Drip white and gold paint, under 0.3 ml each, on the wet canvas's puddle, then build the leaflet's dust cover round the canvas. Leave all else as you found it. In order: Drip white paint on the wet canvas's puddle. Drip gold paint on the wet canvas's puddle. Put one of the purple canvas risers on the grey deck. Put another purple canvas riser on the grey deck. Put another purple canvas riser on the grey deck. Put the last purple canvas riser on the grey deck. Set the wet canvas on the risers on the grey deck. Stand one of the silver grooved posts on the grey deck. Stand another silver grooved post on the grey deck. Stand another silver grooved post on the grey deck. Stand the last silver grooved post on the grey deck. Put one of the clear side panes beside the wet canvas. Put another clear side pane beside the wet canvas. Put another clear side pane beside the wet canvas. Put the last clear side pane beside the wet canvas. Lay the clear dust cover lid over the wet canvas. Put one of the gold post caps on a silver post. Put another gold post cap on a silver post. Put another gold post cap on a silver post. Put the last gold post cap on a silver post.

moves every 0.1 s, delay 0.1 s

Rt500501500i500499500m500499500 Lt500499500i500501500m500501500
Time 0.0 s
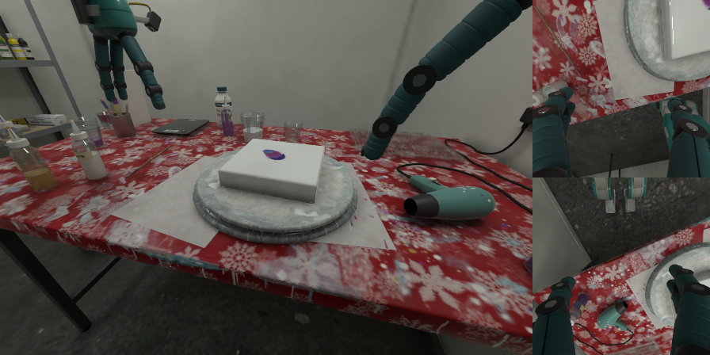C530 R540514281500600500418500557126t500425646i512574647m488574647e600467238 L441515347500600500583500444126t500575645i512426647m488426647e383454300 E534530

R497503506500506506500t500505500i500495500m500495500 L510491500504501497500t500491500i500509500m500509500
R491509514501514515500t500506500i500495500m500495500 L526478499510503492500t500488500i500512500m500512500
R488513519501520520500t500511500i500489500m500489500 L537470498514503489500t500489500i500511500m500511500
R487513520501522521500t500509500i500493500m500493500 L539467498516504488500t500492500i500511500m500511500
R487512520501521522500t500506502i500495501m500495501 L538467499516504487500t500493500i500511500m500511500
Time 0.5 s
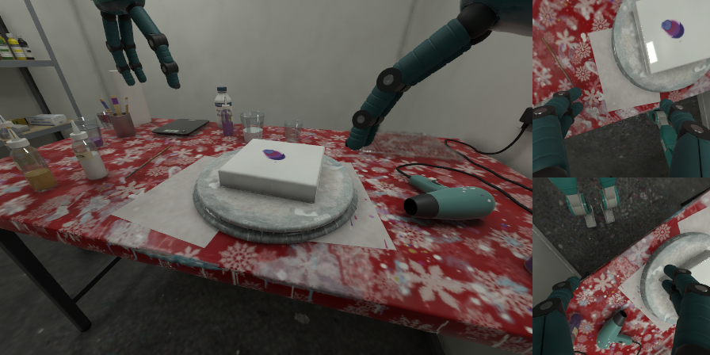C530 R536518287478598503435483574112t500435646i512564647m488564647e602474236 L453505347512598516581499441107t500563646i512439647m488439647e382453299 E534530

R487512519502521522500t500498499i500498499m500498499 L538468499517504486500t500494500i500511500m500511500
R487513518502522522500t500505499i500491499m500491499 L539468498517504486500t500494500i500511500m500511500
R487513519502522522500t500508499i500490499m500490499 L539468498516504486500t500494500i500511500m500511500
R486513519501521522500t500510500i500489500m500489500 L539468499515504487500t500493500i500511500m500511500
R487513518501521522500t500508500i500489500m500489500 L538469500515504487500t500492500i500511500m500511500
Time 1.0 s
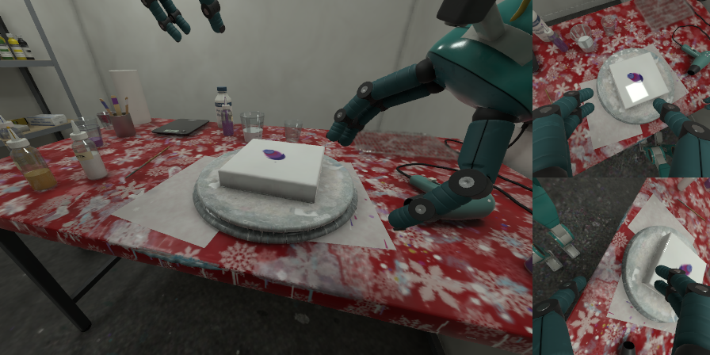C530 R528525298446581521481463591094t500443646i512554646m488554646e603491228 L475486347538582542576499435080t500553646i512456647m488456647e383454300 E534530

R487513517502522522500t500507500i500495500m500495500 L528477499511503491500t500491500i500512500m500512500
R487513516502522522500t500506500i500495500m500495500 L512490499505502496500t500491500i500512500m500512500
R486512517502521522500t500505500i500499500m500499500 Lt500491500i500505500m500505500
R485514519502521522500t500504500i500491500m500491500 Lt500490500i500505500m500505500
R485513520502522521500t500500499i500498500m500498500 Lt500489500
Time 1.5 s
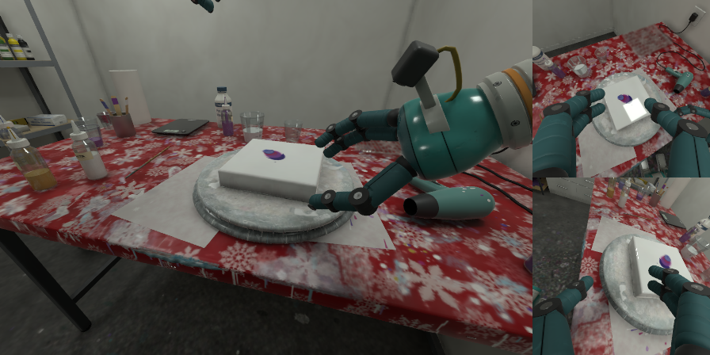C530 R520531308431554548533464587076t500452646i512545647m488545647e599511218 L484478347547572551573500432053t500540646i512470647m488470647e385446299 E534530

R485513518501522522500t500501500i500498500m500498500 Lt500497499i500505499m500505499
R485512517501521522500t500502500i500503500m500503500 Lt500488497i500511497m500511497
R485513519502522521500t500502500i500502500m500502500 L500500500t500496499i500502499m500502499
R484514520502522521500 Lt500488498i500506499m500506499
R483514520501522522500 Lt500501501i500494501m500494501
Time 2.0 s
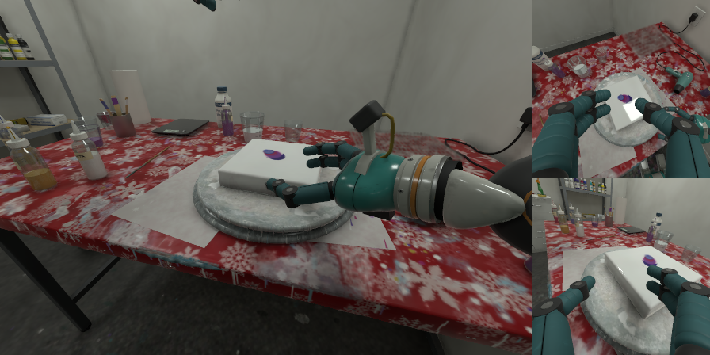C530 R511539320443523578578488561072t500455645i512544647m488544647e573538207 L484478347547572551573500432032t500527644i512477645m488477645e385446299 E534530

R487511515501517516500 Li500495501m500495501
hold
R500501501500502501500
R500500500
hold
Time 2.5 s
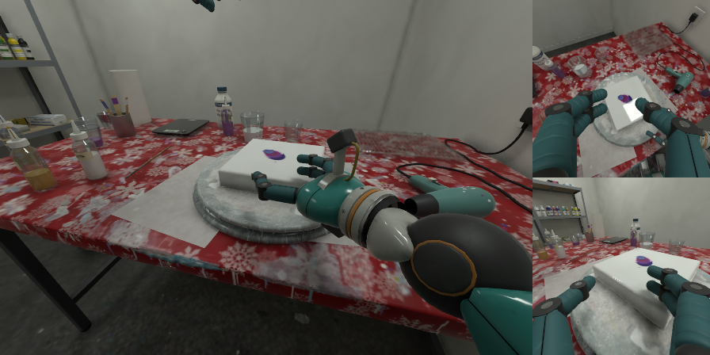C530 R508541324452515587588500548072t500455645i512544647m488544647e558544203 L484478347547572551573500432038t500528645i512473646m488473646e385446299 E534530

B500501505
B501502519
B503503536
B504505551
B504506561
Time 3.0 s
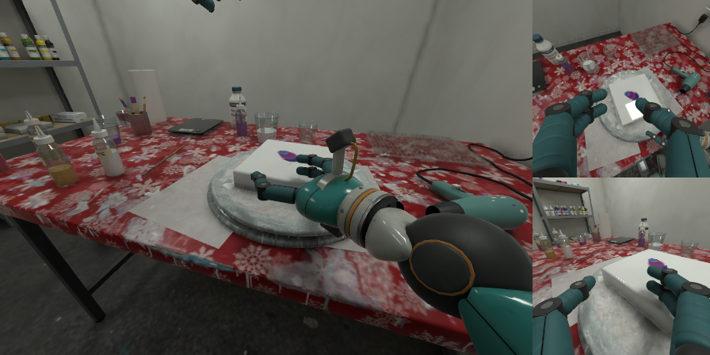C530 R508541324452515587588500548072t500455645i512544647m488544647e557544202 L484478347547572551573500432039t500528645i512473646m488473646e387446301 E534530

B504506564
B504506562
B503506554
B502504541
B502502525
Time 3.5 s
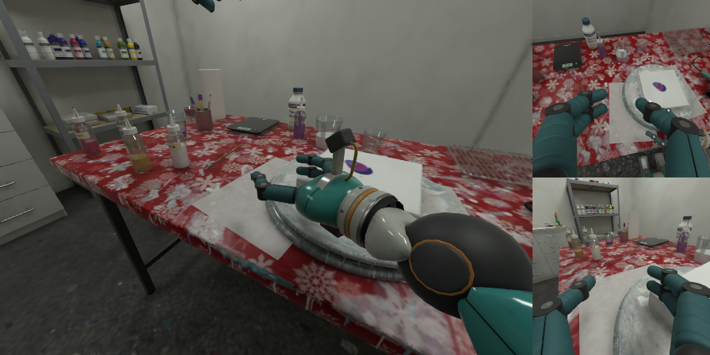C530 R508542324452515587588500548072t500455645i512544647m488544647e558544203 L484478347548572551573500432039t500528645i512473646m488473646e385446299 E534530

B502502511
B508506509
B518513519
B528521532
B536527542
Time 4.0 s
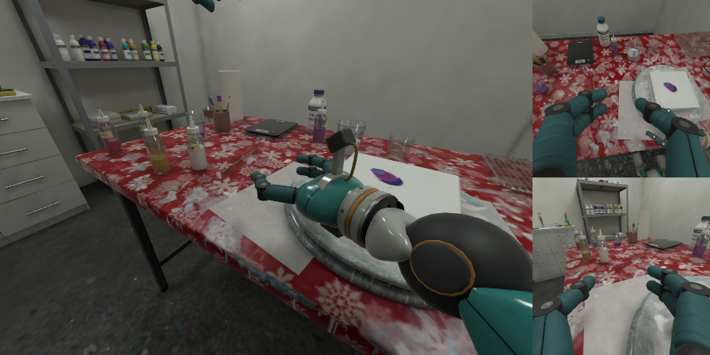C530 R508541324452515587588500548072t500455645i512544647m488544647e557544201 L484478347547572551573501432039t500528645i512473646m488473646e386446299 E534530

B542531549
B545534553
B544534553
B541532549
B536528543
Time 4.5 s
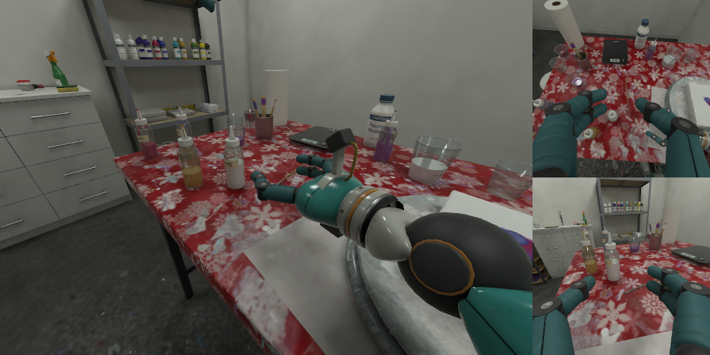C530 R508542324452515587588500548072t500455645i512544647m488544647e557544199 L484479347547572551573500432039t500528645i512473646m488473646e386446298 E534530

B529522535
B520515524
B510507511
hold
hold
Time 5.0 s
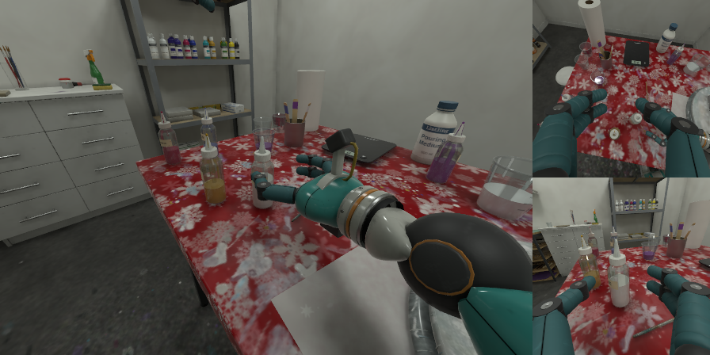C530 R508542324452515587588500548072t500455645i512544647m488544647e558544203 L484479347548572551573500432039t500528645i512473646m488473646e385446299 E534530

hold
hold
hold
hold
hold
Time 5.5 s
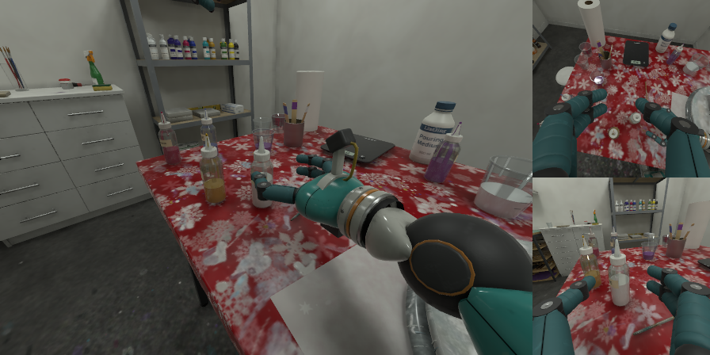C530 R508541324452515587588500548072t500455645i512544647m488544647e558544203 L484478347547572551573500432039t500528645i512473646m488473646e385446299 E534530

R498513499
R496525499
R497520500
R499508500500499500500
hold
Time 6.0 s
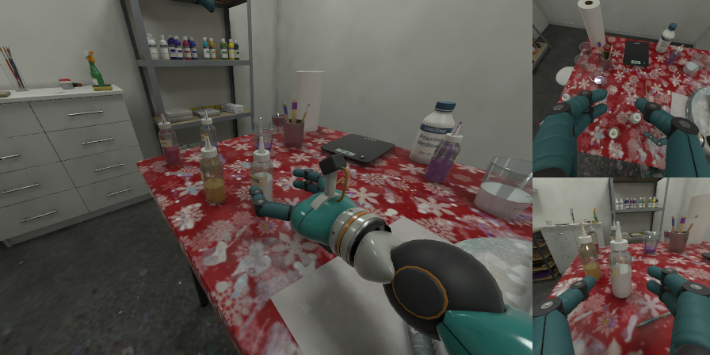C530 R507549324452515586587500549072t500455645i512544647m488544647e559544203 L484478347547572551573500432039t500528645i512473646m488473646e385446299 E534530

R500500500500500500500
hold
hold
R494503509
R488506518t500504500i500497500m500497500
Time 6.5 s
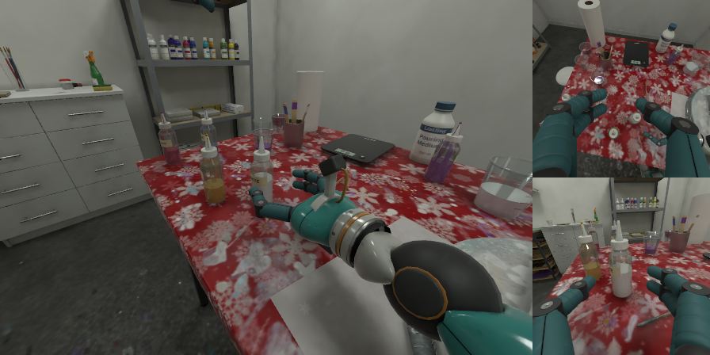C530 R507549325452515586587500549072t500455645i512544647m488544647e559544203 L484478347547572551573500432039t500528645i512473646m488473646e385446299 E534530

R487506520t500503500
R489505518i500498500m500498500
R491504516t500506500i500495500m500495500
R492504514t500501500i500499500m500499500
R495503509t500504500i500497500m500497500
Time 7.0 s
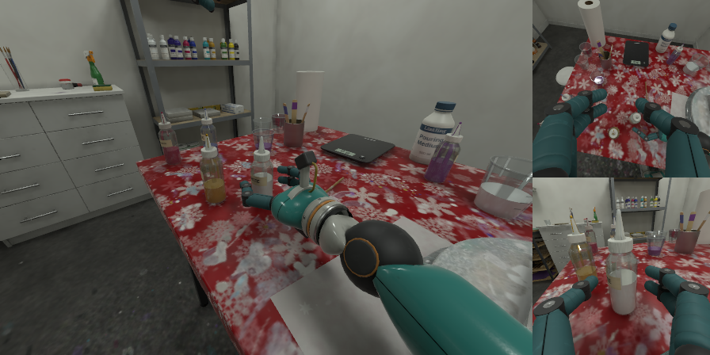C530 R501552334452515586587500549063t500460645i512540647m488540647e556540214 L484478347547572551573500432039t500528645i512473646m488473646e385446299 E534530

R498501504t500501500i500498500m500498500
R499501501t500504500i500497500m500497500
Rt500501500i500498500m500498500
Ri500499500m500499500
Rt500499500
Rt500504500i500496500m500496500
Rt500505500i500495500m500495500
Rt500505500i500495500m500495500
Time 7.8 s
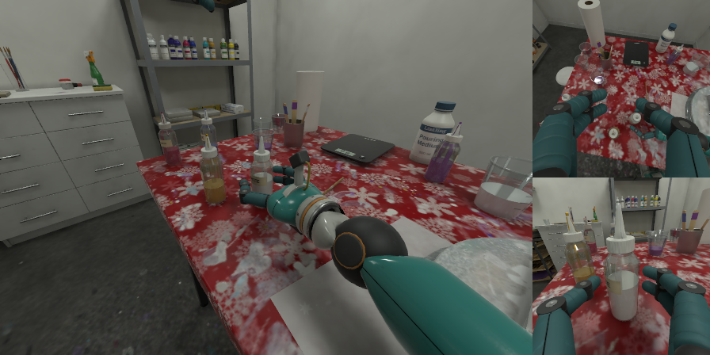C530 R500553336452515586587500549057t500463646i512537647m488537647e555539216 L484478347547572551573500432039t500528645i512473646m488473646e385446299 E534530

Rt500505500i500495500m500495500
Rt500505500i500495500m500495500
Rt500505500i500495500m500495500
Rt500505500i500495500m500495500
Rt500501500i500499500m500499500
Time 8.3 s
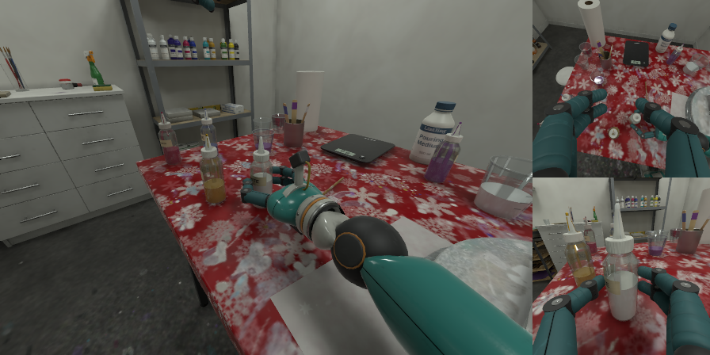C530 R500553336452515586587500549042t500470646i512529647m488530647e555539216 L484478347547572551573500432039t500528645i512473646m488473646e385446299 E534530

Rt500505499i500497499m500497499
Rt500507498i500495499m500495499
hold
Rt500508498i500494499m500494499
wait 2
R501488499
R505476497
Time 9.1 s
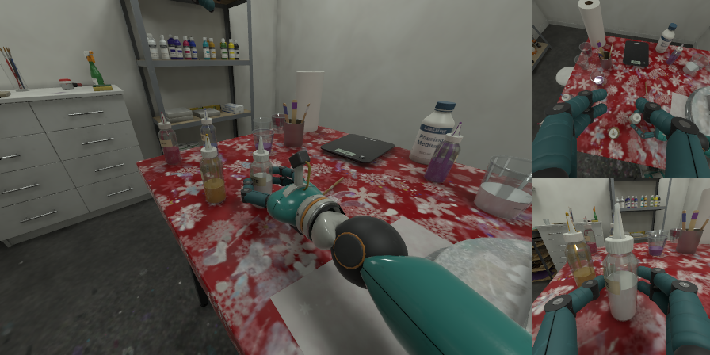C530 R500552336452515586587500549040t500471646i512528647m488529647e555539216 L484478347547572551573500432039t500528645i512473646m488473646e385446299 E534530

R517476490500502500500
R529483482499505500500
R538488475499507500500
R541488473499507500500
R542490473499507500500
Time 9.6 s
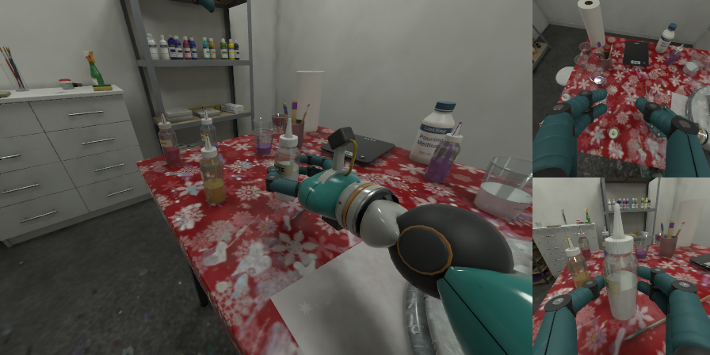C530 R513542327459517589591501542040t500471646i512528647m488529647e553544205 L484478347547572551573500432039t500528645i512473646m488473646e385446299 E534530

R541490473500507500500
R540491473499507500500e512504470
R541490474499507500500e512502472
R542490473499507500500e510501472
R543490472499508500500e509500471
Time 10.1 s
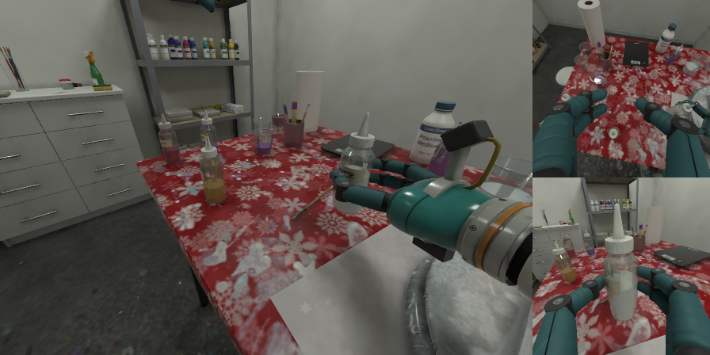C530 R536537313471518594595501530040t500471646i512528647m488529647e558547188 L484478347547572551573500432039t500528645i512473646m488473646e385446299 E534530

R543490471499508499500
R542490472499508499500
R542490473499508500500
R543490472499508500500
R542490472499508500500
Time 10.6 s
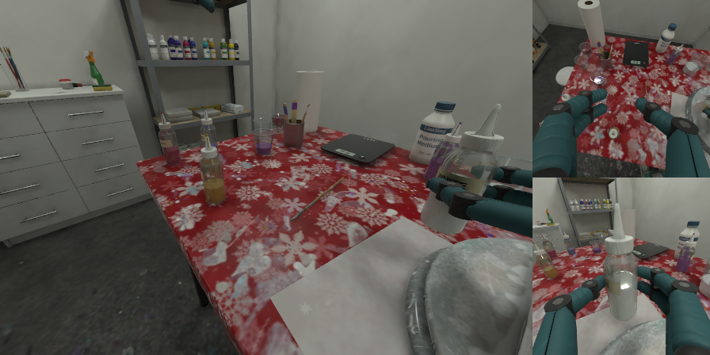C530 R560531297485521597599501515040t500471646i512528647m488529647e563547173 L484479347547572551573500432039t500528645i512473646m488473646e385446299 E534530

R541490473499508500500
R541490474499507500500
R541490474499507499500
R542491473499507499500
R541490473499507500500
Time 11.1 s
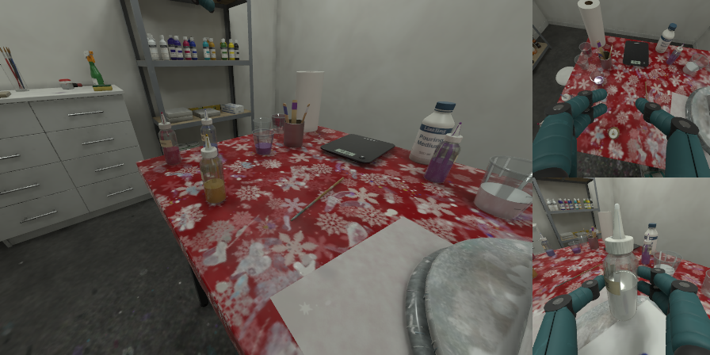C530 R583526282499523597600500501040t500471646i512528647m488529647e570542159 L484479347547572551573500432039t500528645i512473646m488473646e385446299 E534530

R541490473499507500500
R537491475499506500500
R524495485499504500500
R510498494
hold
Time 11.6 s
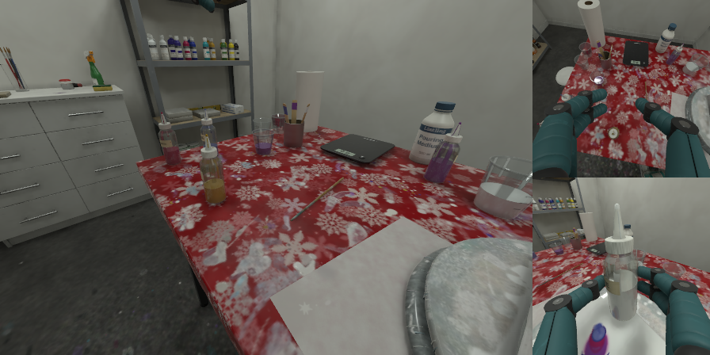C530 R601522271508525596600500492040t500472646i512528647m488529647e577535148 L484478347547572551573500432039t500528645i512473646m488473646e385446299 E534530

hold
hold
E498500
E484501
E458504
E424507
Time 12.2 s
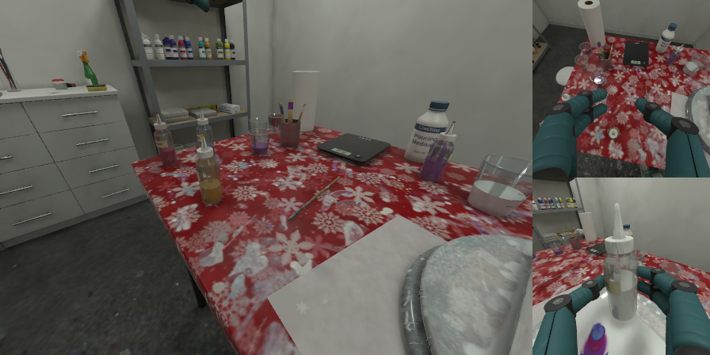C530 R600521274505525597600500495040t500472646i512528647m488529647e580535150 L480478347546572553575500434039t500528645i512473646m488473646e382445295 E532530

E393510
R500500500 E369512
E356513
E355513
E367512
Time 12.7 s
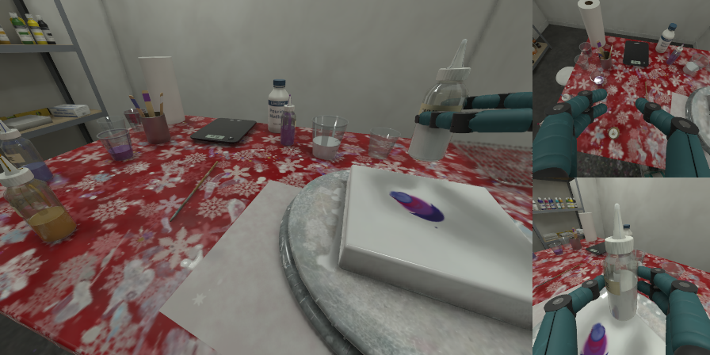C533 R553520323447525581584500554040t500472646i512528647m488529647e609534211 L414477312506572569600500491039t500528645i512473646m488473646e365444213 E497533

E390510
E423507
hold
hold
hold
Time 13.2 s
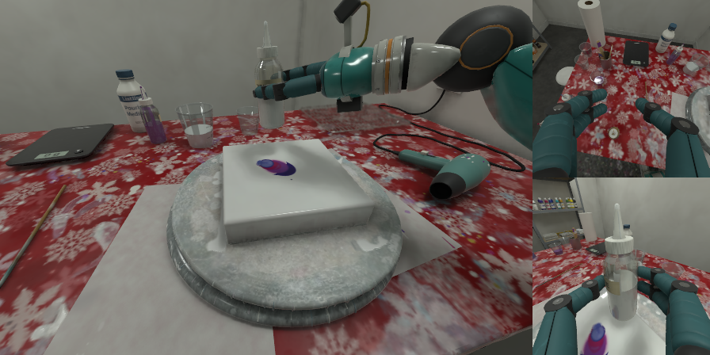C536 R502519337416525547549500587040t500471646i512528647m488529647e604533264 L384476262473572564592500538039t500528645i512473646m488473646e387443151 E469536

hold
hold
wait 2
R499500500513497493500
R498501499525493487500
R498502499529492484500
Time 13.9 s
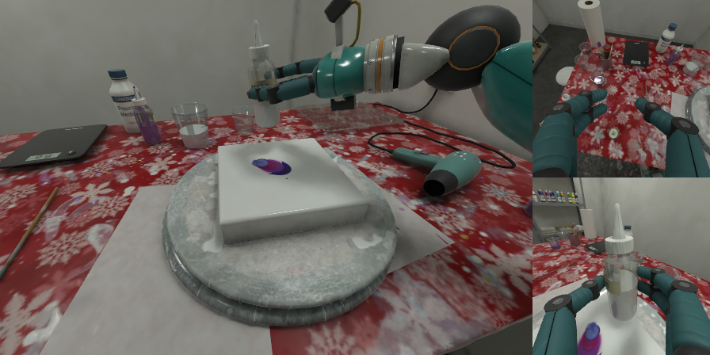C536 R501519337415524547543479588040t500471646i512528647m488529647e607530267 L384476260472572564592500539039t500528645i512473646m488473646e388443150 E468536

R499502499529492484500
R499501499529491484500
R498501499528491484500e515479517
R498501500528492484500
R498502500529492484500
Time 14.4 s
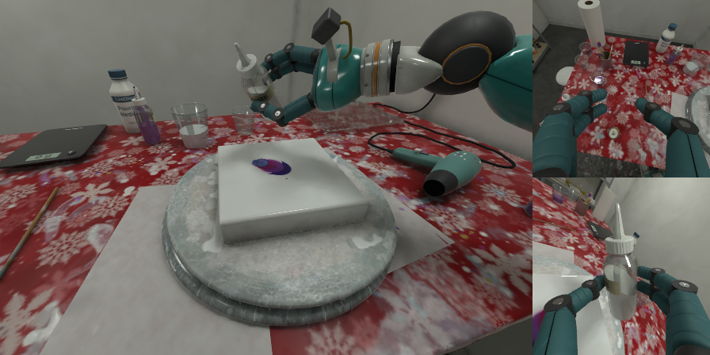C536 R500520337415525547518431570040t500471646i512528647m488529647e613522273 L384476260472572564592500540039t500528645i512473646m488473646e388443150 E468536

R499502499529491484500
R499502499529491484500
R499502500529492484500
R499502500529492484500
R499502499528492484500
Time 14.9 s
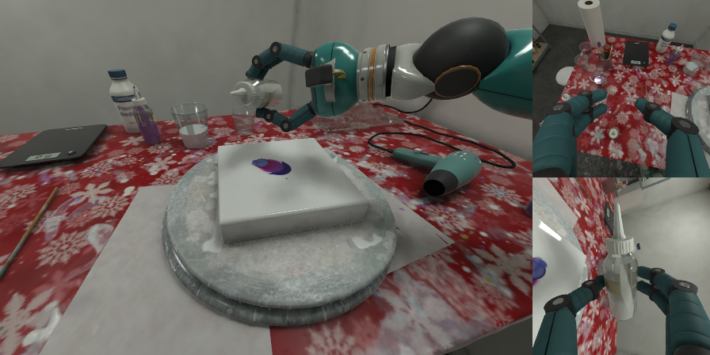C536 R499521336415525547484404522040t500471646i512528647m488529647e618513280 L384476260472572564592500539039t500528645i512473646m488473646e388443150 E468536

R499503499528492484500
R499504500528492484500
R500505500529492484500
R500505500529491484500
R500505500529491484500
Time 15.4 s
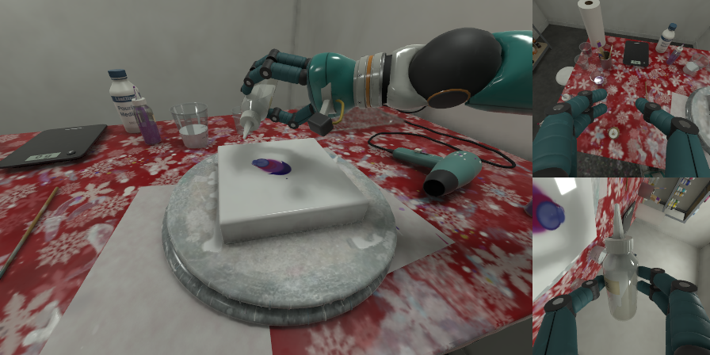C536 R499523336415525547457417466040t500471646i512528647m488529647e619507285 L384476260472572564592500539039t500528645i512473646m488473646e388443150 E468536

R500505500528492485500
R500505499525493486500
R500503500516495491500
R500501500506498496500
R500500500501500499500
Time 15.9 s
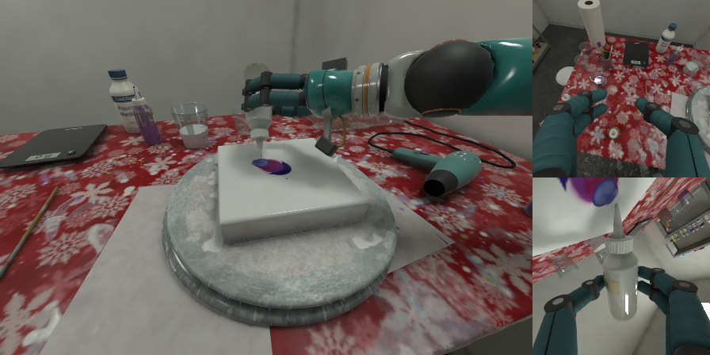C536 R499526336415525547447450431040t500471646i512528647m488529647e620502288 L384476260472572564592500539039t500528645i512473646m488473646e388443150 E468536

hold
hold
hold
Rt500510497i500493498m500493498
Rm500492498
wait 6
Rt500509498i500494499m500494499
hold
hold
Rt500510497i500493498m500492498
Rt500511497
hold
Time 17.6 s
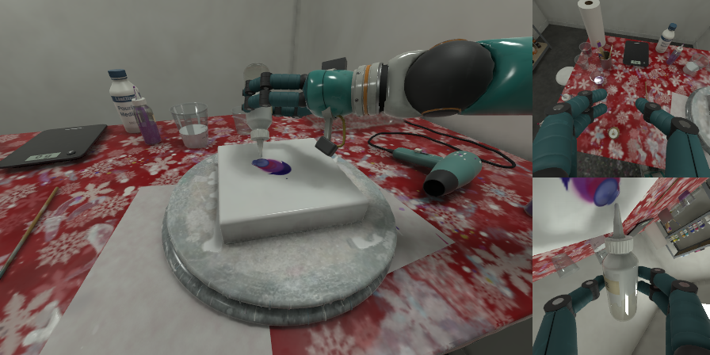C536 R499526336415525547447450431040t500472645i512528646m488528647e620502289 L384476260472572564592500539039t500528645i512473646m488473646e388443150 E468536

hold
hold
hold
Rt500510498i500494499m500493499
Rt500509498
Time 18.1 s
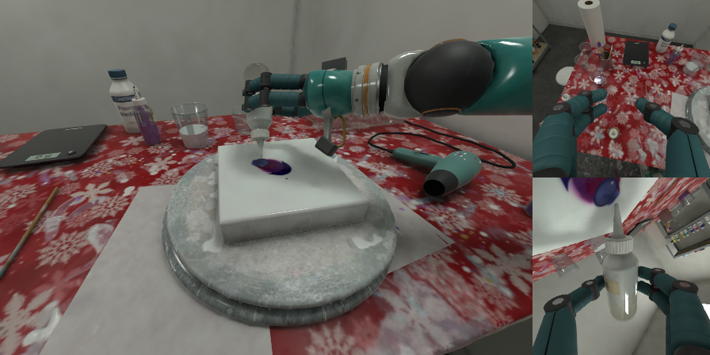C536 R499526336415525547447450431039t500472645i512528646m488528646e620502289 L384476260472572564592500539039t500528645i512473646m488473646e388443150 E468536

Rm500494499
hold
hold
Rt500511497i500493498m500492498
hold
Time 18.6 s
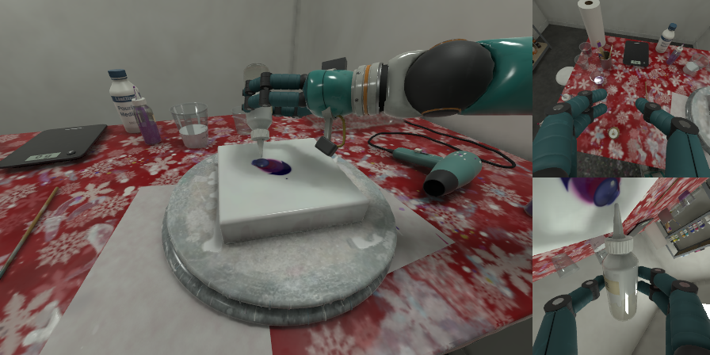C536 R499526336415525547447450431040t500471645i512528646m488528647e620502289 L384476260472572564592500539039t500528645i512473646m488473646e388443150 E468536

hold
Ri500493499
hold
hold
hold
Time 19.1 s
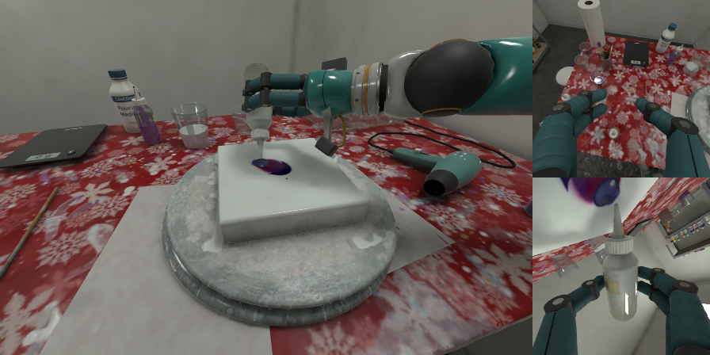C536 R499526336415525547447450431039t500472645i512528646m488528646e620502289 L384476260472572564592500539039t500528645i512473646m488473646e388443150 E468536

Rt500510498m500493499
Ri500494499
Rt500509498m500494499
hold
hold
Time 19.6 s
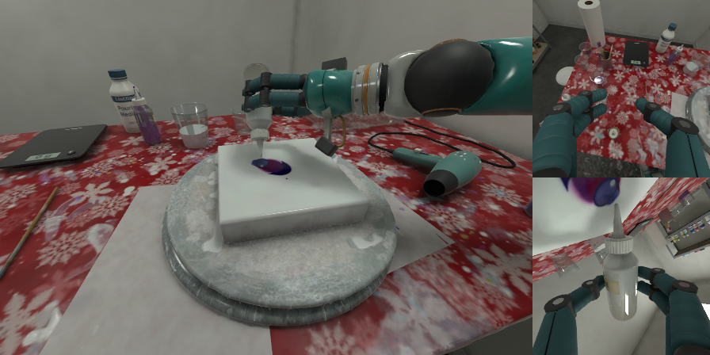C536 R499526336415525547447450431040t500472646i512528647m488528647e620502289 L384476260472572564592500539039t500528645i512473646m488473646e388443150 E468536

Rt500511497i500492498m500492498
hold
Rt500512497
hold
hold
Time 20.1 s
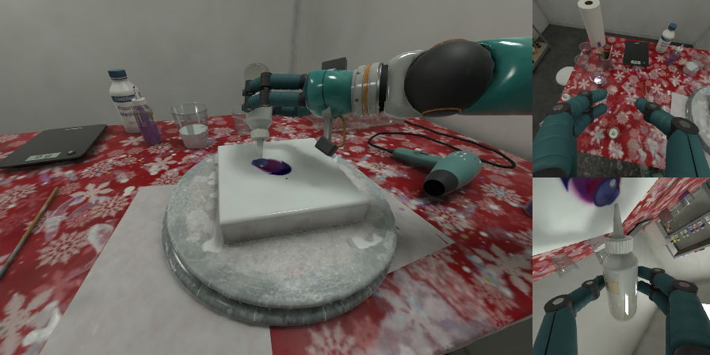C536 R499526336415525547447450431039t500472646i512528646m488528646e620502289 L384476260472572564592500539039t500528645i512473646m488473646e388443150 E468536

hold
Rt500510498i500493499m500493499
Ri500494499
Rt500509498m500494499
hold
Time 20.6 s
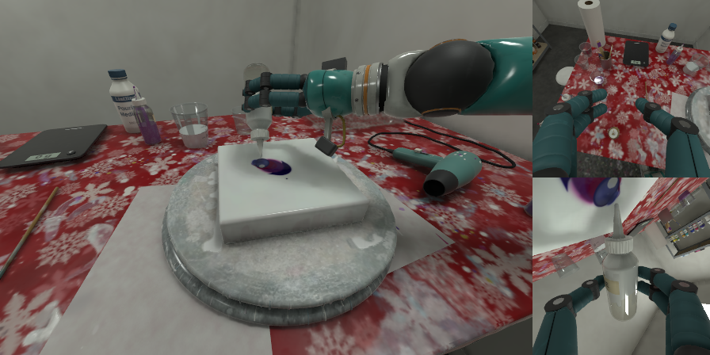C536 R499526336415525547447450431039t500472646i512528647m488528647e620502289 L384476260472572564592500539039t500528645i512473646m488473646e388443150 E468536

hold
R500498500488503507500i500494499
R500495500476507514500t500508498i500495499
R500494500472509516500m500494499
R500494500471508516500
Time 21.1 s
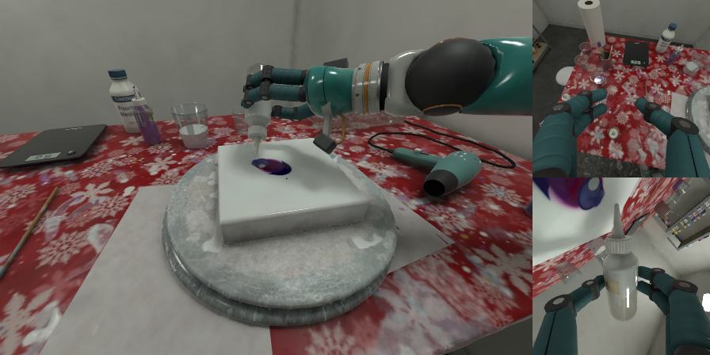C536 R499525336415525547450434444040t500472646i512528647m488528647e620504287 L384476260472572564592500539039t500528645i512473646m488473646e388443150 E468536

R500495500471508516500
R500495500472508516500m500495499
R500495499472508516500e498510493
R500495500471508516500
R500496500471508516500
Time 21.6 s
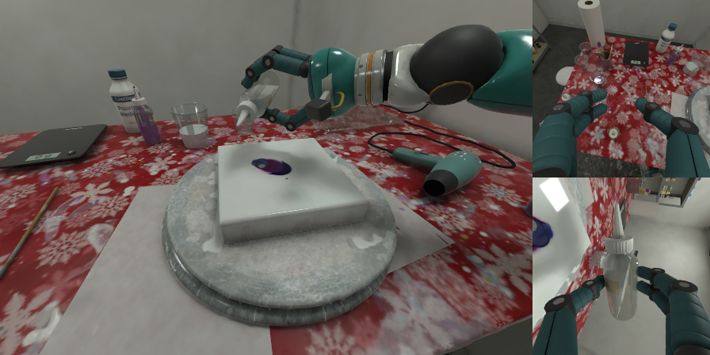C536 R499522336415525547470405497040t500471646i512528647m488528647e619509283 L384476260472572564592500540039t500528645i512473646m488473646e388443150 E468536

R500497500472508516500
R500498500472508515500
R500498500472508515500
R500498500472509516500
R500498500472509516500
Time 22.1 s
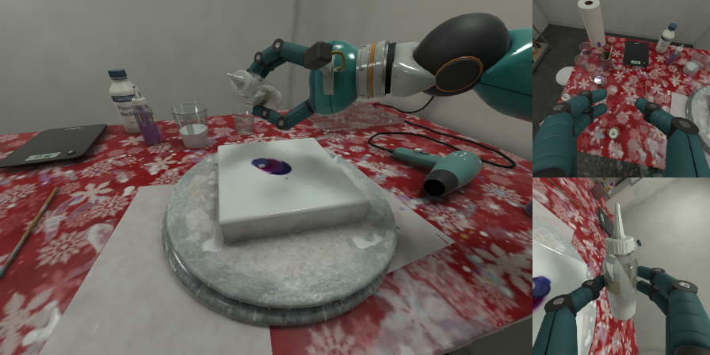C536 R499520336415525547506417555040t500471646i512528647m488528647e614519276 L384476260472572564592500539039t500528645i512473646m488473646e388443150 E468536

R500498500472508516500
R500498500472508516500
R499499500472508516500
R498499499472508515500
R497500498471508515500
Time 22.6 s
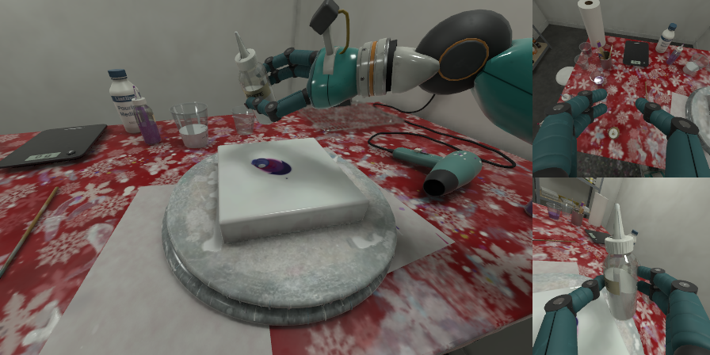C536 R499520336415524547534457584040t500472646i512528647m488529647e608528270 L384476260472572564592500539039t500528645i512473646m488473646e388443150 E468536

R494500496473508515500
R484502489483503510500
R472505482493497505500
R463508476498494502500
R458511473500493501500
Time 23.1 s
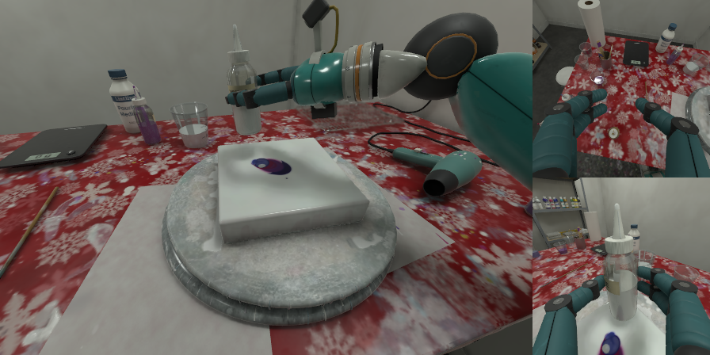C536 R491521331413524544545500589040t500472646i512528647m488529647e595538264 L384476260472572564592500540039t500528645i512473646m488473646e388443150 E468536

R457511472501492501500
R457511472501492501500
R457510472500493501500
R457511471500492501500e473506500
R456511471500492501500e475504503
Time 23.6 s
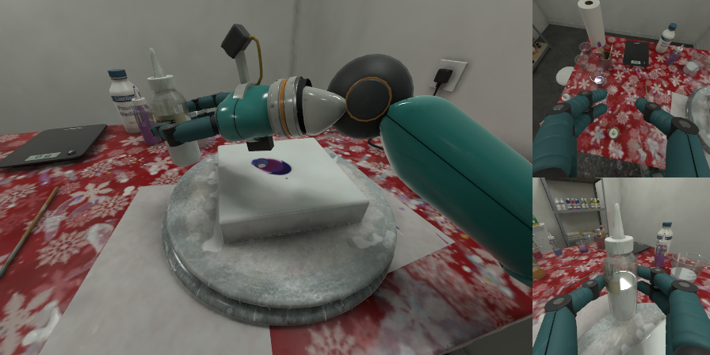C536 R468527316408522531532500595040t500472646i512528647m488529647e580544261 L384476260472572564592500540039t500528645i512473646m488473646e388443150 E468536

R456511471500492501500e473503503
R456511471500491501500e472502502
R456511471501491501500e471501503
R454511470501491501500
R453512469500491501500
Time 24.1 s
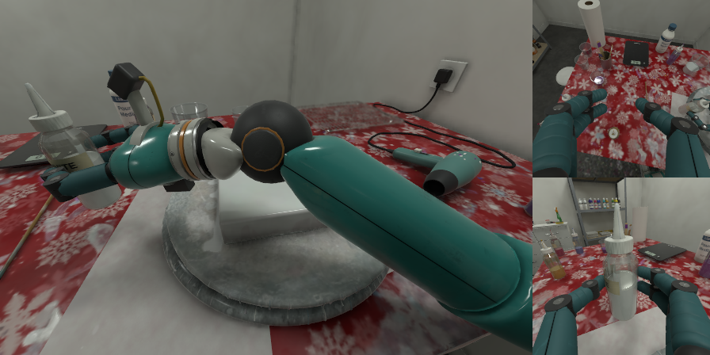C536 R443533300403520517517500599040t500472646i512528647m488529647e565545262 L384476260472572564592500539039t500528645i512473646m488473646e388443150 E468536

R456511471500492501500
R459510473500493500500
R459510473500493500500
R458511472500492501500
R457511471500492501500
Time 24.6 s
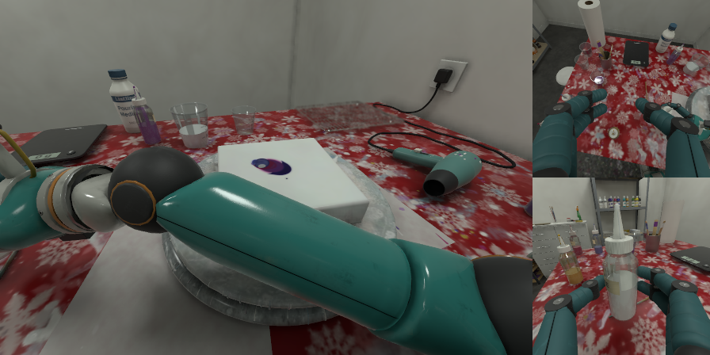C536 R419539283402519502502500600040t500472646i512528647m488529647e547544264 L384476260472572564592500540039t500528645i512473646m488473646e388443150 E468536

R458511472500493501500
R467512478500495501500
R479513486500497500500
R490514494500498500500
R497514498
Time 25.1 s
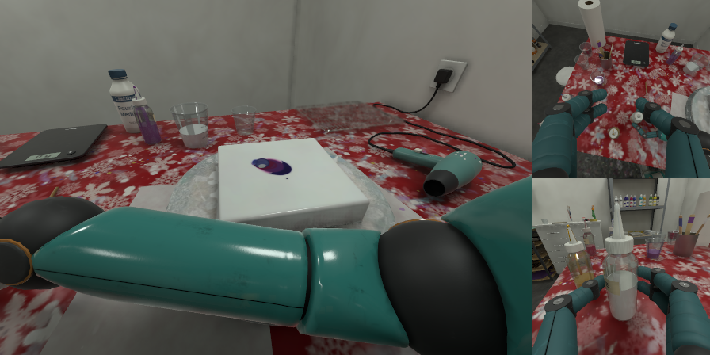C536 R400546270402517491491500600040t500472646i512528647m488529647e532538268 L384476260472572564592500540039t500528645i512473646m488473646e388443150 E468536

R501510501
hold
hold
hold
Rt500504499i500498500m500497500
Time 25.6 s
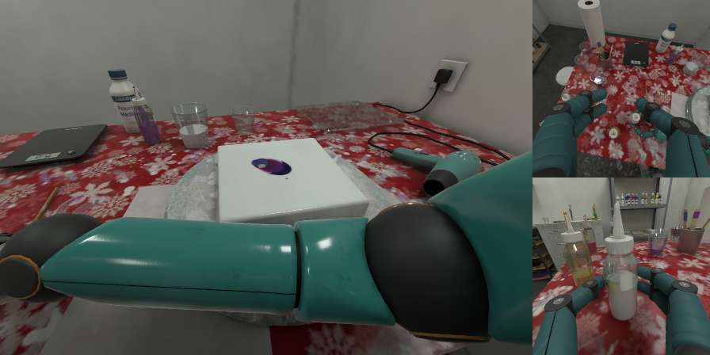C536 R399550270402517491490500600040t500472646i512528647m488529647e531537271 L384476260472572564592500539039t500528645i512473646m488473646e388443150 E468536

Rt500499500i500499500m500499500
Rt500498500i500501500m500501500
Rt500497500i500503500m500503500
Rt500497500i500504500m500504500
Rt500492500i500508500m500508500
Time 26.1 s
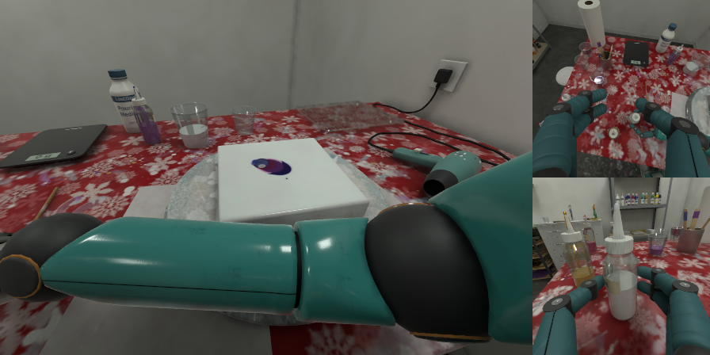C536 R399550270402517491490500600044t500469646i512530647m488530647e531537271 L384476260472572564592500539039t500528645i512473646m488473646e388443150 E468536

Rt500489500i500510500m500510500
hold
hold
hold
R505498500i500502500
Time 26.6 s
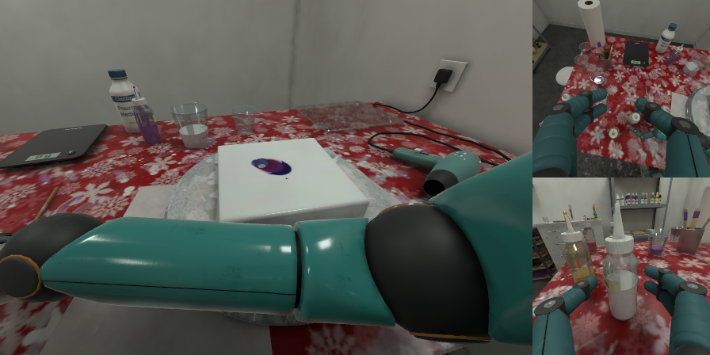C536 R399550270402517491490500600065t500458646i512540647m488540647e531537271 L384476260472572564592500539039t500528645i512473646m488473646e388443150 E468536

R515495501m500501500
R523493503t500498500i500502500m500502500
R525492503
R525491503t500498500i500502500m500502500
R525492502
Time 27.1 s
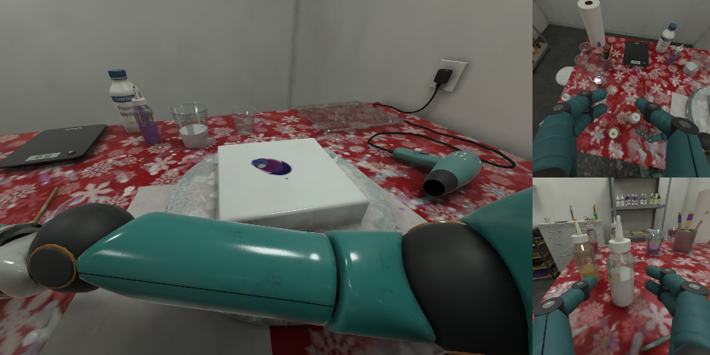C536 R408547271402517491490500600069t500456646i512542647m488542647e539540269 L384476260472572564592500539039t500528645i512473646m488473646e388443150 E468536

R519494501
R508497501
hold
hold
R500500500
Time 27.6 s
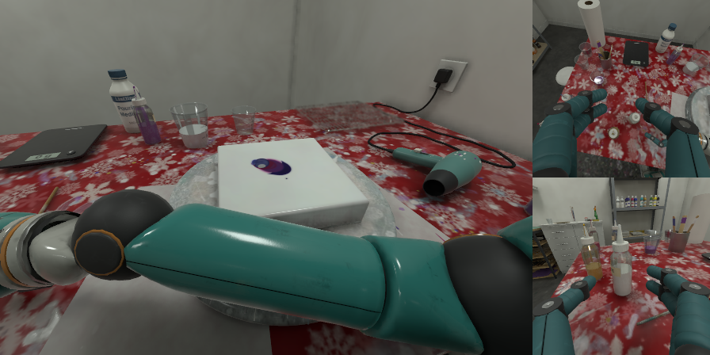C536 R415545272402517491490500600071t500456646i512543647m488543647e546542268 L384476260472572564592500539039t500528645i512473646m488473646e388443150 E468536

hold
L502501501501499498500
L504503502502498494500
L507504503503497491500
L511505504504496487500
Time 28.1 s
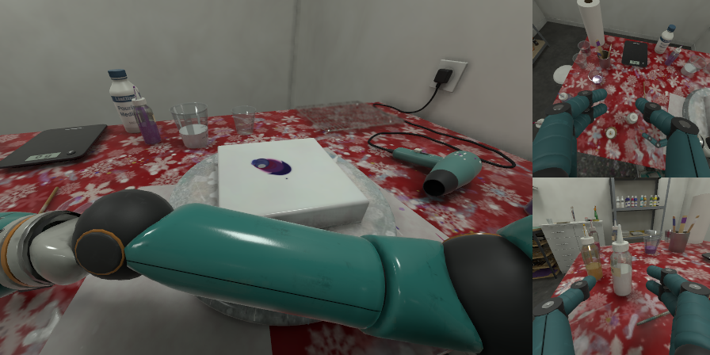C536 R415545272402517490490500600071t500456646i512543647m488543647e546542268 L385477261474572565591496541039t500528645i512473646m488473646e388444150 E468536

L514506506505495483500
L517506507507494478500
L519505508507492474500e496514499
L522505508507491471500e498510500
L524503509507489467500e498511499
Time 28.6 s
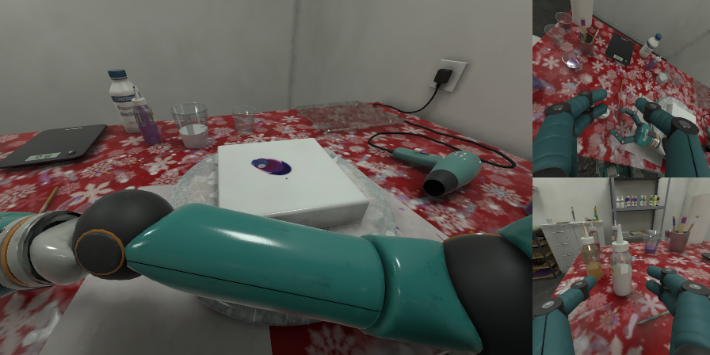C536 R415545272402517490490500600071t500456646i512543647m488543647e546542268 L394480265495570571575456549039t500528645i512473646m488473646e386449150 E468536

Re500500502 L525501510506488463500
L525498510506487459500
L525494511505486456500e496521500
L523491511503486453500e497517501
L520488511501486450500e498517502
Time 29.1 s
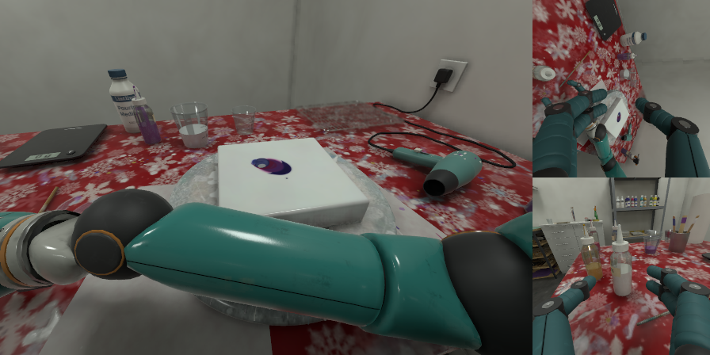C536 R415545272402517490490500600071t500456646i512543647m488543647e547542268 L407479270522556580518417553039t500528645i512473646m488473646e385457150 E468536

L517486511500486446500
L513482511499486444500
L507484510496486442500
L501482510495487440500
L495483510495489439500
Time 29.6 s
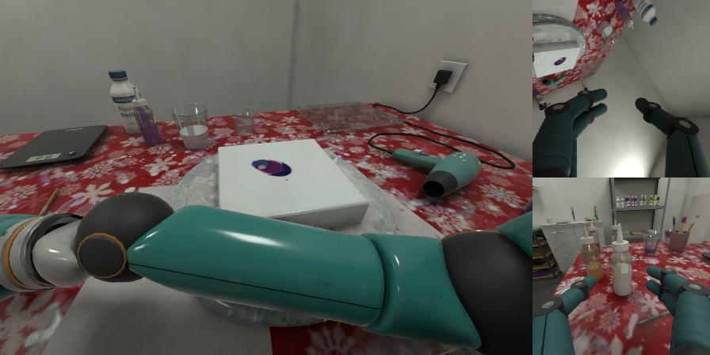C536 R415545272402517490490500600071t500456646i512543647m488543647e547542269 L416470276540522589427449546039t500528645i512473646m488473646e384467151 E468536

L489485510494490437500e500528503
L484489510493492437500e501527504
L481494510493493437500e502526504
L478498509494493439500
L475507509493494439500
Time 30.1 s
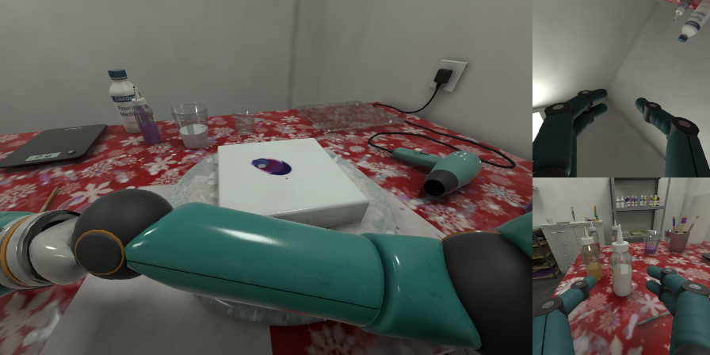C536 R415544272402517491490500600071t500456646i512543647m488543647e546542269 L409462282529489595422556530039t500528645i512473646m488473646e384480153 E468536

L474511508494495440500
L475516507495495442500e504521505
L477522507495495444500e503517504
L479525506496495447500e504517505
L482527505496495450500e505517504
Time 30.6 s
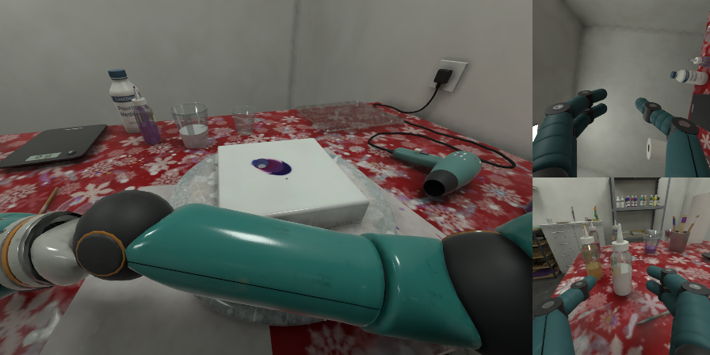C536 R415545272402517490490500600071t500456646i512543647m488543647e547542268 L394469286500482598517597518039t500528645i512473646m488473646e386490155 E468536

L486531504496495453500e505516504
L489532503496495457500e504515504
L492532502497495460500e504513504
L495529502497495465500e504511504
L497526501497495469500e504509504
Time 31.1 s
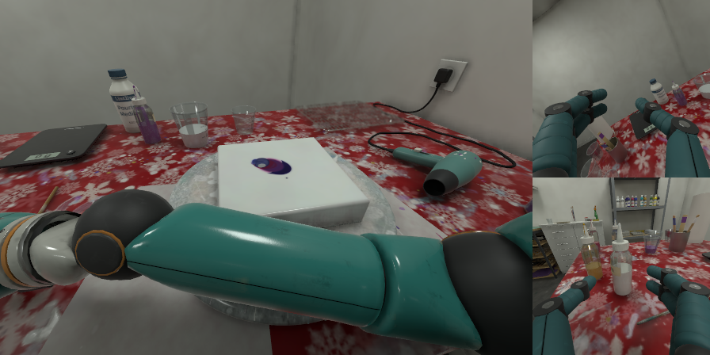C536 R415545272402517490490500600071t500456646i512543647m488543647e547542268 L387486288480497598584551518039t500528645i512473646m488473646e389499157 E468536

L498525501497495473500e503508503
L500521500498496478500e502507503
L501517500498497482500e502505502
L501513500498498487500e502504501
L501507500499498492500e501502501
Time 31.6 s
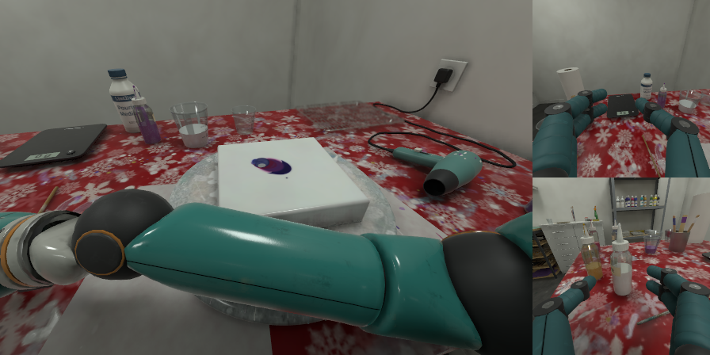C536 R415545272402517490490500600071t500456646i512543647m488543647e547542268 L386499288475512596597508525039t500528645i512473646m488473646e390504159 E468536

L501506500499499496500
hold
L500499500500500500500
hold
hold
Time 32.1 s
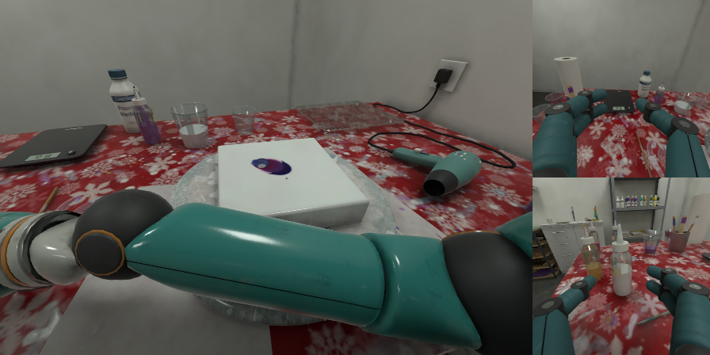C536 R415545272402517490490500600071t500456646i512543647m488543647e547542268 L386502288474515595597500526039t500528645i512473646m488473646e391504159 E468536

R516489511499504497500t500501500i500499500m500499500 L500500477t500504500i500496500m500496500
R532479522498508495500t500505500i500496500m500496500 L502501454t500505500i500495500m500495500
R539476525498509494500i500495500m500495500 L504500444t500508500i500492500m500492500
R539476526498509494500t500505500i500495500e519504491 L504500445t500504500i500496500m500496500e523481442
R538476528497509494500t500505500i500495500m500495500 L503500447t500507500i500493500m500493500
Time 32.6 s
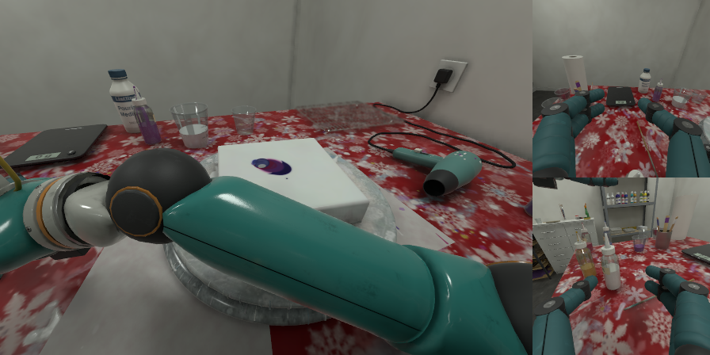C536 R426538279403523499499502600064t500459646i512540647m488540647e553545262 L387502272474515595596500526048t500533645i512468646m488468646e396500143 E468536

R538476527497509494500t500503500i500498500m500498500 L503501447500500499500t500504500i500496500m500496500
R538476525498509494500t500506499i500495499m500495499 L502505449t500508500i500492500m500492500
R538476525498509494500t500505500i500495500m500495500 L502510453501500500500t500504500i500496500m500496500
R537476526497510494500t500505500i500495500m500495500 L501520463t500505500i500494500m500494500
R537476527497510494500t500504500i500495500m500495500 L500530473t500503500
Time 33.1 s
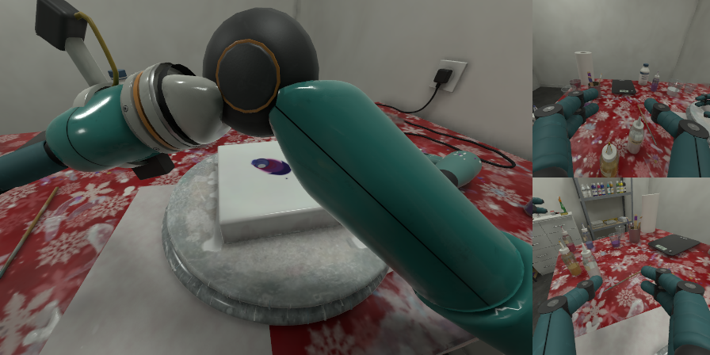C536 R447525294407533513516506599051t500466645i512534646m488534647e560545262 L388504244474515595596500526065t500542645i512460646m488460646e415490115 E468536

R537476527497510493500t500502500i500499500m500499500 L499541482
R537475526497511493500t500505499i500496499m500496499 L500549488
R537475526497511493500t500501500i500499500m500499500e499491528 L500552491
R537475526497510493500t500504499i500497499m500496499 L500553492
R537475526497510493500t500500501i500498500m500498500 L500552493500500500500
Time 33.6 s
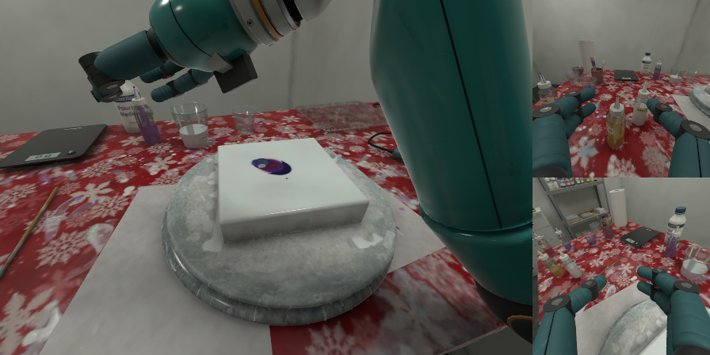C536 R468511308416545529536508593041t500471645i512529646m488530646e561543272 L389527234474515595596500526071t500545645i512456646m488456646e430500111 E468536

R536477525498510493500t500503500 L500548494e516525509
R529481521498508494500t500499501e504481535 L500530496
R521485516498506495500t500499500e528472544 L500511498
R518488514499505496500e541466544
R519486514499505497500e531470532 L500500500
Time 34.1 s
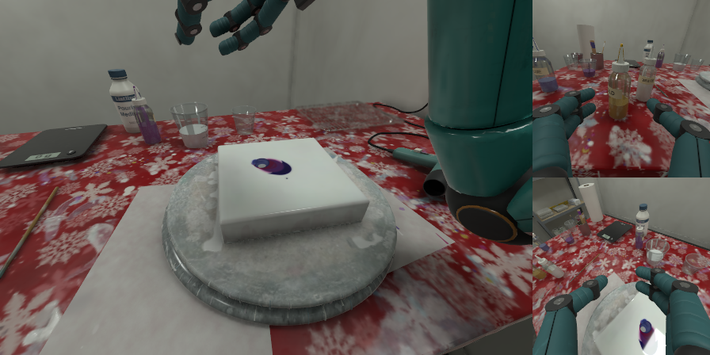C536 R485500321427556539551507586039t500472646i512528646m488528646e565532291 L389546231474515595596500526071t500545645i512456646m488456646e436510114 E468536

R525484517498506496500e528469528
R531479521498508495500e537457530
R536477525498509494500e545449527
R537476527497509494500e545446519
R537476526497508494500e541449512
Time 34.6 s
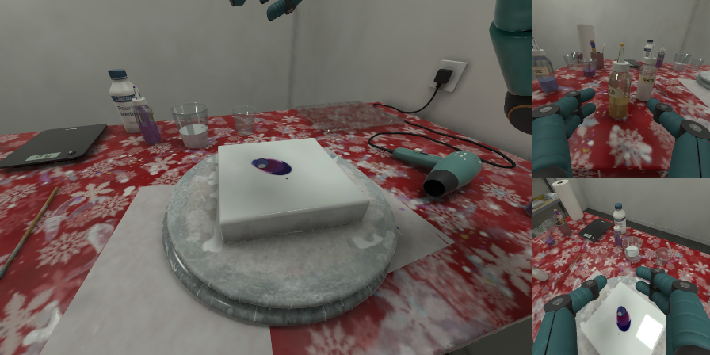C536 R501490331438563547563504578039t500471646i512528646m488528646e585511308 L389546231474515595596500526071t500545645i512456646m488456646e436510114 E468536

R537475526498508494500e535454506
R537477526498509494500e530458501
R535476526498509495500e527459498
R522485516498505496500e516474498
R508495506
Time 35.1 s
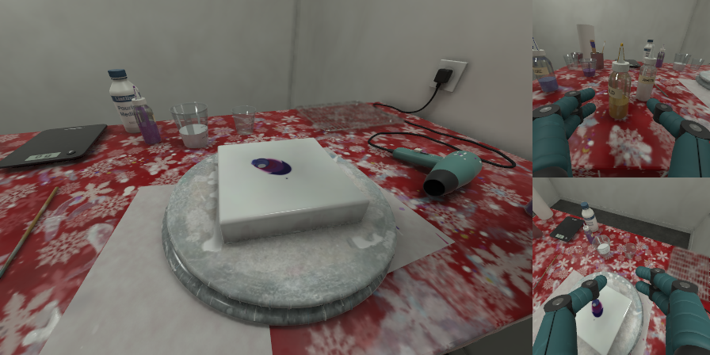C536 R521477346453571553575501566039t500471646i512528646m488528646e604486311 L389546231474515595596500526071t500545645i512456646m488456646e436510114 E468536

hold
hold
L496504511t500498500i500503500m500503500
L492507522t500496500
L491508524i500503500m500503500
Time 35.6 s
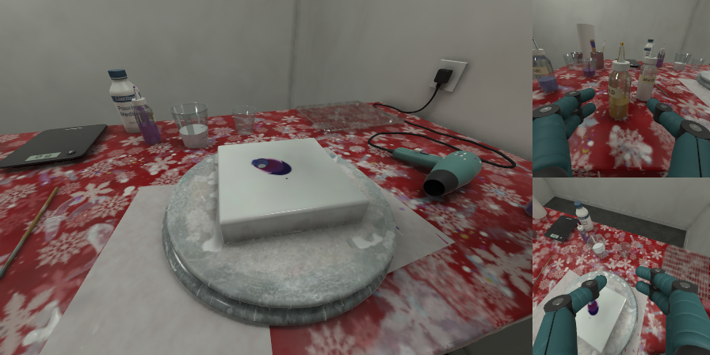C536 R523476347455572553576500565039t500471646i512528646m488528646e605484311 L388547233474515595596500526071t500544645i512456646m488456646e435511115 E468536

L493507521i500502500m500502500
L495506519t500494500i500505500m500505500
L495505517t500499500i500501500m500501500
L497504511t500496500i500503500m500503500
L498502505t500499500
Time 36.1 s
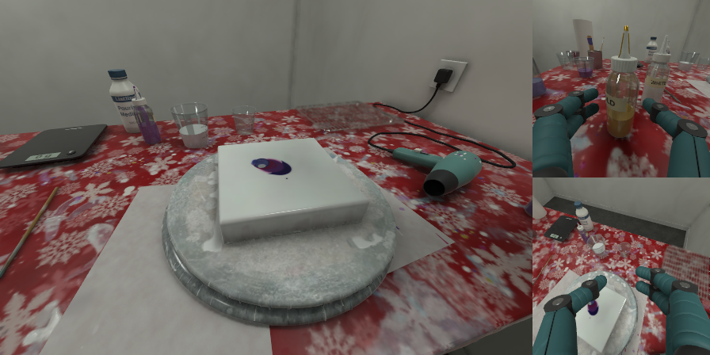C536 R523476347455572553576500565039t500471646i512528646m488528646e605484311 L385551244474515595597500526060t500538645i512461646m488461646e428518124 E468536

Lt500497500i500503500m500503500
Lt500501500i500501500m500501500
Lt500501500
hold
Lt500496500i500504500m500504500
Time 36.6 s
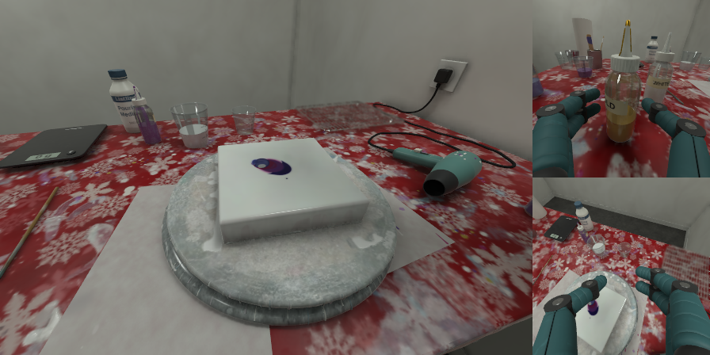C536 R523476347455572553576500565039t500471646i512528646m488528646e605484311 L384551245474515595597500526057t500538645i512463646m488463646e428519125 E468536

Lt500495500i500505500m500505500
Lt500495500m500505500
Lt500495500i500505500m500505500
Lt500495500i500505500m500505500
Lt500495500i500505500m500505500
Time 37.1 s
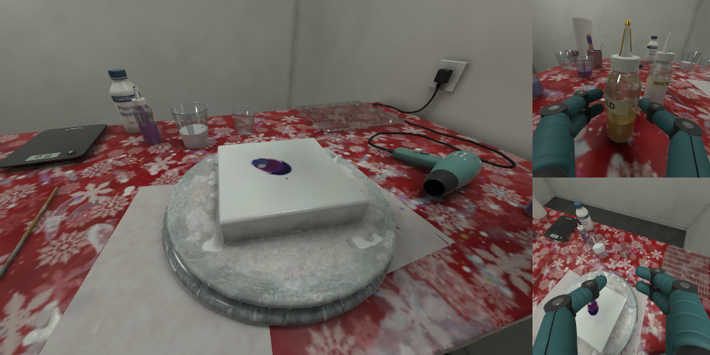C536 R523476347455572553576500565039t500471646i512528646m488528646e605484311 L384551245474515595597500526046t500532645i512469646m488469646e428519125 E468536

Lt500495500i500505500m500505500
Lt500499500i500500501m500501500
Lt500496499i500502499m500502499
Lt500493498i500505499m500505499
hold
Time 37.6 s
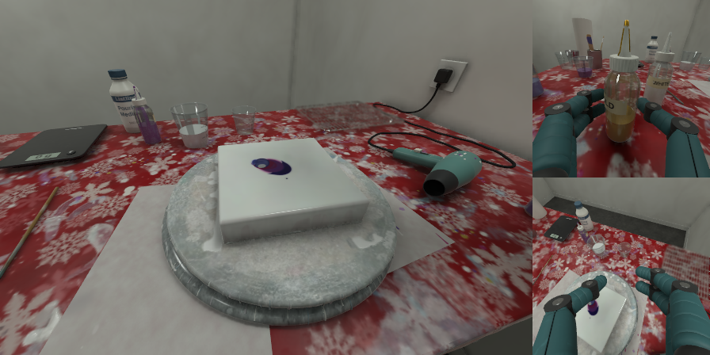C536 R523476347455572553576500565039t500471646i512528646m488528646e605484311 L384551245474515595597500526041t500529646i512471647m488471647e428519125 E468536

Li500505499
Lm500505499
Li500505499
hold
L500498500
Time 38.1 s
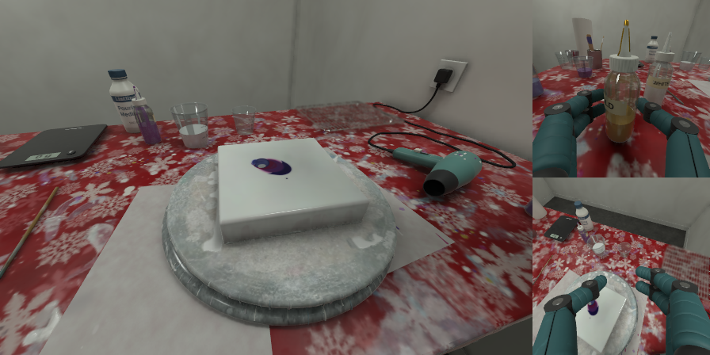C536 R523476347455572553576500565039t500471646i512528646m488528646e605484311 L384551245474515595597500526040t500528645i512472647m488472646e428519125 E468536

L501487500
L500473501
L498463505500501500500
L496458511499503500500
L494454515499504500500
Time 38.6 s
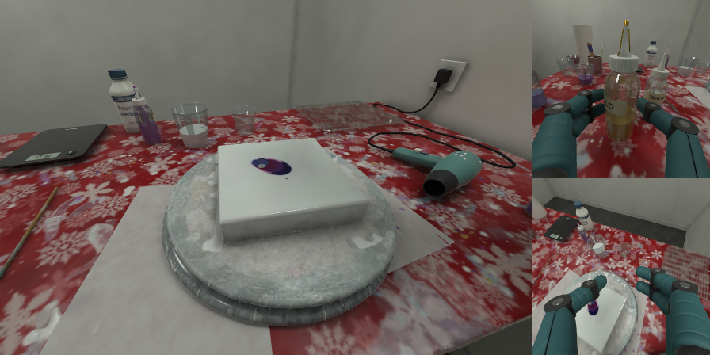C536 R523476347455572553576500565039t500471646i512528646m488528646e605484311 L384541246474515596597500526040t500528645i512472647m488472646e424514123 E468536

L494453517500505500500
L495454519500505500500
L499458520499505500500
L506464523499506501500
L513472525500506501500
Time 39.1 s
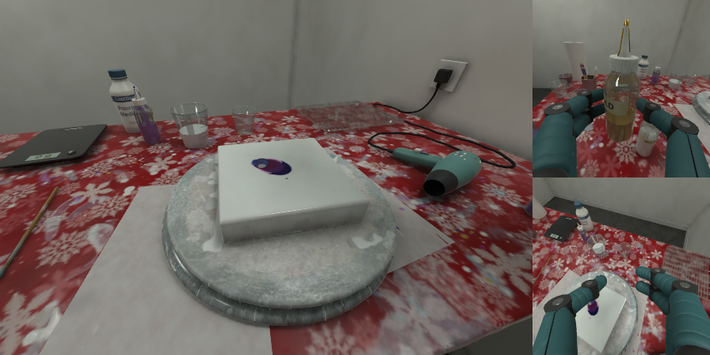C536 R523476347455572553576500565039t500471646i512528646m488528646e605484311 L381517256483516597599500517040t500528645i512472647m488472646e404495127 E468536

L521481528500507500500e476483523
L527488530499509500500e476486528
L532494533498509500500
L536498534499509500500
L538499534499510501500
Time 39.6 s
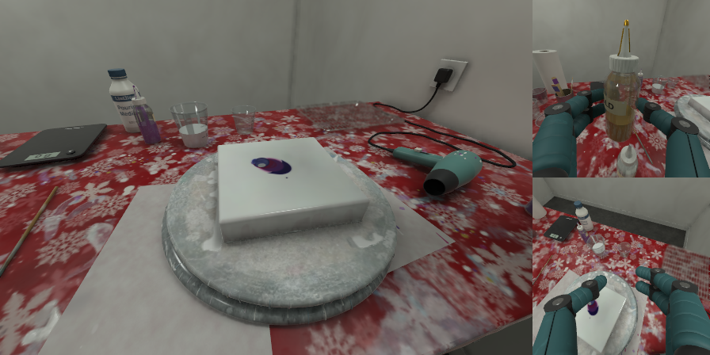C536 R523476347455572553576500565039t500471646i512528646m488528646e605483311 L394507272497518598600500503040t500528645i512472647m488472646e391487141 E468536

L538500534498510501500
L538500533498509500500
L540500532499509500500
L541501530499509500500
L542501529499509500500e495505545
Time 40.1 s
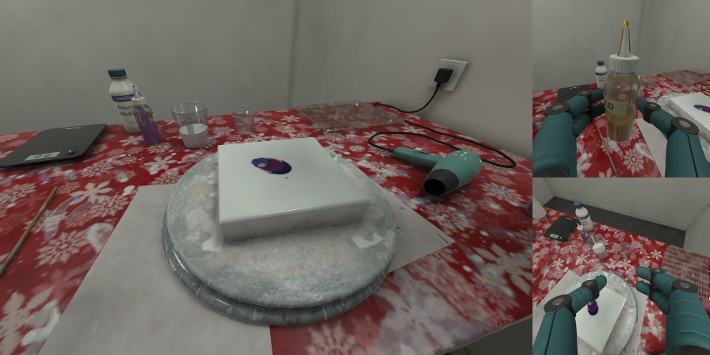C536 R523476347455572553576500565039t500471646i512528646m488528646e605483311 L416507291514520597599501485040t500528645i512472647m488472646e384492164 E468536

L543501528499508500500e499506545
L544501526499507500500
L545503524499507500500
L546503523499506500500
L547502523499506501500
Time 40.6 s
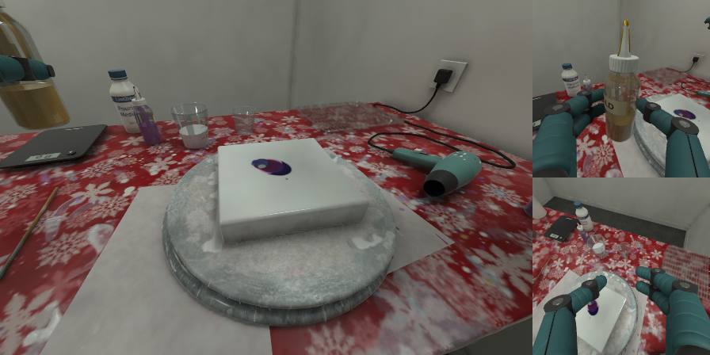C536 R523476347455572553576500565039t500471646i512528646m488528646e605484311 L440509307528521593596501471040t500528645i512472647m488472646e385499188 E468536

L547502522499507501500e514508544
L548502522499507500500e516506543
L547503522499506500500e519506542
L546503522499506500500
L545505521499506500500
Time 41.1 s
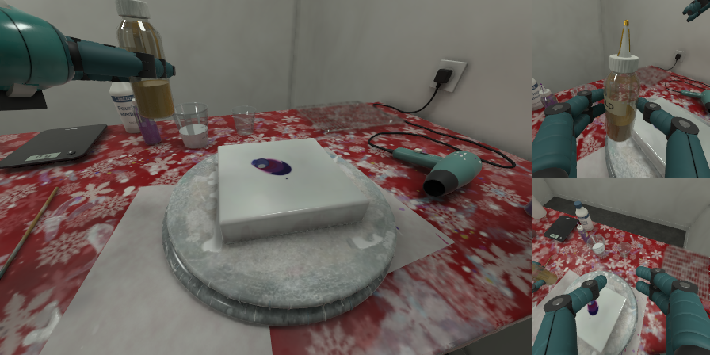C536 R523476347455572553576500565039t500471646i512528646m488528646e605484311 L467510319539523589591501460040t500528645i512472647m488472646e394505211 E468536

L545508521499506500500
L545513521499505500500e530507533
L543517520500504500500e532509528
L539519518500503500500
L525513511
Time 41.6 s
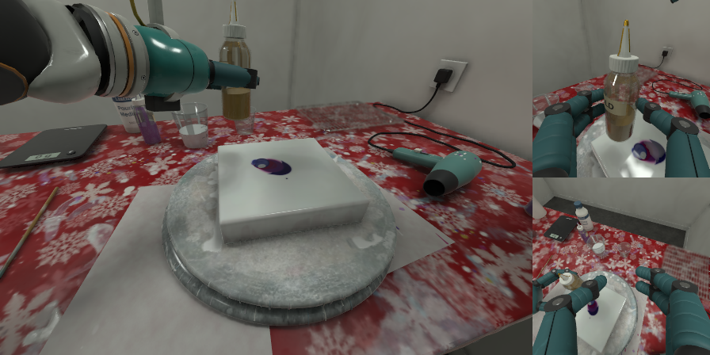C536 R523476347455572553576500565039t500471646i512528646m488528646e605483311 L491516331548524584587500451040t500528645i512472647m488472646e409509230 E468536

L509505504
hold
hold
hold
hold
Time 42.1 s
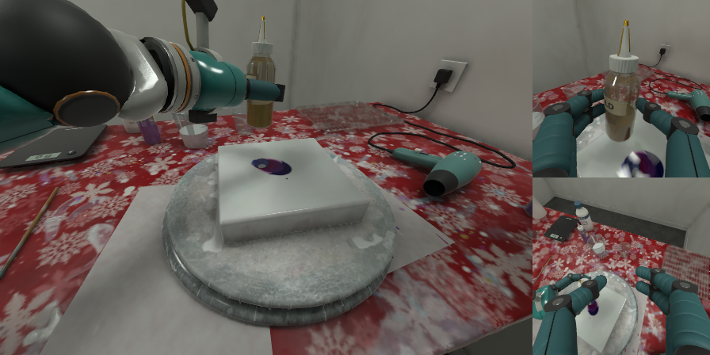C536 R523476347455572553576500565039t500471646i512528646m488528646e605484311 L498519334549524584586500449040t500528645i512472647m488472646e416512233 E468536

L501500499507504512500
L501501499514507524500
L501501499517508529500
L502502499516509529500e491478511
L501502500516509528500
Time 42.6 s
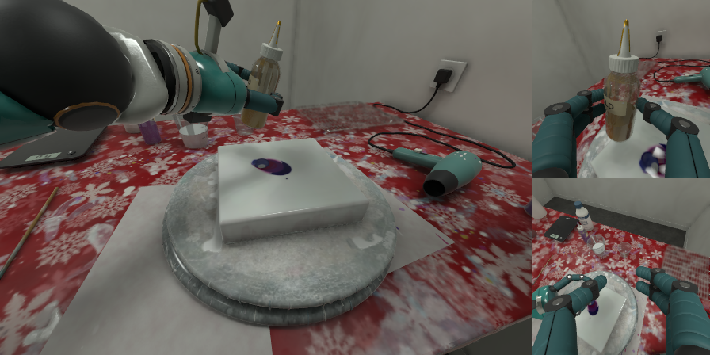C536 R523476347455572553576500565039t500471646i512528646m488528646e605484311 L499520333549524584577533445040t500528645i512472647m488472646e413507235 E468536

L501502500517509528500e494478510
L501501499517509528500
L501501499517508528500
L501502499516508528500
L501502499516508528500e499477511
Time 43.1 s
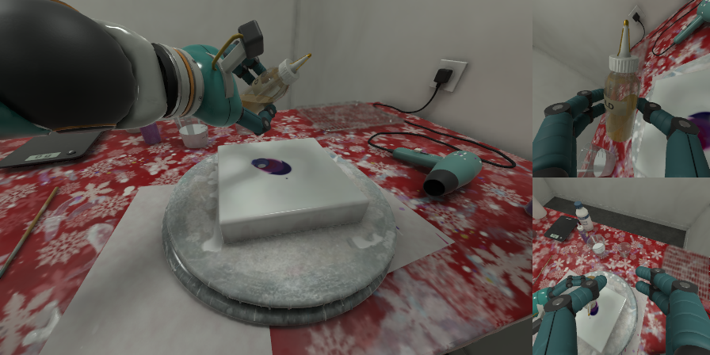C536 R523476347455572553576500565039t500471646i512528646m488528646e605483311 L499520333549524583537581455040t500528645i512472647m488472646e410496240 E468536

L501502500517508529500
L501502500517509529500
L501503500516509528500e502478509
L500504500516508528500
L500504500517508528500e505479510
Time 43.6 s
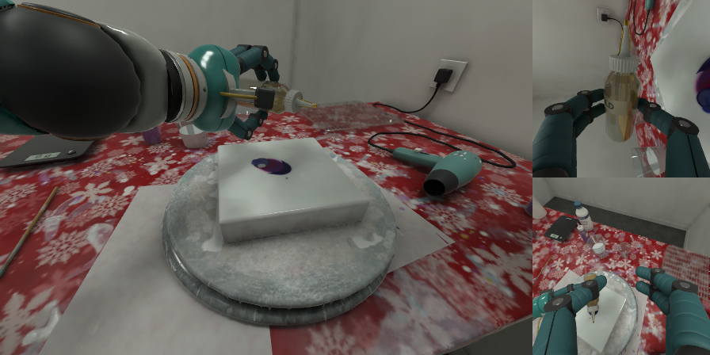C536 R523476347455572553576500565039t500471646i512528646m488528646e605483311 L500522333550525583481597483040t500528645i512472647m488472646e410484246 E468536

L500505500517508528500e506479510
L500504500516508528500
L500504500516508528500
L500505500516508528500
L499505500515508526500e511481509
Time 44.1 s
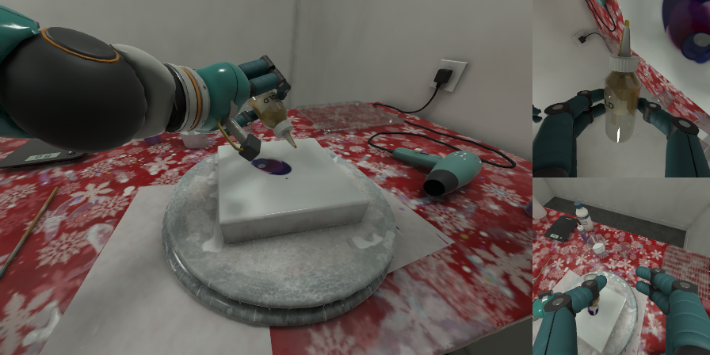C536 R523476347455572553576500565039t500471646i512528646m488528646e605484311 L500524333549525583434573518040t500528645i512472647m488472646e414474251 E468536

L500503500509505516500
L500500500503501506500
L500500500500500501500
hold
hold
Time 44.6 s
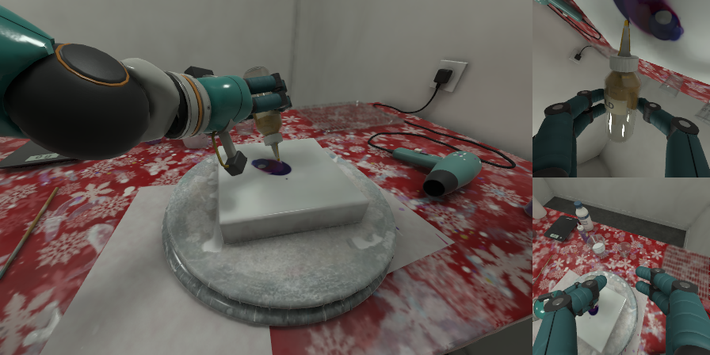C536 R523476347455572553576500565039t500471646i512528646m488528646e605484311 L500526333549525583420550533040t500528645i512472647m488472646e417468253 E468536

hold
Lt500491498i500508498m500507498
hold
Lm500508499
Lt500490498m500507499
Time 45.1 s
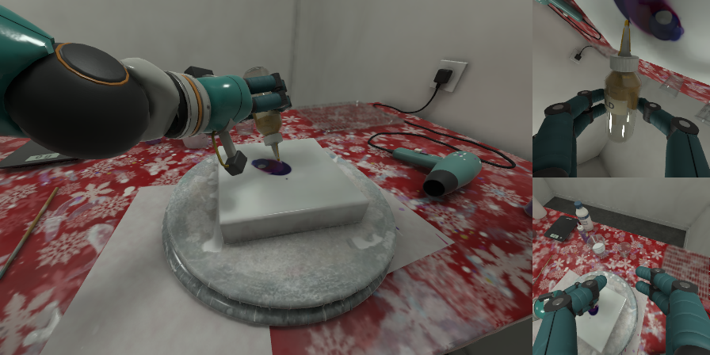C536 R523476347455572553576500565039t500471646i512528646m488528646e605484311 L500526333549525583420550532039t500529645i512472646m488472646e417468253 E468536

hold
hold
hold
hold
Lt500492498i500506499m500506499
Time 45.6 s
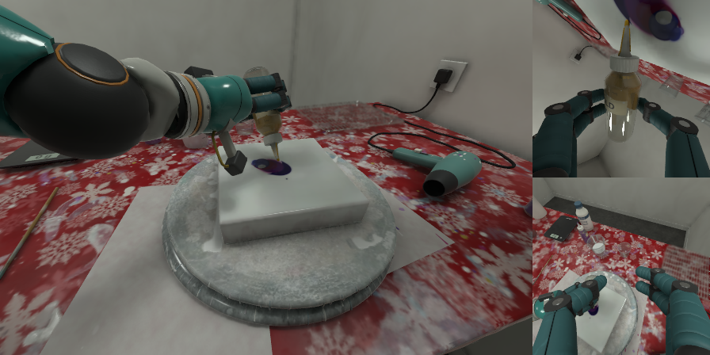C536 R523476347455572553576500565039t500471646i512528646m488528646e605484311 L500526333549525583420550532039t500528646i512472646m488472646e417468253 E468536

hold
hold
Lt500490497i500508498m500507498
hold
Lm500508498
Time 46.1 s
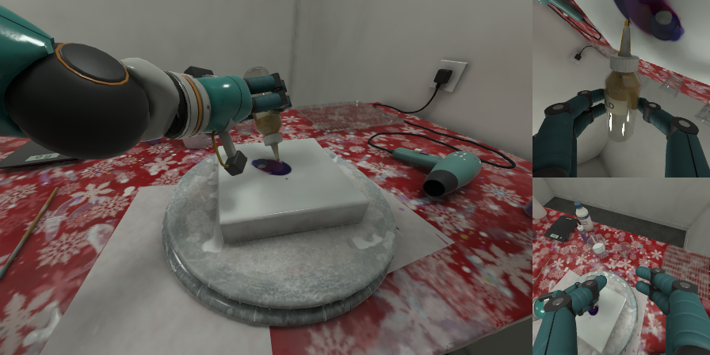C536 R523476347455572553576500565039t500471646i512528646m488528646e605484311 L500526333549525583420550532039t500528645i512472646m488472646e417468253 E468536

hold
hold
hold
Lt500491498i500507498m500507499
Lt500492498m500506499
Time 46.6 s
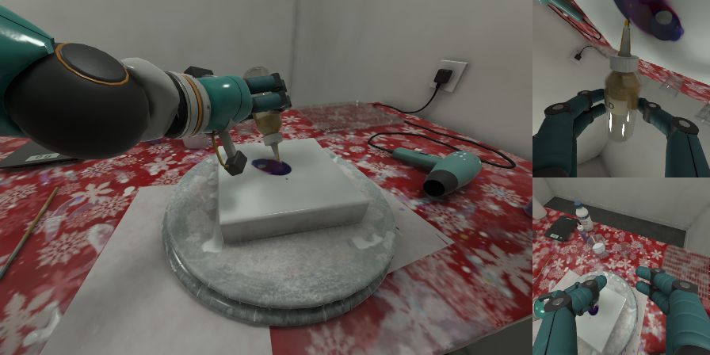C536 R523476347455572553576500565039t500471646i512528646m488528646e605484311 L500526333549525583420550532039t500528645i512472646m488472646e417468253 E468536

hold
Li500506499
hold
hold
Lt500490498i500508499m500507499
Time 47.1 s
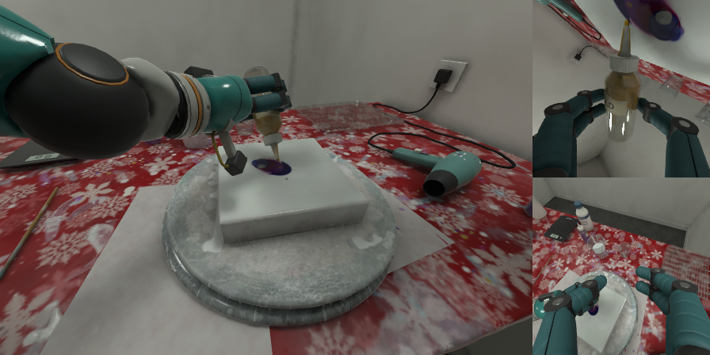C536 R523476347455572553576500565039t500471646i512528646m488528646e605484311 L500526333549525583420550532039t500528645i512472646m488472646e417468253 E468536

Li500508498m500508498
hold
hold
hold
hold
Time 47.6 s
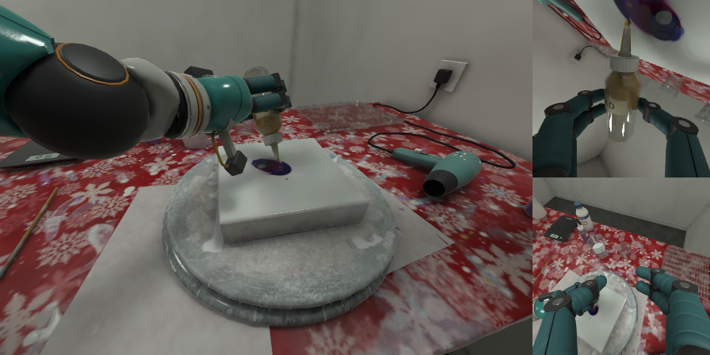C536 R523476347455572553576500565039t500471646i512528646m488528646e605484311 L500526333549525583420550532039t500529646i512472646m488472646e417468253 E468536

Lt500491498i500507499m500506499
Li500506499
hold
Lt500492498m500506499
hold
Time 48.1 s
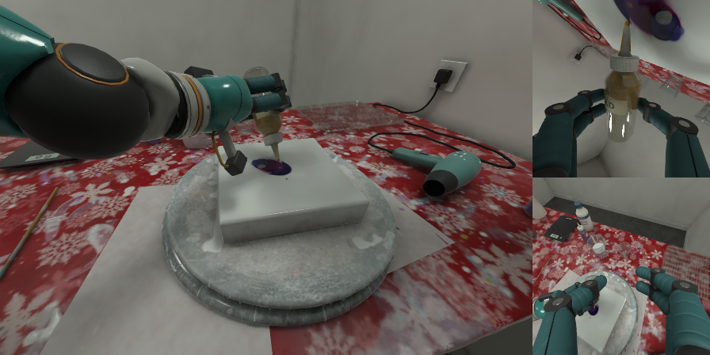C536 R523476347455572553576500565039t500471646i512528646m488528646e605484311 L500526333549525583420550532039t500529646i512472647m488472646e417468253 E468536

hold
Lt500490497i500508498m500507498
Lt500489497m500508498
hold
hold
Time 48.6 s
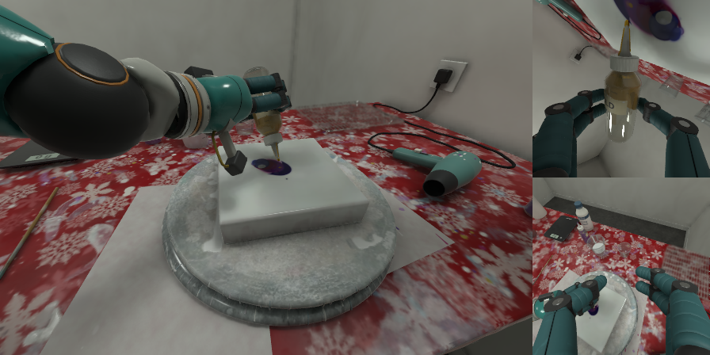C536 R523476347455572553576500565039t500471646i512528646m488528646e605484311 L500526333549525583420550532039t500528645i512472646m488472646e417468253 E468536

hold
hold
Lt500491498i500507498m500507499
Lm500506499
Lt500492498
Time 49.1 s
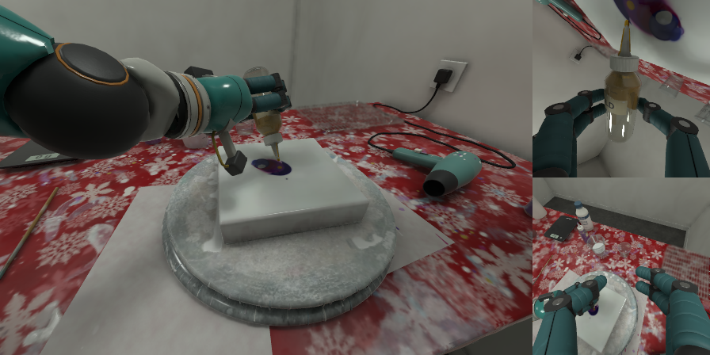C536 R523476347455572553576500565039t500471646i512528646m488528646e605484311 L500526333549525583420550532039t500528645i512472646m488472646e417468253 E468536

Li500506499
hold
hold
L500498500493497488500m500505499
L500496500486493476500t500493498
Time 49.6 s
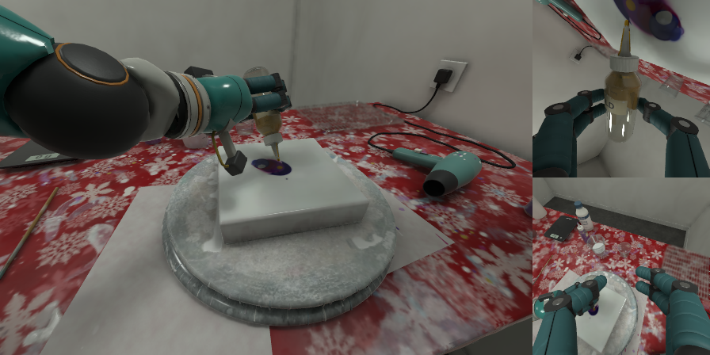C536 R523476347455572553576500565039t500471646i512528646m488528646e605484311 L500526333549525583420550532039t500528645i512472646m488472646e417468253 E468536

L500495499484491472500e490519491
L501494499484492472500i500506499e492517492
L500495500484492471500i500505499e492518491
L500495500483492471500e493520490
L500495500483492472500e494520490
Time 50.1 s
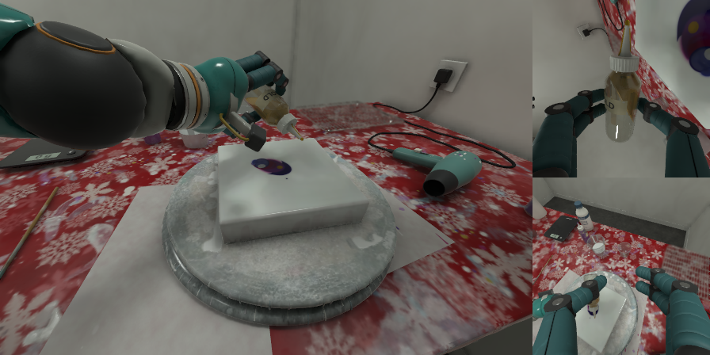C536 R523476347455572553576500565039t500471646i512528646m488528646e605484311 L500523333549524583453588502039t500529645i512472646m488472646e412478249 E468536

L500496500483492472500e496520491
L500497500484492472500e497521491
L501497500484491472500
L501498499483491472500
L501498499483492472500
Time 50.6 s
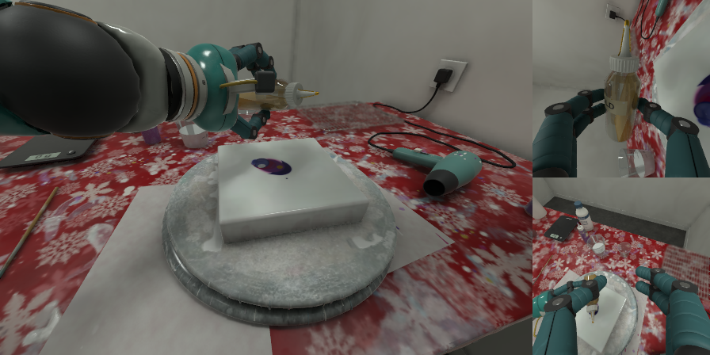C536 R523476347455572553576500565039t500471646i512528646m488528646e605484311 L500521333549525584507595468039t500529645i512472646m488472646e410489244 E468536

L500498500484492472500
L500498500484492472500e503520491
L500498500484492472500
L500498500484491472500
L499499499483491472500
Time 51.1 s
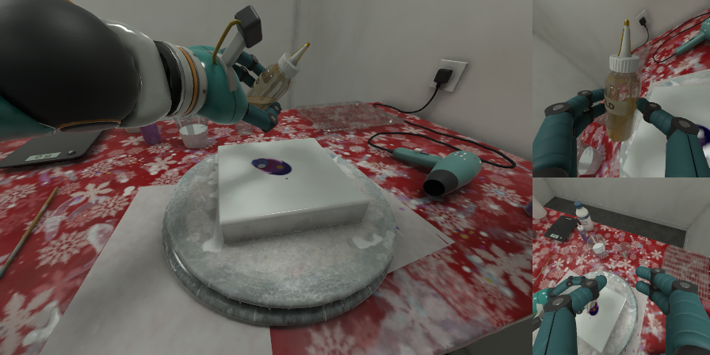C536 R523476347455572553576500565039t500471646i512528646m488528646e605484311 L500520333550525583558563447039t500529645i512472646m488472646e411500239 E468536

L498497499483492472500e504517491
L497497499484492472500
L494496498485492474500
L482490493491494483500e490505487
L468483488497496493500
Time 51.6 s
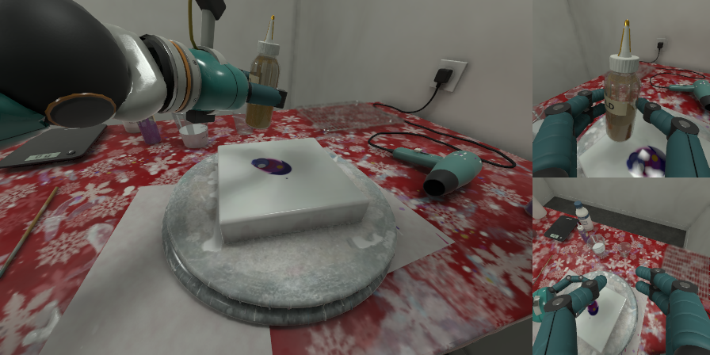C536 R523476347455572553576500565039t500471646i512528646m488528646e605484311 L498519332549525583585506448039t500529645i512472646m488472646e414511233 E468536

L458482484500496499500
L454485481500496500500
R500500499500501500500 L453489480501495500500e469488467
L453493479501494500500
R500500500 L452495478501494500500
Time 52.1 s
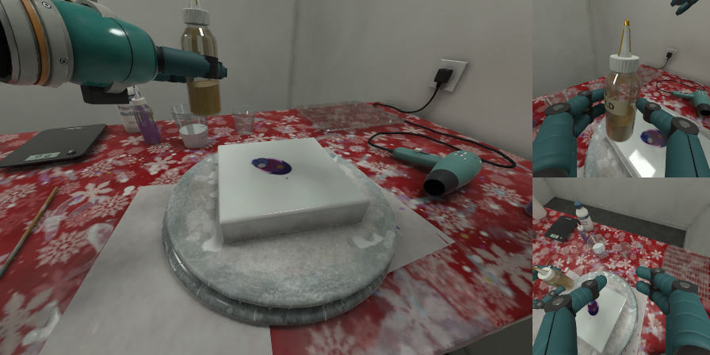C536 R523476347455572553576500565039t500471646i512528646m488528646e605483311 L476511323543524587590500455039t500529645i512472646m488472646e399506219 E468536

L452497477501494500500
L452497477501493500500
L453497478501493500500e482487458
L452497477501494500500
L452497477501494500500
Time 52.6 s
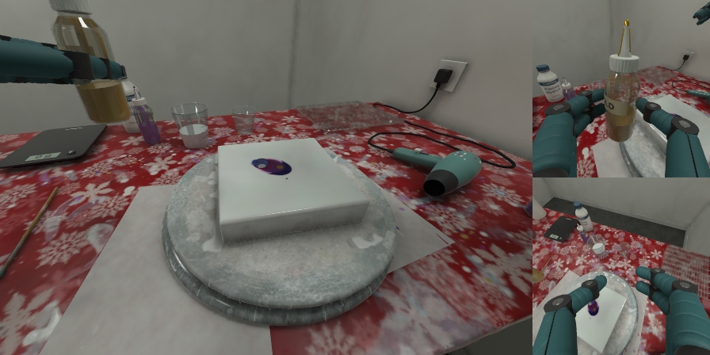C536 R523476347455572553576500565039t500471646i512528646m488528646e605484311 L449509311532522592594501467039t500529645i512472646m488472646e387501196 E468536

L453498476501493500500
L454497474501493500500
L455498472501492500500
L457499471501492500500e501487455
L458499468502491499500e505488455
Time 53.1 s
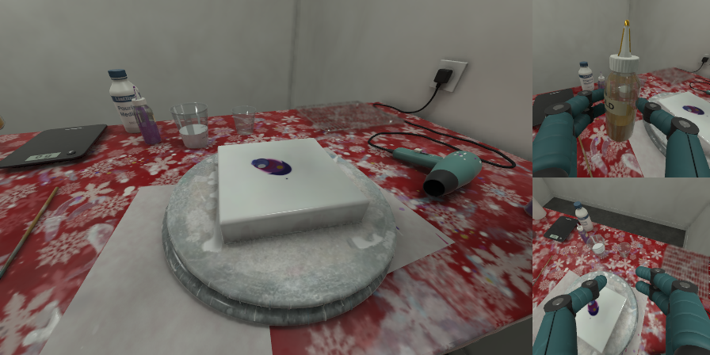C536 R523476347455572553576500565039t500471646i512528646m488528646e605484311 L423507297520521596598501480039t500529645i512472646m488472646e383493172 E468536

L459499467502490499500e509492455
L460500466501490500500e513495456
L461500465501491500500
L462500465502491500500
L462502465502490500500
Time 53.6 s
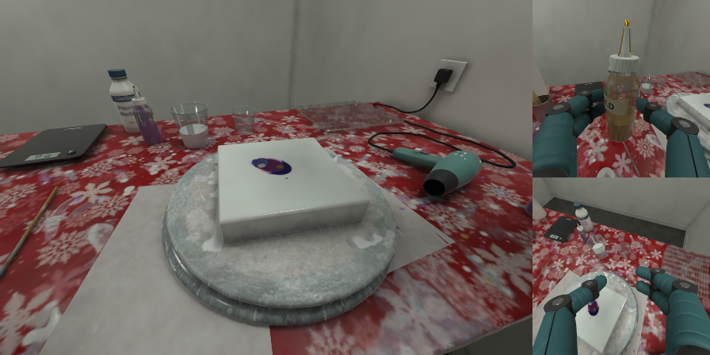C536 R523476347455572553576500565039t500471646i512528646m488528646e605483311 L398507276502519598600501498039t500529645i512472646m488472646e390487143 E468536

L465506467502490500500
L470511469502490500500
L478519471501491500500
L485527474501493500500
L493536478501494500500
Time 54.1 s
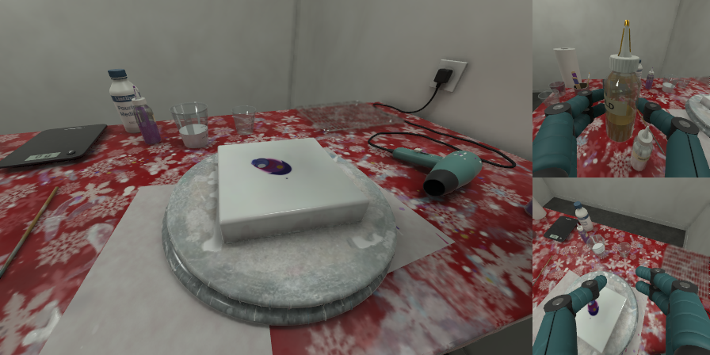C536 R523476347455572553576500565039t500471646i512528646m488528646e605483311 L383512260486516598599501514039t500529645i512472646m488472646e400491130 E468536

L500543480500495499500
L505548481500495499500
L507548483500495500500
L506543486500496500500
L504535491500497500500
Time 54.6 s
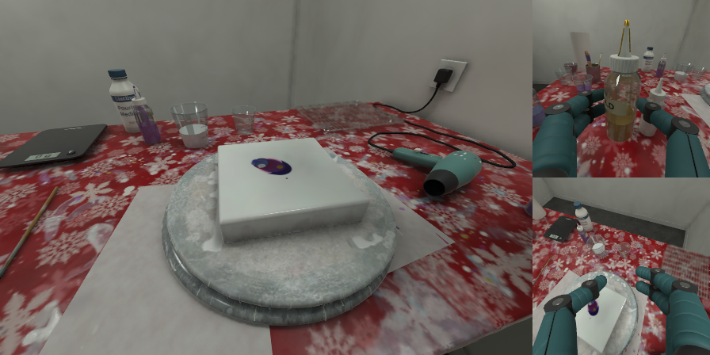C536 R523476347455572553576500565039t500471646i512528646m488528646e605483311 L383535248476516596597500524039t500529645i512472646m488472646e418509123 E468536

L502526495
L500519498
L500516500
L500514501
L500508500
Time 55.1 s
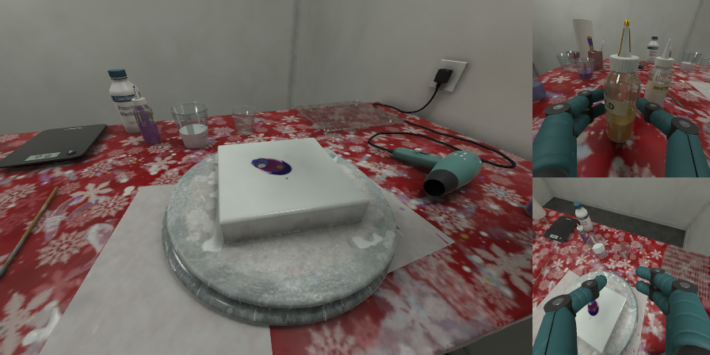C536 R523476347455572553576500565039t500471646i512528646m488528646e605483311 L384550245474516595596500526039t500529645i512472646m488472646e427518125 E468536

L500503500
hold
hold
Lt500495499i500504499m500504499
Lt500498500i500501500m500501500
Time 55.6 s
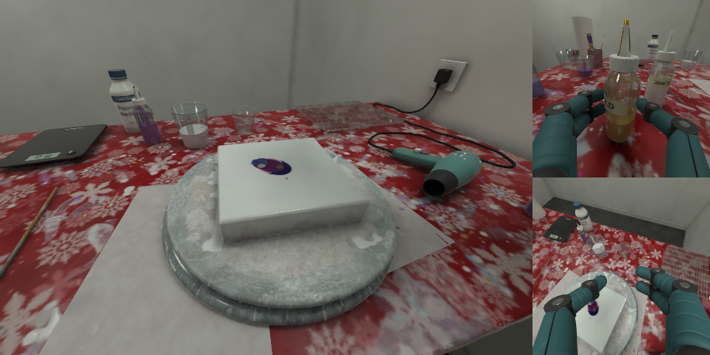C536 R523476347455572553576500565039t500471646i512528646m488528646e605483311 L384551246474516595596500526039t500529645i512472646m488472646e427518125 E468536

Lt500501500i500499500m500499500
Lt500502500i500498500m500498500
Lt500503500i500497500m500497500
Lt500504500i500496500m500496500
Lt500511500i500489500m500489500
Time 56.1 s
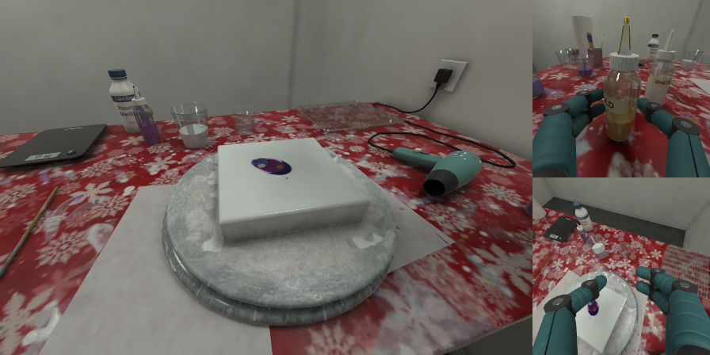C536 R523476347455572553576500565039t500471646i512528646m488528646e605483311 L384552245474516595596500527044t500531645i512470647m488470647e427518125 E468536

hold
hold
hold
L500499498t500502500i500498500m500498500
L502497490
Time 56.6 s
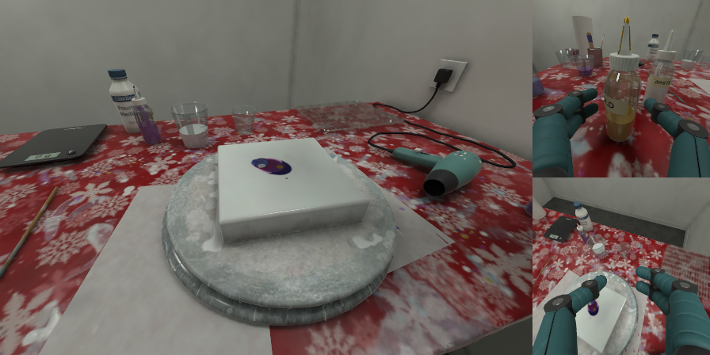C536 R523476347455572553576500565039t500471646i512528646m488528646e605483311 L384552245474516595596500527065t500541645i512459647m488460647e427518125 E468536

L505494481t500502500i500498500m500498500
L507492476t500502500
L507491476t500502500i500498500m500498500
L506492476t500502500m500498500
L506493478
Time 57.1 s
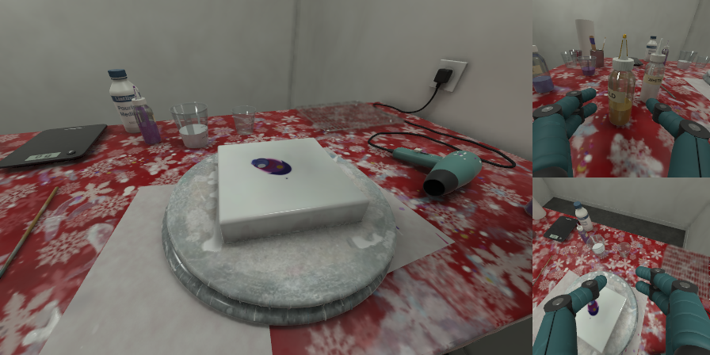C536 R523476347455572553576500565039t500471646i512528646m488528646e605483311 L386548236474517595596500527069t500544646i512457647m488458647e431512118 E468536

L504495487
L501498496
hold
hold
R497505497500489496500 L500479501494504503500
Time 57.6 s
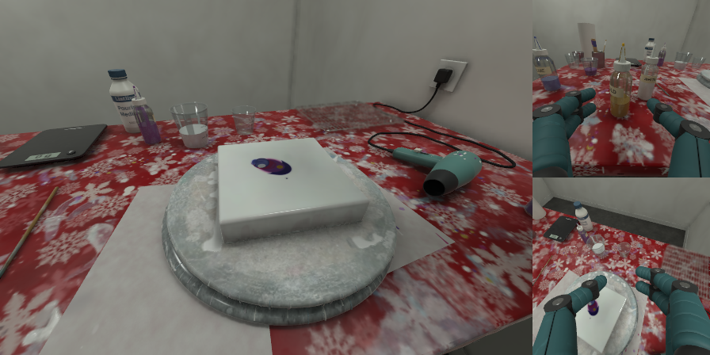C536 R523476347455572553576500565039t500471646i512528646m488528646e605483311 L388546230474516595596500527071t500545646i512457647m488456647e434508113 E468536

R495510494499478492500 L500457502487507505500t500496500i500503500m500503500
R494512494498474491500 L501449504484508506500t500497500
R494512495498474491500 L502452504485508506500t500495500i500505500m500505500
R495510495499477492500 L502458504488507505500t500495500i500505500m500505500
R495508495499481493500 L502464504490506504500t500495500i500505500m500505500
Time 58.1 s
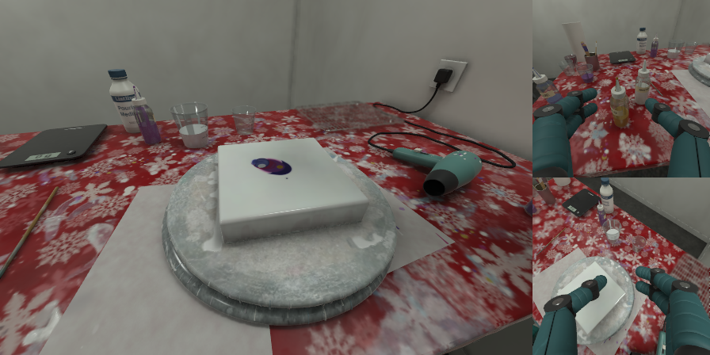C536 R521481344449579534548493587039t500471646i512528646m488528646e605484311 L388526231482535592598513514065t500542646i512459647m488459647e416478111 E468536

R496507496499484494500 L501469503491506503500t500497500i500502500m500502500
R498504497500490496500 L501481503494504502500t500498500i500502500m500502500
R499502499 L501493502t500497500i500503500m500502500
R500500500500499500500 Lt500499500i500501500
L499499499m500501500e503508496
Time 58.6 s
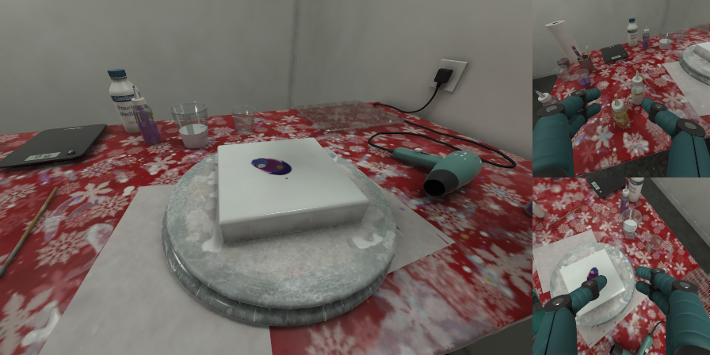C536 R519484342450584521525491596039t500471646i512528646m488528646e603483312 L389514232488547588598518504056t500537646i512464647m488463647e408452116 E468536

R500500500 Lt500501500
hold
hold
Le503508496
L499500500
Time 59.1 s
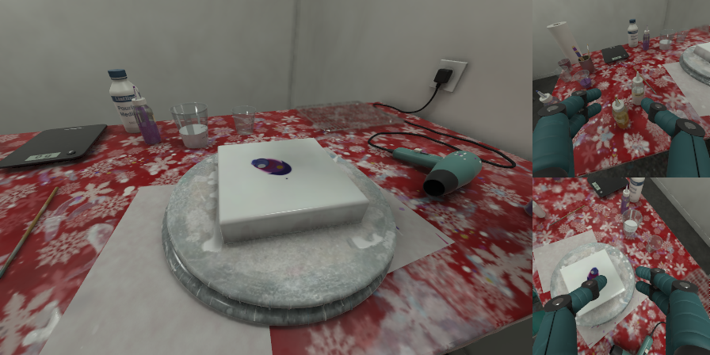C536 R519484342449584521525491596039t500471646i512528646m488528646e603483312 L389513232488546588598519504055t500537646i512464647m488464647e409454116 E468536

Le504513494
hold
Le505517494
L500500500500500501500e508525492
L500499500e511533491
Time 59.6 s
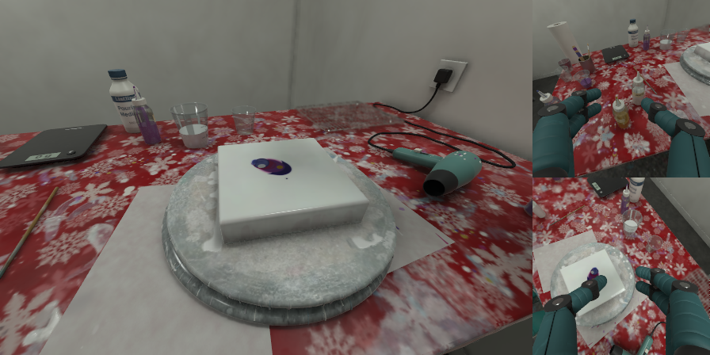C536 R519484342449584521525491596039t500471646i512528646m488528646e603483312 L389514232488546588598518504055t500537646i512464647m488464647e411461113 E468536

Le513539492
R499501499500499499500 L500497501499500500500t500497500i500503500m500503500e511538496
R497505497499489496500e498493503 L501480503494503502500e498510503
R495508496499479492500e496486506 L501463505488507505500t500497500i500503500m500503500e482478510
R494510495499475491500e490486509 L503462509484509506500t500497500
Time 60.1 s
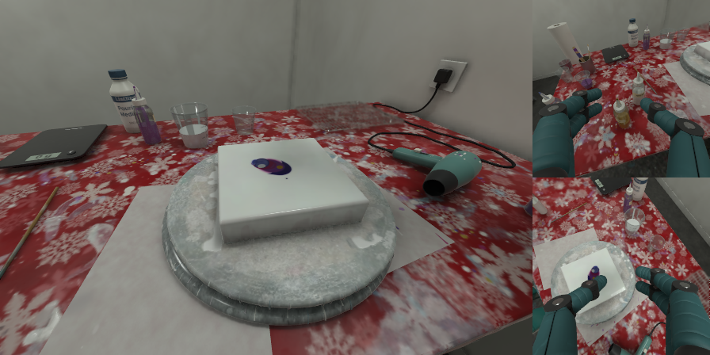C536 R518485342450585517518491598039t500471646i512528646m488528646e602482313 L389510233488549587598520502052t500535646i512466647m488466647e415476111 E468536

R492512494498474490500e489485510 L504468512482510507500t500494499i500504499m500504499
R492512493498473490500e488482510 L504477515480511508500t500499500i500501500m500501500
R493510493499473491500e486482510 L504484518478512509500t500496499i500504499m500504499
R492512493499474491500e484483510 L506492521476513510500t500499500i500502500m500502500
R492511494498476491500e483483510 L506497521477513509500t500497500
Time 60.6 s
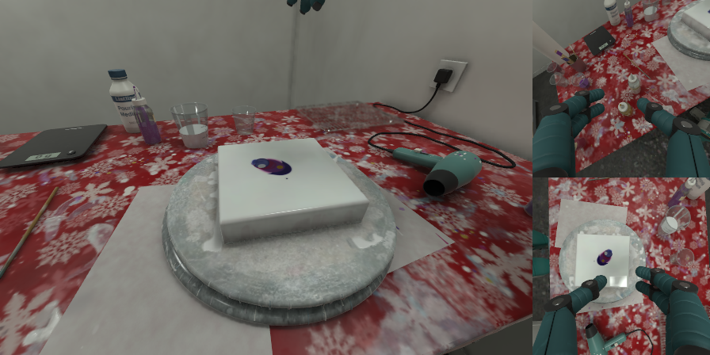C536 R515491338464593493468495595039t500471646i512528646m488528646e596473318 L391495239495575566592529473044t500531645i512469646m488469646e398455127 E468536

R496506497499485495500e489488506 L504498514486508506500t500500501
Re497496501 Lt500498500i500502500m500502500e495497512
Lt500501500i500501500m500501500
Le497510499
L499501500
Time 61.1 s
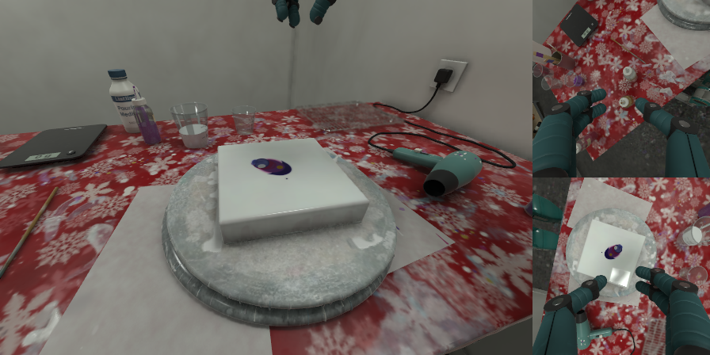C536 R513494336475596485447500585039t500471646i512528646m488528646e592468321 L393494245495587549585529456039t500528645i512472646m488472646e391445142 E468536

L499500501e497510500
Le496513501
L500500499e496514501
Le496514501
Le496515501
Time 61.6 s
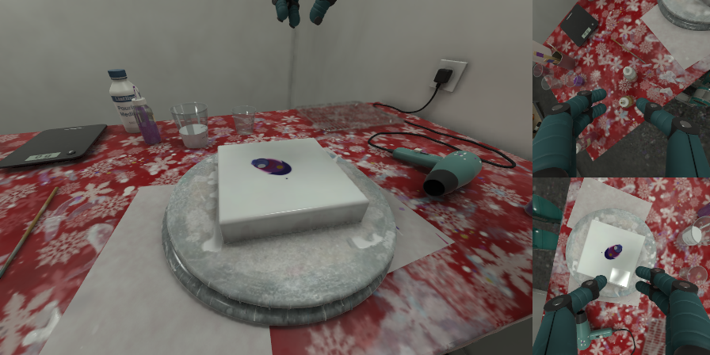C536 R513494336474595485447499585039t500471646i512528646m488528646e592469321 L393494245496587549585529456041t500530645i512472646m488472646e389451142 E468536

Le495518504
L500500500e494522505
Le494523506
Le495526508
Le495529510
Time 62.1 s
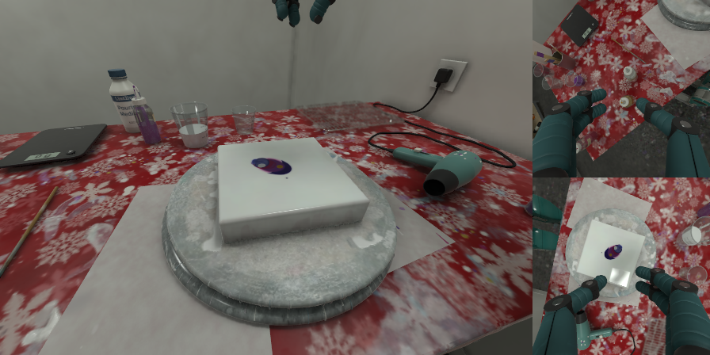C536 R513494336474595485447499585039t500471646i512528646m488528646e592468321 L392493245496587549585529456041t500530645i512472646m488472646e387461145 E468536

L499498500e496528512
Le496532514
Le497533517
Le498531519
L500500500500500501500e500530521
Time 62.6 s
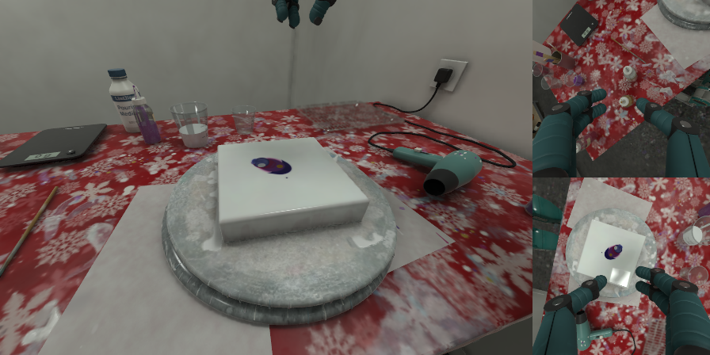C536 R513494336475595485447500585039t500471646i512528646m488528646e592469321 L392494245496587549585528456041t500530645i512472646m488472646e384478152 E468536

L502501504496502502500t500498500i500501500e496511521
L504499512489506505500t500495499i500503500m500503500
R500501500 L505500517483509507500t500499500i500501500m500501500
L505499518481509507500t500501500
L504499518481510507500
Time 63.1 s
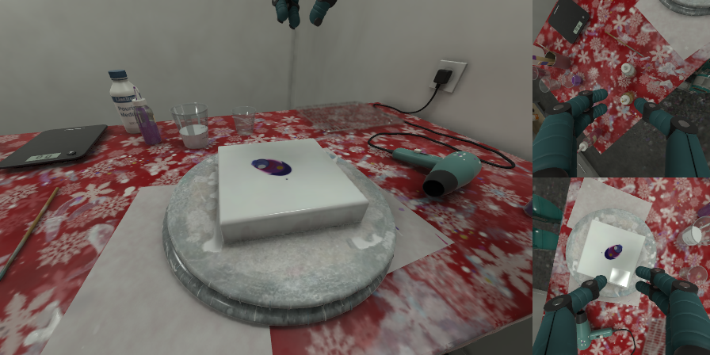C536 R513494336475595485447500585039t500471646i512528646m488528646e592469320 L394495250493594533578526443037t500527645i512473646m488473646e379474171 E468536

L505499519481511508500i500499500
L507499519481511508500e499481554
R500500500 L507499519481511508500e502468546
L507500520481511508500e506460543
L507500520481510508500e510458542
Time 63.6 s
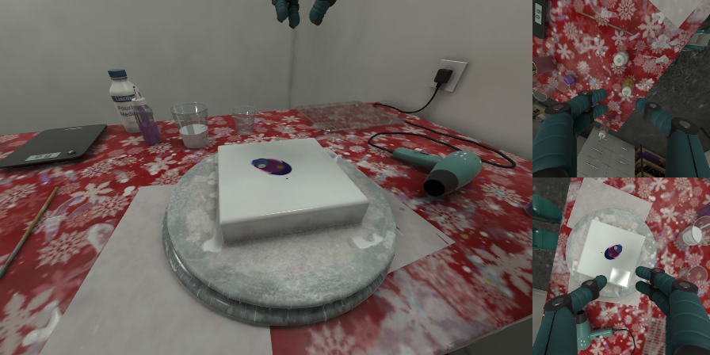C536 R513494336475596485447500585039t500471646i512528646m488528646e592469321 L397494258484599502563512423039t500529645i512473646m488473646e378464194 E468536

L504500514486507506500e510469530
L502500506e505487513
L500500501499501500500e501496502
hold
hold
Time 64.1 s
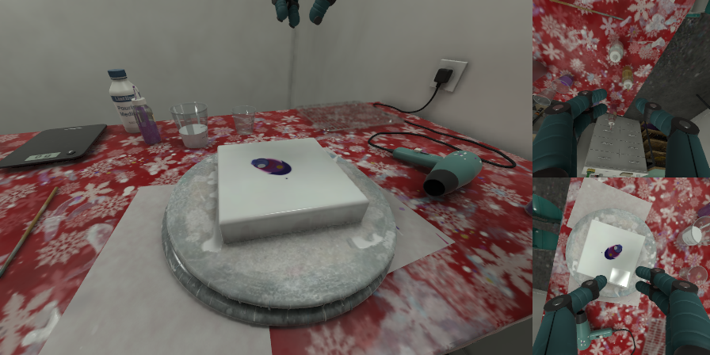C536 R513494336475595485447500585039t500471646i512528646m488528646e592469321 L399494264475595484553500415039t500529645i512473646m488473646e381451207 E468536

hold
hold
R501501500 L501500500
hold
hold
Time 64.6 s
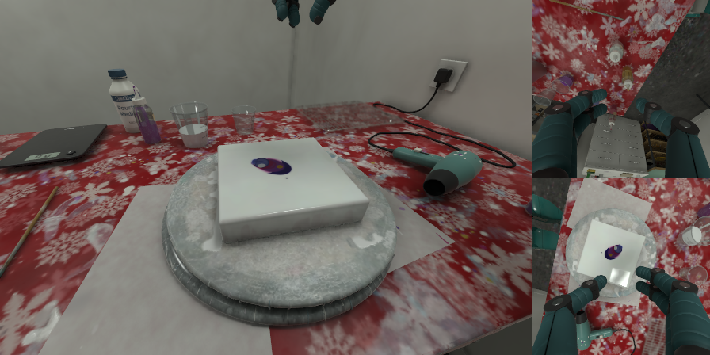C536 R513494336474595485447500585039t500471646i512528646m488528646e592469321 L399494264475596484553500415039t500529645i512473646m488473646e381451207 E468536

hold
B500500501
B500501504
B500502509
B500502513
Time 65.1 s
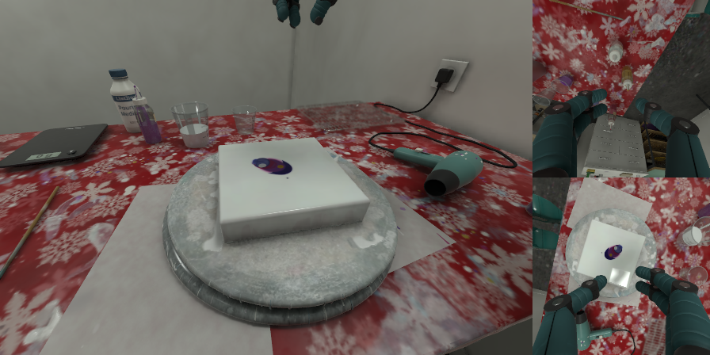C536 R513494336474595485447500585039t500471646i512528646m488528646e592469320 L399494264475596484553500415039t500529645i512473646m488473646e381451207 E468536

B500503517
B499504522
B499505526
B500506530
B500507534
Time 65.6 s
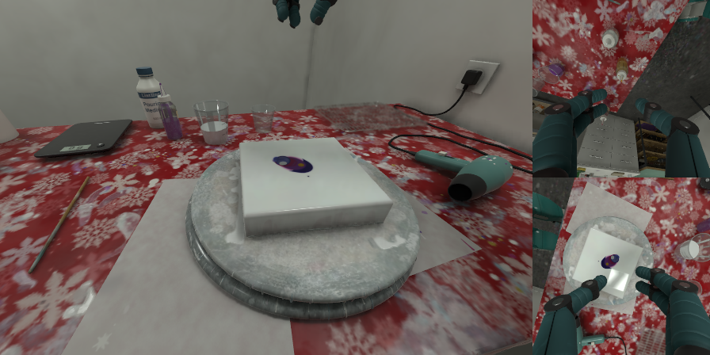C536 R513494336474595485447500585039t500471646i512528646m488528646e592469320 L399494264475596484553500415039t500529645i512473646m488473646e381451207 E468536

B500507538
B500508542
B500508546
B499509550
B499510553
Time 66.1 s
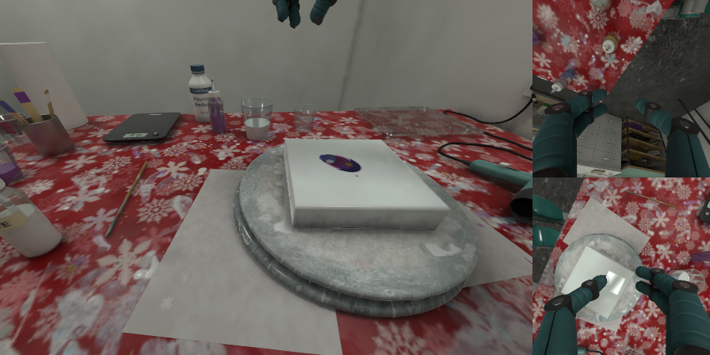C536 R513494336475595485447500585039t500471646i512528646m488528646e592469321 L399494264475596484553500415039t500529645i512473646m488473646e381451207 E468536

B499511556
B499511559
B499512563
B499513566
B499513569
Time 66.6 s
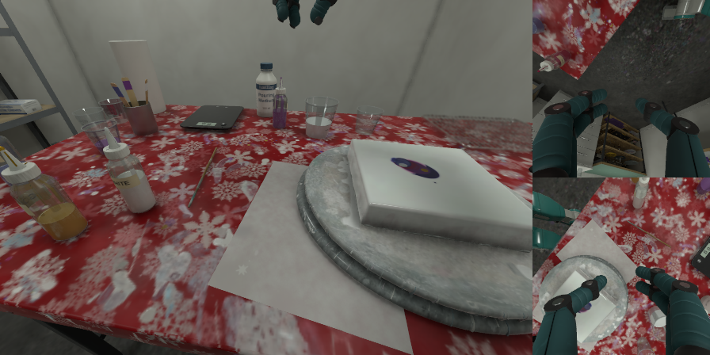C536 R513494336475595485447500585039t500471646i512528646m488528646e592469320 L399494264475596484553500415039t500529645i512473646m488473646e381451207 E468536

B499513571
B499514573
B499514576
B499514578
B499515580
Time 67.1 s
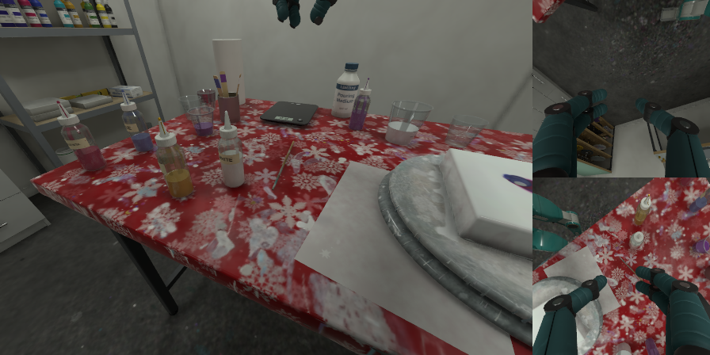C536 R513494336475595484447500585039t500471646i512528646m488528646e592469320 L399494264475596484553500415039t500529645i512473646m488473646e381451207 E468536

B499516581
B499516583
B499516584
B498516585
B498516585
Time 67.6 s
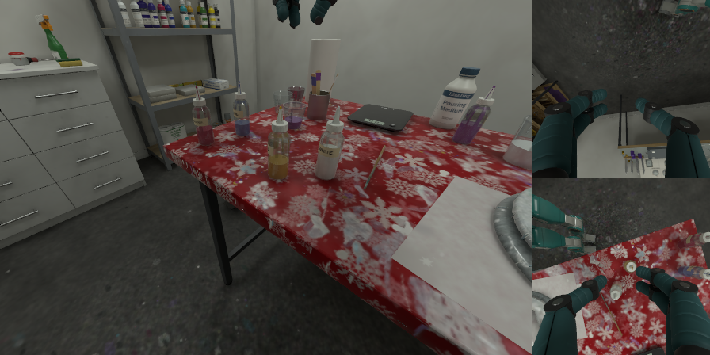C536 R513494336475595484447500585039t500471646i512528646m488528646e592469321 L399494264475596484553500415039t500529645i512473646m488473646e381451207 E468536

B499516586
B499516586
B498516587
B498516586
B499516586
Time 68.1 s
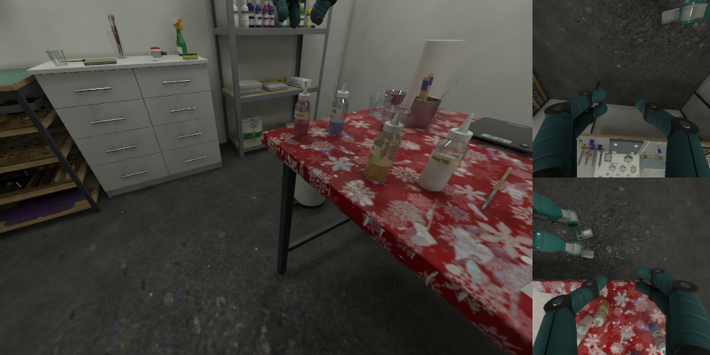C536 R513494336475595484447500585039t500471646i512528646m488528646e592468320 L399494264475596484553500415039t500529645i512473646m488473646e382451206 E468536

B499517586
B499516585
B499516584
B498516584
B498515582
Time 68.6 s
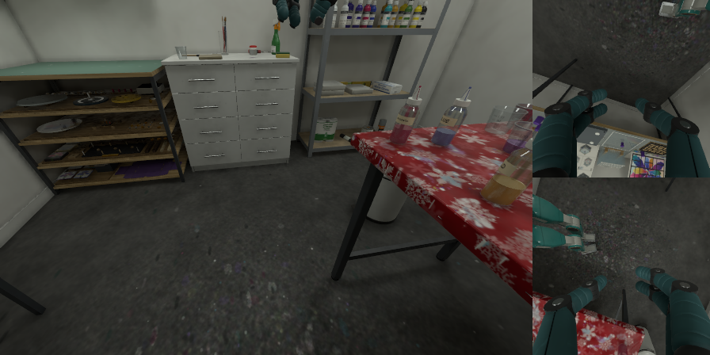C536 R513494336475595484447500585039t500471646i512528646m488528646e592469320 L399494264475596484553500415039t500529645i512473646m488473646e381451207 E468536

B499515580
B499515578
B499514576
B499514573
B499514572
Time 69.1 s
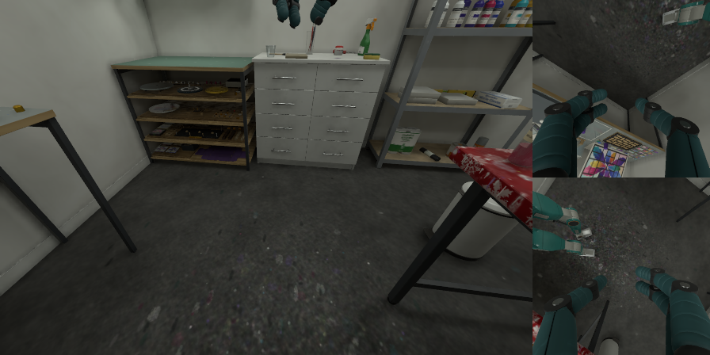C536 R513494336475595484447500585039t500471646i512528646m488528646e592469320 L399494264475596484553500415039t500529645i512473646m488473646e382451207 E468536

B499513569
B499512566
R500500500500500500500 B499512563
B499511560
B499511557
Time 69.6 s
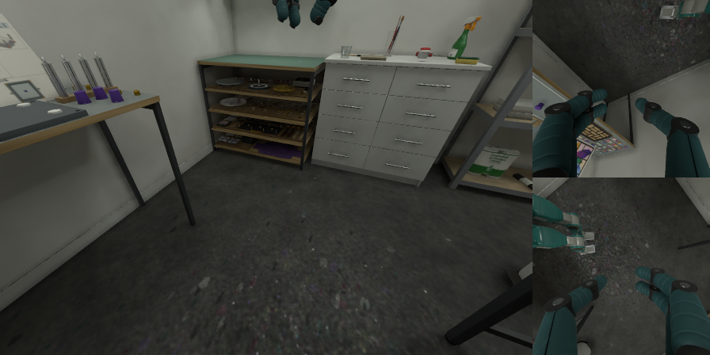C536 R513494336475596484447500585039t500471646i512528646m488528646e592469321 L399494264475596484553500415039t500529645i512473646m488473646e381451207 E468536

B500510554
R501500500 B500509551
B500509547
B499508542
B499507539
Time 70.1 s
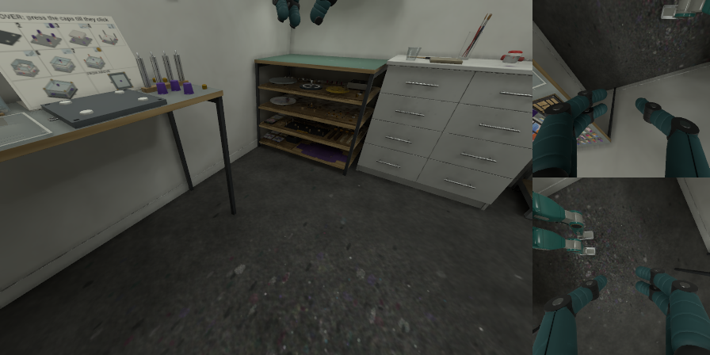C536 R513494336475596484447500585039t500471646i512528646m488528646e592469321 L399494264475596484553500415039t500529645i512473646m488473646e381451207 E468536

B500507535
B500506531
B500505526
B500504522
B500504518
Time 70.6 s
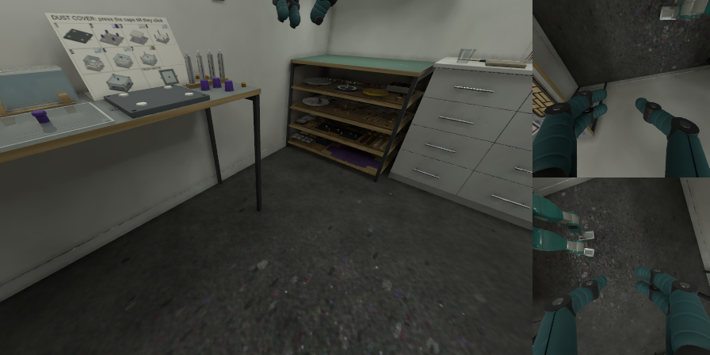C536 R513494336475596484447500585039t500471646i512528646m488528646e591469321 L399494264475596484553500415039t500529645i512473646m488473646e381451206 E468536

B500503514
B500502510
B500501506
hold
hold
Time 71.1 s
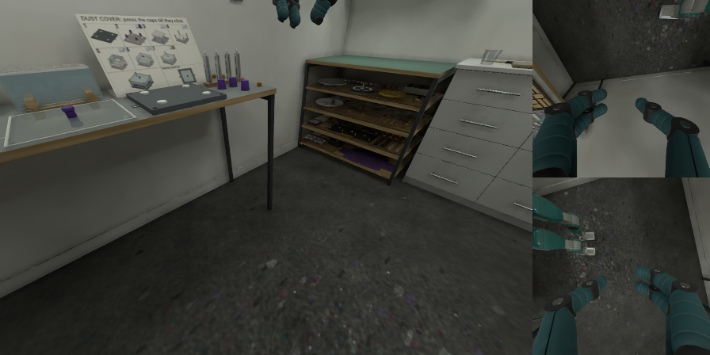C536 R513494336475596485447500585039t500471646i512528646m488528646e592468321 L399494264475596484553500415039t500529645i512473646m488473646e381451207 E468536

hold
hold
hold
E515498
E544493
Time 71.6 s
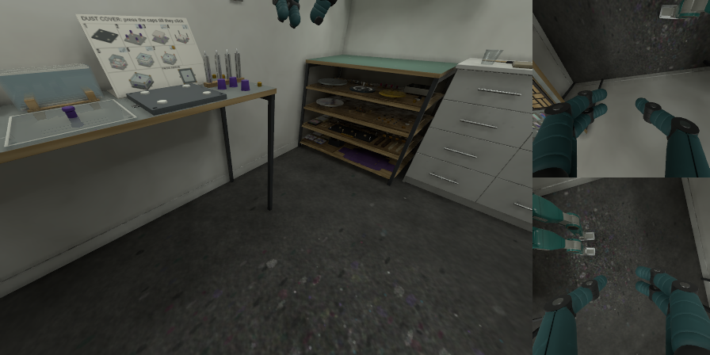C536 R513494336475595485447500585039t500471646i512528646m488528646e592469321 L399494264475596484553500415039t500529645i512473646m488473646e381451207 E468536

E578487
E607482
E622479
E619480
E598483
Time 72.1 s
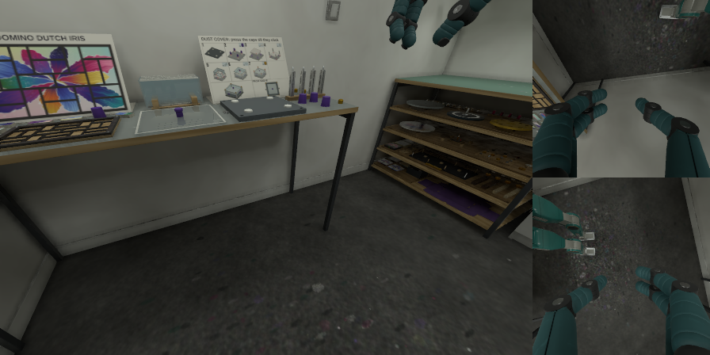C532 R555496321471595496485500599039t500471646i512528646m488528646e622470276 L422496301471596496515500401039t500529645i512473646m488473646e383453256 E492532

E564489
hold
hold
hold
hold
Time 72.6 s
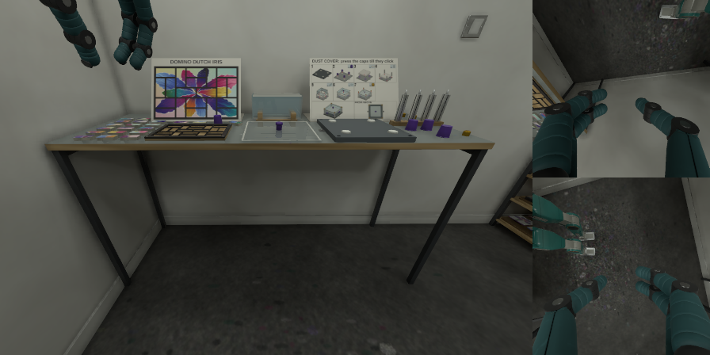C528 R585497296471595506521500598039t500471646i512528646m488528646e631471231 L453497324471596506480500402039t500529645i512473646m488473646e400454294 E512529

hold
hold
E499500
E486499
E459497
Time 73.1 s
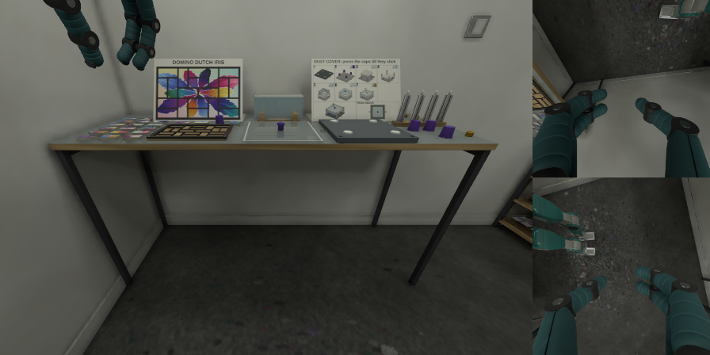C528 R585497296471595506521500598039t500471646i512528646m488528646e631471231 L453497324471596506480500402039t500529645i512473646m488473646e401454295 E512529

E426495
E398493
E384492
E389493
E413494
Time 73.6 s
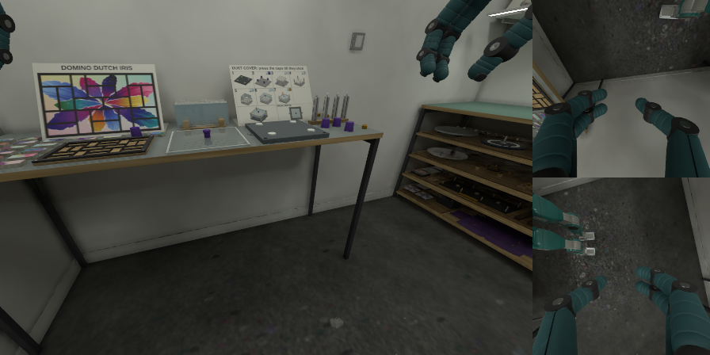C527 R552498322471595495482500598039t500471646i512528646m488528646e620472280 L420498298471596495518500402039t500529645i512473646m488473646e382455251 E490527

E447496
hold
hold
hold
hold
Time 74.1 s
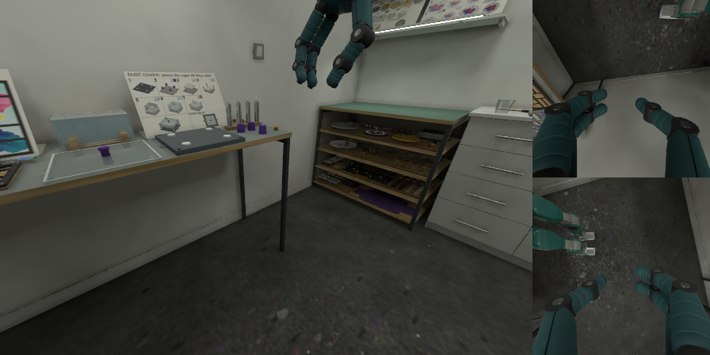C526 R521498333474595486453500588039t500471646i512528646m488528646e598473313 L402498270474596486547500412039t500529645i512473646m488473646e380455214 E472526

hold
hold
R503492503501497499500i500501500e500491500 L499490500
R506488508502493499500t500498500i500503500m500502500e500484501 L495483500t500497500i500503500m500503500e502485497
R512501516504485497500e499491501 L485494501t500498500i500501500m500501500e500482490
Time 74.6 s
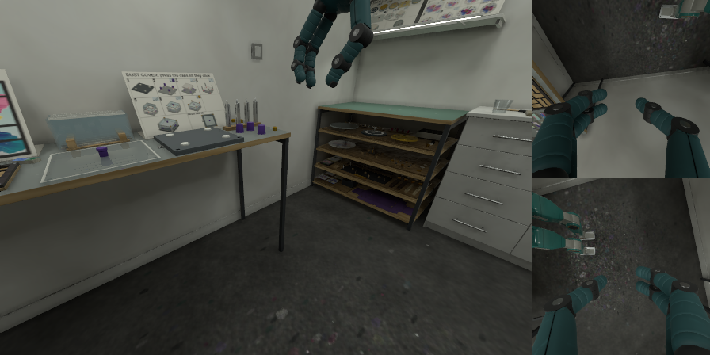C526 R521497334475596486451500587039t500471646i512528646m488528646e598471313 L401497270474596486547500412039t500529645i512473646m488473646e380455214 E472526

R518522523506477495500t500496500i500504500m500504500e499500501 L475511502t500498500i500502500m500502500e498488486
R520530527508473494500e500503500 L468519503t500498500e497491485
R521532528508472494500t500496500i500503500m500504500 L468520502t500495499i500504500m500504500e497497488
R522532528508471494500 L481513501t500499500i500501500m500500501e498501494
R522531528508471494500 L494504500t500496500i500503500m500503500
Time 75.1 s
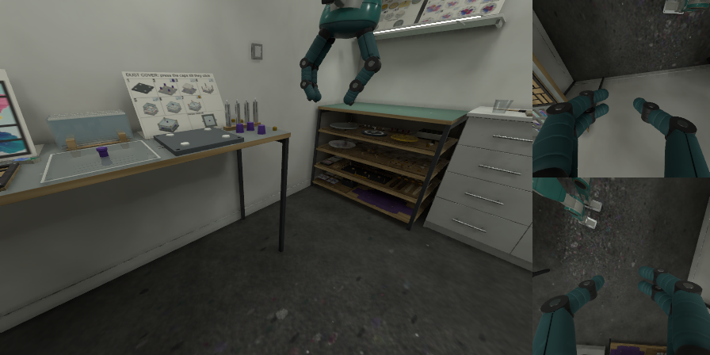C526 R531507346488599489420497560048t500467646i512532646m488532646e598470313 L388501271474595486548500412032t500525645i512475646m488476646e380449208 E472526

R522532528508472494500 Lt500502501i500499501m500499501
R521531526508474495500 Lm500499500
R513520516506484497500 Li500499500m500499500
hold
R500500501501499500500
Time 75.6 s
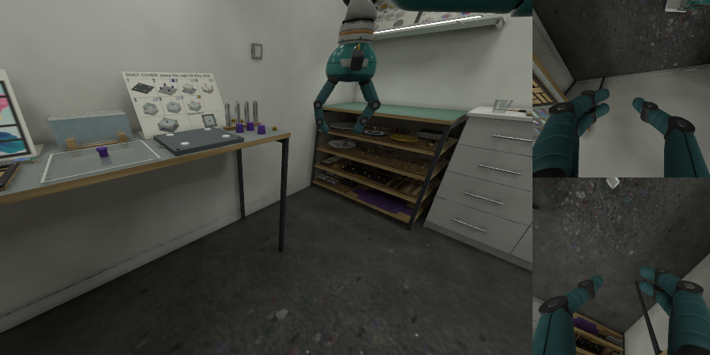C526 R542523360500600499402500518051t500465646i512533646m488533646e598475313 L387502271474595486547500412032t500525646i512476647m488476647e379449207 E472526

hold
R500500500
hold
hold
R499499499
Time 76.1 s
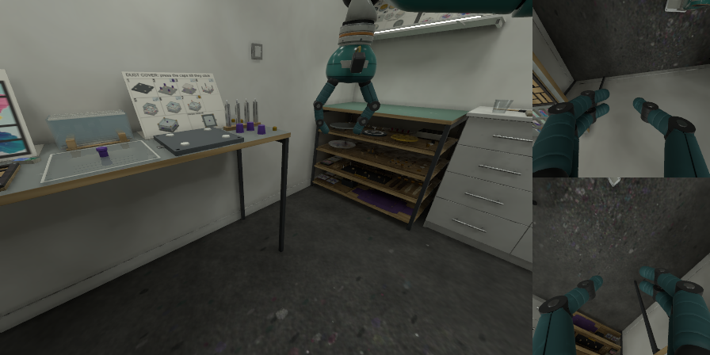C526 R542523360500600500402500517051t500465646i512533646m488533646e599475313 L387502271474595486547500412032t500525646i512476646m488476647e379449207 E472526

hold
hold
hold
B502499500
B506498501
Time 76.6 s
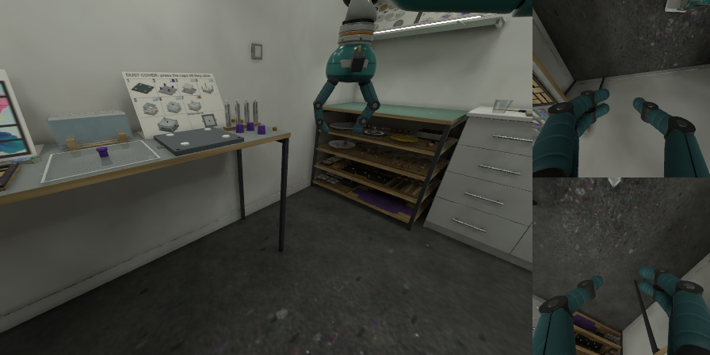C526 R541522360500600500402500517051t500465646i512533646m488533646e599475313 L387502271474595486547500412032t500525646i512476646m488476647e379449207 E472526

B513496503
B522493505
B529491507
B535489508
B541487509
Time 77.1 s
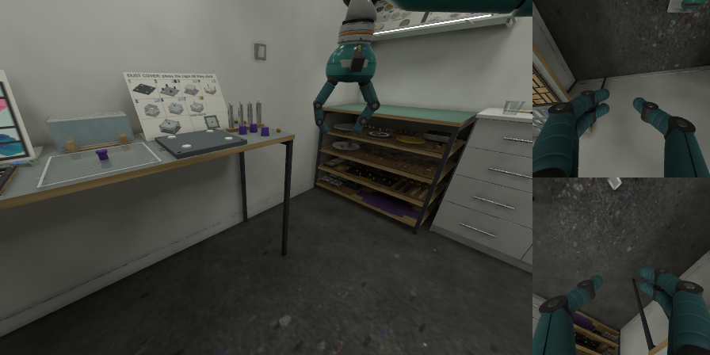C526 R541522360500600500402500517051t500465646i512533646m488533646e598475313 L387502271474596486547500412032t500525646i512476646m488476647e379449207 E472526

B547486510
B552484511
B556483512
B560482514
B563481514
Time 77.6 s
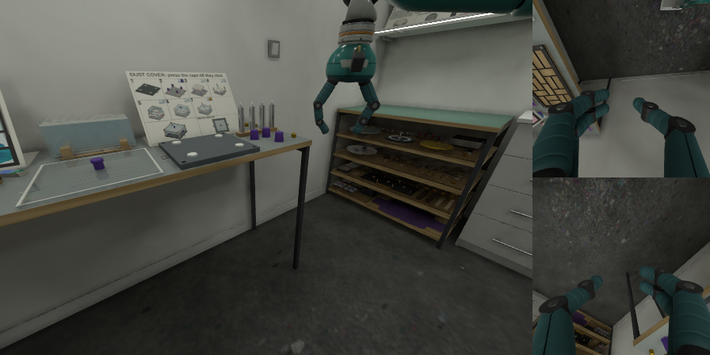C526 R541522360500600500402500517051t500465646i512533646m488533646e597475317 L387502271474596486547500412032t500525646i512476646m488476647e379449210 E472526

B566480515
B567479515
B568479515
B567480515
B567480515
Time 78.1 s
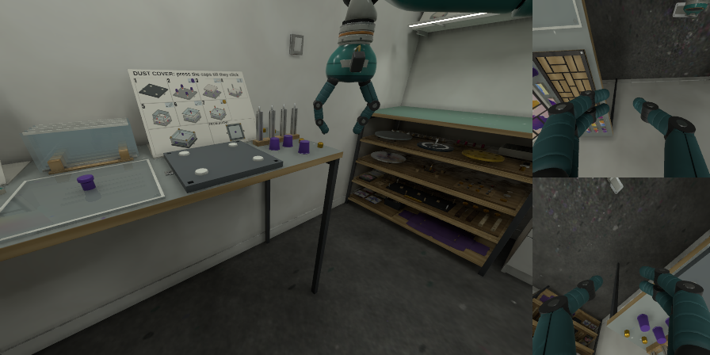C526 R541522360500600500402500517051t500465646i512533646m488533646e598475313 L387502271474595486547500412032t500525646i512476646m488476647e379449207 E472526

B565480514
B563481514
B560482513
B556483512
B551484511
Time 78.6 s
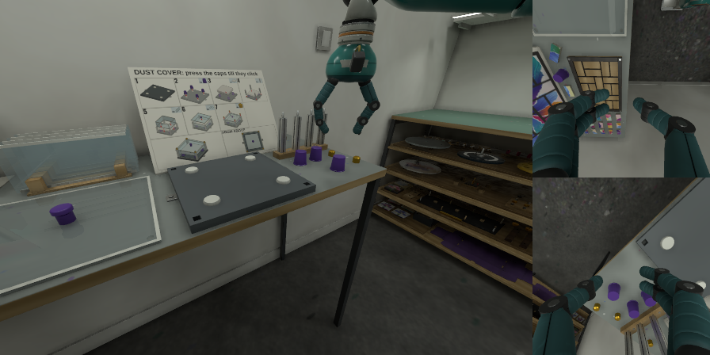C526 R541522360500600500402500517051t500465646i512533646m488533646e598475313 L387502271474595486547500412032t500525646i512476646m488476647e379449207 E472526

B546486511
B540488509
R500499499 B533489507
B527491506
B520494505
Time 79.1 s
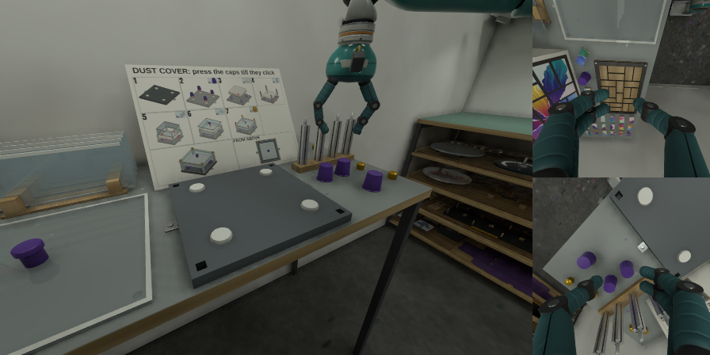C526 R541522360500600500402500517051t500465646i512533646m488533646e599475312 L387502271474596486547500412032t500525646i512476646m488476647e380449207 E472526

B513496503
B506498501
hold
hold
hold
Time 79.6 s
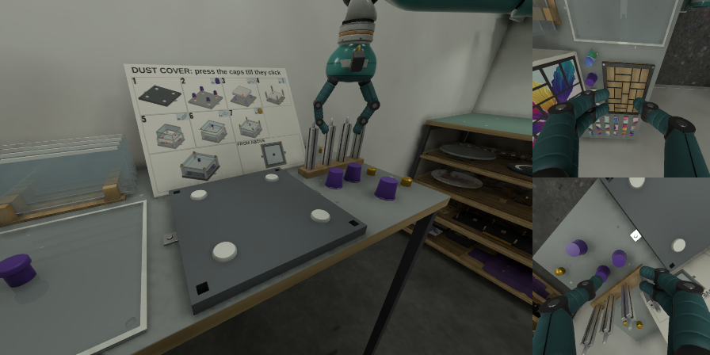C526 R541522360500600500402500517051t500465646i512533646m488533646e598475313 L387502271474595486547500412032t500525646i512476646m488476647e380449207 E472526

hold
R500519501
R500537501
R500543501
R500538502
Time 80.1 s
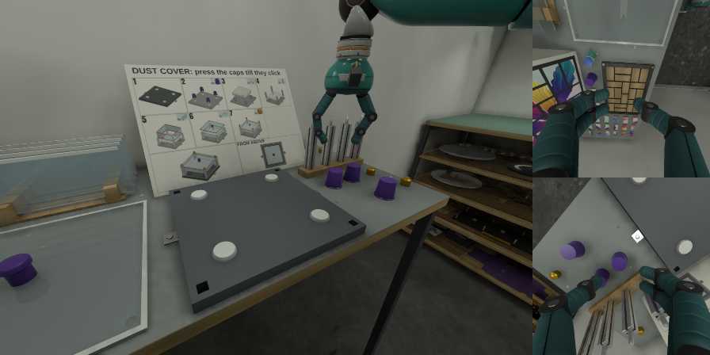C526 R541530360500600500402500517051t500465646i512533646m488533646e599478312 L387502271474596486547500412032t500525646i512476646m488476647e379449207 E472526

R500524501
R500510500
hold
hold
R500500500
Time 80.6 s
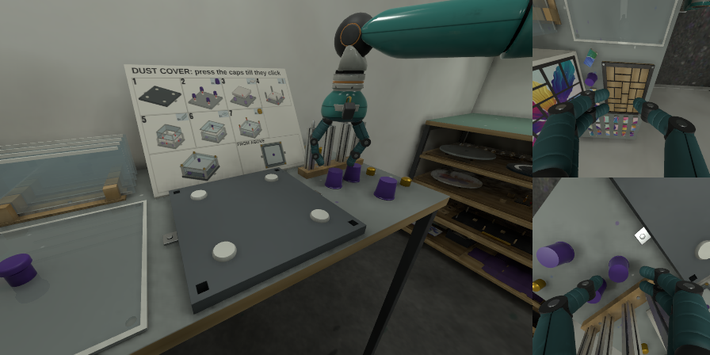C526 R542541361500600500402500518051t500465646i512533646m488533646e598483312 L387502271474595486547500412032t500525646i512476646m488476647e379449207 E472526

hold
R500501500
R502508499
R504515498
R504518498
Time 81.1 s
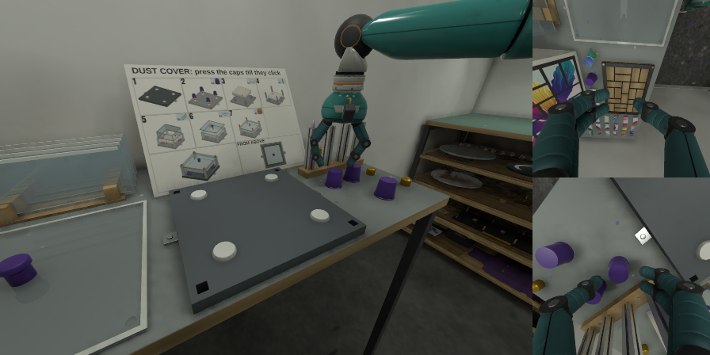C526 R542543360500600500402500517051t500465646i512533646m488533646e598484312 L387502271474596486547500412032t500525646i512476646m488476647e379449207 E472526

R502517499
R500511500
hold
hold
Rt500504500i500497500m500496500
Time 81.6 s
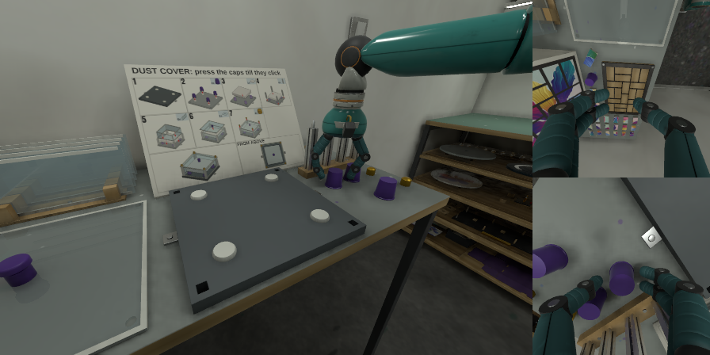C526 R543549360500600500402500517051t500465646i512533646m488533646e599486311 L387502271474595486547500412032t500525646i512476646m488476647e379449207 E472526

Rt500505500i500496500
Rt500505500m500496500
Rt500505500i500496501m500496501
Rt500505500i500496501m500496501
Rt500505500i500496500m500495500
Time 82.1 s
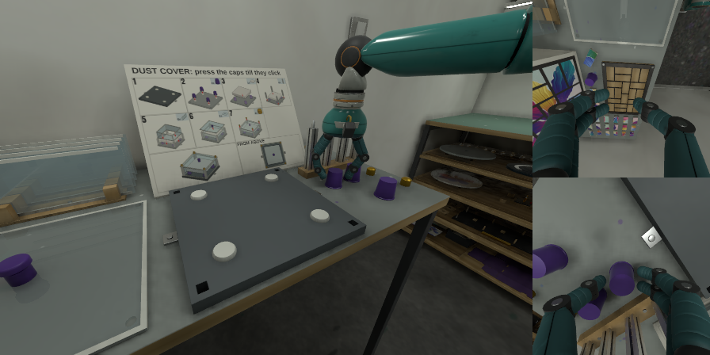C526 R543549360500600500402500517041t500471646i512529646m488529646e599486311 L387502271474595486547500412032t500525646i512476646m488476647e379449207 E472526

Rt500505500i500494500m500494500
Rt500505500i500494500m500494500
Rt500505500i500495500m500494500
Rt500500499i500495500m500499500
Rt500500499i500494499m500500499
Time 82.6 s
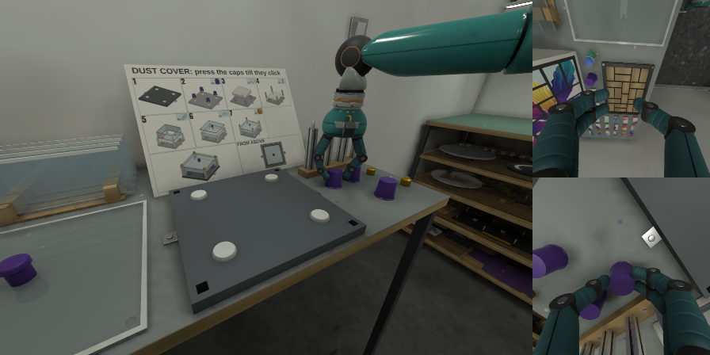C526 R543549360500600500402500517029t500477646i512522647m488523647e599486311 L387502271474595486547500412032t500525646i512476646m488476647e379449207 E472526

Rt500504499i500498499m500496499
Rt500509498i500497499m500493498
Rt500511497i500496498m500492498
hold
Ri500495498
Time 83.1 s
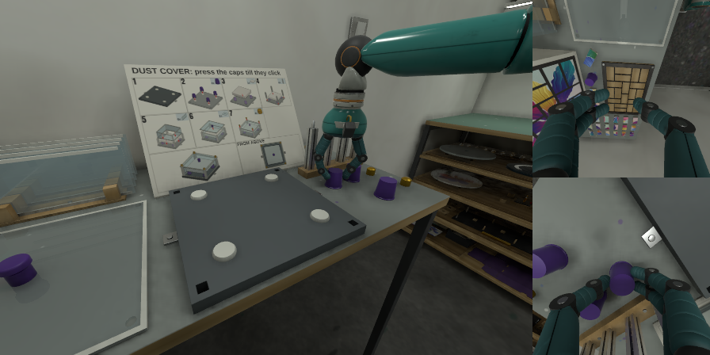C526 R543549360500600500402500517027t500477645i512521647m488523647e599486311 L387502271474595486547500412032t500525646i512476646m488476647e379449207 E472526

hold
Rm500492498
hold
R499498500
R495488499
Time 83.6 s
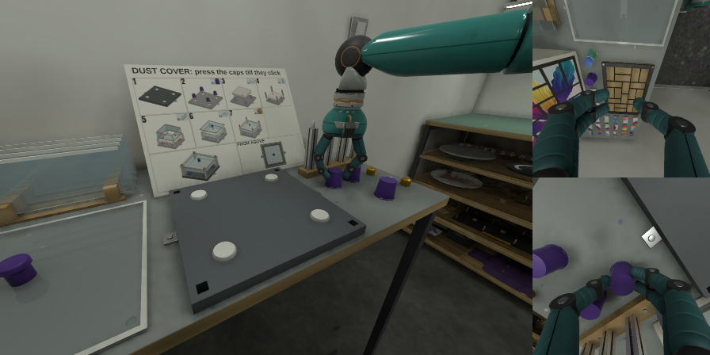C526 R543549360500600500402500517027t500478645i512521646m488523647e599486311 L387502271474595486547500412032t500525646i512476646m488476647e379449207 E472526

R487479497
R473483495
R461492492
R456497491
R455497491
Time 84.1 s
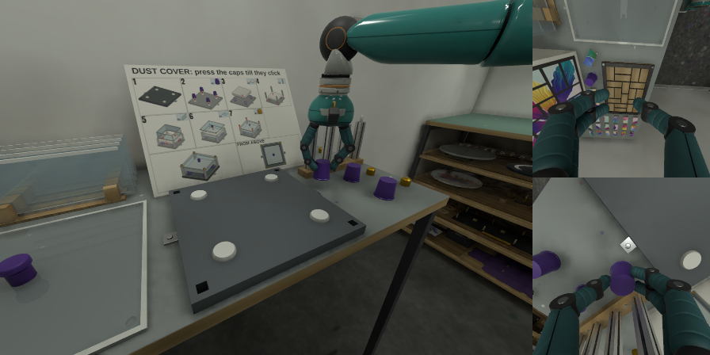C526 R529543357500600500402500517027t500478645i512521646m488523647e589487315 L387502271474595486547500412032t500525646i512476646m488476647e379449207 E472526

R452497490
R449497489
R449498490e458501508
R450498490
R450497490
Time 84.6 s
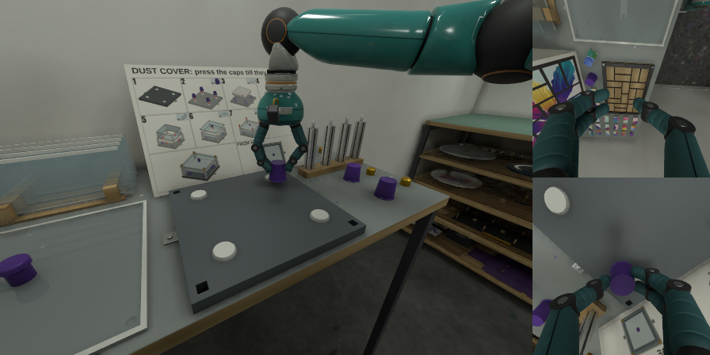C526 R505542352500600500402500517027t500478645i512521646m488523647e572489319 L387502271474595486547500412032t500525646i512476646m488476647e379449207 E472526

R450498489
R451497490
R453498490
R455498490
R457498491
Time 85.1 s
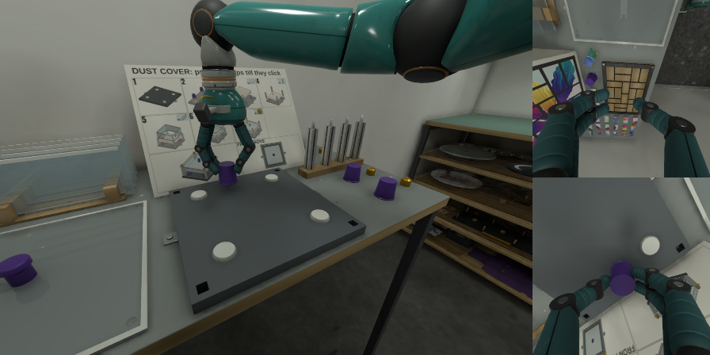C526 R478540347500600500402500518027t500478645i512521646m488523647e547489319 L387502271474595486547500412032t500525646i512476646m488476647e380449207 E472526

R472498495
R489499498
R499500500
hold
hold
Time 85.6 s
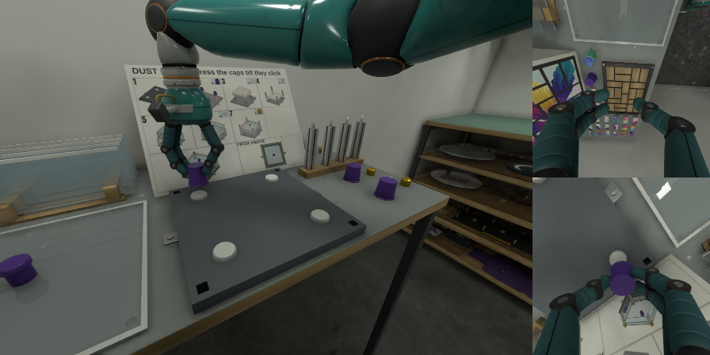C526 R466540344500600500402500518027t500478645i512521646m488523647e535487316 L387502271474595486547500412032t500525646i512476646m488476647e379449207 E472526

hold
R501504494
R502508488
R502510489
R502510494
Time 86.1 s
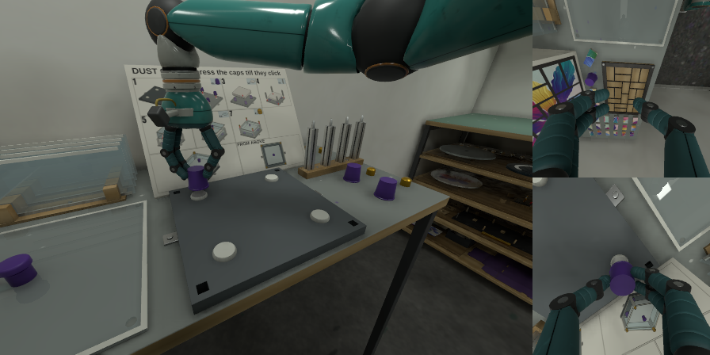C526 R466541342500600500402500518027t500478645i512521646m488523647e536489316 L387502271474596486547500412032t500525646i512476646m488476647e380449207 E472526

R501510498
R500509499
hold
Ri500494499m500491497
Rt500510498m500490497
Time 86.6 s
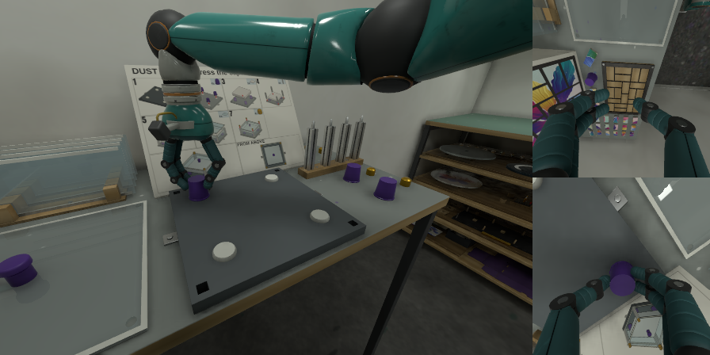C526 R467545340500600500402500518027t500478645i512521646m488523647e537492316 L387502271474596486547500412032t500525646i512476646m488476647e380449207 E472526

R500502501t500511497i500493498m500489497
R500500500i500492498
hold
hold
Ri500493498
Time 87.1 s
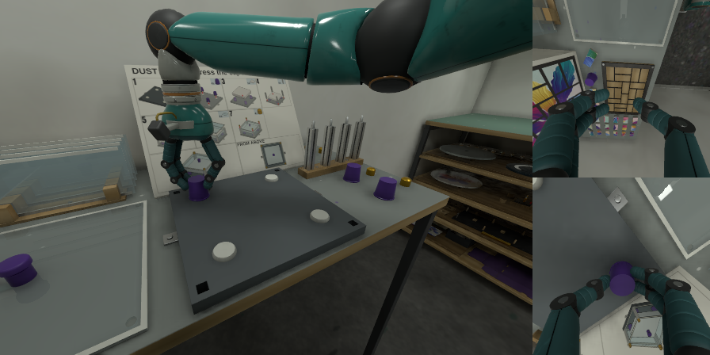C526 R467545340500600500402500518026t500478646i512520646m488522647e537492316 L387502271474595486547500412032t500525646i512476646m488476647e379449207 E472526

R500500500
hold
hold
hold
hold
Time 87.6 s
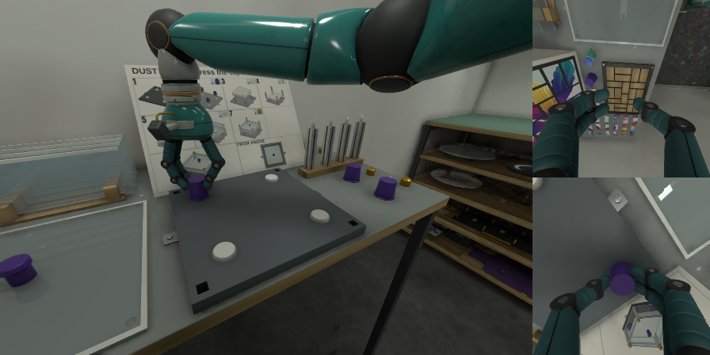C526 R467545340500600500402500518026t500478646i512520646m488522647e537492316 L387502271474595486547500412032t500525646i512476646m488476647e380449207 E472526

Rt500505499i500497499m500495499
Rt500499500i500501500m500501500
Rt500498500i500502500m500502500
Rt500497500i500503500m500503500
Rt500496500i500504500m500504500
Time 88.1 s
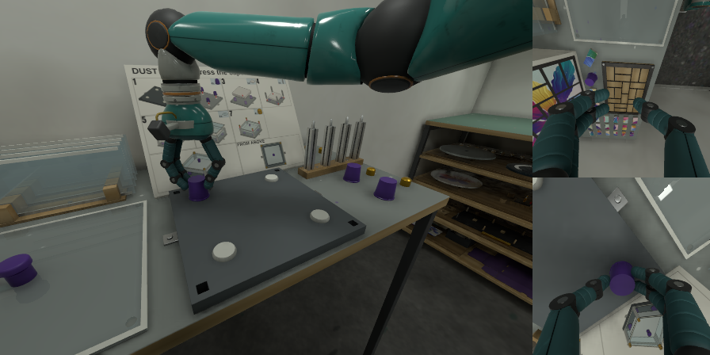C526 R467545340500600500402500518030t500476646i512522647m488524647e537492316 L387502271474595486547500412032t500525646i512476646m488476647e379449207 E472526

Rt500492500i500508500m500508500
Rm500505500
Ri500505500
hold
hold
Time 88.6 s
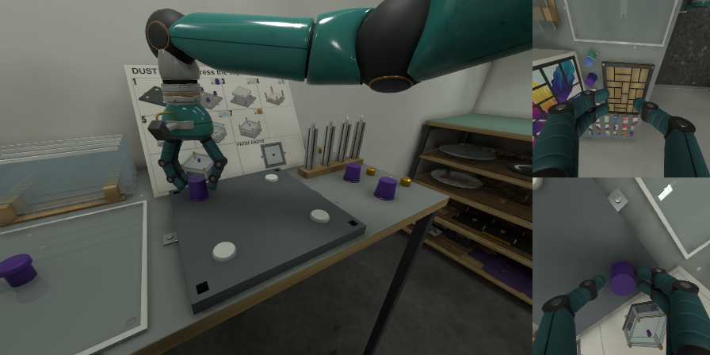C526 R467545340500600500402500518045t500468646i512530647m488531647e537492316 L387502271474595486547500412032t500525646i512476646m488476647e379449207 E472526

hold
R504485502
R510472504500499500500i500501500m500501500
R527474505
R542484505499498500500i500501500
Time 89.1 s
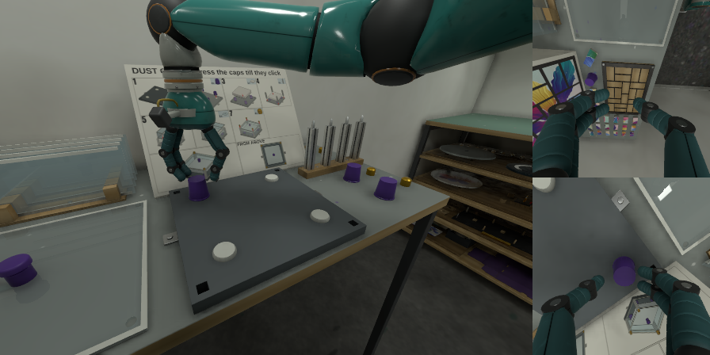C526 R470538341500600500401499516046t500468646i512531647m488531647e543489318 L387502271474596486547500412032t500525646i512476646m488476647e380449207 E472526

R550492506i500501500
R550497505500498500500t500499500i500501500m500501500
R550500504500498499500
R551500503499498499500i500501500m500501500
R552500504499498500500
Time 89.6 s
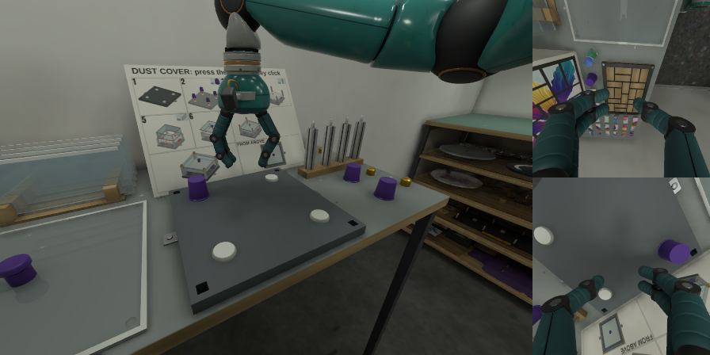C526 R494535343500600501401500514048t500467646i512532647m488532647e564489320 L387502271474596486547500412032t500525646i512476646m488476647e379449207 E472526

R552501506500498500500t500499500i500501500m500501500
R550501509500498499500i500501500e543489491
R548500513499498499500
R547500519499498500500
R546501523t500499500i500501500m500501500
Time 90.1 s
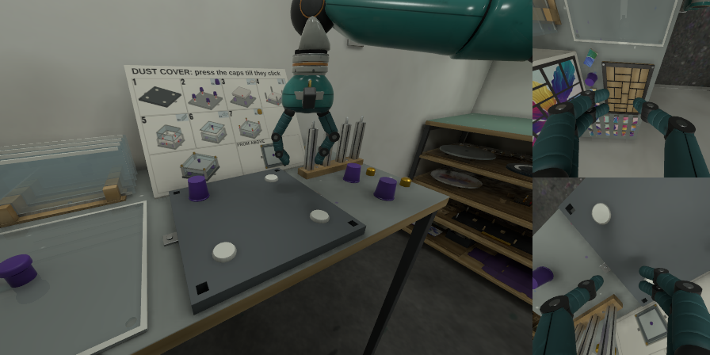C526 R522535347500600500400500510049t500466646i512533647m488533647e589485315 L387502271474596486547500412032t500525646i512476646m488476647e380449207 E472526

R544500526500498500500
R543500528
R542500529500498499500
R541502527500498499500m500501500
R538507525501498500500
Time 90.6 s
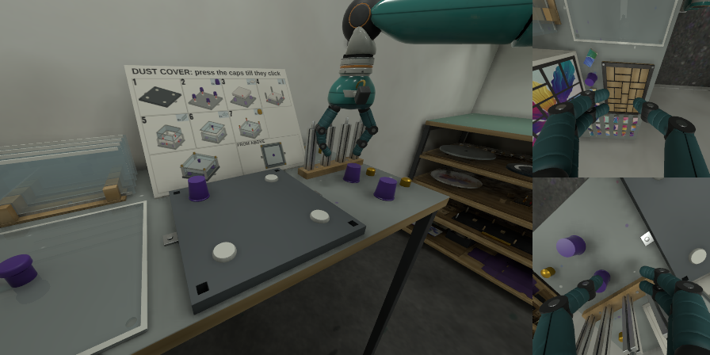C526 R546535362500600499400500506051t500465646i512533647m488533647e601481311 L387502271474596486547500412032t500525646i512476646m488476647e380449207 E472526

R533512521
R521509513
R508504506
hold
hold
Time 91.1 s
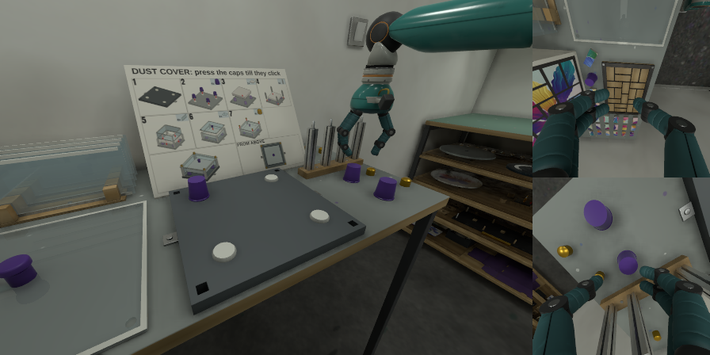C526 R560539371500600500400500504051t500465646i512533647m488534647e603480309 L387502271474595486547500412032t500525646i512476646m488476647e379449207 E472526

hold
hold
R500490500
R499483499
R494495495
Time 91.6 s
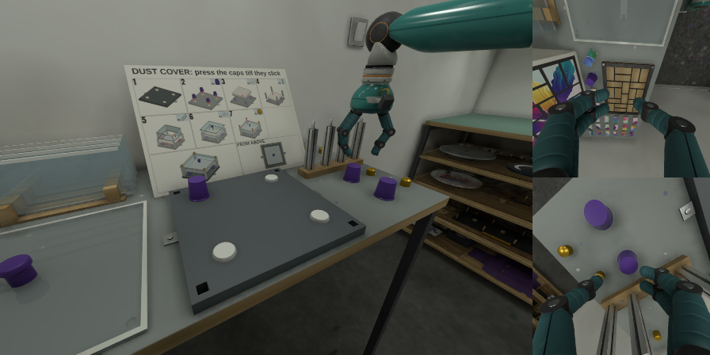C526 R560537371500600500400500504051t500465646i512533647m488534647e603480309 L387502271474595486547500412032t500525646i512476646m488476647e380449207 E472526

R490511492
R492513494
R497506498
hold
hold
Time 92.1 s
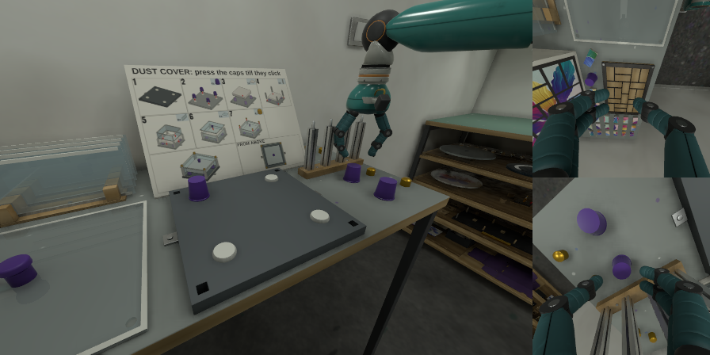C526 R557539368500600500400500504051t500465646i512533647m488534647e603481309 L387502271474595486547500412032t500525646i512476646m488476647e380449207 E472526

hold
R500509500
R499518499
R499520499
R500516500
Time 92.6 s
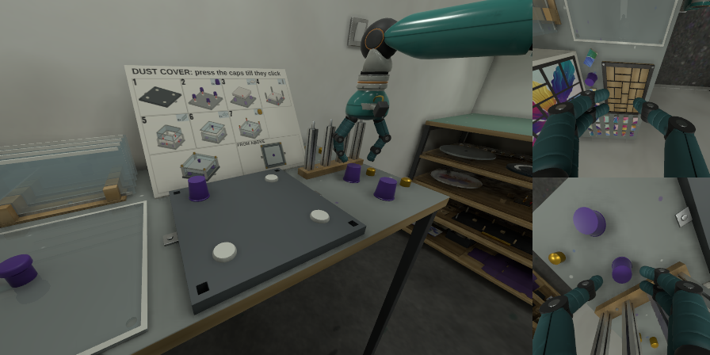C526 R557543368500600500400500504051t500465646i512533647m488534647e603483309 L387502271474595486547500412032t500525646i512476646m488476647e380449207 E472526

R500515500
R500514500
R500508500
R500503500
hold
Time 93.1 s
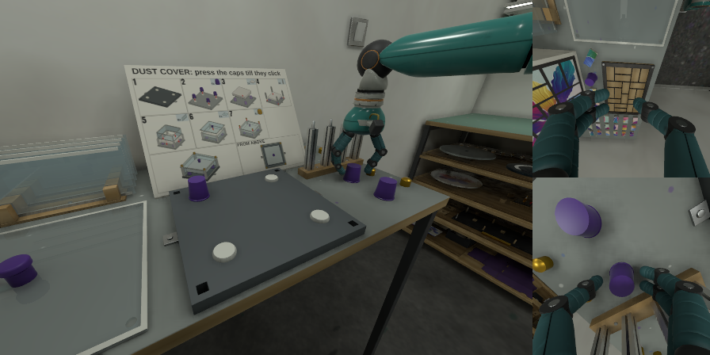C526 R557550368500600500400500504051t500465646i512533647m488534647e602486309 L387502271474595486547500412032t500525646i512476646m488476647e380449207 E472526

Rt500505500i500495500m500495500
hold
Rt500505500i500495500m500495500
Rt500506500i500495500m500494500
Rt500506500i500495500m500494500
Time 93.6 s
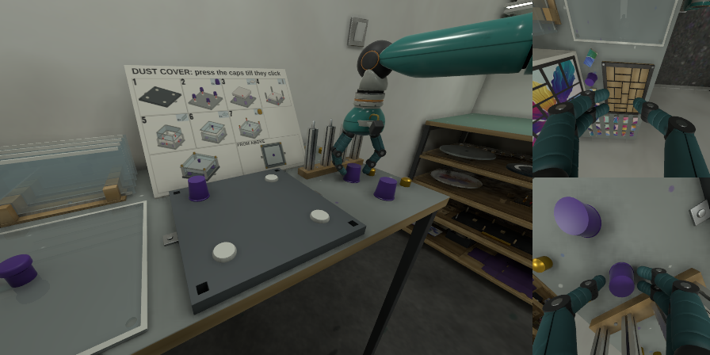C526 R557550368500600500400500504041t500470646i512529647m488529647e602486309 L387502271474595486547500412032t500525646i512476646m488476647e380449207 E472526

Rt500506500i500495500m500494500
Rt500506500i500495500m500494500
Rt500506500i500495500m500494500
Rt500500499i500495500m500499499
Ri500495500
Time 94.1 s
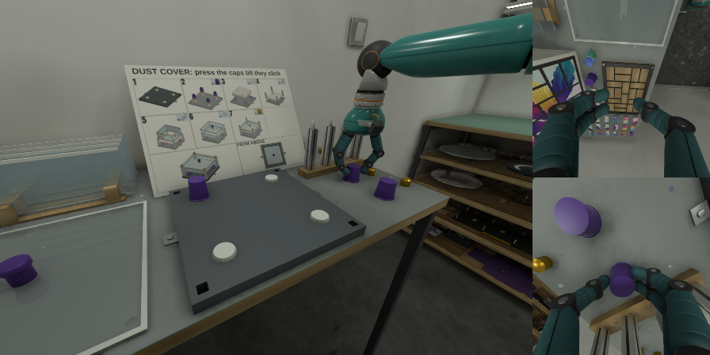C526 R557550368500600500400500504029t500477646i512522647m488524648e602486309 L387502271474595486547500412032t500525646i512476646m488476647e380449207 E472526

Rt500504499i500499500m500497499
Rt500509498i500498499m500494499
Rt500512497i500497498m500492498
Ri500495498m500491498
hold
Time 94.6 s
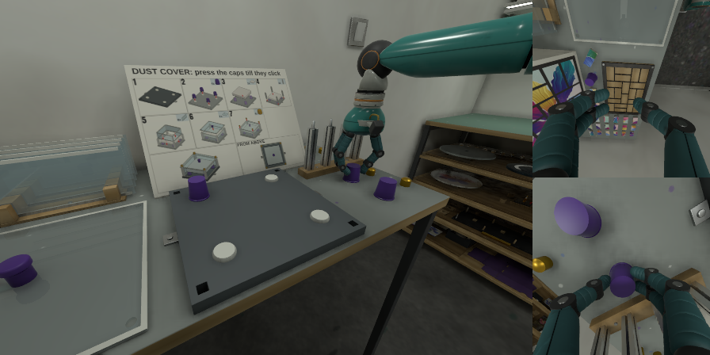C526 R557550368500600500400500504027t500478646i512520647m488524647e602486309 L387502271474595486547500412032t500525646i512476646m488476647e380449207 E472526

hold
R498482500i500494498m500490497
R494466498t500510497
R482467491e498485505
R470479483
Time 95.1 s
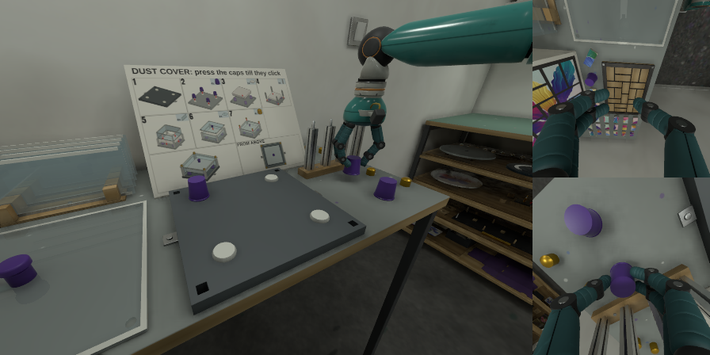C526 R556543368500600501400500504026t500478646i512520646m488524647e603483309 L387502271474595486547500412032t500525646i512476646m488476647e380449207 E472526

R460489479t500511497
R455496479m500489498
R453500486m500489497
R452500496i500494498
R451500504
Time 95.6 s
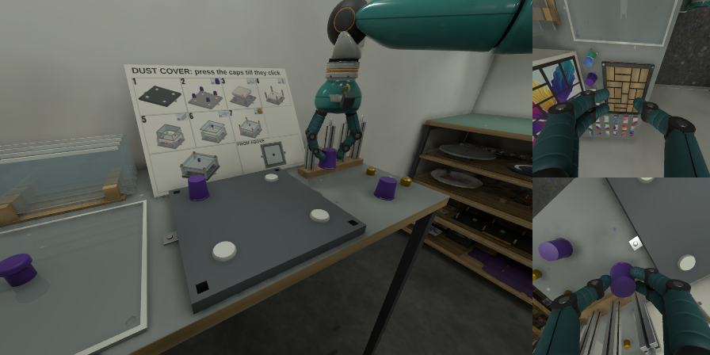C526 R535537358500600500400500504026t500478646i512520646m488524647e594484314 L387502271474595486547500412032t500525646i512476646m488476647e379449207 E472526

R450500510t500511496i500493498
R450500514t500512496m500488497
R453500514
R470500509
R488500503
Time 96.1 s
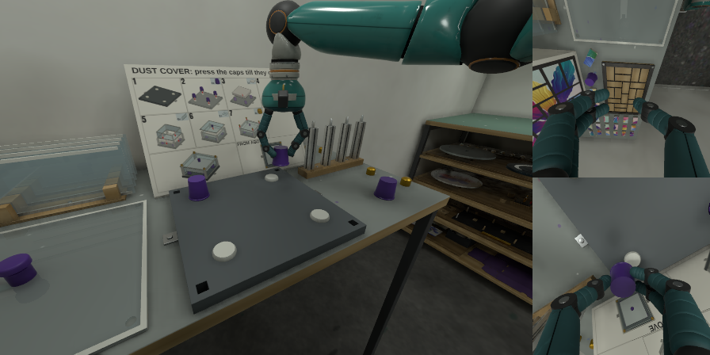C526 R508537363500600499400500504026t500479646i512520646m488524647e568486320 L387502271474595486547500412032t500525646i512476646m488476647e379449207 E472526

hold
hold
hold
hold
R500505497
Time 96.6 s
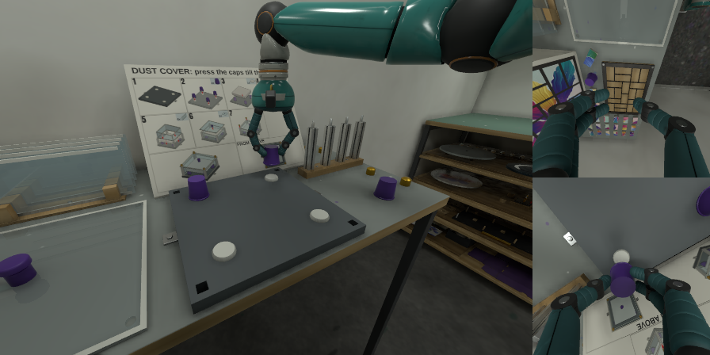C526 R505537364500600500400500504026t500479646i512520646m488524647e565486321 L387502271474595486547500412032t500525646i512476646m488476647e379449207 E472526

R500511493
R500514491
R500513491
R500511494
R500509497
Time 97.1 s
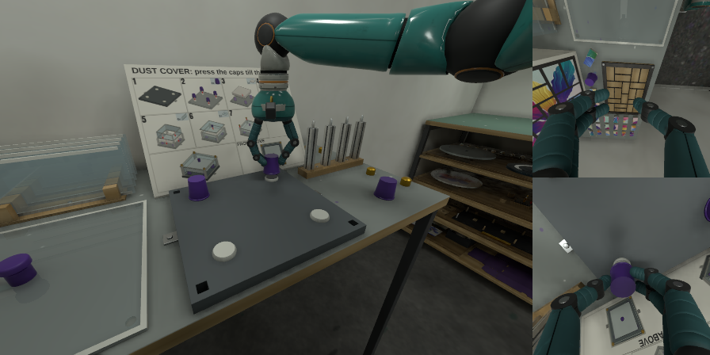C526 R505542361500600500400500504026t500479646i512520646m488524647e567489320 L387502271474595486547500412032t500525646i512476646m488476647e379449207 E472526

R500509499
R500508500
R500505500
hold
hold
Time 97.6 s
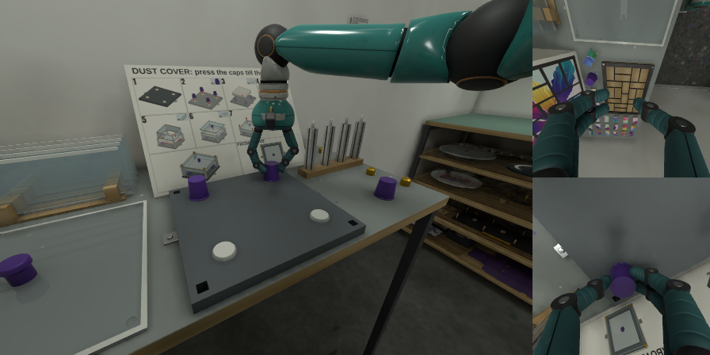C526 R505546360500600500400500504026t500478646i512520646m488524647e567491319 L387502271474596486547500412032t500525646i512476646m488476647e379449207 E472526

hold
R500500501
hold
R500501501
hold
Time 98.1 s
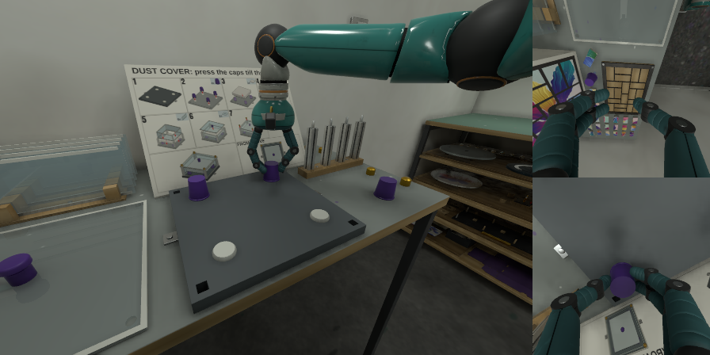C526 R505545360500600500400500504026t500478646i512520646m488523647e567491319 L387502271474595486547500412032t500525646i512476646m488476647e379449207 E472526

R500500500
hold
hold
hold
hold
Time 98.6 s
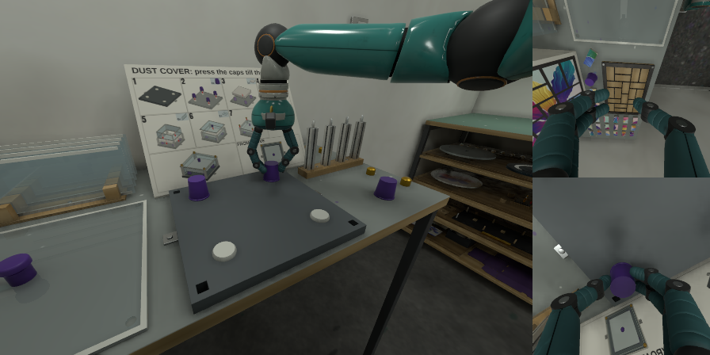C526 R505545360500600500400500504026t500478646i512520646m488524647e567491319 L387502271474595486547500412032t500525646i512476646m488476647e379449207 E472526

Rt500505498i500497499m500494498
Rt500499500i500501500m500501500
Rt500498500i500502500m500502500
Rt500498500i500503500m500503500
Rt500497500i500504500m500504500
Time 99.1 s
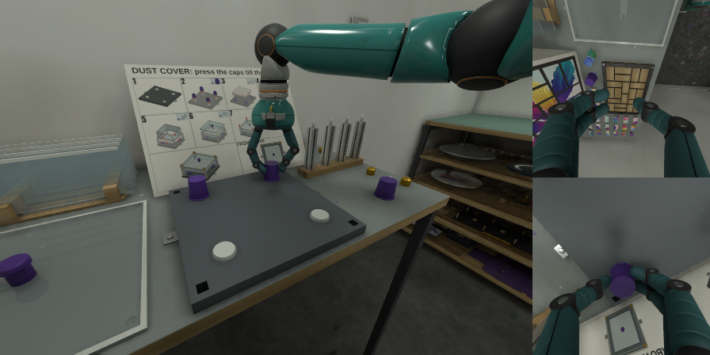C526 R505545360500600500400500504029t500477646i512521646m488525647e567491319 L387502271474595486547500412032t500525646i512476646m488476647e379449207 E472526

Rt500491500i500509500m500508500
Rt500492500m500505500
hold
Rm500500499
hold
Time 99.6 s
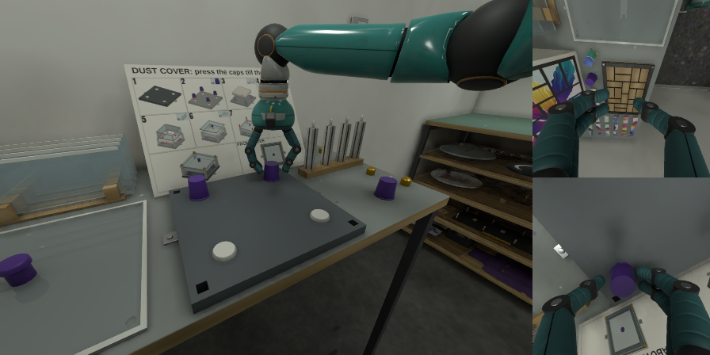C526 R505545360500600500400500504046t500468646i512530646m488532647e567491319 L387502271474595486547500412032t500525646i512476646m488476647e379449207 E472526

hold
R503487500
R510474500i500501500m500501500
R524473497
R538482492t500499499i500502500
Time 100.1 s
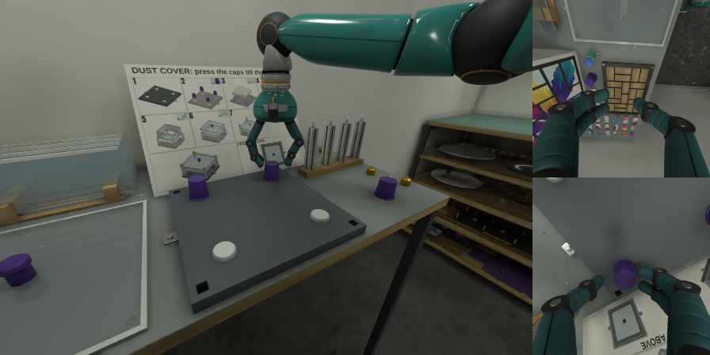C526 R507540360500600500400500504046t500467646i512530646m488531646e569489319 L387502271474596486547500412032t500525646i512476646m488476647e380449207 E472526

R545490491
R546496491t500499500m500501501
R546500490m500501500
R548500490t500499500i500501500m500501500
R549500490m500501500
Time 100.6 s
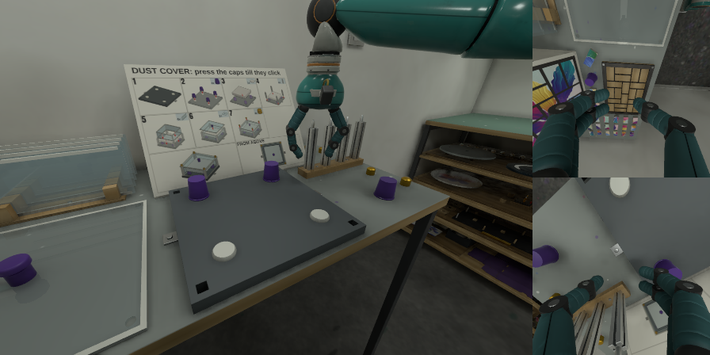C526 R530534355500600501400500504049t500466645i512532646m488533647e592485314 L387502271474596486547500412032t500525646i512476646m488476647e379449207 E472526

R548500490t500499500i500502501
R546501490
R545502491
R544507491
R541512492e525476478
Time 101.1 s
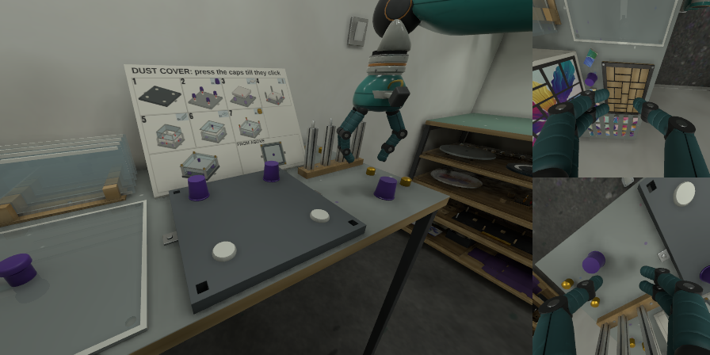C526 R556535350500600501400500504051t500465645i512534647m488533647e614476302 L387502271474596486547500412032t500525646i512476646m488476647e379449207 E472526

R526509494
R510504498
hold
hold
R500500500
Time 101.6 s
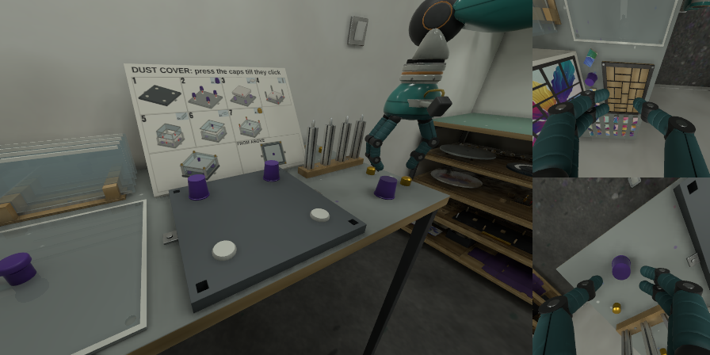C526 R567538347500600501400500504051t500465645i512534647m488533647e621469296 L387502271474596486547500412032t500525646i512476646m488476647e379449207 E472526

hold
R500501500
R500509500
R501517500
R501519501
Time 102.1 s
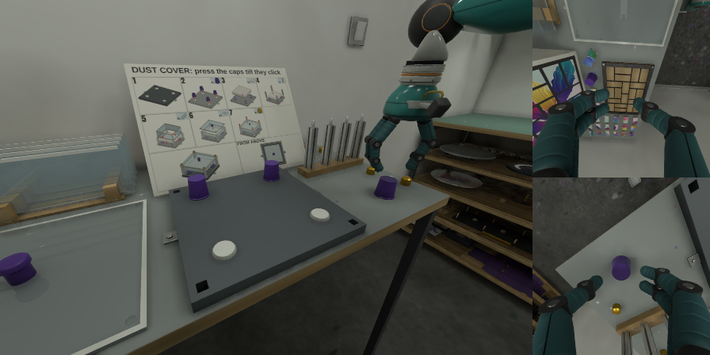C526 R567539347500600500400500504051t500465645i512534647m488533647e621470296 L387502271474595486547500412032t500525646i512476646m488476647e379449207 E472526

R500516501
R500515500
R500513499
R500508499
R500503500
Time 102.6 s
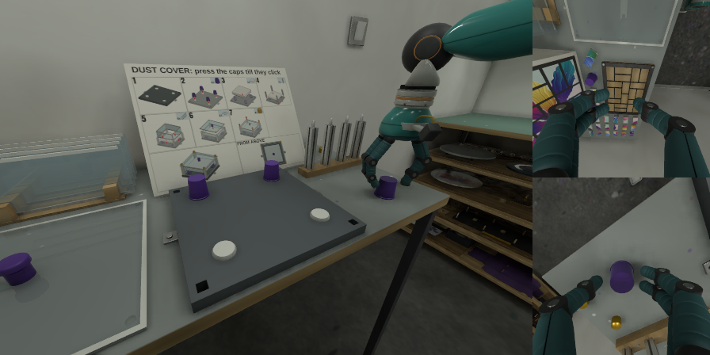C526 R568548347500600500400500504051t500465645i512534647m488533647e620475296 L387502271474595486547500412032t500525646i512476646m488476647e379449207 E472526

hold
Rt500504500i500495500m500496500
Rt500505500i500494500m500495500
Rt500505500m500495500
Rt500505500i500494500m500495500
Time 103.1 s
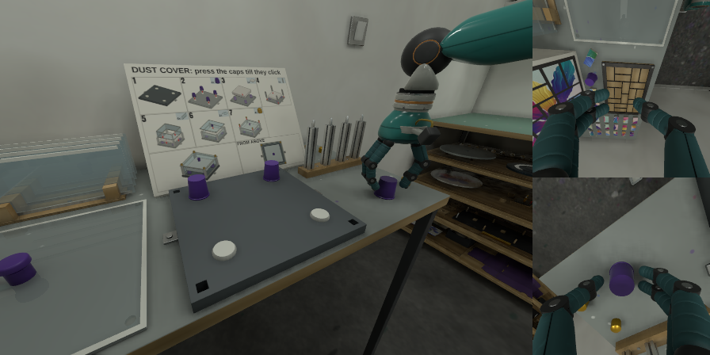C526 R568549347500600500400500504046t500468646i512531647m488531647e620475297 L387502271474595486547500412032t500525646i512476646m488476647e379449207 E472526

Rt500505500i500494500m500495500
Rt500505500i500494500m500495500
Rt500505500i500494500m500495500
Rt500505500i500494500m500495500
Rt500501500i500494500m500498500
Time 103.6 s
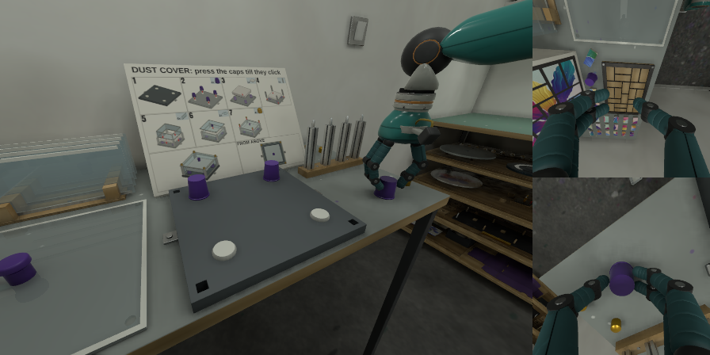C526 R568549347500600500400500504031t500475646i512523647m488524647e620475296 L387502271474595486547500412032t500525646i512476646m488476647e379449207 E472526

Ri500494500m500500499
Rt500504499i500497499m500496499
Rt500509497i500496498m500494498
Rt500511497i500496498m500493499
Ri500495498
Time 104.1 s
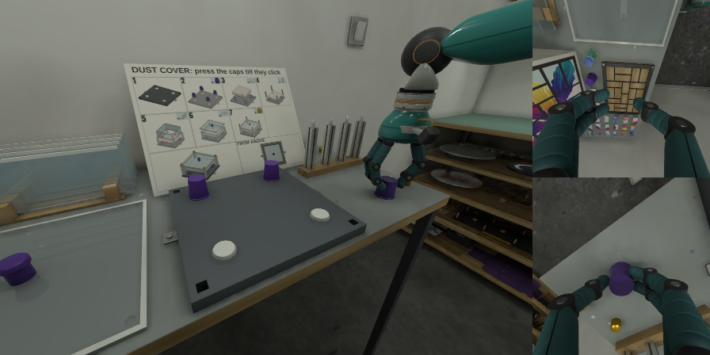C526 R568549347500600500400500504028t500476646i512519647m488522647e620475296 L387502271474595486547500412032t500525646i512476646m488476647e379449207 E472526

Rt500509498i500494498
Rt500508498m500493498
hold
R499498500
R495488498
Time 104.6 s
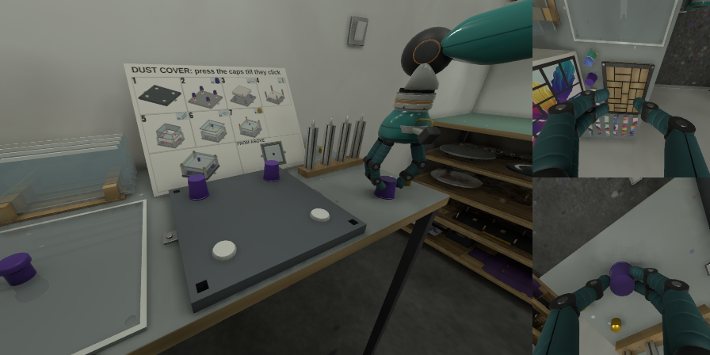C526 R568549347500600500400500504027t500477646i512519647m488523647e620475297 L387502271474595486547500412032t500525646i512476646m488476647e379449207 E472526

R488478494
R476480488
R464488482
R456492478
R453492477
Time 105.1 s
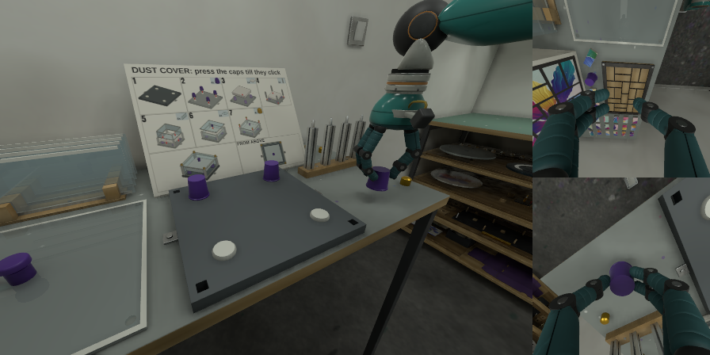C526 R557541342500600501400500504027t500477646i512519647m488523647e618475299 L387502271474595486547500412032t500525646i512476646m488476647e379449207 E472526

R453492476
R454493476
R456493478
R459493480
R474496487
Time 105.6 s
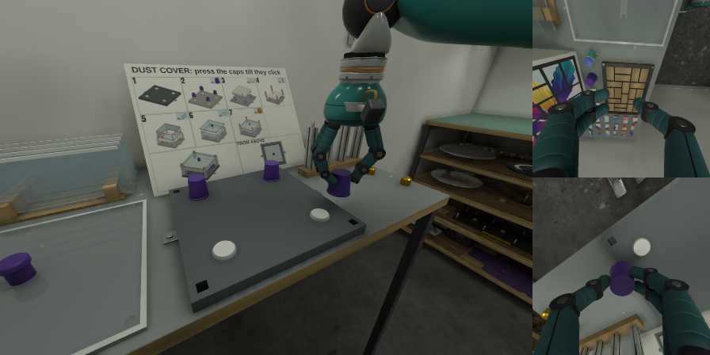C526 R532537330500600500400500504027t500477646i512519647m488523647e603485308 L387502271474595486547500412032t500525646i512476646m488476647e379449207 E472526

R490499495
hold
hold
hold
hold
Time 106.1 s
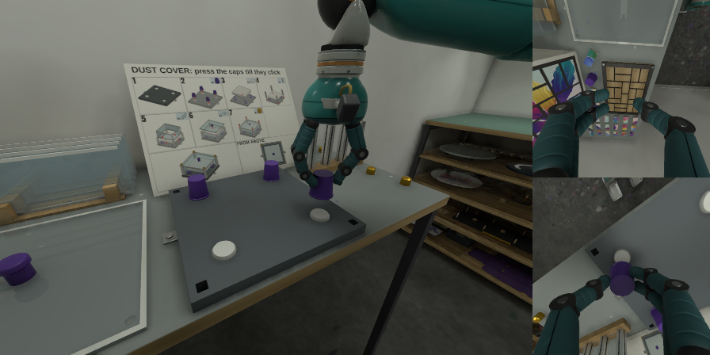C526 R525536326500600500400500504027t500477646i512519647m488523647e598487311 L387502271474595486547500412032t500525646i512476646m488476647e379449207 E472526

R500505496
R499510492
R498513490
R498512491
R499510494
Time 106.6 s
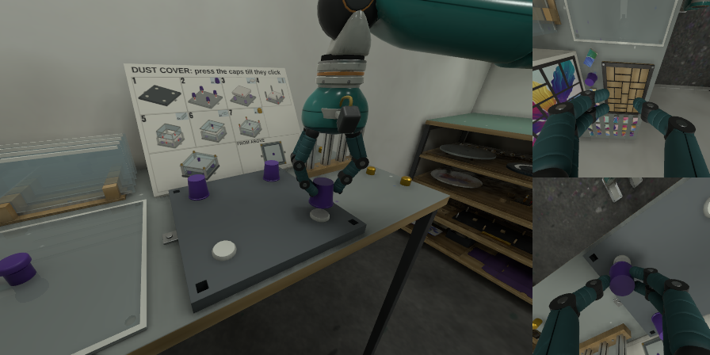C526 R525539323500600500400500504027t500477646i512519647m488523647e598489311 L387502271474595486547500412032t500525646i512476646m488476647e379449207 E472526

R500508497
R500508499
R500507500
R500504500
hold
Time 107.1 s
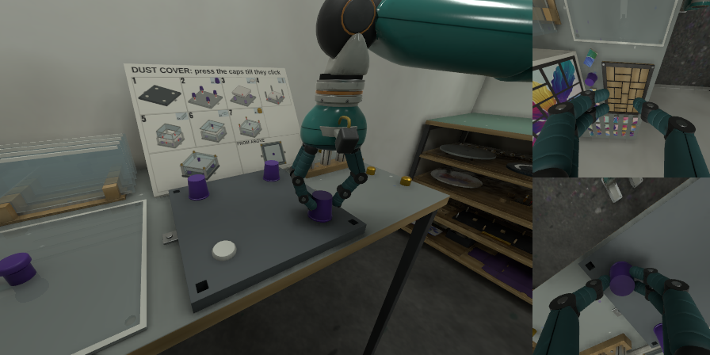C526 R525544322500600500400500504027t500477646i512519647m488523647e598492310 L387502271474595486547500412032t500525646i512476646m488476647e379449207 E472526

hold
Rt500506498i500496499m500494498
Rt500502500i500499500m500498500
Rt500499500i500501500m500501500
Rt500498500i500502500m500502500
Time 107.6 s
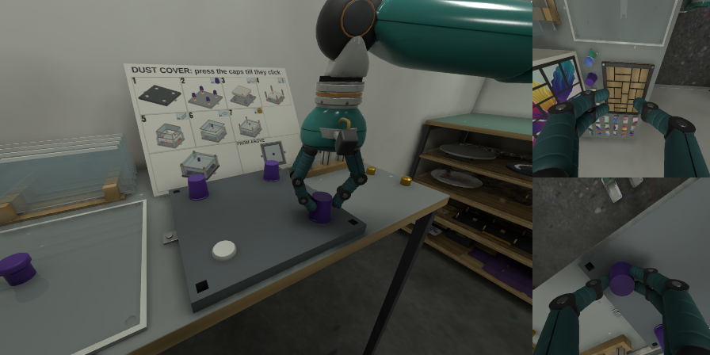C526 R525545322500600500400500504028t500477646i512520647m488523647e598492310 L387502271474595486547500412032t500525646i512476646m488476647e379449207 E472526

Rt500497500i500503500m500504500
Rt500496500i500505500m500504500
Rt500493500i500510500m500507500
Rm500505500
hold
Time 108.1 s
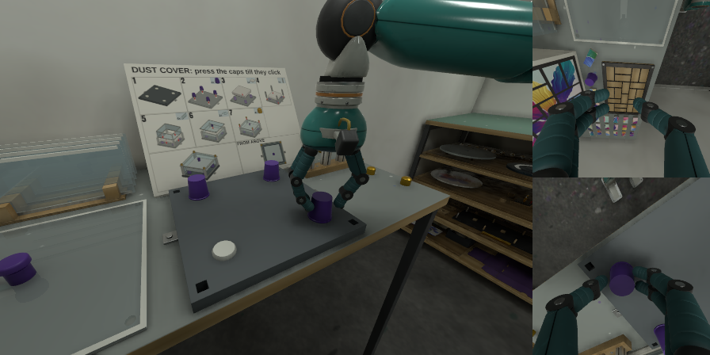C526 R525545322500600500400500504041t500470646i512527647m488529647e598492310 L387502271474595486547500412032t500525646i512476646m488476647e379449207 E472526

hold
hold
hold
E502501
E518503
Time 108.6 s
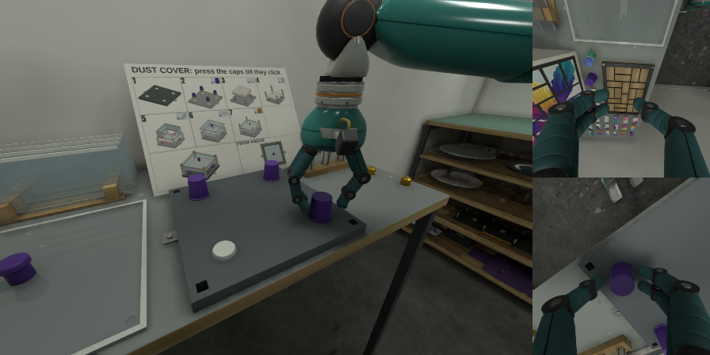C526 R525545322500600500400500504046t500468646i512531647m488531647e598492310 L387502271474595486547500412032t500525646i512476646m488476647e379449207 E472526

E547508
E581513
E606516
E616518
E607516
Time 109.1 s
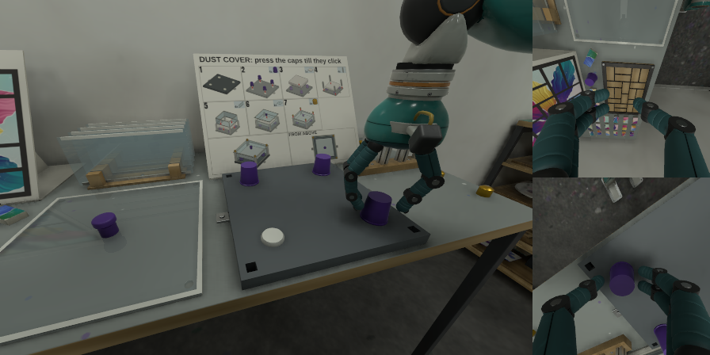C528 R551544311500600500405500532047t500468646i512531647m488531647e618491279 L404501301471595494521500402032t500525646i512476646m488476647e379448242 E488528

E581513
hold
hold
hold
hold
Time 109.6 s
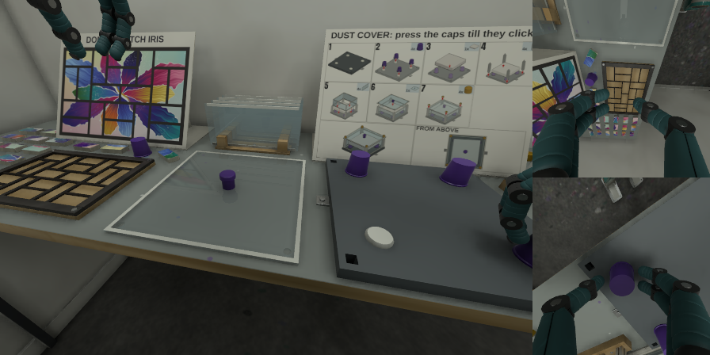C532 R580542285500600500426500567047t500468646i512531647m488531647e629489229 L441499334471595506480500402032t500525646i512476646m488476647e395446290 E512532

hold
hold
hold
R502485501t500501500i500499500 L498492502500502500500i500499500m500499500
R504470502t500504500i500496500m500496500 L496488506499506499500t500503500i500497500m500497500
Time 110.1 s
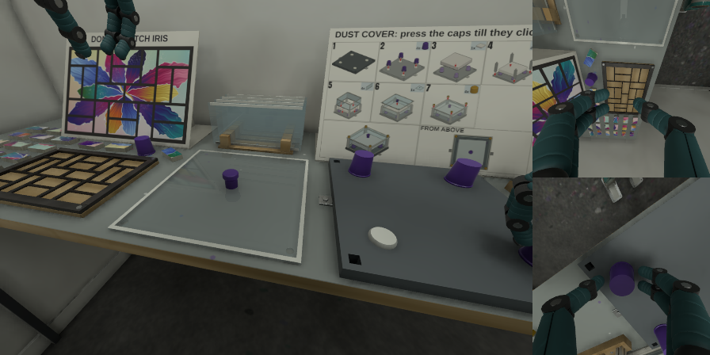C532 R581542285500600500426500568047t500468646i512531647m488531647e629489228 L442499334471595506480500402032t500525646i512476646m488476647e396446290 E512532

R509463505t500504499i500496499m500497499 L492502513497515497500
R513464506t500504500i500496500m500496500 L488522519495523496500t500504500i500496500m500496500
R516461508t500503499i500498499m500498499e504474501 L485531523495526496500
R518459509t500506499i500495499m500495499e504466501 L486532523496527496500t500504500i500496500m500496500
R518458509t500502500i500498500m500499500e503466501 L486531523496528496500
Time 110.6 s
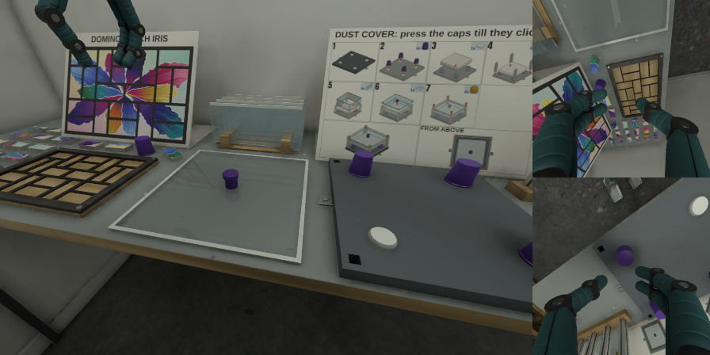C532 R586523287500600500426500568038t500472646i512527647m488527647e631479229 L437505342478597507451496413040t500529646i512472646m488472647e393449289 E512532

R518459509t500505499i500496500m500496500e502467501 L486532522495528496500t500504500i500496500m500496500
R518459509t500501500i500500501m500500501e500470501 L487532523495528495500
R517463508t500499500m500499500e499472501 L487533524495528495500
R510477505i500501500e499481500 L486531524496528495500
Rt500498501e499493501 L486533523496528496500t500502500i500498500m500499500
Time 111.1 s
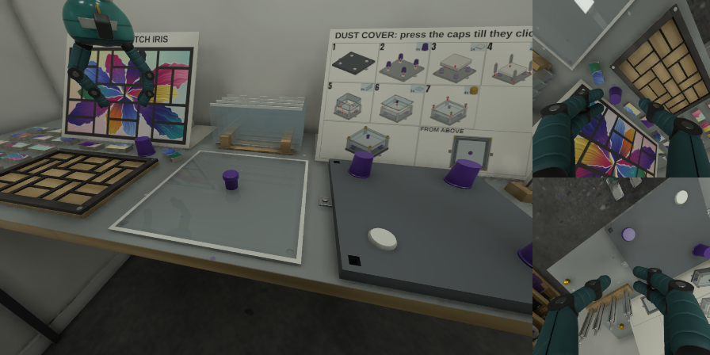C532 R596501292500600500426500568031t500476645i512524647m488524647e632461229 L430522355491599506414495449049t500533646i512468646m488467647e392458290 E512532

L486530524496527496500m500499500
L487531522496525496500t500501500i500499500
L492520514498517498500m500499500
L497507506
hold
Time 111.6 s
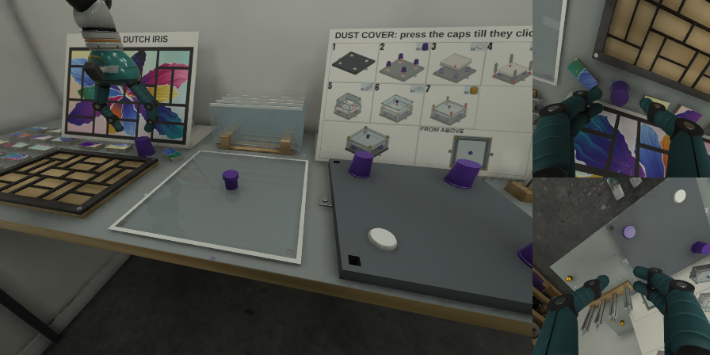C532 R596500292500600500426500568033t500474646i512525647m488524646e632460229 L423538365500600499400500492051t500535646i512466646m488467647e400468295 E512532

hold
hold
hold
hold
hold
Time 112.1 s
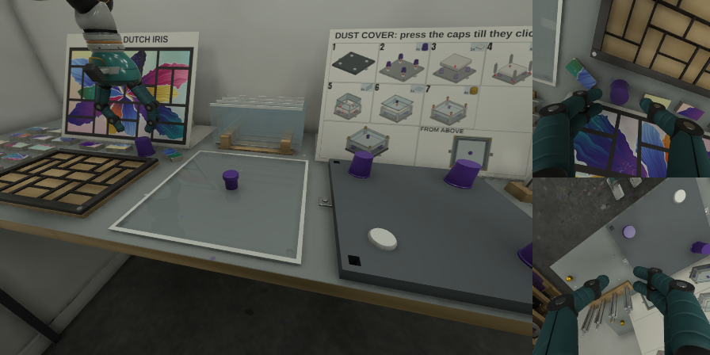C532 R596499292500600500426500568033t500474646i512525647m488524646e632460229 L423538366500600500400500493052t500535646i512466646m488466647e400468295 E512532

L499500500
hold
hold
hold
L500508502
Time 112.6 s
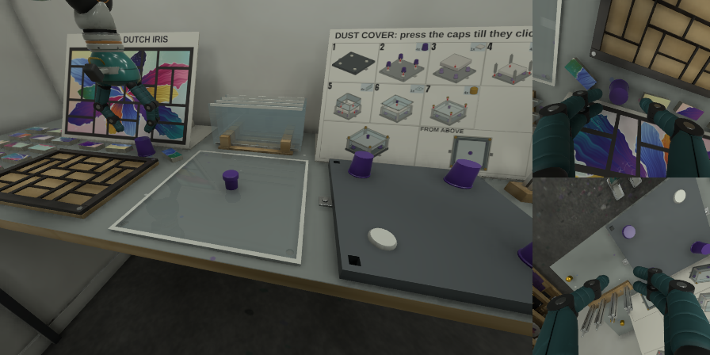C532 R596499292500600500426500568033t500474646i512525647m488524646e632460229 L423538366500600500400500493052t500535646i512466646m488466647e400468295 E512532

L500517504
L501519504
L500515502
L500514501
L500513500
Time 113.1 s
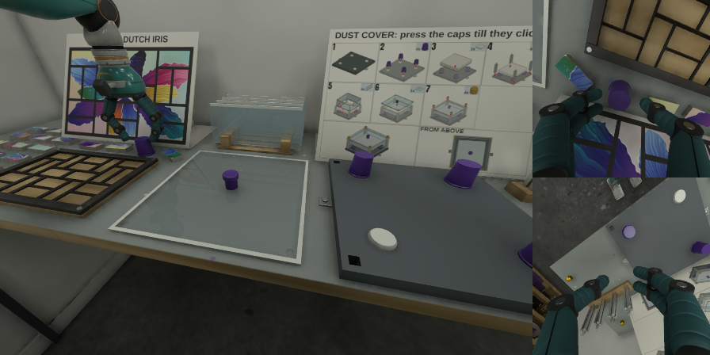C532 R596500292500600500426500568033t500474646i512525647m488524646e632460229 L423545367500600500400500493052t500535646i512466646m488466647e403472296 E512532

L500509500
hold
hold
Lt500496500i500504500m500504500
Lt500495500i500505500m500505500
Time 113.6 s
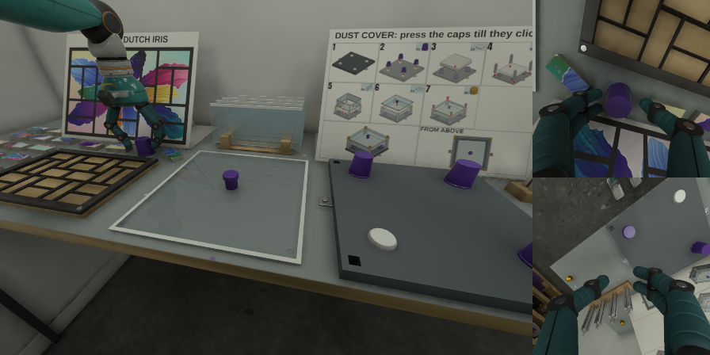C532 R596499292500600500426500568033t500474646i512525647m488524646e632460229 L423549367500600500400500493052t500535646i512466646m488466647e404474297 E512532

Lt500495500m500505500
Lt500495500i500505500m500505500
Lt500495500i500505500m500505500
Lt500495500i500505500m500505500
Lt500495500i500505500m500505500
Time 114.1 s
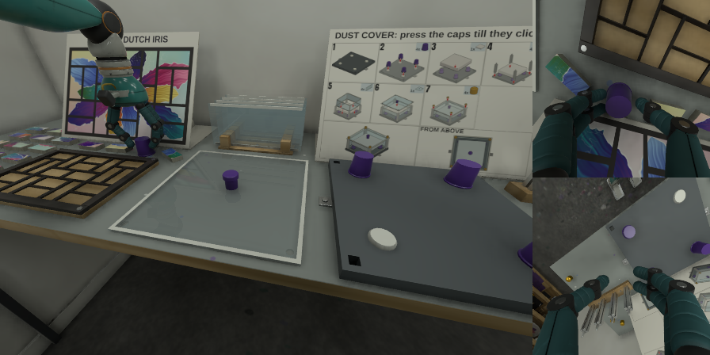C532 R596499292500600500426500568033t500474646i512525647m488524646e632460229 L423549367500600500400500493038t500528646i512473646m488473647e404474297 E512532

Lt500495500i500505500m500505500
Lt500495500i500505500m500505500
Lt500499500i500501500m500501500
Lt500495498i500503499m500503499
Lt500491497i500506498m500506498
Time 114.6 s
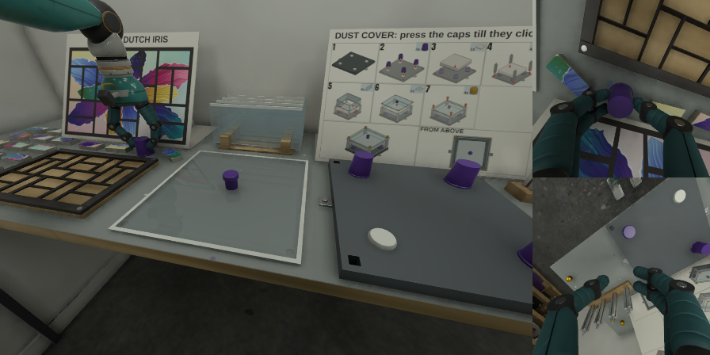C532 R596499292500600500426500568033t500474646i512525647m488524646e632460229 L423549367500600500400500493029t500524646i512477647m488477647e404474297 E512532

Lt500488496i500508497m500509497
hold
Li500509497m500509497
Li500508498
hold
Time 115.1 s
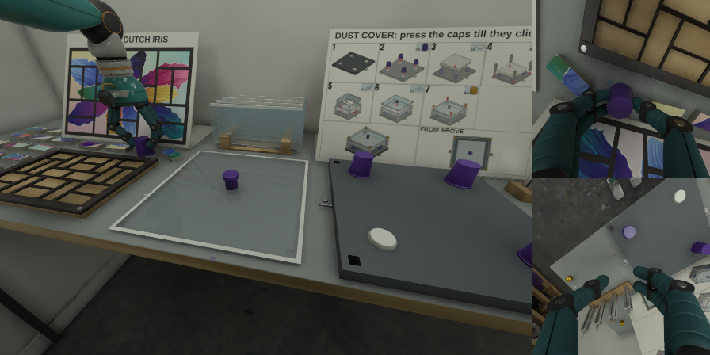C532 R596499292500600500426500568033t500474646i512525647m488524646e632460229 L423549367500600500400500493027t500522645i512478646m488478646e404474297 E512532

L501497500t500489496
L503484498
L508472495e492482498
L521472486e490480496
L534479478
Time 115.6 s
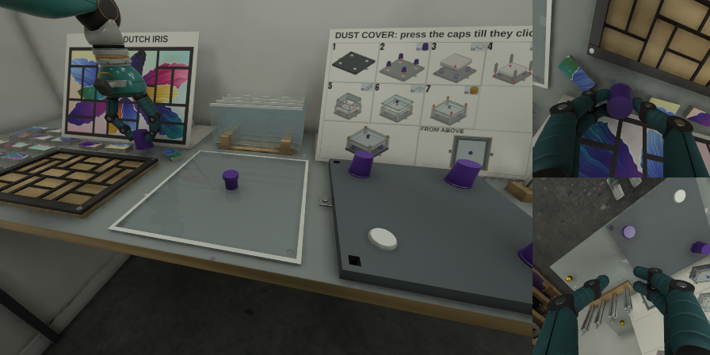C532 R596499292500600500426500568033t500474646i512525647m488524646e632459229 L425543366500600500400500493027t500522645i512478646m488478646e402470296 E512532

L539487476
L539496476
L540500475499500499500
L542500474
L543500474e510498506
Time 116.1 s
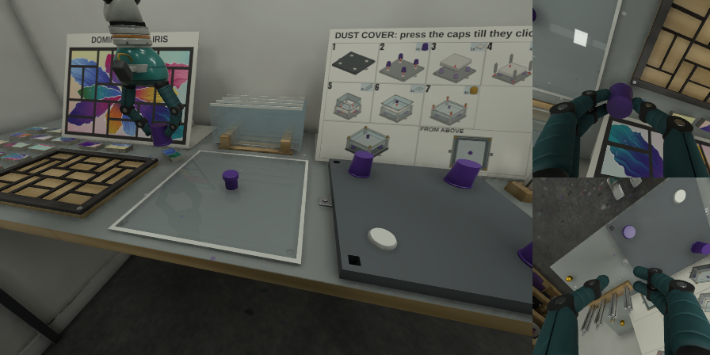C532 R596499292500600500426500568033t500474646i512525647m488524646e632460229 L445537354500600500400500493027t500522645i512478646m488478646e399466295 E512532

L544500474e513498507
L544500474e516500508
L543500473
L543500473
L544500474
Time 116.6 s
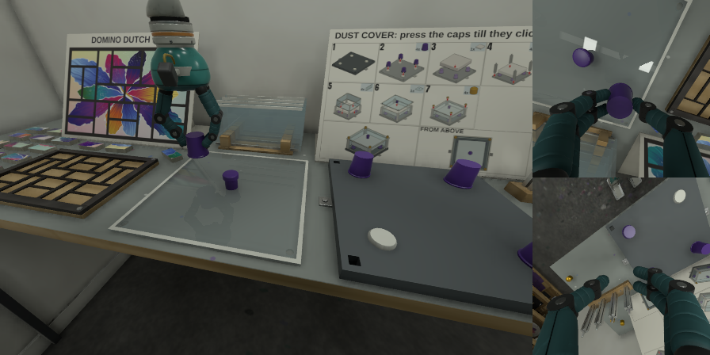C532 R596499292500600500426500568033t500474646i512525647m488524646e632460229 L469537339500600500400500493027t500522645i512478646m488478646e407466299 E512532

L544500474
L543500474
L543500474e531501509
L543500474
L543500473
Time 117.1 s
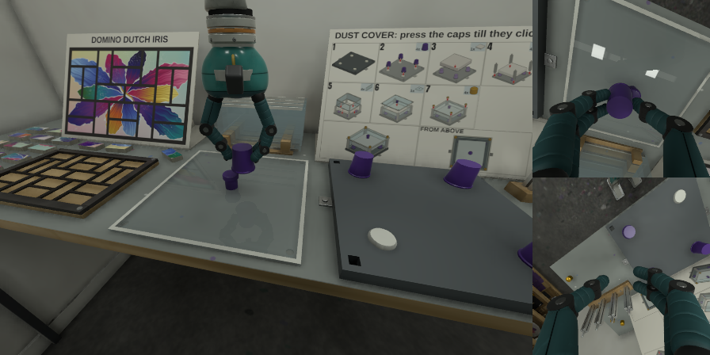C532 R596499293500600500426500568033t500474646i512525647m488524646e632460230 L495536324500600500400500493027t500522645i512478646m488478646e425468305 E512532

L543500473
L544500474
L543501474
L543501474e542501498
L542500475e542499496
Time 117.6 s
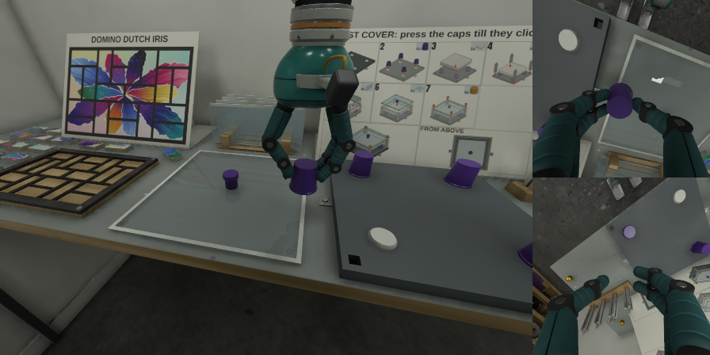C532 R596499292500600500426500568033t500474646i512525647m488524646e632459229 L517536310500600500400500493027t500522645i512478646m488478646e442470306 E512532

L542499475
L539501476
L525500485
L509500494
L501499499
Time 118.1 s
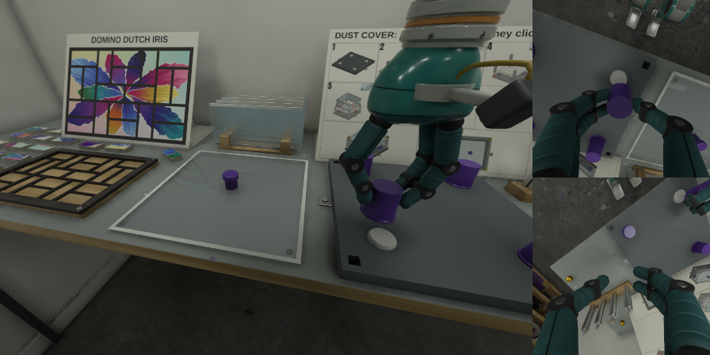C532 R596500292500600500426500568033t500474646i512525647m488524646e632460229 L537537298500600500400500493027t500522645i512478646m488478646e462471303 E512532

L500500500
hold
hold
hold
L500506495
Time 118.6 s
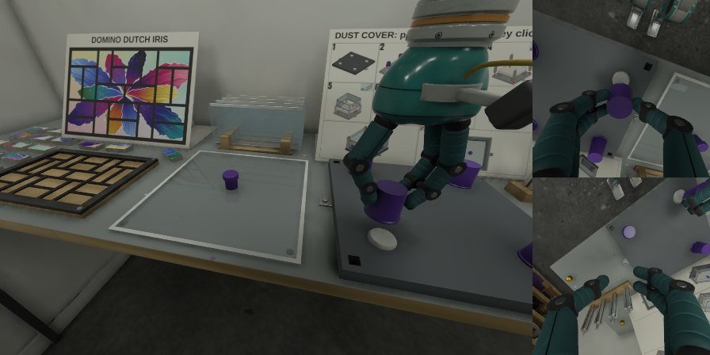C532 R596499292500600500426500568033t500474646i512525647m488524646e632460229 L538537298500600500400500493027t500522645i512478646m488478646e463471303 E512532

L500513490
L501515490
L501513493
L501511496
L500510498
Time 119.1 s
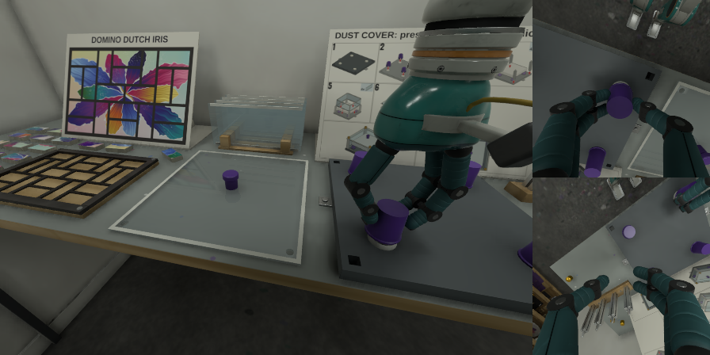C532 R596499292500600500426500568033t500474646i512525647m488524646e632460229 L538542294500600500400500493027t500522645i512478646m488478646e463475302 E512532

hold
hold
hold
Lt500492498i500507499m500507499
Lt500497499i500502499m500502499
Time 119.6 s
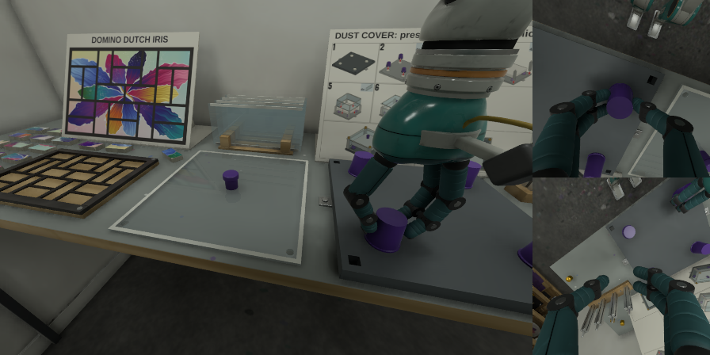C532 R596499292500600500426500568033t500474646i512525647m488524646e632460229 L538544294501600500400501493027t500522645i512478646m488478646e464476302 E512532

Lt500501500i500499500m500499500
Lt500502500i500498500m500498500
Lt500503500i500497500m500497500
Lt500504500i500496500m500496500
Lt500507500i500493500m500493500
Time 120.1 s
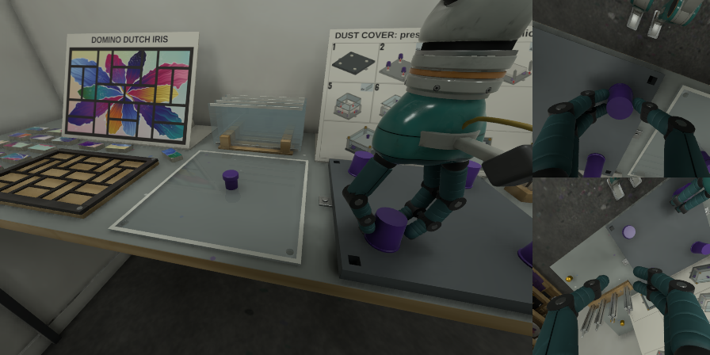C532 R596500292500600500426500568033t500474646i512525647m488524646e632460229 L538545293501600500400501493032t500525645i512475646m488476646e463476302 E512532

Lt500506500i500495500
hold
hold
hold
hold
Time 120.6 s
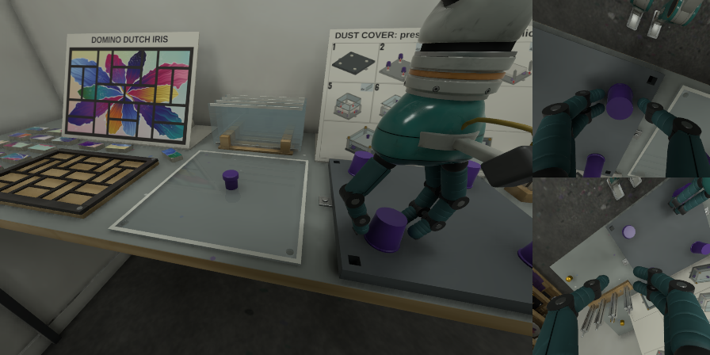C532 R596499292500600500426500568033t500474646i512525647m488524646e632460229 L538545294500600500400500493045t500532645i512469646m488469646e463476302 E512532

R496498502499511503500t500499500i500501500m500501500 L495484502500497501500
R492497504498522506500t500498500i500502500m500502500 L488466505501494501500
R490496505497527508500 L479458508502490502500t500499500i500501500m500501500e482471508
R490497505497527508500i500502500m500502500 L471459510503486503500t500500501i500500501m500500501
R490497505497527508500t500499500 L468458511503483503500t500496500i500503500m500503500
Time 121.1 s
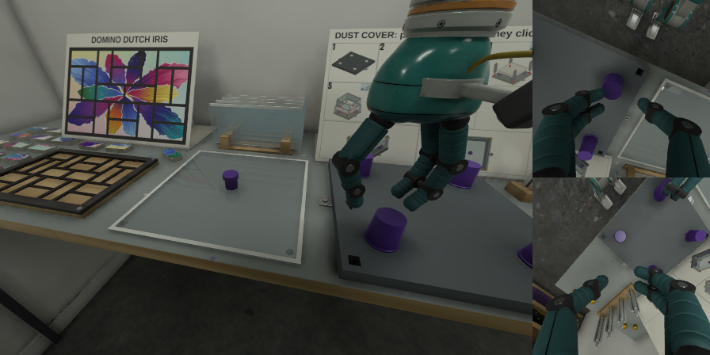C532 R593498294492600499447497585036t500473646i512526647m488525646e631460231 L533533296499600502401499484045t500532645i512469646m488469646e459469304 E512532

R490497504498527508500t500499500m500502500 L468458511503483503500t500498500i500502500m500502500
R491498504498527508500 L468458511503483503500
R491497504498527508500 L468458511502483503500t500499500
R490496504497527508500 L467460512502484503500t500499500m500501500
R490497504497525508500 L466465512503484504500t500500499e475473496
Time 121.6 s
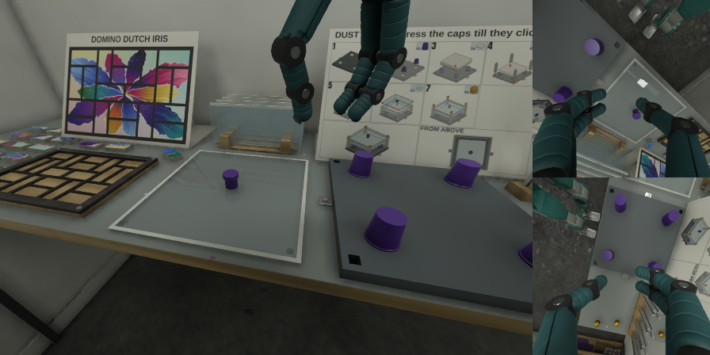C532 R588496296477597502496497600039t500472646i512527647m488528646e632460230 L515510302493600506411496454041t500529646i512471647m488471647e444454306 E512532

R494499502499516505500 L463471513503483504500t500501500e472467493
L460478515503482503500t500501500e468472491
R500500500 L455487517503481503500
L452494518503481503500
L450500518503481504500
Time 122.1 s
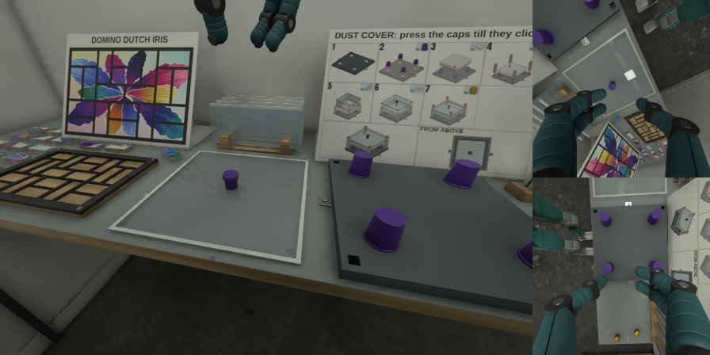C532 R585496297471595507520499598039t500472646i512527647m488528646e632460229 L493496310485598509432496427041t500530645i512471647m488471647e427441302 E512532

L450500519504480504500
L451500518504480504500
L450500518504481503500
L450500519504481503500e470497485
L453500518503482503500
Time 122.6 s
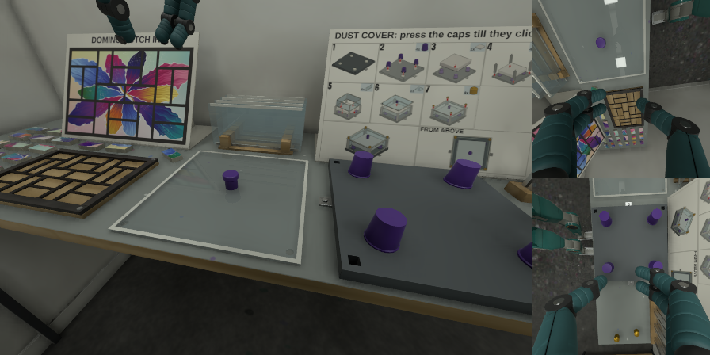C532 R585496298471595506520500598039t500472646i512527647m488528646e632461229 L466495320476597508463498407041t500530645i512471647m488471647e407442296 E512532

L471500511502489502500
hold
L500500500500500501500
hold
hold
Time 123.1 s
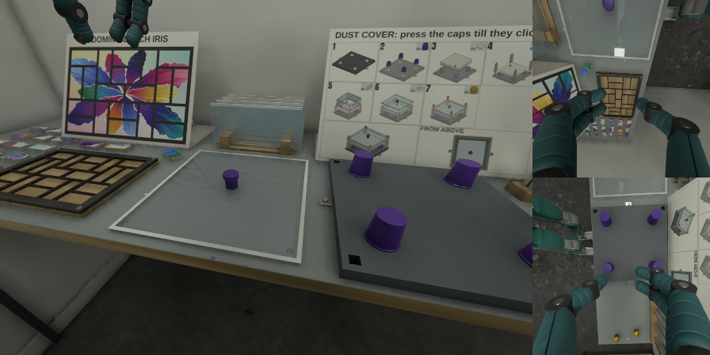C532 R585495298471595506520500598039t500472646i512527647m488528646e632460229 L452495325471596506480500402041t500530645i512471647m488471647e400441292 E512532

hold
B500500502
B500500506
B500501513
B499502520
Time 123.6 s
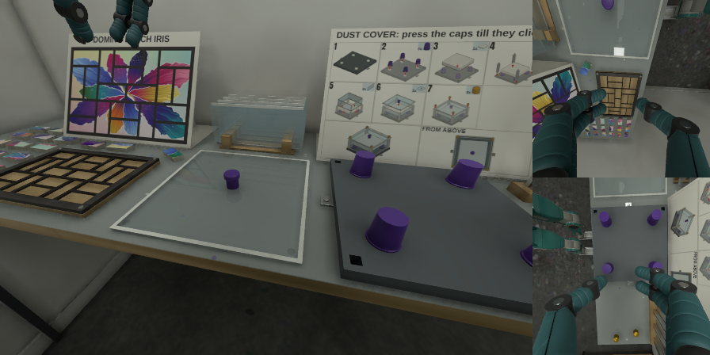C532 R585495298471595506520500598039t500472646i512527647m488528646e632460229 L452495325471596506479500402041t500530645i512471647m488471647e400441292 E512532

B499502527
B499503533
B499503540
B498504546
B498504552
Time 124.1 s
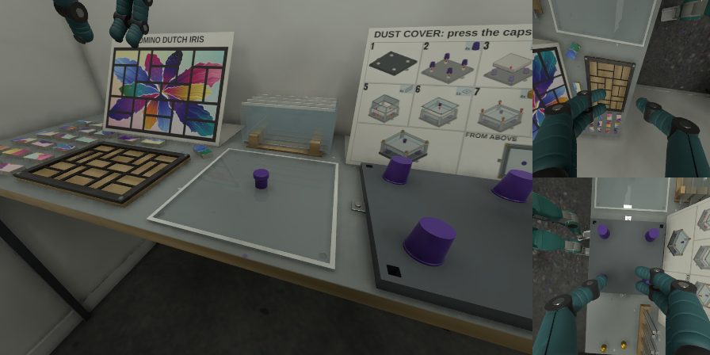C532 R585496298471595506520500598039t500472646i512527647m488528646e632460229 L452495325471596506479500402041t500530645i512471647m488471647e400441292 E512532

B498504556
B498504561
B497505566
B497506570
B497506574
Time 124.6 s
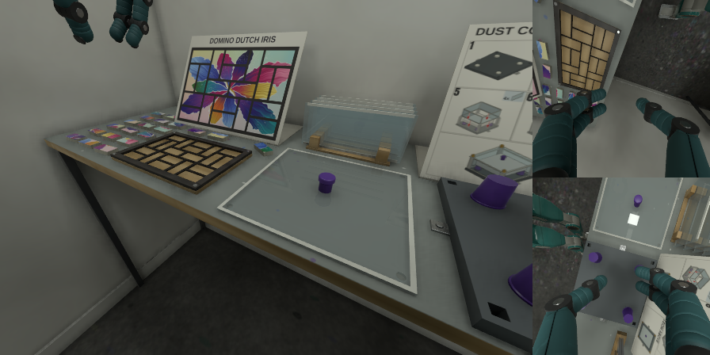C532 R585496298471595506520500598039t500472646i512527647m488528646e631460233 L452495325471596506479500402041t500530645i512471647m488471647e397441289 E512532

B497506577
B497506580
B497506581
B497506583
B497506584
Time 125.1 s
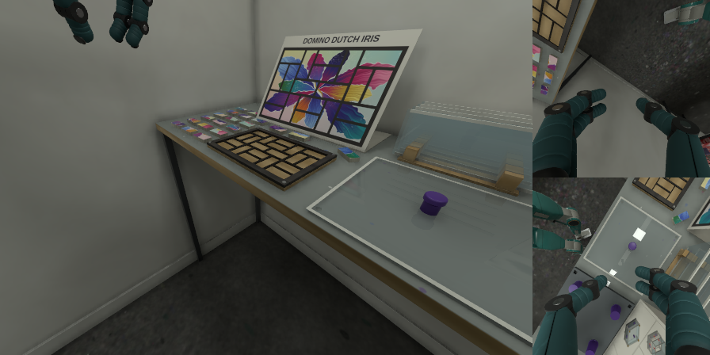C532 R585496298471595506520500598039t500472646i512527647m488528646e632460229 L452495325471596506479500402041t500530645i512471647m488471647e400441292 E512532

B497506584
B497507583
B497507583
B497506581
B496506579
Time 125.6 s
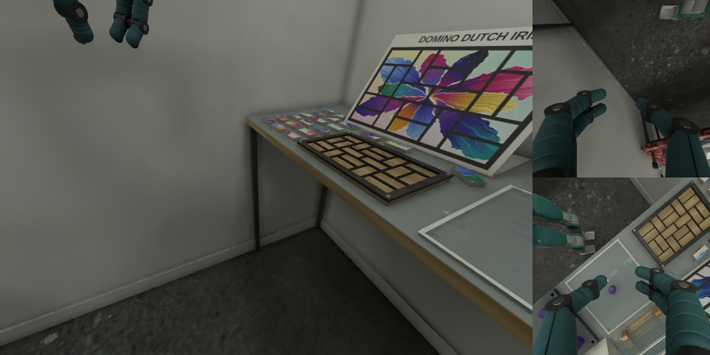C532 R585495298471595506520500598039t500472646i512527647m488528646e632460229 L452495325471596506479500402041t500530645i512471647m488471647e400441292 E512532

B497506577
B497505574
B497505570
B498505566
B498505561
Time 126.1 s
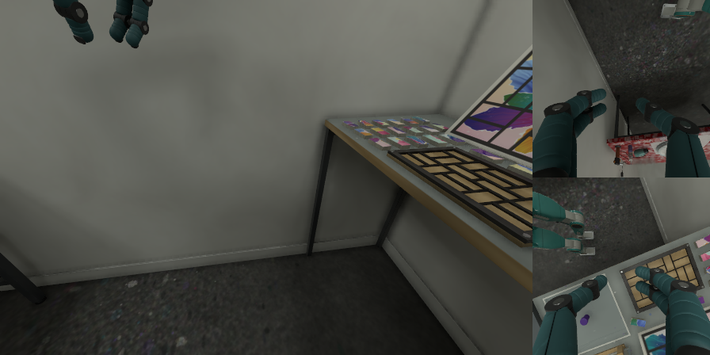C532 R585496298471595506520500598039t500472646i512527647m488528646e632460229 L452495325471596506479500402041t500530645i512471647m488471647e400441292 E512532

B498504556
B498504550
B498504545
B499503539
B499502533
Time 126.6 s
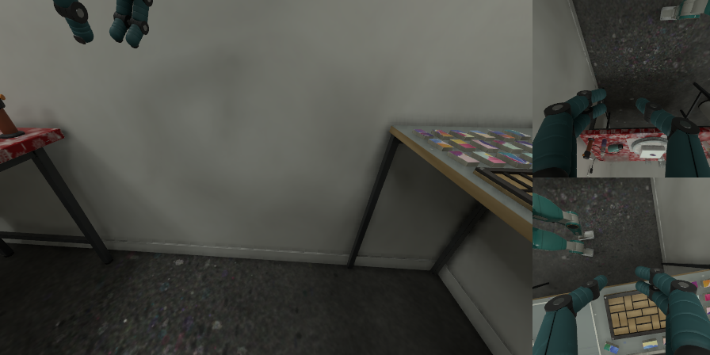C532 R585495298471595506520500598039t500472646i512527647m488528646e632460229 L452495325471596506479500402041t500530645i512471647m488471647e400441292 E512532

B499502526
B499502519
B500501512
B500500506
B502501504
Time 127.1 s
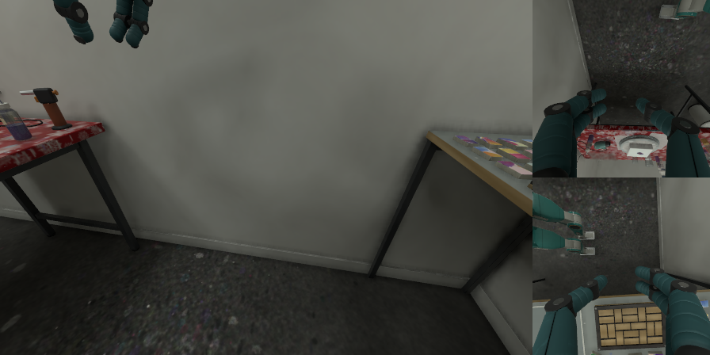C532 R585495298471596506520500598039t500472646i512527647m488528646e632460229 L452495325471596506479500402041t500530645i512471647m488471647e400441292 E512532

B506503508
B511505515
B516507522
B520510529
B525512536
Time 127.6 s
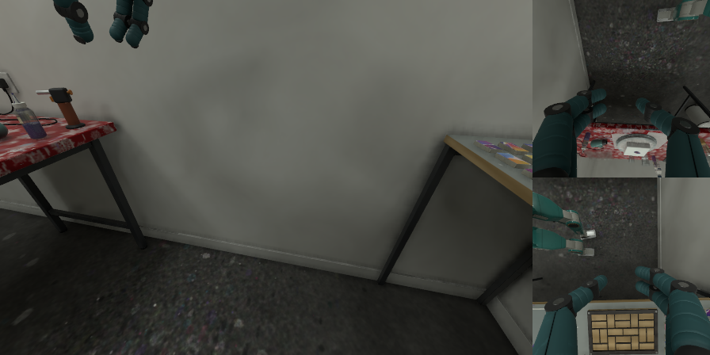C532 R585495298471595506520500598039t500472646i512527647m488528646e631460232 L452495325471596506479500402041t500530645i512471647m488471647e398441292 E512532

B529515542
B534517548
B537519553
B541521558
B544523563
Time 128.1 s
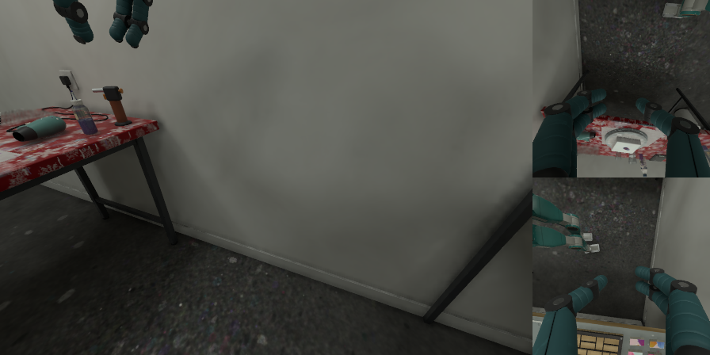C532 R585496298471595506520500598039t500472646i512527647m488528646e632460229 L452495325471596506479500402041t500530645i512471647m488471647e400441292 E512532

B546524568
B549526572
B552528575
B554528577
B555529581
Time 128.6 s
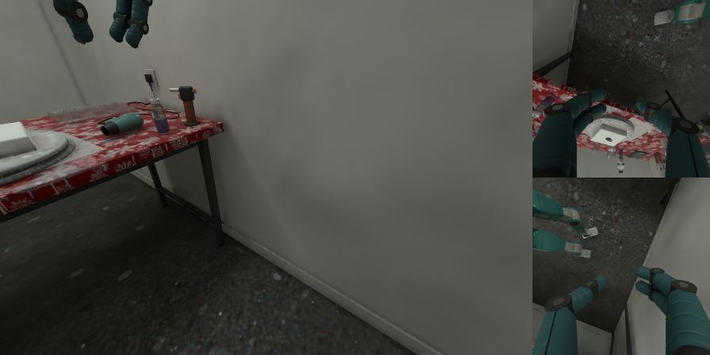C532 R585496298471595506520500598039t500472646i512527647m488528646e632460229 L452495325471596506479500402041t500530645i512471647m488471647e400441292 E512532

B556530582
B557531583
B558532584
B557532583
B556531583
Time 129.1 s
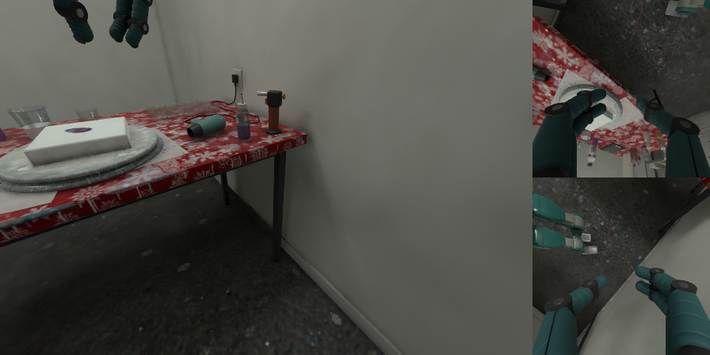C532 R585496298471595506520500598039t500472646i512527647m488528646e632460229 L452495325471596506479500402041t500530645i512471647m488471647e400441292 E512532

B556530582
B555529580
B554529578
B552528575
B549526571
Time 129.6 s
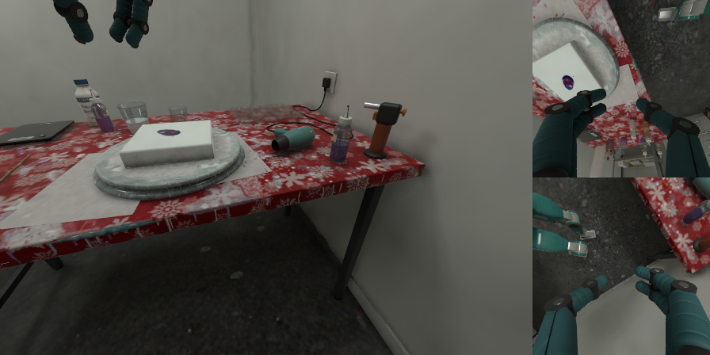C532 R585496298471595506520500598039t500472646i512527647m488528646e632460229 L452495325471596506479500402041t500530645i512471647m488471647e400441292 E512532

B546524567
B543522563
B541521559
B537519554
B533516547
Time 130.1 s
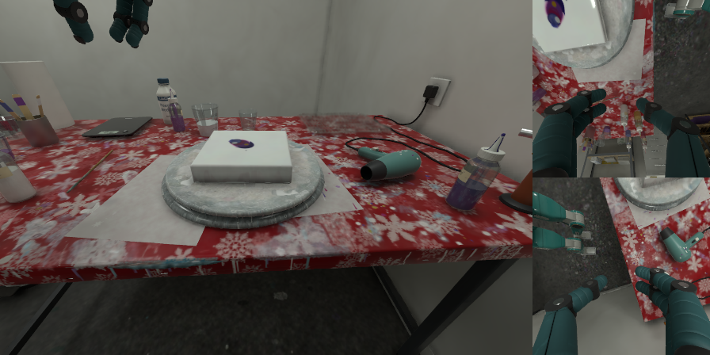C532 R585496298471595506520500598039t500472646i512527647m488528646e632460229 L452495325471596506479500402041t500530645i512471647m488471647e400441292 E512532

B529514541
B525512535
B520510529
B515507522
B511505516
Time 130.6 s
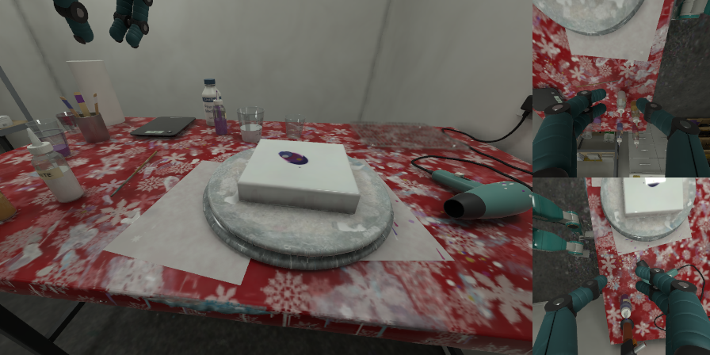C532 R585496298471596506520500598039t500472646i512527647m488528646e632460229 L452495325471596506479500402041t500530645i512471647m488471647e400441291 E512532

B506503509
hold
hold
hold
hold
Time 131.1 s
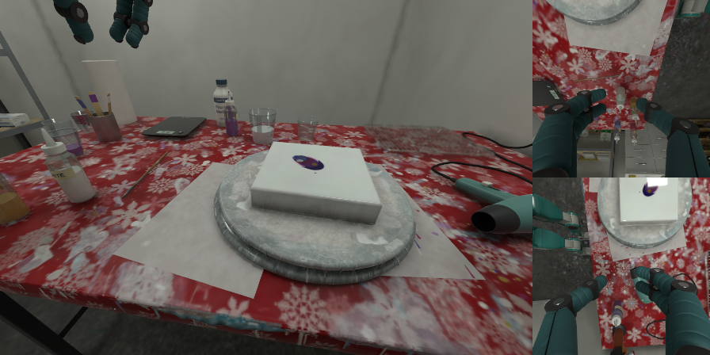C532 R585495298471595506520500598039t500472646i512527647m488528646e632460229 L452495325471596506479500402041t500530645i512471647m488471647e400441292 E512532

hold
hold
hold
R492515510500501502500t500497500i500503500m500503500 L512514506499500493500t500497500i500503500m500504500
R483529521501501503500t500496500i500504500 L523529513497500486500t500491500i500509500m500509500
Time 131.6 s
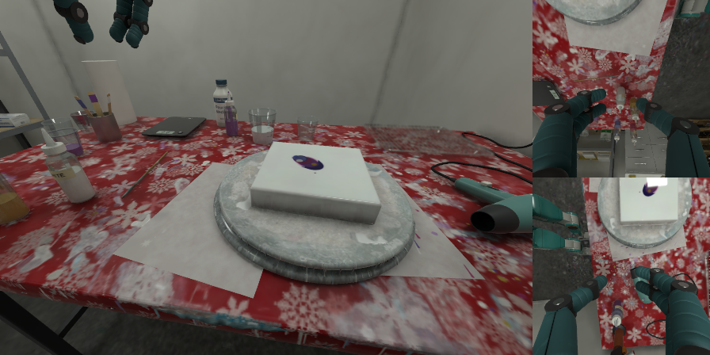C532 R585495298471595506520500598039t500472646i512527647m488528646e632460229 L452495325471596506479500402041t500530645i512471647m488471647e400441292 E512532

R480534526501502504500t500488500i500512500m500511500 L526534516496500484500t500488500i500512500m500512500
R481531525501502504500t500497500i500504500m500503500 L525531515497500483500t500499500i500502500m500502500
R481534524501502504500t500491500i500509500m500509500 L527533515497500482500t500495499i500505499m500505499
R479536526502502505500t500497500i500503500m500504500 L529536516497501481500t500495500i500505500m500506500
R478539528502502505500t500489500i500511500m500512500 L531539517497501481500t500495500i500505500m500505500
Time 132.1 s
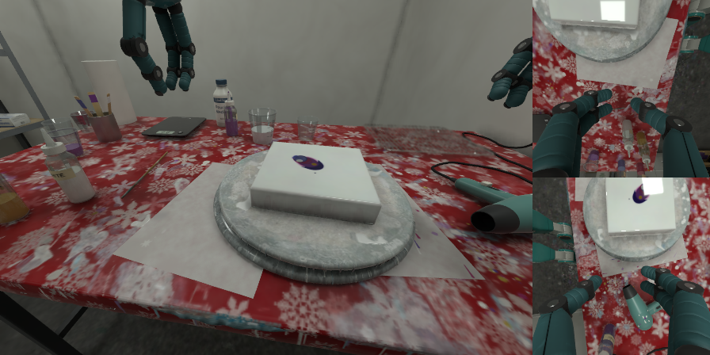C532 R574515312464593509523500597058t500462646i512537647m488537647e626475242 L468514333503600499479500402023t500520645i512480646m488481646e402455296 E512532

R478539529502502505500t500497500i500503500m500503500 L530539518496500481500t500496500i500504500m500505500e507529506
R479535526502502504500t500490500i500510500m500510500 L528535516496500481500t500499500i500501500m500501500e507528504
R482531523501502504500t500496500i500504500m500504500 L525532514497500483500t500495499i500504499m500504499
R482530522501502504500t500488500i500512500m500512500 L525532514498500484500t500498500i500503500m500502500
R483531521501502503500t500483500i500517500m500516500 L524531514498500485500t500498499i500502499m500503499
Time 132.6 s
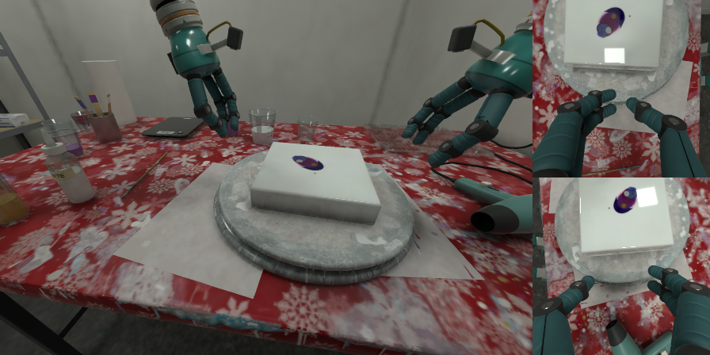C532 R564532325457589512526500596077t500452646i512546647m488547647e618485250 L483532340533594492479499402012t500515645i512485646m488486646e406468298 E512532

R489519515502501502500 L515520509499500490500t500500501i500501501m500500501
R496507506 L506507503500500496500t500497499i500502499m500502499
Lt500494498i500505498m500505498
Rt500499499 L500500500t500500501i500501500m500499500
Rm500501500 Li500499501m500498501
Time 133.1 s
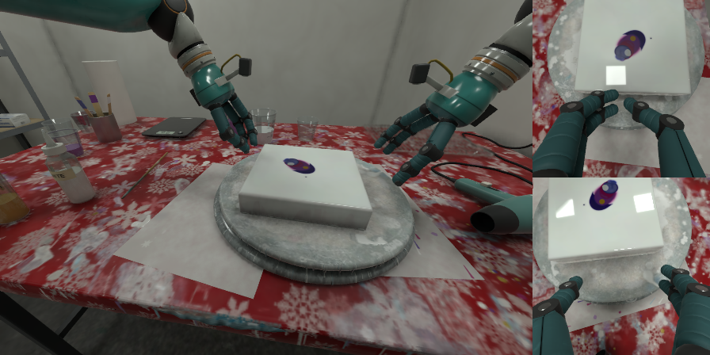C532 R559541331454588514528500596109t500436646i512563647m488562647e612491254 L490541344547588490479500402004t500511644i512489645m488490646e410477299 E512532

hold
R498500499 L498500498
R489500494 L489500492500499500500t500501500
R480500490500499500500 L479501486500498500500
R476500488500498500500 L475501483500498500500
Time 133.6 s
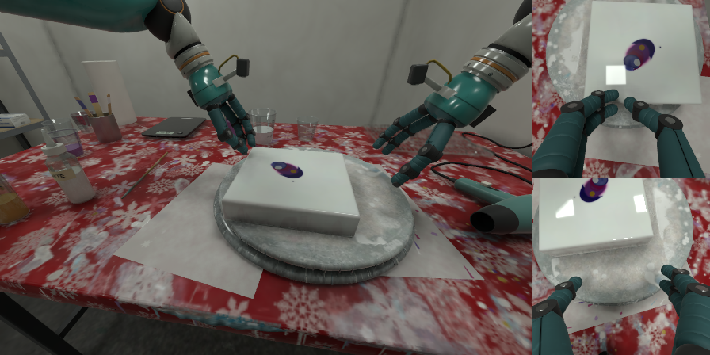C532 R557541330454588514528500596110t500436645i512563647m488563647e612491253 L488541343547588490479500402007t500513646i512488646m488488646e407477298 E512532

R477500489500498500500e499500502 L477500484500498499500
R486500493 L485500490
R495500497 L494500496
R499500499
hold
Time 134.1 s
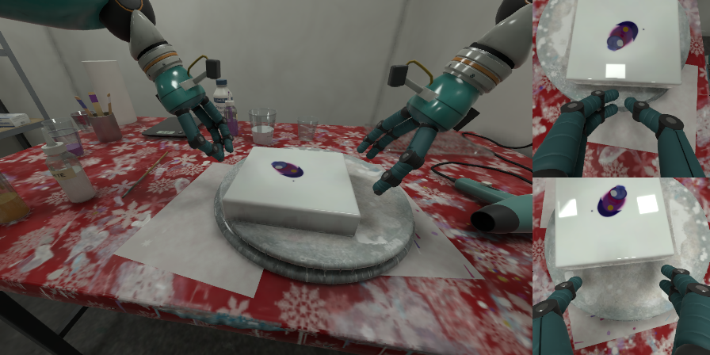C532 R548541326454588513526499597110t500436645i512563647m488563647e612491254 L479541337548588492482501402008t500513646i512488646m488488646e396475292 E512532

hold
R497508499 L501509496
R494516498 L503518493e501504500
R492518497 L504521492
R493515498500499500500 L504517494500500500500
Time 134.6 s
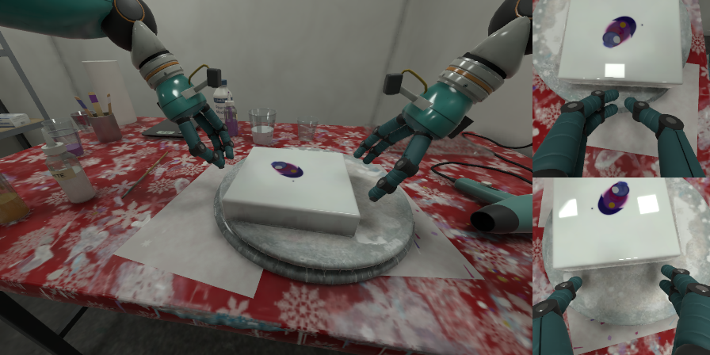C532 R546545325454588512526500597110t500436645i512563647m488563647e611493254 L479545335547588492482500402008t500513646i512488646m488488646e396476292 E512532

R493512499 L505514495
R494508501500500500500 L505509498
R497504501 L504504500
hold
hold
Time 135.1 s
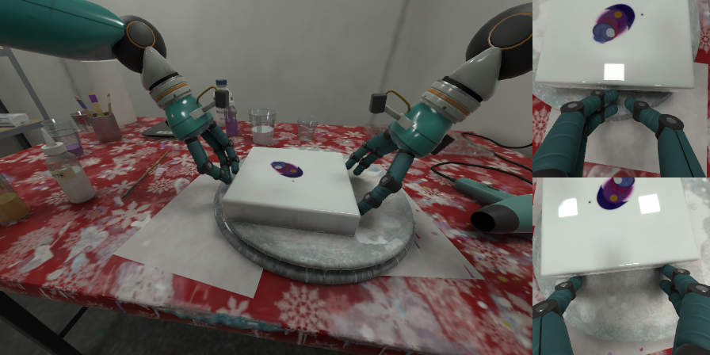C532 R543550325454588512525500597110t500436645i512563647m488563647e609496254 L482551333547588491482500402008t500513646i512488646m488488646e398480293 E512532

hold
L500500500
R497500501 L502500500
R494500501 L505500499
R493500501 L507500499
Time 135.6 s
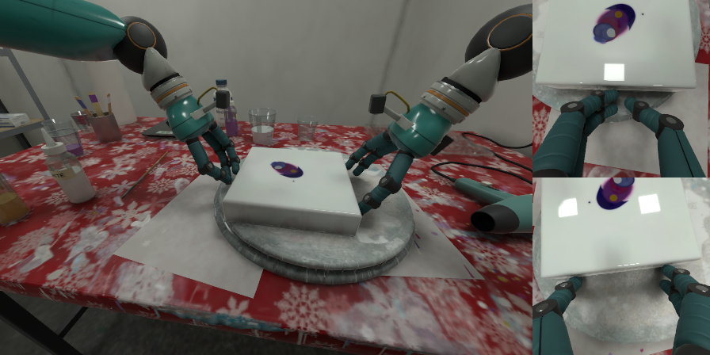C532 R543550325454588512525500597110t500435645i512563647m488563647e609496254 L482551333547588492482500402008t500513646i512489646m488488646e398480293 E512532

R490500501 L510500498
R489500501t500501501 L511500497i500498501
R488500501 L512499496i500497502
Li500496503
hold
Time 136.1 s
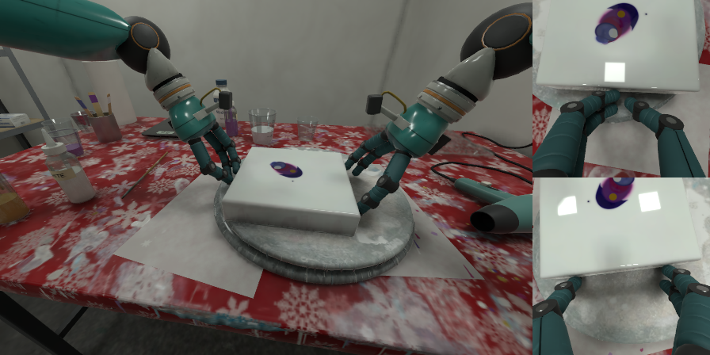C532 R543550325455589512525500597111t500435645i512563647m488563647e608496255 L483552334546588493483500401007t500513646i512490645m488488646e399480293 E512532

R487500501t500502501i500499500 Li500495504
hold
R487499501t500504500i500496500m500497500 Li500494504
R487493502t500505500i500494500m500496500 L512493496
R487485502m500496500 L513485496
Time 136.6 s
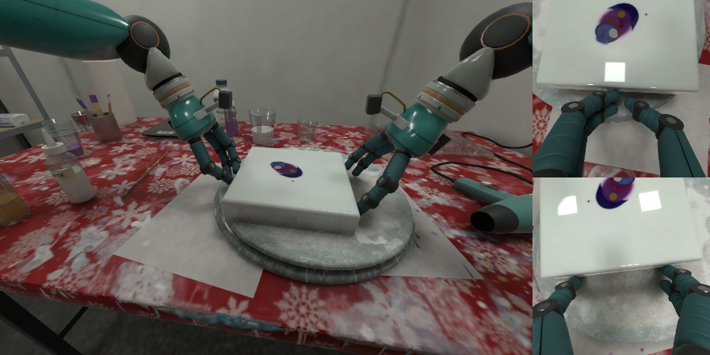C532 R543550325455589511525501597110t500436645i512564646m488562647e608496255 L482551334546588493483500401007t500513646i512490646m488488646e399479293 E512532

R488471503t500503501i500495501m500499500 L514472496i500494503
R489461502t500506501i500492502m500498500 L515462496i500494503
R491454505 L518454499
R495451507501500503500t500506501 L521450502
R498449510t500506501i500491502m500498500 L523449505499503498500
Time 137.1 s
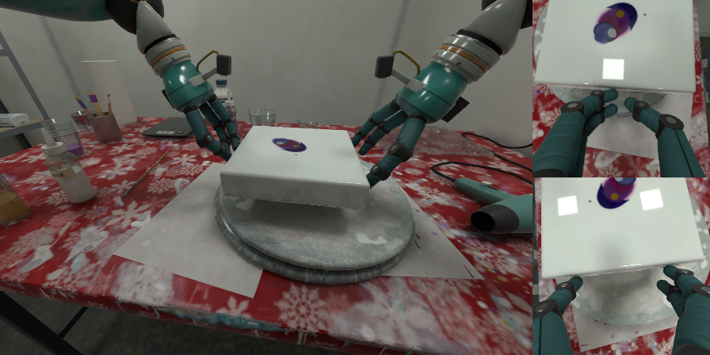C532 R543536326456589512526500597108t500437645i512565645m488558647e610489257 L483537335546589493484501401008t500513646i512487647m488488646e398473294 E512532

R500451512 L525451507499504498500
R502458512501500502500 L526458507i500497502
R503467512 L525467508500504497500
R502479512500500502500 L524479508i500498501
R501489511 L522489507
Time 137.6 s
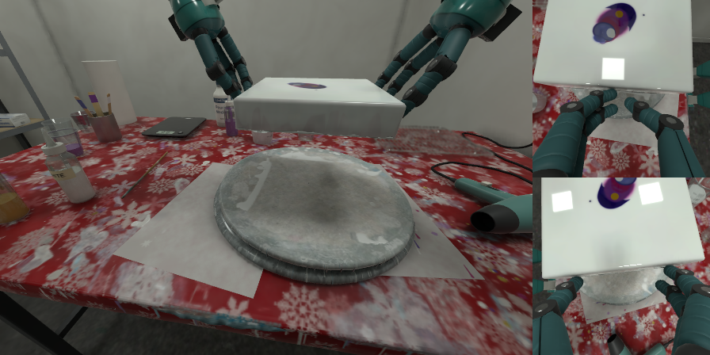C532 R550514331456589513527500596107t500437645i512565645m488557647e610478260 L490514341545589492482500402009t500513646i512486647m488488646e405465298 E512532

R498495508501500502500 L519496504i500499501
R495497506 L517497501
Li500499501
R490498502 L512498497500503498500
Li500500501
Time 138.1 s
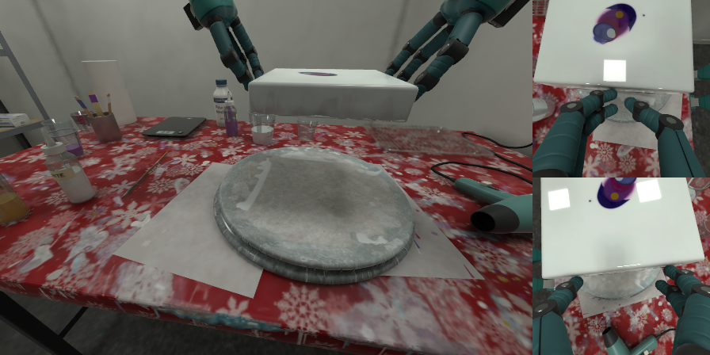C532 R554511334456589513528500596107t500437645i512565645m488557647e609477261 L494512344546589492482500402009t500513646i512486647m488488646e410464301 E512532

hold
hold
B499500496
B497499488
R489498501501500503500 L511498494 B494499478
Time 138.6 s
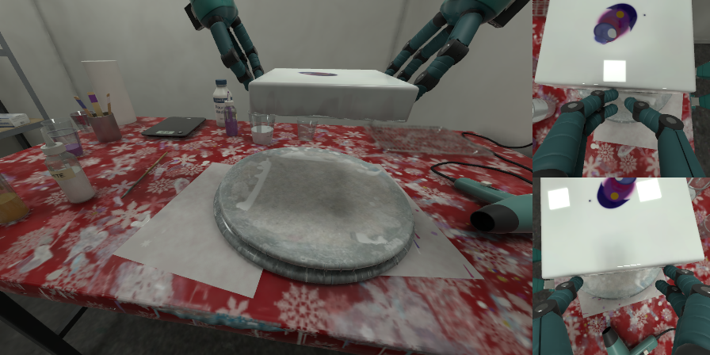C532 R554511334456589513528500596107t500437645i512565645m488557647e609477261 L494512345545589491481500402008t500513646i512488647m488488646e411464301 E512532

R490498500 B491499468
B489499459
B487499452
B485499444
B484498438
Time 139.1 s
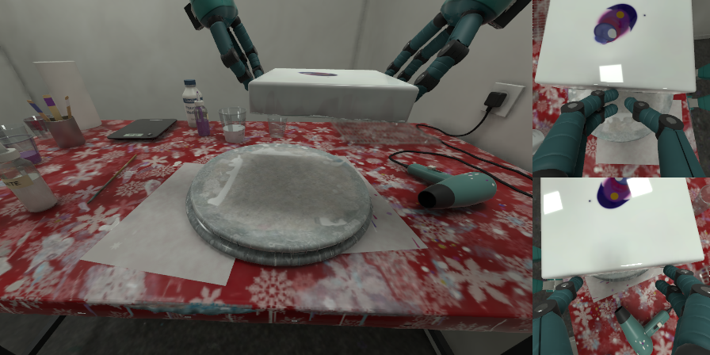C532 R554511334455589513528500596107t500437645i512565645m488557647e610477260 L494512345545589491481500402008t500513646i512488647m488488646e411464301 E512532

B482498432
B481498427
B480499424
B479499421
B479499420
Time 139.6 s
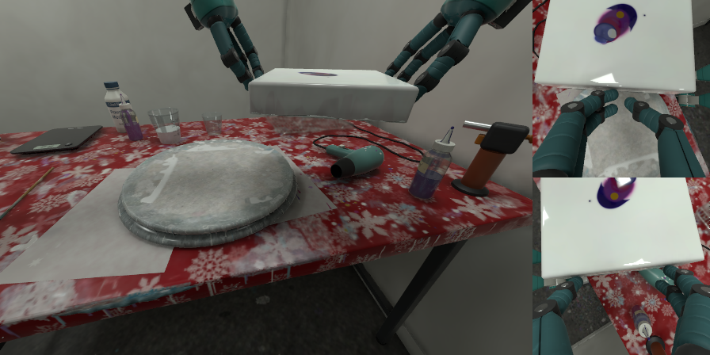C532 R554511334455588513528500596107t500437645i512565645m488557647e610477261 L494512345545589491481500402008t500513646i512488647m488488646e411464301 E512532

Li500498501 B479498419
B479498420
B479498423
B480499426
B482499430
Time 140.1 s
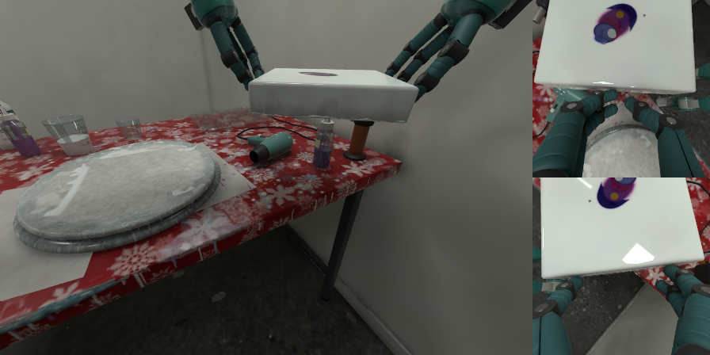C532 R554511334455588513528500596107t500437645i512565645m488557647e610477260 L494512345545589491481500402008t500513646i512488646m488488646e411464301 E512532

B483499435
B485498442
B487498449
B488499457
B490499465
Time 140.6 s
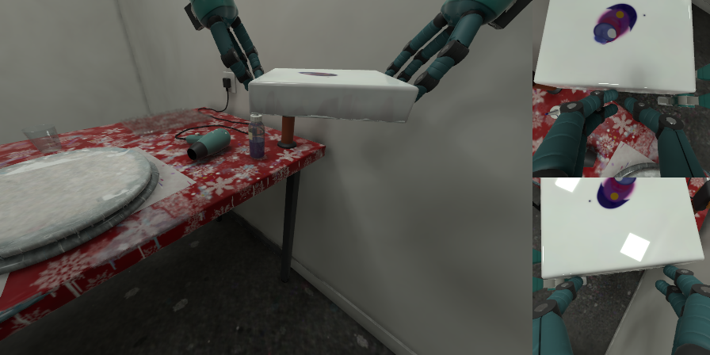C532 R554511334455588513528500596107t500437645i512565645m488557647e610477258 L494512345545589491481500402008t500513646i512488646m488488646e412464301 E512532

Li500499502 B493499474
B496499483
hold
hold
hold
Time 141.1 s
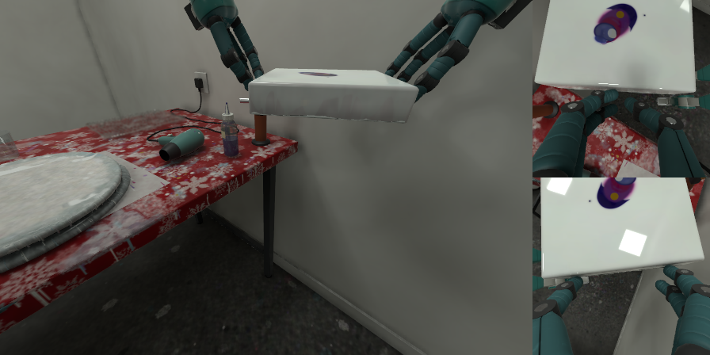C532 R554511334455588513528500596107t500437645i512565645m488557647e610477261 L494512345545589491481500402008t500513646i512488647m488488646e411464301 E512532

hold
hold
hold
hold
R488498502 L512499495
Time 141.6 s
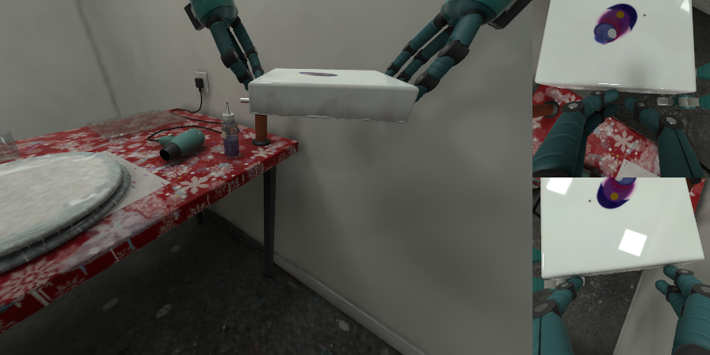C532 R554511334455589513528500596107t500437645i512565645m488557647e610477261 L494512345545589491481500402008t500513646i512488647m488488646e411464301 E512532

Li500498501
hold
hold
B499500497
B497500488
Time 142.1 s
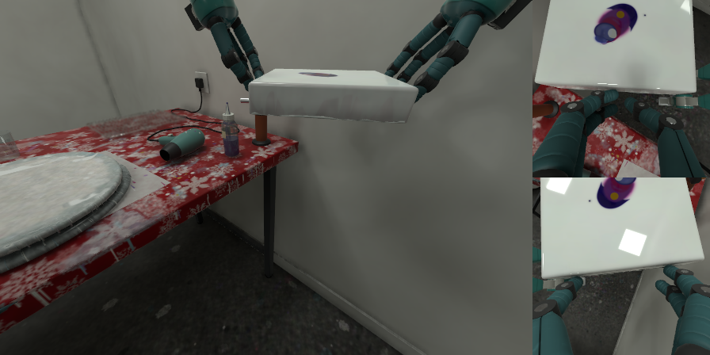C532 R554512334455589513528500596107t500437645i512565645m488557647e610477261 L494512345545589492481500402008t500513646i512488646m488488646e411464301 E512532

B493499474
B489499459
B485499447
B483499437
B481499431
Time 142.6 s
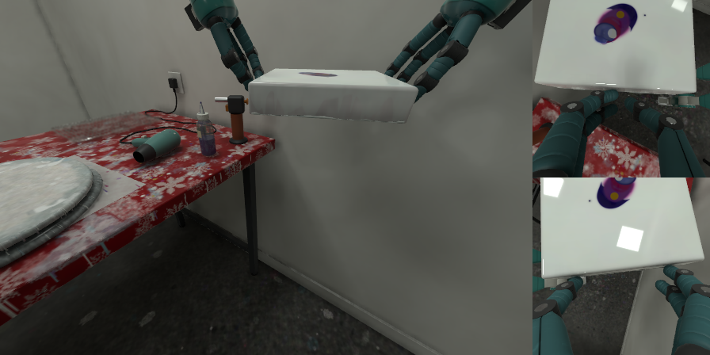C532 R554512334455589513528500596107t500437645i512565645m488557647e609477260 L494512345545589491481500402008t500513646i512488646m488488646e411464301 E512532

Li500498502 B480499428
B481499429
B482499433
B483499439
B486499448
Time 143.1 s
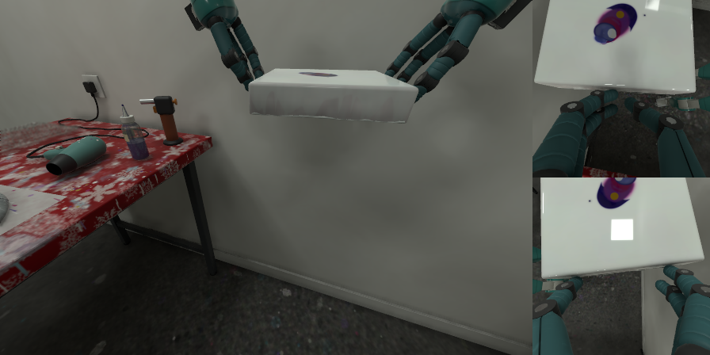C532 R554511334455589513528500596107t500437645i512565645m488557647e610477261 L494512345545589491481500402008t500513646i512488647m488488646e411464301 E512532

B490499460
B493499474
B497499489
B500497494
B501493489
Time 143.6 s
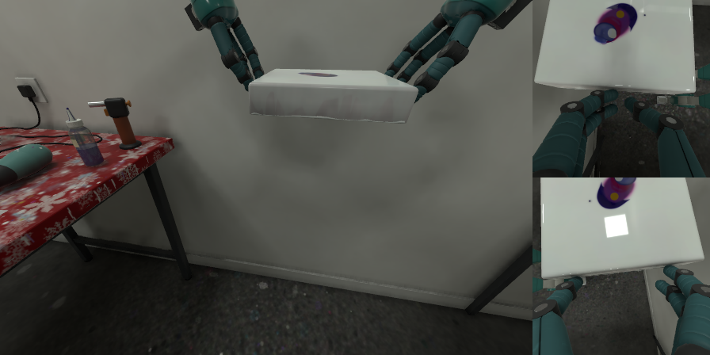C532 R554511334455589513528500596107t500437645i512565645m488557647e610477261 L494512345545589492481500402008t500513646i512488647m488488646e411464301 E512532

R489498502 B502487479
B502481469
B502476461
B502471455
B502468449
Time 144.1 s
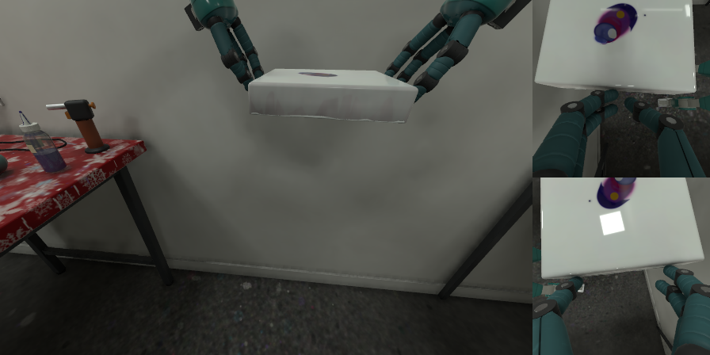C532 R554511334456589513528500596107t500437645i512565645m488557647e610477261 L494512345545589491482500402008t500513646i512488647m488488646e411464301 E512532

B502466446
B502465443
B502465443
B502466444
B502467447
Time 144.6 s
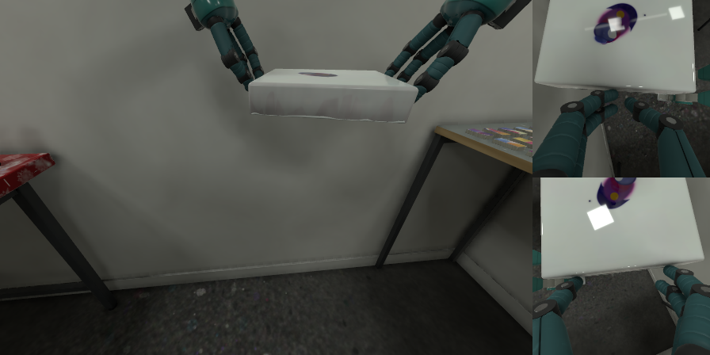C532 R554512334455589513528500596107t500437645i512565645m488557647e609477261 L494512345545589491481500402008t500513646i512488647m488488646e411464301 E512532

B502469451
B502473457
B502477463
B501482471
B501488480
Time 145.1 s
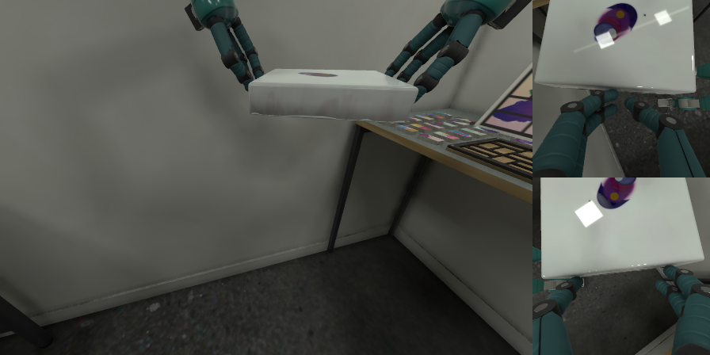C532 R554512334455589513528500596107t500437645i512565645m488557647e609477261 L494512345545589491481500402008t500513646i512488647m488488646e411464301 E512532

B501494489
hold
hold
hold
hold
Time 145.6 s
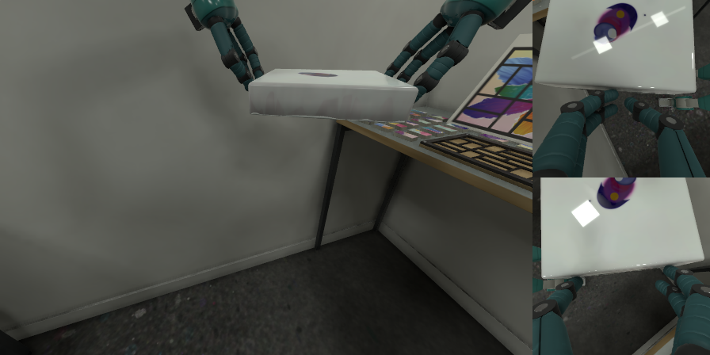C532 R554512334455589513528500596107t500437645i512565645m488557647e610477261 L494512345545589491482500402008t500513646i512488647m488488646e411464301 E512532

hold
hold
hold
hold
hold
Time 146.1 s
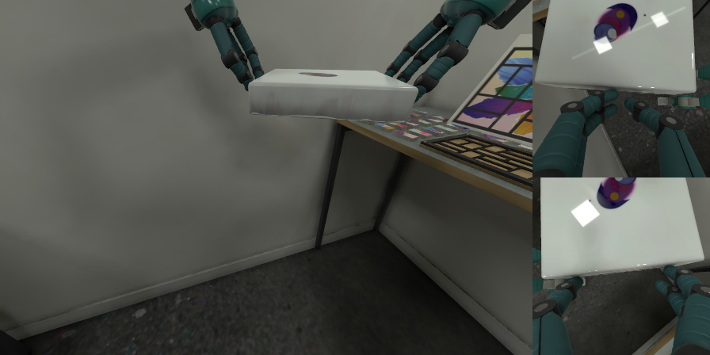C532 R554512334455589513528500596107t500437645i512565645m488557647e610477261 L494512345545589492482500402008t500513646i512488647m488488646e411464301 E512532

hold
hold
B500499499
B500497495
L513498494 B501494489
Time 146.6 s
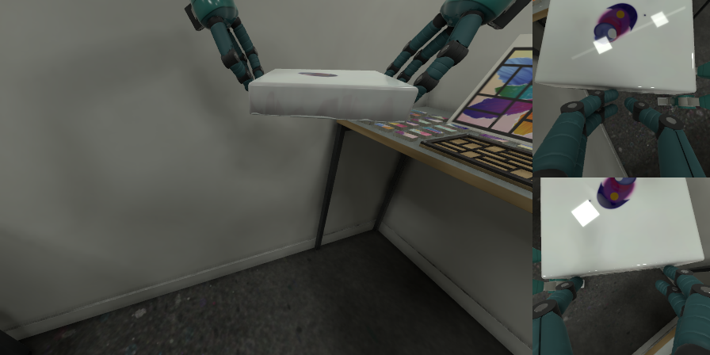C532 R554511334456589513528500596107t500437645i512565645m488557647e610477261 L494512345545589492482500402008t500513646i512488647m488488646e411464301 E512532

B501490483
B501486478
B501482473
R488497501 B502479467
B502476462
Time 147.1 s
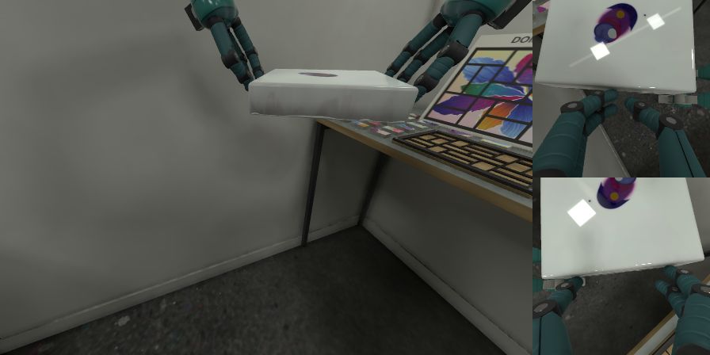C532 R554511334456589513528500596107t500437645i512565645m488557647e612477259 L494512345545589492482500402008t500513646i512488647m488488646e414464302 E512532

B502474458
B502472455
B502469451
B502467447
B502465444
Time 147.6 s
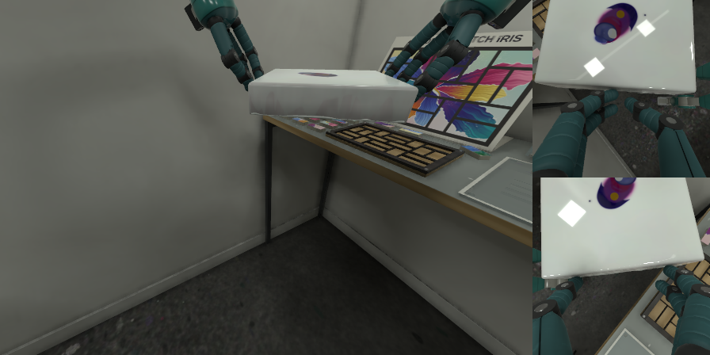C532 R554511334456589513528500596107t500437645i512565645m488557647e613477258 L494512345545589491482500402008t500513646i512488647m488488646e415464302 E512532

B502463442
B502463441
B502462439
B502461438
B502461438
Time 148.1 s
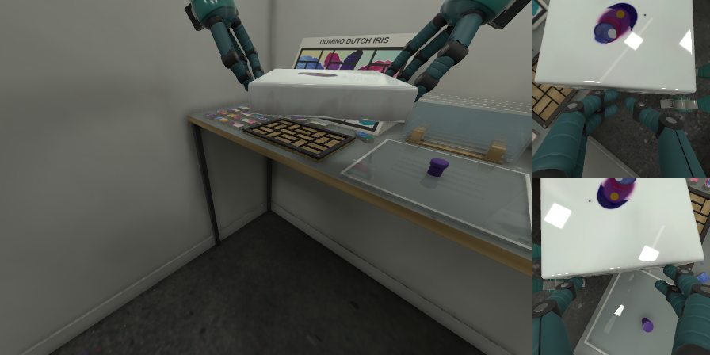C532 R554511334456589513528500596107t500437645i512565645m488557647e610477261 L494512345545589491482500402008t500513646i512488647m488488646e411464301 E512532

B502462439
B502462439
B502463441
B502464442
B502465445
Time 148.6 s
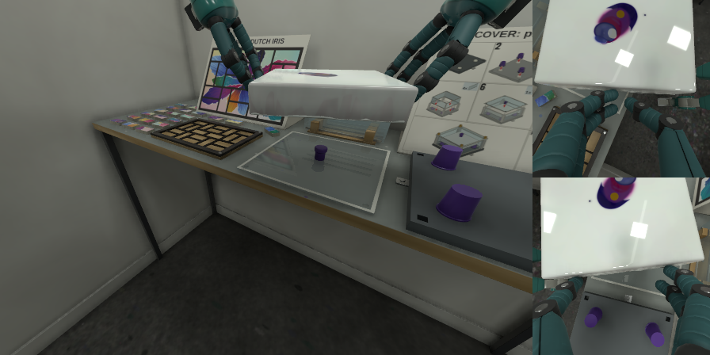C532 R554511334456589513528500596107t500437645i512565645m488557647e610477261 L494512345545589491482500402008t500513646i512488647m488488646e411464301 E512532

B502467448
B502470452
B502472455
B502475459
B502478464
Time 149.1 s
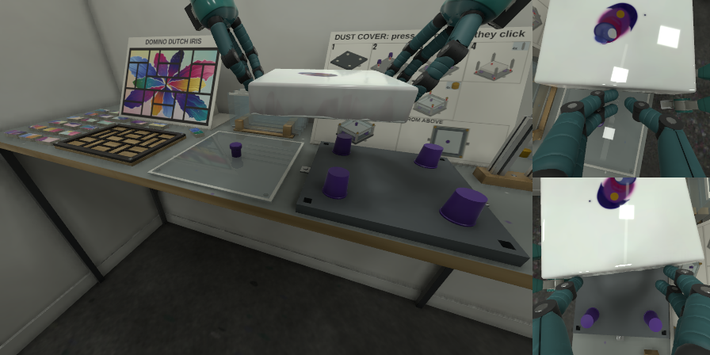C532 R554511334455589513528500596107t500437645i512565645m488557647e609477261 L494512345545589491482500402008t500513646i512488647m488488646e411464301 E512532

B501481470
B501484475
B501487480
B501490485
B501494490
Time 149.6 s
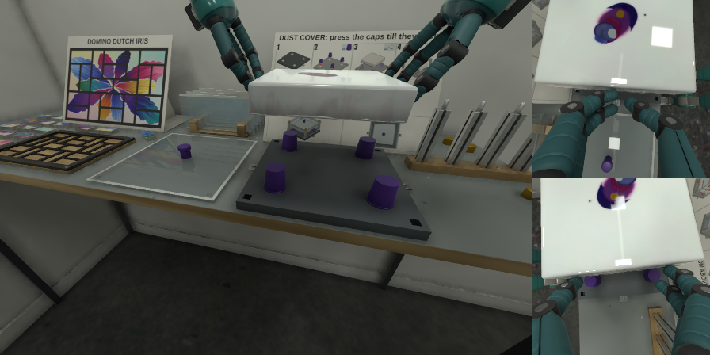C532 R554511334455589513528500596107t500437645i512565645m488557647e610477260 L494512345545589492482500402008t500513646i512488647m488488646e412464301 E512532

hold
hold
hold
hold
hold
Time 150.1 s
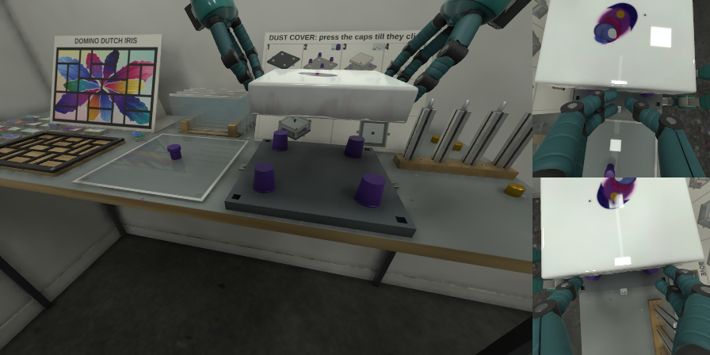C532 R554511334456589513528500596107t500437645i512565645m488557647e610477261 L494512345545589492482500402008t500513646i512488647m488488646e411464301 E512532

R488499502
R488502501 L513502494
R489507501 L514508494
R490514500501500502500 L516515493i500497502
R490519500 L516519493
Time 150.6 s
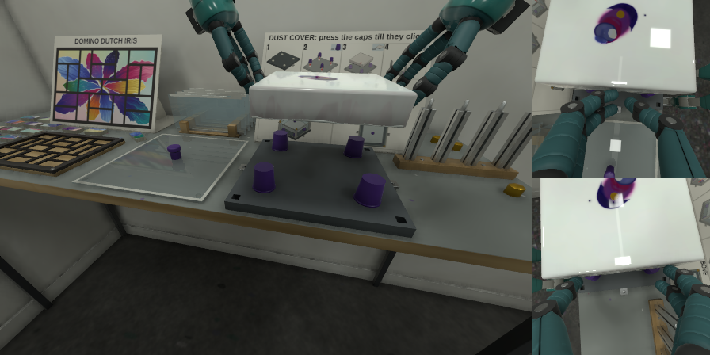C532 R554513334456589513528500596107t500437645i512565645m488557647e610478260 L494514345545589492482500402008t500513646i512488647m488488646e411465301 E512532

R489521501 L515522493
R488520501 L513522494
R487516501 L513517494
R487510502 L513511494
R487504502 L514504495i500498502
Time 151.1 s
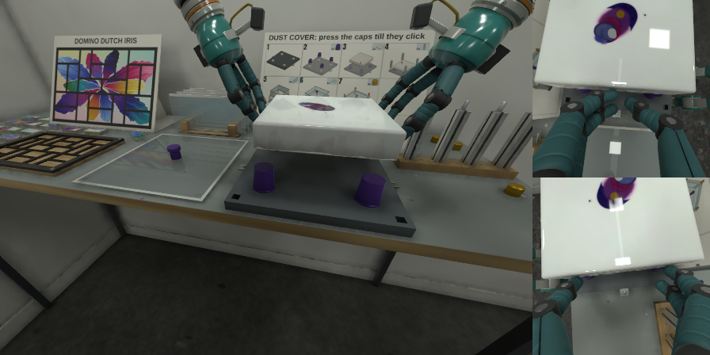C532 R555525334456589513529500596107t500437645i512565645m488557647e610484258 L495526344545589491481500402008t500513646i512488647m488488646e412471301 E512532

hold
L513499494
hold
hold
R486499502 L512500494
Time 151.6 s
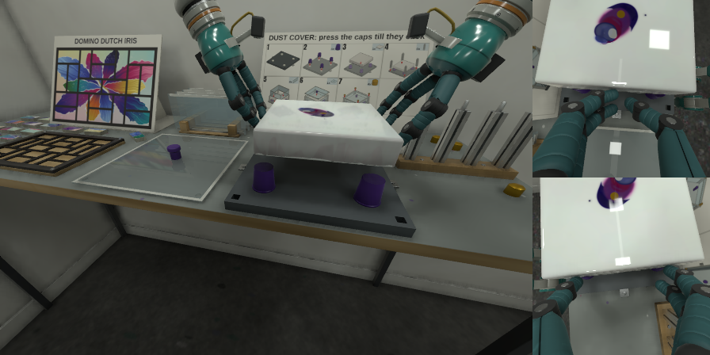C532 R555527334456589513529500596107t500437645i512565645m488557647e610485258 L495528344545589492481500402008t500513646i512488647m488488646e412472301 E512532

R486502501501500503500 L512503495500504497500
R485506500 L512506495
R485508501 L512508494
R486509500501500502500 L512509494499503498500i500497502
R486508501 L513510494
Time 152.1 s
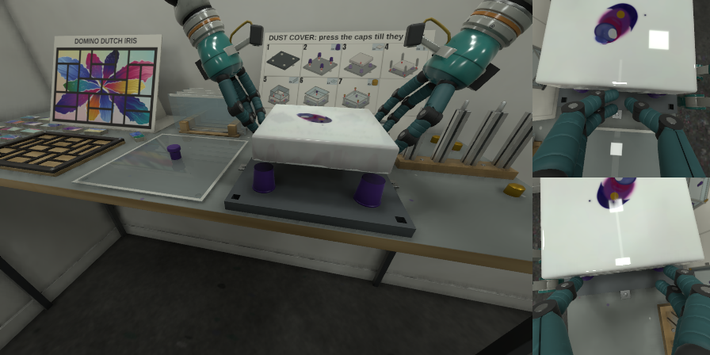C532 R554530333456589513529500596107t500437645i512565645m488557647e610486258 L495531344545589491480501402008t500513646i512489647m488488646e412474300 E512532

R487506502 L513508494
R487504502 L513505494i500496502
hold
hold
hold
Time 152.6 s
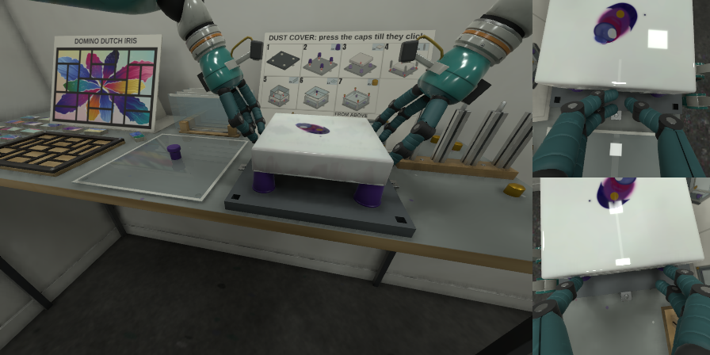C532 R554534333456589513530500595107t500437645i512565645m488557647e610488257 L495535344545589491480500402008t500513646i512488647m488488646e412476300 E512532

hold
R486499502 L513499494
L513500494
hold
R487499502
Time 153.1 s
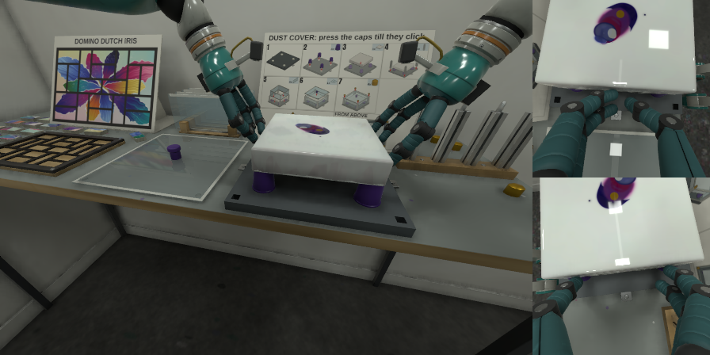C532 R554534333456589513530501595107t500437645i512565645m488557647e609488257 L495535344545589491480500402008t500513646i512488646m488488646e412476300 E512532

Li500497502
hold
Rt500507501i500490502
R491499501t500505501i500492502m500501500 L509499495
R497499500t500502501i500495502m500504500 L504499496
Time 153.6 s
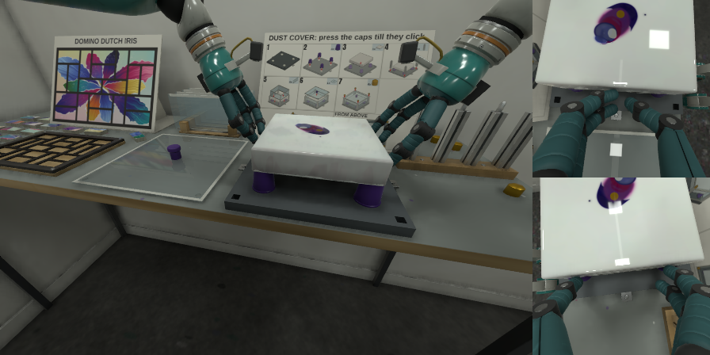C532 R554534333456589513530501595107t500437645i512565645m488557647e609488257 L495535344545589491480500402008t500513646i512488646m488488646e412476300 E512532

R502498499t500499501i500498502m500506500 L499499498
R506497498t500498500 L494497499
R509490498 L490490501
R509481498 L491481501i500501499
R507471499 L494471501i500502499
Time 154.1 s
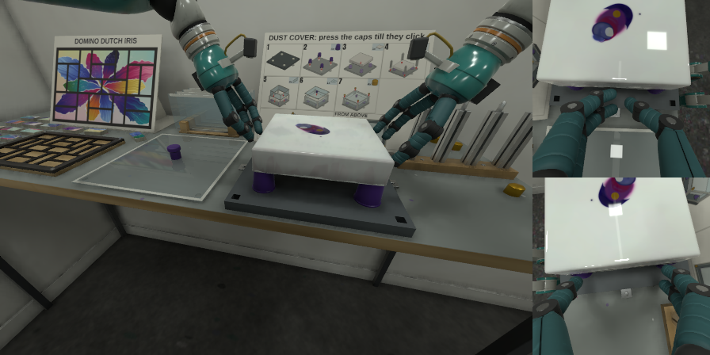C532 R556532332454588514529500596109t500436645i512563647m488562647e611488256 L492533344547588489478500402009t500513646i512485648m488488646e410476299 E512532

R504468499 L496467500i500502499
R502477500 L498477501
L500492500i500501499
hold
hold
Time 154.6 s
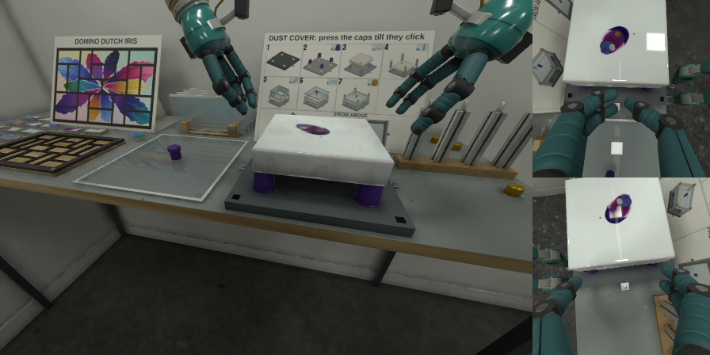C532 R558521332454588514529500596110t500436645i512563647m488562647e613483256 L490522344547588489478500402008t500513646i512487647m488488646e408471299 E512532

R500499500
hold
E493495
E472481
E445462
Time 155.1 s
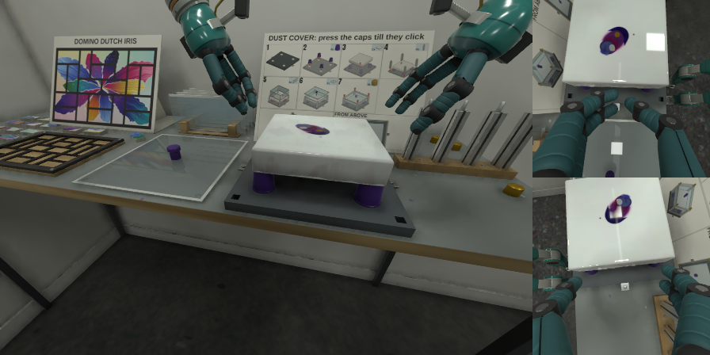C531 R557521333454588513528500596110t500436645i512563647m488562647e612483258 L489522344547588490479500402008t500513646i512488646m488488646e407471298 E511532

E427450
E429451
E452467
hold
hold
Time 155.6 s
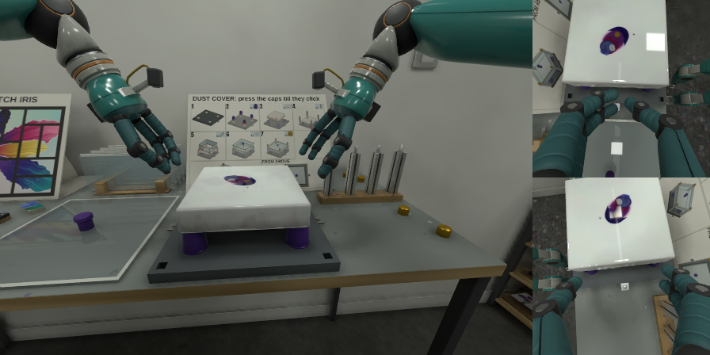C519 R521526344452588498496500600110t500436645i512563647m488562647e597488290 L453527333548588505511500401008t500513646i512488646m488488646e390476264 E493519

hold
hold
hold
hold
R515486501500500504500t500506500i500497500m500496500 L494486498t500501500i500499500m500499500
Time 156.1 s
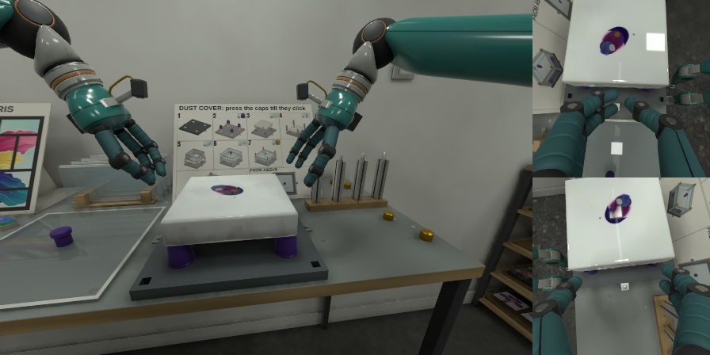C518 R519526344452588497494500600110t500436645i512563647m488562647e596488292 L451527332548588506513500401008t500513646i512488646m488488646e389476262 E492518

R530473502499499507500t500514500i500489500m500488500 L487473494t500504500i500496500m500496500
R539472501499498508500 L476472487t500504500m500496500e483482484
R541481501499498508500i500489500m500489500 L464481482i500496500m500496500e478485476
R543489502499498509500t500504500i500489500m500488500 L456483479t500506500i500494500m500494500
R545494503499498509500t500503500i500489500m500488500 L454482478t500504500i500496500m500496500
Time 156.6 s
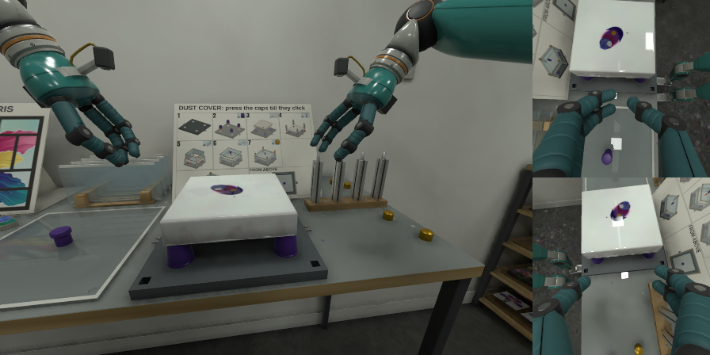C518 R534516345443582495492500600086t500449645i512552647m488551647e606486287 L440517328547588506513500401015t500517646i512484646m488484646e382470255 E492518

R548500503498498509500t500505500i500489500m500488500 L454484476t500507500i500493500m500493500
R548500503499498509500t500507500i500489500m500488500e516499487 L454482477t500503500i500496500m500496500
R548501502499498509500t500509500i500488500m500488500 L455483478t500504500i500496500m500496500
R548501502499498509500t500509500i500489500m500495500 L459485480
R548501503499498509500t500511500i500494500m500495500 L475490488i500498500m500498500
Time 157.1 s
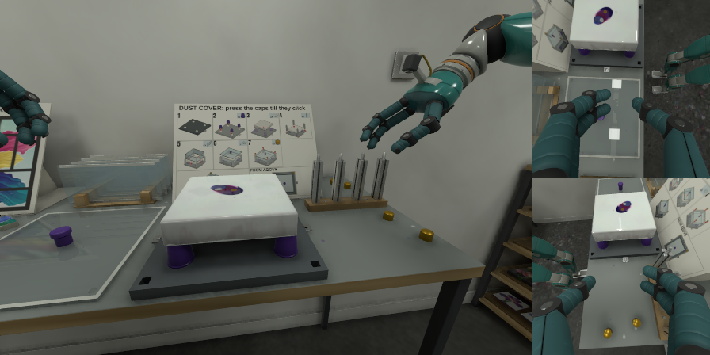C518 R559514346430570492489500599061t500457645i512536647m488533647e616486279 L415507315548588507513500401029t500524646i512477646m488477646e372464239 E492518

R545502503499498508500t500511500i500496500 L491496496
R527502502499499505500t500502500i500496499m500495499
Rt500502500i500498500m500499500
Rt500502500i500498500m500498500
R499499499t500506499i500497499m500497499
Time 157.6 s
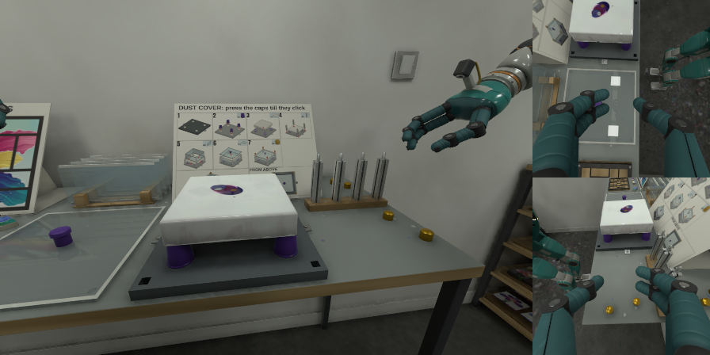C518 R577514347422561489486500599044t500467645i512528647m488527646e615486279 L409504312548588506513500401033t500525646i512475647m488475647e370463235 E492518

Rt500501500i500499500m500499500
Rt500502500i500501500m500501500
B503495500
Rt500501500 B508487500
Rm500501500 B512480500
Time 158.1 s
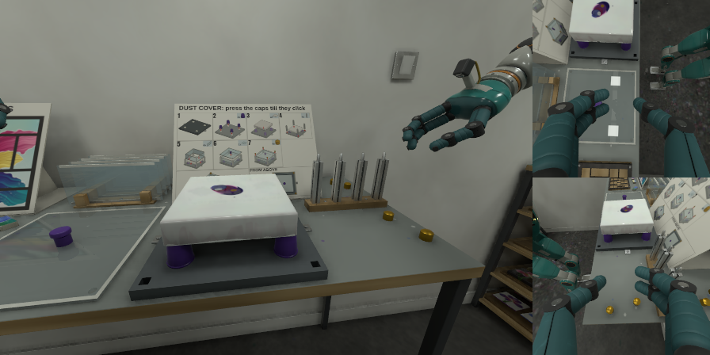C518 R577514347422562489486500599039t500471645i512527647m488527646e616486280 L409505312548588506513500401033t500525646i512475647m488475647e371463235 E492518

B513477499
B510481499
R499499499 B506489500
B507497500
B518500500
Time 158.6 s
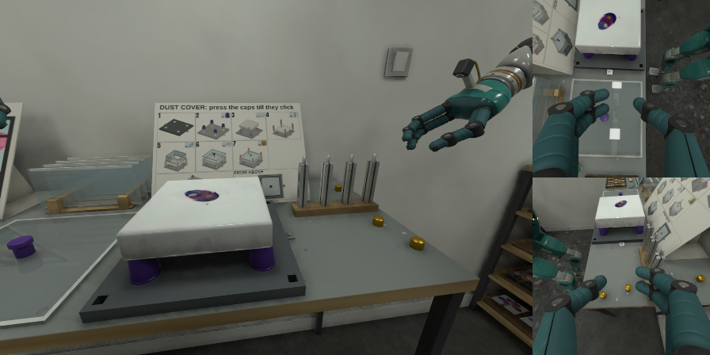C518 R577514347422561489486500599039t500471645i512528647m488528646e615486280 L409504312547588506513500401033t500525646i512475647m488475647e370463235 E492518

B533500500
B544498500
B546497500
B538498500
B521499500
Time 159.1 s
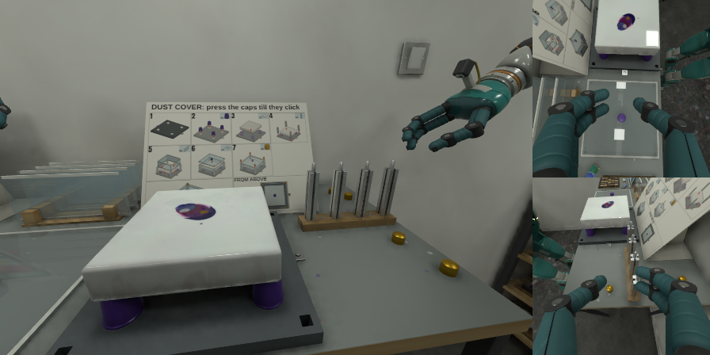C518 R577514347422562489486500599039t500471645i512528647m488528646e616486278 L409505312548588506513500401033t500525646i512475647m488475647e370462234 E492518

L500498495
hold
hold
hold
hold
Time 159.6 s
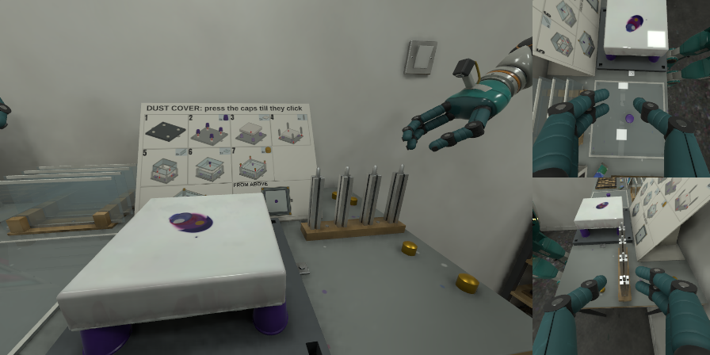C518 R577514347422562489486500599040t500471645i512528647m488528646e616486280 L409504312548588506513500401033t500525646i512475647m488475647e370463235 E492518

hold
hold
R501520499
R502538500
R502530500
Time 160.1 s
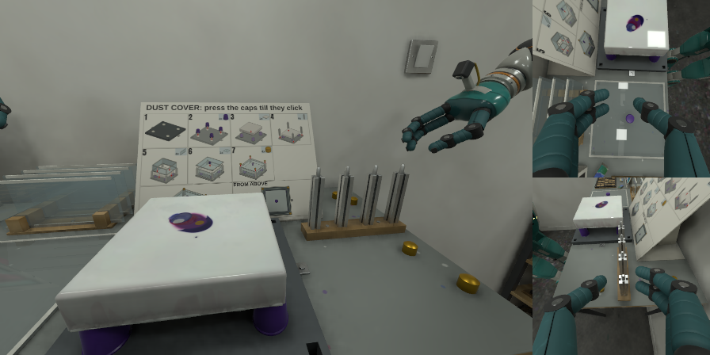C518 R577517347422562490486500599040t500471645i512528647m488528646e616487279 L409504312548588506513500401033t500525646i512475647m488475647e370463235 E492518

R501510500
R500502499500500499500
hold
hold
hold
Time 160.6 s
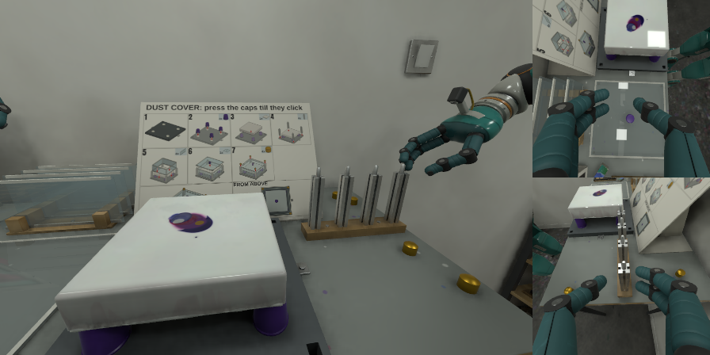C518 R577525347422562489486500599040t500471645i512528647m488528646e615491279 L409505312548588506513500401033t500525646i512475647m488475647e370463235 E492518

R492506500
R485512499
R484514498
R487511498
R493506499
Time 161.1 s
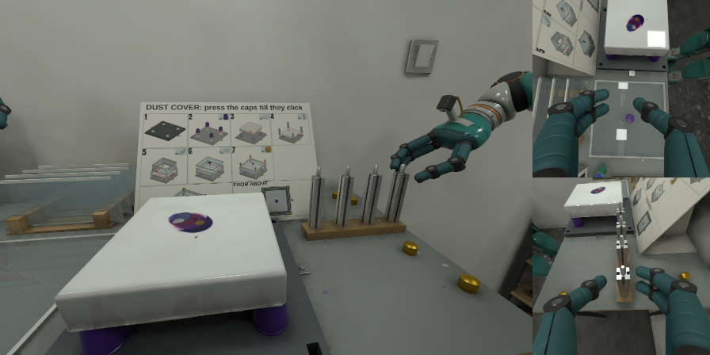C518 R572529346423562489486500599040t500471645i512528647m488528646e614494278 L409505312548588506513500401033t500525646i512475647m488475647e370463235 E492518

hold
hold
Rt500505500i500495500m500495500
hold
Ri500495500
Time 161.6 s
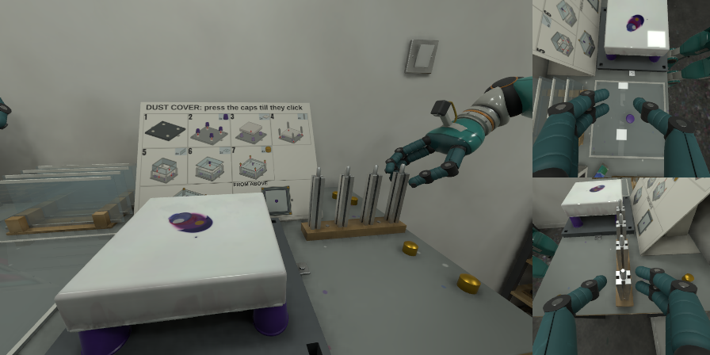C518 R571531346423562489486500599038t500472645i512527647m488527646e614495278 L409505312548588506513500401033t500525646i512475647m488475647e370463235 E492518

Rt500505500i500495500m500496500
Ri500495500m500496500
Rt500504500i500495500m500496500
Rt500504500i500495500m500496500
Rt500504500i500495500m500496500
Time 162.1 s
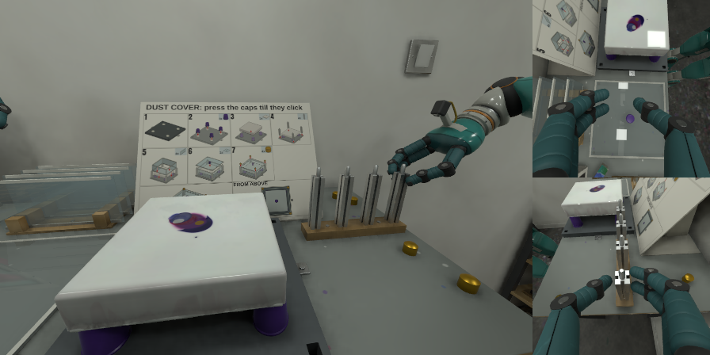C518 R571531346423562489486500599023t500479645i512519647m488520646e614495278 L409505312548588506513500401033t500525646i512475647m488475647e370463235 E492518

Rt500504500i500495500m500496500
Rt500499500i500499500m500496500
Rt500501500i500498499m500499500
Rt500511495i500491496m500493497
Rt500523490i500484493m500486494
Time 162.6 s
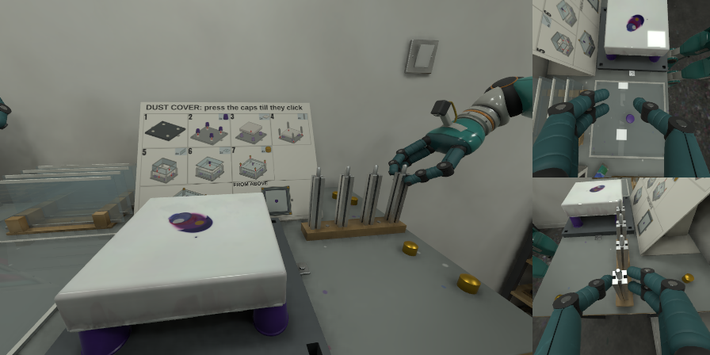C518 R571531346423562489486500599018t500481646i512515647m488516647e614495278 L409505312548588506513500401033t500525646i512475647m488475647e370463235 E492518

Rt500528485i500478490m500480491
Rm500480491
Rt500526487
Rt500525487m500479491
hold
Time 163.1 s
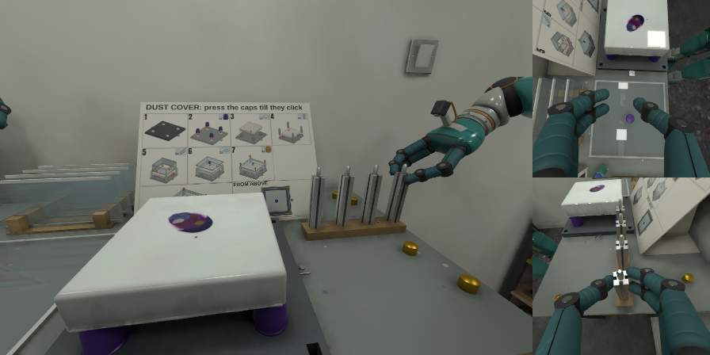C518 R571531346423562489486500599014t500484644i512515646m488516646e614495278 L409505312548588506513500401033t500525646i512475647m488475647e370463235 E492518

hold
R500487500
R500473500
R500460500
R500453500
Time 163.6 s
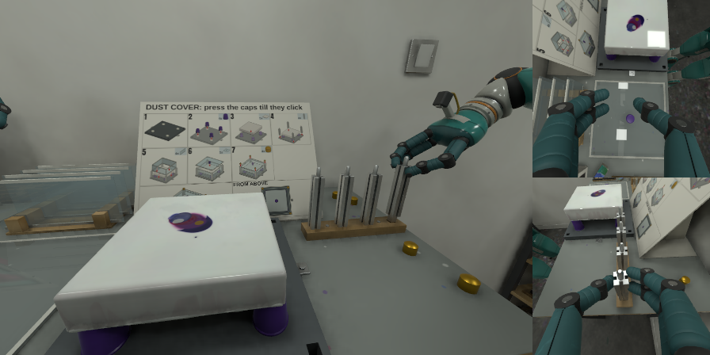C518 R571525346423562489486500599014t500484644i512515646m488516646e615493278 L409505312548588506513500401033t500525646i512475647m488475647e370463235 E492518

R500449500e504475503
R498449500
R493454499
R486460499 L500500500
R475471498
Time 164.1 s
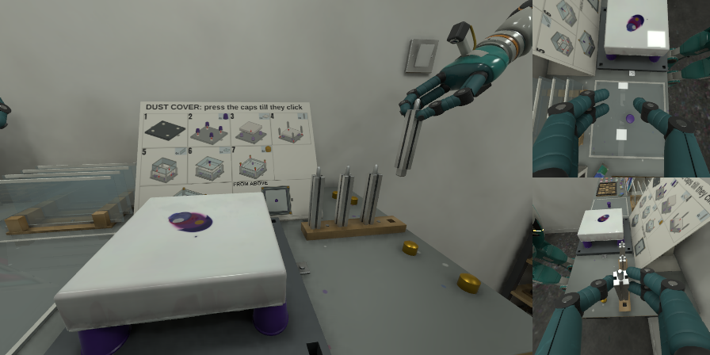C518 R569499346423562489486500599014t500484644i512515646m488516646e616481280 L409504312548588506513500401033t500525646i512475647m488475647e370462235 E492518

R466481498
R457490497501501500500
R451496496
R447499496e489505508
R447499496500500501500e486503510
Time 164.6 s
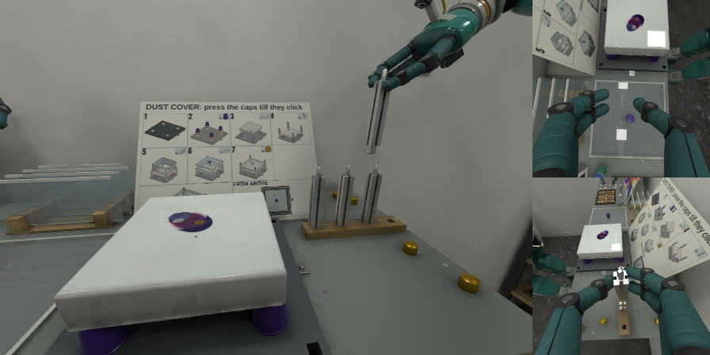C518 R549489344423563490487500599014t500484644i512515646m488516646e613480283 L409505312548588506513500401033t500525646i512475647m488475647e370463235 E492518

R447499496
R447500496501501501500
R447500496
R447500496
R447499496
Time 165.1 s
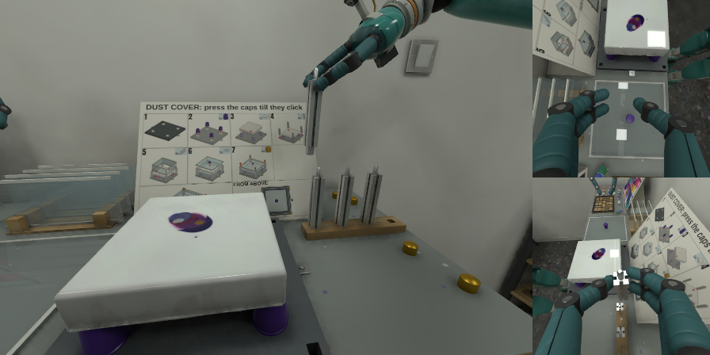C518 R520490342422562491488499599014t500484644i512515646m488516646e603482290 L409505312548588506513500401033t500525646i512475646m488475647e370463235 E492518

R447500495
R448500495501501500500e471497512
R447500496e469496512
R447499496e466496511
R447501496
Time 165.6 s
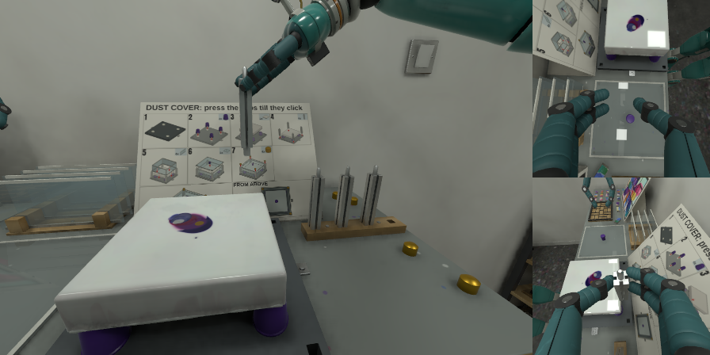C518 R491489340422562492488498599014t500484644i512515646m488516646e586482297 L409505312547588506513500401033t500525646i512475647m488475647e370463235 E492518

R447498496
R448500496501501500500
R448500496
R449501496
R453505496
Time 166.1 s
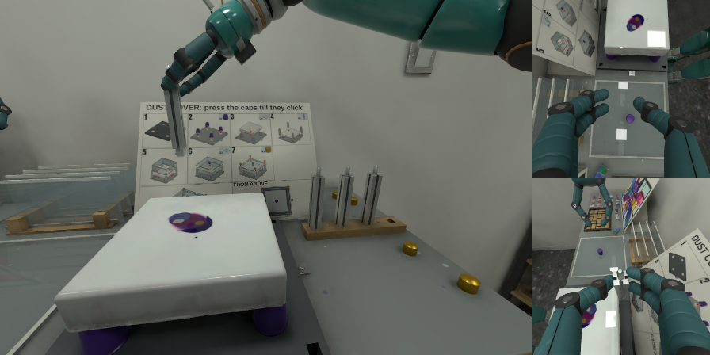C518 R462490338422563493489498599014t500484644i512515646m488516646e564479301 L409505312547588506513500401033t500525646i512475647m488475647e370463235 E492518

R459512497501501501500
R470522497e478506497
R480531498e487512497
R489541499t500524488m500478490
R495549500
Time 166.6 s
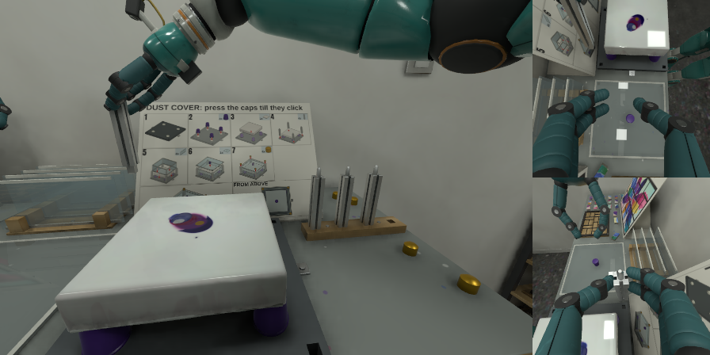C518 R442499336422562493489497599014t500484644i512515646m488516646e548481300 L409505312547588506513500401033t500525646i512475647m488475647e370463235 E492518

R499550501
R500547500
R501530499
R500512499
R500501500
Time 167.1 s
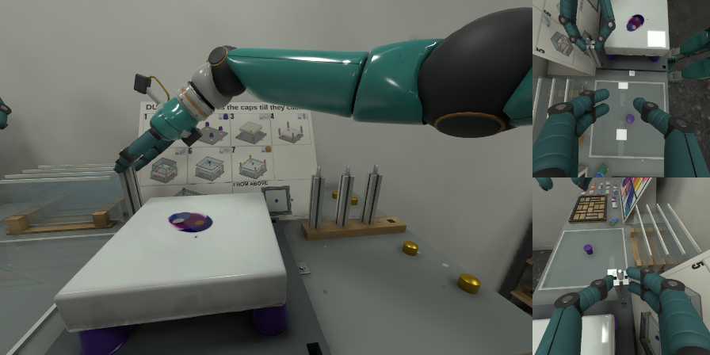C518 R441523336422562494490497599014t500484644i512515646m488515646e547494297 L409505312548588506513500401033t500525646i512475647m488475647e370463235 E492518

hold
hold
hold
R502501501499500500500
R504502502
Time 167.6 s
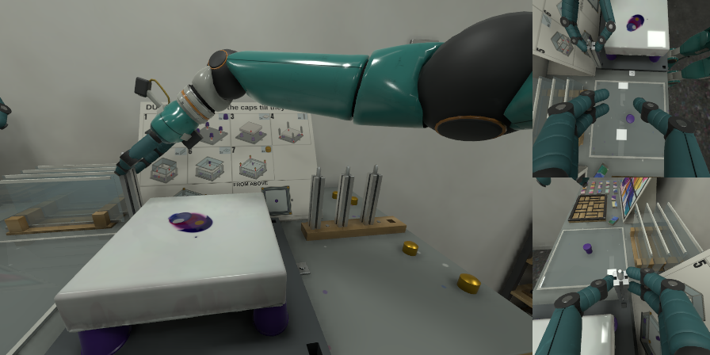C518 R441523336422562494490497599014t500484644i512515646m488515646e547495296 L409505312548588506513500401033t500525646i512475647m488475647e370463235 E492518

R505503502499501501500
R505502502498501501500
R504502502
R504502502499500501500
R505503502498500501500
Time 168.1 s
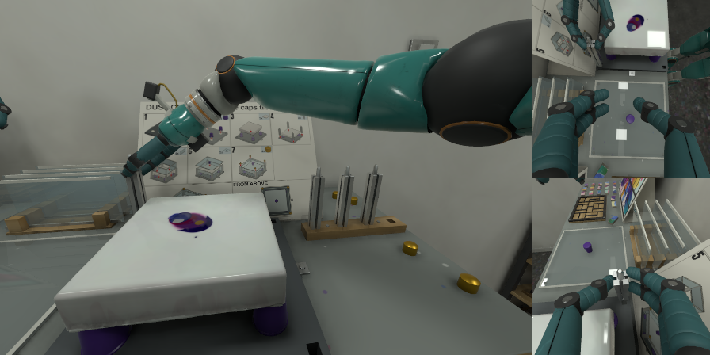C518 R443525337421561493490499600014t500484644i512515646m488515646e548496296 L409505312548588506513500401033t500525646i512475647m488475647e370463235 E492518

R504504502
R501505501
R500506500
R500506500
R500505500
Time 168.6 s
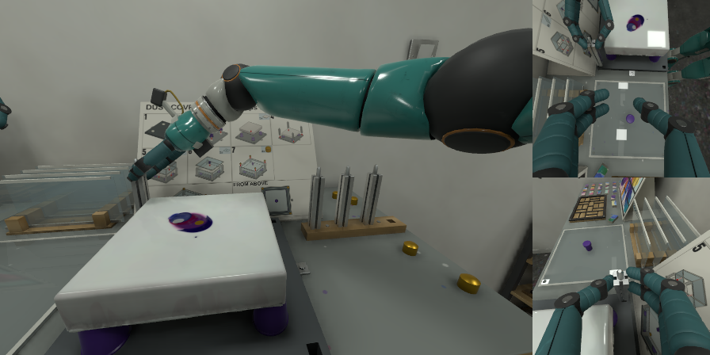C518 R445527338421560492490501600014t500484644i512515646m488515646e549498296 L409505312548588506513500401033t500525646i512475647m488475647e370463235 E492518

R500506499
R500509499
R500500500
hold
hold
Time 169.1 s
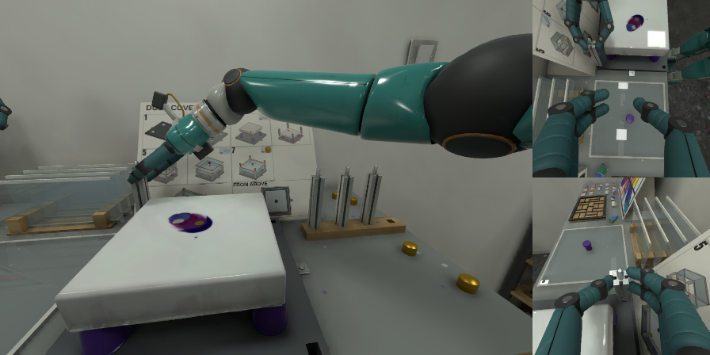C518 R445527338420560492491501600014t500484644i512515646m488515646e549498296 L409505312548588506513500401033t500525646i512475647m488475647e370463235 E492518

hold
hold
hold
R498495500
R496490500
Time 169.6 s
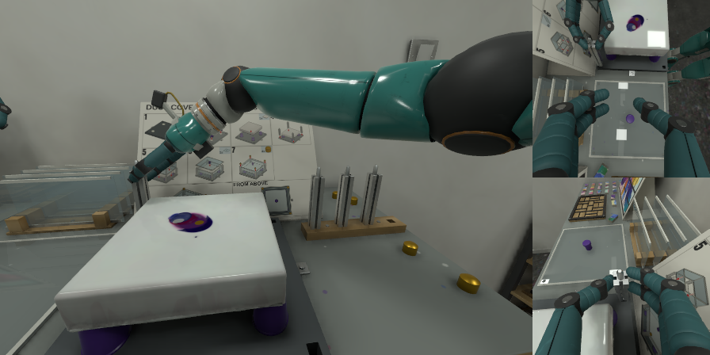C518 R445527338421560492490501600014t500484644i512515646m488515646e549498296 L409505312548588506513500401033t500525646i512475647m488475647e370463235 E492518

R493490500
R491495499
R493498499 L500500500
R496498500
hold
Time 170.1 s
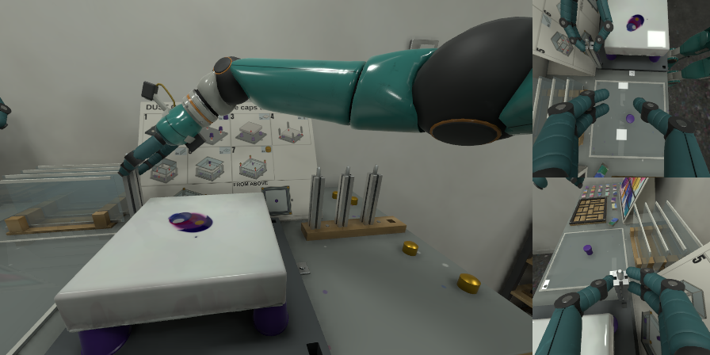C518 R441524338421560492490501600014t500484644i512515646m488515646e545496296 L409505312548588506513500401033t500525646i512475647m488475647e370463235 E492518

hold
hold
R501501500
R503502501
R505502501
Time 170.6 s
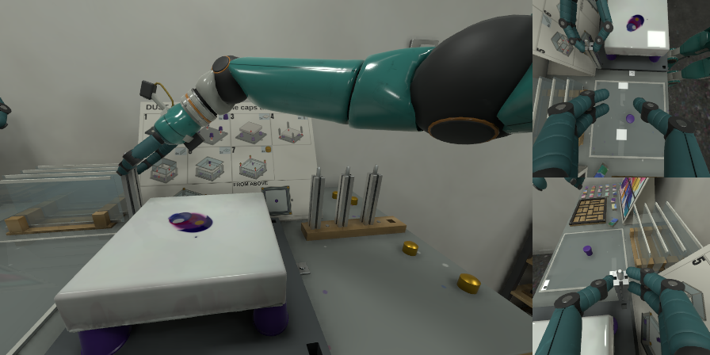C518 R441524338421560492490501600014t500484644i512515646m488515646e545496296 L409505312548588506513500401033t500525646i512475647m488475647e370463235 E492518

R506502501
R505502501
R505503501499499500500
R503504500
R501505500
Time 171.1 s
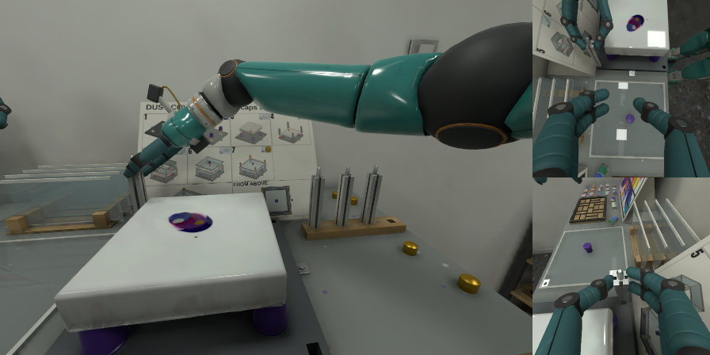C518 R443525338421560491490502599014t500484644i512515646m488515646e547497296 L409505312548588506513500401033t500525646i512475647m488475647e370463235 E492518

R500505500
R500506500
R500506500
R501507500
R500500500
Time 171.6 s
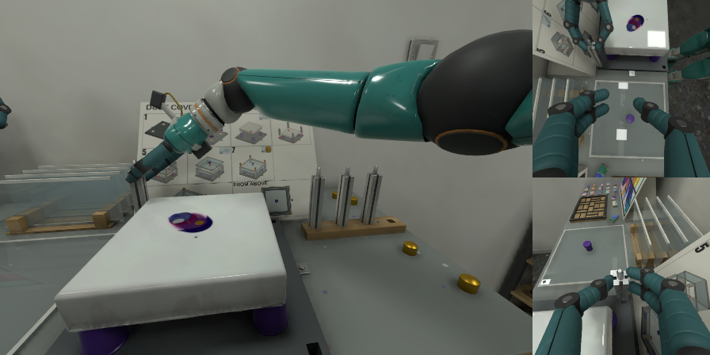C518 R444527338420560491490502599014t500484644i512515646m488515646e547498295 L409505312548588506513500401033t500525646i512475647m488475647e370463235 E492518

Rm500478489
hold
R500500500
hold
hold
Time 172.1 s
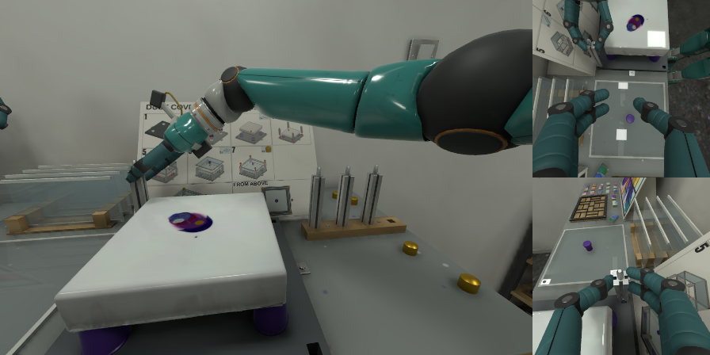C518 R444527338421560490490502599013t500484644i512515646m488515646e547498296 L409505312548588506513500401033t500525646i512475647m488475647e370463235 E492518

hold
R500502500
hold
R501503500 L500500500
hold
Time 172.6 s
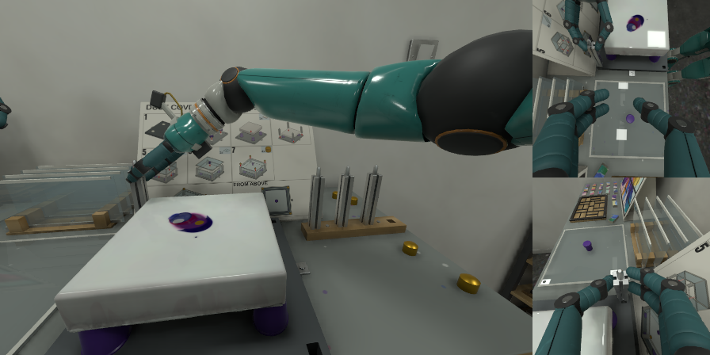C518 R444527338421560491490502599013t500484644i512514646m488515646e547498296 L409505312548588506513500401033t500525646i512475647m488475647e370463235 E492518

R500504500
hold
R500503501
R501502501
R501502500
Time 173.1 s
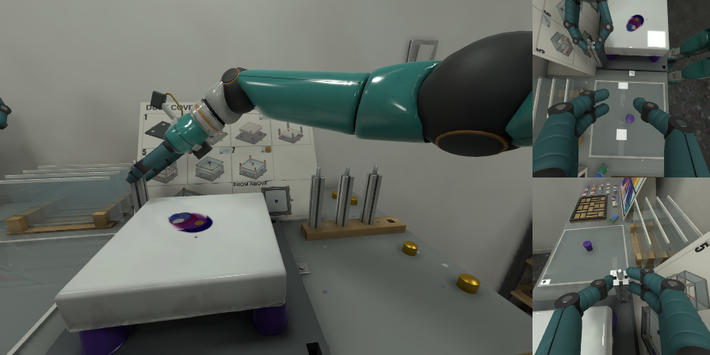C518 R444527338420560491490502599013t500484644i512514646m488515646e547498296 L409505312548588506513500401033t500525646i512475647m488475647e370463235 E492518

R501501499
hold
R499501499
R498499500
R498500500
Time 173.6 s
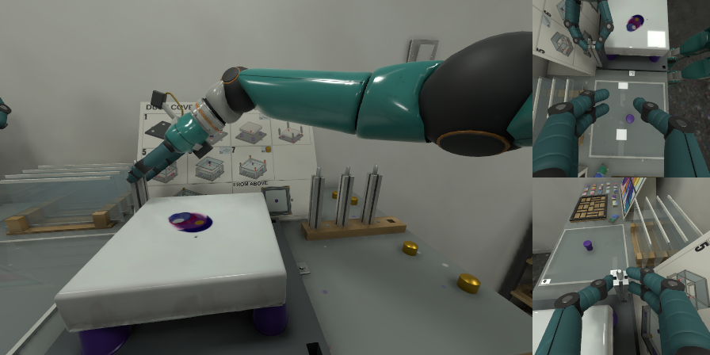C518 R444527338421560491490502599013t500484644i512514646m488515646e547498296 L409505312548588506513500401033t500525646i512475647m488475647e370463235 E492518

R499501500
R500502500
R500503500
R501503500
R500504500
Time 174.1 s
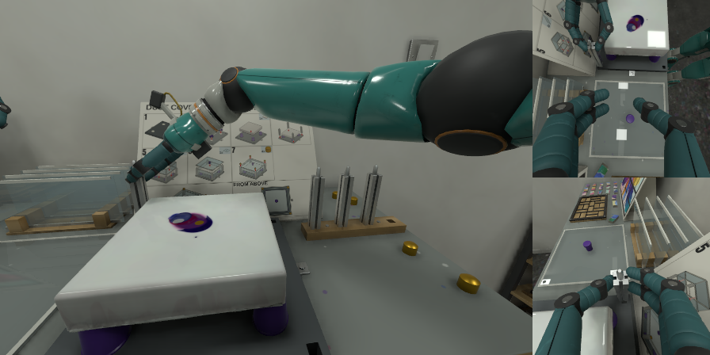C518 R443527338421560491490502599013t500484644i512514646m488515646e547498295 L409504312548588506513500401033t500525646i512475647m488475647e370463235 E492518

R500503500
R500502501
R500502502
R500501502
R501500501
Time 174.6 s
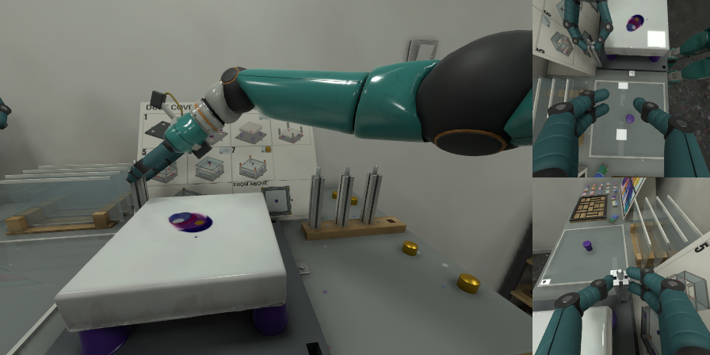C518 R444527338421560491490502599013t500484644i512514646m488515646e546498295 L409505312548588506513500401033t500525646i512475647m488475647e370463235 E492518

R501501500
R501500501
R502500500
hold
R500502500
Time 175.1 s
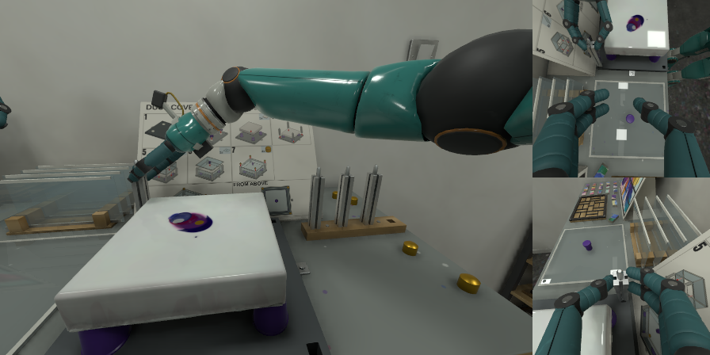C518 R444527339421560490490502599013t500484644i512514646m488515646e547498296 L409504312548588506513500401033t500525646i512475647m488475647e370463235 E492518

hold
R500503500
R499504500
R499504499
R500503499
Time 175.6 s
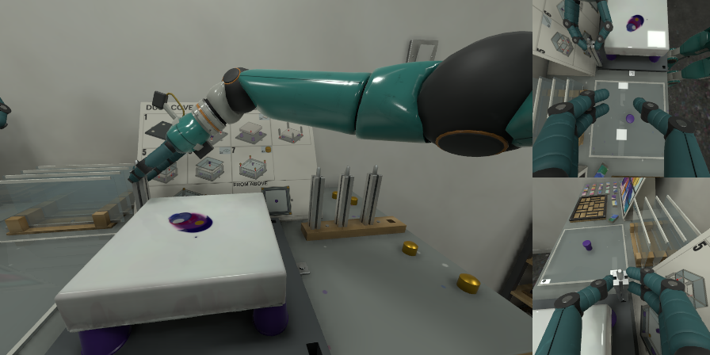C518 R444528339420560491490502599013t500484644i512514646m488515646e547498295 L409504312548588506513500401033t500525646i512475647m488475647e370463235 E492518

R502502499
R501502499
R500502498
R499501497
R499501499
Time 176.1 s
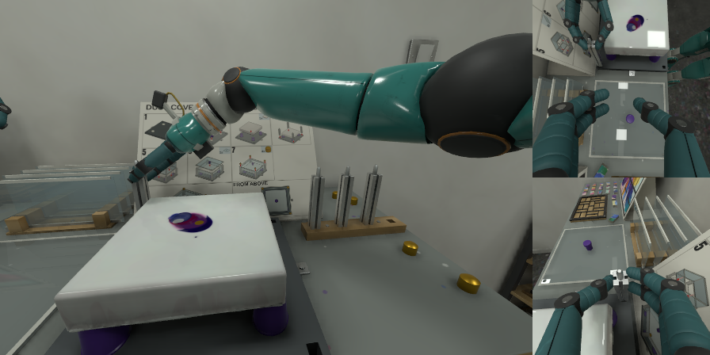C518 R444527338421560491490502599014t500484644i512514646m488515646e548498295 L409505312548588506513500401033t500525646i512475646m488475647e370463235 E492518

R498500499
hold
hold
R500502500
hold
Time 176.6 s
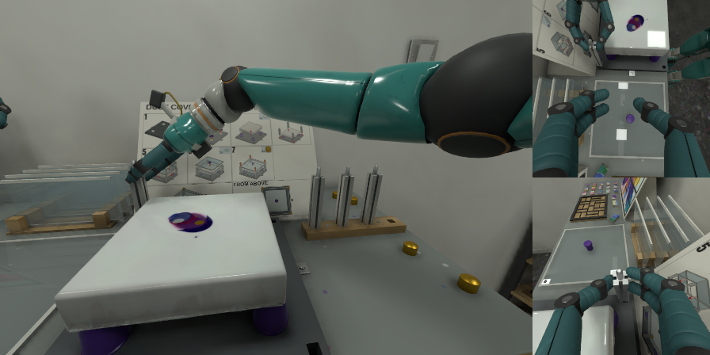C518 R444527337421560491490502599014t500484644i512514646m488515646e547498295 L409504312548588506513500401033t500525646i512475647m488475647e370463235 E492518

R500503500
R500504500
hold
R500503501
R499502501
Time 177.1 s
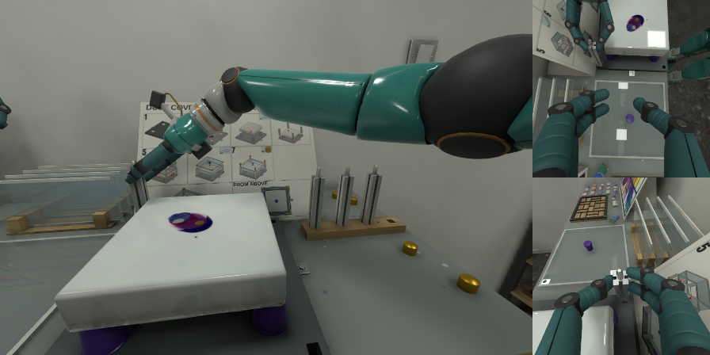C518 R444527338421560491490501599013t500484644i512514646m488515645e547498295 L409505312548588506513500401033t500525646i512475647m488475647e370463235 E492518

R499502500
R499501499
R498500500
R499501501
R499500502
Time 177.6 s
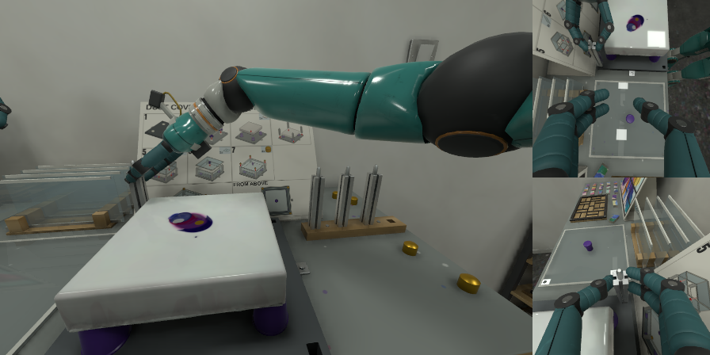C518 R443527338421560491490502599013t500484644i512514646m488515645e547498295 L409505312548588506513500401033t500525646i512475647m488475647e370463235 E492518

hold
R499501501
R500502500
R500503500
hold
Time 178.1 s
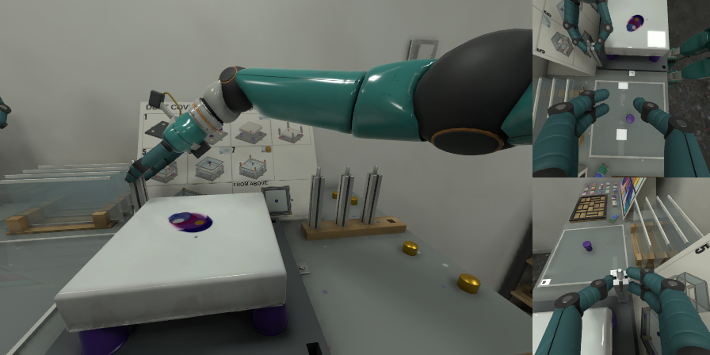C518 R443527338421560490489502599013t500484644i512514646m488515645e546498295 L409504312548588506513500401033t500525646i512475646m488475647e370463235 E492518

R501504500
R500503500
R500502502
R501502502
R501502502
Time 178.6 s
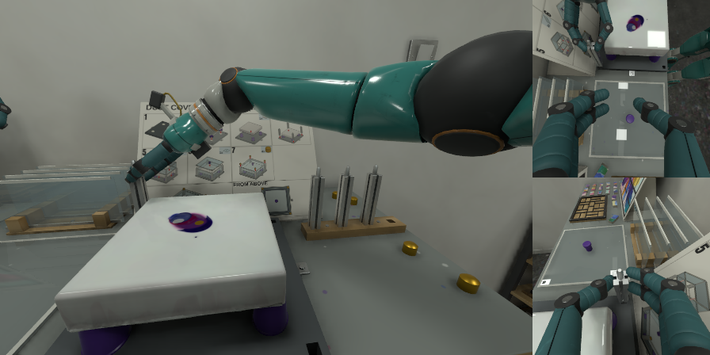C518 R443527338421560490490502599013t500484644i512514646m488515645e546498295 L409505312548588506513500401033t500525646i512475647m488475647e370463235 E492518

R501501501
hold
R501500501
R502499501
R501500500
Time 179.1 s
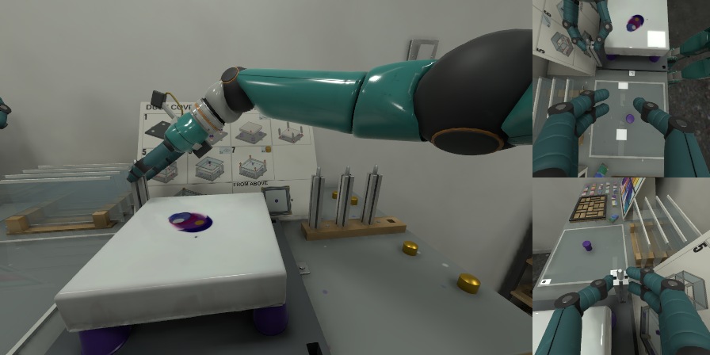C518 R444527339421560490490502599013t500484644i512514646m488515645e546498295 L409504312548588506513500401033t500525646i512475647m488475647e370463235 E492518

R500502500
R499503500
R500504500
R500505500
hold
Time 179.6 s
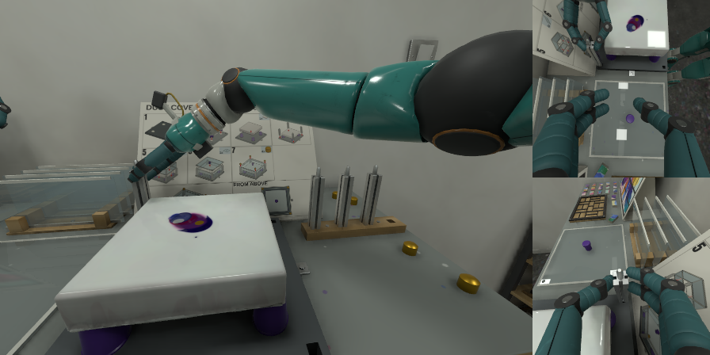C518 R444527339421560491490502599013t500484644i512514646m488515645e546498295 L409504312548588506513500401033t500525646i512475647m488475647e370463235 E492518

R501503499
R502503499
hold
R501501500
R501501499
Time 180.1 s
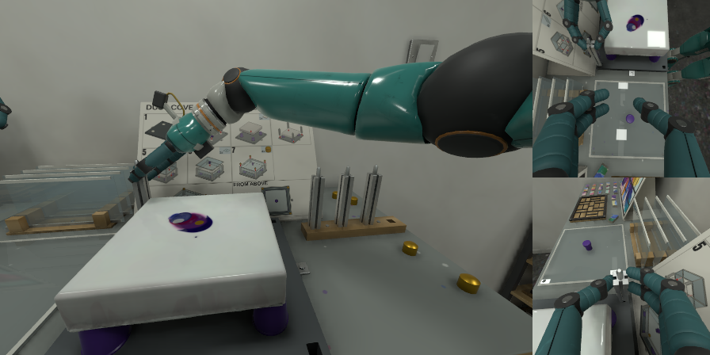C518 R444527339421560491490502599013t500484644i512514646m488515645e547498295 L409505312548588506513500401033t500525646i512475647m488475647e370463235 E492518

R501501499
R501500499
R501500498
R500501499
R499502501
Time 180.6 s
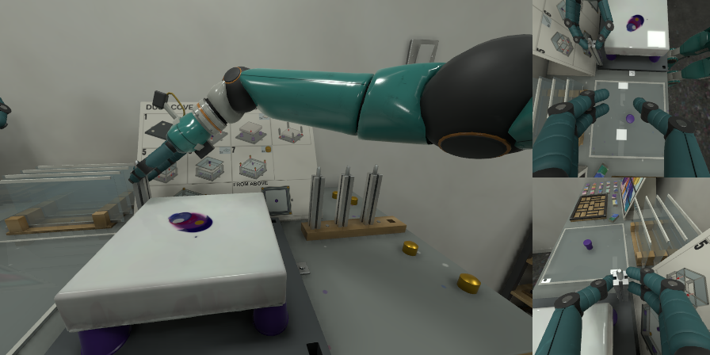C518 R445528338421560491490502599014t500484644i512514646m488515645e548499295 L409504312548588506513500401033t500525646i512475646m488475647e370462235 E492518

R499503501
R500503501
R500504500
R500504500
R500504500
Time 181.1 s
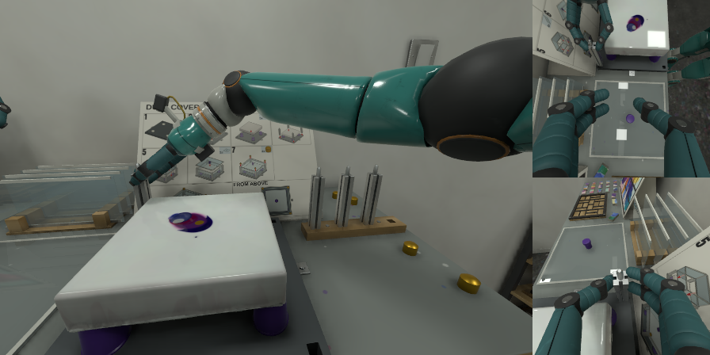C518 R445529338421560491490502599014t500484644i512514646m488515645e547499295 L409504312548588506513500401033t500525646i512475647m488475647e370462235 E492518

R500504500
R500505500
R500505500
R500504500
R500505500
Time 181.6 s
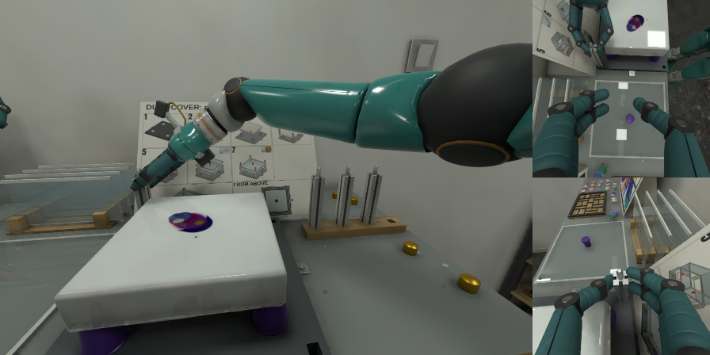C518 R445531338421560491490502599013t500484644i512514646m488515645e547500295 L409504312548588506513500401033t500525646i512475646m488475647e370463235 E492518

R501506500
R501506500
R501507500
R501506500
hold
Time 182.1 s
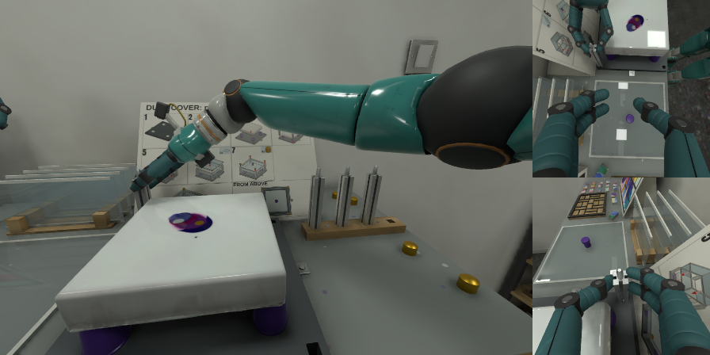C518 R444532338420560491490502599013t500484644i512514646m488515645e547501294 L409505312548588506513500401033t500525646i512475647m488475647e370463235 E492518

hold
R501505500
R500500501500500500500 L500500501
hold
L500500500
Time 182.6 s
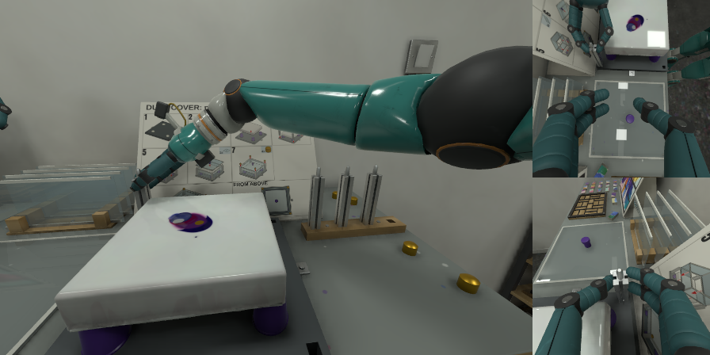C518 R444531338420560491490502599013t500484644i512514646m488515645e547501295 L409505312548588506513500401033t500525646i512475647m488475647e370463235 E492518

hold
hold
Rt500519492i500482493m500482492
R500501500t500508498i500493498m500493498
Rt500499500i500501500m500501500
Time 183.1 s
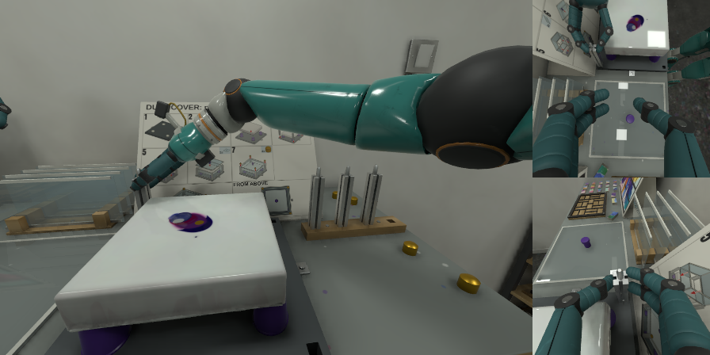C518 R444531339420560491490502599014t500484645i512514646m488515645e547501294 L409505312548588506513500401033t500525646i512475647m488475647e370463235 E492518

Rt500498500i500502500m500502500
Rt500497500i500503500m500503500
Rt500497500i500504500m500504500
Rt500493500i500508500m500507501
hold
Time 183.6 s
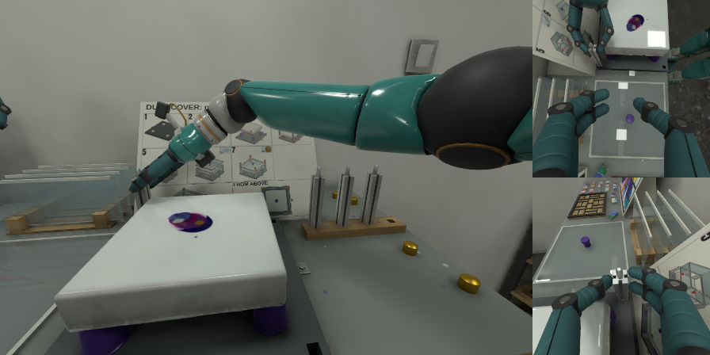C518 R445532339420560491490502599021t500480645i512518647m488518646e547501294 L409505312548588506513500401033t500525646i512475647m488475647e370463235 E492518

Rt500496500
Rm500502500
hold
Rm500501500
hold
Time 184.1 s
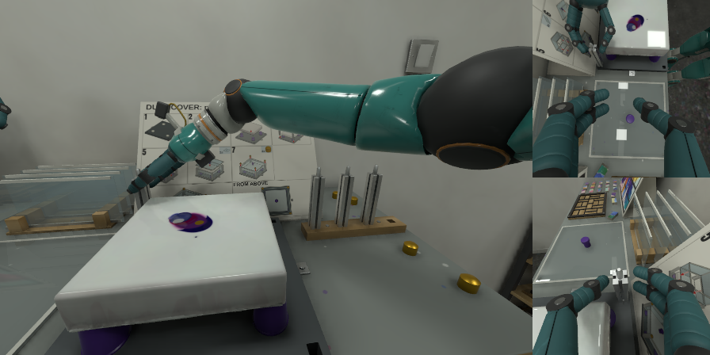C518 R445532339420560491490502599033t500474645i512525647m488524646e547501294 L409505312548588506513500401033t500525646i512475647m488475647e370463235 E492518

hold
E506506
E522522
E540540
E544544
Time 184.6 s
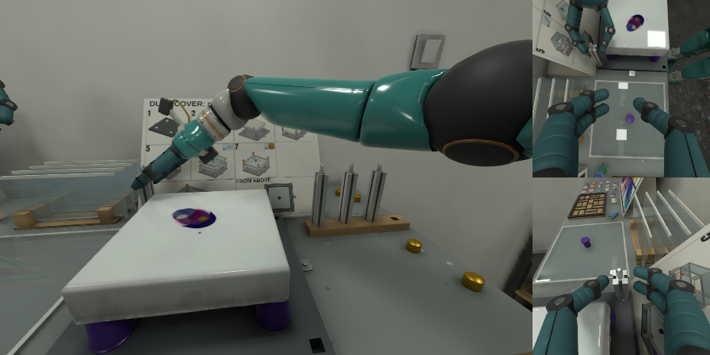C521 R450530341420560495494502600033t500474645i512525647m488525646e550499292 L413504316548588504508500400033t500525646i512475647m488475647e371461241 E495521

E531531
hold
hold
hold
hold
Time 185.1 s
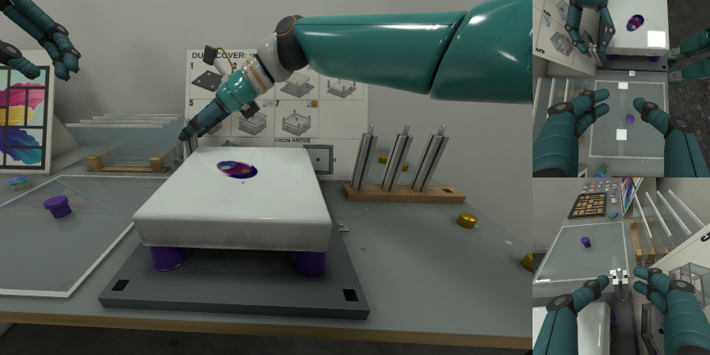C528 R466527347420560505508502600033t500474645i512525647m488525646e558496286 L426500328548588497495500400033t500525646i512475647m488475647e374458259 E502529

hold
hold
R515485498
R530470496t500499500i500501500m500501500
R539466496
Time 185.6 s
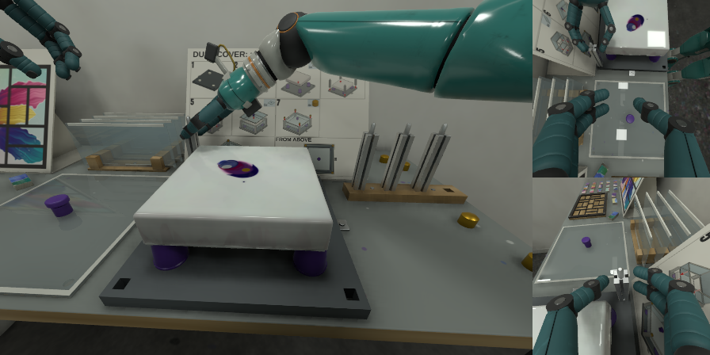C529 R468525347420560505508502600033t500474645i512525647m488525646e561496286 L426500328548588497494500400033t500525646i512475647m488475647e374458259 E502529

R541470495500499499500t500499500m500501500
R542477495
R543484495t500499500i500501500m500501500
R546492495e535498490
R548496494500499500500m500501500e535498488
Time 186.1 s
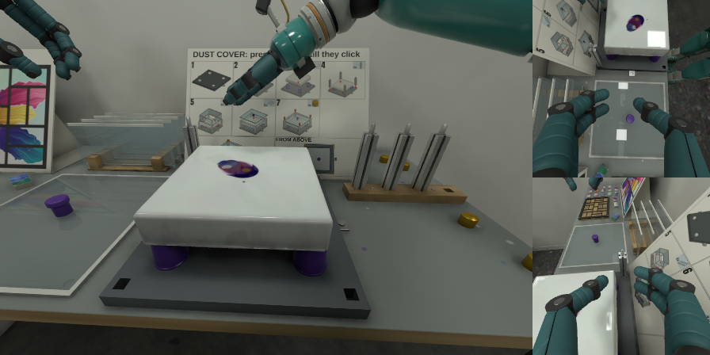C529 R491510345421560506508501600035t500473645i512526647m488526647e581493284 L426500328548588497494500400033t500525646i512475647m488475647e374458259 E502529

R550498494
R550500494t500499500i500501500m500501500
R550501494500499499500
R550501494
R550500494
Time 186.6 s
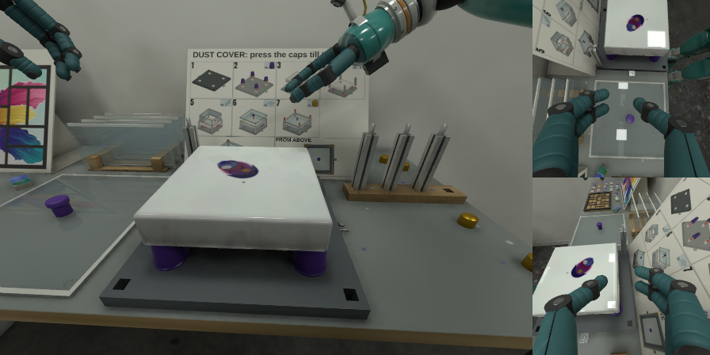C529 R518509341421561505507501600038t500472645i512527647m488527647e600493275 L426501328548588497494500400033t500525646i512475647m488475647e374458259 E502529

R550500495
R551500495500499500500
R550501494m500501500e522493484
R550501494500499499500
R550500494
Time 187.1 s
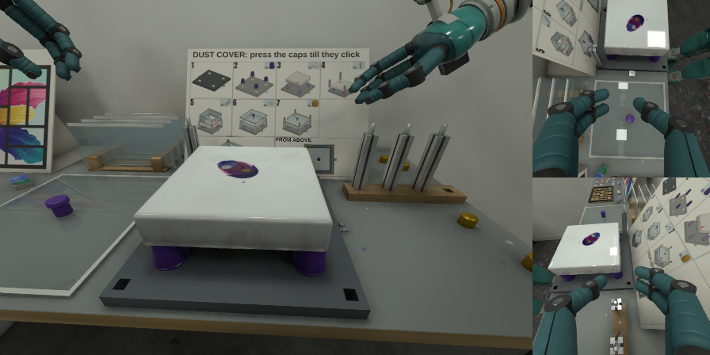C529 R545509338421561505506500600038t500472645i512527647m488527647e613492266 L426501328548588497494500400033t500525646i512475647m488475647e374458259 E502529

R550500494
R549502494t500499500i500501500
R544504495500499499500
R538508496
R531521496
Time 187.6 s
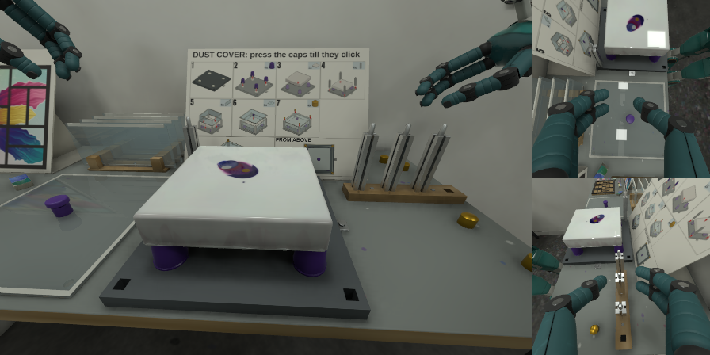C529 R572510335421562504505500600039t500471645i512528647m488528647e621488259 L426500328548588497494500400033t500525646i512475647m488475647e374458259 E502529

R526532497
R515525498
R505510500
R501503500
hold
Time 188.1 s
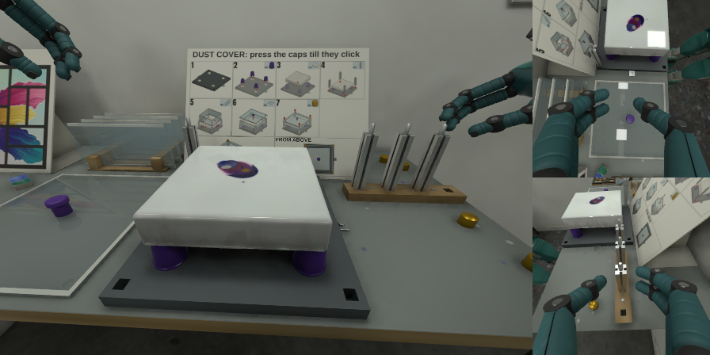C529 R583520333421562504505500600040t500471645i512528647m488528647e621491257 L426500328548588497494500400033t500525646i512475647m488475647e374458259 E502529

R500500500
hold
R499501500
R492507499
R486513498
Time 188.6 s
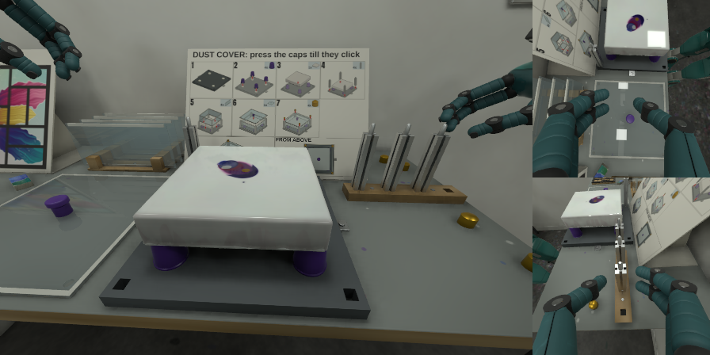C529 R583521333422562504505500600040t500471645i512528647m488528647e621492257 L426500328548588497494500400033t500525646i512475647m488475647e374458259 E502529

R485513499
R488509500
R492506500
R497502500
hold
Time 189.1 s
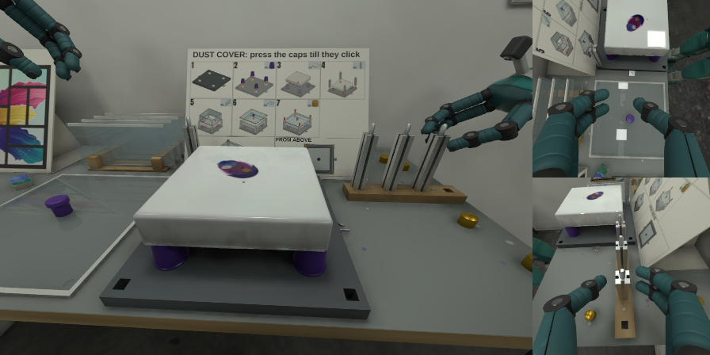C529 R577526333422562504505500600040t500471645i512528647m488528647e620495256 L426501328548588497494500400033t500525646i512475647m488475647e374458259 E502529

Rt500504500i500495500m500496500
Rt500505500m500495500
Rt500505500i500495500m500495500
Rt500505500i500495500m500495500
Rt500505500i500495500m500495500
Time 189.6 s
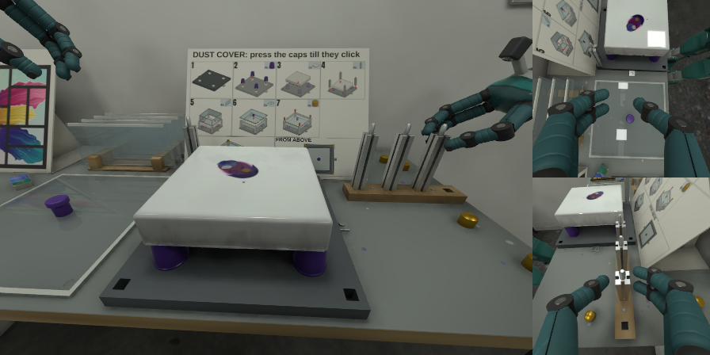C529 R577526333422562504505500600031t500475645i512523647m488524647e620495256 L426501328548588497494500400033t500525646i512475647m488475647e374458259 E502529

Rt500505500i500495500m500495500
Rt500505500i500494500m500495500
Rt500505500i500494500m500495500
Rt500505500i500494500m500495500
Rt500501500i500498500m500499500
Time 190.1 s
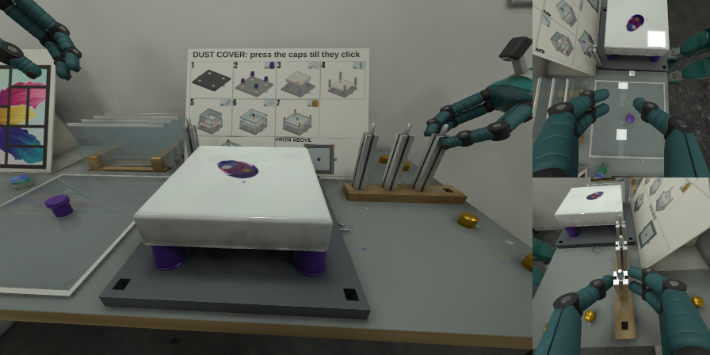C529 R577526333422562504505500600018t500482646i512517647m488517647e620495256 L426501328548588497494500400033t500525646i512475647m488475647e374458259 E502529

Rt500511495i500491496m500492496
Rt500521490i500483492m500484493
Rt500528485i500478489m500479490
hold
Ri500478490m500479491
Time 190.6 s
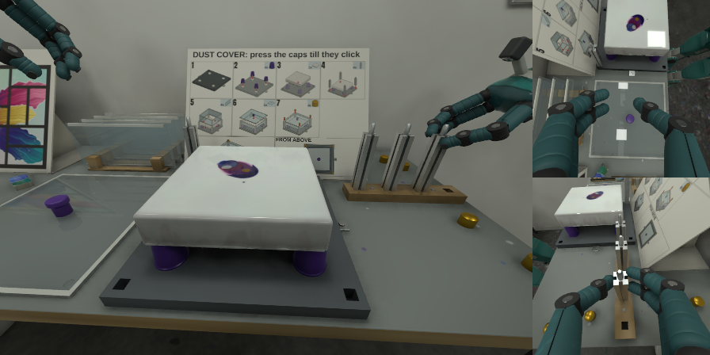C529 R577526333422562504505500600014t500484645i512515646m488515646e620495256 L426501328548588497494500400033t500525646i512475647m488475647e374458259 E502529

hold
hold
R500489499
R500477496e508488497
R500466483
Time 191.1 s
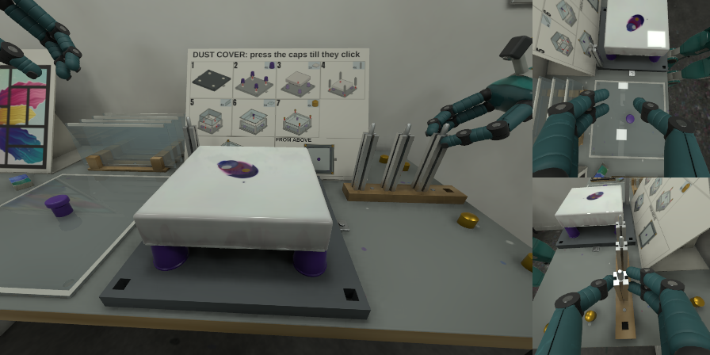C529 R577525333422562504505500600014t500484645i512515646m488515646e621495256 L426501328548588497494500400033t500525646i512475647m488475647e374458259 E502529

R500461470
R499460465
R497464466 L500500500
R490469469
R481474473
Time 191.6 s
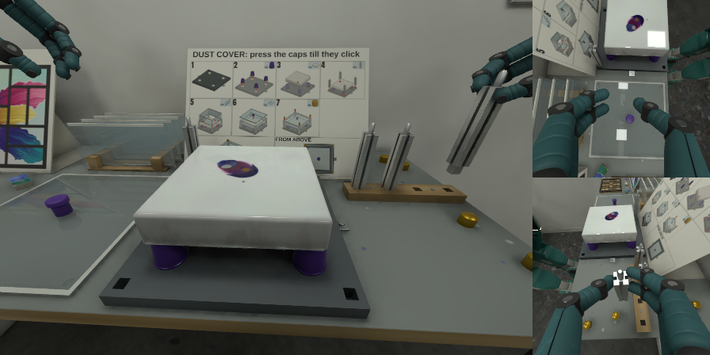C529 R576505319422563504505499600014t500484645i512515646m488515646e631486244 L426500328548588497494500400033t500525646i512475647m488475647e374458259 E502529

R471482477
R463489482e503494495
R456495485500500501500
R451498488
R448500489501501500500
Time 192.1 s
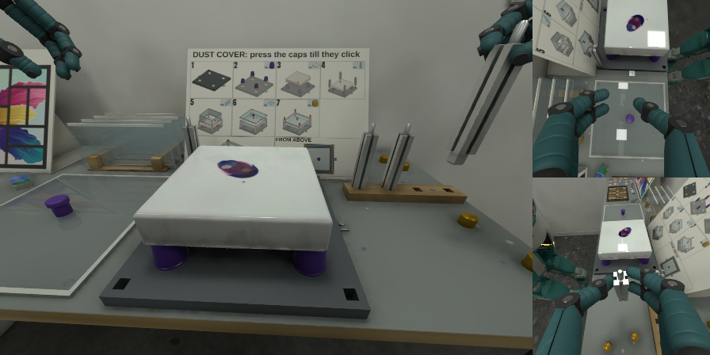C529 R559496307422562504505500600014t500484645i512515646m488515646e634482239 L426500328548588497494500400033t500525646i512475647m488475647e374458259 E502529

R448499489
R449499488
R448499488
R448499489
R448499489501501501500
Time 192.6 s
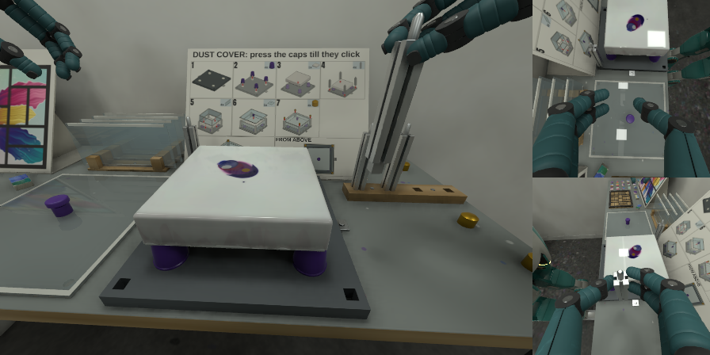C529 R530496300422563505506499600014t500484645i512515646m488515646e628485250 L426500328548588497494500400033t500525646i512475647m488475647e374458259 E502529

R449500489
R449499488
R448499488
R449499489
R449500489501501500500
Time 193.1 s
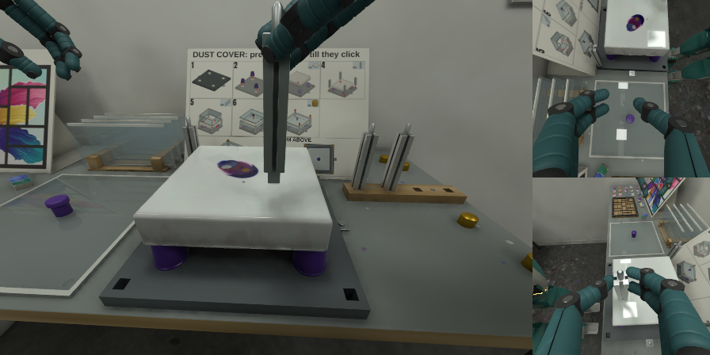C529 R502496294422562506506498600014t500484645i512515646m488515646e613487268 L426500328548588497494500400033t500525646i512475647m488475647e374458259 E502529

R448500488
R448499488
R450500489
R455503490501501500500
R462509491
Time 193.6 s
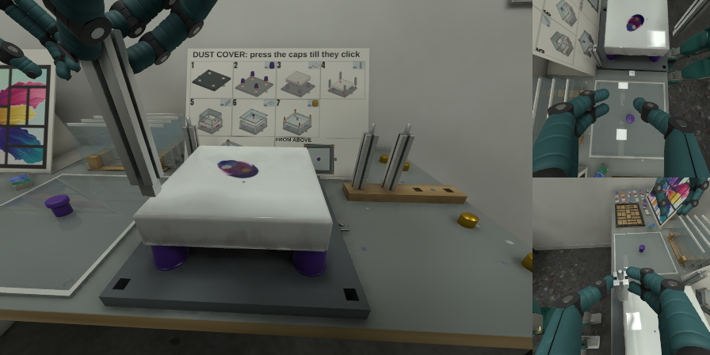C529 R471497287422562507507497600014t500484645i512515646m488515646e583488285 L426500328548588497494500400033t500525646i512475647m488475647e374458259 E502529

R471521493
R480534496
R490543498500500501500e497527491
R497545499e504526488
R501530499
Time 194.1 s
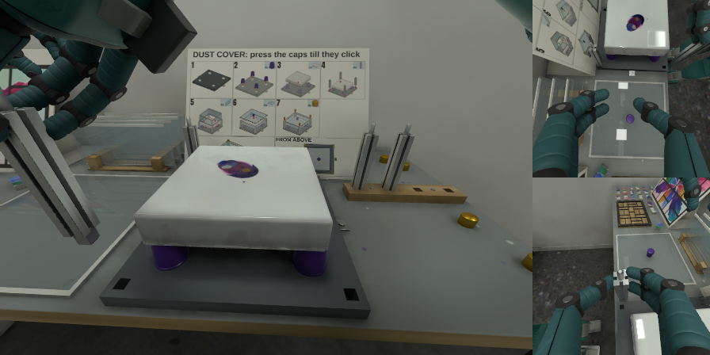C529 R459511285422562508508497600013t500484645i512515646m488515646e575496284 L426501328548588497494500400033t500525646i512475647m488475647e374458259 E502529

R501511500
hold
hold
R500500500
hold
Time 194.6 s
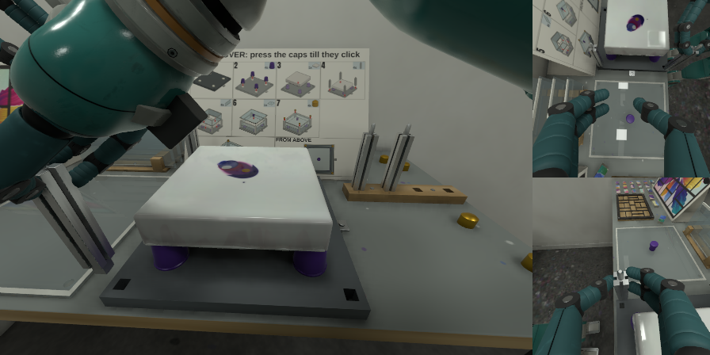C529 R459519285422562508508497600013t500484645i512515646m488515646e577501281 L426501328548588497494500400033t500525646i512475647m488475647e374458259 E502529

hold
R502501500499501500500
R504502500
R505502500499500501500
R505502499499500501500
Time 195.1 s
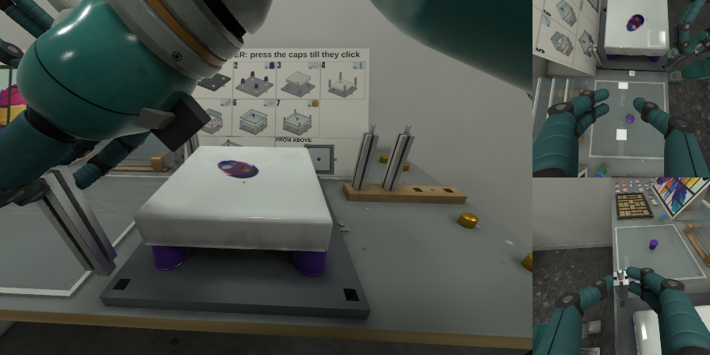C529 R460520285422562509509497600013t500484645i512515646m488515646e577502281 L426501328548588497494500400033t500525646i512475647m488475647e374458259 E502529

R505503499498500500500
R505503500498500500500
R505503500
R503504500
R501505500
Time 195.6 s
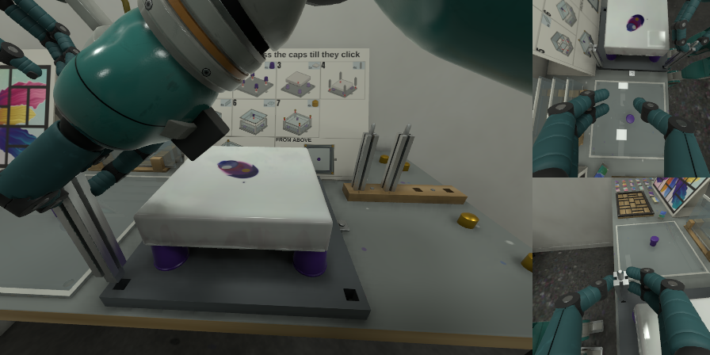C529 R462521285422562507509500600013t500484645i512515646m488515646e581503280 L426501328548588497494500400033t500525646i512475647m488475647e374458259 E502529

R500505500
R499505500
R499505500
R500506500
R500506500
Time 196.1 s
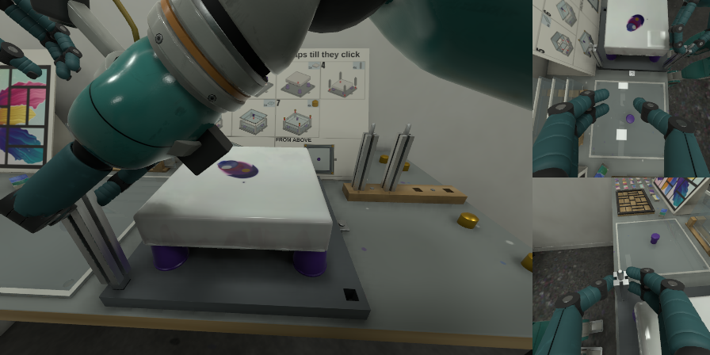C529 R462524285422562507509500600013t500484645i512515646m488515646e581504279 L426501328548588497494500400033t500525646i512475646m488475647e374458259 E502529

R500506500
R500506499
R500506500
hold
R501501500
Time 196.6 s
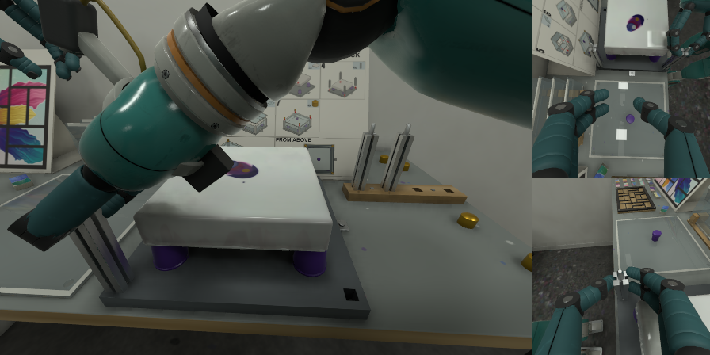C529 R462527285422562507509500600013t500484645i512515646m488515646e581506277 L426501328548588497494500400033t500525646i512475647m488475647e374458259 E502529

hold
hold
Rt500523489i500479491m500481492
Rt500511496i500490497m500491497
Rt500499500i500501500m500501500
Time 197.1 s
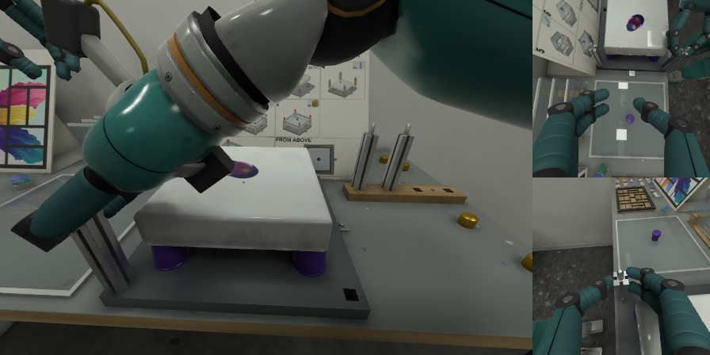C529 R463527285422562507509500600014t500484645i512515646m488515646e581506277 L426501328548588497494500400033t500525646i512475647m488475647e374458259 E502529

Rt500498500i500502500m500502500
R500502500t500497500i500503500m500503500
Rt500497500i500503500m500503500
Rt500493500i500508500m500507500
hold
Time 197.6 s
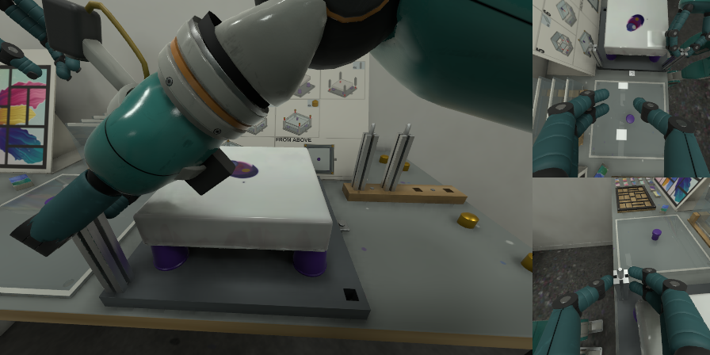C529 R463528285422562507509500600021t500481645i512518647m488519646e581507277 L426501328548588497494500400033t500525646i512475647m488475647e374458259 E502529

hold
hold
Rt500499500
hold
hold
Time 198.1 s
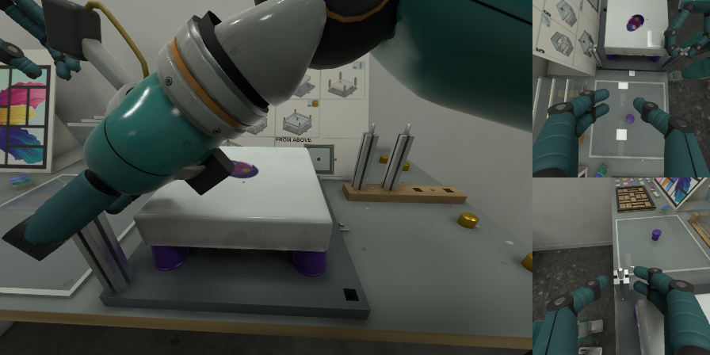C529 R463528285422562507509500600033t500475645i512525647m488525646e581507277 L426501328548588497494500400033t500525646i512475647m488475647e374458259 E502529

R505479503
R512459506
R519456508e515468510
R523463510t500499500m500501500e521471506
R528473513
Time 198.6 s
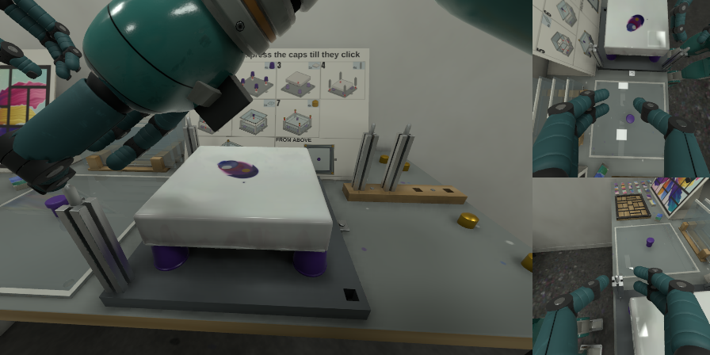C529 R467514287422562507509500600034t500474645i512525647m488525646e585498280 L426500328548588497494500400033t500525646i512475647m488475647e374458259 E502529

R533484516
R539492518500499500500
R543498520t500499500i500501499m500501500
R545500521500499500500
R545500521i500501500
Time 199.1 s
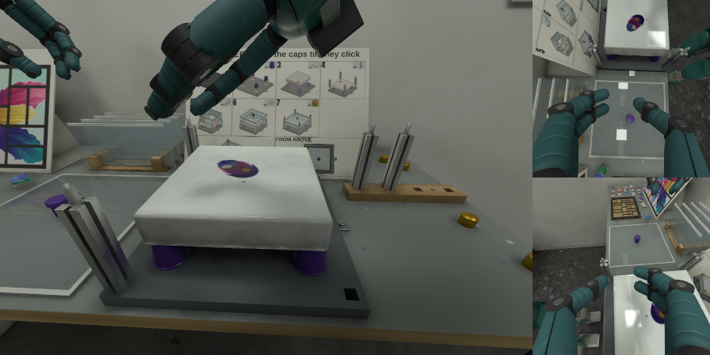C529 R487505296422562507508500600035t500473645i512525647m488526646e602490275 L426500328548588497494500400033t500525646i512475647m488475647e374458259 E502529

R545501522
R546501522t500499500i500501500m500501500
R546501521500499499500
R546500521
R545500522
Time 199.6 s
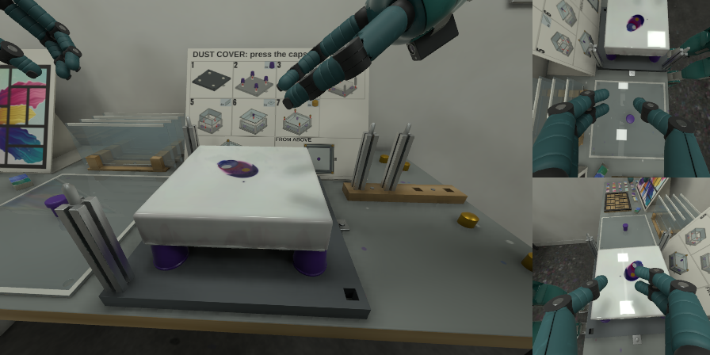C529 R512506307422562506507500600038t500472645i512527646m488527646e618487263 L426500328548588497494500400033t500525646i512475647m488475647e374458259 E502529

R545501522500499500500i500501500
R545501521
R546500521
R546500522500499499500
R545501522t500499500m500501500
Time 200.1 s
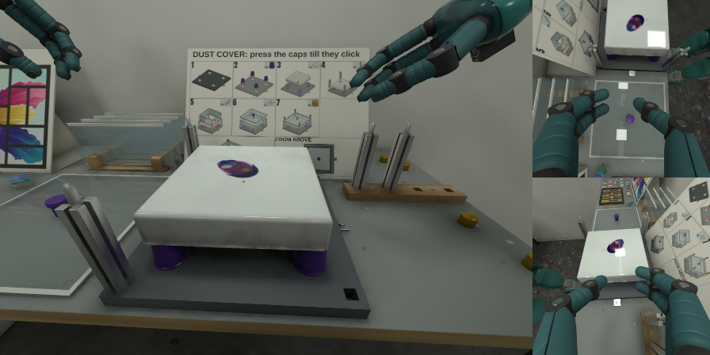C529 R537505319421562505506500600038t500472645i512527646m488527647e624486256 L426500328548588497494500400033t500525646i512475647m488475647e374458259 E502529

R543502521e501494500
R542504519e500494502
R539510518e498499504
R533518516e495504506
R525529513500499500500e494509505
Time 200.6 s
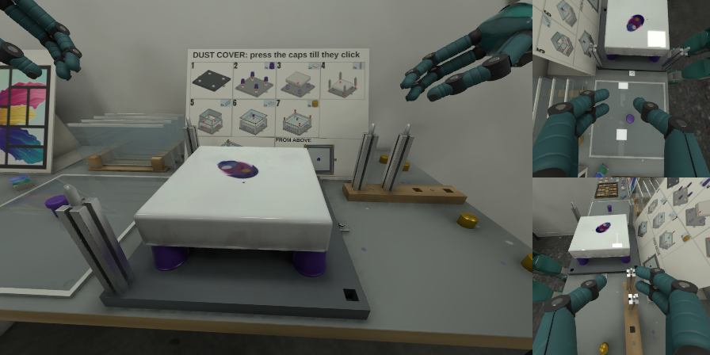C529 R561508330422562504505500600040t500471645i512527646m488528647e624485256 L426501328548588497494500400033t500525646i512475647m488475647e374458259 E502529

R517536508
R508528504
R503510502
hold
R500501500
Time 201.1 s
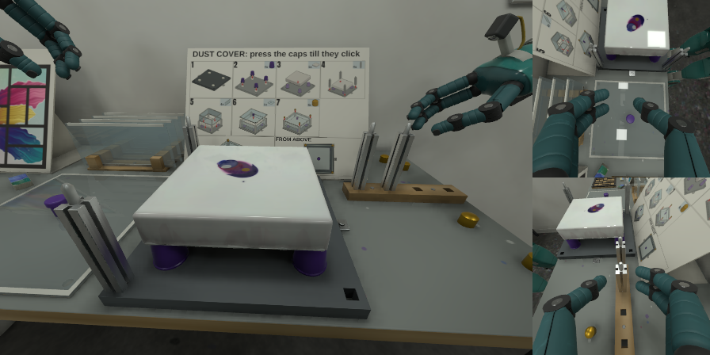C529 R569520334421562503504500600040t500471645i512527646m488528647e622489258 L426500328548588497494500400033t500525646i512475647m488475647e374458259 E502529

hold
hold
R492507499
R485513499
R484514500
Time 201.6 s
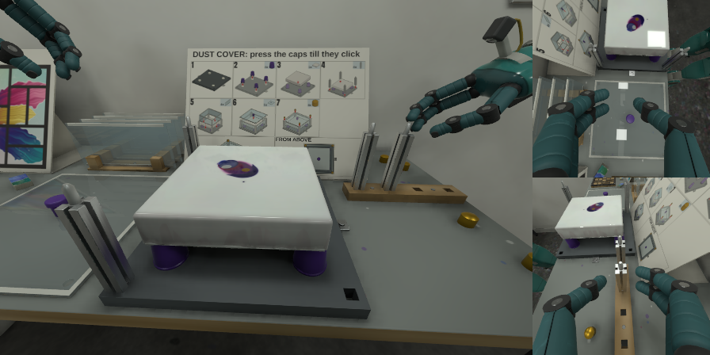C529 R567523334422562503504500600040t500471645i512527646m488528647e621491258 L426500328548588497494500400033t500525646i512475647m488475647e374458259 E502529

R487510501
R492506500
hold
hold
Rt500504500i500496500m500496500
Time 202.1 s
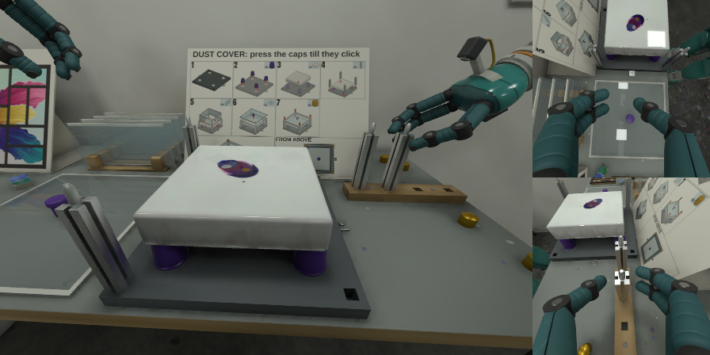C529 R562526334422562503504500600040t500471645i512527646m488528647e620493258 L426500328548588497494500400033t500525646i512475646m488475647e374458259 E502529

Rm500495500
Rt500504500i500496500m500495500
Rt500504500i500496500m500495500
Rt500504500i500496500m500495500
Rt500504500i500496500m500495500
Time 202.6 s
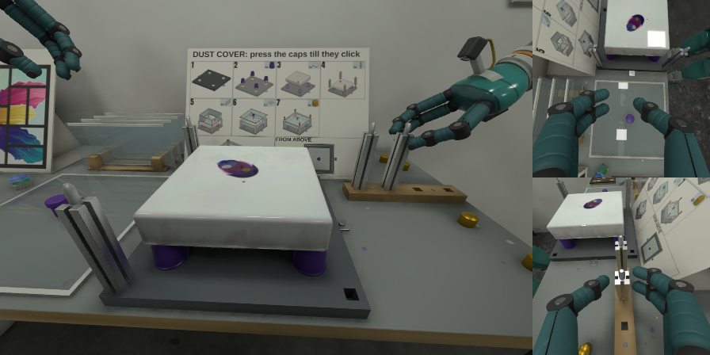C529 R562526334422562503504500600030t500476645i512523646m488523647e620493258 L426500328548588497494500400033t500525646i512475647m488475647e374458259 E502529

Rt500504500i500496500m500495500
Rt500504500i500496500m500495500
Rt500504500i500496500m500495500
Rt500504500i500496500m500495500
Rt500499500i500496500m500500499
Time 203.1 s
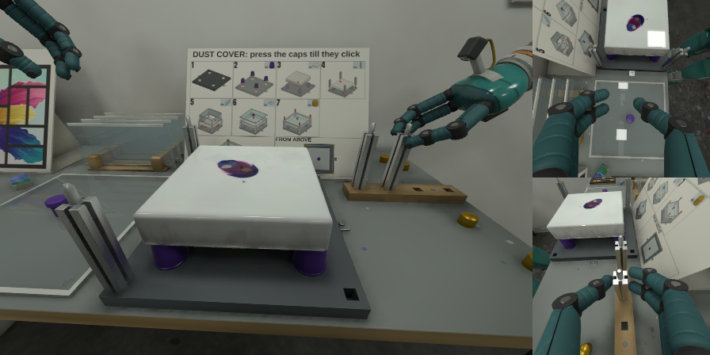C529 R562526334422562503504500600019t500481645i512517646m488516647e620493258 L426500328548588497494500400033t500525646i512475647m488475647e374458259 E502529

Rt500501500i500501500m500498499
Rt500511496i500493498m500491497
Rt500522490i500486494m500483494
Rt500528485i500479490m500477490
hold
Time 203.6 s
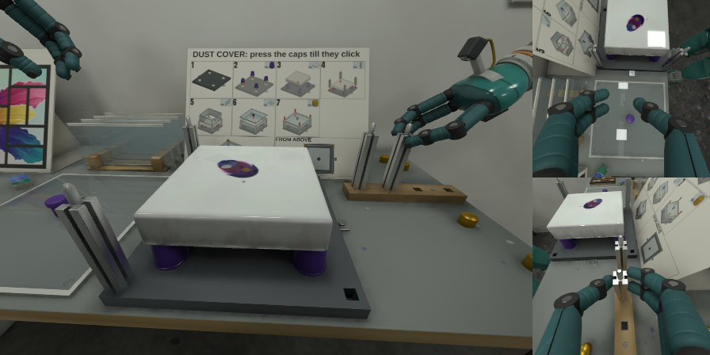C529 R562526334422562503504500600015t500483645i512515646m488515647e620493258 L426500328548588497494500400033t500525646i512475647m488475647e374458259 E502529

Rt500526487i500480491
hold
hold
R499490498
R496482494
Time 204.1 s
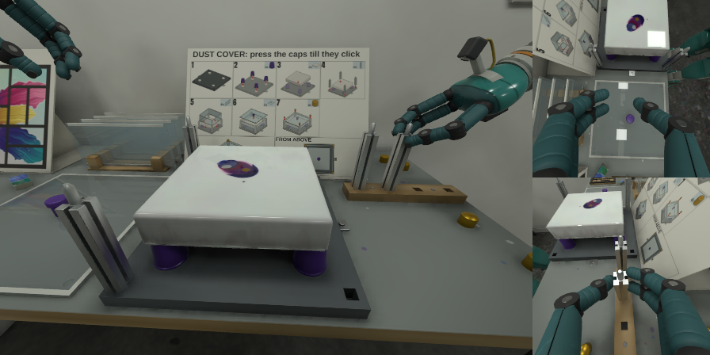C529 R562526334422562504504500600014t500484644i512515646m488515646e620493258 L426500328548588497494500400033t500525646i512475647m488475647e374458259 E502529

R487483484
R478491472500501500500
R474496466
R473498464e515497478
R470498460501501501500
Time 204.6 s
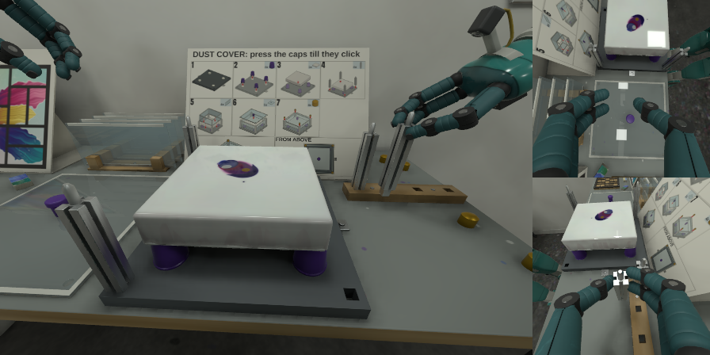C529 R552520321422562505505499600014t500484644i512515646m488515646e627490249 L426500328548588497494500400033t500525646i512475647m488475647e374458259 E502529

R467498457
R465498455
R465498456500500500500
R469499459501501500500
R471498463
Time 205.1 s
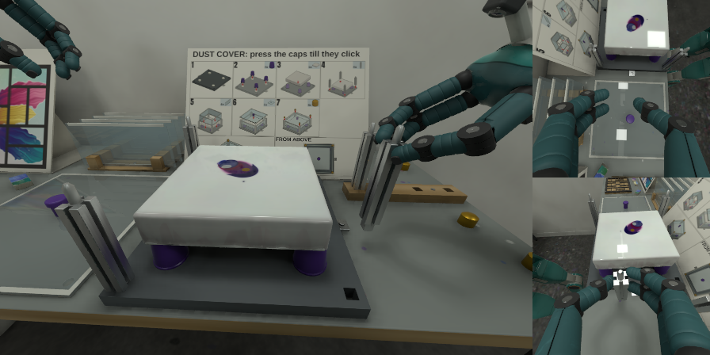C529 R536519300422562507507498600014t500484644i512515646m488515646e632488242 L426500328548588497494500400033t500525646i512475647m488475647e374458259 E502529

R472498464
R473498465500500501500
R482499477
R493500491
R499500499500500500500
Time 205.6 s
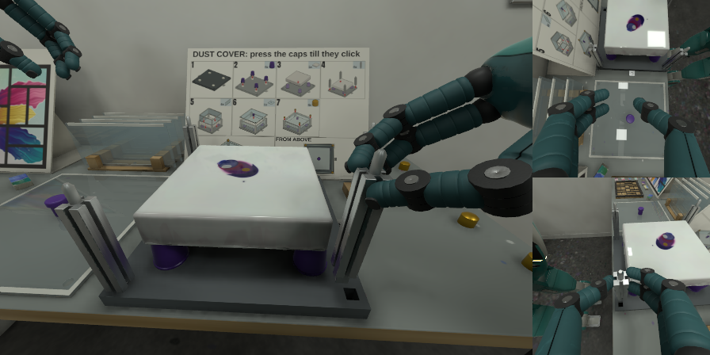C529 R522519282422562508508497600014t500484644i512515646m488515646e632488241 L426500328548588497494500400033t500525646i512475647m488475647e374458259 E502529

hold
hold
hold
R502501500
R504503499
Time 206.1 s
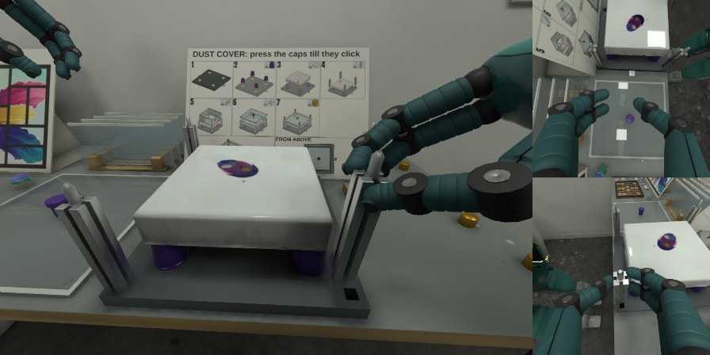C529 R522519282422562508508497600014t500484644i512515646m488515646e632488241 L426500328548588497494500400033t500525646i512475647m488475647e374458259 E502529

R505503499
R504503500
R504504500499501501500
R505504499
R504504499500500500500
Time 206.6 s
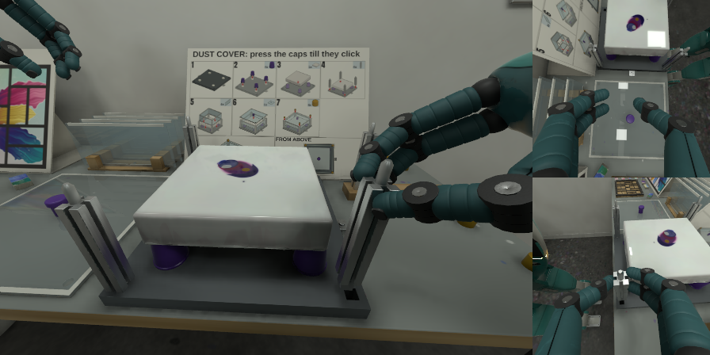C529 R524520282422561508509498600014t500484644i512515646m488515646e633488238 L426500328548588497494500400033t500525646i512475647m488475647e374458259 E502529

R501505500
R500506500
R500505500
R500505500
R500507500
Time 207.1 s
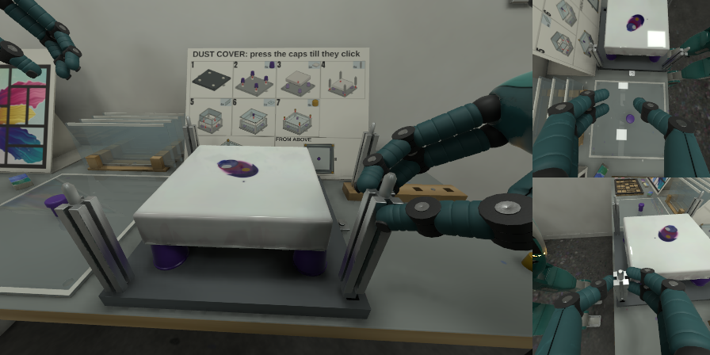C529 R525523282421561509509497600013t500484644i512515646m488515646e634489237 L426500328548588497494500400033t500525646i512475647m488475647e374458259 E502529

R500500500
hold
hold
R500500500
hold
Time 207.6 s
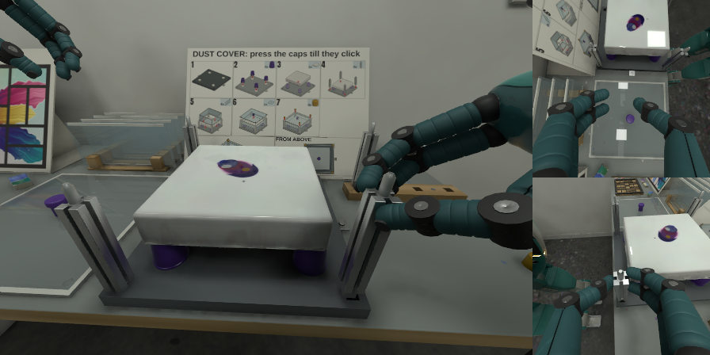C529 R525523282422561508509498600013t500484644i512515646m488515646e634489237 L426500328548588497494500400033t500525646i512475647m488475647e374458259 E502529

hold
R499496501
R497491501
R494491501
R492495500
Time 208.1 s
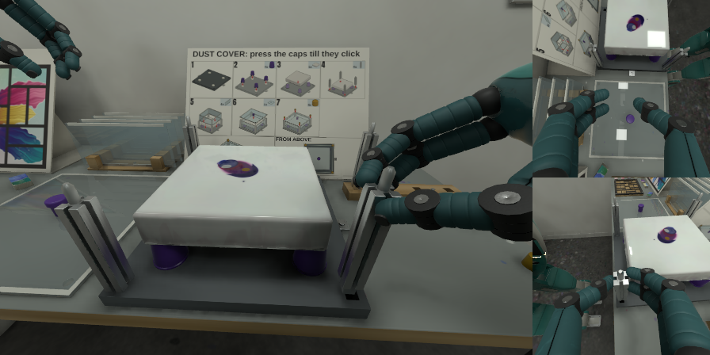C529 R524520282422562509509498600013t500484644i512515646m488515646e633488239 L426500328548588497494500400033t500525646i512475647m488475647e374458259 E502529

R493498500
R496499500 L500500500
hold
hold
hold
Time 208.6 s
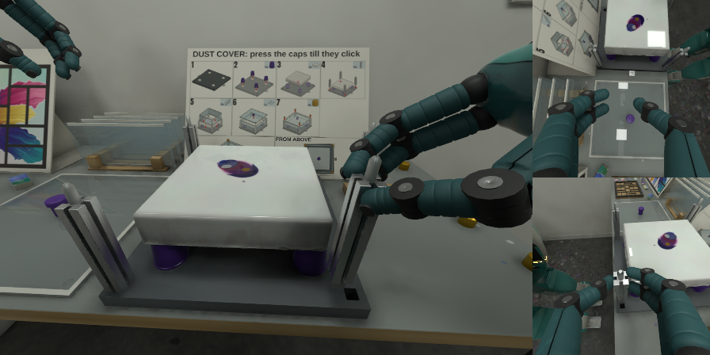C529 R521520282422562508509498600013t500484644i512515646m488515646e632489241 L426500328548588497494500400033t500525646i512475647m488475647e374458259 E502529

R501500500
R503502500t500525488i500479491m500477489
R505503500
R505502500
R505502500
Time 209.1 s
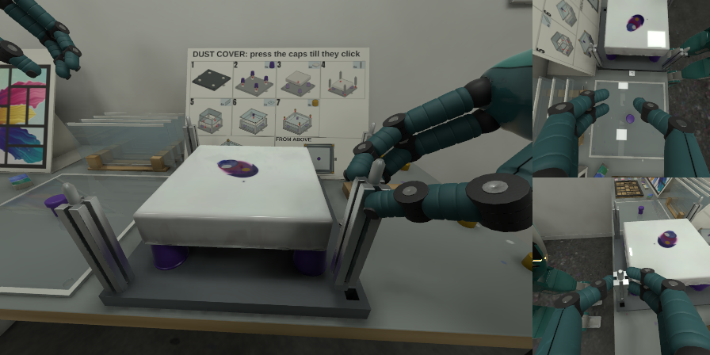C529 R523520282422561508509498600014t500484644i512515646m488515646e633489239 L426500328548588497494500400033t500525646i512475647m488475647e374458259 E502529

R505503499
R503504499500501501500
R501505500
R500506500500500500500
R500506500
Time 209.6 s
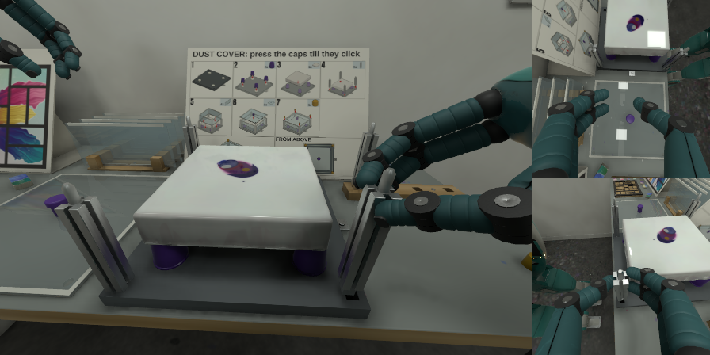C529 R524522282421561509510498600014t500484644i512515646m488515646e634489237 L426500328548588497494500400033t500525646i512475647m488475647e374458259 E502529

R500506500
R500500500
hold
hold
R500500500
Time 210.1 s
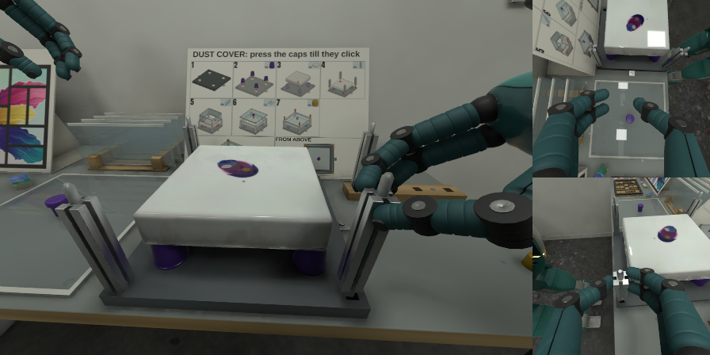C529 R524523282421561509509498600014t500484645i512515646m488515646e634489237 L426500328548588497494500400033t500525646i512475647m488475647e374458259 E502529

hold
hold
hold
R500501500
R500502500
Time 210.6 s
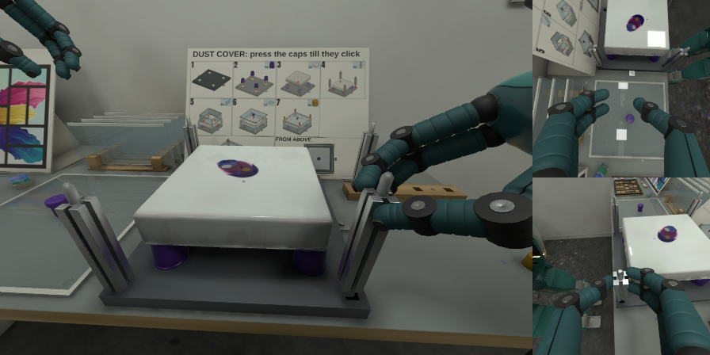C529 R524523282421561509509498600014t500484645i512514646m488515646e634489237 L426500328548588497494500400033t500525646i512475647m488475647e374458259 E502529

hold
R501503500
hold
R500502500
R500501500
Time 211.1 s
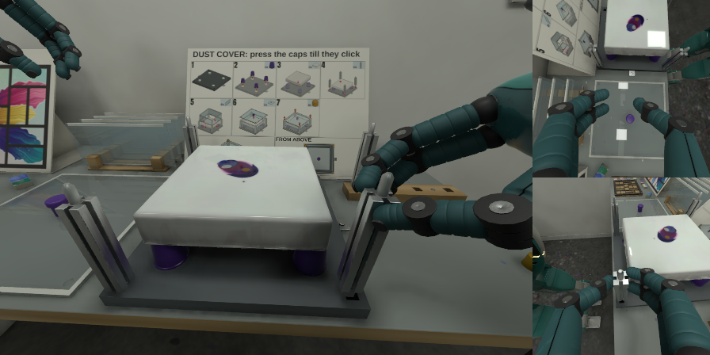C529 R524523282421561509509497600013t500484645i512515646m488515646e634489237 L426500328548588497494500400033t500525646i512475647m488475647e374458259 E502529

hold
hold
R500500499
hold
R499499499
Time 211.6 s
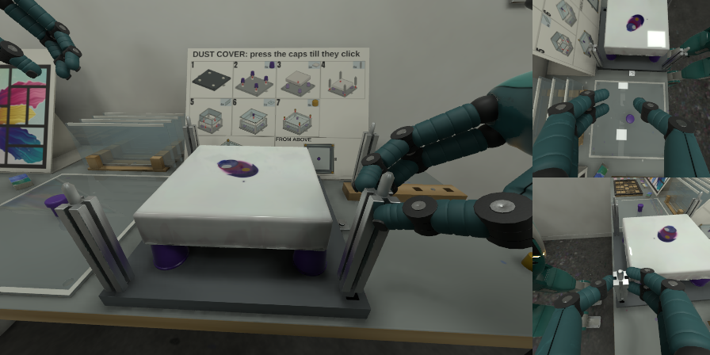C529 R524523282421561509509498600014t500484645i512514646m488515646e634489237 L426500328548588497494500400033t500525646i512475647m488475647e374458259 E502529

R498499500
R498500501
R499502501
R500503500
R500503500
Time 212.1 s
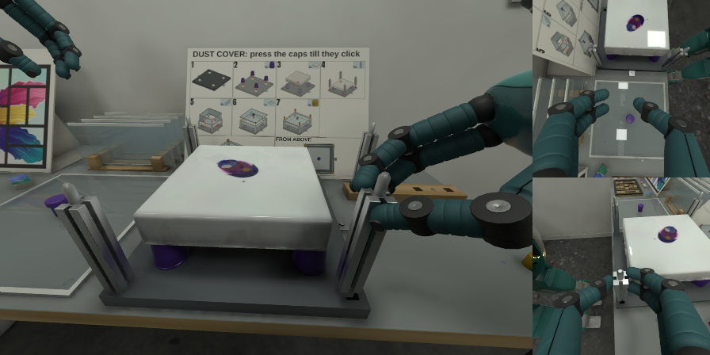C529 R524523282421561509509497600014t500484645i512515646m488515646e633490237 L426500328548588497494500400033t500525646i512475647m488475647e374458259 E502529

R501504500
R502503500
R502502501
hold
R500501501
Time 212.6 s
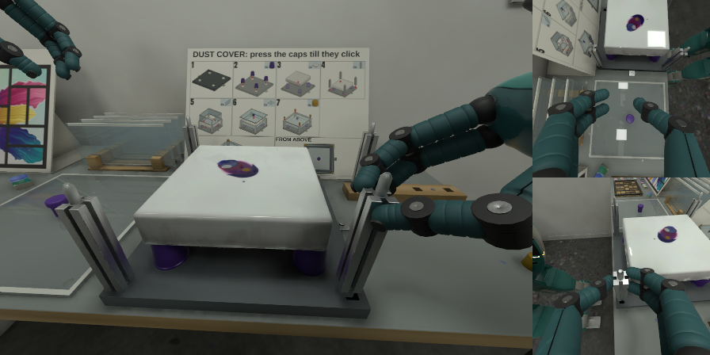C529 R524523282421561509509497600014t500484645i512515646m488515646e633489237 L426500328548588497494500400033t500525646i512475647m488475647e374458259 E502529

R501500501
hold
R502500501
R502499500
R501500499
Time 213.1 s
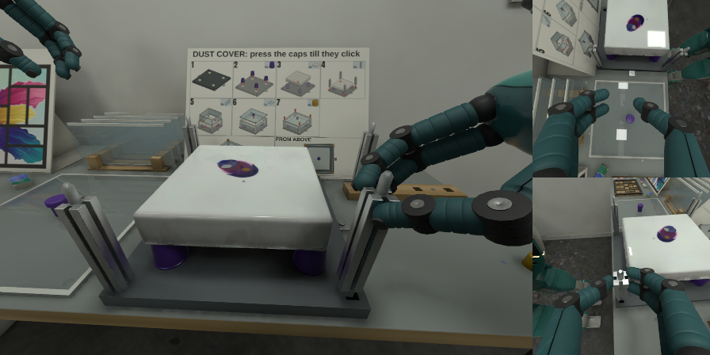C529 R525523282421561509509498600014t500484645i512515646m488514646e634489237 L426500328548588497494500400033t500525646i512475647m488475647e374458259 E502529

R500502499
R500503500
R500504500t500525488i500479490
hold
R500503499
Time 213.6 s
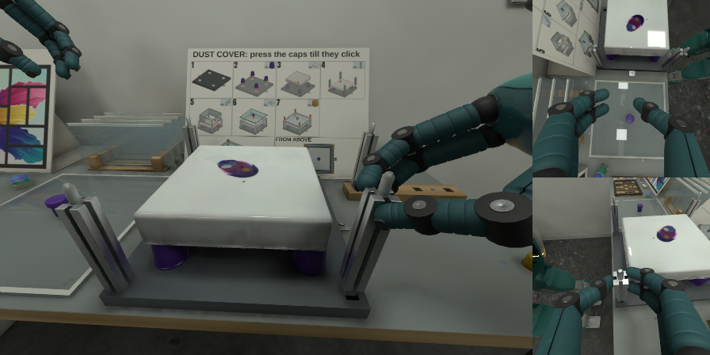C529 R525523282421561509509497600014t500484645i512515646m488515646e634489237 L426500328548588497494500400033t500525646i512475647m488475647e374458259 E502529

R500502498
R500501498
hold
R500500498
R499500498
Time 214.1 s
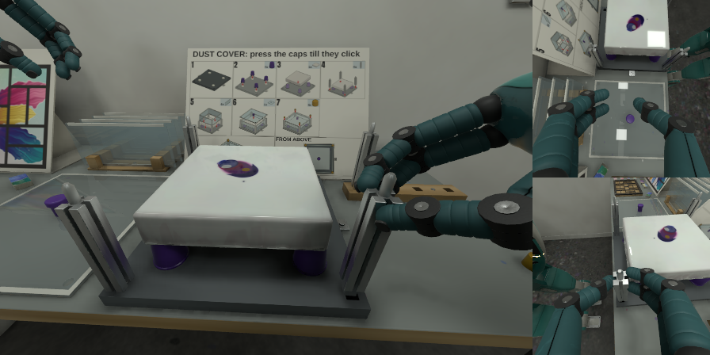C529 R525523282421561509509497600014t500484645i512514646m488515646e634489236 L426500328548588497494500400033t500525646i512475647m488475647e374458259 E502529

R498500499
R498499500
R499500500
R499502500
R500503500
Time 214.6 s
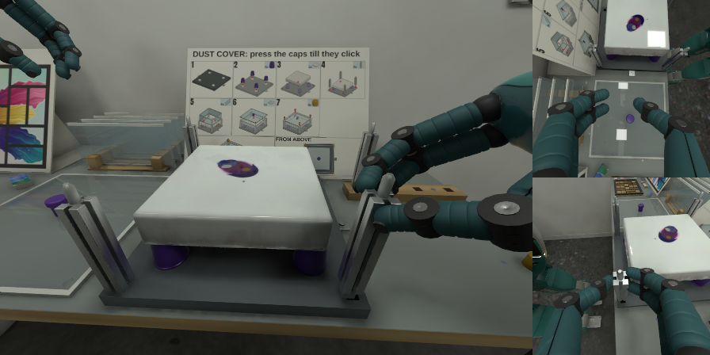C529 R524523281421561509509498600014t500484645i512514646m488514646e634489237 L426500328548588497494500400033t500525646i512475647m488475647e374458259 E502529

R500504500
R501504500
R502503500
R500501500
R499502501
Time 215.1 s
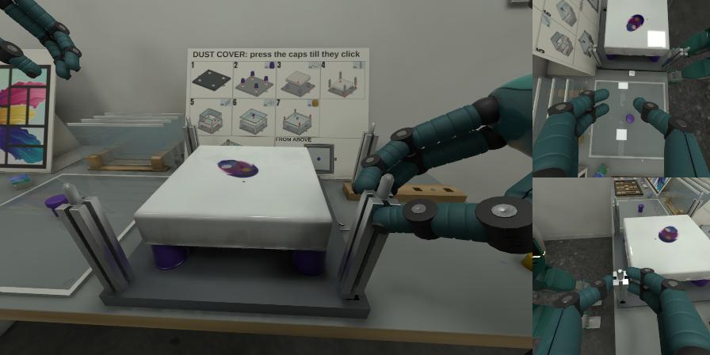C529 R524523281421561509509497600014t500484645i512514646m488514646e634489237 L426500328548588497494500400033t500525646i512475647m488475647e374458259 E502529

R499501501
R499500501
hold
R499500502
R500499503
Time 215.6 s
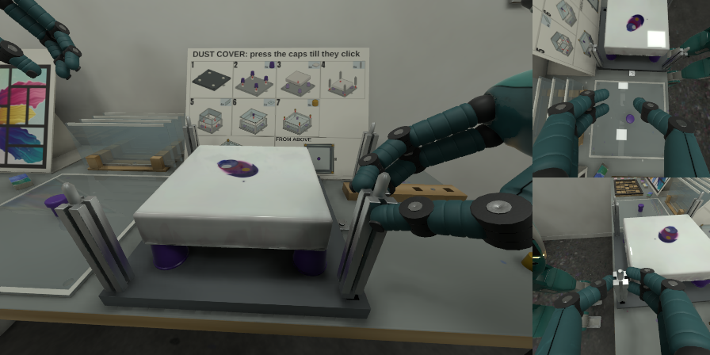C529 R524523282421561509509498600014t500484645i512514646m488514646e633490237 L426500328548588497494500400033t500525646i512475647m488475647e374458259 E502529

R500500501
R500502500
R500503500
R501504500
R501504499
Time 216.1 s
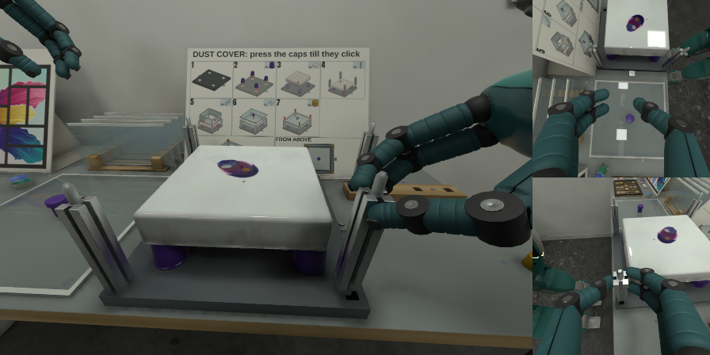C529 R524523282421561509509497600014t500484645i512514646m488514646e633490238 L426500328548588497494500400033t500525646i512475647m488475647e374458259 E502529

R501503499
R501502501
R502501502
hold
R501500500
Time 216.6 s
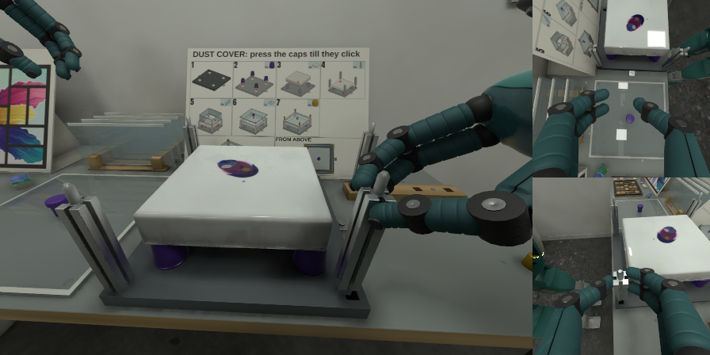C529 R524523282421561509509497600014t500484645i512514646m488514646e633490237 L426500328548588497494500400033t500525646i512475647m488475647e374458259 E502529

R501500500
R501500501
R502499501
R501500501
R500502500
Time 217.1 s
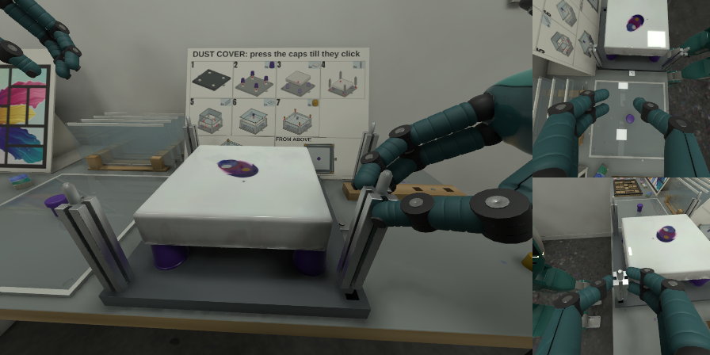C529 R525523283421561509509498600014t500484645i512514646m488514646e633489237 L426500328548588497494500400033t500525646i512475647m488475647e374458259 E502529

R500503500
R500504499
hold
R500503499
R501502498
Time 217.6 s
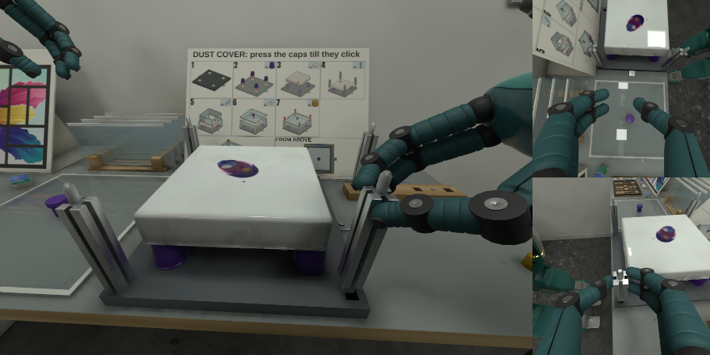C529 R525523283421561509509497600014t500484645i512514646m488514646e633490237 L426500328548588497494500400033t500525646i512475647m488475647e374458259 E502529

R501501498
R501501499
R501500498
hold
R500502500
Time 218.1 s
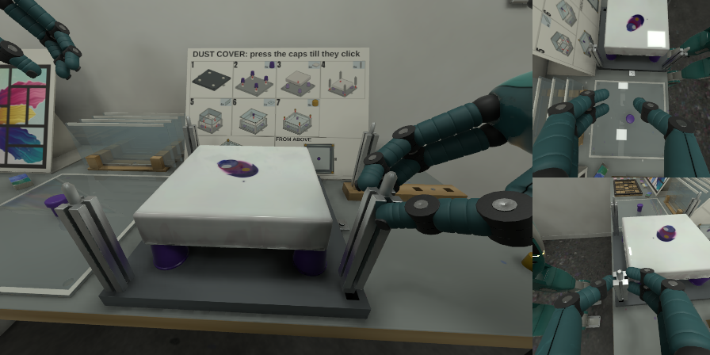C529 R525523282421561509509497600014t500484645i512514646m488515646e634489236 L426500328548588497494500400033t500525646i512475647m488475647e374458259 E502529

hold
R500503500
hold
R500502500
R501501499
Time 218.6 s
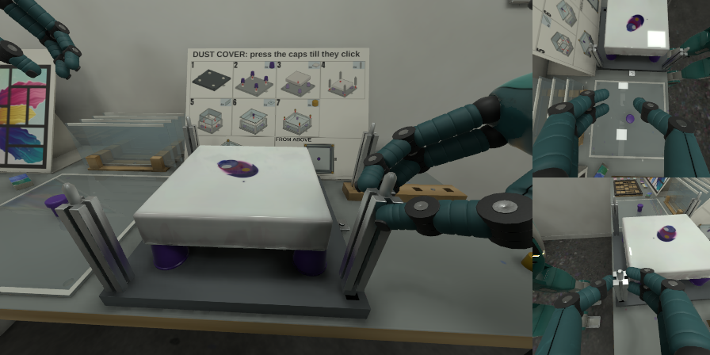C529 R525523282421561509509497600014t500484645i512514646m488514646e634489236 L426500328548588497494500400033t500525646i512475647m488475647e374458259 E502529

R501501498
R499500498
hold
R499501499
R500502499
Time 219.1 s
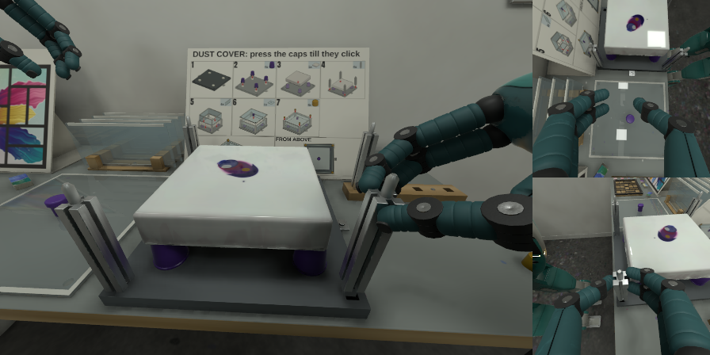C529 R525523281421561509509497600014t500484645i512514646m488514646e634489236 L426500328548588497494500400033t500525646i512475647m488475647e374458259 E502529

hold
hold
R501503500i500479490m500478491
R500502500
R499501499
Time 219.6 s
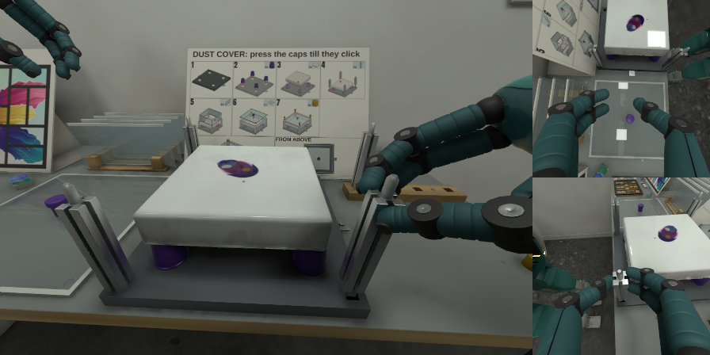C529 R525523281421561509509497600014t500484645i512514646m488514646e634489236 L426500328548588497494500400033t500525646i512475647m488475647e374458259 E502529

hold
R498500499
R498500499
hold
R498499500
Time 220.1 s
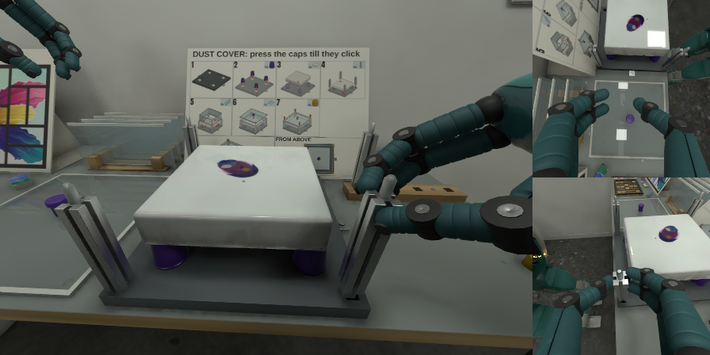C529 R524523281421561509509497600014t500484645i512514646m488515646e634489236 L426500328548588497494500400033t500525646i512475647m488475647e374458259 E502529

hold
R499501500
R500502500
R500503500
R501504500
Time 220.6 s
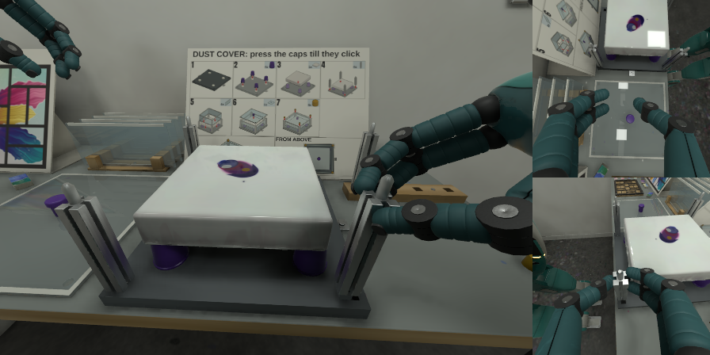C529 R524523281421561509509497600014t500484645i512514646m488514647e633490237 L426500328548588497494500400033t500525646i512475647m488475647e374458259 E502529

hold
R501502501
R500501502
R500502501
R499501500
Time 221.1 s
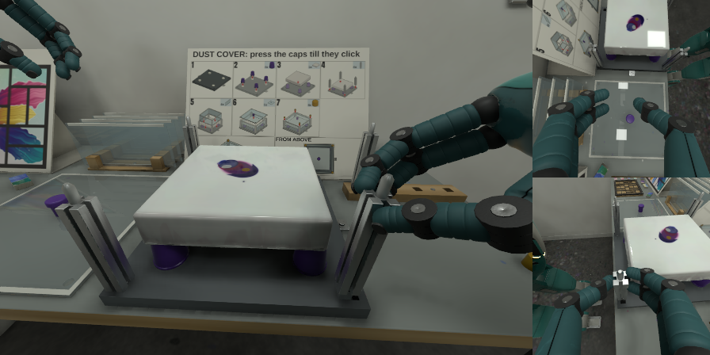C529 R524523281421561509509498600014t500484645i512514646m488514647e633490237 L426500328548588497494500400033t500525646i512475647m488475647e374458259 E502529

R499500501
hold
R499500502
R499499502
R500500501
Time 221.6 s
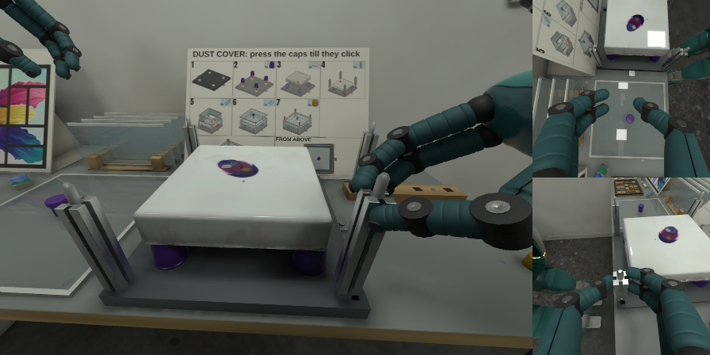C529 R523523282421561509509498600014t500484645i512514646m488514647e633490238 L426500328548588497494500400033t500525646i512475647m488475647e374458259 E502529

R500502500
R500503500
R501504500
hold
R501503499
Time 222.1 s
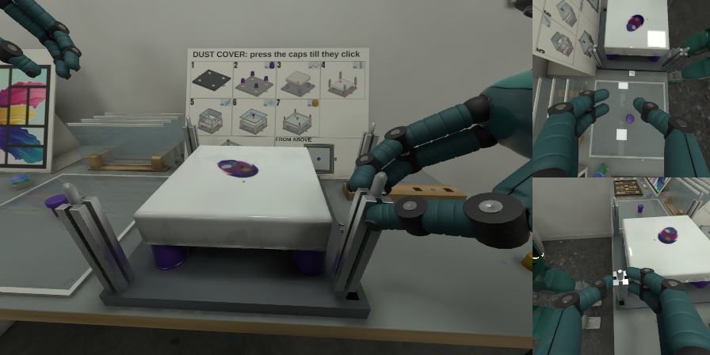C529 R523523282421561509509497600014t500484645i512514646m488514647e633490238 L426500328548588497494500400033t500525646i512475647m488475647e374458259 E502529

R501502501
hold
R500501501
R501500502
hold
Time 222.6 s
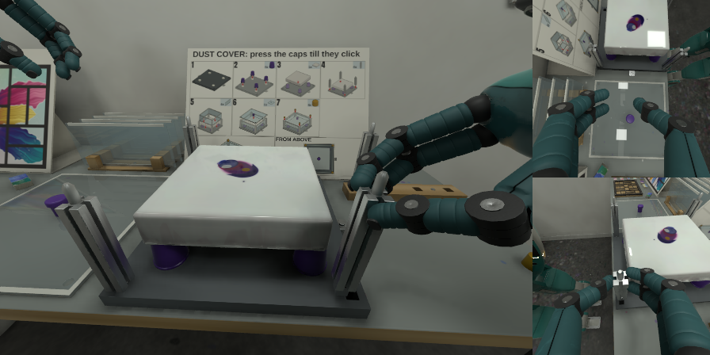C529 R524523282421561509509498600014t500484645i512514646m488514647e633490238 L426500328548588497494500400033t500525646i512475647m488475647e374458259 E502529

R500500501
R501499501
R501500501
R501502500t500525488m500478489
R500503499
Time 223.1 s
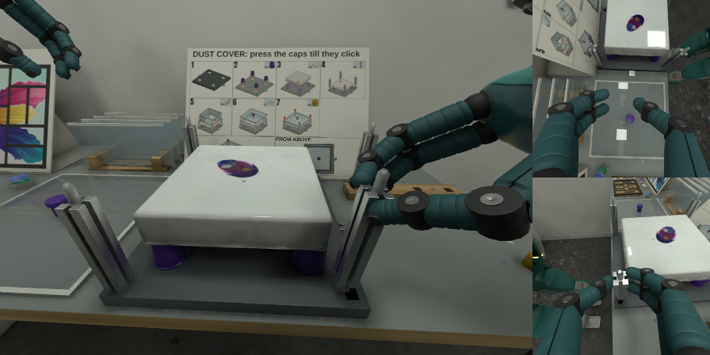C529 R524523283421561509509497600014t500484645i512514646m488514647e633490238 L426500328548588497494500400033t500525646i512475647m488475647e374458259 E502529

R500504500
R500504499
R500503499
R502502500
R502501500
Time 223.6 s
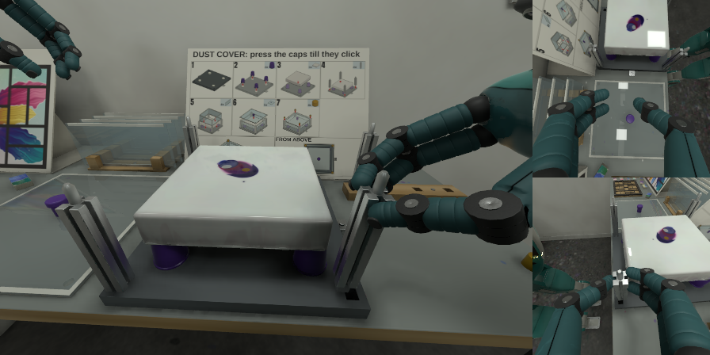C529 R524523283421561509509497600013t500484645i512514646m488514646e633490237 L426500328548588497494500400033t500525646i512475646m488475647e374458259 E502529

hold
R501500500
hold
R501500499
R501499499
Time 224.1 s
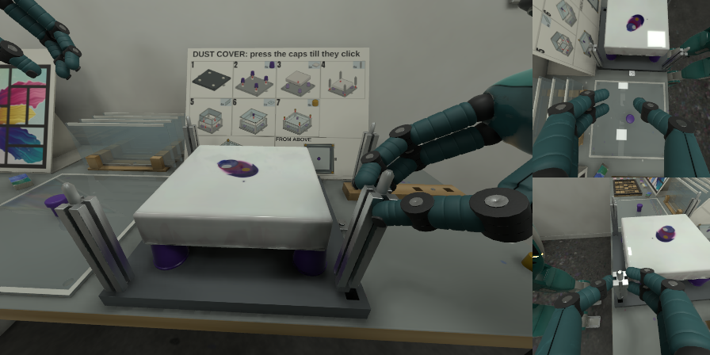C529 R525523283421561509509497600014t500484645i512514646m488514646e633490237 L426500328548588497494500400033t500525646i512475647m488475647e374458259 E502529

R501500499
R500501500
R500503500
R500504500
hold
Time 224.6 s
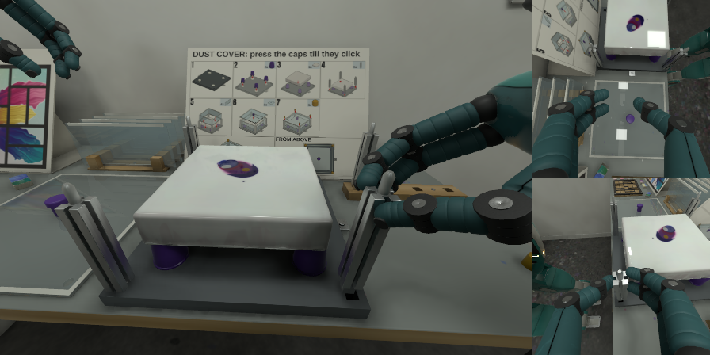C529 R525523283421561509509497600013t500484645i512514646m488514646e634490237 L426500328548588497494500400033t500525646i512475647m488475647e374458259 E502529

R500503501
R501502500
R501501499
R501501499
R501500498
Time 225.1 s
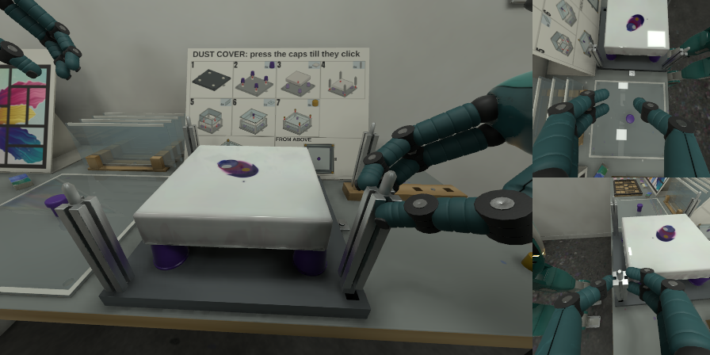C529 R525523283421561509509497600013t500484645i512514646m488514646e634489236 L426500328548588497494500400033t500525646i512475647m488475647e374458259 E502529

hold
hold
R500499499
R500500499
R500501500
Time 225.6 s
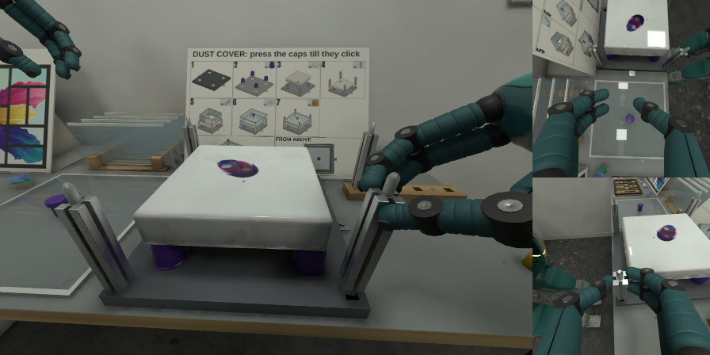C529 R525523282421561509509498600014t500484645i512514646m488514646e634489236 L426500328548588497494500400033t500525646i512475647m488475647e374458259 E502529

R500503500
R500504500
hold
hold
R500502499
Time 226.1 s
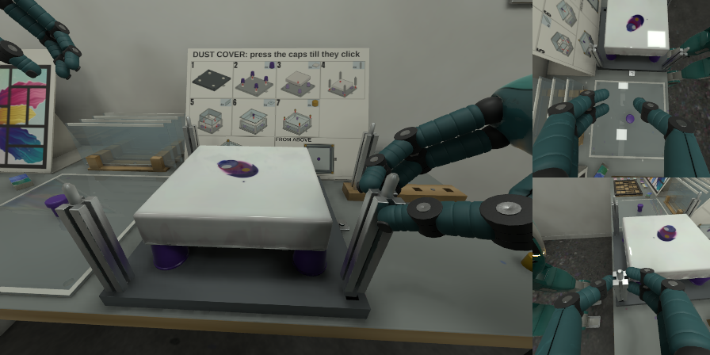C529 R525523282421561509509497600013t500484645i512514646m488514646e634489236 L426500328548588497494500400033t500525646i512475647m488475647e374458259 E502529

R500502498
hold
R499500499
R499500498
hold
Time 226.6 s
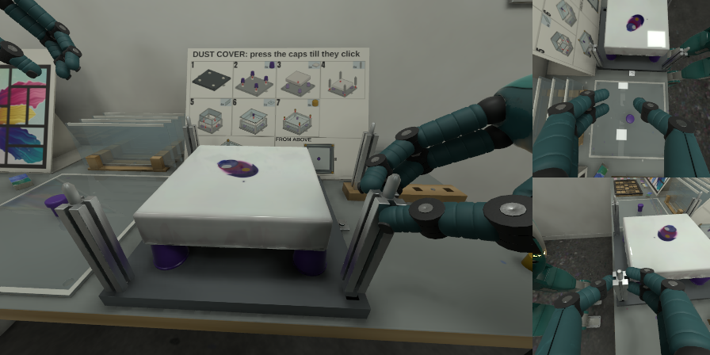C529 R525523281421561509509497600014t500484645i512514646m488514646e634489236 L426500328548588497494500400033t500525646i512475647m488475647e374458259 E502529

R499499499
R498500499
R499501500
R500502500
hold
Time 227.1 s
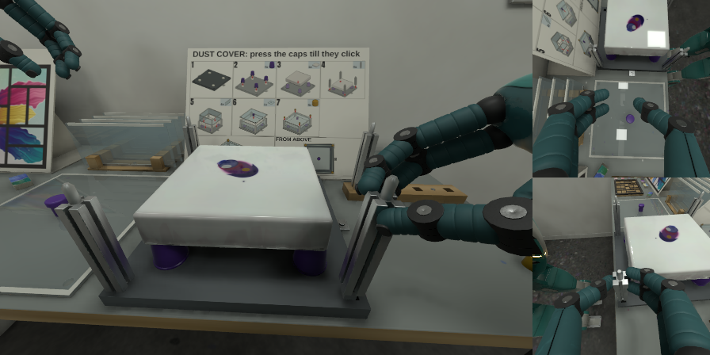C529 R525523281421561509509497600014t500484645i512514646m488514646e634489236 L426500328548588497494500400033t500525646i512475647m488475647e374458259 E502529

R500502500
hold
hold
R499496502
R498491503
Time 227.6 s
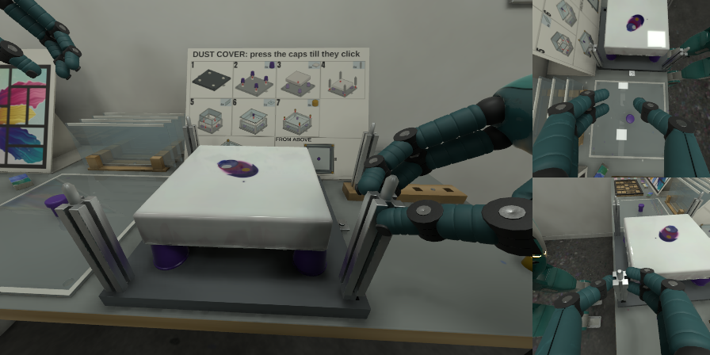C529 R525523281421561509509497600014t500484645i512514646m488514646e634489236 L426500328548588497494500400033t500525646i512475647m488475647e374458259 E502529

R494490503
R490493502
R492497501
R496499500
hold
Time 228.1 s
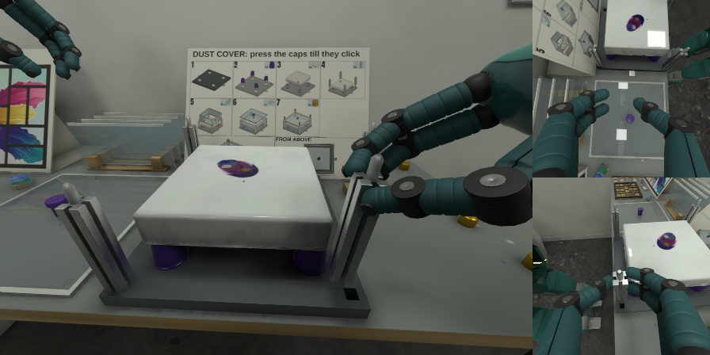C529 R521519282421561509509498600014t500484645i512514646m488514646e632490240 L426500328548588497494500400033t500525646i512475647m488475647e374458259 E502529

hold
hold
hold
R503501500
R505503500500499501500
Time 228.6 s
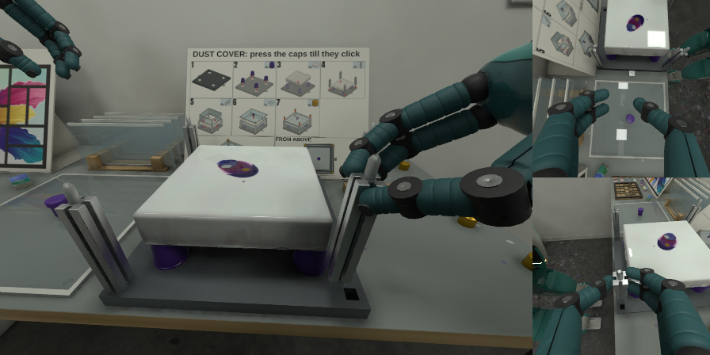C529 R521519282421561509509498600014t500484645i512514646m488514646e632490240 L426500328548588497494500400033t500525646i512475647m488475647e374458259 E502529

R505503500
R505503500499499501500
R505503500
R505504500
R503504500
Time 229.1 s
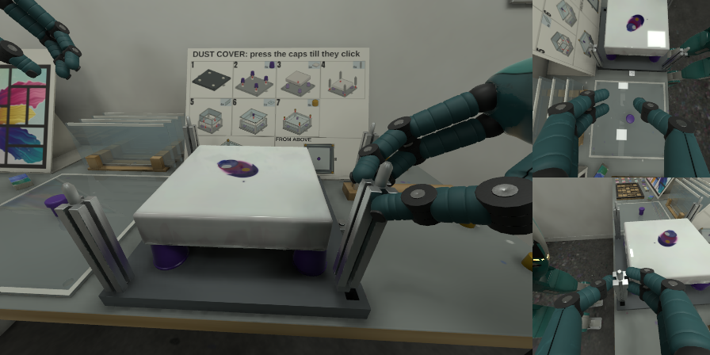C529 R524521282420560507508498600014t500484645i512514646m488514646e633490238 L426500328548588497494500400033t500525646i512475647m488475647e374458259 E502529

R501505500
R500506500
R499505500
R500506499
R501500500
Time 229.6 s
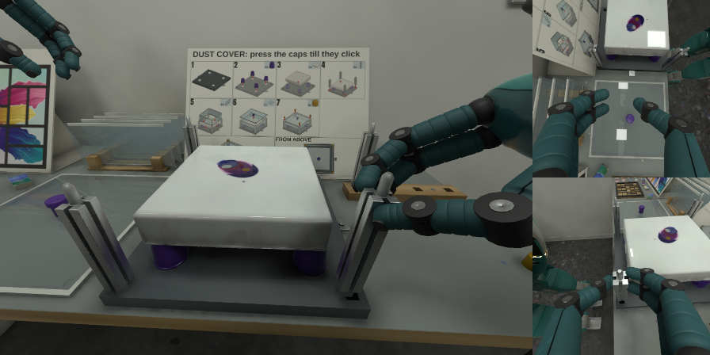C529 R524523282420560507508498600013t500484645i512514646m488514646e633491237 L426500328548588497494500400033t500525646i512475647m488475647e374458259 E502529

hold
hold
hold
hold
hold
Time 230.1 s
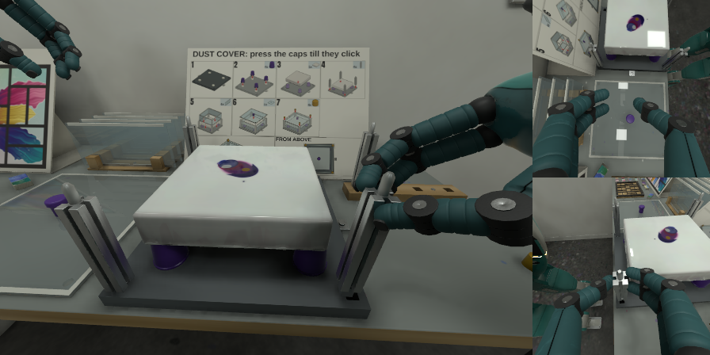C529 R525523282420560507508498600014t500484645i512514646m488514646e633490237 L426500328548588497494500400033t500525646i512475647m488475647e374458259 E502529

hold
R499501500
R500502500
R500503500
hold
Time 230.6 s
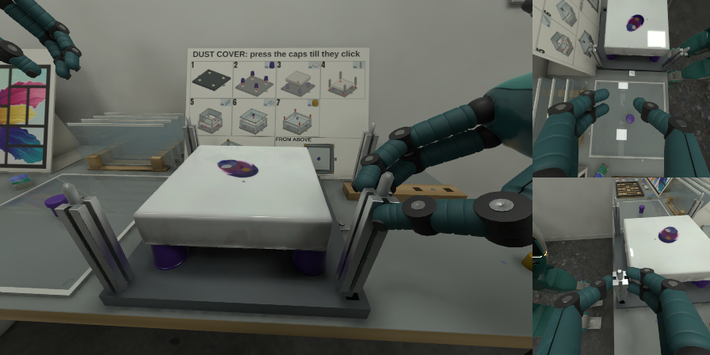C529 R524523282420560507508498600013t500484645i512514646m488514646e633491237 L426500328548588497494500400033t500525646i512475647m488475647e374458259 E502529

hold
R500502500
R501501500
hold
R501500500
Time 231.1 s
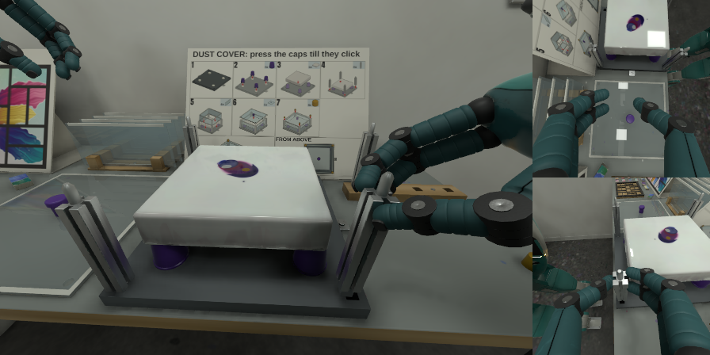C529 R525523282420560507508498600013t500484645i512514646m488514646e633491237 L426500328548588497494500400033t500525646i512475647m488475647e374458259 E502529

R500499499
R499500499
R498499500
R498499500
R498500500
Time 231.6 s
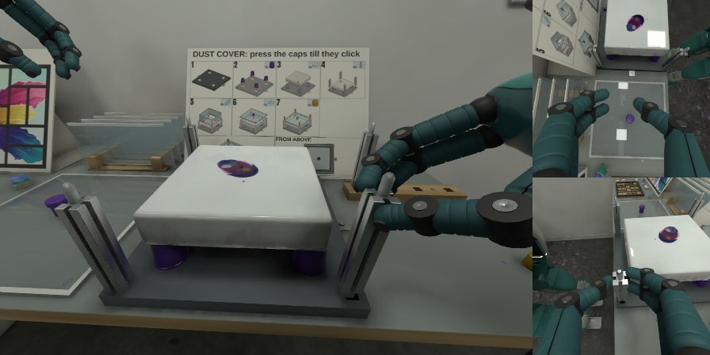C529 R524523282420560507508499600014t500483645i512514646m488514646e633490237 L426500328548588497494500400033t500525646i512475647m488475647e374458259 E502529

R499502500
R500503501
R501504500
R501504500
R502504500
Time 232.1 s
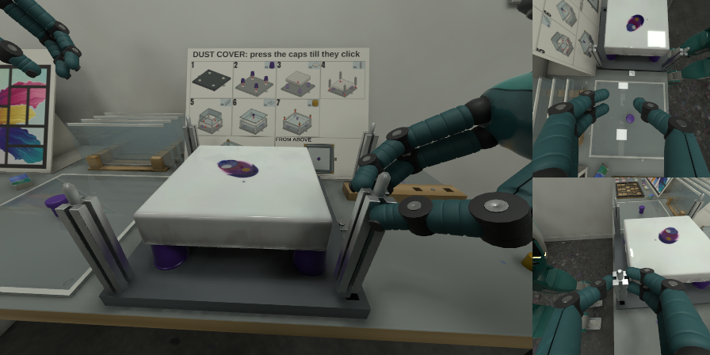C529 R524523282420560507508498600013t500484645i512514646m488514646e633491237 L426500328548588497494500400033t500525646i512475647m488475647e374458259 E502529

R502502501
hold
R501502502
R501500502
R501500501
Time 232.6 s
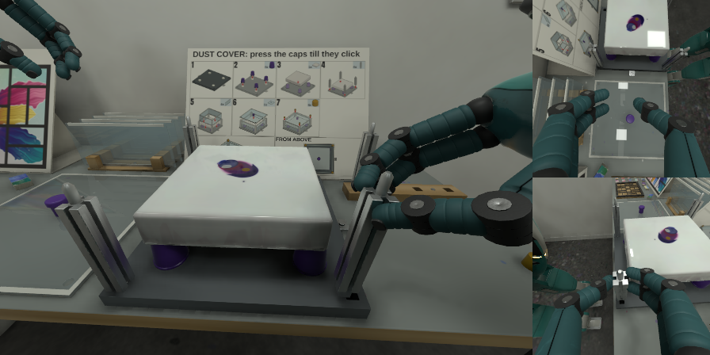C529 R524523282420560507508498600013t500484645i512514646m488514646e633491237 L426500328548588497494500400033t500525646i512475647m488475647e374458259 E502529

R501501500
R502499499
R502500499
R500501500
R499502500
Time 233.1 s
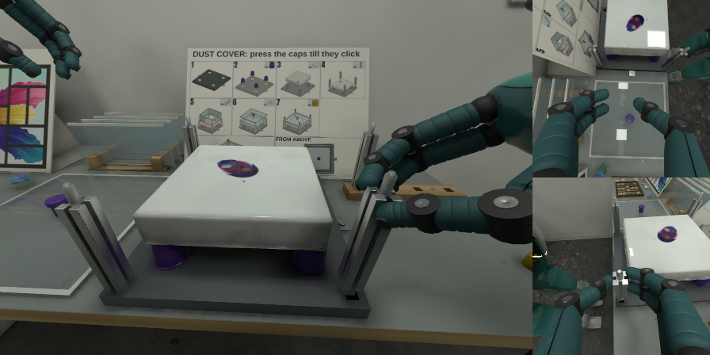C529 R525523282420560507508498600014t500483645i512514646m488514646e634490236 L426500328548588497494500400033t500525646i512475647m488475647e374458259 E502529

R500503500
R500503500
hold
R500502500
R501501499
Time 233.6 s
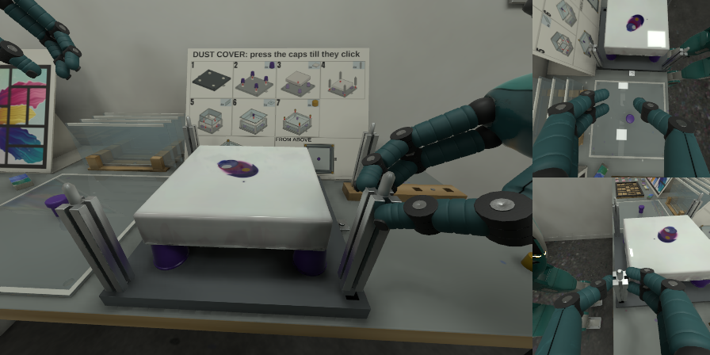C529 R525523282420560507508498600013t500484645i512514646m488514646e633491236 L426500328548588497494500400033t500525646i512475647m488475647e374458259 E502529

R501501498
R499500498
hold
R498500499
R498499499
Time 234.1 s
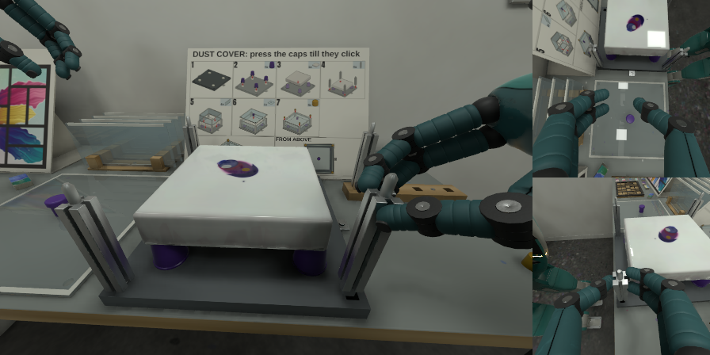C529 R525523282420560507508498600014t500483645i512514646m488514646e634490236 L426500328548588497494500400033t500525646i512475647m488475647e374458259 E502529

R498499499
R499501500
R500503500
R500503500
R501504500
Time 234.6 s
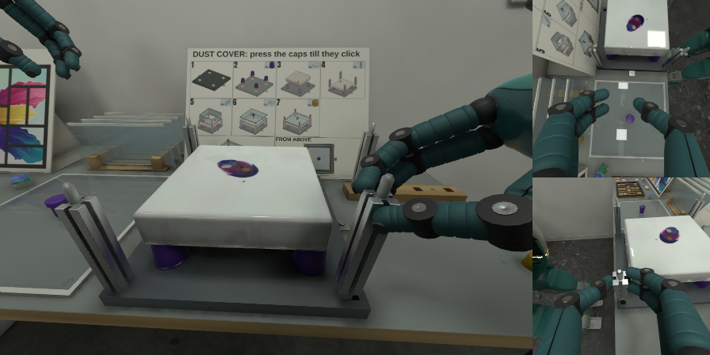C529 R524523281420560507508498600014t500484645i512514646m488514646e633491236 L426500328548588497494500400033t500525646i512475647m488475647e374458259 E502529

hold
R502503501
R500502501
R500501501
R499500501m500479491
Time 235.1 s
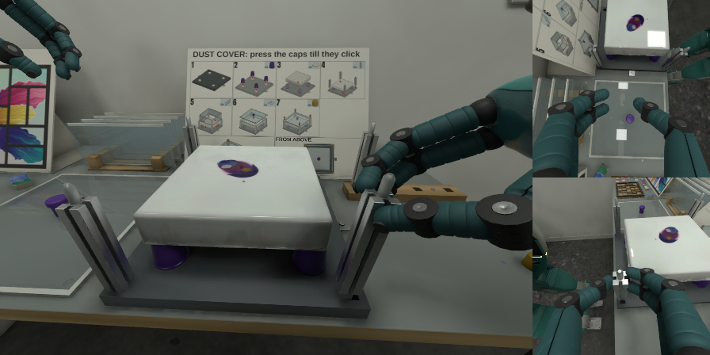C529 R524523282420560507508498600014t500484645i512514646m488514646e633491237 L426500328548588497494500400033t500525646i512475647m488475647e374458259 E502529

R499500501
R499500501
R500499502
R500500502
R500501501
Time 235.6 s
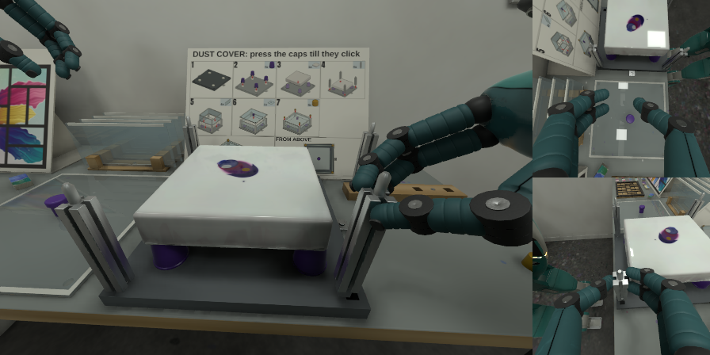C529 R524523282420560507508499600014t500484645i512514646m488514646e633491237 L426500328548588497494500400033t500525646i512475647m488475647e374458259 E502529

R500502500
R500503500
R500504500
R500503499
R501502499
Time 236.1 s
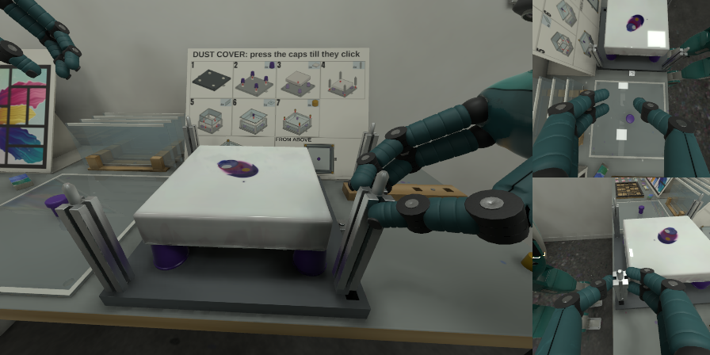C529 R524523283420560507508498600014t500484645i512514646m488514646e633491237 L426500328548588497494500400033t500525646i512475647m488475647e374458259 E502529

R502501500
hold
R500501501
R501500501
R501501501
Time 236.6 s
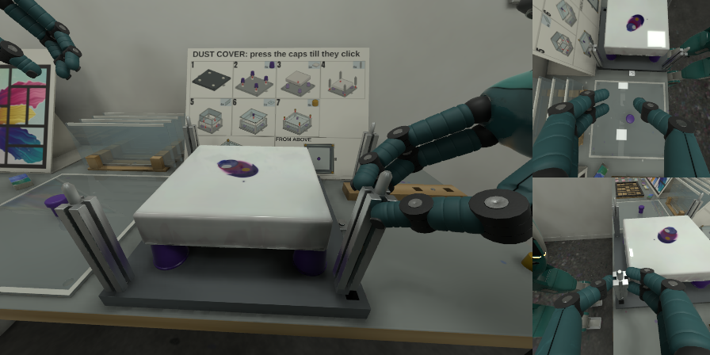C529 R524523283420560507508498600014t500484645i512514646m488514646e633491237 L426500328548588497494500400033t500525646i512475647m488475647e374458259 E502529

R501502500
R500502500
R500503500
R500502500
R501501500
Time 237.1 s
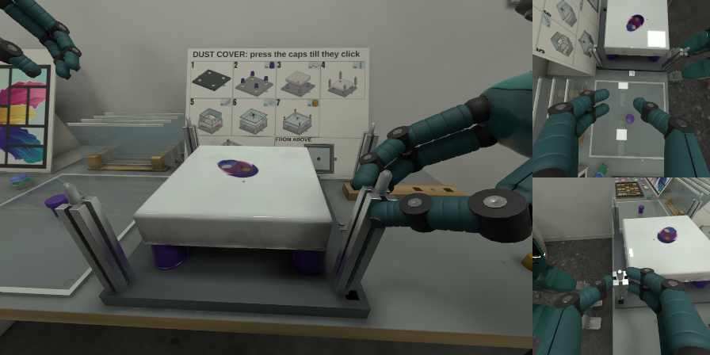C529 R524523283420560507508498600014t500484645i512514646m488514646e633491237 L426500328548588497494500400033t500525646i512475647m488475647e374458259 E502529

R502501500
R502501500
R502500499
hold
R500501500
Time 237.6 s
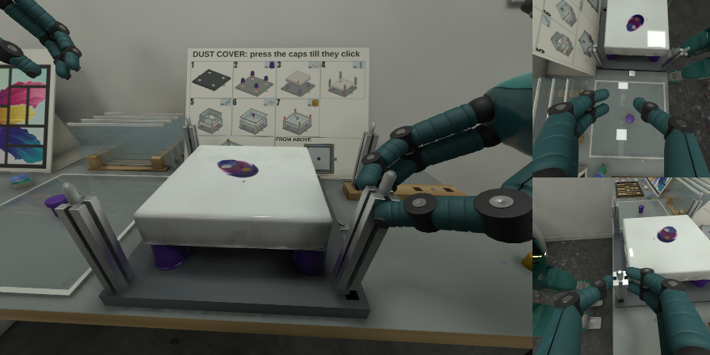C529 R525523283420560507508499600014t500484645i512514646m488514647e633490236 L426500328548588497494500400033t500525646i512475647m488475647e374458259 E502529

R499502501
hold
R500503500
hold
R502501499
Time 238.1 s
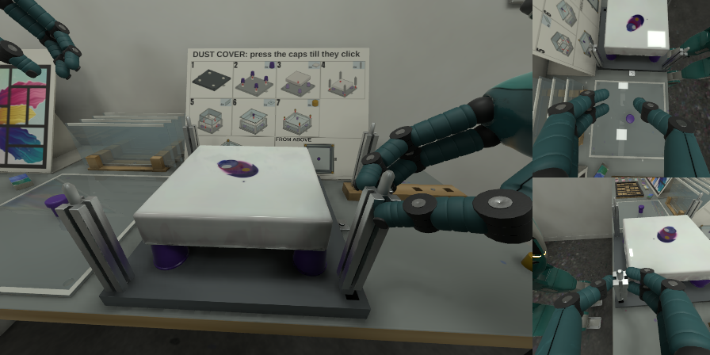C529 R525523283420560507508498600014t500484645i512514646m488514646e633491237 L426500328548588497494500400033t500525646i512475647m488475647e374458259 E502529

R502501498
R500501499
R499500499
R499500498
hold
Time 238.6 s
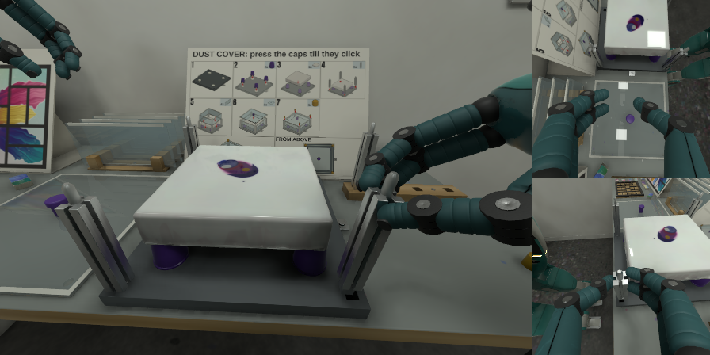C529 R525523282420560507508498600014t500484645i512514646m488514646e634490236 L426500328548588497494500400033t500525646i512475647m488475647e374458259 E502529

R499499498
hold
R499501500
R500503501
R500503500
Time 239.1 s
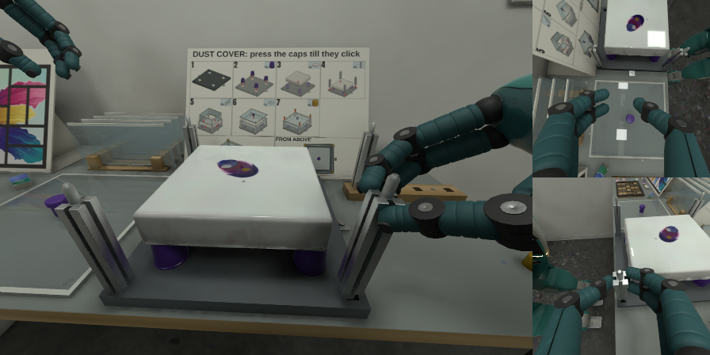C529 R525523281420560507508498600014t500484645i512514646m488514646e634490236 L426500328548588497494500400033t500525646i512475647m488475647e374458259 E502529

R501504500
hold
R500502500
R500501499
R500502499
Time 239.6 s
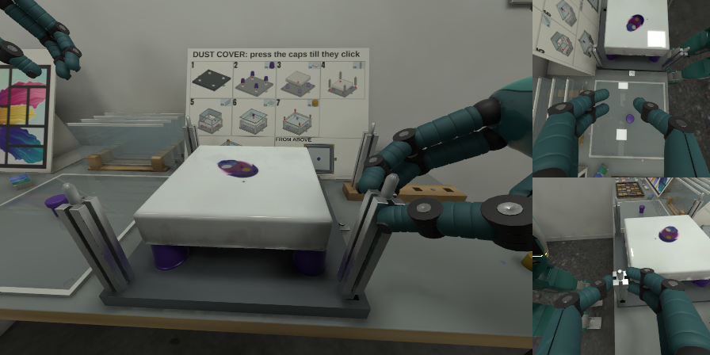C529 R525523282420560507508498600014t500484645i512514646m488514646e634490236 L426500328548588497494500400033t500525646i512475647m488475647e374458259 E502529

hold
R500503500
hold
hold
R498502499
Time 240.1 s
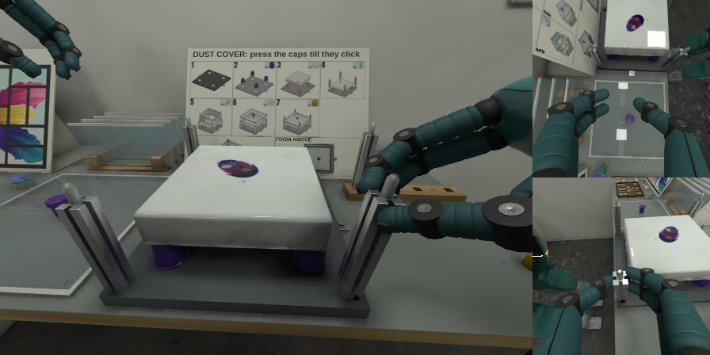C529 R525523281420560507508498600014t500484645i512514646m488514646e634490236 L426500328548588497494500400033t500525646i512475647m488475647e374458259 E502529

hold
R499501500
R498500500
R499501501
R499500501
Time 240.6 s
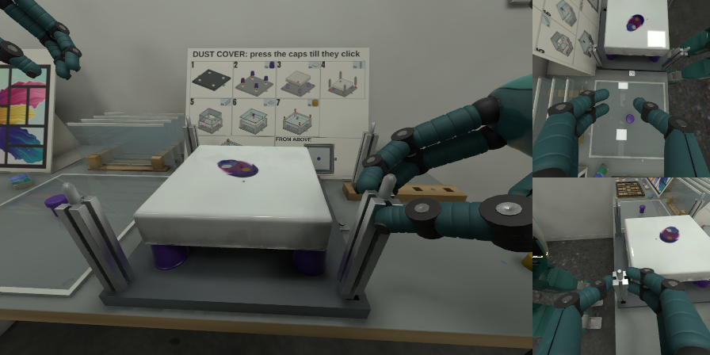C529 R524523281420560507508498600014t500484645i512514646m488514646e633491237 L426500328548588497494500400033t500525646i512475647m488475647e374458259 E502529

R499499501
R499500500
R500502500
R500503500
R500504500
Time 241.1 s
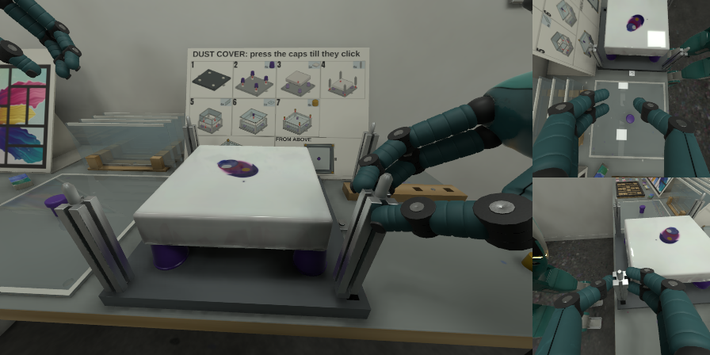C529 R524523281420560507508498600014t500484645i512514646m488514646e633491237 L426500328548588497494500400033t500525646i512475647m488475647e374458259 E502529

R501504499
R501503500
R500502501
hold
R500501501
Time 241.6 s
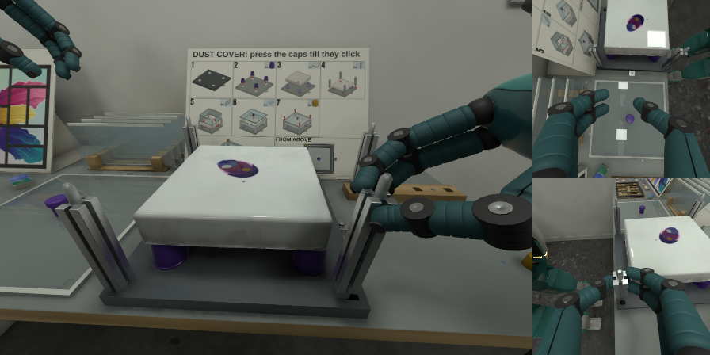C529 R524523282420560507508498600014t500484645i512514646m488514646e633491237 L426500328548588497494500400033t500525646i512475647m488475647e374458259 E502529

R499500502
hold
R500500501
R501499501
R500500501
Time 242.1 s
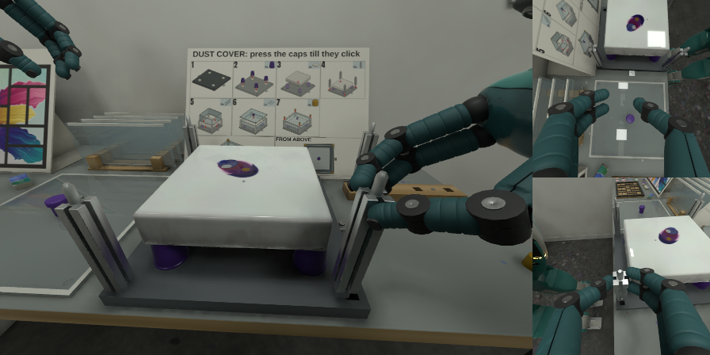C529 R524523282420560507508499600014t500484645i512514646m488514646e633491238 L426500328548588497494500400033t500525646i512475647m488475647e374458259 E502529

R500502501
R500503500
R500504500
R500504499
R501503499
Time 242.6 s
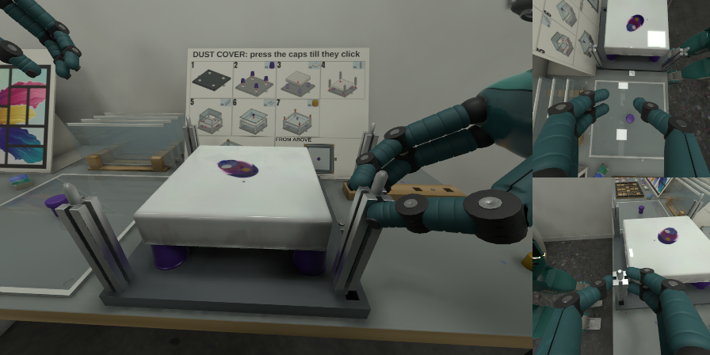C529 R524523283420560507508498600014t500484645i512514646m488514646e633492238 L426500328548588497494500400033t500525646i512475647m488475647e374458259 E502529

R501501500
R501502501
R501501501
R501500501
hold
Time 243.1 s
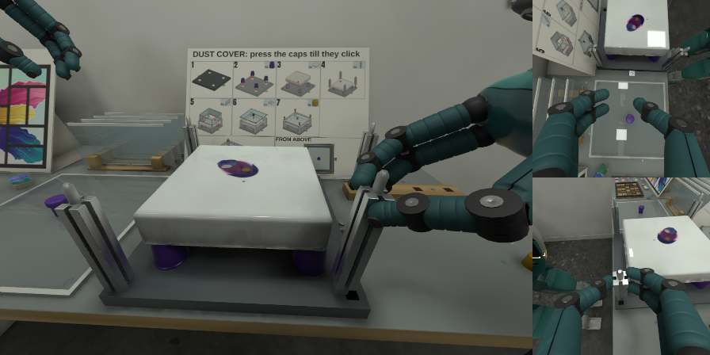C529 R524523283420560507508498600014t500484645i512514646m488514646e633491237 L426500328548588497494500400033t500525646i512475647m488475647e374458259 E502529

R501500501
R502499501
R502500501
R500502500
R500503500
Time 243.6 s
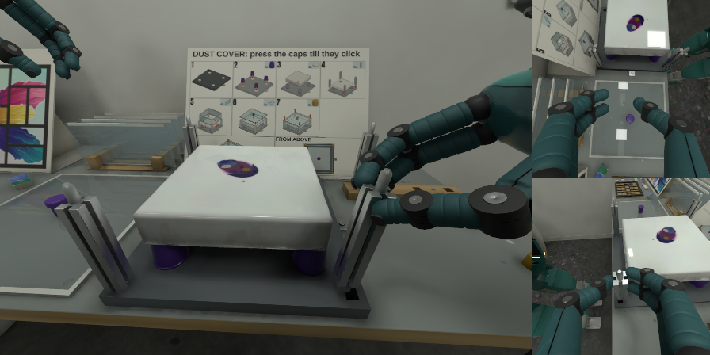C529 R525523283420560507508498600014t500484645i512514646m488514646e633491237 L426500328548588497494500400033t500525646i512475647m488475647e374458259 E502529

R500504500
R500504499
R500503499
R501502499
R502502499
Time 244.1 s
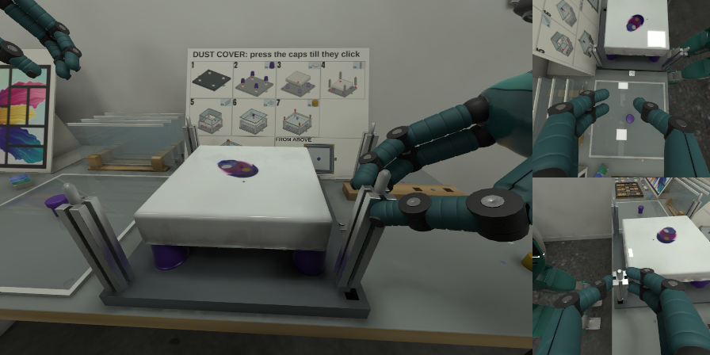C529 R524523283420560508508498600014t500484645i512514646m488514646e633491237 L426500328548588497494500400033t500525646i512475647m488475647e374458259 E502529

R502501500
R501500499t500525487m500478489
hold
R501500500
R501499499
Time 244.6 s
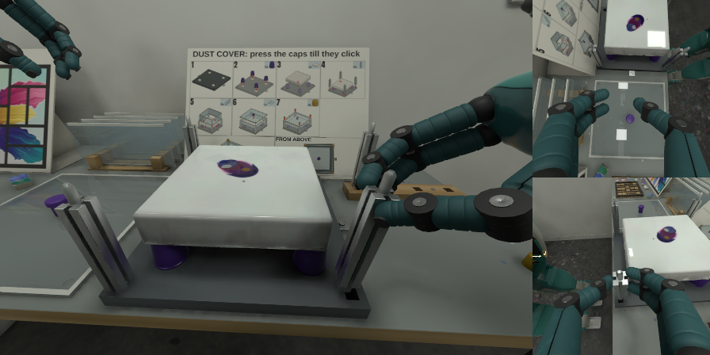C529 R525523283420560507508498600014t500483645i512514646m488514646e633491236 L426500328548588497494500400033t500525646i512475647m488475647e374458259 E502529

R501500499
R500502500
R500503500
R500504500
hold
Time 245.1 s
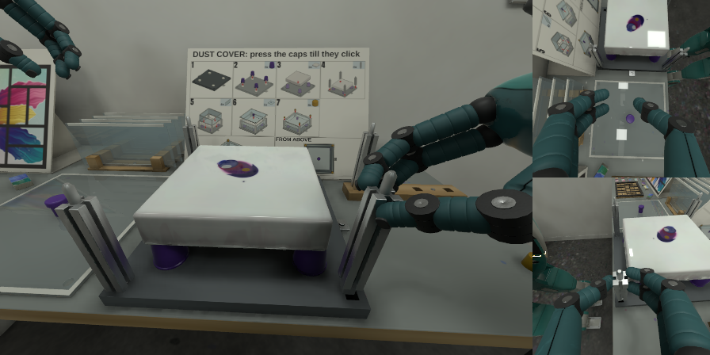C529 R525523283420560507508498600013t500484645i512514646m488514646e633491236 L426500328548588497494500400033t500525646i512475647m488475647e374458259 E502529

R501503500
R502502499
R501502499
R500501499
R499500498
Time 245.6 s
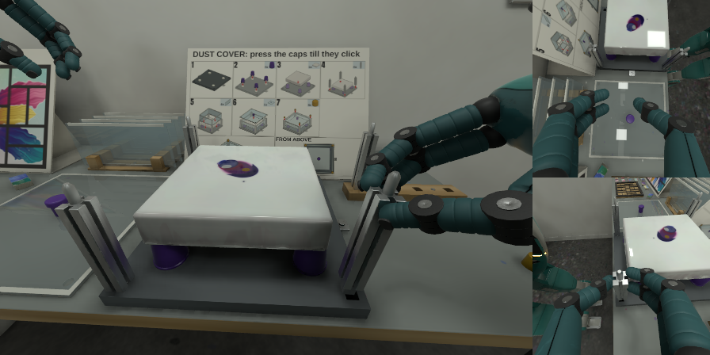C529 R526523282420560507508498600013t500484645i512514646m488514646e634490236 L426500328548588497494500400033t500525646i512475647m488475647e374458259 E502529

hold
hold
R500499498
R499500498
R499501500
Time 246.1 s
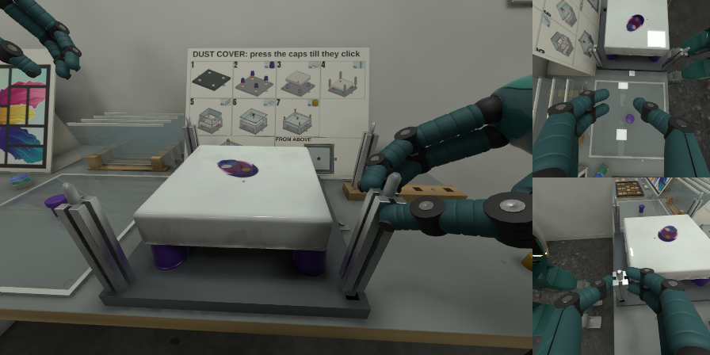C529 R525523282420560507508498600013t500484645i512514646m488514646e634490235 L426500328548588497494500400033t500525646i512475647m488475647e374458259 E502529

R499502500
R500503500
hold
R501503501
R501502500
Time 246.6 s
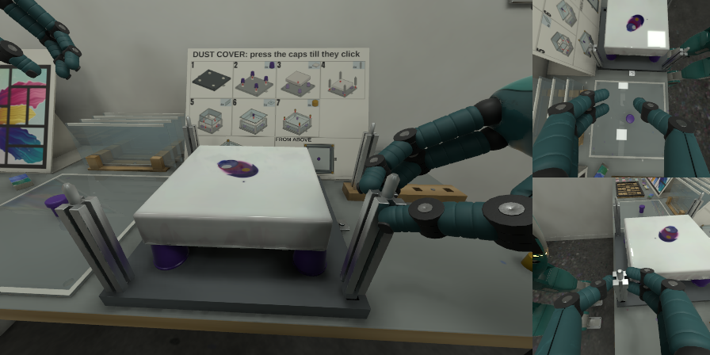C529 R525523282420560507508498600013t500484645i512514646m488514646e634491236 L426500328548588497494500400033t500525646i512475647m488475647e374458259 E502529

R500501498
R499502498
hold
hold
R498496501
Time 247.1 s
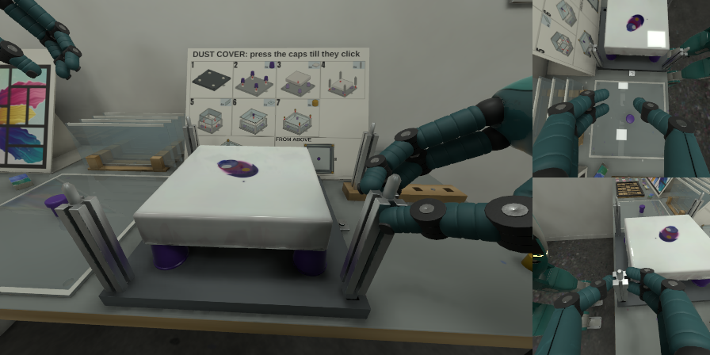C529 R525523281420560507508498600013t500484645i512514646m488514646e634490235 L426500328548588497494500400033t500525646i512475647m488475647e374458259 E502529

R495491503
R491490503
R490494502
R493497501
R496499500
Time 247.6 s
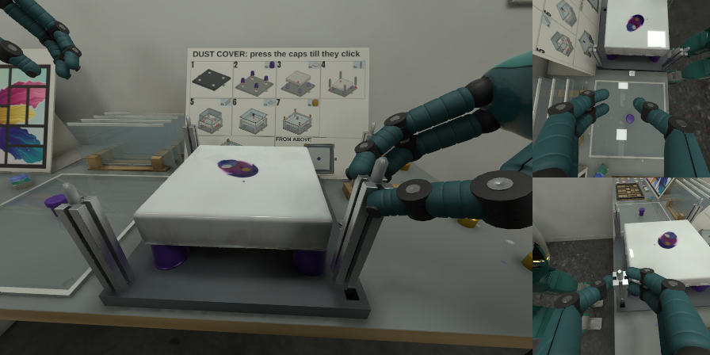C529 R522519282420560507508498600013t500484645i512514646m488514646e632491240 L426500328548588497494500400033t500525646i512475647m488475647e374458259 E502529

hold
hold
hold
R504502500499499499500
R507504500499499498500
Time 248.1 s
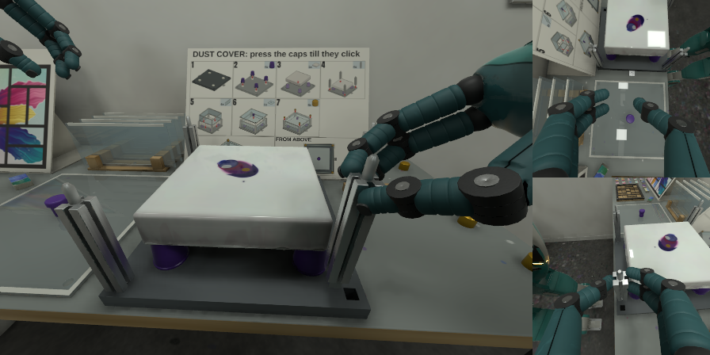C529 R521519282420560507508498600013t500484645i512514646m488514646e632491240 L426500328548588497494500400033t500525646i512475647m488475647e374458259 E502529

R508504500499499498500
R507504499499499498500
R505503499
R503502500500500499500
hold
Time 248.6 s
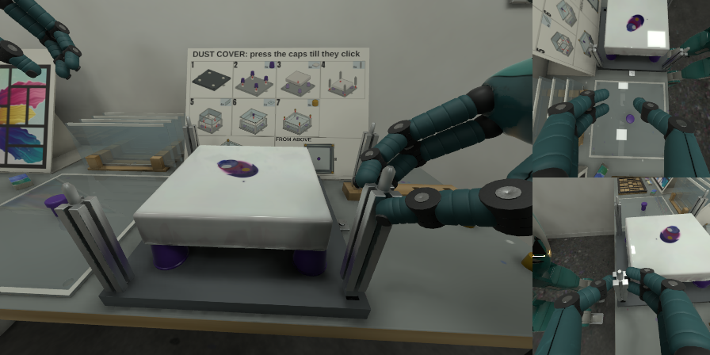C529 R524522282422563505506500600013t500484645i512514646m488514646e633490239 L426500328548588497494500400033t500525646i512475647m488475647e374458259 E502529

hold
hold
hold
hold
hold
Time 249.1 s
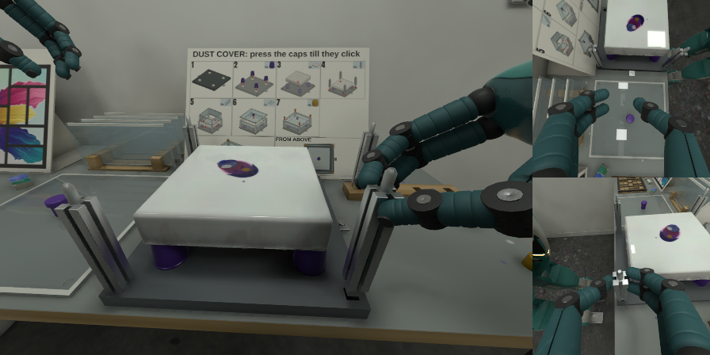C529 R525522282423563505506500600013t500484645i512514646m488514646e633490239 L426500328548588497494500400033t500525646i512475647m488475647e374458259 E502529

hold
hold
hold
R500500499
R500501499
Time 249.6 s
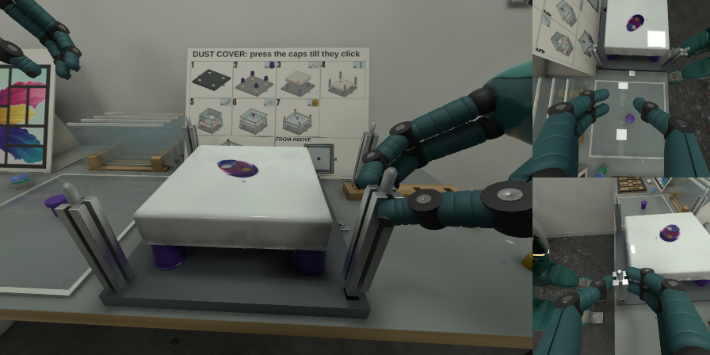C529 R525522282423563505506500600013t500484645i512514646m488514646e633490239 L426500328548588497494500400033t500525646i512475647m488475647e374458259 E502529

R500503499
R500505500
R500506500
R500506500
R500506500
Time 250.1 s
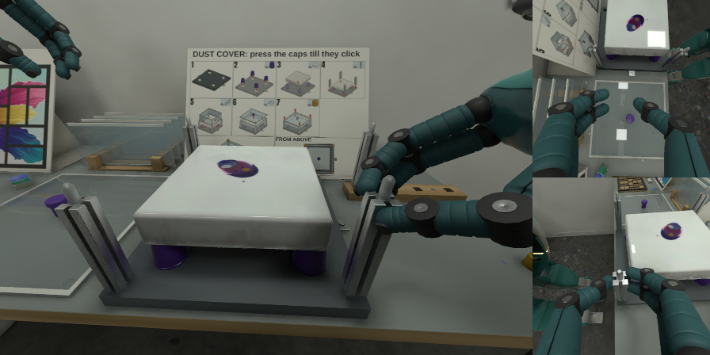C529 R525524282423563505506500600013t500484645i512514646m488514646e633491238 L426500328548588497494500400033t500525646i512475647m488475647e374458259 E502529

R500506500
R500506500
R500505500
R500503500
hold
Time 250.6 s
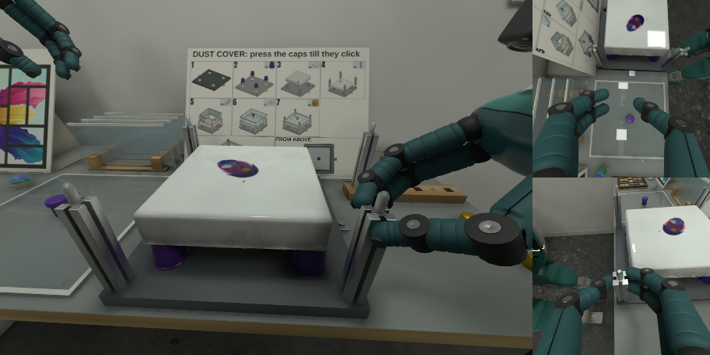C529 R525527282422563505506500600013t500484645i512514646m488514646e632492238 L426500328548588497494500400033t500525646i512475647m488475647e374458259 E502529

hold
R500500500
hold
hold
hold
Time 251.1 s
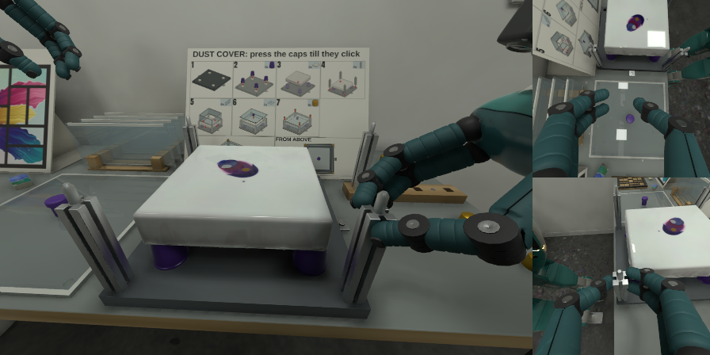C529 R525527282423563505506500600013t500484645i512514646m488514646e632492238 L426500328548588497494500400033t500525646i512475647m488475647e374458259 E502529

R500500500
hold
hold
Rm500478490
Rt500521491i500483493m500482493
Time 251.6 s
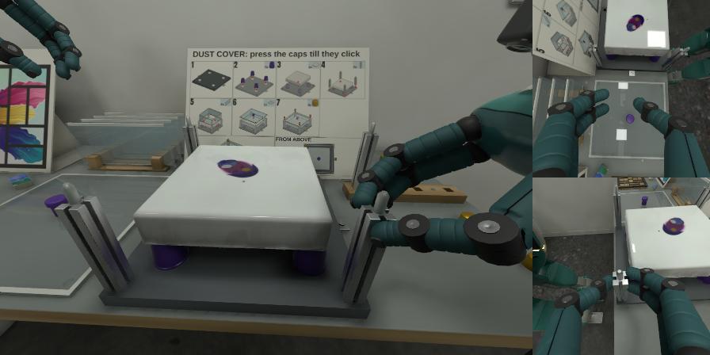C529 R525527282423563505506500600013t500484645i512514646m488514646e632492238 L426500328548588497494500400033t500525646i512475647m488475647e374458259 E502529

Rt500508497i500493498m500493498
Rt500499500i500501500m500501500
Rt500498500i500502500m500502500
Rt500497500i500503500m500503500
Rt500497500i500504500m500504500
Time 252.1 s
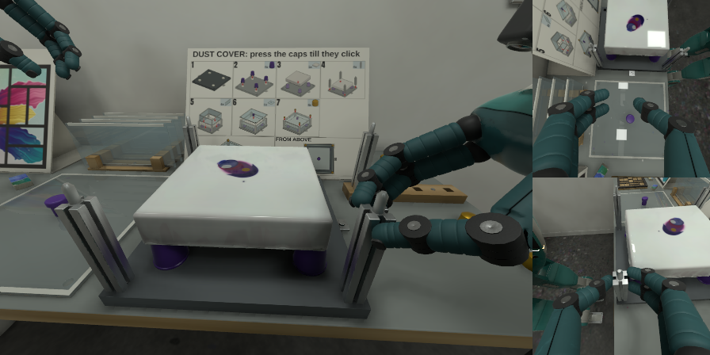C529 R525527282423563505506500600018t500481645i512516646m488516647e632492238 L426500328548588497494500400033t500525646i512475647m488475647e374458259 E502529

Rt500493500i500507500m500508500
Rt500495500i500507500
Rt500496500
hold
hold
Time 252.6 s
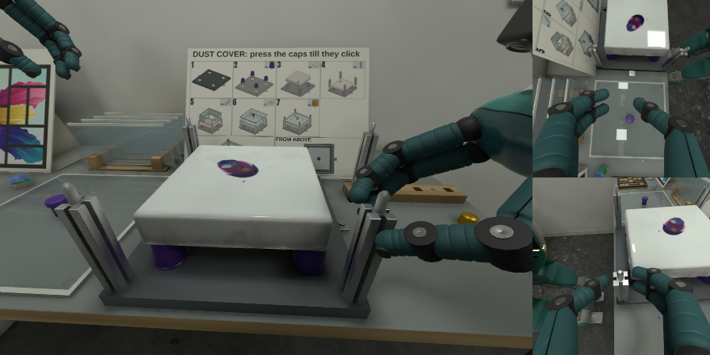C529 R525527282423563505506500600033t500475645i512524646m488524647e632492238 L426500328548588497494500400033t500525646i512475647m488475647e374458259 E502529

hold
R500480500
R502461502i500501500
R507461510
R511472520t500499500m500501500
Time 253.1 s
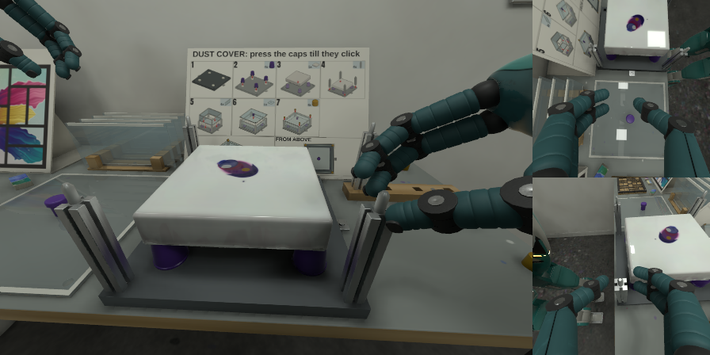C529 R526516283423563505506499600034t500474645i512525646m488525647e633486240 L426500328548588497494500400033t500525646i512475647m488475647e374458259 E502529

R516483530
R520492536499499501500t500498500i500501500m500502500
R522498540
R523500543500499500500i500502500
R524500544
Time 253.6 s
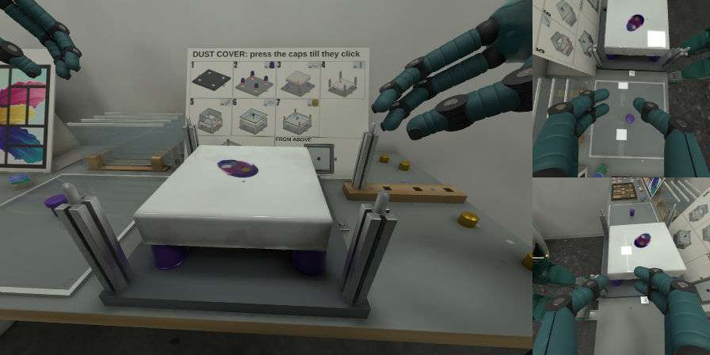C529 R536509301422562504505501600037t500472645i512526646m488527647e630487246 L426500328548588497494500400033t500525646i512475647m488475647e374458259 E502529

R525500544t500499500m500501500
R525501544
R523502543500500500500i500501500
R520504538
R518508532
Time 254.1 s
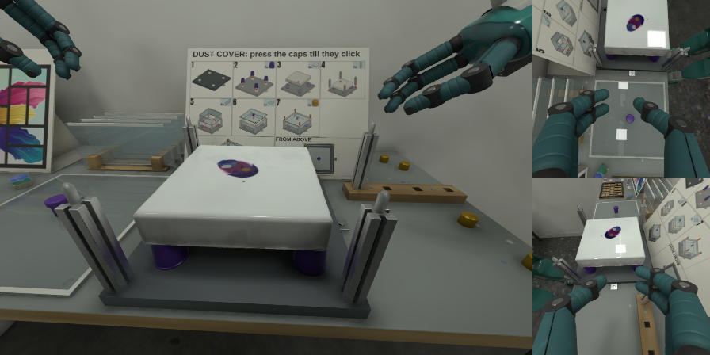C529 R548510323422562503504501600039t500471645i512528646m488527647e624488255 L426500328548588497494500400033t500525646i512475647m488475647e374458259 E502529

R513521524500500499500
R509532516
R504525508
R501510503
R501502501
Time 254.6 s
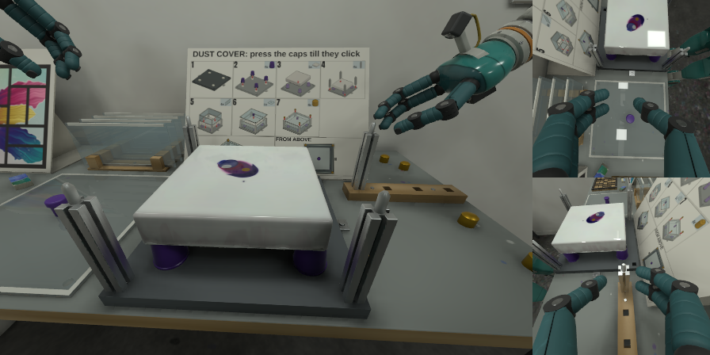C529 R554520334422562502504501600039t500471645i512528646m488528647e618492261 L426500328548588497494500400033t500525646i512475647m488475647e374458259 E502529

hold
hold
hold
R493506500
R486512501
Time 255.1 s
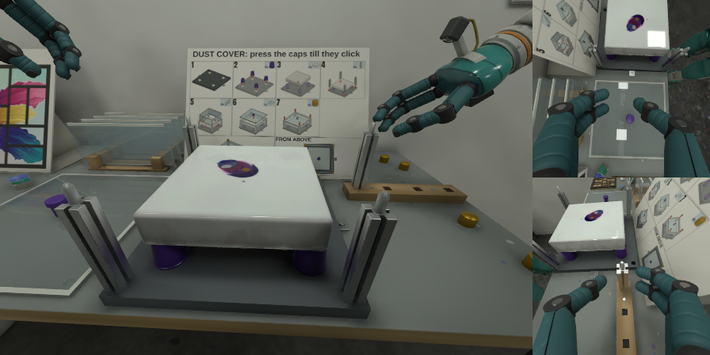C529 R554521334422563503504501600039t500471645i512528646m488528647e618493261 L426500328548588497494500400033t500525646i512475647m488475647e374458259 E502529

R485514501e495505503
R488510501
R493505500
hold
R500500500
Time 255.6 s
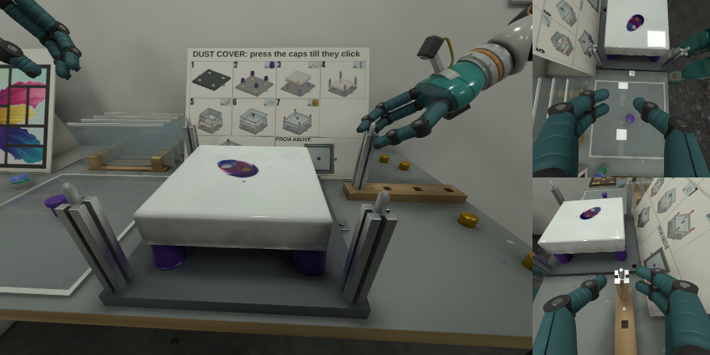C529 R548526335422563503504501600039t500471645i512528646m488528647e616495262 L426500328548588497494500400033t500525646i512475647m488475647e374458259 E502529

Rt500504500i500496500m500495500
hold
Rt500504500i500496500m500494500
Rt500504500i500496500m500494499
Rt500504500i500496500m500494499
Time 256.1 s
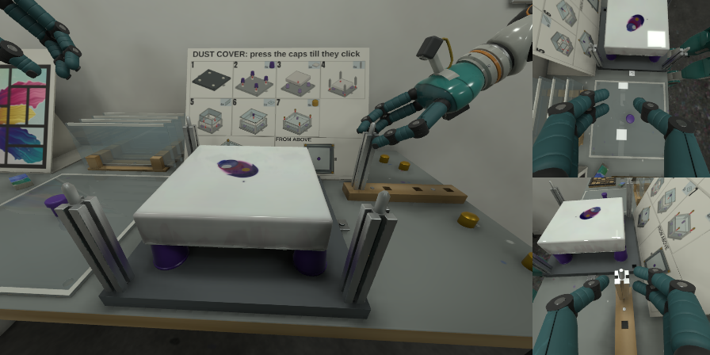C529 R548526335422563503504501600032t500475645i512525646m488523647e616495262 L426500328548588497494500400033t500525646i512475647m488475647e374458259 E502529

Rt500504500i500496500m500495500
Rt500504500i500496500m500496500
Rt500504500i500496500m500496500
Rt500504500i500496500m500495500
Rt500499500i500496500m500501500
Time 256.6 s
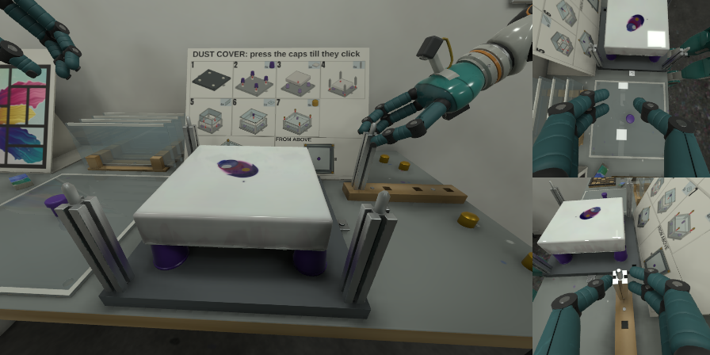C529 R548526335422563503504501600020t500481645i512519646m488516646e616495262 L426500328548588497494500400033t500525646i512475647m488475647e374458259 E502529

Rt500499500i500496500m500501500
Ri500496500
Ri500499500
Rt500511496i500494497m500492497
Rt500521491i500486494m500484494
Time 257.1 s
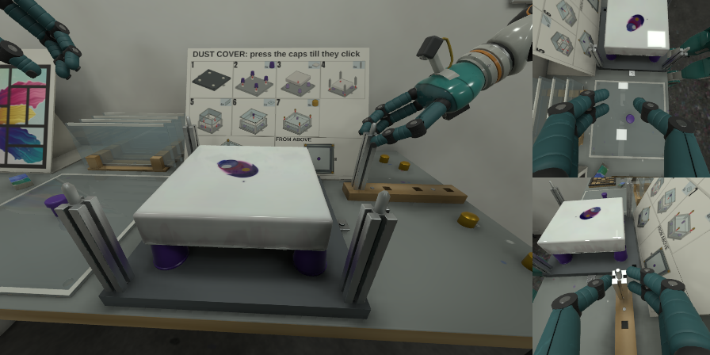C529 R548526335422563503504501600019t500480646i512515647m488517647e616495262 L426500328548588497494500400033t500525646i512475647m488475647e374458259 E502529

Rt500527486i500479490m500478490
Rm500479491
hold
Rt500525488
Rt500524488
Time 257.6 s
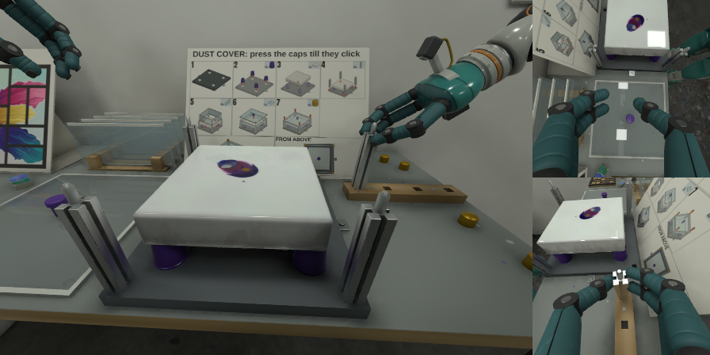C529 R548526335422563503504501600014t500484644i512514646m488515646e616495262 L426500328548588497494500400033t500525646i512475647m488475647e374458259 E502529

hold
R500499500
R499491500
R497484501
R488484505501500500500
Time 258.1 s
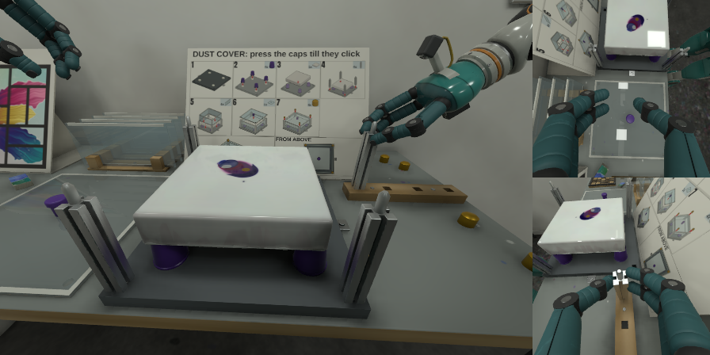C529 R548525335422563503504501600014t500484644i512514646m488515646e616494262 L426500328548588497494500400033t500525646i512475647m488475647e374458259 E502529

R477489509501501500500
R466494513
R461496515501502500500
R460497515
R465497513501502500500
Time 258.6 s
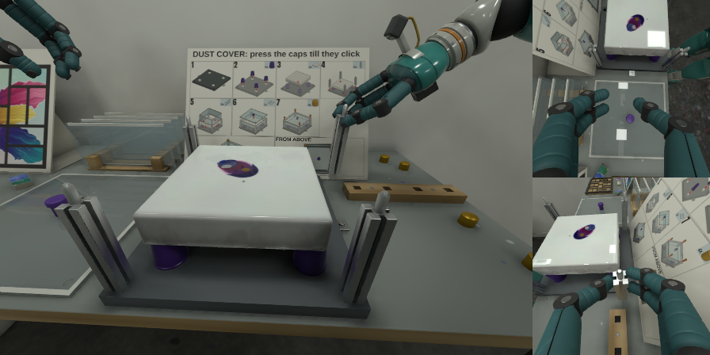C529 R534519340422563505506499600014t500484644i512514646m488515646e609493269 L426500328548588497494500400033t500525646i512475647m488475647e374458259 E502529

R478498508
R492500503
hold
hold
hold
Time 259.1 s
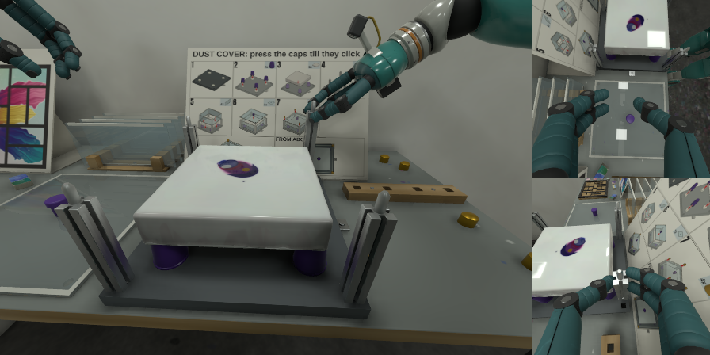C529 R524519344422563506507499600014t500484644i512514646m488515646e602494274 L426500328548588497494500400033t500525646i512475647m488475647e374458259 E502529

hold
R502501500
R504502501500501499500m500478490
R505502501
R505502500499501500500
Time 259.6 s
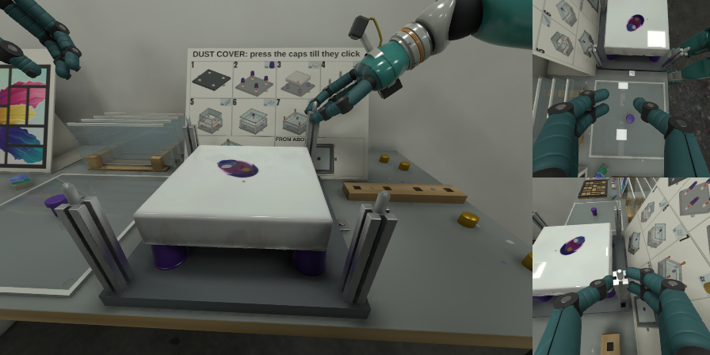C529 R525519344423563507508499600014t500484644i512514646m488515646e602494274 L426500328548588497494500400033t500525646i512475647m488475647e374458259 E502529

R505503500499501500500
R505503501
R505503501499501499500
R504503500
R502504500e502498499
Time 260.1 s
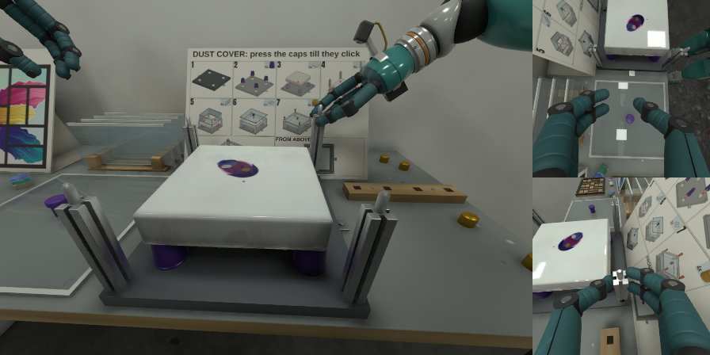C529 R528521344423564508510500600014t500484644i512514646m488515646e603494273 L426500328548588497494500400033t500525646i512475647m488475647e374458259 E502529

R501506500
R500505500
R500506500
R500506500
R500506500
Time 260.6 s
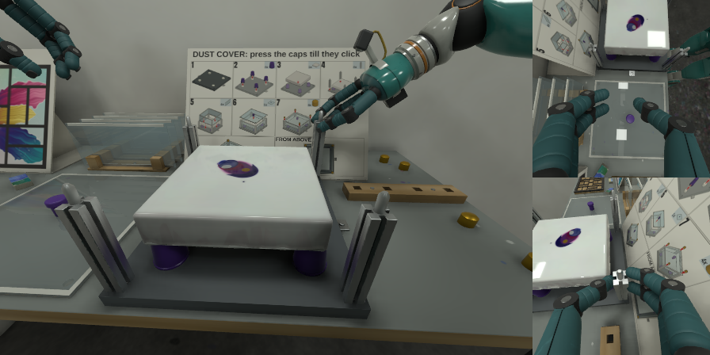C529 R528524345423564508510500599014t500484644i512514646m488515646e604494273 L426500328548588497494500400033t500525646i512475647m488475647e374458259 E502529

R500505500
R500505500
R499506500
R499505500
R500505499500500500500
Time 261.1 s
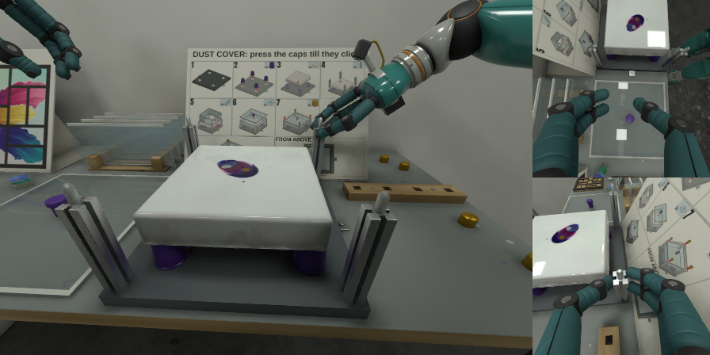C529 R528526345423564508510500599014t500484644i512514646m488515646e603496272 L426500328548588497494500400033t500525646i512475647m488475647e374458259 E502529

R500500500
hold
hold
hold
hold
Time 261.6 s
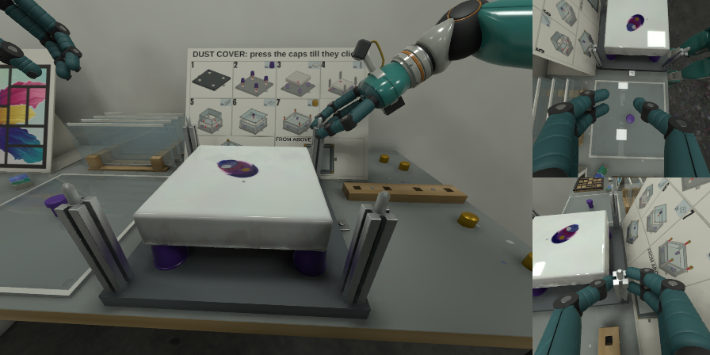C529 R528526345423564508510500599014t500484644i512514646m488515646e603496272 L426500328548588497494500400033t500525646i512475647m488475647e374458259 E502529

hold
Rt500515494i500487495m500486495
Rt500503499i500498499m500498499
Rt500499500i500501500m500501500
Rt500498500i500502500m500502500
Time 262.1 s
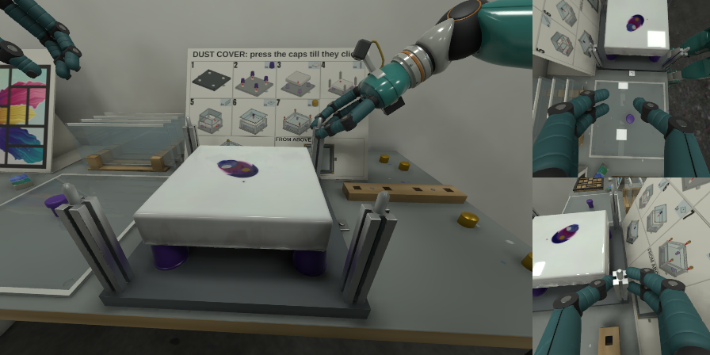C529 R528526345423564508510500599015t500483644i512514646m488515646e603496272 L426500328548588497494500400033t500525646i512475647m488475647e374458259 E502529

Rt500497500i500503500m500503500
Rt500494500i500508500m500507500
Rt500493500m500507500
Rt500496500i500506500m500506500
Rt500498501
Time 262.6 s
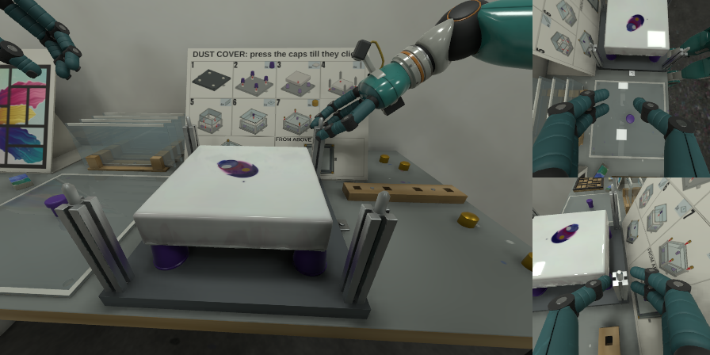C529 R528526345423564508510500599028t500476645i512522646m488522646e603496272 L426500328548588497494500400033t500525646i512475647m488475647e374458259 E502529

hold
hold
hold
R505487497500500499500 L500494503500500502500t500498499i500501500m500501500
R511475494500500498500 L500491508501500505500t500495498i500503499m500503499
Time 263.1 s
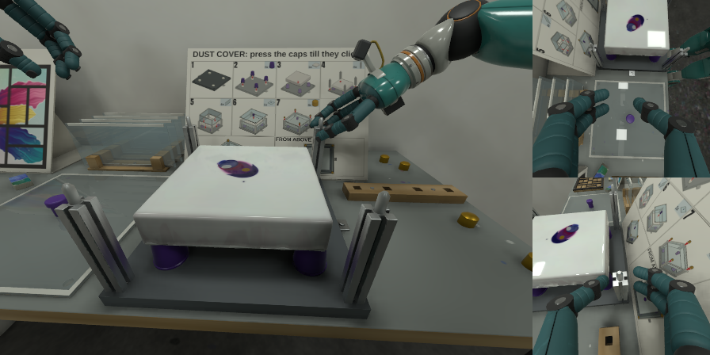C529 R528526345423564508510500600033t500474645i512524646m488525646e603496272 L426500328548588497494500400033t500525646i512475647m488475647e374458259 E502529

R524474489500499494500 L501505515503499511500t500495500i500505500m500505500
R534482483499499490500 L500526522503498517500
R538485481499499488500 L501536527504498520500t500497501i500504501m500504501
R539486480499498488500 L501538529505498521500t500496500i500504500m500504500
R541485479499498488500 L500537528505498521500t500496500i500505500m500505500
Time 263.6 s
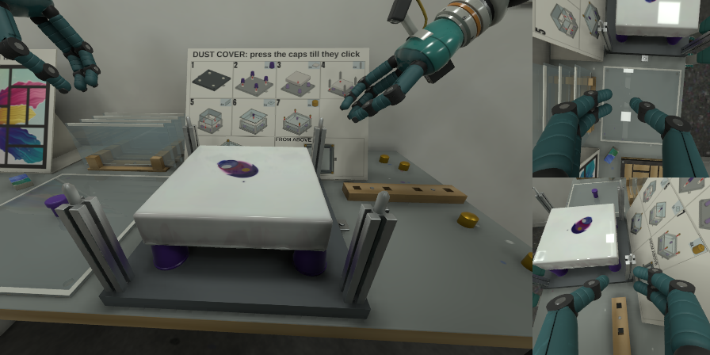C529 R542515337433574507509499600033t500474645i512525646m488525646e613486268 L426508337526596502496503400023t500520645i512480647m488480647e380460268 E502529

R543484477499498487500 L500533525504498519500t500497499i500503499m500503499
R545484477498498486500e521472481 L500520515503499512500t500499500i500502500m500502500
R545484477498498486500 Lt500497499i500502499m500502499
R541484478499498487500 Lt500501500i500499500m500499500
R538486479499499488500 Lt500498499i500502499m500502499
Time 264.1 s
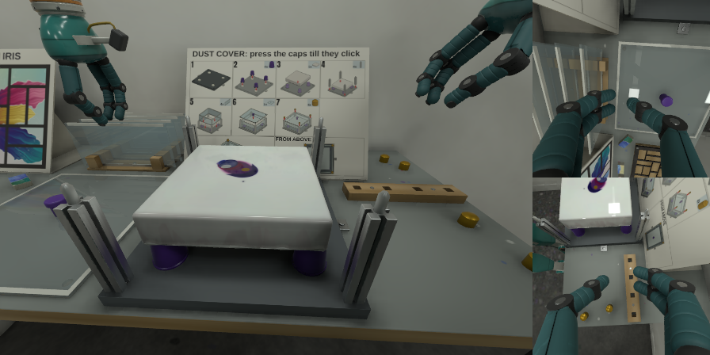C529 R566507325453588503506499600033t500474645i512525646m488525646e625473258 L425521347500600508496508400014t500516645i512484646m488484646e389464277 E502529

R539487480499499488500 L500501500t500497499m500502499
R538487481499498489500
R523492488499499493500 Li500502500m500502500
R507497496 Li500501500
Lt500503501i500499501m500498501
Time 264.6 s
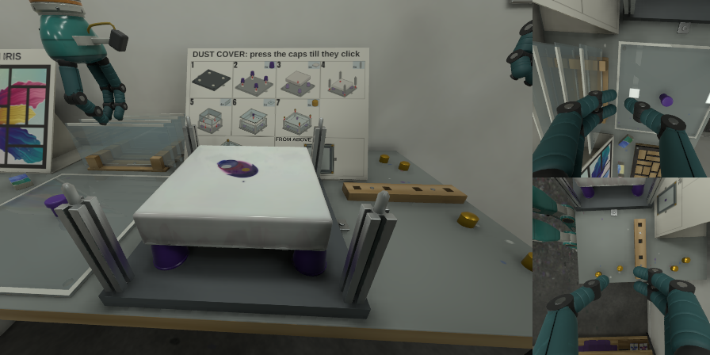C529 R585500315470595502504499600033t500474645i512525646m488525646e631464248 L425521347500600508497508400009t500513644i512486645m488487645e389464277 E502529

R500500501 Lm500498501
hold
Lt500502501
B503502500
B511509499
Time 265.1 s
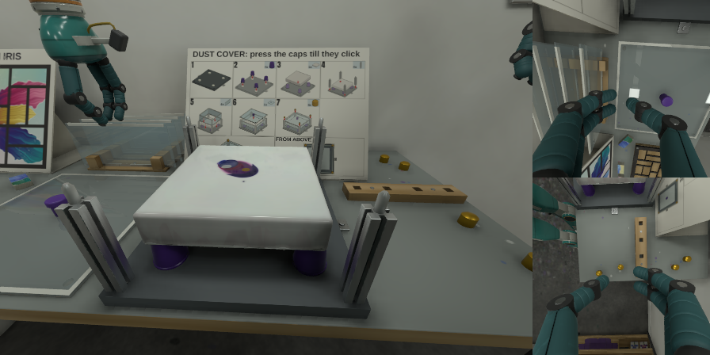C529 R585500315471596501504500600033t500474645i512525646m488525646e631464248 L425521347500600508497508400013t500515645i512486646m488485646e389464277 E502529

B522517498
B529523497
B531525497
B526521498
B516513499
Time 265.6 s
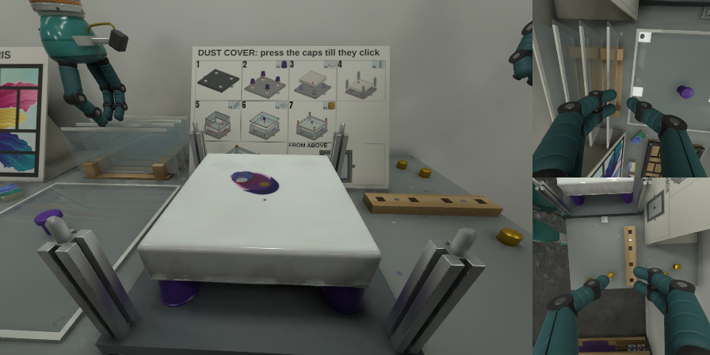C529 R585500315471596501504500600033t500474645i512525646m488525646e632464248 L425522347500600508497508400014t500516645i512486646m488485646e389464276 E502529

hold
hold
hold
hold
hold
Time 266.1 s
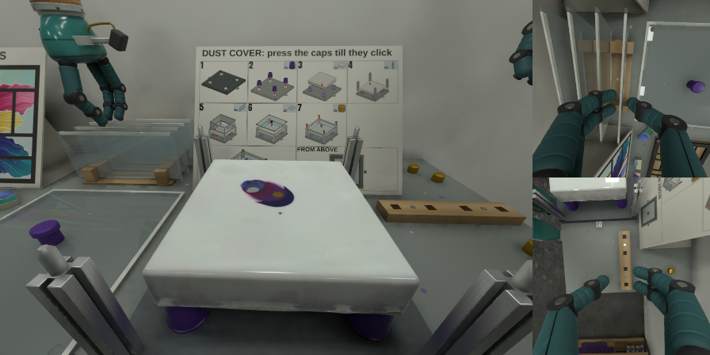C528 R585500315471596501504500600033t500474645i512525646m488525646e631464249 L425521347500600508496508400014t500516645i512486646m488485646e389464277 E502529

hold
hold
L501507500
L500516501
L500518501
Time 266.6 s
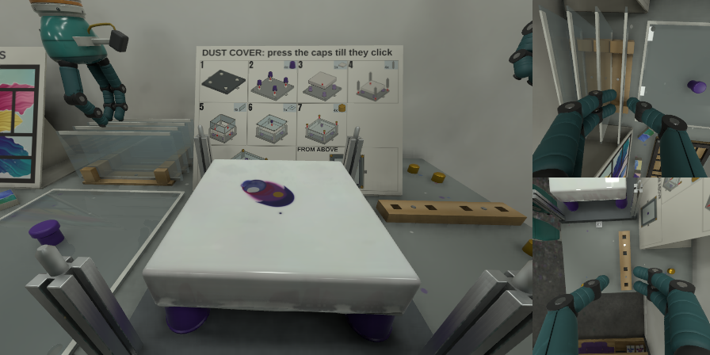C529 R585500315471596501504500600033t500474645i512525646m488525646e631464248 L425523347500600508496508400014t500516645i512486646m488485646e389465277 E502529

L500515501
L500512501
L499511500
hold
L500502500
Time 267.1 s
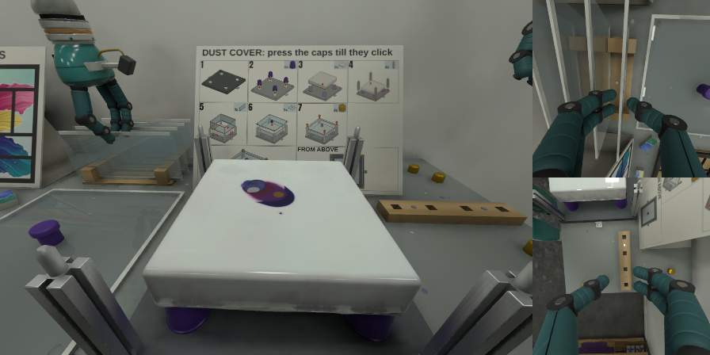C529 R585500315471596501504500600033t500474645i512525646m488525646e631464248 L425530348500600508497508400014t500516645i512486646m488485646e389468277 E502529

hold
Lt500495500i500504500m500504500
hold
Lt500495500i500504500m500505500
Lt500495500i500504500m500505500
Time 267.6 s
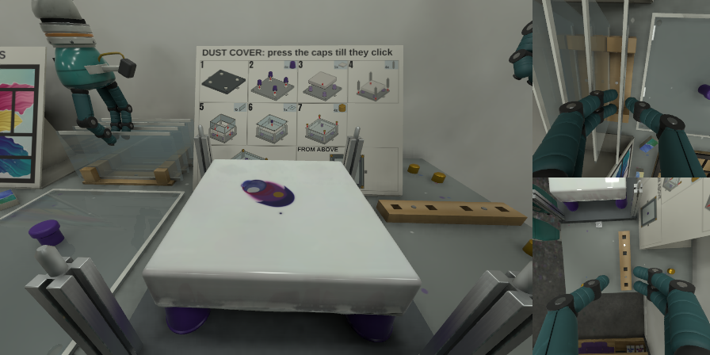C529 R585500315471596501504500600033t500474645i512525646m488525646e631464248 L425531348500600508497508400008t500513645i512488646m488488646e389468277 E502529

Lt500495500i500504500m500505500
Lt500495500i500505500m500505500
Lt500500499i500505500m500500499
Lt500490495i500507497m500508497
Lt500480488i500514492m500515492
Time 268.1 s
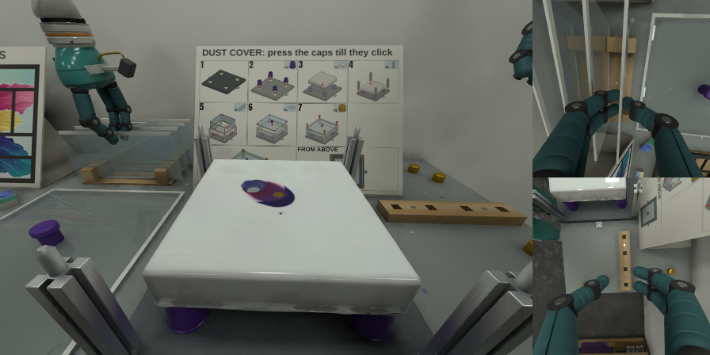C529 R585500315471596501504500600033t500474645i512525646m488525646e631464248 L425531348500600508497508400000t500509646i512492647m488492647e389468277 E502529

Lt500472483i500520489m500521489
Li500519489
L500493500
L501483500
L502472499500501500500t500475485
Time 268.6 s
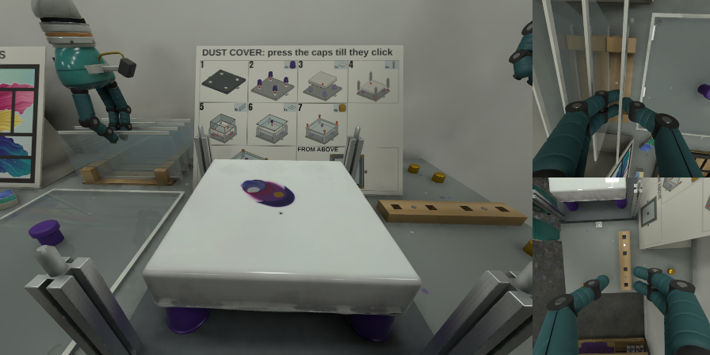C529 R585500315471596501504500600033t500474645i512525646m488525646e631464248 L425530348500600508497508400000t500507645i512493646m488493646e389468277 E502529

L504465498500502500500
L508459496500503500500
L512455494500505500500
L514453493500506500500e505477502
L516454492499505500500
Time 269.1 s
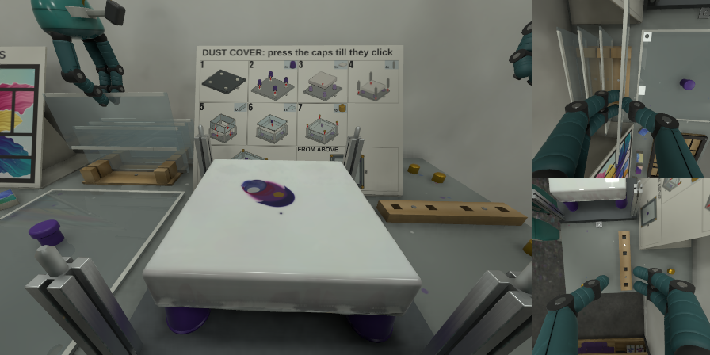C529 R585500315471596501504500600033t500474645i512525646m488525646e631464248 L429508346501600509490509401000t500507645i512493646m488493646e390457277 E502529

L520460490499507500500
L526470488500510500500
L532480485500513500500
L537488483499516500500
L540494482499518500500
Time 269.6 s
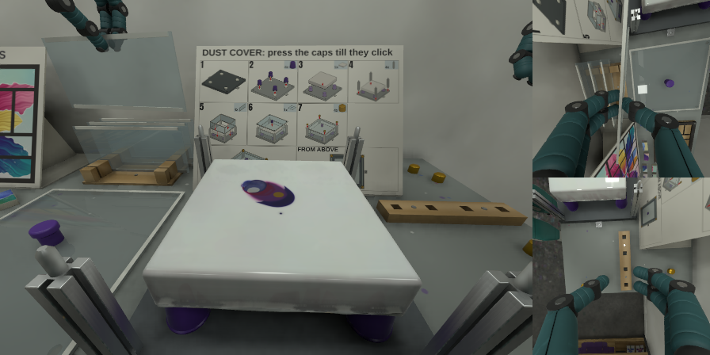C529 R585500315471596501504500600033t500474645i512525646m488525646e631464248 L441491340502600508475508403000t500507645i512493646m488493646e394452279 E502529

L543498480499518500500
L544500479500518499500e515498509
L544500480500518499500e517497510
L544500480499518499500e520499511
L544501479499518500500
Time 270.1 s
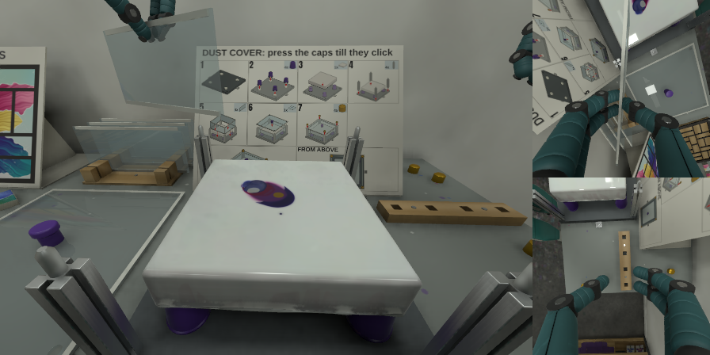C529 R585500315471596501504500600033t500474645i512525646m488525646e631464248 L464490330505600506444508417000t500507645i512493646m488493646e402451284 E502529

L544498479500518500500
L544501480500518499500
L544500480500518499500
L544500480499518500500
L544500479499518500500
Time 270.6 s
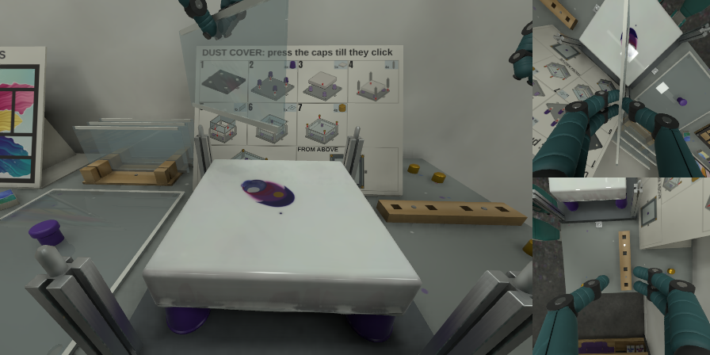C529 R585500315471596501504500600033t500474645i512525646m488525646e631464248 L489490318507600504420508441000t500507645i512493646m488493646e417451291 E502529

L544500479500518499500
L544499480500517499500e535496505
L544499480499517499500e537495503
L543500480500518499500
L541501481500518499500
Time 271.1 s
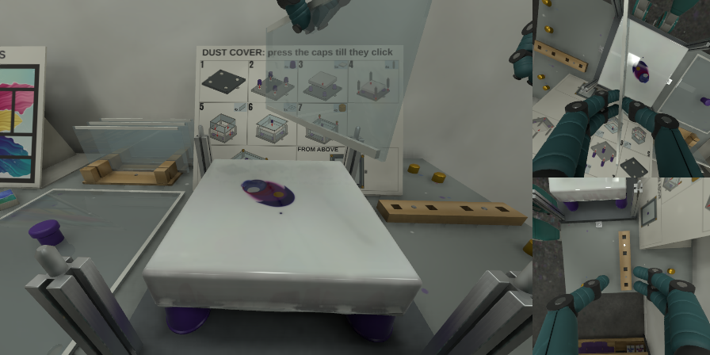C529 R585500315471596501504500600033t500474645i512525646m488525646e631464248 L515490306509600499404508474000t500507645i512493646m488493646e441450295 E502529

L540504482500517499500
L541509482500517499500
L532510485500513500500
L517506492500507500500
hold
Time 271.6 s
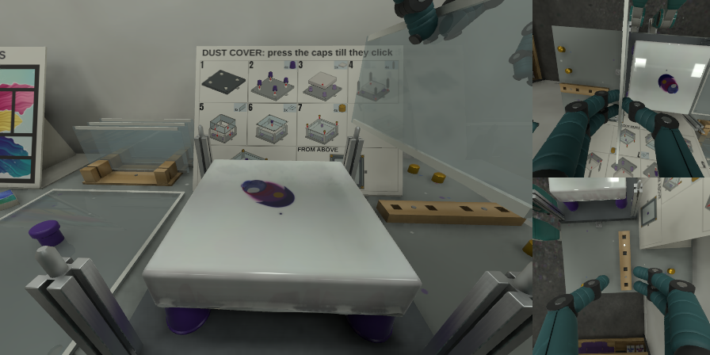C529 R585500315471596501504500600033t500474645i512525646m488525646e631464248 L534493297509600496400509501000t500507645i512493646m488493646e456452294 E502529

hold
L499500500
hold
hold
L500500500
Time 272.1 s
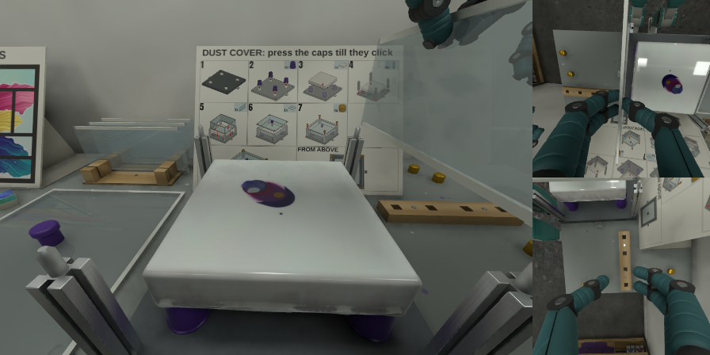C529 R585500315471596501504500600033t500474645i512525646m488525646e631464248 L536494297509600496400509503000t500507645i512493646m488493646e457452293 E502529

hold
E492500
E468500
E437500
Li500520489 E411499
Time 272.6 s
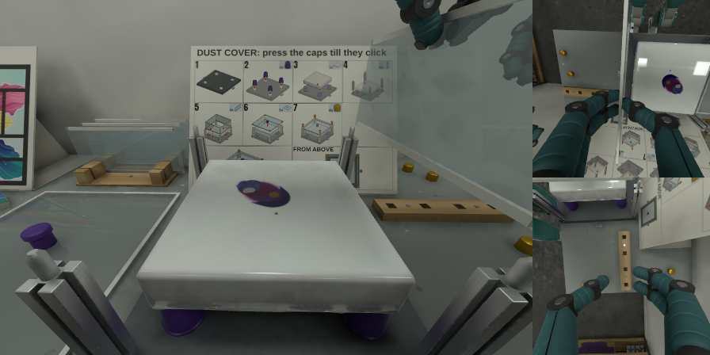C529 R582500318471596500500500600033t500474645i512525646m488525646e630464253 L533494298509600497400509499000t500507645i512493646m488493646e455452292 E500529

E402499
E415499
E445500
hold
hold
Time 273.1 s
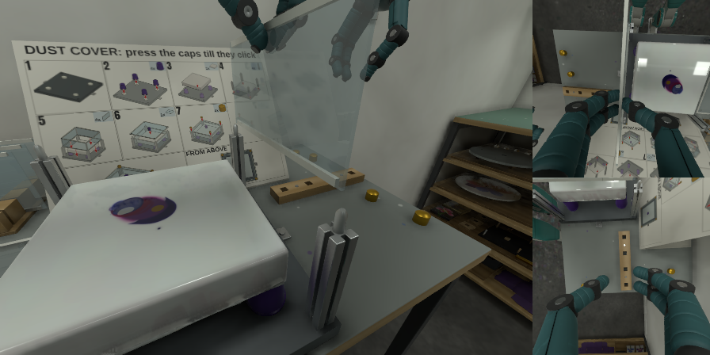C528 R534500344473596487457500590033t500474645i512525646m488525646e606464306 L499494305510600501410509457000t500507645i512493646m488493646e431452265 E475529

hold
hold
hold
hold
L500504502
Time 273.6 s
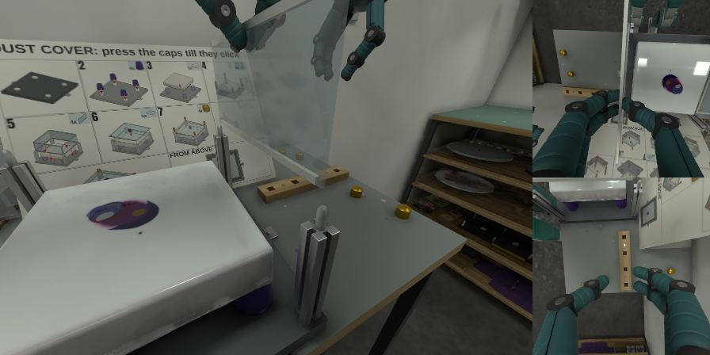C528 R530500345474596487453500589033t500474645i512525646m488525646e603464310 L496494304510600501412509453000t500507645i512493646m488493646e430452263 E473529

L500508503501500500500
L500511502
L499512500
L499510500
L500506500
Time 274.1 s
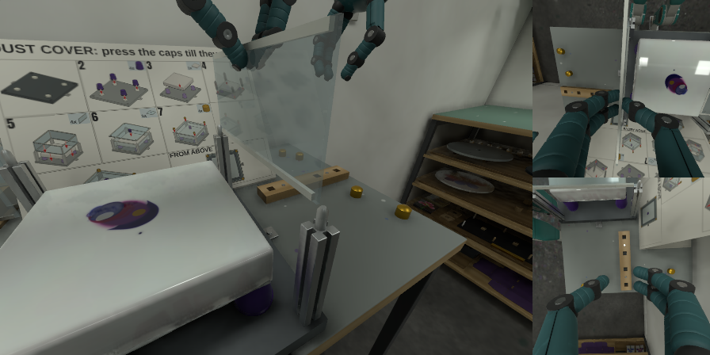C528 R530500345474596487453500589033t500474645i512525646m488525646e603464310 L496498305509600502412509454000t500507645i512493646m488493646e429455263 E473529

L500503500
L499501499499499500500
hold
L499500500500499500500
L499502502
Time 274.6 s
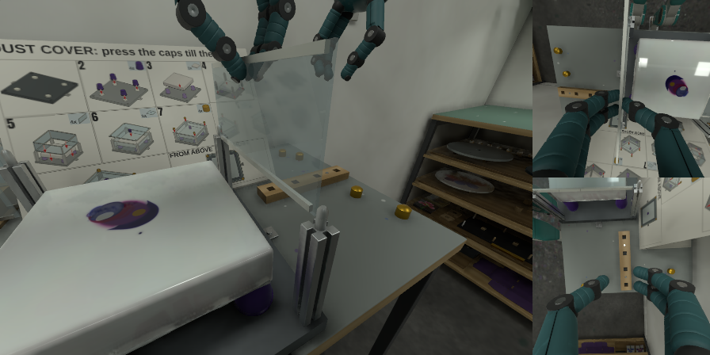C528 R530500345474596487453500589033t500474645i512525646m488525646e603464310 L496500305509600501412509453000t500507645i512493646m488493646e429456263 E473529

L500503503
L501503501501501500500
L501502499502501501500
L500501498502501501500
L499500498
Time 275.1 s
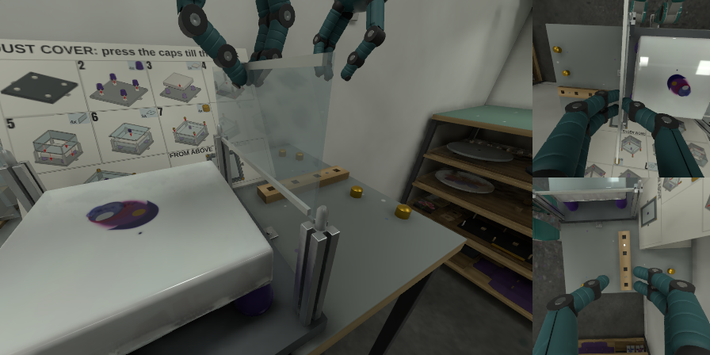C528 R530500345474596487453500589033t500474645i512525646m488525646e603464310 L496501305509600503412509453000t500507645i512493646m488493646e429457263 E473529

L500501498501501500500
L502501498501500501500
hold
hold
L500500500
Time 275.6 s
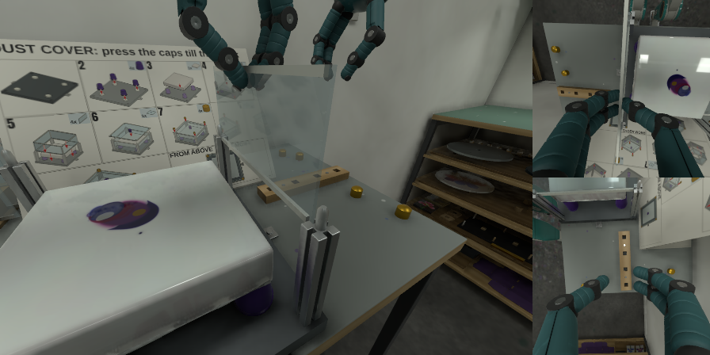C528 R530500345474596487453500589033t500474645i512525646m488525646e603464310 L496502305508600505412509454000t500507645i512493646m488493646e429456263 E473529

Lt500476486i500521488
L500502500
L500511500
L500522500e497509500
L500527500
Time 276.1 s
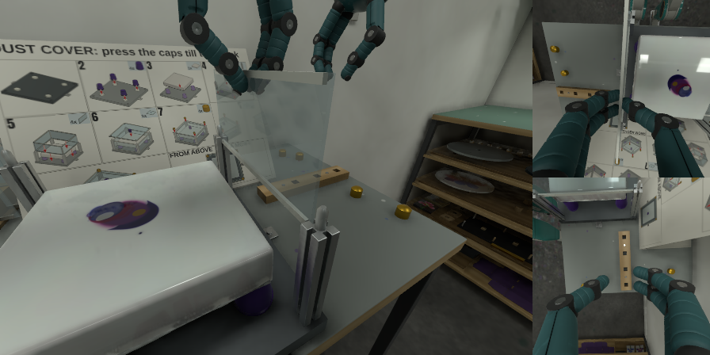C528 R530500345474596487453500589033t500474645i512525646m488525646e603464310 L496504305508600505412509454000t500507645i512493646m488493646e429458263 E473529

L500527500
L500526500
L500527500
L500525500
L500524500
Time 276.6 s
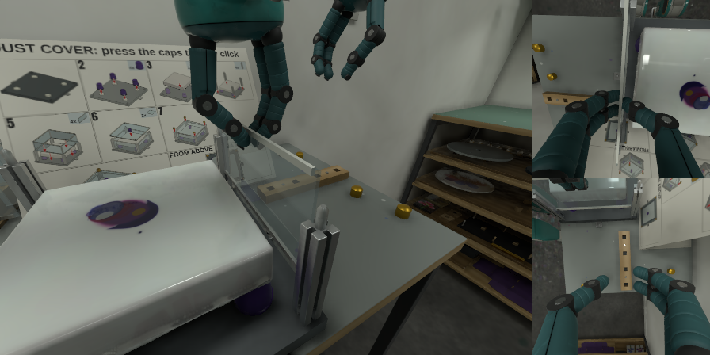C528 R530500345474596487453500589033t500474645i512525646m488525646e603464310 L496519305508600505412509454000t500507645i512493646m488493646e428465263 E473529

L500518500
L500513500
L500506500
hold
hold
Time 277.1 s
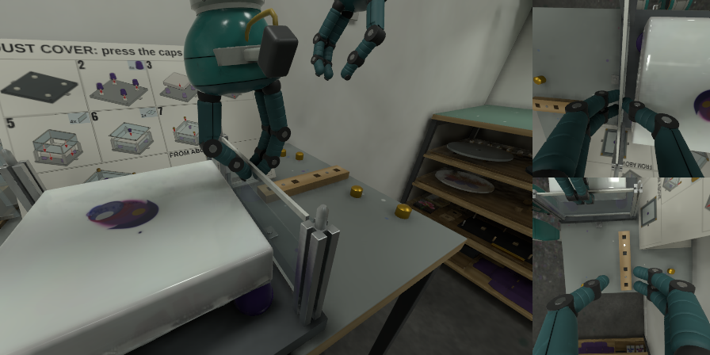C528 R530500345474596487453500589033t500474645i512525646m488525646e603464310 L496527305508600505412509454000t500507645i512493646m488493646e428470263 E473529

L500500500t500481490i500516492m500516492
Lt500494497i500506498m500506498
Lt500501500i500499500m500499500
Lt500502500i500498500m500498500
Lt500503500i500497500m500497500
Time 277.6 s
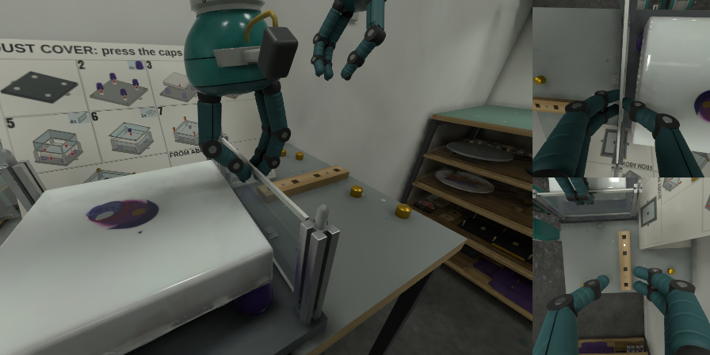C528 R530500345474596487453500589033t500474645i512525646m488525646e603464310 L496528305508600505412509454000t500509645i512493646m488492646e427470263 E473529

Lt500503500i500496500m500496500
Lt500506500i500495500m500495500
hold
Li500497500m500497500
hold
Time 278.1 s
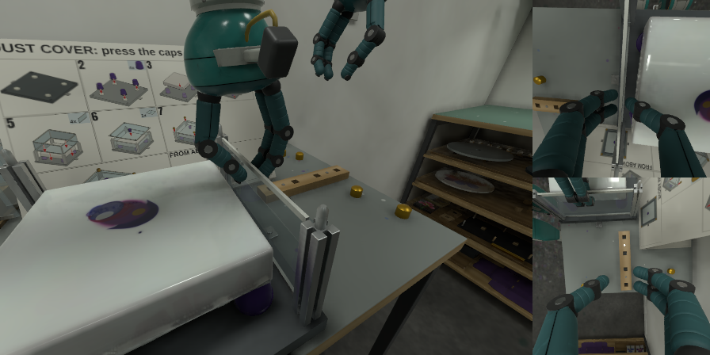C528 R530500345474596487453500589033t500474645i512525646m488525646e603464310 L496527305508600505412509454011t500515645i512487646m488487646e427470263 E473529

hold
hold
E507498
E529492
E560483
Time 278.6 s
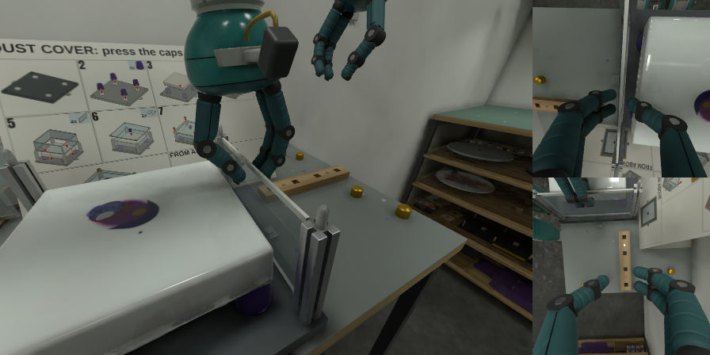C528 R531500345474596487454500589033t500474645i512525646m488525646e604464310 L497528305508600505412509454013t500516645i512485646m488485646e428470263 E473529

E594474
E621466
E636462
E638462
E626465
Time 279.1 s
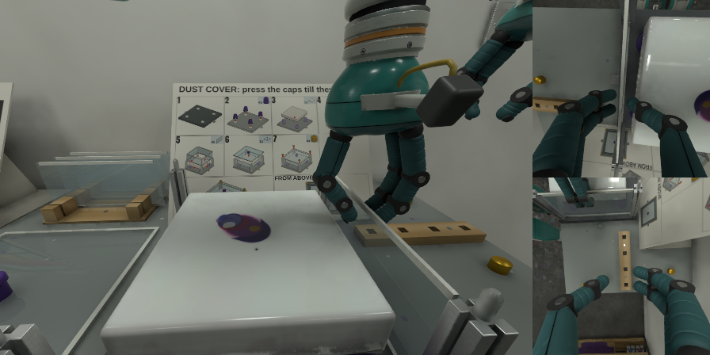C520 R584504316471596501502500600033t500474645i512525646m488525646e631467250 L534531297509600501400509502014t500516645i512485646m488485646e454474293 E501521

E602472
E568481
hold
hold
hold
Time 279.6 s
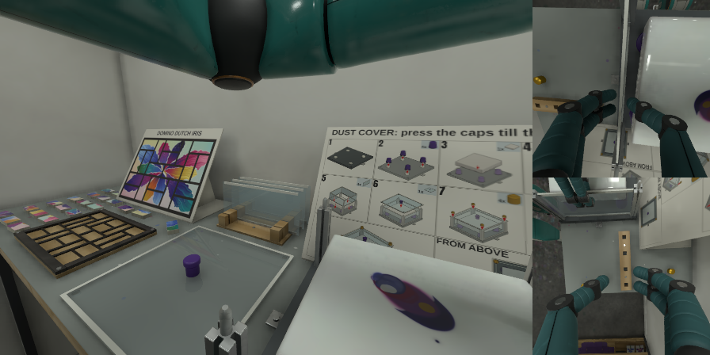C512 R617507264475596515551500586033t500474645i512525646m488525646e626471183 L565534271508600496414509551014t500516645i512485646m488485646e493477308 E531512

hold
hold
hold
L499497501500499500500
L497484505500497500500
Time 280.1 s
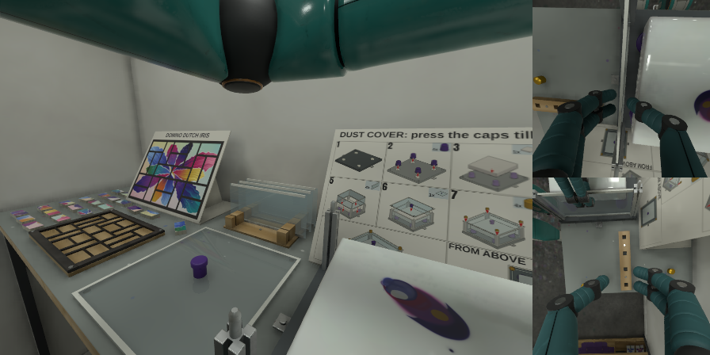C512 R618507262475596516552500585033t500474645i512525646m488525646e625471181 L566534270508600496415509552014t500516645i512485646m488485646e495477308 E532512

L493471511500495500500
L485470524500490500500e481481514
L478476535500486500500
L474486540499483500500
L474495540499482500500
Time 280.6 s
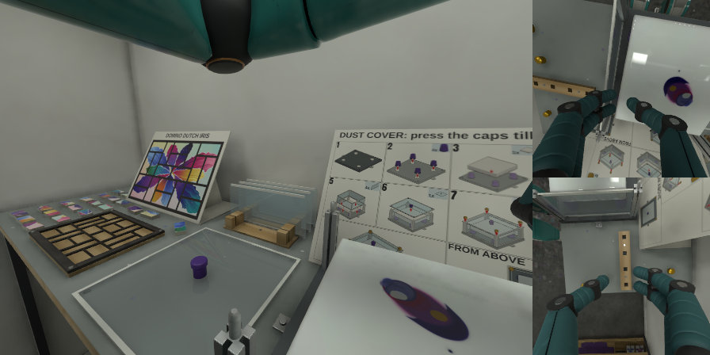C512 R618507262475596516552500585033t500474645i512525646m488525646e625471181 L558522282509600497407510536014t500516645i512485646m488485646e483470316 E532512

L474498542500481501500
L473499544500481501500
L473500544500482500500
L472500545500482500500e465497511
L472500545500481501500e466495509
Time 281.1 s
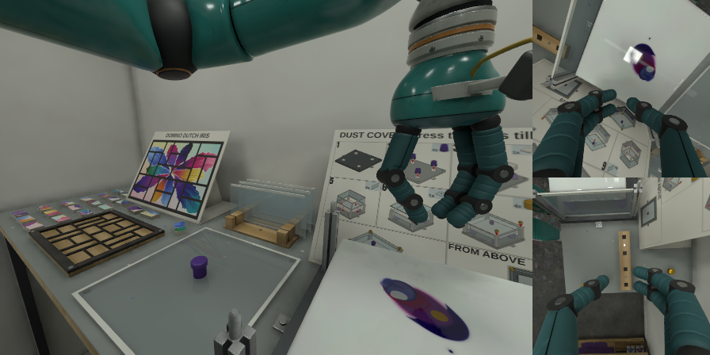C512 R618507262475596516552500585033t500474645i512525646m488525646e625471181 L545521303510600500401510505014t500516645i512485646m488485646e467471323 E532512

L472500545500481501500
L473499545500482500500
L472499545500481500500
L472500545500481500500
L472500545500482500500
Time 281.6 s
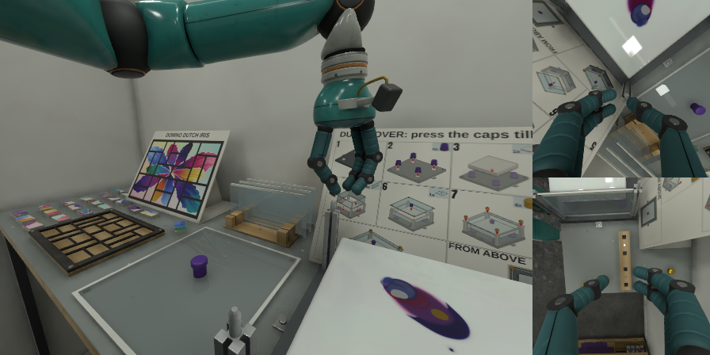C512 R618507262475596516552500585033t500474645i512525646m488525646e625471181 L529520328509600502405509470014t500516645i512485646m488485646e450469326 E532512

L473500545500482500500
L472500545500481501500
L472500545500481501500e486495499
L473500544501482500500
L476501541501482500500
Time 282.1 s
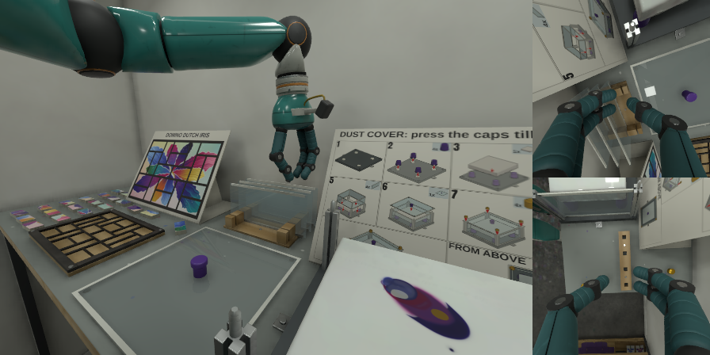C512 R618507262475596516552500585033t500474645i512525646m488525646e625471181 L514521353506600504421508439014t500516645i512485646m488485646e439468326 E532512

L477504538500481500500
L477514538500483500500
L478522537501486500500
L485518524501491501500
L494506509501496500500
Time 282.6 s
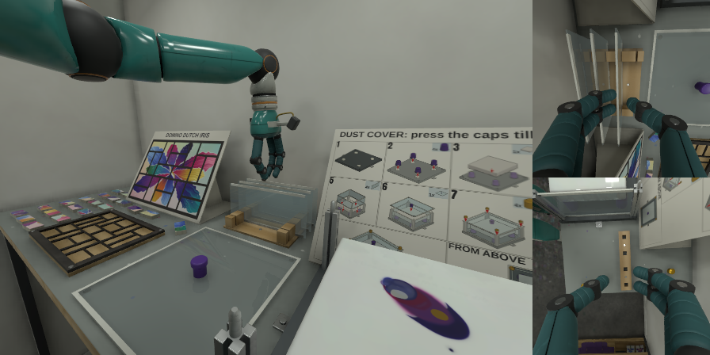C512 R618507262475596516552500585033t500474645i512525646m488525646e625471181 L501526374505600506445508417014t500516645i512485646m488485646e438471326 E532512

hold
L500500500
hold
hold
hold
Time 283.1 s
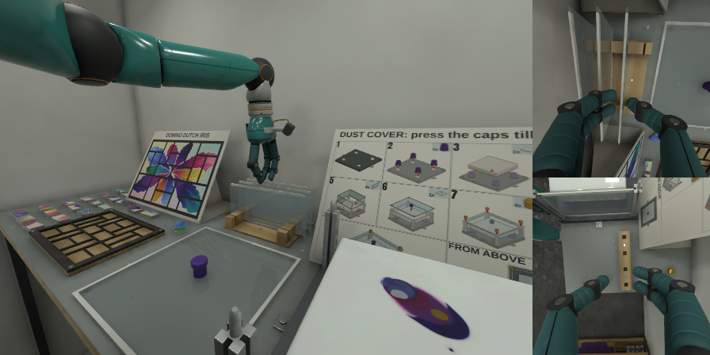C512 R618507262475596516552500585033t500474645i512525646m488525646e625471181 L499528377504600507448508415014t500516645i512485646m488485646e438472326 E532512

hold
L500508500
L500516501
L500518501
L500515500
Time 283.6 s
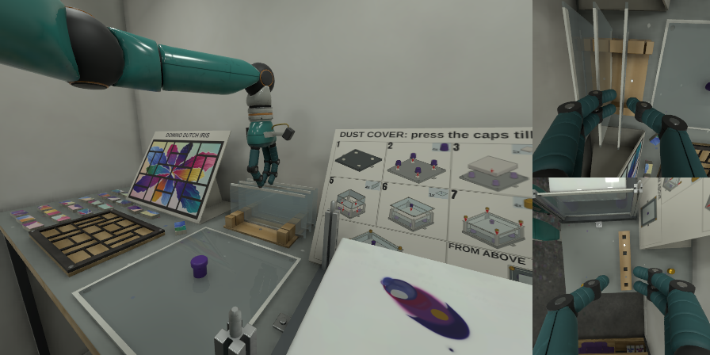C512 R618507262475596516552500585033t500474645i512525646m488525646e625471181 L499532377504600507448508415014t500516645i512485646m488485646e438473326 E532512

L500513499
L500510500
L500506500
hold
hold
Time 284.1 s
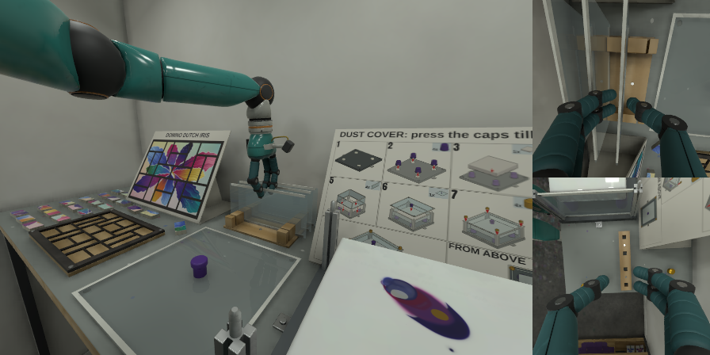C512 R618507262475596516552500585033t500474645i512525646m488525646e625471181 L499538377504600507448508415014t500516645i512485646m488485646e438476326 E532512

Lt500497500i500504500m500504500
Lt500496500
Lt500496500i500504500m500505500
Lt500496500i500505500m500505500
Lt500496500m500505500
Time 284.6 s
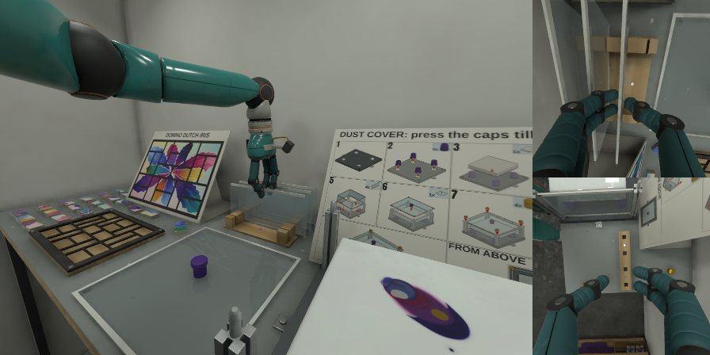C512 R618507262475596516552500585033t500474645i512525646m488525646e625471181 L499538377504600507448508415007t500513645i512489646m488489646e438476326 E532512

Lt500496500i500505500m500505500
Lt500498500i500505500m500504500
Lt500491496i500507497m500507497
Lt500481489i500514492m500515492
Lt500473483i500519488m500520488
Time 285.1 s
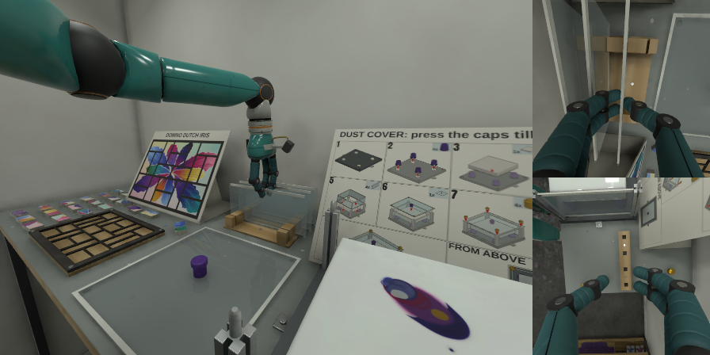C512 R618507262475596516552500585033t500474645i512525646m488525646e625471181 L499538377504600507448508415000t500510646i512493647m488493647e438476326 E532512

Lt500475484i500519489
L500498500t500475485m500520489
L500489500i500519490
L500478499500501500500e500486500
L501473494500504500500
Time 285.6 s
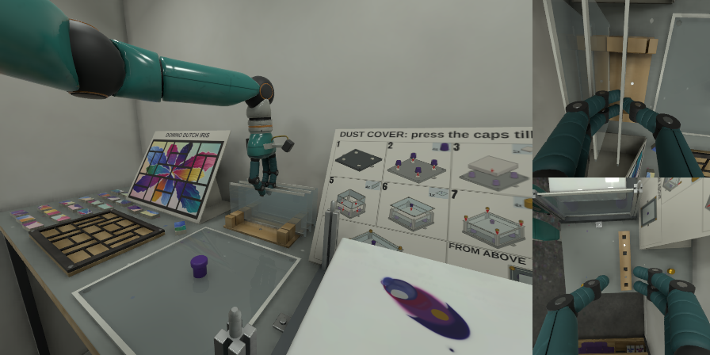C512 R618507262475596516552500585033t500474645i512525646m488525646e625470181 L499535377504600507448508415000t500508644i512494646m488494646e438474326 E532512

L502473487499508500500
L503475481499512501500
L504473477500516500500
L504473474499518500500
L504473473499518500500
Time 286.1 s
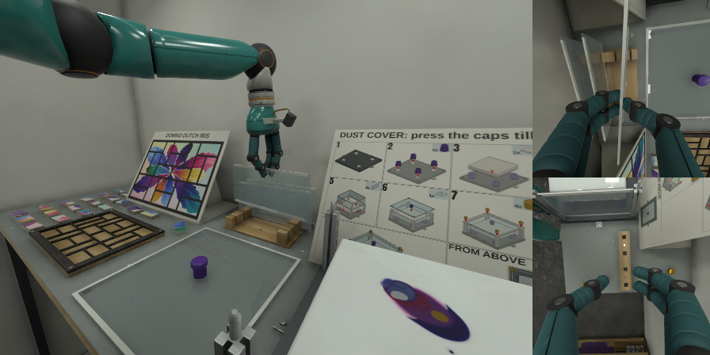C512 R618507262475596516552500585033t500474645i512525646m488525646e625471181 L500522369505600506433508426000t500508644i512494646m488494646e434469325 E532512

L505473473499518500500
L505474473499518500500
L505476474499518500500
L504479473499518500500
L505483472499518500500e496490498
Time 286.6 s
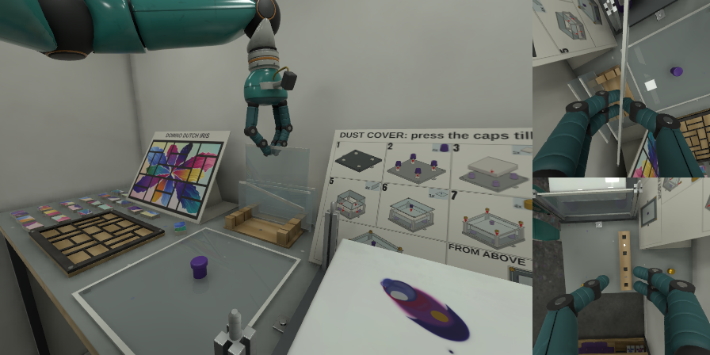C512 R618507262475596516552500585033t500474645i512525646m488525646e625471181 L503508355507600503412508453000t500508644i512494646m488494646e431463324 E532512

L505486472499517500500
L505490471499517500500
L506494469499518500500
L506497468499518500500
L506499468500518500500
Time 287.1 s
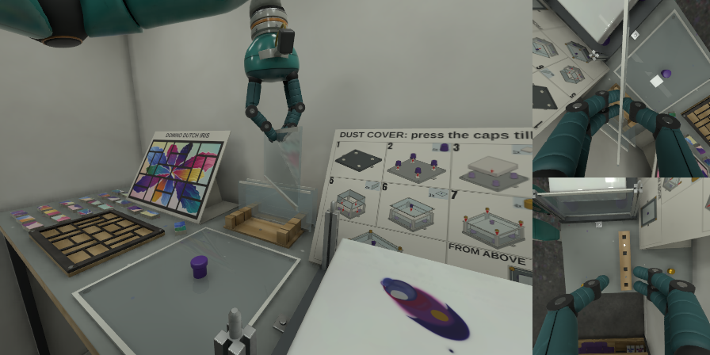C512 R618507262475596516552500585033t500474645i512525646m488525646e625471181 L506501339508600499402508484000t500508644i512494646m488494646e430460324 E532512

L505500469500518500500
L505500469499518500500
L506500469499518500500
L506500469499517500500
L506500469499517500500
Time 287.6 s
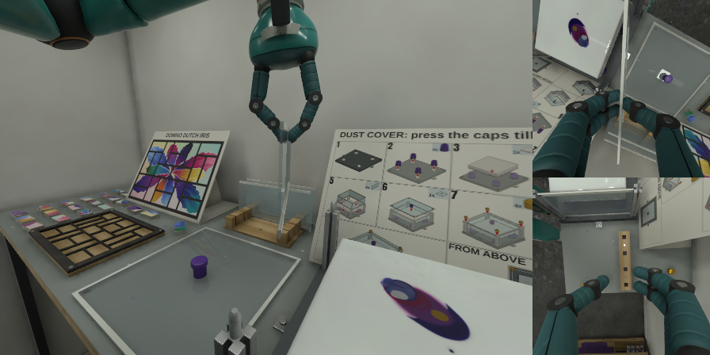C512 R618507262475596516552500585033t500474645i512525646m488525646e625471181 L509500321508600496402508519000t500508644i512494646m488494646e432460324 E532512

L505500470499518500500
L505500470499518500500
L505500472499516500500
L504500481499510500500
L502500492e502497500
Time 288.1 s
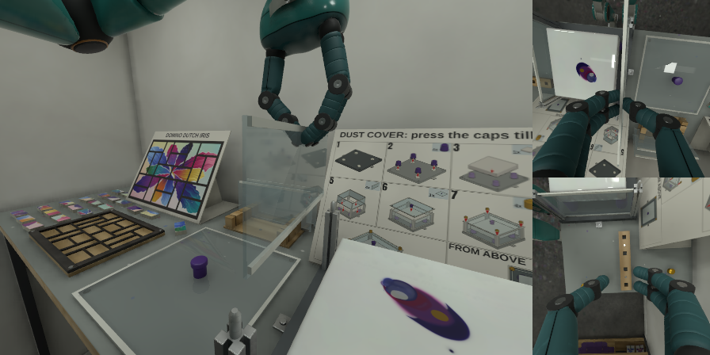C512 R618507262475596516552500585033t500474645i512525646m488525646e625471181 L512500305506600493413509549000t500508644i512494646m488494646e438461325 E532512

hold
L499500500500500500500
hold
hold
hold
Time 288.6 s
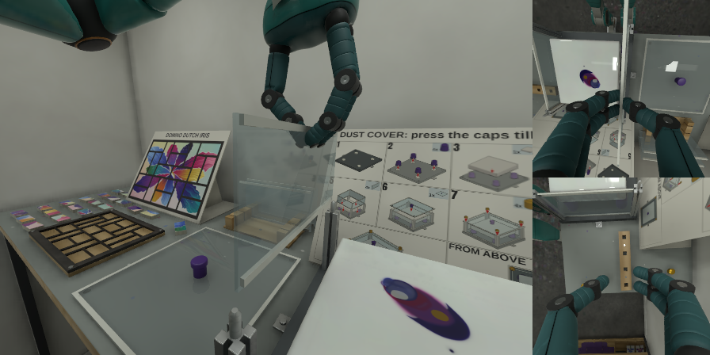C512 R618507262475596516552500585033t500474645i512525646m488525646e625471181 L512500302506600492415509552000t500508644i512494646m488494646e438460325 E532512

E497508
E489530
E480554
E476566
E480555
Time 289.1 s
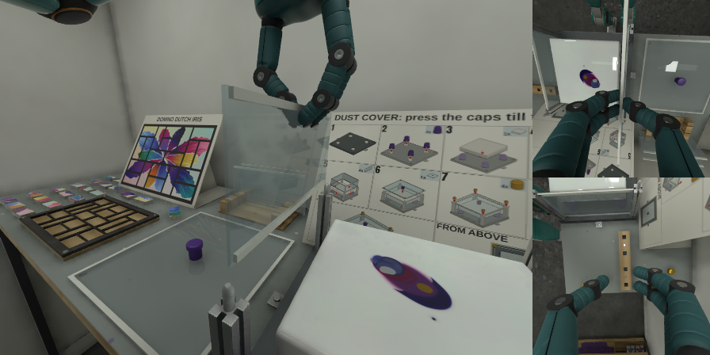C518 R617505266474596515549500587033t500474645i512525646m488525646e627468186 L509498303506600493413509549000t500508644i512494646m488494646e435458323 E530518

hold
hold
hold
hold
hold
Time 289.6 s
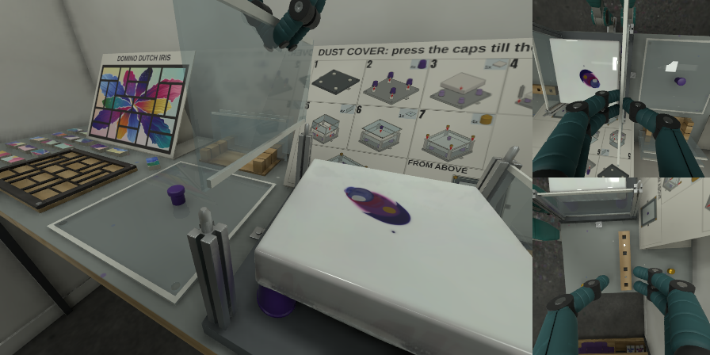C529 R613500275474596513543500590033t500474645i512525646m488525646e629464195 L504493304507600493410509542000t500508644i512494646m488494646e428453318 E526529

hold
L501500501
L502503501500501500500
L502507502500502500500
L501511501
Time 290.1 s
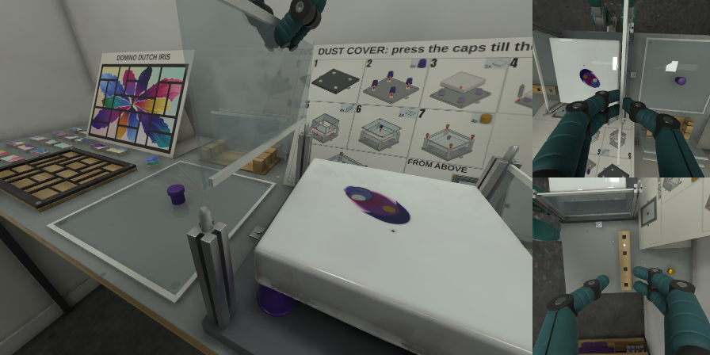C529 R613500275474596513543500590033t500474645i512525646m488525646e629464195 L504494304506600493410509543000t500508644i512494646m488494646e429454319 E526529

L500512500
L500510500
L500506501
L500503501
L499501501500499500500
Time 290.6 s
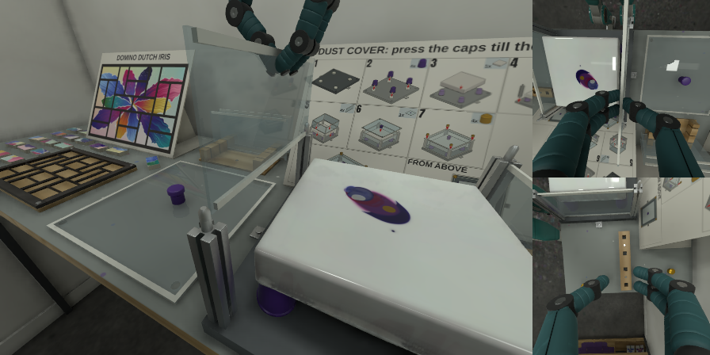C529 R613500275474596513543500590033t500474645i512525646m488525646e629464195 L505499305506600493411509544000t500508644i512494646m488494646e428456319 E526529

L499500500500498500500
L499501500
L501502501
L502503502
L502503500501500499500
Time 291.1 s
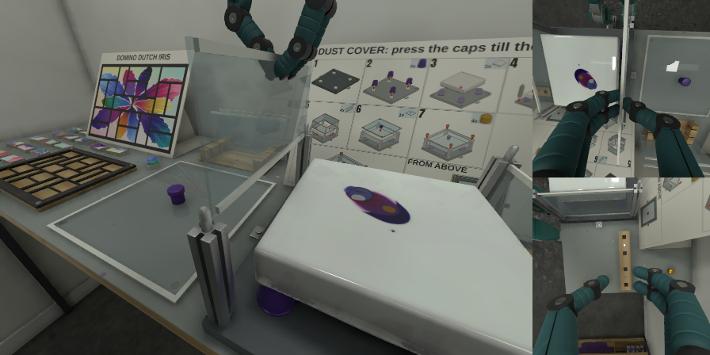C529 R613500275474596513543500590033t500474645i512525646m488525646e629464195 L505500305507600493410509542000t500508644i512494646m488494646e428457319 E526529

L500502499502501499500
L498500499
L498500499501502500500
L499501499501501499500
L500501498501499499500
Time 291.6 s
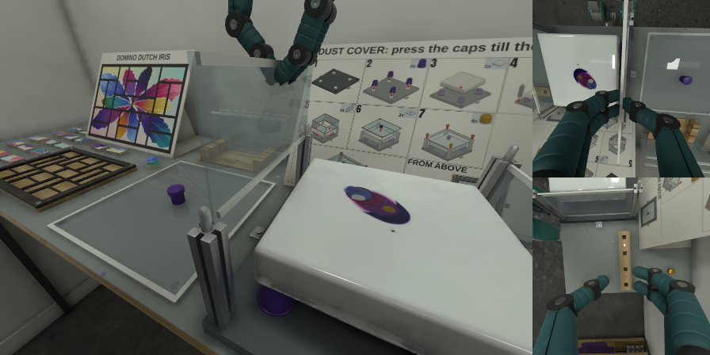C529 R613500275474596513543500590033t500474645i512525646m488525646e629464195 L504501305507600495411509545000t500508644i512494646m488494646e427457319 E526529

L500500498
L500500499
hold
hold
L500511500
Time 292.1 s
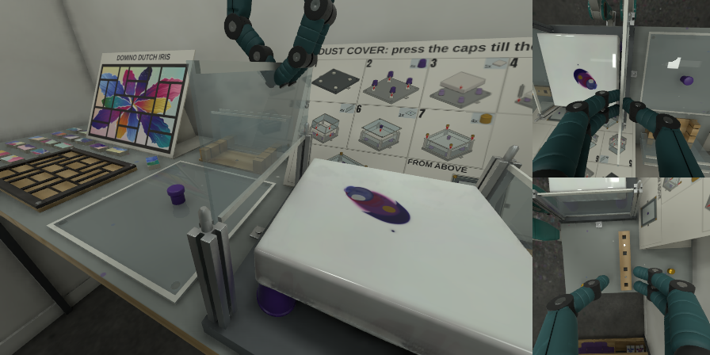C529 R613500275474596513543500590033t500474645i512525646m488525646e629464195 L504501304508600496410509544000t500508644i512494646m488494646e427457319 E526529

L500523500
L499528500
L500527500
L500527499
L500526499
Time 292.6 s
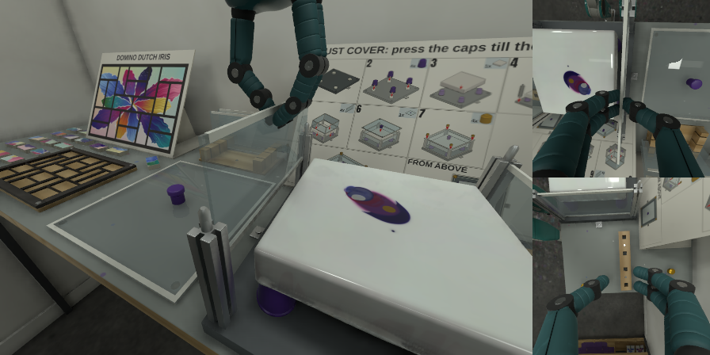C529 R613500275474596513543500590033t500474645i512525646m488525646e629464195 L504514304508600496410509544000t500508644i512494646m488494646e426465319 E526529

L499525500
L500524501
L500519500
L500513500t500476486m500521488
L500506500
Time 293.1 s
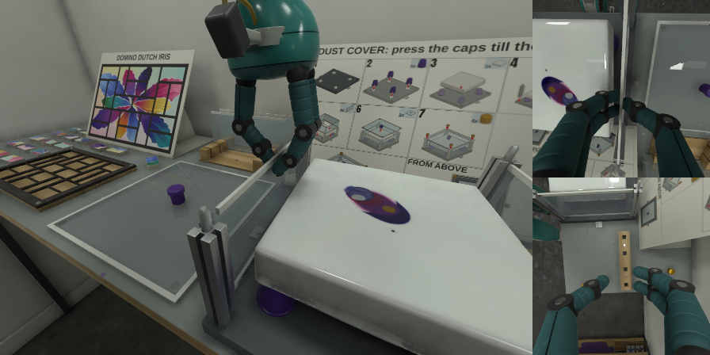C529 R613500275474596513543500590033t500474645i512525646m488525646e629464195 L504526304508600496410509544000t500508644i512494646m488494646e426470319 E526529

hold
hold
L500500500t500481490i500515493m500516492
Lt500493497i500505498m500506498
Lt500501500i500499500m500499500
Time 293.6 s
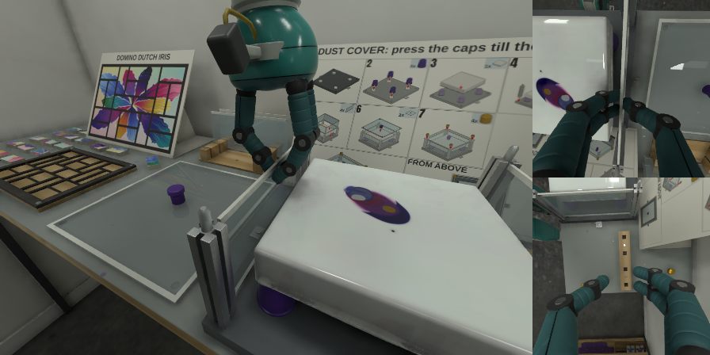C529 R613500275474596513543500590033t500474645i512525646m488525646e629464195 L504527304508600496410509544000t500508644i512494646m488494646e425471319 E526529

Lt500502500i500498500m500498500
Lt500503500i500497500m500497500
Lt500504500i500496500m500496500
Lt500505500i500495500m500494500
Li500495500
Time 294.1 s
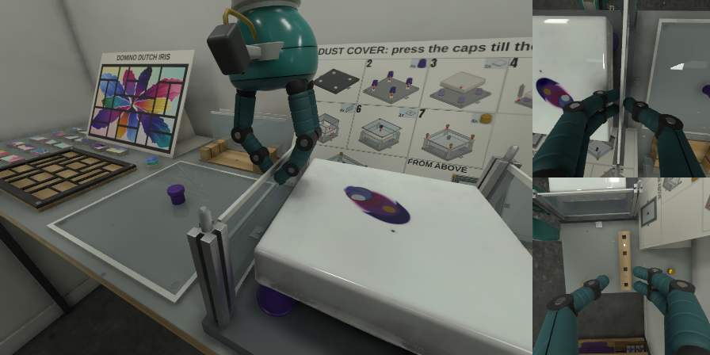C529 R613500275474596513543500590033t500474645i512525646m488525646e629464195 L504527304508600496410509544004t500512645i512490646m488491646e425471319 E526529

hold
Lm500498500
hold
hold
L498485504500497500500e498488500
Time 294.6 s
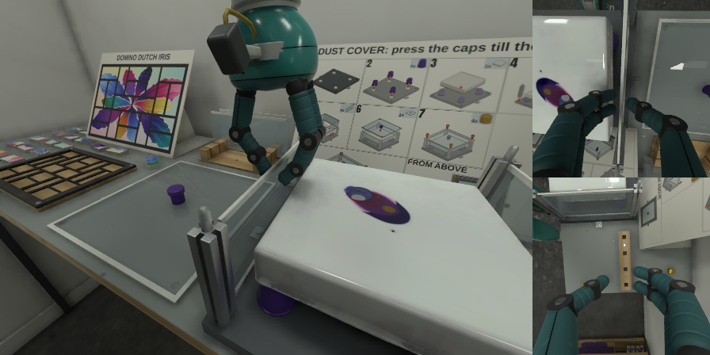C529 R613500275474596513543500590033t500474645i512525646m488525646e629464195 L504527304508600496410509544013t500516645i512486646m488485646e425471319 E526529

L496472510500492500500
L491475525500484500500
L487487537500476500500
L485494542500472500500
L485497542500471500500
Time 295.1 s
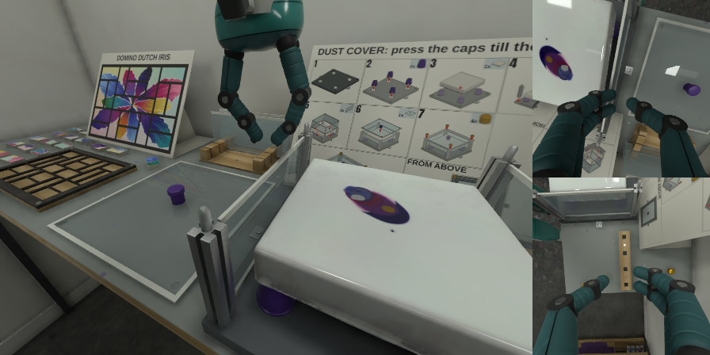C529 R613500275474596513543500590033t500474645i512525646m488525646e629464195 L501518314509600498403509522013t500516645i512485646m488485646e421465318 E526529

L485499542500471500500
L485500543500471500500
L485500543500471500500
L484500543501471501500
L484500543501472501500
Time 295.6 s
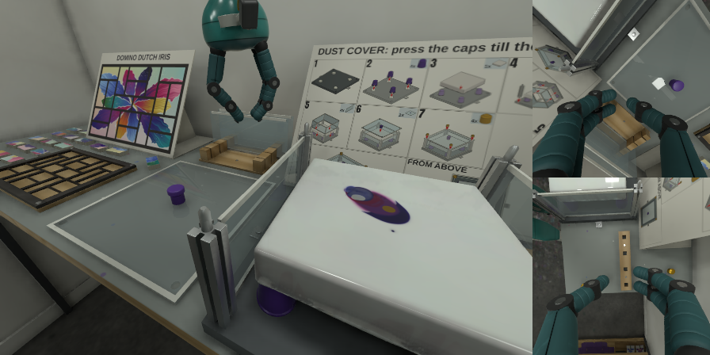C529 R613500275474596513543500590033t500474645i512525646m488525646e629464195 L491517340508600502408509462013t500516645i512485646m488485646e415464316 E526529

L485500543501472500500e503496501
L486500541500471500500
L487500540500471500500
L486507541501472500500
L486512540501474500500
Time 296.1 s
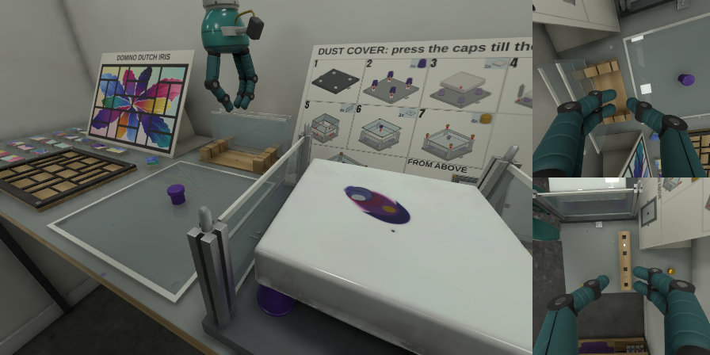C529 R613500275474596513543500590033t500474645i512525646m488525646e629464195 L484518361505600505437507423013t500516645i512485646m488485646e418463317 E526529

L491509525501484500500
L497503509
hold
hold
hold
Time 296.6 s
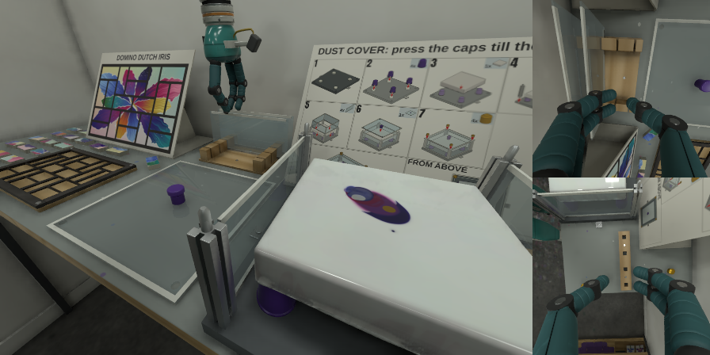C529 R613500275474596513543500590033t500474645i512525646m488525646e629464195 L480521372503600507458508410013t500516645i512485646m488485646e422465318 E526529

hold
B504500500
B516499500
L501501501 B530498499
B537498499
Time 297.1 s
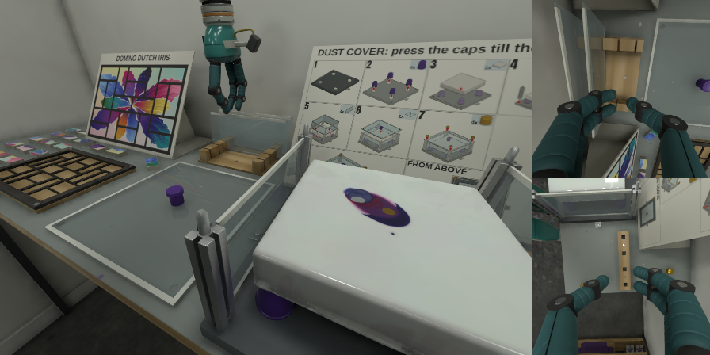C528 R613500275474596513543499590033t500474645i512525646m488525646e631464198 L480521372504600508457509410013t500516645i512485646m488485646e423465321 E526529

B531499499
B516499500
hold
hold
L499499498500500500500
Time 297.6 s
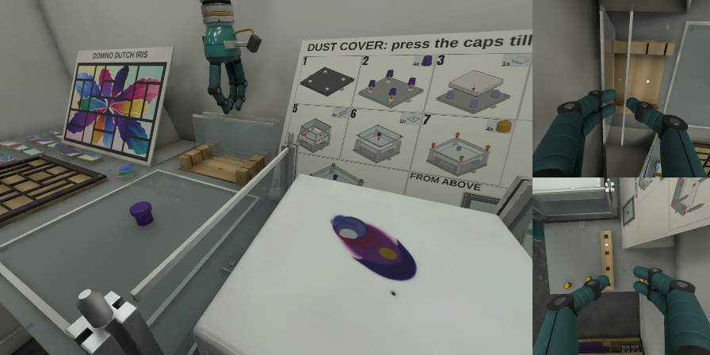C529 R613500275473596512543500590033t500474645i512525646m488525646e629464195 L480521372503600507457508410013t500516645i512485646m488485646e421465317 E526529

hold
L501502502
hold
hold
hold
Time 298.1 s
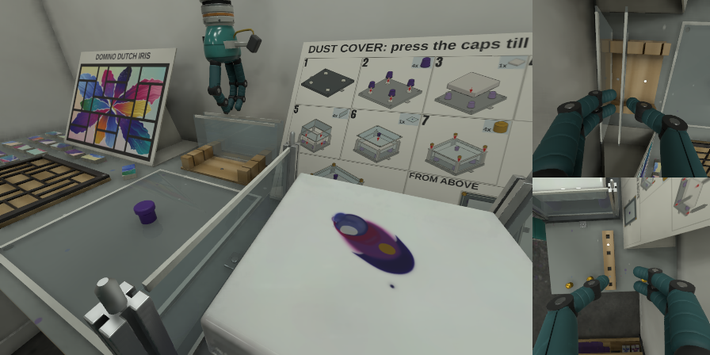C529 R613500275474596513543500590033t500474645i512525646m488525646e629464195 L480521372503600507457508410013t500516645i512485646m488485646e422465318 E526529

hold
L500508501
L499515501
L499517501
L500515501
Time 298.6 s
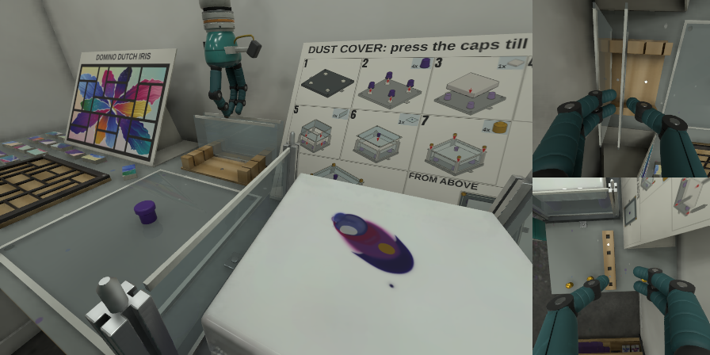C529 R613500275474596513543500590033t500474645i512525646m488525646e629464195 L480524372503600507457508410013t500516645i512485646m488485646e422467318 E526529

L500513500
L500511500
L500506500
hold
hold
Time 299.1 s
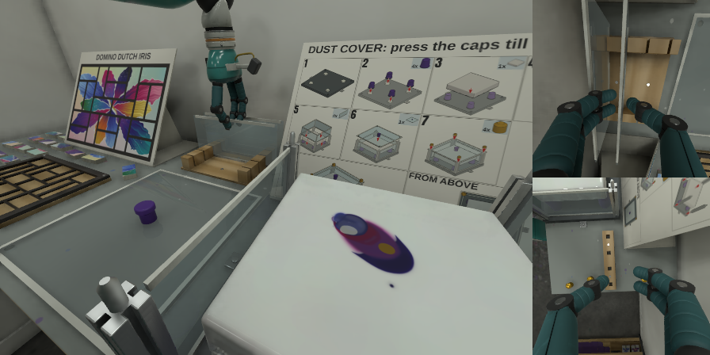C529 R613500275474596513543500590033t500474645i512525646m488525646e629464195 L480531372503600507457508410013t500516645i512485646m488485646e422470318 E526529

Lt500497500i500503500m500504500
Li500504500m500505500
Lt500496500i500504500
Lt500496500i500504500m500505500
Li500504500m500505500
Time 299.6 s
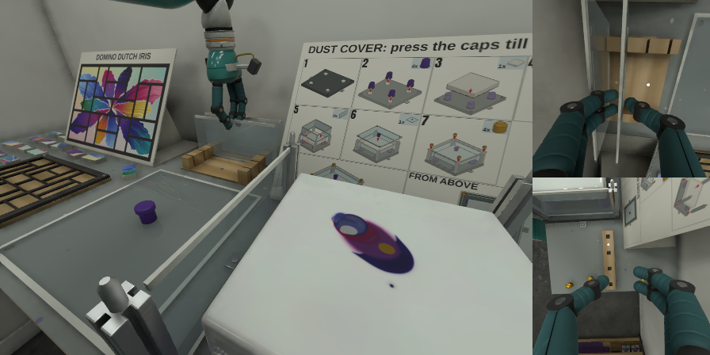C529 R613500275474596513543500590033t500474645i512525646m488525646e629464195 L479531372503600507457508410007t500513645i512489646m488489647e422470318 E526529

Lt500496501i500504500m500505500
Lt500496501i500504500m500504500
Lt500501500i500501500m500501499
Lt500491495i500507497m500509496
Lt500480488i500515492m500517491
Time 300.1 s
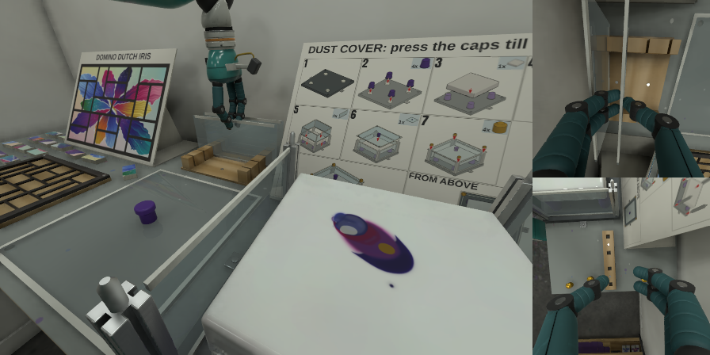C529 R613500275474596513543500590033t500474645i512525646m488525646e629464195 L480530372503600507457508410000t500510646i512492647m488492647e422470318 E526529

Lt500474483i500520489m500522488
Lt500475485
hold
hold
L500488500
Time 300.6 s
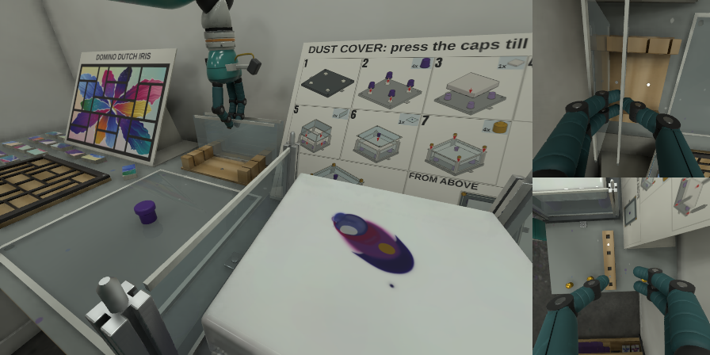C529 R613500275474596513543500590033t500474645i512525646m488525646e629464195 L479531372503600507457508410000t500508644i512494646m488494646e422470318 E526529

L500475500
L500465500
L500460499
L500452500
L500448500e506474500
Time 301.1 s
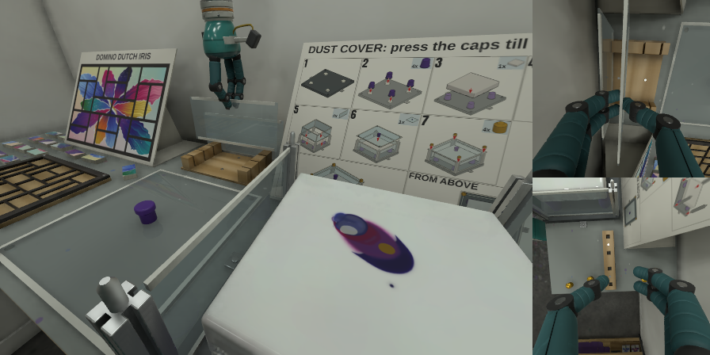C529 R613500275474596513543500590033t500474645i512525646m488525646e629464195 L480517372503600508457508410000t500508644i512494646m488494646e422464318 E526529

L500445499
L501447498
L504453495
L509459490
L516469482
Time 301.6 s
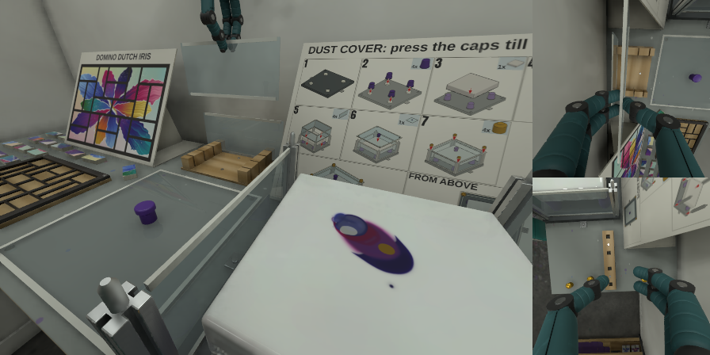C529 R613500275474596513543500590033t500474645i512525646m488525646e629464195 L480489371503600507457508410000t500508644i512494646m488494646e426451318 E526529

L522479474e507488499
L528489467499500499500e504486498
L533496463e505489498
L535500460
L536500459
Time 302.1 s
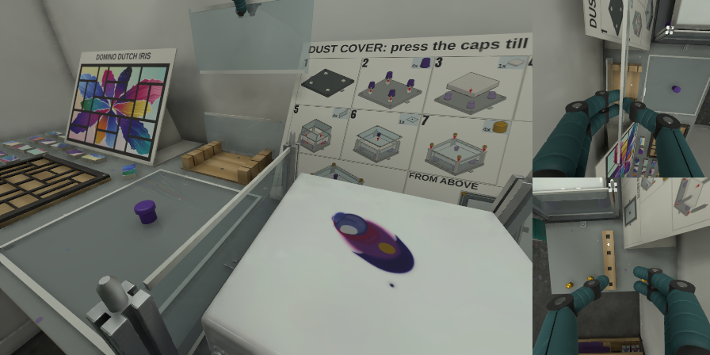C529 R613500275474596513543500590033t500474645i512525646m488525646e629464195 L493479357504600507458508410000t500508644i512494646m488494646e429444317 E526529

L536500459
L536500459500500499500
L535500459
L535500460499500499500e525495499
L534502462
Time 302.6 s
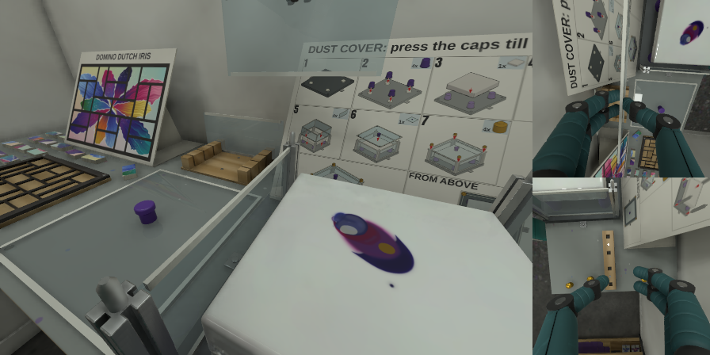C529 R613500275474596513543500590033t500474645i512525646m488525646e629464195 L513479334505600508458509410000t500508644i512494646m488494646e440444318 E526529

L532506463
L531514464
L531521465500500499500
L528529468
L523532473499500499500
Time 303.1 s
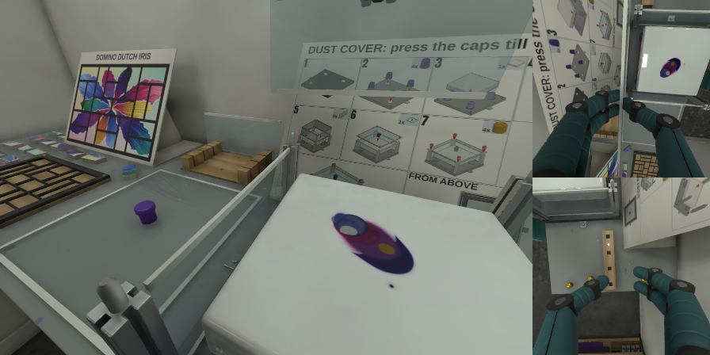C529 R613500275474596513543500590033t500474645i512525646m488525646e629464195 L532486312506600507458509410000t500508644i512494646m488494646e458446317 E526529

L514521484
L505508494
L501501499
hold
hold
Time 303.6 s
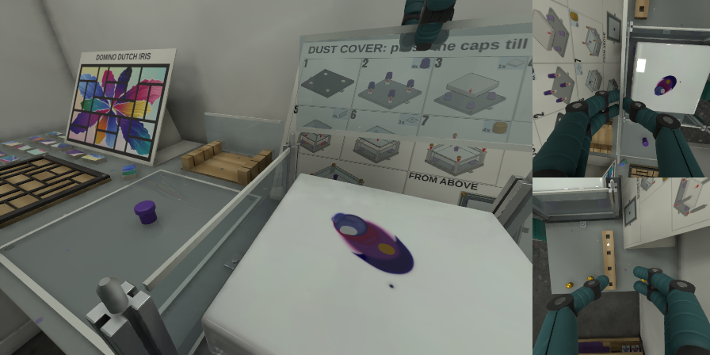C529 R613500275474596513543500590033t500474645i512525646m488525646e629464195 L538494306506600506458508410000t500508644i512494646m488494646e462449316 E526529

E498498
E481489
E453473
E426458
E412450
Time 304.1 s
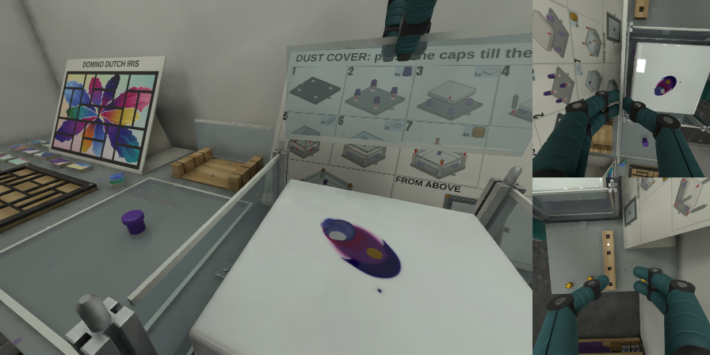C526 R610501282473596511536500593033t500474645i512525646m488525646e631465204 L532495308506600507464508407000t500508644i512494646m488494646e455450313 E521527

E421455
E447470
hold
hold
hold
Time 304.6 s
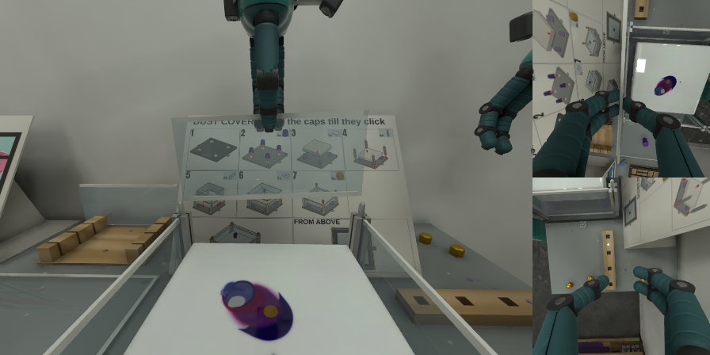C515 R583506317471596500501500600033t500474645i512525646m488525646e631470251 L501500313503600508500508400000t500508644i512494646m488494646e427455291 E501515

hold
hold
hold
L500503502501501500500
L500507503502502500500
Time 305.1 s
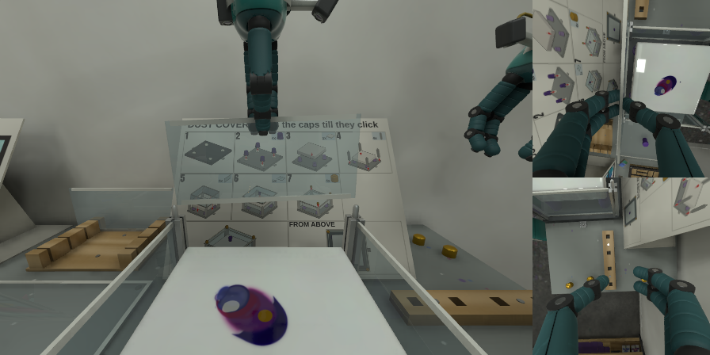C514 R582506318471596500500500600033t500474645i512525646m488525646e630470253 L500500313503600508501508400000t500508644i512494646m488494646e427455290 E500514

L500511502e498502500
L499512501
L499509500
L499506500
hold
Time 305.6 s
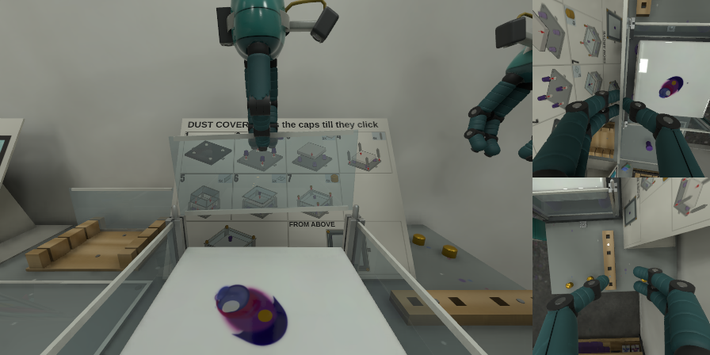C514 R582506318471596500500500600033t500474645i512525646m488525646e630470253 L500505314503599510499510401000t500508644i512494646m488494646e426457290 E500514

L500501499500499500500
L500501498
L500501498500499500500
L499501500
L498503502
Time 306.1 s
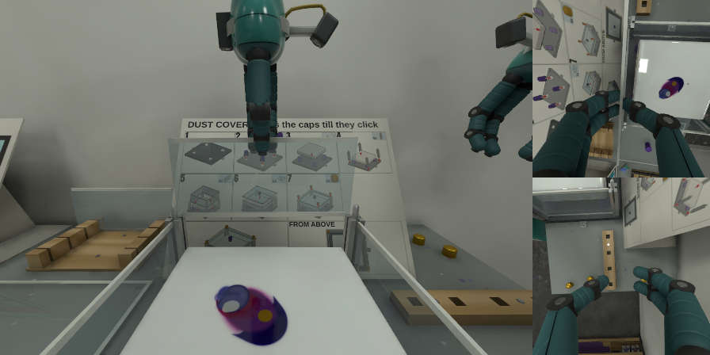C514 R582506318471596500500500600033t500474645i512525646m488525646e630470253 L500506314503599510500510401000t500508644i512494646m488494646e426457290 E500514

L499503502499500501500
L501503501500501502500
L502501499500502501500
L501501498500502500500
L501501499500500501500
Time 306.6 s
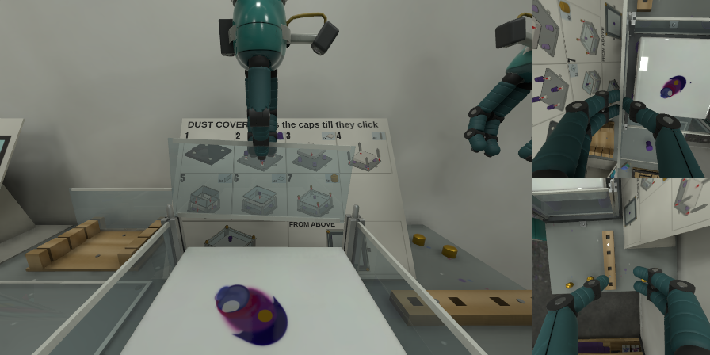C514 R582506318471596500500500600033t500474645i512525646m488525646e630470253 L500507314501600510499510400000t500508644i512494646m488494646e427458291 E500514

L502502500
hold
L501500501
hold
hold
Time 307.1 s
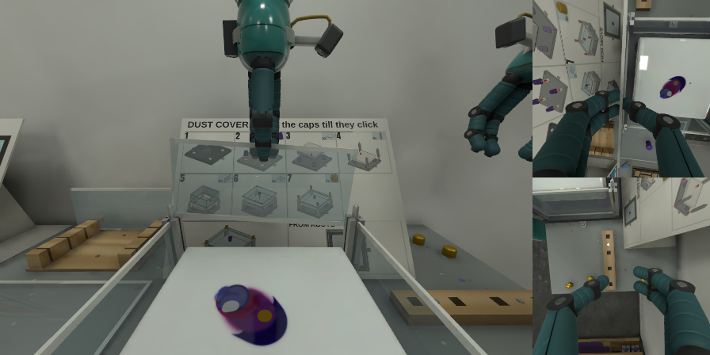C514 R582506318471596500500500600033t500474645i512525646m488525646e630470253 L500508314500600510499510400000t500508644i512494646m488494646e428458291 E500514

L500496500
L500492500
L499491500500499499500
L499493500500499498500
L499495500500500498500
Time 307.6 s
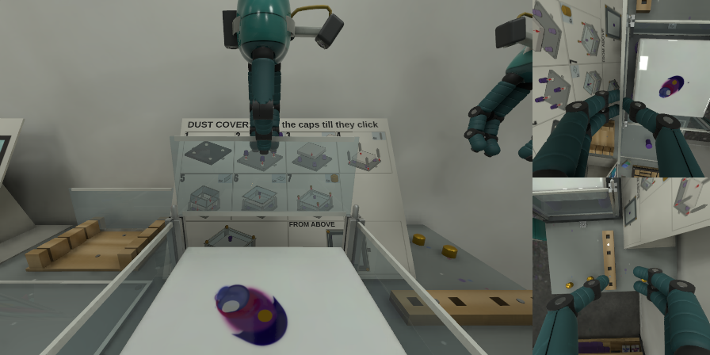C514 R582506318471596500500500600033t500474645i512525646m488525646e630470253 L500505314500600510499510400000t500508644i512494646m488494646e428457291 E500514

L499497500
L499498500500500499500
L500498500
L500498500
hold
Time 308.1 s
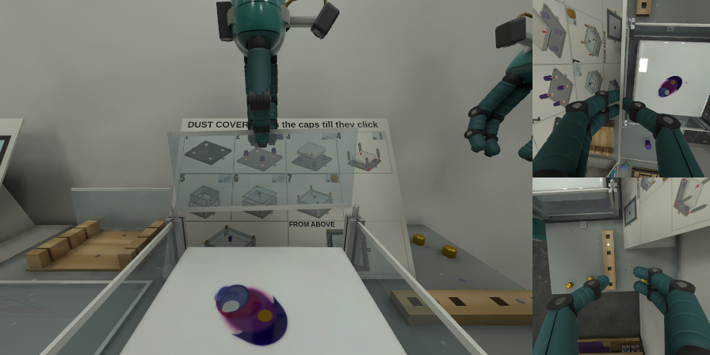C514 R582506318471596500500500600033t500474645i512525646m488525646e630470253 L500503314503599510500510400000t500508644i512494646m488494646e426456290 E500514

hold
hold
L500502500500501499500
L500505500500502499500
L499506500
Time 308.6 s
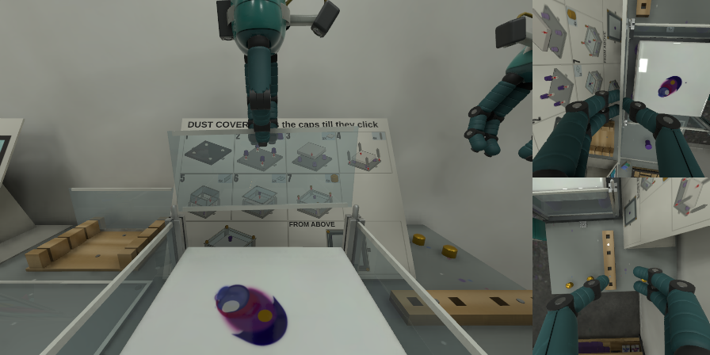C514 R582506318471596500500500600033t500474645i512525646m488525646e630470253 L500503314503599510499510401000t500508644i512494646m488494646e426456290 E500514

L499505500
L500503499500499499500
L500501498
L500500498500499500500
L500500499
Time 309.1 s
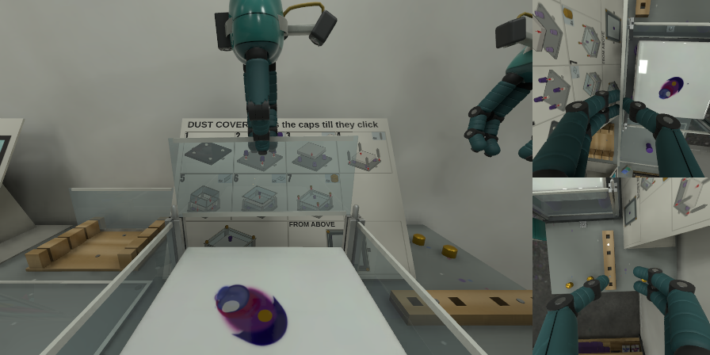C514 R582506318471596500500500600033t500474645i512525646m488525646e630470253 L500506314504599510499510401000t500508644i512494646m488494646e425458290 E500514

L499502501
L497503502
L498503501500500501500
L501502500500500502500
L502501499500501502500
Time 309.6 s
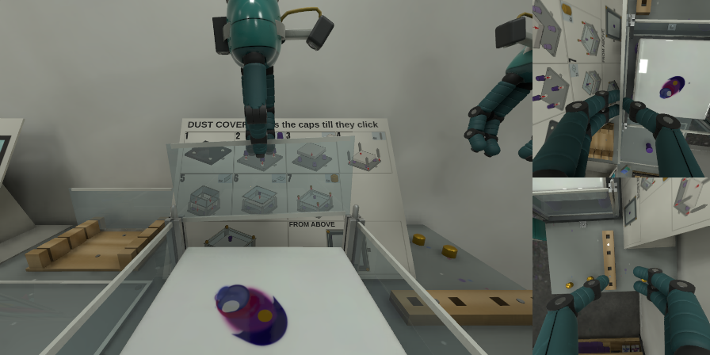C514 R582506318471596500500500600033t500474645i512525646m488525646e630470253 L499507314504599510499510401000t500508644i512494646m488494646e425458290 E500514

L502501498500502501500
L502501499500501501500
L502501501500499502500i500520489
hold
hold
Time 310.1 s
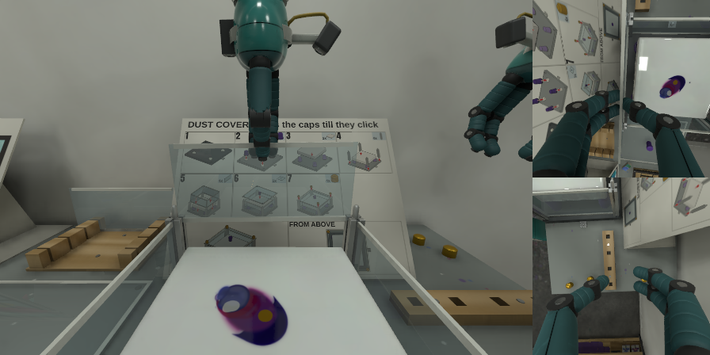C514 R582506318471596500500500600033t500474645i512525646m488525646e630470253 L500508314501600510498510401000t500508644i512494646m488494646e427458291 E500514

hold
L500511500
L500523500
L500528500
L500527500
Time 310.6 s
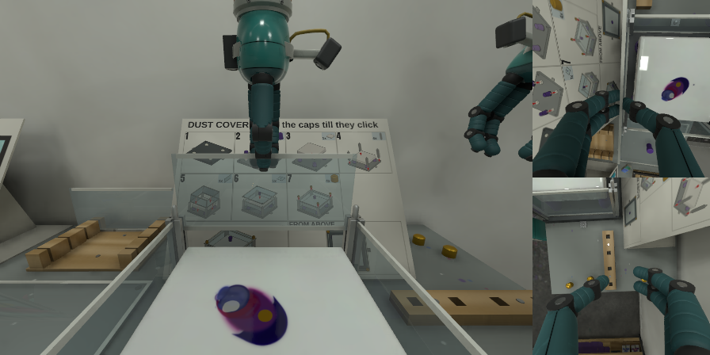C514 R582506318471596500500500600033t500474645i512525646m488525646e630470253 L500514314500600510498510400000t500508644i512494646m488494646e427463291 E500514

L501527500e499512501
L501527500e499511501
L500526500
L500524500
L500518500
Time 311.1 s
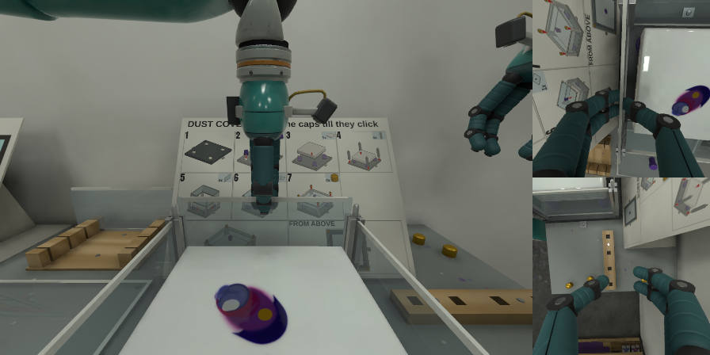C514 R582506318471596500500500600033t500474645i512525646m488525646e630470253 L500528314500600510498510400000t500508644i512494646m488494646e427469292 E500514

L500513500
L500507500
hold
hold
Lt500482490i500515492m500516492
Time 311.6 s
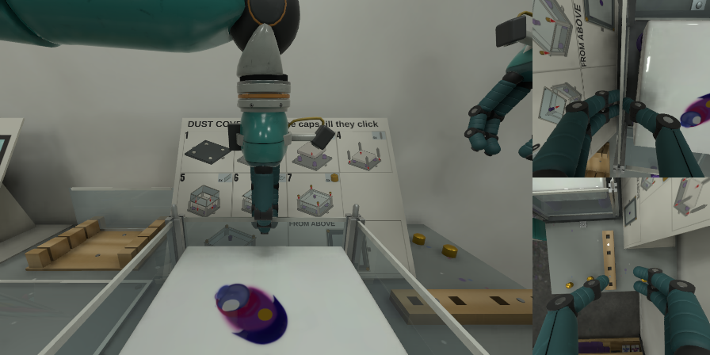C514 R582506318471596500500500600033t500474645i512525646m488525646e630470253 L501533314500599510498510401000t500508644i512494646m488494646e427472292 E500514

Lt500494497i500505498m500506498
Lt500501500i500499500m500499500
Lt500502500i500498500m500498500
Lt500503500i500497500m500497500
Lt500504500i500496500m500496500
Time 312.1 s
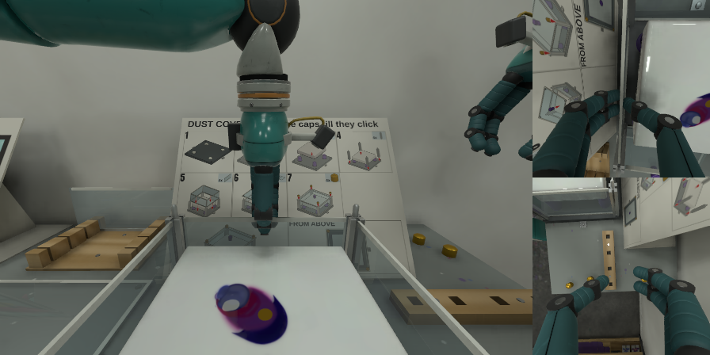C514 R582506318471596500500500600033t500474645i512525646m488525646e630470253 L501533314500600510498510401001t500510645i512492646m488492646e427472292 E500514

Lt500505500i500494500m500493500
Lt500503501
Lt500502501m500496500
Li500498501
hold
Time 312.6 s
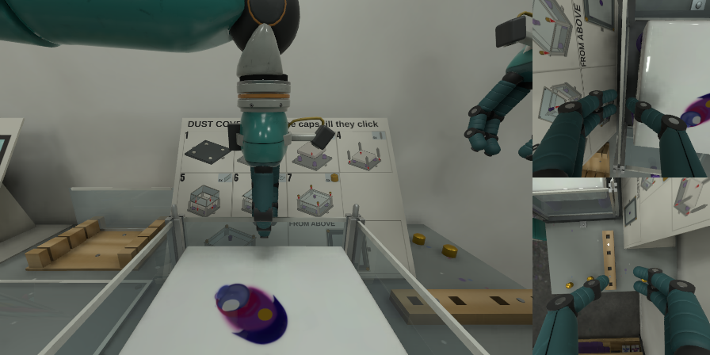C514 R582506318471596500500500600033t500474645i512525646m488525646e630470253 L501533314500600510498510401012t500515645i512486646m488486646e427472292 E500514

hold
L495484503501500500500
L487468506502500500500
L473467512503500500500
L461477517503500500500
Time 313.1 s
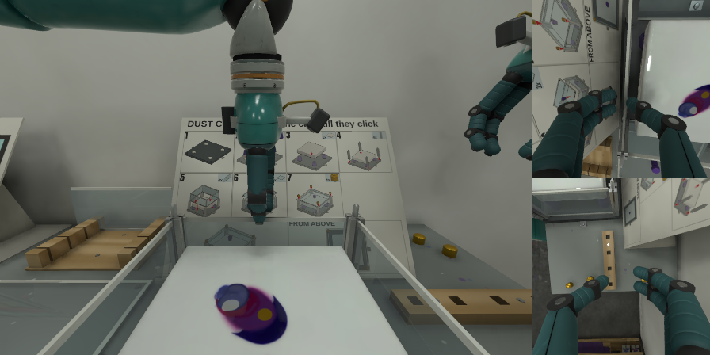C514 R582506318471596500500500600033t500474645i512525646m488525646e630470253 L498526315500599512498512401014t500516645i512485647m488485646e425468291 E500514

L455488519504499500500
L454495518505499500500e463494485
L453499518505500500500e463495482
L451499519505500500500e464497480
L450500519505500500500e465499479
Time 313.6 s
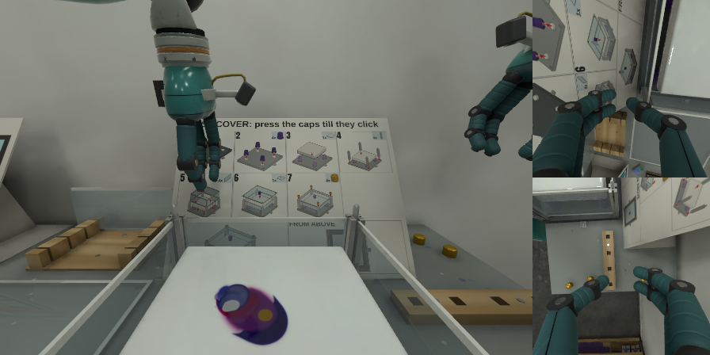C514 R582506318471596500500500600033t500474645i512525646m488525646e630470253 L474520325501598520499520402014t500516645i512485647m488485646e405464284 E500514

L450501520505500500500e468500479
L451500522505500500500e473500480
L453499525505499500500e478499482
L455500528505499501500
L457501530505499501500
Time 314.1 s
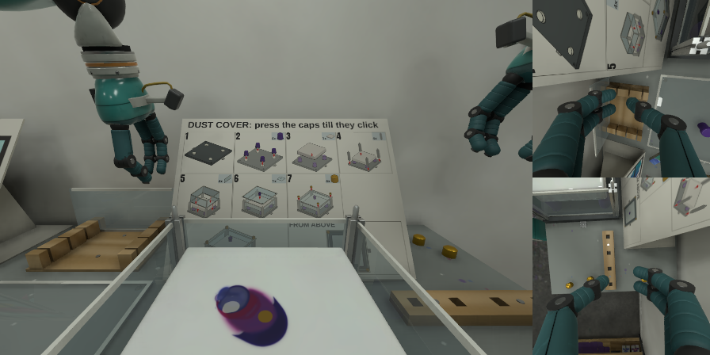C514 R582506318471596500500500600033t500474645i512525646m488525646e630470253 L447520337501596529500529404014t500516645i512485647m488485646e389464273 E500514

L461501531506500500500
L464504529506500500500
L463514527505500500500
L464522524504499500500
L477517515503499500500
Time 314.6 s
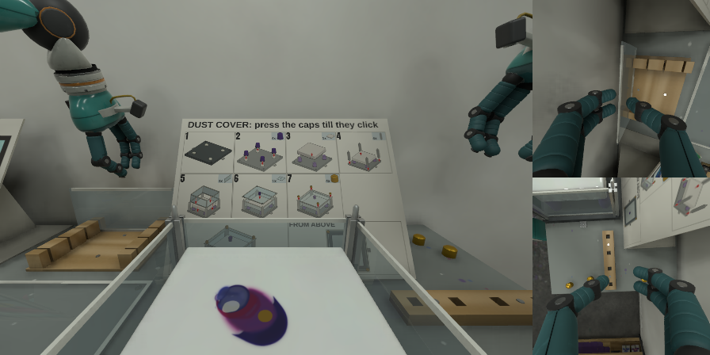C514 R582506318471596500500500600033t500474645i512525646m488525646e630470253 L425523353500593537500537407014t500516645i512485647m488485646e384467269 E500514

L492506506
L499501501
L500501500
hold
L500500500
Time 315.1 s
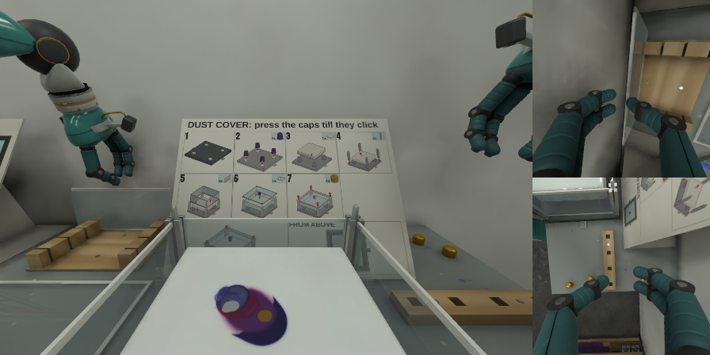C514 R582506318471596500500500600033t500474645i512525646m488525646e630470253 L419528357500592540501540408014t500516645i512485647m488485646e384469268 E500514

hold
hold
L499507500
L497515501
L497518501500501500500
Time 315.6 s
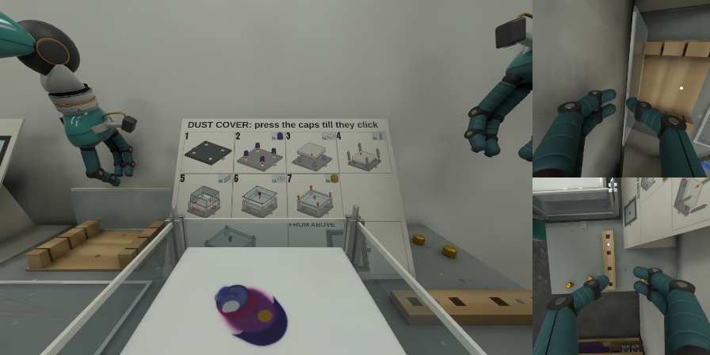C514 R582506318471596500500500600033t500474645i512525646m488525646e630470253 L419529357500592540501540408014t500516645i512485647m488485646e384470268 E500514

L498515500e500503500
L499513500
L500509500
L500507500
L500502500
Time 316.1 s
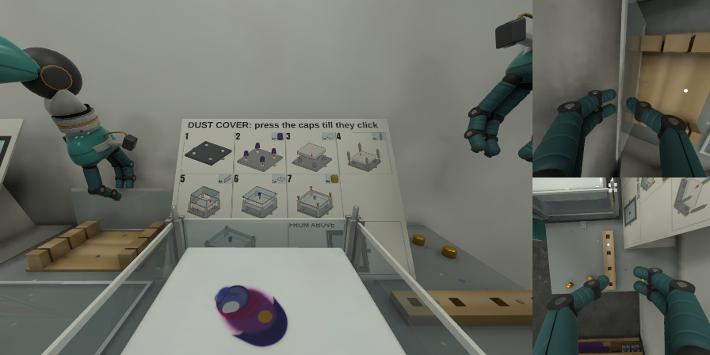C514 R582506318471596500500500600033t500474645i512525646m488525646e630470253 L418537357500592540500540408014t500516645i512485647m488485646e384472268 E500514

hold
Lt500496500i500505500m500504500
Lt500495500i500506500
Lt500495500i500506500m500505500
Lt500495500i500506500m500505500
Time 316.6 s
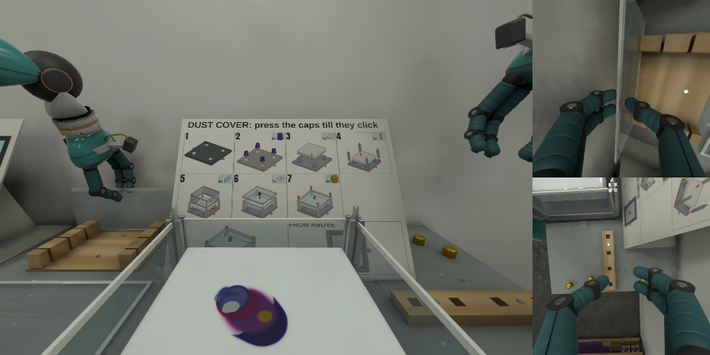C514 R582506318471596500500500600033t500474645i512525646m488525646e630470253 L418537357500592540500540408008t500513646i512488647m488487646e384473268 E500514

Lt500495500i500506500m500505500
Lt500499500i500501499m500505500
Lt500495497i500505497m500504498
Lt500484491i500513493m500511494
Lt500475485i500520490m500518490
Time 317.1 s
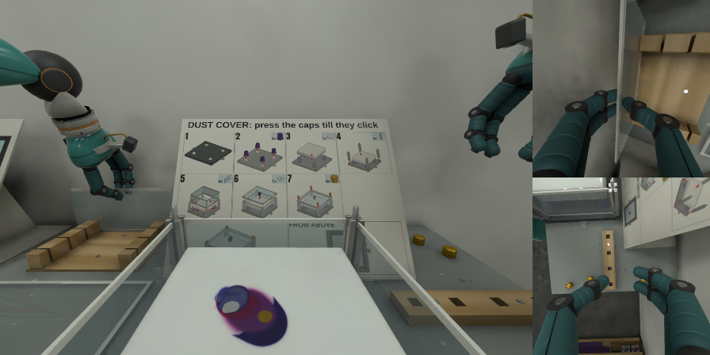C514 R582506318471596500500500600033t500474645i512525646m488525646e630470253 L418537357500592540500540408001t500510646i512492647m488492647e384473268 E500514

Lt500473484i500522489m500520490
Lm500519490
Lt500475485
hold
hold
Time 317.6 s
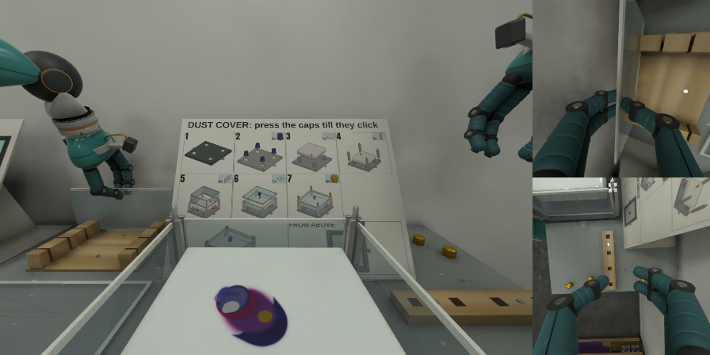C514 R582506318471596500500500600033t500474645i512525646m488525646e630470253 L418537357500592539500539408000t500507644i512493646m488493646e384473268 E500514

L500484500
L500467499
L501456497
L503454495499500500500
L503452494
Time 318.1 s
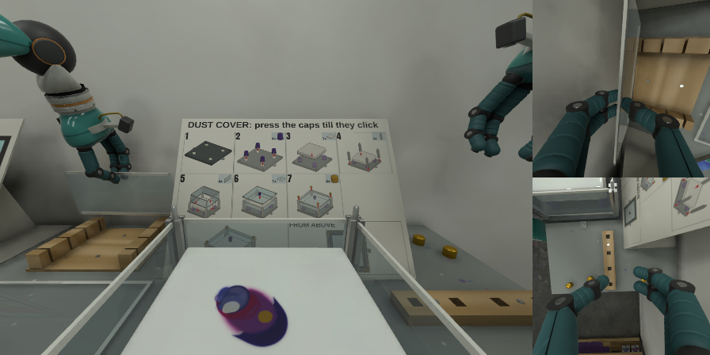C514 R582506318471596500500500600033t500474645i512525646m488525646e630470253 L418526357500592540500540408000t500507644i512494646m488493646e383468267 E500514

L503451494499500500500e501477498
L503454492498500500500
L505457488
L508463482498500499500
L511472474497500499500
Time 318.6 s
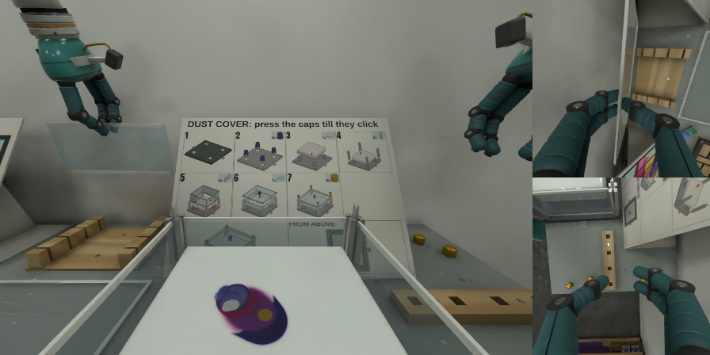C514 R582506318471596500500500600033t500474645i512525646m488525646e630470253 L420500353500593538500538407000t500507644i512494646m488493646e383457266 E500514

L515484465496500499500
L519495458496500499500
L519500454496500499500e490492484
L519502454495500499500
L519508457495500499500
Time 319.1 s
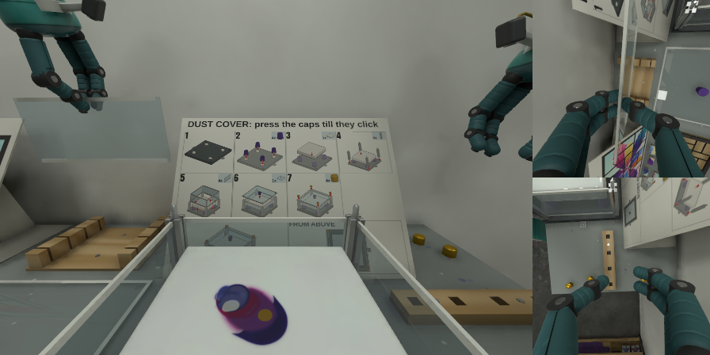C514 R582506318471596500500500600033t500474645i512525646m488525646e630470253 L430492330502595532501532405000t500507644i512494646m488493646e378451257 E500514

L517514461495500499500
L510510477
L503503492
hold
hold
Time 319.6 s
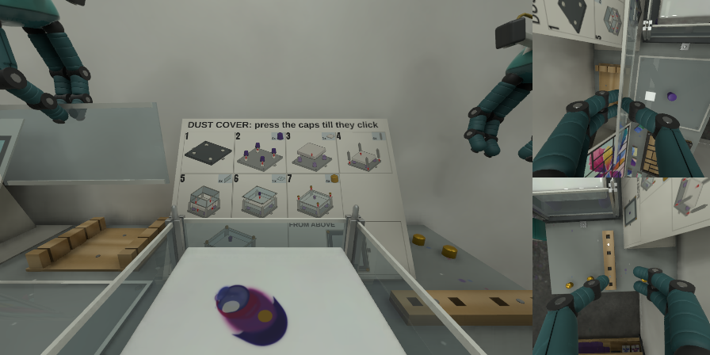C514 R582506318471596500500500600033t500474645i512525646m488525646e630470253 L436496317503596527501527404000t500507644i512494646m488493646e376451255 E500514

B499500500
B491500500
L500500500 B477500500
B462500501
B451500501
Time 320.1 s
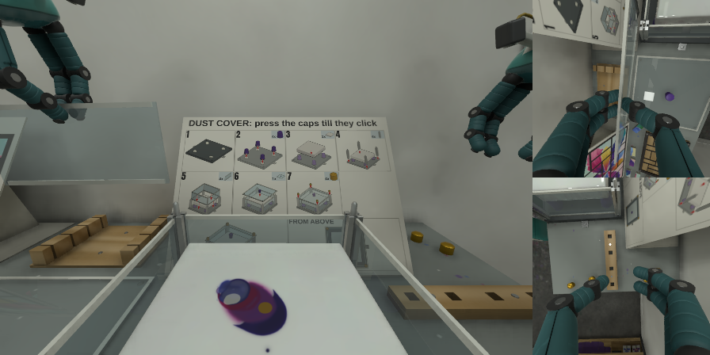C515 R582507318471596499500500600033t500474645i512525646m488525646e630470249 L436496317503596526501526403000t500507644i512494646m488493646e376451251 E500514

B446500501
Lm500520489 B448500501
B457500501
B471500500
B487500500
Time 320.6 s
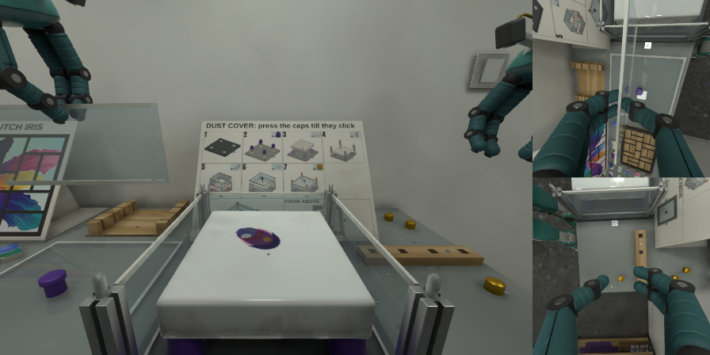C514 R582506318471596501500499600033t500474645i512525646m488525646e630470253 L436496317503596527501527404000t500507644i512494646m488493645e376452256 E500514

hold
hold
hold
hold
hold
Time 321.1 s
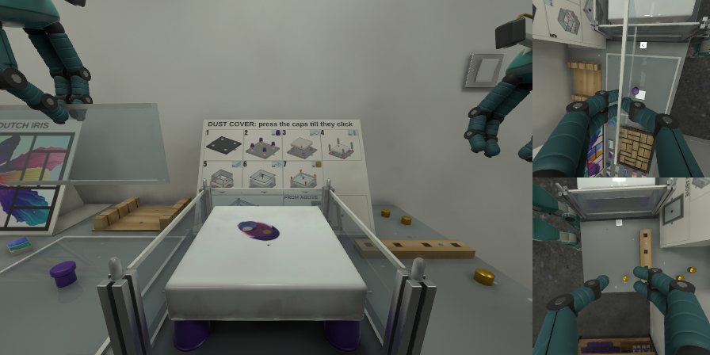C514 R582507318471596500500500600033t500474645i512525646m488525646e630470252 L436496317503596527501526404000t500507644i512494646m488493645e376451254 E500514

hold
hold
hold
hold
L518501491
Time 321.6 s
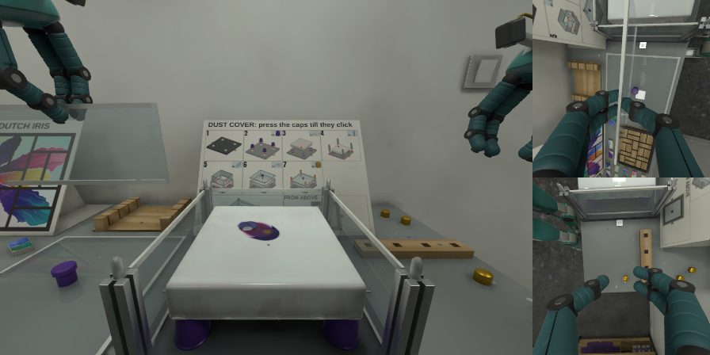C514 R582506318471596500500500600033t500474645i512525646m488525646e630470253 L436496317503596527501527404000t500507644i512494646m488493645e376451255 E500514

L536502482
L542502479
L540502480
L541502479
L544503478
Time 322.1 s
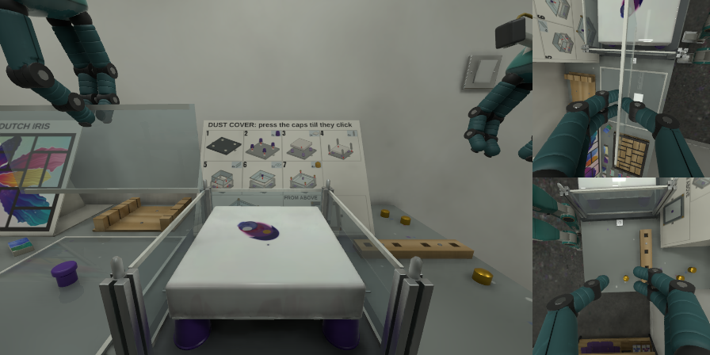C514 R582506318471596500500500600033t500474645i512525646m488525646e630470253 L452497309503596527501527404000t500507644i512494646m488493645e382451263 E500514

L544503478e530494526
L543503479
L544502478
L544502478
L542502479
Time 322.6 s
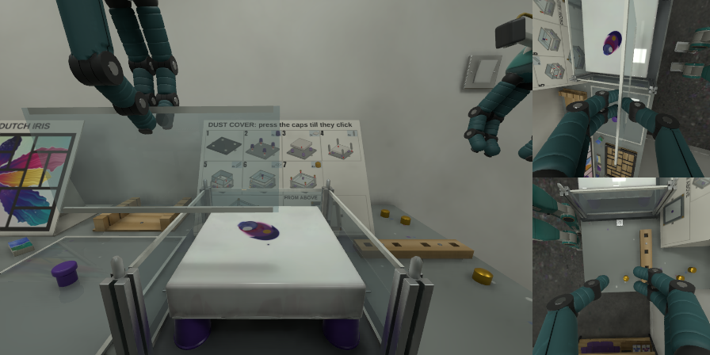C514 R582506318471596500500500600033t500474645i512525646m488525646e630470253 L476498297503596527501527404000t500507644i512494646m488493645e400449278 E500514

L540502480
L539502481
L537502482
L524501488
L509500495
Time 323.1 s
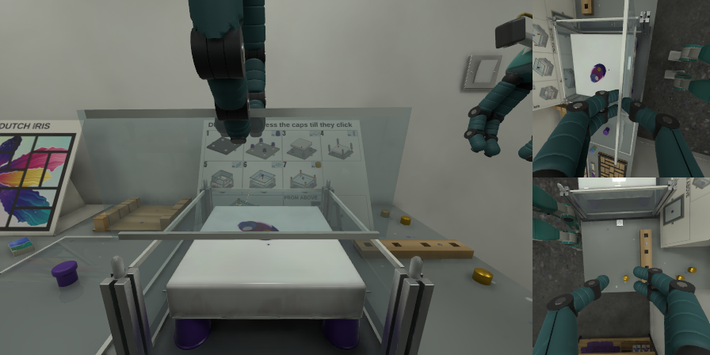C514 R582506318471596500500500600033t500474645i512525646m488525646e630470253 L498499286503596527501527404000t500507644i512494646m488493645e424447287 E500514

hold
hold
L500500500
hold
hold
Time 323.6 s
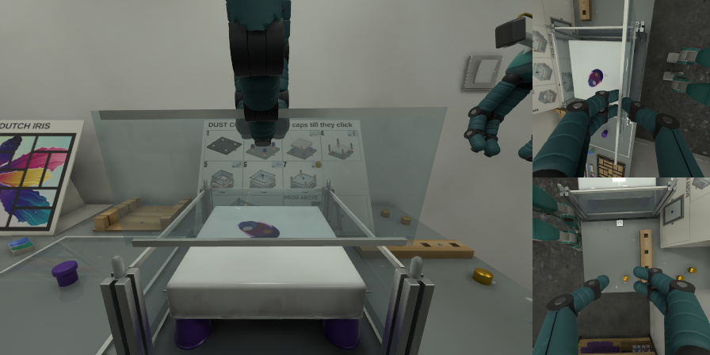C514 R582506318471596500500500600033t500474645i512525646m488525646e630470253 L501500285503596527501527404000t500507644i512494646m488493645e426446288 E500514

hold
hold
E501504
E502507
hold
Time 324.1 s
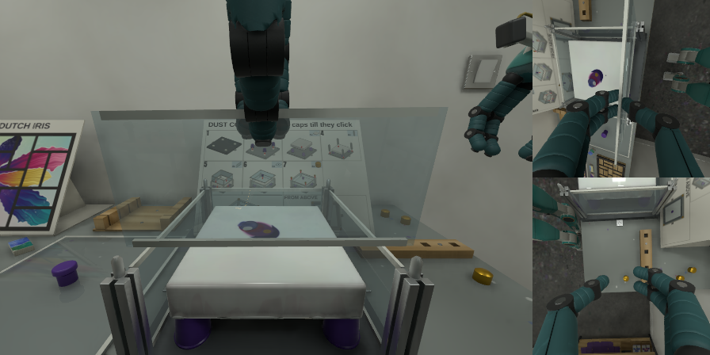C515 R582506317471596500500500600033t500474645i512525646m488525646e630470252 L501499285503596527501527404000t500507644i512494646m488493645e426446288 E500515

hold
hold
hold
hold
hold
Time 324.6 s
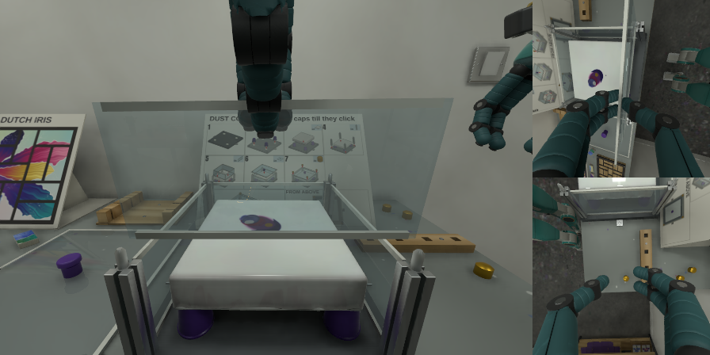C516 R583506317471596500500500600033t500474645i512525646m488525646e631469252 L501499285503596527500527404000t500507644i512494646m488493645e427446288 E501516

hold
L499500501497500499500
L498500501495500498500
L498500501496499498500
L499500500498500499500
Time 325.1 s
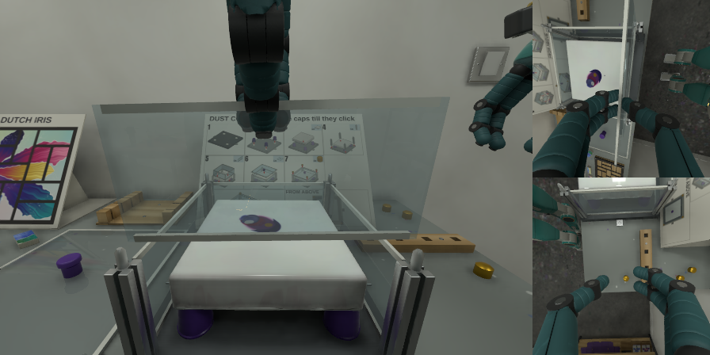C516 R583506317471596500500500600033t500474645i512525646m488525646e631469252 L501499285505597523501523403000t500507644i512494646m488493645e425447288 E501516

hold
hold
hold
L499504500
L499508500
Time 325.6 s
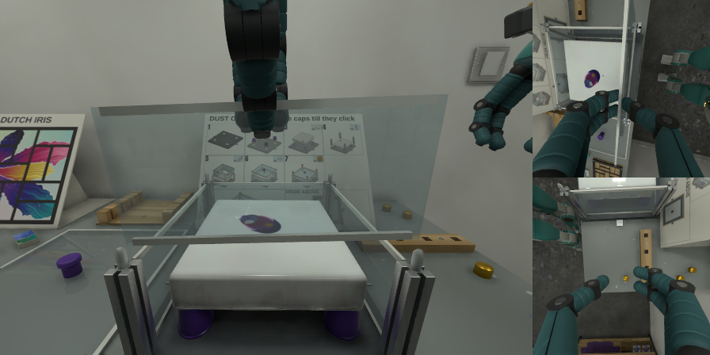C516 R583506317471596500500500600033t500474645i512525646m488525646e631469252 L500499285506598521501521402000t500507644i512494646m488493645e424447288 E501516

L500510500e498503501
L500510500e499503501
L500508500e499504501
L500506500e499504501
L500503500e499501500
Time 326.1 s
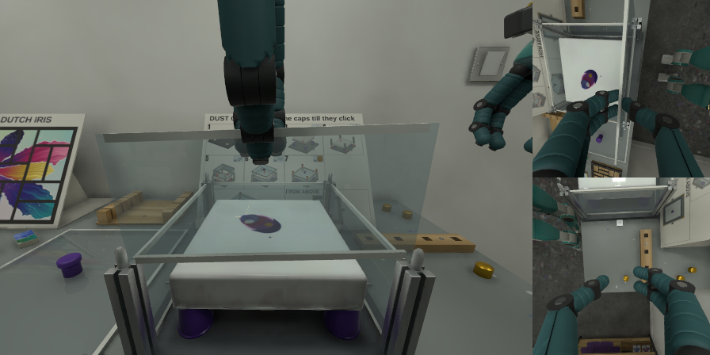C516 R583506317471596500500500600033t500474645i512525646m488525646e631469252 L500504285506598522501521402000t500507644i512494646m488493645e424450289 E501516

L500502499
L500500498500499499500
L500501498
L498502501
L498503502500500501500
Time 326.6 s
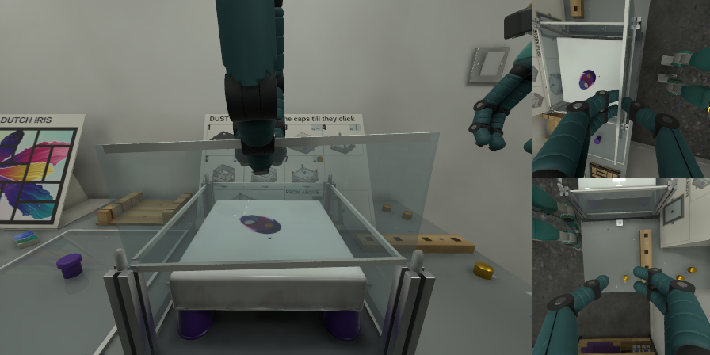C516 R583506317471596500500500600033t500474645i512525646m488525646e631469252 L500505285506597521502521402000t500507644i512494646m488493645e423450289 E501516

L499502502500500502500
L501502500500500502500
L502501499500501502500
L501501498500502501500
L501501499500501501500
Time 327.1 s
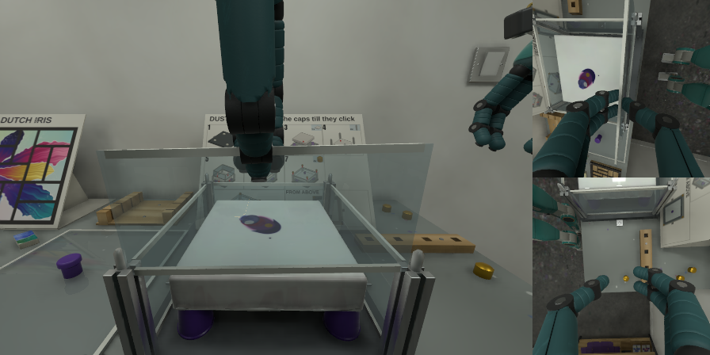C516 R583506317471596500500500600033t500474645i512525646m488525646e631469252 L500507285504598521501521402000t500507644i512494646m488493645e425451289 E501516

L502501501500499501500
hold
hold
hold
L500511500
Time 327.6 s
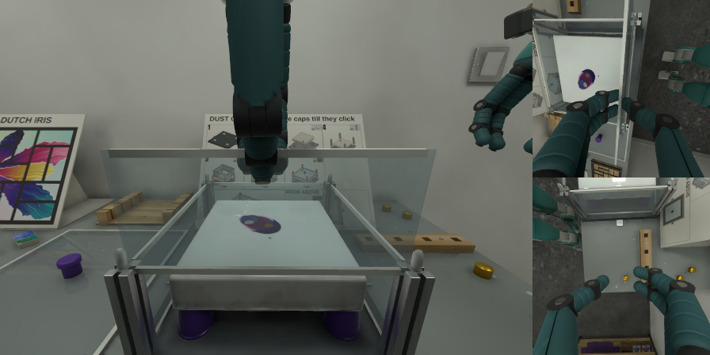C516 R583506317471596500500500600033t500474645i512525646m488525646e630469252 L501507285502598521501521402000t500507644i512494646m488493645e426451289 E501516

L501523500
L501528500
L500527500
L499527500
L500527499
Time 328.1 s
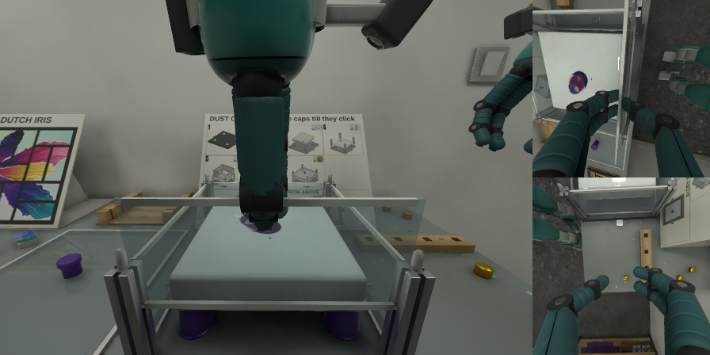C516 R583506317471596500500500600033t500474645i512525646m488525646e631469252 L501518285502598521501521402000t500507644i512494646m488493645e427457291 E501516

L500526500
L500524500
L500519500
L500512500
L500506500
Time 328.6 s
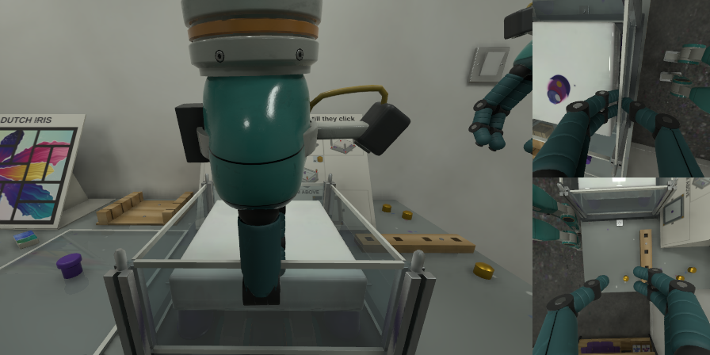C516 R583506317471596500500500600033t500474645i512525646m488525646e631469252 L501532285502598521501521402000t500507644i512494646m488493645e427466292 E501516

hold
hold
hold
Lt500487494i500511495m500510496
Lt500499500i500501500m500501500
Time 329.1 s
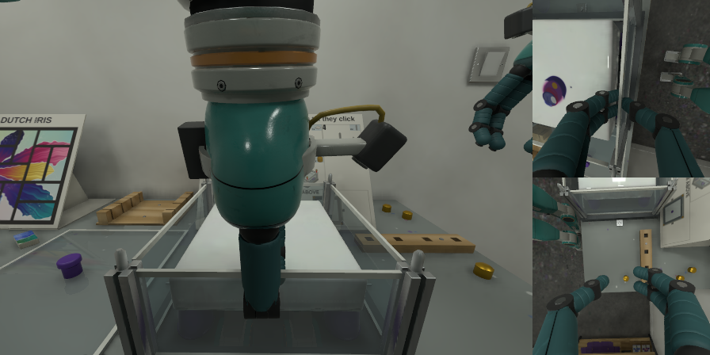C516 R583506317471596500500500600033t500474645i512525646m488525646e631469252 L501533285503598521501521402000t500507644i512494646m488493645e427467292 E501516

Lt500501500i500499500m500499500
Lt500502500i500497500m500497500
Lt500503499i500497499m500497499
Lt500505500i500493500m500495500
Lt500505500m500495500
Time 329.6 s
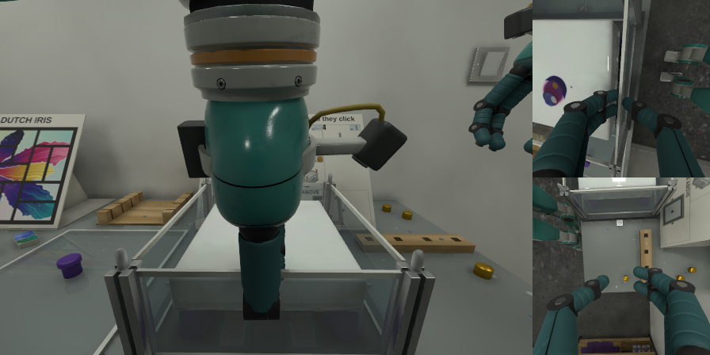C516 R583506317471596500500500600033t500474645i512525646m488525646e631469252 L501533285503598521501521402003t500511645i512491646m488490646e427467292 E501516

Li500496500m500496501
hold
hold
hold
hold
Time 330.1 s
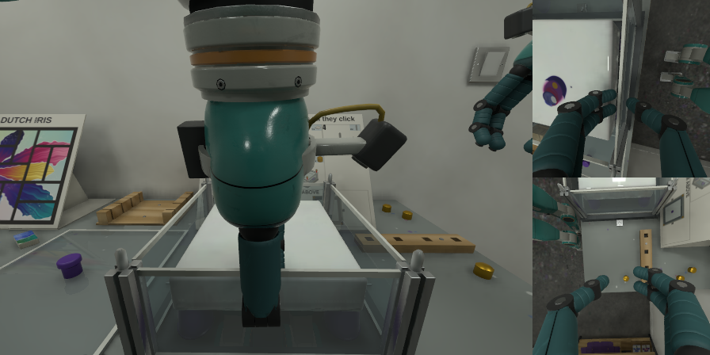C516 R583506317471596500500500600033t500474645i512525646m488525646e631469252 L501533285503598521501521402013t500515645i512485646m488485646e427467292 E501516

L496485502499500500500t500501500i500499500m500499500e495486498
L489471504t500504500i500497500m500497500
L477469509498500500500
L465478515497500501500t500504500i500496500m500495500
L459487518497500501500t500504500i500496500
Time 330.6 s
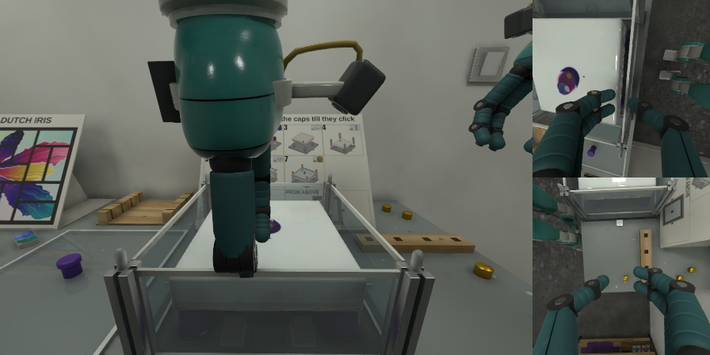C516 R583506317471596500500500600033t500474645i512525646m488525646e630469252 L494523288502598519501519402019t500519645i512483646m488483646e416459288 E501516

L458494518497500500500t500504500i500495500m500495500
L458498518497500500500t500504500i500495500m500496500
L456499519497500501500t500504500i500495500m500496500
L455500519496500501500t500504500i500495500m500495500
L455501519497500501500t500504500i500496500m500495500
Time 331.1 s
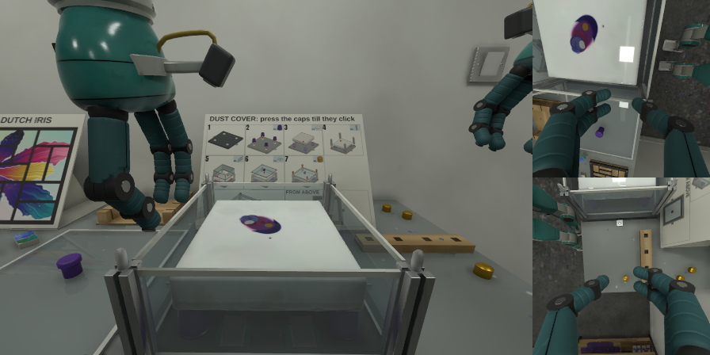C516 R583506317470596500500500600033t500474645i512525646m488525646e631469252 L472520297502599514500514401030t500524645i512477646m488477646e397459279 E501516

L455502520497500501500t500505500i500496500m500495500
L456504520497500500500t500504500i500496500m500496500e477497477
L458509518497500500500t500504500i500496500m500496500
L460515517497500501500t500503500i500497500m500497500
L463523516497500501500i500498500
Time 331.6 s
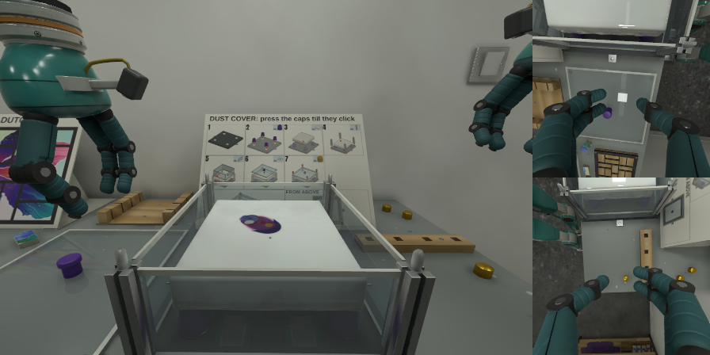C516 R583506317471596500500500600033t500474645i512525646m488525646e631469252 L446523308501600507500507400044t500531645i512470646m488470647e381459264 E501516

L465528515498500501500t500502500i500498500m500498500
L467532515498501501500
L468534515498500500500t500502500i500498500m500498500
L469534514498500500500
L471531512498500501500
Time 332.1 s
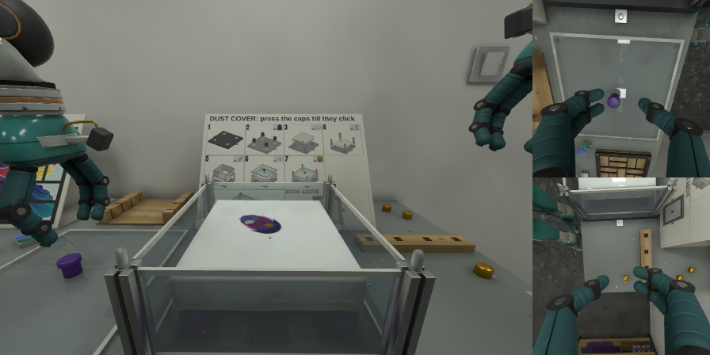C516 R583506317471596500500500600033t500474645i512525646m488525646e631469252 L429538315501600502500502400048t500533645i512468646m488468647e377465261 E501516

L482519508
L493507503
L499501501
hold
hold
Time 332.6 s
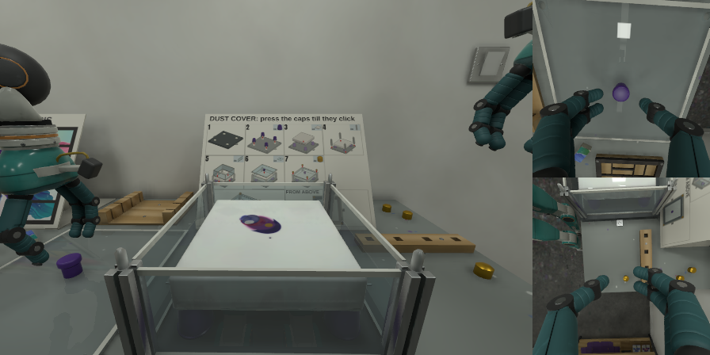C516 R583506317471596500500500600033t500474645i512525646m488525646e631469252 L420547319500600500500500400050t500534645i512467646m488467647e377469261 E501516

hold
L500509499
L499518499
L499520499e502506503
L500517500
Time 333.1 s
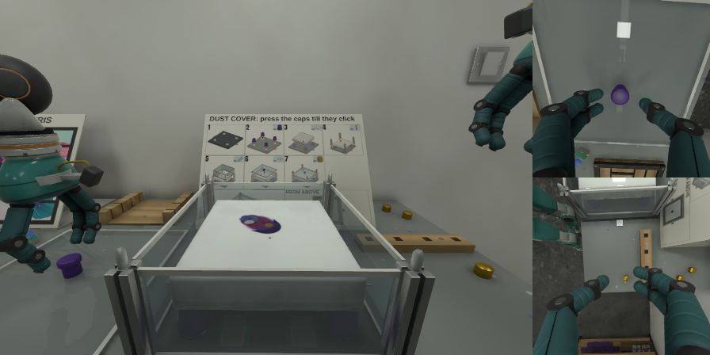C516 R583506317471596500500500600033t500474645i512525646m488525646e631469252 L420551318500600500500500400050t500534645i512467646m488467647e377471261 E501516

L500514500
L500513500
L500508500
hold
hold
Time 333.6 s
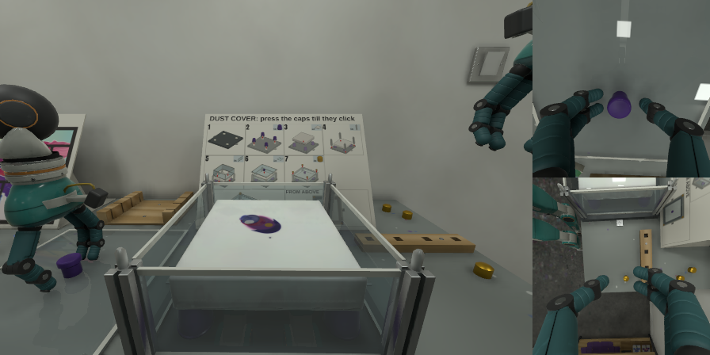C516 R583506317471596500500500600033t500474645i512525646m488525646e631469252 L420558318500600500500500400050t500534645i512467646m488467647e378473262 E501516

Lt500496500i500504500m500504500
Li500505500m500505500
Lt500495500m500505500
Lt500495500i500505500m500505500
Lt500496500i500505500m500505500
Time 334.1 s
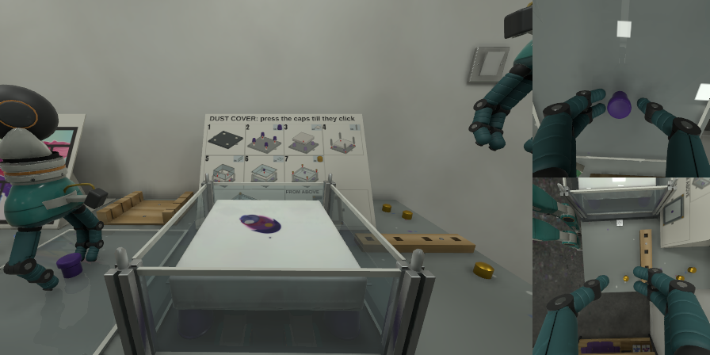C516 R583506317471596500500500600033t500474645i512525646m488525646e631469252 L420558318500600500500500400042t500530645i512471646m488471647e378473262 E501516

Lt500496500m500505500
Lt500496500i500504500m500505500
Lt500496500i500504500m500505500
Lt500496500i500504500m500505500
Lt500496500i500504500m500505500
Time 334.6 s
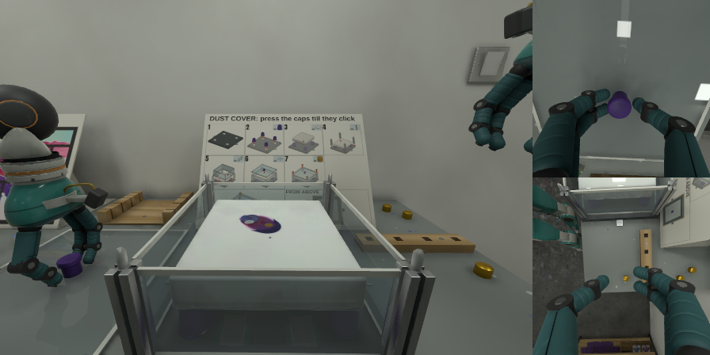C516 R583506317471596500500500600033t500474645i512525646m488525646e631469252 L420558318500600500500500400029t500524645i512477646m488478647e378473262 E501516

Lt500496500i500504500m500505500
Lt500496500i500504500m500505500
Lt500496500i500504500m500505500
Lt500496500i500501500m500502500
Lt500499500
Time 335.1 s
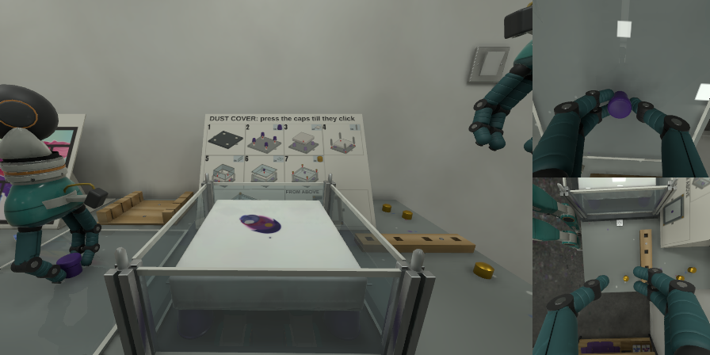C516 R583506317471596500500500600033t500474645i512525646m488525646e631469252 L420558318500600500500500400018t500518645i512482647m488484647e378473262 E501516

Lt500490496i500508497m500509497
Lt500480490i500517493m500517492
Lt500474485i500522490m500522489
Lt500475487i500521491m500521490
Lt500475487i500521491
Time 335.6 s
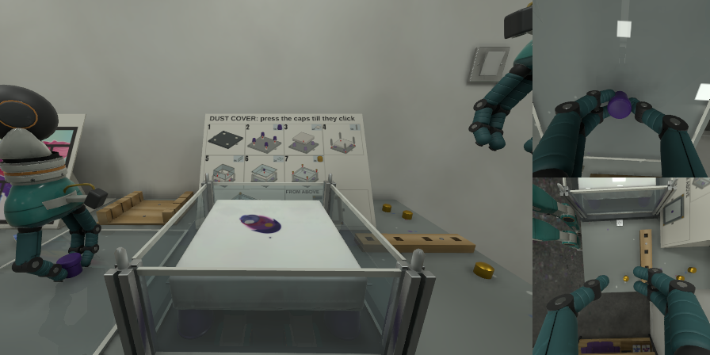C516 R583506317471596500500500600033t500474645i512525646m488525646e631469252 L420558318500600500500500400013t500516644i512484646m488487646e378473262 E501516

hold
hold
L500488500
L501475500
L504463501
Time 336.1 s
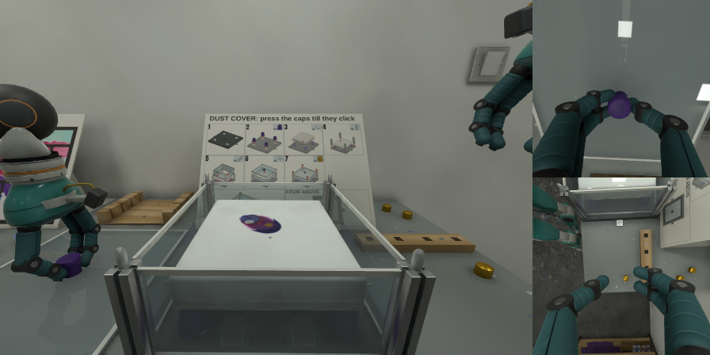C516 R583506317471596500500500600033t500474645i512525646m488525646e631469252 L420557318500600500499500400013t500515644i512484646m488487646e378473262 E501516

L508456499
L511450500
L513449500e503478501
L514449499e505479503
L516451499e506482504
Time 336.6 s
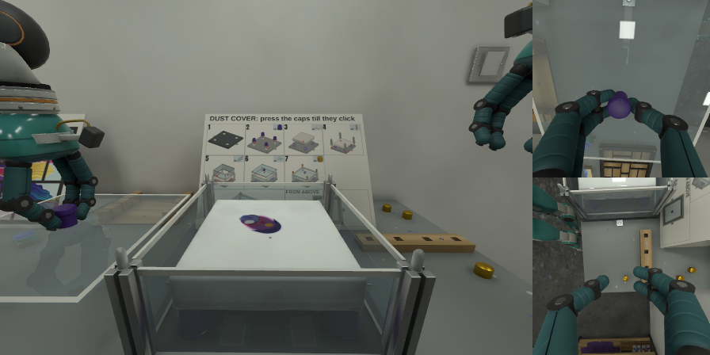C516 R583506317471596500500500600033t500474645i512525646m488525646e631469252 L425533319500600501500501400013t500515644i512484646m488487646e377463261 E501516

L522458499e510486509
L528467499e513489513
L536478499e517494518
L543486499e522497523
L549493499e527498525
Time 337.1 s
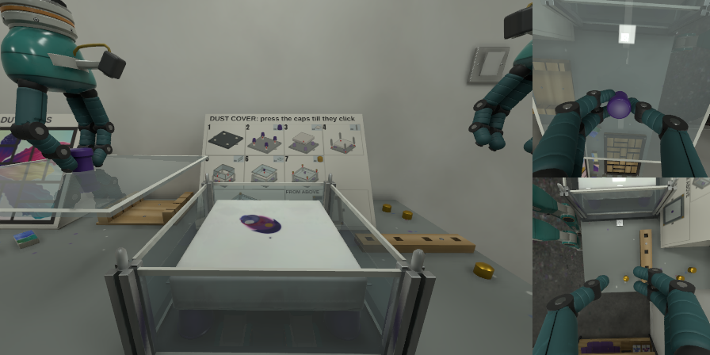C516 R583506317471596500500500600033t500474645i512525646m488525646e631469252 L438513318500600500500500400013t500515644i512484646m488487646e383456267 E501516

L552497499e531500527
L554498499e534500526
L553501499e537501525
L553498499e539499523
L553500498e541500521
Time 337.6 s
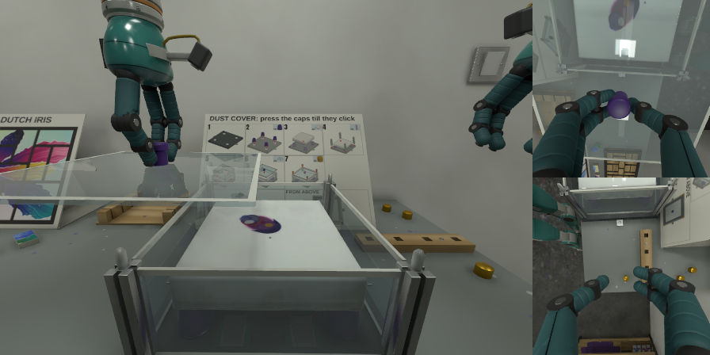C516 R583506317471596501500500600033t500474645i512525646m488525646e631469252 L469511318500600500500500400013t500515644i512484646m488487646e405456283 E501516

L551500499e541501518
L549498500e541499514
L548506498e542503512
L545510498e539505510
L529508499e525504506
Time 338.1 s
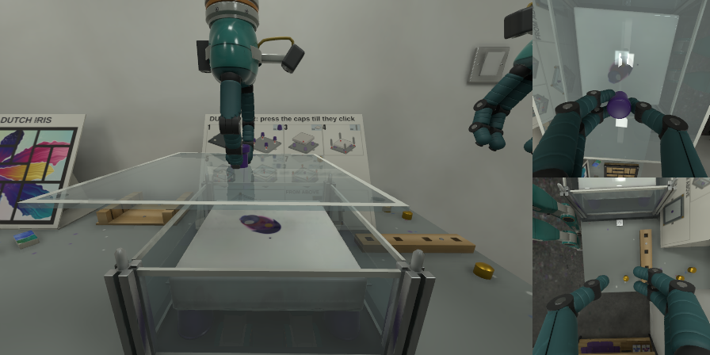C516 R583506317471596500500500600033t500474645i512525646m488525646e631469252 L494513317500600500500500400013t500515644i512484646m488487646e424457290 E501516

L510503500e509502502
L501498501e501499500
Le499500499
hold
hold
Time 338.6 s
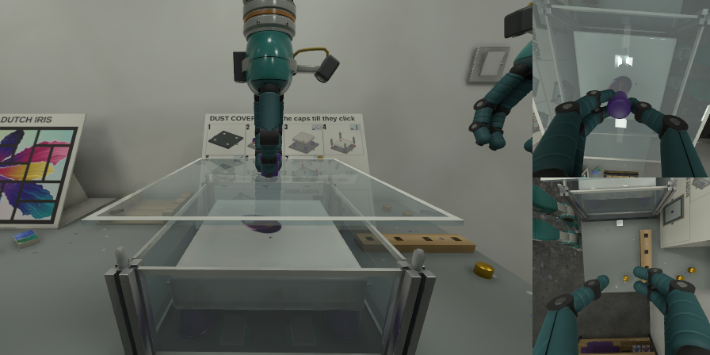C516 R583506317471596500500500600033t500474645i512525646m488525646e631469252 L502515317500600500500500400013t500515644i512484646m488487646e431458292 E501516

hold
hold
E500502
E500513
E500526
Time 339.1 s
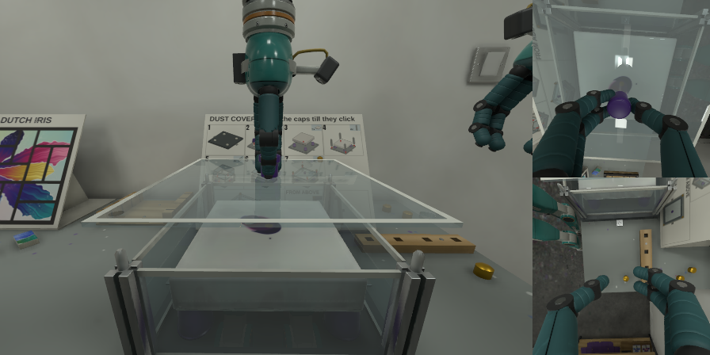C516 R583506317471596500500500600033t500474645i512525646m488525646e631469252 L502516317500600500500500400013t500515644i512484646m488487646e431458292 E501516

E499532
hold
hold
hold
hold
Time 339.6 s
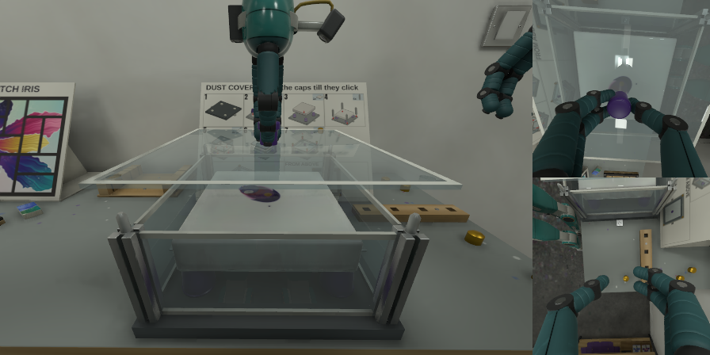C523 R582503317471596500500500600033t500474645i512525646m488525646e630466252 L501513317500600500500500400013t500515644i512484646m488487646e431455292 E500523

hold
hold
hold
L500504499
L499509498501501499500
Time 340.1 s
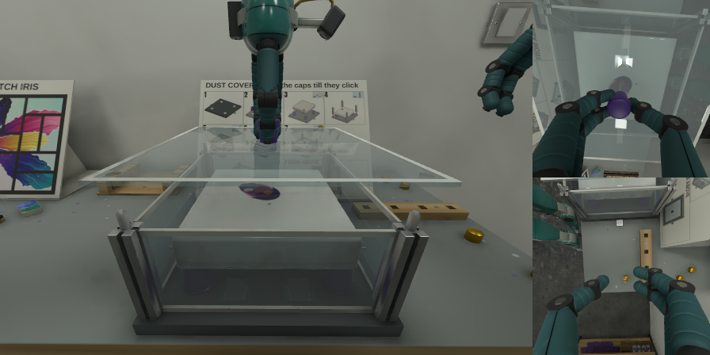C523 R582503317471596500500500600033t500474645i512525646m488525646e630466252 L501512317500600500500500400013t500515644i512484646m488487646e431455292 E500523

L499511497502501499500
L499510497502501499500
hold
L500501499
hold
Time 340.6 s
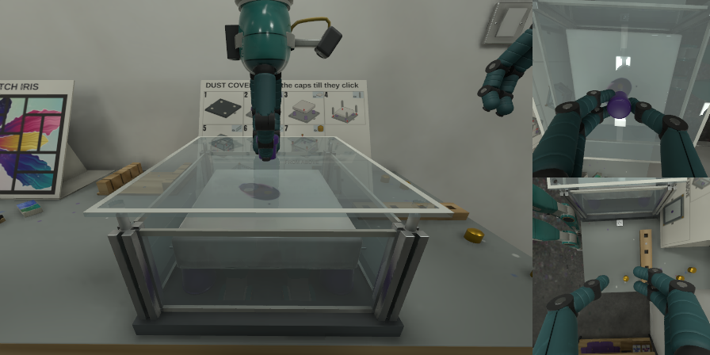C523 R582503317471596500500500600033t500474645i512525646m488525646e630466252 L501518316501600502499502400013t500515644i512484646m488487646e429458292 E500523

hold
L500500500
L500502500
L500504500
L500504500
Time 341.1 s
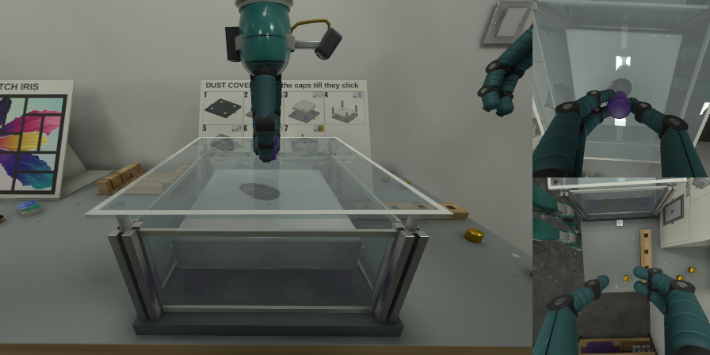C523 R582503317471596500500500600033t500474645i512525646m488525646e630466252 L501519316501600502499502400013t500515644i512484646m488487646e429459292 E500523

L500504500
L500504500
L500504500
L500504500
L500504500
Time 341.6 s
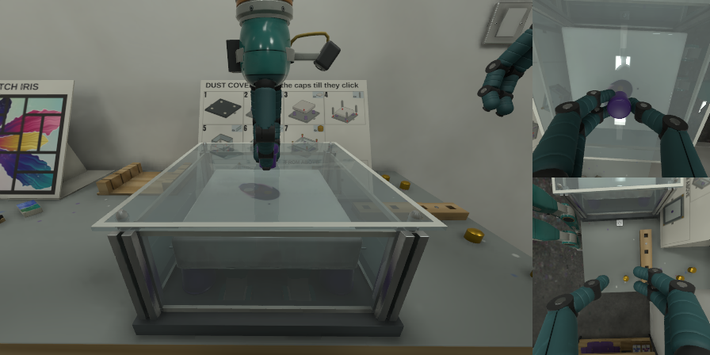C523 R582503317471596500500500600033t500474645i512525646m488525646e630466252 L501521316501600502498502400013t500515644i512484646m488487646e429460292 E500523

L500504500
L500503500
hold
hold
L500500500t500482492i500517494m500516494
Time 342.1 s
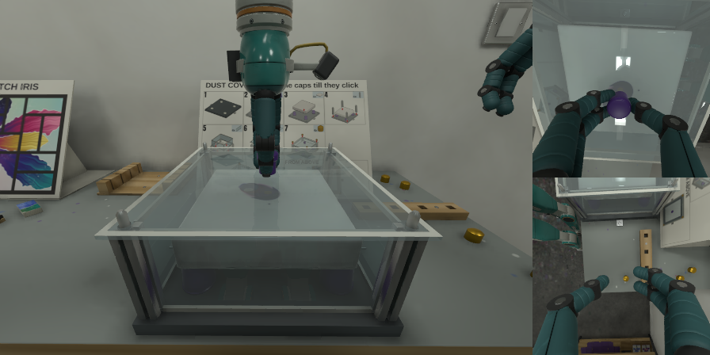C523 R582503317471596500500500600033t500474645i512525646m488525646e630466252 L501523316501600502499502400013t500515644i512484646m488487646e429461292 E500523

Lt500494497i500506498m500505498
Lt500501500i500499500m500499500
Lt500502500i500498500m500498500
Lt500503500i500497500m500497500
Lt500504500i500496500m500496500
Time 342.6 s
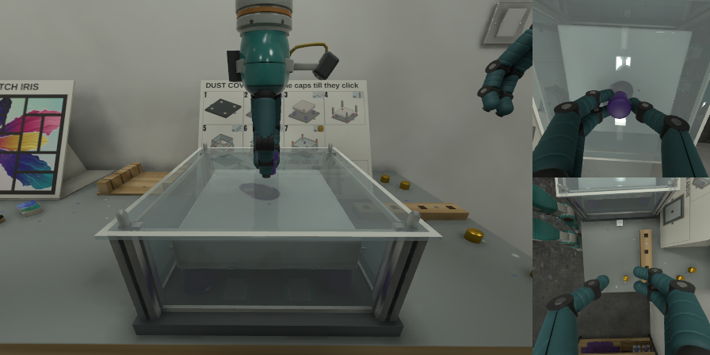C523 R582503318471596500500500600033t500474645i512525646m488525646e630466252 L501523316501600502499503400017t500517644i512482646m488485646e429461292 E500523

Lt500513501i500487500m500484500
Li500489500
Lt500509501m500489500
Lt500506500i500497500m500496500
Lt500505500
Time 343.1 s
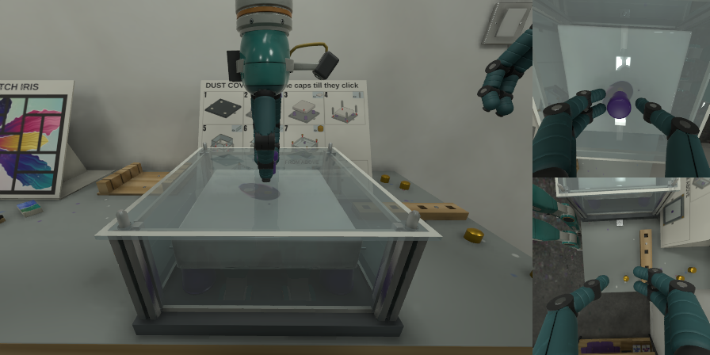C523 R582503317471596500500500600033t500474645i512525646m488525646e630466252 L501523316501600502499502400042t500529645i512470646m488470646e429461292 E500523

hold
hold
Lt500502501
hold
Lt500501501 E502500
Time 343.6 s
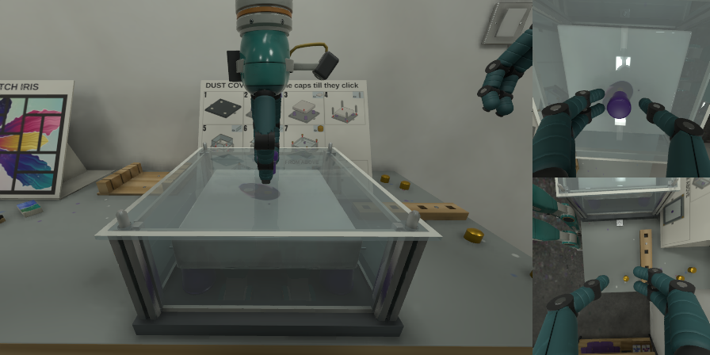C523 R582503317471596500500500600033t500474645i512525646m488525646e630466252 L501523316501600502499502400047t500533645i512469646m488469646e429461292 E500523

E518502
E544503
Lt500500501 E565505
Lt500499500 E567505
E547504
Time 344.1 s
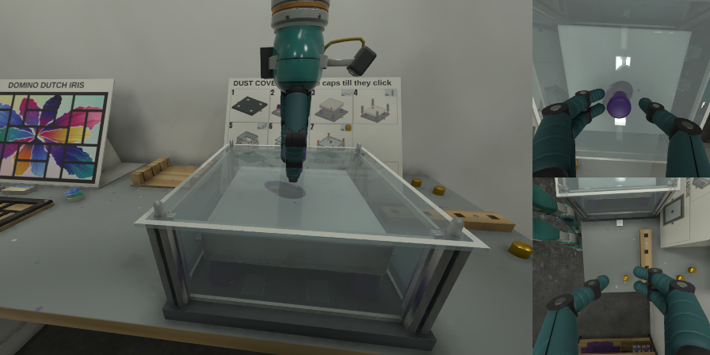C523 R595503305471596504514500599033t500474645i512525646m488525646e633466234 L514523315502600502484502401047t500533646i512469646m488469646e439461302 E509524

hold
L500501500
hold
hold
hold
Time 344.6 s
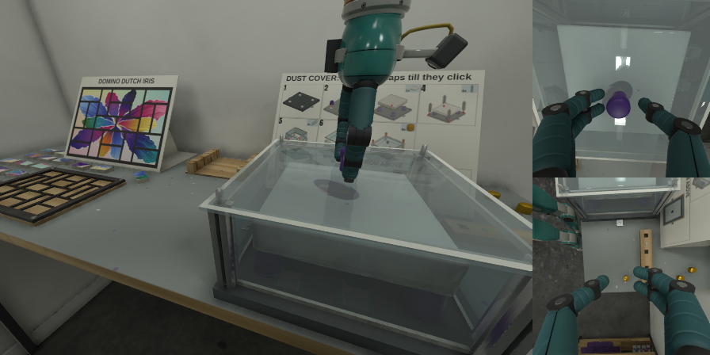C524 R606502289472596509530500595033t500474645i512525646m488525646e632466212 L528523312502600502468502405046t500533646i512469646m488469646e452461311 E518524

hold
L505490499t500499499
L512480498t500495500i500504500m500504500
L527484494t500495500m500505500e527488494
L540495490500499501500t500495500i500505500
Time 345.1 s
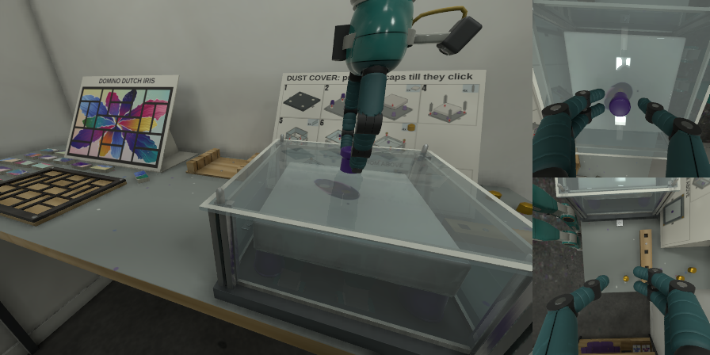C524 R606502289472596509530500595033t500474645i512525646m488525646e632466212 L531518311502600502468503405044t500531645i512470646m488470646e455459310 E518524

L548501489499499501500t500497499i500502500
L551501489499499501500t500489497i500509498m500508498
L550502489t500497500i500502500m500502500
L544502489500499500500t500491498i500507499m500507499
L527501494t500505502i500497501m500497501
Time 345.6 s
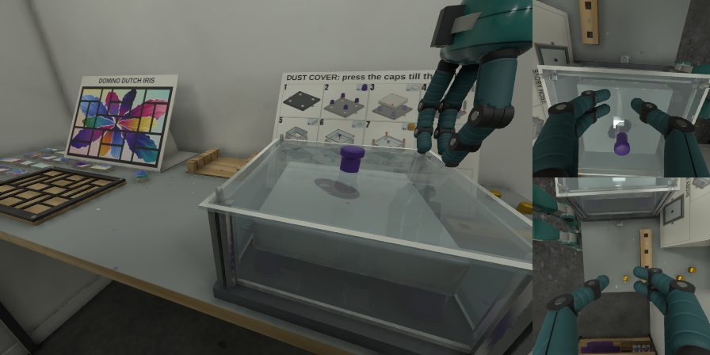C524 R606502289472596509530500595033t500474645i512525646m488525646e632466212 L558518305500600500470500405027t500522644i512478646m488477646e486459298 E518524

hold
L500500501m500496501
hold
Lt500501500
B500497500
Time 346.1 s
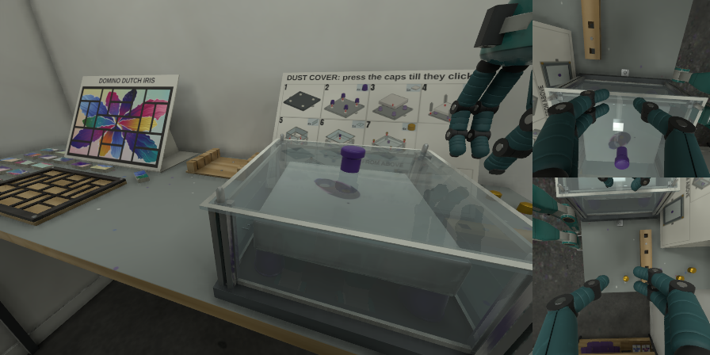C524 R606502289472596509530500595033t500474645i512525646m488525646e632466212 L562518304500600500470500404033t500526646i512476646m488475647e488459297 E518524

B500493500
B501488500
B501482500
B500477500
B500474500
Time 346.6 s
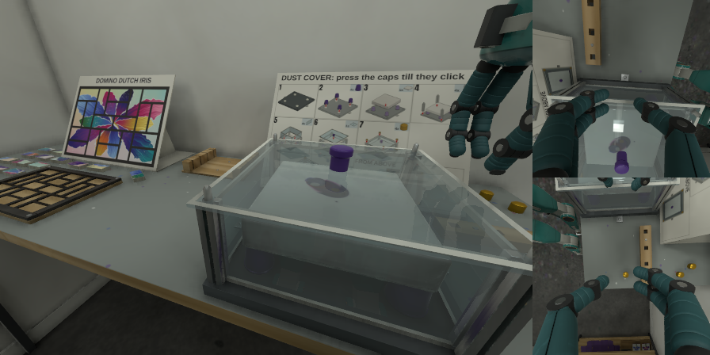C524 R606502289472596509530500595033t500474645i512525646m488525646e633466212 L562518304500600500470500404034t500526646i512475646m488475647e488459297 E518524

B501471500
B501468500
B501466500
B501464500
B501464500
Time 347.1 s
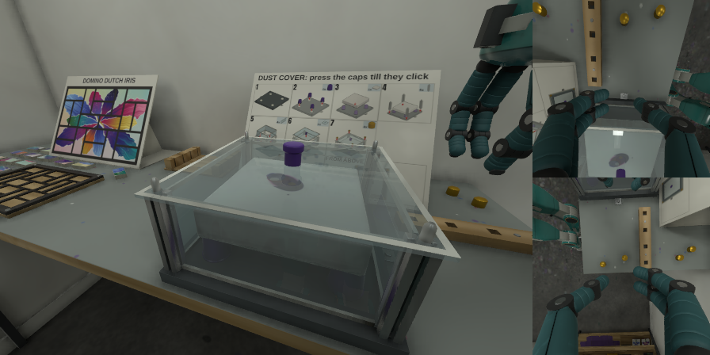C524 R606502289472596509530500595033t500474645i512525646m488525646e632466212 L562518304500600500470500404034t500526646i512475646m488475647e488459297 E518524

B501464500
B501465500
B500466500
B500468500
B501471500
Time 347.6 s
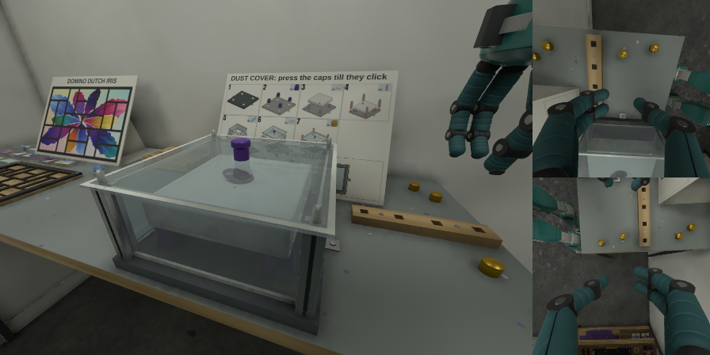C524 R606502289472596509530500595033t500474645i512525646m488525646e632466212 L562518304500600500470500404034t500526646i512475646m488475647e487459297 E518524

B501475500
B501480500
B500484500
B500489500
B500494500
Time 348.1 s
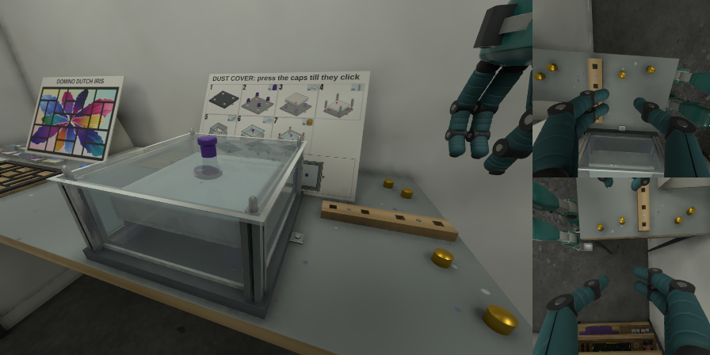C524 R606502289472596509530500595033t500474645i512525646m488525646e633466212 L562518304500600500470500404034t500526646i512475646m488475647e488459297 E518524

hold
hold
hold
hold
hold
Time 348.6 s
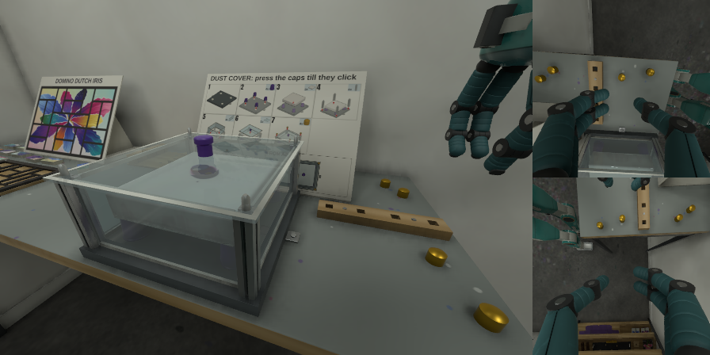C524 R606502289472596509530500595033t500474645i512525646m488525646e633466212 L562518304500600500470500404034t500526646i512475646m488475647e488459297 E518524

L501516500
L501532500
L501542500
L501542501
L501541501
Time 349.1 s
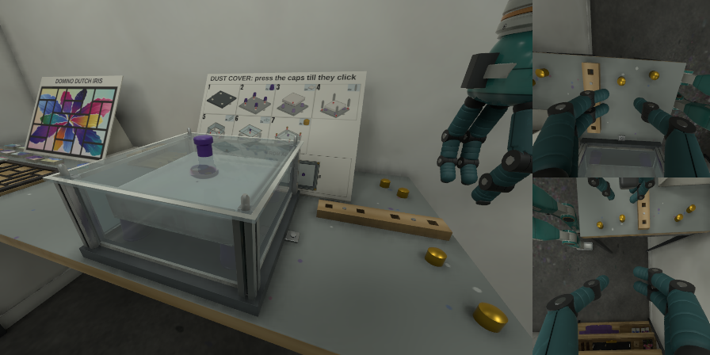C524 R606502289472596509530500595033t500474645i512525646m488525646e632466212 L563529304500600500470500404034t500526646i512475646m488475647e488466297 E518524

L501535500
L501521500
L500508500
L500502500
hold
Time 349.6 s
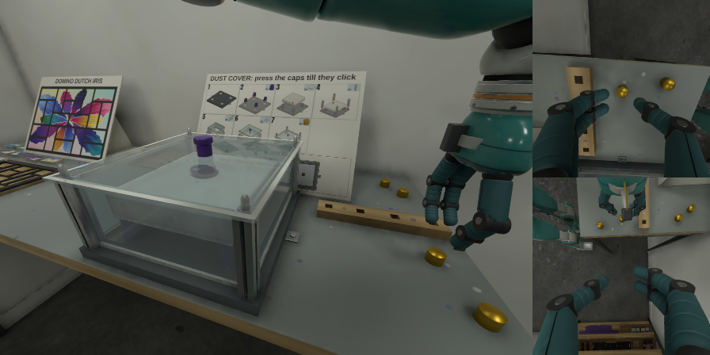C524 R606502289472596509530500595033t500474645i512525646m488525646e632466212 L563544304500600500470500404034t500526646i512475646m488475647e489475295 E518524

hold
hold
L499509500e500501500
L498518499
L499519499
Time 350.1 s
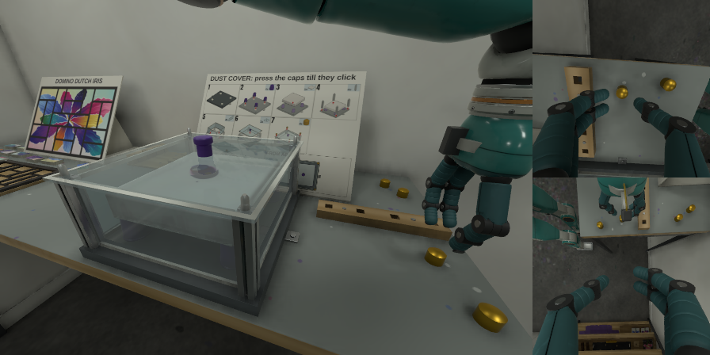C524 R606502289472596509530500595033t500474645i512525646m488525646e632466212 L563546304500600500470500404034t500526646i512475646m488475647e489475295 E518524

L500516499
L500514499
L500513500
L500508501
L500504500
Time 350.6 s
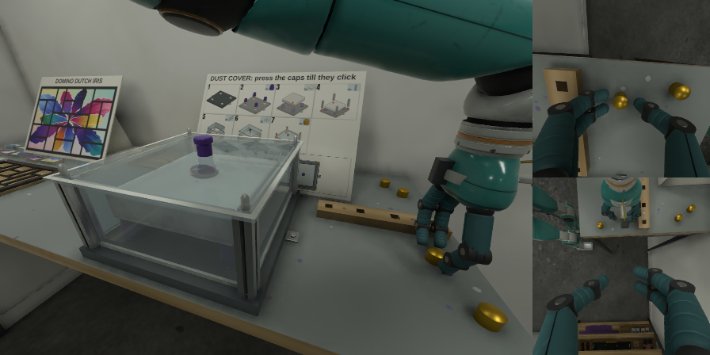C524 R606502289472596509530500595033t500474645i512525646m488525646e632466212 L563555304500600500471500404034t500526646i512475646m488475647e490480294 E518524

L500502500
hold
hold
L499500500
L499499500t500496500i500504500m500504500
Lt500495500m500505500
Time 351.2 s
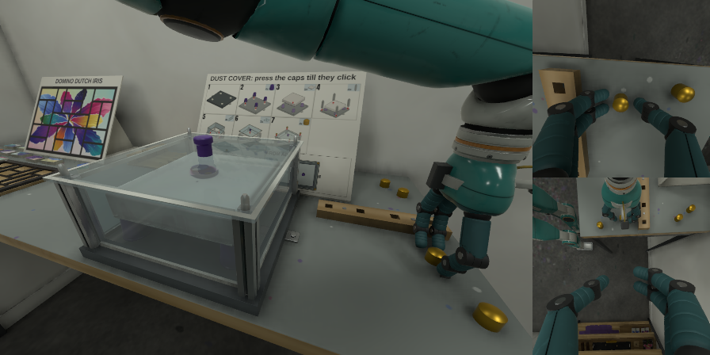C524 R606502289472596509530500595033t500474645i512525646m488525646e632466212 L563556304500600500470500404034t500526646i512475646m488475647e490481294 E518524

Lt500495500i500504500m500505500
Lt500495500i500504500m500505500
Lt500495500i500504500m500505500
Lt500495500i500504500m500505500
Lt500495500i500504500m500505500
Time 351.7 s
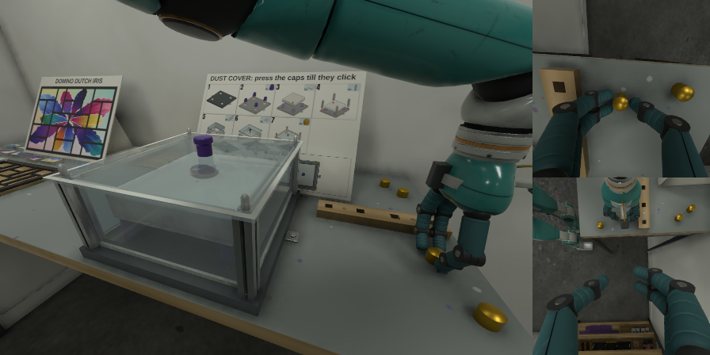C524 R606502289472596509530500595033t500474645i512525646m488525646e632466212 L562555304500600500470500404020t500519646i512481646m488482647e490480294 E518524

Lt500495500i500504500m500505500
Lt500499500i500501500m500505500
Lt500494498i500504499m500504499
Lt500485493i500511496m500511495
Lt500476487i500518492m500517491
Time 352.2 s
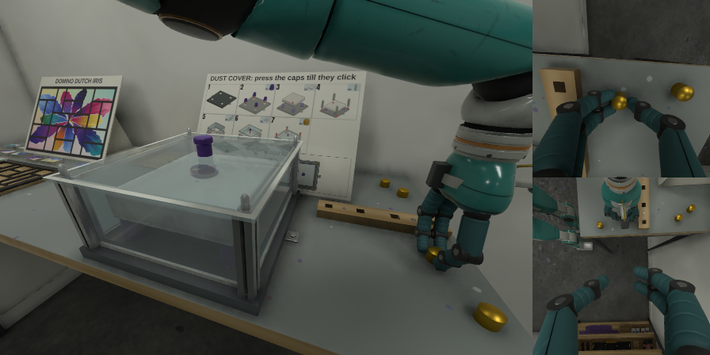C524 R606502289472596509530500595033t500474645i512525646m488525646e632466212 L562555304500600500470500404013t500515646i512484647m488486647e490480294 E518524

Lt500475486i500520491m500519490
Li500520491m500519491
hold
Lt500477488
hold
L500497499
L496484499
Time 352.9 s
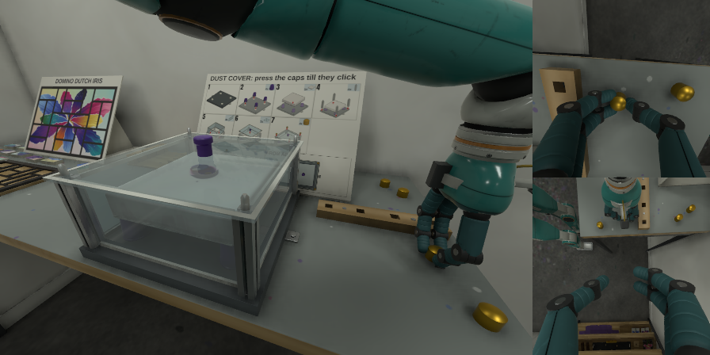C524 R606502289472596509530500595033t500474645i512525646m488525646e632466212 L562555304500600500470500404009t500512644i512485646m488488646e490480294 E518524

L489469500
L478463501e475475520
L468463501
L464463501
L462463501
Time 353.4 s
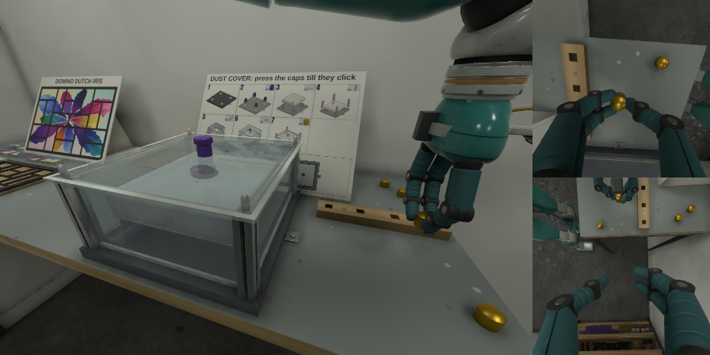C524 R606502289472596509530500595033t500474645i512525646m488525646e632466212 L552538304501600501470501404009t500512644i512485646m488488646e479471302 E518524

L462463501499500501500
L461464501
L460469501e461479509
L458475501
L454481501
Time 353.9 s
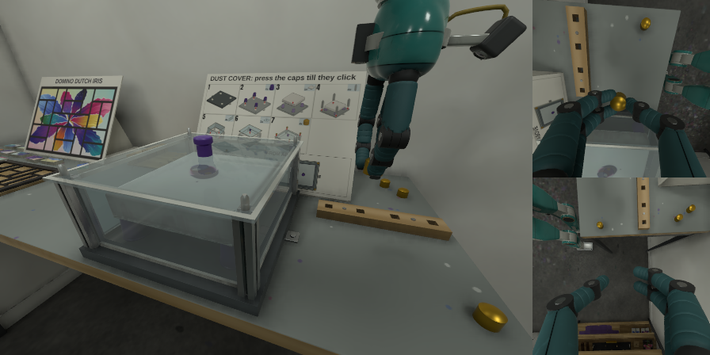C524 R606502289472596509530500595033t500474645i512525646m488525646e632466212 L530520305501600501470501404009t500512644i512485646m488488646e457459310 E518524

L452488501
L450494501
L448498502
L447500502
L447501501e448495488
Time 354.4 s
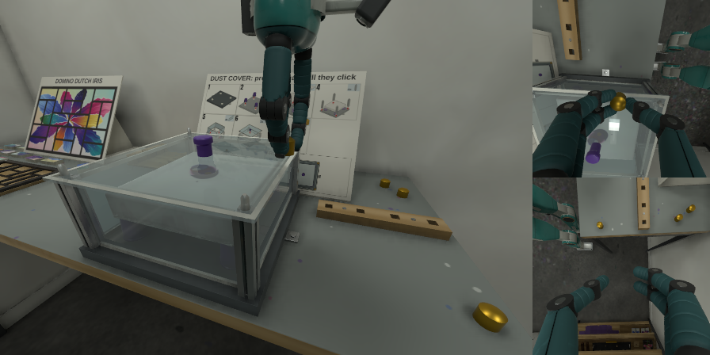C524 R606502289472596509530500595033t500474645i512525646m488525646e632466212 L503515305501600501470501404009t500512644i512485646m488488646e431456311 E518524

L448501501
L448500502
L447500502
L447500502
L448500501
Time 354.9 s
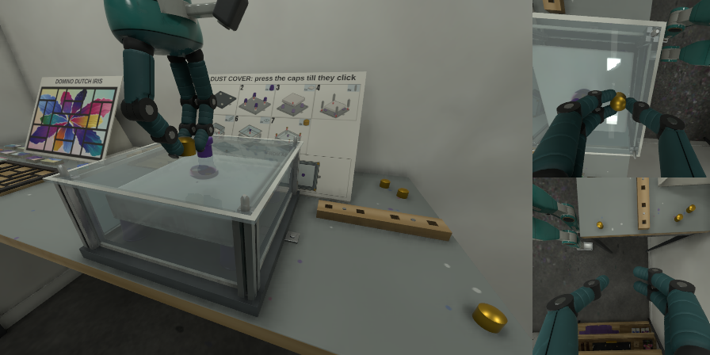C524 R606502289472596509530500595033t500474645i512525646m488525646e632466212 L474515306500600501470501404009t500512644i512485646m488488646e402454301 E518524

L448500501
L448500502
L448500502
L449500502
L453500502
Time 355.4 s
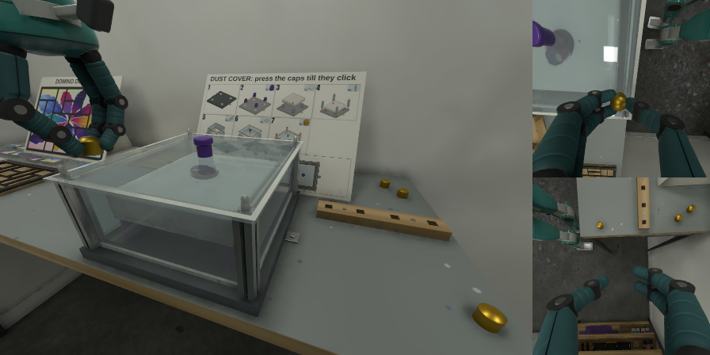C524 R606502289472596509530500595033t500474645i512525646m488525646e632466212 L445515307500600500470500405009t500512644i512485646m488488646e378449279 E518524

L470500501
L488500500
hold
Li500521491
hold
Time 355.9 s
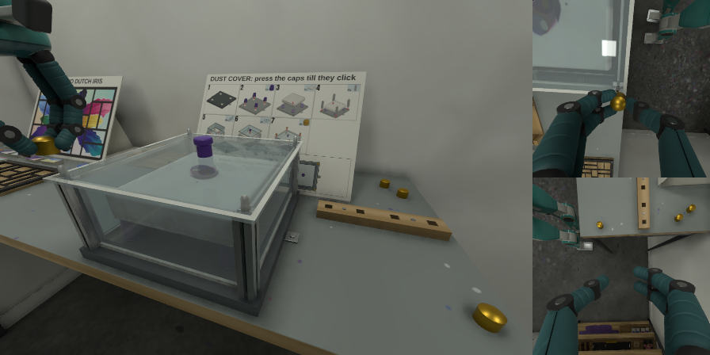C524 R606502289472596509530500595033t500474645i512525646m488525646e632466212 L434515307500600500470500405009t500512644i512485646m488488646e372445267 E518524

hold
L501503500500500499500
L503505500499500498500
L504506500499500497500
L504506501
L502503500500500499500
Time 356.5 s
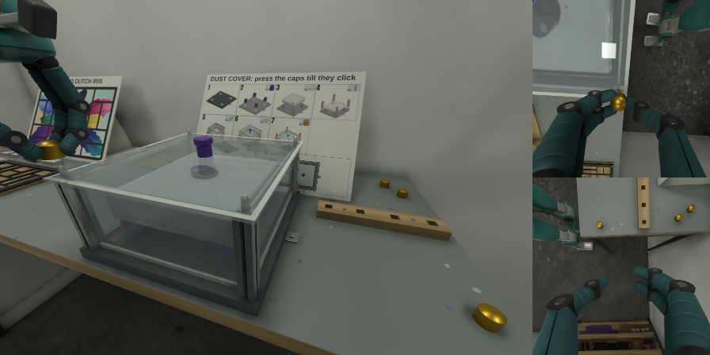C524 R606502289472596509530500595033t500474645i512525646m488525646e632466212 L435517307502600499470500405009t500512644i512485646m488488646e372445268 E518524

L501501500
hold
hold
L500501500
L500503500
L500505500
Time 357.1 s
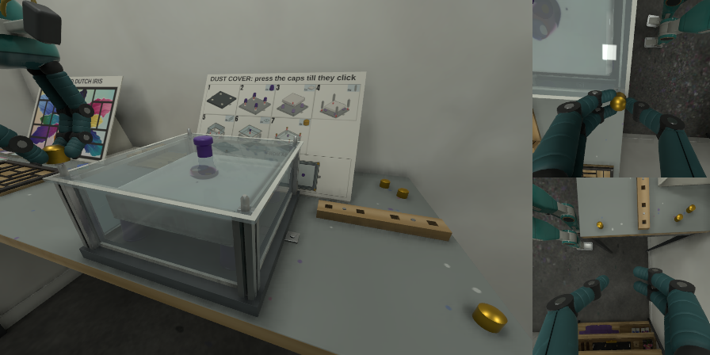C524 R606502289472596509530500595033t500474645i512525646m488525646e632466212 L436518307503600499470500405009t500512644i512485646m488488646e372446268 E518524

L500506500
L500506500
L500505500
L500505500
L500505500
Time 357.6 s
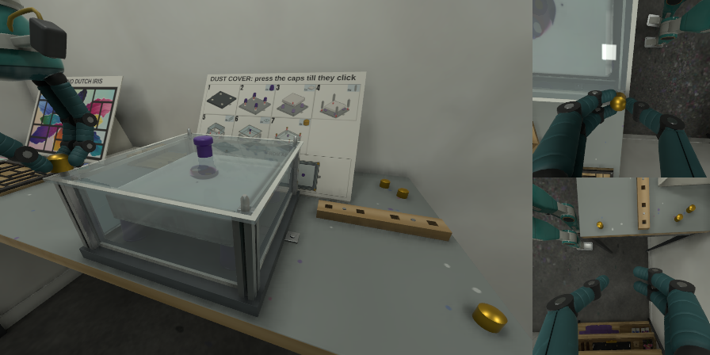C524 R606502289472596509530500595033t500474645i512525646m488525646e632466212 L436521308503600499470500405009t500512644i512485646m488488646e372446269 E518524

L500506500
L500506500
L500505499
L500500500
hold
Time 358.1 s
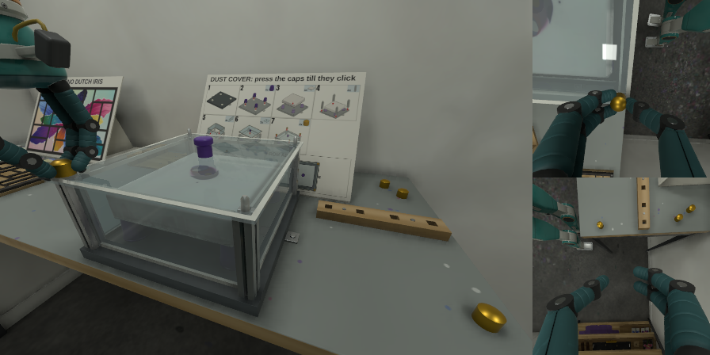C524 R606502289472596509530500595033t500474645i512525646m488525646e632466212 L436523308503600500470501405009t500512644i512485646m488488646e372447269 E518524

hold
hold
hold
hold
L499502500t500476487i500519492
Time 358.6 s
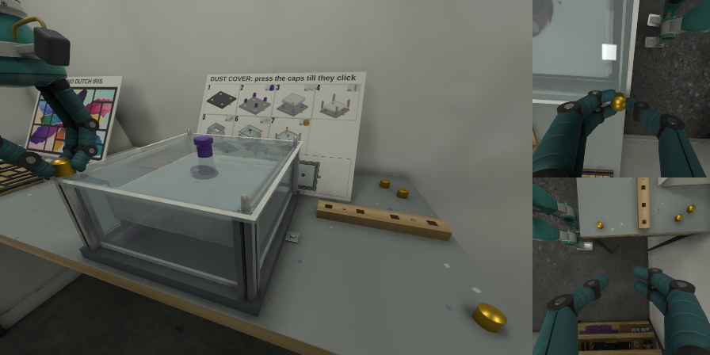C524 R606502289472596509530500595033t500474645i512525646m488525646e632466212 L436522308503600499470500405009t500513644i512485646m488488646e372447269 E518524

L499505500
L500507500
L500510500
L499511500
L499512499
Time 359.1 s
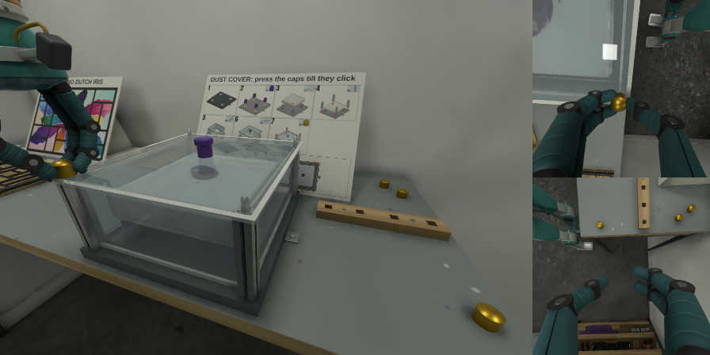C524 R606503289472596509530500595033t500474645i512525646m488525646e632466212 L436523308503600500470501405009t500513644i512486645m488488645e372447269 E518524

L499513499
L499513499
L499514499
L499514499499500500500
hold
hold
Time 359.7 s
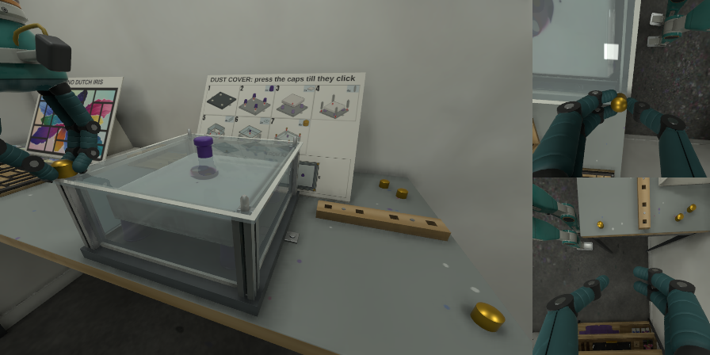C524 R606503289472596509530500595033t500474645i512525646m488525646e632466212 L436523308503600502470503405009t500513644i512486645m488488644e372447269 E518524

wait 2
L499510498t500487495i500509497m500509497
L498507498t500499500i500501500m500501500
L499503499t500502500i500499500m500499500
L499500499t500503500i500498500m500498500
L499500499t500503499i500497500m500497500
Lt500508500i500493501m500492501
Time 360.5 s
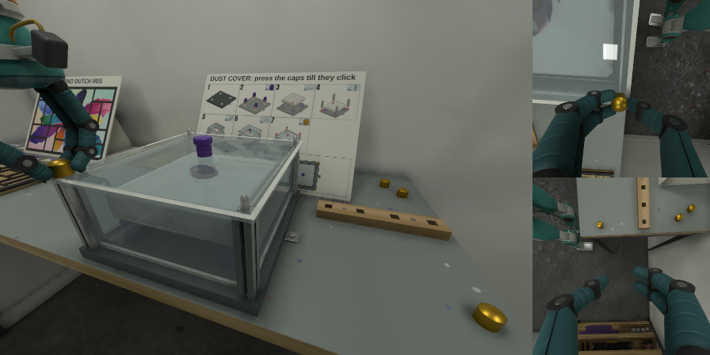C524 R606502289472596509530500595033t500474645i512525646m488525646e632466212 L436523307503600500470501405013t500516645i512484645m488487645e372447268 E518524

Li500491501m500490502
L500500500t500506501i500491501m500489502
Lt500503501i500493501m500491502
Li500499501m500492502 E488506
Li500502500m500494501 E463521
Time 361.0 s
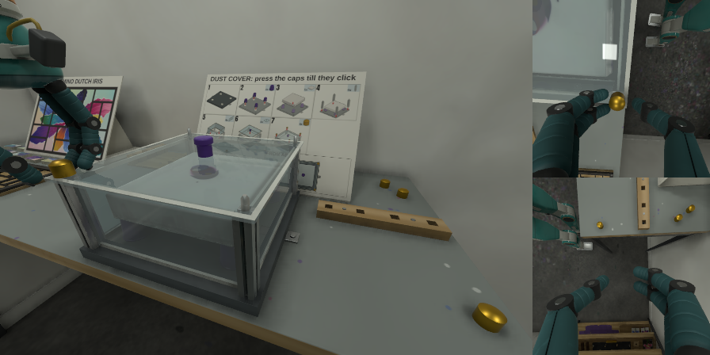C524 R606502289472596509530500595033t500474645i512525646m488525646e632466212 L436523307503600500470501405032t500524645i512474646m488476646e372447268 E518524

Lm500495501 E435536
E422544
Li500501500m500497501 E431538
Lm500498501
hold
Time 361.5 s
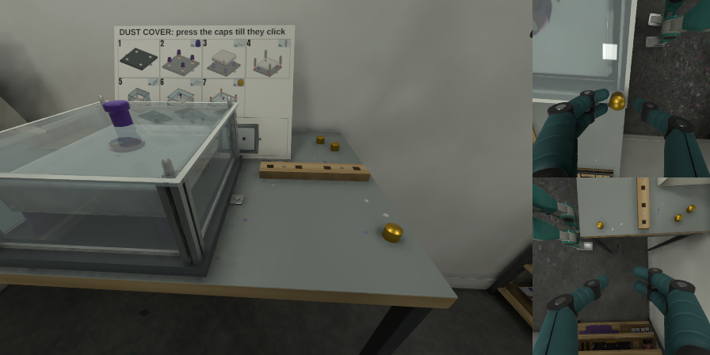C534 R583498317471596501501500600033t500474645i512525646m488525646e631462252 L415519286503600501499501400033t500525645i512475647m488473647e365443230 E501534

Lm500499501
hold
Lm500499501
Lm500500501
hold
R499497500 L500496501
R496490498 L501481504m500500501
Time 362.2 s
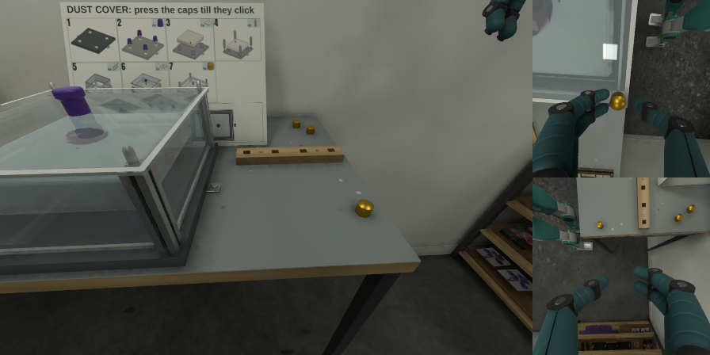C536 R577498323471596499494500600033t500474645i512525646m488525646e629461261 L411518280503600502506502400032t500525645i512476647m488474647e365442220 E497536

R490491495500500498500 L502467510m500502499
R482507490500500496500 L504462518
R475524486500500495500 L505464526t500501500
R472530486500500494500 L506471534
R471531485500500494500 L508479540
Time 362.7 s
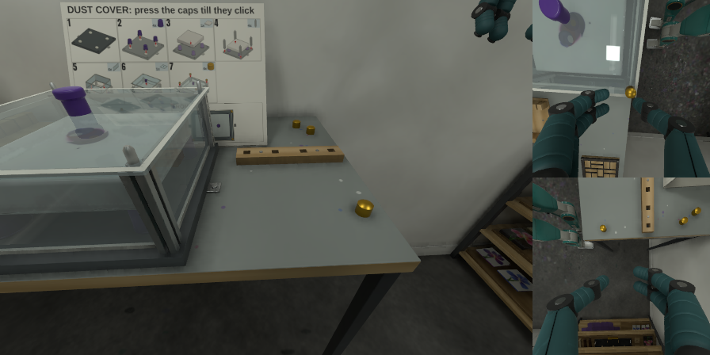C536 R569500319476597499494500600033t500474645i512525646m488525646e628462263 L412502287503600501506501400032t500525645i512476647m488476647e366441226 E497536

R469534484501501494500 L509490545
R468536482501501493500 L508498541e513506537
R467537482500500493500 L504501522
R467535483500500494500 L501500506
R470531483500500494500
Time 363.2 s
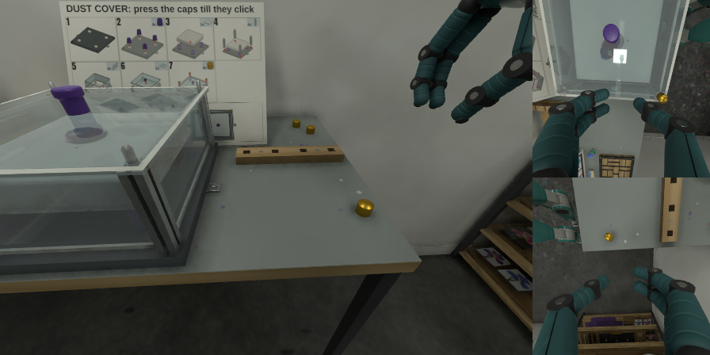C536 R553518310489599499495500600033t500474645i512525646m488525646e621471270 L416496307503600501506500400032t500526645i512476647m488476647e372445244 E497536

R472530484500500494500
R473530486500500495500
R476527488501500496500
R486515492
R495505497500500499500
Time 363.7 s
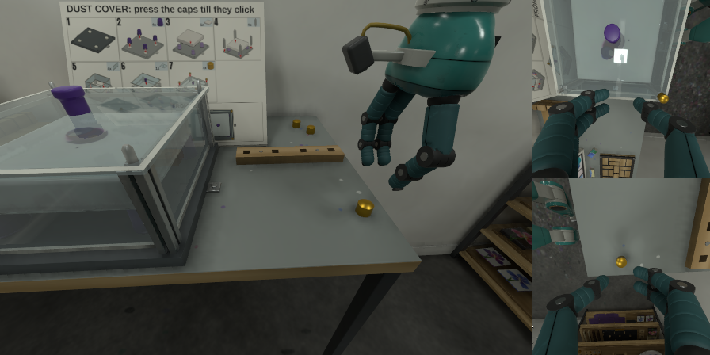C536 R538535302499600500495500600033t500474645i512525646m488525646e609482279 L416496307503600501506501400033t500526645i512476647m488476647e372445245 E497536

hold
hold
hold
hold
R500509501
R499518503
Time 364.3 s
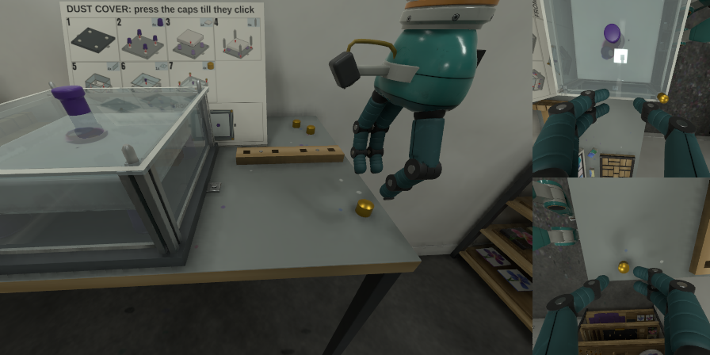C536 R537536302500600500495500600033t500474645i512525646m488525646e608483280 L416496307503600501506501400033t500526645i512476647m488476647e372445245 E497536

R499520503
R499517502
R499515501
R500512500
R500508500
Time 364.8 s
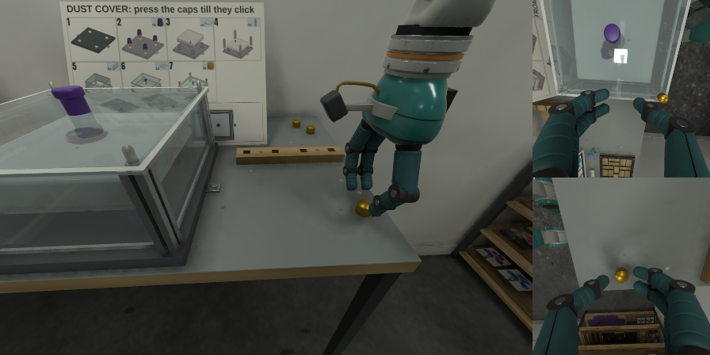C536 R536545303500600500495500600033t500474645i512525646m488525646e607488279 L416496307503600501506501400033t500526645i512476647m488476647e372445245 E497536

R500504500
R500502500
hold
hold
hold
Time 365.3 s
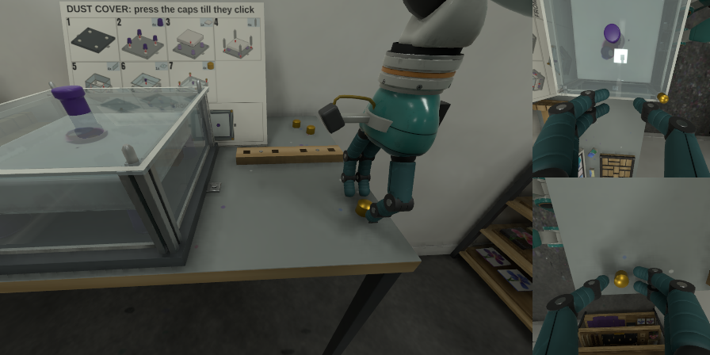C536 R536548303500600500495500600033t500474645i512525646m488525646e607489279 L416496307503600501506501400033t500526645i512476647m488476647e372445245 E497536

Rt500505500i500496500m500496500
hold
Rt500505500m500496500
Rt500505500i500496500m500496500
Rt500505500i500496500m500496500
Rt500505500m500496500
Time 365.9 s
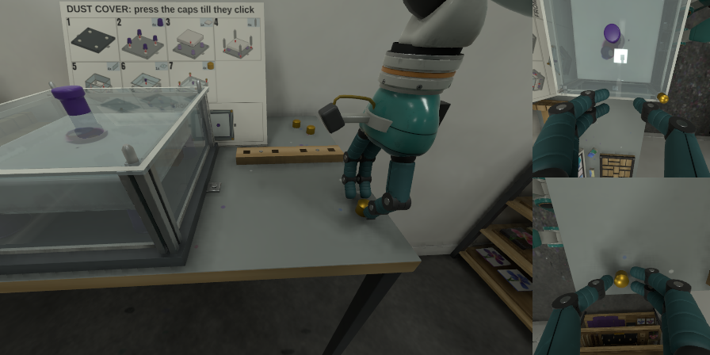C536 R536548303500600500495500600020t500482645i512519646m488519646e607489279 L416496307503600501506501400033t500526645i512476647m488476647e372445245 E497536

Rt500505500i500496500m500496500
Rt500505500i500496500m500496500
Rt500500499m500501500
Rt500499500i500496501
Ri500496501
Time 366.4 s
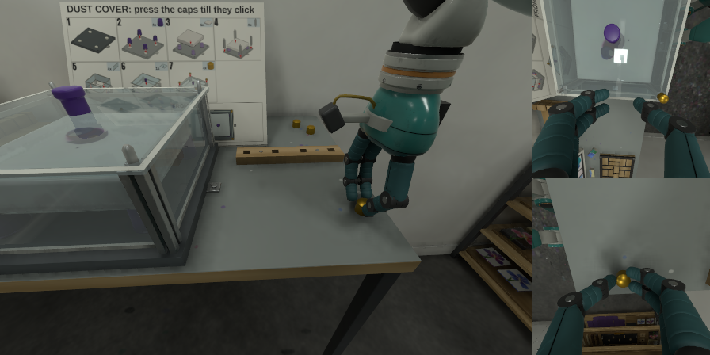C536 R536548303500600500495500600015t500485646i512514646m488518647e607489279 L416496307503600501506501400033t500526645i512476647m488476647e372445245 E497536

Ri500495500
Ri500494500
Ri500494500
Ri500494500
Rt500506498i500496498m500496499
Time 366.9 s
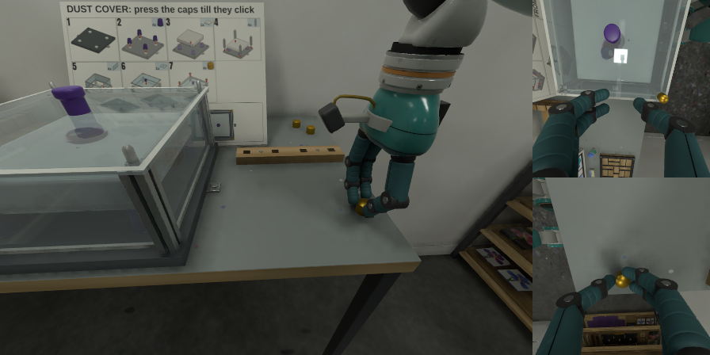C536 R536548303500600500495500600013t500484646i512509648m488519647e607489279 L416496307503600501506501400033t500526645i512476647m488476647e372445245 E497536

Rt500513495i500492495m500491497
Rt500513494i500492495m500491497
Rt500509496i500496498
Rt500501500i500502501m500494498
Rt500498502i500504502m500496499
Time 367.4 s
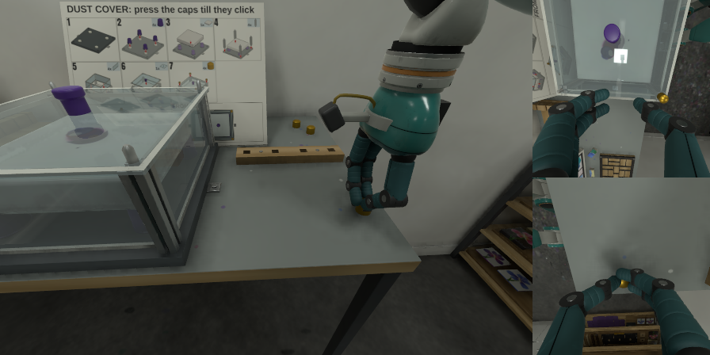C536 R536548303500600500495500600000t500492643i512501644m488515645e607489279 L416496307503600501506501400033t500526645i512476647m488476647e372445245 E497536

Rt500499501i500502501
hold
R499494499e500493502
R496478498
R488465497t500502499i500499500
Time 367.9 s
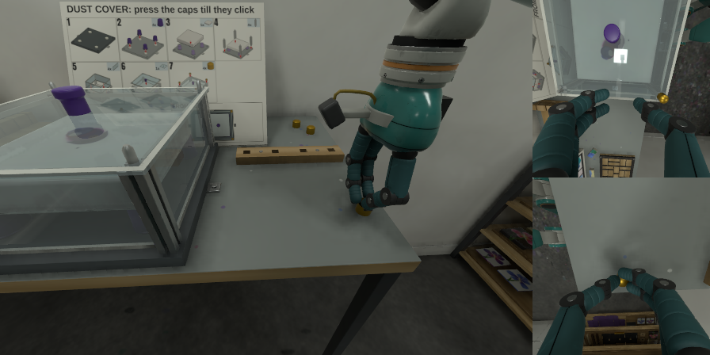C536 R535543302500600500495500600001t500490644i512504645m488513645e606486280 L416496307503600501506501400033t500526645i512476647m488476647e372445244 E497536

R479460493t500503499i500498500m500499500
R474461492t500500502i500500502m500500502
R483475495t500500502m500499502
R494492498t500501502m500498501
Rt500504500m500495500
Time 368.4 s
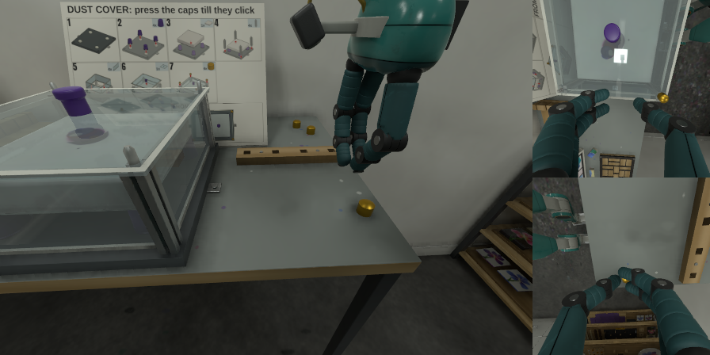C536 R527528300500600500495500600000t500491645i512504647m488513647e600481286 L416497307503600501506501400033t500526645i512476647m488476647e372445244 E497536

Rt500499500i500505500m500497500
R507507502t500488500i500514500m500507500
R517516505t500492500i500508500m500503500
R523521507t500493500i500508500m500506500
R523522507t500489500i500512500m500511500
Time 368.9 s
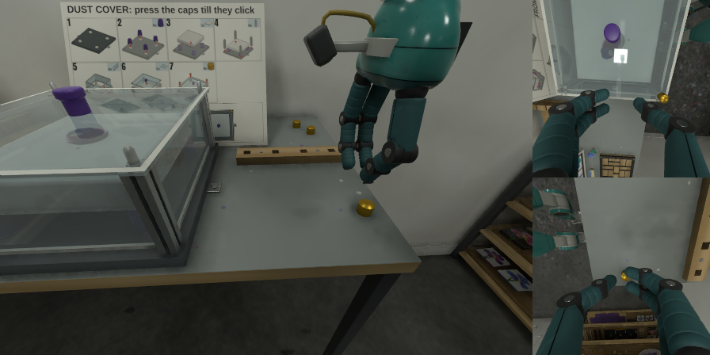C536 R532533301500600500495500600012t500485646i512513647m488514647e602482284 L416497307503600501506501400033t500526645i512476647m488476647e372445244 E497536

R516516504
R508507502
hold
R500501500
R500501500
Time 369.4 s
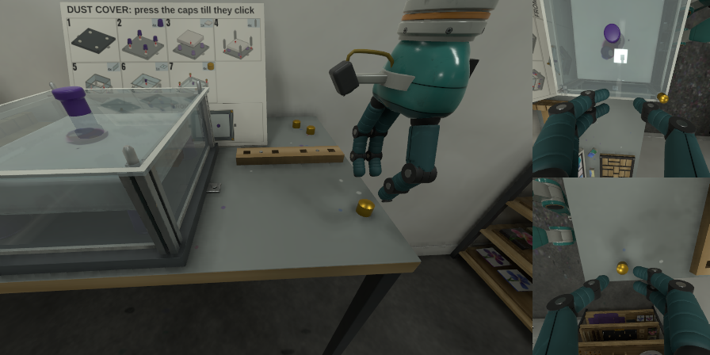C536 R537538303500600500495500600033t500474646i512525647m488524647e608483279 L416497307503600501506501400033t500526645i512476647m488476647e372445244 E497536

hold
hold
R500509500
R501518501
R501519500
R500516500
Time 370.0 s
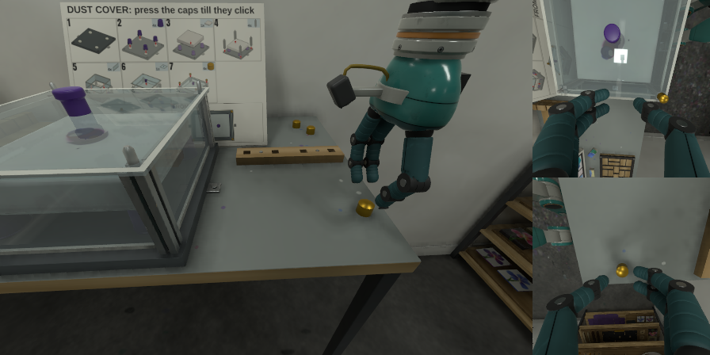C536 R538542303500600500495500600034t500474646i512525647m488525647e608486279 L416497307503600501506501400033t500526645i512476647m488476647e372445245 E497536

R499514500
R500512500
R500508500
R500504500
hold
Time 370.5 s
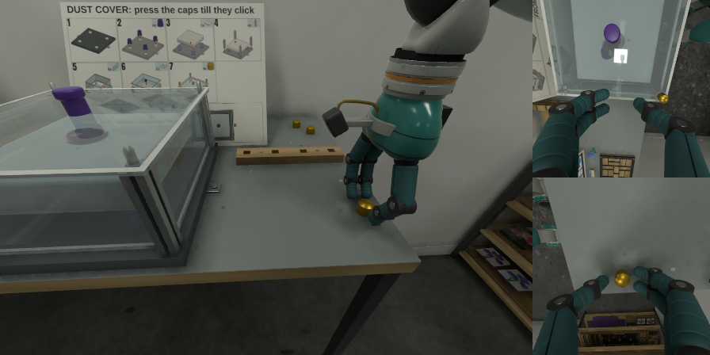C536 R537549303500600500495500600034t500474646i512525647m488525647e608489278 L416497307503600501506501400033t500526645i512476647m488476647e372445244 E497536

R500501500
hold
hold
hold
Rt500505500i500494500m500495500
hold
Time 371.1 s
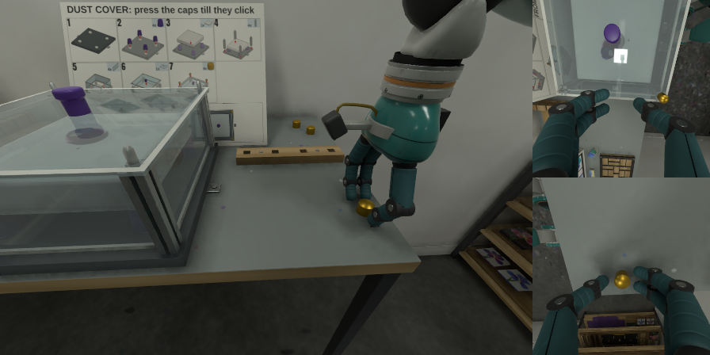C536 R538550303500600500495500600034t500474646i512525647m488525647e608489278 L416497307503600501506501400033t500526645i512476647m488476647e372445244 E497536

Rt500505500i500494500m500495500
Rt500505500i500494500m500495500
Rt500505500i500494500m500495500
Rt500505500i500494500m500495500
Rt500505500i500494500m500495500
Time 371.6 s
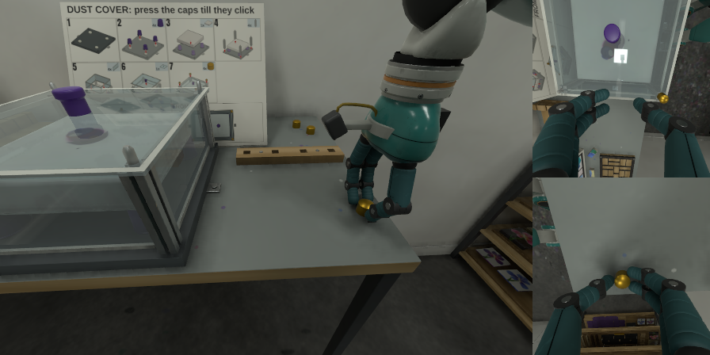C536 R538550303500600500495500600017t500482646i512515647m488517647e608489278 L416497307503600501506501400033t500526645i512476647m488476647e372445244 E497536

Rt500501500i500494500m500495500
Rt500509496i500493497m500493497
Rt500519491i500486493m500486494
Rt500527486i500481490m500481491
hold
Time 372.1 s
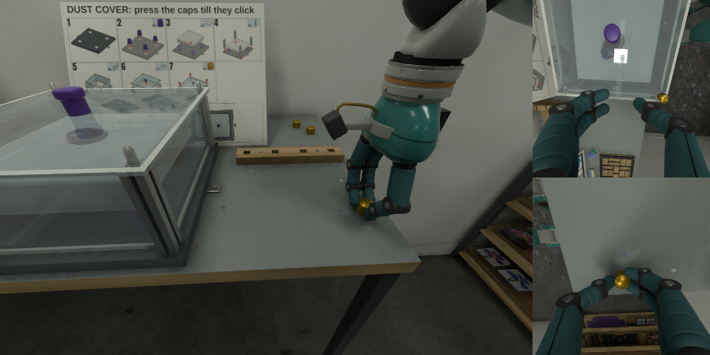C536 R538550303500600500495500600010t500485645i512512646m488513646e608489278 L416497307503600501506501400033t500526645i512476647m488476647e372445244 E497536

Ri500481491m500481491
hold
hold
R497484499
R492467498
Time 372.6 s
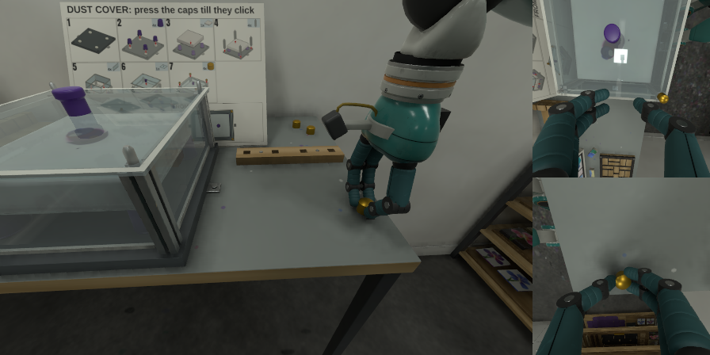C536 R537549303500600500495500600009t500486645i512512646m488513646e608489278 L416497307503600501506501400033t500526645i512476647m488476647e372445244 E497536

R484460495
R476461492
R472460491
R470459491e474473521
R470461490e473466520
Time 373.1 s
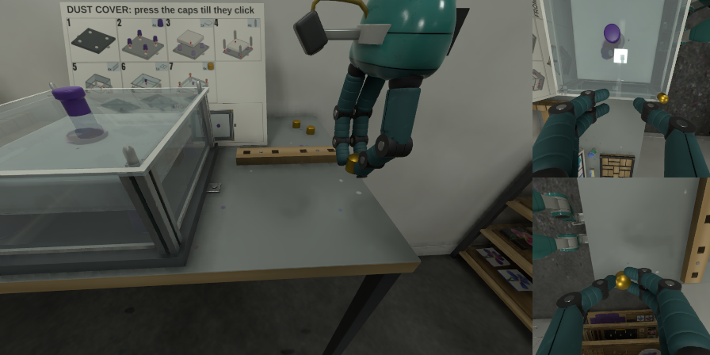C536 R526527299500600500495500600009t500486645i512512646m488513646e600482285 L416497307503600501506501400033t500526645i512476647m488476647e372445245 E497536

R470464490e472464518
R468469490e469468516
R463475489e463477514
R457484487
R453493485
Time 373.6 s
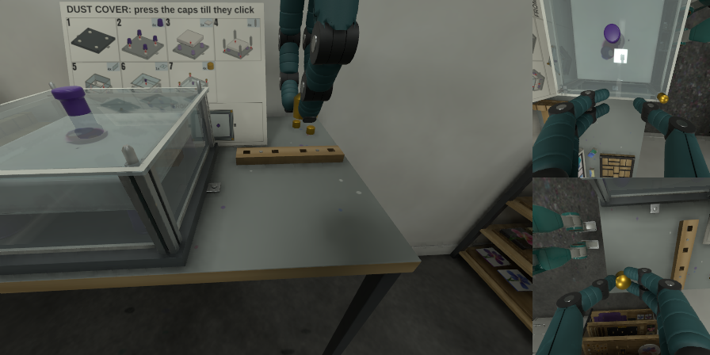C536 R507510293500600500495500600009t500486645i512512646m488513646e583465295 L416496307503600501506501400033t500526645i512476647m488476647e372445245 E497536

R452498484
R452499485
R452500485
R457501486
R473500491
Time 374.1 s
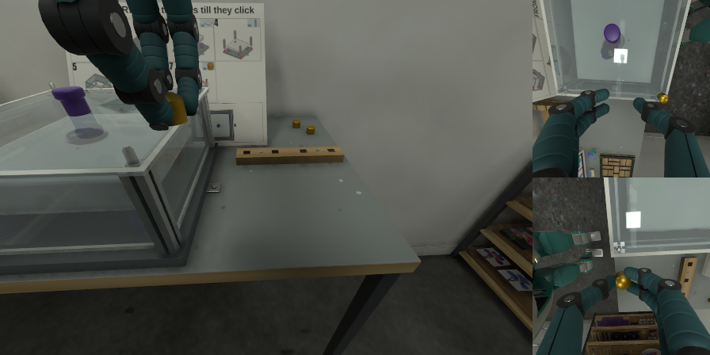C536 R481509285500600500495500600009t500486645i512512646m488513646e556463298 L416497307503600501506501400033t500526645i512476647m488476647e372445245 E497536

R489500497
R498500500
hold
hold
hold
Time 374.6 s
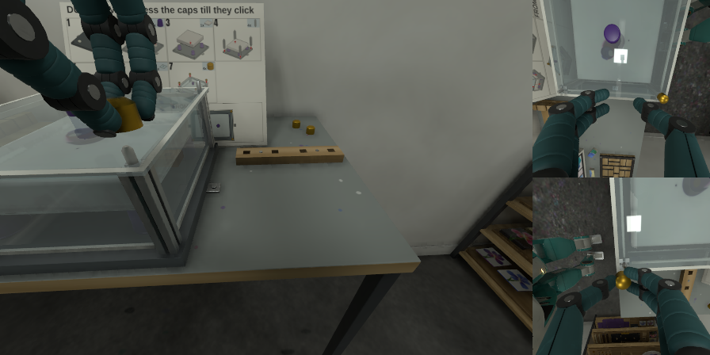C536 R476509284500600500495500600009t500486645i512512646m488513646e548463297 L416497307503600501506501400033t500526645i512476647m488476647e372445244 E497536

R498503501502500501500
R495506501504500502500
R494507501504500502500
R494506501504500501500
R496504501503500501500
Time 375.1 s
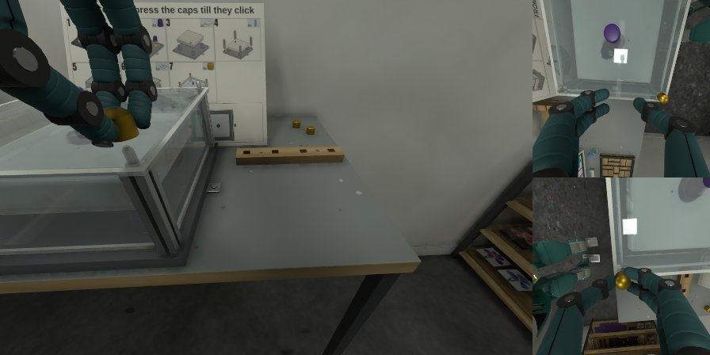C536 R474512284498600505496495600009t500486645i512512646m488513646e548464297 L416497307503600501506501400033t500526645i512476647m488476647e372445245 E497536

hold
hold
hold
R500501500
R500504500
R500505500
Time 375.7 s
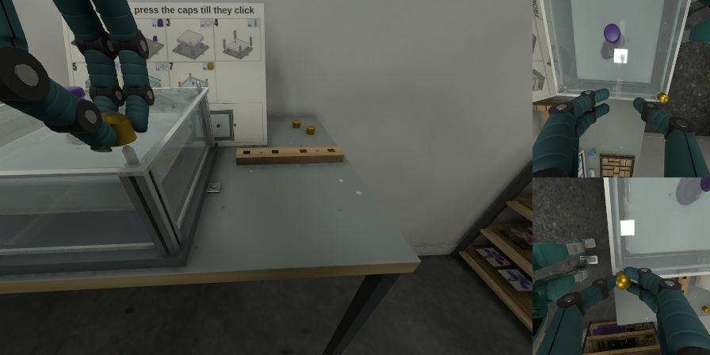C536 R473513284497600507496493600009t500486645i512512646m488513646e547464297 L416497307503600501506501400033t500526645i512476647m488476647e372445244 E497536

R500505500
R500506500
R500506499
R500506500
R500506500
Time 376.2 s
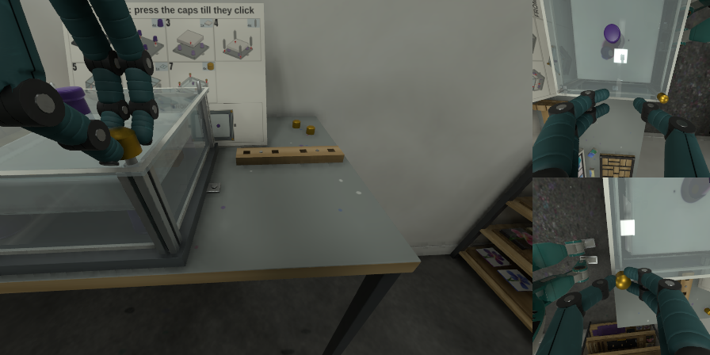C536 R473516284497600507496493600009t500486645i512512646m488513646e547466297 L416497307503600501506501400033t500526645i512476647m488476647e372445245 E497536

R500506500
R500505500
R500506500
R500500500
hold
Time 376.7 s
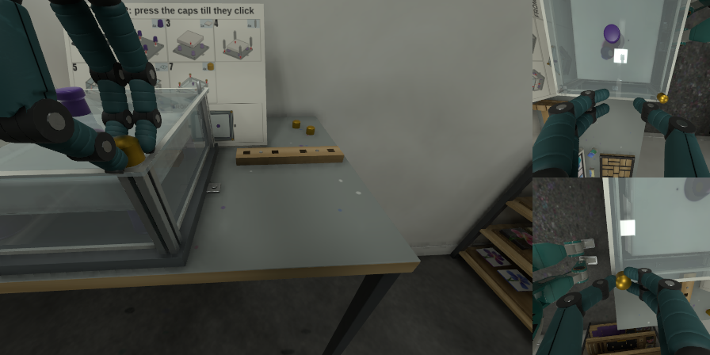C536 R473517285497600507496493600009t500487644i512512646m488513646e547467297 L416497307503600501506501400033t500526645i512476647m488476647e372445245 E497536

hold
Rt500523488i500480490
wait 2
R500502500
R500505500
R500507500
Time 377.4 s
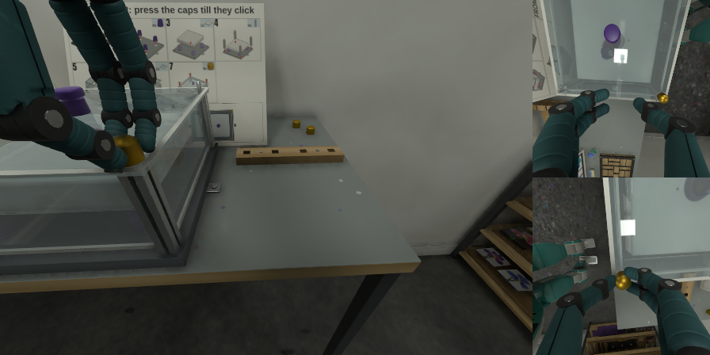C536 R473517284497600507496493600009t500486644i512511646m488513646e547467296 L416497307503600501506501400033t500526645i512476647m488476647e372445244 E497536

R500510500
R500512500
R500513500
R500513500
R500514500
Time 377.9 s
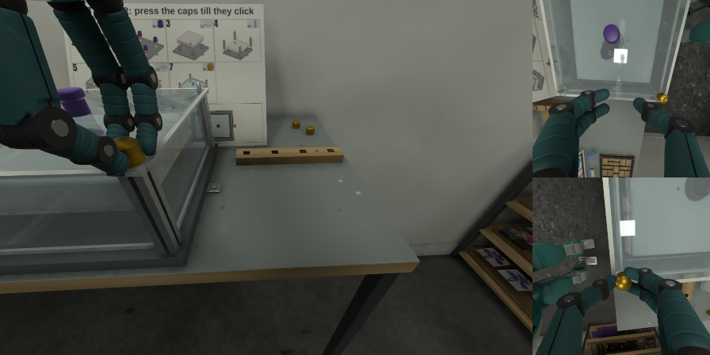C536 R473518285496600508496492600008t500487644i512512645m488514645e547467297 L416497307503600501506501400033t500526645i512476647m488476647e372445245 E497536

hold
R501515500
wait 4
R501511500t500512495i500490496m500490497
R501507500t500500501i500499500m500499500
R501503501t500498500i500501500m500501500
R500500500t500497500i500502500m500502500
R500500500t500497500i500503500m500503500
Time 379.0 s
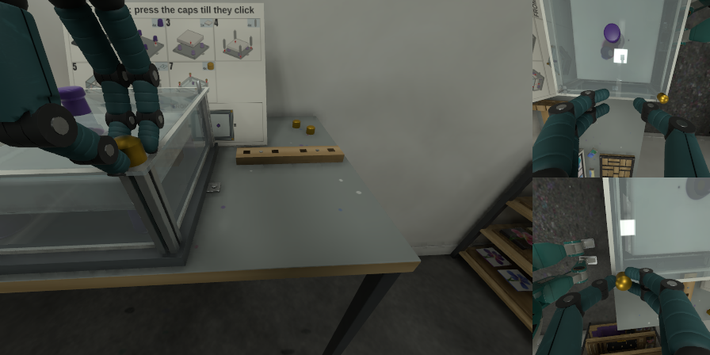C536 R474518284497600507496493600012t500485644i512513646m488515645e548467297 L416497307503600501506501400033t500526645i512476647m488476647e372445245 E497536

Rt500493500i500509500m500507500
Rt500492501i500510501m500509501
Rm500507501
Ri500504501m500503501
Ri500501500
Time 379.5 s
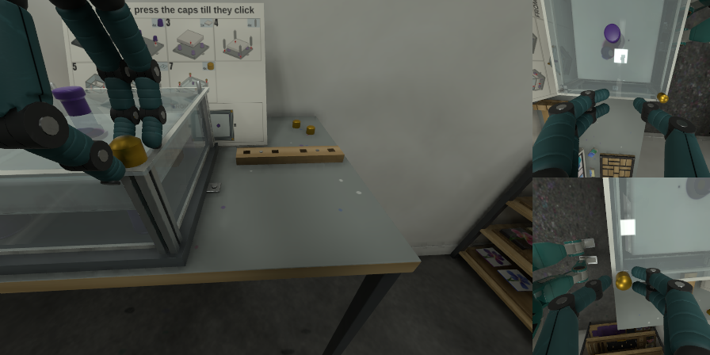C536 R474518284497600507496493600030t500477645i512523646m488524646e548467297 L416496307503600501506501400033t500526645i512476647m488476647e372445244 E497536

hold
R500501500
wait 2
R504485503500501500500
R510471506500502500500
R524475514499504500500
R538488522499506499500
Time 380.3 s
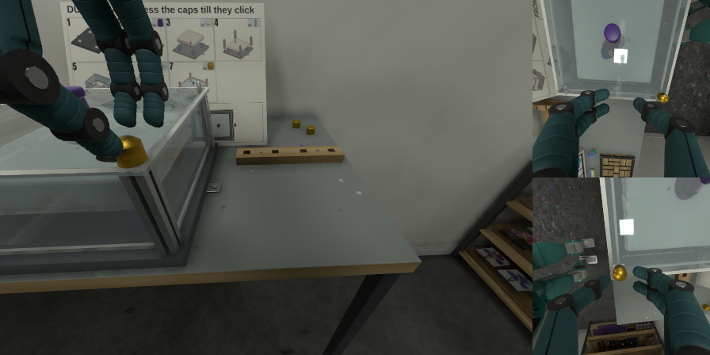C536 R476511286497600507497493600031t500476645i512524646m488524646e550464297 L416496307503600501506501400033t500526645i512476647m488476647e372445244 E497536

R545496526499507499500
R545500526499507500500t500499500
R546500527498507500500
R546500527498507499500
R546501527499508499500 L500500500
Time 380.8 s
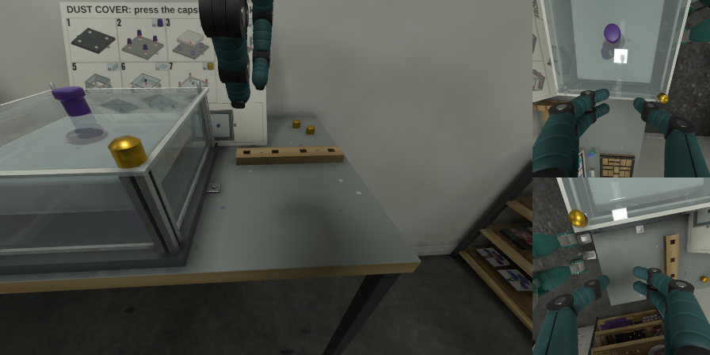C536 R499508299498600505509495599032t500475645i512524646m488524646e573464297 L416497307503600501506501400033t500526645i512476647m488476647e372445244 E497536

R546501526499508499500
R546501526499507500500e538496486
R546500527499507500500i500501500
R547500527499508499500
R546501527499508499500
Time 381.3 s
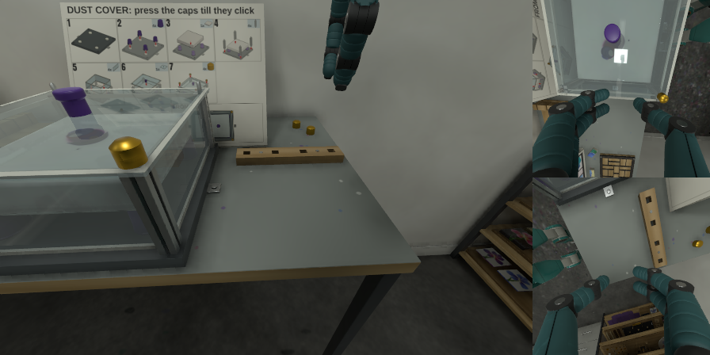C536 R527508315499600503525497597032t500475645i512524646m488524646e599463288 L416497307503600501506501400033t500526645i512476647m488476647e372445244 E497536

R546501527500507499500
R546501527500507500500
R545503526499507500500
R543507525499507499500
R542514524499507499500
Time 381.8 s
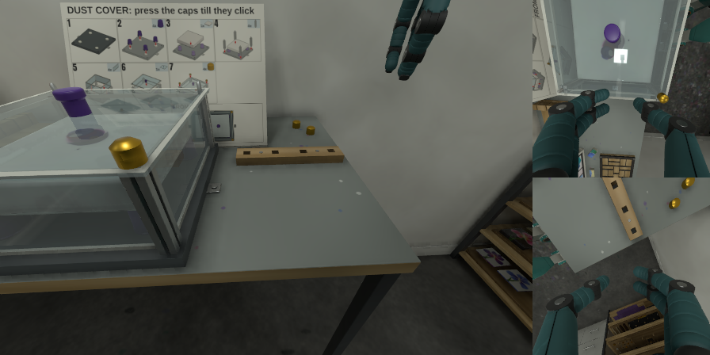C536 R550509328499600502537499593033t500475645i512525647m488524646e608463282 L416497307503600501506501400033t500526645i512476647m488476647e372445244 E497536

R539521523499507500500
R536528521500507500500
R534534520500506499500e504510496
R533536519500506499500e501511499
R533537519500507500500t500499500m500501500e499514500
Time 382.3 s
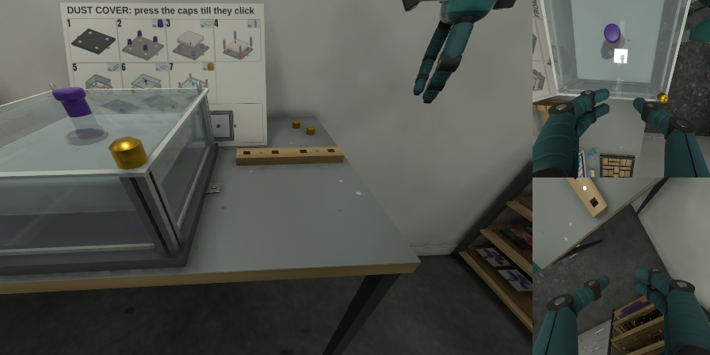C536 R571521340500600500548500587033t500475645i512525647m488524646e613467279 L416497307503600501506501400033t500526645i512476647m488476647e372445244 E497536

R532539519499506500500e496516502
R530536518500505499500
R518522511500504499500
R506506504
R500500500501500500500
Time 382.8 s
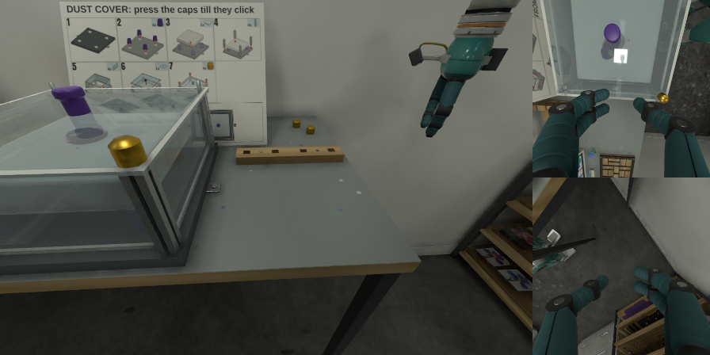C536 R587539349500600498557502582034t500474645i512525647m488525646e610474280 L416496307503600501506501400033t500526645i512476647m488476647e372445244 E497536

hold
hold
hold
B501503500
B504507500
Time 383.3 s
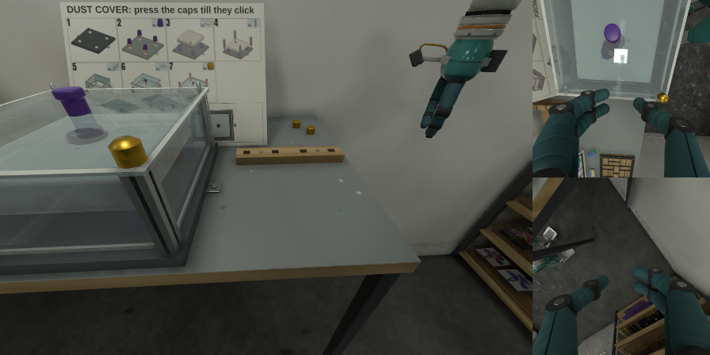C536 R587539349500600499557501582034t500474645i512525647m488525646e611474280 L416496307503600501506501400033t500526645i512476647m488476647e372445244 E497536

B507512500
B509518500
B511522500
B514526500
B516529500
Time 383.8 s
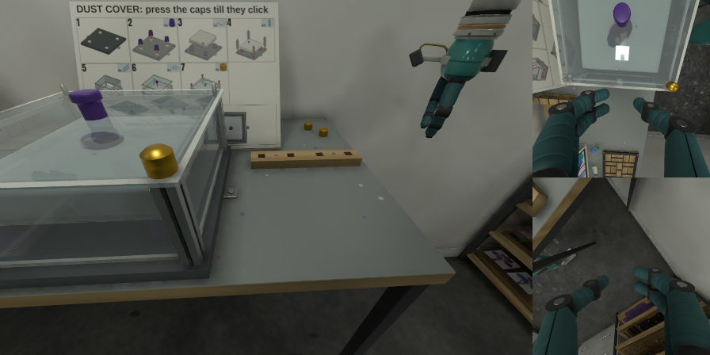C536 R587539349500600499557501582034t500474645i512525647m488525646e612474279 L416497307503600501506501400033t500526645i512476647m488476647e373445244 E497536

B517532500
B518535500
B518536500
B519536500
B519536500
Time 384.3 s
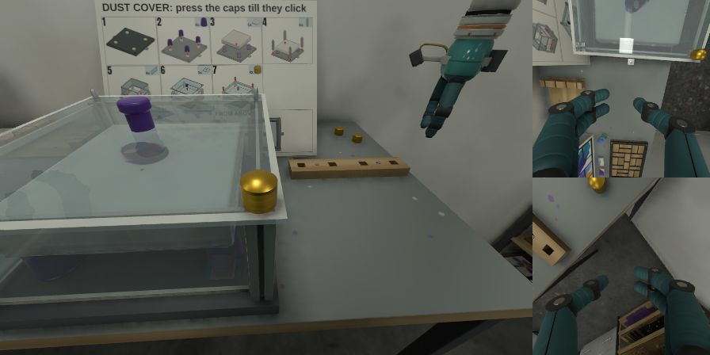C536 R587539349500600499557501582034t500474645i512525647m488525646e613474279 L416497307503600501506501400033t500526645i512476647m488476647e374445244 E497536

B519536500
B517534500
B516532501
B515529501
B513525500
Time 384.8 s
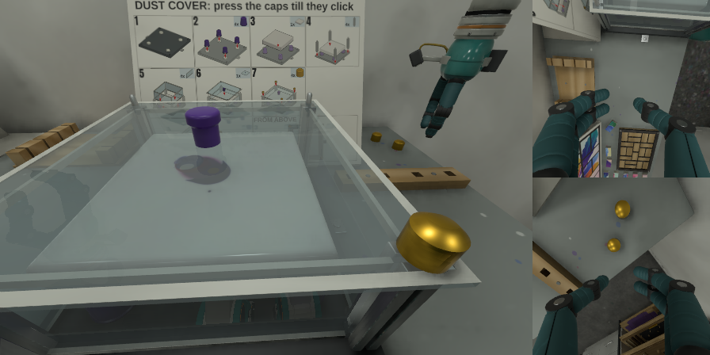C536 R587539349500600499557501582034t500474645i512525647m488525646e612474279 L416497307503600501506501400033t500526645i512476647m488476647e374445244 E497536

B511521500
B509517500
B506512500
B503506500
hold
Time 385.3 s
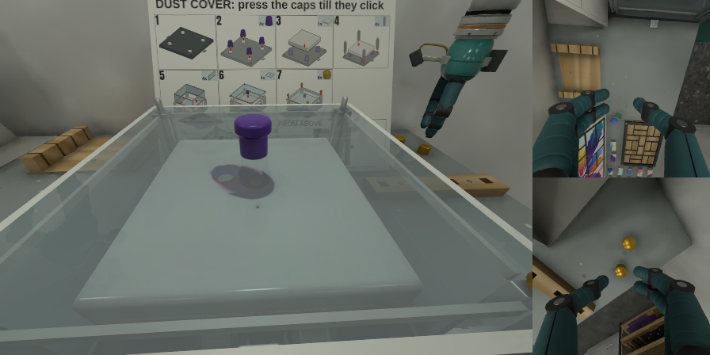C536 R587539349501600499557501582034t500474645i512525647m488525646e611474279 L416497307503600501506501400033t500526645i512476647m488476647e372445244 E497536

hold
hold
hold
hold
hold
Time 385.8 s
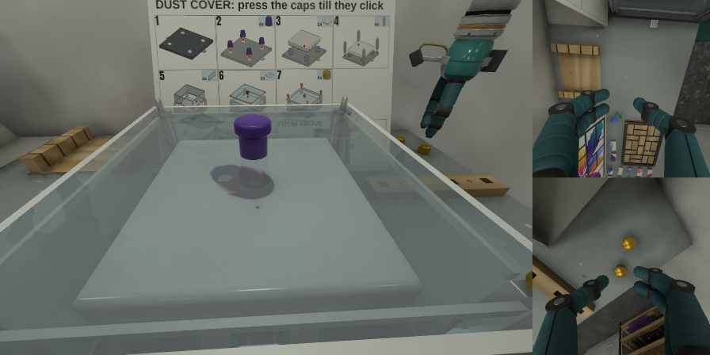C536 R587539349500600499557501582034t500474645i512525647m488525646e611474280 L416497307503600501506501400033t500526645i512476647m488476647e372445244 E497536

hold
R501509498
R502517496
R501518496
R500514499
R500512500
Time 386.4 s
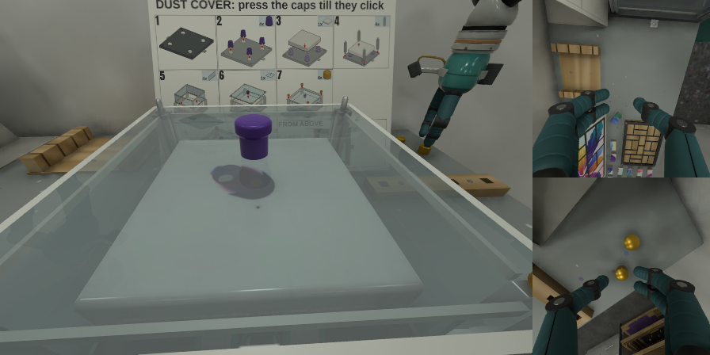C536 R587544348500600499558501582034t500474645i512525647m488525646e611476279 L416497307503600501506501400033t500526645i512476647m488476647e372445244 E497536

R500511500
R500508500
R500504500
hold
hold
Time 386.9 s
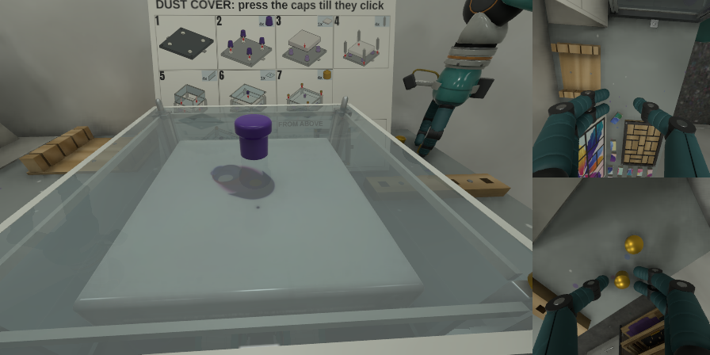C536 R587549348500600499557501582034t500474645i512525647m488525646e610479279 L416497307503600501506501400033t500526645i512476647m488476647e372445244 E497536

hold
R501500500
R502501500t500503500i500496500m500496500
Rt500504500i500495500
Rm500496500
Rt500504500i500495500m500496500
Rt500504500i500495500m500496500
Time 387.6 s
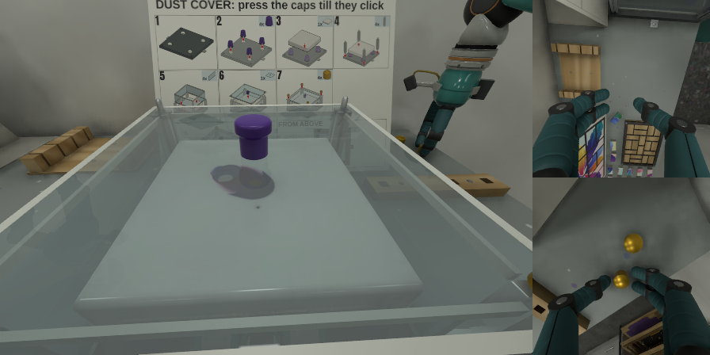C536 R588550348500600499557501582027t500477645i512521646m488522646e610479279 L416497307503600501506501400033t500526645i512476647m488476647e372445244 E497536

Ri500495500m500496500
Rt500504500i500495500m500496500
Rt500504500i500495500m500496500
Ri500495500m500496500
Rt500499500i500500499m500496500
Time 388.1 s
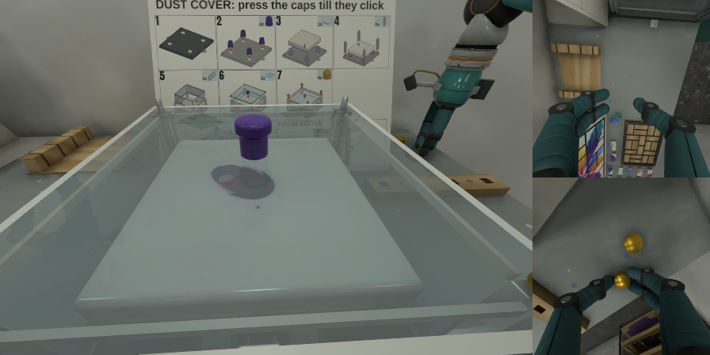C536 R588550348500600499557501582016t500482645i512514647m488516646e610479279 L416497307503600501506501400033t500526645i512476647m488476647e372445244 E497536

Rt500508497i500493497m500494498
Rt500518492i500487494m500487495
Rt500522489i500484493m500485493
Rt500516493i500488496m500488495
Rt500516493i500487495m500487494
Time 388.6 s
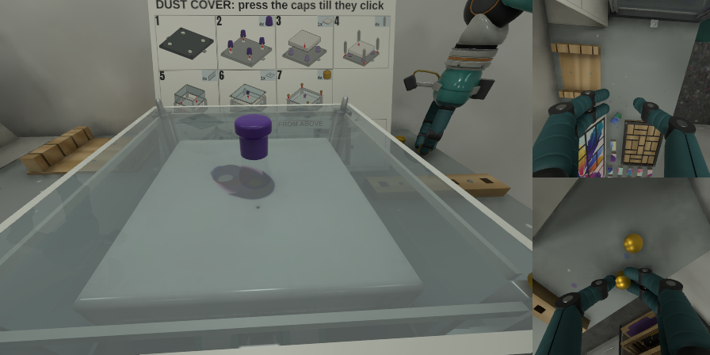C536 R588550348500600499557501582010t500486644i512512646m488514646e610479279 L416497307503600501506501400033t500526645i512476647m488476647e372445244 E497536

hold
hold
R497484498500499500500
R493467496500497500500
R485459493500494500500
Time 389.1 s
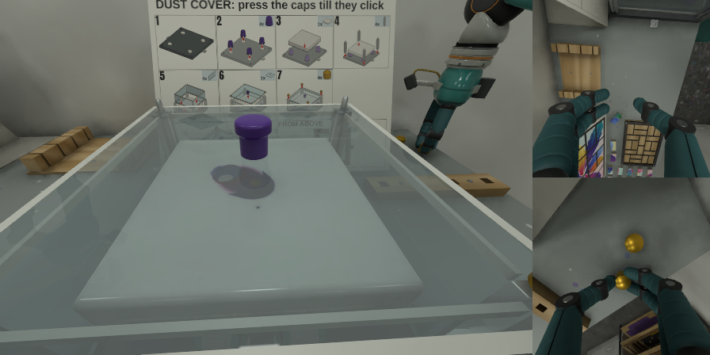C536 R587547347500600498557501582010t500485644i512511646m488514646e611478279 L416497307503600501506501400033t500526645i512476647m488476647e372445244 E497536

R477460489500491500500
R473460488500489500500e502480501
R473460487500489500500t500518492i500486494m500485494
R472461487500489500500t500519491i500485493m500484493
R471464487499489501500t500520491i500484493m500483493
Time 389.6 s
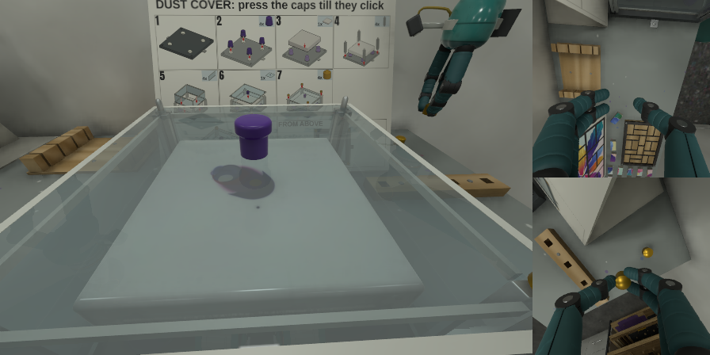C536 R574523341501600500541500591010t500486644i512511646m488514646e613466279 L416497307503600501506501400033t500526645i512476647m488476647e372445244 E497536

R469468485499489501500t500521489i500483492m500482492
R465475483500489500500
R460484482500488500500t500521490
R456493480500487500500
R454498478500487500500e482499512
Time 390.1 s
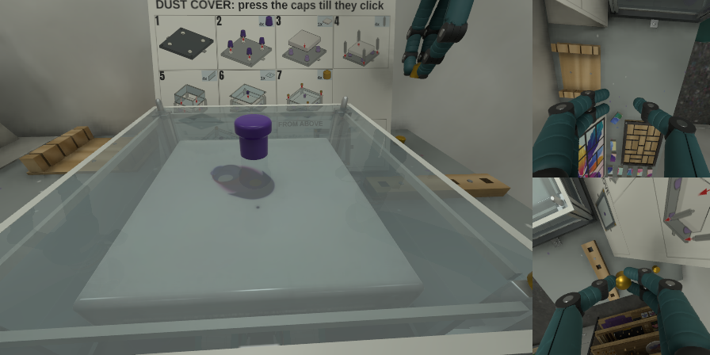C536 R557510333500600500522500598009t500486644i512511646m488514646e609463282 L416497307503600501506501400033t500526645i512476647m488476647e372445245 E497536

R454500478500487501500
R455500479499487501500
R459501481499489500500
R473500489500493500500
R490500495
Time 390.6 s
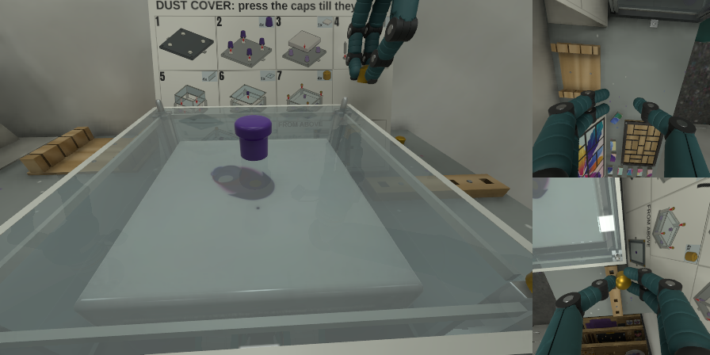C536 R531509321500600500497500600009t500486644i512511646m488514646e596464290 L416497307503600501506501400033t500526645i512476647m488476647e372445244 E497536

R499500499
R500500500500500501500
R500500500
hold
hold
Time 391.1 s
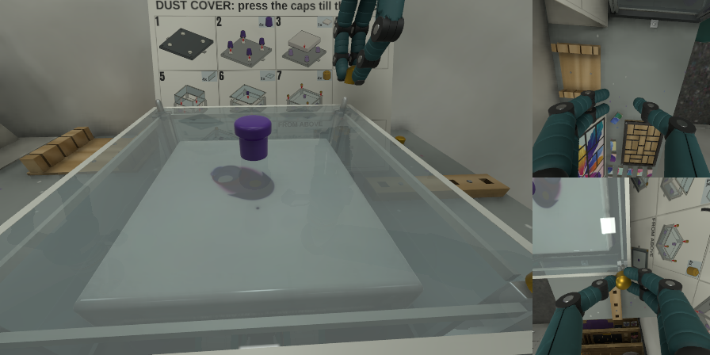C536 R529509321500600500496500600009t500486644i512511646m488514646e596464289 L416497307503600501506501400033t500526645i512476647m488476647e372445244 E497536

hold
R498503500500500499500
R496506500501500498500
R496507500502500498500
R496507500502500498500
hold
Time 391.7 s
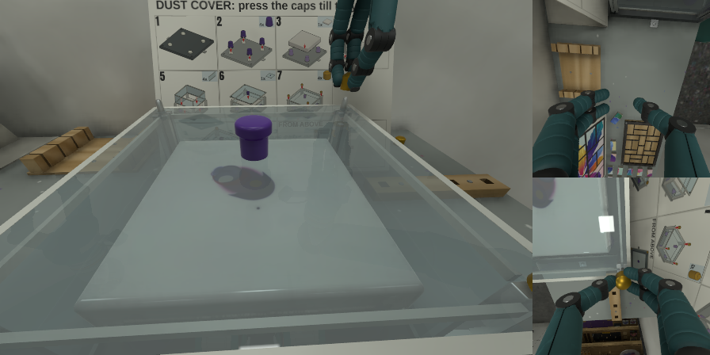C536 R528512321502600502496498600009t500486644i512511646m488514646e595465290 L416497307503600501506501400033t500526645i512476647m488476647e372445244 E497536

hold
R500500500
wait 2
R500502500
R500505500
R500506500
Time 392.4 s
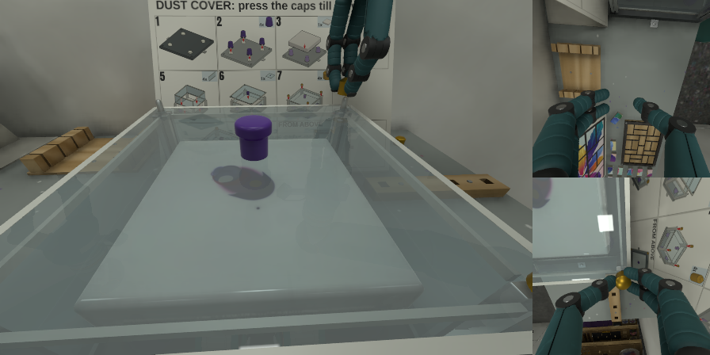C536 R528513321503600502496498600009t500486644i512511646m488514646e594465290 L416497307503600501506501400033t500526645i512476647m488476647e372445244 E497536

R500505500
R500505500
R500506499
R500505499
R499505500
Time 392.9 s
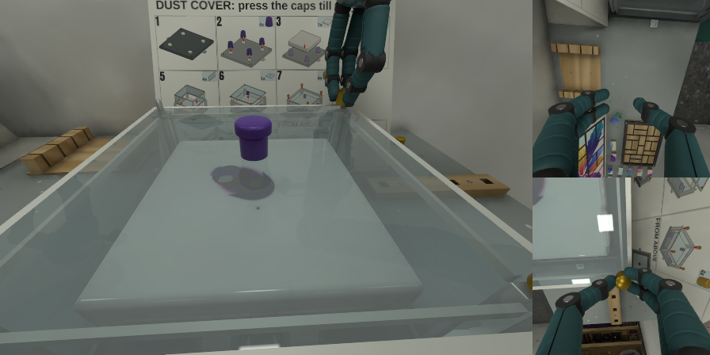C536 R528516321503600502496498600009t500486644i512511646m488514646e594467290 L416497307503600501506501400033t500526645i512476647m488476647e372445244 E497536

R499506500
R500505500
R500505500i500483493m500480491
R500500500
hold
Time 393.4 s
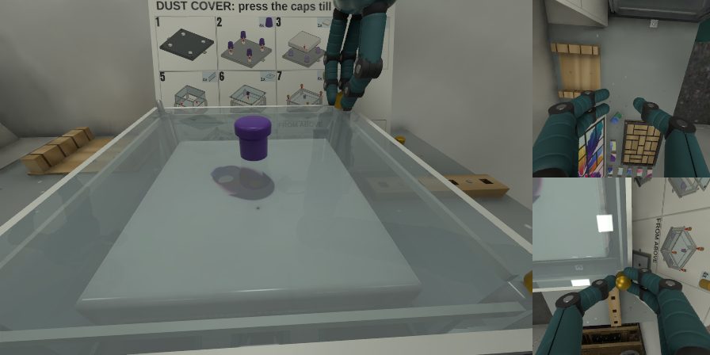C536 R528517321503600503496497600009t500486644i512511645m488513646e594468290 L416497307503600501506501400033t500526645i512476647m488476647e372445245 E497536

hold
hold
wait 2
R500502500t500523488i500482491m500482492
R500504500
R500507499
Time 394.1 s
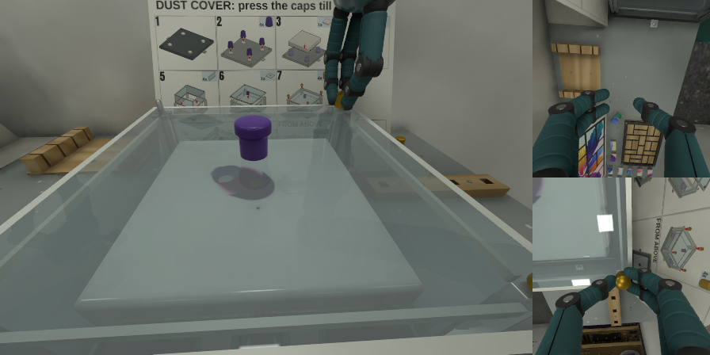C536 R528517321503600502496498600009t500486644i512511646m488513646e594468290 L416497307503600501506501400033t500526645i512476647m488476647e372445244 E497536

R500510499
R500512500
R500514500 L500500501
R501515500
R501516500
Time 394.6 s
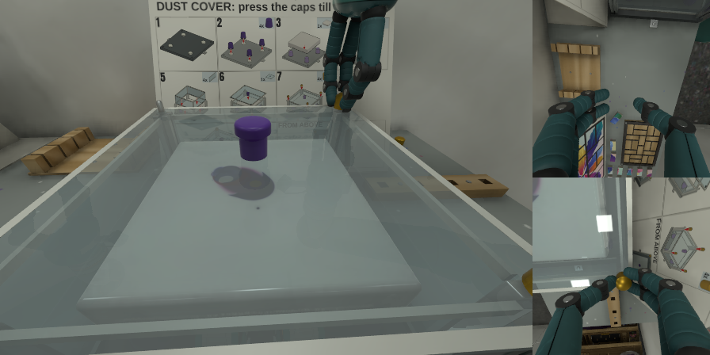C536 R528518321503600503496497600009t500487643i512511645m488514645e594468290 L416497307503600501506501400033t500526645i512476647m488476647e372445245 E497536

hold
R501517500
R501516499
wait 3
R501513499t500519492i500484494m500483494
R502509499t500513495i500489496m500488496
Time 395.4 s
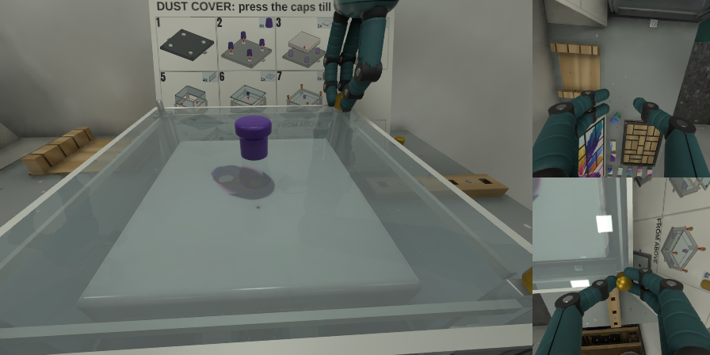C536 R528518321502600503496497600009t500487643i512511645m488514645e594469290 L416497307503600501506501400033t500526645i512476647m488476647e372445245 E497536

R502506500t500504499i500496499m500496499
R501503500t500499500i500501500m500501500
R501502499t500498500i500502500m500502500
Rt500497500i500503500m500503500
Rt500496500i500503500m500503500
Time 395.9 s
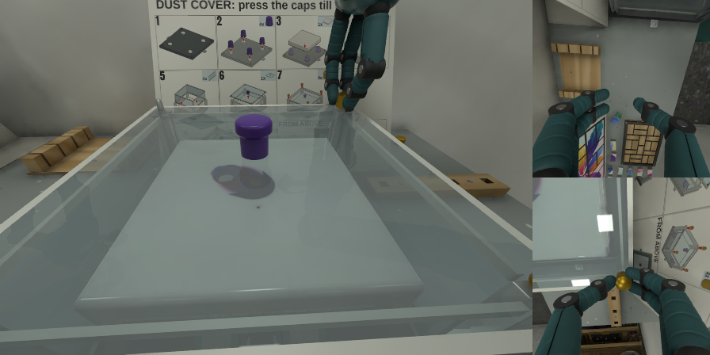C536 R528518321503600503496498600014t500485643i512514645m488517646e594468290 L416496307503600501506501400033t500526645i512476647m488476647e372445244 E497536

Rt500492501i500509501m500506500
Rt500489502i500511501m500507501
Rt500488503i500512502
Rt500489502m500502500
R507494502500498500500t500490502i500501500
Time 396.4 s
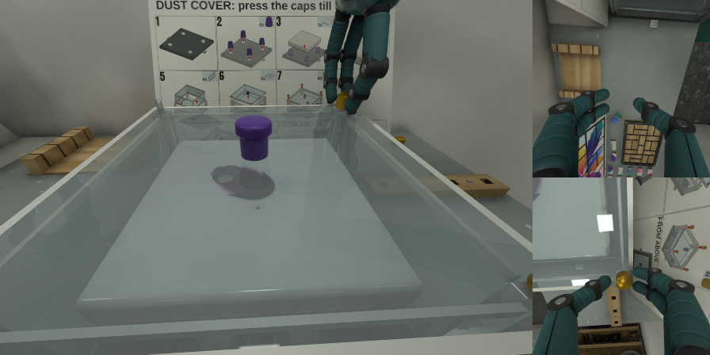C536 R528518321503600502496498600031t500477644i512525646m488524646e595468290 L416496307503600501506501400033t500526645i512476647m488476647e372445244 E497536

R515483504500495500500t500491502i500498500m500499500
R522482506500487500500t500501501i500497500m500500501
R527492507499477500500t500501500i500499500m500501501
R531500508499472500500t500510498i500494499m500495499
R535502510499471499500t500502499i500499500m500499500
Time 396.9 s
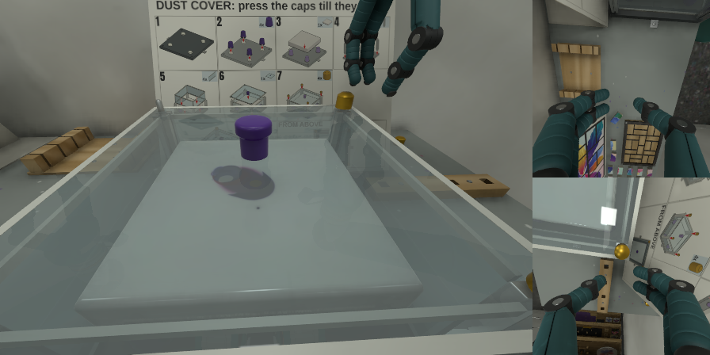C536 R539512323502600502471498596037t500470646i512525647m488524647e601465287 L416496307503600501506501400033t500526645i512476647m488476647e372445244 E497536

R538501511499470499500t500509498i500494499m500495499
R539500510499470500500t500500501i500503500m500503500
R540500510499471500500
R540501511499470499500
R539501511499470499500t500499500
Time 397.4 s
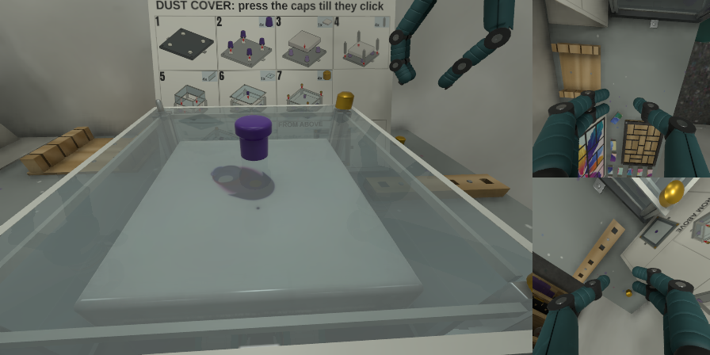C536 R560512329501600502425500566032t500475646i512524646m488524646e613463279 L416496307503600501506501400033t500526645i512476647m488476647e372445244 E497536

R539501511499470500500
R537502511499470500500e511495489
R534505512499471499500t500499500e508496492
R530509515500473499500
R525514518500477499500
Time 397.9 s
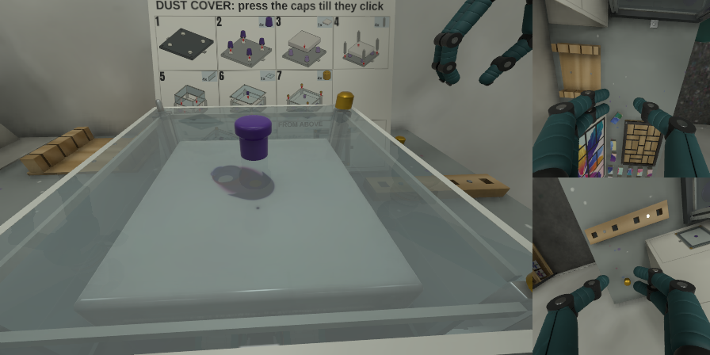C536 R580513335501600501401501516033t500474646i512525646m488525646e619461273 L416497307503600501506501400033t500526645i512476647m488476647e372445244 E497536

R518520522500485500500
R511529526500493500500
R504533528500497499500
R498533527500498499500
R488534527
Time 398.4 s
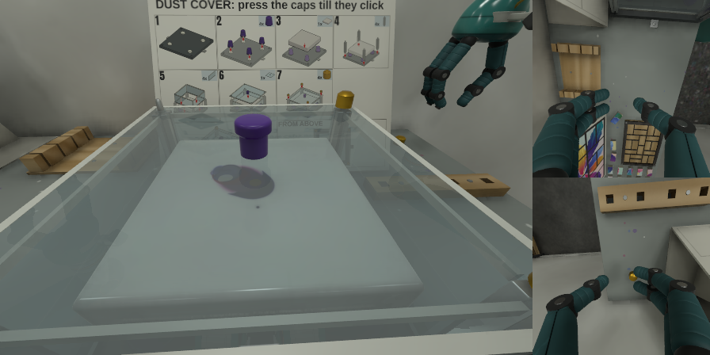C536 R587528350501600500400501496034t500474646i512525646m488525646e611470280 L416496307503600501506501400033t500526645i512476647m488476647e372445244 E497536

R479535528501499500500
R482525521
R491511510
hold
R499501500
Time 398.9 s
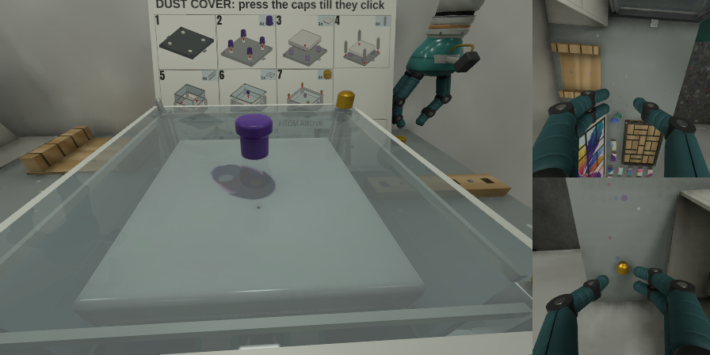C536 R580539358501600500400501495034t500474646i512525646m488525646e600475286 L416496307503600501506501400033t500526645i512476647m488476647e372445244 E497536

hold
hold
hold
hold
R500509499
R500518498
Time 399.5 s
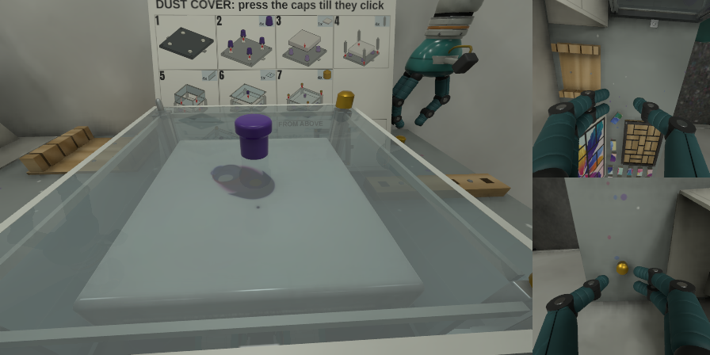C536 R580539359501600501400501495034t500474646i512525646m488525646e600475287 L416496307503600501506501400033t500526645i512476647m488476647e372445244 E497536

R500519499
R500515500
R500513499
R500512499
R500508501
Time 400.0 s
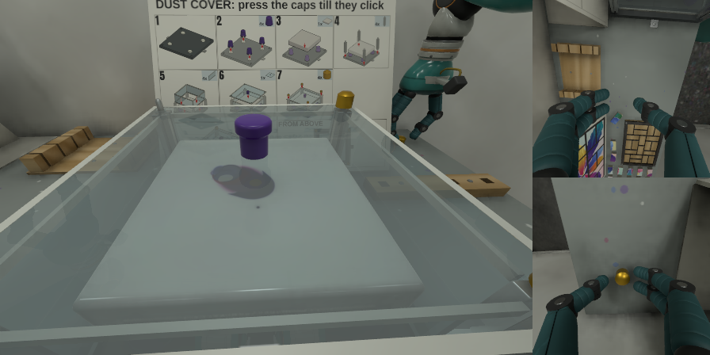C536 R580548358501600501400501495034t500474646i512525646m488525646e599480286 L416496307503600501506501400033t500526645i512476647m488476647e372445245 E497536

R500504501
R500501500
hold
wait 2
R501501500
R502500499t500504500i500497500m500497500
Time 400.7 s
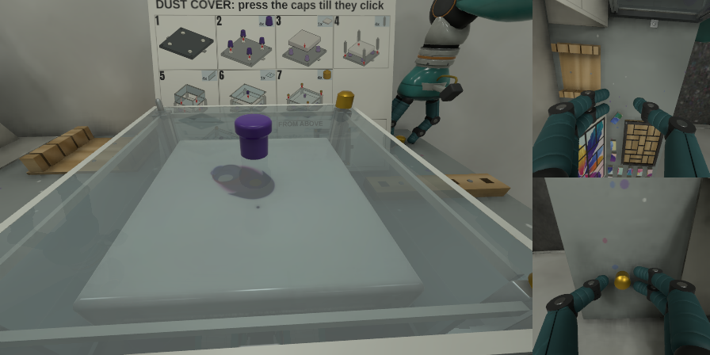C536 R580550358501600501400501495034t500474646i512525646m488525646e598481286 L416496307503600501506501400033t500526645i512476647m488476647e372445244 E497536

R501500499t500505500i500496500m500496500
Rt500505500i500496500m500496500
Rt500505500i500496500m500496500
Rt500505500i500496500m500496500
Rt500505500i500496500m500496500
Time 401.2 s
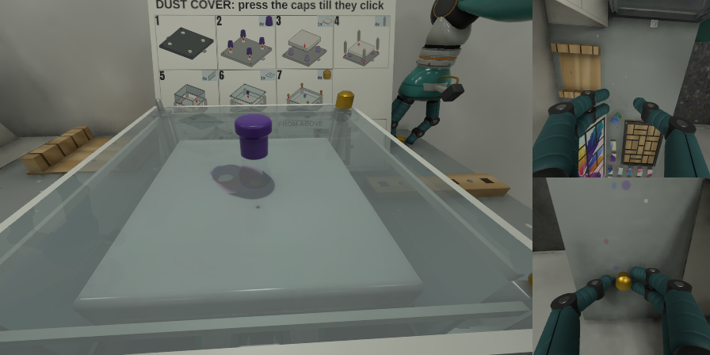C536 R581550358501600501400501495024t500479646i512521646m488520646e599481286 L416496307503600501506501400033t500526645i512476647m488476647e372445245 E497536

Rt500505500i500496500m500496500
Rt500505500i500496500m500496500
Rt500501500i500496500m500501500
Rt500499500i500496501
Ri500495500
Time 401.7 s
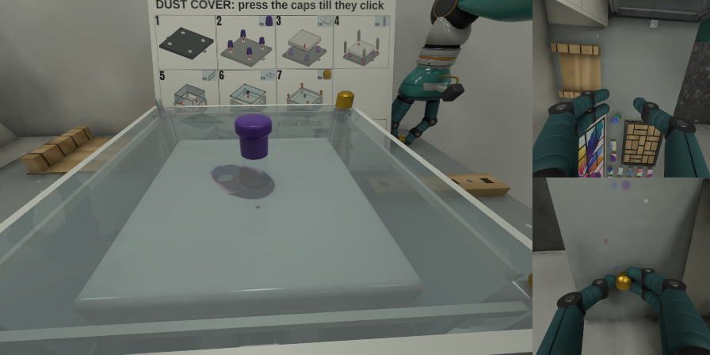C536 R581550358501600501400501495015t500485646i512515646m488517647e599481286 L416496307503600501506501400033t500526645i512476647m488476647e372445245 E497536

Rt500511496i500494498m500492498
Rt500519492i500489495m500486496
Rt500514495i500494497m500489497
Rt500513494i500494497m500486495
Rt500514493i500495497m500482493
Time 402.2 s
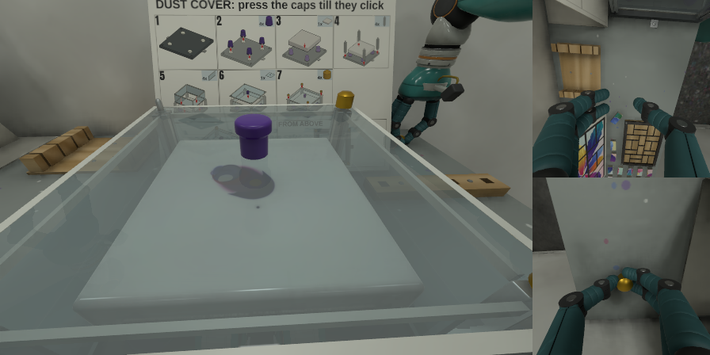C536 R581550358501600501400501495008t500489645i512509645m488518647e599481286 L416496307503600501506501400033t500526645i512476647m488476647e372445245 E497536

Rt500516493i500493497m500481493
Rt500517492m500480492
Ri500493497
R500497500t500518491i500492497m500479491
R500483500m500478491e503488500
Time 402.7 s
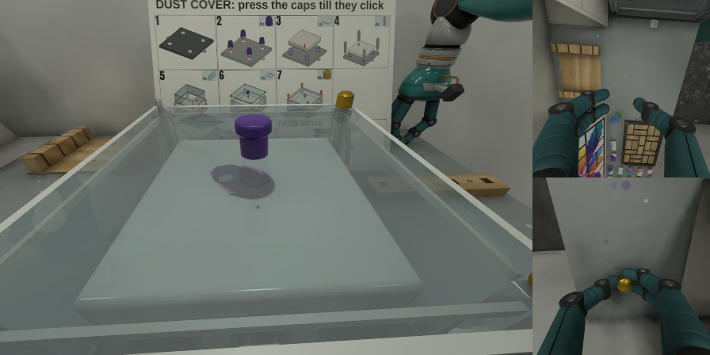C536 R581550358501600501400501495007t500489645i512509644m488518647e599481286 L416496307503600501506501400033t500526645i512476647m488476647e372445245 E497536

R500466500
R500455501t500519490m500477490
R500452500i500491496
R500448500t500520490
R499450499m500476489
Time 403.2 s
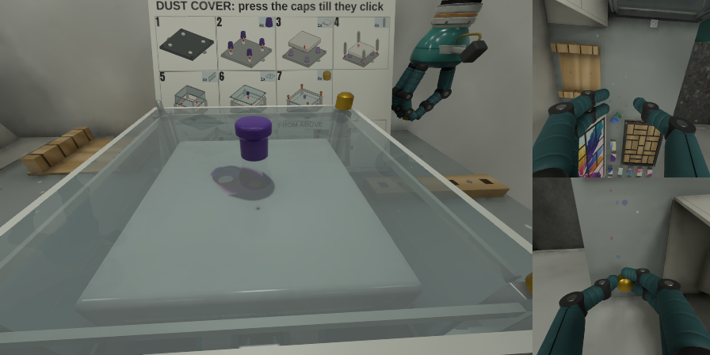C536 R581532358501600501400501495007t500489644i512508644m488518647e601472286 L416497307503600501506501400033t500526645i512476647m488476647e372445244 E497536

R494455497t500521489
R489461494m500475489
R481471489i500490496e502485499
R473480484t500522488m500474488
R465489479
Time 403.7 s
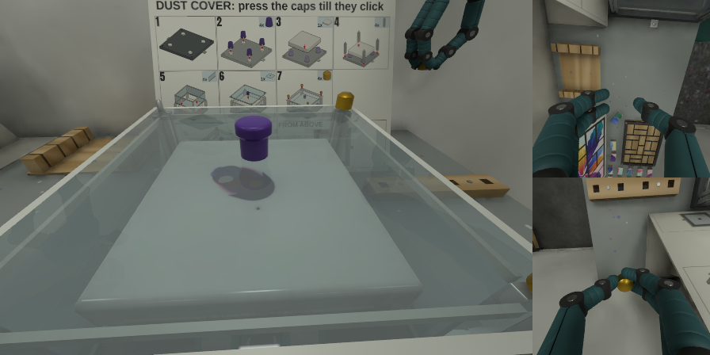C536 R576509355501600501400501495007t500489644i512508644m488518647e603462286 L416497307503600501506501400033t500526645i512476647m488476647e372445244 E497536

R459496476
R456500474
R455500474
R455500474
R455500475e486500507
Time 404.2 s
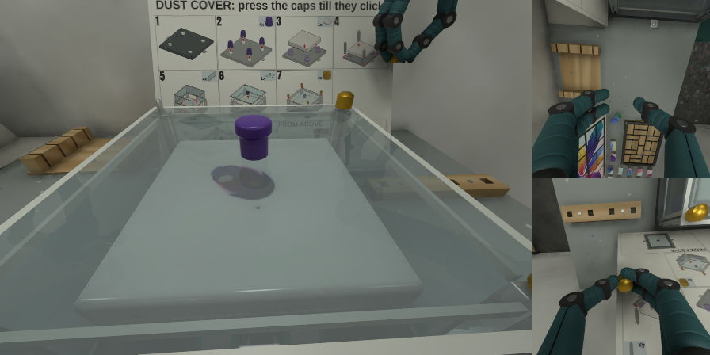C536 R551506341501600501400501495006t500489644i512508644m488518647e600462287 L416497307503600501506501400033t500526645i512476647m488476647e372445244 E497536

R455500475e483499508
R454500476e479500510
R454501479
R453500483i500491496m500473487
R451499487
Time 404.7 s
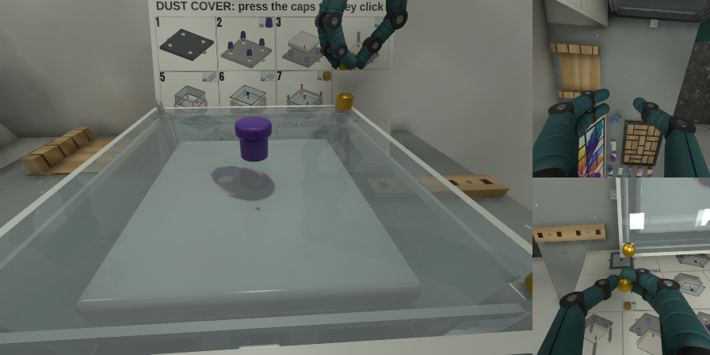C536 R529507329501600501400501495006t500489644i512508644m488518647e591463292 L416497307503600501506501400033t500526645i512476647m488476647e372445245 E497536

R450500490
R450500492
R449500493
R449500494
R450500494
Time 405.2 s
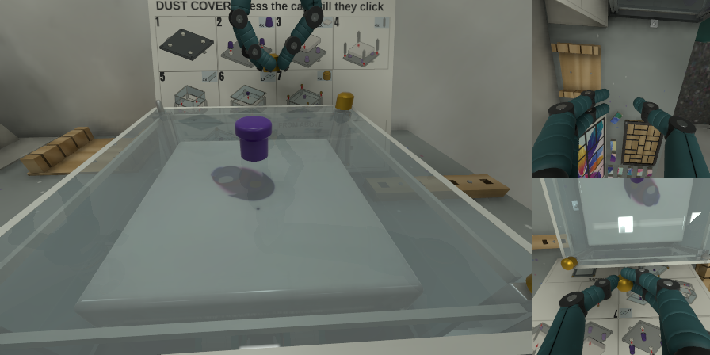C536 R501507323501600500400501495006t500489644i512508644m488518647e569463297 L416497307503600501506501400033t500526645i512476647m488476647e372445244 E497536

R451500494i500492497
R453501494e456494496
R454507493e457496493
R457512492
R473509495
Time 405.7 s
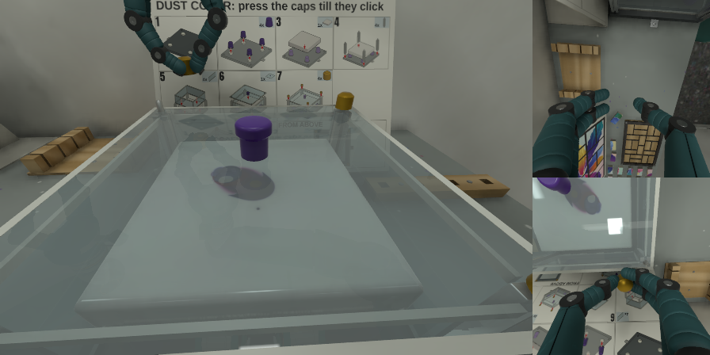C536 R475508320501600500400501495007t500489644i512508645m488518647e543461296 L416497307503600501506501400033t500526645i512476647m488476647e372445244 E497536

R489504498
R498500500m500472486
hold
hold
hold
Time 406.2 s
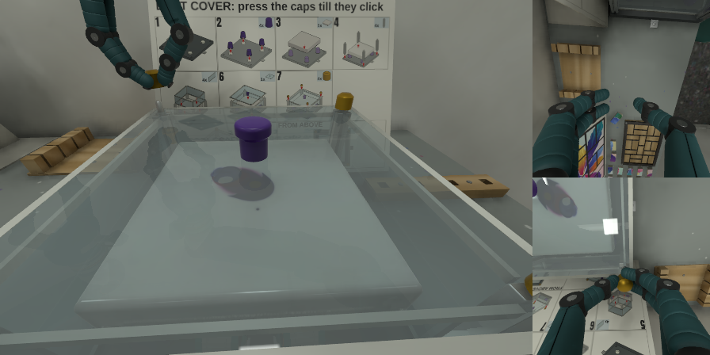C536 R467510319501600500400501495006t500489644i512508645m488518646e536462294 L416497307503600501506501400033t500526645i512476647m488476647e372445244 E497536

R500503498501500502500
R501505496501500504500
R501505496500500505500
R501505496500500504500
hold
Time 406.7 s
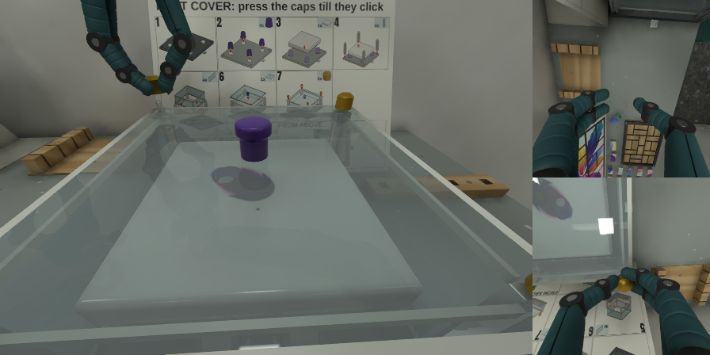C536 R467512317495600501400496495006t500489644i512508645m488518646e540464295 L416497307503600501506501400033t500526645i512476647m488476647e372445244 E497536

R500501499500500501500i500493497
hold
hold
R500501500
R500503501
R500505501
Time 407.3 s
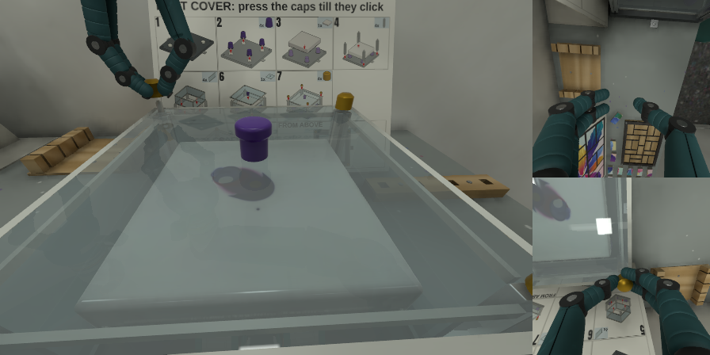C536 R467513317494600501400494495006t500489644i512508645m488518646e542465295 L416497307503600501506501400033t500526645i512476647m488476647e372445244 E497536

R500505500
R500505500
R500505500i500494498m500471485
R500506499
R500506499
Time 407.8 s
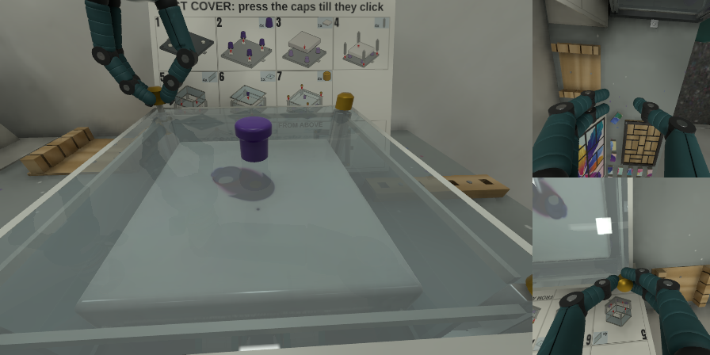C536 R467516317494600502400494495007t500489644i512508645m488518646e542466295 L416497307503600501506501400033t500526645i512476647m488476647e372445244 E497536

R500506499
R500506500
R500505500
R500505500
R500500500
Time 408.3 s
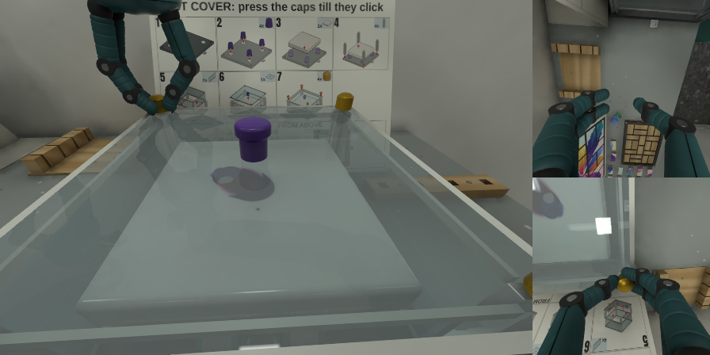C536 R467518317494600502400494495006t500489644i512508645m488518646e542468295 L416497307503600501506501400033t500526645i512476647m488476647e372445244 E497536

hold
hold
hold
Rt500521489
hold
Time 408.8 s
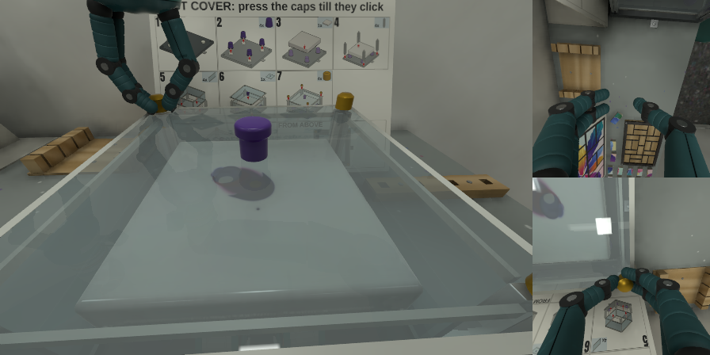C536 R467518317494600502400494495006t500489644i512508645m488518646e542468295 L416497307503600501506501400033t500526645i512476647m488476647e372445244 E497536

R500501500t500523487i500487492m500478491
R500504500
R500507500
R500509499
R500511499i500493497
R500514499
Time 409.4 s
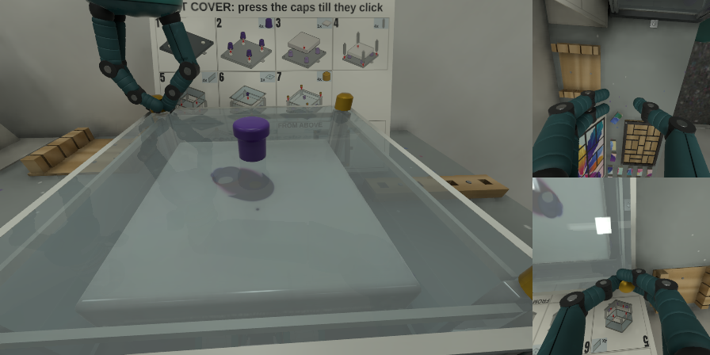C536 R467518317494600502400494495002t500492643i512501641m488520646e542468295 L416497307503600501506501400033t500526645i512476647m488476647e372445245 E497536

R500515499
R500516500
hold
R500517500
hold
R501516500
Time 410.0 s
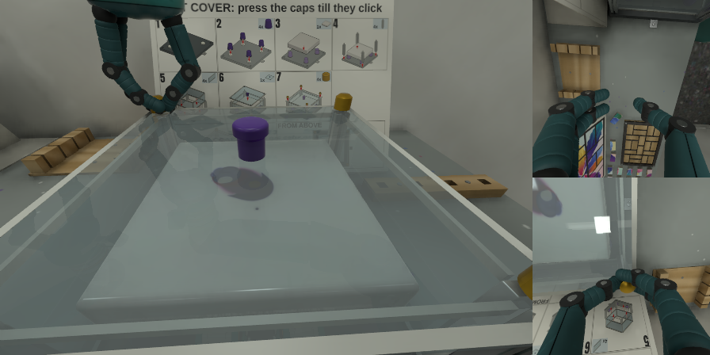C536 R467519318493600503400493495001t500493642i512501641m488521646e542469295 L416497307503600501506501400033t500526645i512476647m488476647e372445245 E497536

hold
R501516500t500519490
hold
hold
R501513500t500512494i500498499m500483496
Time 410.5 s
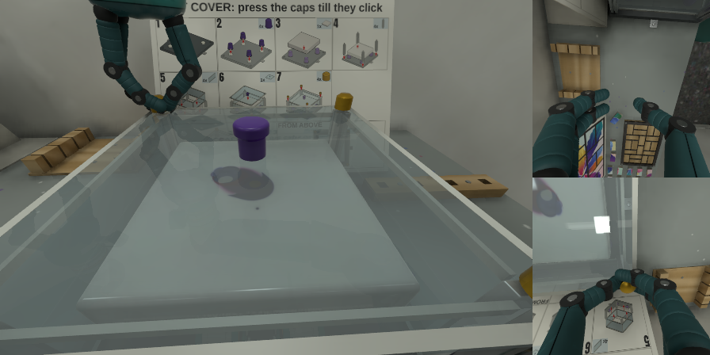C536 R468519318492600503400493495000t500493642i512500640m488521646e543469296 L416497307503600501506501400033t500526645i512476647m488476647e372445245 E497536

R501510500t500503499i500499500m500496500
R501506500t500499500i500502500m500501500
R501503500t500498500i500503501m500502500
Rt500497500i500505501m500503500
Rt500492501i500510502m500504500
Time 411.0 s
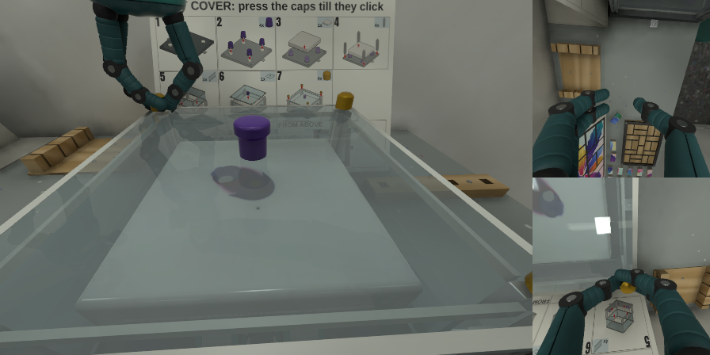C536 R468518317493600502400493495003t500492642i512500639m488524646e543469295 L416497307503600501506501400033t500526645i512476647m488476647e372445245 E497536

Rt500488503i500521506m500507501
Rt500484504i500525506m500507501
Rt500483504i500524505m500503500
R501503500t500482504i500511502m500498500
R502496500t500483504i500500501m500494500
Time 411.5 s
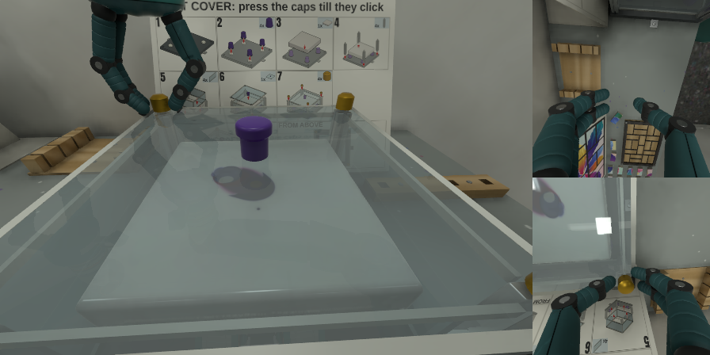C536 R468518317494600502400494495028t500483643i512525646m488531646e542468295 L416497307503600501506501400033t500526645i512476647m488476647e372445244 E497536

R501488501t500485504m500494500
R496485502500500499500t500495502i500496500
R490488501499500497500t500505500
R483495501498500496500t500508499
R480500502498500495500
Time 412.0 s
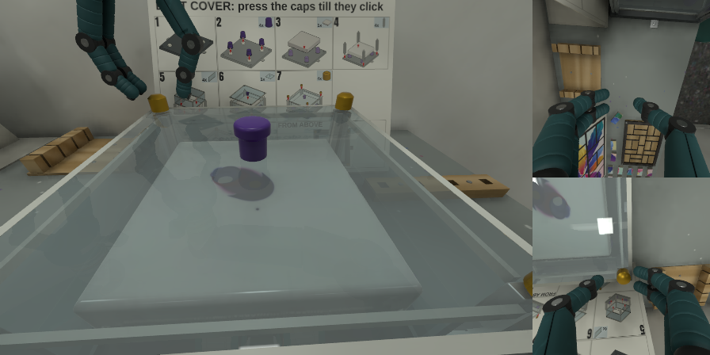C536 R466513317496600501400496495040t500468647i512525647m488525646e538465294 L416497307503600501506501400033t500526645i512476647m488476647e372445244 E497536

R486504502499500496500t500504499
R494507500
R499506500
hold
hold
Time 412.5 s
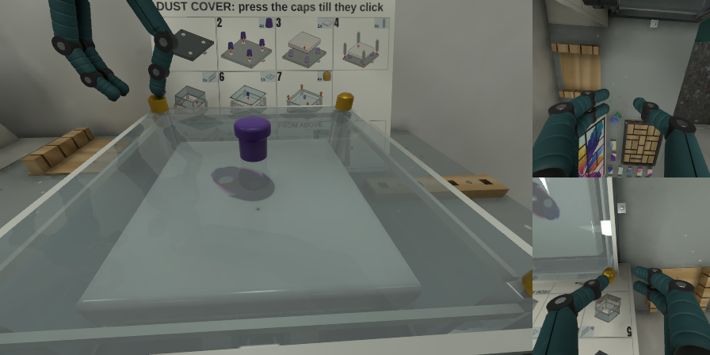C536 R460513318502600499400502495033t500475645i512524647m488524646e528463291 L416497307503600501506501400033t500526645i512476647m488476647e372445244 E497536

hold
hold
R500505500
R500508500
R500510500
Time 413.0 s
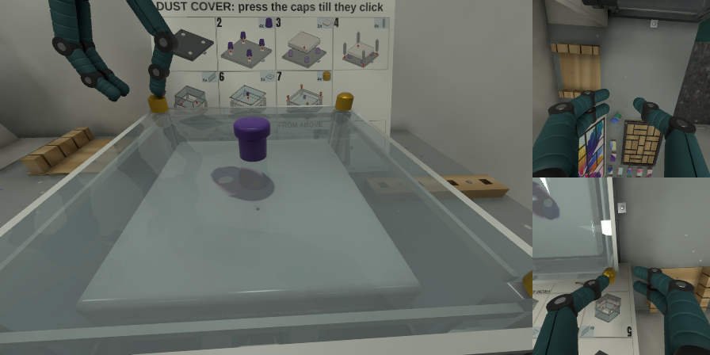C536 R460513318502600499400502495033t500475645i512524647m488524646e528463291 L416497307503600501506501400033t500526645i512476647m488476647e372445244 E497536

R499511500
R499511500
R499512500
Rt500500502
R498512500
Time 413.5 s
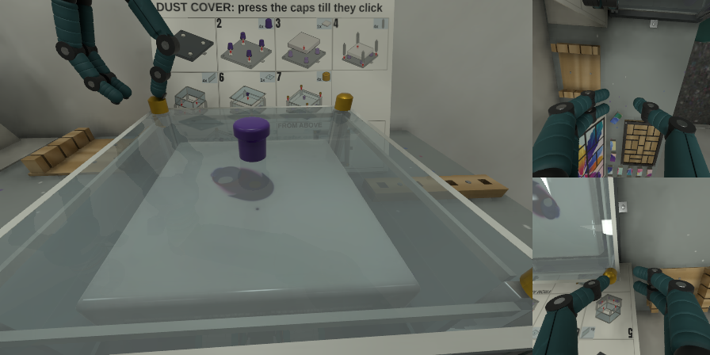C536 R461514318503600500400503495032t500475644i512524647m488524646e528463291 L416497307503600501506501400033t500526645i512476647m488476647e372445245 E497536

R498513500
hold
R499513500
R499512500t500499503
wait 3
R498508500
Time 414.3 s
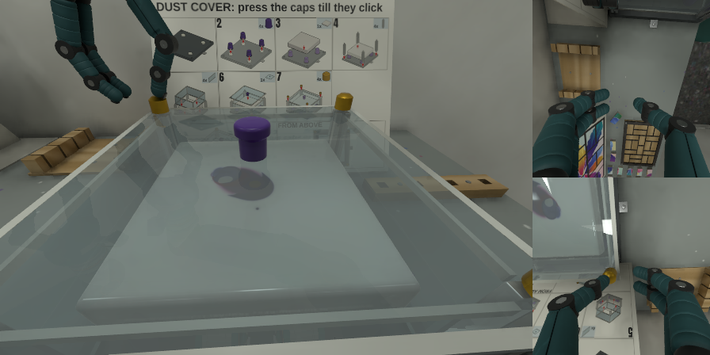C536 R461514318503600500400503495032t500475646i512524647m488524646e527463291 L416497307503600501506501400033t500526645i512476647m488476647e372445245 E497536

R497503500
R497498501
R497495501
R499495500t500501499
hold
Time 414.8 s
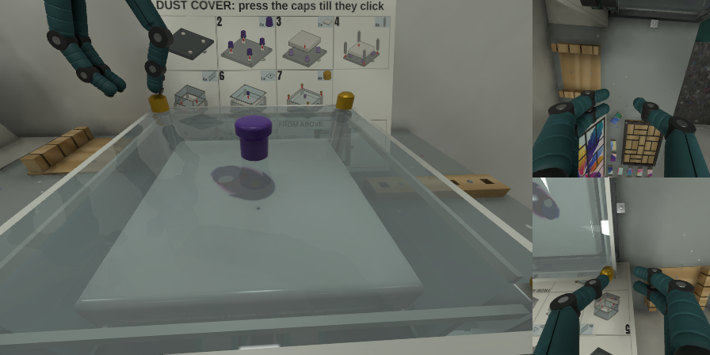C536 R460511318502600499400502495033t500475647i512524647m488524646e527462290 L416496307503600501506501400033t500526645i512476647m488476647e372445244 E497536

Rt500500498
Rt500500499
R500499500
R503488500 L500501500
R509478500
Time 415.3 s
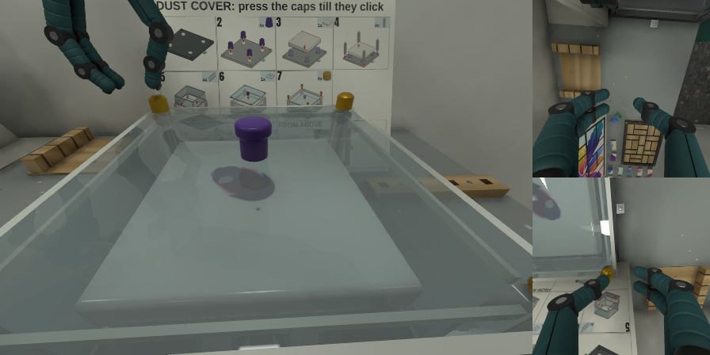C536 R460510318501600499400501495032t500475646i512524647m488524646e528462290 L416497307503600501506501400033t500526645i512476647m488476647e372445244 E497536

R524480500
R539490499
R548496500e551498514
R550498500e552492510
R549498499e550495506
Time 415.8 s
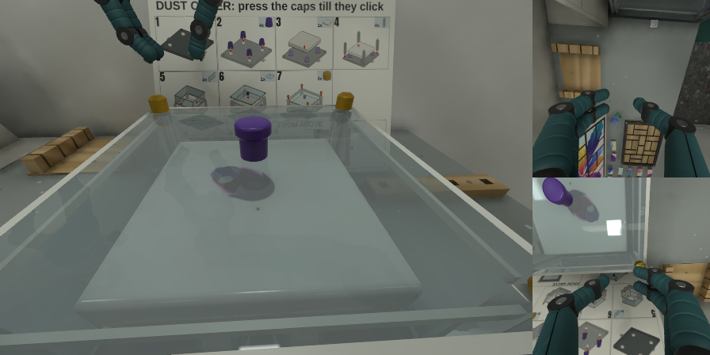C536 R481503318501600500400501495032t500475646i512524647m488524646e550458297 L416497307503600501506501400033t500526645i512476647m488476647e372445244 E497536

R548498499e548494502
R550499499e550490499
R553497499e551492495
R553498499e549498492
R551497500
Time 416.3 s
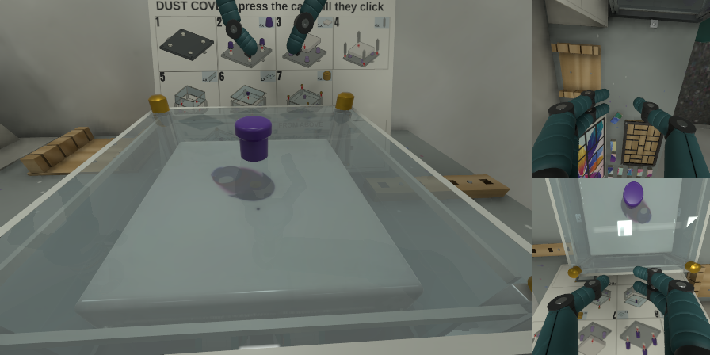C536 R506501317501600500400501495032t500475646i512524647m488524646e573455296 L416497307503600501506501400033t500526645i512476647m488476647e372445244 E497536

R550498499
R551498499
R552497499
R553497499
R551497499
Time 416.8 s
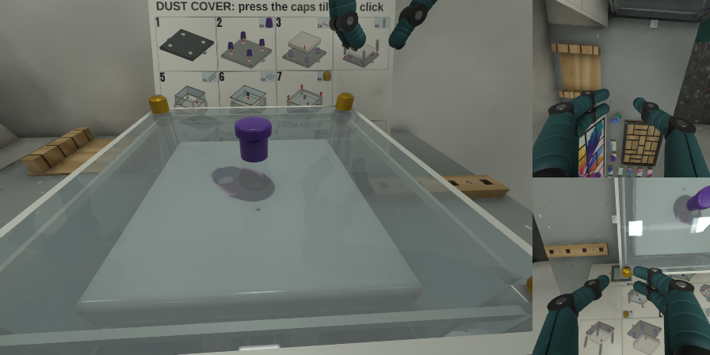C536 R534500317501600500400501495032t500475646i512524647m488524646e598455288 L416497307503600501506501400033t500526645i512476647m488476647e372445244 E497536

R549498500
R548498500e531492474
R549498499
R551497499
R547497499
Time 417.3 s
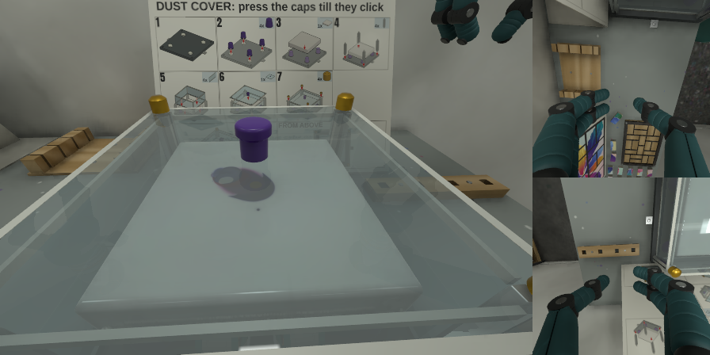C536 R561498316501600499400501495032t500475646i512524647m488524646e617452273 L416497307503600501506501400033t500526645i512476647m488476647e372445244 E497536

R529499500
R509500500
hold
hold
hold
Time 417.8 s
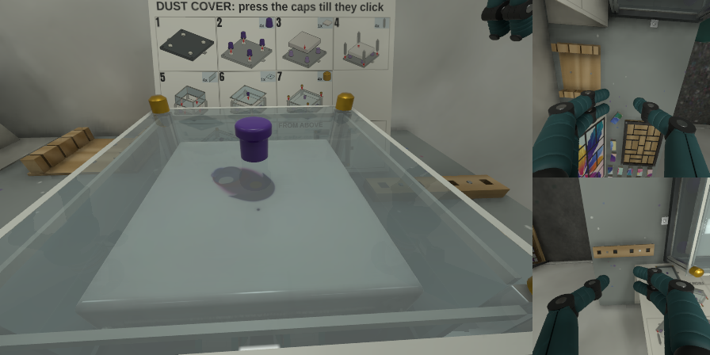C536 R572498316501600499400501495032t500475646i512524647m488524646e624451265 L416497307503600501506501400033t500526645i512476647m488476647e372445244 E497536

hold
hold
hold
hold
hold
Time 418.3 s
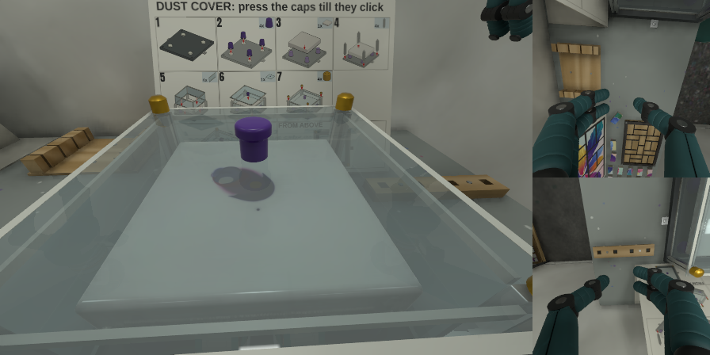C536 R572498316501600499400501495032t500475646i512524647m488524646e624451266 L416497307503600501506501400033t500526645i512476647m488476647e372445244 E497536

hold
hold
hold
hold
hold
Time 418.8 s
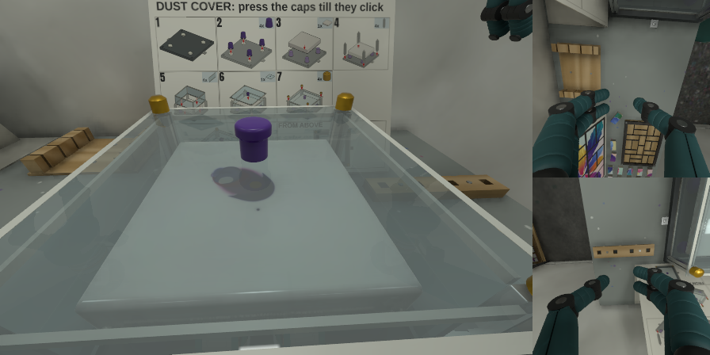C536 R572498316501600499400501495032t500475646i512524647m488524646e624451266 L416497307503600501506501400033t500526645i512476647m488476647e372445244 E497536

done
